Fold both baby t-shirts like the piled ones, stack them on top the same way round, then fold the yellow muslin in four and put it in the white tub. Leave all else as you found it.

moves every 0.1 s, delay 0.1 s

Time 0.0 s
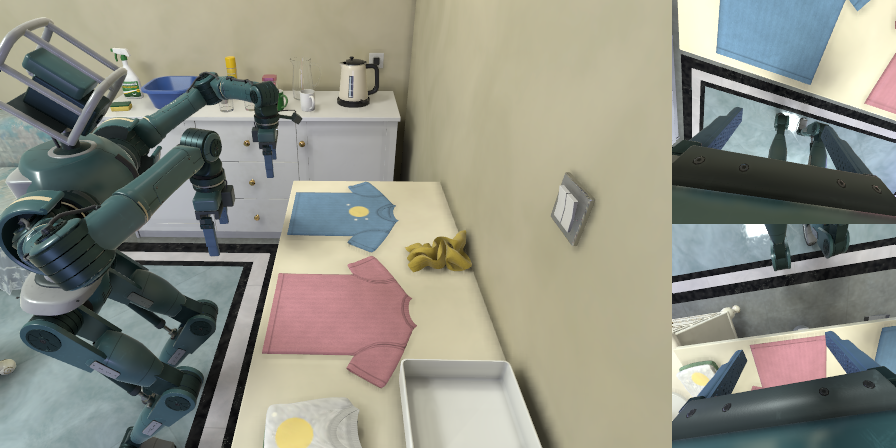C534 R435633440500600500495500600110e404590372 L450637534501600500505500400110e399593588

hold
R504501493500500499500
R509504482500501498500
R513506473500502497500
R516507468500502497500
R518508465500501497500
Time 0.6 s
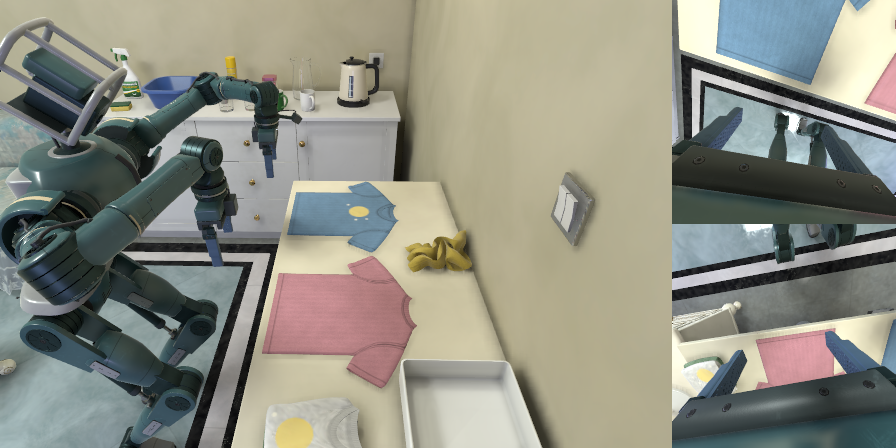C534 R439635431503600500496500600110e402593367 L450637534501600500505500400110e399593588

R519508462500501496500e484512483
R520509459499502496500e482511483
R521509457499503495500
R523509456500502495500
R524510455500502495500
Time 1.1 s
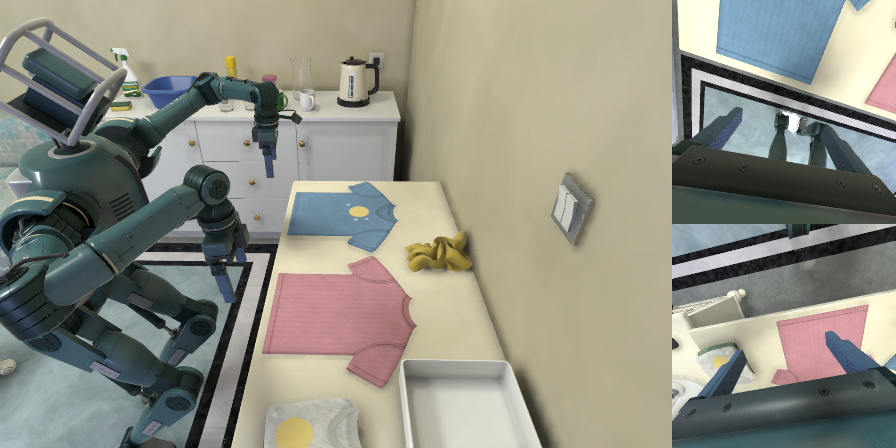C534 R450639409511599500500500600110e393600358 L451637534501600500505500400110e399594588

R524510454500502495500
R523510453500502495500
R523510454500503495500
R523509455499503495500e494505496
R522508457499502495500e495503497
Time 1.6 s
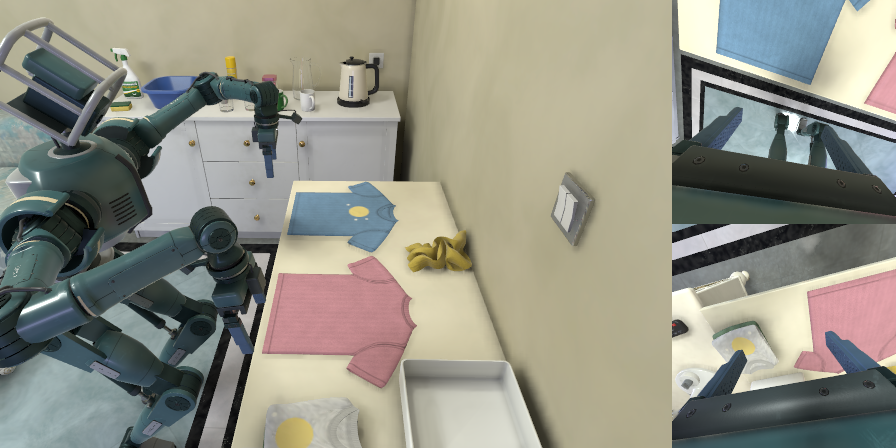C534 R463645384519598500504500600110e386607353 L450637534501600500505500400110e399593588

R521508459500502495500e497503498
R520509462500502496500
R519507465500502496500
R517507469500501496500
R514506472499501496500
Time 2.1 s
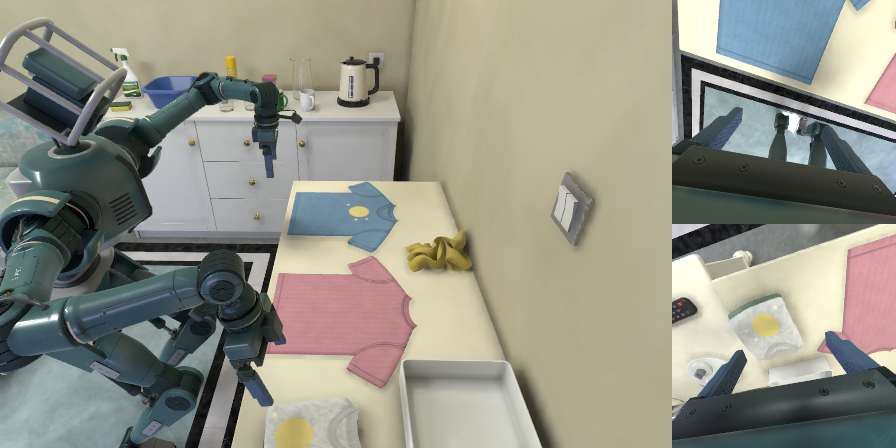C534 R475650361527596499507499600110e386609352 L451637534501600500505500400110e399593588

R510504480
R505501492
R501500499
hold
hold
R500497500 L500498500
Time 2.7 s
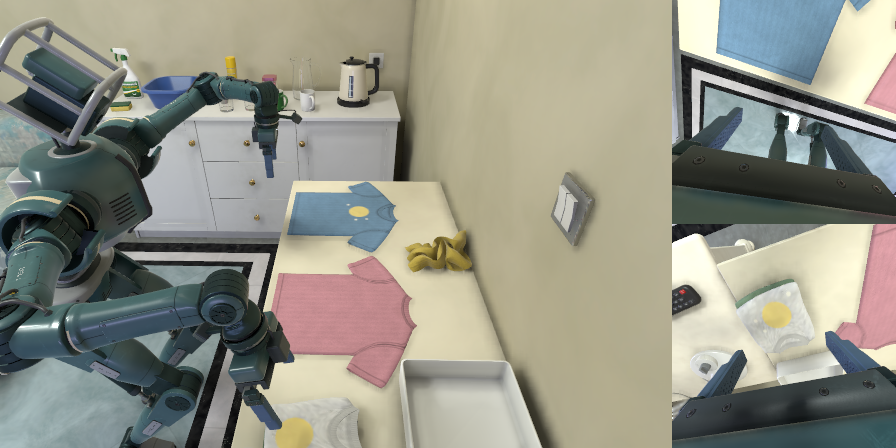C534 R477651356529596497508500600110e387610352 L450637534501600500505500400110e399593588

R500491500e500490500 L500492500e500492500
R500484501e500482500 L500484500e500483500
R500477501e500478500 L500477500e500478500
R500474500e500477500 L500473500e500477499
R500475499e500477500 L500474500e500477499
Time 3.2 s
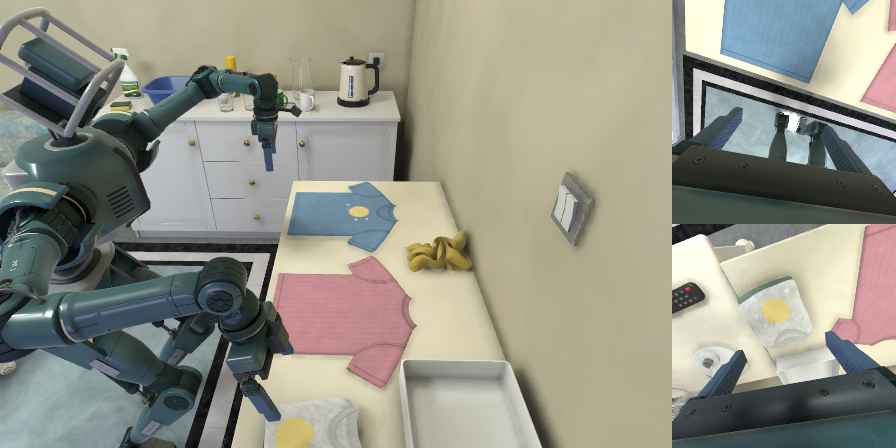C534 R477644356529596497508500600110e387603353 L451630534501600500505500400110e399587587

R500478500e500479500 L500479500e500479500
R500480500e500480500 L500481500e500479500
R500480500e500479500 L500480500e500479500
R500479500e500479500 L500478500e500479500
R500481500e499480500 L500481500e500480500
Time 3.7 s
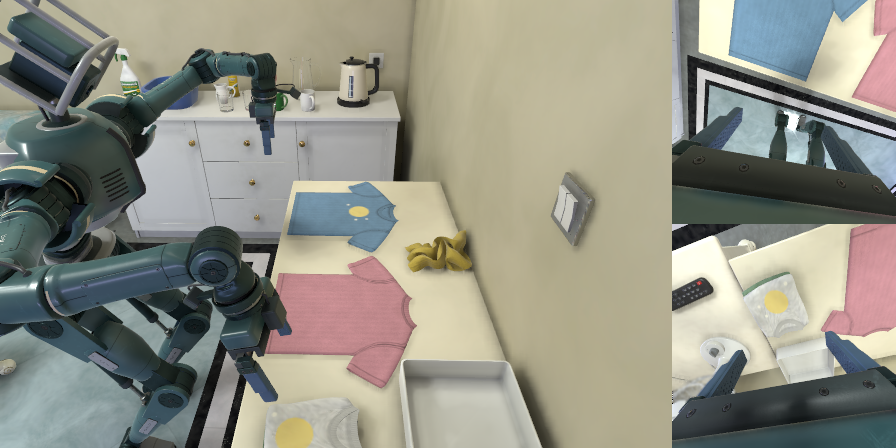C534 R477630356529596497508500600110e387589353 L451616534501600500505500400110e399573587

R500487500e499482499 L500487500e500483501
R500494500e499490499 Le500490501
hold
L500500500
hold
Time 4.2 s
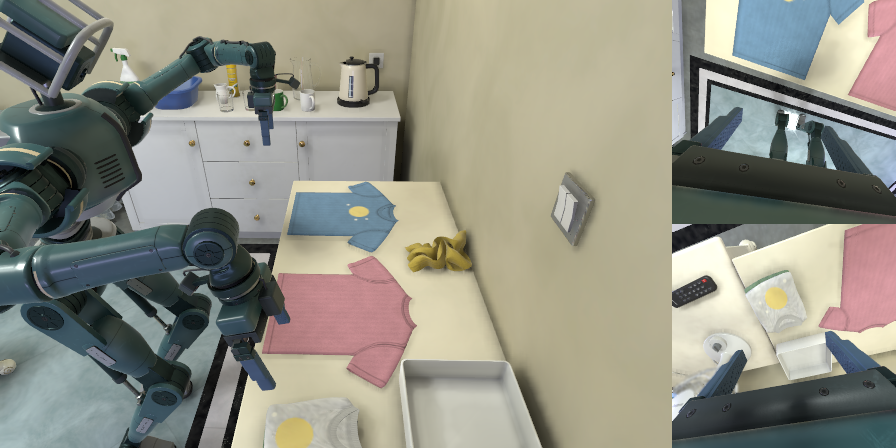C534 R477626356529596497508500600110e387584352 L450612534501600500505500400110e399568588

hold
R496501511 L501503500
R492503523500499501495 L502506500500500500495
R490504529500499502500 L502508500
R489504531500499502492 L502509500500500500494
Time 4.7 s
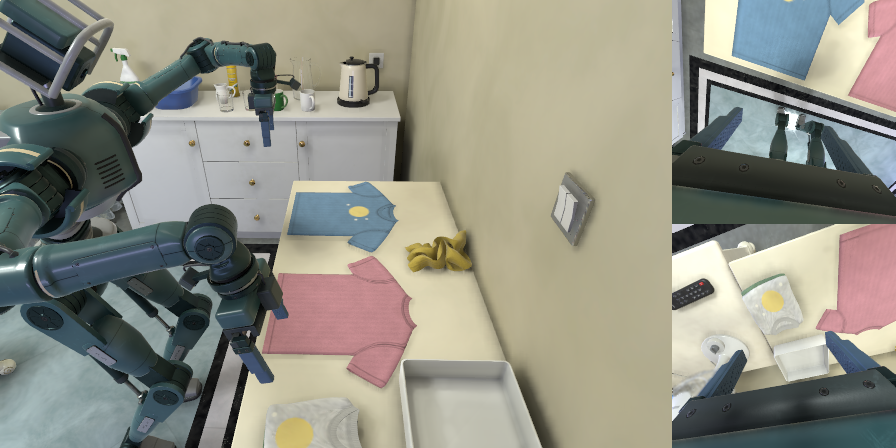C534 R476627361529596498507500600110e386585352 L451613534501600500505500400107e399569587

R488505533500498502500 L503510500
R487506535500498502496 L503510500500500500497
R487506537501498502500 L503510500
R486506538501498502496 L503511500500500500496
R485507540500498503500e505495503 L503512500
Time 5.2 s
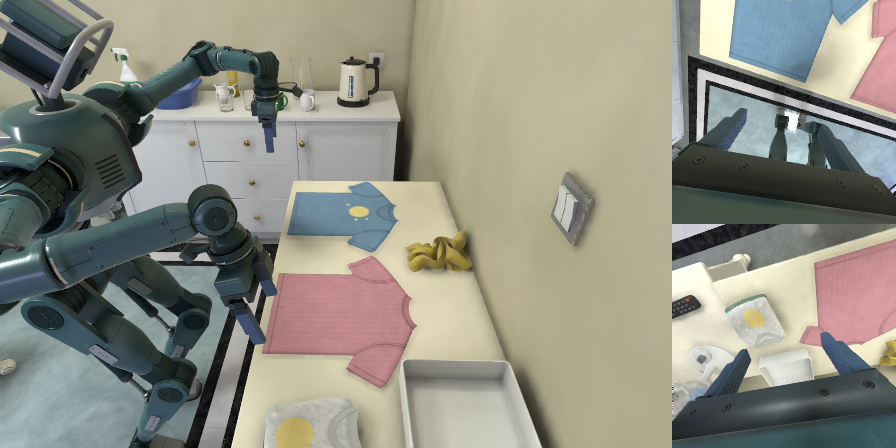C534 R469629379525597499504500600098e386585352 L452618534501600500505500400098e400571588

R484507541500498503496e508493505 L504512500500500500496
R483507544500497503500 L504512500
R483508544500497503496 L503512500500500500496
R482508546501498503500 L503513500
R481508547501498503495 L504514500500500500496
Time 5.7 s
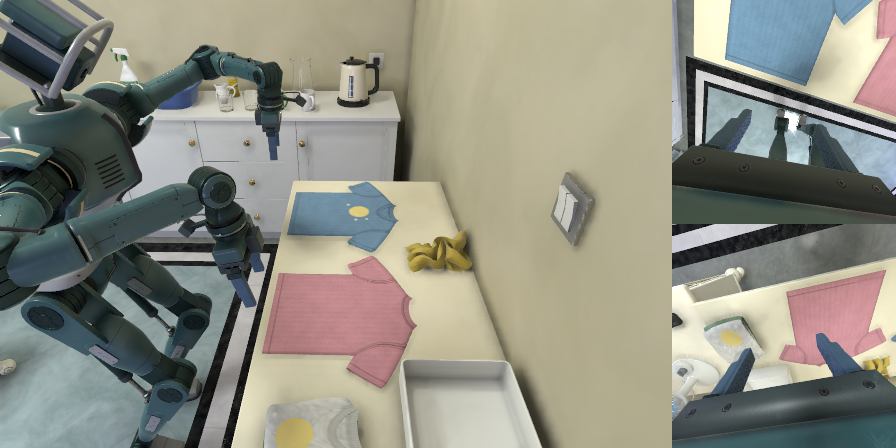C534 R460634402520598499500501600086e391583355 L454625533501600500505500400086e401574587

R481509547500497503500 L505514500
R480510547500497503496e522492517 L504514500500500500495
R480509548501498503500e523491519 L504514500
R480509548501498502496e525493523 L504514500500500500496
R479510549500498502500e527494526 L504514500
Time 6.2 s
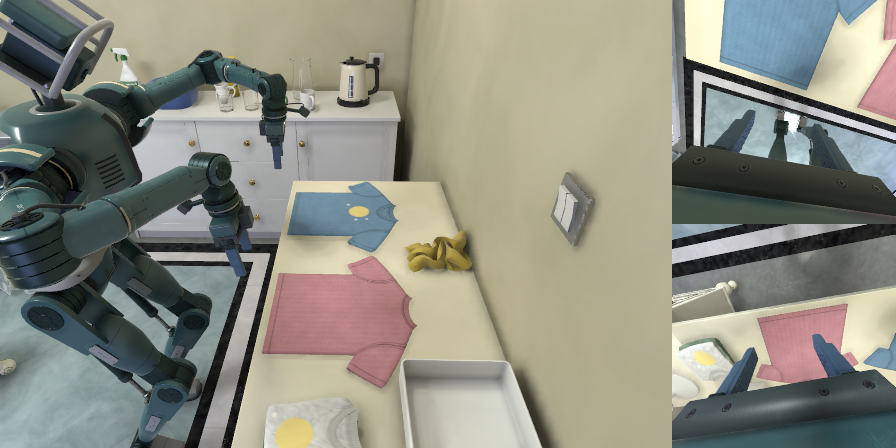C534 R450638428515599500496500600077e402580363 L456632533500600500505500400077e403577587

R479510548500499503495e528495530 L504514500500500500496
R478509547501500503500e527496534 L504514500
R478510547501500503497 L504514500500499500496
R478510546500500503500 L504514500
R479510545500500502496 L504514500500500500496
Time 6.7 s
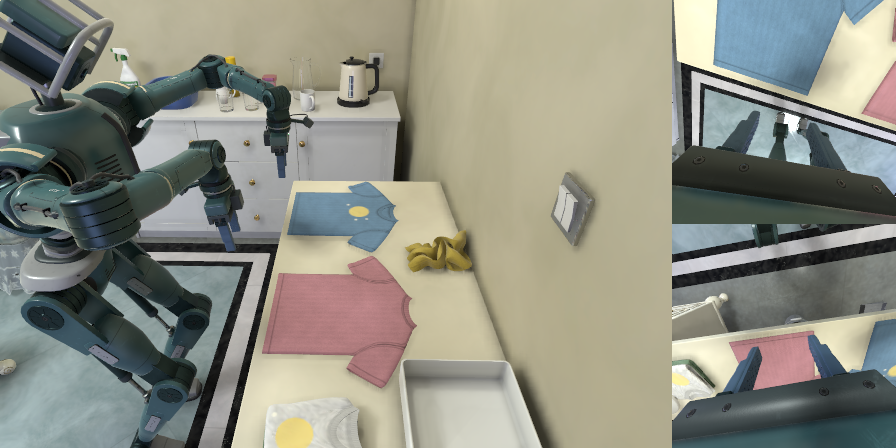C534 R438644454511599501495500600065e417577380 L459640533500600500506500400065e405581586

R479510545501500502500 L503513500
R479509543501500502496 L503513499500500500496
R479509541500500503500e514501543 L504513499e502502497
R479509540500500503497 L504512500500500500497
R480509539 L503511500
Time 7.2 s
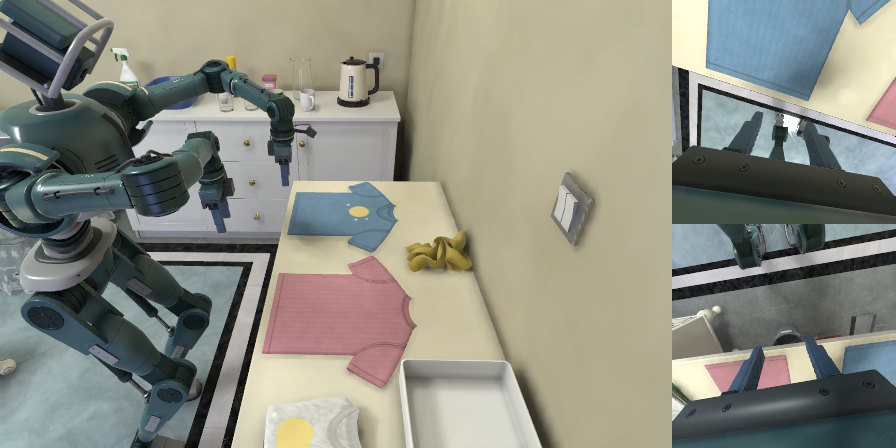C534 R426649477506600500495500600057e427578404 L461648533500600500506500400057e406583585

R481509537501499502497 L503511500500500500497
R482509535 L503511500
R482508532500500502497 L503510500500500500497
R483507531500500502500 L503509500
R484507529500500502500 L502509500
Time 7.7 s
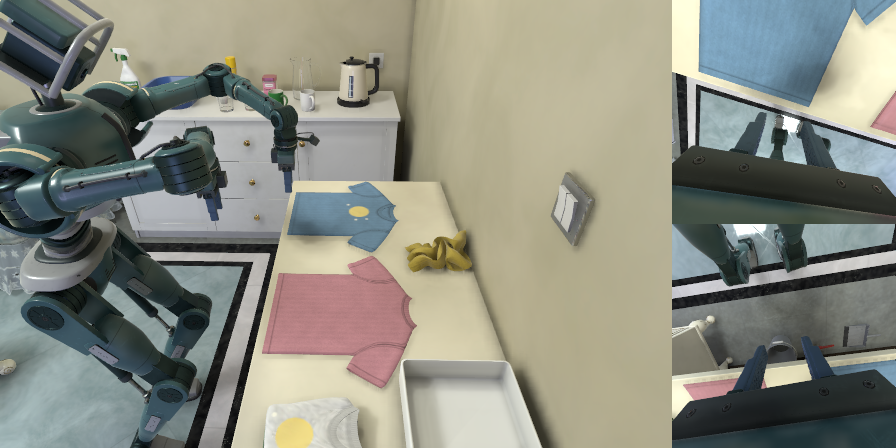C534 R416654497503600500494500600048e430582425 L462653533500600500506500400049e408586583

R485507527 L502509500
R487506523500500501500 L502507500
R492503514 L502504500
R497501504501500501497 L501501500500500500497
R500500500501500500497
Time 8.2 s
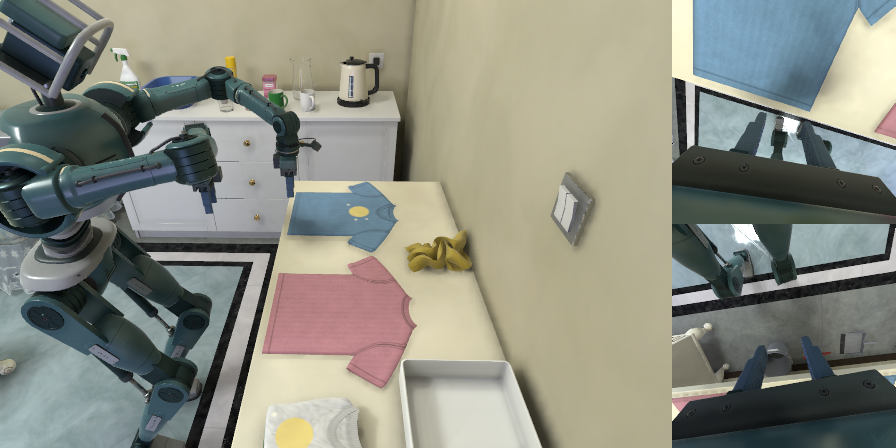C534 R408657510500600500494500600047e428585439 L464657533500600500506500400049e409588583

hold
hold
hold
B502499500
B508494498
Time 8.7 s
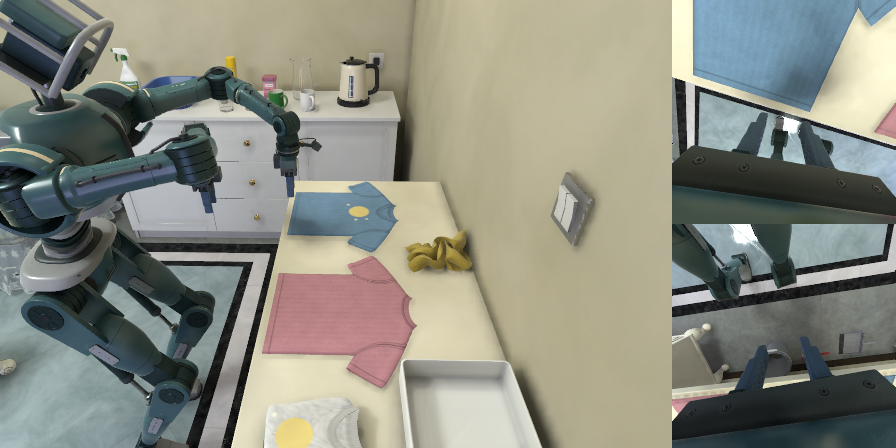C534 R408657510500600500494500600045e429585439 L464657533500600500506500400046e409588583

B516488496
L501501499500500500500 B524481494
B531476493
B538471492
B542468491
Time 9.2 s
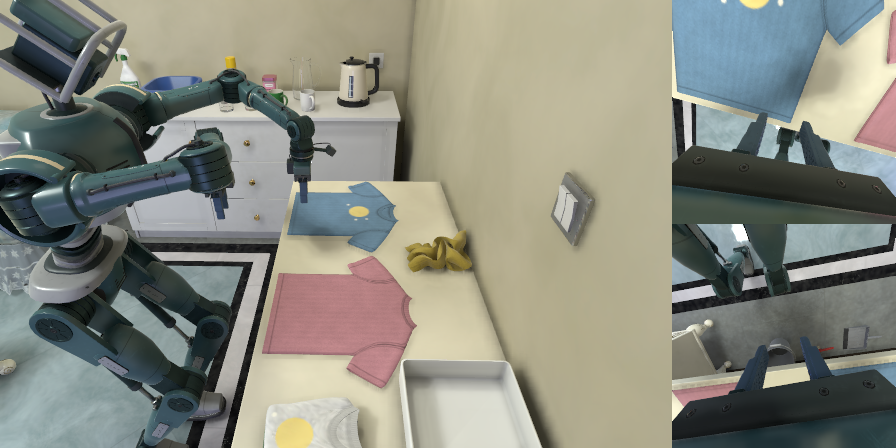C534 R421657500501600500496500600045e438585431 L477657522500600500504500400046e420588575

B545466489
B546465489
B546465489
B544466490
B540468491
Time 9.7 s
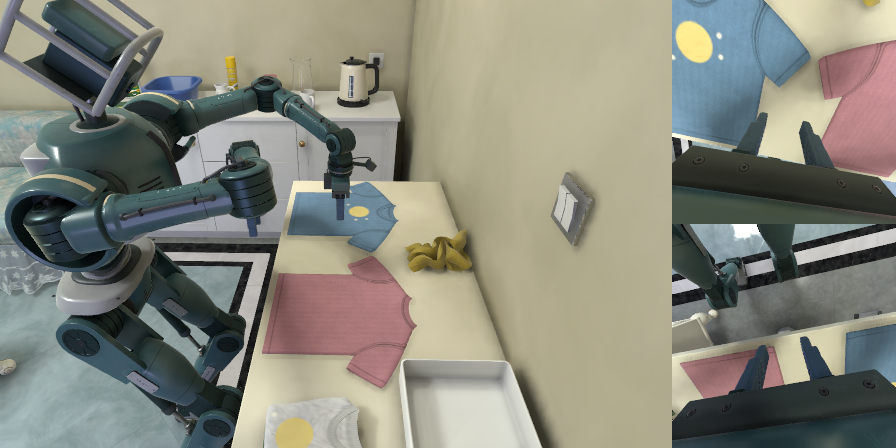C534 R448657479500600500500500600045e461585410 L504657499500600500500500400046e449588554

B535472492
B529478493
B523483495
B515489497
hold
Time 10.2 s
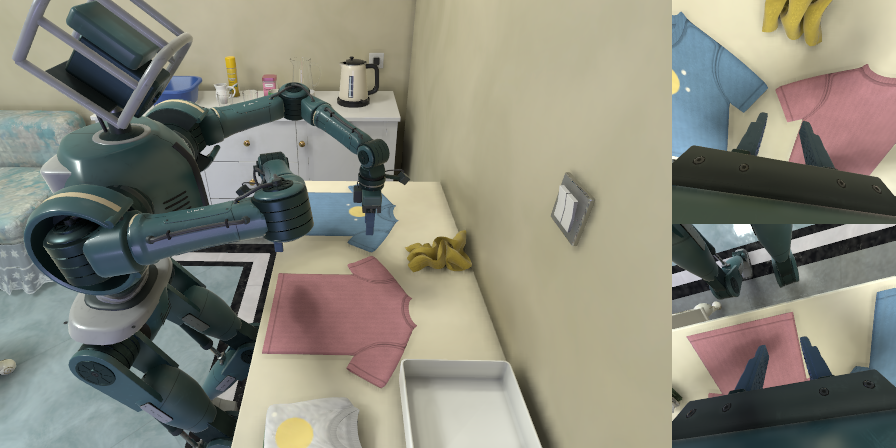C534 R465657465500600500503500600045e478585393 L522657483500600500497500400046e470588538

hold
hold
hold
hold
hold
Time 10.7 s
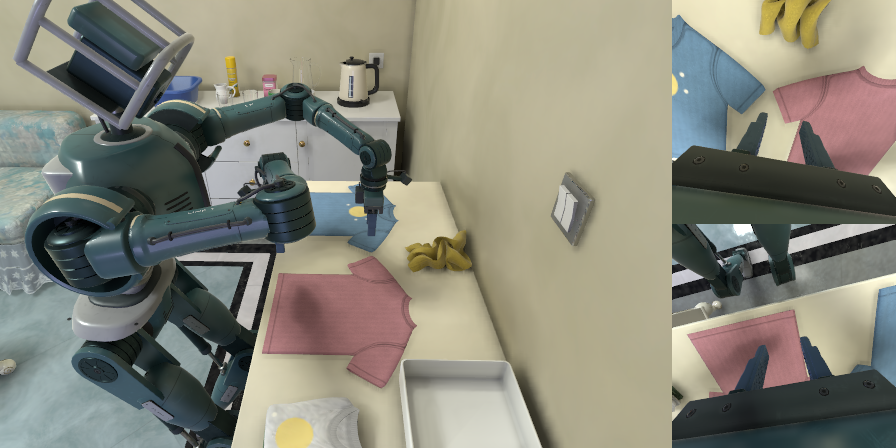C534 R465657464500600500503500600045e479585392 L522657483500600500497500400046e471588537

hold
R499515502500500500497 L501515500
R498530504500500500492 L502530501500500500497
R497541506 L503541501
R496543506500500500496 L504543501
R496541505 L503541501e505517491
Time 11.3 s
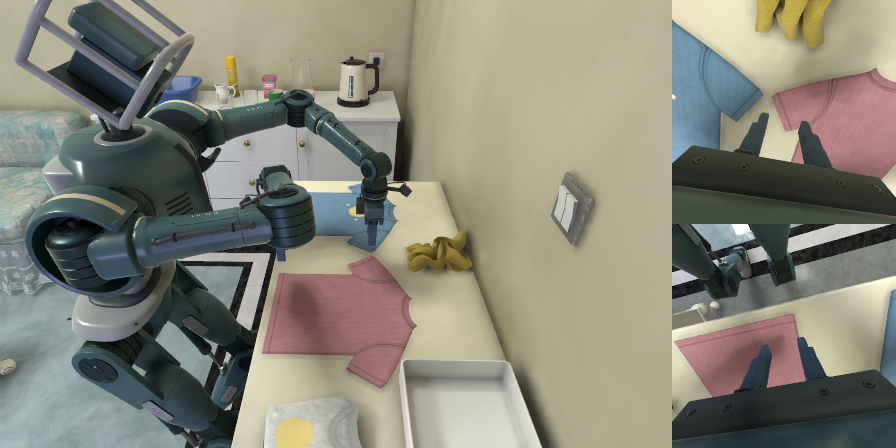C534 R464668466500600500503500600037e479591395 L523668483500600500497500400043e473594535

R497535504 L503535501e504515492
R498525503 L502525500e502512495
R499516501 L500516500
R500509500500500500500 L500509500
R500508500 L500508500
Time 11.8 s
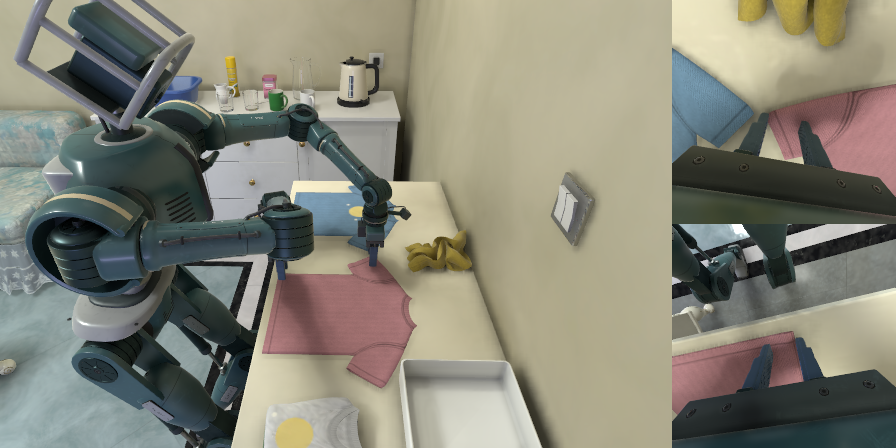C534 R463685467501600500503500600033e478601399 L524684483500600500497500400043e474601532

R500507500 L501507500
R500505500 L500505500500500500497
hold
R501501500
L499506501
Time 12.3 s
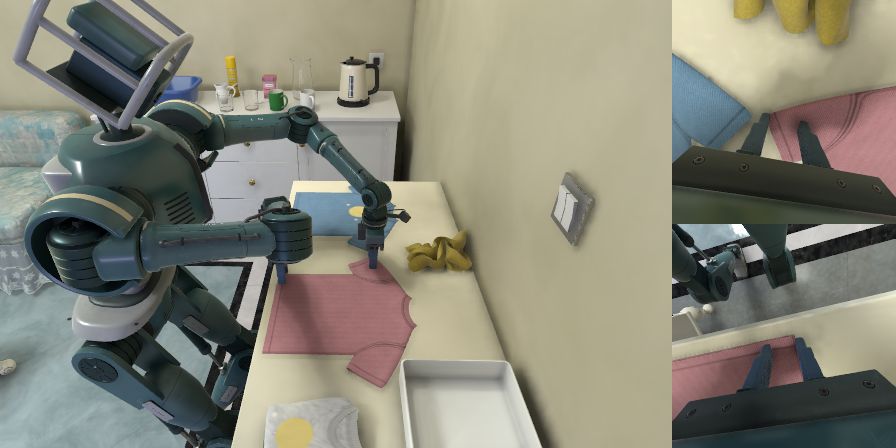C534 R463688467501600500502500600033e478602400 L524686483500600500497500400040e474603532

hold
hold
L499505501501499500503
hold
L499506501500500501500
L499506501500500501497
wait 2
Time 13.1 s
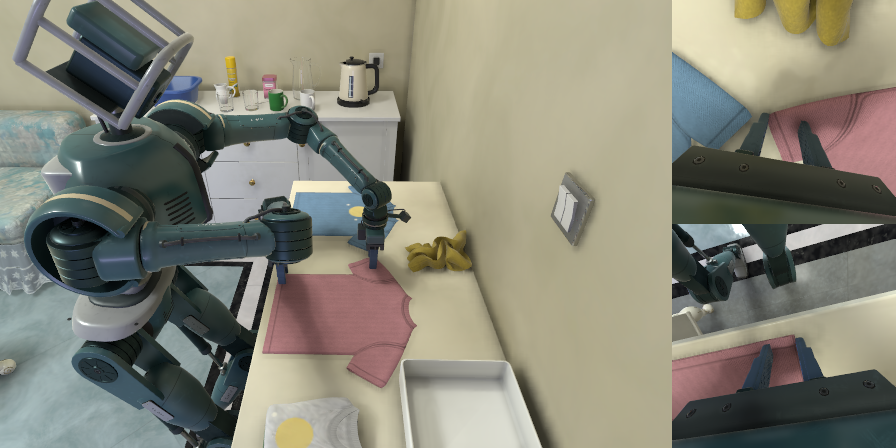C534 R463688467501600500502500600033e478602400 L524686483500600500498500400040e474603532

R500501500 L499504501
R500502500 L499503500500500500495
L499503499
R500502500500500500493 L499503498501500500493
R501502499 L499503496
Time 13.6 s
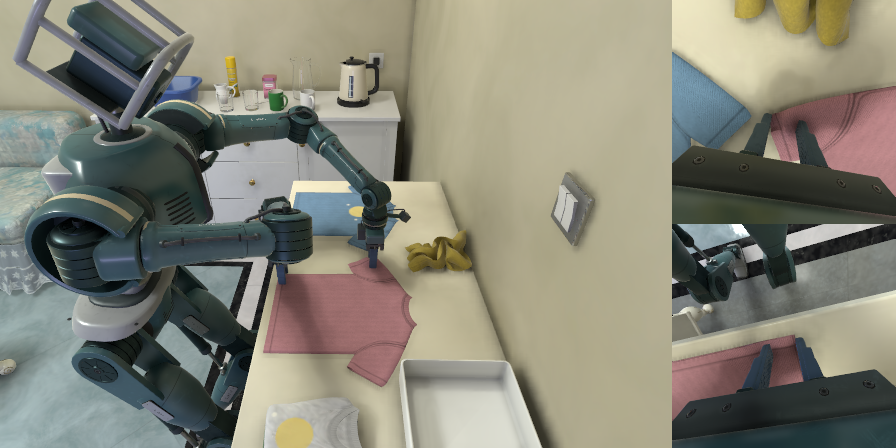C534 R463688467501600500503500600033e478602400 L524686482501600500498500400031e474603532

R500502497500500501490 L499503496500500501493
R500502496500500501494 L499503496
R500502496500500500490 L499503497500500500493
R500502496 L499503495
R500502496500500500495 L499503496500500501494
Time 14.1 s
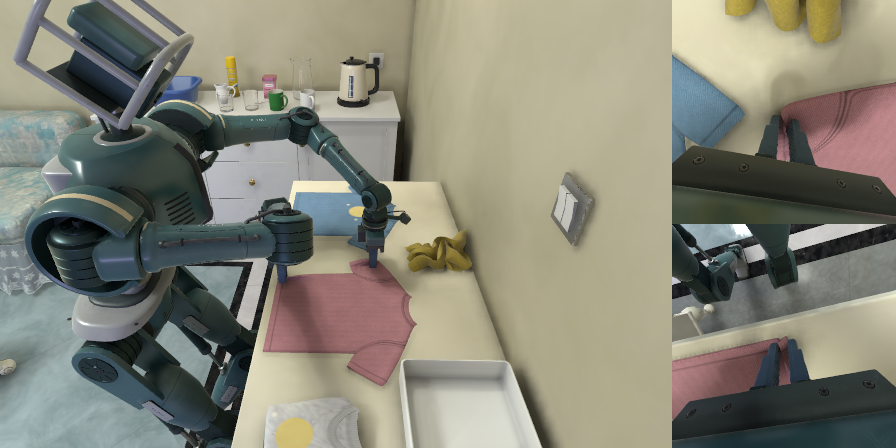C534 R463688466500600500502500600013e478602399 L524686480501600500498500400014e475603530

R500502495 L499503496500500501500
R500502496500500500495 L499503497500500500495
R501502497 L499503496
R501502497
hold
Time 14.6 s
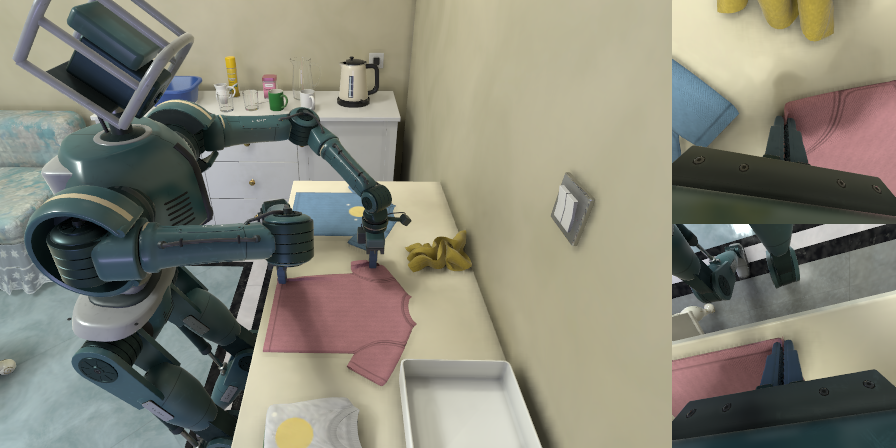C534 R463688464500600500502500600003e479602397 L524686478501600500498500400003e476603529

R500501499 L499502499
R500499499 L499498499
R500496499 L499492498501501501500
R500493499502500500500 L500484496502500501500
R500492499504500500500 L500480494503500500500
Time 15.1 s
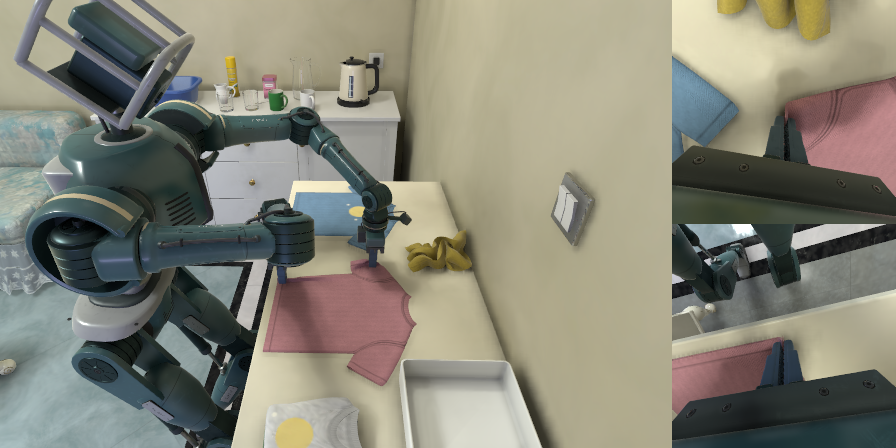C534 R463687463500600500502500600003e479601397 L524684478500600501497501400003e476602529

R500495499 L500486496
R500498499501500500500 Le502494496
R500500500 L501500500501500500500
hold
hold
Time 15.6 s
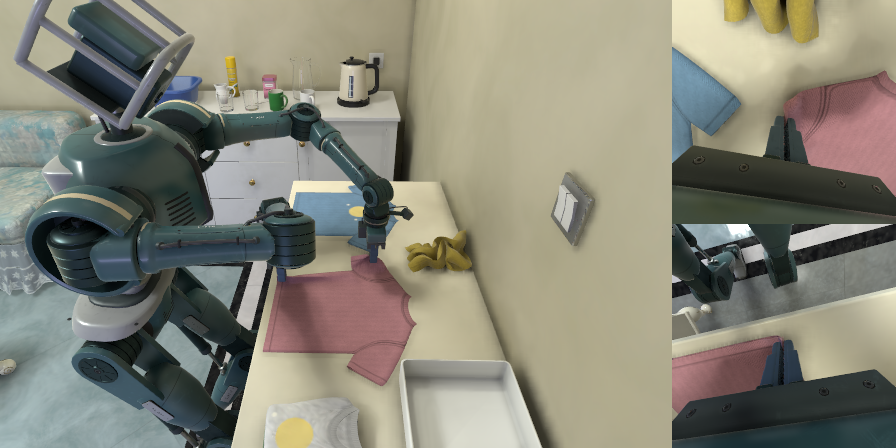C534 R463685463500600503502497600003e479600394 L524679476500600504498504400003e477599528

R500497498503500500500 L499490493502500500500
R500494495506500500500 L499480485504500500500
R500492492507500500500 L500477478505500500500
R500492491507500500500 L500479475505500500500e508488477
R500493491506500500500 L499483473505500500500e509490472
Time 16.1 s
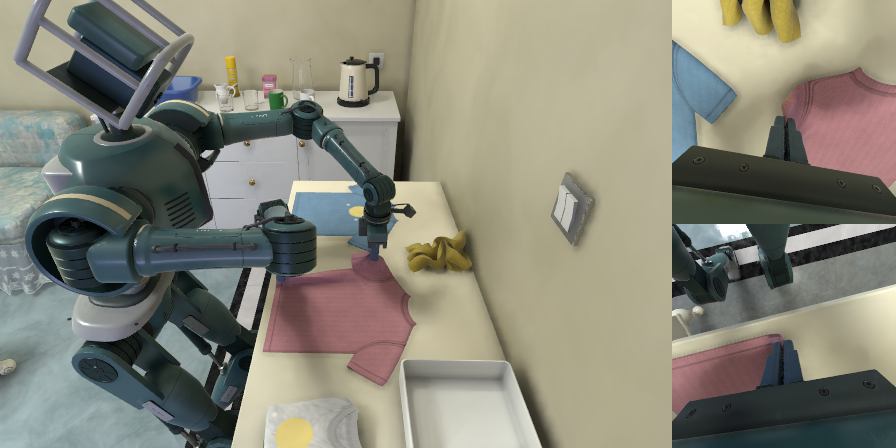C534 R463682460500599511502489599003e480599388 L524672470500600509498509400003e479596523

R500494490506500500500 L499486470505500500500e507491471
R500496489506500499500 L499490468504500500500e507495468
R500496488506500500500 L500493466504500500500e506499465
R500498488505500500500 L499498466505500500500e504502463
R500500488505500500500 L499502467505501500500e503503460
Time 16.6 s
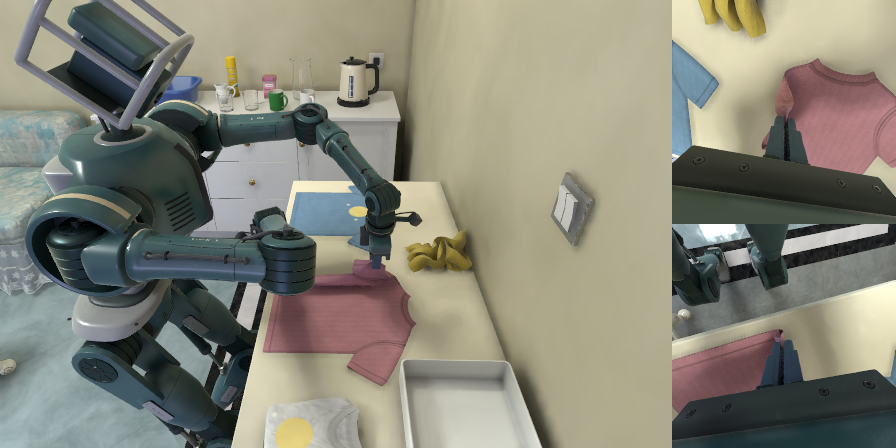C534 R463679455500597522502478597003e480598376 L523666453500598518498518402003e483592506

R500501489506500500500 L499506468505501500500
R500502489506500500500 L500509470504500499500
R500503490506500500500 L499513473504500499500
R500503492506500500500 L500515476505500500500
R500504493506501500500 L499519480505500500500
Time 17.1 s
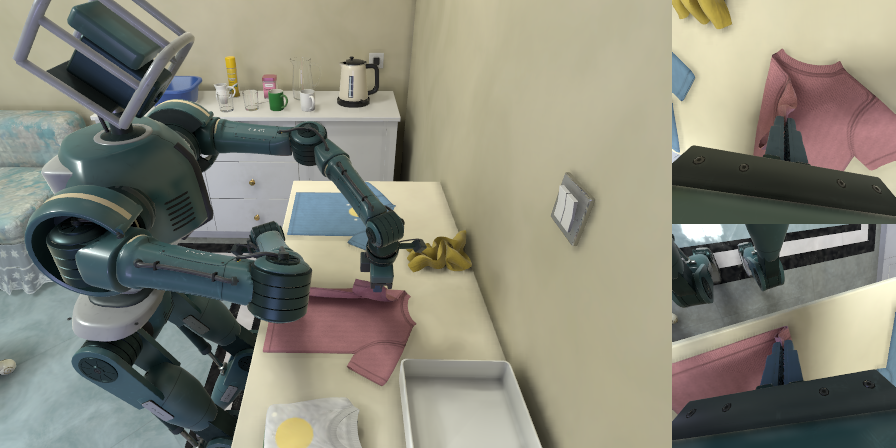C534 R463680449500595533502467595003e479599364 L523670437501597526498526404003e483596485

R500505494506501499500 L499521484505500500500
R500506496506500499500 L500522489504500499500
R499505498505500500500 L500521493504500499500
R500503499503500500500 L500514497
hold
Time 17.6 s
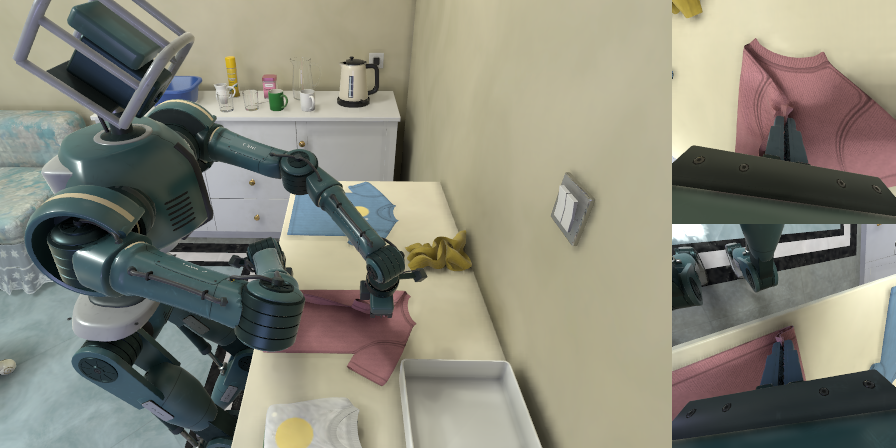C534 R462683446501591542502458591003e476604356 L523681430501594534498534406003e478607468

hold
hold
R500501503 L500501504
R500502506e503499508 L500502508
R500503508 L500502510
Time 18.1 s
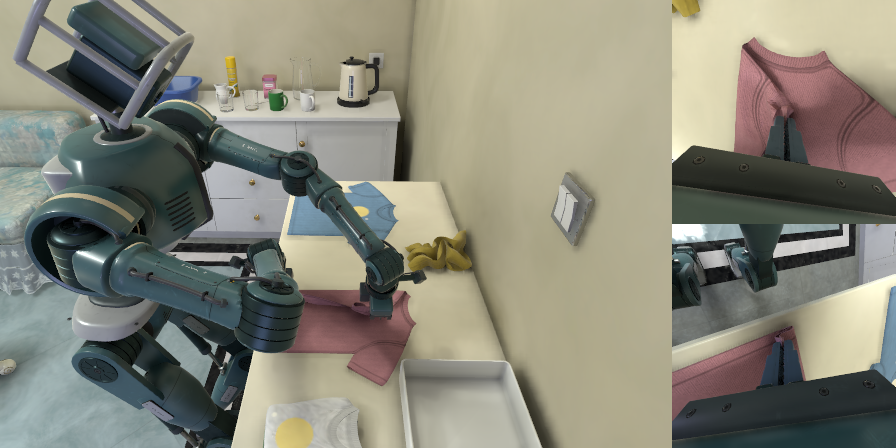C534 R462683447501591542502458591003e476604356 L523682431501594534498534406003e478607468

R501503508 L500503510
R500503507 L500503509
R500503506 L500503508e503497504
R500502504
hold
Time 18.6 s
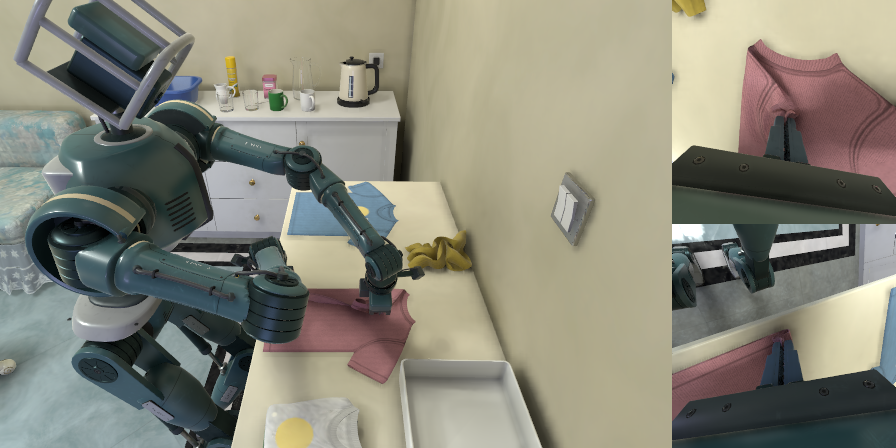C534 R463685451501591542502458591003e477605360 L523683435501594534498534406003e480607473

L500501500
hold
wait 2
R500496498499500500500 L500489499499500500500
R500492496496500500500 L500478499497500500500
R500491499494500500500 L501469508494500500500
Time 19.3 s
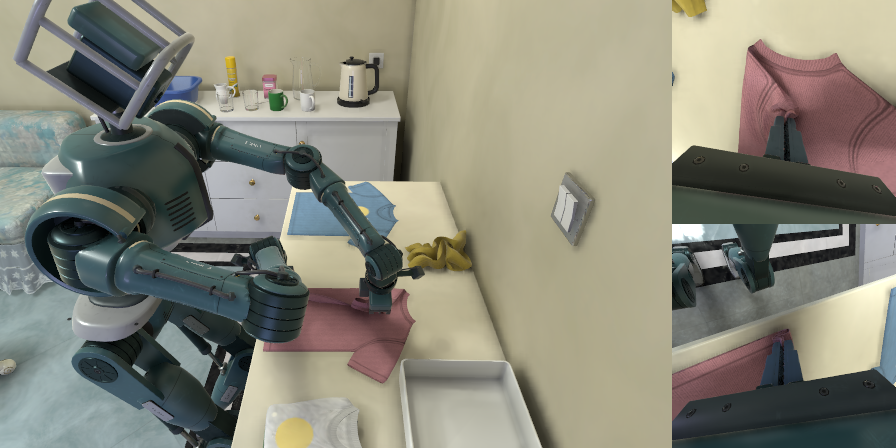C534 R463684451501591541502459591003e477605360 L523682435501594533498533406003e480605474

R499491503493500501500 L501466519493500501500
R500492508490500501500 L502468532491500501500
R500494512488500500500 L501474541490500501500
R500497516486499500500 L501485547489500500500e496485566
R500500516486499501500 L501497549488500500500e491492563
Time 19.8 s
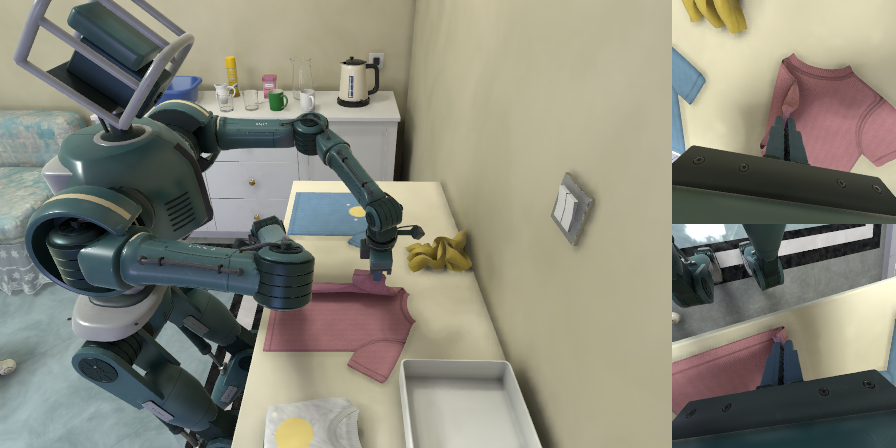C534 R463680453501596526503474596003e480598371 L523666448501598519498519402003e484594499

R500504516486500501500 L501510546488500501500e487504557
R500508515487500500500 L501519540490500501500e486512546
R499510512490500500500 L501523530494500501500e490512529
R499509508494500500500 L501520517498500500500
R500504502501500500500 L500506499503500500500
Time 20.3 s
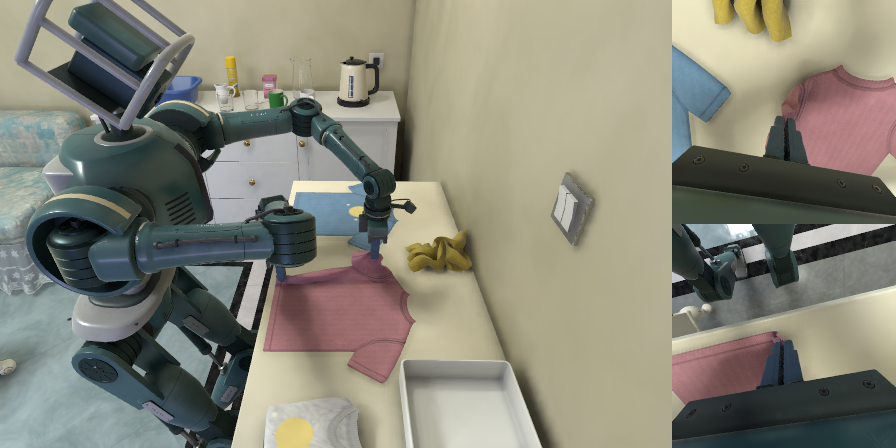C534 R463682461500600503502497600003e480598393 L524671470500600500497500400003e478595525

R501498496507500500500 L500491484506500500500
R501494492511500500500 L500484472509500499500
R500494491513500499500 L499487466511500499500
R500497490516501499500 L499494464512500500500
R501499489518500500500 L499501463513500500500
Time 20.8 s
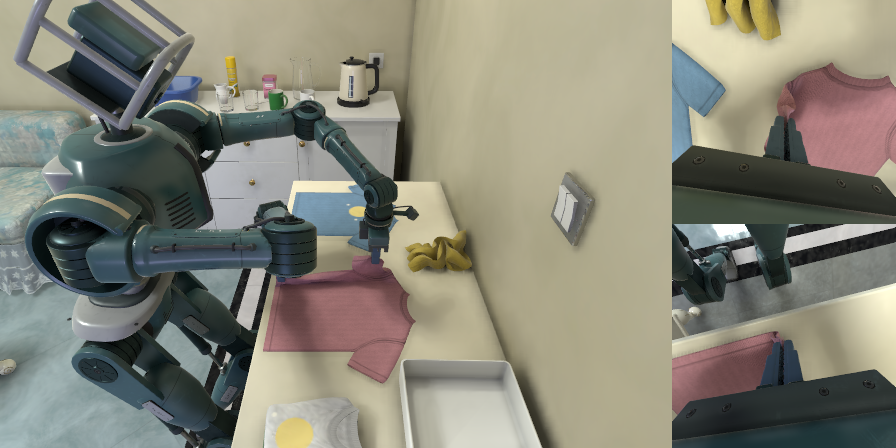C534 R463682460501599515502485599003e481598384 L524668461501599513497513401003e482593514

R501500488519500500500 L499509464514500500500
R500502489518500499500 L499515466514500499500e499513436
R500503490517500499500 L499520470513500499500e493517438
R500504491515500500500 L499523475512500499500
R500505492511500500500 L499523484509501500500
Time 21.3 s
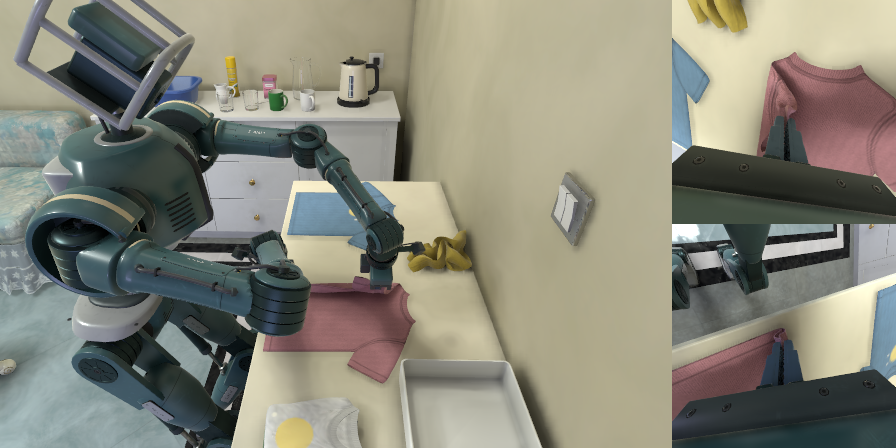C534 R463682454501589547502453588003e477605360 L523674443501593537498537407003e482599481

R500505495508500500500 L499520491505501500500
L500512497503500499500
R500501499
L501500500500500500500
hold
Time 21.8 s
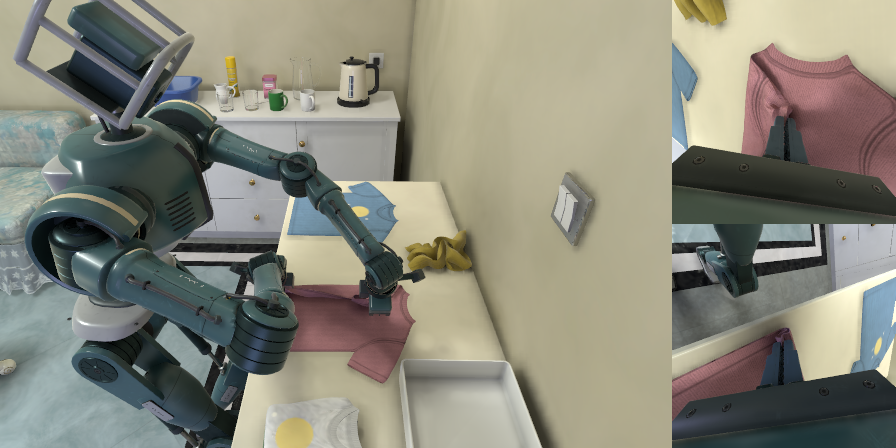C534 R463684451501582557502443582003e473610351 L523682438502589546498546411003e477608467

L500500500
hold
hold
R500499499500500500510 L500500499500500500510
R500499498499500500516 L500500498500500500519
R500498496494500500500e506487509 L499500496496500500500
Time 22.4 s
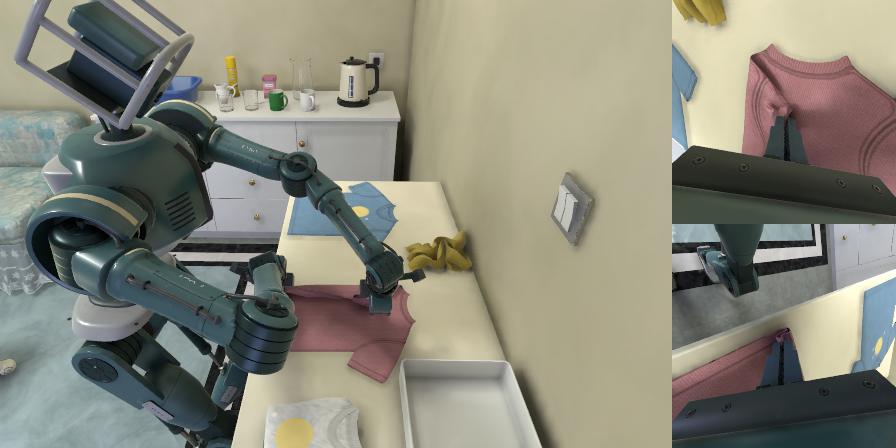C534 R463684451501582557502443582005e473610351 L523682437501589545498545411005e477608467

R499498494488500500509 L500500493492500500512
R499500492483500500500 L501500489488499500500
R499501488481500501500 L500501484485500501500
R499502484481500501500 L500501479484500501500
R499501482482500501500 L500500477484500500500
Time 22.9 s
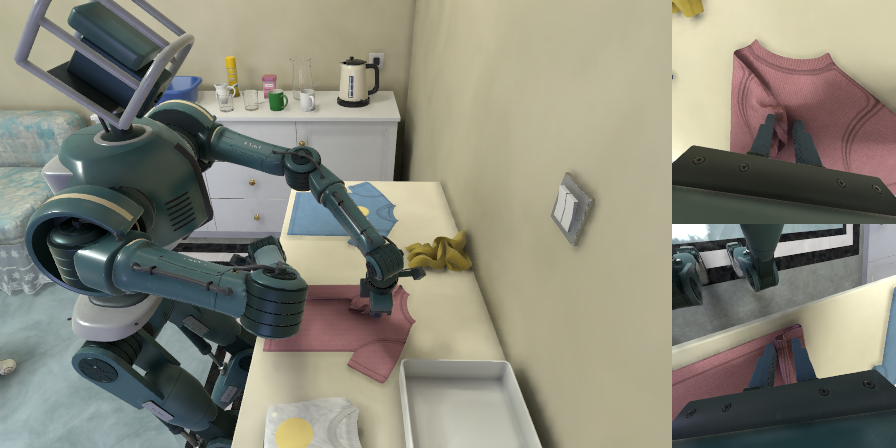C534 R463683447501593537502463593023e478601360 L523682432501595530497530405026e480606473

R499497481484500501500 L499495478486500500500
R499491481485500500505 L499487482487500500504
R499480479485499500500 L499474490489500500500e506481520
R500469476487499500504 L499464502491500500500
R501468468492500500500 L497466518495500500500
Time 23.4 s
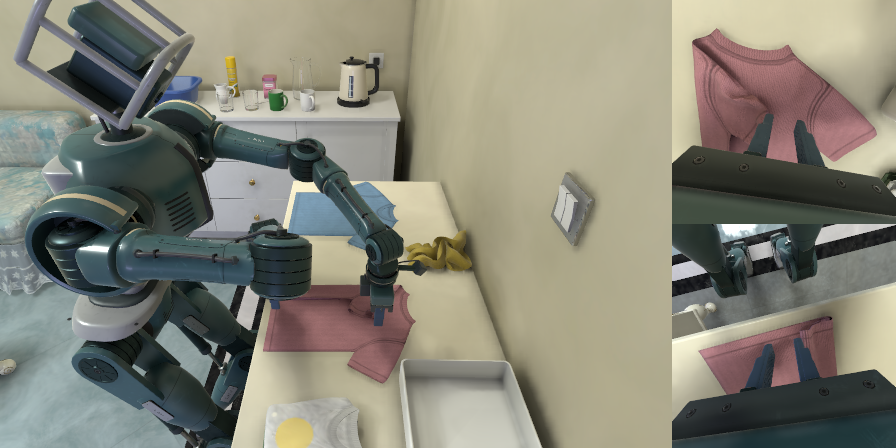C534 R462679436500600507502493600028e479590368 L523676422500600505497505400030e482603481

R502474461e486474464 L495476530
R503478459 L493482534
R503480461500500500504 L491483534500500501503
R503483463 L489486533e496485537
R504486464 L488490531e495487533
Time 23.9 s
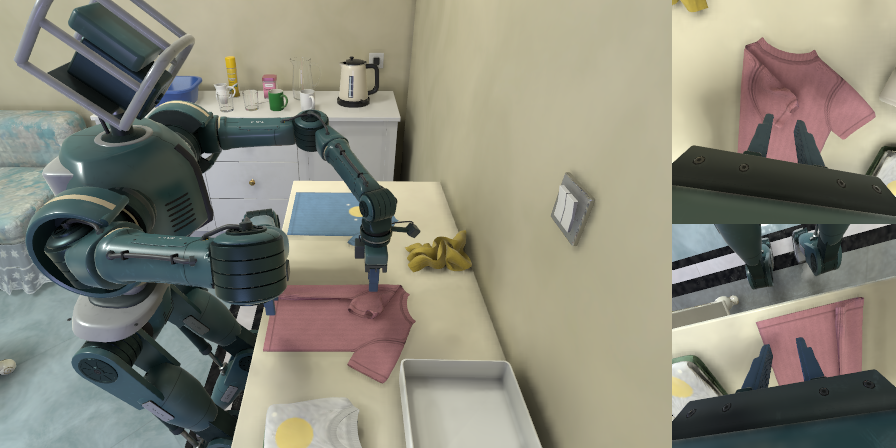C534 R464665417500600501503499600034e471577349 L519663437500600500497500400030e484593502

R505489466 L485493530500500500500
R508492468499500500503 L482495529
R516494468 L477496530
R526495469 L473496529
R534497470 L469497527
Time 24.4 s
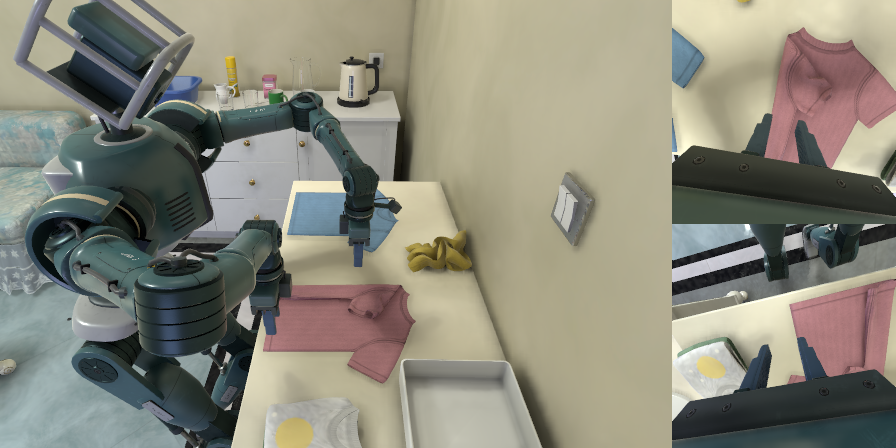C534 R468659399500600501502499600037e458575330 L510659453501600500497500400033e479589521

R540497474e490501491 L467497525
R542497481e499499500 L465498520
R541498488500500500503e506500506 L465499514
R540501495 L466500506
R539503500 L466501500e496495505
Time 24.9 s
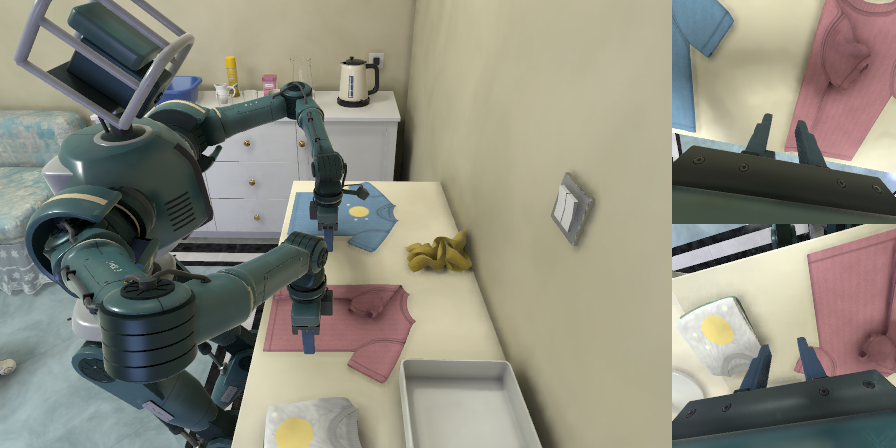C534 R489657386500600500503500600040e453576325 L492657465500600500497500400033e472587536

R539505503 L466502495
R540507504500500500500 L466503491
R542510504 L465505485
R540511503 L466506483
R525507502 L478504488
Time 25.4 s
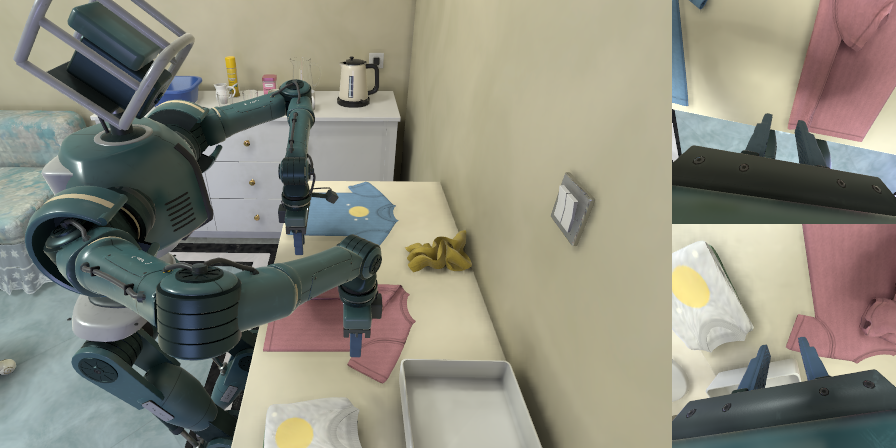C534 R511661387500600500503500600040e463580335 L473659462500600500497500400033e472586535

hold
hold
R500500500
L500500497
R502505500 L498501484
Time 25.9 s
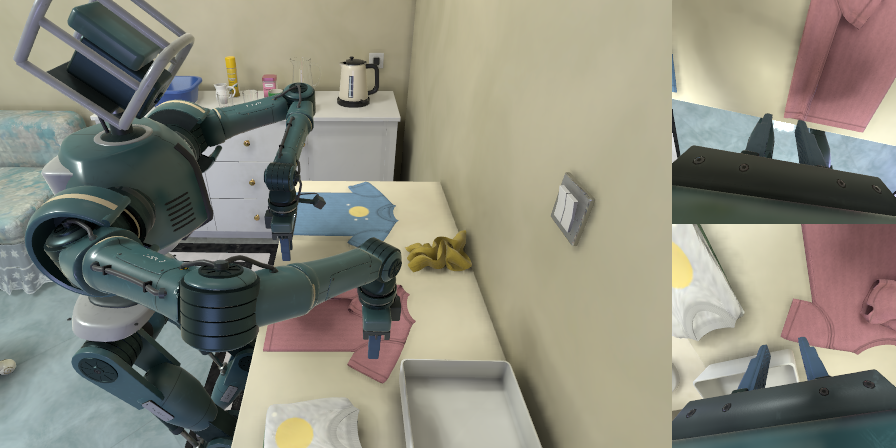C534 R517662388500600500502500600040e466582338 L468660459500600500497500400033e474587532

R503510500 L496502470
R505514500 L494505460
R506515500 L493508456e516504452
R505516501 L493511453
R504517501 L493515452
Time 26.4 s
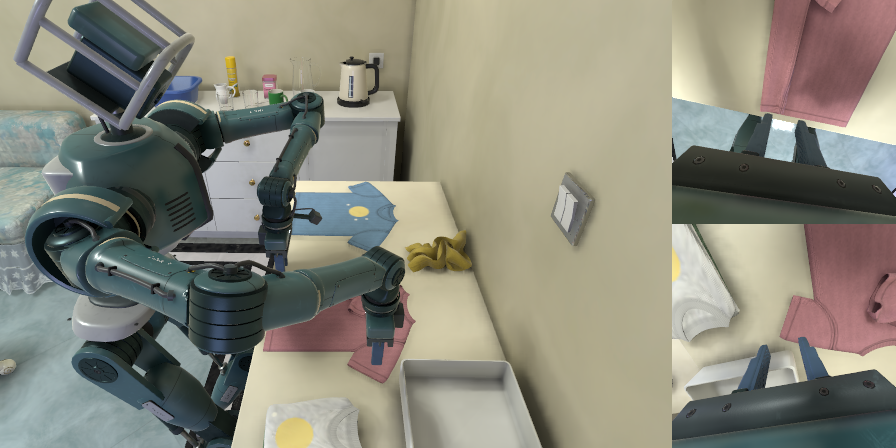C534 R519668388500600500502500600040e468585340 L465662443500600500497500400033e481588514

R503518501 L493518453
R502518500 L494520456
R501517501 L495524461
R501516501e504506506 L496527467e496517465
R501514501 L497528473
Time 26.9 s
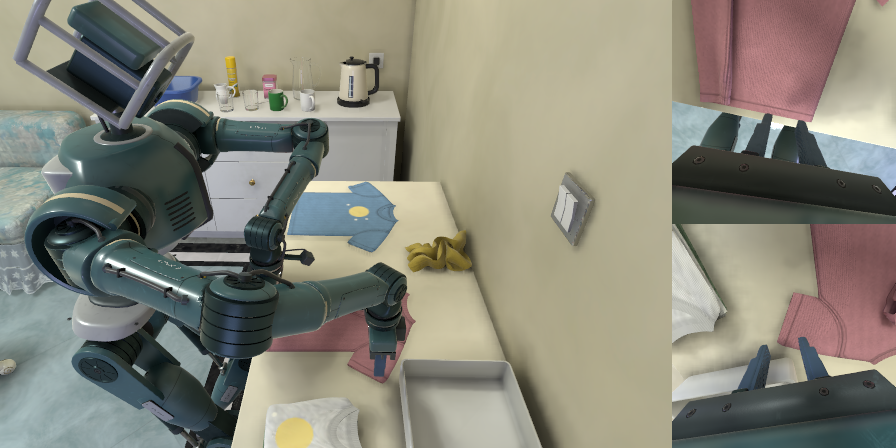C534 R521677388500600500502500600040e470590342 L462672419500600500497500400033e483597488

R500512500 L497526478
R500512500 L499521488
R500511500 L500515496
R500510501 L500511500
R500508500 L500508501
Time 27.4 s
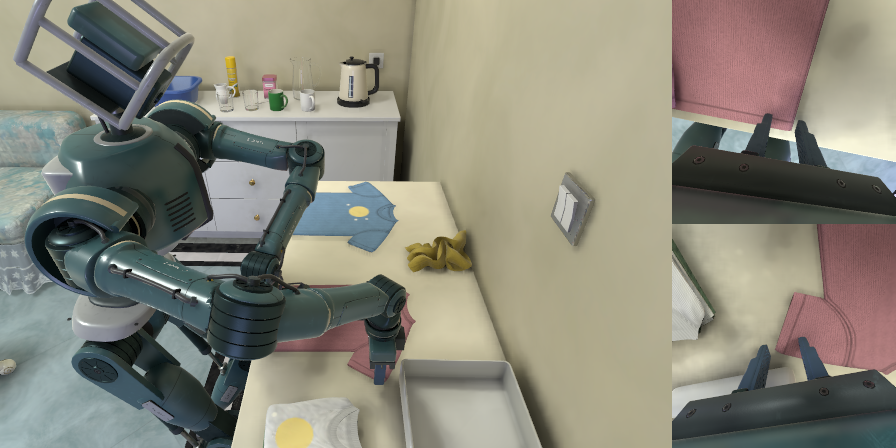C534 R521684388500600500502500600040e471593344 L461685409500600500497500400033e481605478

R500506499 L500507501
R500505500 L500505500
L500505501
hold
hold
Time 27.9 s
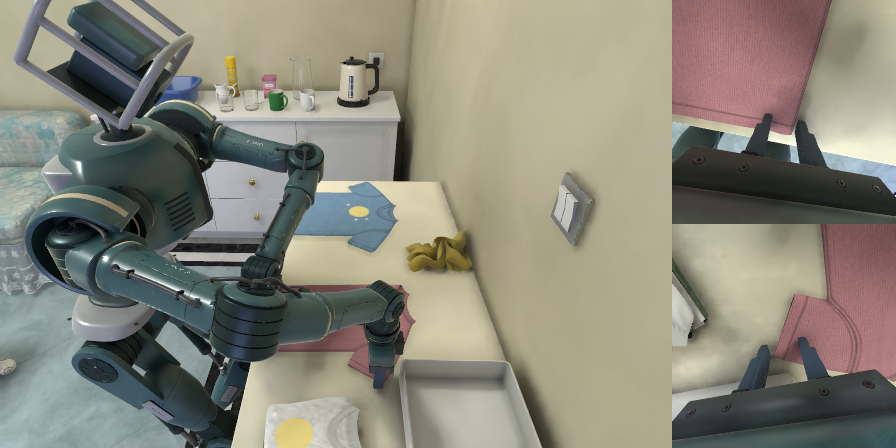C534 R521687389501600500502500600040e472595345 L461687409500600500497500400033e481607477

R501502501 L500503502
R501504503500500501493 L500502503500500500494
R500504504 L500502504
R499504503500500500488 L501502504500500500490
R499504502 L501502503
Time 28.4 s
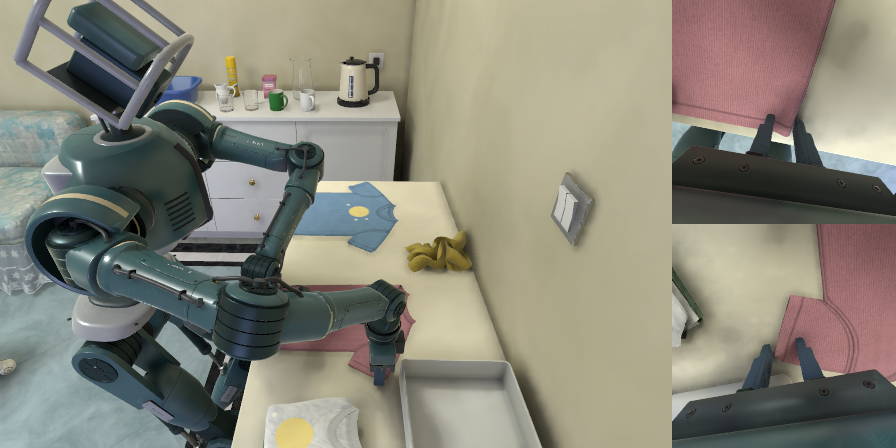C534 R521688390500600500502500600029e472596346 L461687410500600500497500400023e481606478

R499504502500500500493 L501502503500500500495
R499503504 L501502504
R499504503499500501493 L500502504500500500494
R499504504 L500502504
R499504502499500501495 L500502503500499500497
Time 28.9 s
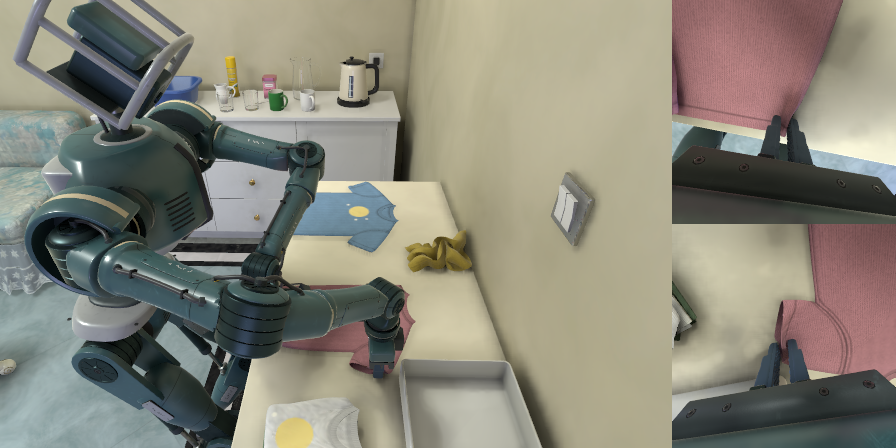C534 R521688392500600500502500600013e473596347 L461687412500600500497500400011e481606479

R500504503 L501502504
R500504502 L501502504
R499504502
hold
R499504501500500500495 L500502501500500500495
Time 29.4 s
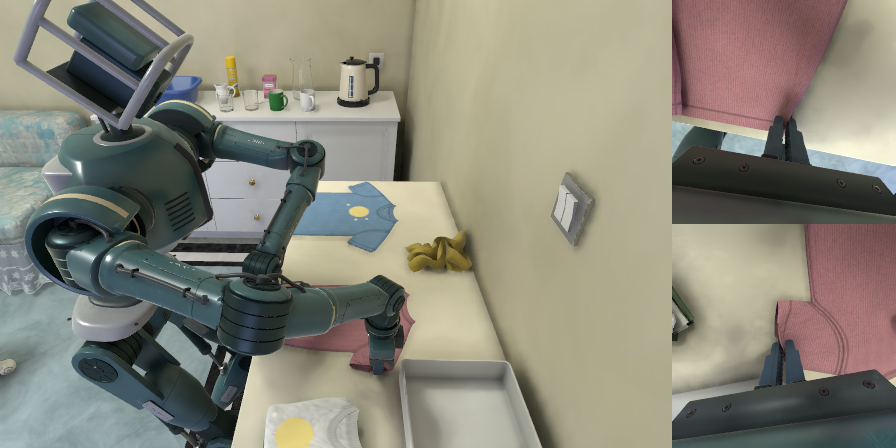C534 R521688393500600500503500600006e473596348 L461687413500600500498500400006e482606481

hold
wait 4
R499503499
R499498499 L500498501
R499491500 L500495501
R500483503498500500500 L500493501498500500500
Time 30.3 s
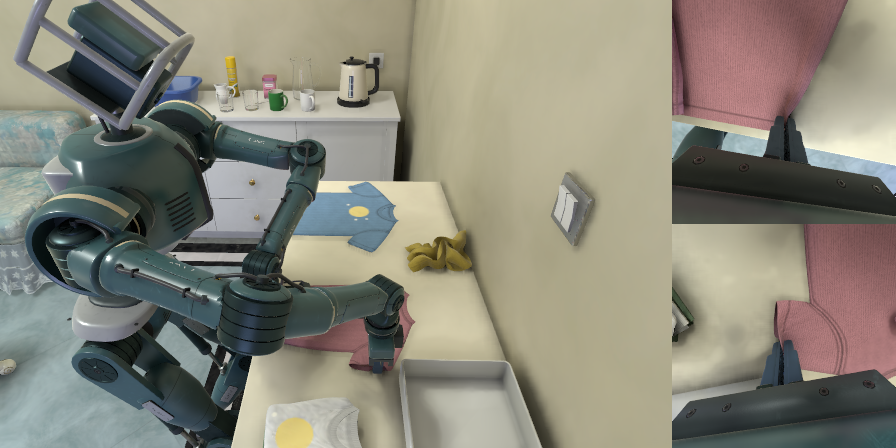C534 R521687393500600500503500600003e473596348 L461686413500600500498500400003e482606481

R500480506496500500500 L500492502497500500500e502493507
R500487505 L500495502497500500500e502493507
R500496502
R500500499
hold
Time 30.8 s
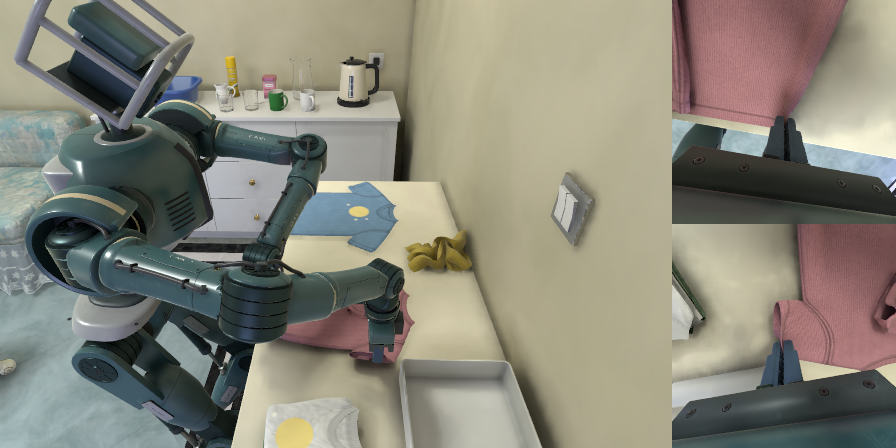C534 R521680395500600497503503600003e474592349 L461684414500600496498496400003e482603484

hold
hold
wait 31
Re499507497
Re498515493
R501500499e496521492 Le500500500
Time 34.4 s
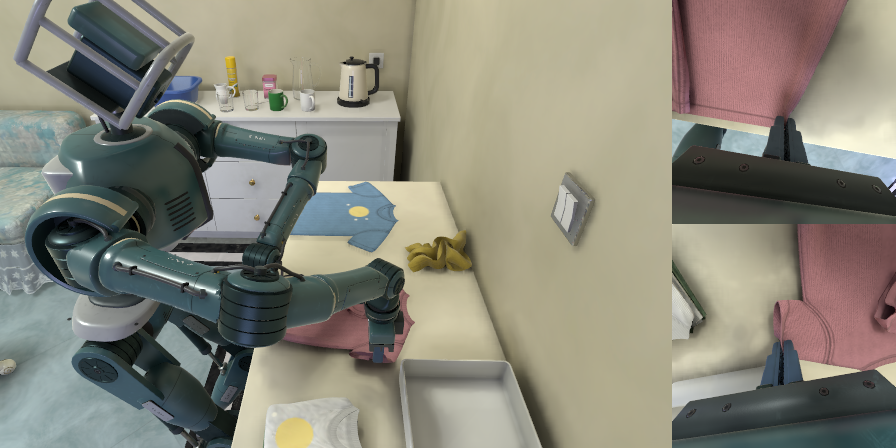C534 R521680395500600497503503600003e473593348 L461684414500600496498496400003e482604483

Re495522492
Re496522495
R500500499e495523495
Re495523496
R500497501498500500500e497518500 L500499500499500500500
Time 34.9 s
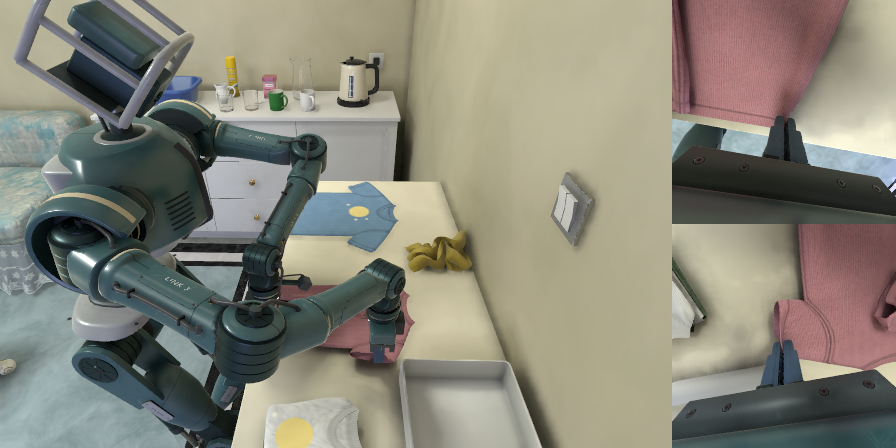C534 R521680395500600497503503600003e471604344 L461684414500600496498496400003e482603483

R501490508495500500500e504506510 L501497502494500501500
R501484514493499500500e509494516 L501496504490500501500
R501481518493499500500 L500496506491500500500
R500482521494500500500 L500496505492500500500
R500484524494500500500 L501496505493500500500
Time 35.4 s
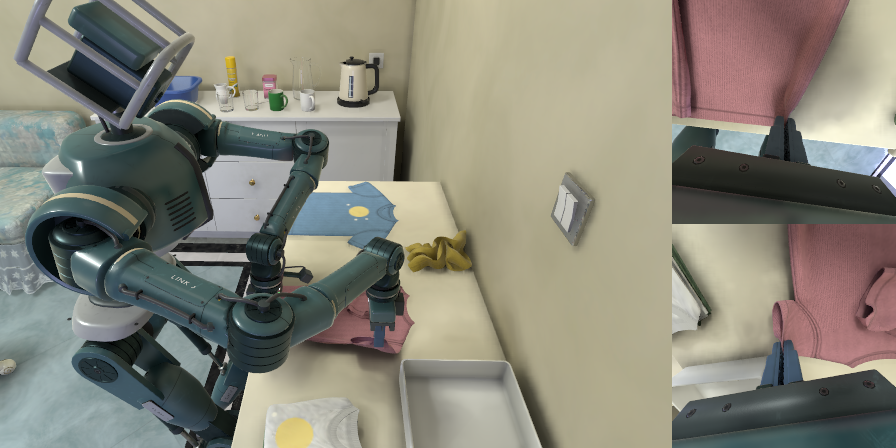C534 R521673401500599488502512599003e473607350 L461682416500599484497484401003e483604491

R500487527494500500500 L500496507493500500500
R500490528495500500500 L500497508493500500500
R501492529495500501500 L500498507492500500500
R501495530494500501500 L501499507492500500500
R500499530494500500500 L501499508493500500500
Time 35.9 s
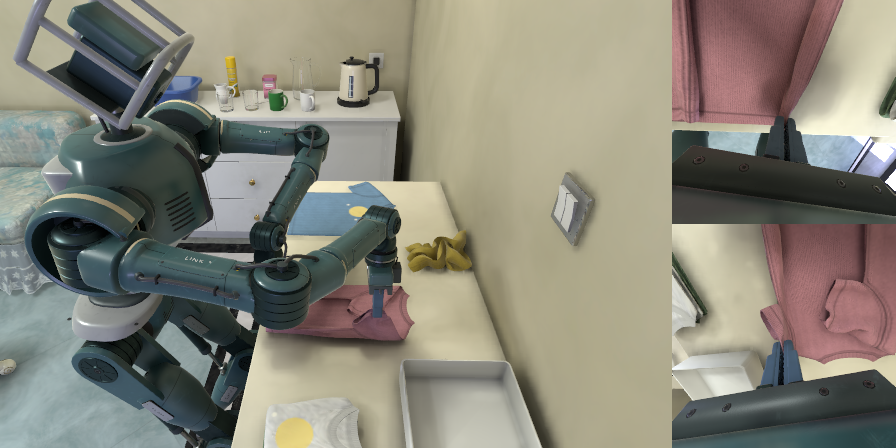C534 R522667416499597477502523597003e479603365 L461680419499596471497471404003e483605503

R500502530495500500500 L500500508493500501500
R501505528495500500500 L500501507493500501500
R501509527494499500500 L500502507493500500500
R500511525494499500500 L500502507493499500500
R500513522494500500500 L500503506493500500500
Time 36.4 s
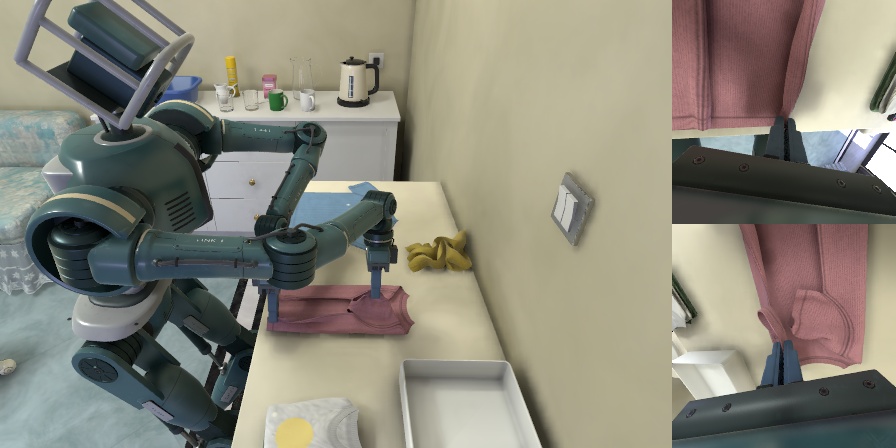C534 R522670431499594467502533594003e480604387 L461680423499591458498458409003e480608514

R500515519495500500500 L500503505493500500500
R500518516495500500500 L500503504492500500500
R501518512495500500500 L500504503492500500500e493505515
R501517509495500500500e485517532 L501504502493500500500e493504512
R501515505496500500500e483523526 L501503501494500500500e493505511
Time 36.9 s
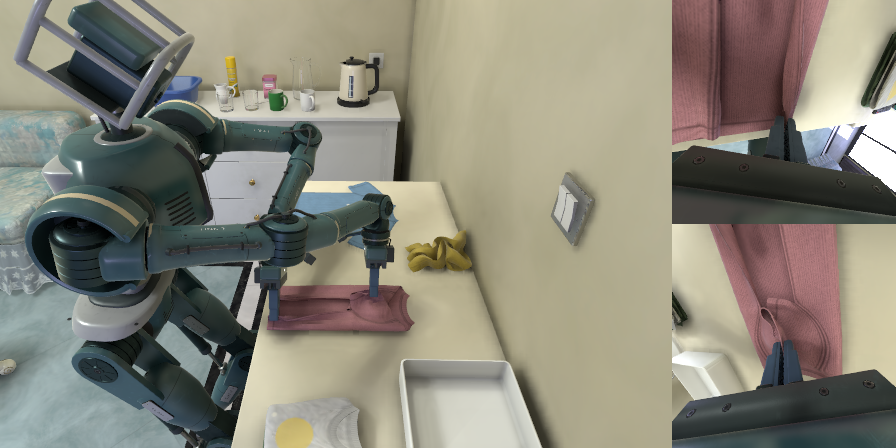C534 R522678440499591458502542591003e475610407 L461682425499584446498446416003e476612524

R499510501497500500500e488518515
R499505498
hold
R500500500
hold
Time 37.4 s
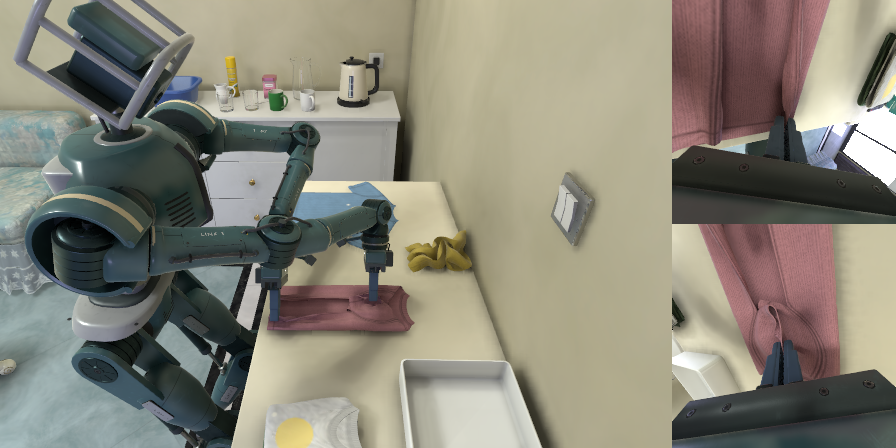C534 R522682441499589455502545589003e470616414 L461683425499582443498443418003e475613527

L500500500
hold
R500500501501500500500 L500500502
R501500503503500500500 L500501505
R501500504506500500510 L500500506500500500510
R501499503507500500507 L500499505501500500506
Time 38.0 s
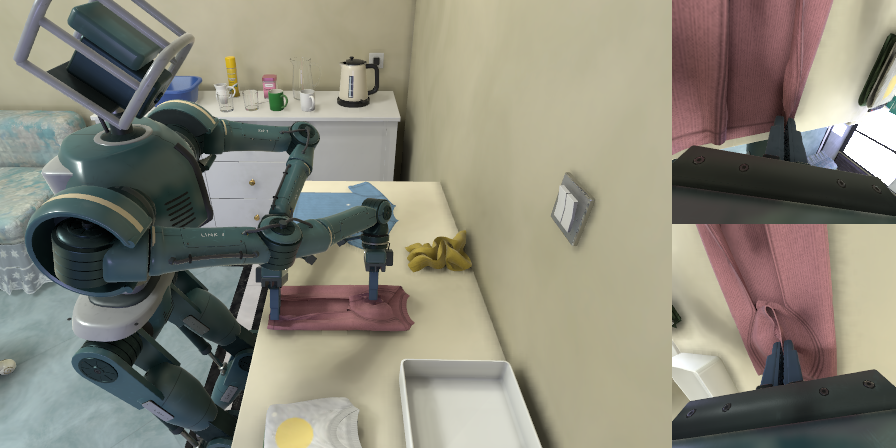C534 R522682442499591458502542591003e470616413 L461683427499582443498443418003e475613528

R500499503508500500516 L500499504504500500511
R500498505508500500500 L500499505509500500500
R500499509510500500515 L500498507514500500514
R501500514512500499500 L500499509517500500500
R501502517513500499500 L500500512517500500500
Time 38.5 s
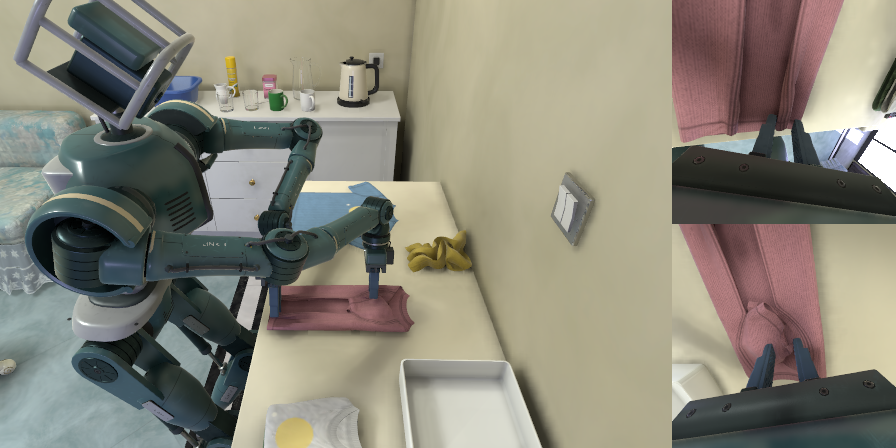C534 R522681445499596473502527596026e474617404 L461682430499590457498457410023e477609524

R501502522514500500500 L500501515517500500500
R501499523514501500500 L500499517515500500500
R500491520513500499500 L500494518511500499500
R498481511511502499504 L501486520507503499505e500479507
R494469498509507500500 L502474523503507499500
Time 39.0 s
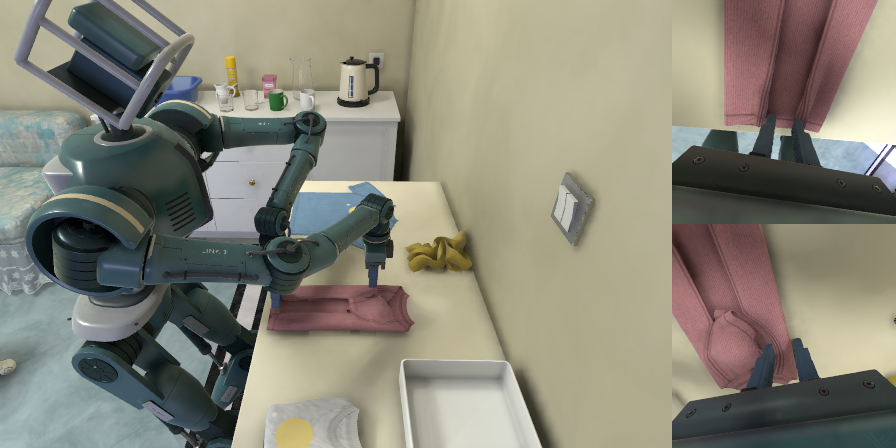C534 R522679456500600498502502600028e475619400 L461681439500598481497481402023e481601517

R489467485507511500500 L503471524500511498503
R483476473506514500500 L502479523499514496500
R479487466505515500500 L501488521499515495500
R478492464505516500500e491515449 L501492520499516494500
R478494466505516501500e487515454 L501493519499516494500
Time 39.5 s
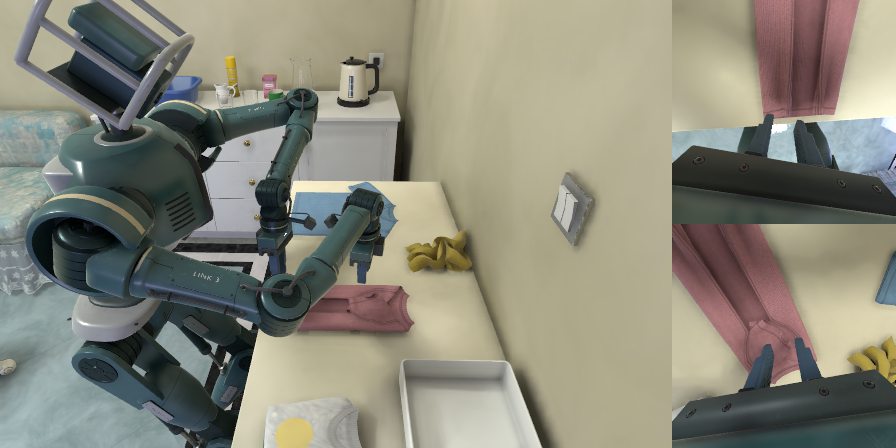C534 R514667444502599511525489596030e476621376 L462670451502598481473482405029e476590530

R477495467505516501500e485513457 L501494517499516494500
R477496470505515500503 L500495515499516494503
R478497474505515500500 L500496513499516494500
R478498478505515501500 L500497511499516494504e489493513
R478499482505515501500 L501498508499516494500
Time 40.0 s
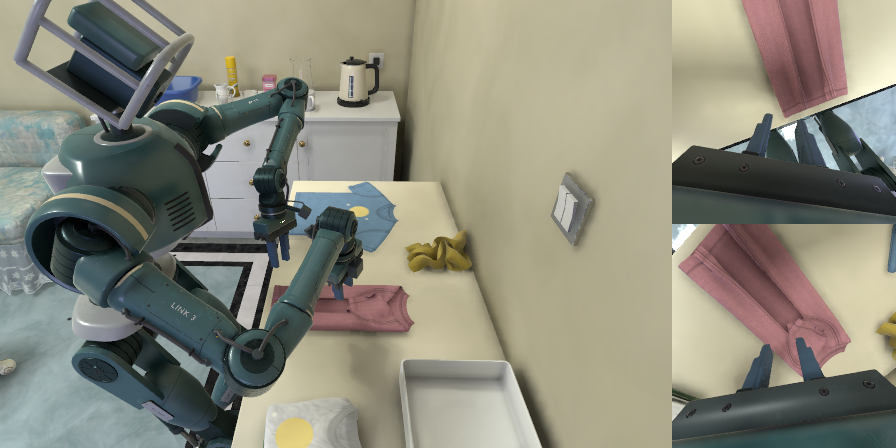C534 R501664428507598521554479582033e466628350 L463667460508597477442485420033e467585542

R478499486505516501500 L500498505500516495500
R478499491504516501500 L500499503500516495500
R477500496504515501500 L501500501500516494500
R477502498504515502500 L501501500501515493500
R477504499504516502503 L500502499501515493503
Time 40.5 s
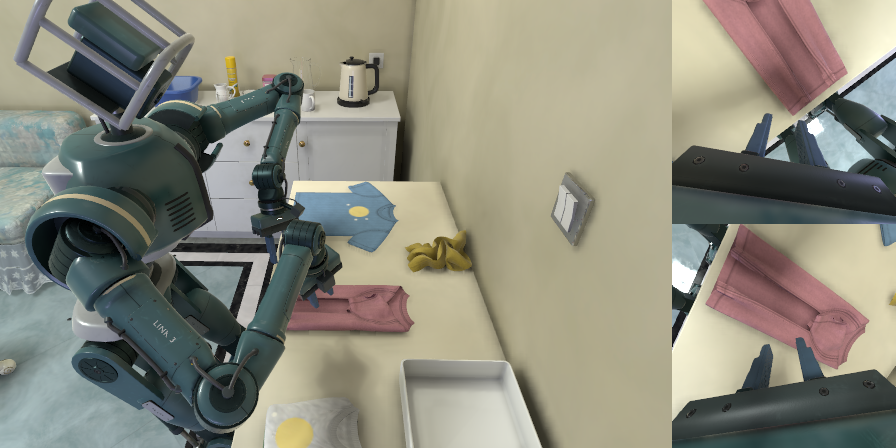C534 R489664423511596526573474563033e459632342 L463666462510596474421492439033e465584545

R477505499503516502500 L500504498502516494500
R477506500503516503500 L500505496502516494500e507497491
R477508500503516503500 L500506495502515494500e508498490
R477510500503516503500 L499507495502515493500e508501490
R477511500503516502500 L498508494501515493500e507505489
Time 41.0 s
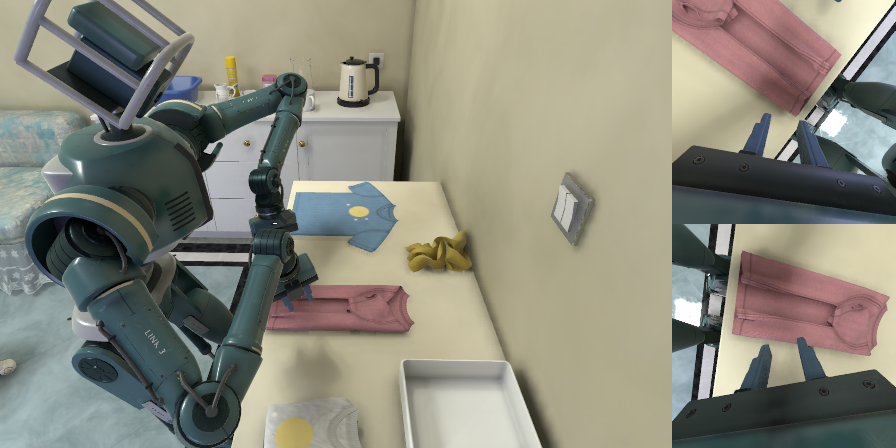C534 R477667423515595528590475536036e452637338 L463669460514595473407504465036e468583541

R477513501503516502500 L497509492501516493500e509505488
R477515501503515503500 L497510490502516493500
R478515501504515503500 L497511488502515493500
R478516502504516502500 L497512486501515494500
R481513503503513502500 L497510488501513495500
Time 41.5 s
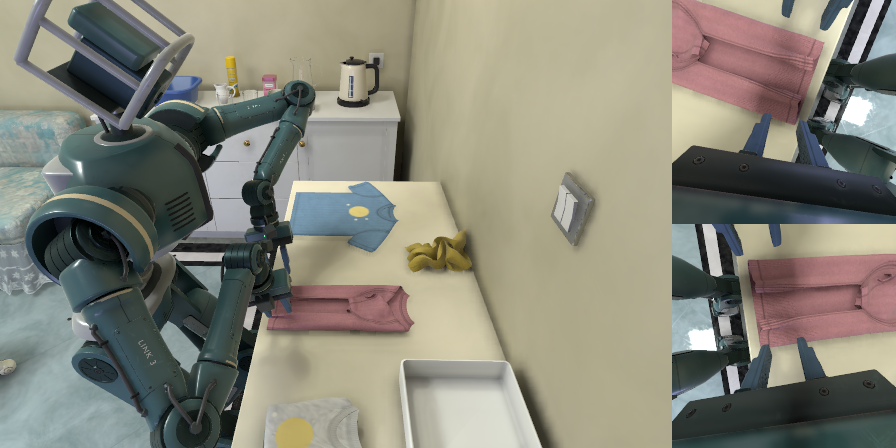C534 R464674424519594529597478507036e444645337 L461674455519594471402518494036e473586534

R490506502501507501500 L499505494
L500501498
L500499500500500500500
L500500500
hold
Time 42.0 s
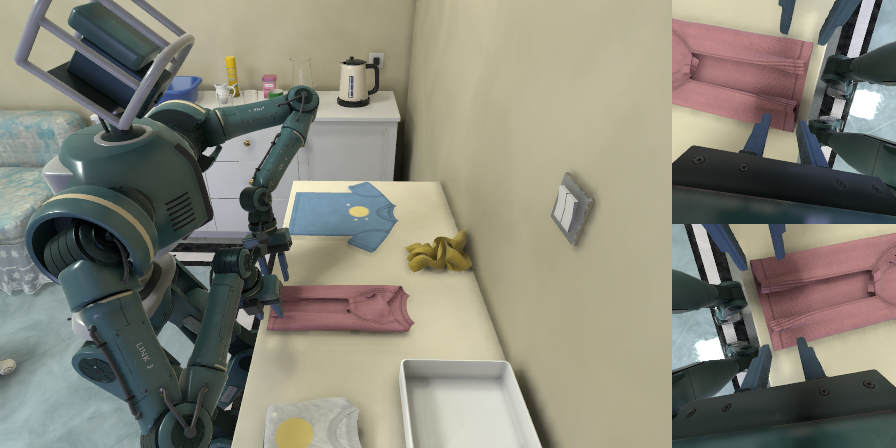C534 R460677424521594528598479497036e439648337 L461676452519594470402521503036e476588529

R500504501500499502500 L500504500500500502500
R498514503499500506500 L499512500501500505500e500511502
R498520503499500507500 L499518501502499506500e500518503
R499519502 L500518501501499504500e500517501
R499515501 L500515500e501513499
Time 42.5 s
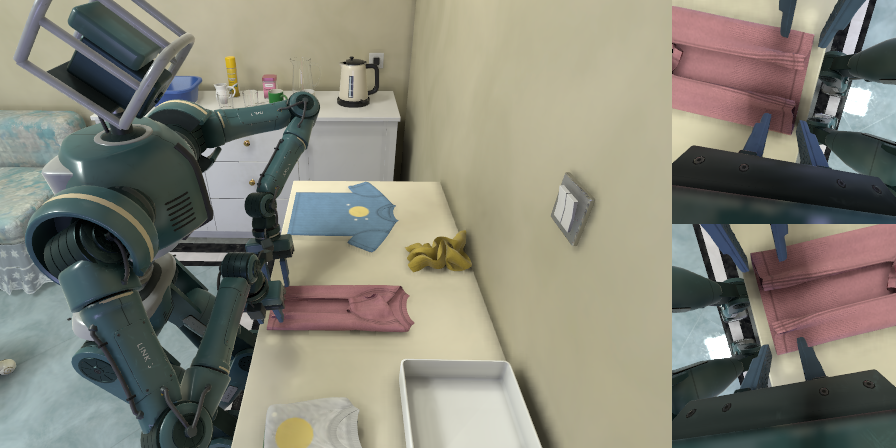C534 R460683425514595528599486498036e439649338 L461682452514595472401515502036e476592530

R499512500e497501500 L499512500e501510499
R500508500e495502500 L500508500e500507499
L500504500
hold
hold
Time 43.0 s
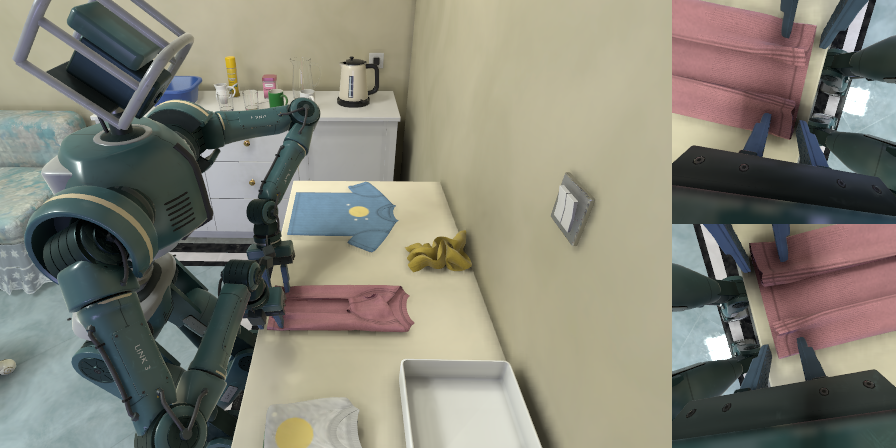C534 R460687425514595528599486498036e437651338 L460685452513595472401514502036e476597529

R502503500 L501503500e499505502
R504502500499501500495 L503502500500500500496e498506504
R505502500 L504502500e499503502
R506502500500500499491 L506502500500500499491e499503501
R506502500 L507502500
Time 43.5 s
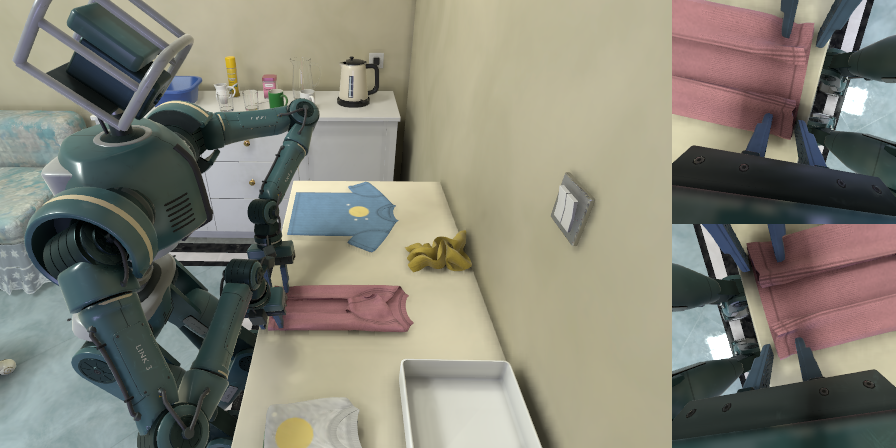C534 R460687425513595527599487498028e437651339 L461686452512595472401513502028e475597530

R505501500500500499493 L506501500500500499494
R506501500 L507501500
R505501500500500499493 L504501500500500500493
R504501500 L504501500
R504501500500500500496 L503501500500500500495
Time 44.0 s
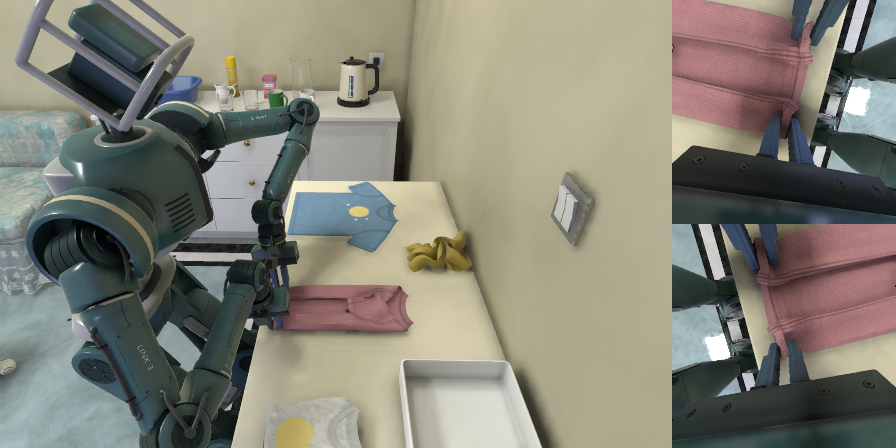C534 R462687425514595527599486498012e438651339 L463686452512595472401514503013e475597531

R504501500 L503501500
R503500500500501500497 L502501500
hold
R501501500500500500505
R500501500500499500495
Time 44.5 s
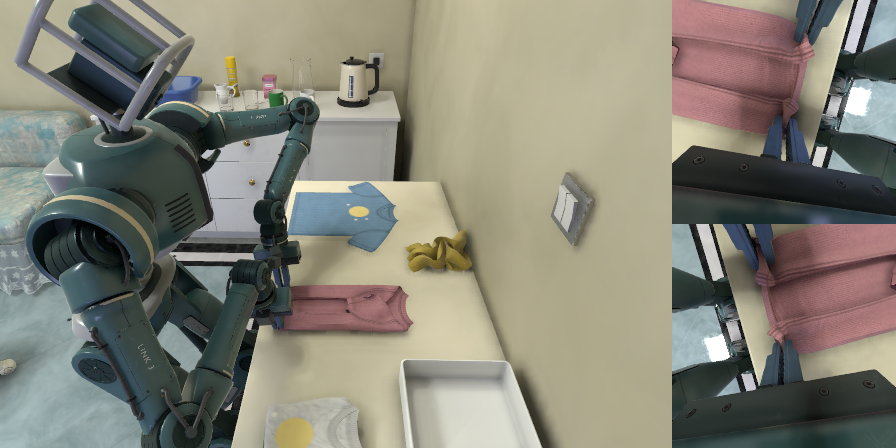C534 R464687425514595527599486497005e439651339 L465685452513595472401514503007e475597531

hold
hold
hold
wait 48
R500499500 L500500501
R500494500 L500495501
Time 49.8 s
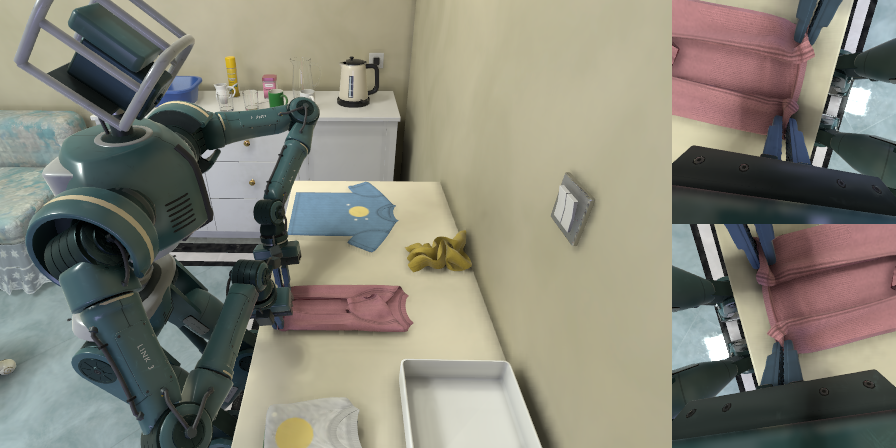C534 R464687425514595527599486498003e439651339 L465685452513595472401514503007e475597531

R501486500 L500487500
R502477500 L501477499
R503473500 L503473500
R502482500 L502482500
R501494500 L501493500
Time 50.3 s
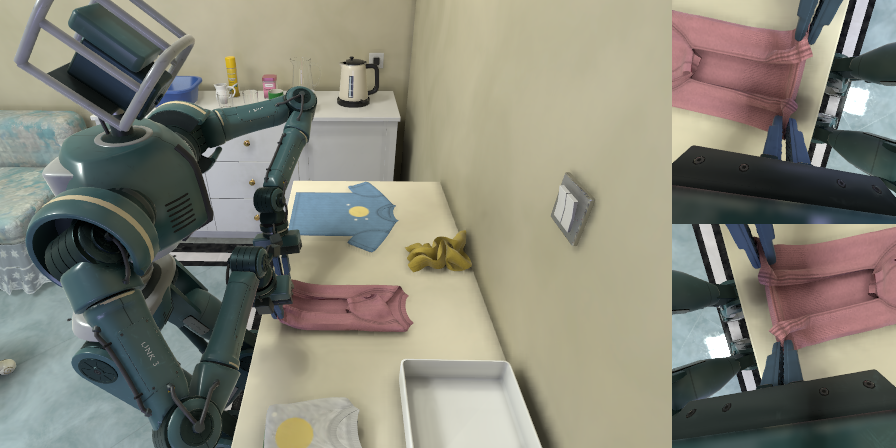C534 R465677425514595527599486498003e443649340 L465676452513595472401514502007e474590532

hold
hold
R501498500 L501499500
R507488500500500503500 L507489500500500503500
R514478500501500506500 L514478500500500506500e494473502
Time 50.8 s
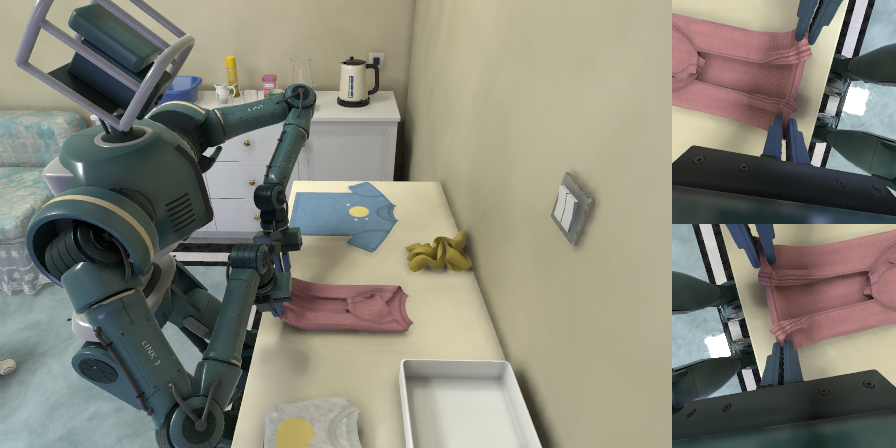C534 R465676425513595527599487498003e444648340 L466675452512595472401513503007e474588533

R520474499501500506500 L520473499500500506500e493470502
R523474499500500504500 L523473498500500504500
R525476500500500503500e523479504 L526475499500500503500
R528478499500500503500e522476502 L529478500500500504500
R532482498500500503500 L531482499500500504500
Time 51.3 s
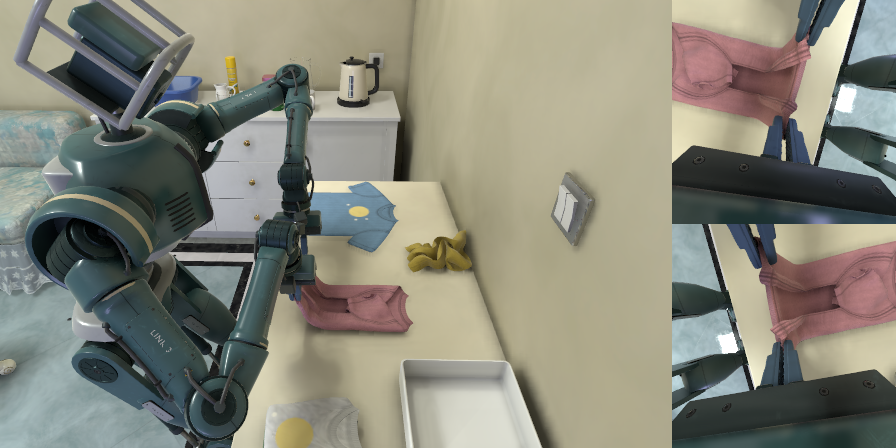C534 R477662425505596527600495498003e454640343 L478661452504596472400505502007e470576534

R534485499500500503500 L533486499500500503500
R535488500500500503500 L535489500500500503500
R536491499500500503500 L536492500500500503500
R537495499500500503500 L537496499500500503500e508506489
R537499499501500503500 L537500499500500503500e509507487
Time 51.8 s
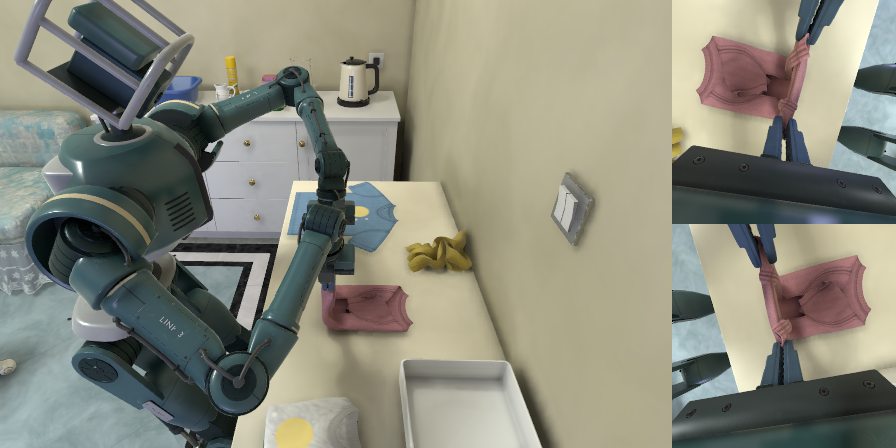C534 R496655424499596527600501498003e463632348 L497654451498596472400499502007e471577533

R537503499501500503500 L537503499500500503500e510510485
R536506499500500503500 L535506500500500503500
R534510499500500503500 L534510500500500503500
R533513500500500503500 L533513500500500502500
R530516500500500503500 L531517499500500502500
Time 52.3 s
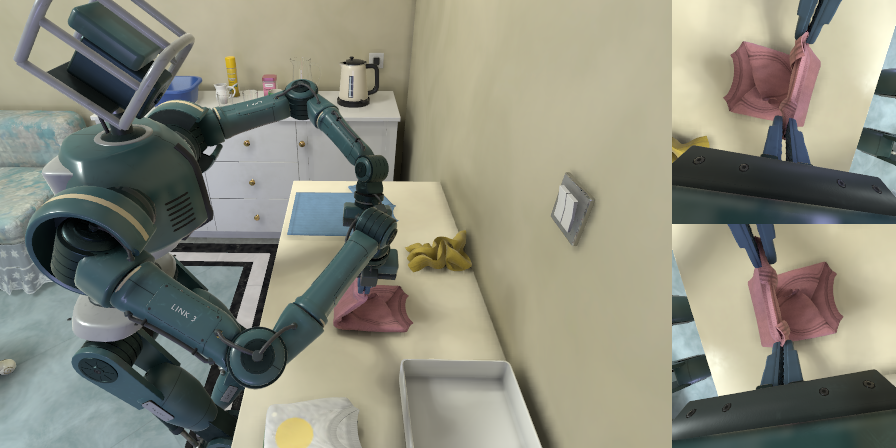C534 R516659424493596528600508498003e469628355 L516657451492596472400492503007e477583525

R528519500500500503500 L528519499500500503500
R524522499500500503500 L524522500501499503500
R521524499500500503500 L522524500501499502500e507518477
R517526500500501502500 L518525500500500502500e505518477
R514527500500501502500 L513527500500500503500
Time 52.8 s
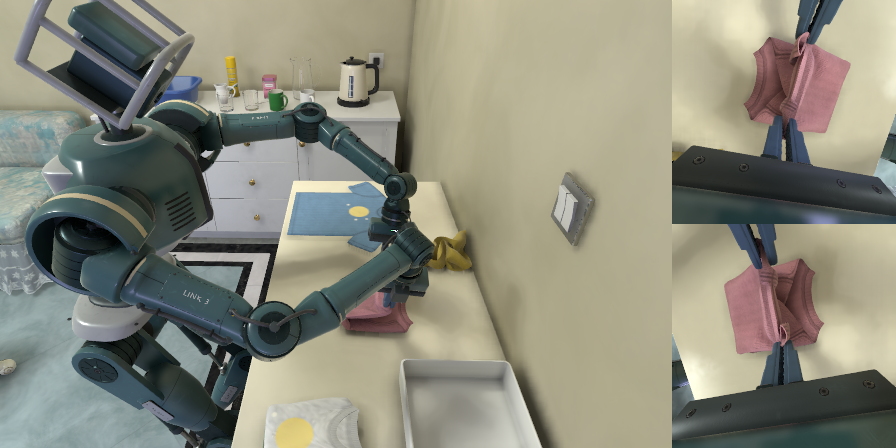C534 R529670424488595528599514498003e473625366 L530668450487595473401487502007e482594513

R510528500500500503500 L509529500500500503500
R506526501500500503500 L506526500500500502500
R502517500 L503517501
hold
R500500499500500500500
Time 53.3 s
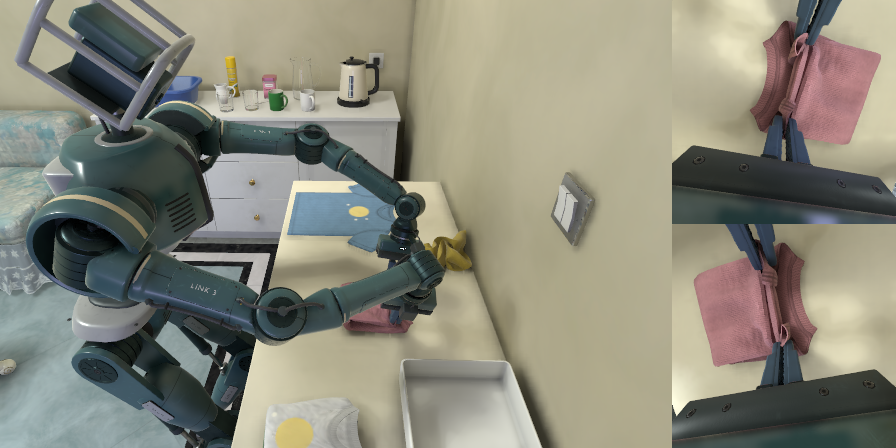C534 R533682424484595528598517497003e474626375 L534681451483595473402483503007e483605504

L500499500
hold
hold
R500501500500500499500 L503501500
R501502500500500498510 L506502500500500499507
R502502500500500498508 L505502499500500498500
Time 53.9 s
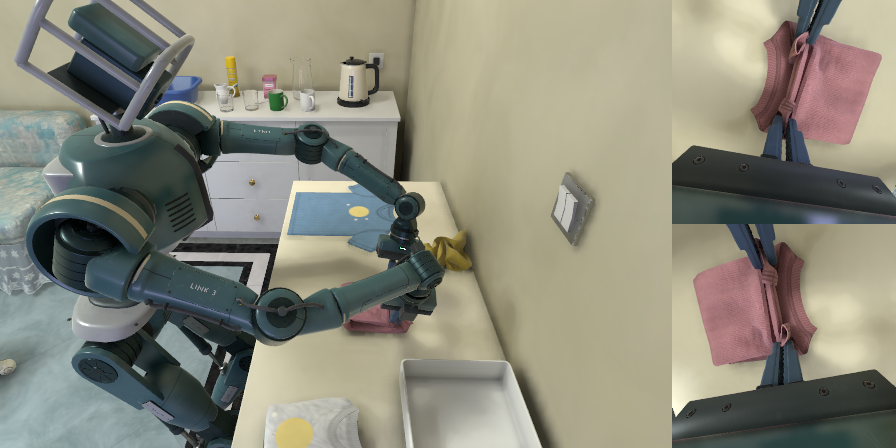C534 R533682424485595528599516497003e474626374 L534680451483595473401483503007e483605504

R503500501500500498516 L504500500500500497516
R506500500500500497500 L506500500500500496500
R509500500500500495515 L508500500500500496505
R513501500500500494500 L512501499500500494500
R517502500500500492500 L516502499500500491500
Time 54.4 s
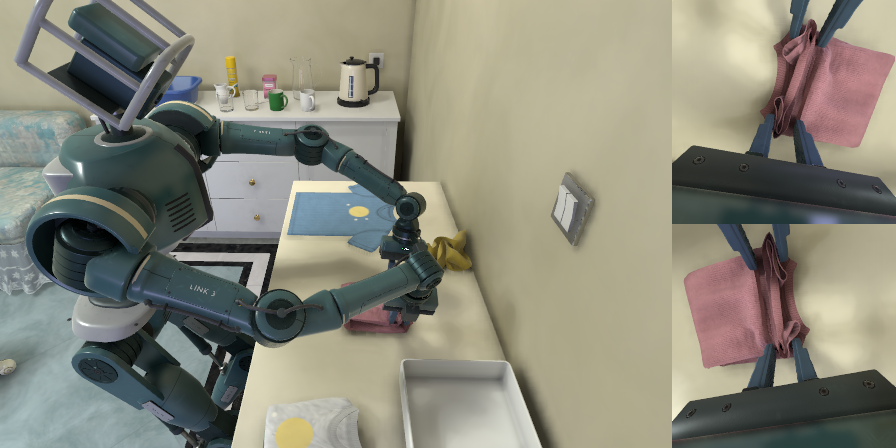C534 R536682423490596528599511497026e474626374 L537681450489596473401489503027e483605503

R521502500500500490500 L519502500500500490500
R522500499500500489500 L521501500500500489500e500498498
R520495499499500490500 L519495501499500490500e501495501
R514487499499500492504 L515487503500500492503e499488506
R503473501499500493500 L505474508500499494500
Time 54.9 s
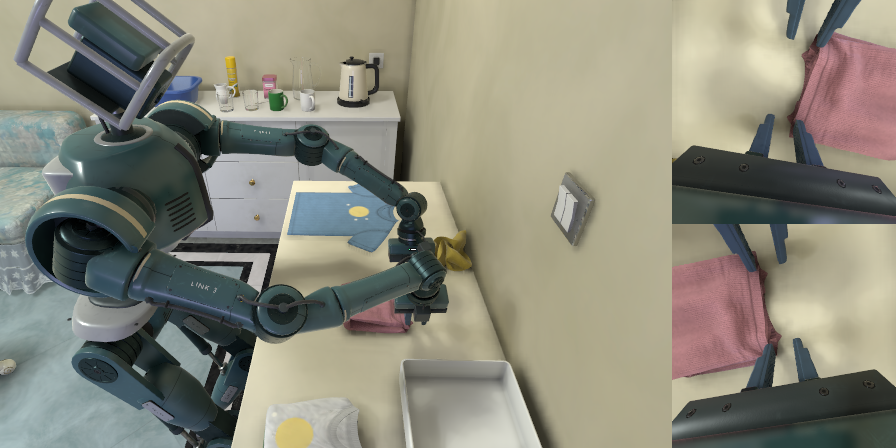C534 R546682423507596527600494498026e475624375 L547681450506596472400507503027e483605503

R493464501498501495508 L495464513500499495500
R484469503497501496500e497501481 L489466524500497498500
R478480505496501498504 L485475535501495501500
R476488506495501499500 L483481539502494502500
R477490506495501498504 L481482539502493502504e484478536
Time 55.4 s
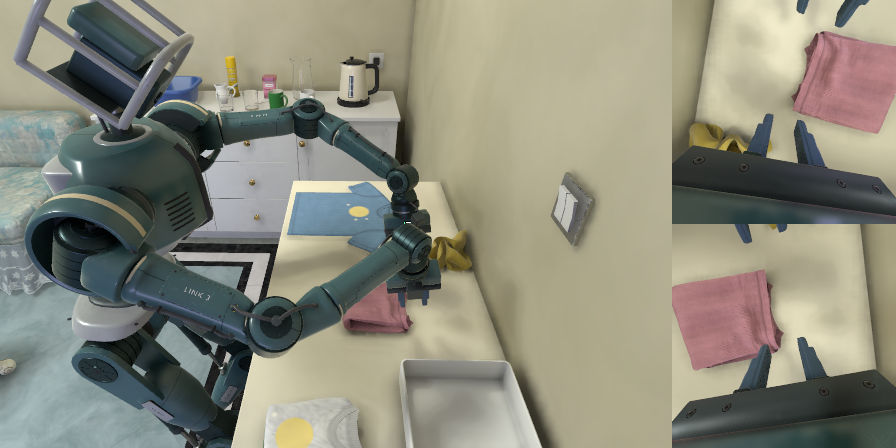C534 R542668425516596523599485497038e474624366 L545666461513595473401513498030e480592519

R477492506496500498500 L480484538502493502500e482480534
R476494506496500499504 L479486538502493502503e480483533
R477496507496501499500 L478489538502494502500
R477499508495501499500 L477491538503494502500
R477501508495501499500 L476492537503494501500
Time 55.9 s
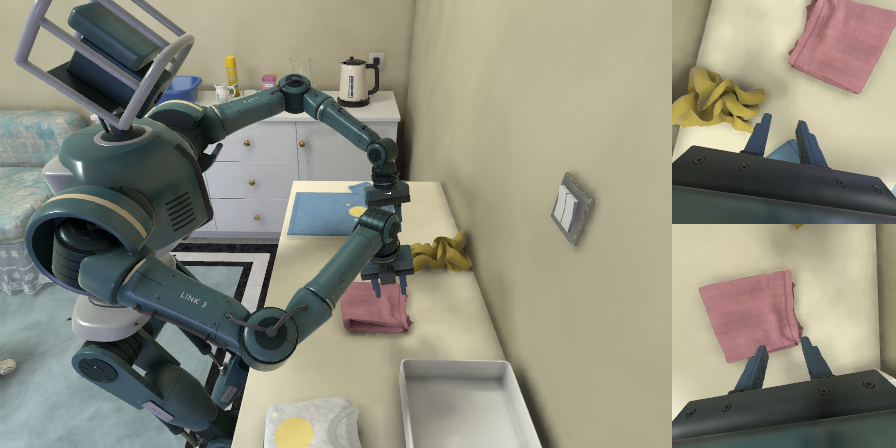C534 R529664428519597515598481498046e472625362 L534658482514597478402511486035e470582538

R477502508496501499504 L474493536503495501500e473492529
R477505508496501500500 L472494537503495501500
R477506509496501500500 L472494536503495501503e469505530
R477508510496501499500 L471495535503495501500e467508529
R478510509495501499504 L469497536503494502500e465506526
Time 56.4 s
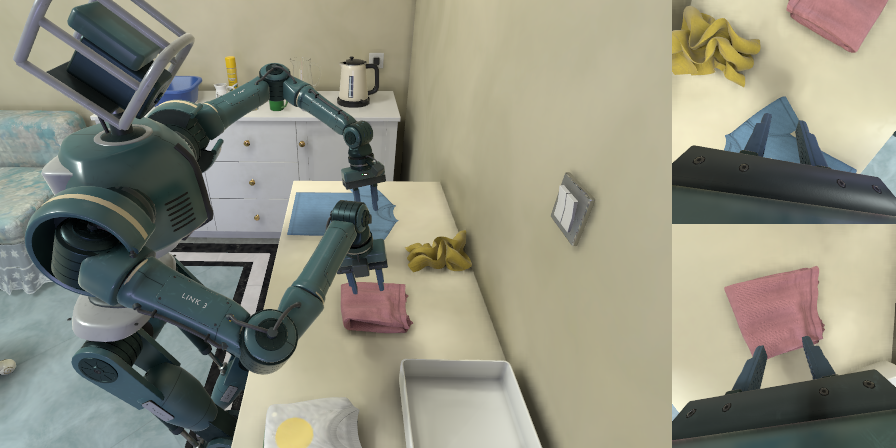C534 R516665433521598507598479497050e471627363 L519654501514598485403511477036e454580555

R477513509495501499500 L467497535503494501500
R479513509496500499500 L469498532503495501500e463513522
R487508506498500500500 L481499520e477511513
L494501507e493506504
hold
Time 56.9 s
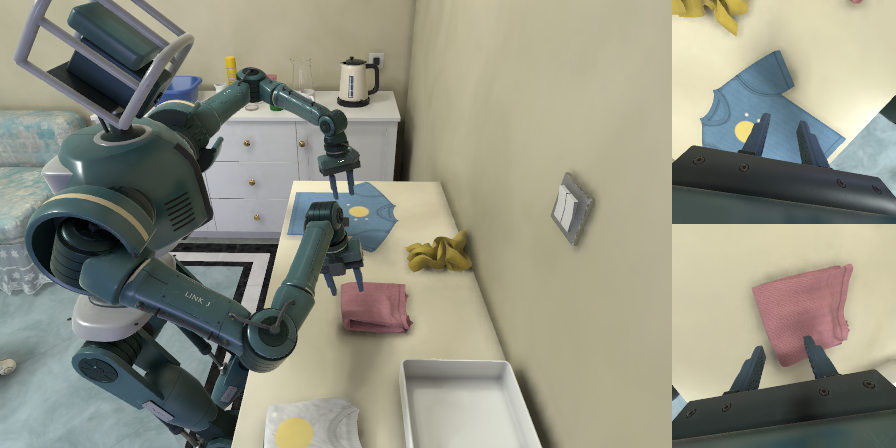C534 R505671437523597499597477498054e471631367 L504652518514599491406511468038e436585566

hold
R500514503500500501500
R500528505500500502500
R500532504500500502500
R501526502500500502500
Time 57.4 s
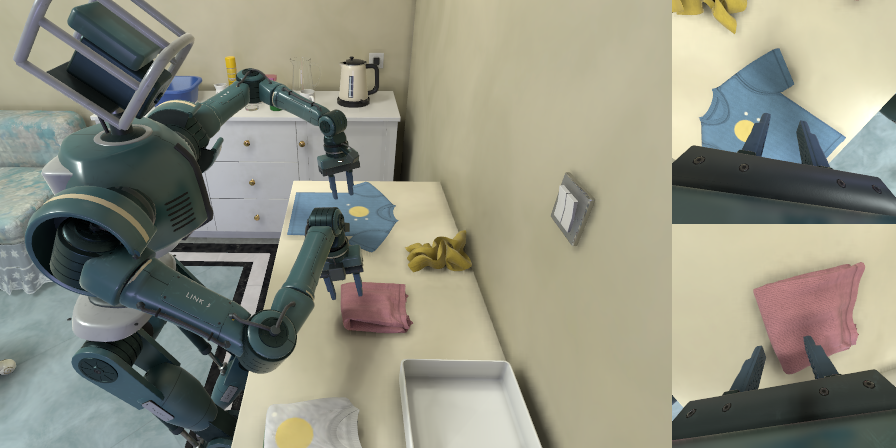C534 R505677438521598499598479498054e470633368 L504652518514599491406510469038e436586566

R500519501
R500514500
R500508500
hold
hold
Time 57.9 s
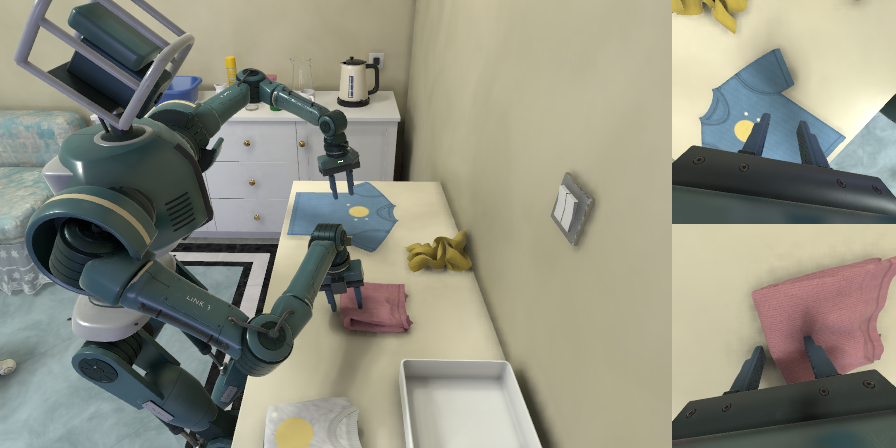C534 R505687439519598499598481498054e468636369 L504652518514599491406510469038e436586566

L500500500
R500501500
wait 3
R502502500500500499500
R504502500500500497493
R506502500500500495500
R507502500500500494488
R507502499500501493500e496505498
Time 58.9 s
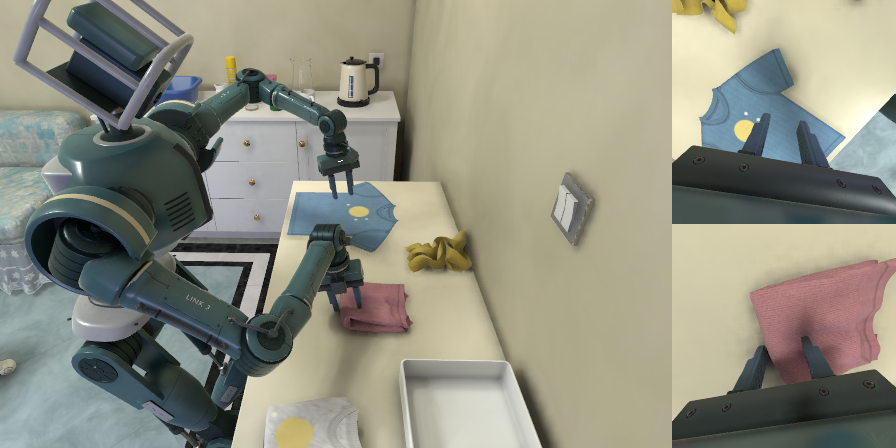C534 R506687439522598499598478498048e468636368 L504652518514599491406510469038e436586566

R506502499500501492493
R507503499500500490500
R505503499500500490494
R507503499500500489500
R507503499500501488494
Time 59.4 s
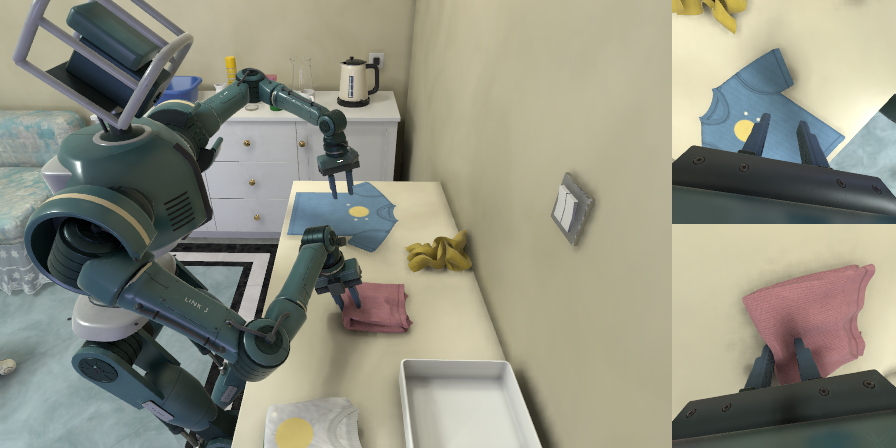C534 R508686439536593499593464498027e467637367 L504652518514599491406510469038e436585566

R507504499499501488500
R506503500500500489495e501497497
R507504500500500490500e503494496
R506503500500500492491e503495497
R504503499500500495491
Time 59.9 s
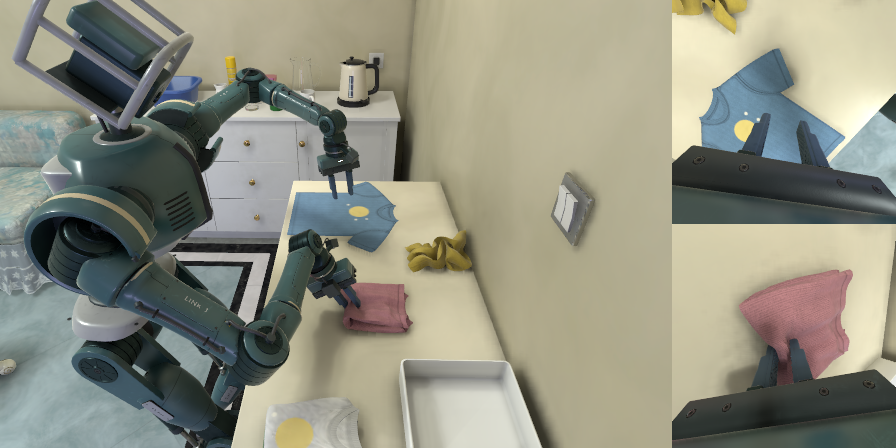C534 R510686439552585499585448498017e467637366 L504652518514599491406510469038e436585566

R502502500501500498495
R500502500500500500495
hold
hold
hold
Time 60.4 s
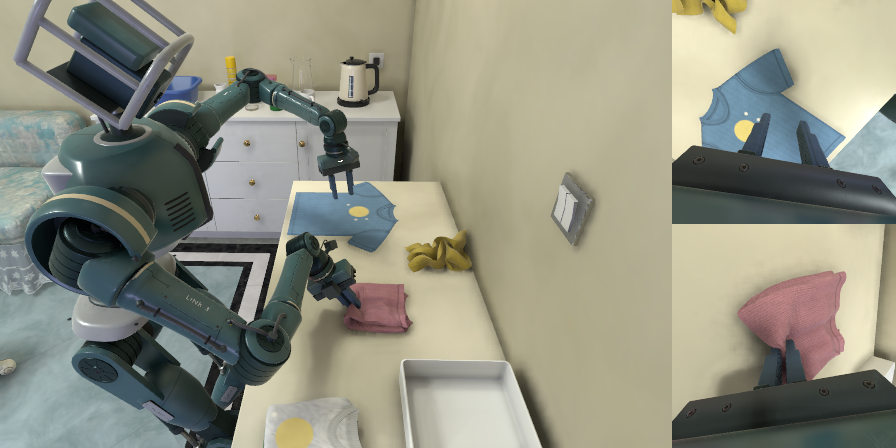C534 R511686439556583498583444498007e467636365 L504652518514599491406510469038e436586566

hold
R500500500
R500492500500500502500
R502482500500500504500
R504473500501500507500
R505469500501500510500
R508469500500499512500
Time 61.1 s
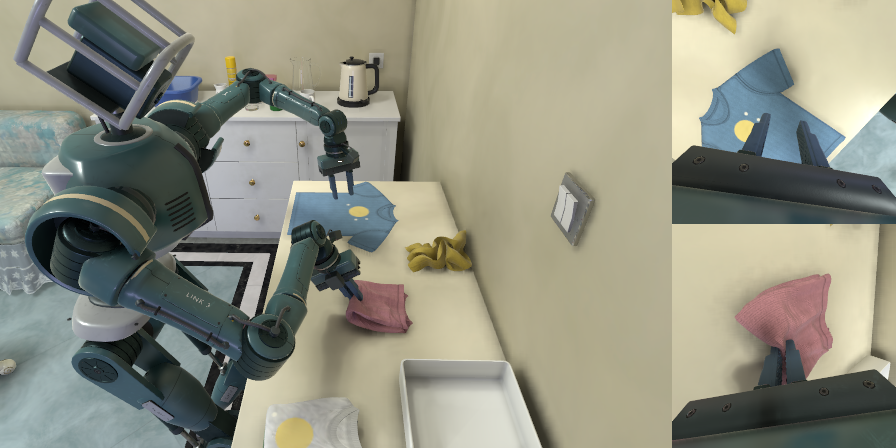C534 R512678438550587499587450497007e469633365 L504652518514599491406510469038e436586566

R512470500500499513500
R513474500500500512500
R512479500500500510500
R508488500
R503496500
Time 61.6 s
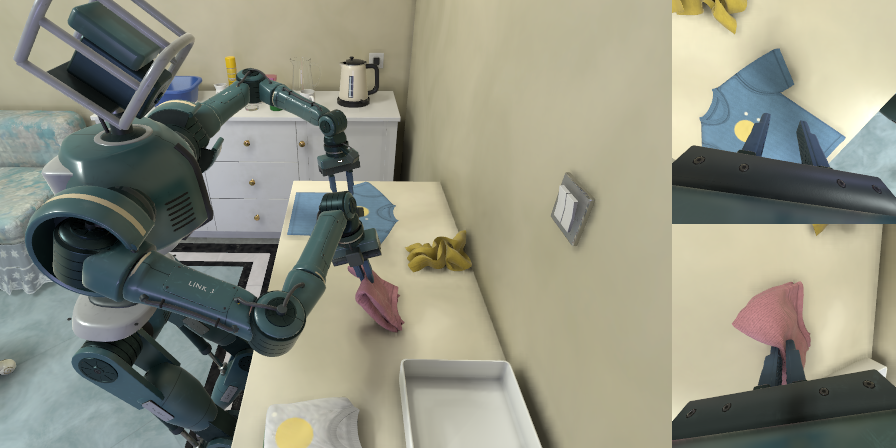C534 R518664438531595499595469498007e474623369 L504652518514599491406510469038e436586566

R500500500500500500500
hold
R500500500
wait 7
R500499500 L500499500
R500494500e499495500 L500494500e500494500
R500486500e499487500 L500486500e500486500
R499479500e500480500 L499479500e500479500
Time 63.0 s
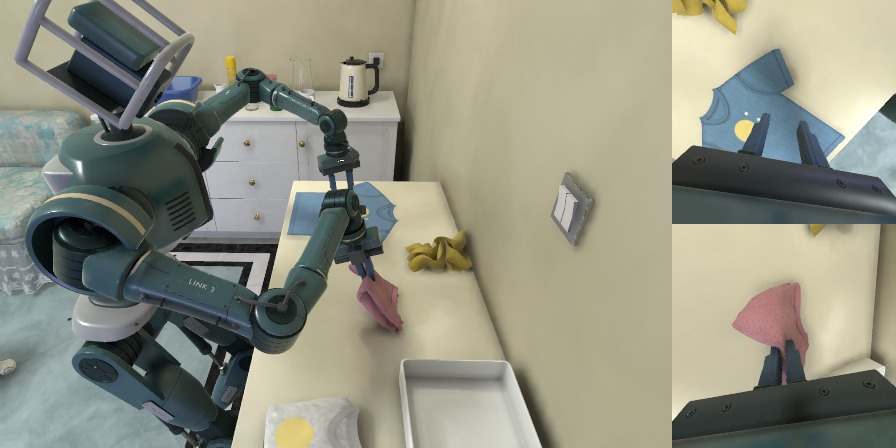C534 R519663438531595499595469498007e475622369 L504651518514599491406510469038e436585566

R499474500e501476500 L499475500e499478500
R500473500e501476500 L500474500e500478500
R500477500e500478500 L500477500e500479500
R500479500e500478500 L501478500e500478500
R500480500e500478500 L500479500e500478500
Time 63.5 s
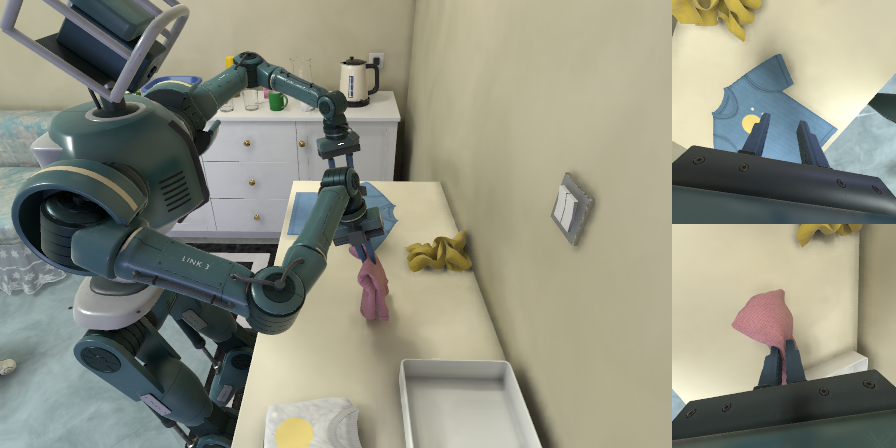C534 R518650438531595499595469498007e475610369 L504638518514599491406510469038e436573567

R500479500e500479500 L500479500e500478500
R500480500e500480500 L500481500e500479500
R500485500e499482500 L500485500e501481500
R500493500e499489500 L500493500e501488500
hold
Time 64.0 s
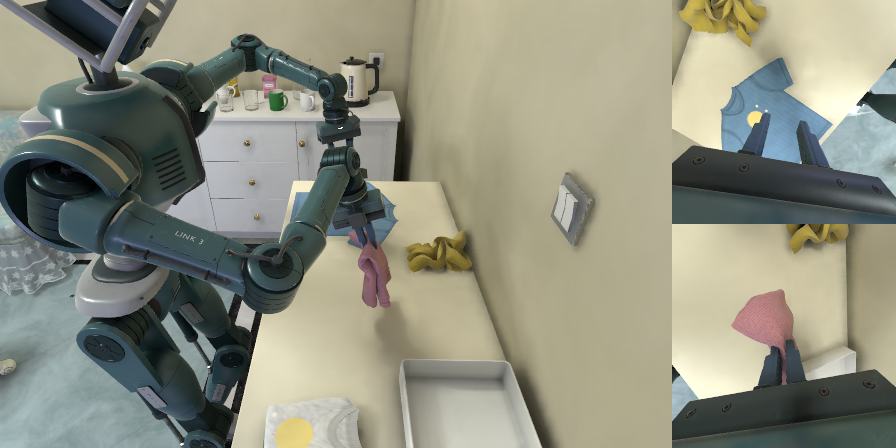C534 R518639438531595499595469498007e475598369 L504628518514599491406510469038e436562567

R500500500
hold
hold
L500499500
hold
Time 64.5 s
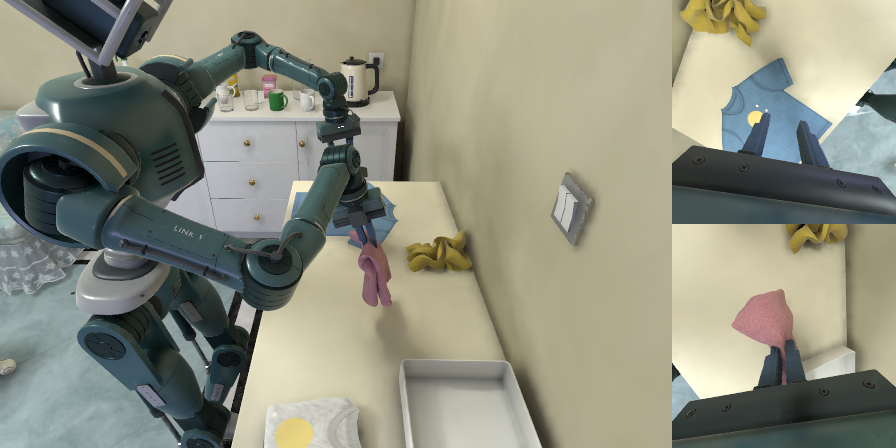C534 R518639438531595499595469498007e475598369 L504628518514599491406510469038e436561566

hold
R500500500
hold
hold
R499499498501503502500
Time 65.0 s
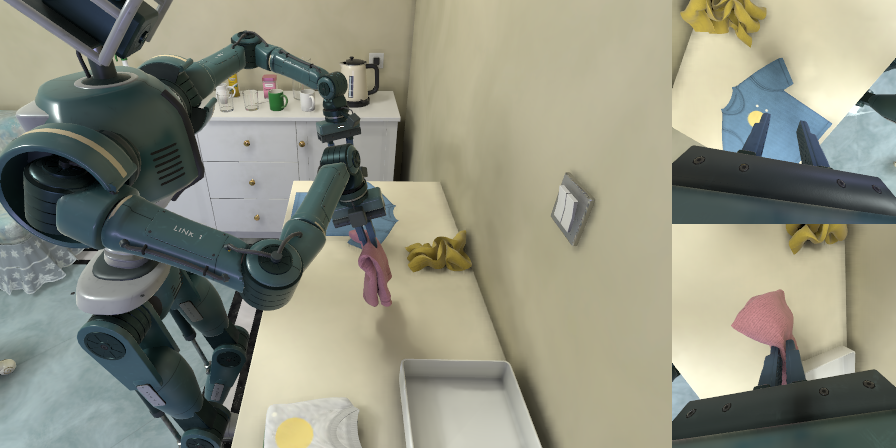C534 R518639438531595499595469498007e475598369 L504627518514599491406510469038e436561566

R498498496502507504500
R498497495502509505500
R498496495503510505500
R497497495503510505500
R497497494502510505500
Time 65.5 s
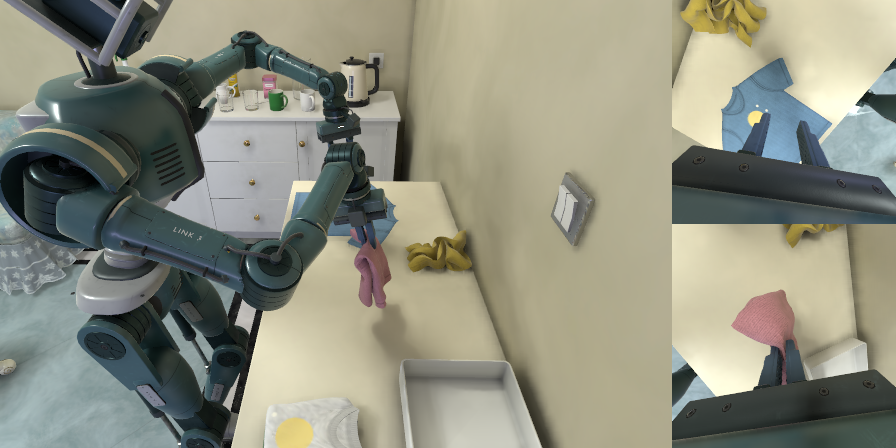C534 R518638437525597499596475485007e475598369 L504627518514599491406510469038e436561566

R497497494502511506500
R497497493503512506500
R497497492503512505500
R497498491502513503500e499499493
R497498491502514502500e500495490
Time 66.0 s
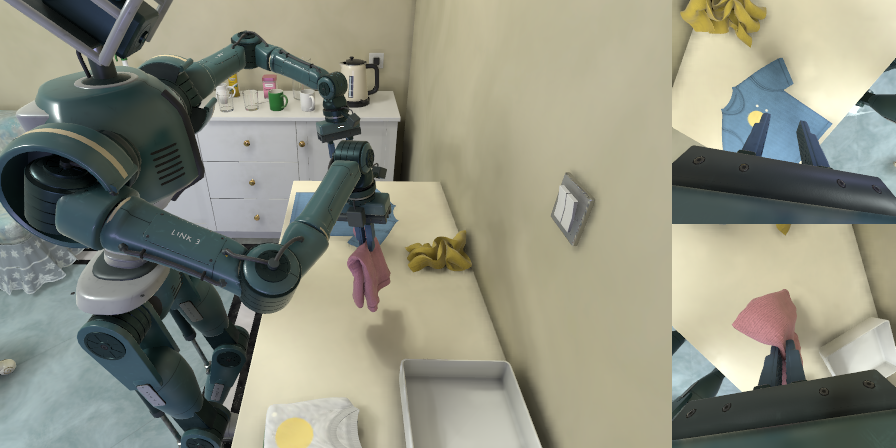C534 R516636433515599500592486464007e474599368 L504627518514599491406510469038e436561566

R497498490502515501500e500494489
R497497489502515500500e499495488
R497497488502516500500e499494487
R497498487502516501500e498496488
R497498487502516501500e497499489
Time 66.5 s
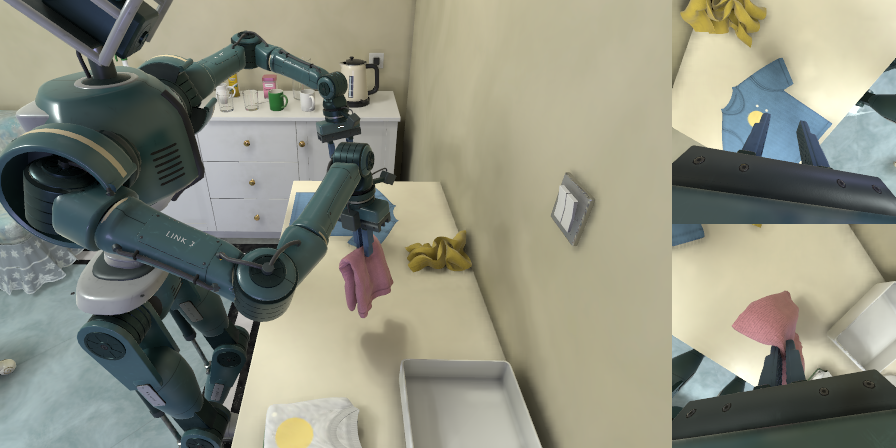C534 R514635427513599499579489440007e474596362 L504627518514599491406510469038e436561566

R497498486502517501500e497497487
R497498485502517500500e497493484
R497498483501518500500
R496498483502518501500
R496498483502518501500
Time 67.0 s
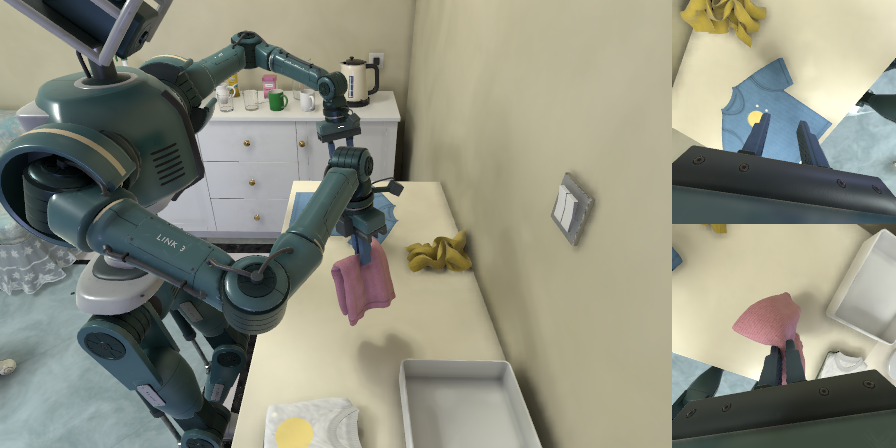C534 R513634419512599499557492418007e472594354 L504627518514599491406510469038e436561566

R496497482502518500500e494496484
R495498481502519500500e494491481
R495499481502519501500e493494482
R496499481502519501500
R495499481502519501500
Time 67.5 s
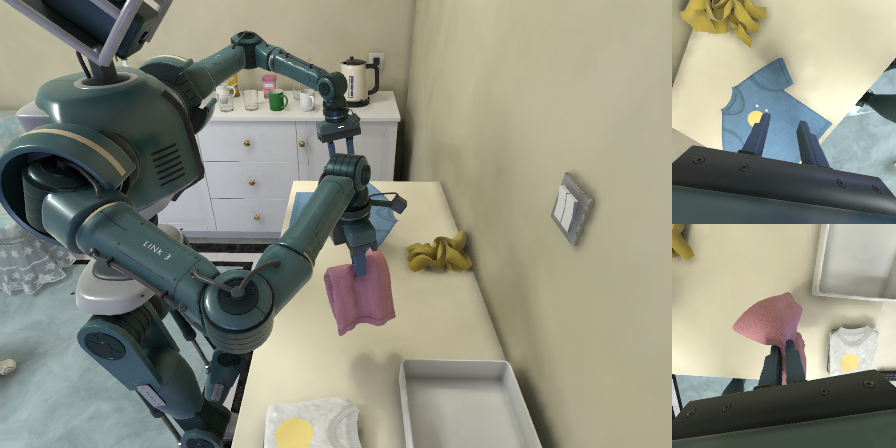C534 R510633409511599499525496403007e468592345 L504627518514599491406510469038e436561566

R495499481502518501500
R495499481502517501500
R497499488501511500500
hold
R500500500500501500500
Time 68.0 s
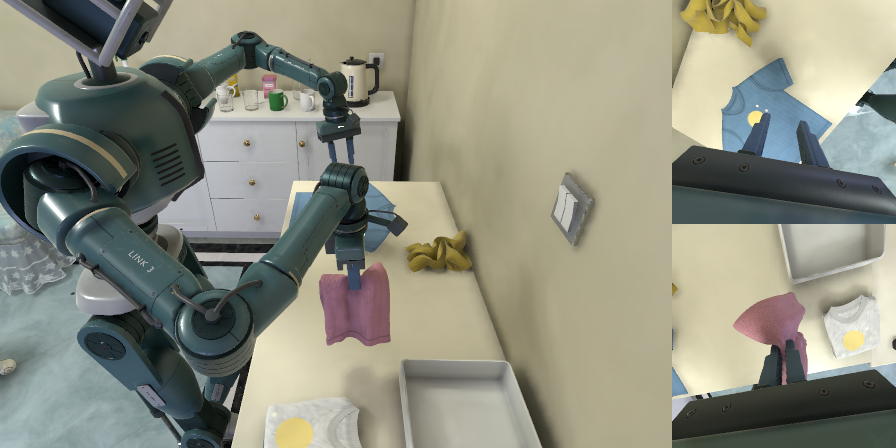C534 R508632400510600500496500400007e463593338 L504627518514599491406510469038e436561566

hold
R500500500500501500500
R498499494500507500500
R496499486501514500500
R495500481503517500500
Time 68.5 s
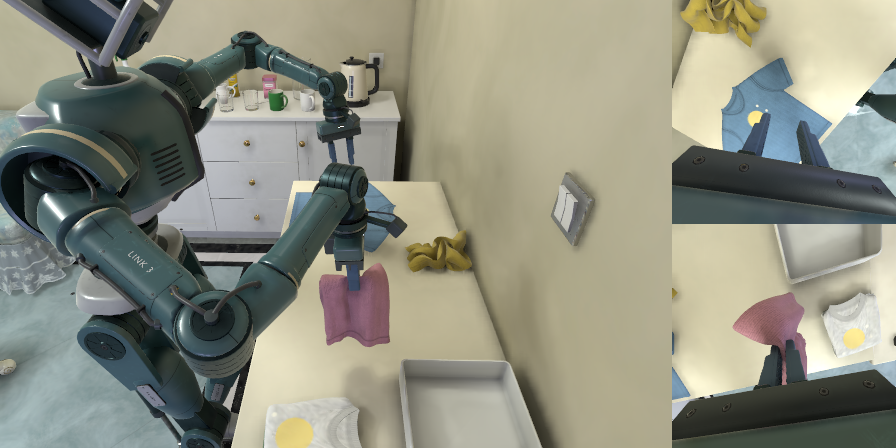C534 R508632399509600499491500400007e463593337 L504627518514599491406510469038e436561566

R495500480504518499500
R495500481504518498500
R495500481505518496500
R495501482505517496500
R495500482505517495500
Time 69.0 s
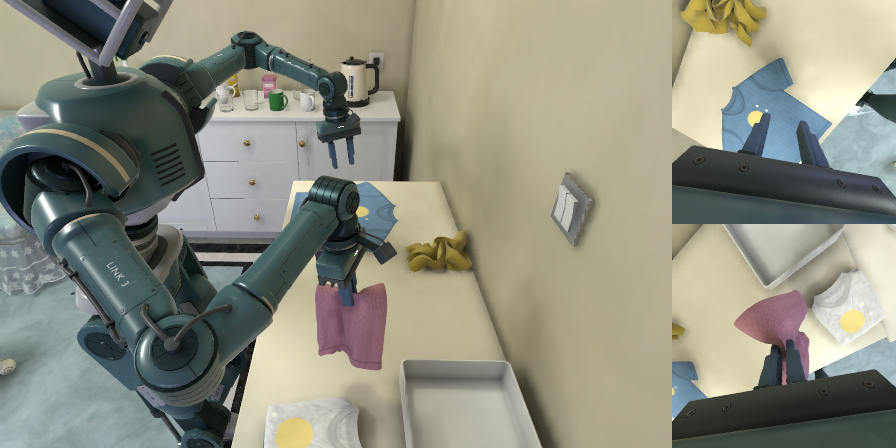C534 R505632389513599503460508409007e454594328 L504627518514599491406510469038e436561566

R495500482505516495500
R494501481505516496500
R494501481505516496500
R494502482505516496500
R495502482505515495500
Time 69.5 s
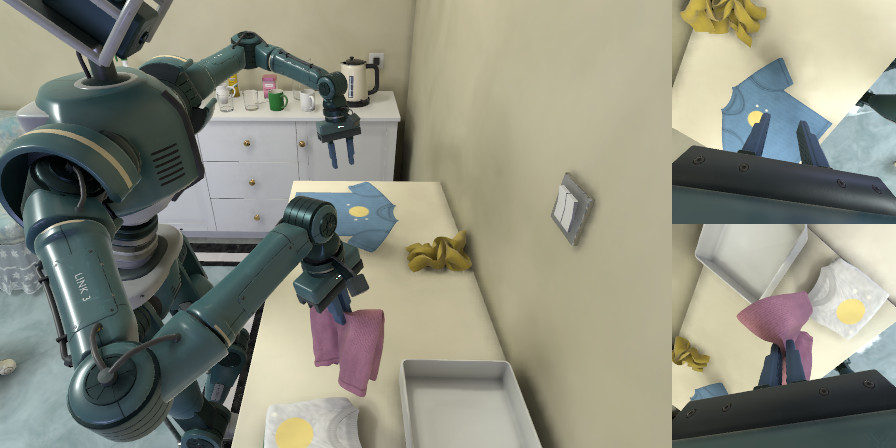C534 R502633378524597507434522428007e440593316 L504627518514599491406510469038e436561566

R494502483505515495500
R494501483505514496500
R494502483504514497500
R495502483504514496500
R494502483504513496500
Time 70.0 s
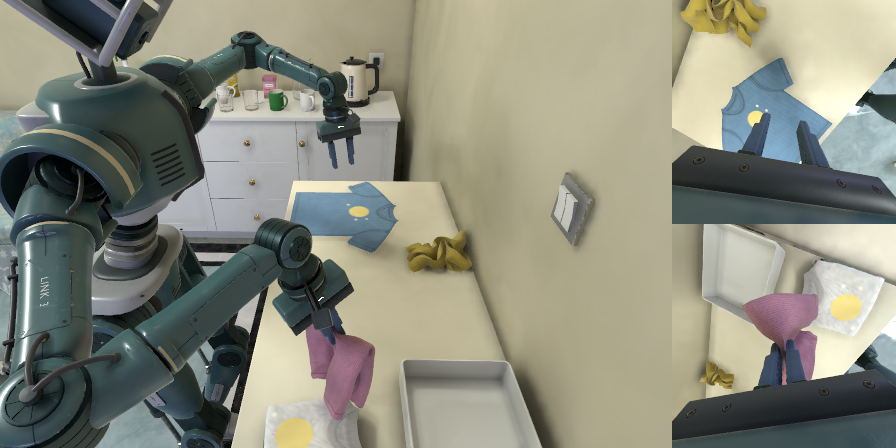C534 R499634369532594508420532449007e429590311 L504627518514599491406510469038e436561566

R494502484504512497500
R495502485504512497500
R495502485504512496500
R494502485504512496500
R494501486504511497500
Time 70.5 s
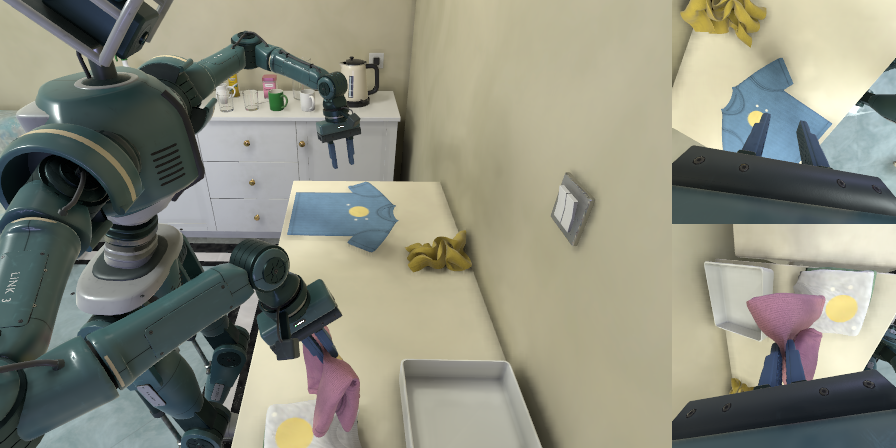C534 R496635361541591506413541471007e418584306 L504627518514599491406510469038e436561566

R495501486504510497500
R496502487503509498500
R496502488503509498500
R497501492502506498500
hold
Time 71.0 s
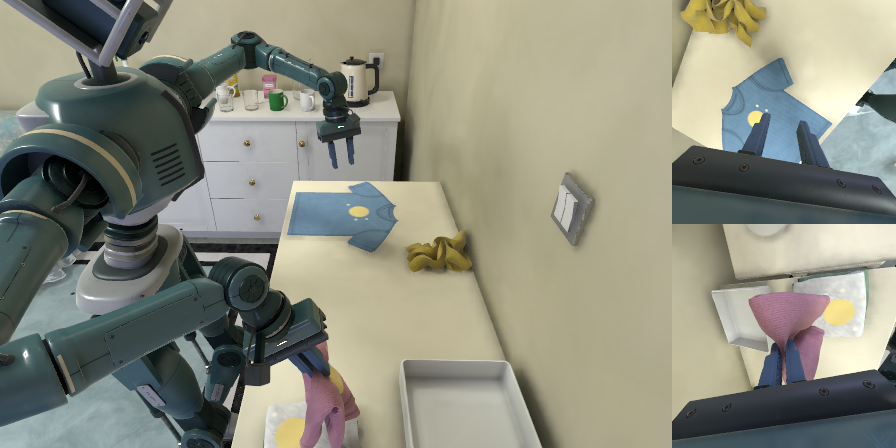C534 R493636353546589504412546490007e410577304 L504627518514599491406510469038e436561566

R500500500500501500500
hold
R500500500
hold
hold
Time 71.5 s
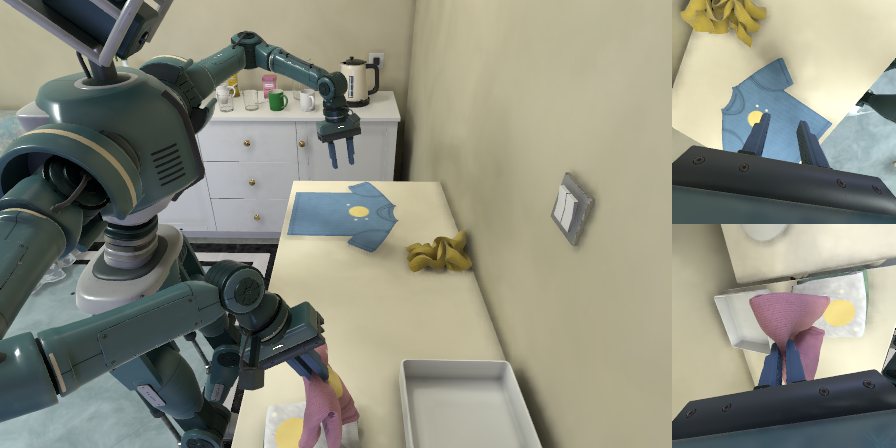C534 R493636352547588504412547492007e409576304 L504627518514599491406510469038e436561566

hold
hold
hold
hold
hold
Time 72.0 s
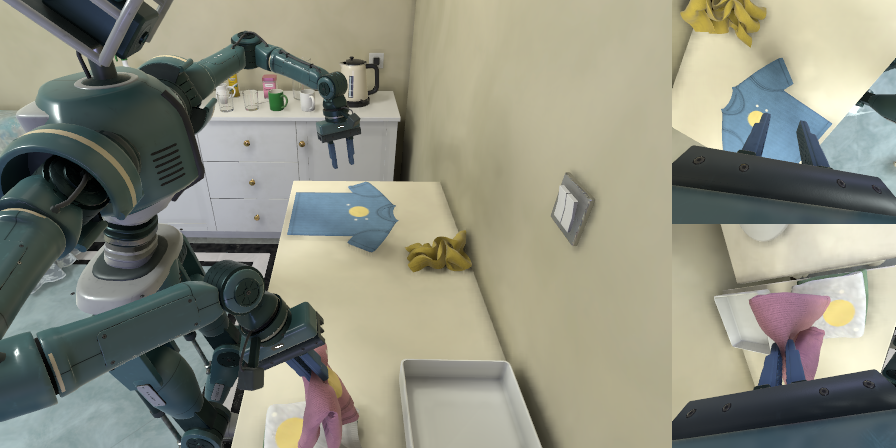C534 R493636352547588504412547492007e409576304 L504627518514599491406510469038e436561566

hold
hold
hold
hold
hold
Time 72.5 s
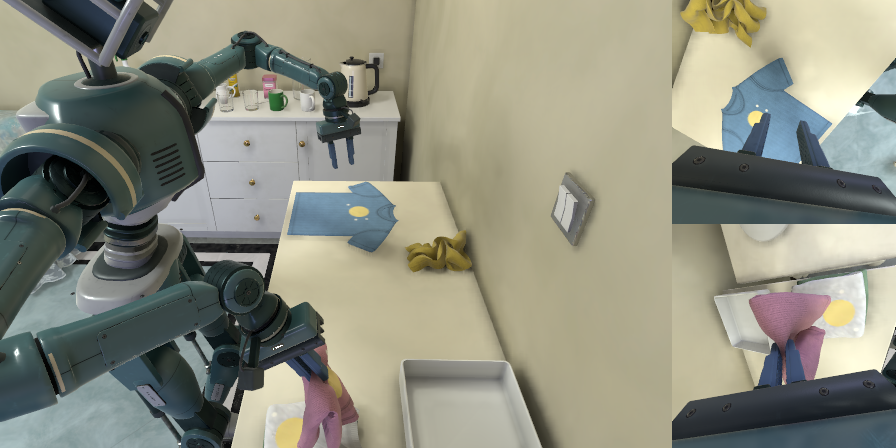C534 R493636352547588504412547492007e409576304 L504627518514599491406510469038e436561566

hold
hold
hold
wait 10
L499504487498501500504
L498508474495502500509
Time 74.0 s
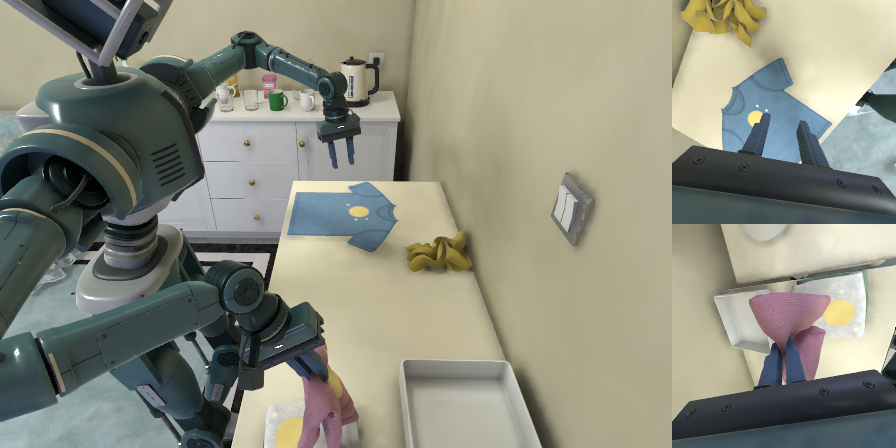C534 R493636352547588504412547492007e409576304 L504628518514599491406510469038e436561566

L497510466493503500500
L497510463492504500506
L497511459492504500500e517498491
L497513456492504499507
L496513453491505499500
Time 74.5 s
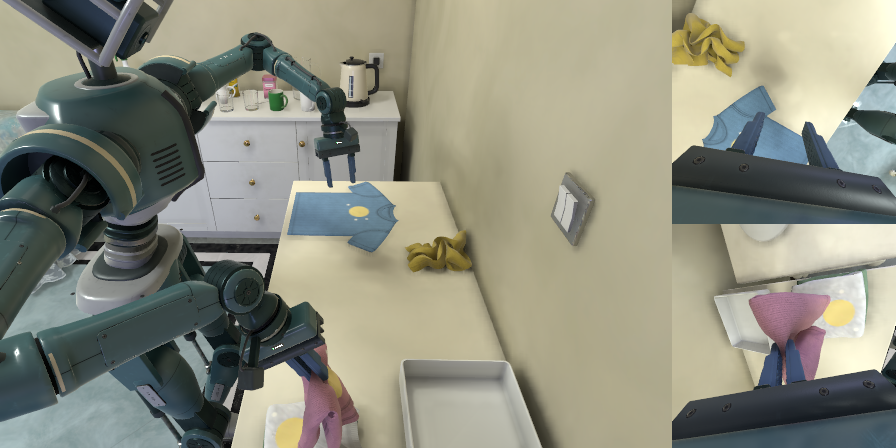C534 R493636353547588503412547492007e409576304 L502633498513596477404506474057e443561563

L495514451490505500508
L495514450489505500500
L495515448489505500507e525507482
L496515447489505500500e527508478
L496515447489505499507e526512476
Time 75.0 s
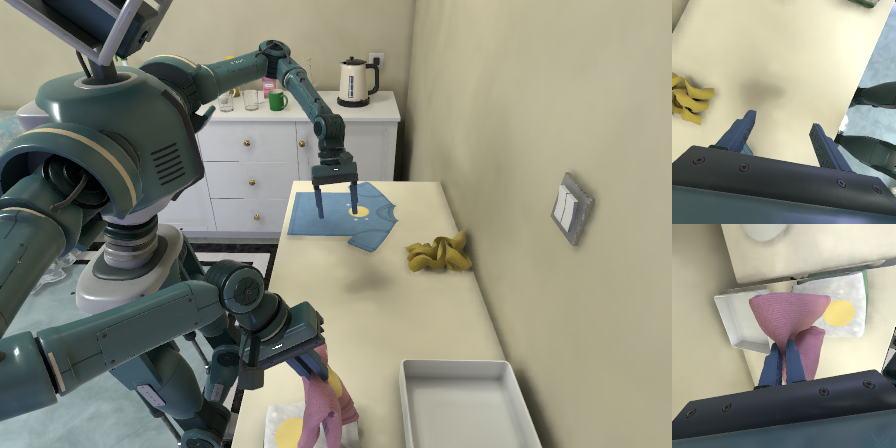C534 R493636352547588503412547492007e409576304 L500641470509590458402502482075e456564555

L495515447489505499500
L495515448490505499507
L496514450490505500500
L496514451490505500506e519519472
L496513454490505499500
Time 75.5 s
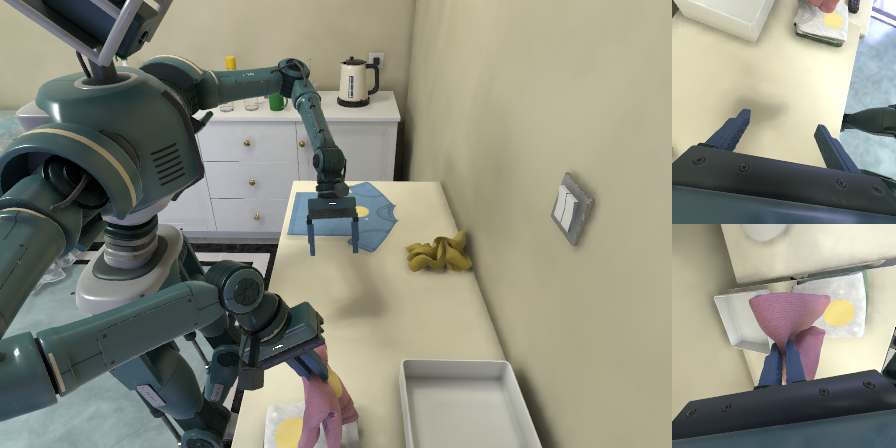C534 R493636352547588503412547492007e409576304 L497649442505581441400499492094e469573541

L496512456491504499505
L496511459492504500500
L496510462492504500504
L497509467493503499500
L497508472494503499500e503517482
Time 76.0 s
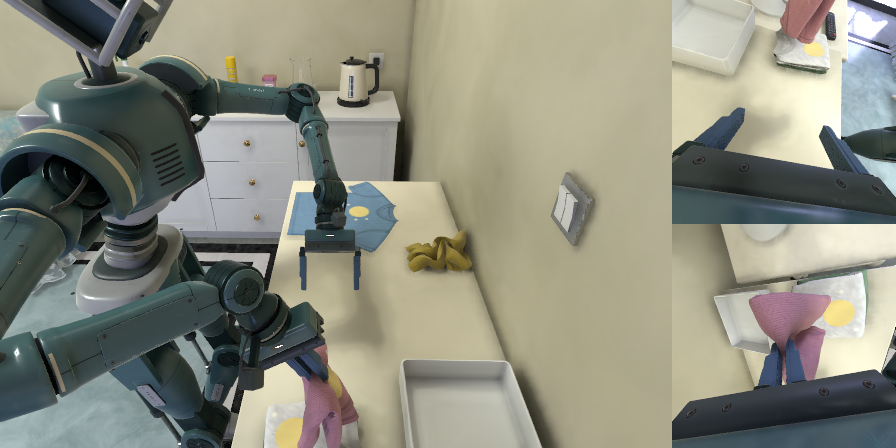C534 R493636352547588503412547492007e409576304 L495655419500570429400499500104e476586526

L498505483e502509488
Le501503495
hold
hold
hold
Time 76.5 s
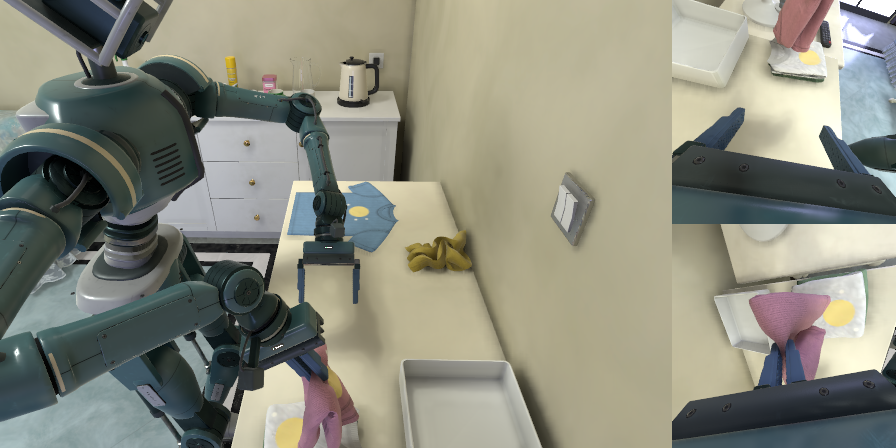C534 R493636352547588504412547492007e409576304 L494657413499567426400500502104e477590521

hold
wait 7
Re498505501
hold
Re499506501
R501499500e499508501
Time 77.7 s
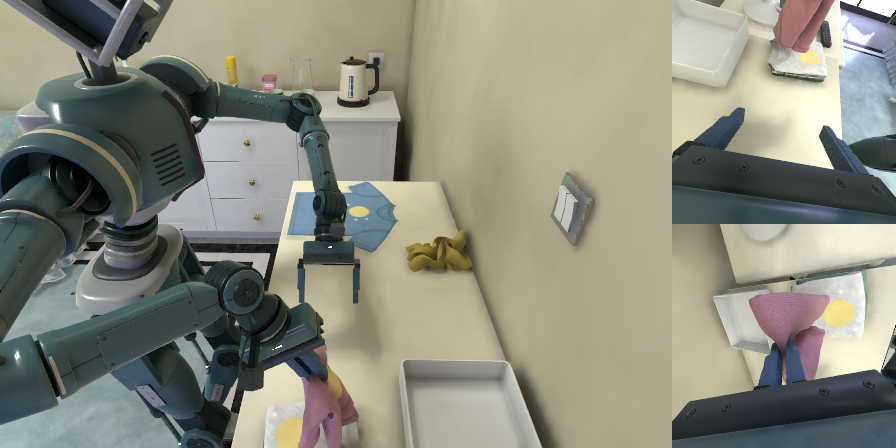C534 R493636352547588504412547492007e409577304 L494657413499567426400500502104e477590521

Re498510501
Re497512501
Re496517502
Re496520503
Re496525505
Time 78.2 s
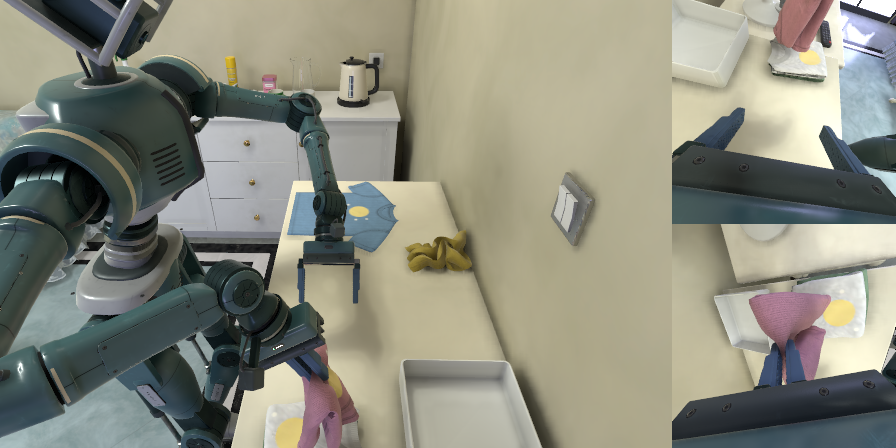C534 R493636352547588504412547492007e408583305 L494657414499567426400500502104e477590521

Re497530508
R500500499e495535510
Re496538513
Re497539516
R500500499e499539519
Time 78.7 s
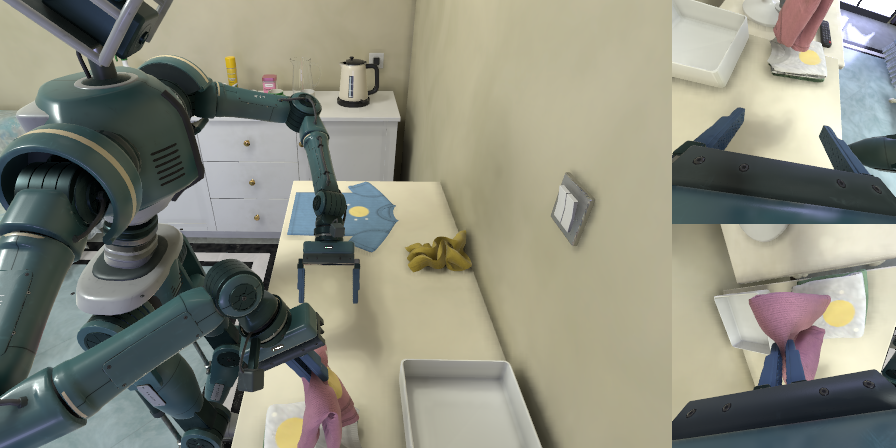C534 R493636352547588504412547492007e405600309 L494657413499567426400500502104e477590521

R499500499500501500500e500538522
Re502537525
R503500500e505529522
R514501501500500498500e512513511
R523501502500500497500e517503503
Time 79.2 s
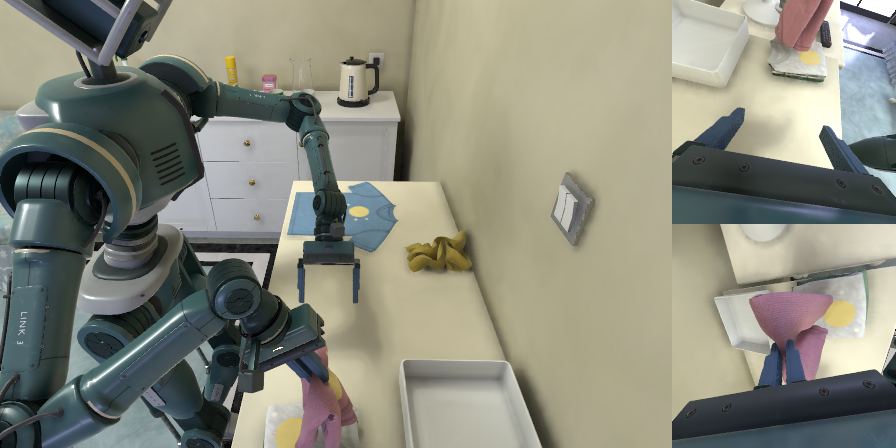C534 R494636353547588504412547492007e406619321 L494657414499567426400500502104e477590521

R526503502500501497500
R526505502501501496500
R521508501501500495500
R515513501501500495500
R509520501501500493500
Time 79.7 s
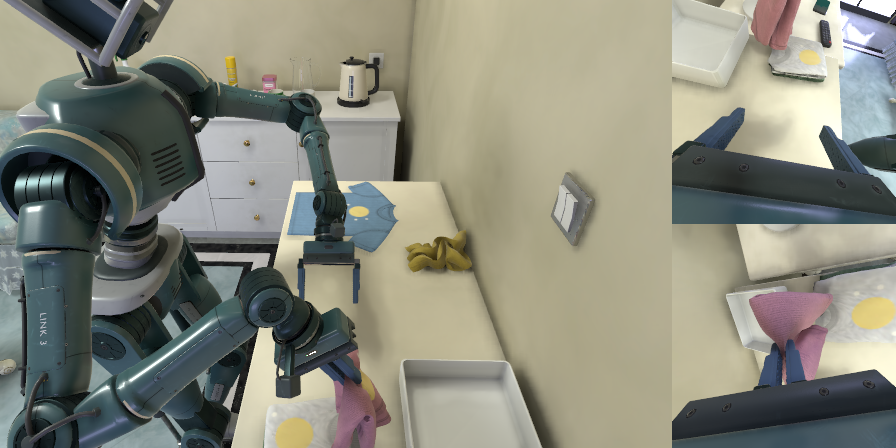C534 R507639353553585504416553493007e414622323 L494657413499567426400500502104e477590521

R503523500501501491500
R491517499500501491500
R481510498500500491500
R476508498501500492500
R475508498501500493500e458502509
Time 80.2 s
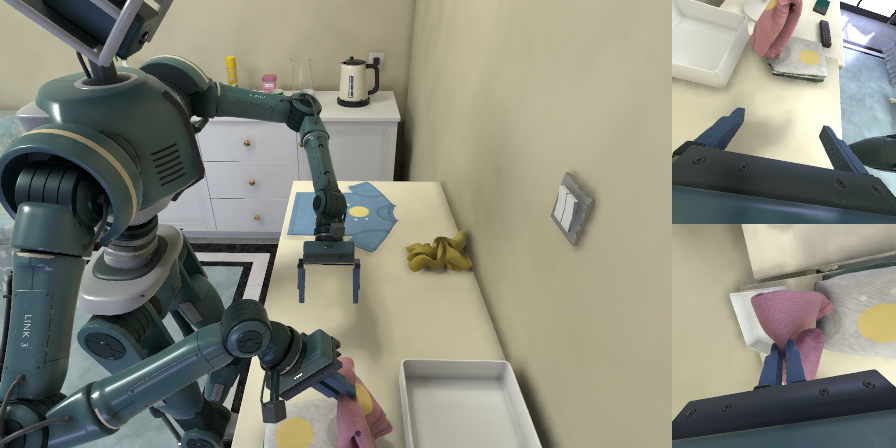C534 R503648353565576505425565494007e400625326 L494657413499567426400500502104e477590521

R477508499500500494500e461502512
R480508499500500495500
R483508498500500496500
R487507498500500496500
R493504499
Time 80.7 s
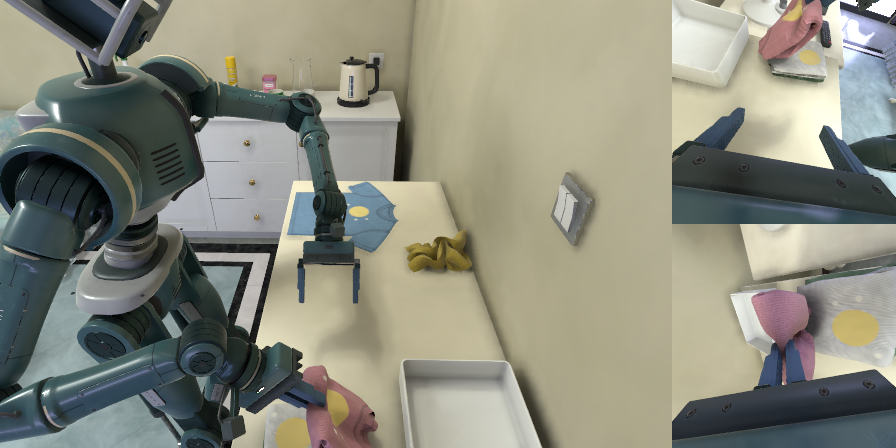C534 R492653352572569506431572494007e381625331 L494657413499567426400500502104e477590521

hold
R500500500
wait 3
R495504500500500498500
R489508500501500497500
R485511499501500496500
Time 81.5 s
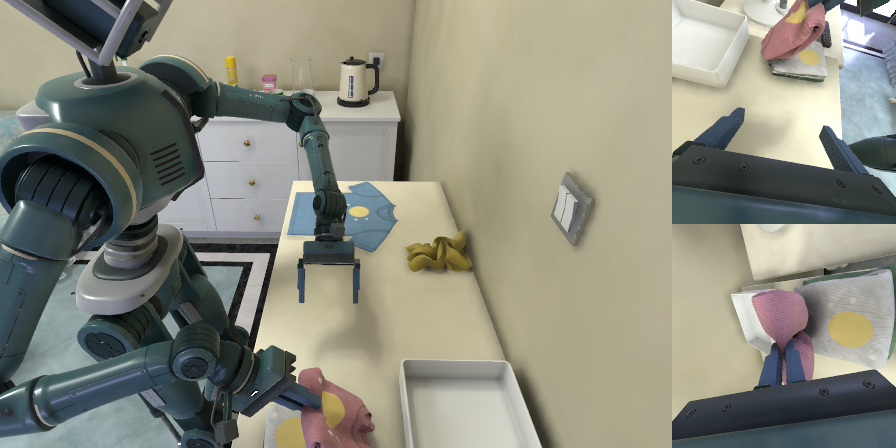C534 R490654352574567506433574494007e376625333 L494657413499567426400500502104e477590521

R485513498500500495500
R485516498500500494500
R484518499501500493500
R484519499501500493500e477497519
R486520499500500494500e481500520
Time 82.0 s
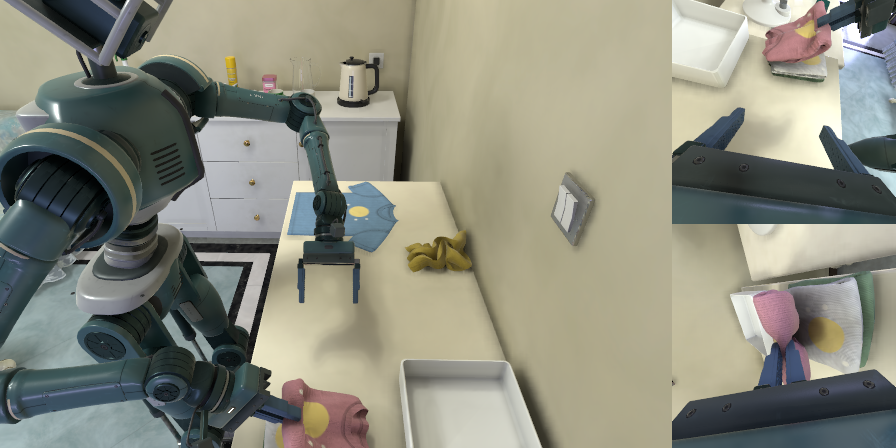C534 R481662351580560507440580495007e363622340 L494657413499567426400500502104e477590521

R488519499500500494500e486500517
R489518499501500495500e489499513
R491517499501500496500e493499508
R493514499500500496500
R496509500
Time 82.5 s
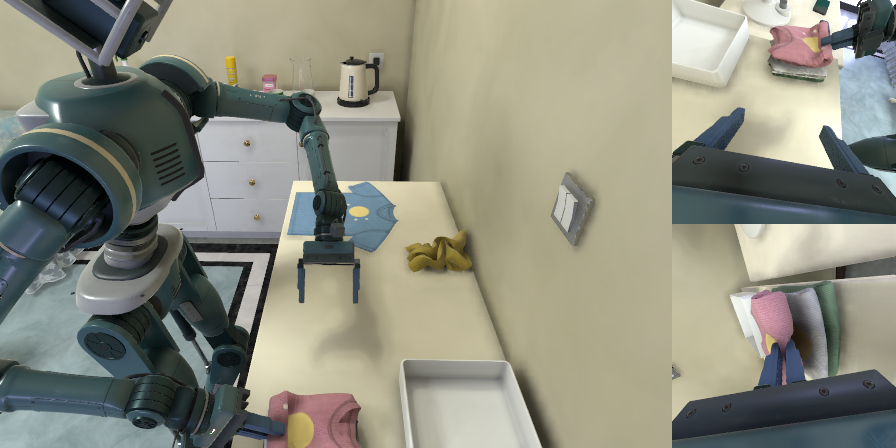C534 R475672351585552507449586496007e356622347 L494657413499567426400500502104e477590521

R499503500
hold
hold
R500500500
R497501500501500498500
R495502500501500496507
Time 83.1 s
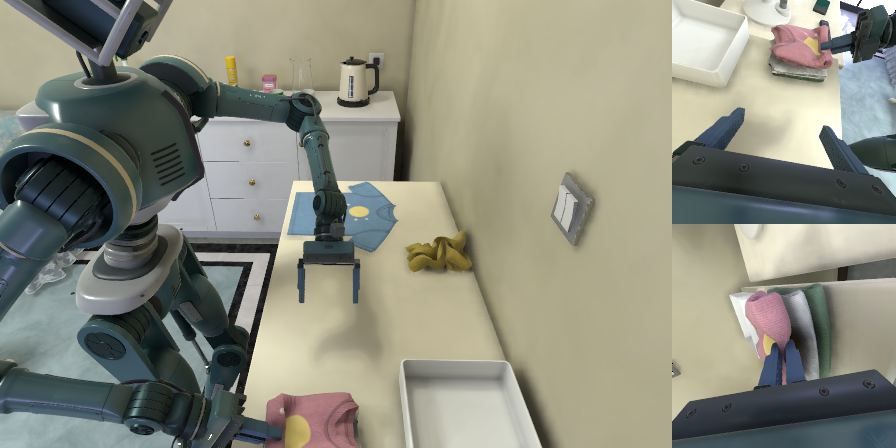C534 R474674351586550507450587495007e355622347 L494657413499567426400500502104e477590521

R497502500500500496500
R500499500500500497512
R501496500
R500497500500500500508
R497497500
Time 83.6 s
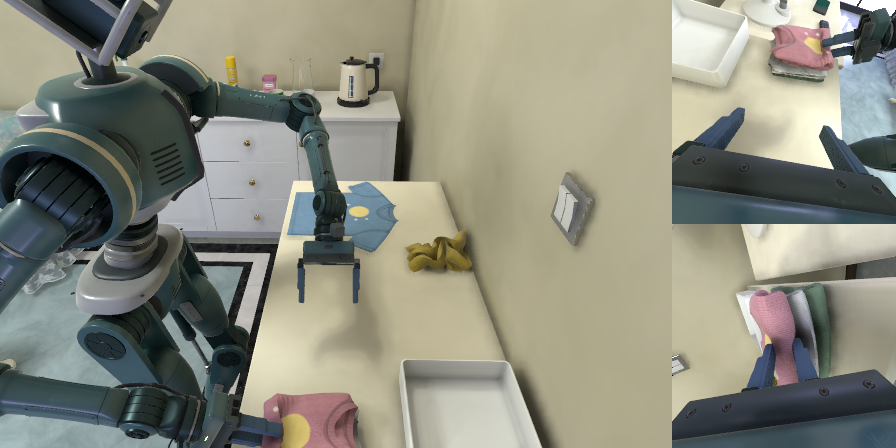C534 R473673351589545507455589496026e354619346 L494657414499567426400500502104e477590521

R493499499
R488499499500500501500
R485499499500500502500
R482499499500499503500
R481497499500499505506
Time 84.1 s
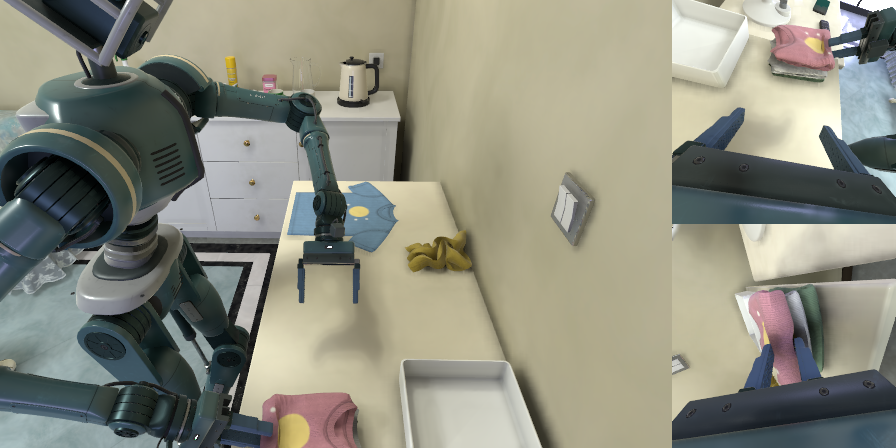C534 R468673350588546507454589496030e351616345 L494657413499567426400500502104e477590521

R486490500499500508500
R493482502499501511512
R496478502499500513500e495508520
R496478503498499515510e501512516
R498479504497497516500
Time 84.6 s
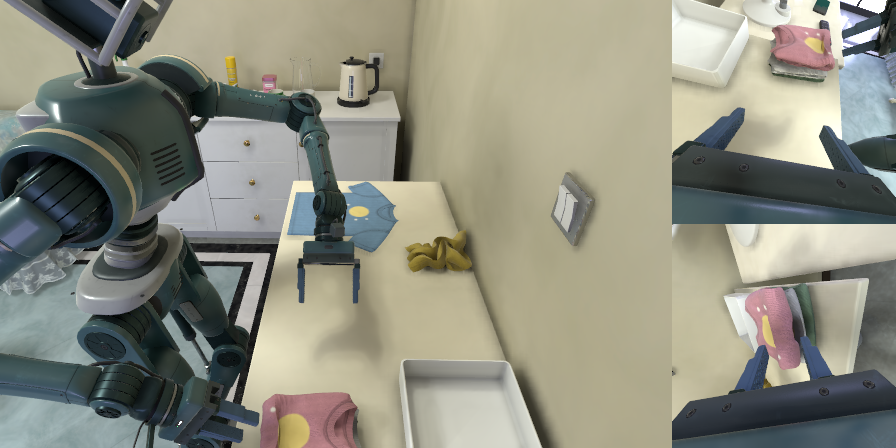C534 R462666351579560507440580495045e346613350 L494657414499567426400500502104e477590521

R501481505495496516511
R505483506495494517500
R509483506495493517512
R514485506495493517500
R517487507495494517510
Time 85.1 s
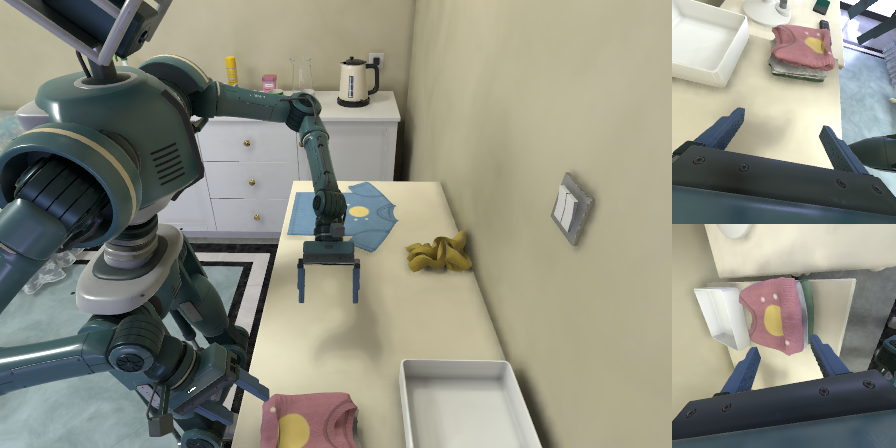C534 R464654354555584507419555481075e364620336 L494657413499567426400500502104e477590521

R518490506495494516500
R519493506495494515506
R519496505496495513500
R517497504496496510500
R510498502498498506500
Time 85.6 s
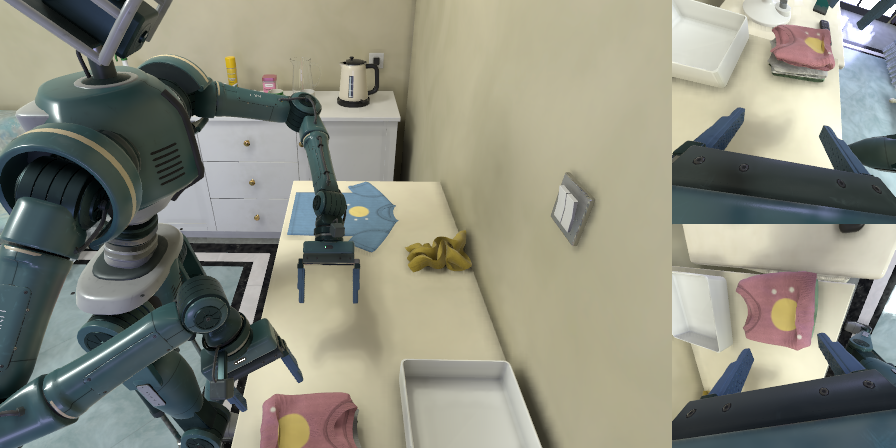C534 R475650357529596503410528468090e397620321 L494657413499567426400500502104e477590521

R504499501
hold
hold
R498500507498492500497 L498499509502500500497
R496499514496485500494 L496498518504500500500
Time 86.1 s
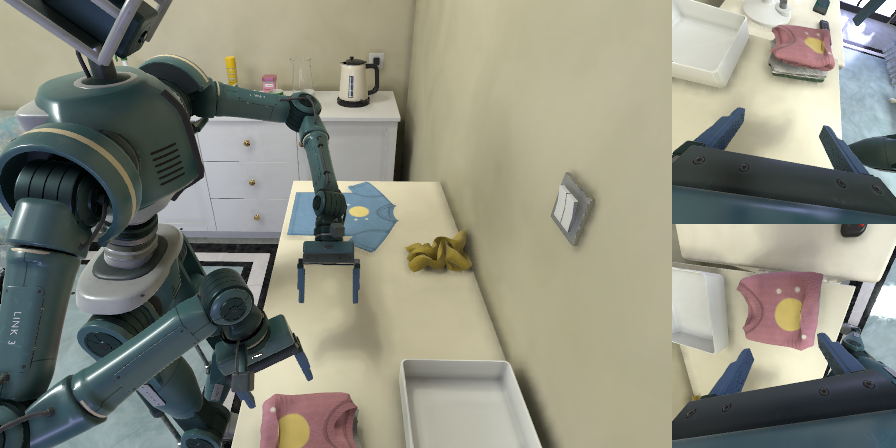C534 R476650357526597502409525466090e400620321 L494657413499567426400500502104e477590521

R495499517496482501500 L494497522504500500496e498486514
R495500518496482501497 L494498522505500500492e498485513
R496500517496482501500 L494498521505500499500e498484512
R496499517496482501497 L494498521505500499496e497487511
R495500518496482501500 L494498521505500499500
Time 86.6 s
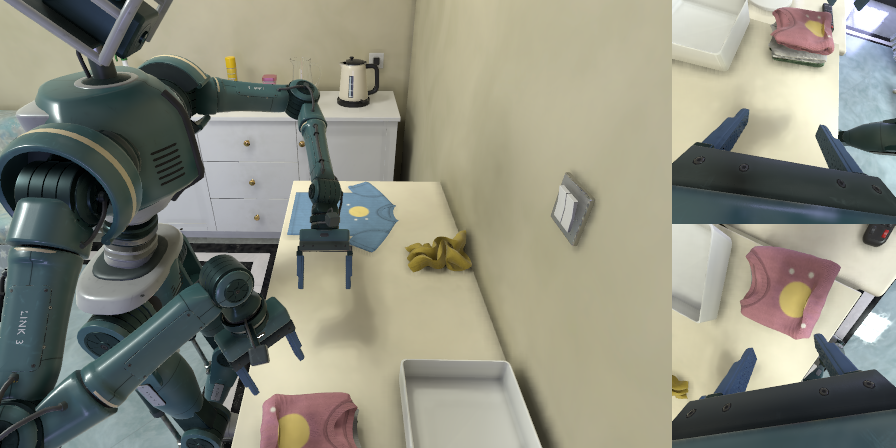C534 R474650366524597502424520438081e404618320 L491656424499573432400501502093e476583528

R495500518496483501497 L494499521505500499497
R496500518496483501500e516498499 L493500521505500500500
R496500518496482501497e518494497 L493499520505500500496
R496500518496482501500e517497500 L493499520505500499500
R496500518496482501497e518498502 L493500521505500499496
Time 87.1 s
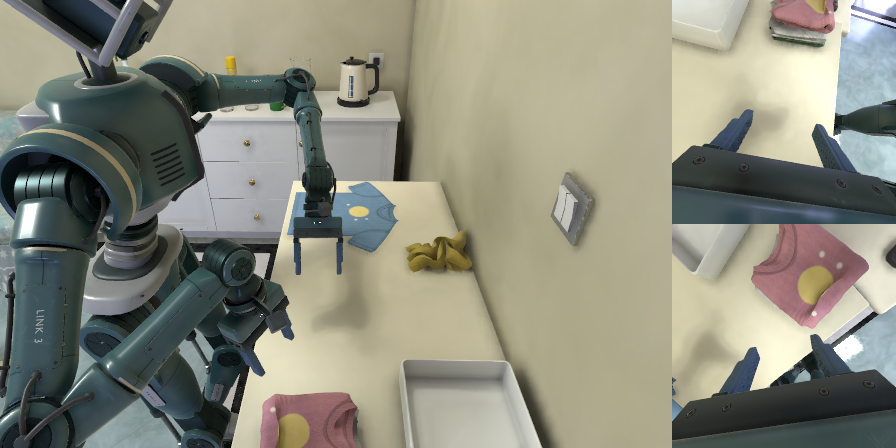C534 R471650376522598502449513415072e412617320 L488655436501579439400502502082e473578535

R496500518496482501500e520497502 L493500520505500500500
R496500518496483501496e521496503 L493500520505500500497
R496500519496483501500e521497504 L493499520505500499500
R496499519496482501497e522497505 L493500520505500499496
R496500519496482501500e523497506 L493501520505500500500
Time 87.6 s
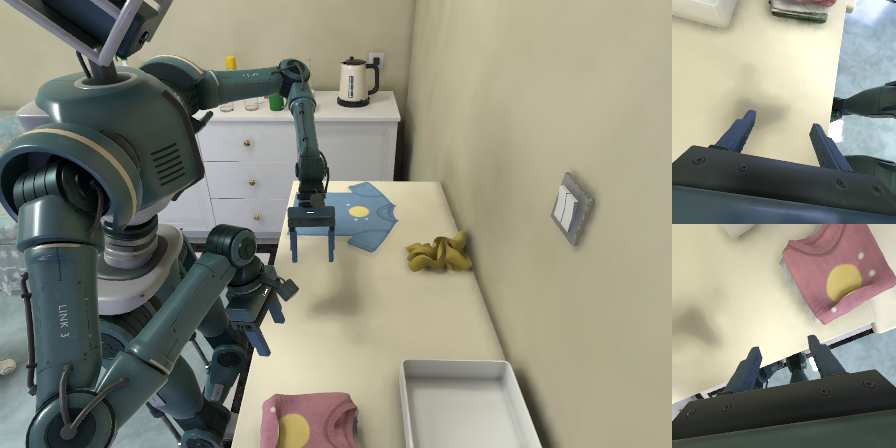C534 R469650385520598501480505402065e423616321 L484655447502584446400503502075e469573542

R496500519496482501500e523497508 L493501520505500500496
R497500519496483501500e524496509 L492500520505500499500
R497500519497483501495e523496509 L492500520506500499496
R496501520497482502500e524495509 L492500519505500500500
R496502520498481502500e523494510 L493501519505500500497
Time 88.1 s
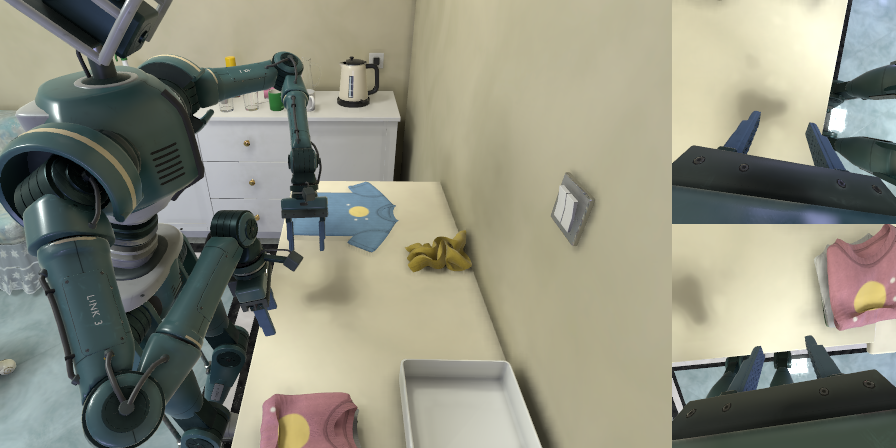C534 R467650396518598500513497401057e436614326 L480655458503589455400505502064e464570547

R497503520498482501500e521494511 L493501519505500499500e489500511
R497504520498482501495e521495512 L492501519505500499497e486505513
R496505520498482501500e518498515 L492501520506500500500e487504512
R496505521498482501500 L492502520506500499497e490500509
R497506520498482501500 L492503519506499499500e492498508
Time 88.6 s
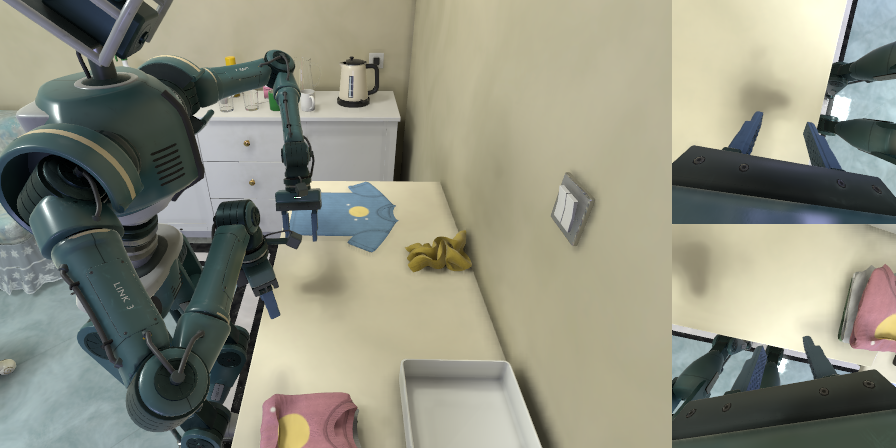C534 R465651406516599501546493412052e447612332 L476656468504593463400505502058e457571554

R497508520497482501496 L491504519507499499496
R497509521497482501500 L492505519507500499500
R497509521498482501500e508503511 L491506519507500499500e489506508
R496509521498482501500e511503518 L491507519507499499500e487510509
R496510521498482501495 L490508519506499499494e487510508
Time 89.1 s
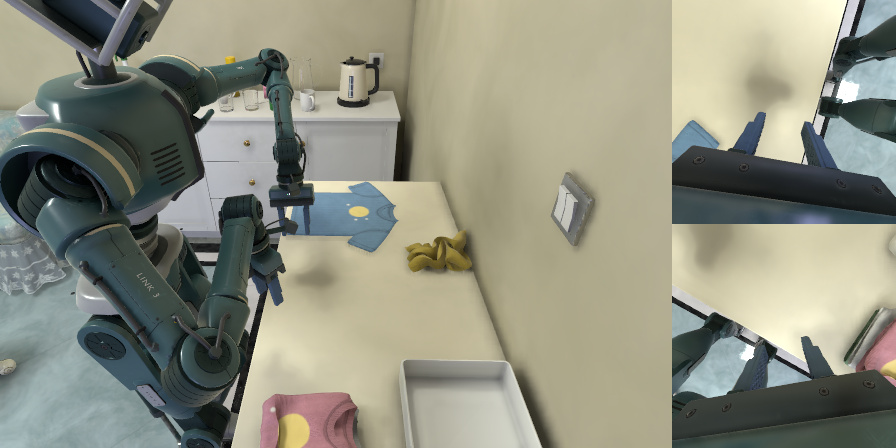C534 R463656417514599501573491433048e454614342 L471658479507597475400507502051e452571558

R497511522498482501500 L491509519506500500500e489507507
R497511522498482501500 L491509518507500500500e491506506
R496512521497482500500 L491510518507499499500e491509504
R497513521497482500495 L490511518507499499494e489509507
R497513522498482501500 L490511518506500499500
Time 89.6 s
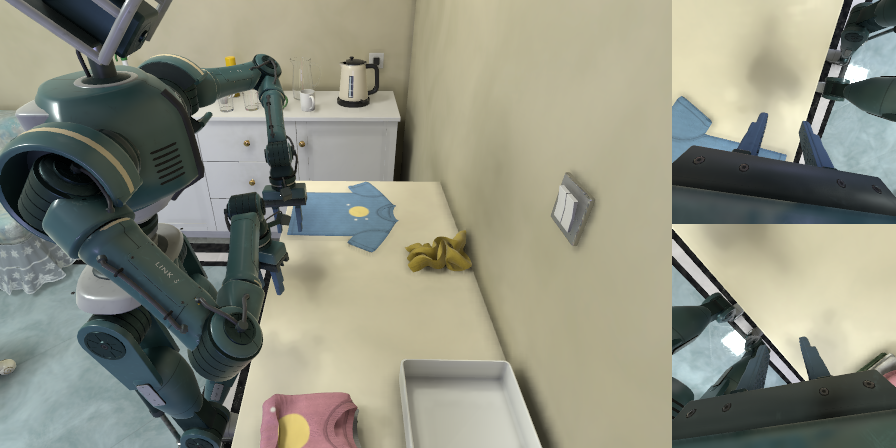C534 R461662429512599501592489462043e460615354 L466663489508599487400509502045e446576562

R497512522498482501500 L490511518506500499497
R497513522498482501500 L490511518507499499500
R497512521498483501500 L491510516506499499500
R498507513499490501500 L494506510504500499500
R499502504500497500497 L498502504
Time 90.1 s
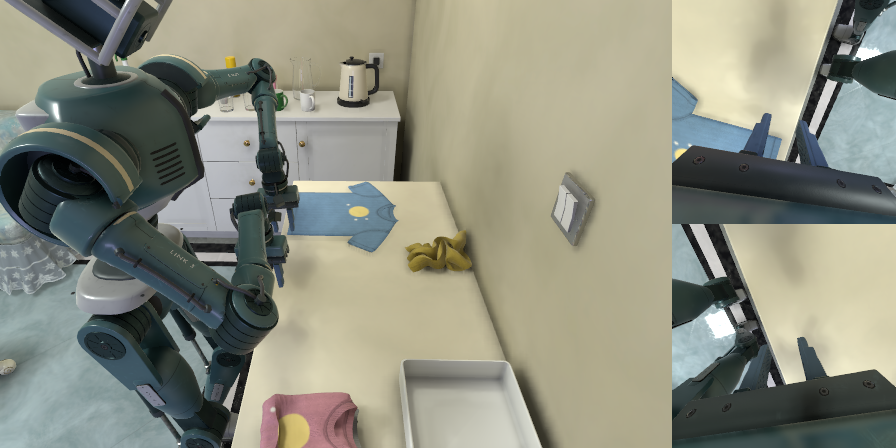C534 R459669440511599500599489495038e464616366 L461669498510599498401510502035e441579564

R500500500500500500497
hold
hold
hold
hold
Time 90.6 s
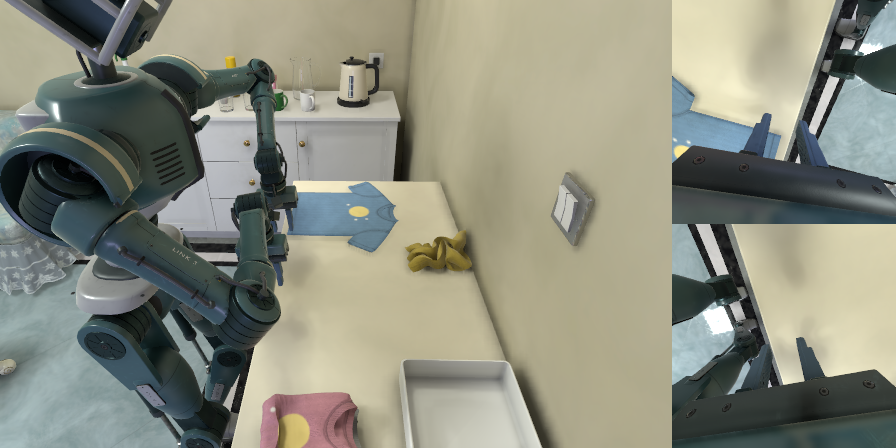C534 R459670442510599500599490498035e464616367 L461669499511599500401511502035e441579564

B500501500
B500504500
B500508500
R500500500 B500512500
B500515500
B500519500
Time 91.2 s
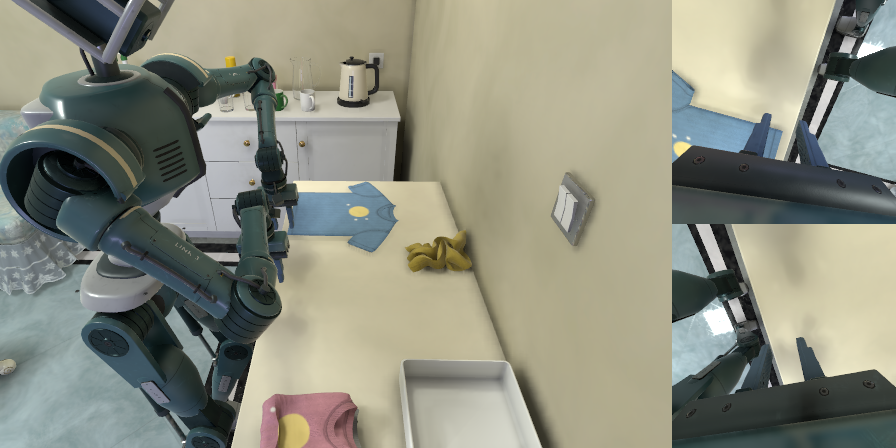C534 R459670445510599500599490498035e464616370 L461669503511599500401511502035e441579567

B501523500
B501526500
B501529500
B500531500
B500533500
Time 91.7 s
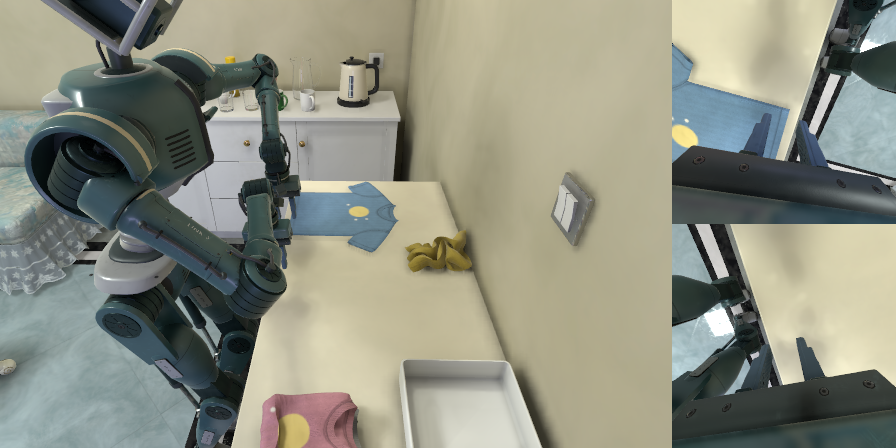C534 R460670459510599500599490498035e465616383 L461669516511599500401511502035e442579580

B501535500
B501537500
B501538500
B501538500
B501538500
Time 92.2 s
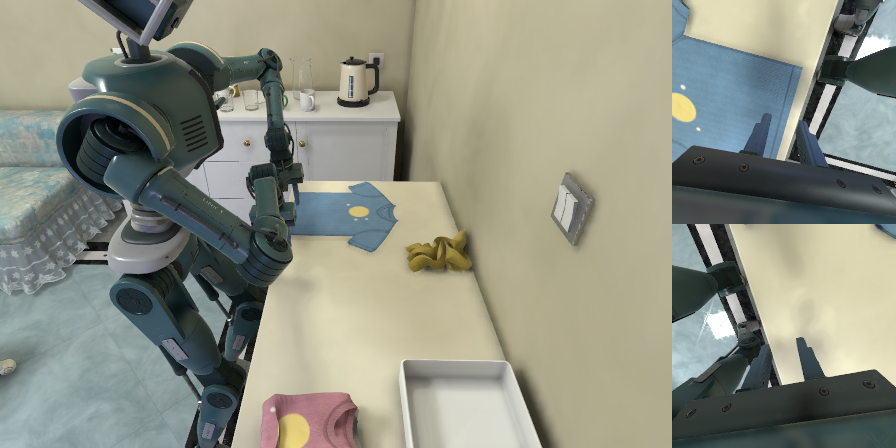C534 R461670481510599500599490498035e466616406 L462669538511599500401511502035e443579603

B501538500
B501538500
B501537500
B501535499
B501533499
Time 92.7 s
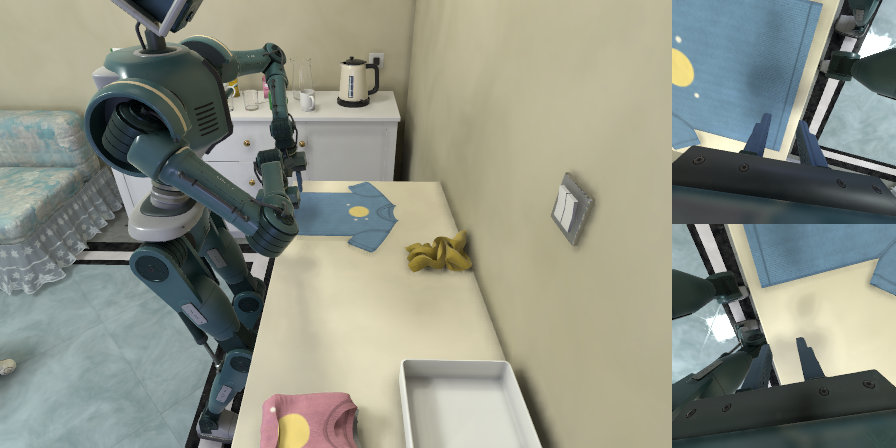C534 R462670499510599500599490498035e467616423 L463669557511599500401511502035e444579620

L500500499 B501531500
B500528500
B500525500
B500522500
B501519500
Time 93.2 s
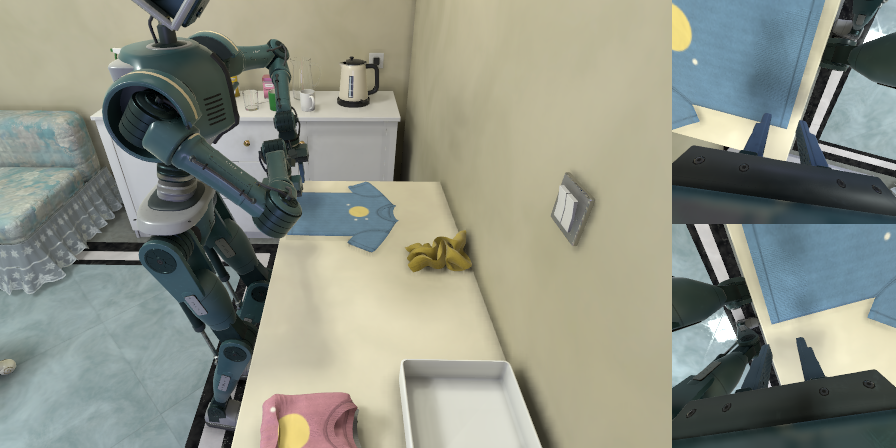C534 R463670514510599500599490497035e467616439 L464669572511599500401511502035e445579636

B501515500
B500511500
B500507500
hold
hold
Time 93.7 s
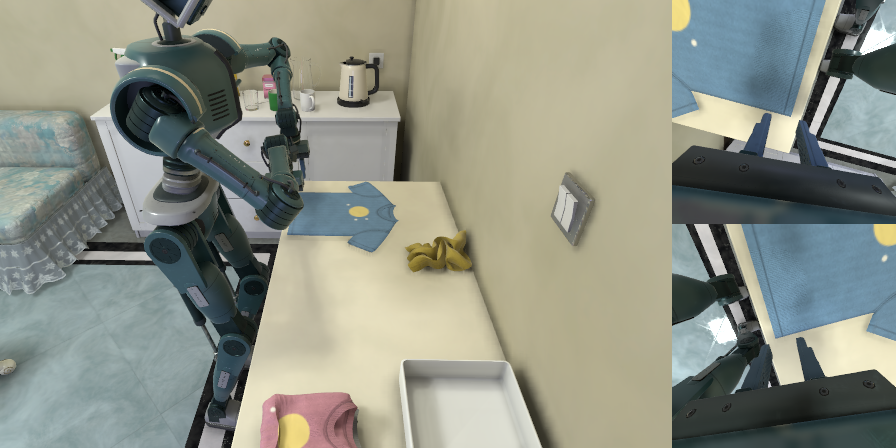C534 R463669521510599500599490497035e468616446 L465669578511599500401511502035e445579643

hold
hold
hold
R499514501500500502500 L501513501500500502500e502509497
R499529501500499503500 L502527502500500504500e505515495
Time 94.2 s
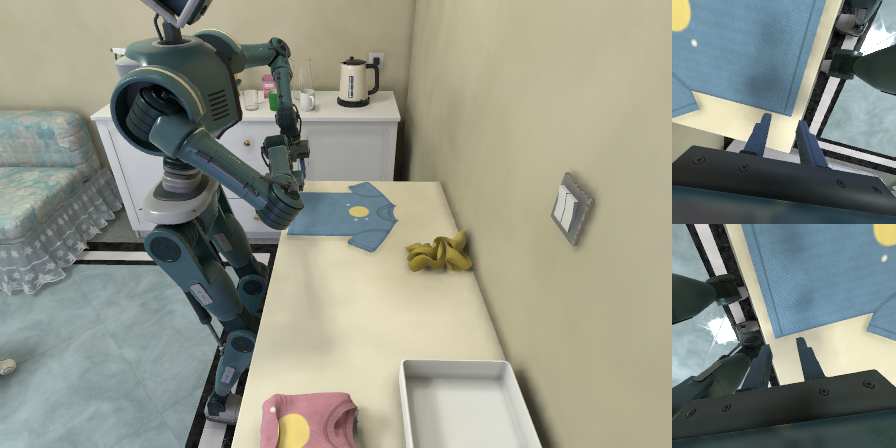C534 R463670521510599500599490497035e468616446 L465670578511599500401511502035e445579643

R499534501500499503500 L501531501
R499530501 L501528501
R499524501 L500523500
R500518500 L499517500
R500512500 L500512500
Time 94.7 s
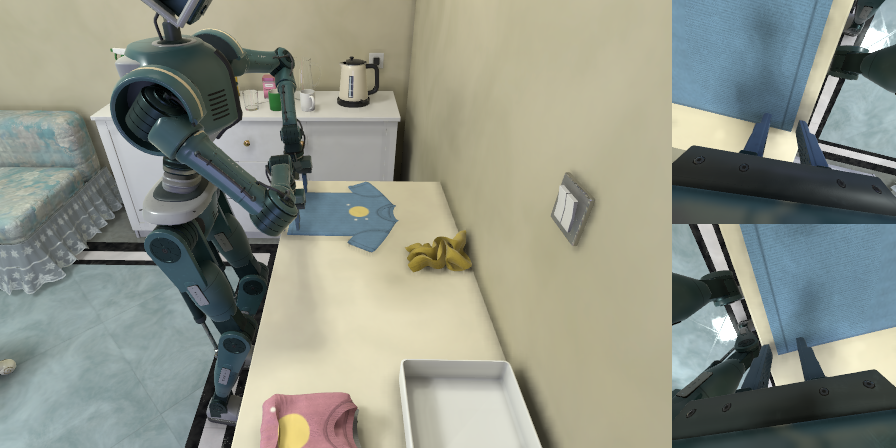C534 R463686521507600499600493499035e464620447 L465684579507600500400507502035e449587640

R500509500 L500509500
hold
hold
R502503500 L501504500
R503503500500500499494 L503503500500500500494
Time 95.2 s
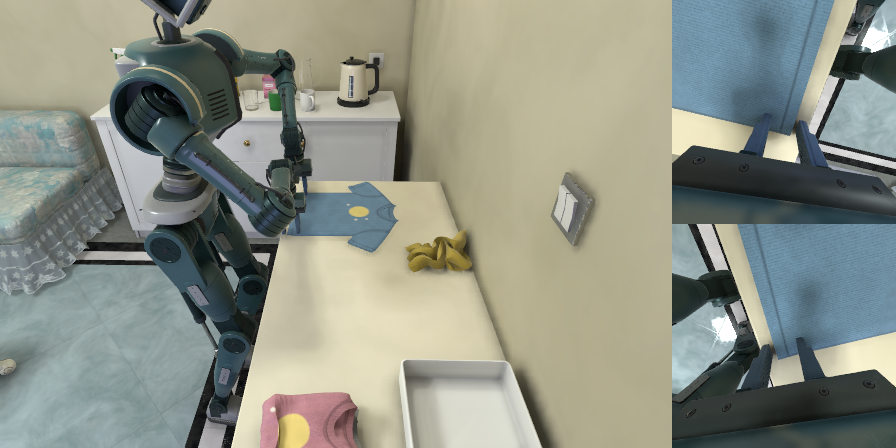C534 R463688521506600500600494499035e463621447 L465686579507600500400507502035e450588639

R504503500 L504503500
R506502500500501499489 L506503500500499499490
R508502500 L508503500
R506502500500500499494 L508503501500500498493
R506502500 L507503501
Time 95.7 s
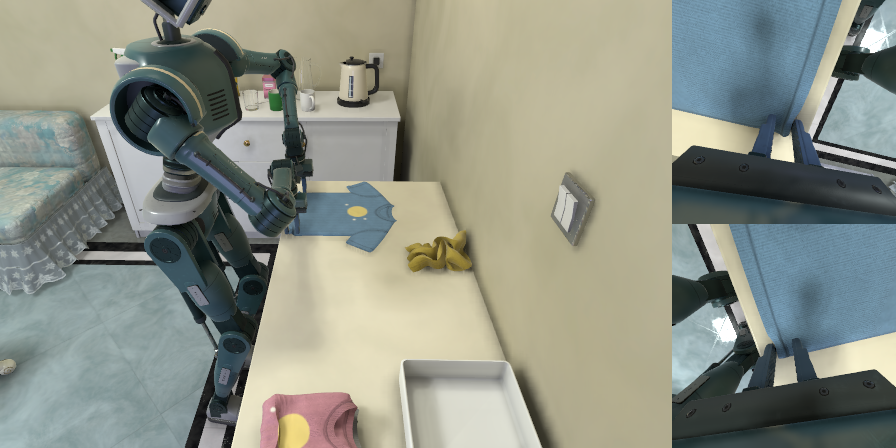C534 R464688521507600500600493498019e464621447 L466687578506600500400506502019e450588639

R504502500500500500494 L504503501500500500495
R504502499 L505503501
R503502499500500500497 L504503501501499500496
R504502499 L504503501
R503502499500500500497 L503503501
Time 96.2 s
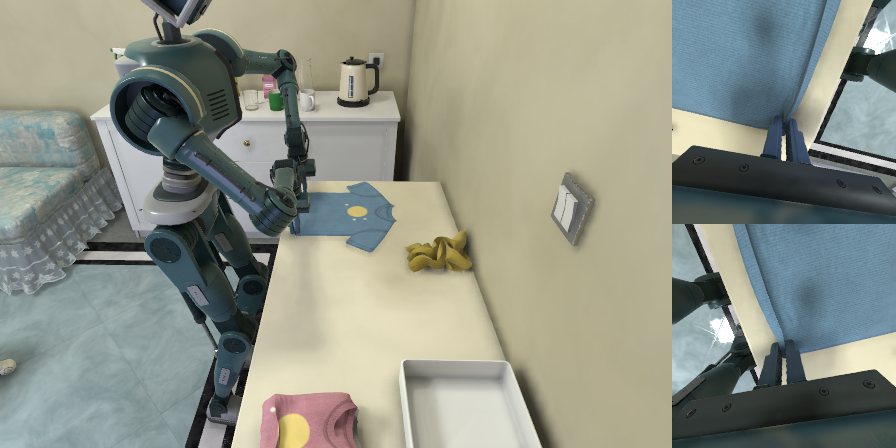C534 R466688521507600500600493498007e464621447 L468687578507600500400507502007e451588638

L503503501500500500500
R501502500499500501504
hold
hold
R501502499
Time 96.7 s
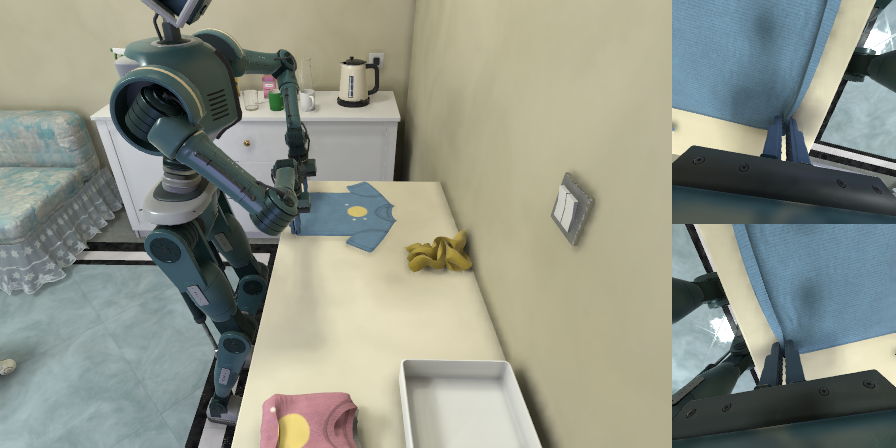C534 R466688521507600500600493499006e464620447 L469687578507600500400507502007e451588638

R500500500 L500500500500500500500
hold
L501501500
L501501500500500500497
hold
R501501500500500500495 L500501501
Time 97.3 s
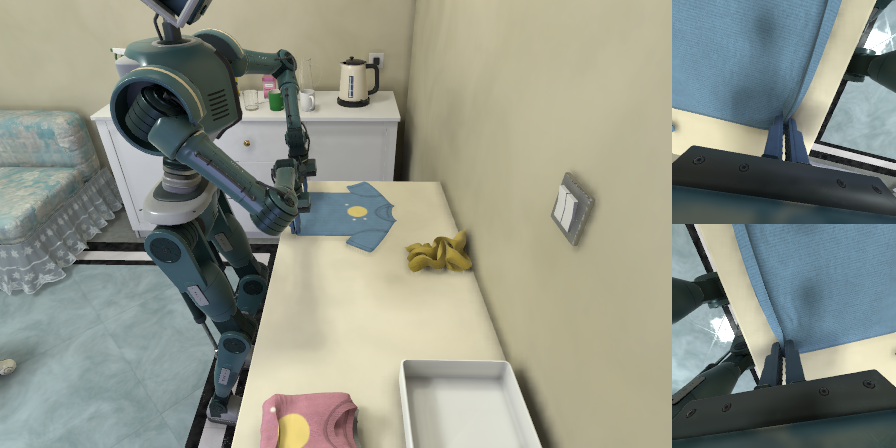C534 R466688521507600500600493498006e464620447 L469686578508600499400508502004e451588638

hold
R501502499 L500502501501500501500
R501502499
R501500499 L500500501500500501490
R501494499 L501495501500500500500
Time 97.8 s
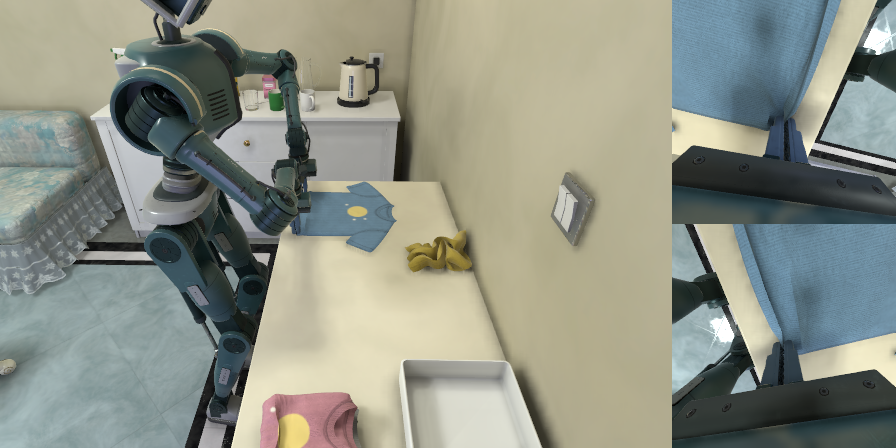C534 R467688521507600500600493499003e464620447 L469686578507600500400507502004e451588638

R502486499 L501487501
R503475500 L503476500
R503472500 L504472500
R502483500500500500500 L502483500
L500495500
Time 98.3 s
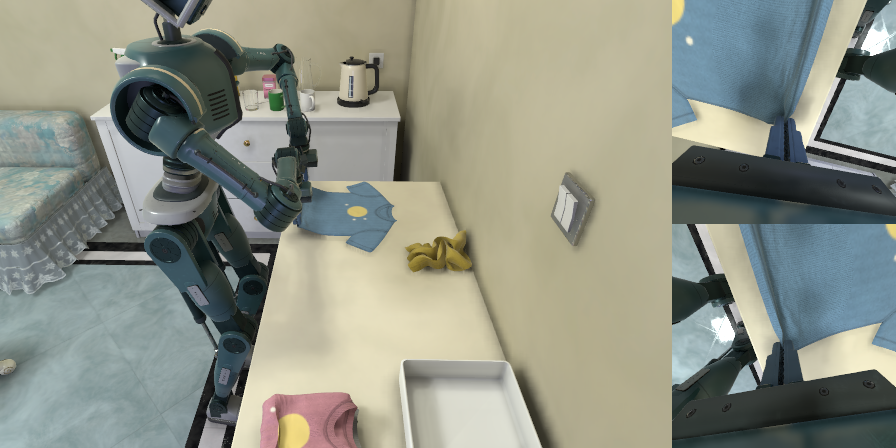C534 R468678521507600500600493498003e467617446 L471677579507600500400507502003e449584641

hold
hold
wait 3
R503491500 L504491500
R507481500 L508481500
R509476500 L509476500
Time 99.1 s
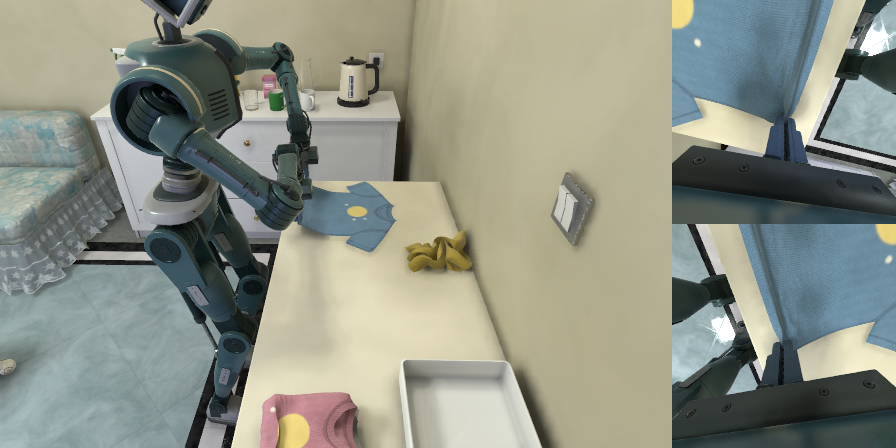C534 R469675521507600500600493498003e468616446 L472674579507600500400507502003e448583641

R509474500 L509474500
R510471500 L510472500
R510470500 L510470500e498485503
R510468499 L510468500
R509466499 L510466500500500501500
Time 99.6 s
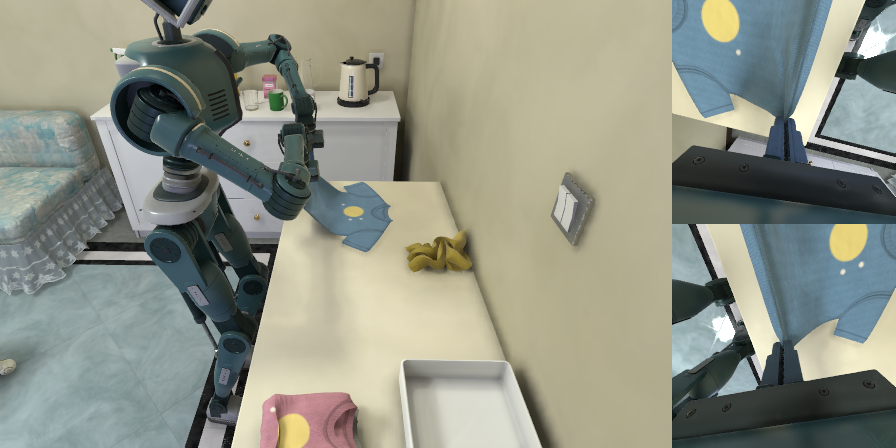C534 R474660521507600500600493498003e472609446 L477658579507600500400507502003e446576643

R508464499 L509464499
R508463499e514470500 L508462499
R507461499e515464499 L507461498
R506459499e514459499 L507459498
R506457499500499500500e513453498 L507457498
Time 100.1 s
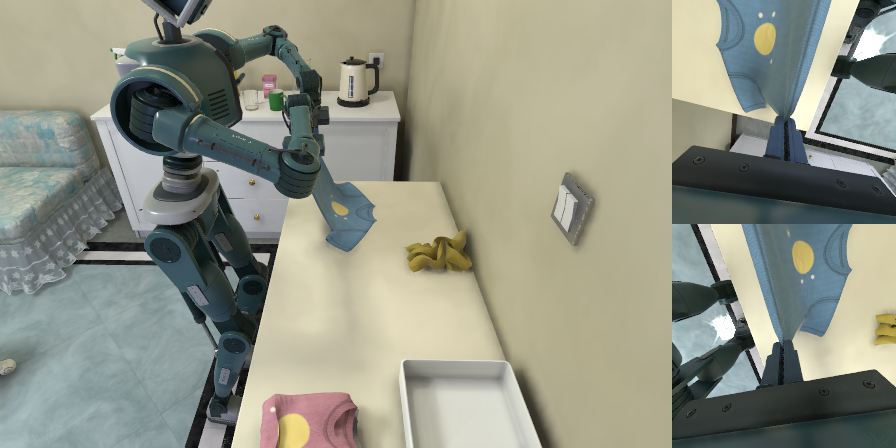C534 R479639521507600500600493498003e479596446 L481638578507600500400507502003e445569644

R506456498e509457498 L506457498
R505457497e506456497 L505457497
R504458496e503460496 L505457496499500500500e502485497
R503460495e500462495 L503460495e502489499
R501462494e498466494 L502462493e506483495
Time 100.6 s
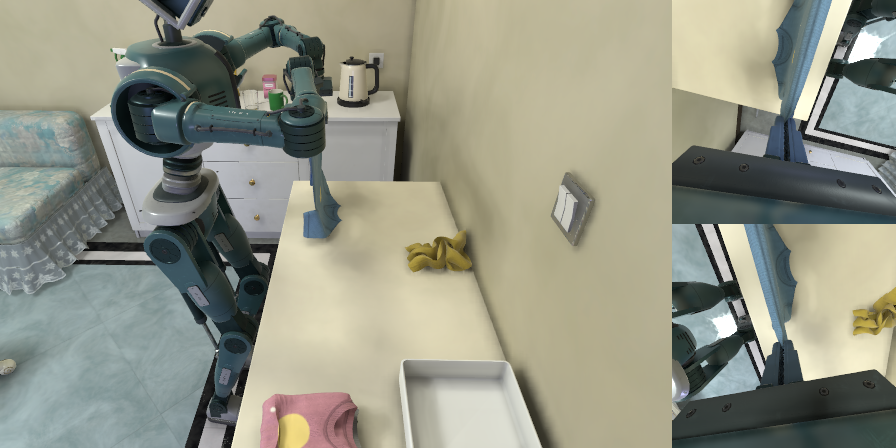C534 R482615519507600500600493498003e483573445 L484614577507600500400507502003e445562644

R498467487e495471488 L498467488
R495468480e491468480 L496468480
R492473473e489477475 L493473473
R491479469e488488472 L491478469
R491488469e488496472 L491487469
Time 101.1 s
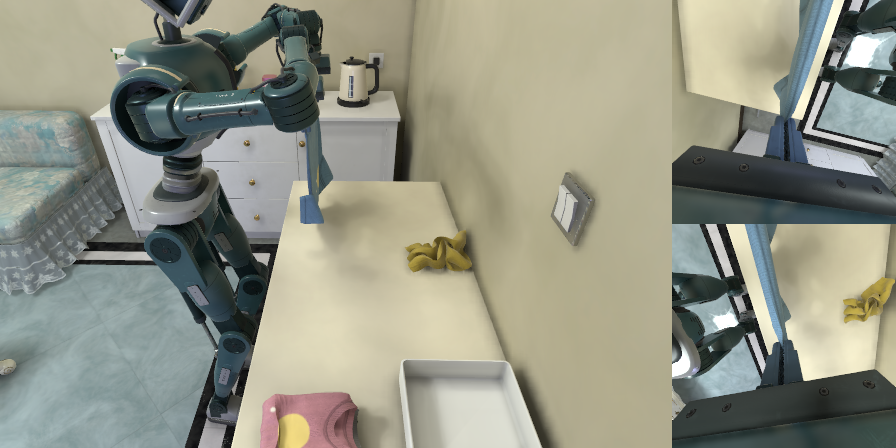C534 R479599509507600500600493498003e479556436 L482597567507600500400507502003e451552638

R492495471e487498473 L493494471
R493498472e487502474 L493498472
R493499473e487505475 L493499472
R493500474e486504476 L493499474
R494500476499500500500 L494500477
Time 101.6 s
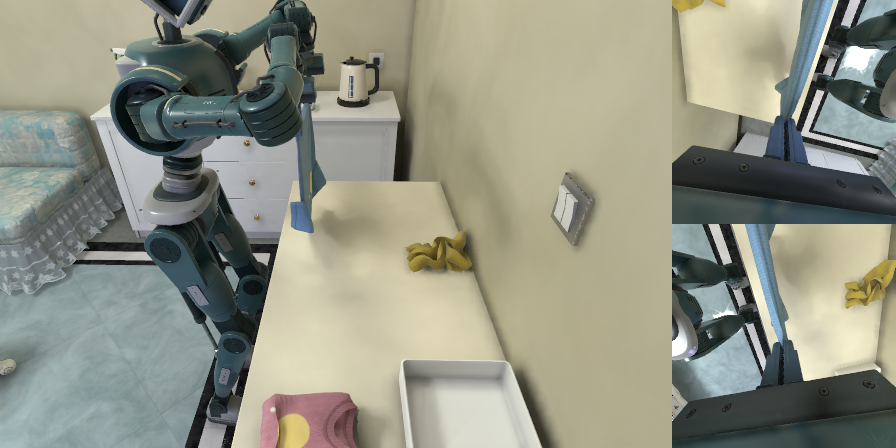C534 R475596494507600500600493498003e472556421 L478595551507600500400507502003e462545627

R497500486 L497500486
R499500496 L499500495
hold
hold
hold
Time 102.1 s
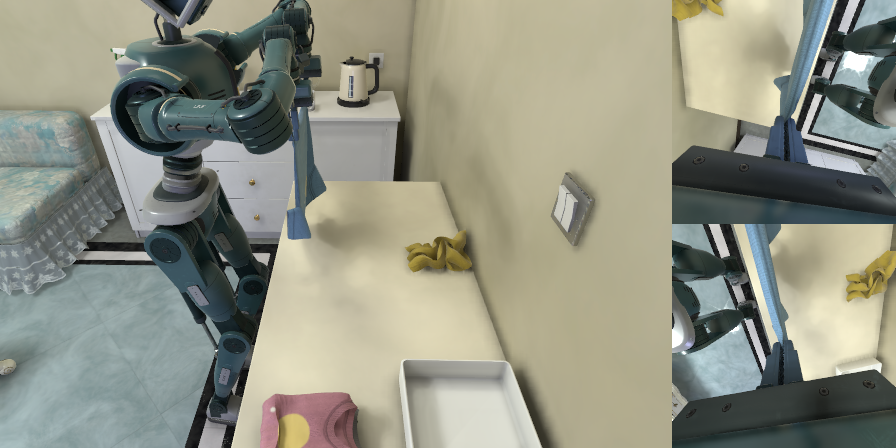C534 R474596489507600500600493498003e469557415 L476595546507600500400507502003e466543622

hold
hold
hold
hold
hold
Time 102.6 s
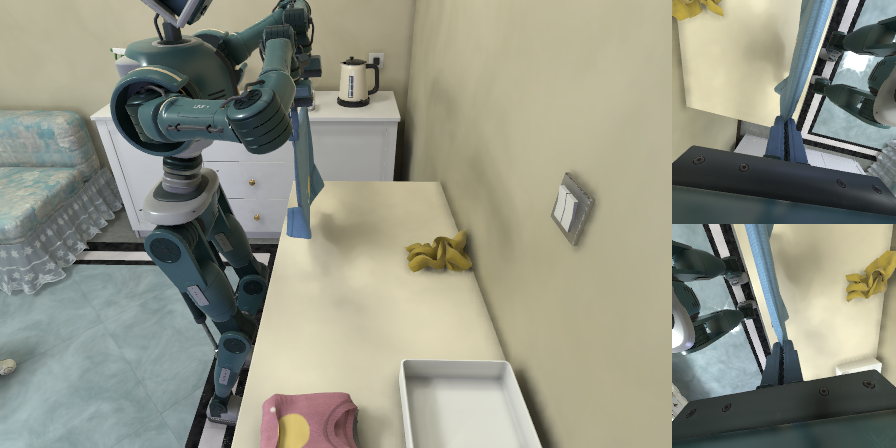C534 R474596489507600500600493498003e469557415 L476595546507600500400507502003e466543622

hold
hold
B500497500
B501493500
B501488500
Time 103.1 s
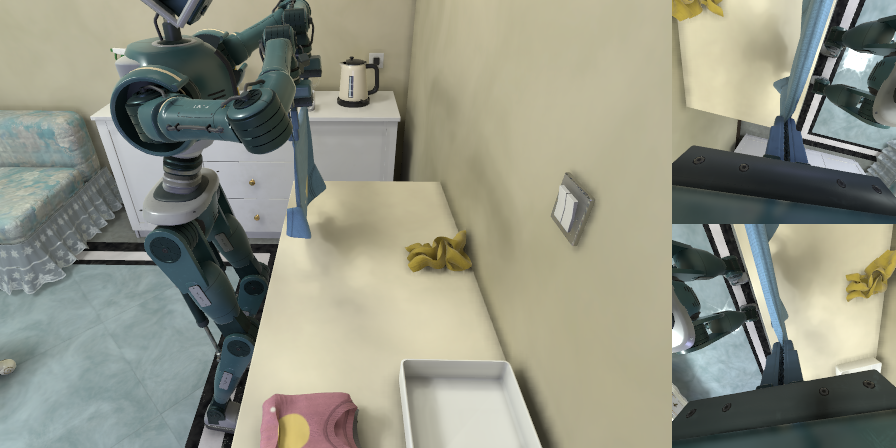C534 R474596489507600500600493498003e469557415 L476595546507600500400507502003e466543621

B502484501
B502481501
B502478501
B503475500
B503472501
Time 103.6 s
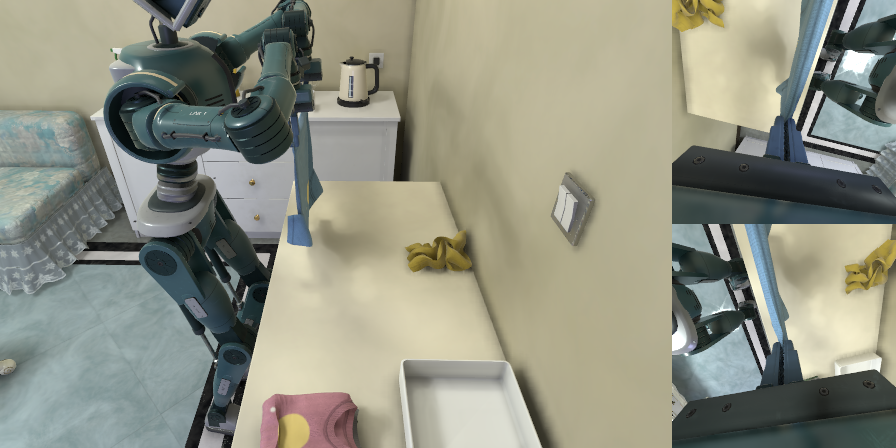C534 R475596479507600500600493498003e470557406 L477595536507600500400507502003e466543613

B503469501
B503467501
B504465501
B504464501
B504463501
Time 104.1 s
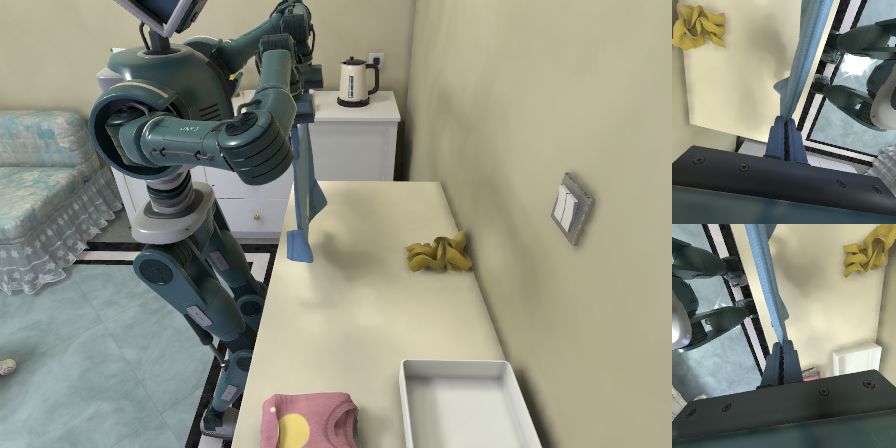C534 R476596461507600500600493499003e471557389 L478595519507600500400507501003e467543596

B504462501
B504461501
B504461501
B504462501
B504463502
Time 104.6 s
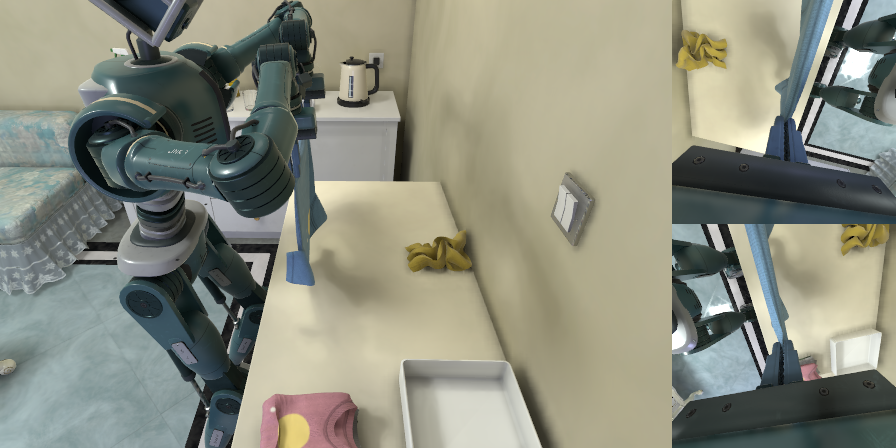C534 R478596440507600500600493499003e473557369 L480595498507600500400507501003e469543575

B504464502
B504466501
B504469500
B503471501
B503474501
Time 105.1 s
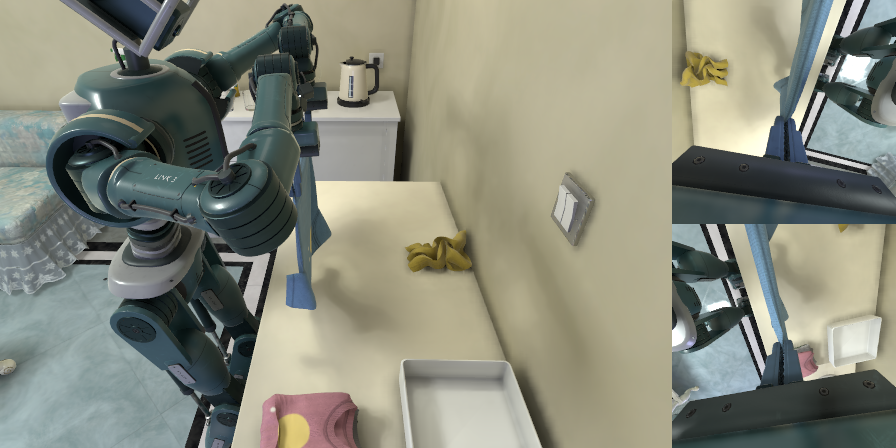C534 R480596422507600500600493499003e476557350 L482595480507600500400507500003e470543556

B502477501
B502480500
B502483500
B502487500
B501491501
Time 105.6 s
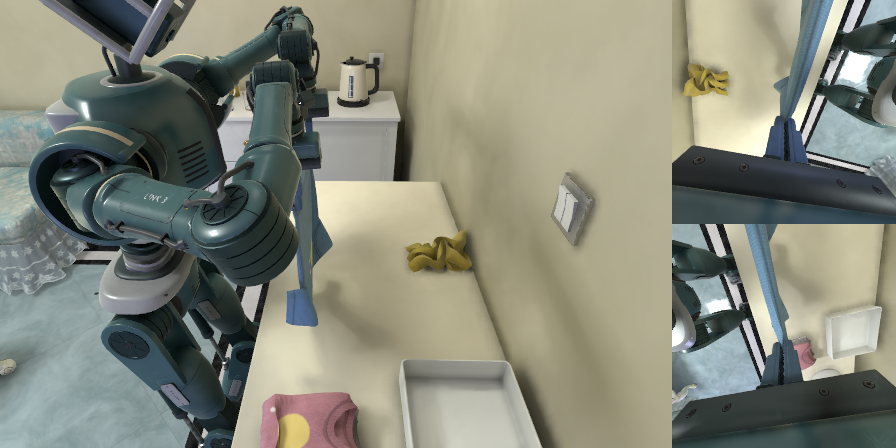C534 R481596411507600500600493500003e477557338 L483595469507600500400507500003e471543544

B500495501
hold
hold
hold
hold
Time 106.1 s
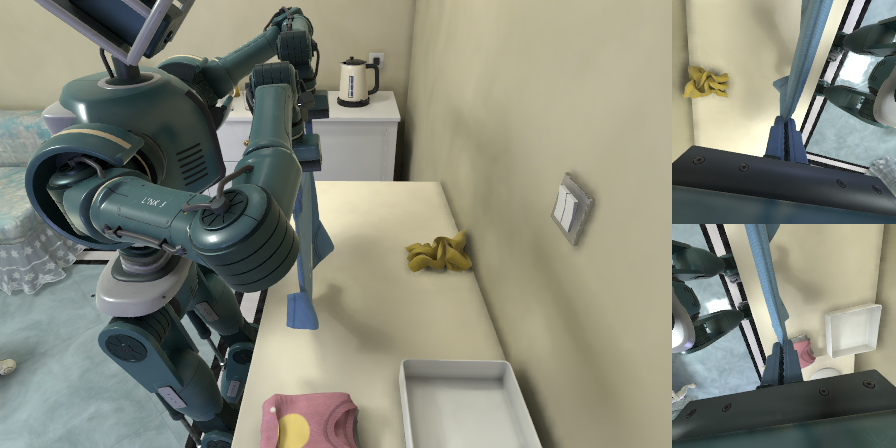C534 R481596410507600500600493500003e477557336 L483595467507600500400507500003e471543542

L500500500
hold
hold
hold
hold
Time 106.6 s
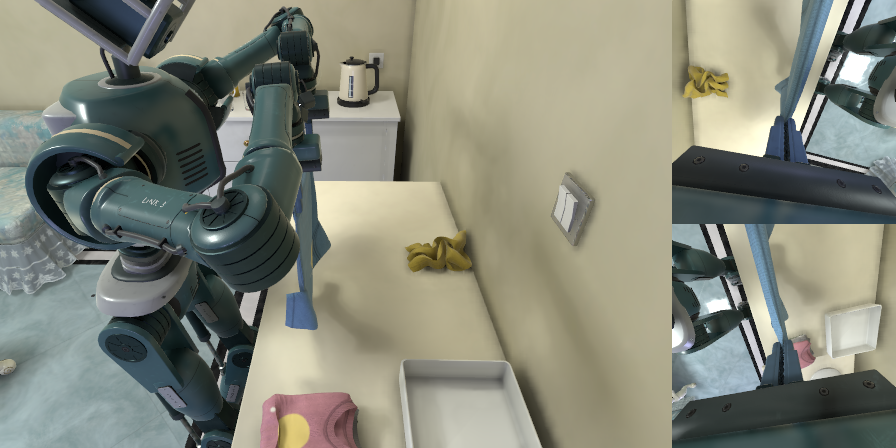C534 R481596410507600500600493500003e477557336 L483595467507600500400507500003e471543542

hold
hold
hold
hold
hold
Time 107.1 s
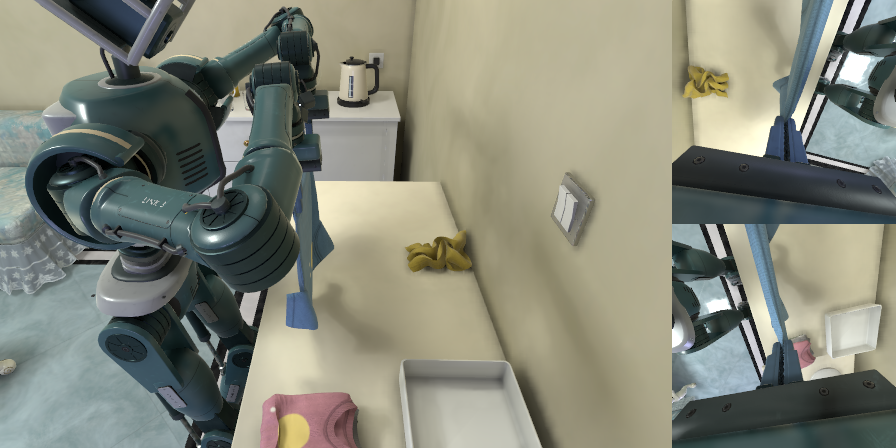C534 R481596410507600500600493500003e477557336 L483595467507600500400507500003e471543542

hold
hold
hold
hold
hold
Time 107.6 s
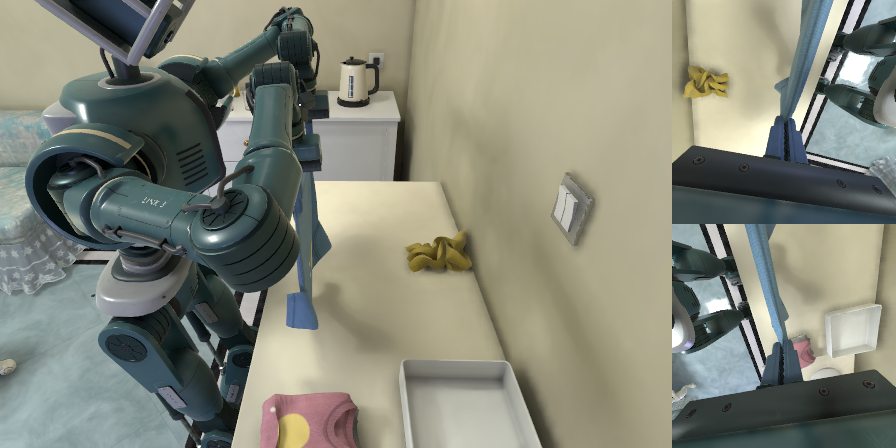C534 R481596410507600500600493500003e477557336 L483595467507600500400507500003e471543542

hold
hold
hold
hold
hold
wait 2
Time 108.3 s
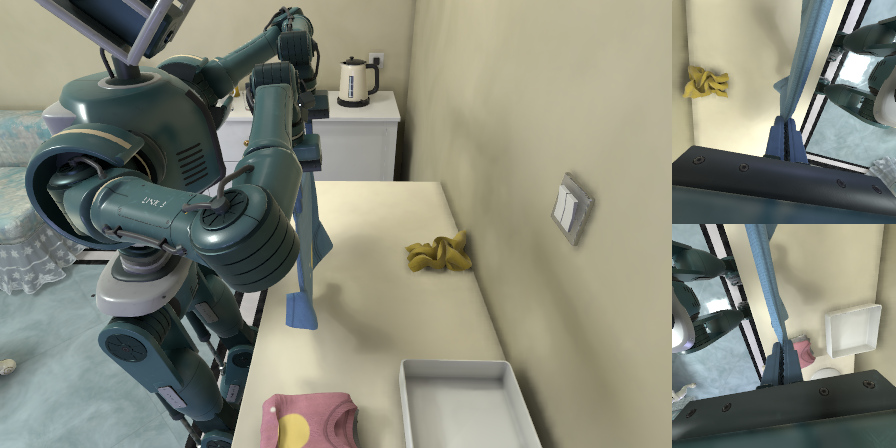C534 R481596410507600500600493500003e477557336 L483595467507600500400507500003e471543542

hold
hold
R490501499 L490501499
R480503498 L480502498
R475505497 L475504497500501500500
R475507497500501500500 L475507497
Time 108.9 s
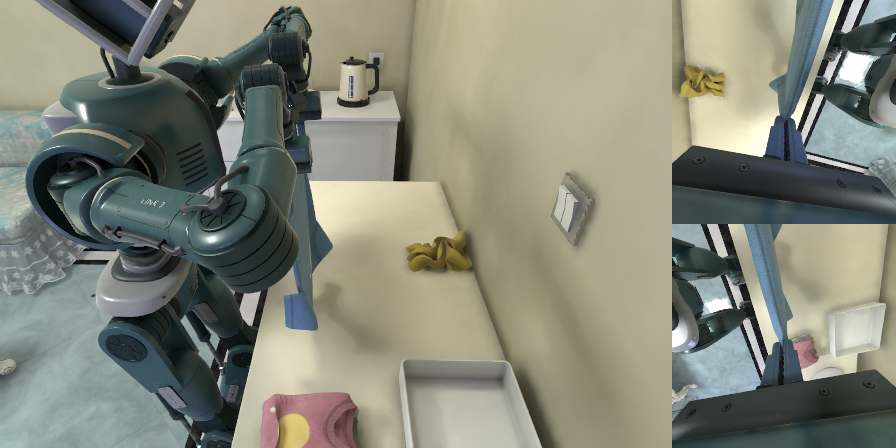C534 R476597409507600500600493500003e477556335 L477595467507600500400507500003e471542542

R475510498 L475511498
R476513499 L475513499
R485518500 L484517499
R498521500 L498521500e504506498
R514521500500500501500 L515522500
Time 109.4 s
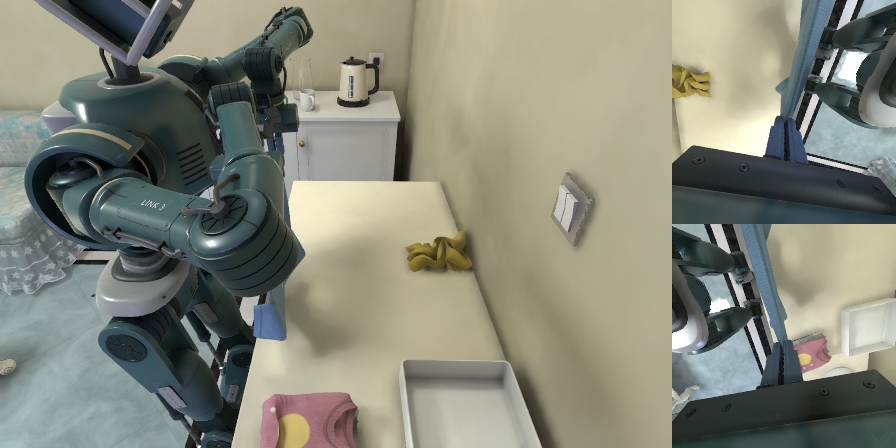C534 R465604408507600500600493499003e477558335 L466603466507600500400507501003e472543541

R526520500500500501500 L526521500500500501500
R531520500500500502500 L531520500
R531521500 L532521500500500501500
R531523499e498511496 L530524500
R530525500501500500500 L529526500500500501500e506513498
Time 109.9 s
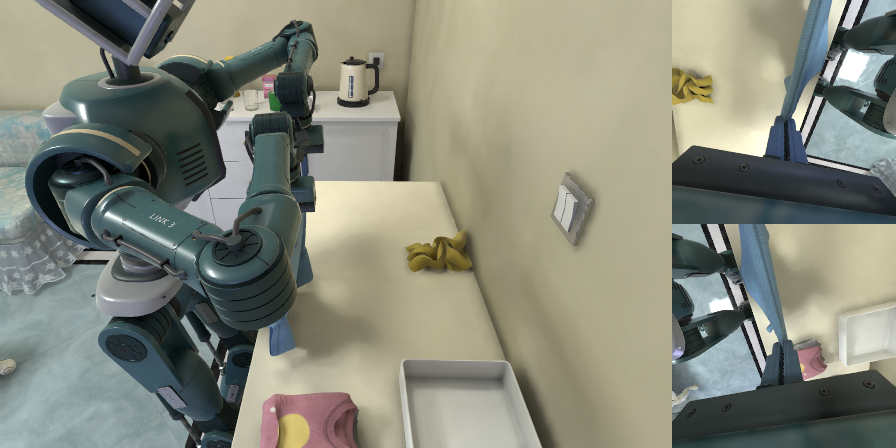C534 R481617408505600500600495499003e477568333 L482616466504600500400504501003e476553541

R529527500501500501500 L529528500
R529528500500500501500 L529529500
R529529500500500501500 L529530500500500501500
R529529500500500501500 L529529500
R529530500 L529530500500500501500
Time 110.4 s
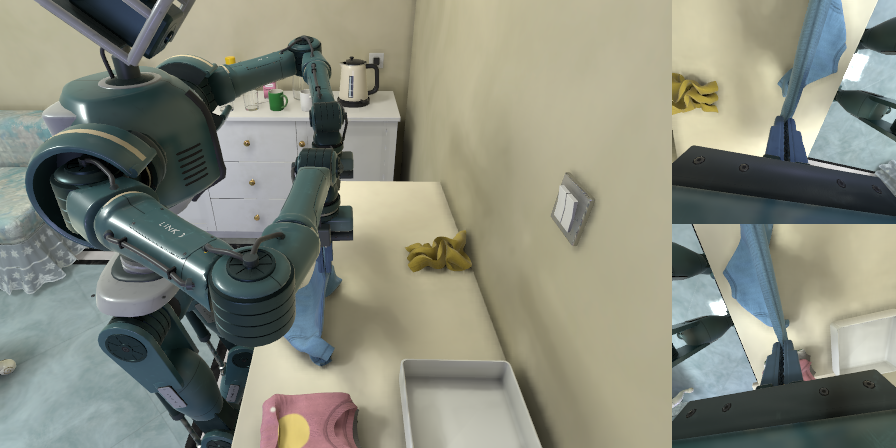C534 R495631408503600500600497499003e477574334 L497630465502600500400502501003e479559538

R529529500500500501500 L529530500
R529529500 L528530500500500501500
R529529500501500501500 L528530500
R527529500501500501500 L528529500e508513487
R526529500500500501500 L527529499500500501500
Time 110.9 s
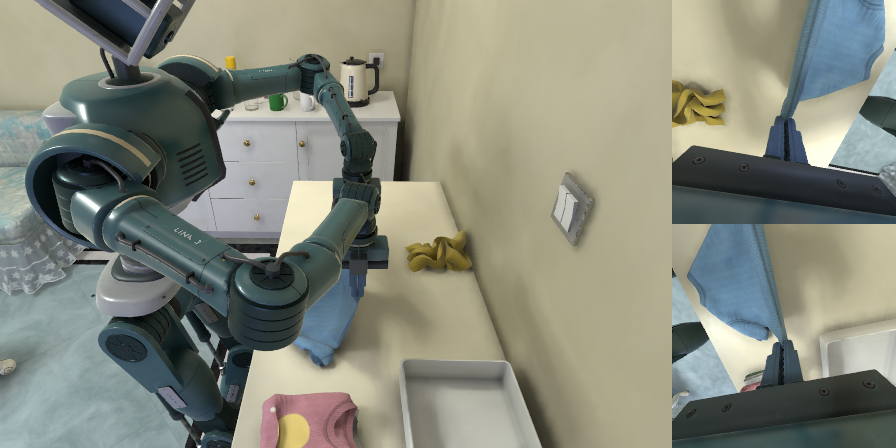C534 R511647408500600500600500499003e480582339 L512646465501600500400501501003e484569533

R526529500 L526529500
R526528500 L525528500
R525527500 L524527500
R523526500501500500500 L523526500
R522526500 L522526500
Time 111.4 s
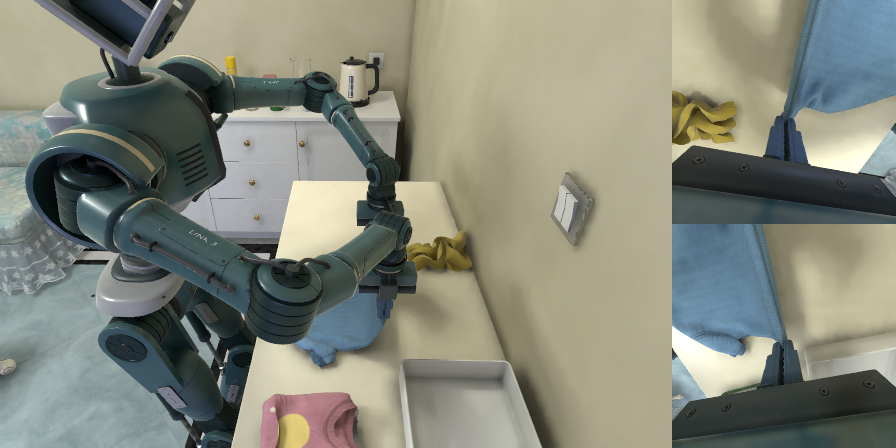C534 R525663408500600500600500499003e483589347 L526662465499600500400499501003e487578524

R521525500 L522525499
R520524500 L520523500
R519523500 L519522500
R518522500 L517522500e502513480
R516520500500501500500 L516521500
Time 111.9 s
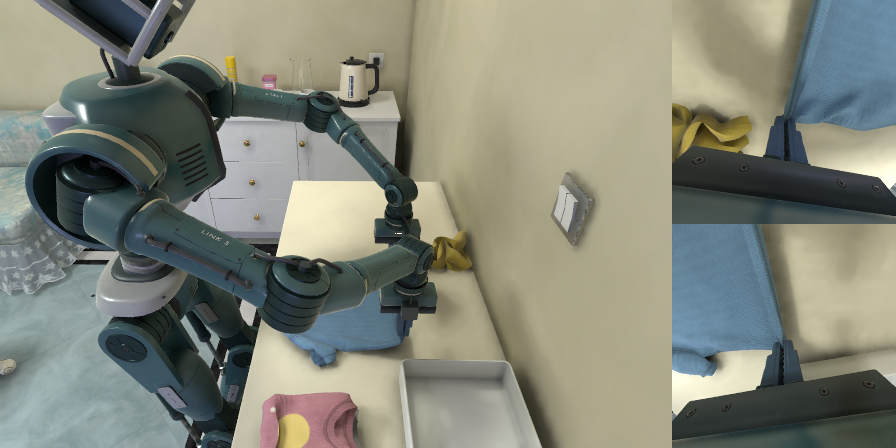C534 R536676407500600500600500499003e485595357 L538675465500600500400500501003e489587515

R515519500 L515519500
R513517500500500500500 L512517500
R507511500 L507510500
hold
L500500500
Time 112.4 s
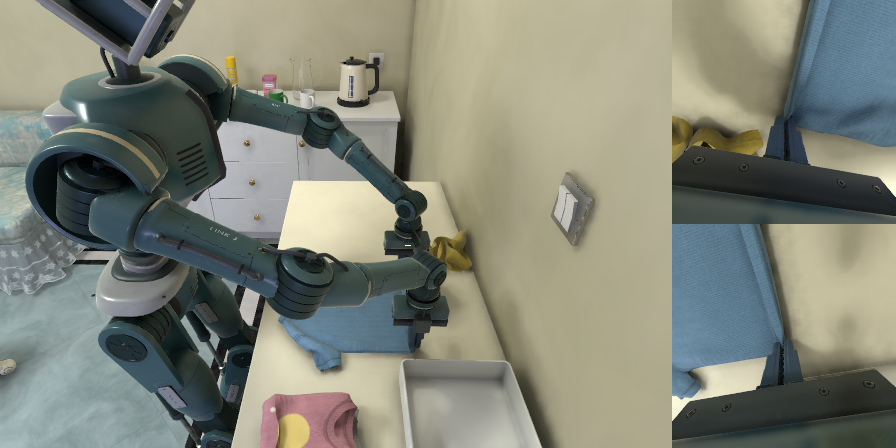C534 R542684407500600500600500499003e485600367 L544683465500600500400500502003e489594505

hold
hold
hold
R499498500 L499498500
R493489500 L492490500
R485479500 L485480500
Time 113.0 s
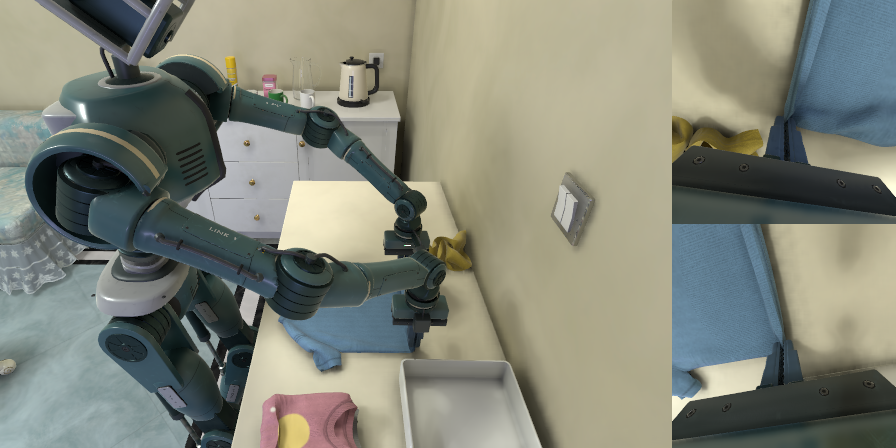C534 R542683407500600500600500499003e485600367 L543682465500600500400500501003e489594505

R479472500 L480472500
R476470500 L477470500
R475467500500500500500 L474467500e499474524
R473465500 L473465500
R471462500 L471462500
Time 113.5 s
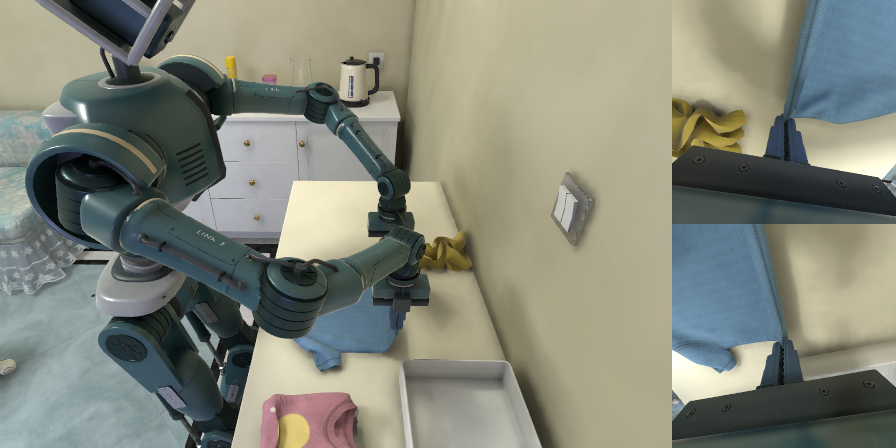C534 R530668408501600500600499499003e484593352 L531666465501600500400501501003e489583519

R469460500 L469461500
R467459500 L468459500
R467458500499500501500e497490491 L467458500e492474518
R466457500e495479485 L466457500e491473517
R465458500 L466457500e490476516
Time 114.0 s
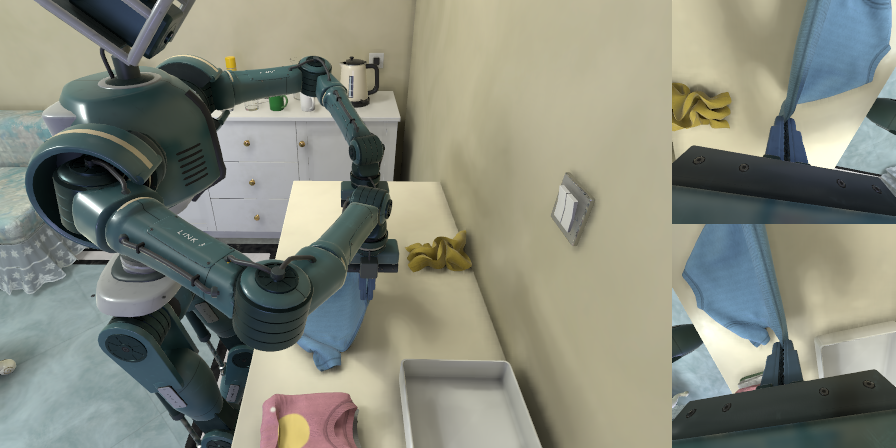C534 R512646408500600500600500499003e480584341 L514644465501600500400501501003e485570531

R465458500500499500500 L466457500e490477513
R465459500 L465458499
R466461500 L466460499
R467462501 L467461500
R468464501 L468463500
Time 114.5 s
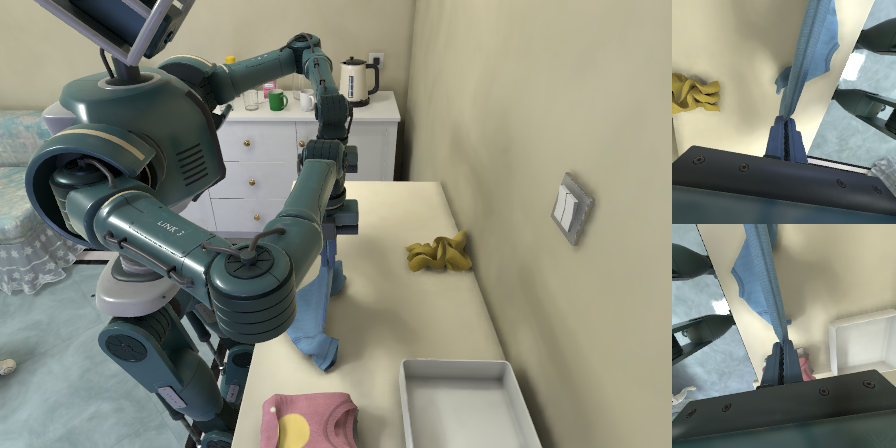C534 R493624408501600500600499499003e478573334 L495622465500600500400500501003e479557538

R469466500 L469466500
R471469500 L471469500
R472472501 L473471500e491480503
R475475501 L475475500
R478479500 L478479499
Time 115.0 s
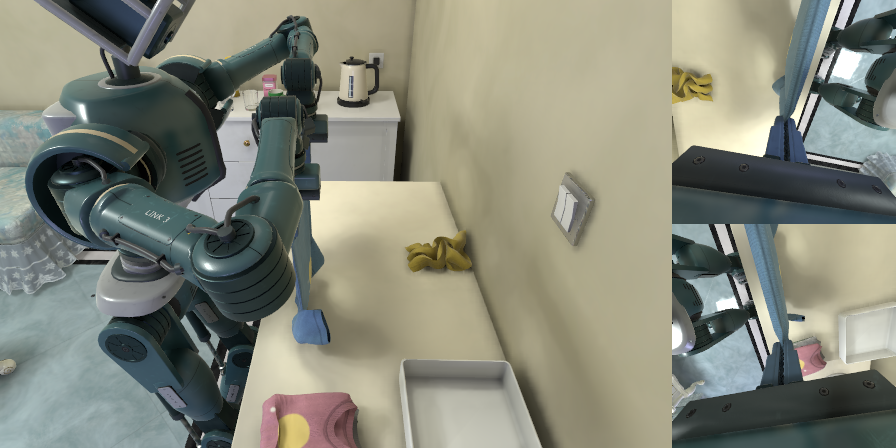C534 R477606408500600500600500499003e477564333 L479605466500600500400500501003e474548541

R487488500 L487488500
L496496500
hold
hold
hold
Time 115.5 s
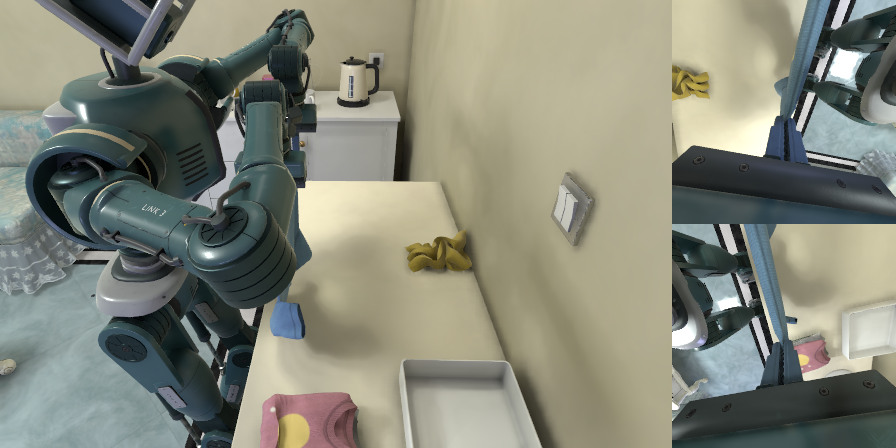C534 R473602408500600500600500499003e477560334 L474601466500600501400500501003e472544541

hold
hold
hold
hold
hold
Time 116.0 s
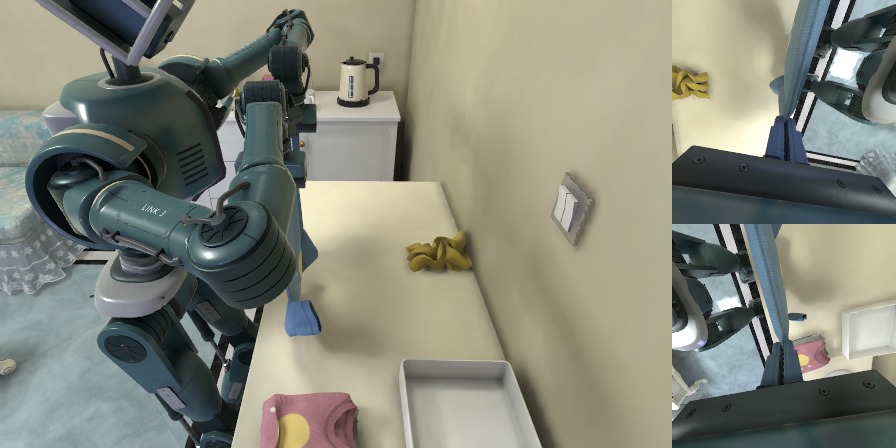C534 R473602408500600500600500499003e477560334 L474601466500600501400500501003e472544541

B499500500
B490500500
B476500500
B461500500
R496499500499500499500 L496498500499500499500 B450500500
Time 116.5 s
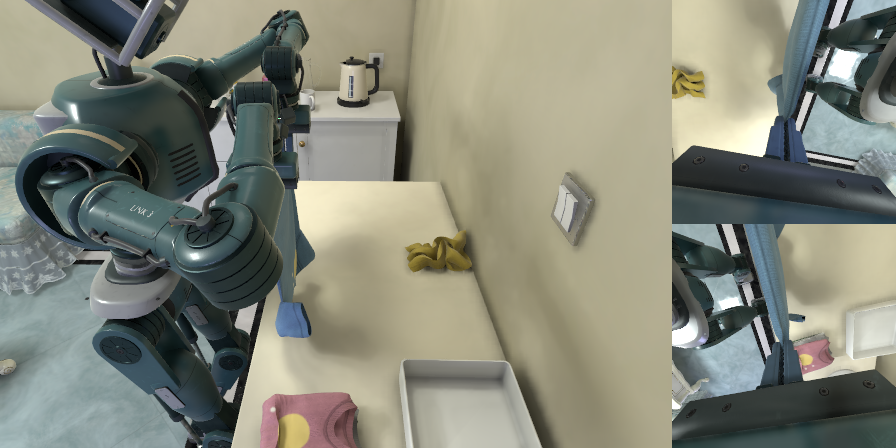C534 R467602408499600500600501499003e472560334 L468601466499600501400499501003e468544541

B444500500
B444500500
B449500500
B459500500
R501500500 B473500500
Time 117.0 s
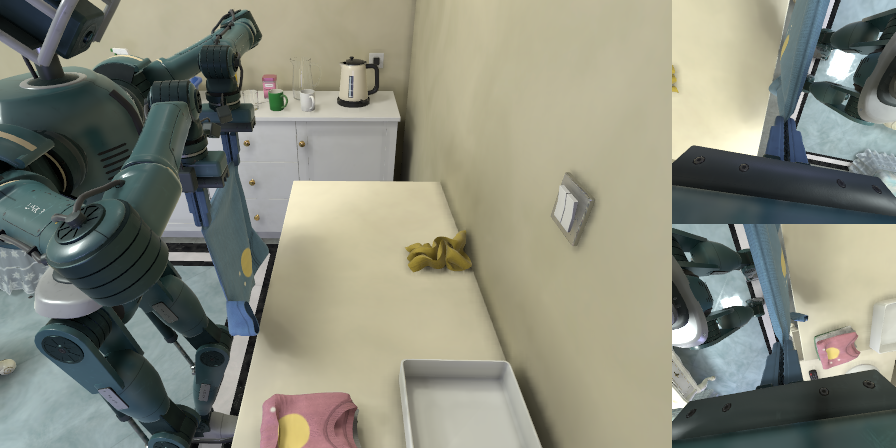C534 R437602409500600500600500499003e444560335 L438600466500600500400500501003e439544542

B488500500
hold
hold
hold
hold
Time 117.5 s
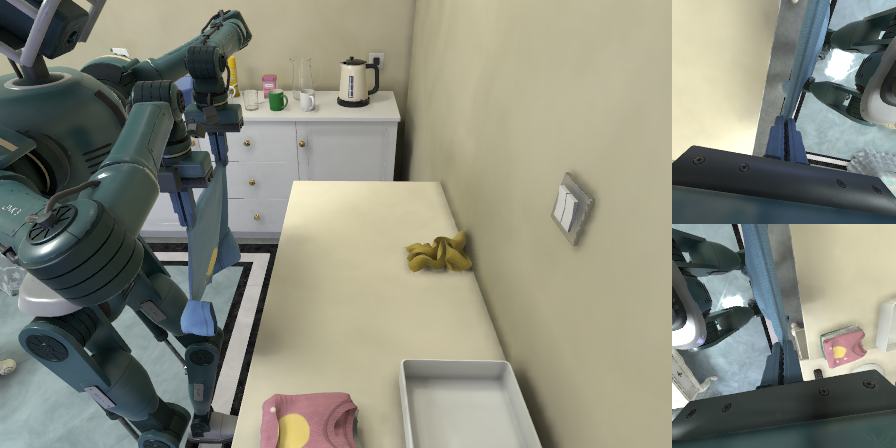C534 R433602409500600500600500499003e437560335 L434601466500600500400500501003e432544542

hold
hold
hold
hold
hold
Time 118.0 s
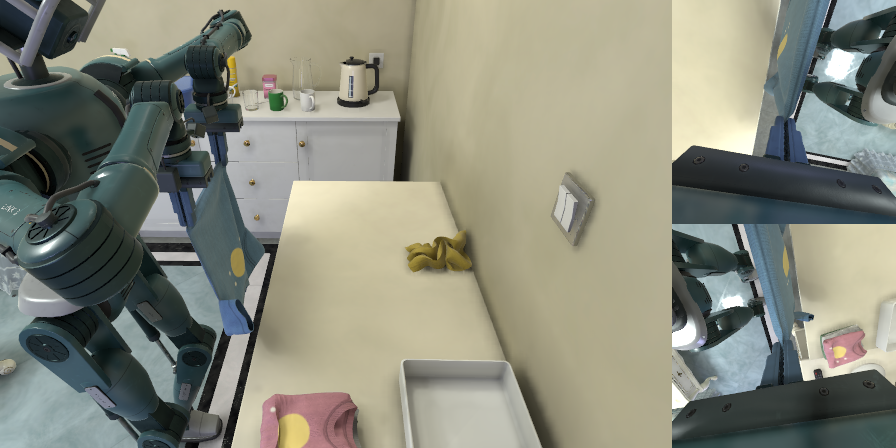C534 R433602409500600500600500499003e437560335 L434601466500600500400500501003e432544542

hold
hold
hold
hold
hold
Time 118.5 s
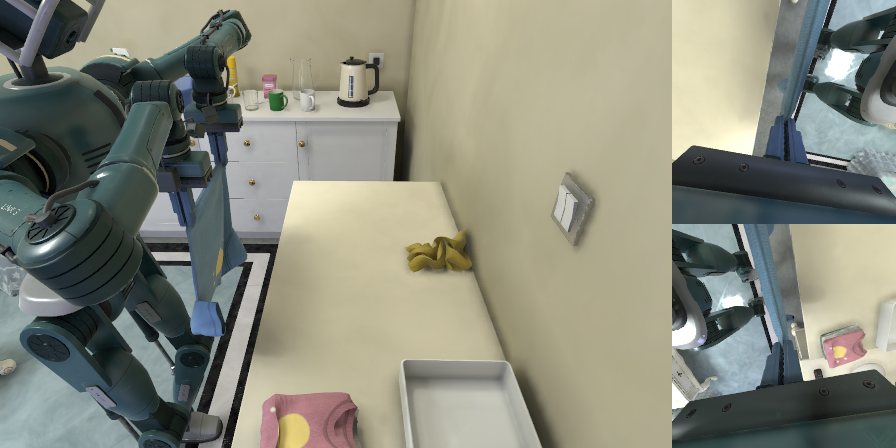C534 R433602409500600500600500499003e437560335 L434601466500600500400500501003e432544542

hold
hold
hold
hold
hold
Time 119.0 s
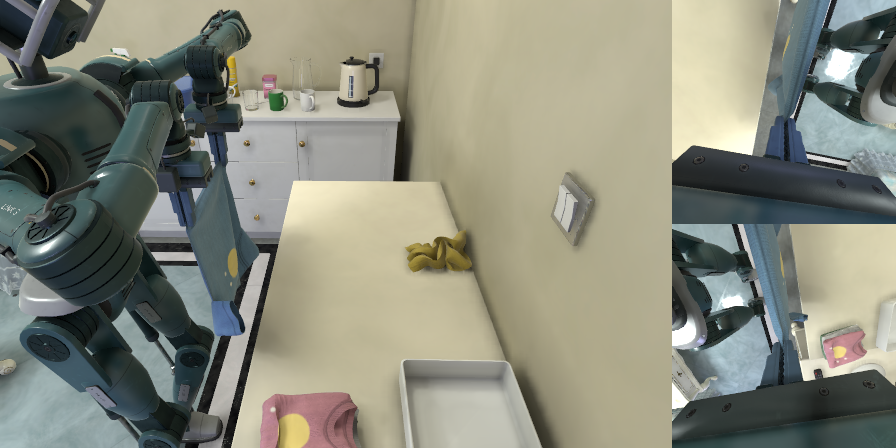C534 R433602409500600500600500499003e437560335 L434601466500600500400500501003e432544542

hold
hold
hold
hold
hold
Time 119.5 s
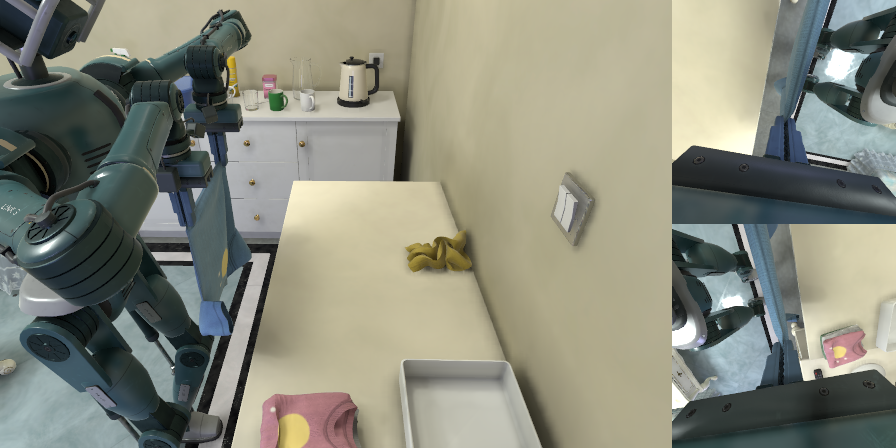C534 R433602409500600500600500499003e437560335 L434601466500600500400500501003e432544542

hold
hold
hold
hold
hold
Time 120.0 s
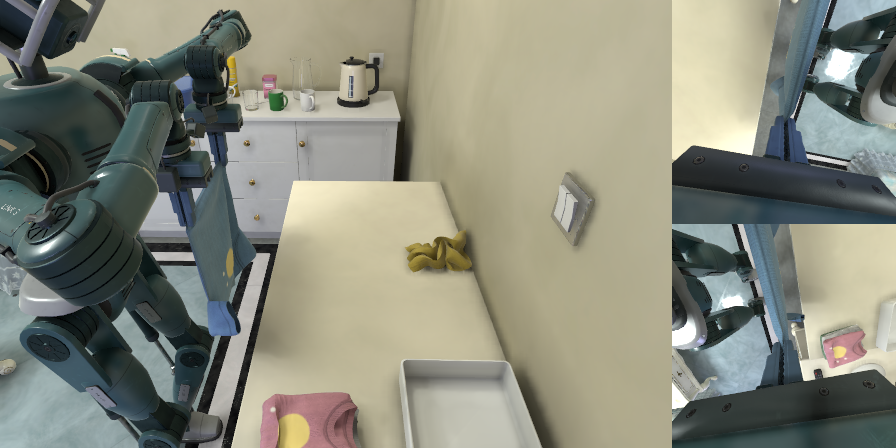C534 R433602409500600500600500499003e437560335 L434601466500600500400500501003e432544542

hold
hold
hold
hold
hold
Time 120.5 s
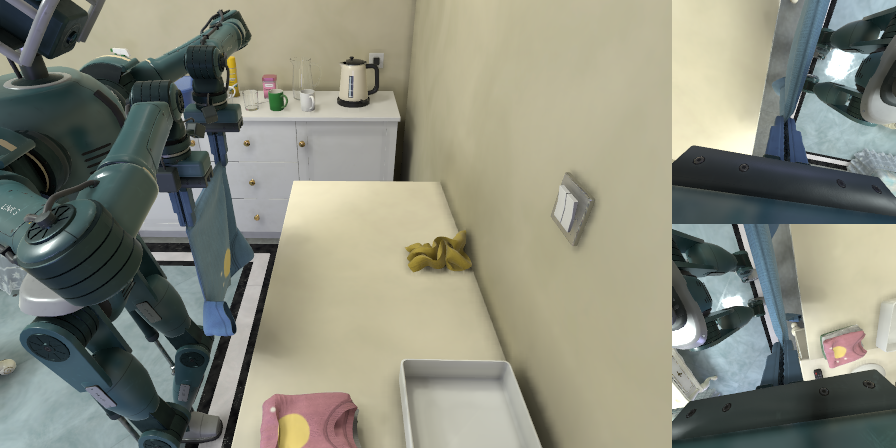C534 R433602409500600500600500499003e437560335 L434601466500600500400500501003e432544542

hold
hold
hold
hold
hold
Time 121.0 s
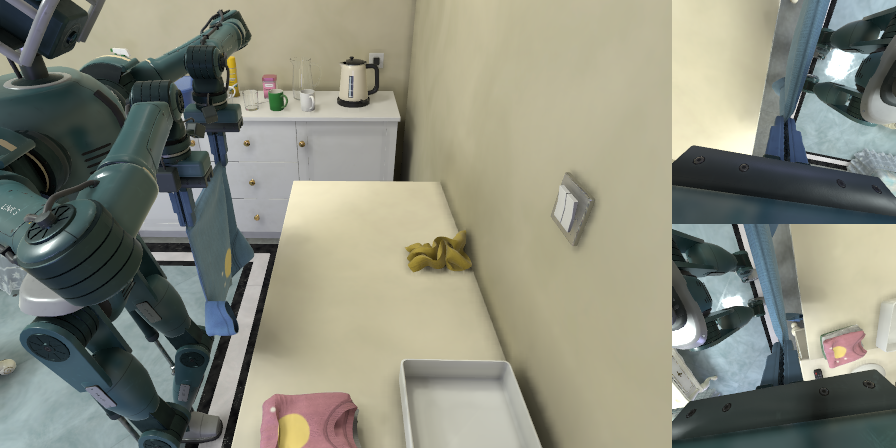C534 R433602409500600500600500499003e437560335 L434601466500600500400500501003e432544542

hold
hold
hold
hold
hold
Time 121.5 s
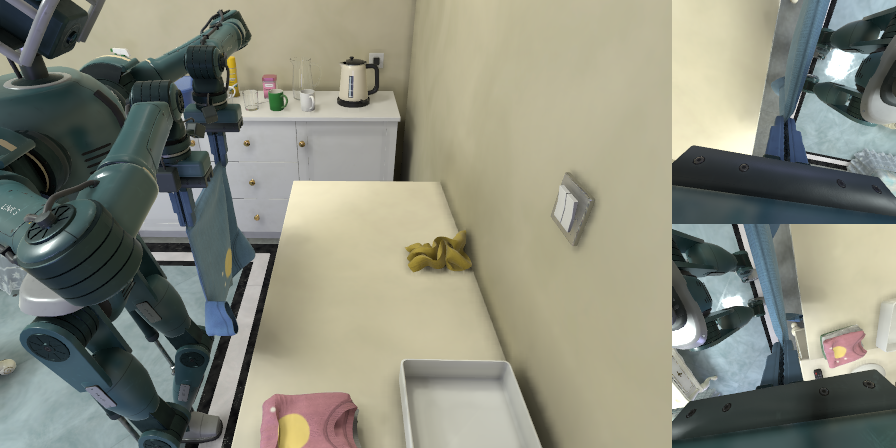C534 R433602409500600500600500499003e437560335 L434601466500600500400500501003e432544542

hold
hold
hold
hold
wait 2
R495502497500500503500 L495500497500500503500
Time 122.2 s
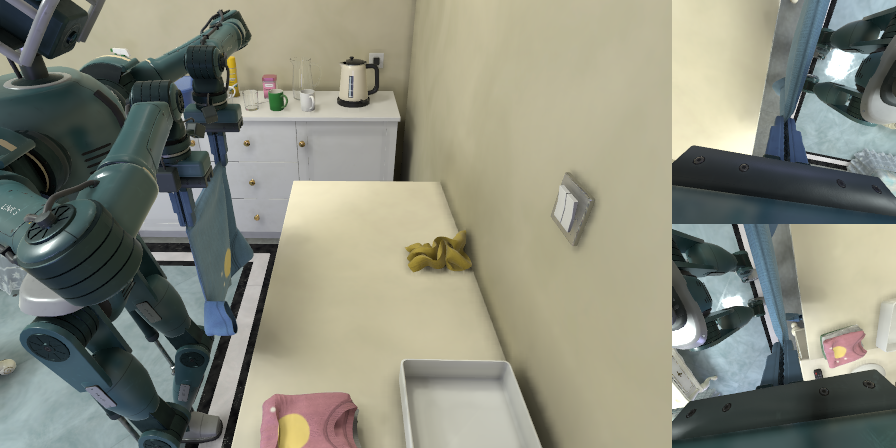C534 R433602409500600500600500499003e437560335 L434601466500600500400500501003e432544542

R490504494500500506500 L490501494500500506500
R487506492500500507500 L487501492500500507500
R486506492500500508500 L486501492500500508500
R487506492500500508500 L487501492500500508500
R489505494500500507500 L489501493500500507500
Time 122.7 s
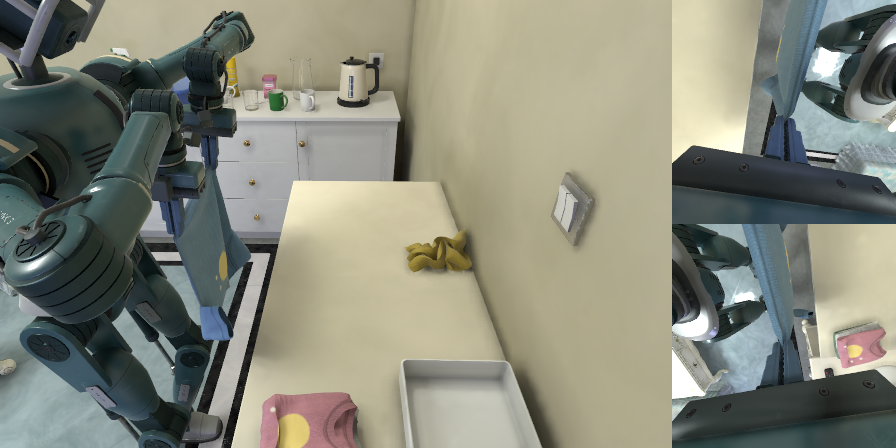C534 R426605405487599500599513499003e434563331 L428601462488599500401488501003e435545538

R493503496 L493501496
hold
hold
hold
hold
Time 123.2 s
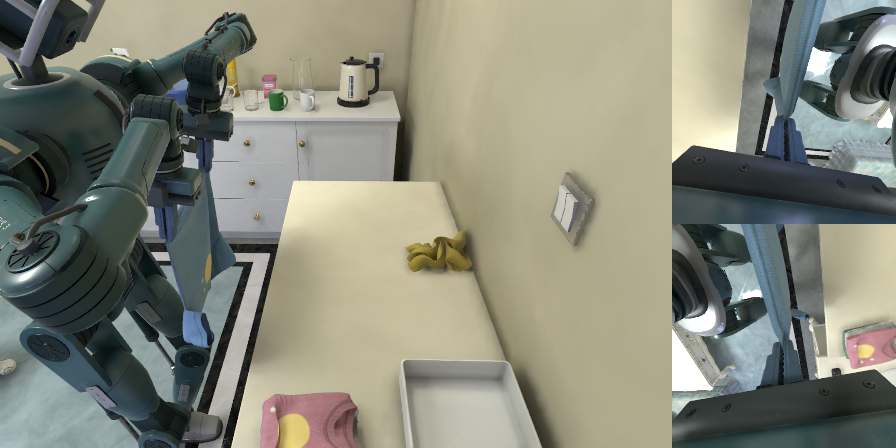C534 R424605404484599500599516499003e433564330 L426601461484599500401484501003e436545537

hold
R501500500
hold
hold
hold
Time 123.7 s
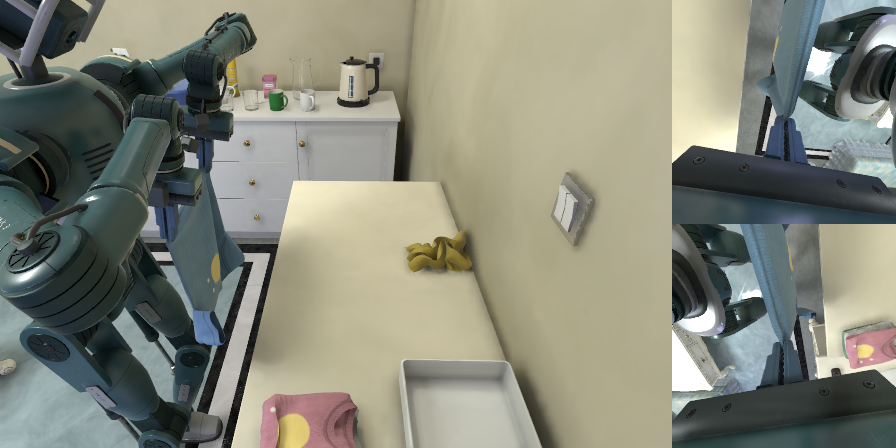C534 R425605404484599500599516499003e433564330 L426601461484599500401484501003e436545537

R500502500 L500501500
R500507500e499506499 L500507500e500505499
R500514500e499514499 L500515500e500513499
R500521499e499521499 L500521500e501520499
R500523500e499522499 L500523500e501521499
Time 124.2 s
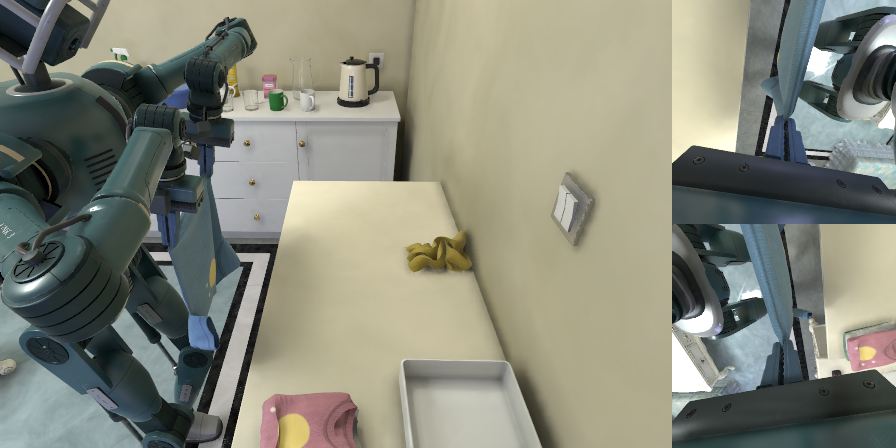C534 R425610404484599500599516499003e433567330 L426606461484599500401484501003e436548537

R500523500e499521499 L500523500e501521499
R500519500e500519500 L500519500e500519499
R500517500e500518500 L500517500e500518500
R500517500e500518500 L500517500e500517500
R500518500e500518499 L500517500e500517500
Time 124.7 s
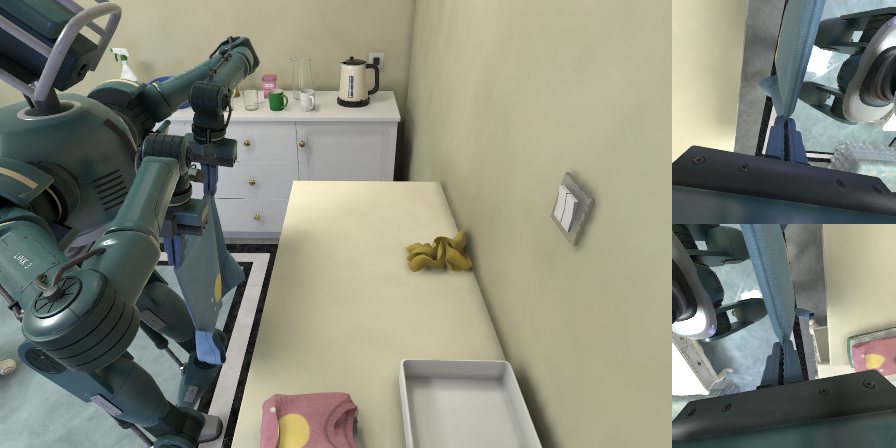C534 R425621404484599500599516499003e433578329 L426617461484599500401484501003e436559537

R500518500e499517499 L500517500e500518499
R500517500e499517500 L500517500e500518499
R500515500e500517500 L500515500e499517500
R500509500e500513500 L500509500e498513500
hold
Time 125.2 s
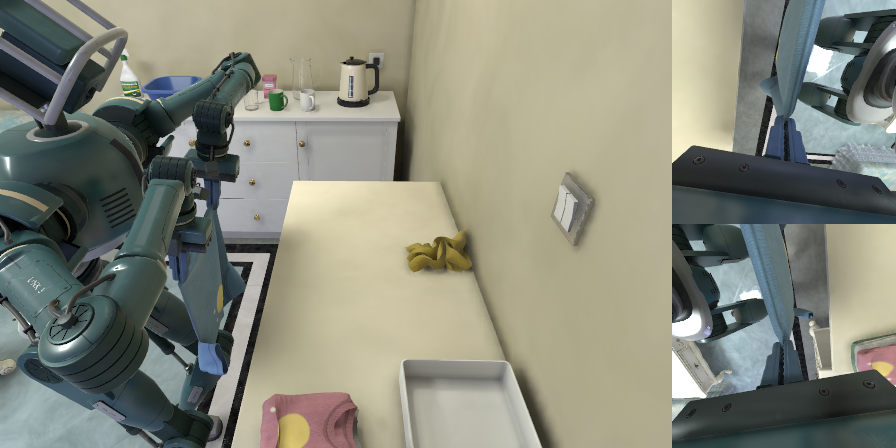C534 R425630404484599500599516499003e433588329 L426626461484599500401484501003e436568537

hold
hold
hold
hold
hold
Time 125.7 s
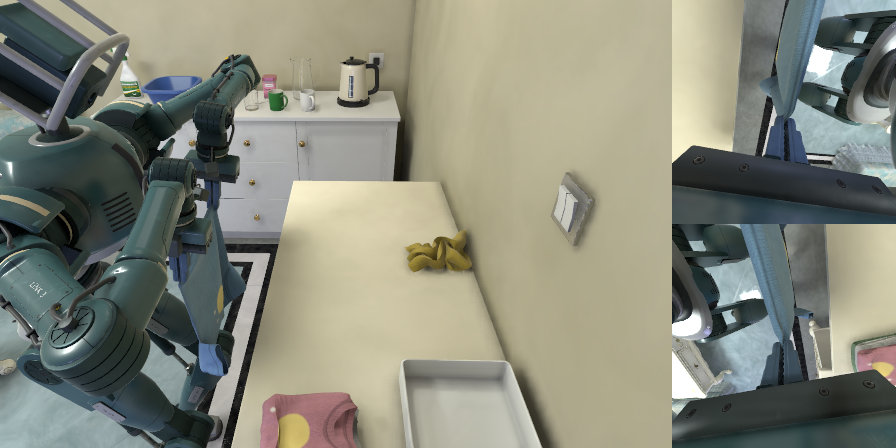C534 R425630404484599500599516499003e433589330 L426626461484599500401484501003e436570537

hold
hold
R505500500500500499500 L505501500500500499500
R511500499500500498500 L511501500501500498500
R514500499500500497500 L514500500501500498500
R515500500500500497500 L515500499500500497500
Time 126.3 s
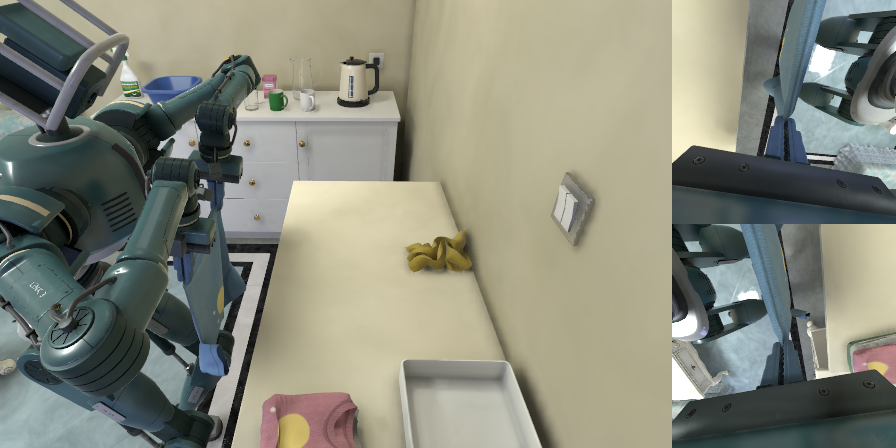C534 R428630404486599500599514499003e433589329 L429626461486599501401486501003e436570537

R515500501500500497500 L515500500500500496500
R515500502500500497500 L515500502500500496500
R514500506500499497500 L515500506500500497500
R514500510500500497500 L514501510500500498500
R513500514500500497500 L514501514500500498500
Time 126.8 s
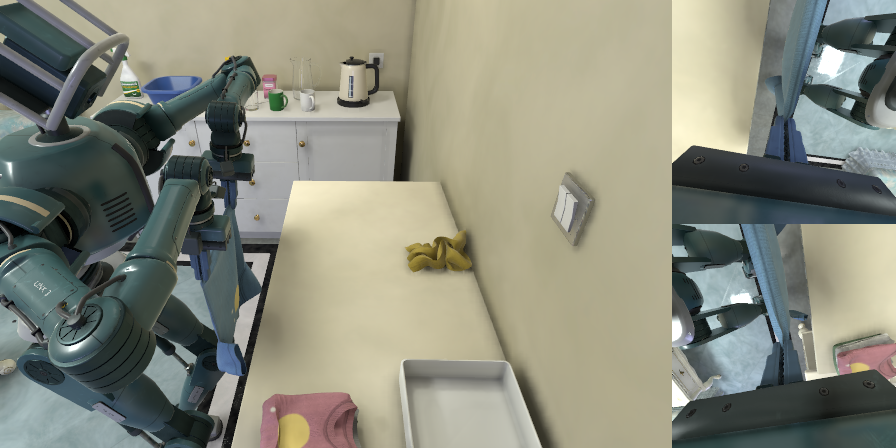C534 R436630405492600500600508499003e434589331 L437626463492600501400492501003e436571537

R514500516 L514500516500500498500
R514500517501500497500 L514500517500500497500
R514500517501500496500 L514500517500500496500
R515499514500500496500 L515500514500500496500e491501511
R517500510500500497500 L516500511500500497500e494500506
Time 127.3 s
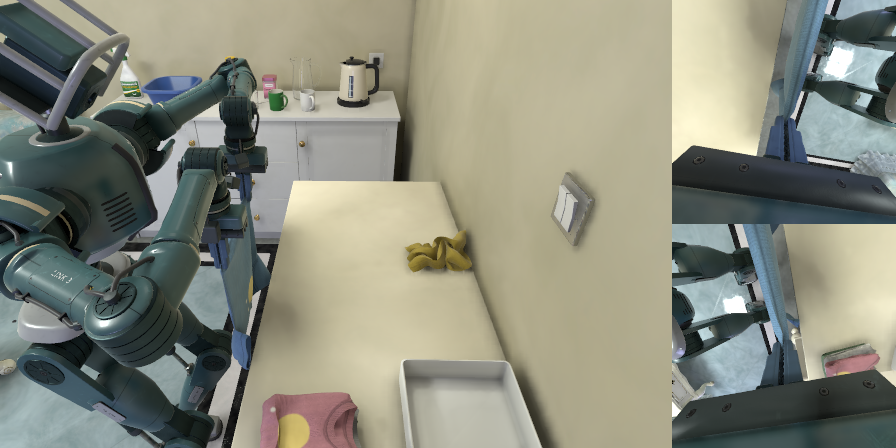C534 R443630414498600500600502499003e440589339 L445626471498600500400498501003e431573545

R518501506 L518501506e498501503
R518501503 L519501503
R518500502 L519501502
R518501501 L518502502
R517502500 L517502501
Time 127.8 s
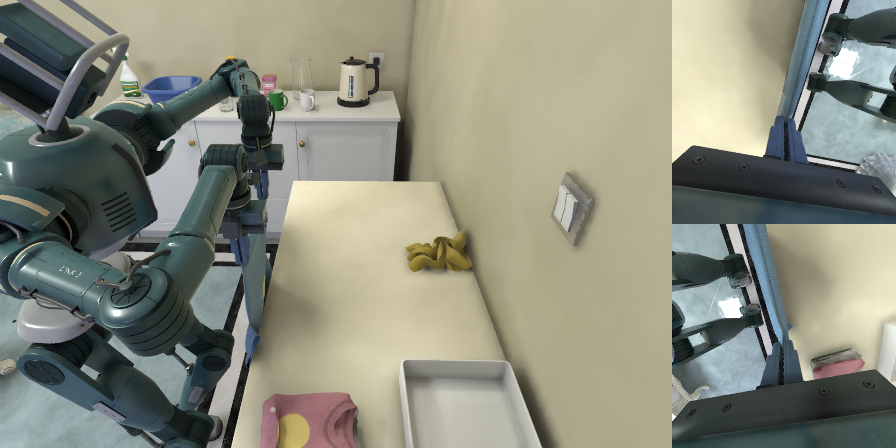C534 R453631416500600500600500499003e442589343 L454627474499600500400499501003e431574546

R516502499 L516502499
R515502498 L515502497
R514503497 L514502497
R512503496 L512502496
R510502496 L510502496
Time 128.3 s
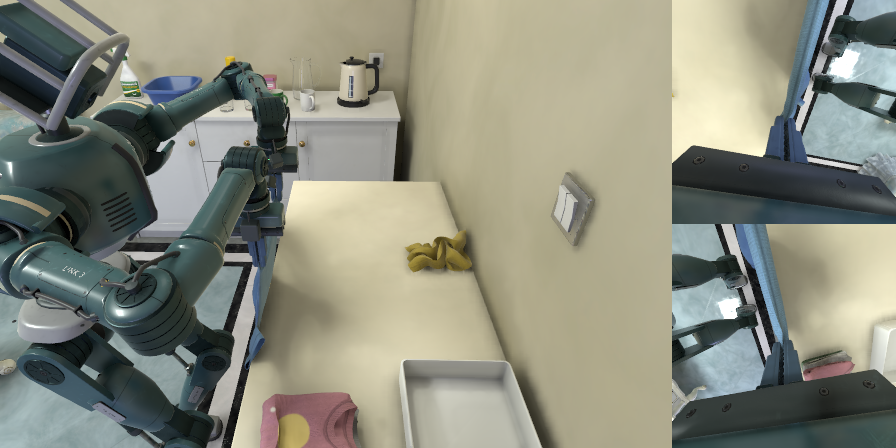C534 R462632416500600500600500499003e443590344 L463628473499600500400499501003e434575543

R506501498 L506502498
hold
hold
hold
hold
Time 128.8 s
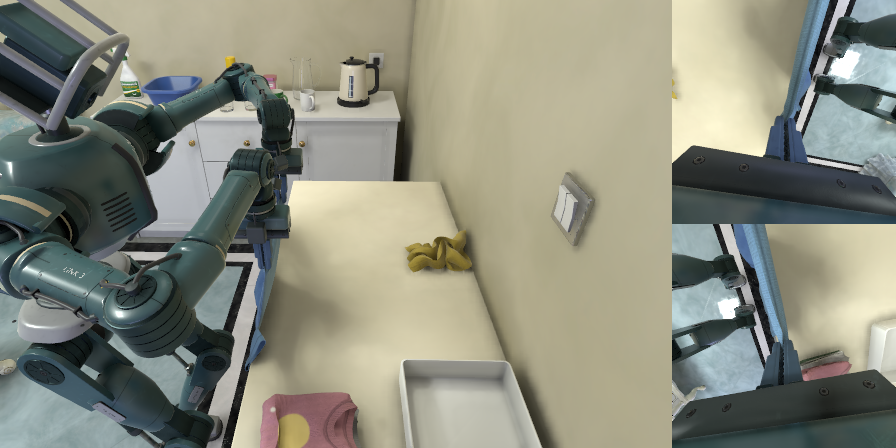C534 R464633415500600500600500499003e443590343 L465629472500600500400500501003e435576541

hold
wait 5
R501500500 L502500500
R508502499 L508502500
R516504499 L515506499
R521506499 L521509499e506502493
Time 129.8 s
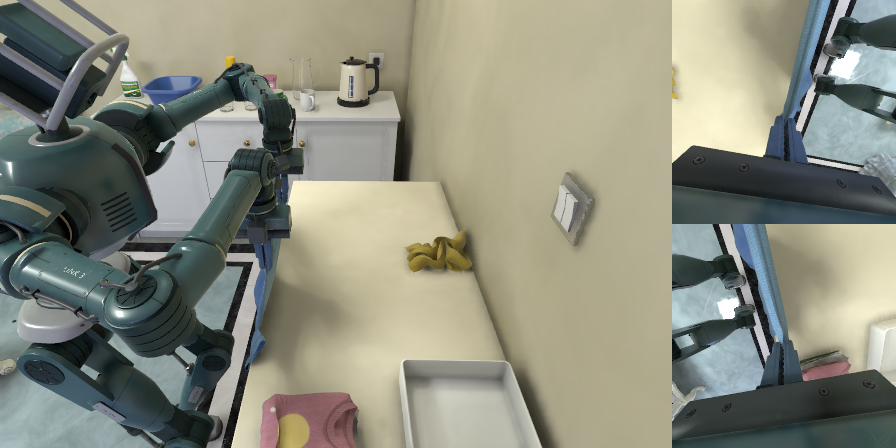C534 R465633415500600500600500499003e443590343 L466629472500600500400500501003e435576541

R524508499 L524511499e507502491
R525509499 L525512499
R526511499500500500500 L526514499
R526513499 L526515499
R526514499 L526516498
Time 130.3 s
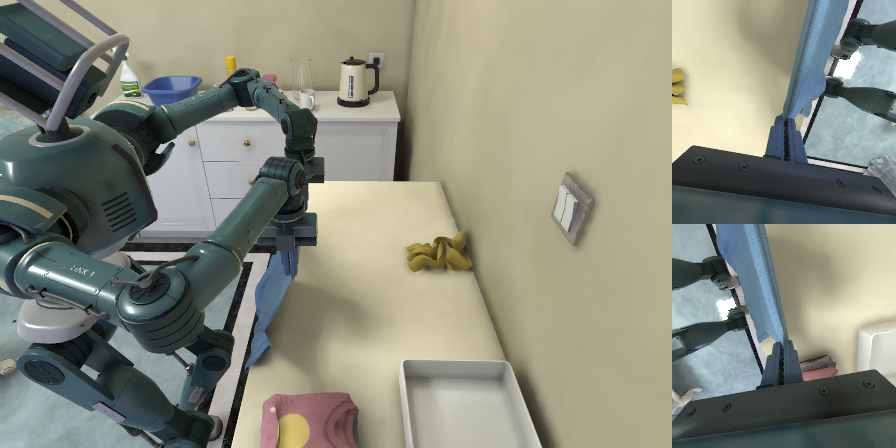C534 R478637414500600500600500499003e445593347 L479635472499600500400499501003e440579536

R524515499 L524517498
R521516499 L521517499
R518515499 L518515499
R515512499 L515512499
R509507499 L509507499
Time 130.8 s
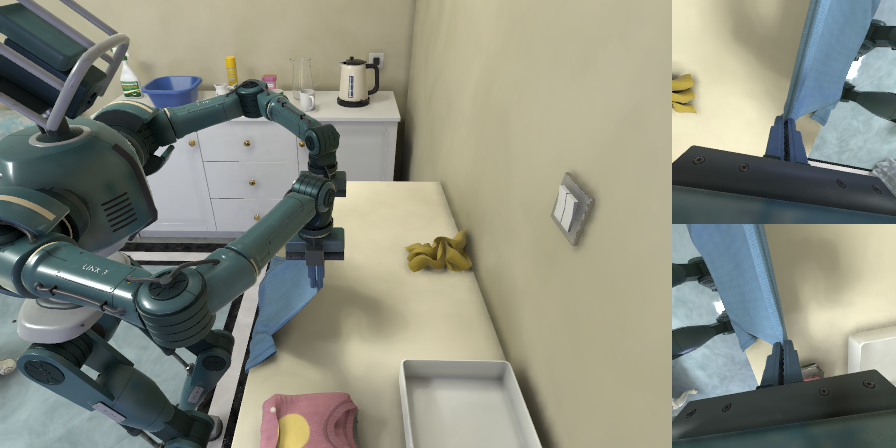C534 R490645413500600500600500499003e447596352 L491644471499600500400499501003e444584530

hold
hold
hold
hold
R499499500 B501500500
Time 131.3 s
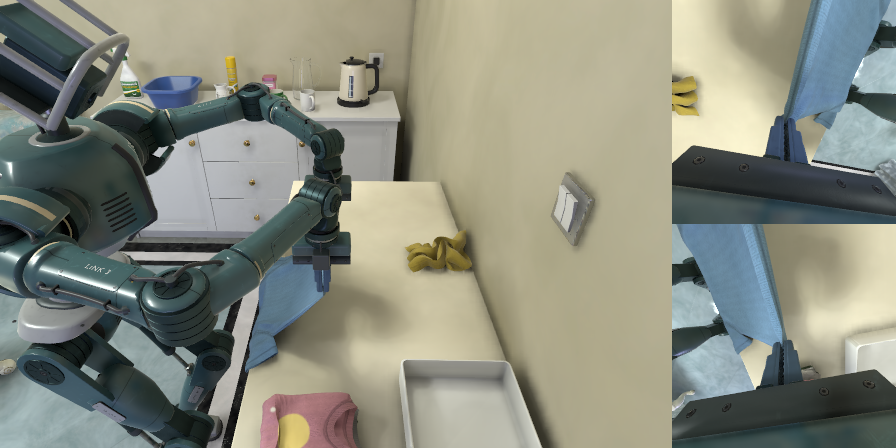C534 R492647413500600500600500499003e447597353 L494645471500600500400500501003e445585528

R498499500 L498500500 B502500500
R497500500 L496500500 B504500500
R495500500 L495500500 B505500500
R494500500 L494500501 B506500500
R492500500 L493500500e498495503 B507500500
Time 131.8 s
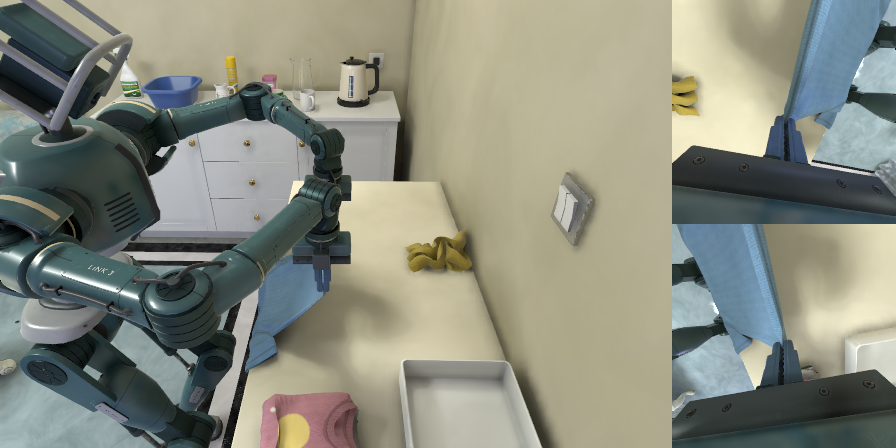C534 R492647413500600500600500499003e448597352 L494645471500600500400500501003e446585529

R491500500 L491499500 B509500500
R490500500 L490500500 B511500500
R489501500 L489501500 B512500500
R488500500 L488500500 B512500500
R487500500 L487499500 B513500500
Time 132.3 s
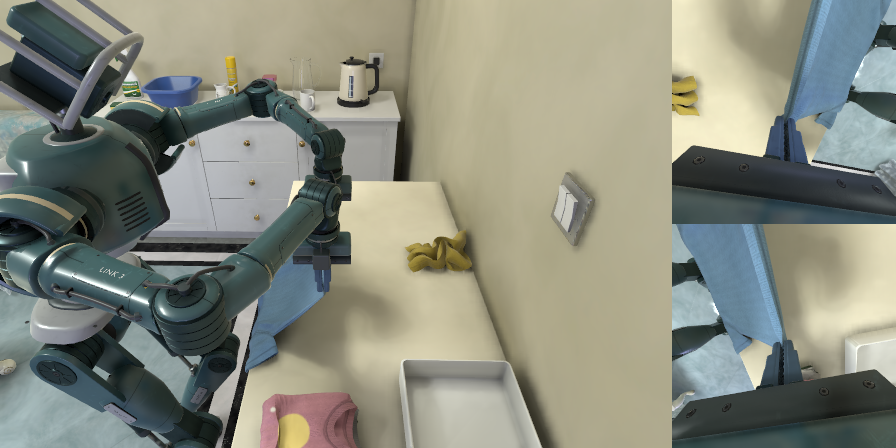C534 R492647413500600500600500499003e452597349 L494646471500600500400500501003e450584532

R486500500 L486499500 B514500500
R486500500 L486500500 B515500500
R485500500 L485500500 B516500500
R484500500 L484500500 B516500500
R484500500e497497494 L484500501 B516500500
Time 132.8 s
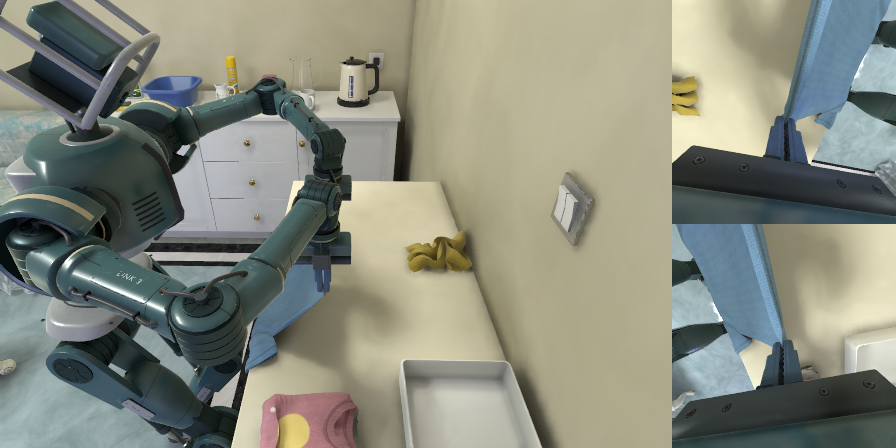C534 R493647413500600500600500499003e460597345 L494645471500600500400500501003e457584536

R483499500 L484500500 B517500500
R483499501 L483500500 B517500500
R484501500 L483501500 B517500500
R484501500 L484500501 B516500500
R484500500 L484499500 B516500500
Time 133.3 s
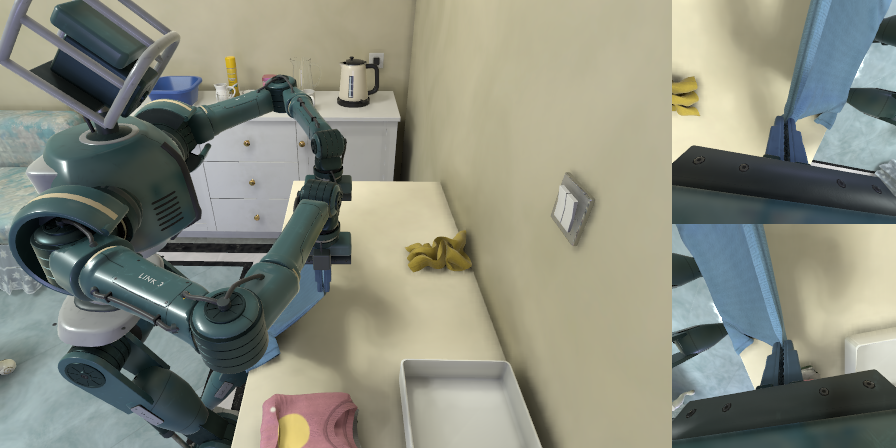C534 R493647413500600500600500499003e466597343 L494645471500600500400500501003e462583539

R485500500 L484500500 B516500500
R486500500 L485500500e496497504 B515500500
R486500500 L486500500e496494503 B514500500
R486499500 L487499500e497497503 B513500500
R488499500 L488499500 B513500500
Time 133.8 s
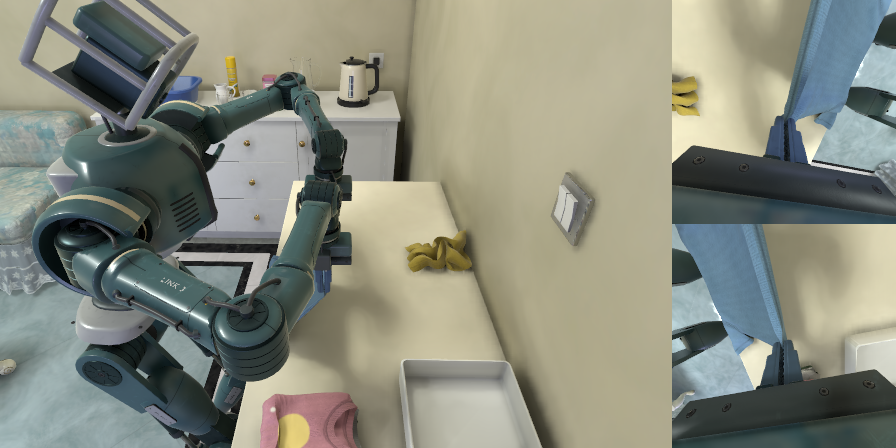C534 R493647413500600500600500499003e473597340 L494645471500600500400500501003e468582541

R489500500 L489501500 B512500500
R490501500 L490501500 B511500500
R491500500 L491500500 B509500500
R492500500 L492499500 B508500500
R493500500 L493499500 B507500500
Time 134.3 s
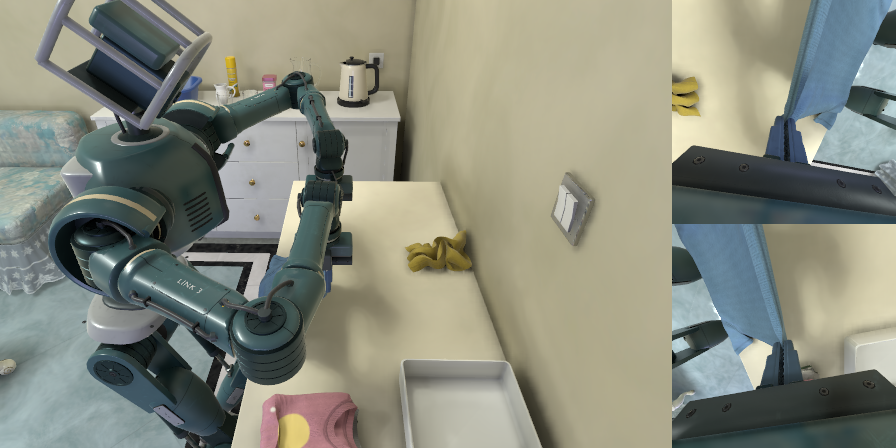C534 R493647413500600500600500499003e479597339 L494645471500600500400500501003e473582543

R495500500 L495500500 B505500500
R497500500 L496500500 B503500500
R498500500 B502500500
hold
R500500500
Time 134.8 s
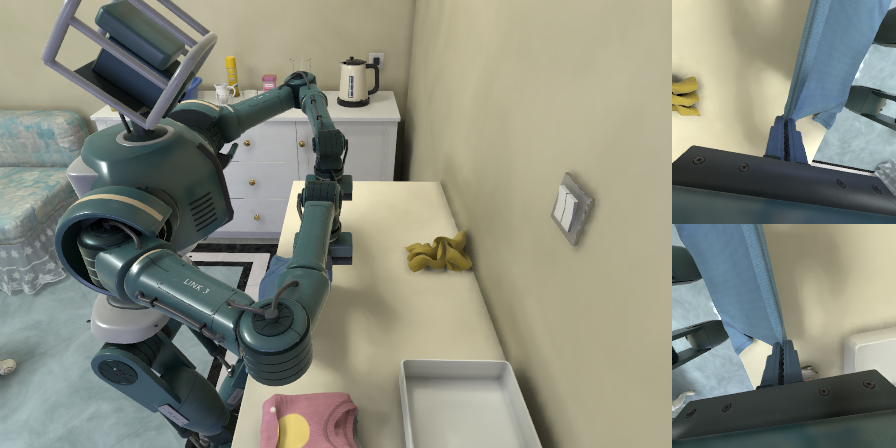C534 R493647413499600500600501499003e481598339 L494645471500600500400500501003e475582543

hold
hold
hold
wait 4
R506506500 L505507500
R511513500 L511514500
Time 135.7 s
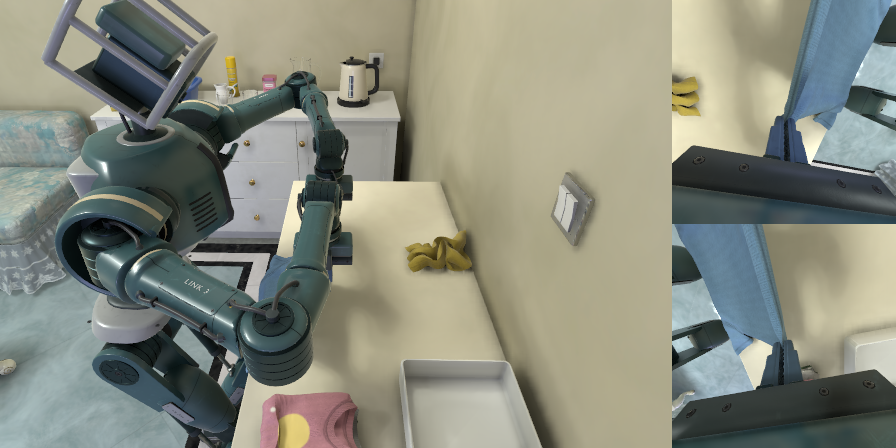C534 R493647413499600500600501499003e481598339 L494645471500600500400500501003e475582543

R515518499 L515518500
R517519499 L517519500
R517521499 L517522499
R518523499 L518524499500499499500
R519526499 L519526499
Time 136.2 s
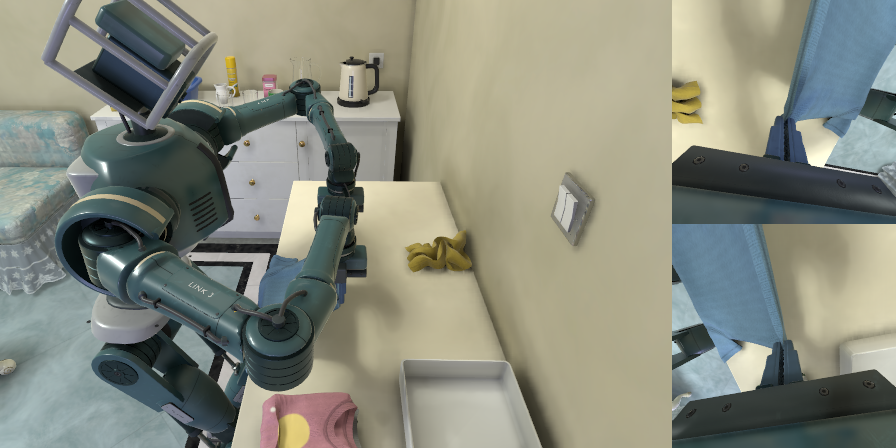C534 R501656413499600500600501499003e481602340 L502655470499600500400499501003e478587541

R519527499 L519528498
R519529497 L518529498e508512489
R520529497500501499500 L519529497e509512487
R522526497 L522527496
R524523496500500500500 L524524496
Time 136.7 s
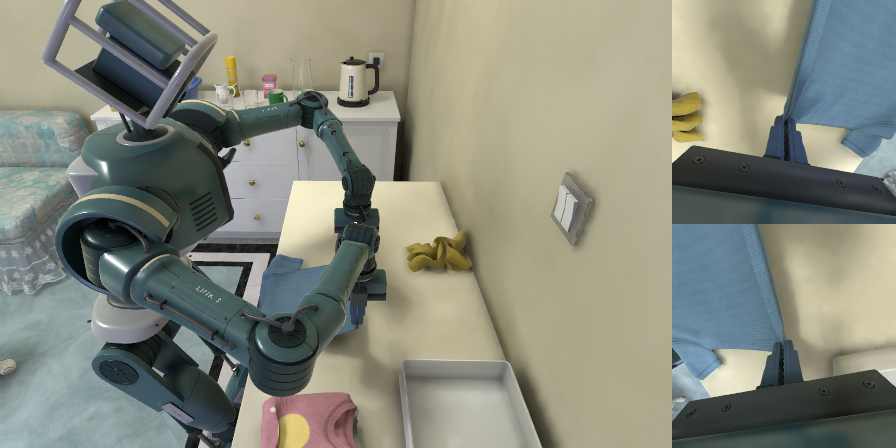C534 R512673411500600500600500499003e482610343 L513671469500600500400500501003e483596534

R527520495 L527520496
R529517495 L529517495
R529512495 L529512495
R528509497 L528509496
R526506498 L527506497
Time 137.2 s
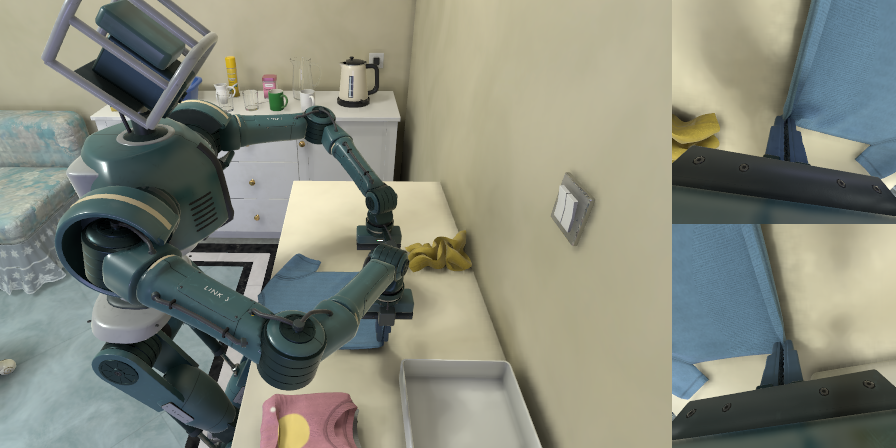C534 R526682409500600500600500499003e484613348 L527680467500600500400500501003e487601526

R525505498 L525505498
R523503498 L523503498e506502483
R520501498 L520502498
R512500499 L512500499
R504500500 L504500500
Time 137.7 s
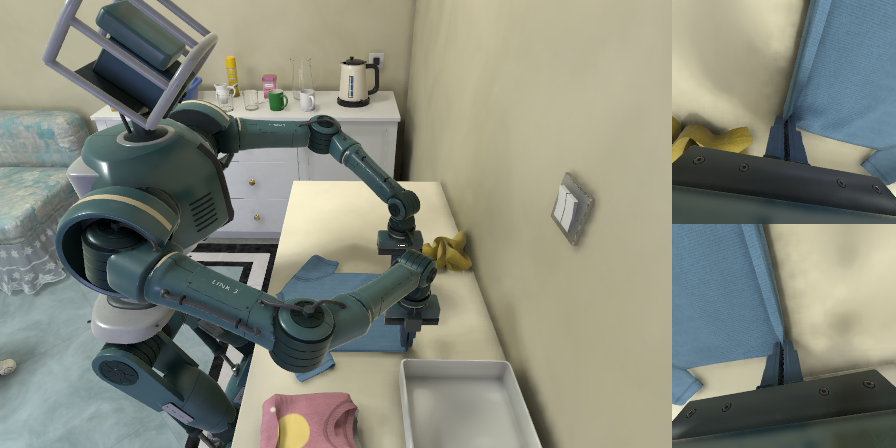C534 R539684408500600500600500499003e486614356 L540683465500600500400500501003e490604517

R500500500500500500500
hold
hold
R502502500500500500510 L502502500500500500510
R503504500500500500519 L503503500500500500519
R505505500 L505504500
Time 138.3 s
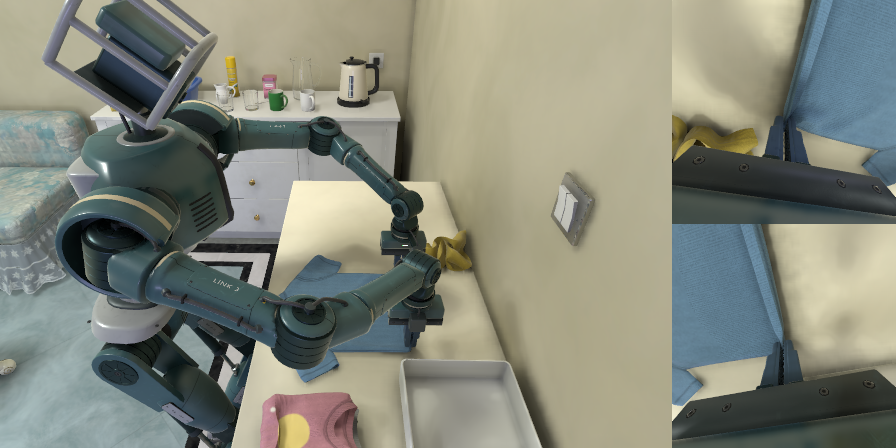C534 R540684408500600500600500499007e487614357 L541683465500600500400500501009e490605516

R507505500500500500508 L507505500500500500506
R511504500500500499500 L511505500
R515503500500500498500 L515504500500500498500
R519502500500500497500 L518502500500500496500
R520501500500500496500 L519501500500500496500
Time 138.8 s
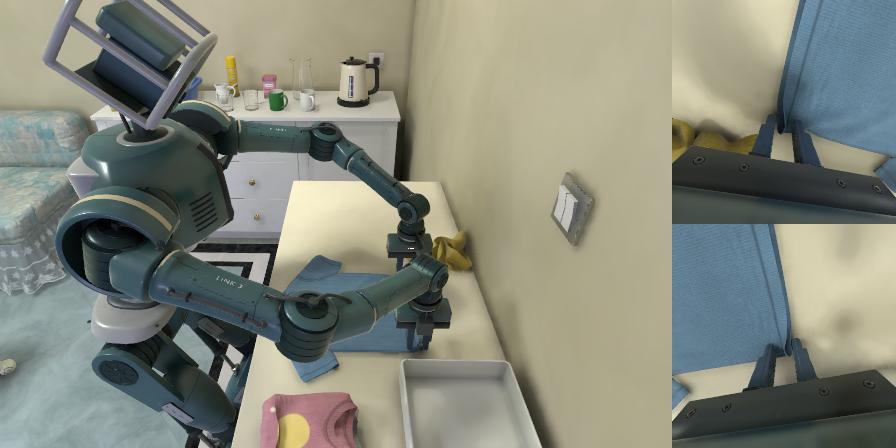C534 R545686407501600500600499499024e488615361 L547685465501600500400501501024e491607512

R517496500500500495500 L517496500500500495500
R513489500500500495503 L513489500500500495503
R505475500500500494500 L505475500500500494500
R494466500500499494504 L498466500500499494500e499474518
R478469499499494496500 L495470501499493495500e499478516
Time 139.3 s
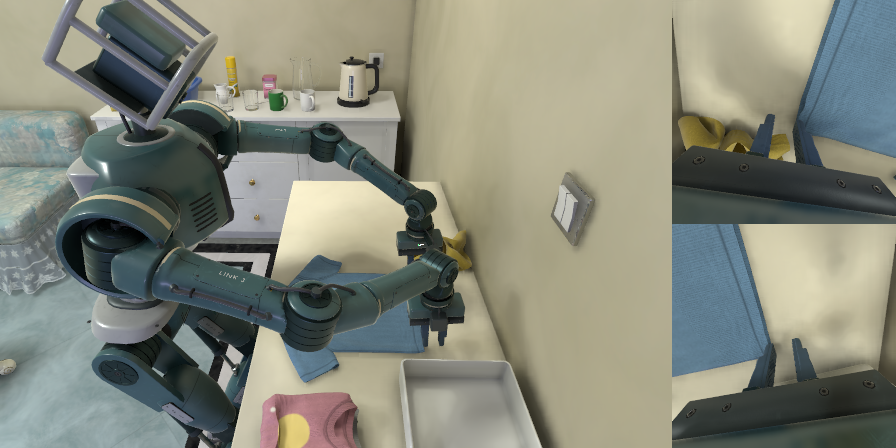C534 R553681408510600500600490499024e489612362 L554680465510599500401510501027e492605511

R465479501499488499506 L495482501498488498500
R460486503498484502500 L495489502498485499500
R459488506498483503500 L495489502498484500500
R460487509498484502500 L496489501497484500503
R462488511498484502504 L496491501497484499500
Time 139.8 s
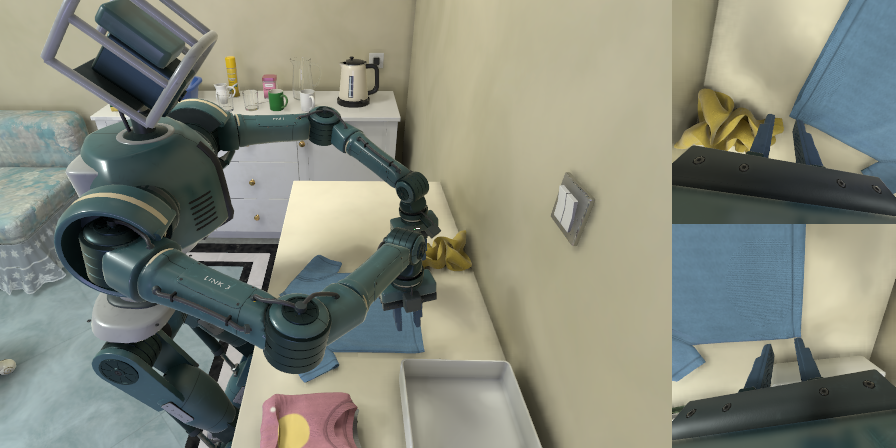C534 R536670409512599500597488521030e485606348 L551669466515599500403515479027e490597517

R463490513498484502500 L496492501498484499500
R465492515498484503500 L497493502498484500500
R467494516499484503500 L497494501498485500500e499494504
R468495517499484502503 L497495501497485499503e499494505
R468496520499484502500e503499503 L497496501497484499500e499495504
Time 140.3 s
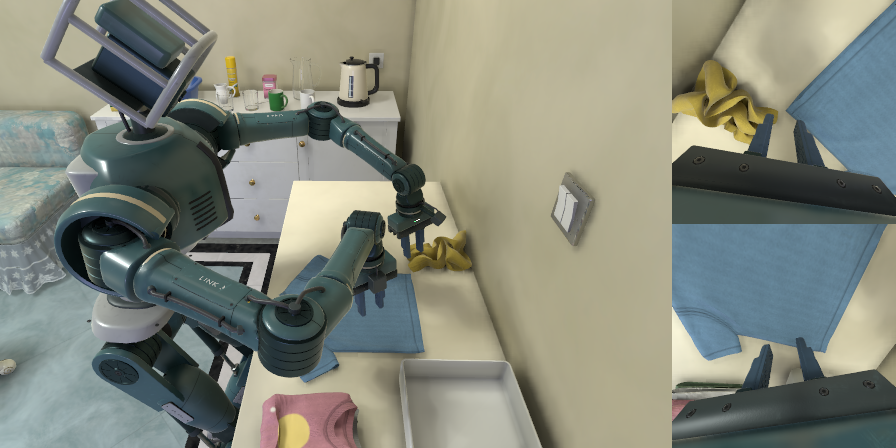C534 R516664416508600500587493549034e484603346 L549665466516599500414514451030e490595520

R468497523499484502500e507497515 L497497501498484500500
R468499527499484503500 L497498501498484500500
R468498532499484503500 L498499500498485499500
R468499536499484502500 L498501501497485500500
R471499538500484502503 L498501501497484500500
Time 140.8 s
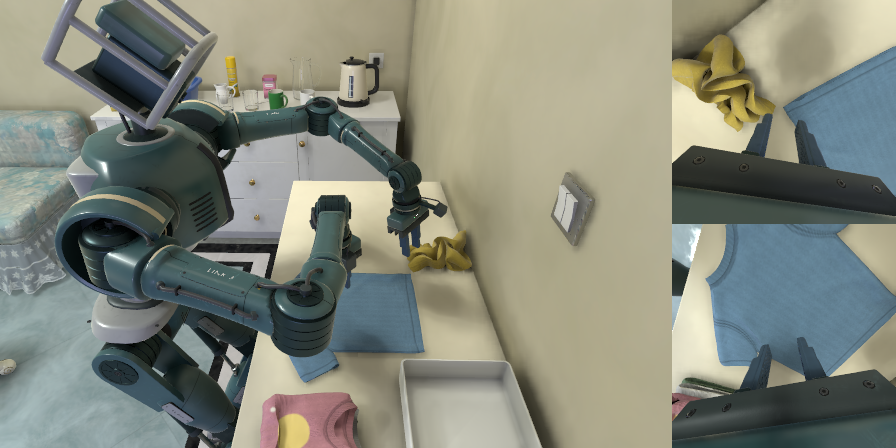C534 R499663430504600500569497573037e488603355 L548664467518598500432512427033e489593522

R476499539500485503500 L497502501497484500500
R481499540500485503500 L497502500498484500500
R488500540500484501500 L498503500498485500500
R493501540500484501500 L498504500497485500500
R496504540500484501500 L498505501497484500500
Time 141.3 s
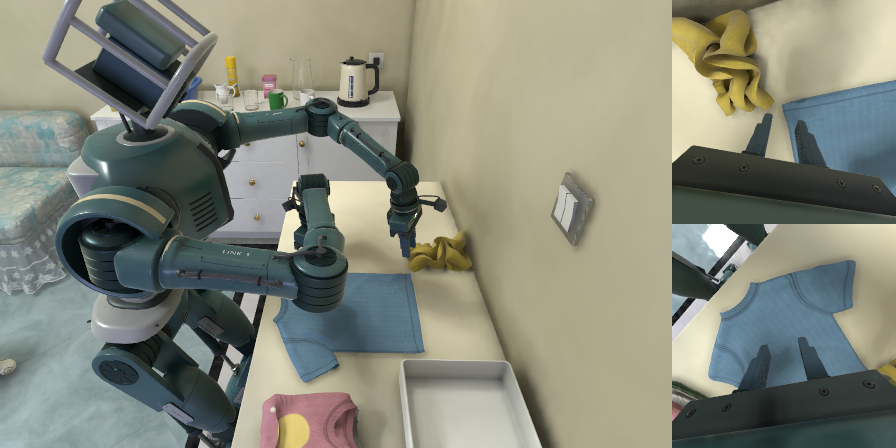C534 R487663451501600500544500590040e492604376 L546665467518598500457508410033e489594523

R497506541500484500500 L499505501497484500500
R498509541500484500500 L499506500498485500500
R498511541501484500500 L499507500498485500500
R498513543501484500500 L499508500497484500500e499501501
R498513540501485500500 L499508501497485500500
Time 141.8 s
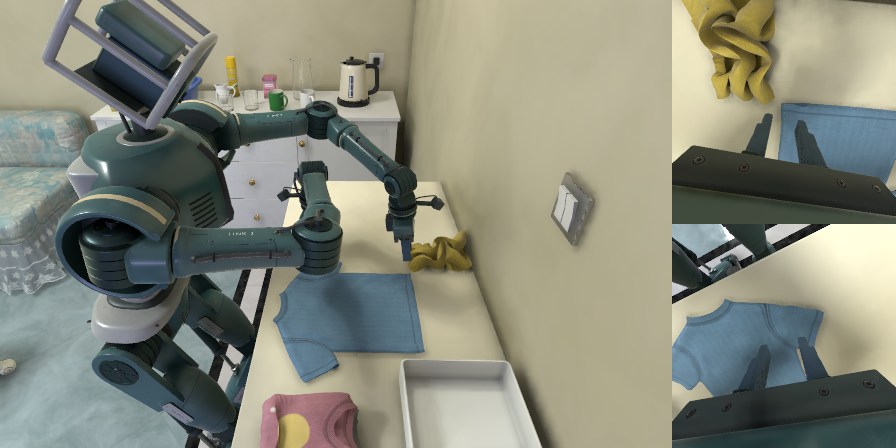C534 R485666473500600499515501599040e490605398 L545668467517598500485503401033e488596523

R499508525500491500500 L499505501498491500500
R500503508
hold
hold
R504514503 L501512496500500503500
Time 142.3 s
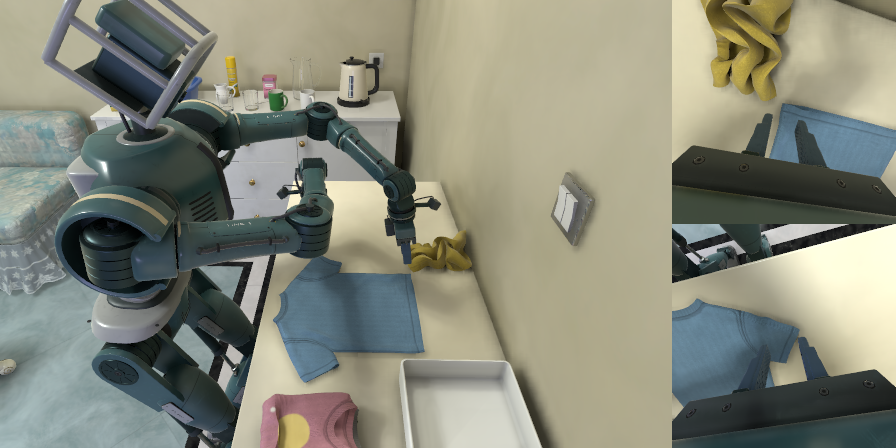C534 R484670484500600499501501600040e486607410 L545670467517598500499500400033e488597523

R507527505 L503524493500500505500
R506532503 L502530494501500504500
R502530501 L500528498
R499523500 L499522500500500500500
R500517500 L500516500
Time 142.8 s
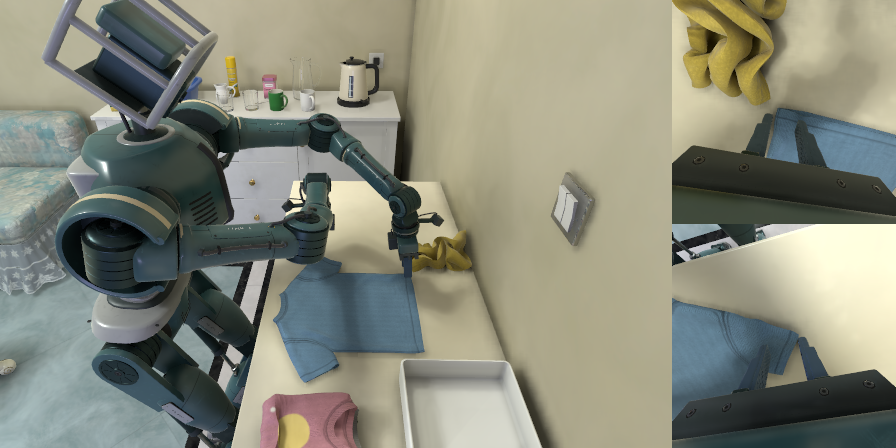C534 R487682486500600499501501600040e483613412 L546681465512599501499501400033e490604518

R501512500 L501511500
R500509500 L500508500
R499505500 L500505500
hold
hold
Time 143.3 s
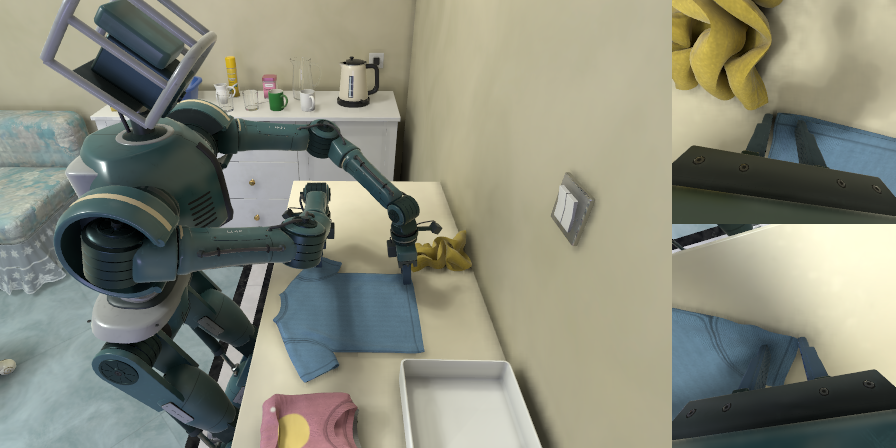C534 R487688486501600500501500600040e482615413 L546686465513599500499500400032e490607517

R500503499 L499504500
R500503497500500501494 L499503498500500500495
R500502496 L499503497
R500502495500500500490 L499503497501500501492
R500503495 L499503498
R500503495500500500492 L500503498501500500494
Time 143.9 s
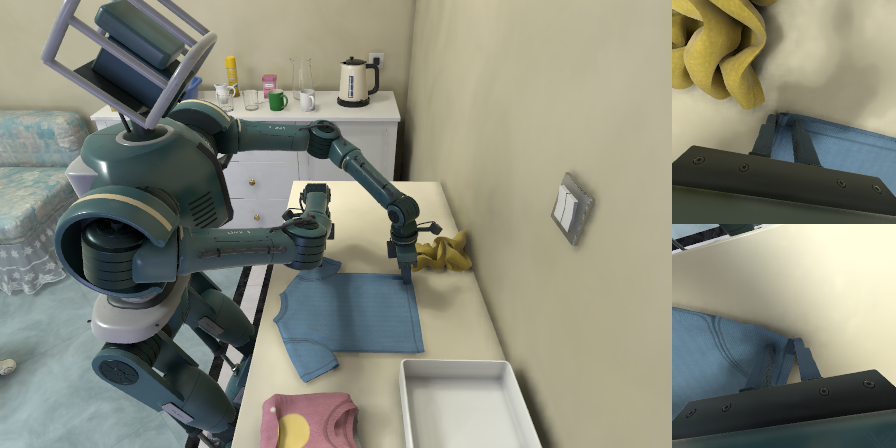C534 R486688484500600500501500600028e483615411 L546686464512599499499499400022e490607516

R501502495 L500503497
R501502496500500500494 L499503498500500500495
R501503496 L499503497e501498498
R500502496500500501495 L499503498500500501497
R500502495 L499503497
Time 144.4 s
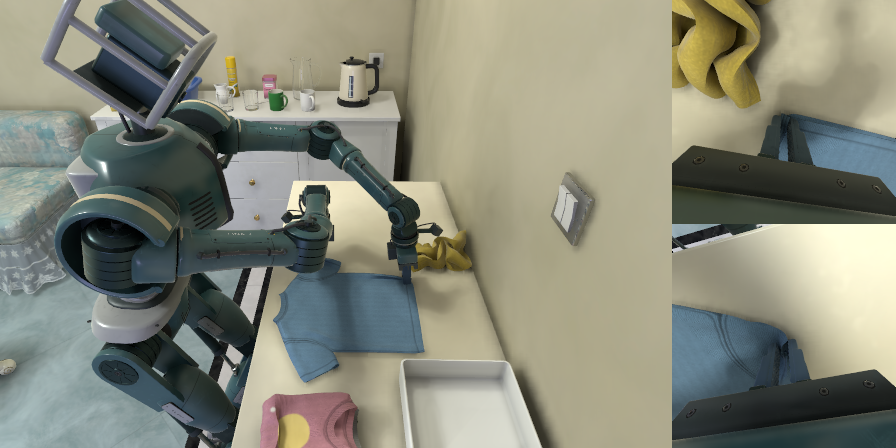C534 R486688483501600501501499600014e484615409 L546686463513599500499500400011e490607515

R501503495499500500497 L500503498501500500497
hold
R501502498500501500504 L499503500500500500505
hold
R501502499500500500495 L500503500500500501495
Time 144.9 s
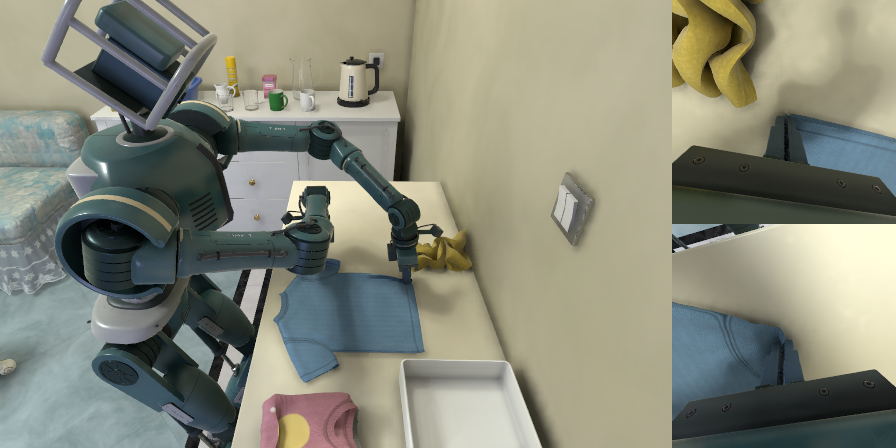C534 R486688481500600500501500600006e485616408 L546686462513599500499500400005e491606514

hold
hold
hold
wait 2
R500499499 L499501501
R500494499 L499498501
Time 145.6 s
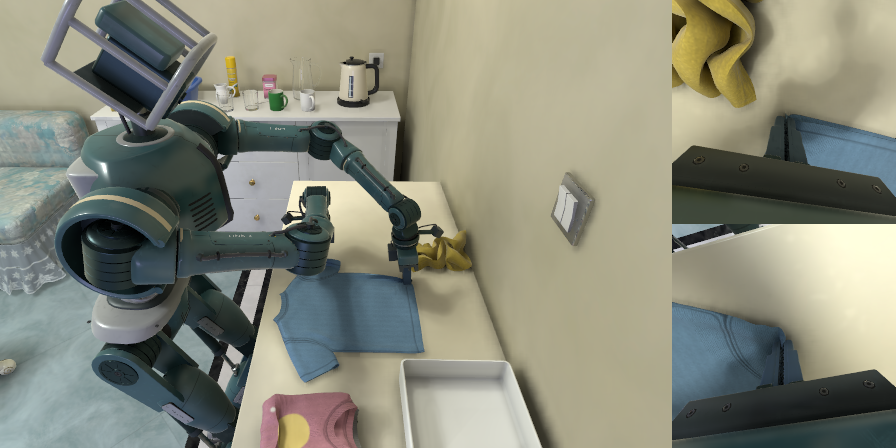C534 R486688481500600500501500600003e485616408 L546686461512599500499500400002e491607513

R500487498501500500500 L500495500501500500500
R501480495503500500500 L500493499503500500500
R501482495503500500500 L500494498504500500500
R500491497
hold
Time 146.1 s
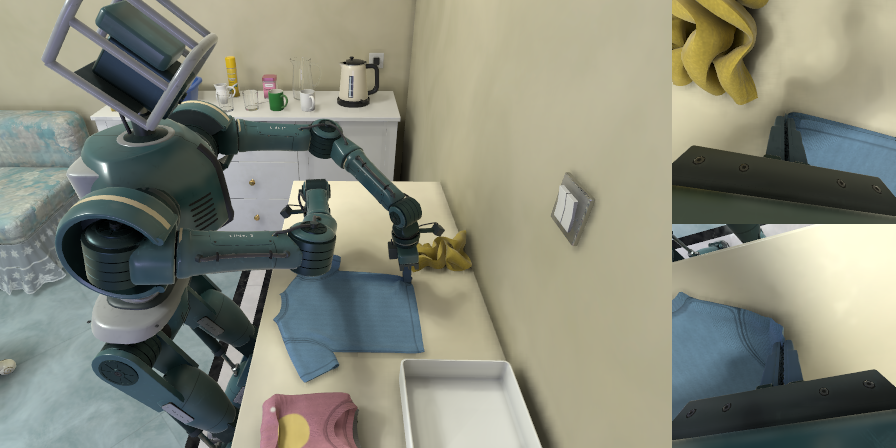C534 R487680479500600504501496600003e487612404 L546683461512599504499504400002e491605512

hold
hold
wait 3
R499501501
hold
R500500500
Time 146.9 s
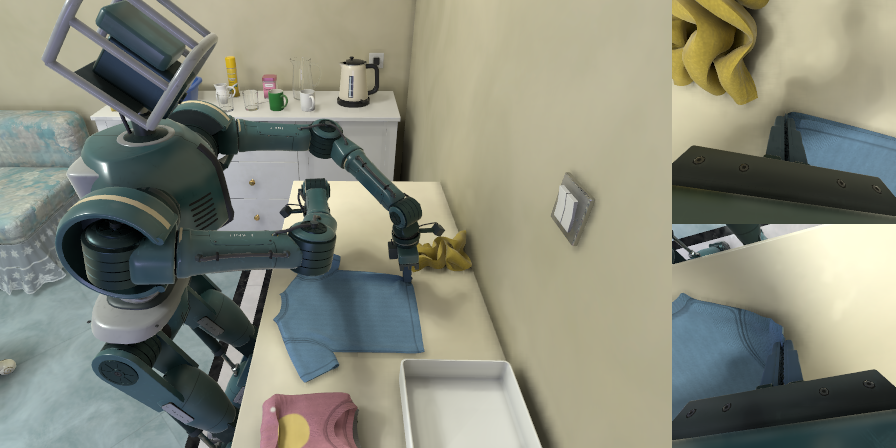C534 R486681480500600503501497600003e487612403 L546683461512599504499504400002e491605512

hold
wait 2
R500493494505500500500 L500498498502499499500
R500486488509500500500 L500496496504499497500
R500482482510500500500 L500494494505500497500
R500483479508500500500 L500494493505499498500
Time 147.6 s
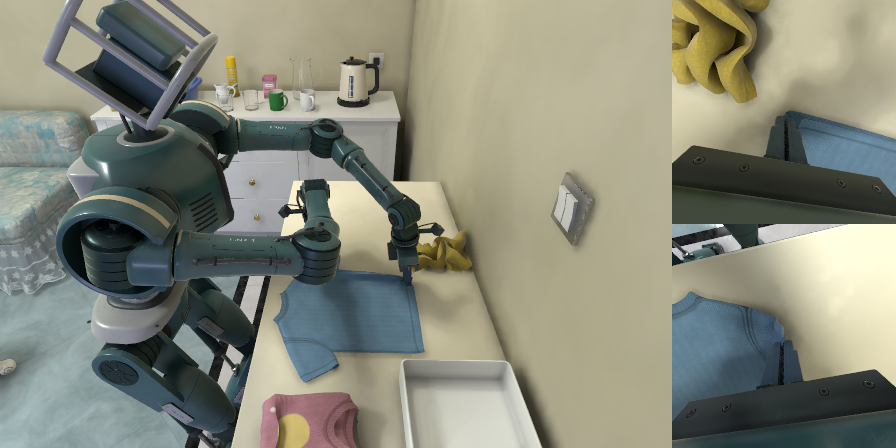C534 R486677476500599512501488599003e489611397 L546682460515599507500507400002e492604511

R501485476507500500500 L500495493505499499500
R500487474507500500500 L500497493505499499500
R500490472508500500500 L500497492504499499500
R500494470507500500500 L500498491504499498500
R500499470507500500500 L500499492505500498500
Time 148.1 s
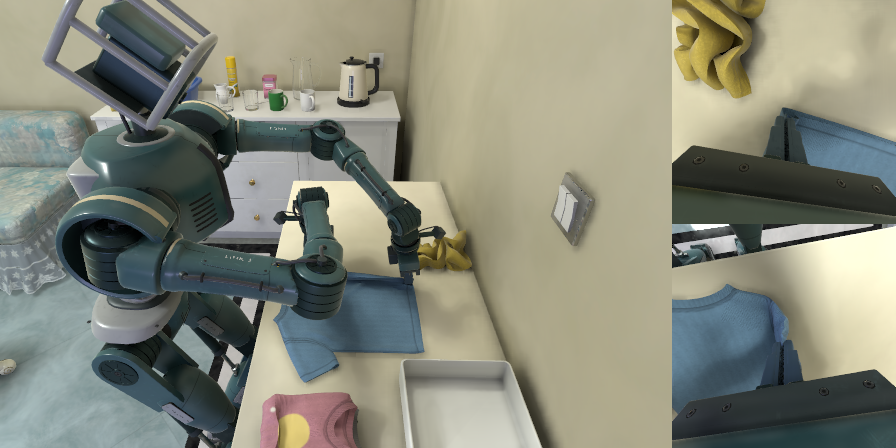C534 R486669462500597526501474597003e491609375 L546680456517597516502516401002e493602505

R499502471507500500500 L500499492505500499500
R499505472507500500500 L500500492505499499500
R500508473507500500500 L500502492505499498500
R500512475507500500500 L500503493504499498500
R500514478507500500500 L500503494504499499500
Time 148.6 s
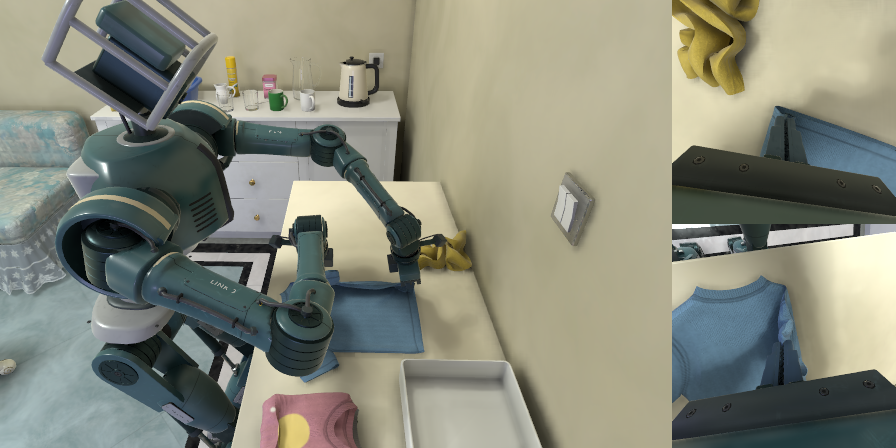C534 R486672447500592539501461592003e486612353 L546680452520595525504524403002e494603496

R500516482507500500500 L499503495505499499500
R500518486507500499500 L499504496505499499500
R500520491507500499500 L500505497504499499500
R500519494507500500500 L500505498504499499500
R501512497505500500500
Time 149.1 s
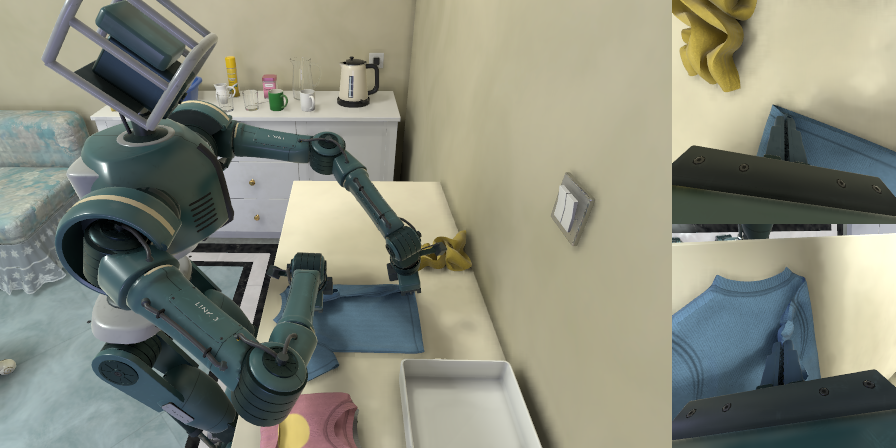C534 R486681439501586550501450586003e477618338 L546682449521592532506532405002e493605489

L500500500501500499500
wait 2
R500500500
hold
L500500499
L500501495e499499494
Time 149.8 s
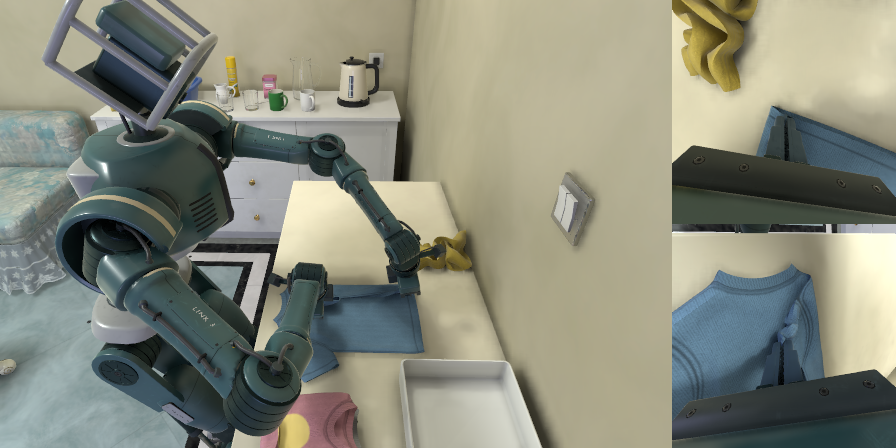C534 R486683438501585553501447585003e474620336 L546683449522592534507533406002e493605488

L500501491e499498488
L500500490e499500488
R500500499500500500510 L500500492500500500510
R500499498499500500507 L500500495499500500507
R500498497496500500513 L500499496497501500515
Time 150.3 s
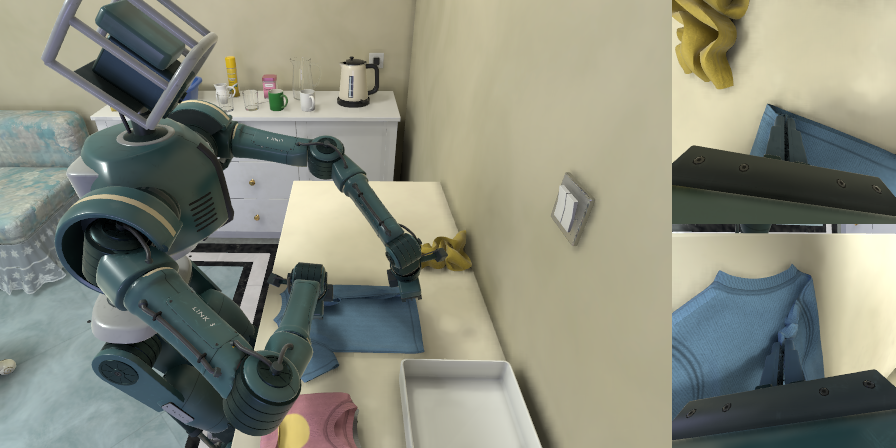C534 R486683438501585553501447585013e474620336 L546683445522592534507533406008e493605484

R500499495491500500500 L500499495494502500500
R500501492487500501513 L500499493491502500514
R499502487484500501500 L500500490490502500500
R499503482482500500500 L500501488489502500500
R500503478481500500500 L500501485489502500500
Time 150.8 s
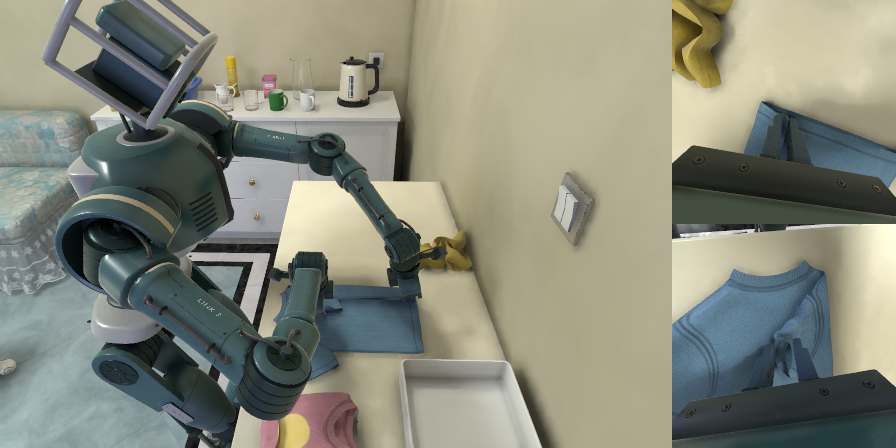C534 R486683434500593537501463593025e478617341 L546682442522595522504522402009e493605488

R500500477482500500500 L500499484489503500500
R499494478485500500500 L500495485491502500500
R500484478488500500504 L498486490493502501505
R503472474490500501500 L492471499494501502500
R506468470492500500505 L484464511496501502500e501476532
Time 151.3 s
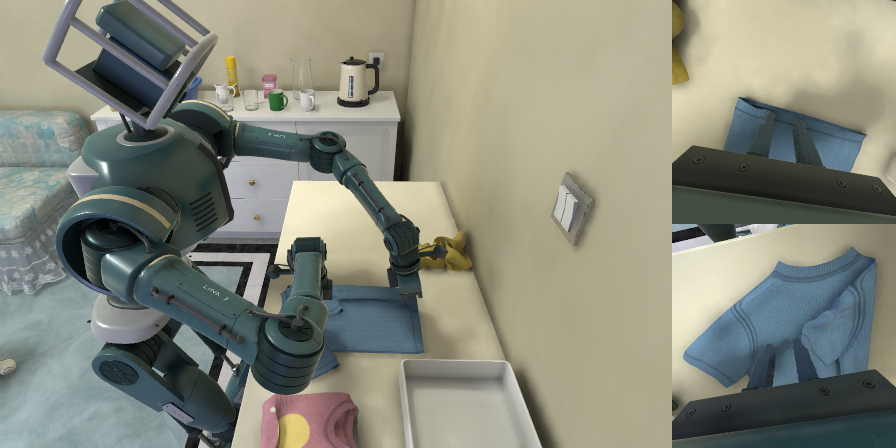C534 R486681422501600508501492600025e483610344 L545680435522597504500504400028e493605493

R510475470495500499500 L475470522498500503500e498477540
R514484471498500499500 L469481527499500505504e496482539
R517487473 L466485526500500505500
R518487475500500499500 L465486520501500505500
R518489477500500498500 L464490514501500505500
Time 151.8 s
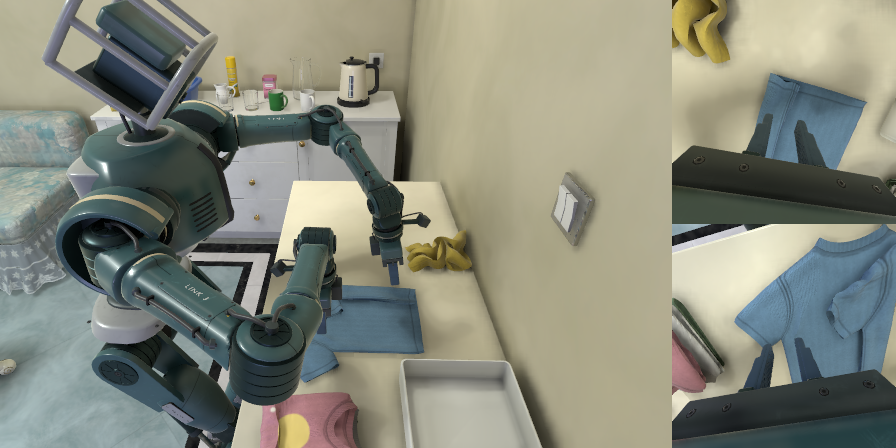C534 R492668407501600500501500600030e477600334 L532666445517599499499500400032e492594512

R519490481500500498503 L464493507500500505503
R520492485 L462495500500500505500
R521493490499500498500 L459497494500500505500
R521496495 L456498489501500504500e501495497
R522497499500500498500 L455498485501500504500e503495491
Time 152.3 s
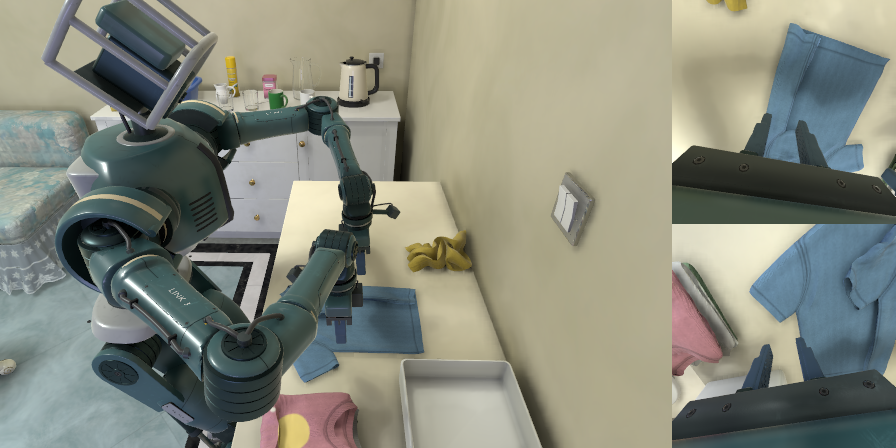C534 R503663397505600500501500600033e473597328 L511662448508600500499500400035e490592520

R524498501 L458498482500500504500e504498487
R527498503500500498500 L463499480500500504503
R529499505 L471500479500500504500
R530499505500500498500 L479501476500500503500
R530499506500500498500 L486502471500500502500
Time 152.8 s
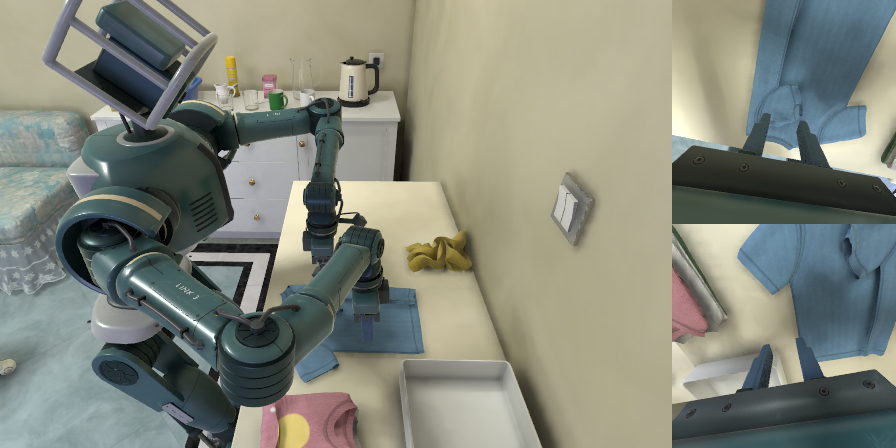C534 R516662398507600500501500600033e477597333 L490661438502600500499500400038e492591512

R530499506500500498500 L491502465
R530499506500500498500 L494504460
R528500506500500498500 L495506457499500500503e501506456
R526500507500500498500 L497507455e499505456
R524502508 L498507456
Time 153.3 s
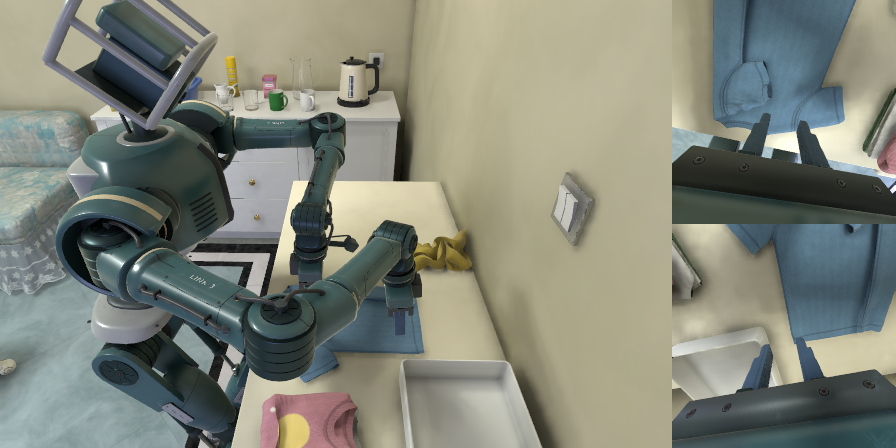C534 R533661401511599500501500600033e482597341 L485663419500600500499500400041e494594492

R523508510 L499508459500500500500
R520515511 L500510461
R514521512 L501513462
R509520510 L501512468
R504511505 L501507483
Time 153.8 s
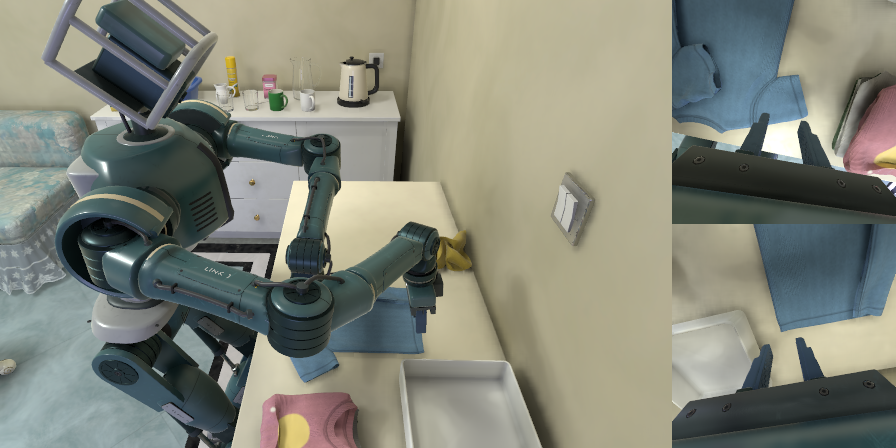C534 R544667407512599499501501600033e487601352 L485668396500600501499501400041e490599470

L501502495
hold
R500500500
R500505499 L499504499
R498518496 L497516495
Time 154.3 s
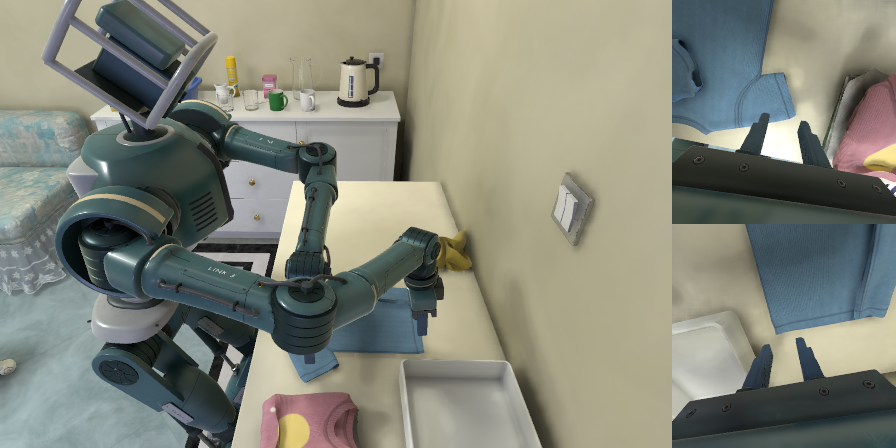C534 R545670408512599499501501600033e488602354 L485670392500600500499500400041e488601466

R497528494 L496526493e495510492
R498531496501500500500 L497529496
R499528499 L499526499
R500522500 L499520500
R500515500 L500515501
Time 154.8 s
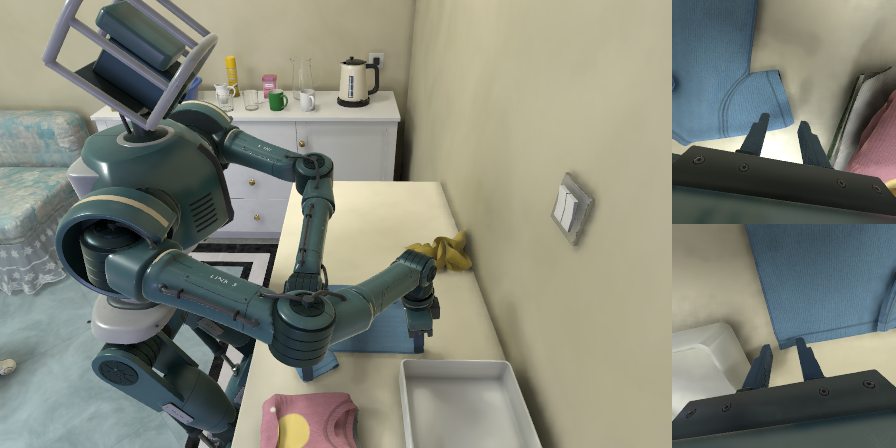C534 R544683406512599500501500600033e487609353 L484682390500600500499500400041e486607462

R500510500 L500511500
R500507500 L500508500
L500504500500500500497
L500503500500500500509
hold
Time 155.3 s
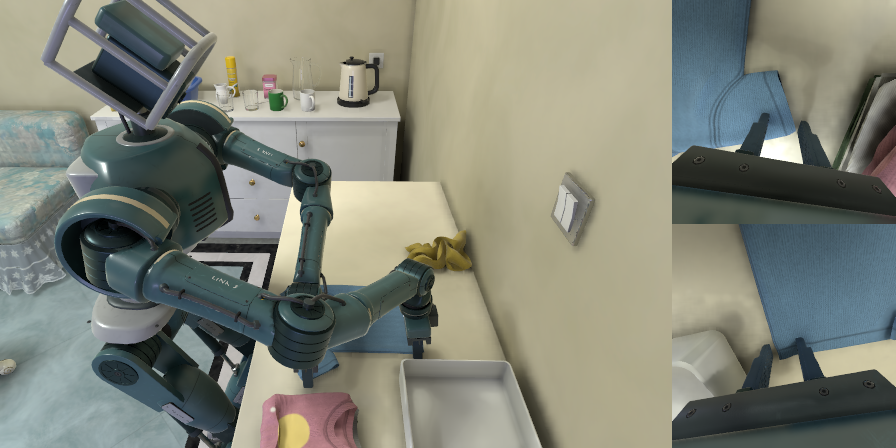C534 R544687406512599500501500600033e487611354 L484687390500600500499500400039e485610462

hold
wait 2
R500503501 L500503502
R500503502499500500494 L500503503500500500493
R500503503 L501503504
R499503503500500500489 L501503504499500501490
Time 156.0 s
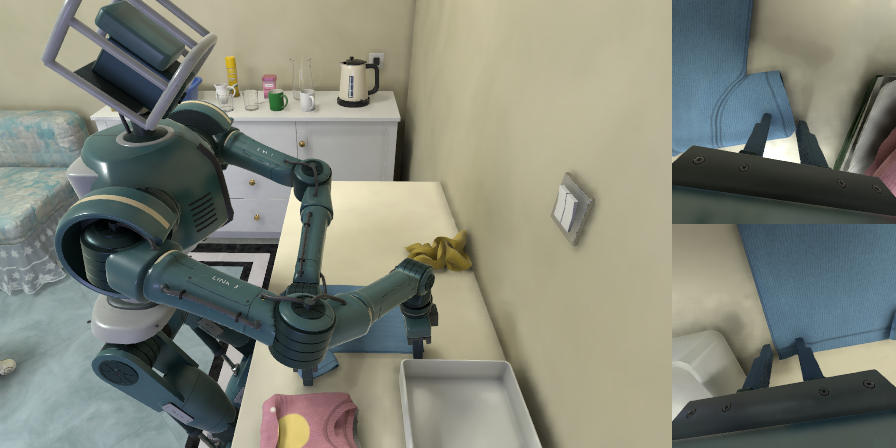C534 R544687407513599500501500600028e487611355 L484687391501600501499501400033e485610462

R499503502 L501503505
R500503502499500501495 L500503504499500500494
R499503503 L500503505
R499503503500500500494 L500503504500500500493
R499503503 L500503505
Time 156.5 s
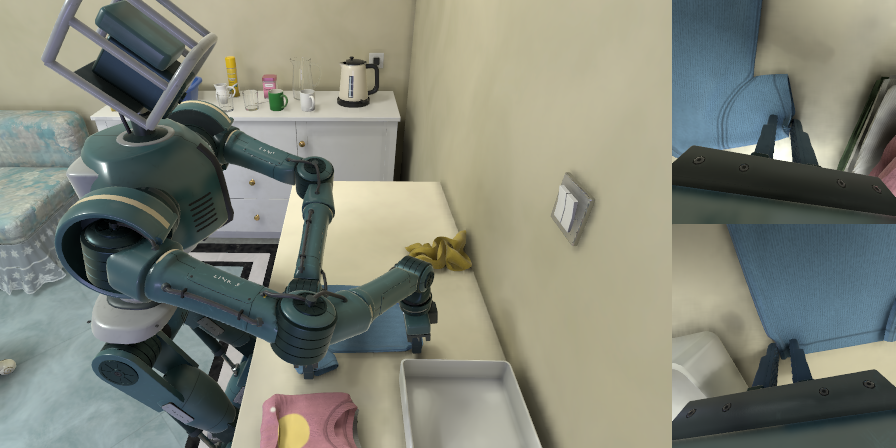C534 R544687408512599500501500600013e487611356 L484687393500600500499500400016e487610464

R500503502500500500497 L500503504500500501495
R500503503 L501503505
R500503502 L500503504
hold
hold
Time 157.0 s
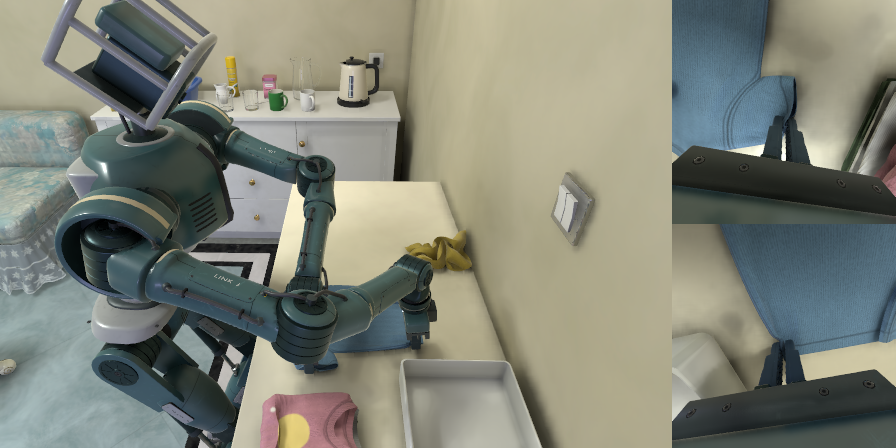C534 R544687410513599500501500600006e487611357 L484686394500600500499500400007e487609466

R499503501499500501495 L500503502501500500495
hold
R500503500 L500503501500500500500
hold
hold
hold
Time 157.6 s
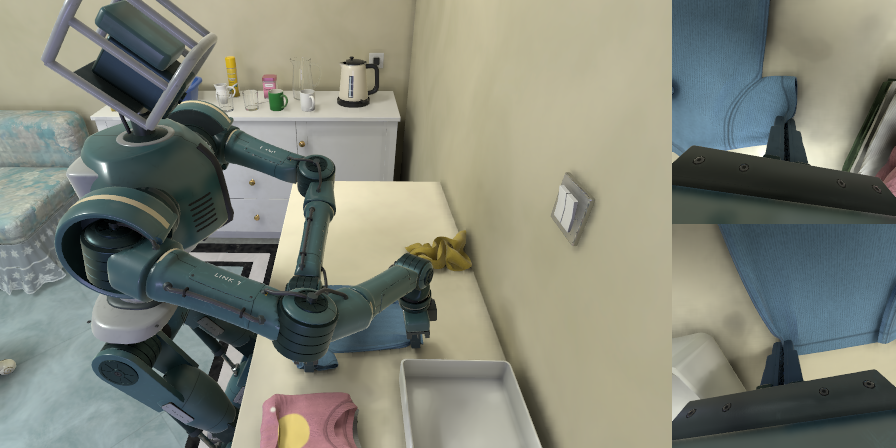C534 R544687410512599500501500600003e488611358 L484686394500600500499500400003e487609466

L500502501
R500500500 L501497501
R500496500 L501491502
R500493501498501500500 L500483504498500500500
R500492502497501499500 L500479505496500500500
L500486504
R500499500499500500500
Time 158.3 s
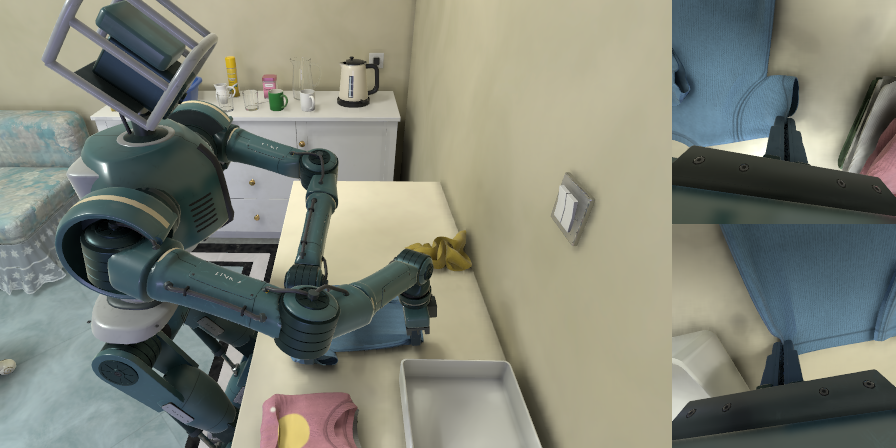C534 R544685410512599497502503600003e488610358 L484680396500600497499497400003e489606470

hold
hold
R500498502498500499500 L500492506495500500500e505493514
R500495503496500498500 L501484513491500500500e509489529
R500494506495500498500 L501480519491500500500
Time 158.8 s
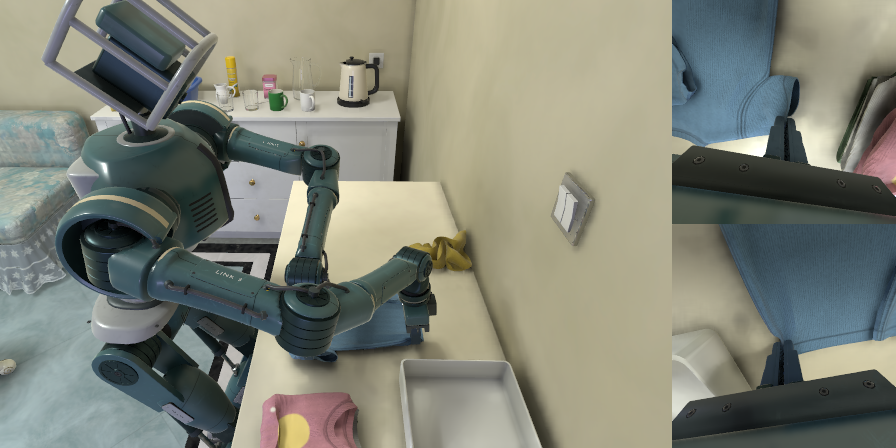C534 R544684411513599495502504600003e489609359 L484678397500600494499494400003e491604473

R500495507495501498500 L500481522492500500500
R500495507495501498500 L500483525492500500500
R500496509495501499500 L501486527493500501500
R500497509495500499500 L501490529493500501500
R500498509495501499500 L500494530493500500500
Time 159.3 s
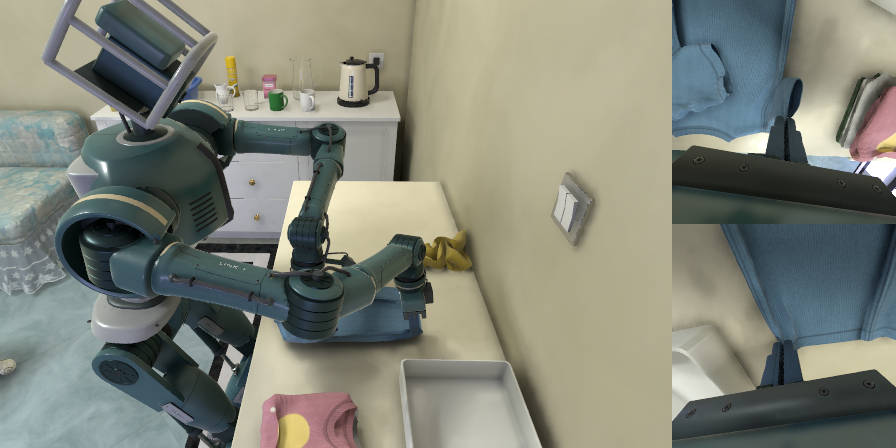C534 R544681414516598486503513599003e490607365 L484668410500598478499478402003e494600495

R500499509495501499500 L500498531493500500500e494498543
R500500510496501499500 L500501531493500500500
R500501509496501499500 L501505530493500500500
R500502509495500498500 L500509528493500500500
R500503508495500498500 L500512525493500500500
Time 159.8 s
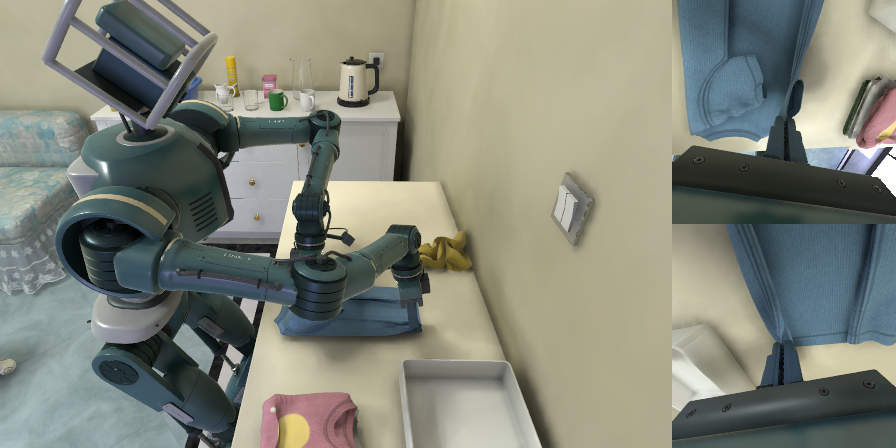C534 R544681419518596478505521598003e492607373 L484667426500594465499465406003e490601519

R500504507495501499500 L500514523493500500500
R500504505496501499500 L500517519493500501500
R500505505496501499500 L500519516493500500500
R500505503495501499500 L500520511493500500500
R500505502495501499500 L500519506493500500500
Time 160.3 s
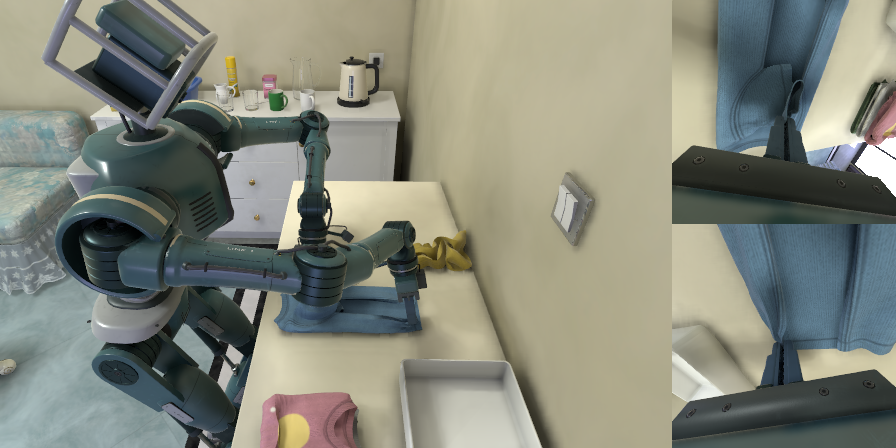C534 R544683423520593470507529595003e492608381 L484675437500588453499453412003e481607536

L500512503495500500500
hold
R500500499
hold
hold
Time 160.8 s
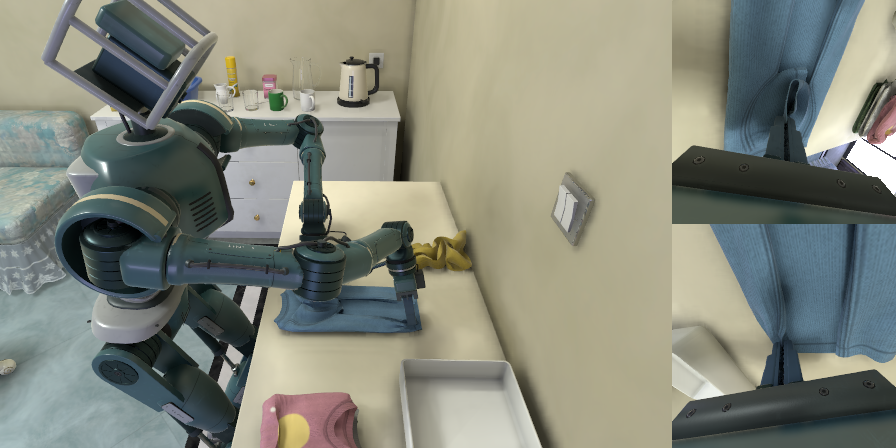C534 R544684423521592466508533594003e491609384 L484680439499585447499447415003e477611540

R500500502 L500500503
R500501504 L500500507
R499501505 L500501509
R500501504500500500510 L500501508500500500510e497495505
R500500503501500500506 L500500505502500500507
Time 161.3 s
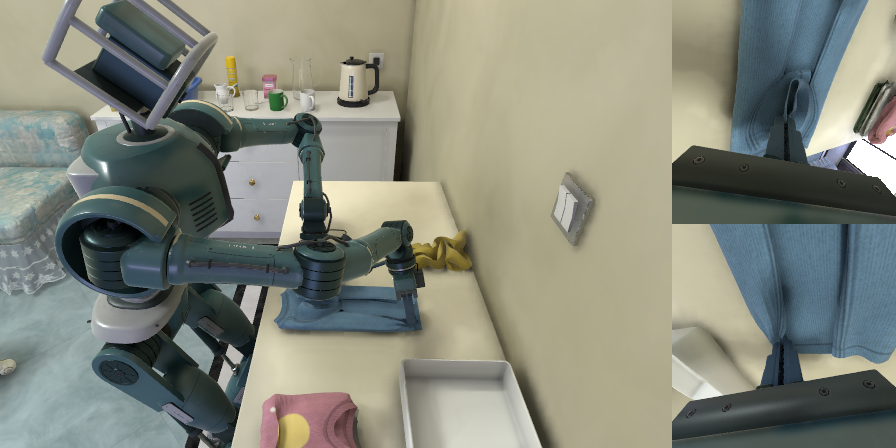C534 R544684425521592466508533594003e491609386 L484680442500585447499447415003e475611542

R500499503502500500512 L501498504504500500517
R500498504505499500500 L500498505508500500500
R501498506507498499514 L500498507512500500513
R501499509509498499500 L500500510515500500500
R500500512511498500500 L500503515517500500500
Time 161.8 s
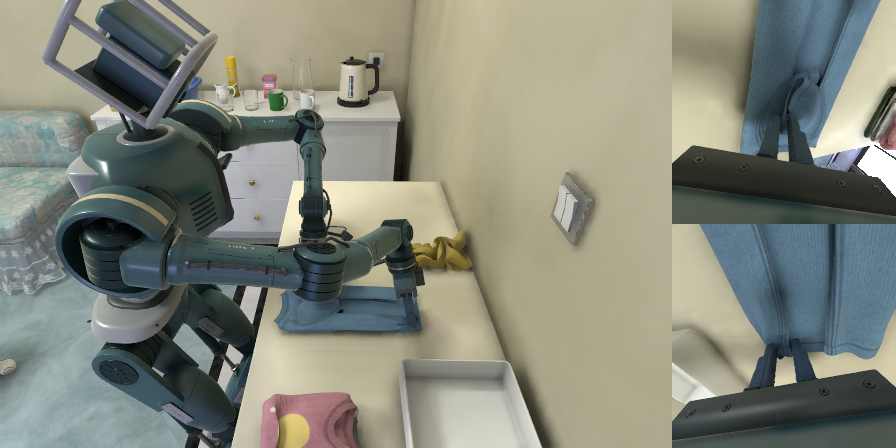C534 R544684427522594472507527596023e491609383 L484680445500590457499457410013e478607540

R500501514512497500500 L500503520518500500500
R501501516512497500500 L500502523517500500500
R500497516510498501500 L500497522514500500500
R500490514510499502505 L501489520511501500504e503483498
R500476503510502503500 L506477520506505500500
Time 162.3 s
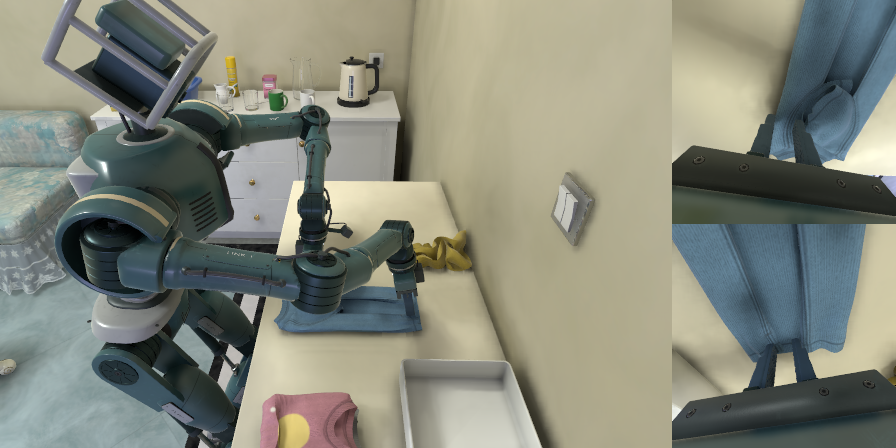C534 R544684435522597493503507600023e491610379 L484680455500599486499486401026e482602534

R500465492511507504500 L512468521502509499500
R500470485509512504500 L517472518499513499500
R500483483506514505500 L520483513497515499500
R501491484505515506500 L522491510496516499500
R501493484505516506503 L522493508496516499503
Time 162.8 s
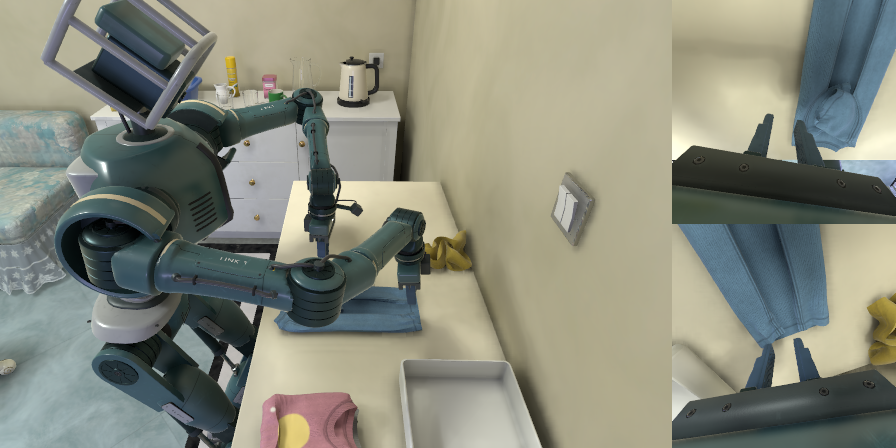C534 R544671431515599506518491598028e491605368 L491668465500599489481490402030e478593542

R500494485504516506500 L521494506496516499500
R500495486504516505500 L521495505496516499500
R501495488505516505500 L521496504496516499500
R500496489505516506500 L522496503496516499500
R500497491505516506500 L521497502497515499500e502498498
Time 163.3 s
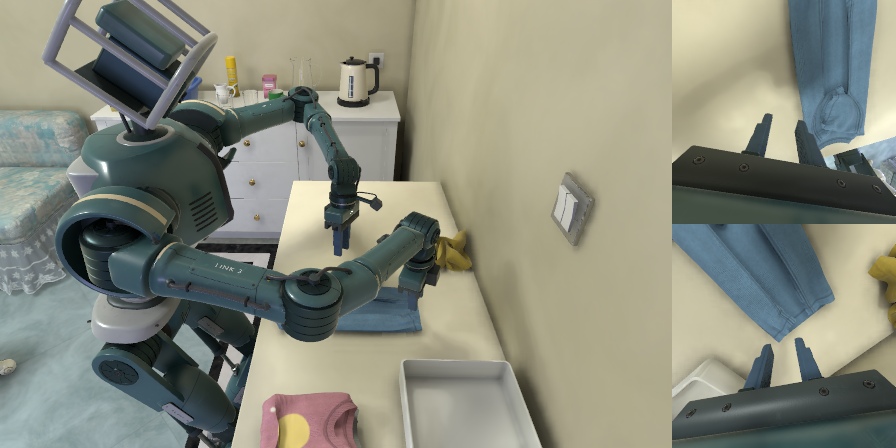C534 R544667423508599512547485587031e490605361 L503665468497598482453483413033e475593545

R500498494505516505503 L521498502497516498500
R500499496504515505500 L522499501496516498500
R500500497504515506500 L522500501496516499500
R500500499503516506500 L521501500496516498500
R500501500502516507500 L521501499497516497503
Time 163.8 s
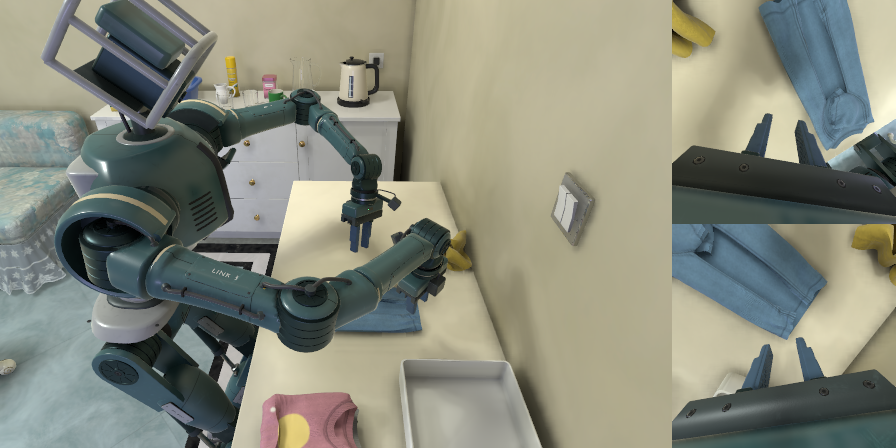C534 R544666420502598519572485568034e489606358 L515664469494597477430479432033e477594543

R500502501501516507500 L522502497498516497500
R500504501500516507503 L522505493498516498500
R500506501500515507500 L522507490497516497500
R500507502501515508500 L522508487497515497500
R501508502501516508500 L523509485497515497500e514505475
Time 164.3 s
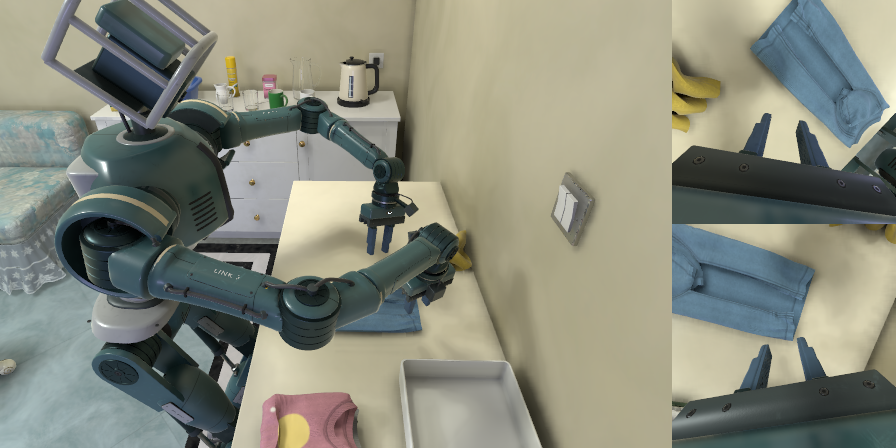C534 R544668420496598522590494542037e489608360 L527666466490596474412480457036e482598535

R501509502501516507500 L523511483498516497500e514507471
R501510503500516507500 L524512481498516496500
R501510505500516507500 L523513479497516497503
R500513505501516507500 L523514478497516497500
R501513505501515507500 L522514478498515497500
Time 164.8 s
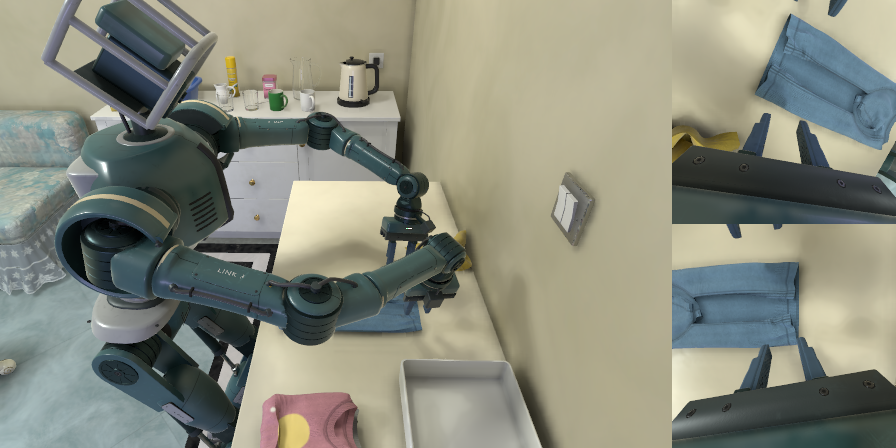C534 R545674422489596526599509510037e490612366 L541672455487595473402483489039e491605514

R501508503500509505500 L514510486499510497500
R500502502500503502500 L505504495
hold
hold
hold
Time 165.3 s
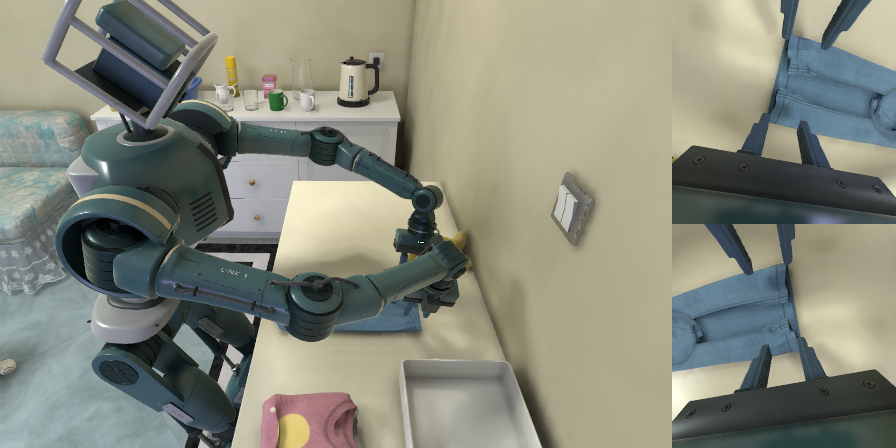C534 R545676424486595528599515499037e490613368 L545675450486595473401486501039e492608507

hold
R500511499501500500503 L502510497499499501500
R500521499502500501500 L503521494498499502500
R500523500 L502523495498500502500
R500517500 L501517499
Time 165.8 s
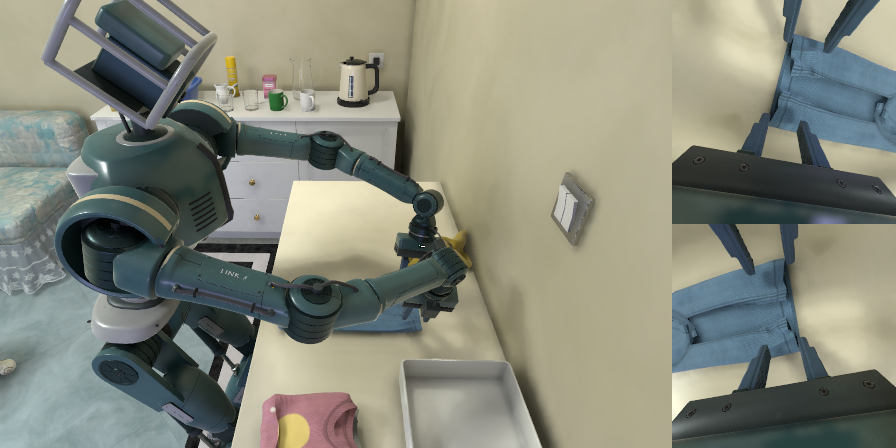C534 R545681423486595529599515499040e489615369 L546680449485595471401485501039e492611504

R500513500500500500500 L500512500
R500510500 L500509500
R500506500 L500506500
hold
hold
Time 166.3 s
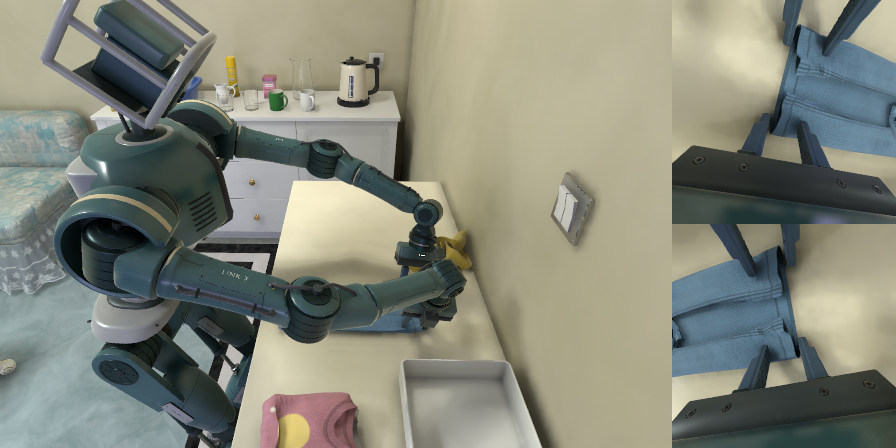C534 R545686423486594530599515499039e489618371 L547685449485594470401485501038e491614501

R498504500 L498504500
R497503500500500501494 L497503500501500501495
R496503500 L496503500
R495503500500500501490 L495503500500500501490
R495503500 L494502500
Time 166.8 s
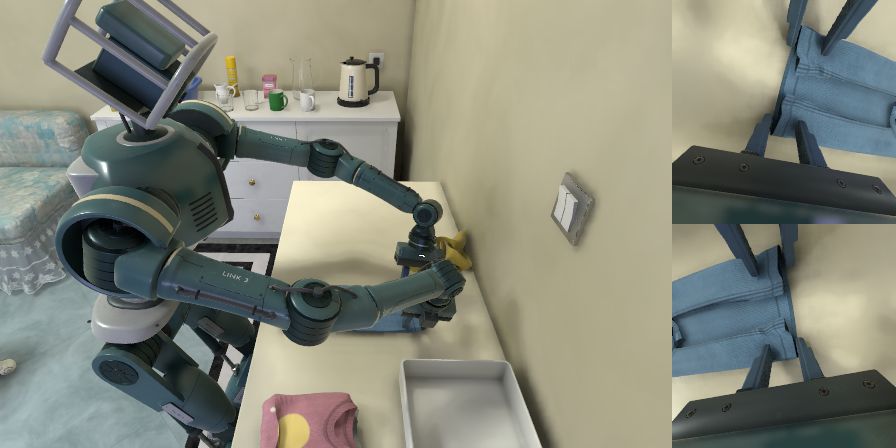C534 R544686423486594530599515499029e488618369 L546685449486595471401485501029e491614502

R496502500499500501494 L494502500500500501493
R496502500 L495502499
R496502500500500500493 L496501500500500501493
R496502499 L495501500e501497503
R496501499500500500495 L496501500500500500495
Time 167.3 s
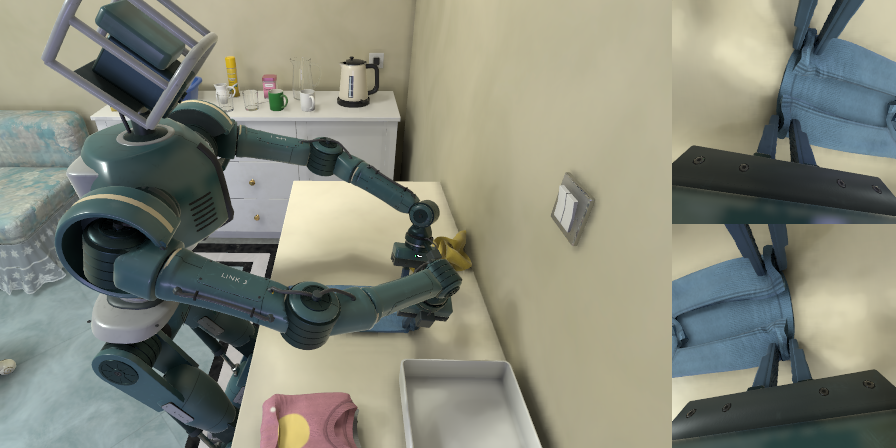C534 R542687423486594529599515499014e488618368 L544685449485595471401485501013e491614504

R496501500 L497501500
R497501500500500501497 L498501501
hold
R499502499500500500504 L499501500
hold
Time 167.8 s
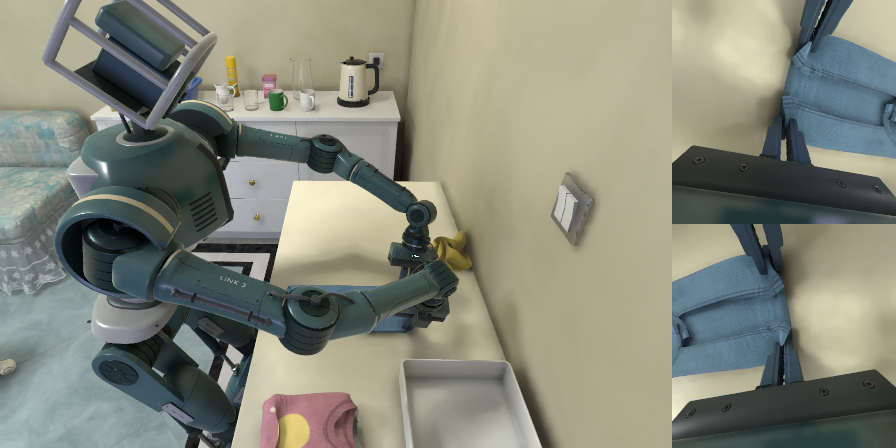C534 R541687423485594530599516499004e488619366 L542685449485595471401485501008e491613506

R500501499499500500495
R500501500
hold
hold
hold
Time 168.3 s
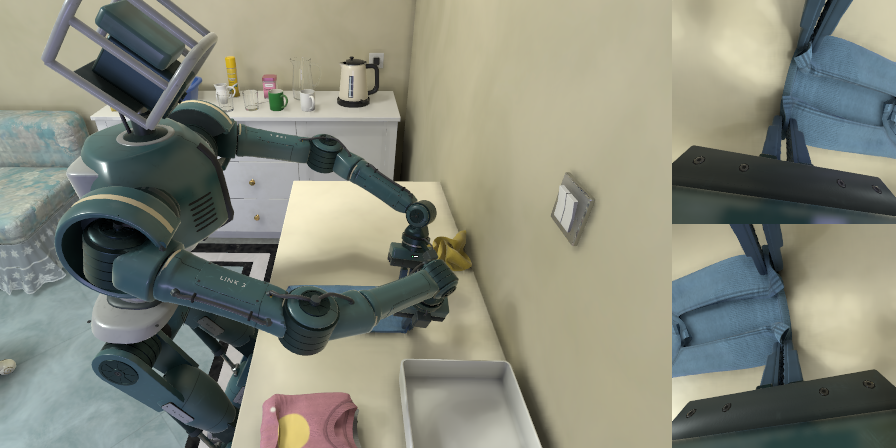C534 R541687423485594529599516499003e488619366 L542685449485595471401485501008e491613506

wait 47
R500498500 L501497500
R500491499 L501491500
R499482499 L500482500
R497473500 L498474500500500500495
R497476500 L497477500
R499488500 L498488500
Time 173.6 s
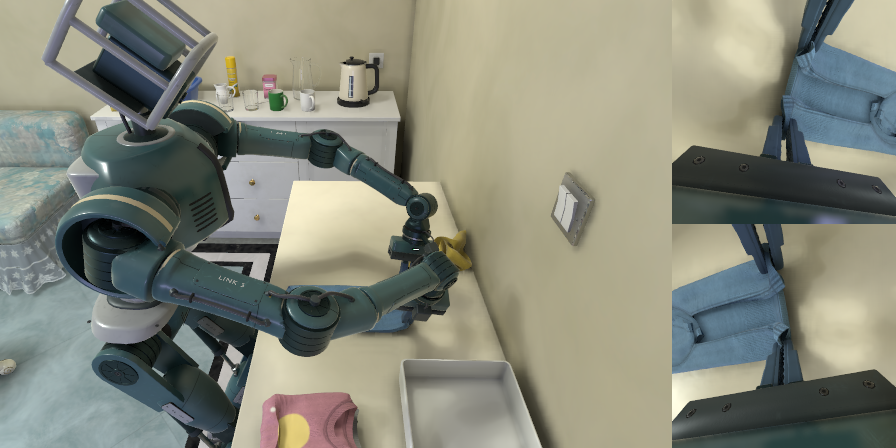C534 R540680423485595529599516499003e488615363 L542678449485595471401485501008e491609509

hold
hold
hold
hold
hold
R493489501500500494500 L494489501500500495500
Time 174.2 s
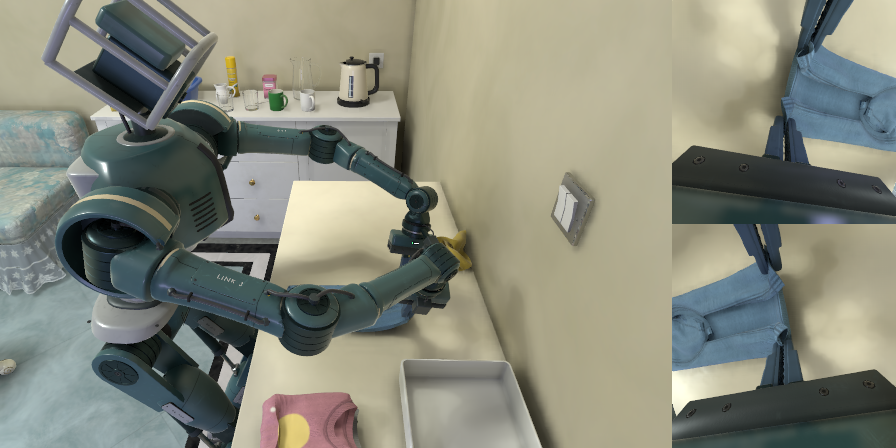C534 R540677423485594529599516499003e488614362 L541675449485595471401485501004e491608510

R485478501500500490500e494485468 L486478502500500490500e494480533
R479472500500500491500e493483468 L480472502500500491500e492476533
R477474500500500494500 L477474501500500494500
R476477500500500495500 L475477500500500495500
R473478500500500495500 L472479500500500495500
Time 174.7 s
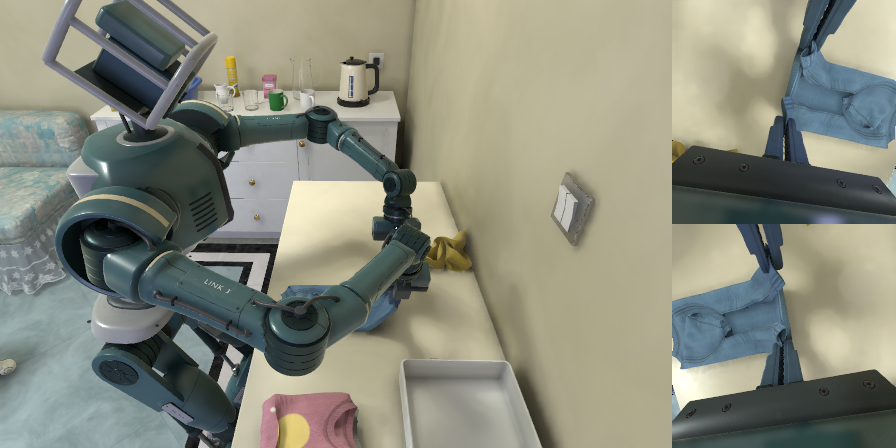C534 R530665424498596529600503499003e485608350 L532664449498596471400498501004e488599523

R469481500500500495500 L469481500500500495500
R467485500499500495500 L467484500500501496500
R466489500499500495500 L466489500500501496500e490489518
R466492501500500495500 L466492500500500495500e491490515
R464496501500500495500 L464495500500500495500e491491514
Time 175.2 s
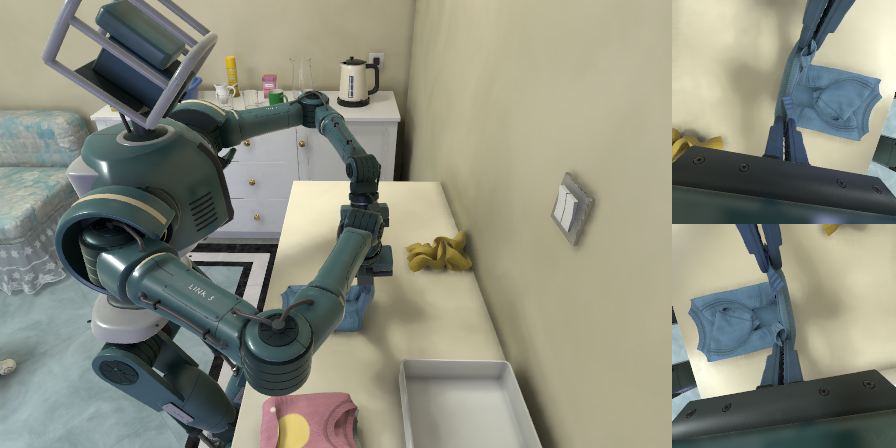C534 R513657424507595529600493499003e481603339 L515655449507595471400507501004e483592534

R464499500500500495500 L464498500500500495500
R465502500500500496500 L465503500500500495500
R466506501500500496500 L465506500500500495500
R467511500500500495500 L466510501500500496500
R469513500500500495500 L468512500500500496500
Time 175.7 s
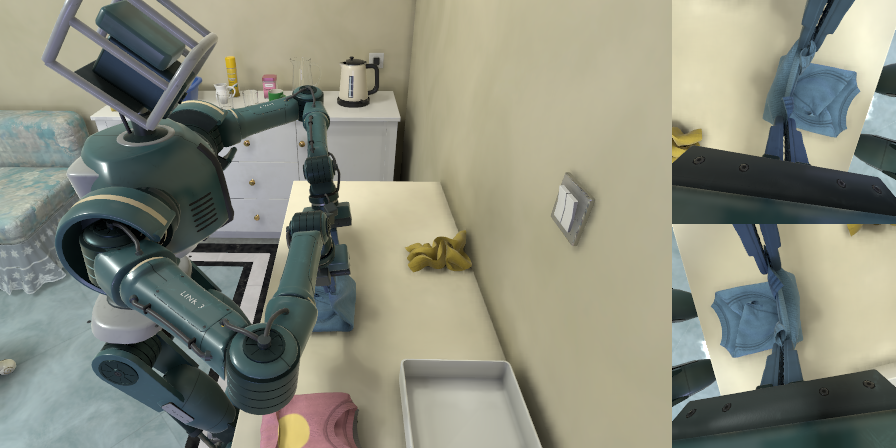C534 R494658424516594529599484499003e477604333 L495656450516594470401517501004e479591539

R471515500500500495500 L471515500500500495500
R474518501500500495500 L473519500500500495500
R477521501499500495500e501513504 L476521500500500495500
R480523500499500495500e500515505 L479523500501500495500
R483525500500500495500 L483525500501500495500
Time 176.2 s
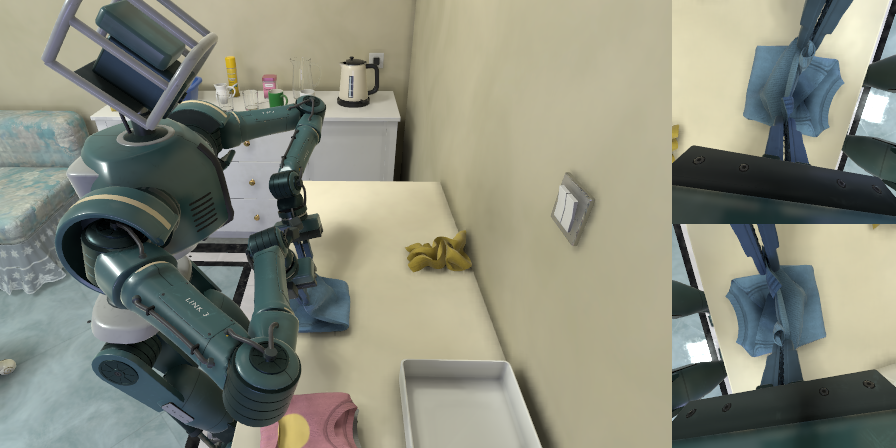C534 R479667424525593529597475499003e476610334 L480666450524592470403525501004e480597539

R487526500500500495500 L487527501500500495500
R492527501500500495500 L491528501500500494500
R495526501500500495500 L495526500500500495500e500521494
R498516500 L498516500500500497500
hold
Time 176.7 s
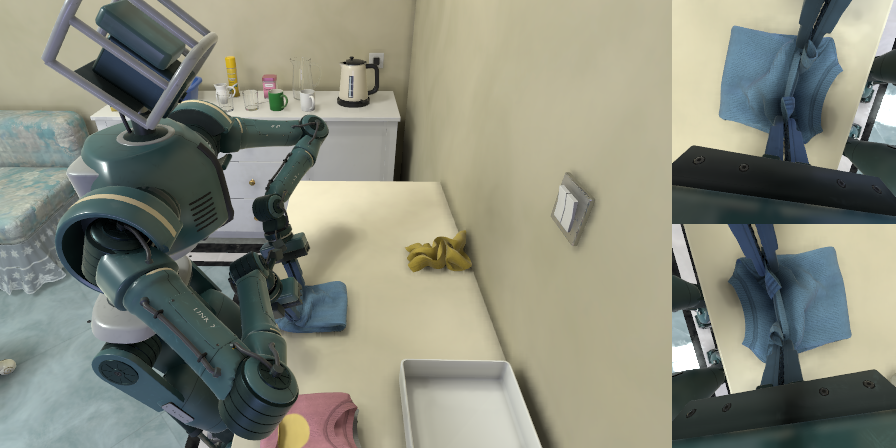C534 R473681424532590529594466499003e473622336 L475680450532590470406534501004e480610535

R500500500
R500500500
L500500500
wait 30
R497501500500500502500 L497501500500500502500
R493501500500500505500 L494501500500500505500
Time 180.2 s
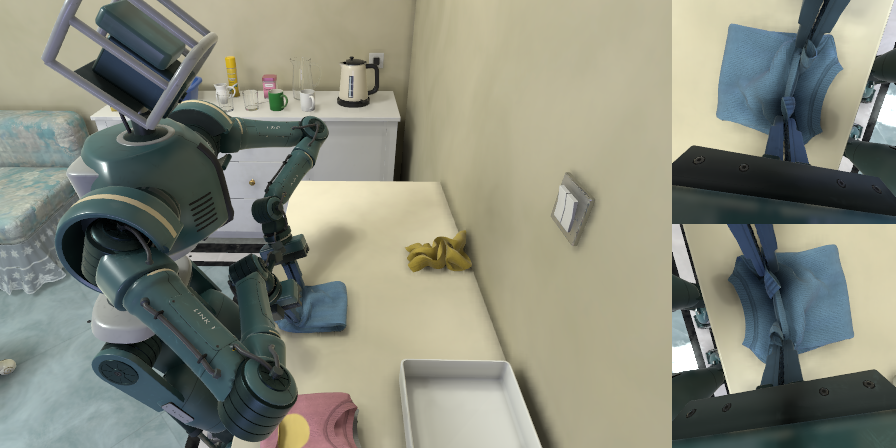C534 R473682424532590529594467499003e473623336 L474680450532590470406534501004e480611535

R492501500500500506500 L492501500500500506500
R492501500500500505510 L491501500500500505510
R494501500500500504509 L493501500500500504508
R495501500500500503517 L496501500500500503513
R495500500500500503500 L496500500500500503500
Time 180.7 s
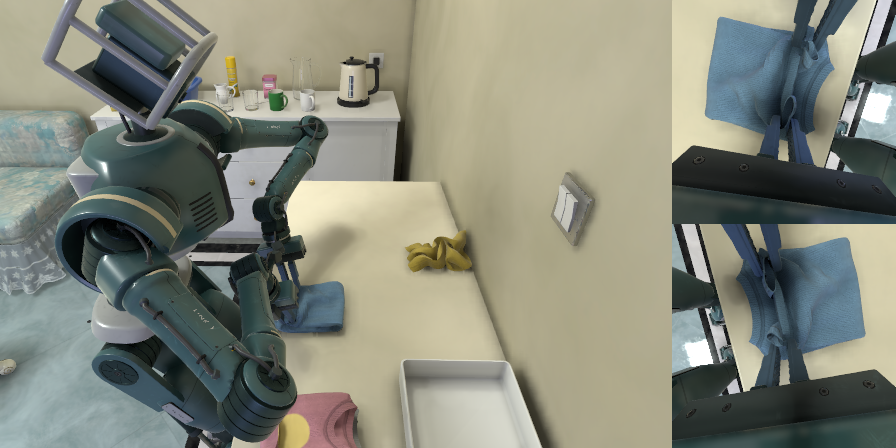C534 R470682424524593529597475499012e473622336 L471681450524593470403525500014e480611535

R493500500500500504512 L492500500500500505509
R488502500500500507500 L488501500500500507500
R484503501501500509500 L484503500500500508500
R481503501501500510500 L480503500500500510500
R479502500500500511500 L479502500500501511500
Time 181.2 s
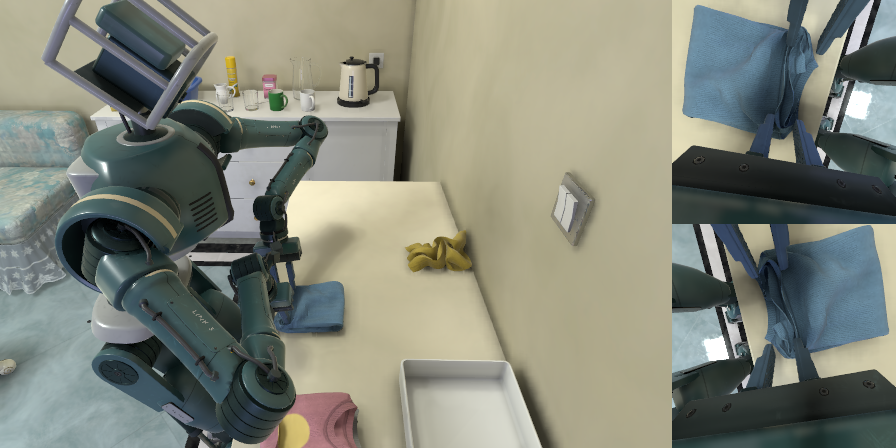C534 R464683425513595529599487499026e472623335 L465682450513595471401514500027e480611536

R481496500500500510500e502496501 L482496500500501510500
R487487500500500507504 L488487500500500508503
R498474500500499504500 L498473500e504477501
R508465500499499502506 L509464501500500502505
R517469500498500502500 L519470511
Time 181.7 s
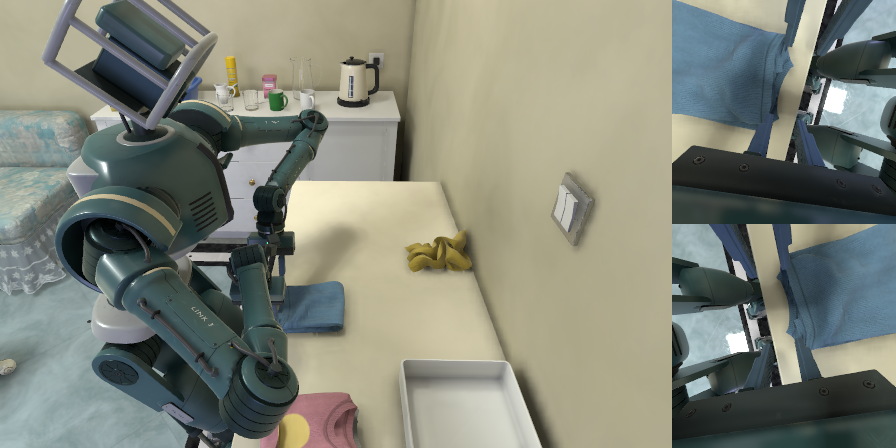C534 R458675425500596529600500499034e474620335 L459674450500596471400500501034e481607536

R524478502496500503506 L525481522499500502505
R527484504495500504500 L528487528499500503500
R527487505495499504504 L528488529499500503505
R526492504495499504500 L527489529499500503500
R526495505495500504503 L526489529499500503504
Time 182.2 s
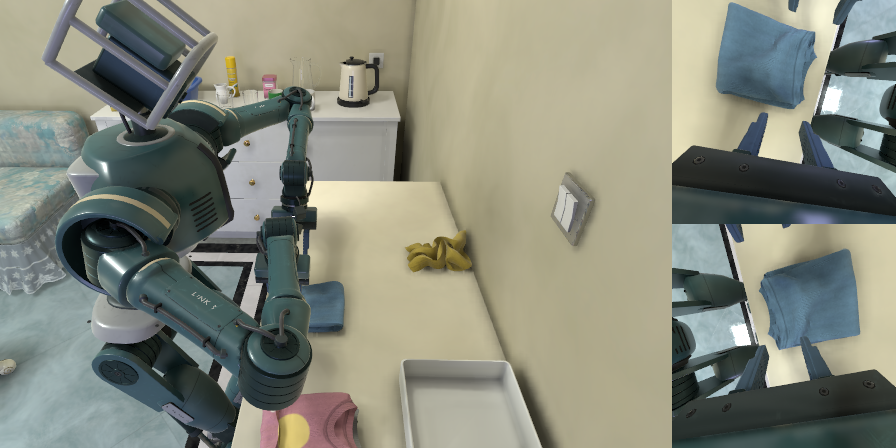C534 R471664426494597522600506499045e479609338 L473664463496595469400496501044e469595551

R527498507495500504500 L526489530
R527501508494499504500 L526489531500500499504
R527503509494499503500 L525489532499500498500
R526504510494499503504 L524490532499500498503
R526506511494499503500 L524490532499500498500
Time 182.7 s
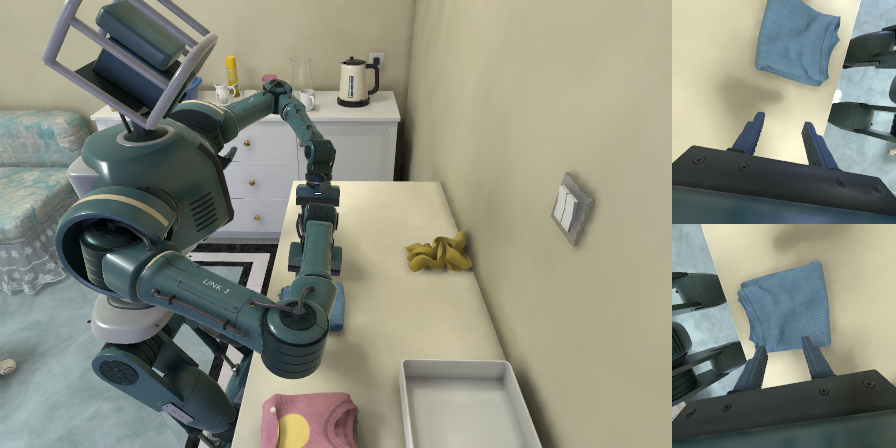C534 R486665430487598511599513499051e485607348 L487658479496594467400496501055e455592562

R526508513494499503500 L524490533499500497504
R526511514494499503500 L524490535499500497500e483498507
R524512514495500503500 L521491532499500498500e487496505
R515509508497500502500 L512495520
R505503503499500500503
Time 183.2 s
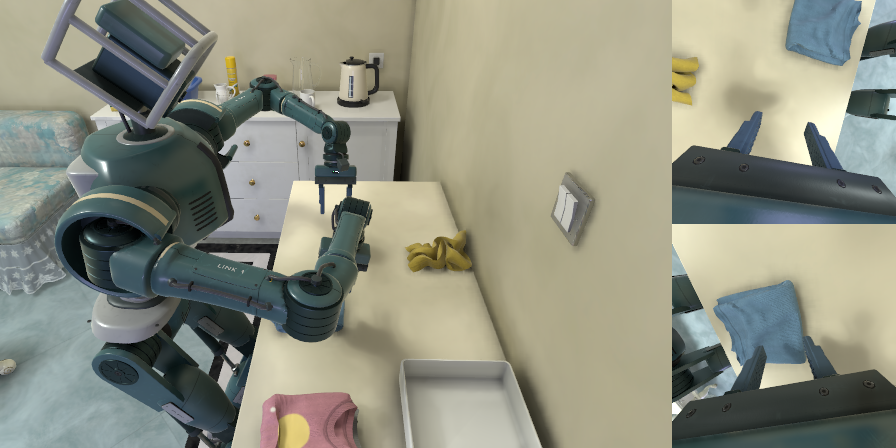C534 R499670437481598500598519499052e490608363 L499652496499594465400500501059e445592566

R500500500 L500500500
hold
hold
hold
L500500500
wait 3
R501499500
hold
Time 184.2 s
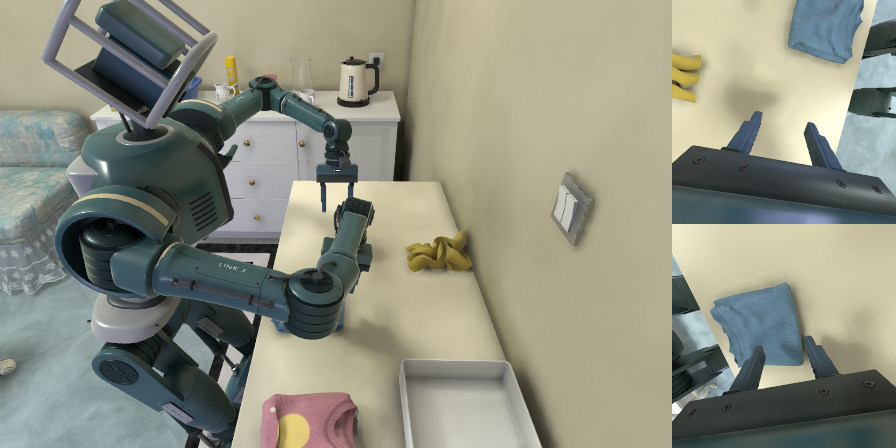C534 R500670437481598500598519499055e490608365 L499652497499594466400500501059e444592567

R500500500
hold
R499508501
R498520502
R497529503
R498531501
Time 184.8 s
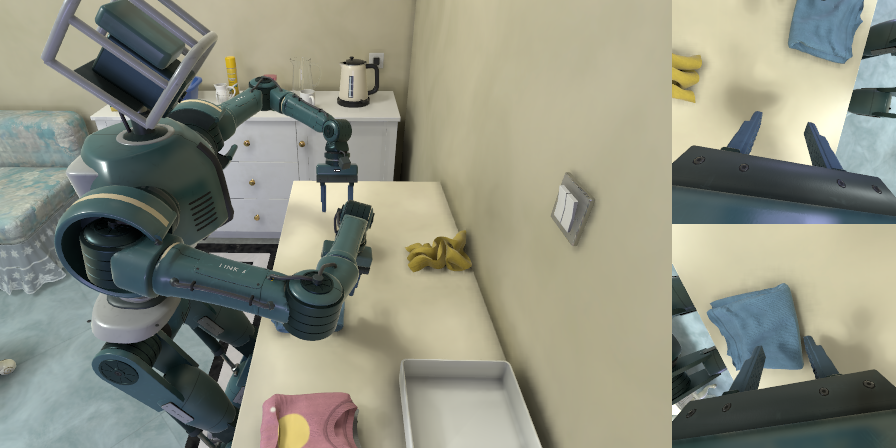C534 R499674438481598500598519499055e490610366 L499652497499594466400500501059e444592567

R500527500
R500521500
R500513501
R500505501
R500501500
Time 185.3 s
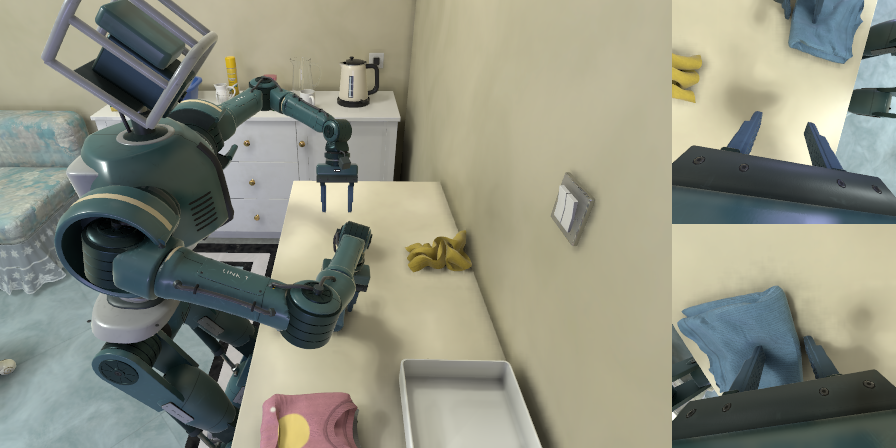C534 R499686438481598500598519499055e489616367 L499652497499594466400500501059e444592567

hold
hold
R498501500500500502500
R496501500500500504492
R495502500500500505500
R494502500500500506490
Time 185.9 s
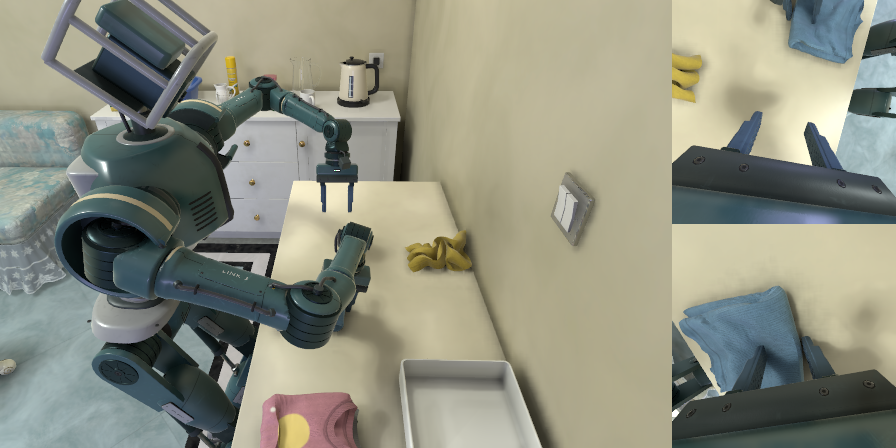C534 R498687438478598500598522499047e489617368 L499652497499594466400500501059e444592567

R494502500500500507500
R493502500500500508492
R493502500500500509500
R493502500500500510494
R493503500500499512500
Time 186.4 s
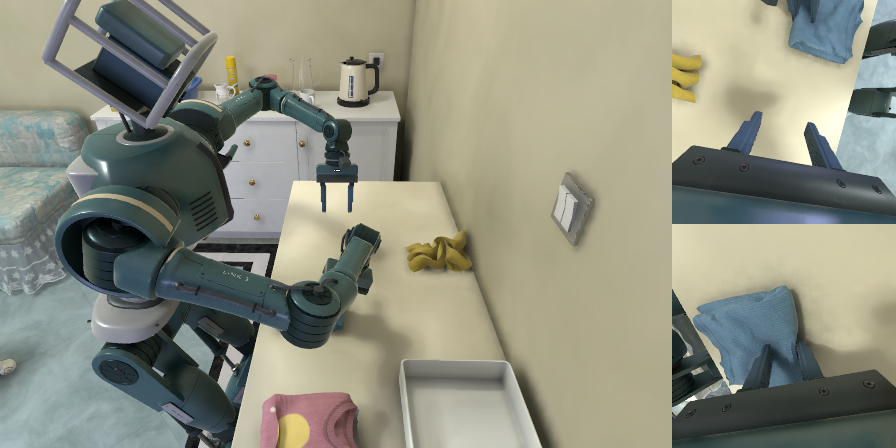C534 R496686438467594500594533499029e488618369 L499652497499594466400500501059e444592567

R493502500501499513494
R492503500501500512500
R494503500500500511495
R494503500500500510500
R495502501500500508491
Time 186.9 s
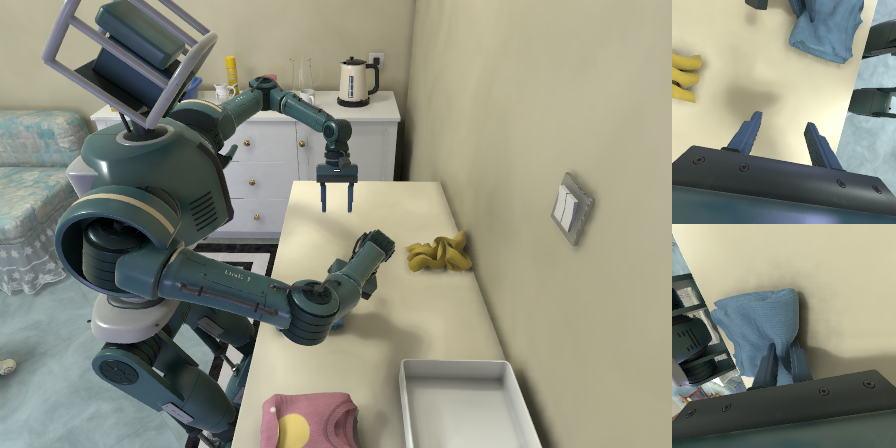C534 R495686438449586500586551499017e488621373 L499652497499594466400500501059e444592567

R496503501500500505491
R498501500500500502495
R499501500501500501495
hold
hold
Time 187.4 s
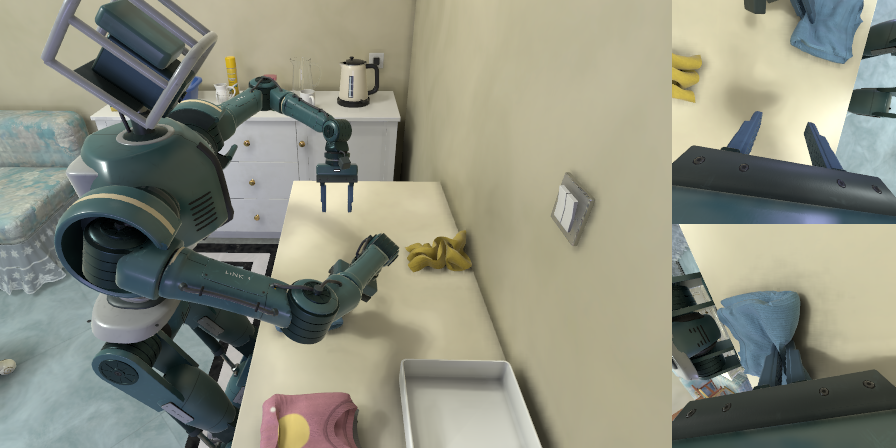C534 R493686438444583501583556499007e487622375 L499652497499594466400500501059e444592567

R500500500499500499500
R500491500499500497500
R499480500500500494500
R497471499500500490500
R495467499500500487500
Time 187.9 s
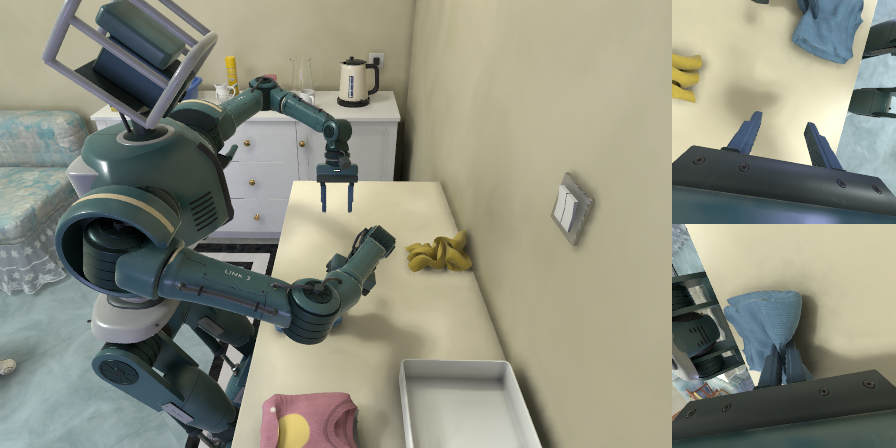C534 R493681438449586500586551499007e488620373 L499652497499594466400500501059e444592567

R493467500500500486500
R490469500500500485500
R489472500499500486500
R490477500499501489500e502480492
R494487500500500494500e501488496
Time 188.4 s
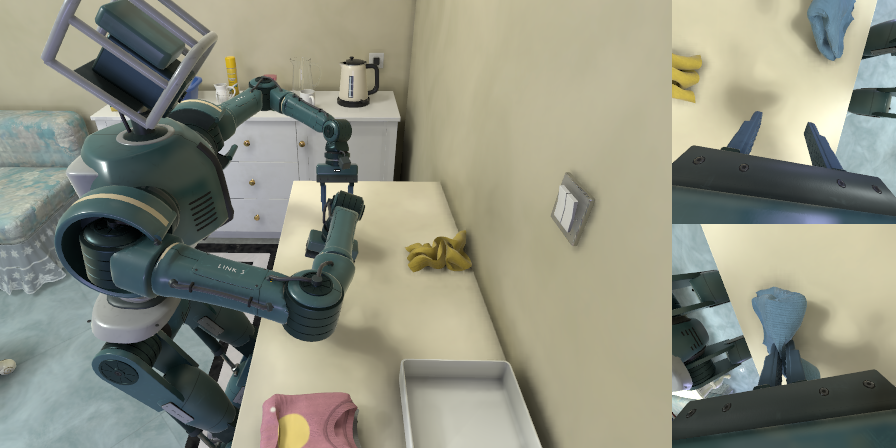C534 R488664438473596500596527499007e490608364 L499652497499594466400500501059e444592567

Re501494500
hold
hold
hold
R500499500 L500498500
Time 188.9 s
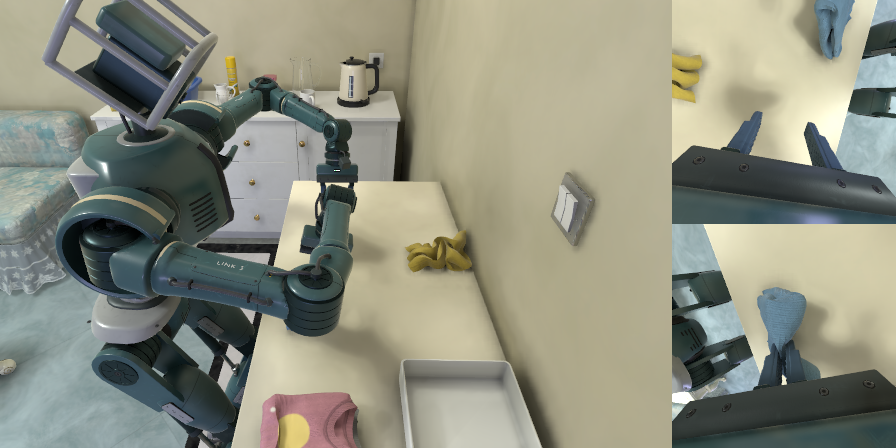C534 R487662438476597500597524499007e490605363 L499652497499594466400500501059e444592567

R500494500e500494500 L500493500e500492500
R500485500e500486500 L500486500e500485500
R500478500e500480500 L500479500e500481500
R500477500e500479500 L500477500e500480500
R500478500e500479500 L500477500e500479500
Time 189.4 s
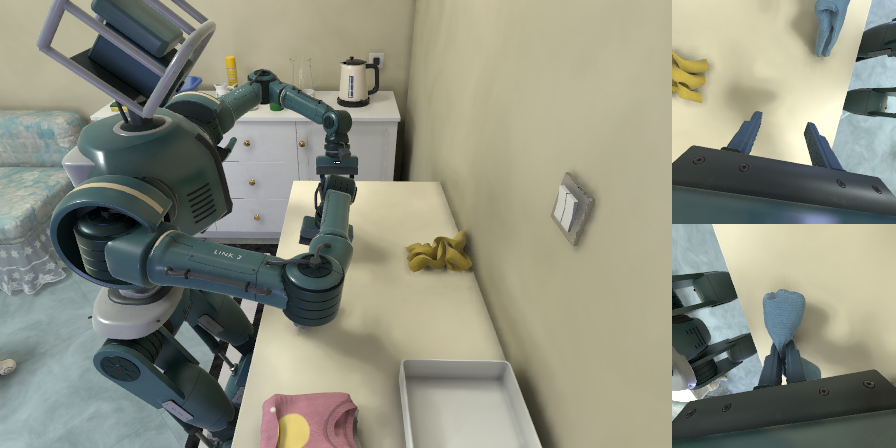C534 R487655438476597500597524499007e490599363 L499645497499594466400500501059e444587567

R500478500e500479500 L500478500e500479500
R500478500e500479500 L500479500e500479500
R500480500e500479500 L500480500e500479500
R500480500e500479500 L500480500e500479500
R500480500e500479500 L500480500e500479500
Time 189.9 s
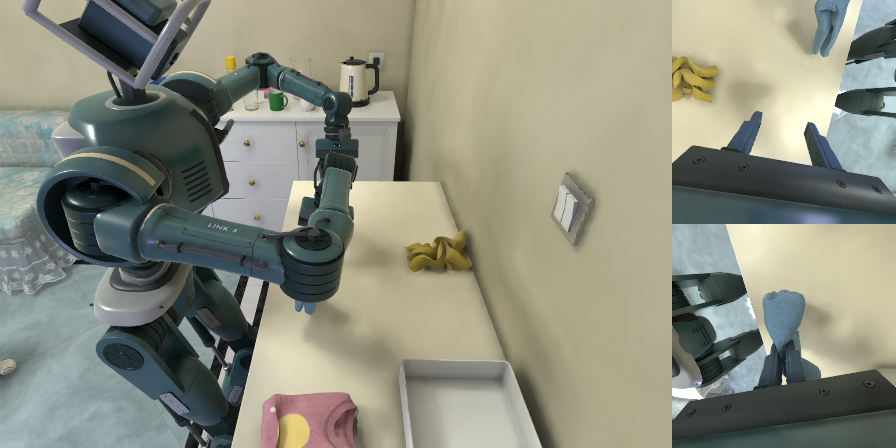C534 R487643438476597500597524499007e490588363 L499633497499594466400500501059e444575567

R500483500e500481500 L500483500e500480500
R500490500e500487500 L500490500e501484500
hold
hold
hold
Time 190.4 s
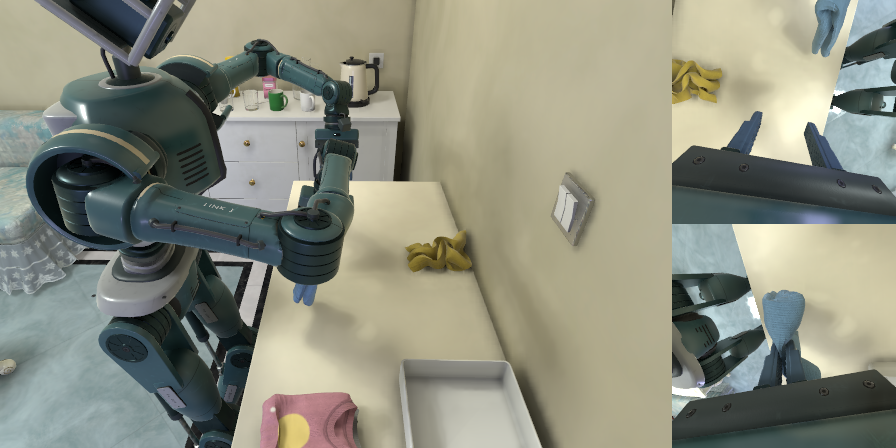C534 R487637438476597500597524499007e490580363 L499628497499594466400500501059e444566567

hold
hold
R502495488500501496500 L500502489498500499507
R503490477500501493500 L500506478495500499515
R504487470500500492500 L500508470494500500500
R505486467499500491500 L500508467493500500509
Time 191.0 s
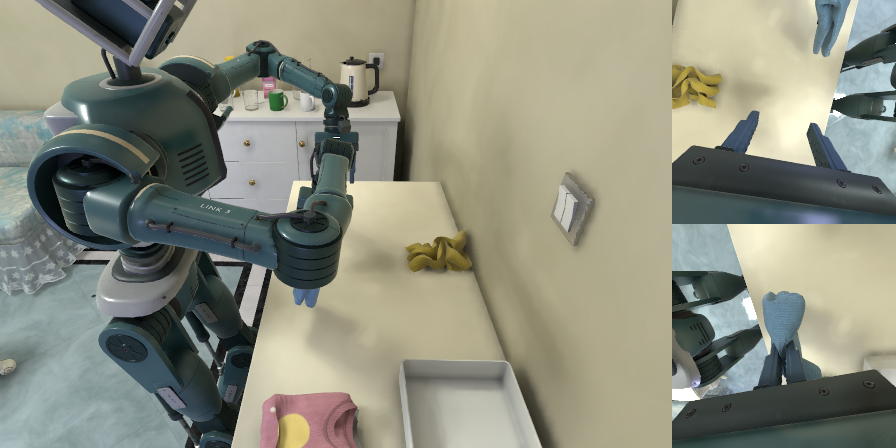C534 R488635434481598501598519499007e489578358 L499629493500593462400501501072e446567566

R505486464499500489500 L500509465492500500500
R505486461500500489500 L499511464492500500504
R506488458500500488500 L498511461493500500500
R507491456499500488500 L498512459493500500504e524504485
R507495454499499488500 L498513458493500499500
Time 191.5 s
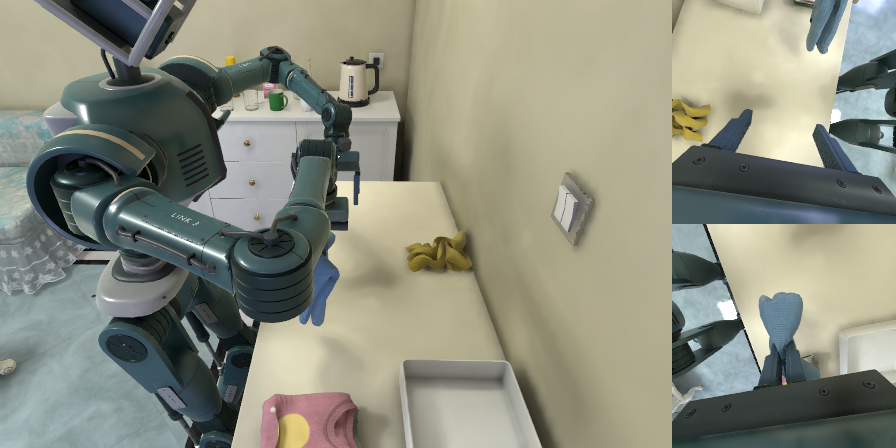C534 R491628413500600501600500499007e481572338 L499634473500587450400500501085e457570561

R508498453500498488500 L498513458493500499504
R509500453500498489500 L497513457493500500500
R510500453500498489500 L497513457492500500504
R512499454500497489500 L496513458492500500500
R513499455499497489500 L496512459493500500503e521512476
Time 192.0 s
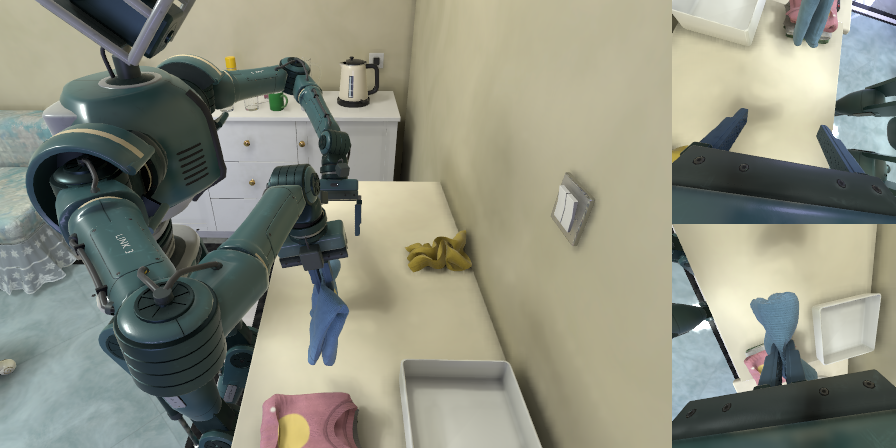C534 R495627388521598502598479502007e459571316 L497641450499579439400500501097e470576550

R513500457500497490500 L496512461494500500500
R514500459500498491500 L496512464494499500503
R514499462500498491500 L496511467494499500500
R513500466500498491500 L496510469494500499500
R512500469500498492500 L496509472495500499500
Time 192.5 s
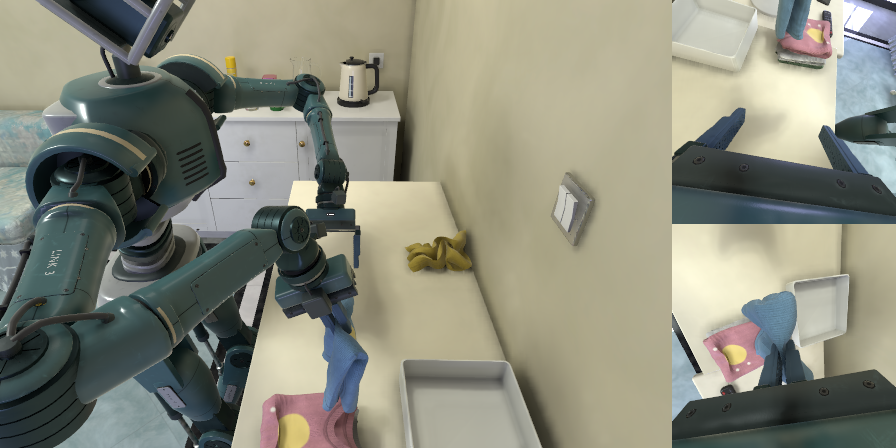C534 R503627365539592504592461506007e434571305 L495648429499571430400500501103e480584537

R510500473500498494500 L497508476496500500500
R506500484500499496500 L498504486
L499501496499500500503
hold
hold
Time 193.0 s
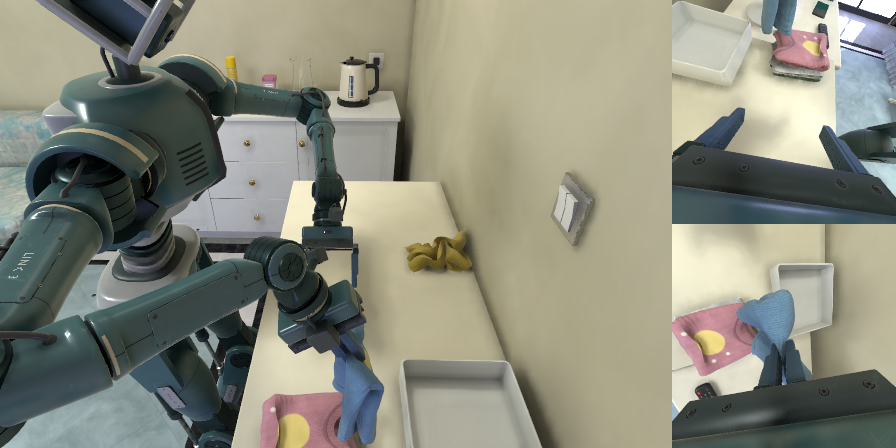C534 R507627354547588505588453508007e424571303 L493651419499567426400500501106e482589530

L500500500
hold
hold
hold
hold
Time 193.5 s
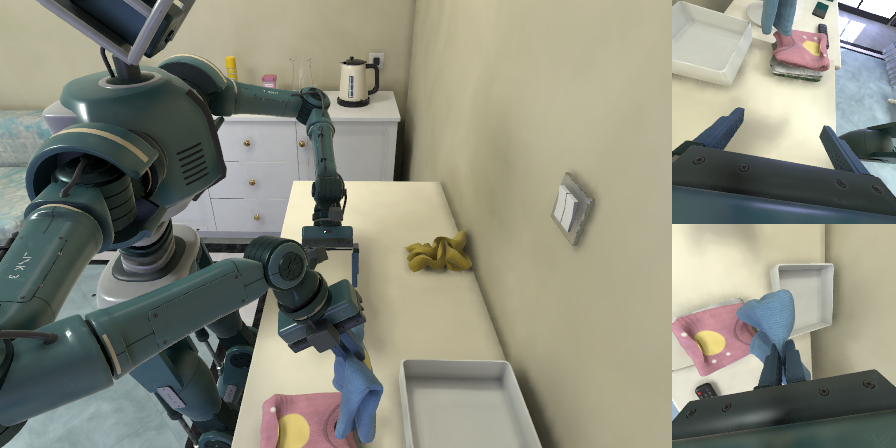C534 R507627354547588505588453508007e424571303 L493651419499567426400500501106e482589530

hold
hold
hold
hold
hold
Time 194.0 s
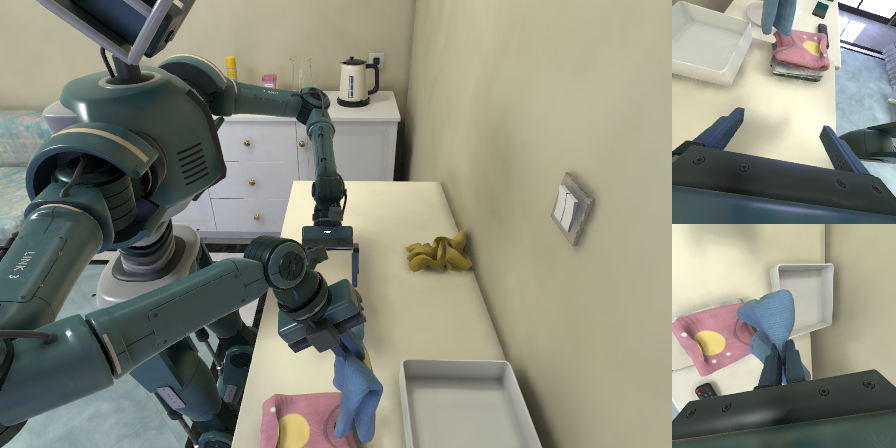C534 R507627354547588505588453508007e424571303 L493651419499567426400500501106e482589530

hold
hold
hold
hold
hold
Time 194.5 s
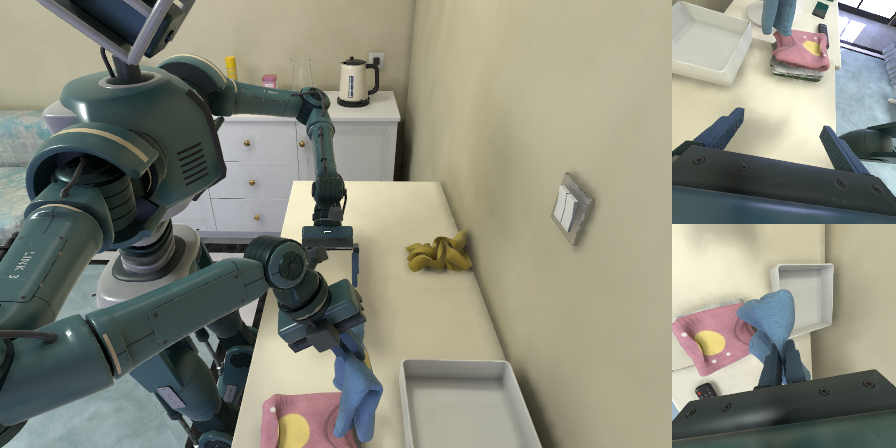C534 R507627354547588505588453508007e424571303 L493651419499567426400500501106e482589530

hold
hold
hold
hold
Re500504500
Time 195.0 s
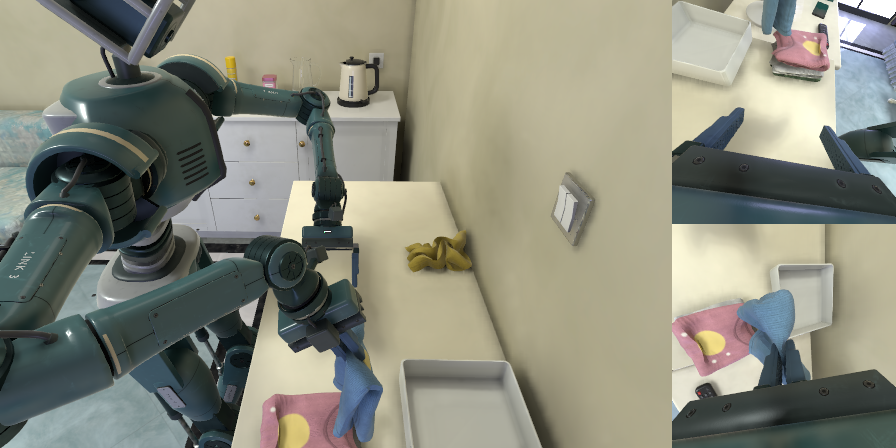C534 R507627354547588505588453508007e424571303 L493651419499567426400500501106e482589530

Le502496499
Re500505500 Le501495499
hold
R500501499
Re500506500 Le499500500
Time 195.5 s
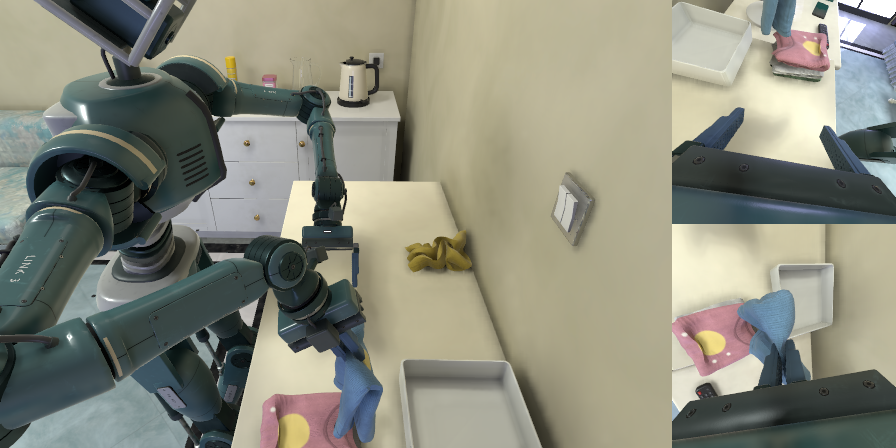C534 R507627354547588505588453508007e424573303 L493651419499567426400501501106e483589530

hold
hold
Re500507500 Le499500500
hold
Re499510502
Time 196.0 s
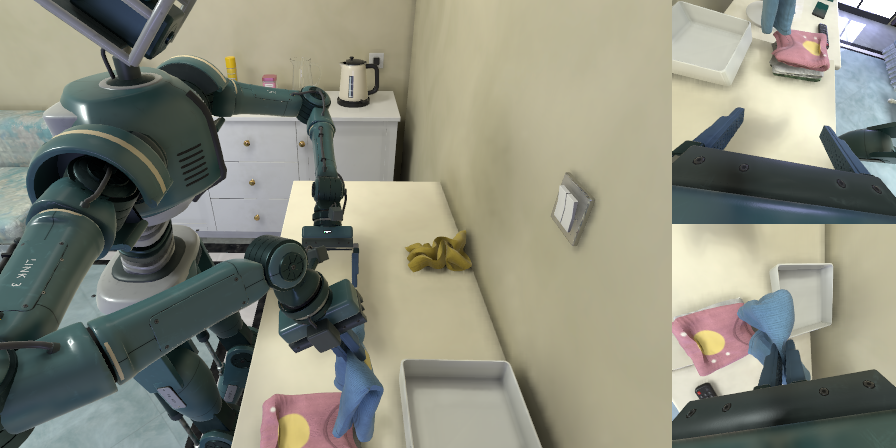C534 R507627354547588505588453508007e424575303 L493651419499567426400500501106e483589530

R500499500
Re499511502
hold
Re499515502
Re500522504
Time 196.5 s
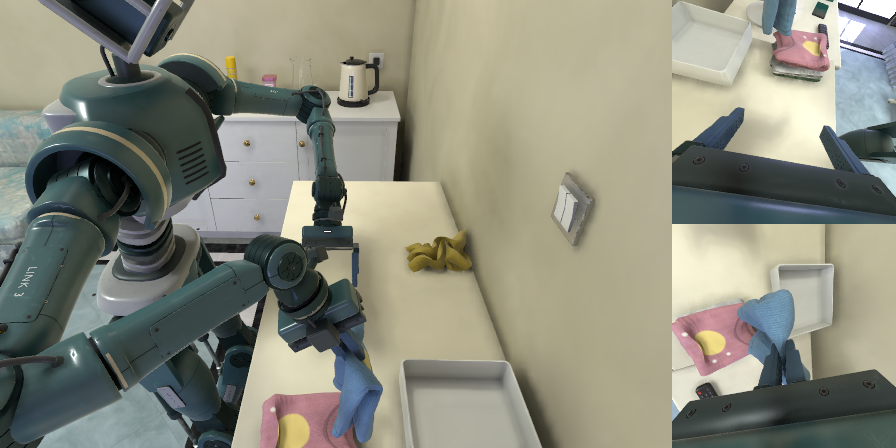C534 R507627354547588505588453508007e423580303 L493651419499567426400500501106e482588530

Re500528506
Re500527507
R500500499e501531510
Re501537513
Re502539516
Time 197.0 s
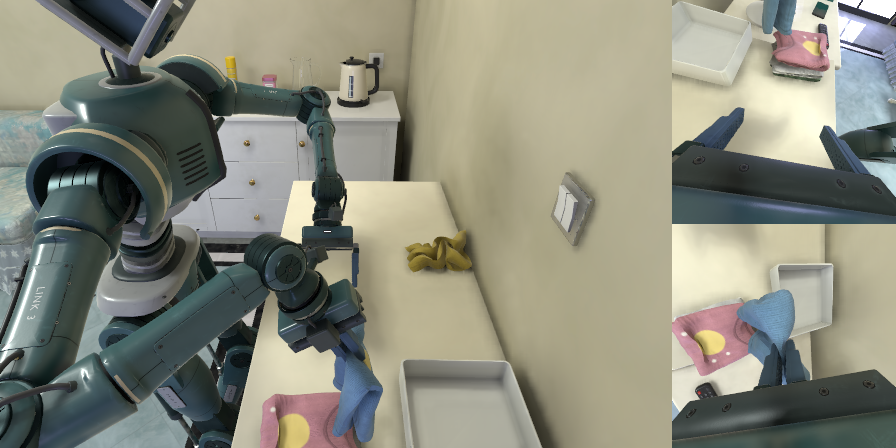C534 R507627354547588505588453508007e423594306 L493651419499567426400500501106e482589530

R500500499e504539520
Re505538522
R500501500e506535523
R504507500500501497500e500524517
R507513500500501495500e491513509
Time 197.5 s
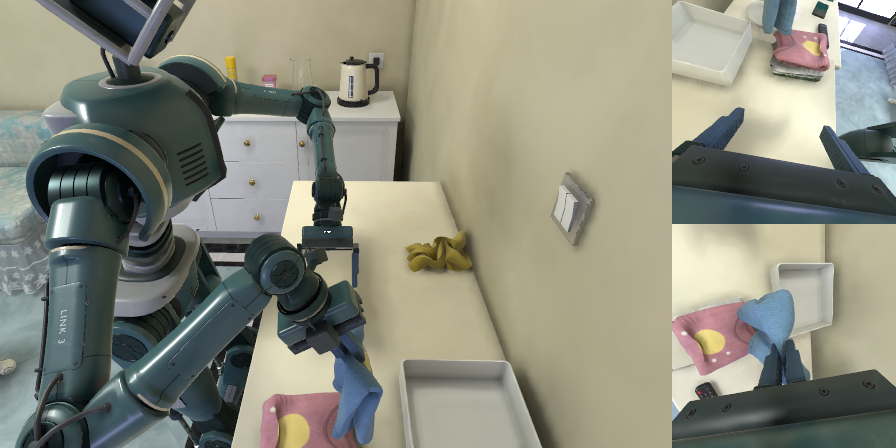C534 R507627354547588505588453508007e425615317 L493651419499567426400500501106e483589530

R508518500500500493500e485510507
R506520500500500492500e480511507
R502522500501500492500e475511508
R498522500501500492500e470510509
R488517499500500492500e463506509
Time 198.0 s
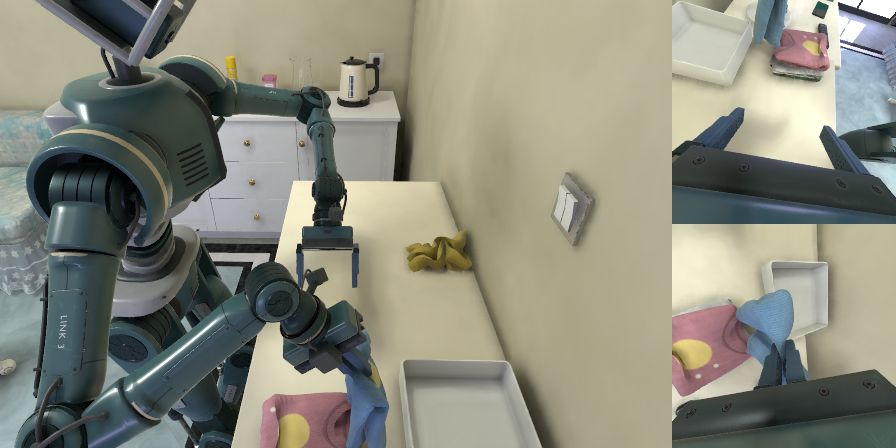C534 R510637354557582506582443507007e416621321 L493651419499567426400500501106e483589530

R479510498500499492500e456502509
R474506498500499493500
R474506498501500493500
R476508498501500494500
R479509498500500495500
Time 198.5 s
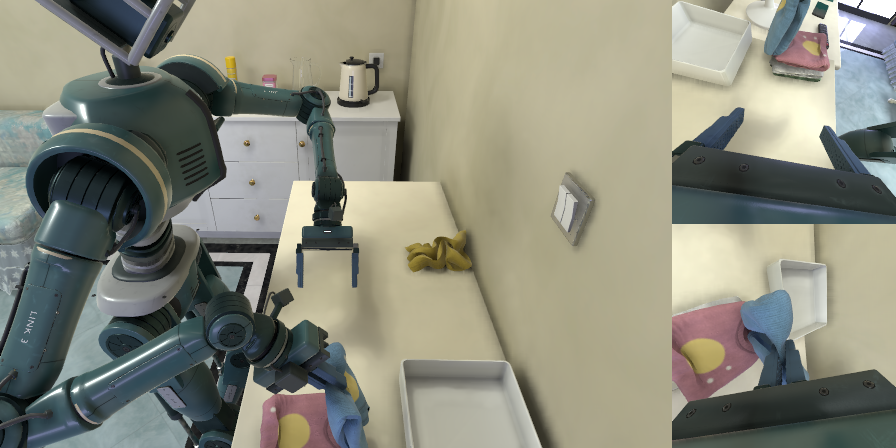C534 R499643353568573507573432507007e393623327 L493651419499567426400500501106e482589530

R482508498500500495500
R486507498500500496500
R492505499
R497502500
hold
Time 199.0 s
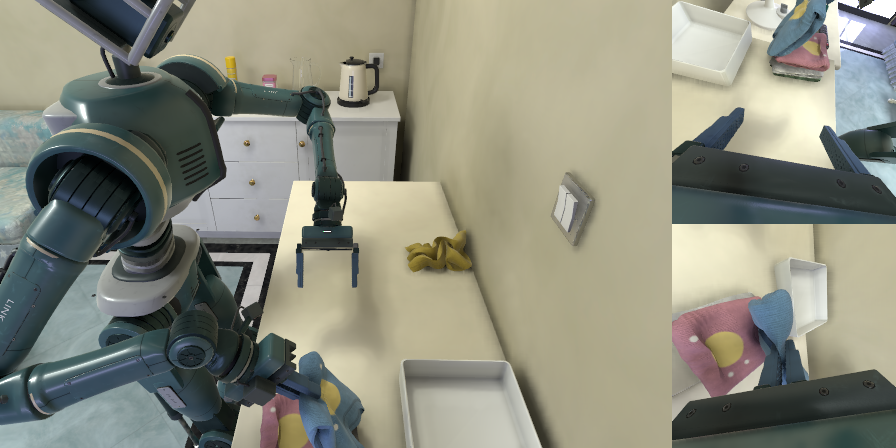C534 R490647352573568507568427507007e378620334 L493651419499567426400500501106e482589530

hold
hold
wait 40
R495504500500500498500
R489508499501500496500
R486511499501500494500
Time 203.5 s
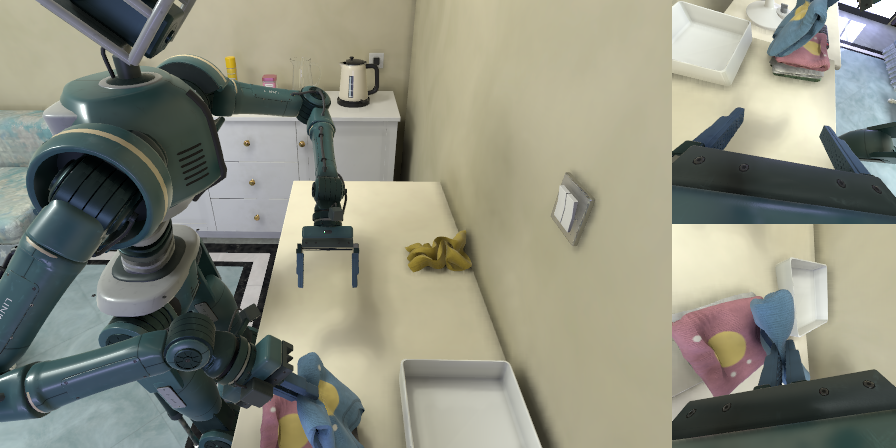C534 R489648352574567507567426506007e376620335 L493651419499567426400500501106e482589530

R485513499500500493500e473493522
R484515499500500493500e473494527
R483516499501499492500e475492527
R484518498501499492500e479490519
R485519498501500492500
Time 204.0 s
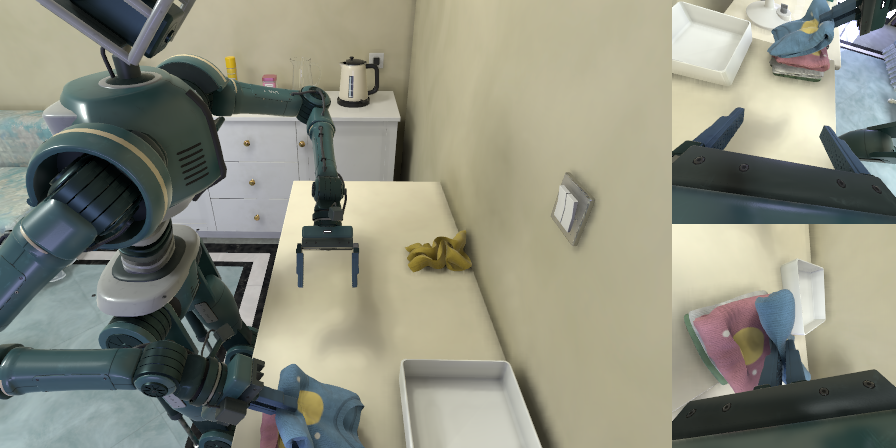C534 R480656352582557508556418505007e362616347 L493651419499567426400500501106e482589530

R487517499501500491500
R488516499501500491500
R490515499501500492500
R492512499501500494500
R495507500
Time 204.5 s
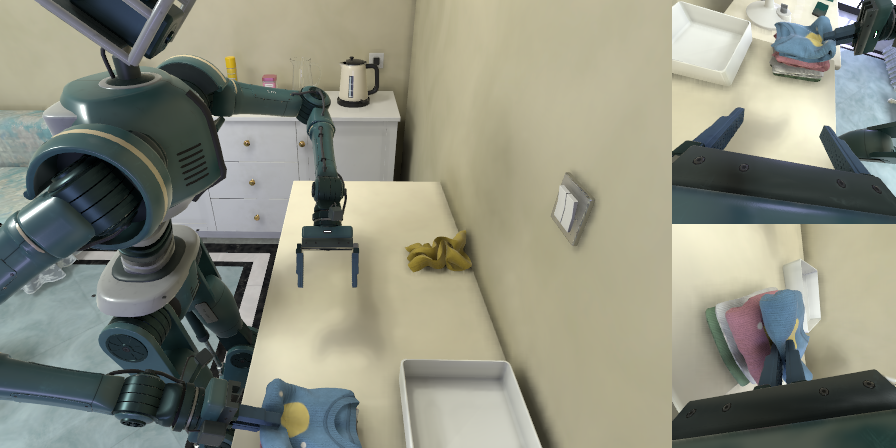C534 R473665351589544509544410504007e357607344 L493651419499567426400500501106e483589530

R499502500500500498500
hold
hold
hold
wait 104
R497500500
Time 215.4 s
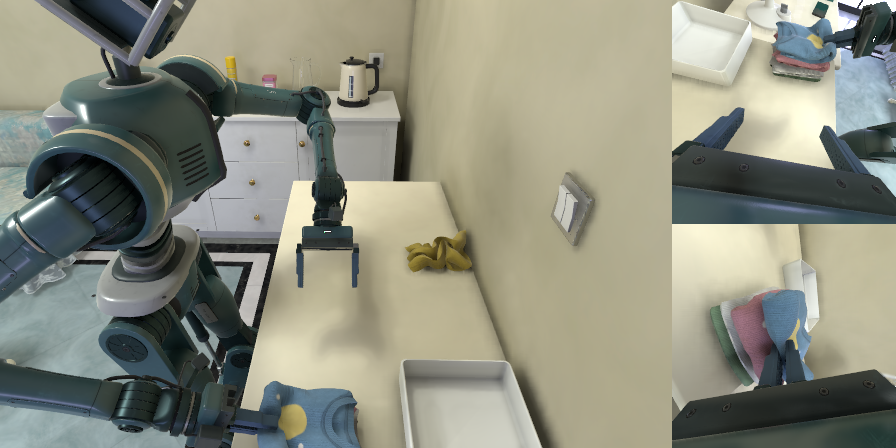C534 R473666351590542509542409504007e358605341 L493651419499567426400500501106e483589530

R495500500500500500507
R496500500
R498498500500500500517
R499497500
R500495500500500500507
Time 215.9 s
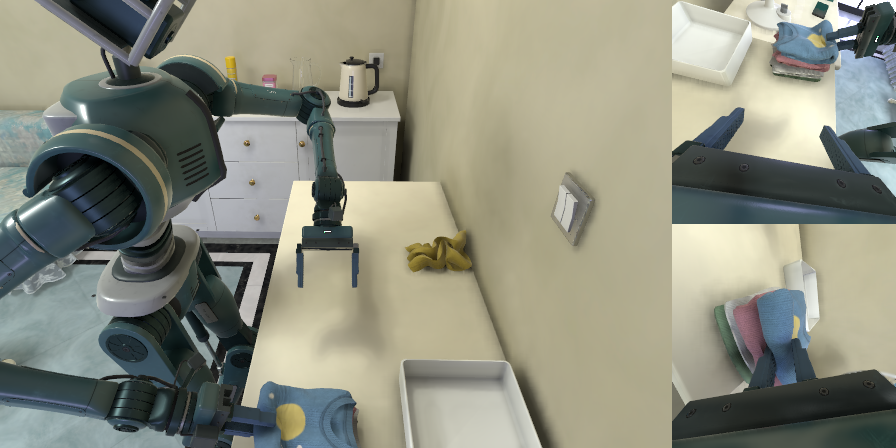C534 R471665351590542509542409504026e357604340 L493651419499567426400500501106e483589530

R498496500500500501500
R496497499500500502500
hold
hold
hold
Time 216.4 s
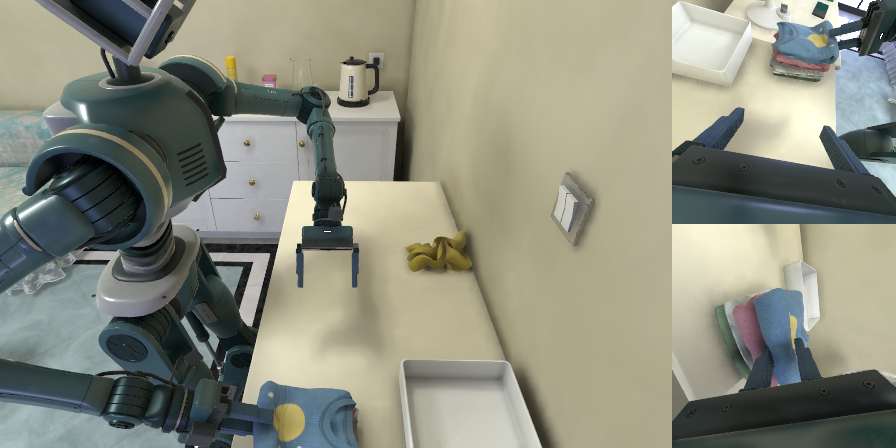C534 R470664350589544509544410504029e356602341 L493651419499567426400500501106e483589530

B497500500
B487500500
B473500500
B465500500
B469500500
B483500500
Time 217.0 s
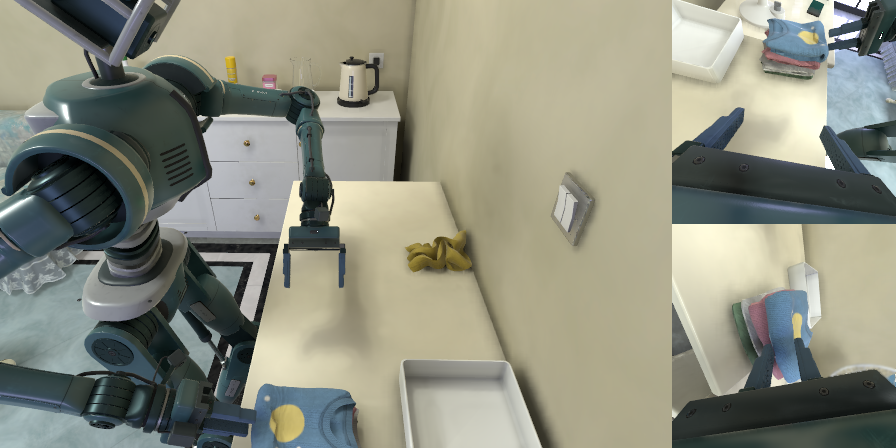C534 R460664350590544509544410504029e346602341 L484651419499567426400500501106e473589530

B496503500
B502508500
R501500501 B502515500
B500521500
B500526500
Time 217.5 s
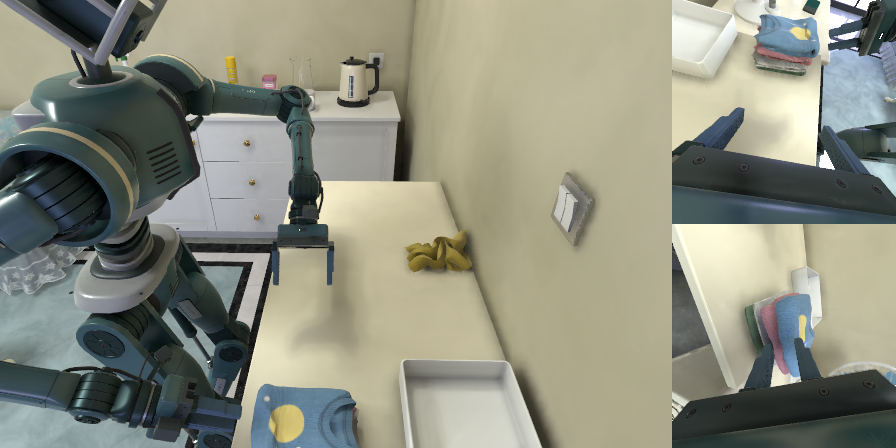C534 R456664355589544509544410504029e342602347 L480651424499567426400500501106e469589536

B500530500
B500533500
B500534500
B500534500
B500533500
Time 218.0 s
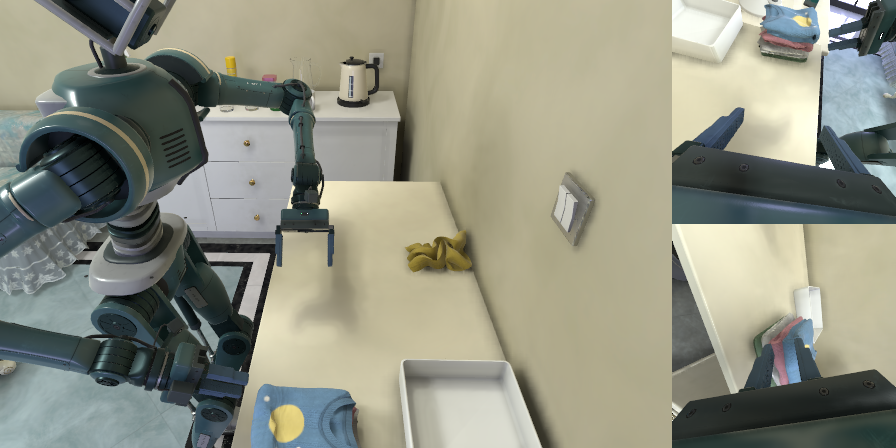C534 R457664370590544509544410504029e342602361 L480651439499567426400500501106e469589550

B499530500
B499526500
B500521500
B501516500
B500509500
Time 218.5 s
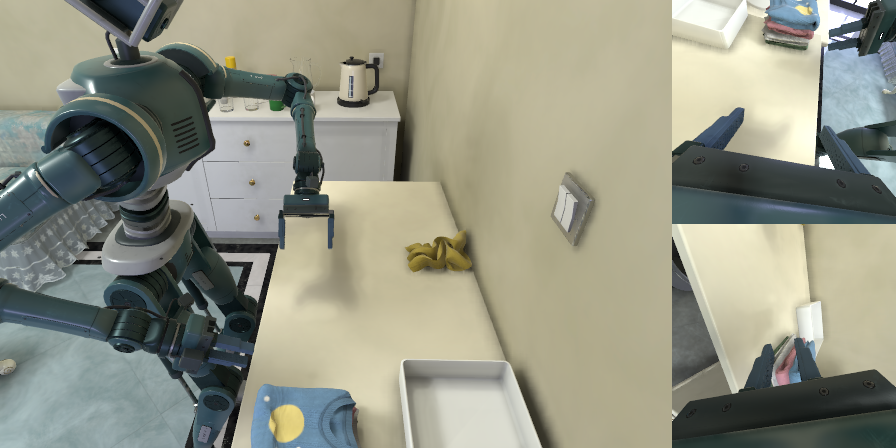C534 R456664386590544509544410504029e342602376 L480651454499567426400501501106e469589565

hold
hold
hold
hold
hold
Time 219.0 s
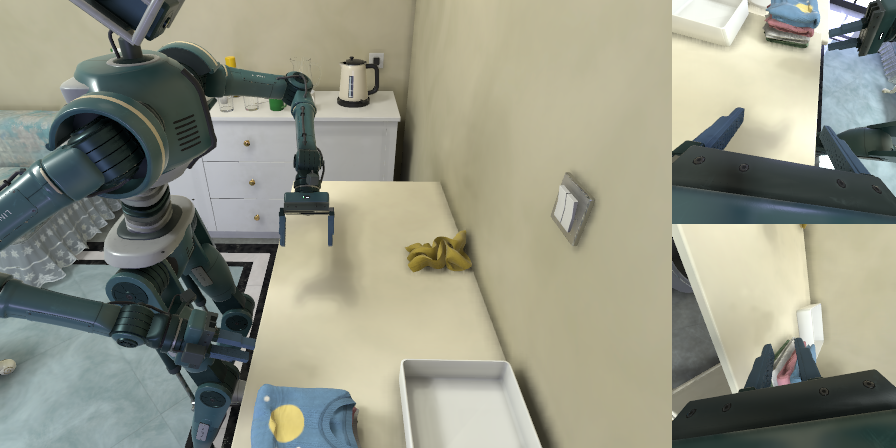C534 R457664388590544509544410504029e342602378 L480651456499567426400500501106e469589568

hold
R503501500500501504500 L502497506501500499496
R507502500499502508503 L505494513503500499492
R510502501499503510500 L506493517503500499500
R511502502499503510500 L507493518503500499495
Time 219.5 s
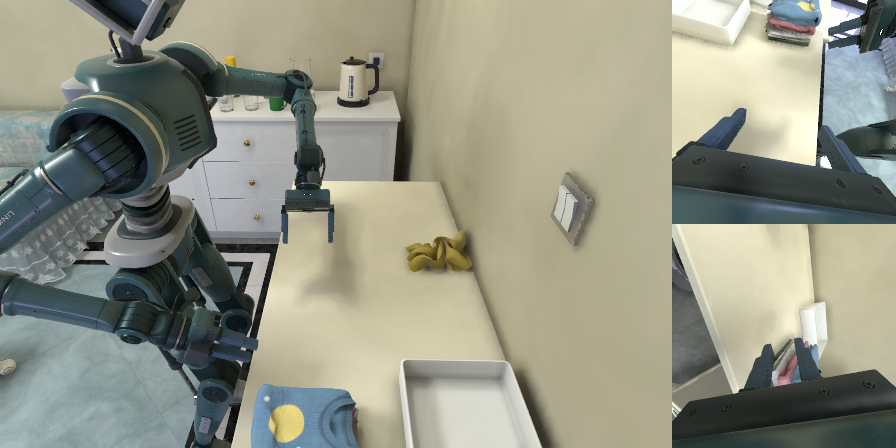C534 R458664388587549508549413504029e342607384 L481650459500569427400501501098e468587569

R513503502500503511500 L508493518504500498500
R514503503500504513500 L508492519504499498495
R516503505499504514500 L509492520504499498500
R519503506499504514503 L511492520505500498495
R522502508501502513500 L512492519505500498500
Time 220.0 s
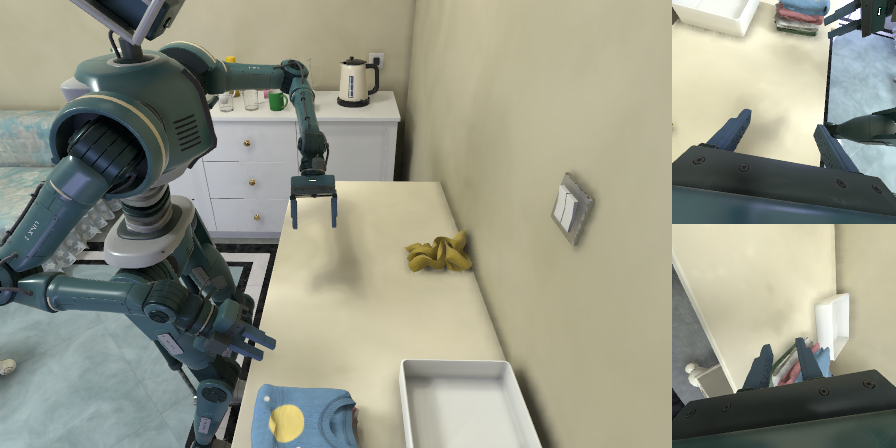C534 R466665390575566502566425501032e350625398 L485646470503573432400505500088e465581576

R525500511503501513500e548529493 L513493519505500498494
R529497516504499513500e556527490 L514493519505500498500
R533492522505497513503e564524489 L515494518505499498494
R536489526506496513500e571519490 L517495517506499498500
R538486530506496513500e575510487 L517496515506500498494
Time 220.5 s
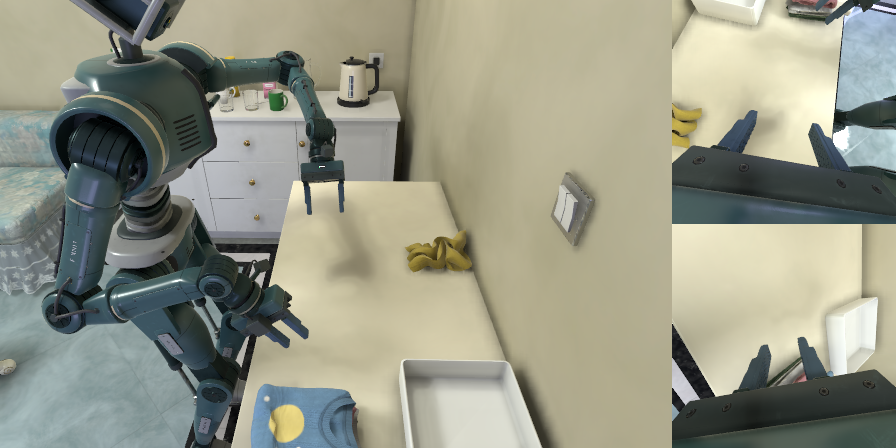C534 R481664398557582506582443498038e378641395 L492642480507579439400509500071e463576581

R538484532506496513500e575498478 L518496512505500497500
R536484533506497512500e571488474 L518497510505499497494
R533486532505498509500e560484478 L518499507506499498500
R531487532504498505500e551482485 L519500505506499498496
R530487533504499502500e545481490 L520500504506499497500
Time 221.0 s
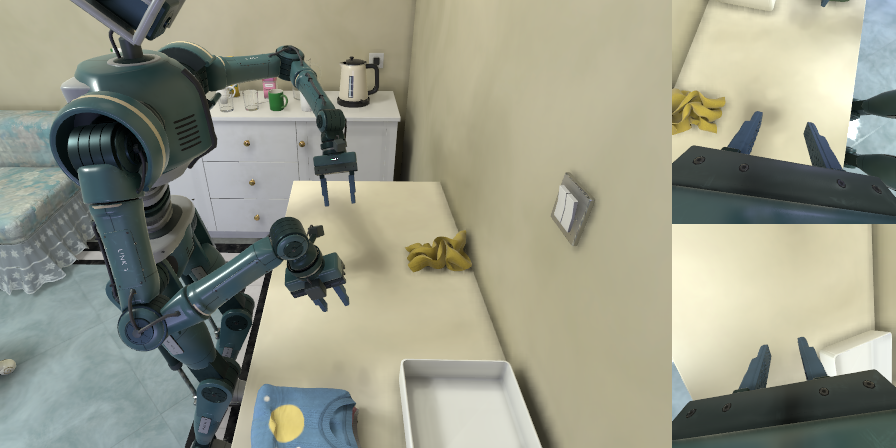C534 R501657415536592517593463499038e416639385 L502640486511585448401513500059e464573580

R529488534504499502500e543481495 L521500504506499497497
R527489535504499502500e540486508 L521501503506499497500
R525489535503499502500e536489517 L521502502505499497496e508494488
R523489536503499502500e532490521 L521501503505499497500
R522489535503499502500e530489520 L521501503505499497497
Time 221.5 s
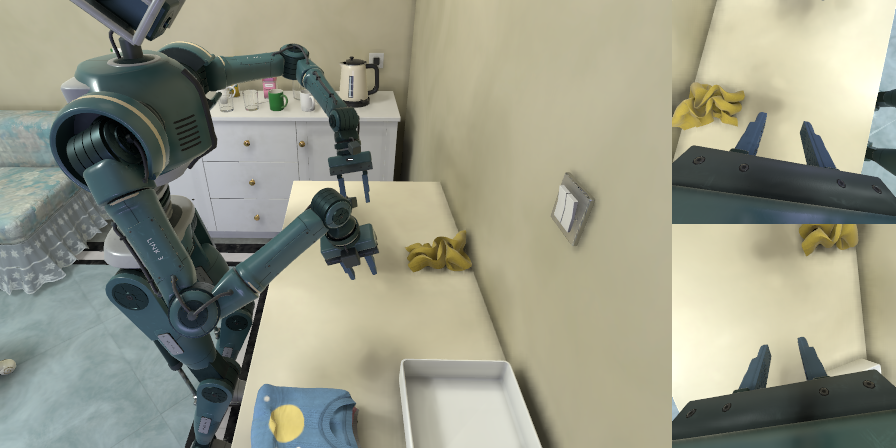C534 R515650433531592522595469499038e439631386 L513641488516589458402518500048e468570574

R520490534503499502500e527489521 L520502502505499497500
R518491532503499502500e523491523 L520502502505499497500
R516491531503499501500e521490521 L519502502504499497500
R514492530502499501500e520486514 L518503502504499497495
R512492528502499501500e518486513 L516503501504499498500
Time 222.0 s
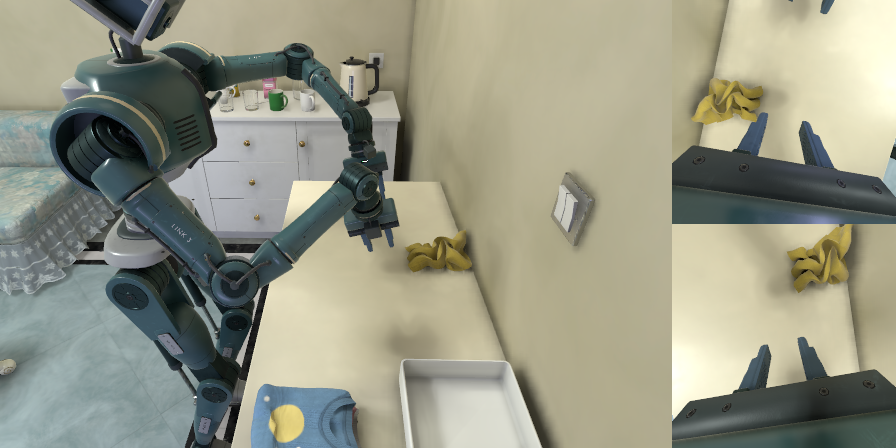C534 R526645451527593527596472499038e453625398 L524641489522591466403523501045e472569567

R510494524502500501500 L514503501503499498500
R506496515501500501500 L509502501
L503501500501500500500
hold
hold
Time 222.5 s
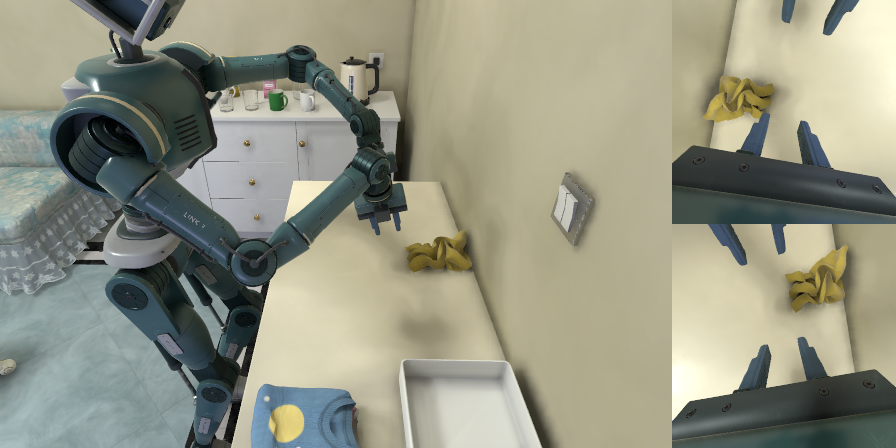C534 R530642461525593529597474499038e460620403 L530643490524593471403526501040e474569563

hold
hold
B502502500
B509509500
B517517501
B522524501
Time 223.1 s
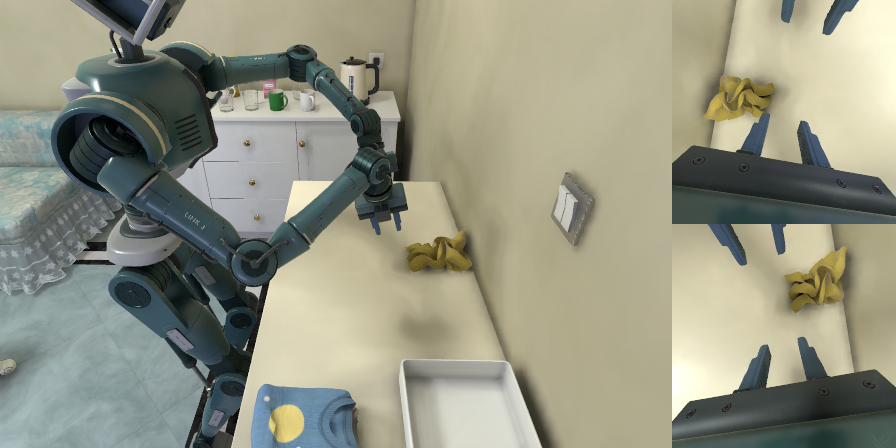C534 R531642461525592529597474499038e461620405 L531642490525593471403526501040e475569565

B524526501
B521523501
B515515501
hold
hold
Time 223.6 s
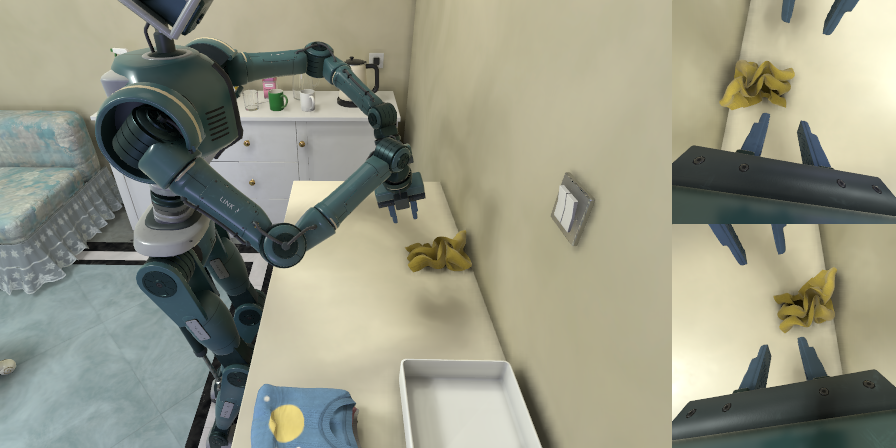C534 R543643474525593529597474500038e472620417 L543643504524592471403525500040e486569577

hold
hold
hold
hold
hold
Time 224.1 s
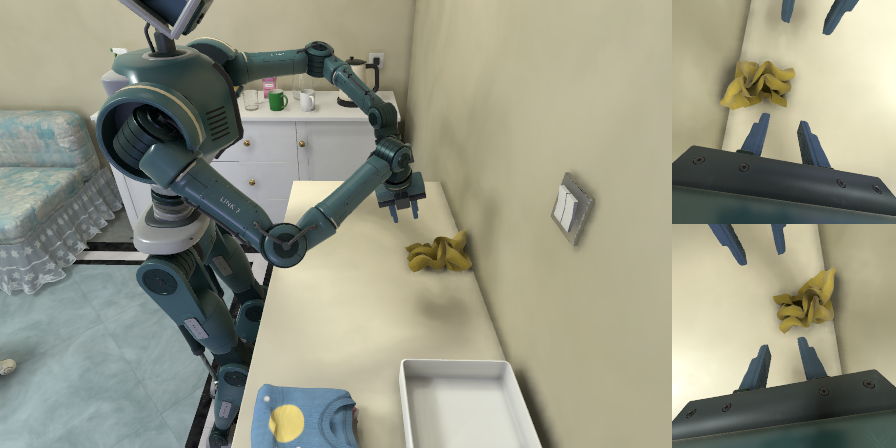C534 R543643474525592529597474500038e472620416 L543643503524593471403526500040e486569576

L500501500
R500505500e500505500 L500505500e500505500
R500513500e500513500 L500512500e500512500
R500520500e500519500 L500520500e500519500
R500525500e499522500 L500525500e500523500
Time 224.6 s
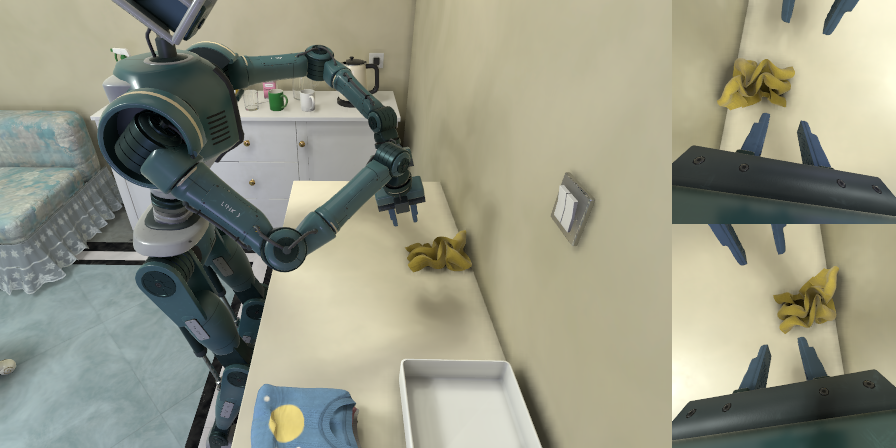C534 R543646474525592529597474500038e472622416 L543646503524593471403526500040e486572577

R500526500e499522500 L500526500e500524499
R500522500e500521500 L500522500e500522500
R500520500e500521500 L500520500e500521500
R500520500e500521500 L500520500e500520500
R500520500e500520500 L500520500e500520500
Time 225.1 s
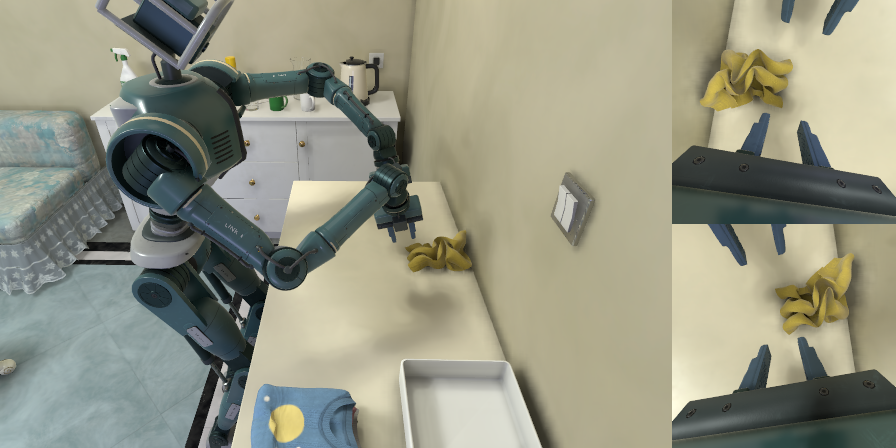C534 R543659474525592529597474500038e472634416 L543659503524593471403526500040e486584576

R500520500e500520500 L500520500e500520500
R500517500e501519500 L500517501e500519501
R500511500e502516500 L500511501e499514501
hold
hold
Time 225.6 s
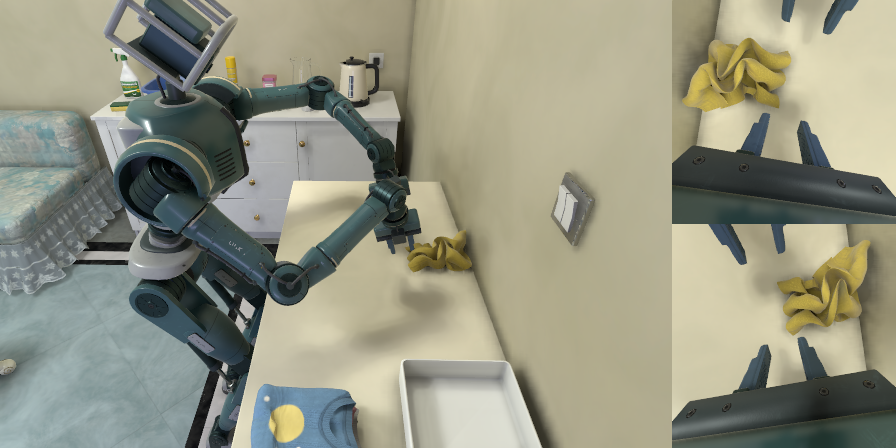C534 R543668474525592529597474500038e472645416 L543668503524593471403526500040e486594577

L500500499
hold
hold
R503506502500496503500 L503505498500500503500
R506511504499492506500 L506510496500500506500
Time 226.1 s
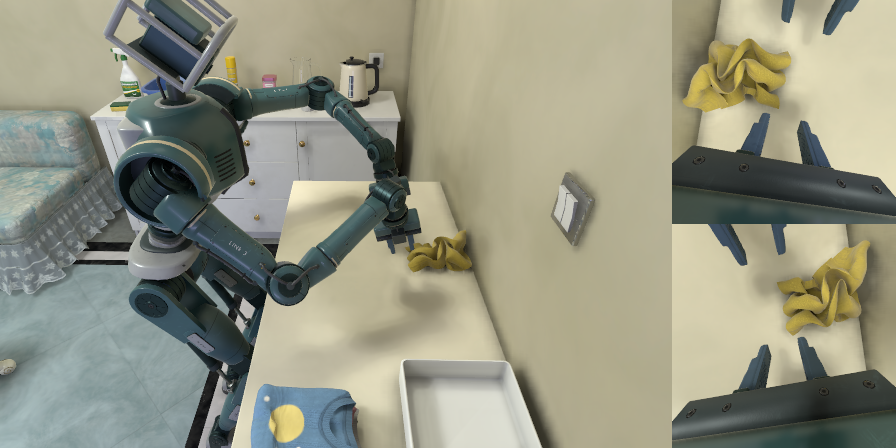C534 R543668474524593529597475500038e473645416 L543668503524593471403525500040e486594577

R509515506499490509500 L509514494500500509500
R509516507499489510500 L509515493500500510500
R509517507499488510500 L509515492500500510500
R508517506499488509500 L509515493500500509500
R507515506499490508500 L509514494500500508500
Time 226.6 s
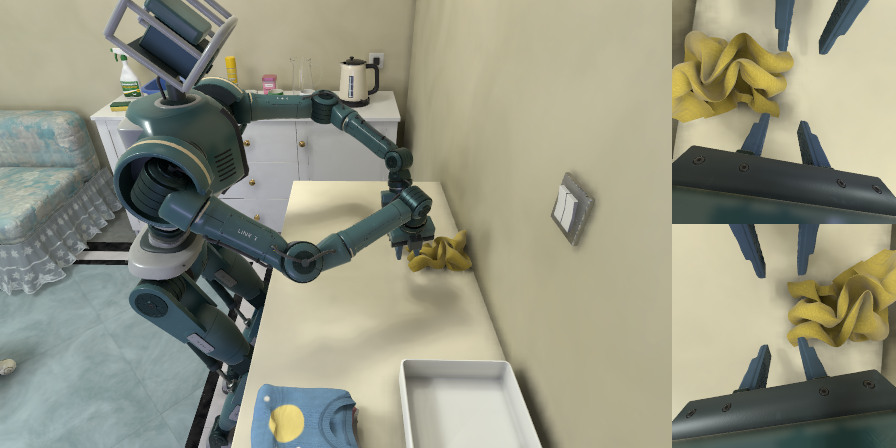C534 R547676477502596529598492520038e480637424 L548675499508595471400508500040e490602566

R506512505499491507500 L507511495500500507500
R504507502500495504500 L504506496500500504500
hold
hold
R500500500
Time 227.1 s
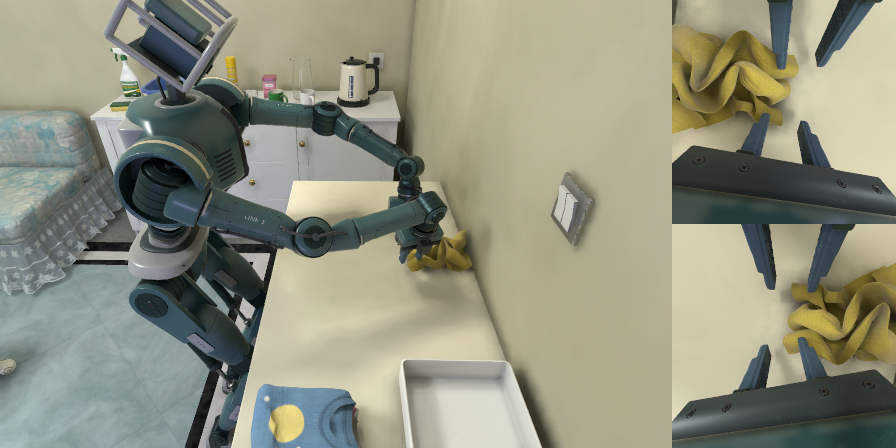C534 R550680478491596528595500530038e485628434 L550679497500596471400500501040e491607556

R500501500
R500505499 L501505499
R500510498 L501510498
R500514498 L501513497
R500515500 L500514498
R499514500 L500514499
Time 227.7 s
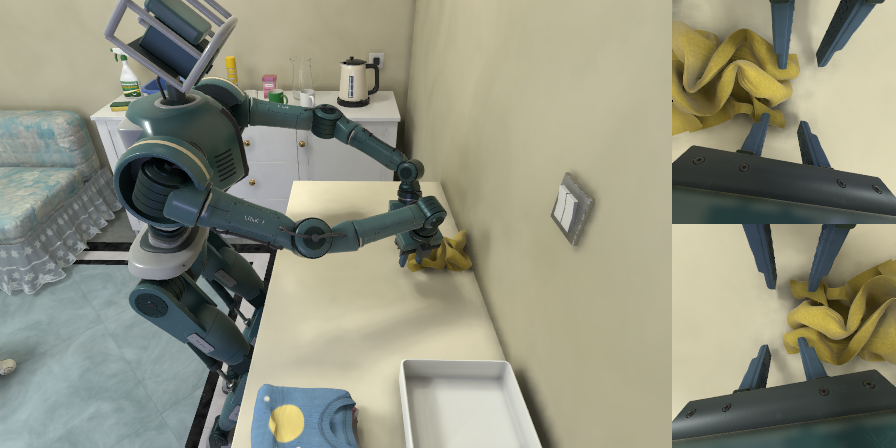C534 R550684477492596528595500530038e484629434 L551682497500596471400500500040e491609554

R500511500 L500512500
R500507500 L500507500
R500506499499500501500
hold
hold
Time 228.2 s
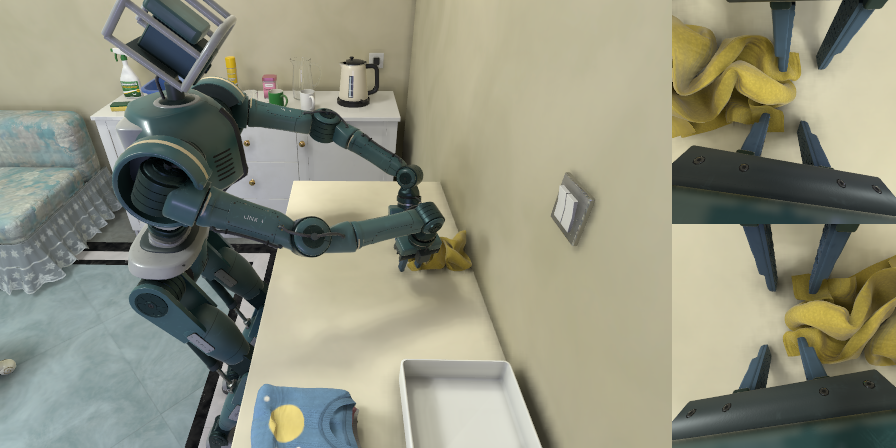C534 R550687478492596528595499530038e484629435 L551686496501596471400501500040e491612553

R500505500 L500505501
R502504501500500501494 L502504501500500502493
R503504501 L503504500
R503504501500500501488 L502504500500500501490
L502504500
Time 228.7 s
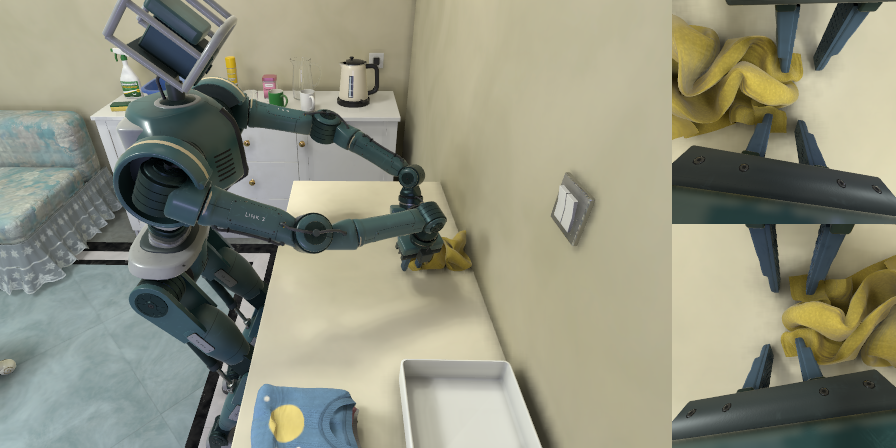C534 R551687478492596528595499530028e485627436 L552685496501596471400501500028e491612551

R501504500499500501494 L502504500500500501494
R502504501 L503504501
R502504501499500501493 L502504501500500501493
R503504501500500501500 L503504501
R502504501500500502496 L502504500501501501496
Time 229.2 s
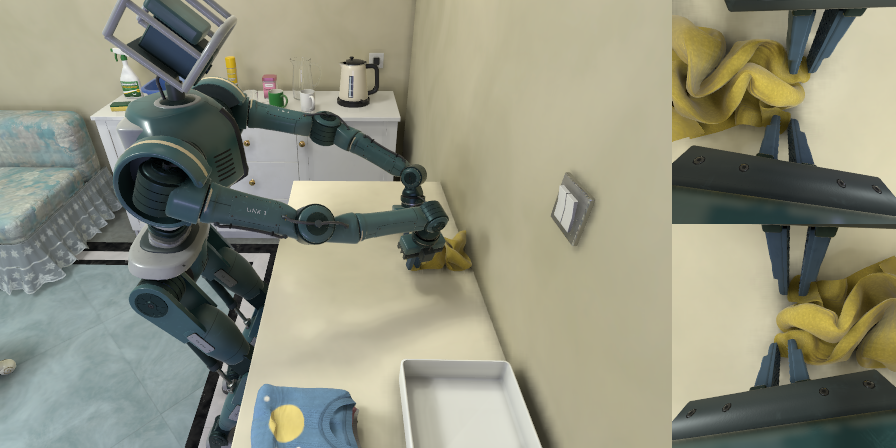C534 R552687478492596528595499531012e486624439 L554685496501596470400501500012e491612549

R503505502500500501500 L502504500
R501505502500500501497e502476520 L502504500500500501497
Re500484515
R497505500499500501508e500493507 L500504500500500501508e500499497
hold
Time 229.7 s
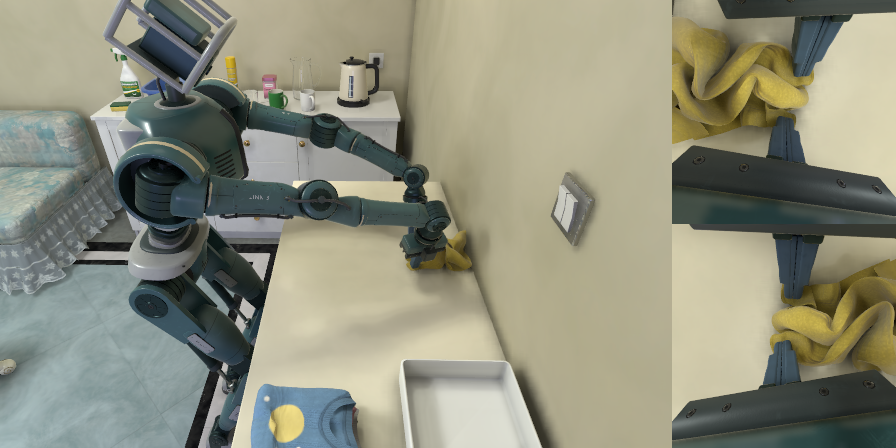C534 R554687479492596528595499531001e488614448 L555685496500596471400500501000e491613547

R499505499500500501495
L499504500500500501495
hold
hold
hold
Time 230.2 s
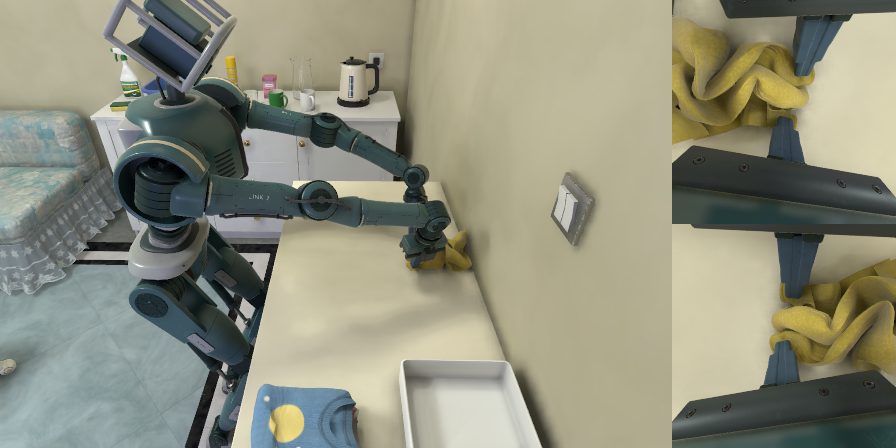C534 R554687479492596528595499531000e488614448 L555685496500596471400500501000e491612546

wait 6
R499504498500502501500e497519486 L496504502
R496504495499503501500e492538469 L493504504
R491503491499504501500e489542465 L491504507
R487503490499505501500e488535469 L489504508
R487503489498505500500e487528475 L487504510502500500500
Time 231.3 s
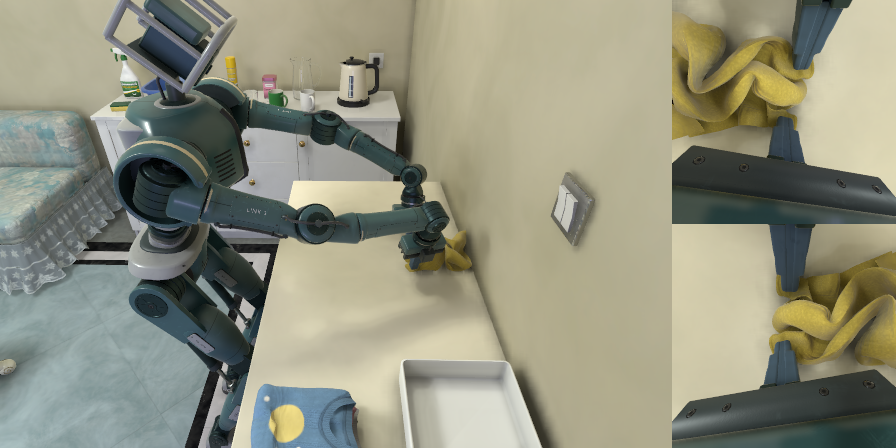C534 R551687477493596529597500526000e484629435 L552685498500595470400500501000e491611553

R486504489496506500500 L485504511504500500500
R485504489494506500500 L484504511506500501500
R485504488493506499500 L484504511508500501500
R485504488492507499500 L485504511508500501500
R485504488491507500500 L484504511508500501500
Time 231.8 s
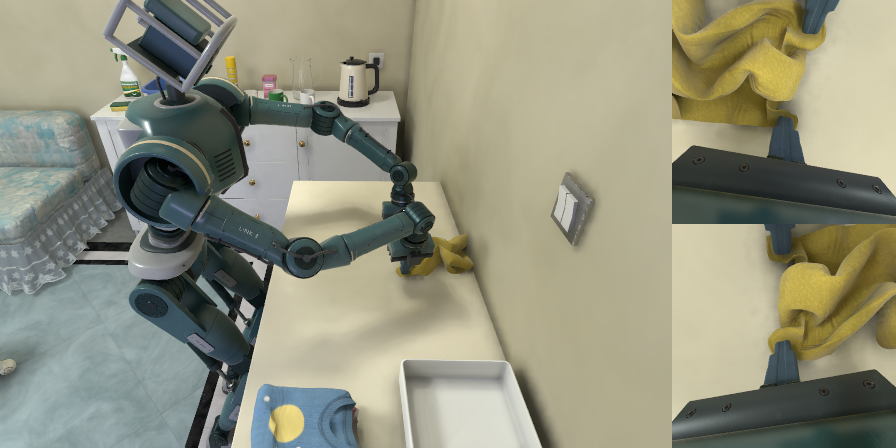C534 R545687473497597522598499517000e479638427 L546686503501598478400501500000e490608560

R485504489491507500500 L484504512509500501500
R486504489492506500500 L485504511509500501500
R487504490493506501500e496503489 L486504510508500501500
R487504491493506501500e498500488 L486504510507500501500
R488504491493505501500e498500490 L487504510506500501500
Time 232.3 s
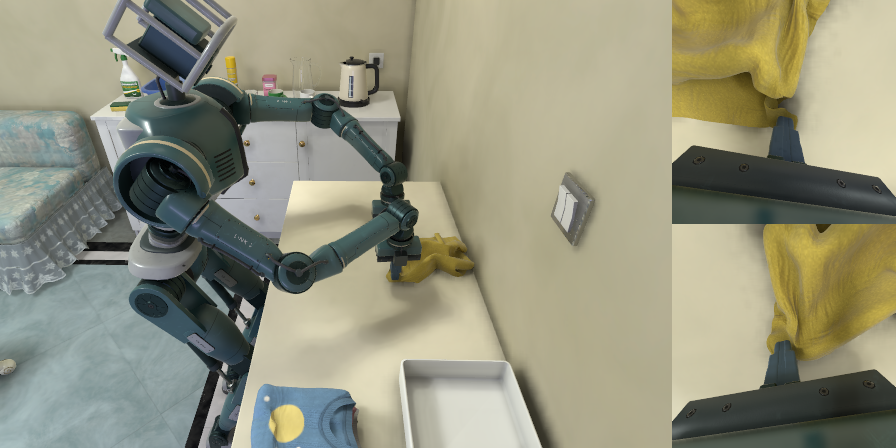C534 R538688468500600508600499506000e476642421 L538686508501600492400501501000e490603563

R490504492494504501500e498500492 L488504508506500501500
R493504494496503501500e499500495 L492504506
L496504503502500501500
L498504502
hold
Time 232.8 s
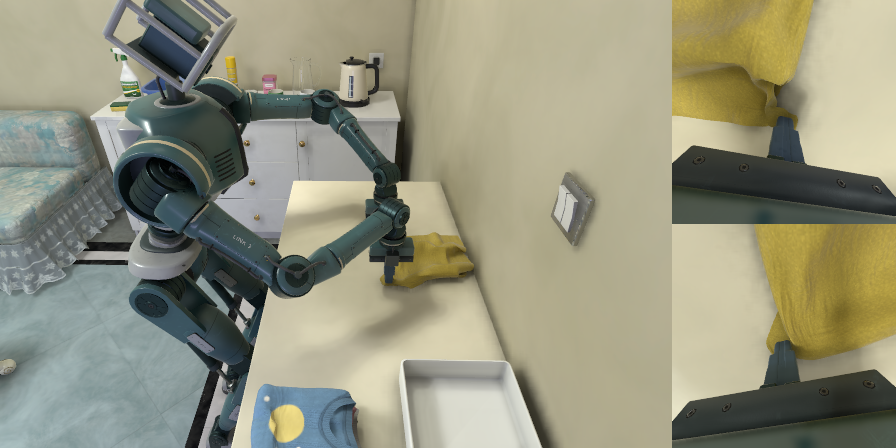C534 R534688465501600500600499500000e475642417 L534686511501600499400501501000e490601564

hold
hold
R495503495 L494504502
R492503490e496500486 L489504502
R489504487e496498480 L486504502
R488504487 L485504502
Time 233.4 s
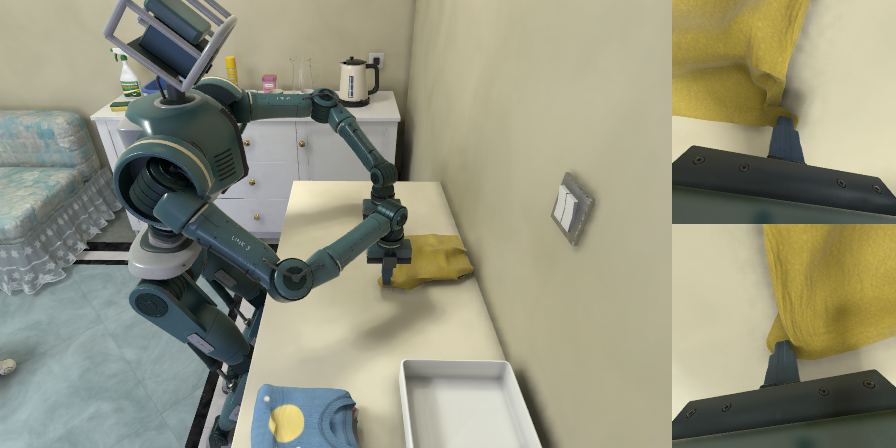C534 R532688462501600500600499500000e474642414 L531686511501600500400501501000e490601565

R486504487 L483504502e498495507
R484504487 L482504502e499495505
R482504489 L481504502
R481504491 L481504501
R481504493 L481504502
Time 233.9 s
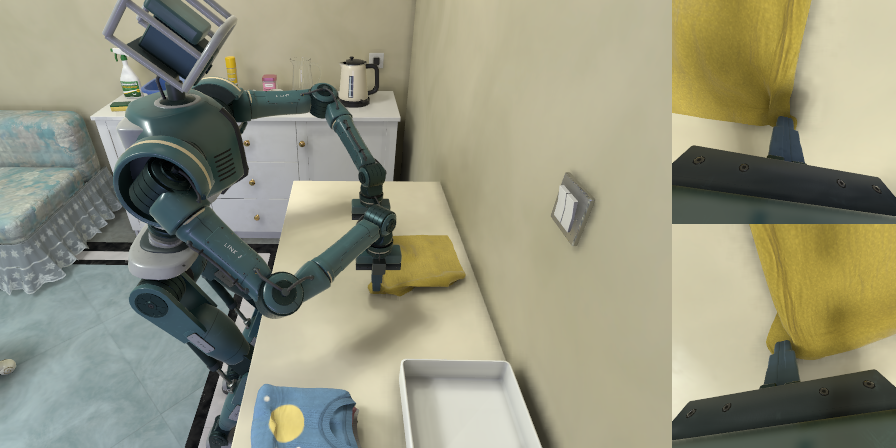C534 R524688457501600501600499500000e470643405 L523686511501600500400501501000e489598569

R480504493499500501500 L481504502
R481504494 L482504502
R482504495e492501487 L483504501
R483504496e494498487 L485504502
R485504497e495497489 L488504502
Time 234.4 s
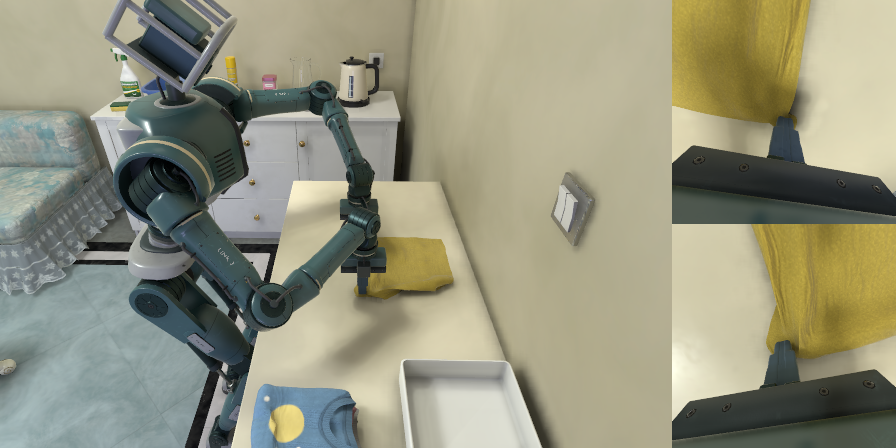C534 R515688454501600500600499500000e465645399 L514687511501600500400501501000e488597573

R490504498e497498493 L492504502
hold
hold
hold
R499498499 L499499502
R500493499499500501540 L500493501501500501540
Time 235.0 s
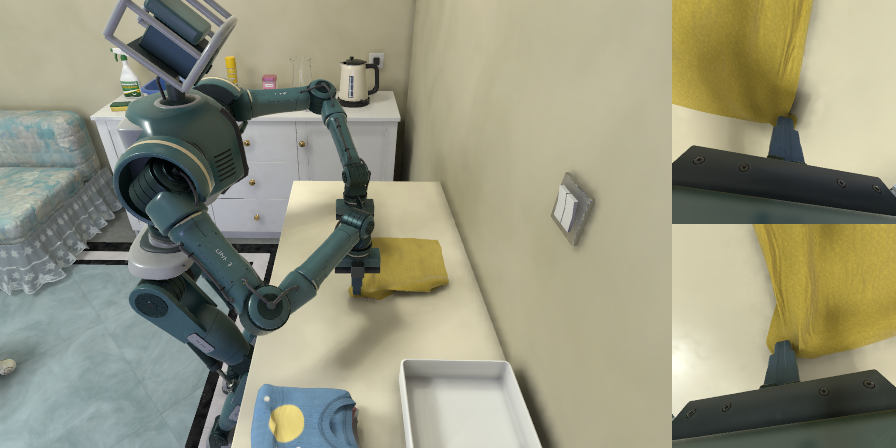C534 R511688454500600500600500500000e464644396 L512686512500600500400500501000e487596574

R502490501500500500540 L502490500500500500540
R503491502500500500540e506493499 L503491499500500500540
R503496501500500500537e506491498 L505496499500500500533e501495496
R503500500e505493498 L506500498
R502501500e503496499
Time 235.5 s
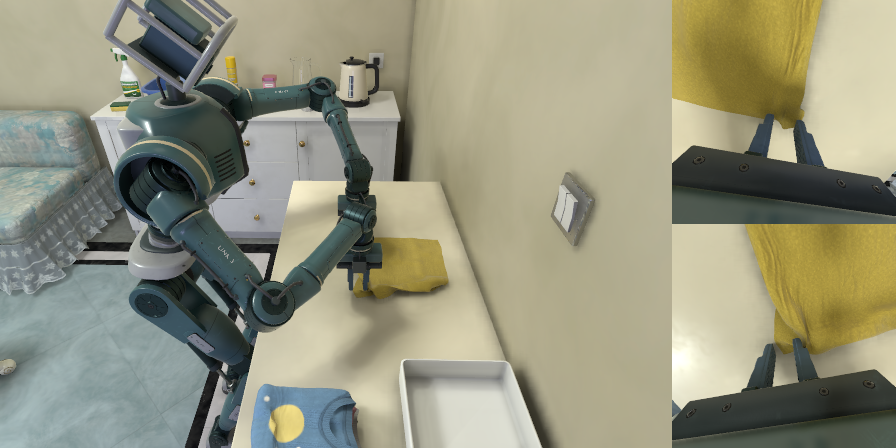C534 R513685454500600500600500500030e467641395 L514683511500600500400500501033e487594573

hold
hold
hold
R504499499500500498483 L500501499
R507497497500500496500 L501501498
R509497496500500495500 L501501497
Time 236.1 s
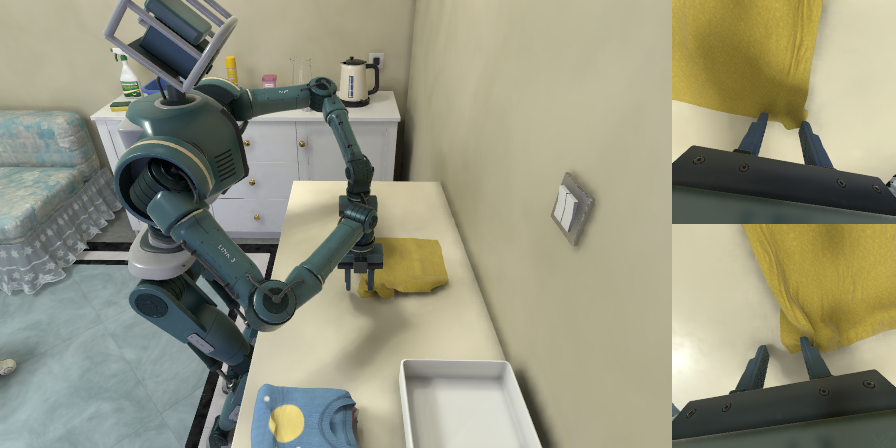C534 R514685454501600500600499500040e467640395 L514683511500600500400500501044e488594573

R510500497500500495500 L500502497
R508503498500500496500 L500504498
R505506498 L501506499
R502508499500500499500 L500507499
R500509500 L500507500
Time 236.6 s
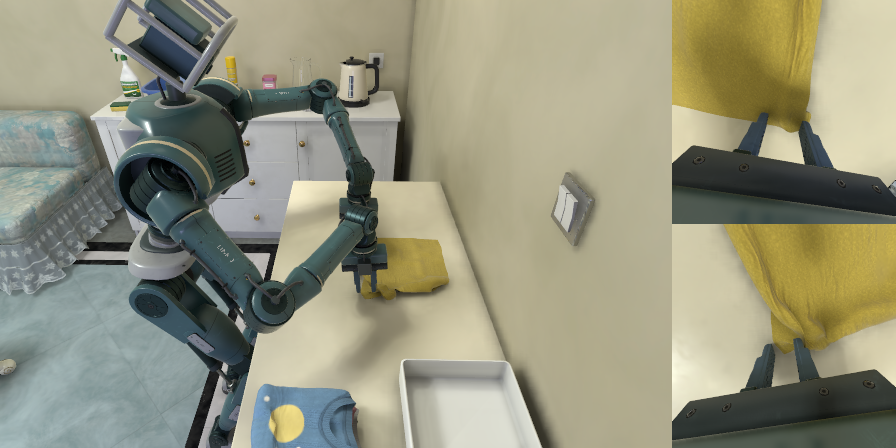C534 R518685452508600500600492500027e467639394 L515685510500600500400500501044e488595571

R499508500 L500506500
R500506500 L500504500
hold
hold
R500503500500500502500 L500504500500500501495
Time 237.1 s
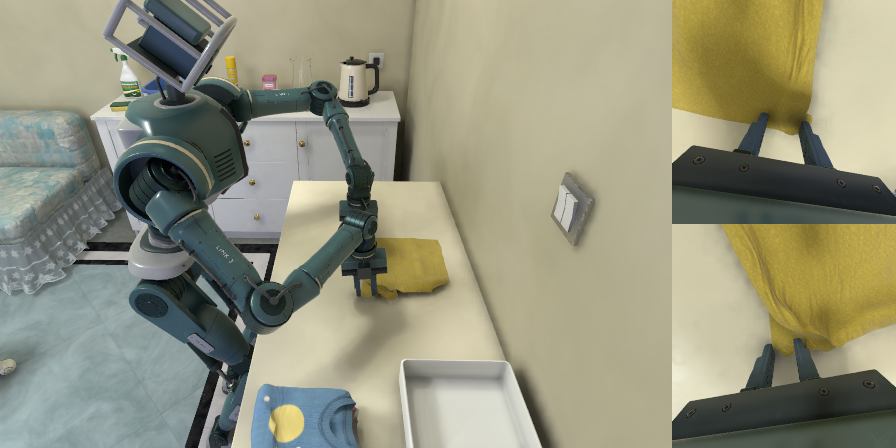C534 R518688452509600500600491500027e466640394 L515687510501600500400501501044e488597571

R500503500500500504496 L500504500500500501490
R501503500 L499504501
R501503500500500501492 L498504501500500500493
R502503500
R503503500500500499496 L499504501501500501494
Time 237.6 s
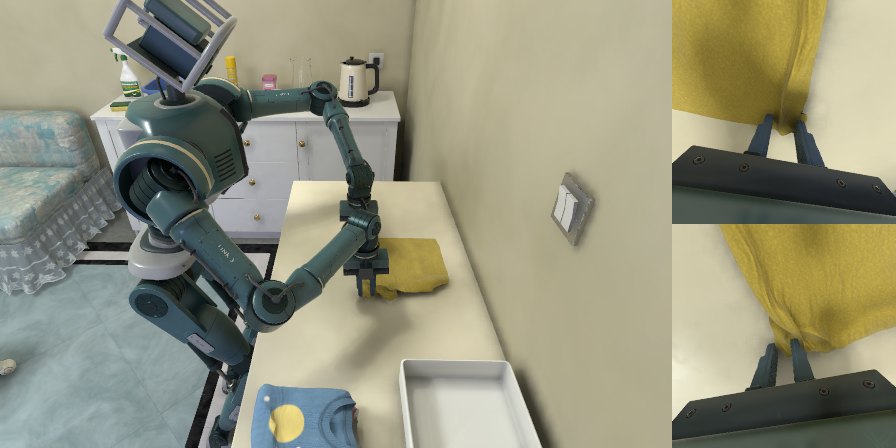C534 R518688452505600500600495500019e467640395 L515687509501600500400501501027e488597571

R503503500
R502503500499500499500 L500504501500500501497
L500504501500500500490
R501503500
L499504501500500501503
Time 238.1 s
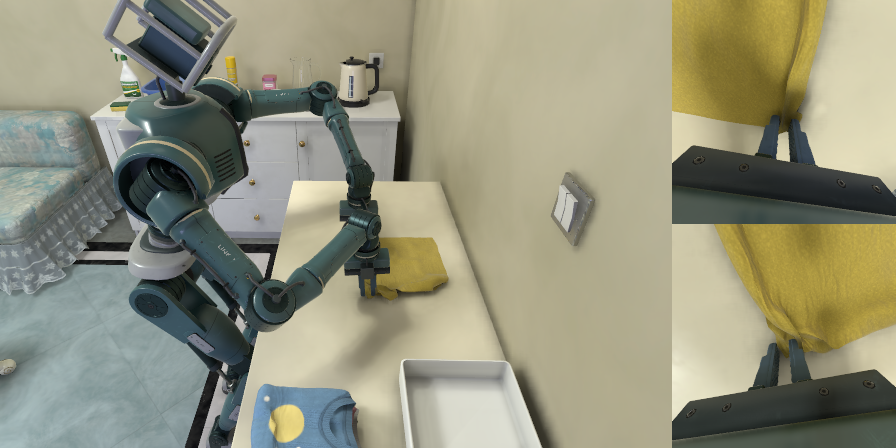C534 R519688453507600500600493500015e467640395 L515687510500600500400500501012e488597571

L500504501500500501500
hold
L500504501501500500494
hold
hold
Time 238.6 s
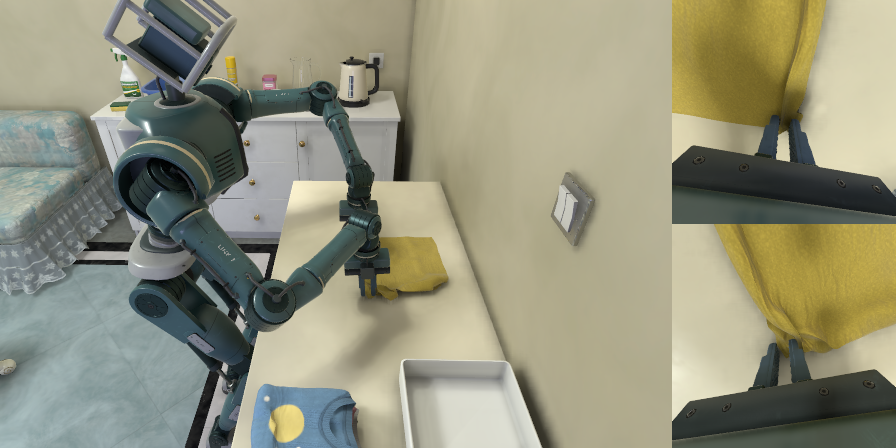C534 R519688453507600500600493500015e467640395 L515687510500600500400500501013e488597571

hold
L499504500500500501495
L499504500500500501495
hold
hold
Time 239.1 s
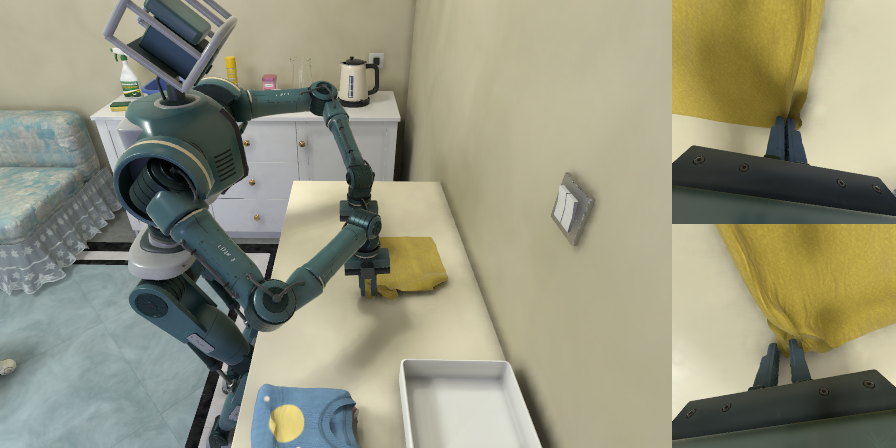C534 R519688453507600500600493500015e467640395 L515687509500600500400500501002e488597571

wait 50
R501503500500501500494
R502503500500501500492
R503503500500500500494
R502503499
R502503499500500501495
R502503499500500502500
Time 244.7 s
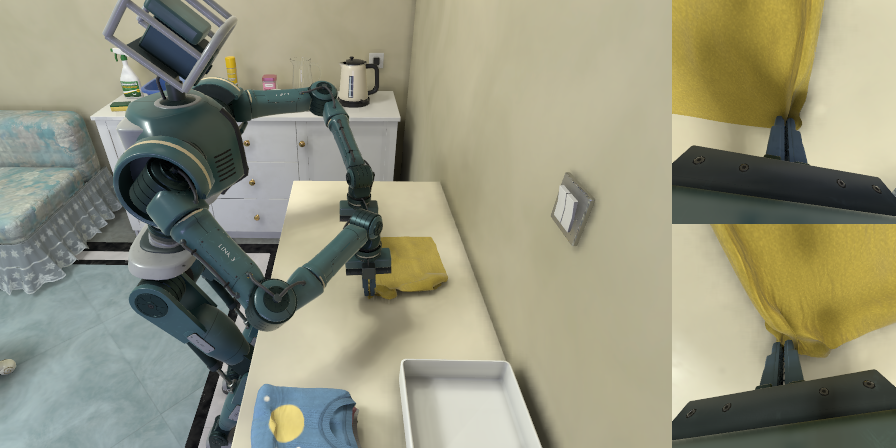C534 R520688453507600500600493500004e468640395 L515687509500600500400500501002e488597571

hold
hold
hold
R498494499 L500494501
R495485499 L501485501500500500500
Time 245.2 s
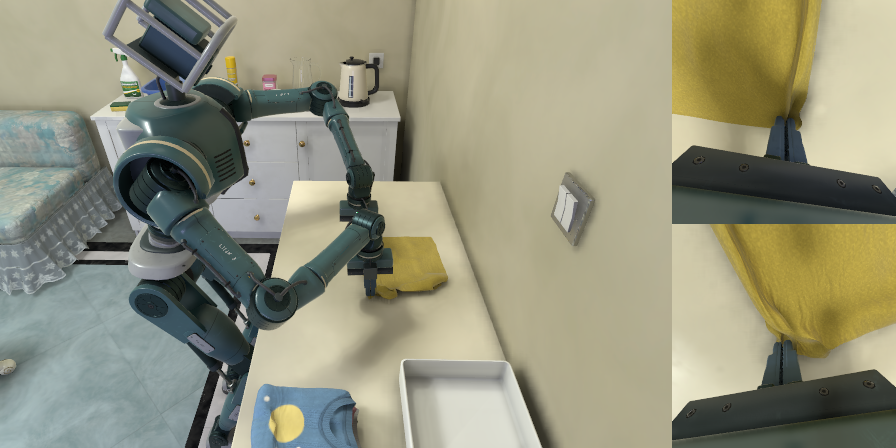C534 R521688453506600500600494500001e468639396 L515687509500600500400500501002e488597571

R494476500 L502476501500500498500
R493473500500500499500 L500473501500500498500e497480506
R493471500500500497500 L500471501500500497500
R492470500499500497500e505483490 L499469501500500495500
R491468500499500497500e508474487 L497466500500500494500
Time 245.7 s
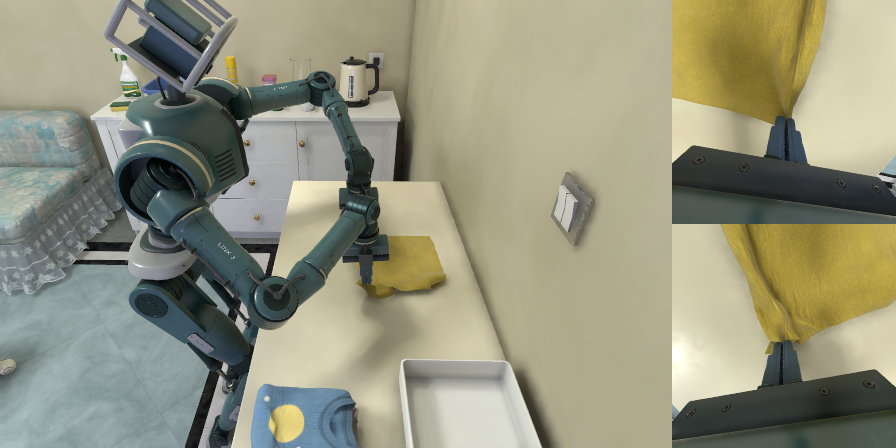C534 R517676452508600500600492499001e469636393 L515675510503600500400503501002e487589574

R490466500500500496500e508470485 L496465501500500494500
R489465500500500496500e507468485 L495464500500500493500
R489464500500500495500e506468487 L495463500500500493500
R489463500500500494500e504470489 L494462501500500493500
R489463500500500493500e503469490 L493463501500500493500
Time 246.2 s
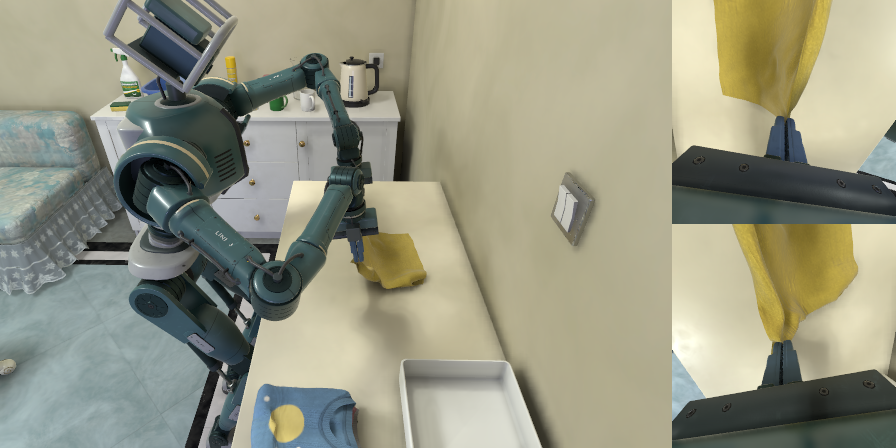C534 R512657452516599500599484499001e473620386 L513655510516599500401516501002e483577579

R489463500500500493500e503467492 L492463500500500493500
R489464500500500493500e502468493 L490464500500500493500
R489465500500500493500e501468495 L489465500500500494500
R489466500500500494500e500469496 L489466500500500494500
R490468500500500494500e499469496 L489467500500500494500
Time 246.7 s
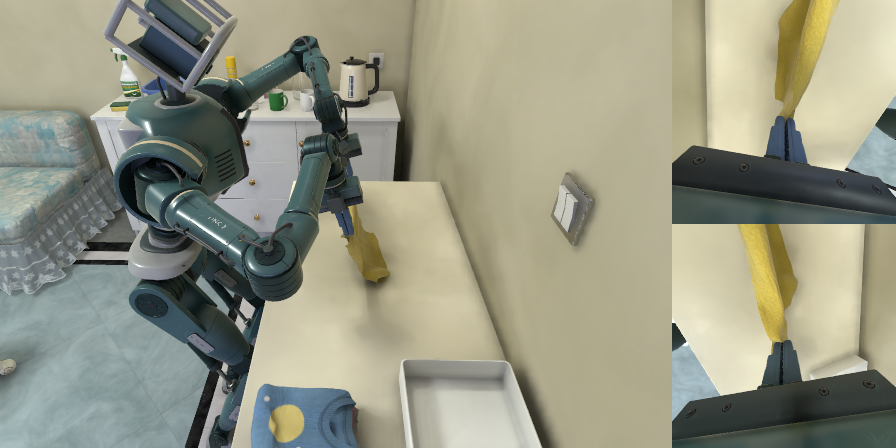C534 R506637452529596500596471499001e474603381 L508635511528596500404528501002e476566583

R490470500500500494500e497471496 L489470500500500494500
R490472500500499494500e496473497 L489472500500500495500
R491474500499499495500e496473498 L489474500500500495500
R492476500500500496500e497479501 L490477500500500495500
R493480501500500496500e497482501 L492481500500500496500
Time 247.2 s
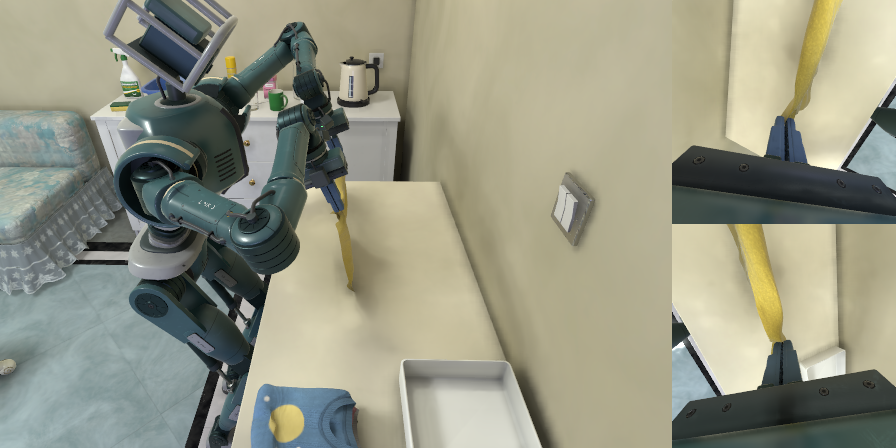C534 R501621452539592500592461500001e472587379 L501619511539592500408539501002e470557585

R496488500e497488499 L495488500
hold
hold
hold
hold
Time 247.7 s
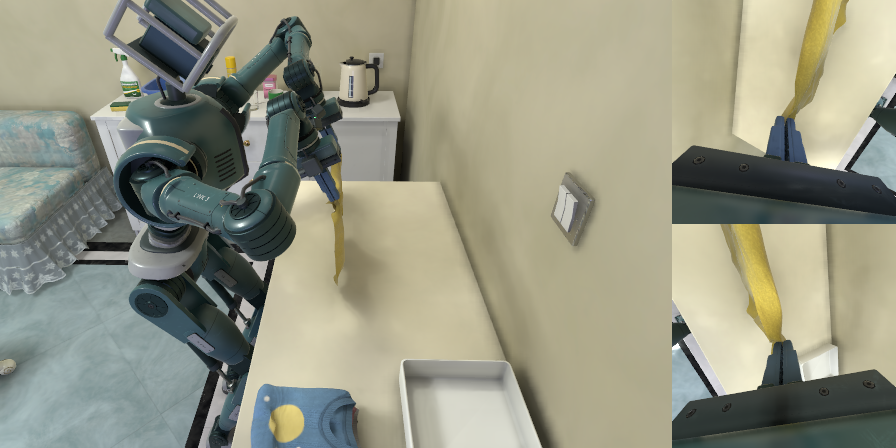C534 R499615452542591500591458500001e471582379 L499614511542591500409542501002e467555585

hold
hold
hold
hold
hold
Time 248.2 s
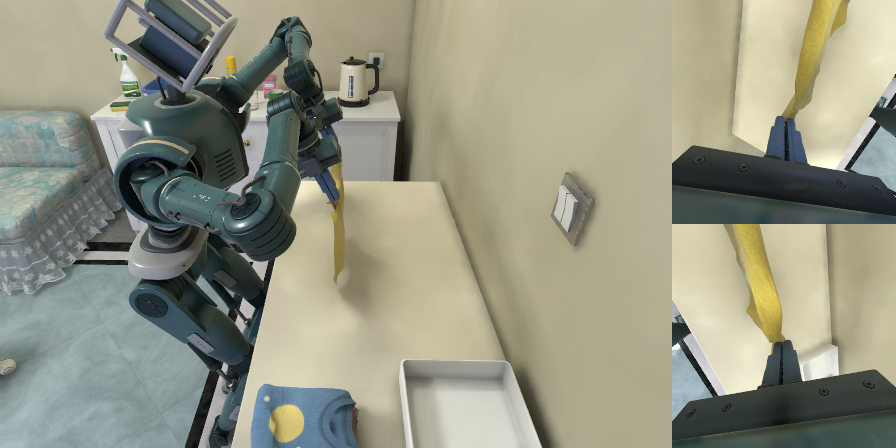C534 R499615452542591500591458500001e471582379 L499614511542591500409542501002e467555585

hold
hold
hold
hold
hold
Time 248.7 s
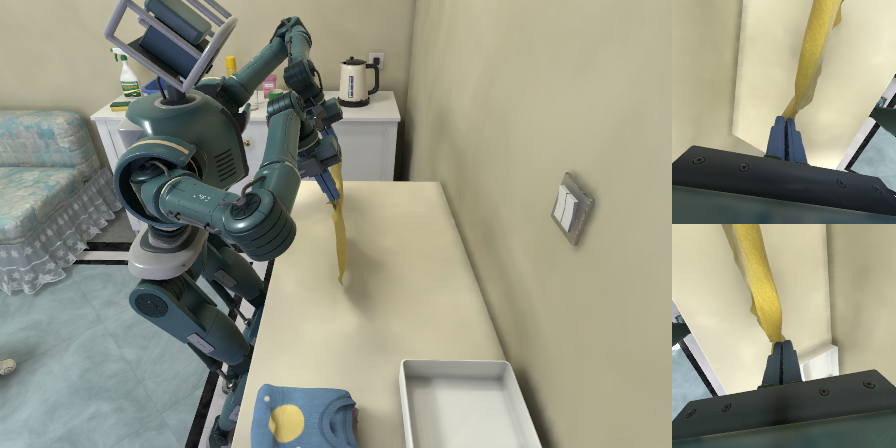C534 R499615452542591500591458500001e471582379 L499614511542591500409542501002e467555585

hold
hold
hold
hold
hold
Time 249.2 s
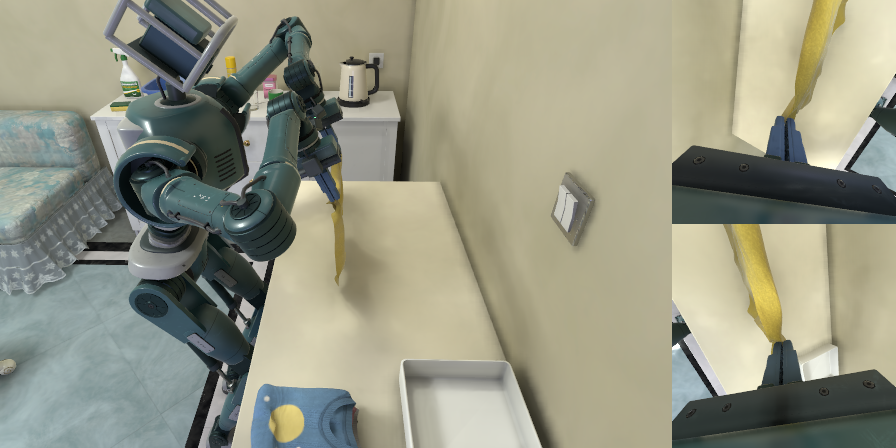C534 R499615452542591500591458500001e471582379 L499614511542591500409542501002e467555585

hold
hold
hold
hold
hold
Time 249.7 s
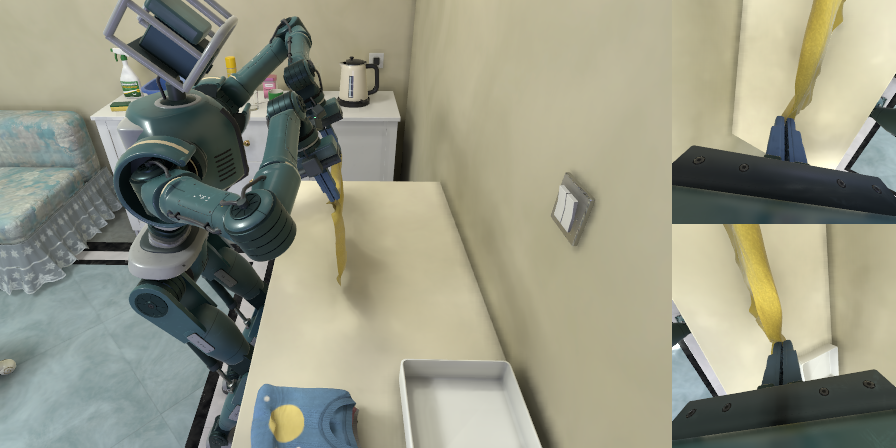C534 R499615452542591500591458500001e471582379 L499614511542591500409542501002e467555585

R505504501 L503507499
R510509501 L506514499
R513512500 L509518500
R514511500 L510518500
R516512500 L511519500
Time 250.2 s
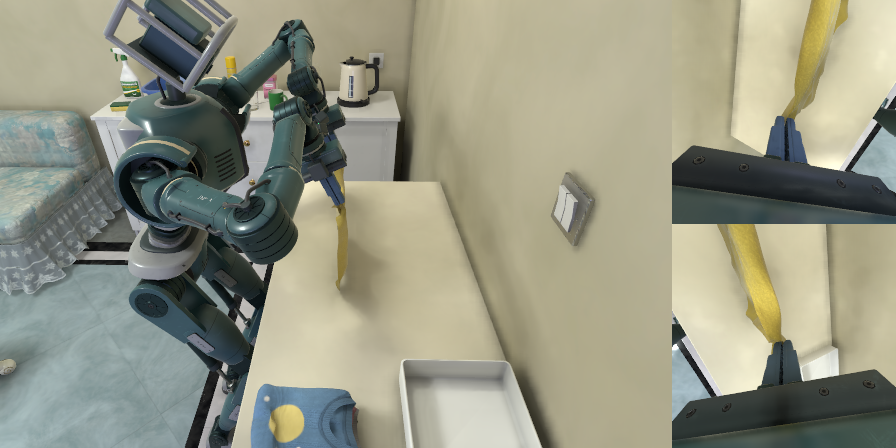C534 R502619452542591500591458500001e472584379 L501619511542591500409542501002e469557585

R517513501 L512519499
R519513500 L515519499
R520512500 L517519500
R521513500 L520518500500500499500
R522514500 L523518500
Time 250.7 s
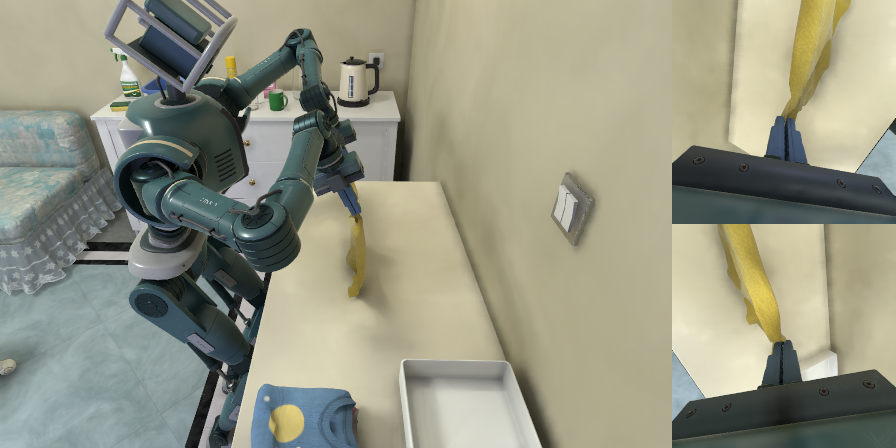C534 R512625452542591499591458500001e473589380 L509629510542591500409542501002e474563583

R523514500 L524518500e508509494
R523515500 L524518501e508509492
R522516500 L524518500500500500500e508510493
R521517500 L524519500
R521518500 L524519500
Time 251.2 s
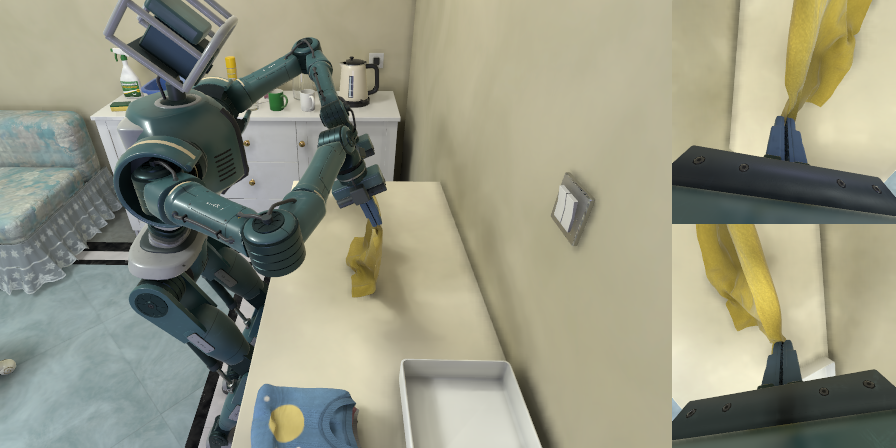C534 R524634452542591499591458500001e476593382 L522639510542591500409542501002e479568580

R521518500501501500500 L523520500
R520518500 L523519500
R520517500 L522519500
R519517500 L520519500
R518516500 L519518500
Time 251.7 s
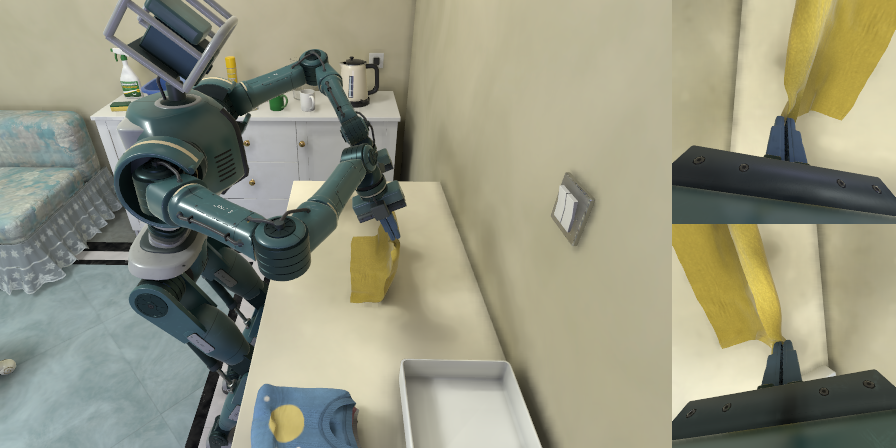C534 R535644452542591500591458499001e478598385 L535649510542591500409542501002e483576576

R516516500 L518518500
R515516500 L517517500
R514515500 L515516501e505507491
R513514500 L514515500e505508491
R512512500 L513513500e504508493
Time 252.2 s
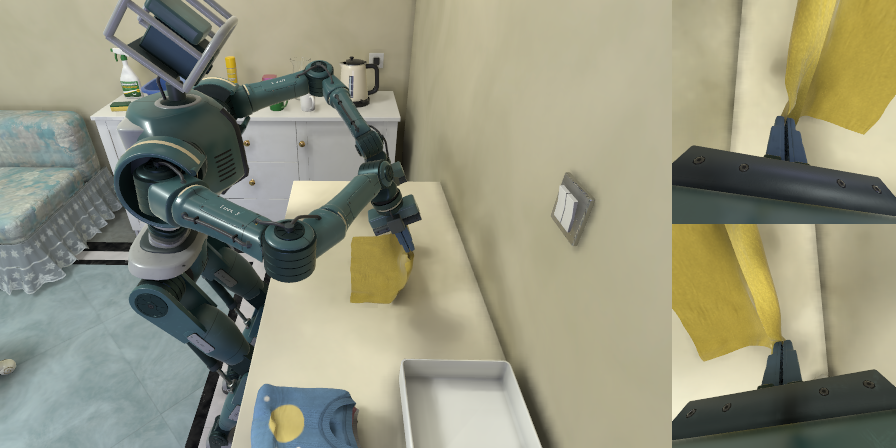C534 R544652452542591500591458499001e480602389 L544659510542591500409542501002e487582572

R510511500 L511512500e504509493
R505507500 L506507500
R502502500 L502503500
L500500500
hold
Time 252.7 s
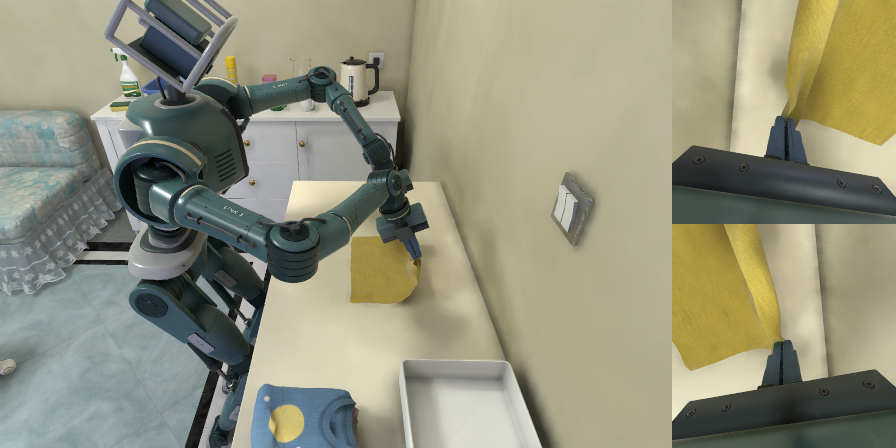C534 R548657452542591500591458499001e481604391 L549664510542591499409542501002e488586569

hold
R496502499 L496501501
R492504498 L492504501
R489506498500500499500 L490505501500500499500
R487506498 L489506500
R485507497500500499500 L488506501500500499500
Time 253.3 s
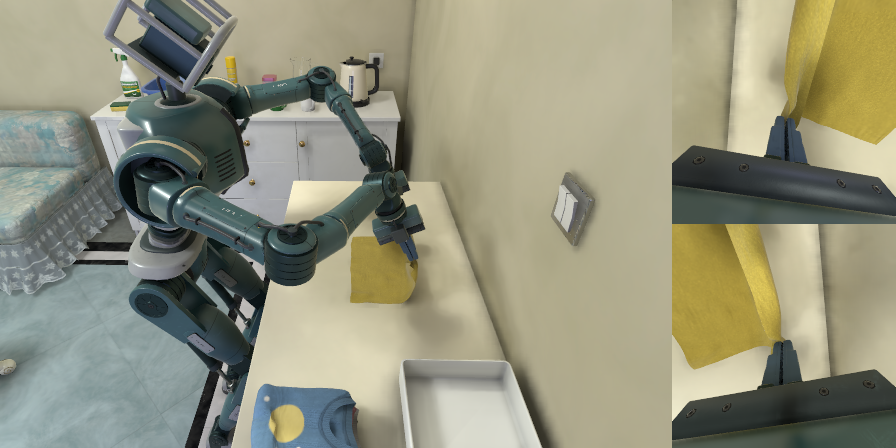C534 R545658452543590500590457499001e480605389 L546665510543590499410543501002e488586571

R483508497500500499500 L487506501
R480508497500500498500 L485506501500500498500
R477508497500500498500 L484506501
R475509497500500498500e491501489 L484506501500500498500
R475511498500500498500 L484506500501500498500
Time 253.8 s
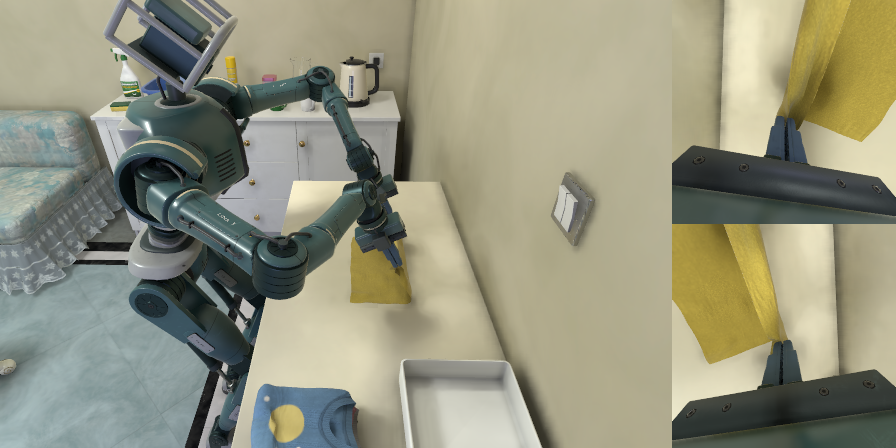C534 R535662450545589500589455499001e475607384 L538669511545589499411545501002e487586573

R476513498500500498500 L483509500501500498500
R477517498499500498500 L483511501500500498500
R479519499499500498500 L485513501500500498500
R482519500500501498500 L487513500500500498500
R485519500 L489512500500500498500e501506498
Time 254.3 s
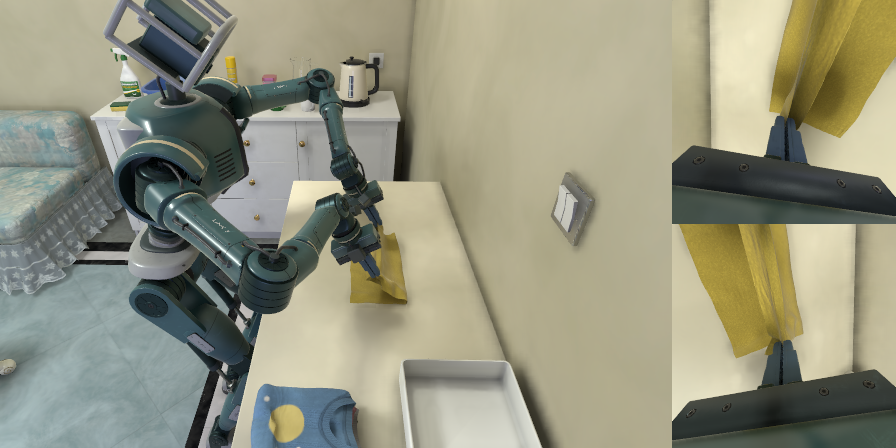C534 R522670450549587500587451500001e471611379 L530674511549587500413549501002e486589575

R488517500500500499500 L492511501
R491514500 L494510500
R492513500 L495509500
R494512500 L497508501
R496510500 L498506501
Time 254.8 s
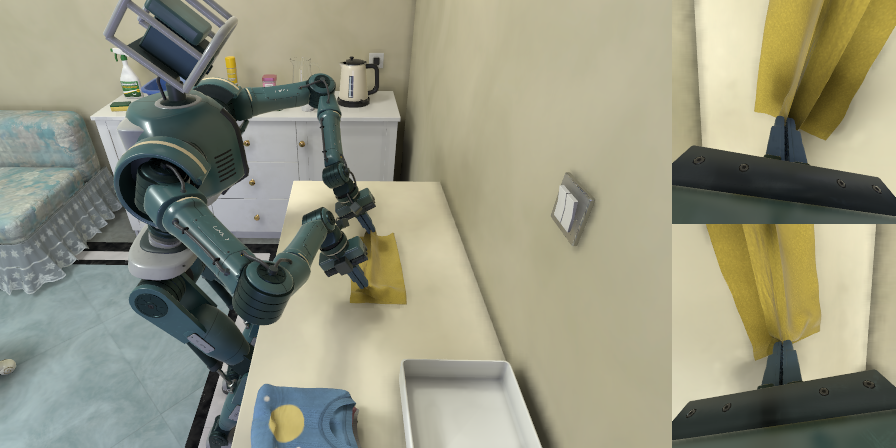C534 R516679450550587500587450500001e469616379 L525679511550587499413550501002e487593575

R498506500
L500501500
hold
hold
R499504498500500506500 L499503500500500506500
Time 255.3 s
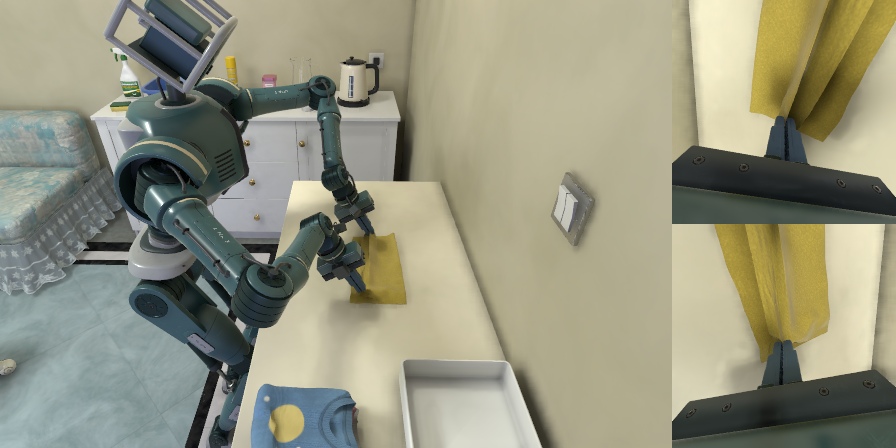C534 R515682450550587500587450500001e468617379 L525681511550587499413550501002e487594574

R498508498500500512500 L498506501501500512500
R498508498500500516500 L498507501501500516500
R498507498500500518500 L497507500500500518500
R498506498500500518500 L498506500500500518500
R498506499500500516513e508495508 L498505501500500516512e503502493
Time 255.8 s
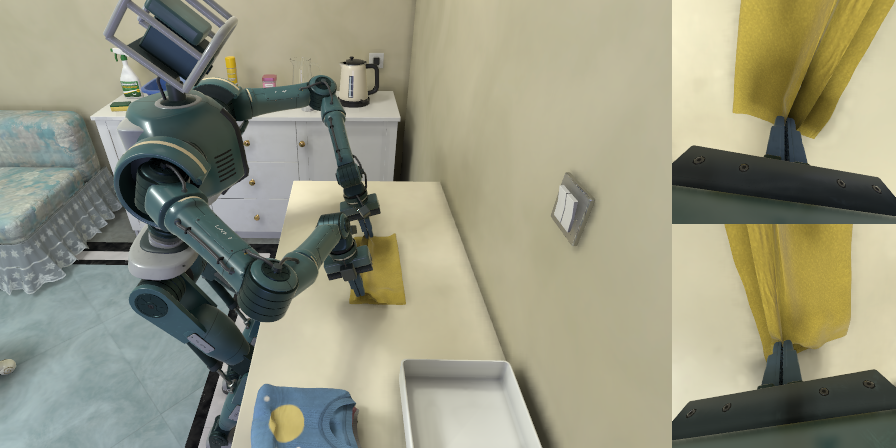C534 R514686449524597500597476499001e471616381 L524684511524597500403524501002e488594572

R499504499500500514500 L499503500500500513500e502503494
R499501500500500511521 L499501499500500511521
R496500500500500507500 L496501499500500508500
R493500500500500504509 L493500500500500504519
R492500500500500503500 L491500500500500502500
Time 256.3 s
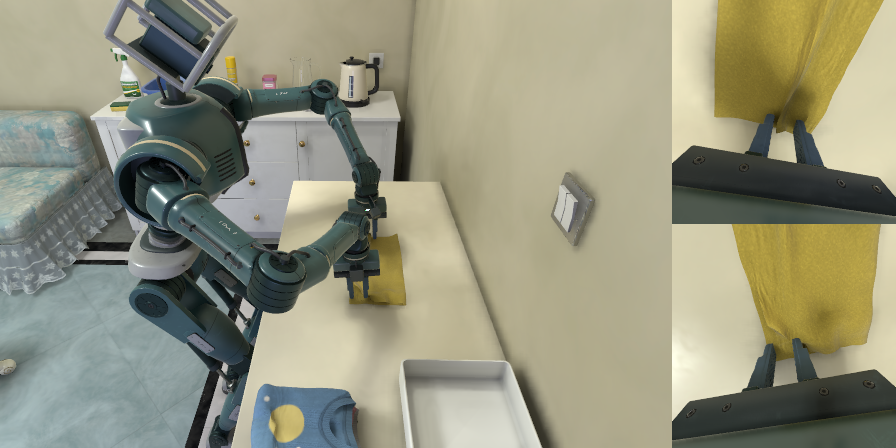C534 R513687448507600500600493499029e474614384 L522685511507600500400507501032e488595570

R493500500500500503504 L491500501500500503513
R495500500500500503500 L492500500500500503500
R496501500500500503500 L492500500500500503500
R496500500500500503500 L493500500500500503500
R497500500 L494500500
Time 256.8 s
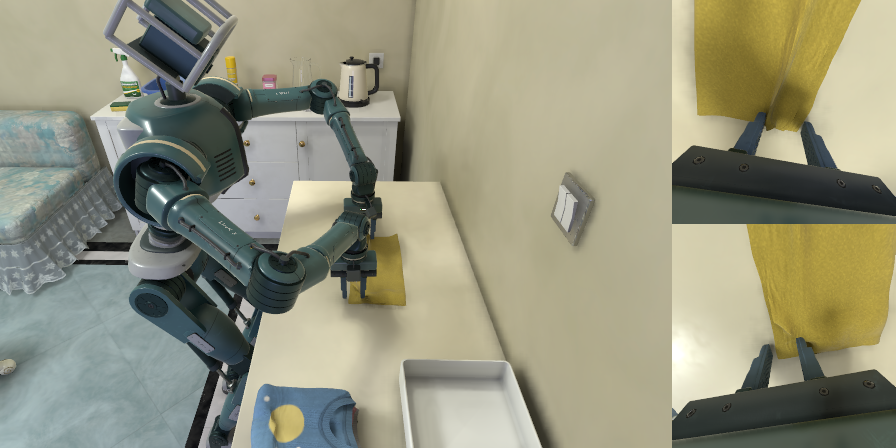C534 R509687448502600500600498499034e474615384 L518685511502600500400502501050e488595571

R499500500500500501500 L497500500500500501500
L499500500500500501500
hold
hold
R499499500 L497501500
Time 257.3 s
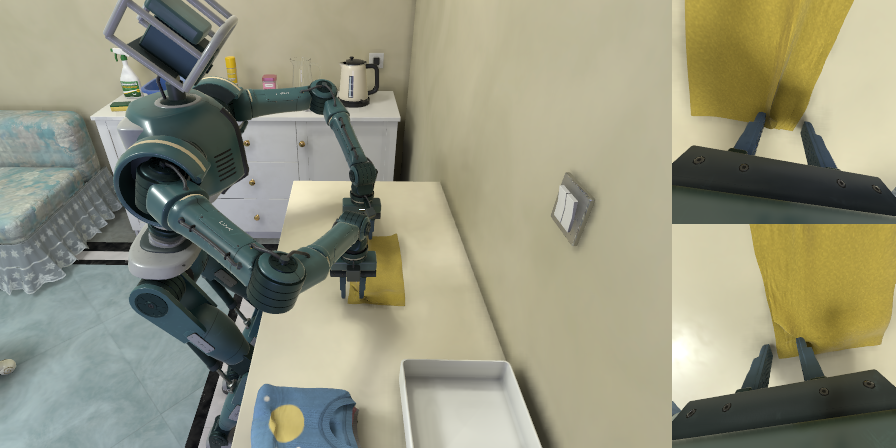C534 R509687448500600500600500499034e474615384 L517685511500600500400500501050e488596571

R498498499 L494502500e500497501
R498494499 L490501501e500497502
R498490499 L487500501e499497504
R498487499500502500500e499496497 L485500501e498497504
R499484500500504500506e500494497 L485500501
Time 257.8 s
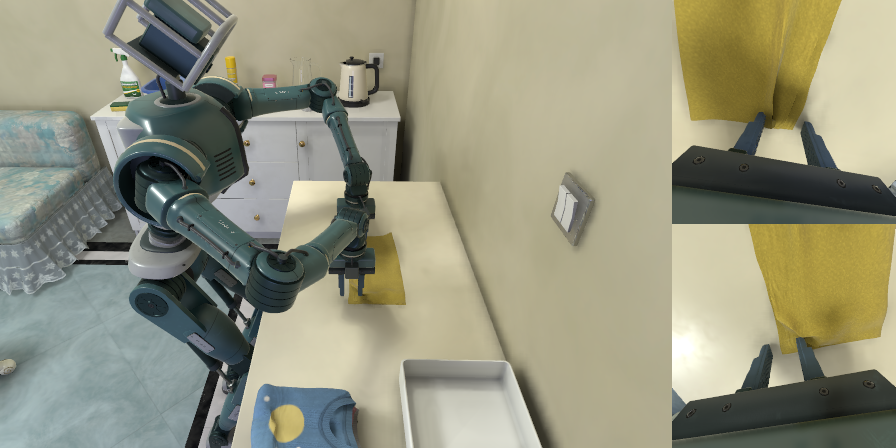C534 R508684448500600500600500499034e473613383 L512686511500600500400500501050e488595572

R503481501500507500500e502492499 L484500501
R506480503500510500504 L485497501500499500500
R508484504500513501500 L488486498500494500500
R510488505500514500500 L491474494500489500500
R511491505500514500500 L495476491500486499500
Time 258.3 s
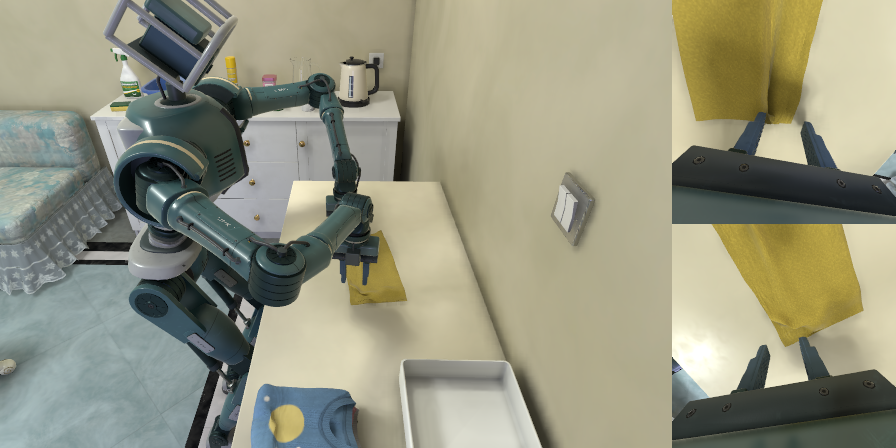C534 R511674449500600500598500481042e475610383 L504682511500600500400500495050e487592575

R511491505500514500504 L500483490500486499500
R512492506500514500500 L503488488499486499500
R512494506500514500500 L504490488499485499500e503492490
R511497507500514501500 L504491488500485498500e503492490
R511499507500514501500 L504492488500486498500
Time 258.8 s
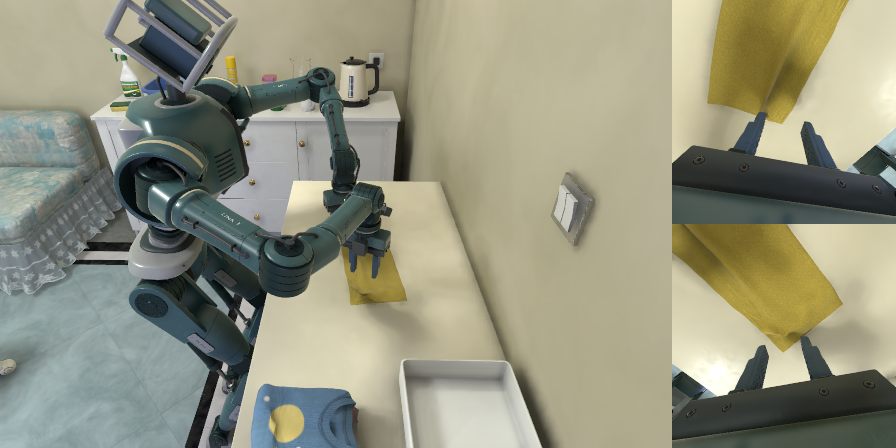C534 R517670453499600500588501453046e479609389 L505673505503600500406503465050e488586571

R512499507500514501500 L505493487499486499500
R512499507500514501503 L505495487499486499500
R512500508499514501500 L504497488500486498500
R512500509499514502500 L504497488500486498500
R512499509500514502500 L505498488499486498500
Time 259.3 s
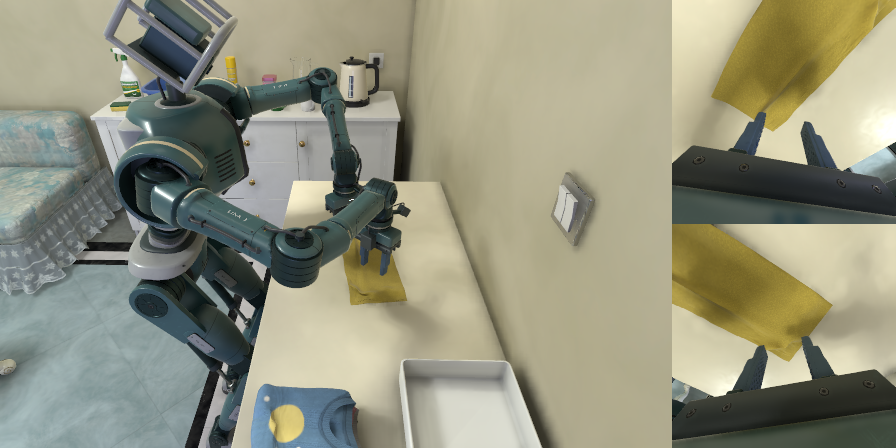C534 R523670457497600499575502434049e482610394 L507671499506600500417505444050e489586567

R512499509500514501500 L504500488499486499500
R512500510499514501500 L503500489499485499500
R511500510499514502500 L504500489498486499500e502498491
R510500510500514502500 L504500489498486499500
R510500510500514501500 L504500489499486499500
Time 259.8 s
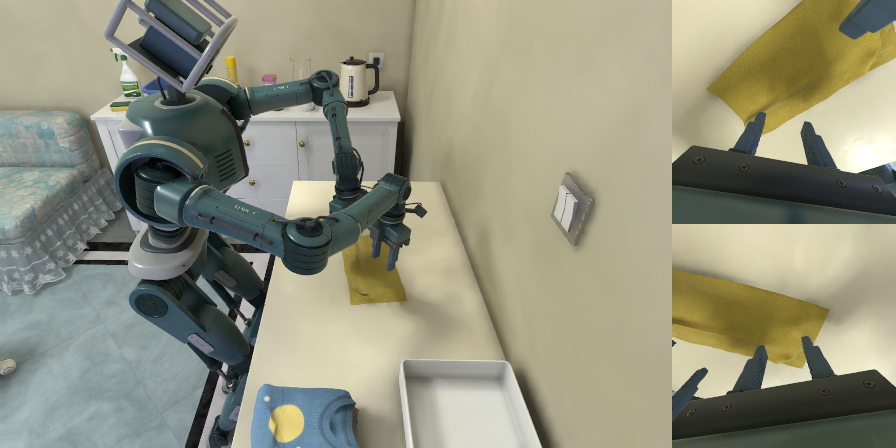C534 R530670462494600500554503416049e486610403 L509670492508600499435505424050e490586561

R509501510499514501500 L503501489499486499500
R508501510499514502500 L503501489498486498500
R508502511499514502500 L503501489498486498500
R508503512498514502500 L503501489498486499500
R507505512498514502500 L504502489498486499500
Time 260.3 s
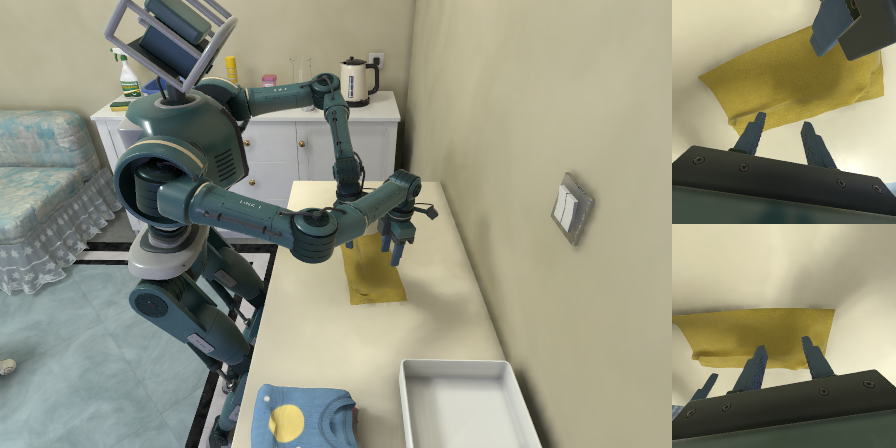C534 R534670467490600500530503405049e488610411 L511671486511599499458503409050e492587556

R507505513499514502500 L504503490498485499500
R506506513499514502500 L503503490499485499500
R506506513499514501500 L503503490499486499500e501499487
R505507513499514501500 L503504489498486499500
R505506513499513502500 L504504490498487498500
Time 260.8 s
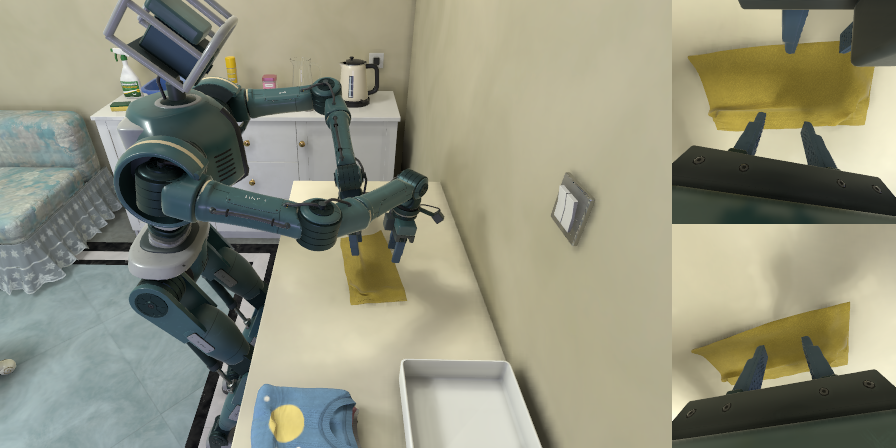C534 R538674475487599501501501400049e490612424 L513672480513599499487501401050e492588549

R503504509499508501500 L502503494499492499500
hold
hold
hold
R500504502500497500500 L498504499500498500500
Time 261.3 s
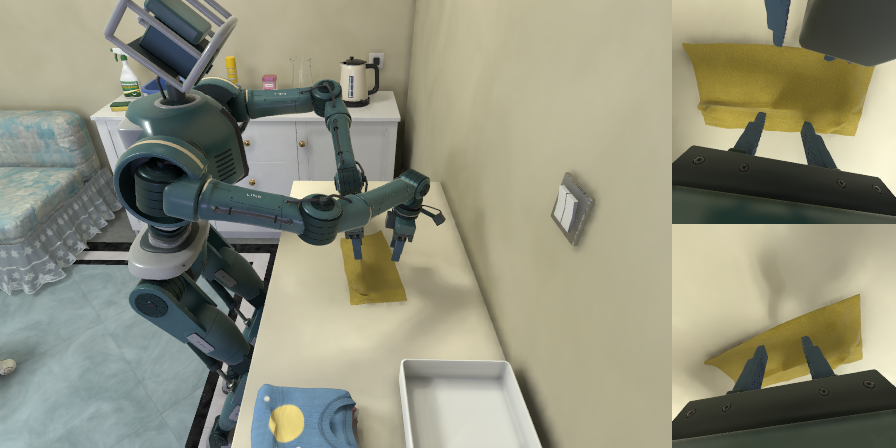C534 R539675477486599501494500400049e490612427 L513673479514599499494500400050e493589547

R499508504500495500500 L496508499500495500500
R498510505500495500500 L495511499500495500500
R499510504500495500500 L496510499500495500500
R498511505500494500500 L496510499500495500500
R498510506500494500500 L495510499500494500500
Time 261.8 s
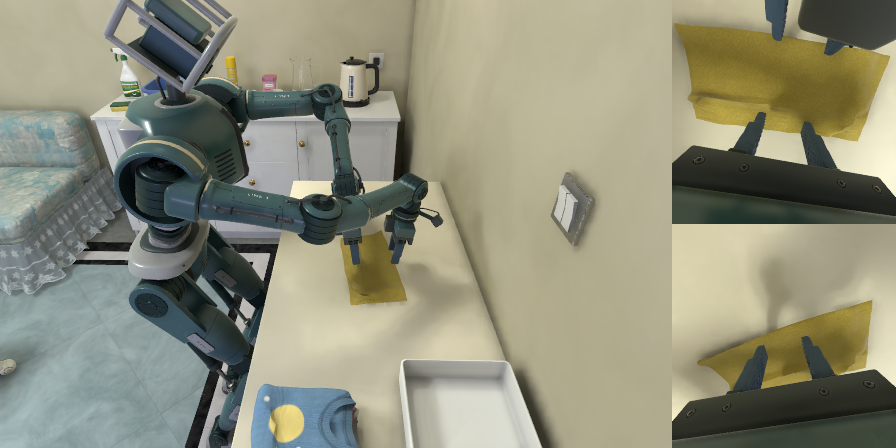C534 R538679479486599500502500400049e490614430 L512678478514599500502500400050e493592546

R498510505500495500500 L495510499500494500500
R499510505500495500500 L496510499500495500500
R499511503 L498511499
R499512501 L499512500
R500511500 L500511500
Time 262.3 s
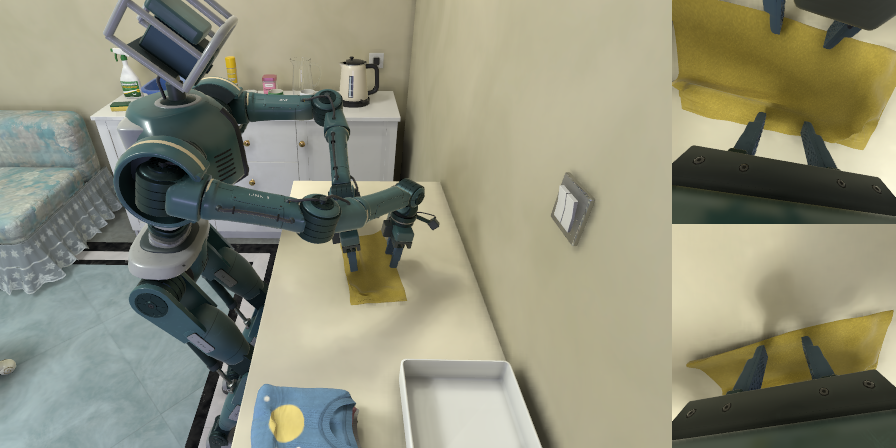C534 R537685481486599498510500401049e489616434 L509683477513599501510500401050e493595544

R500508500 L500508500
R500505500 L500505500
R500503500 L500503500
hold
hold
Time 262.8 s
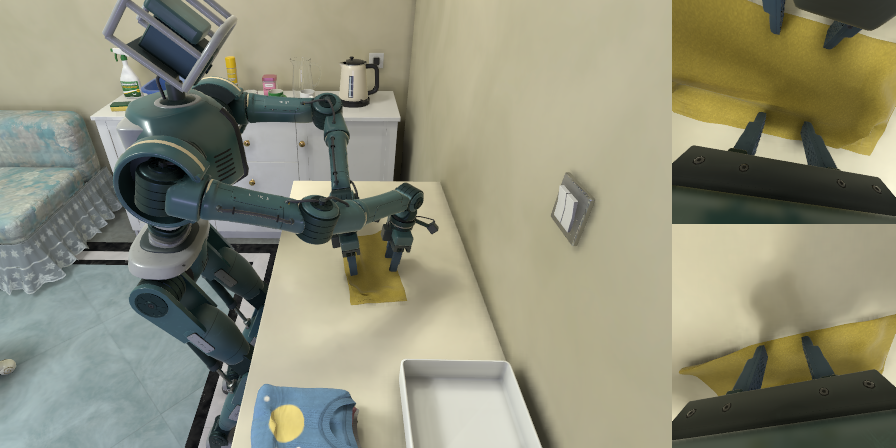C534 R537687482487599498510499401049e489618435 L510686477514599501510500401050e493597543

L500503500
R500504500501500501495 L500503500500500500494
L500504500
hold
L500504501
R500504500500500500493 L500504501500500500493
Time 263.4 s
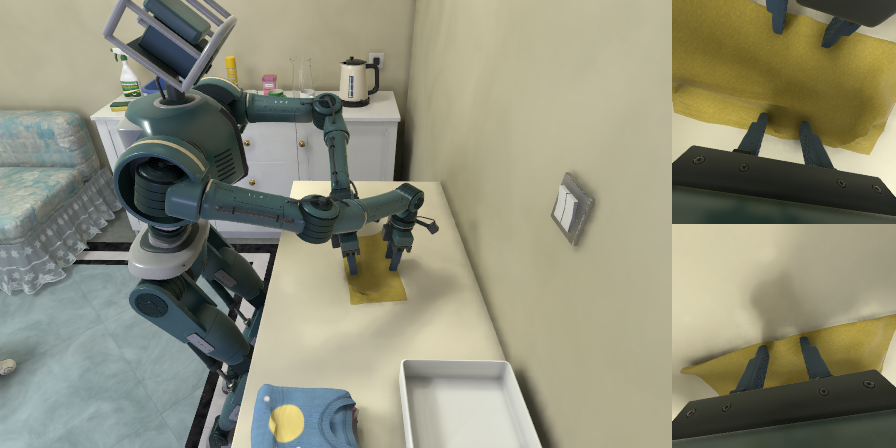C534 R538687481486599498510500401044e489618436 L510686477514599501510500401044e493598543

hold
L500504501500500500497
hold
R499504500501500501493 L500504501501500500495
hold
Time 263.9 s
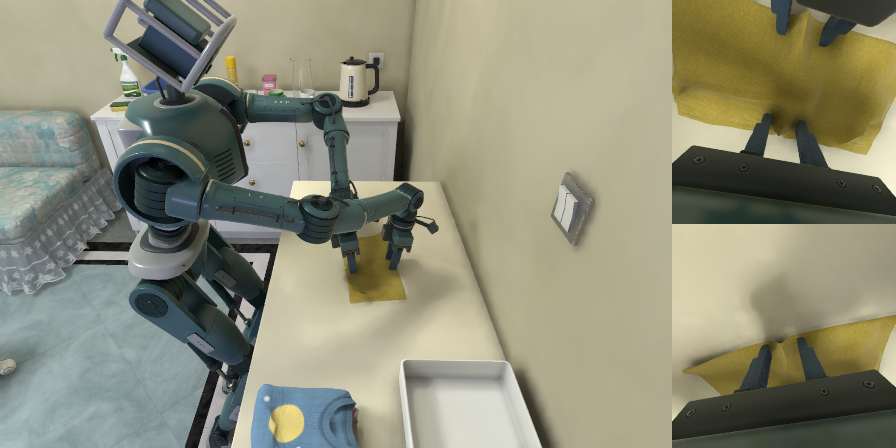C534 R538687481487599498510499401033e489618436 L509686477514599501510500401031e493598543

hold
hold
R500504500500500500493 L500504501500500501493
hold
hold
hold
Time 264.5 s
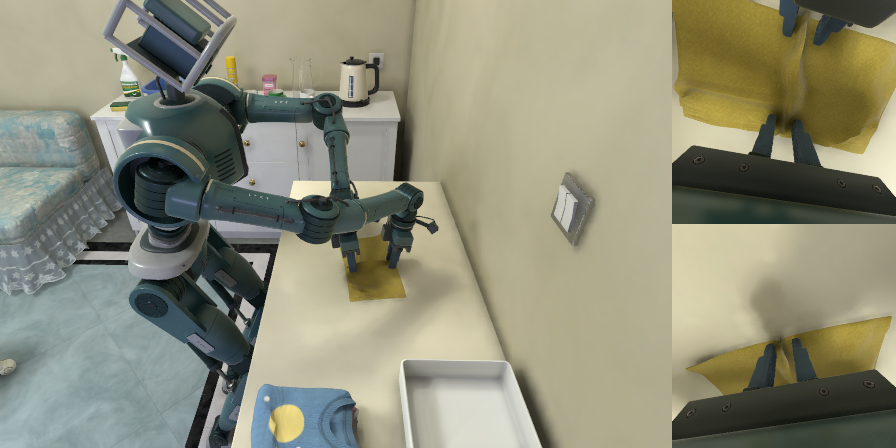C534 R538687482487599498511499401023e489618435 L509686477514599501510500401023e493598543

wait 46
R500503500501500501492 L500504501500500500492
hold
L500503501
R499503500500500500497 L500503501500500500497
hold
hold
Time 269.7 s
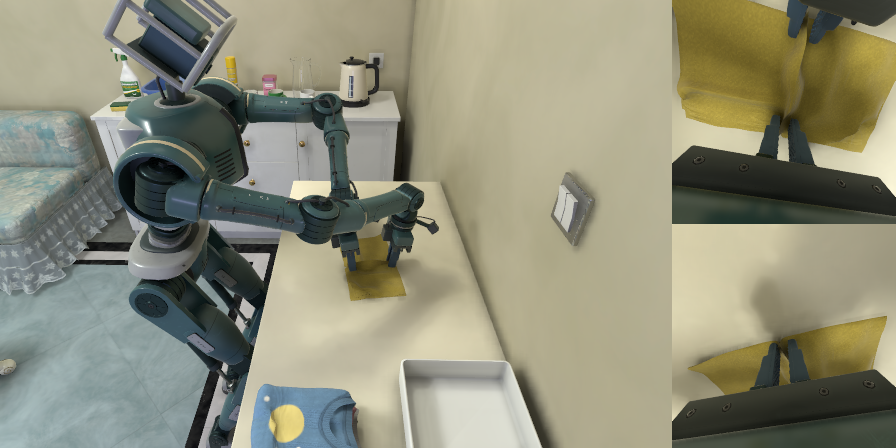C534 R538687482487599498511500401013e489618435 L509686477514599501510500401013e493598543

hold
R500503500500501501496 L500503500501500500495
hold
R500503500500500500497
hold
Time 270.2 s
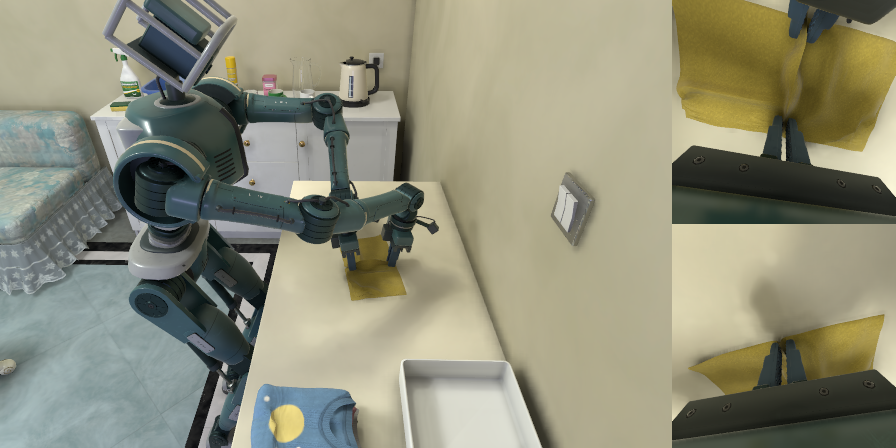C534 R538687482486599498510500400008e489618436 L509686477514599502510500401007e493598543

L500503501500500501495
hold
L500503500500500500500
hold
hold
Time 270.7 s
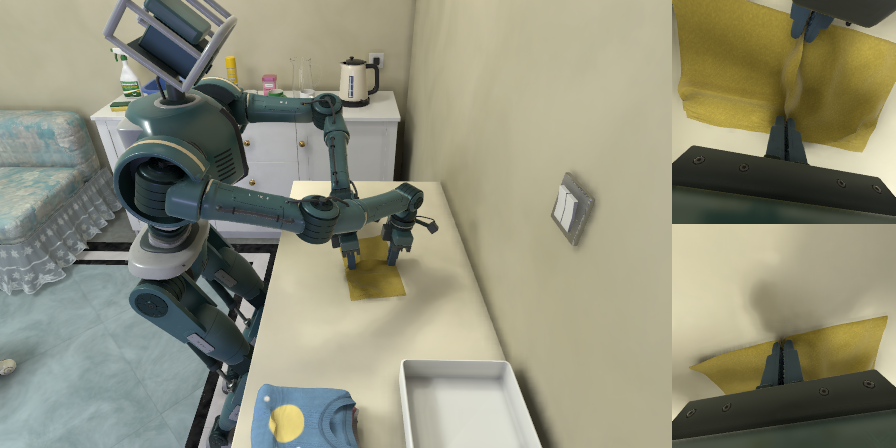C534 R538687482487599498511500401003e489618435 L509686477514599501511500401002e493598543

hold
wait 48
R500496498 L500496500e501493499
R500489498 L500489500
R500482499 L500483500
R499480500 L500480500
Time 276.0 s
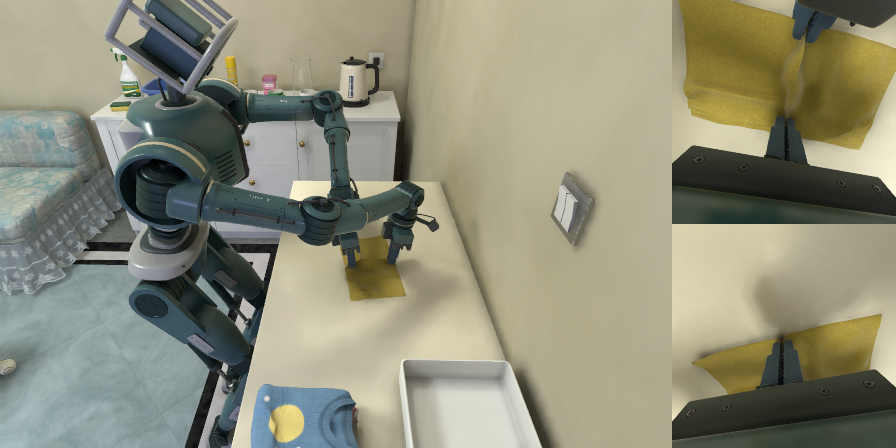C534 R538684481486599498510500401003e489617434 L509683477514599502510500401002e493595543

R500480500 L501480501
R500480500 L501480500
R500479500 L500479500
R500477499 L500477500
R500476499 L500476500
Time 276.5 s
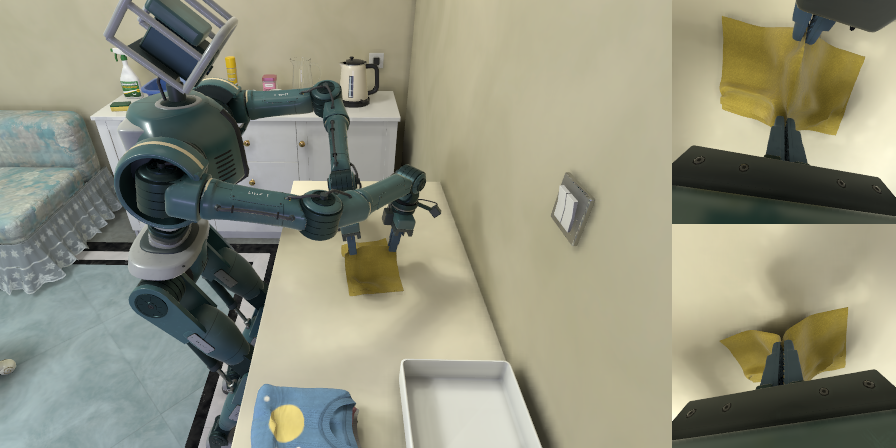C534 R538673481486599499510500401003e490612431 L509672478514599502510500401002e493589545

R500474499500501500500 L501474501500501500500e498483505
R500472498500502501500 L501472501500502500500e498483504
R500471498500503500500 L501471501500503500500e497483505
R500473497500503500500 L501473500500504500500
R501476496500504500500 L501476501500504501500
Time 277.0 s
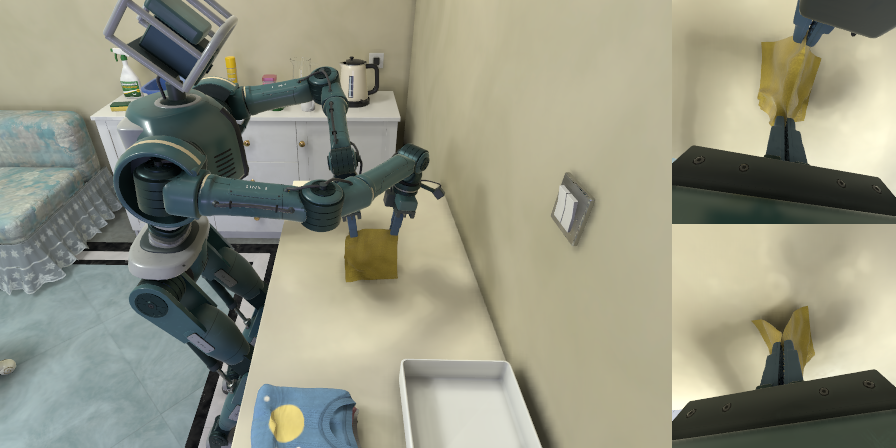C534 R538657480486599499506500400003e492603428 L510656478514599501506500400002e491579549

R502480495500505500500 L501480501500505501500
R502485495500506500500 L502485501500506500500
R502488493501508501500 L503487500501508500500
R503488491502510500500 L504489501502510500500
R504489488502512500500 L506490501502512500500
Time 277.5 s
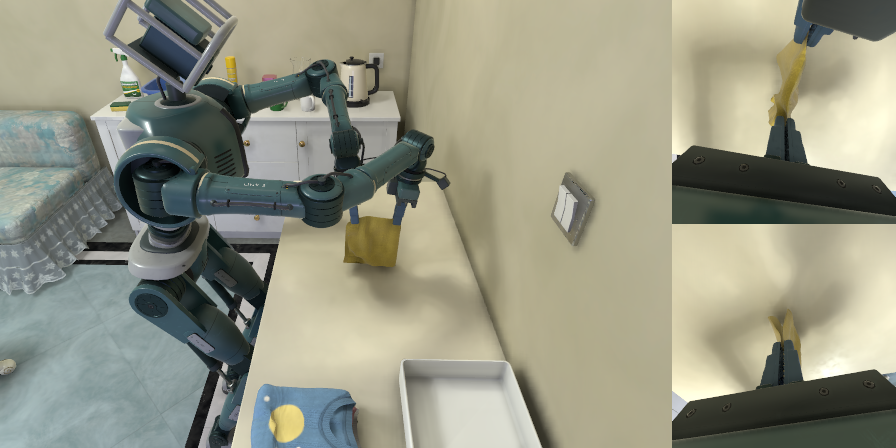C534 R539649477486599502494501400003e492600425 L511648478514599500495501400002e490576551

R504490487502514500500 L507490500502513499500
R504491485502515500500 L508490500503515499500
R504492484503516499500 L509491500503517499500e499495497
R504492484503517499500 L510493499503517499500
R504493484503517499500 L510494499503517499500
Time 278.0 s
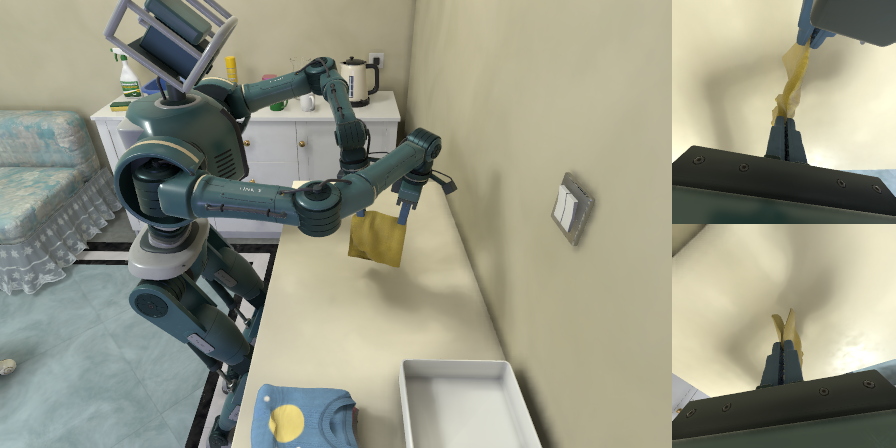C534 R541644470489599510467506406003e491599416 L515642479515599501467506406002e490575550

R504494484503517498500 L511494498503518498500
R503494484503518498500 L512494498503518498500
R503495484503517498500 L512495498503517498500
R503495485503516498500 L512495497503516498500
R503495487503515498500 L512496497503515498500
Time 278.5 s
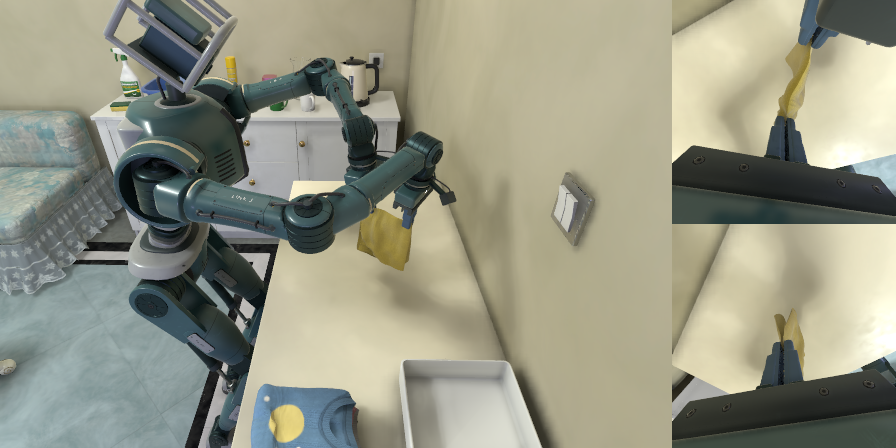C534 R543641461497598518440513421003e488599404 L521639478519598502439513421002e490575549

R503495487502514498500 L513496497502514498500
R503496488502514498500 L513496497502514497500e500498496
R503496488502514498500 L513496496502514497500e499496495
R502496488502514498500 L513496495502514497500
R502497488502514498500 L513496495501514498500
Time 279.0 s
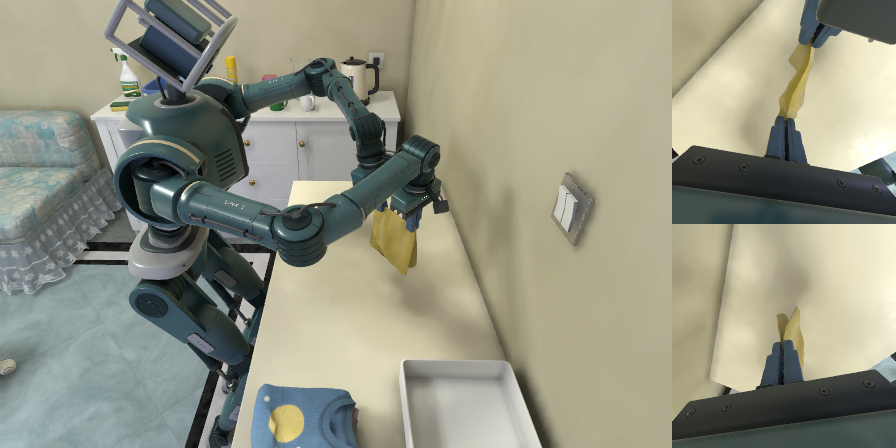C534 R544638454506597522421519441003e484599396 L528637476523597500422519441002e490574546

R503497489502513497500 L513496495501513498500
R503497490501513497500 L513497495501513497500
R503497490501513497500 L513498495501513497500
R503497490501512497500 L513498495501512497500
R502498491501512498500 L513498494501512497500
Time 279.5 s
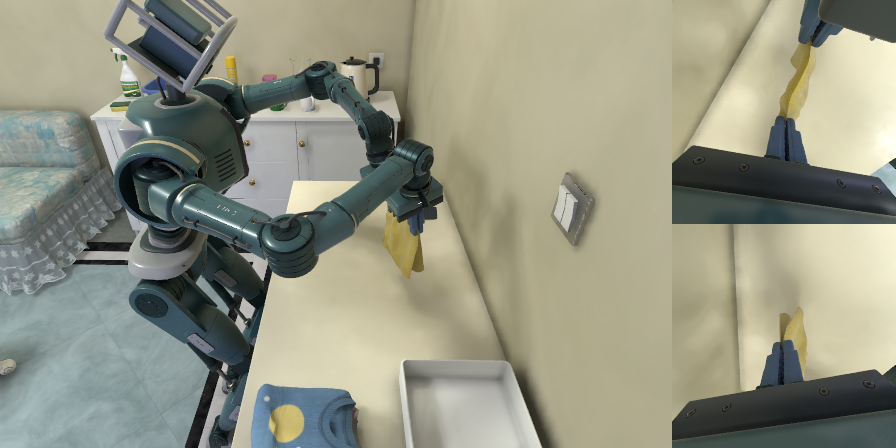C534 R546636449517596522411525463003e480600389 L535635473527596496410524462002e490576544

R502498491501511498500 L513498494501511497500
R503498492501511497500 L513498494501511497500
R503499492500511497500 L512498494501511497500
R503499492500510498500 L512499494500510497500
R503499493501510498500 L512499494500509497500
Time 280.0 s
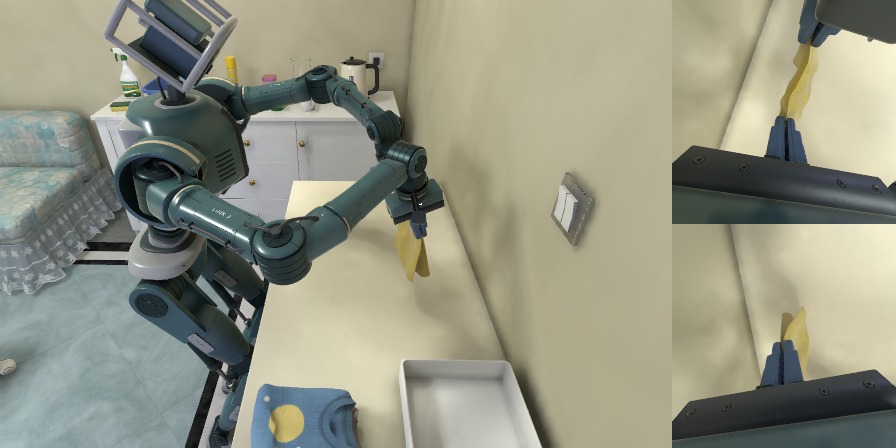C534 R547635444527595519406530484003e477600385 L543634469532594491406530484002e491578541

R503499493501509497500 L511499494500509498500
R502500494500508498500 L510500495500509498500
R502500494500508498500 L510500495500509498500
R502499495500508498500 L509500495500507498500
R502500497 L505500496500504498500
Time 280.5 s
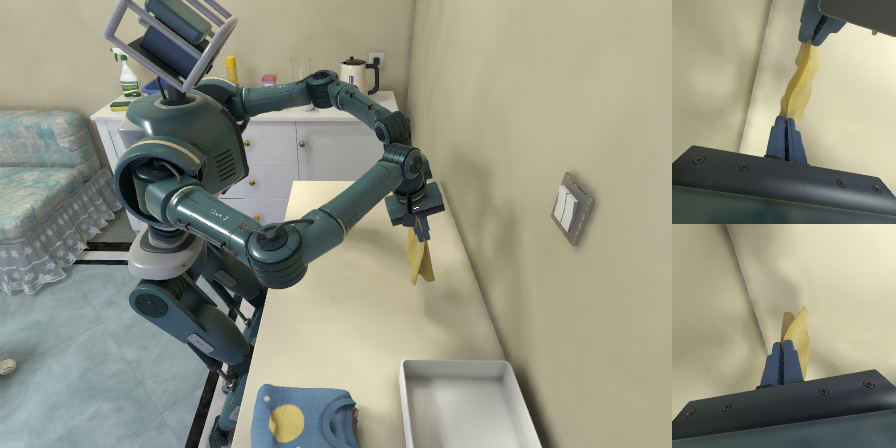C534 R548635441533593515406534498003e476600383 L548634466533593487406533498002e491580539

hold
L500500501
hold
hold
hold
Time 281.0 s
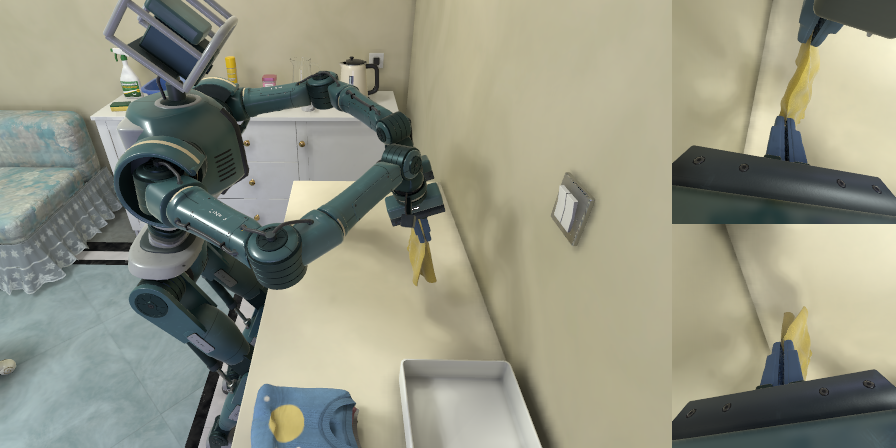C534 R549635440534593514406534500003e476600383 L549634466534593486406535500002e491581538

hold
hold
hold
hold
hold
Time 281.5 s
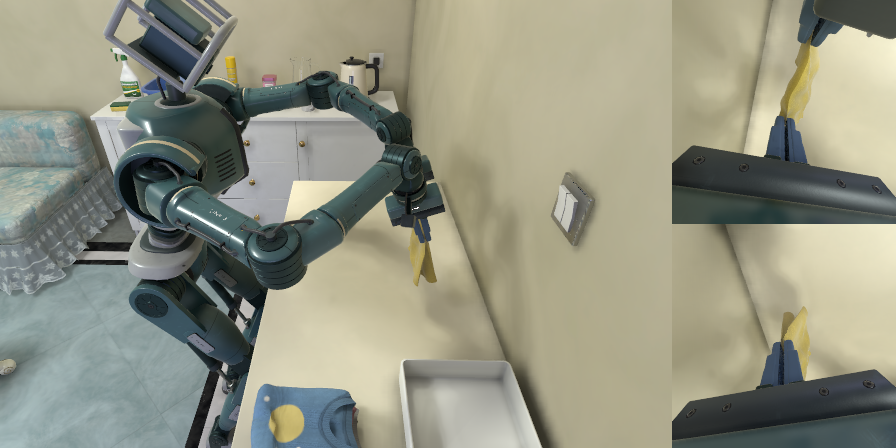C534 R549635440534593514406534500003e476600383 L549634466534593486406535500002e491581538

hold
hold
hold
hold
hold
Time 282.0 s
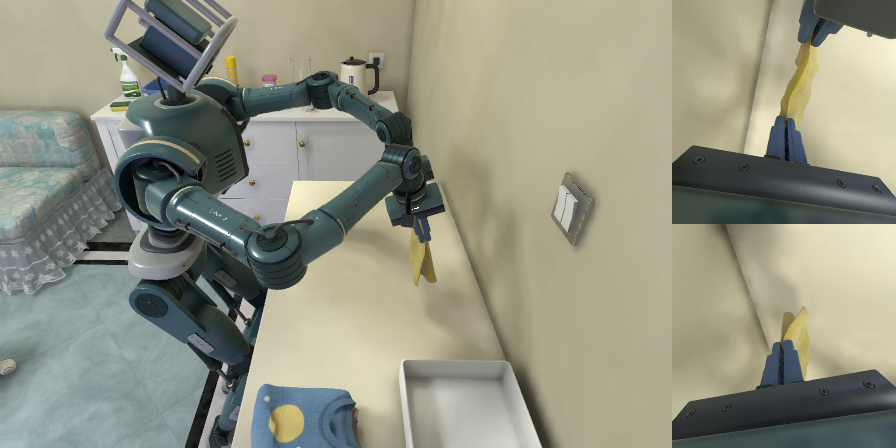C534 R549635440534593514406534500003e476600383 L549634466534593486406535500002e491581538

hold
hold
hold
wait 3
B500497500
B500493500
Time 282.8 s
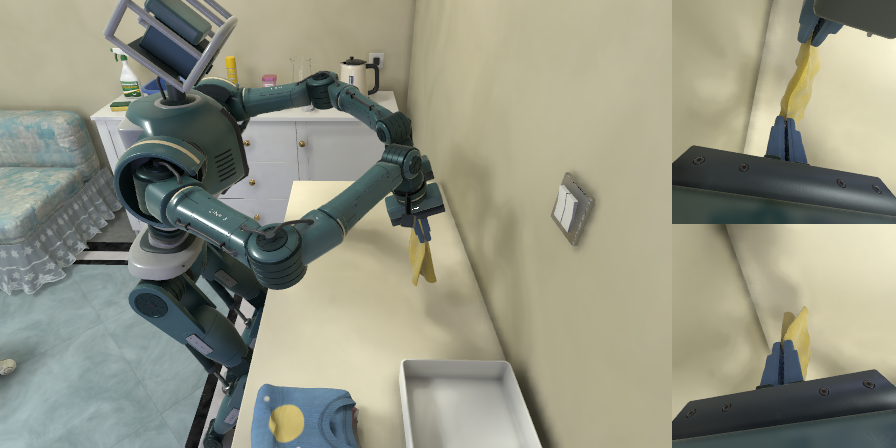C534 R549635440534593514406534500003e476600383 L549634466534593486406535500002e491581538

B499488500
R500500499 B499484500
B499479500
B499475500
R500500499 B499471500
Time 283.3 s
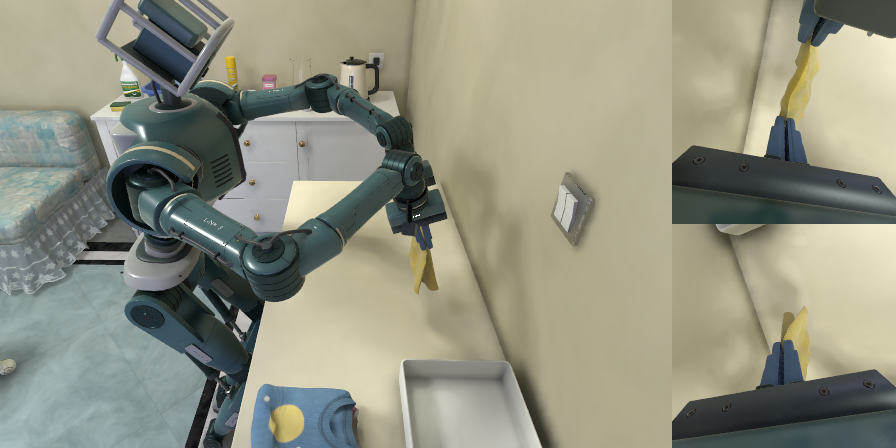C534 R548635432534593514406534500003e475600376 L548634458534593486406535500002e491581531

B499469500
B499467500
B499465500
B499463500
B498462500
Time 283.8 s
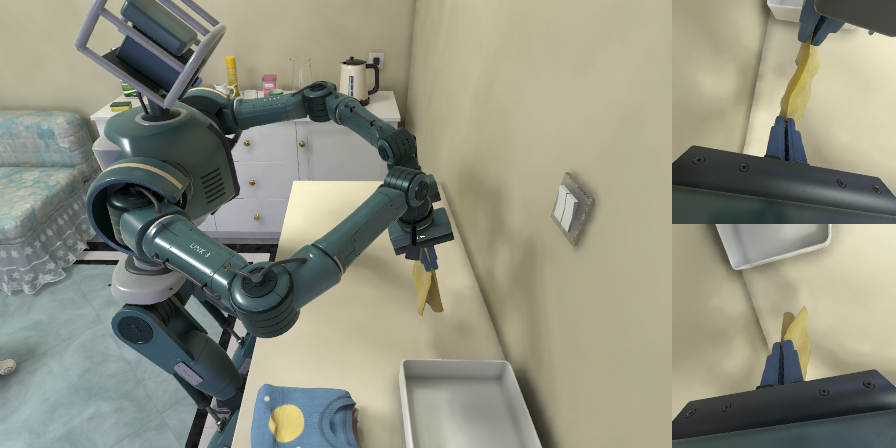C534 R548635414534593514406534500003e475600358 L548634440534593486406535500002e490581514

B498463500
B499464500
B499465500
B499467500
B499470500
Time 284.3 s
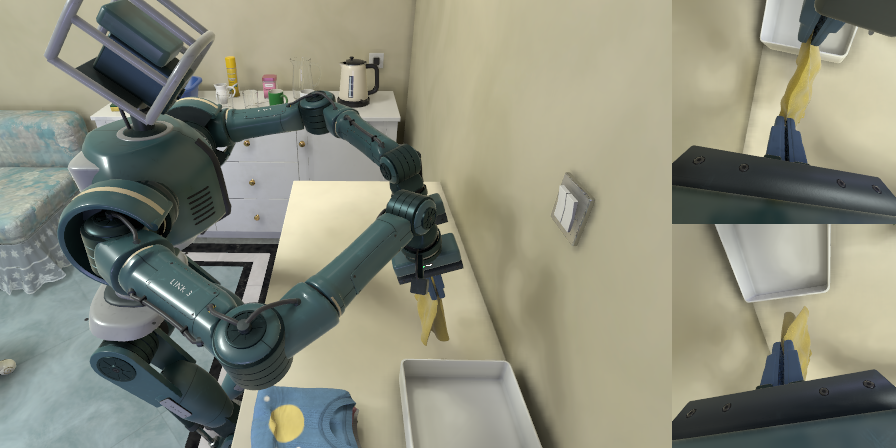C534 R547635394534593514406534500003e474600338 L547634420534593486406535500002e489581494

B499473500
B499477500
B499480500
B499485500
B500490500
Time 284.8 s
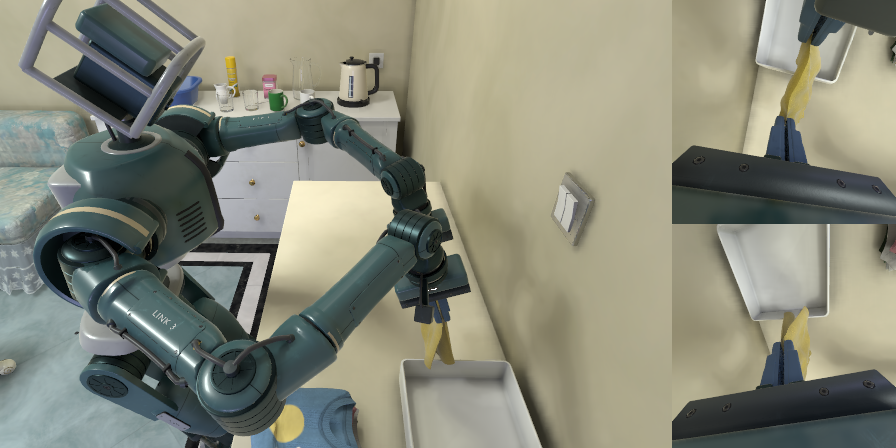C534 R546635381534593514406534500003e473600324 L546634407534593486406535500002e489581480

B500495500
hold
hold
hold
hold
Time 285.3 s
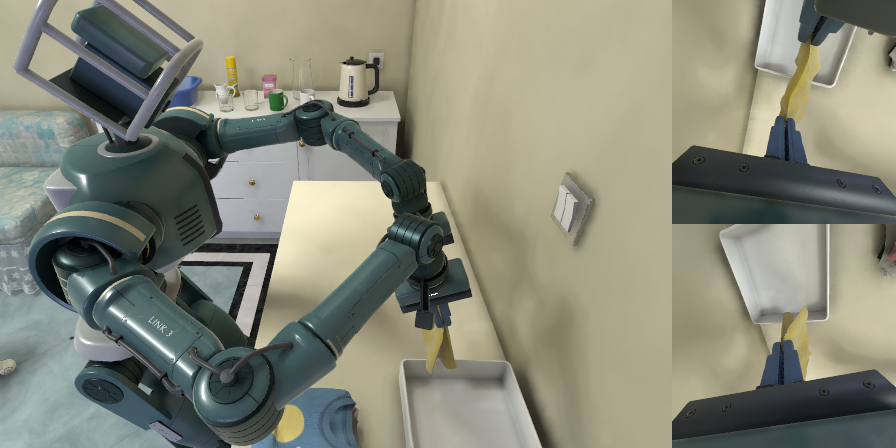C534 R546635379534593514406534500003e473600322 L546634405534593486406535500002e488581477

hold
R500500501 L500500501
R501500503 L500500503 B500500498
R502500505500499500500 L501500506500499500500 B500500495
R503500508500498500500 L501500508500498500500 B500500492
R503500511500498500500 L501500511500498500500 B500500489
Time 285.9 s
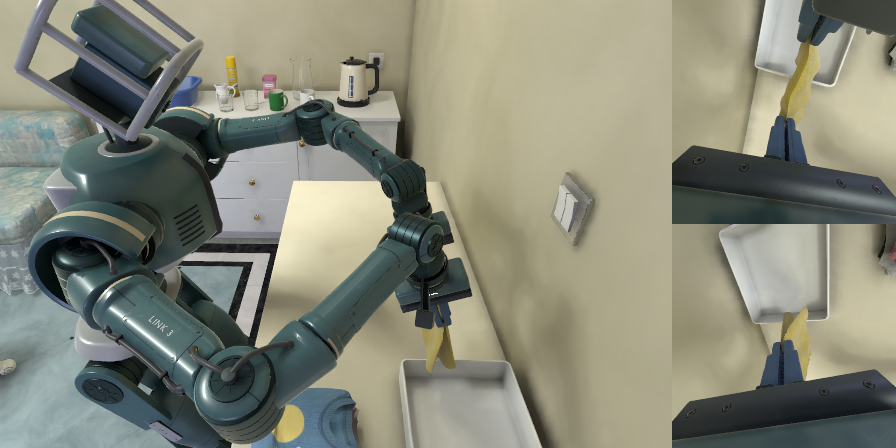C534 R546635379534593514406534500003e473600322 L546634405534593486406535500002e489581478

R504500514500497500500 L502500514500497500500 B500500486
R505500516500497500500 L503500517500497500500 B500500484
R506500519500496500500 L502500518501497500500 B500500482
R507500520500496500500 L503499520500496500500 B500500480
R506500522500496500500 L503500521500495500500 B500500479
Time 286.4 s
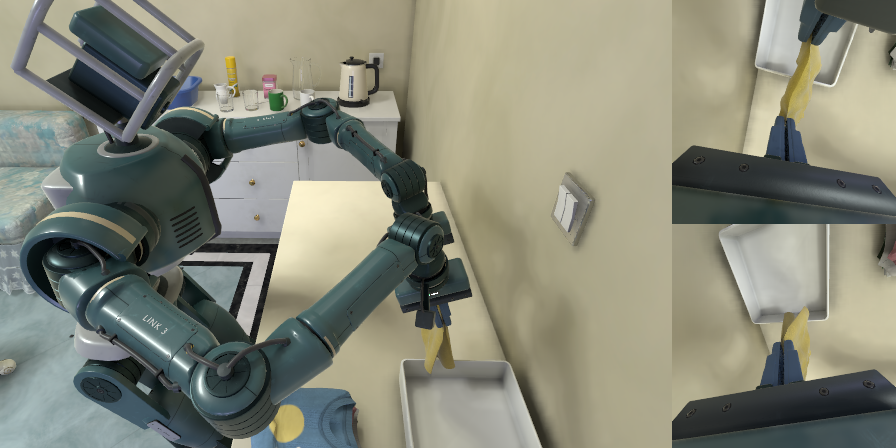C534 R546635379533593514406534500003e471600324 L546634405534593486406535500002e493580480

R506500523500496500500 L503500522500495500500 B500500478
R507500523500495500500 L503500523500496500500e499495518 B500500478
R507500523500495499500 L503499524500496500500 B500500477
R507500523501496499500 L502500524500496500500 B500500477
R507500522501496500500 L502501523501496500500 B500500478
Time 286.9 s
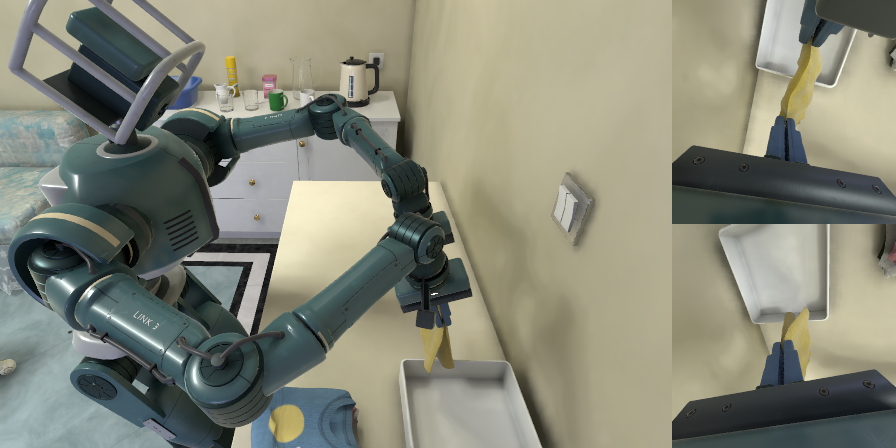C534 R546635380534593514406534500003e469599327 L546634405534593486406535500002e496579482

R507500522500496500500 L503500521501495500500 B500500479
R506499521500496500500 L503500520500496500500 B500500480
R506499518500496500500 L502500518500497500500 B500500482
R505500516500497500500 L502500516500497500500 B500500484
R504501514500498500500 L502499514500497500500 B500500486
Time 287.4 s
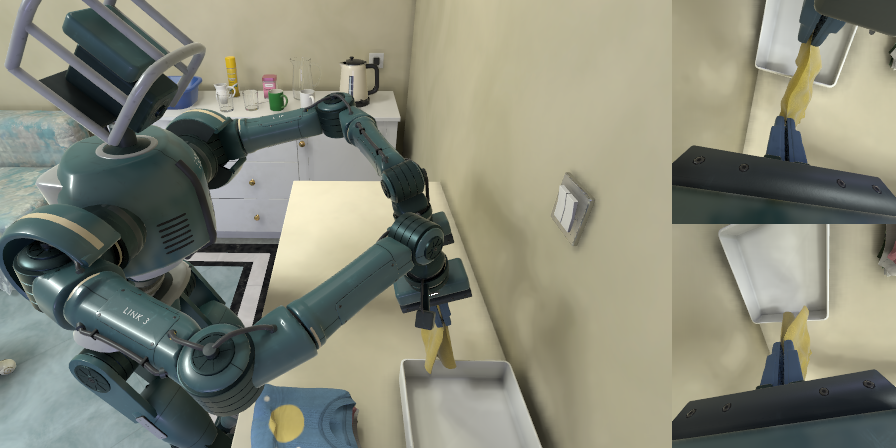C534 R546635379534593514406534500003e466599330 L546634405534593486406535500002e501578483

R503500511500498500500 L502499511500498500500 B500500488
R503500509500498500500 L501500509500498500500e499496506 B500500491
R502500506 L501500506 B500500494
hold
hold
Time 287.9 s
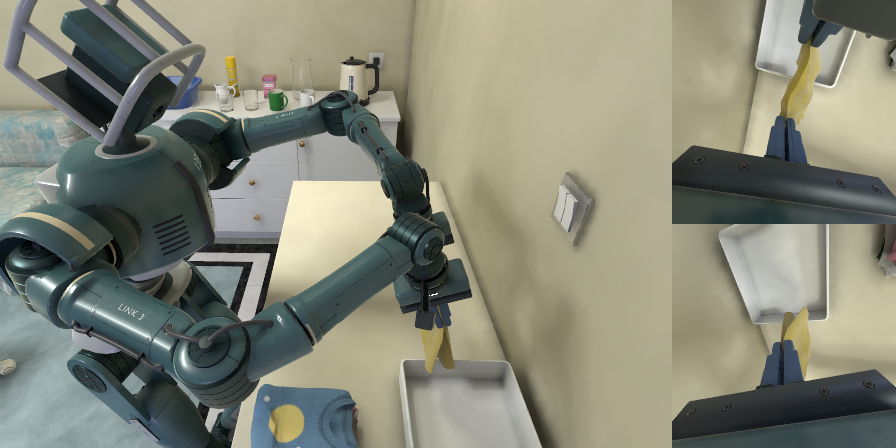C534 R546635379534593514406534500003e465598332 L546634405535593486406535500002e502577483

L500500500
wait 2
R502500495 L501500495
R503500490499500499500 L503500490
R504500487499500498500 L504500487500501499500
R504500487499501498500 L504500487499501498500
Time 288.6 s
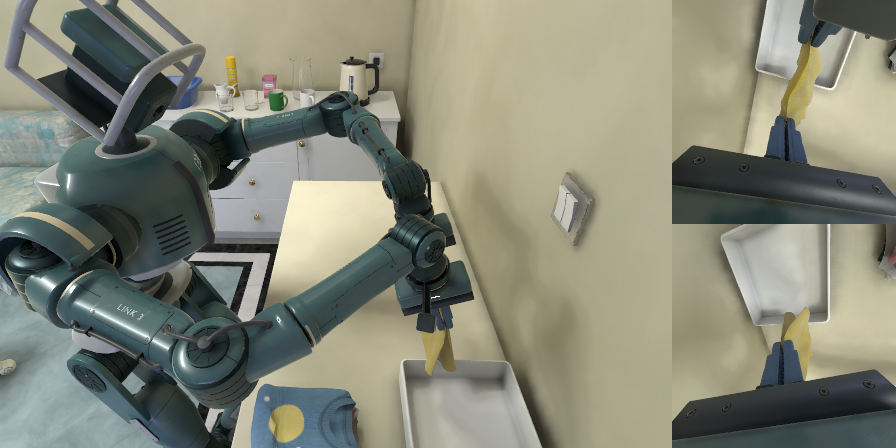C534 R547635376535593513406535500003e464598330 L547634402534593486406535500002e503578480

R505500486499501498500 L505500486
R506500486499500498500 L507500486499500498500
R507500485500500498500 L507501485499501497500
R507500485500501497500 L507501485499501497500
R508500485499501497500 L508500485499501497500
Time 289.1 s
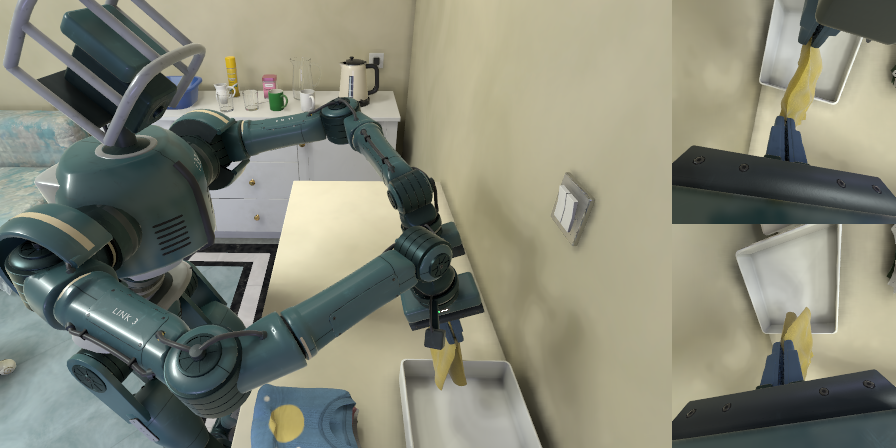C534 R550635369538592512408538501003e463598328 L550634395537591484408538501002e503579474

R508500485499501497500 L509500485499501496500
R509500485499501496500 L509500485499501496500
R509501485499501496500 L510501485499501496500
R510501486499501496500 L511501486499500496500
R511501487499501495500 L511501487499501495500
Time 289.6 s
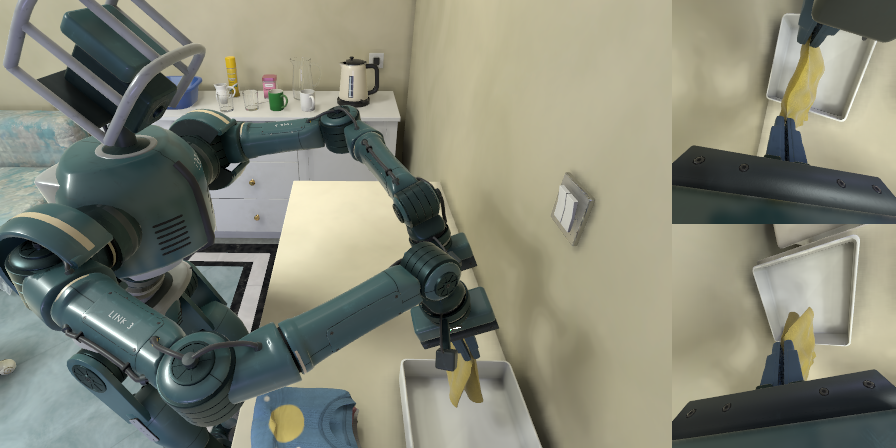C534 R554635361544589510410544501003e462599326 L555634387543588482410544502002e502581467

R511501487499501495500 L511501488499501495500
R511501487499501495500 L511501488499501495500
R512503488499501495500 L512503488499501495500e497501486
R513505488499502495500 L514506488499501495500e497505485
R513508490499502495500 L514507489499501494500e498509487
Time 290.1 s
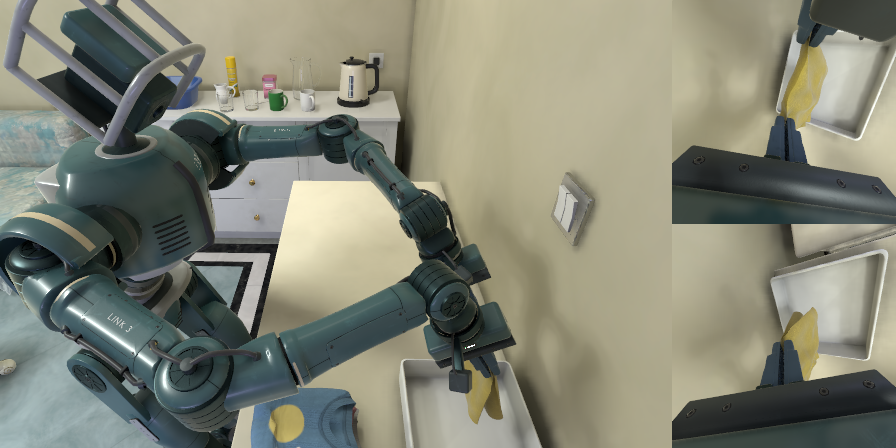C534 R560636354552585507415552502003e461600326 L561635380550584480414552502002e501583459

R513510491499501494500 L513510491499501494500e498509490
R512510493499501494500 L512510494499501494500
R510510495499501495500 L510510496499501495500
R508511498500500496500 L508511498500500496500
R506511499500500496500 L507511499500500496500
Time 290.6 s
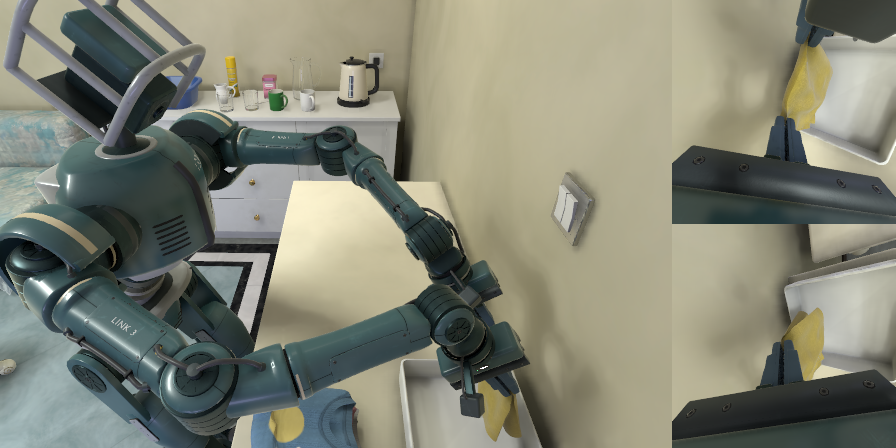C534 R567642350561579505420561503003e462605327 L568641376558578477420560503002e500588453

R505511499500500496500 L505512499500500496500
R504512500500500497500 L504512500500500497500
R504512500500500498500 L504512500500500497500
R503511500500500498500 L503511500
R501507500 L501507500500500499500
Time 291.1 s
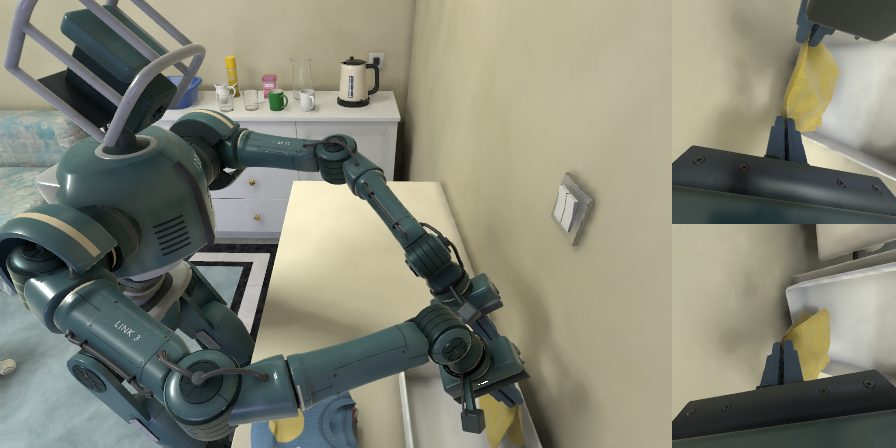C534 R570647349565576505424565502003e461608327 L570646375563575477424565503002e500592452

R500502500
hold
hold
hold
hold
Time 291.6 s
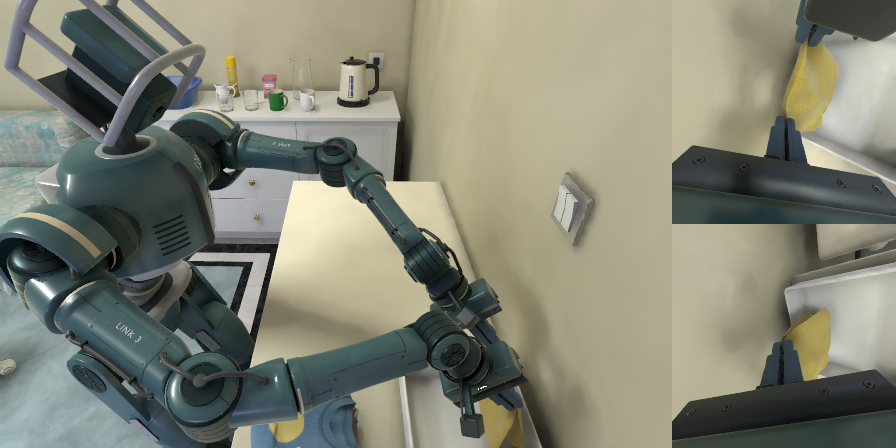C534 R570649350565575505424565502003e461609327 L571648375563574477424565503002e500593452

hold
hold
hold
hold
hold
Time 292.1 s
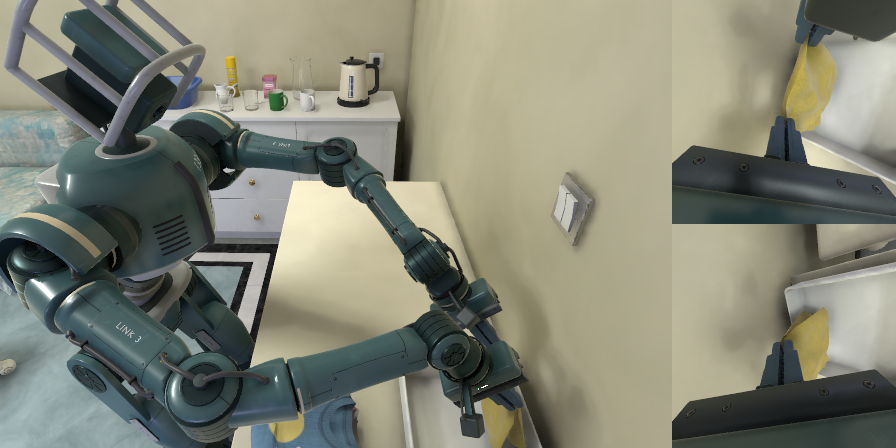C534 R570649350565575505424565502003e461609327 L571648375563574477424565503002e500593452

hold
hold
hold
hold
R505502499500500498500 L505501500500500498500
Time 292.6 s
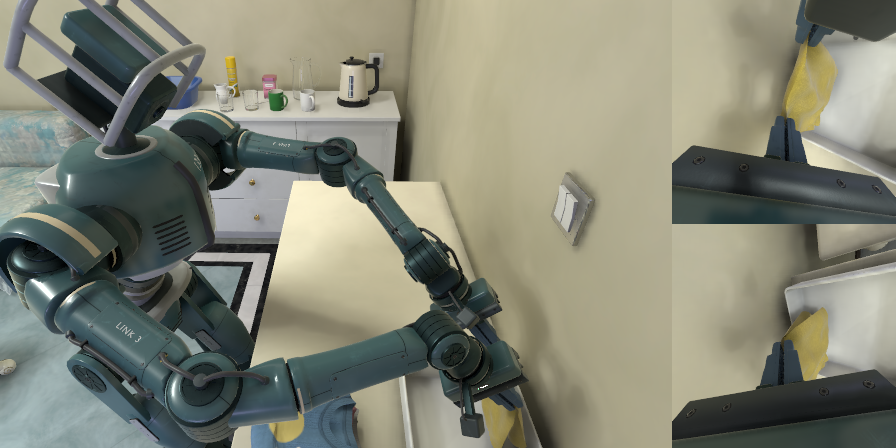C534 R570649350565575505424565502003e461609327 L571648375563574477424565503002e500593452

R509503499500500496500 L510503499500500496500
R512505499500501495500 L512506499500500495500
R513506499500501495500 L512507499500500495500
R513509499500500495500 L512508499500500495500
R512509499500500495500 L512508499499500495500
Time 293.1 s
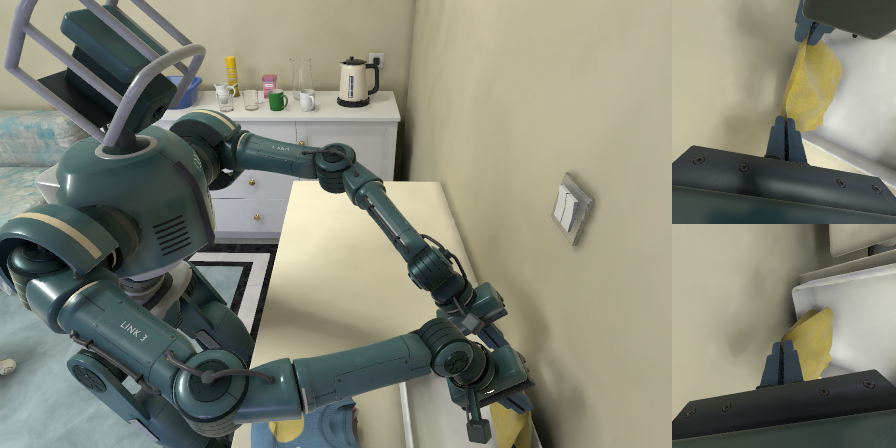C534 R575651349570571504429570503003e462611330 L575650375568570477429570503002e499596450

R509509498500500496500 L509509499499500496500
R507508499 L507508500500500497500
R502509499 L502508500
R497508500 L497508500500500500500
R494507500500500501500 L493507499500500502500
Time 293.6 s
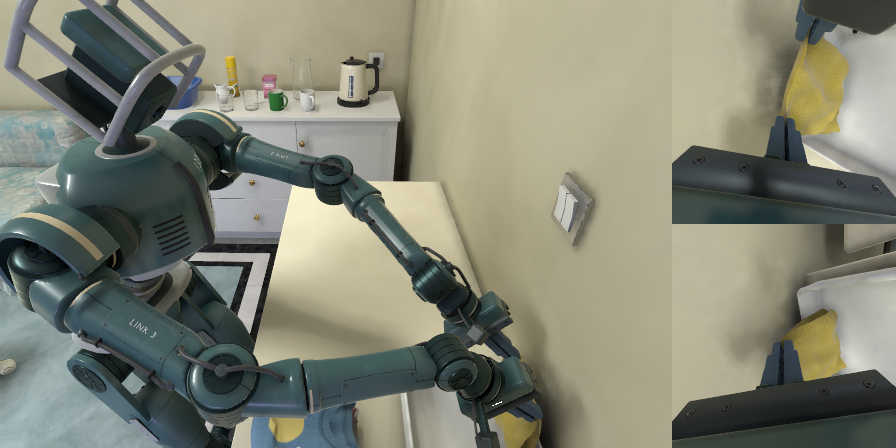C534 R579656349574567505433574502003e464613334 L580654375572566477433574502002e498601447

R492505500500500502500 L492506500
R490504500500500502500 L491505500500500502500
R488504500500500502500 L489504501500500502500e503494505
R488505500500500503500 L488503501500500503500
R488505500500500503500 L488504500500500503500
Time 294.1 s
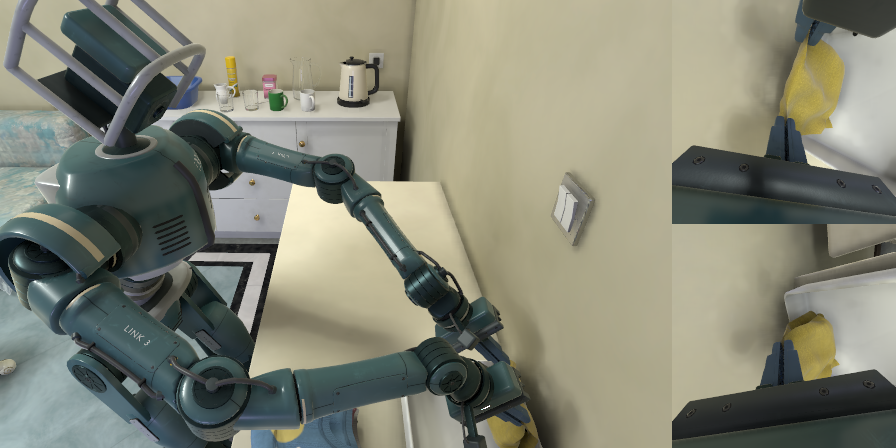C534 R574659349572569505431572502003e461615330 L575658374570568477431572502002e499600449

R487506500500500503500 L487507500500500503500
R487507500500500503500 L487507500501500503500
R487507501500500504500 L487507500500500504500
R487508501500500504500 L487508500500500504500
R487509500500500504500 L487509501500500504500
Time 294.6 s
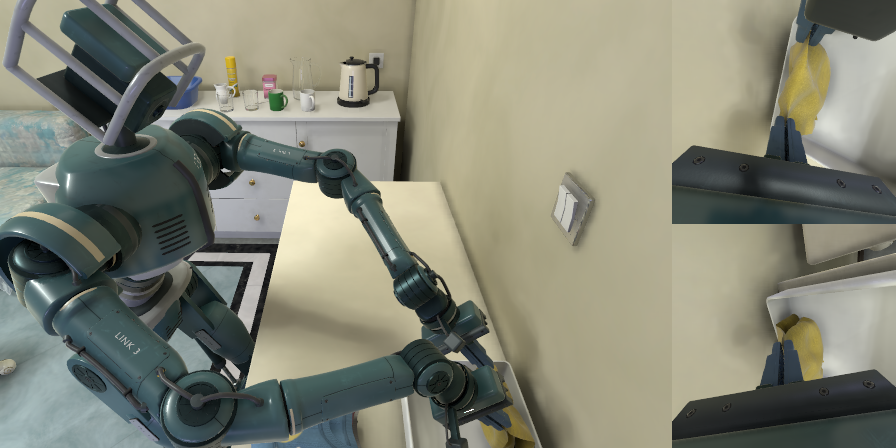C534 R567662349568574505426568502003e458616325 L568661375565572477426568502002e500599451

R487509500500500504500 L487510500500500504500
R488510500501500504500 L487510500500500505500
R488511500501500505500 L488511500500500505500
R488511500500500505500 L489511500500500504500
R489511501500500505500 L489512500501500504500
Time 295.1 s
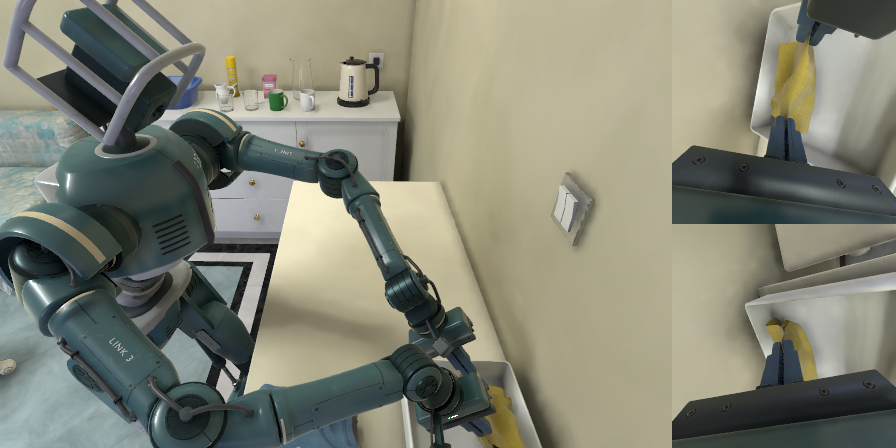C534 R560667349561579505421561503003e455617322 L561666375559577477421561502002e500600453

R490512501500500505500 L489512500501500505500e499501498
R490512500500500505500 L489512500500500505500
R490512500500500505500 L490511500500500505500
R490512501500500505500 L490512501500500506500
R491512501500500506500 L491511500500500506500
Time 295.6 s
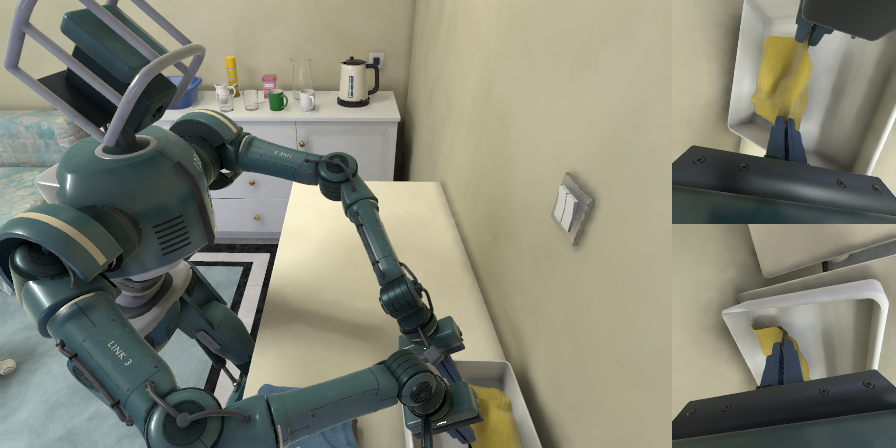C534 R555674349554584505416554503003e454619322 L556673375552582478416554503002e500602453

R492510501501500506500 L492510500500500506500
R492509500501500505500 L492510500500500505500
R492509500500500504500 L492510501500500504500
R493509500500500504500 L492509500500500504500
R493509501500500504500 L493508500500500504500
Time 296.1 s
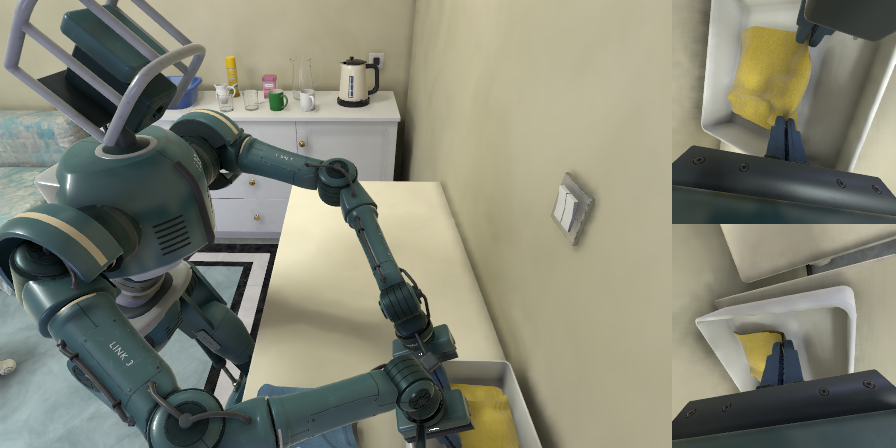C534 R550679349546589506411546503003e454620322 L551678375544587478411546503002e500605453

R494508500500500503500 L494508500500500504500
R494507500500500503500 L494507500500500503500
L496504500
hold
hold
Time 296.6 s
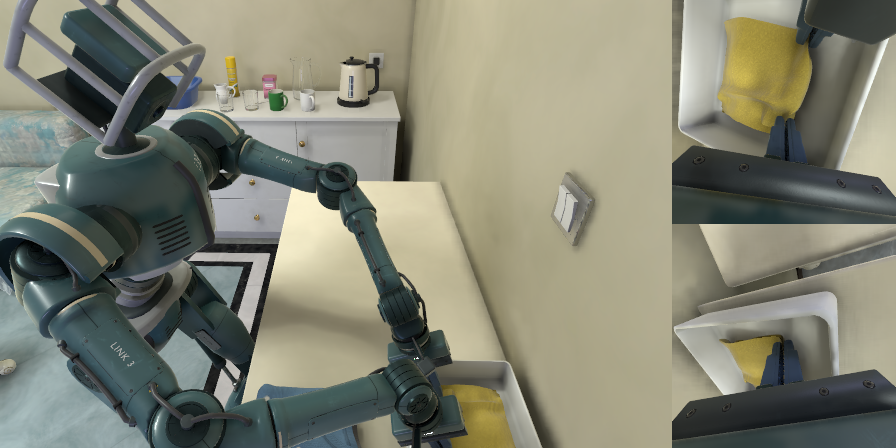C534 R547683349541591505409541503003e454621323 L548682375539589478409541503002e499607453

R500500500500500500517 L500500500501500500518
L500501500
R499501500 L499501500
R498501500 L499501500
R498501500 L498501500
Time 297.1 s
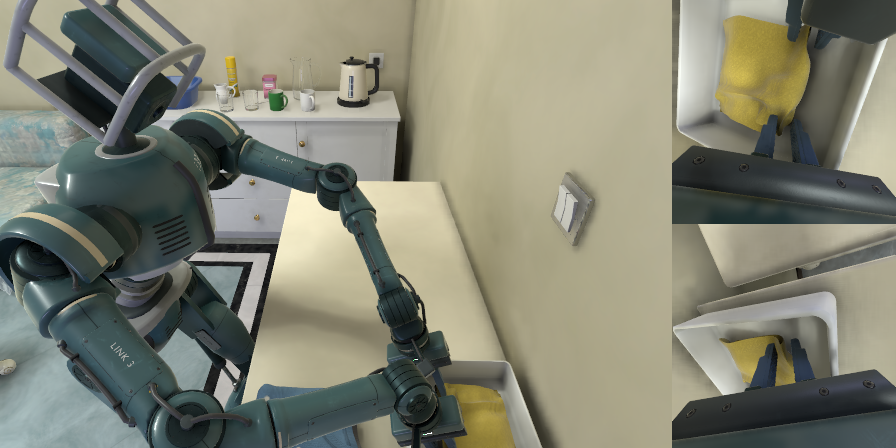C534 R547683349541591505409541503020e454621323 L547682375539589478409541503020e499608452

R497500500 L497500500
R496498500 L497498500
R496496500e498495495 L497495500
R496493499 L496493500
R495490499 L495490500
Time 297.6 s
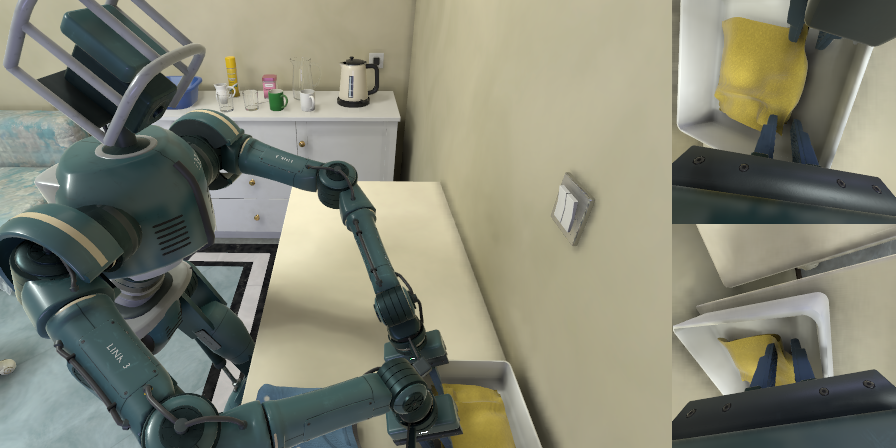C534 R545682349541591505409541503020e453620321 L546681375539589478409541503020e499607453

R495488500 L494488500499500500503
R496483501 L495484500
R497479501500500500510 L497479501500500500509e503484505
R500474502 L500474502e503481505
R503471503500500500520 L504470503500500501509
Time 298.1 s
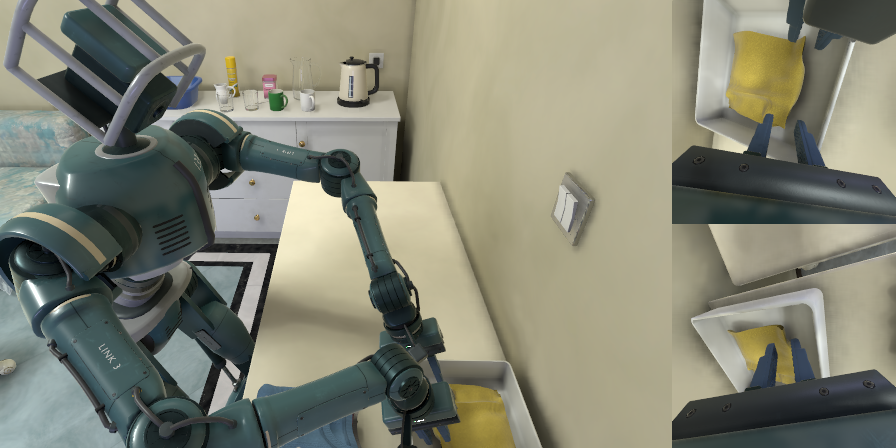C534 R543673350541591506409541503025e451617317 L544672375540589478409541503030e501601456

R508468505 L508468505
R511467507500499500507 L511467506500500500506
R512468507 L512468506
R512472507 L513471507
R510479505 L510479505
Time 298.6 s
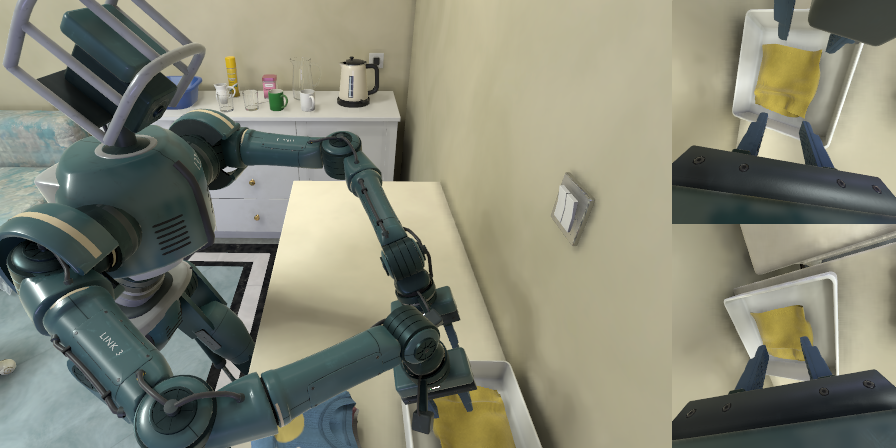C534 R548655353541591506409541503045e456608320 L549654379539589478409541503045e502591461

R506486504 L506486503
R502493501
L501498500
hold
L500500500
hold
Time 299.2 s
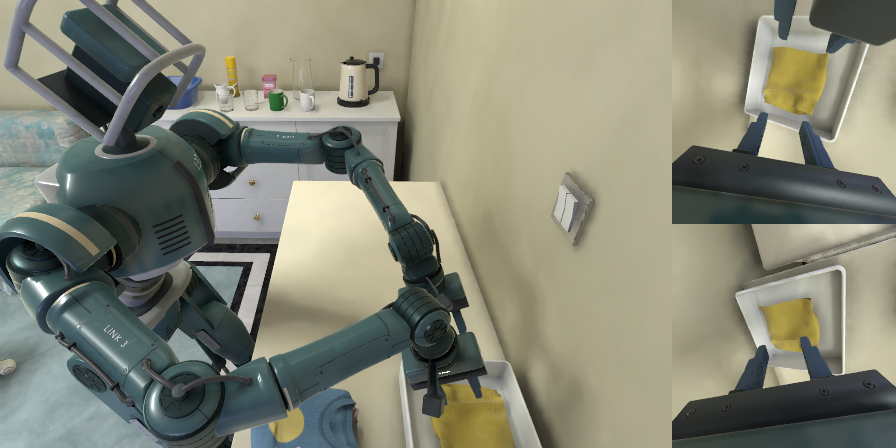C534 R550651354541591506409541503045e458606322 L551650379539589478409541503045e502590461

hold
R500494504501501501507 L500493505500500501507e500491505
R499487508501501501516 L499487510501501501517e501488509
R498482511 L499482514501501501500
R496483511501500501517 L497482515501501501519
R496482513501501502500 L498481517501501501500
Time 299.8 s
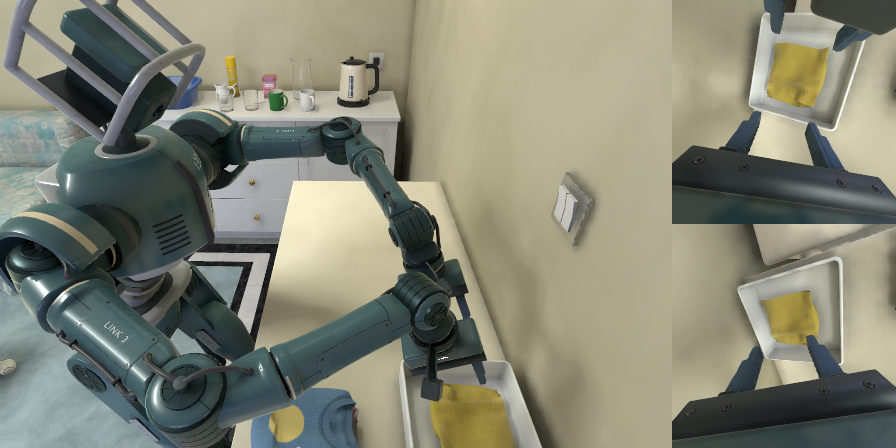C534 R549645357540591506408540504065e459604323 L551644384538590478408540504066e503586465

R495481515501501502512 L497481519502501502512
R494482517502501501500 L497482521502502502500
R493484516502502501508 L496484523501502502508
R492486517501502502500 L494486524501502502500
R490486519501502502507 L493487525501502502506
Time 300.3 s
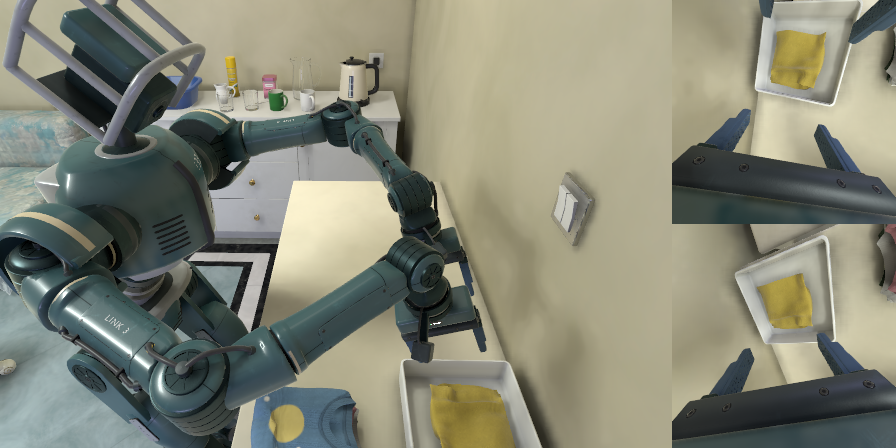C534 R546636365538592508408537508088e460600324 L548635395535592480407537508089e503581476

R487487519501503502500 L492487526502503502500e497490524
R486488519501503502505 L490488526502503502506e495490527
R485490519501502502500 L489490526501502502500e495493526
R484491518501502502505 L489492526501502502505
R484493517501502502500 L489493524501502502500
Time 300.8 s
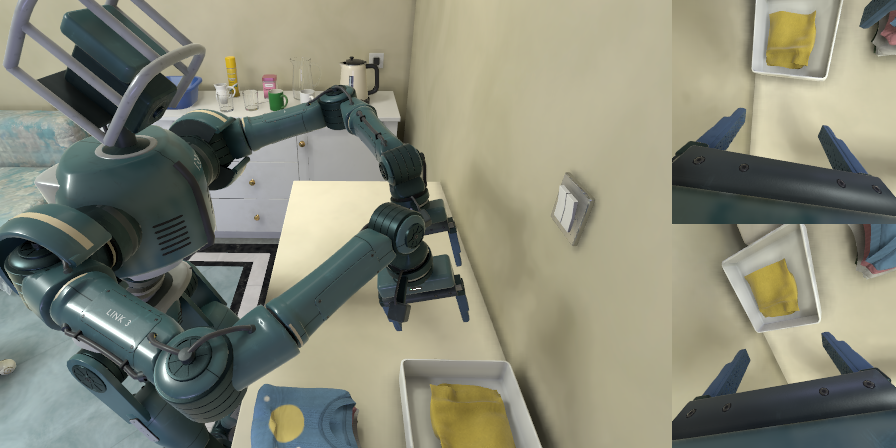C534 R539630376535593508407534513105e462597326 L543628410531593480407534513106e501576490

R485494516501502502504 L488495522501502502503
R486496514501502501500 L489496520501502501500
R487497513501502501500 L491497518501502501500
R492499507 L495499511
hold
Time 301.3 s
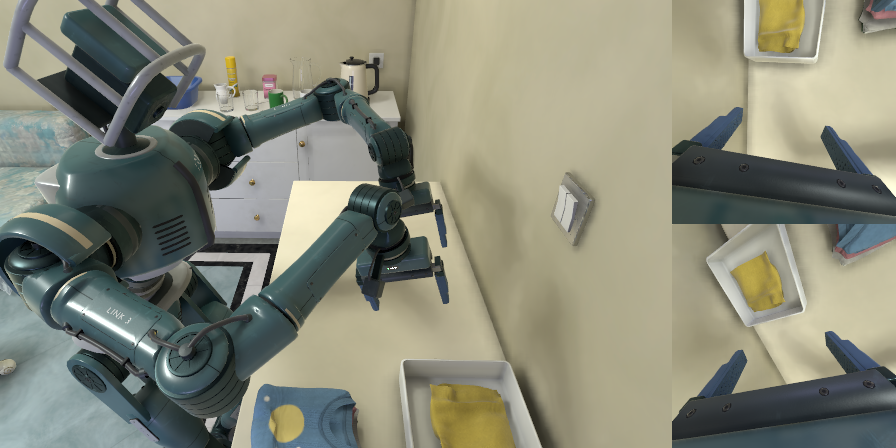C534 R531627384533594508407531517110e462596327 L538626421528594481407531517109e498576502

hold
hold
hold
hold
hold
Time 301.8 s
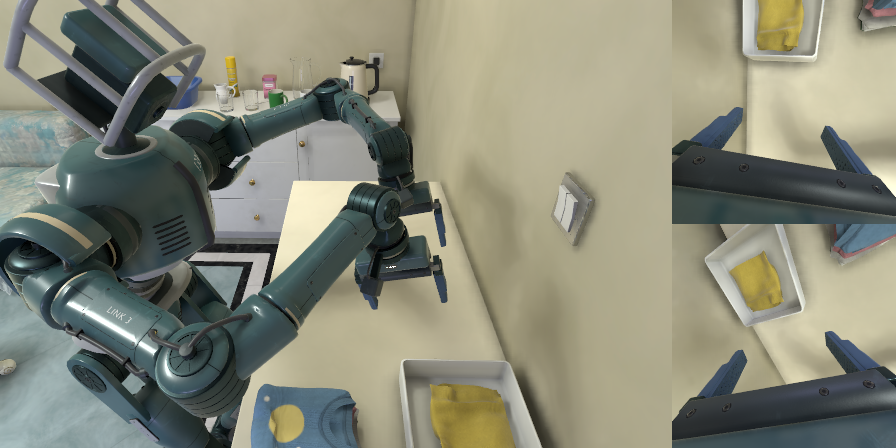C534 R531627384533594508406531517110e462596327 L538626421528594481406531517109e498576503

hold
hold
hold
hold
hold
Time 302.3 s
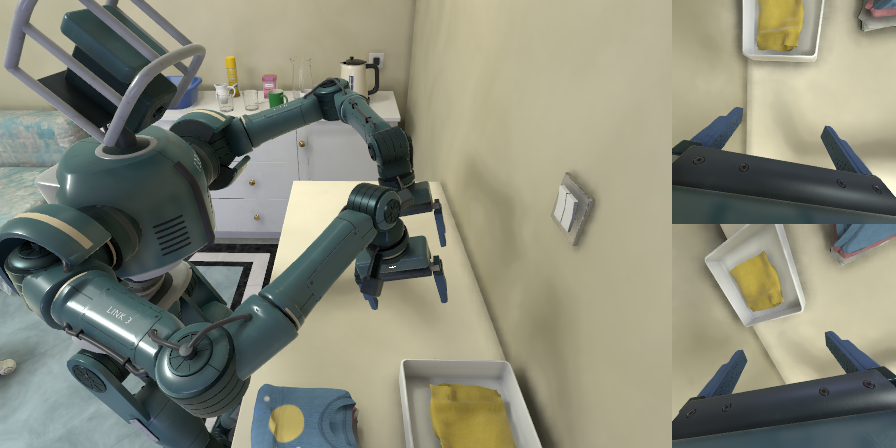C534 R531627384533594508406531517110e462596327 L538626421528594481406531517109e498576503

done
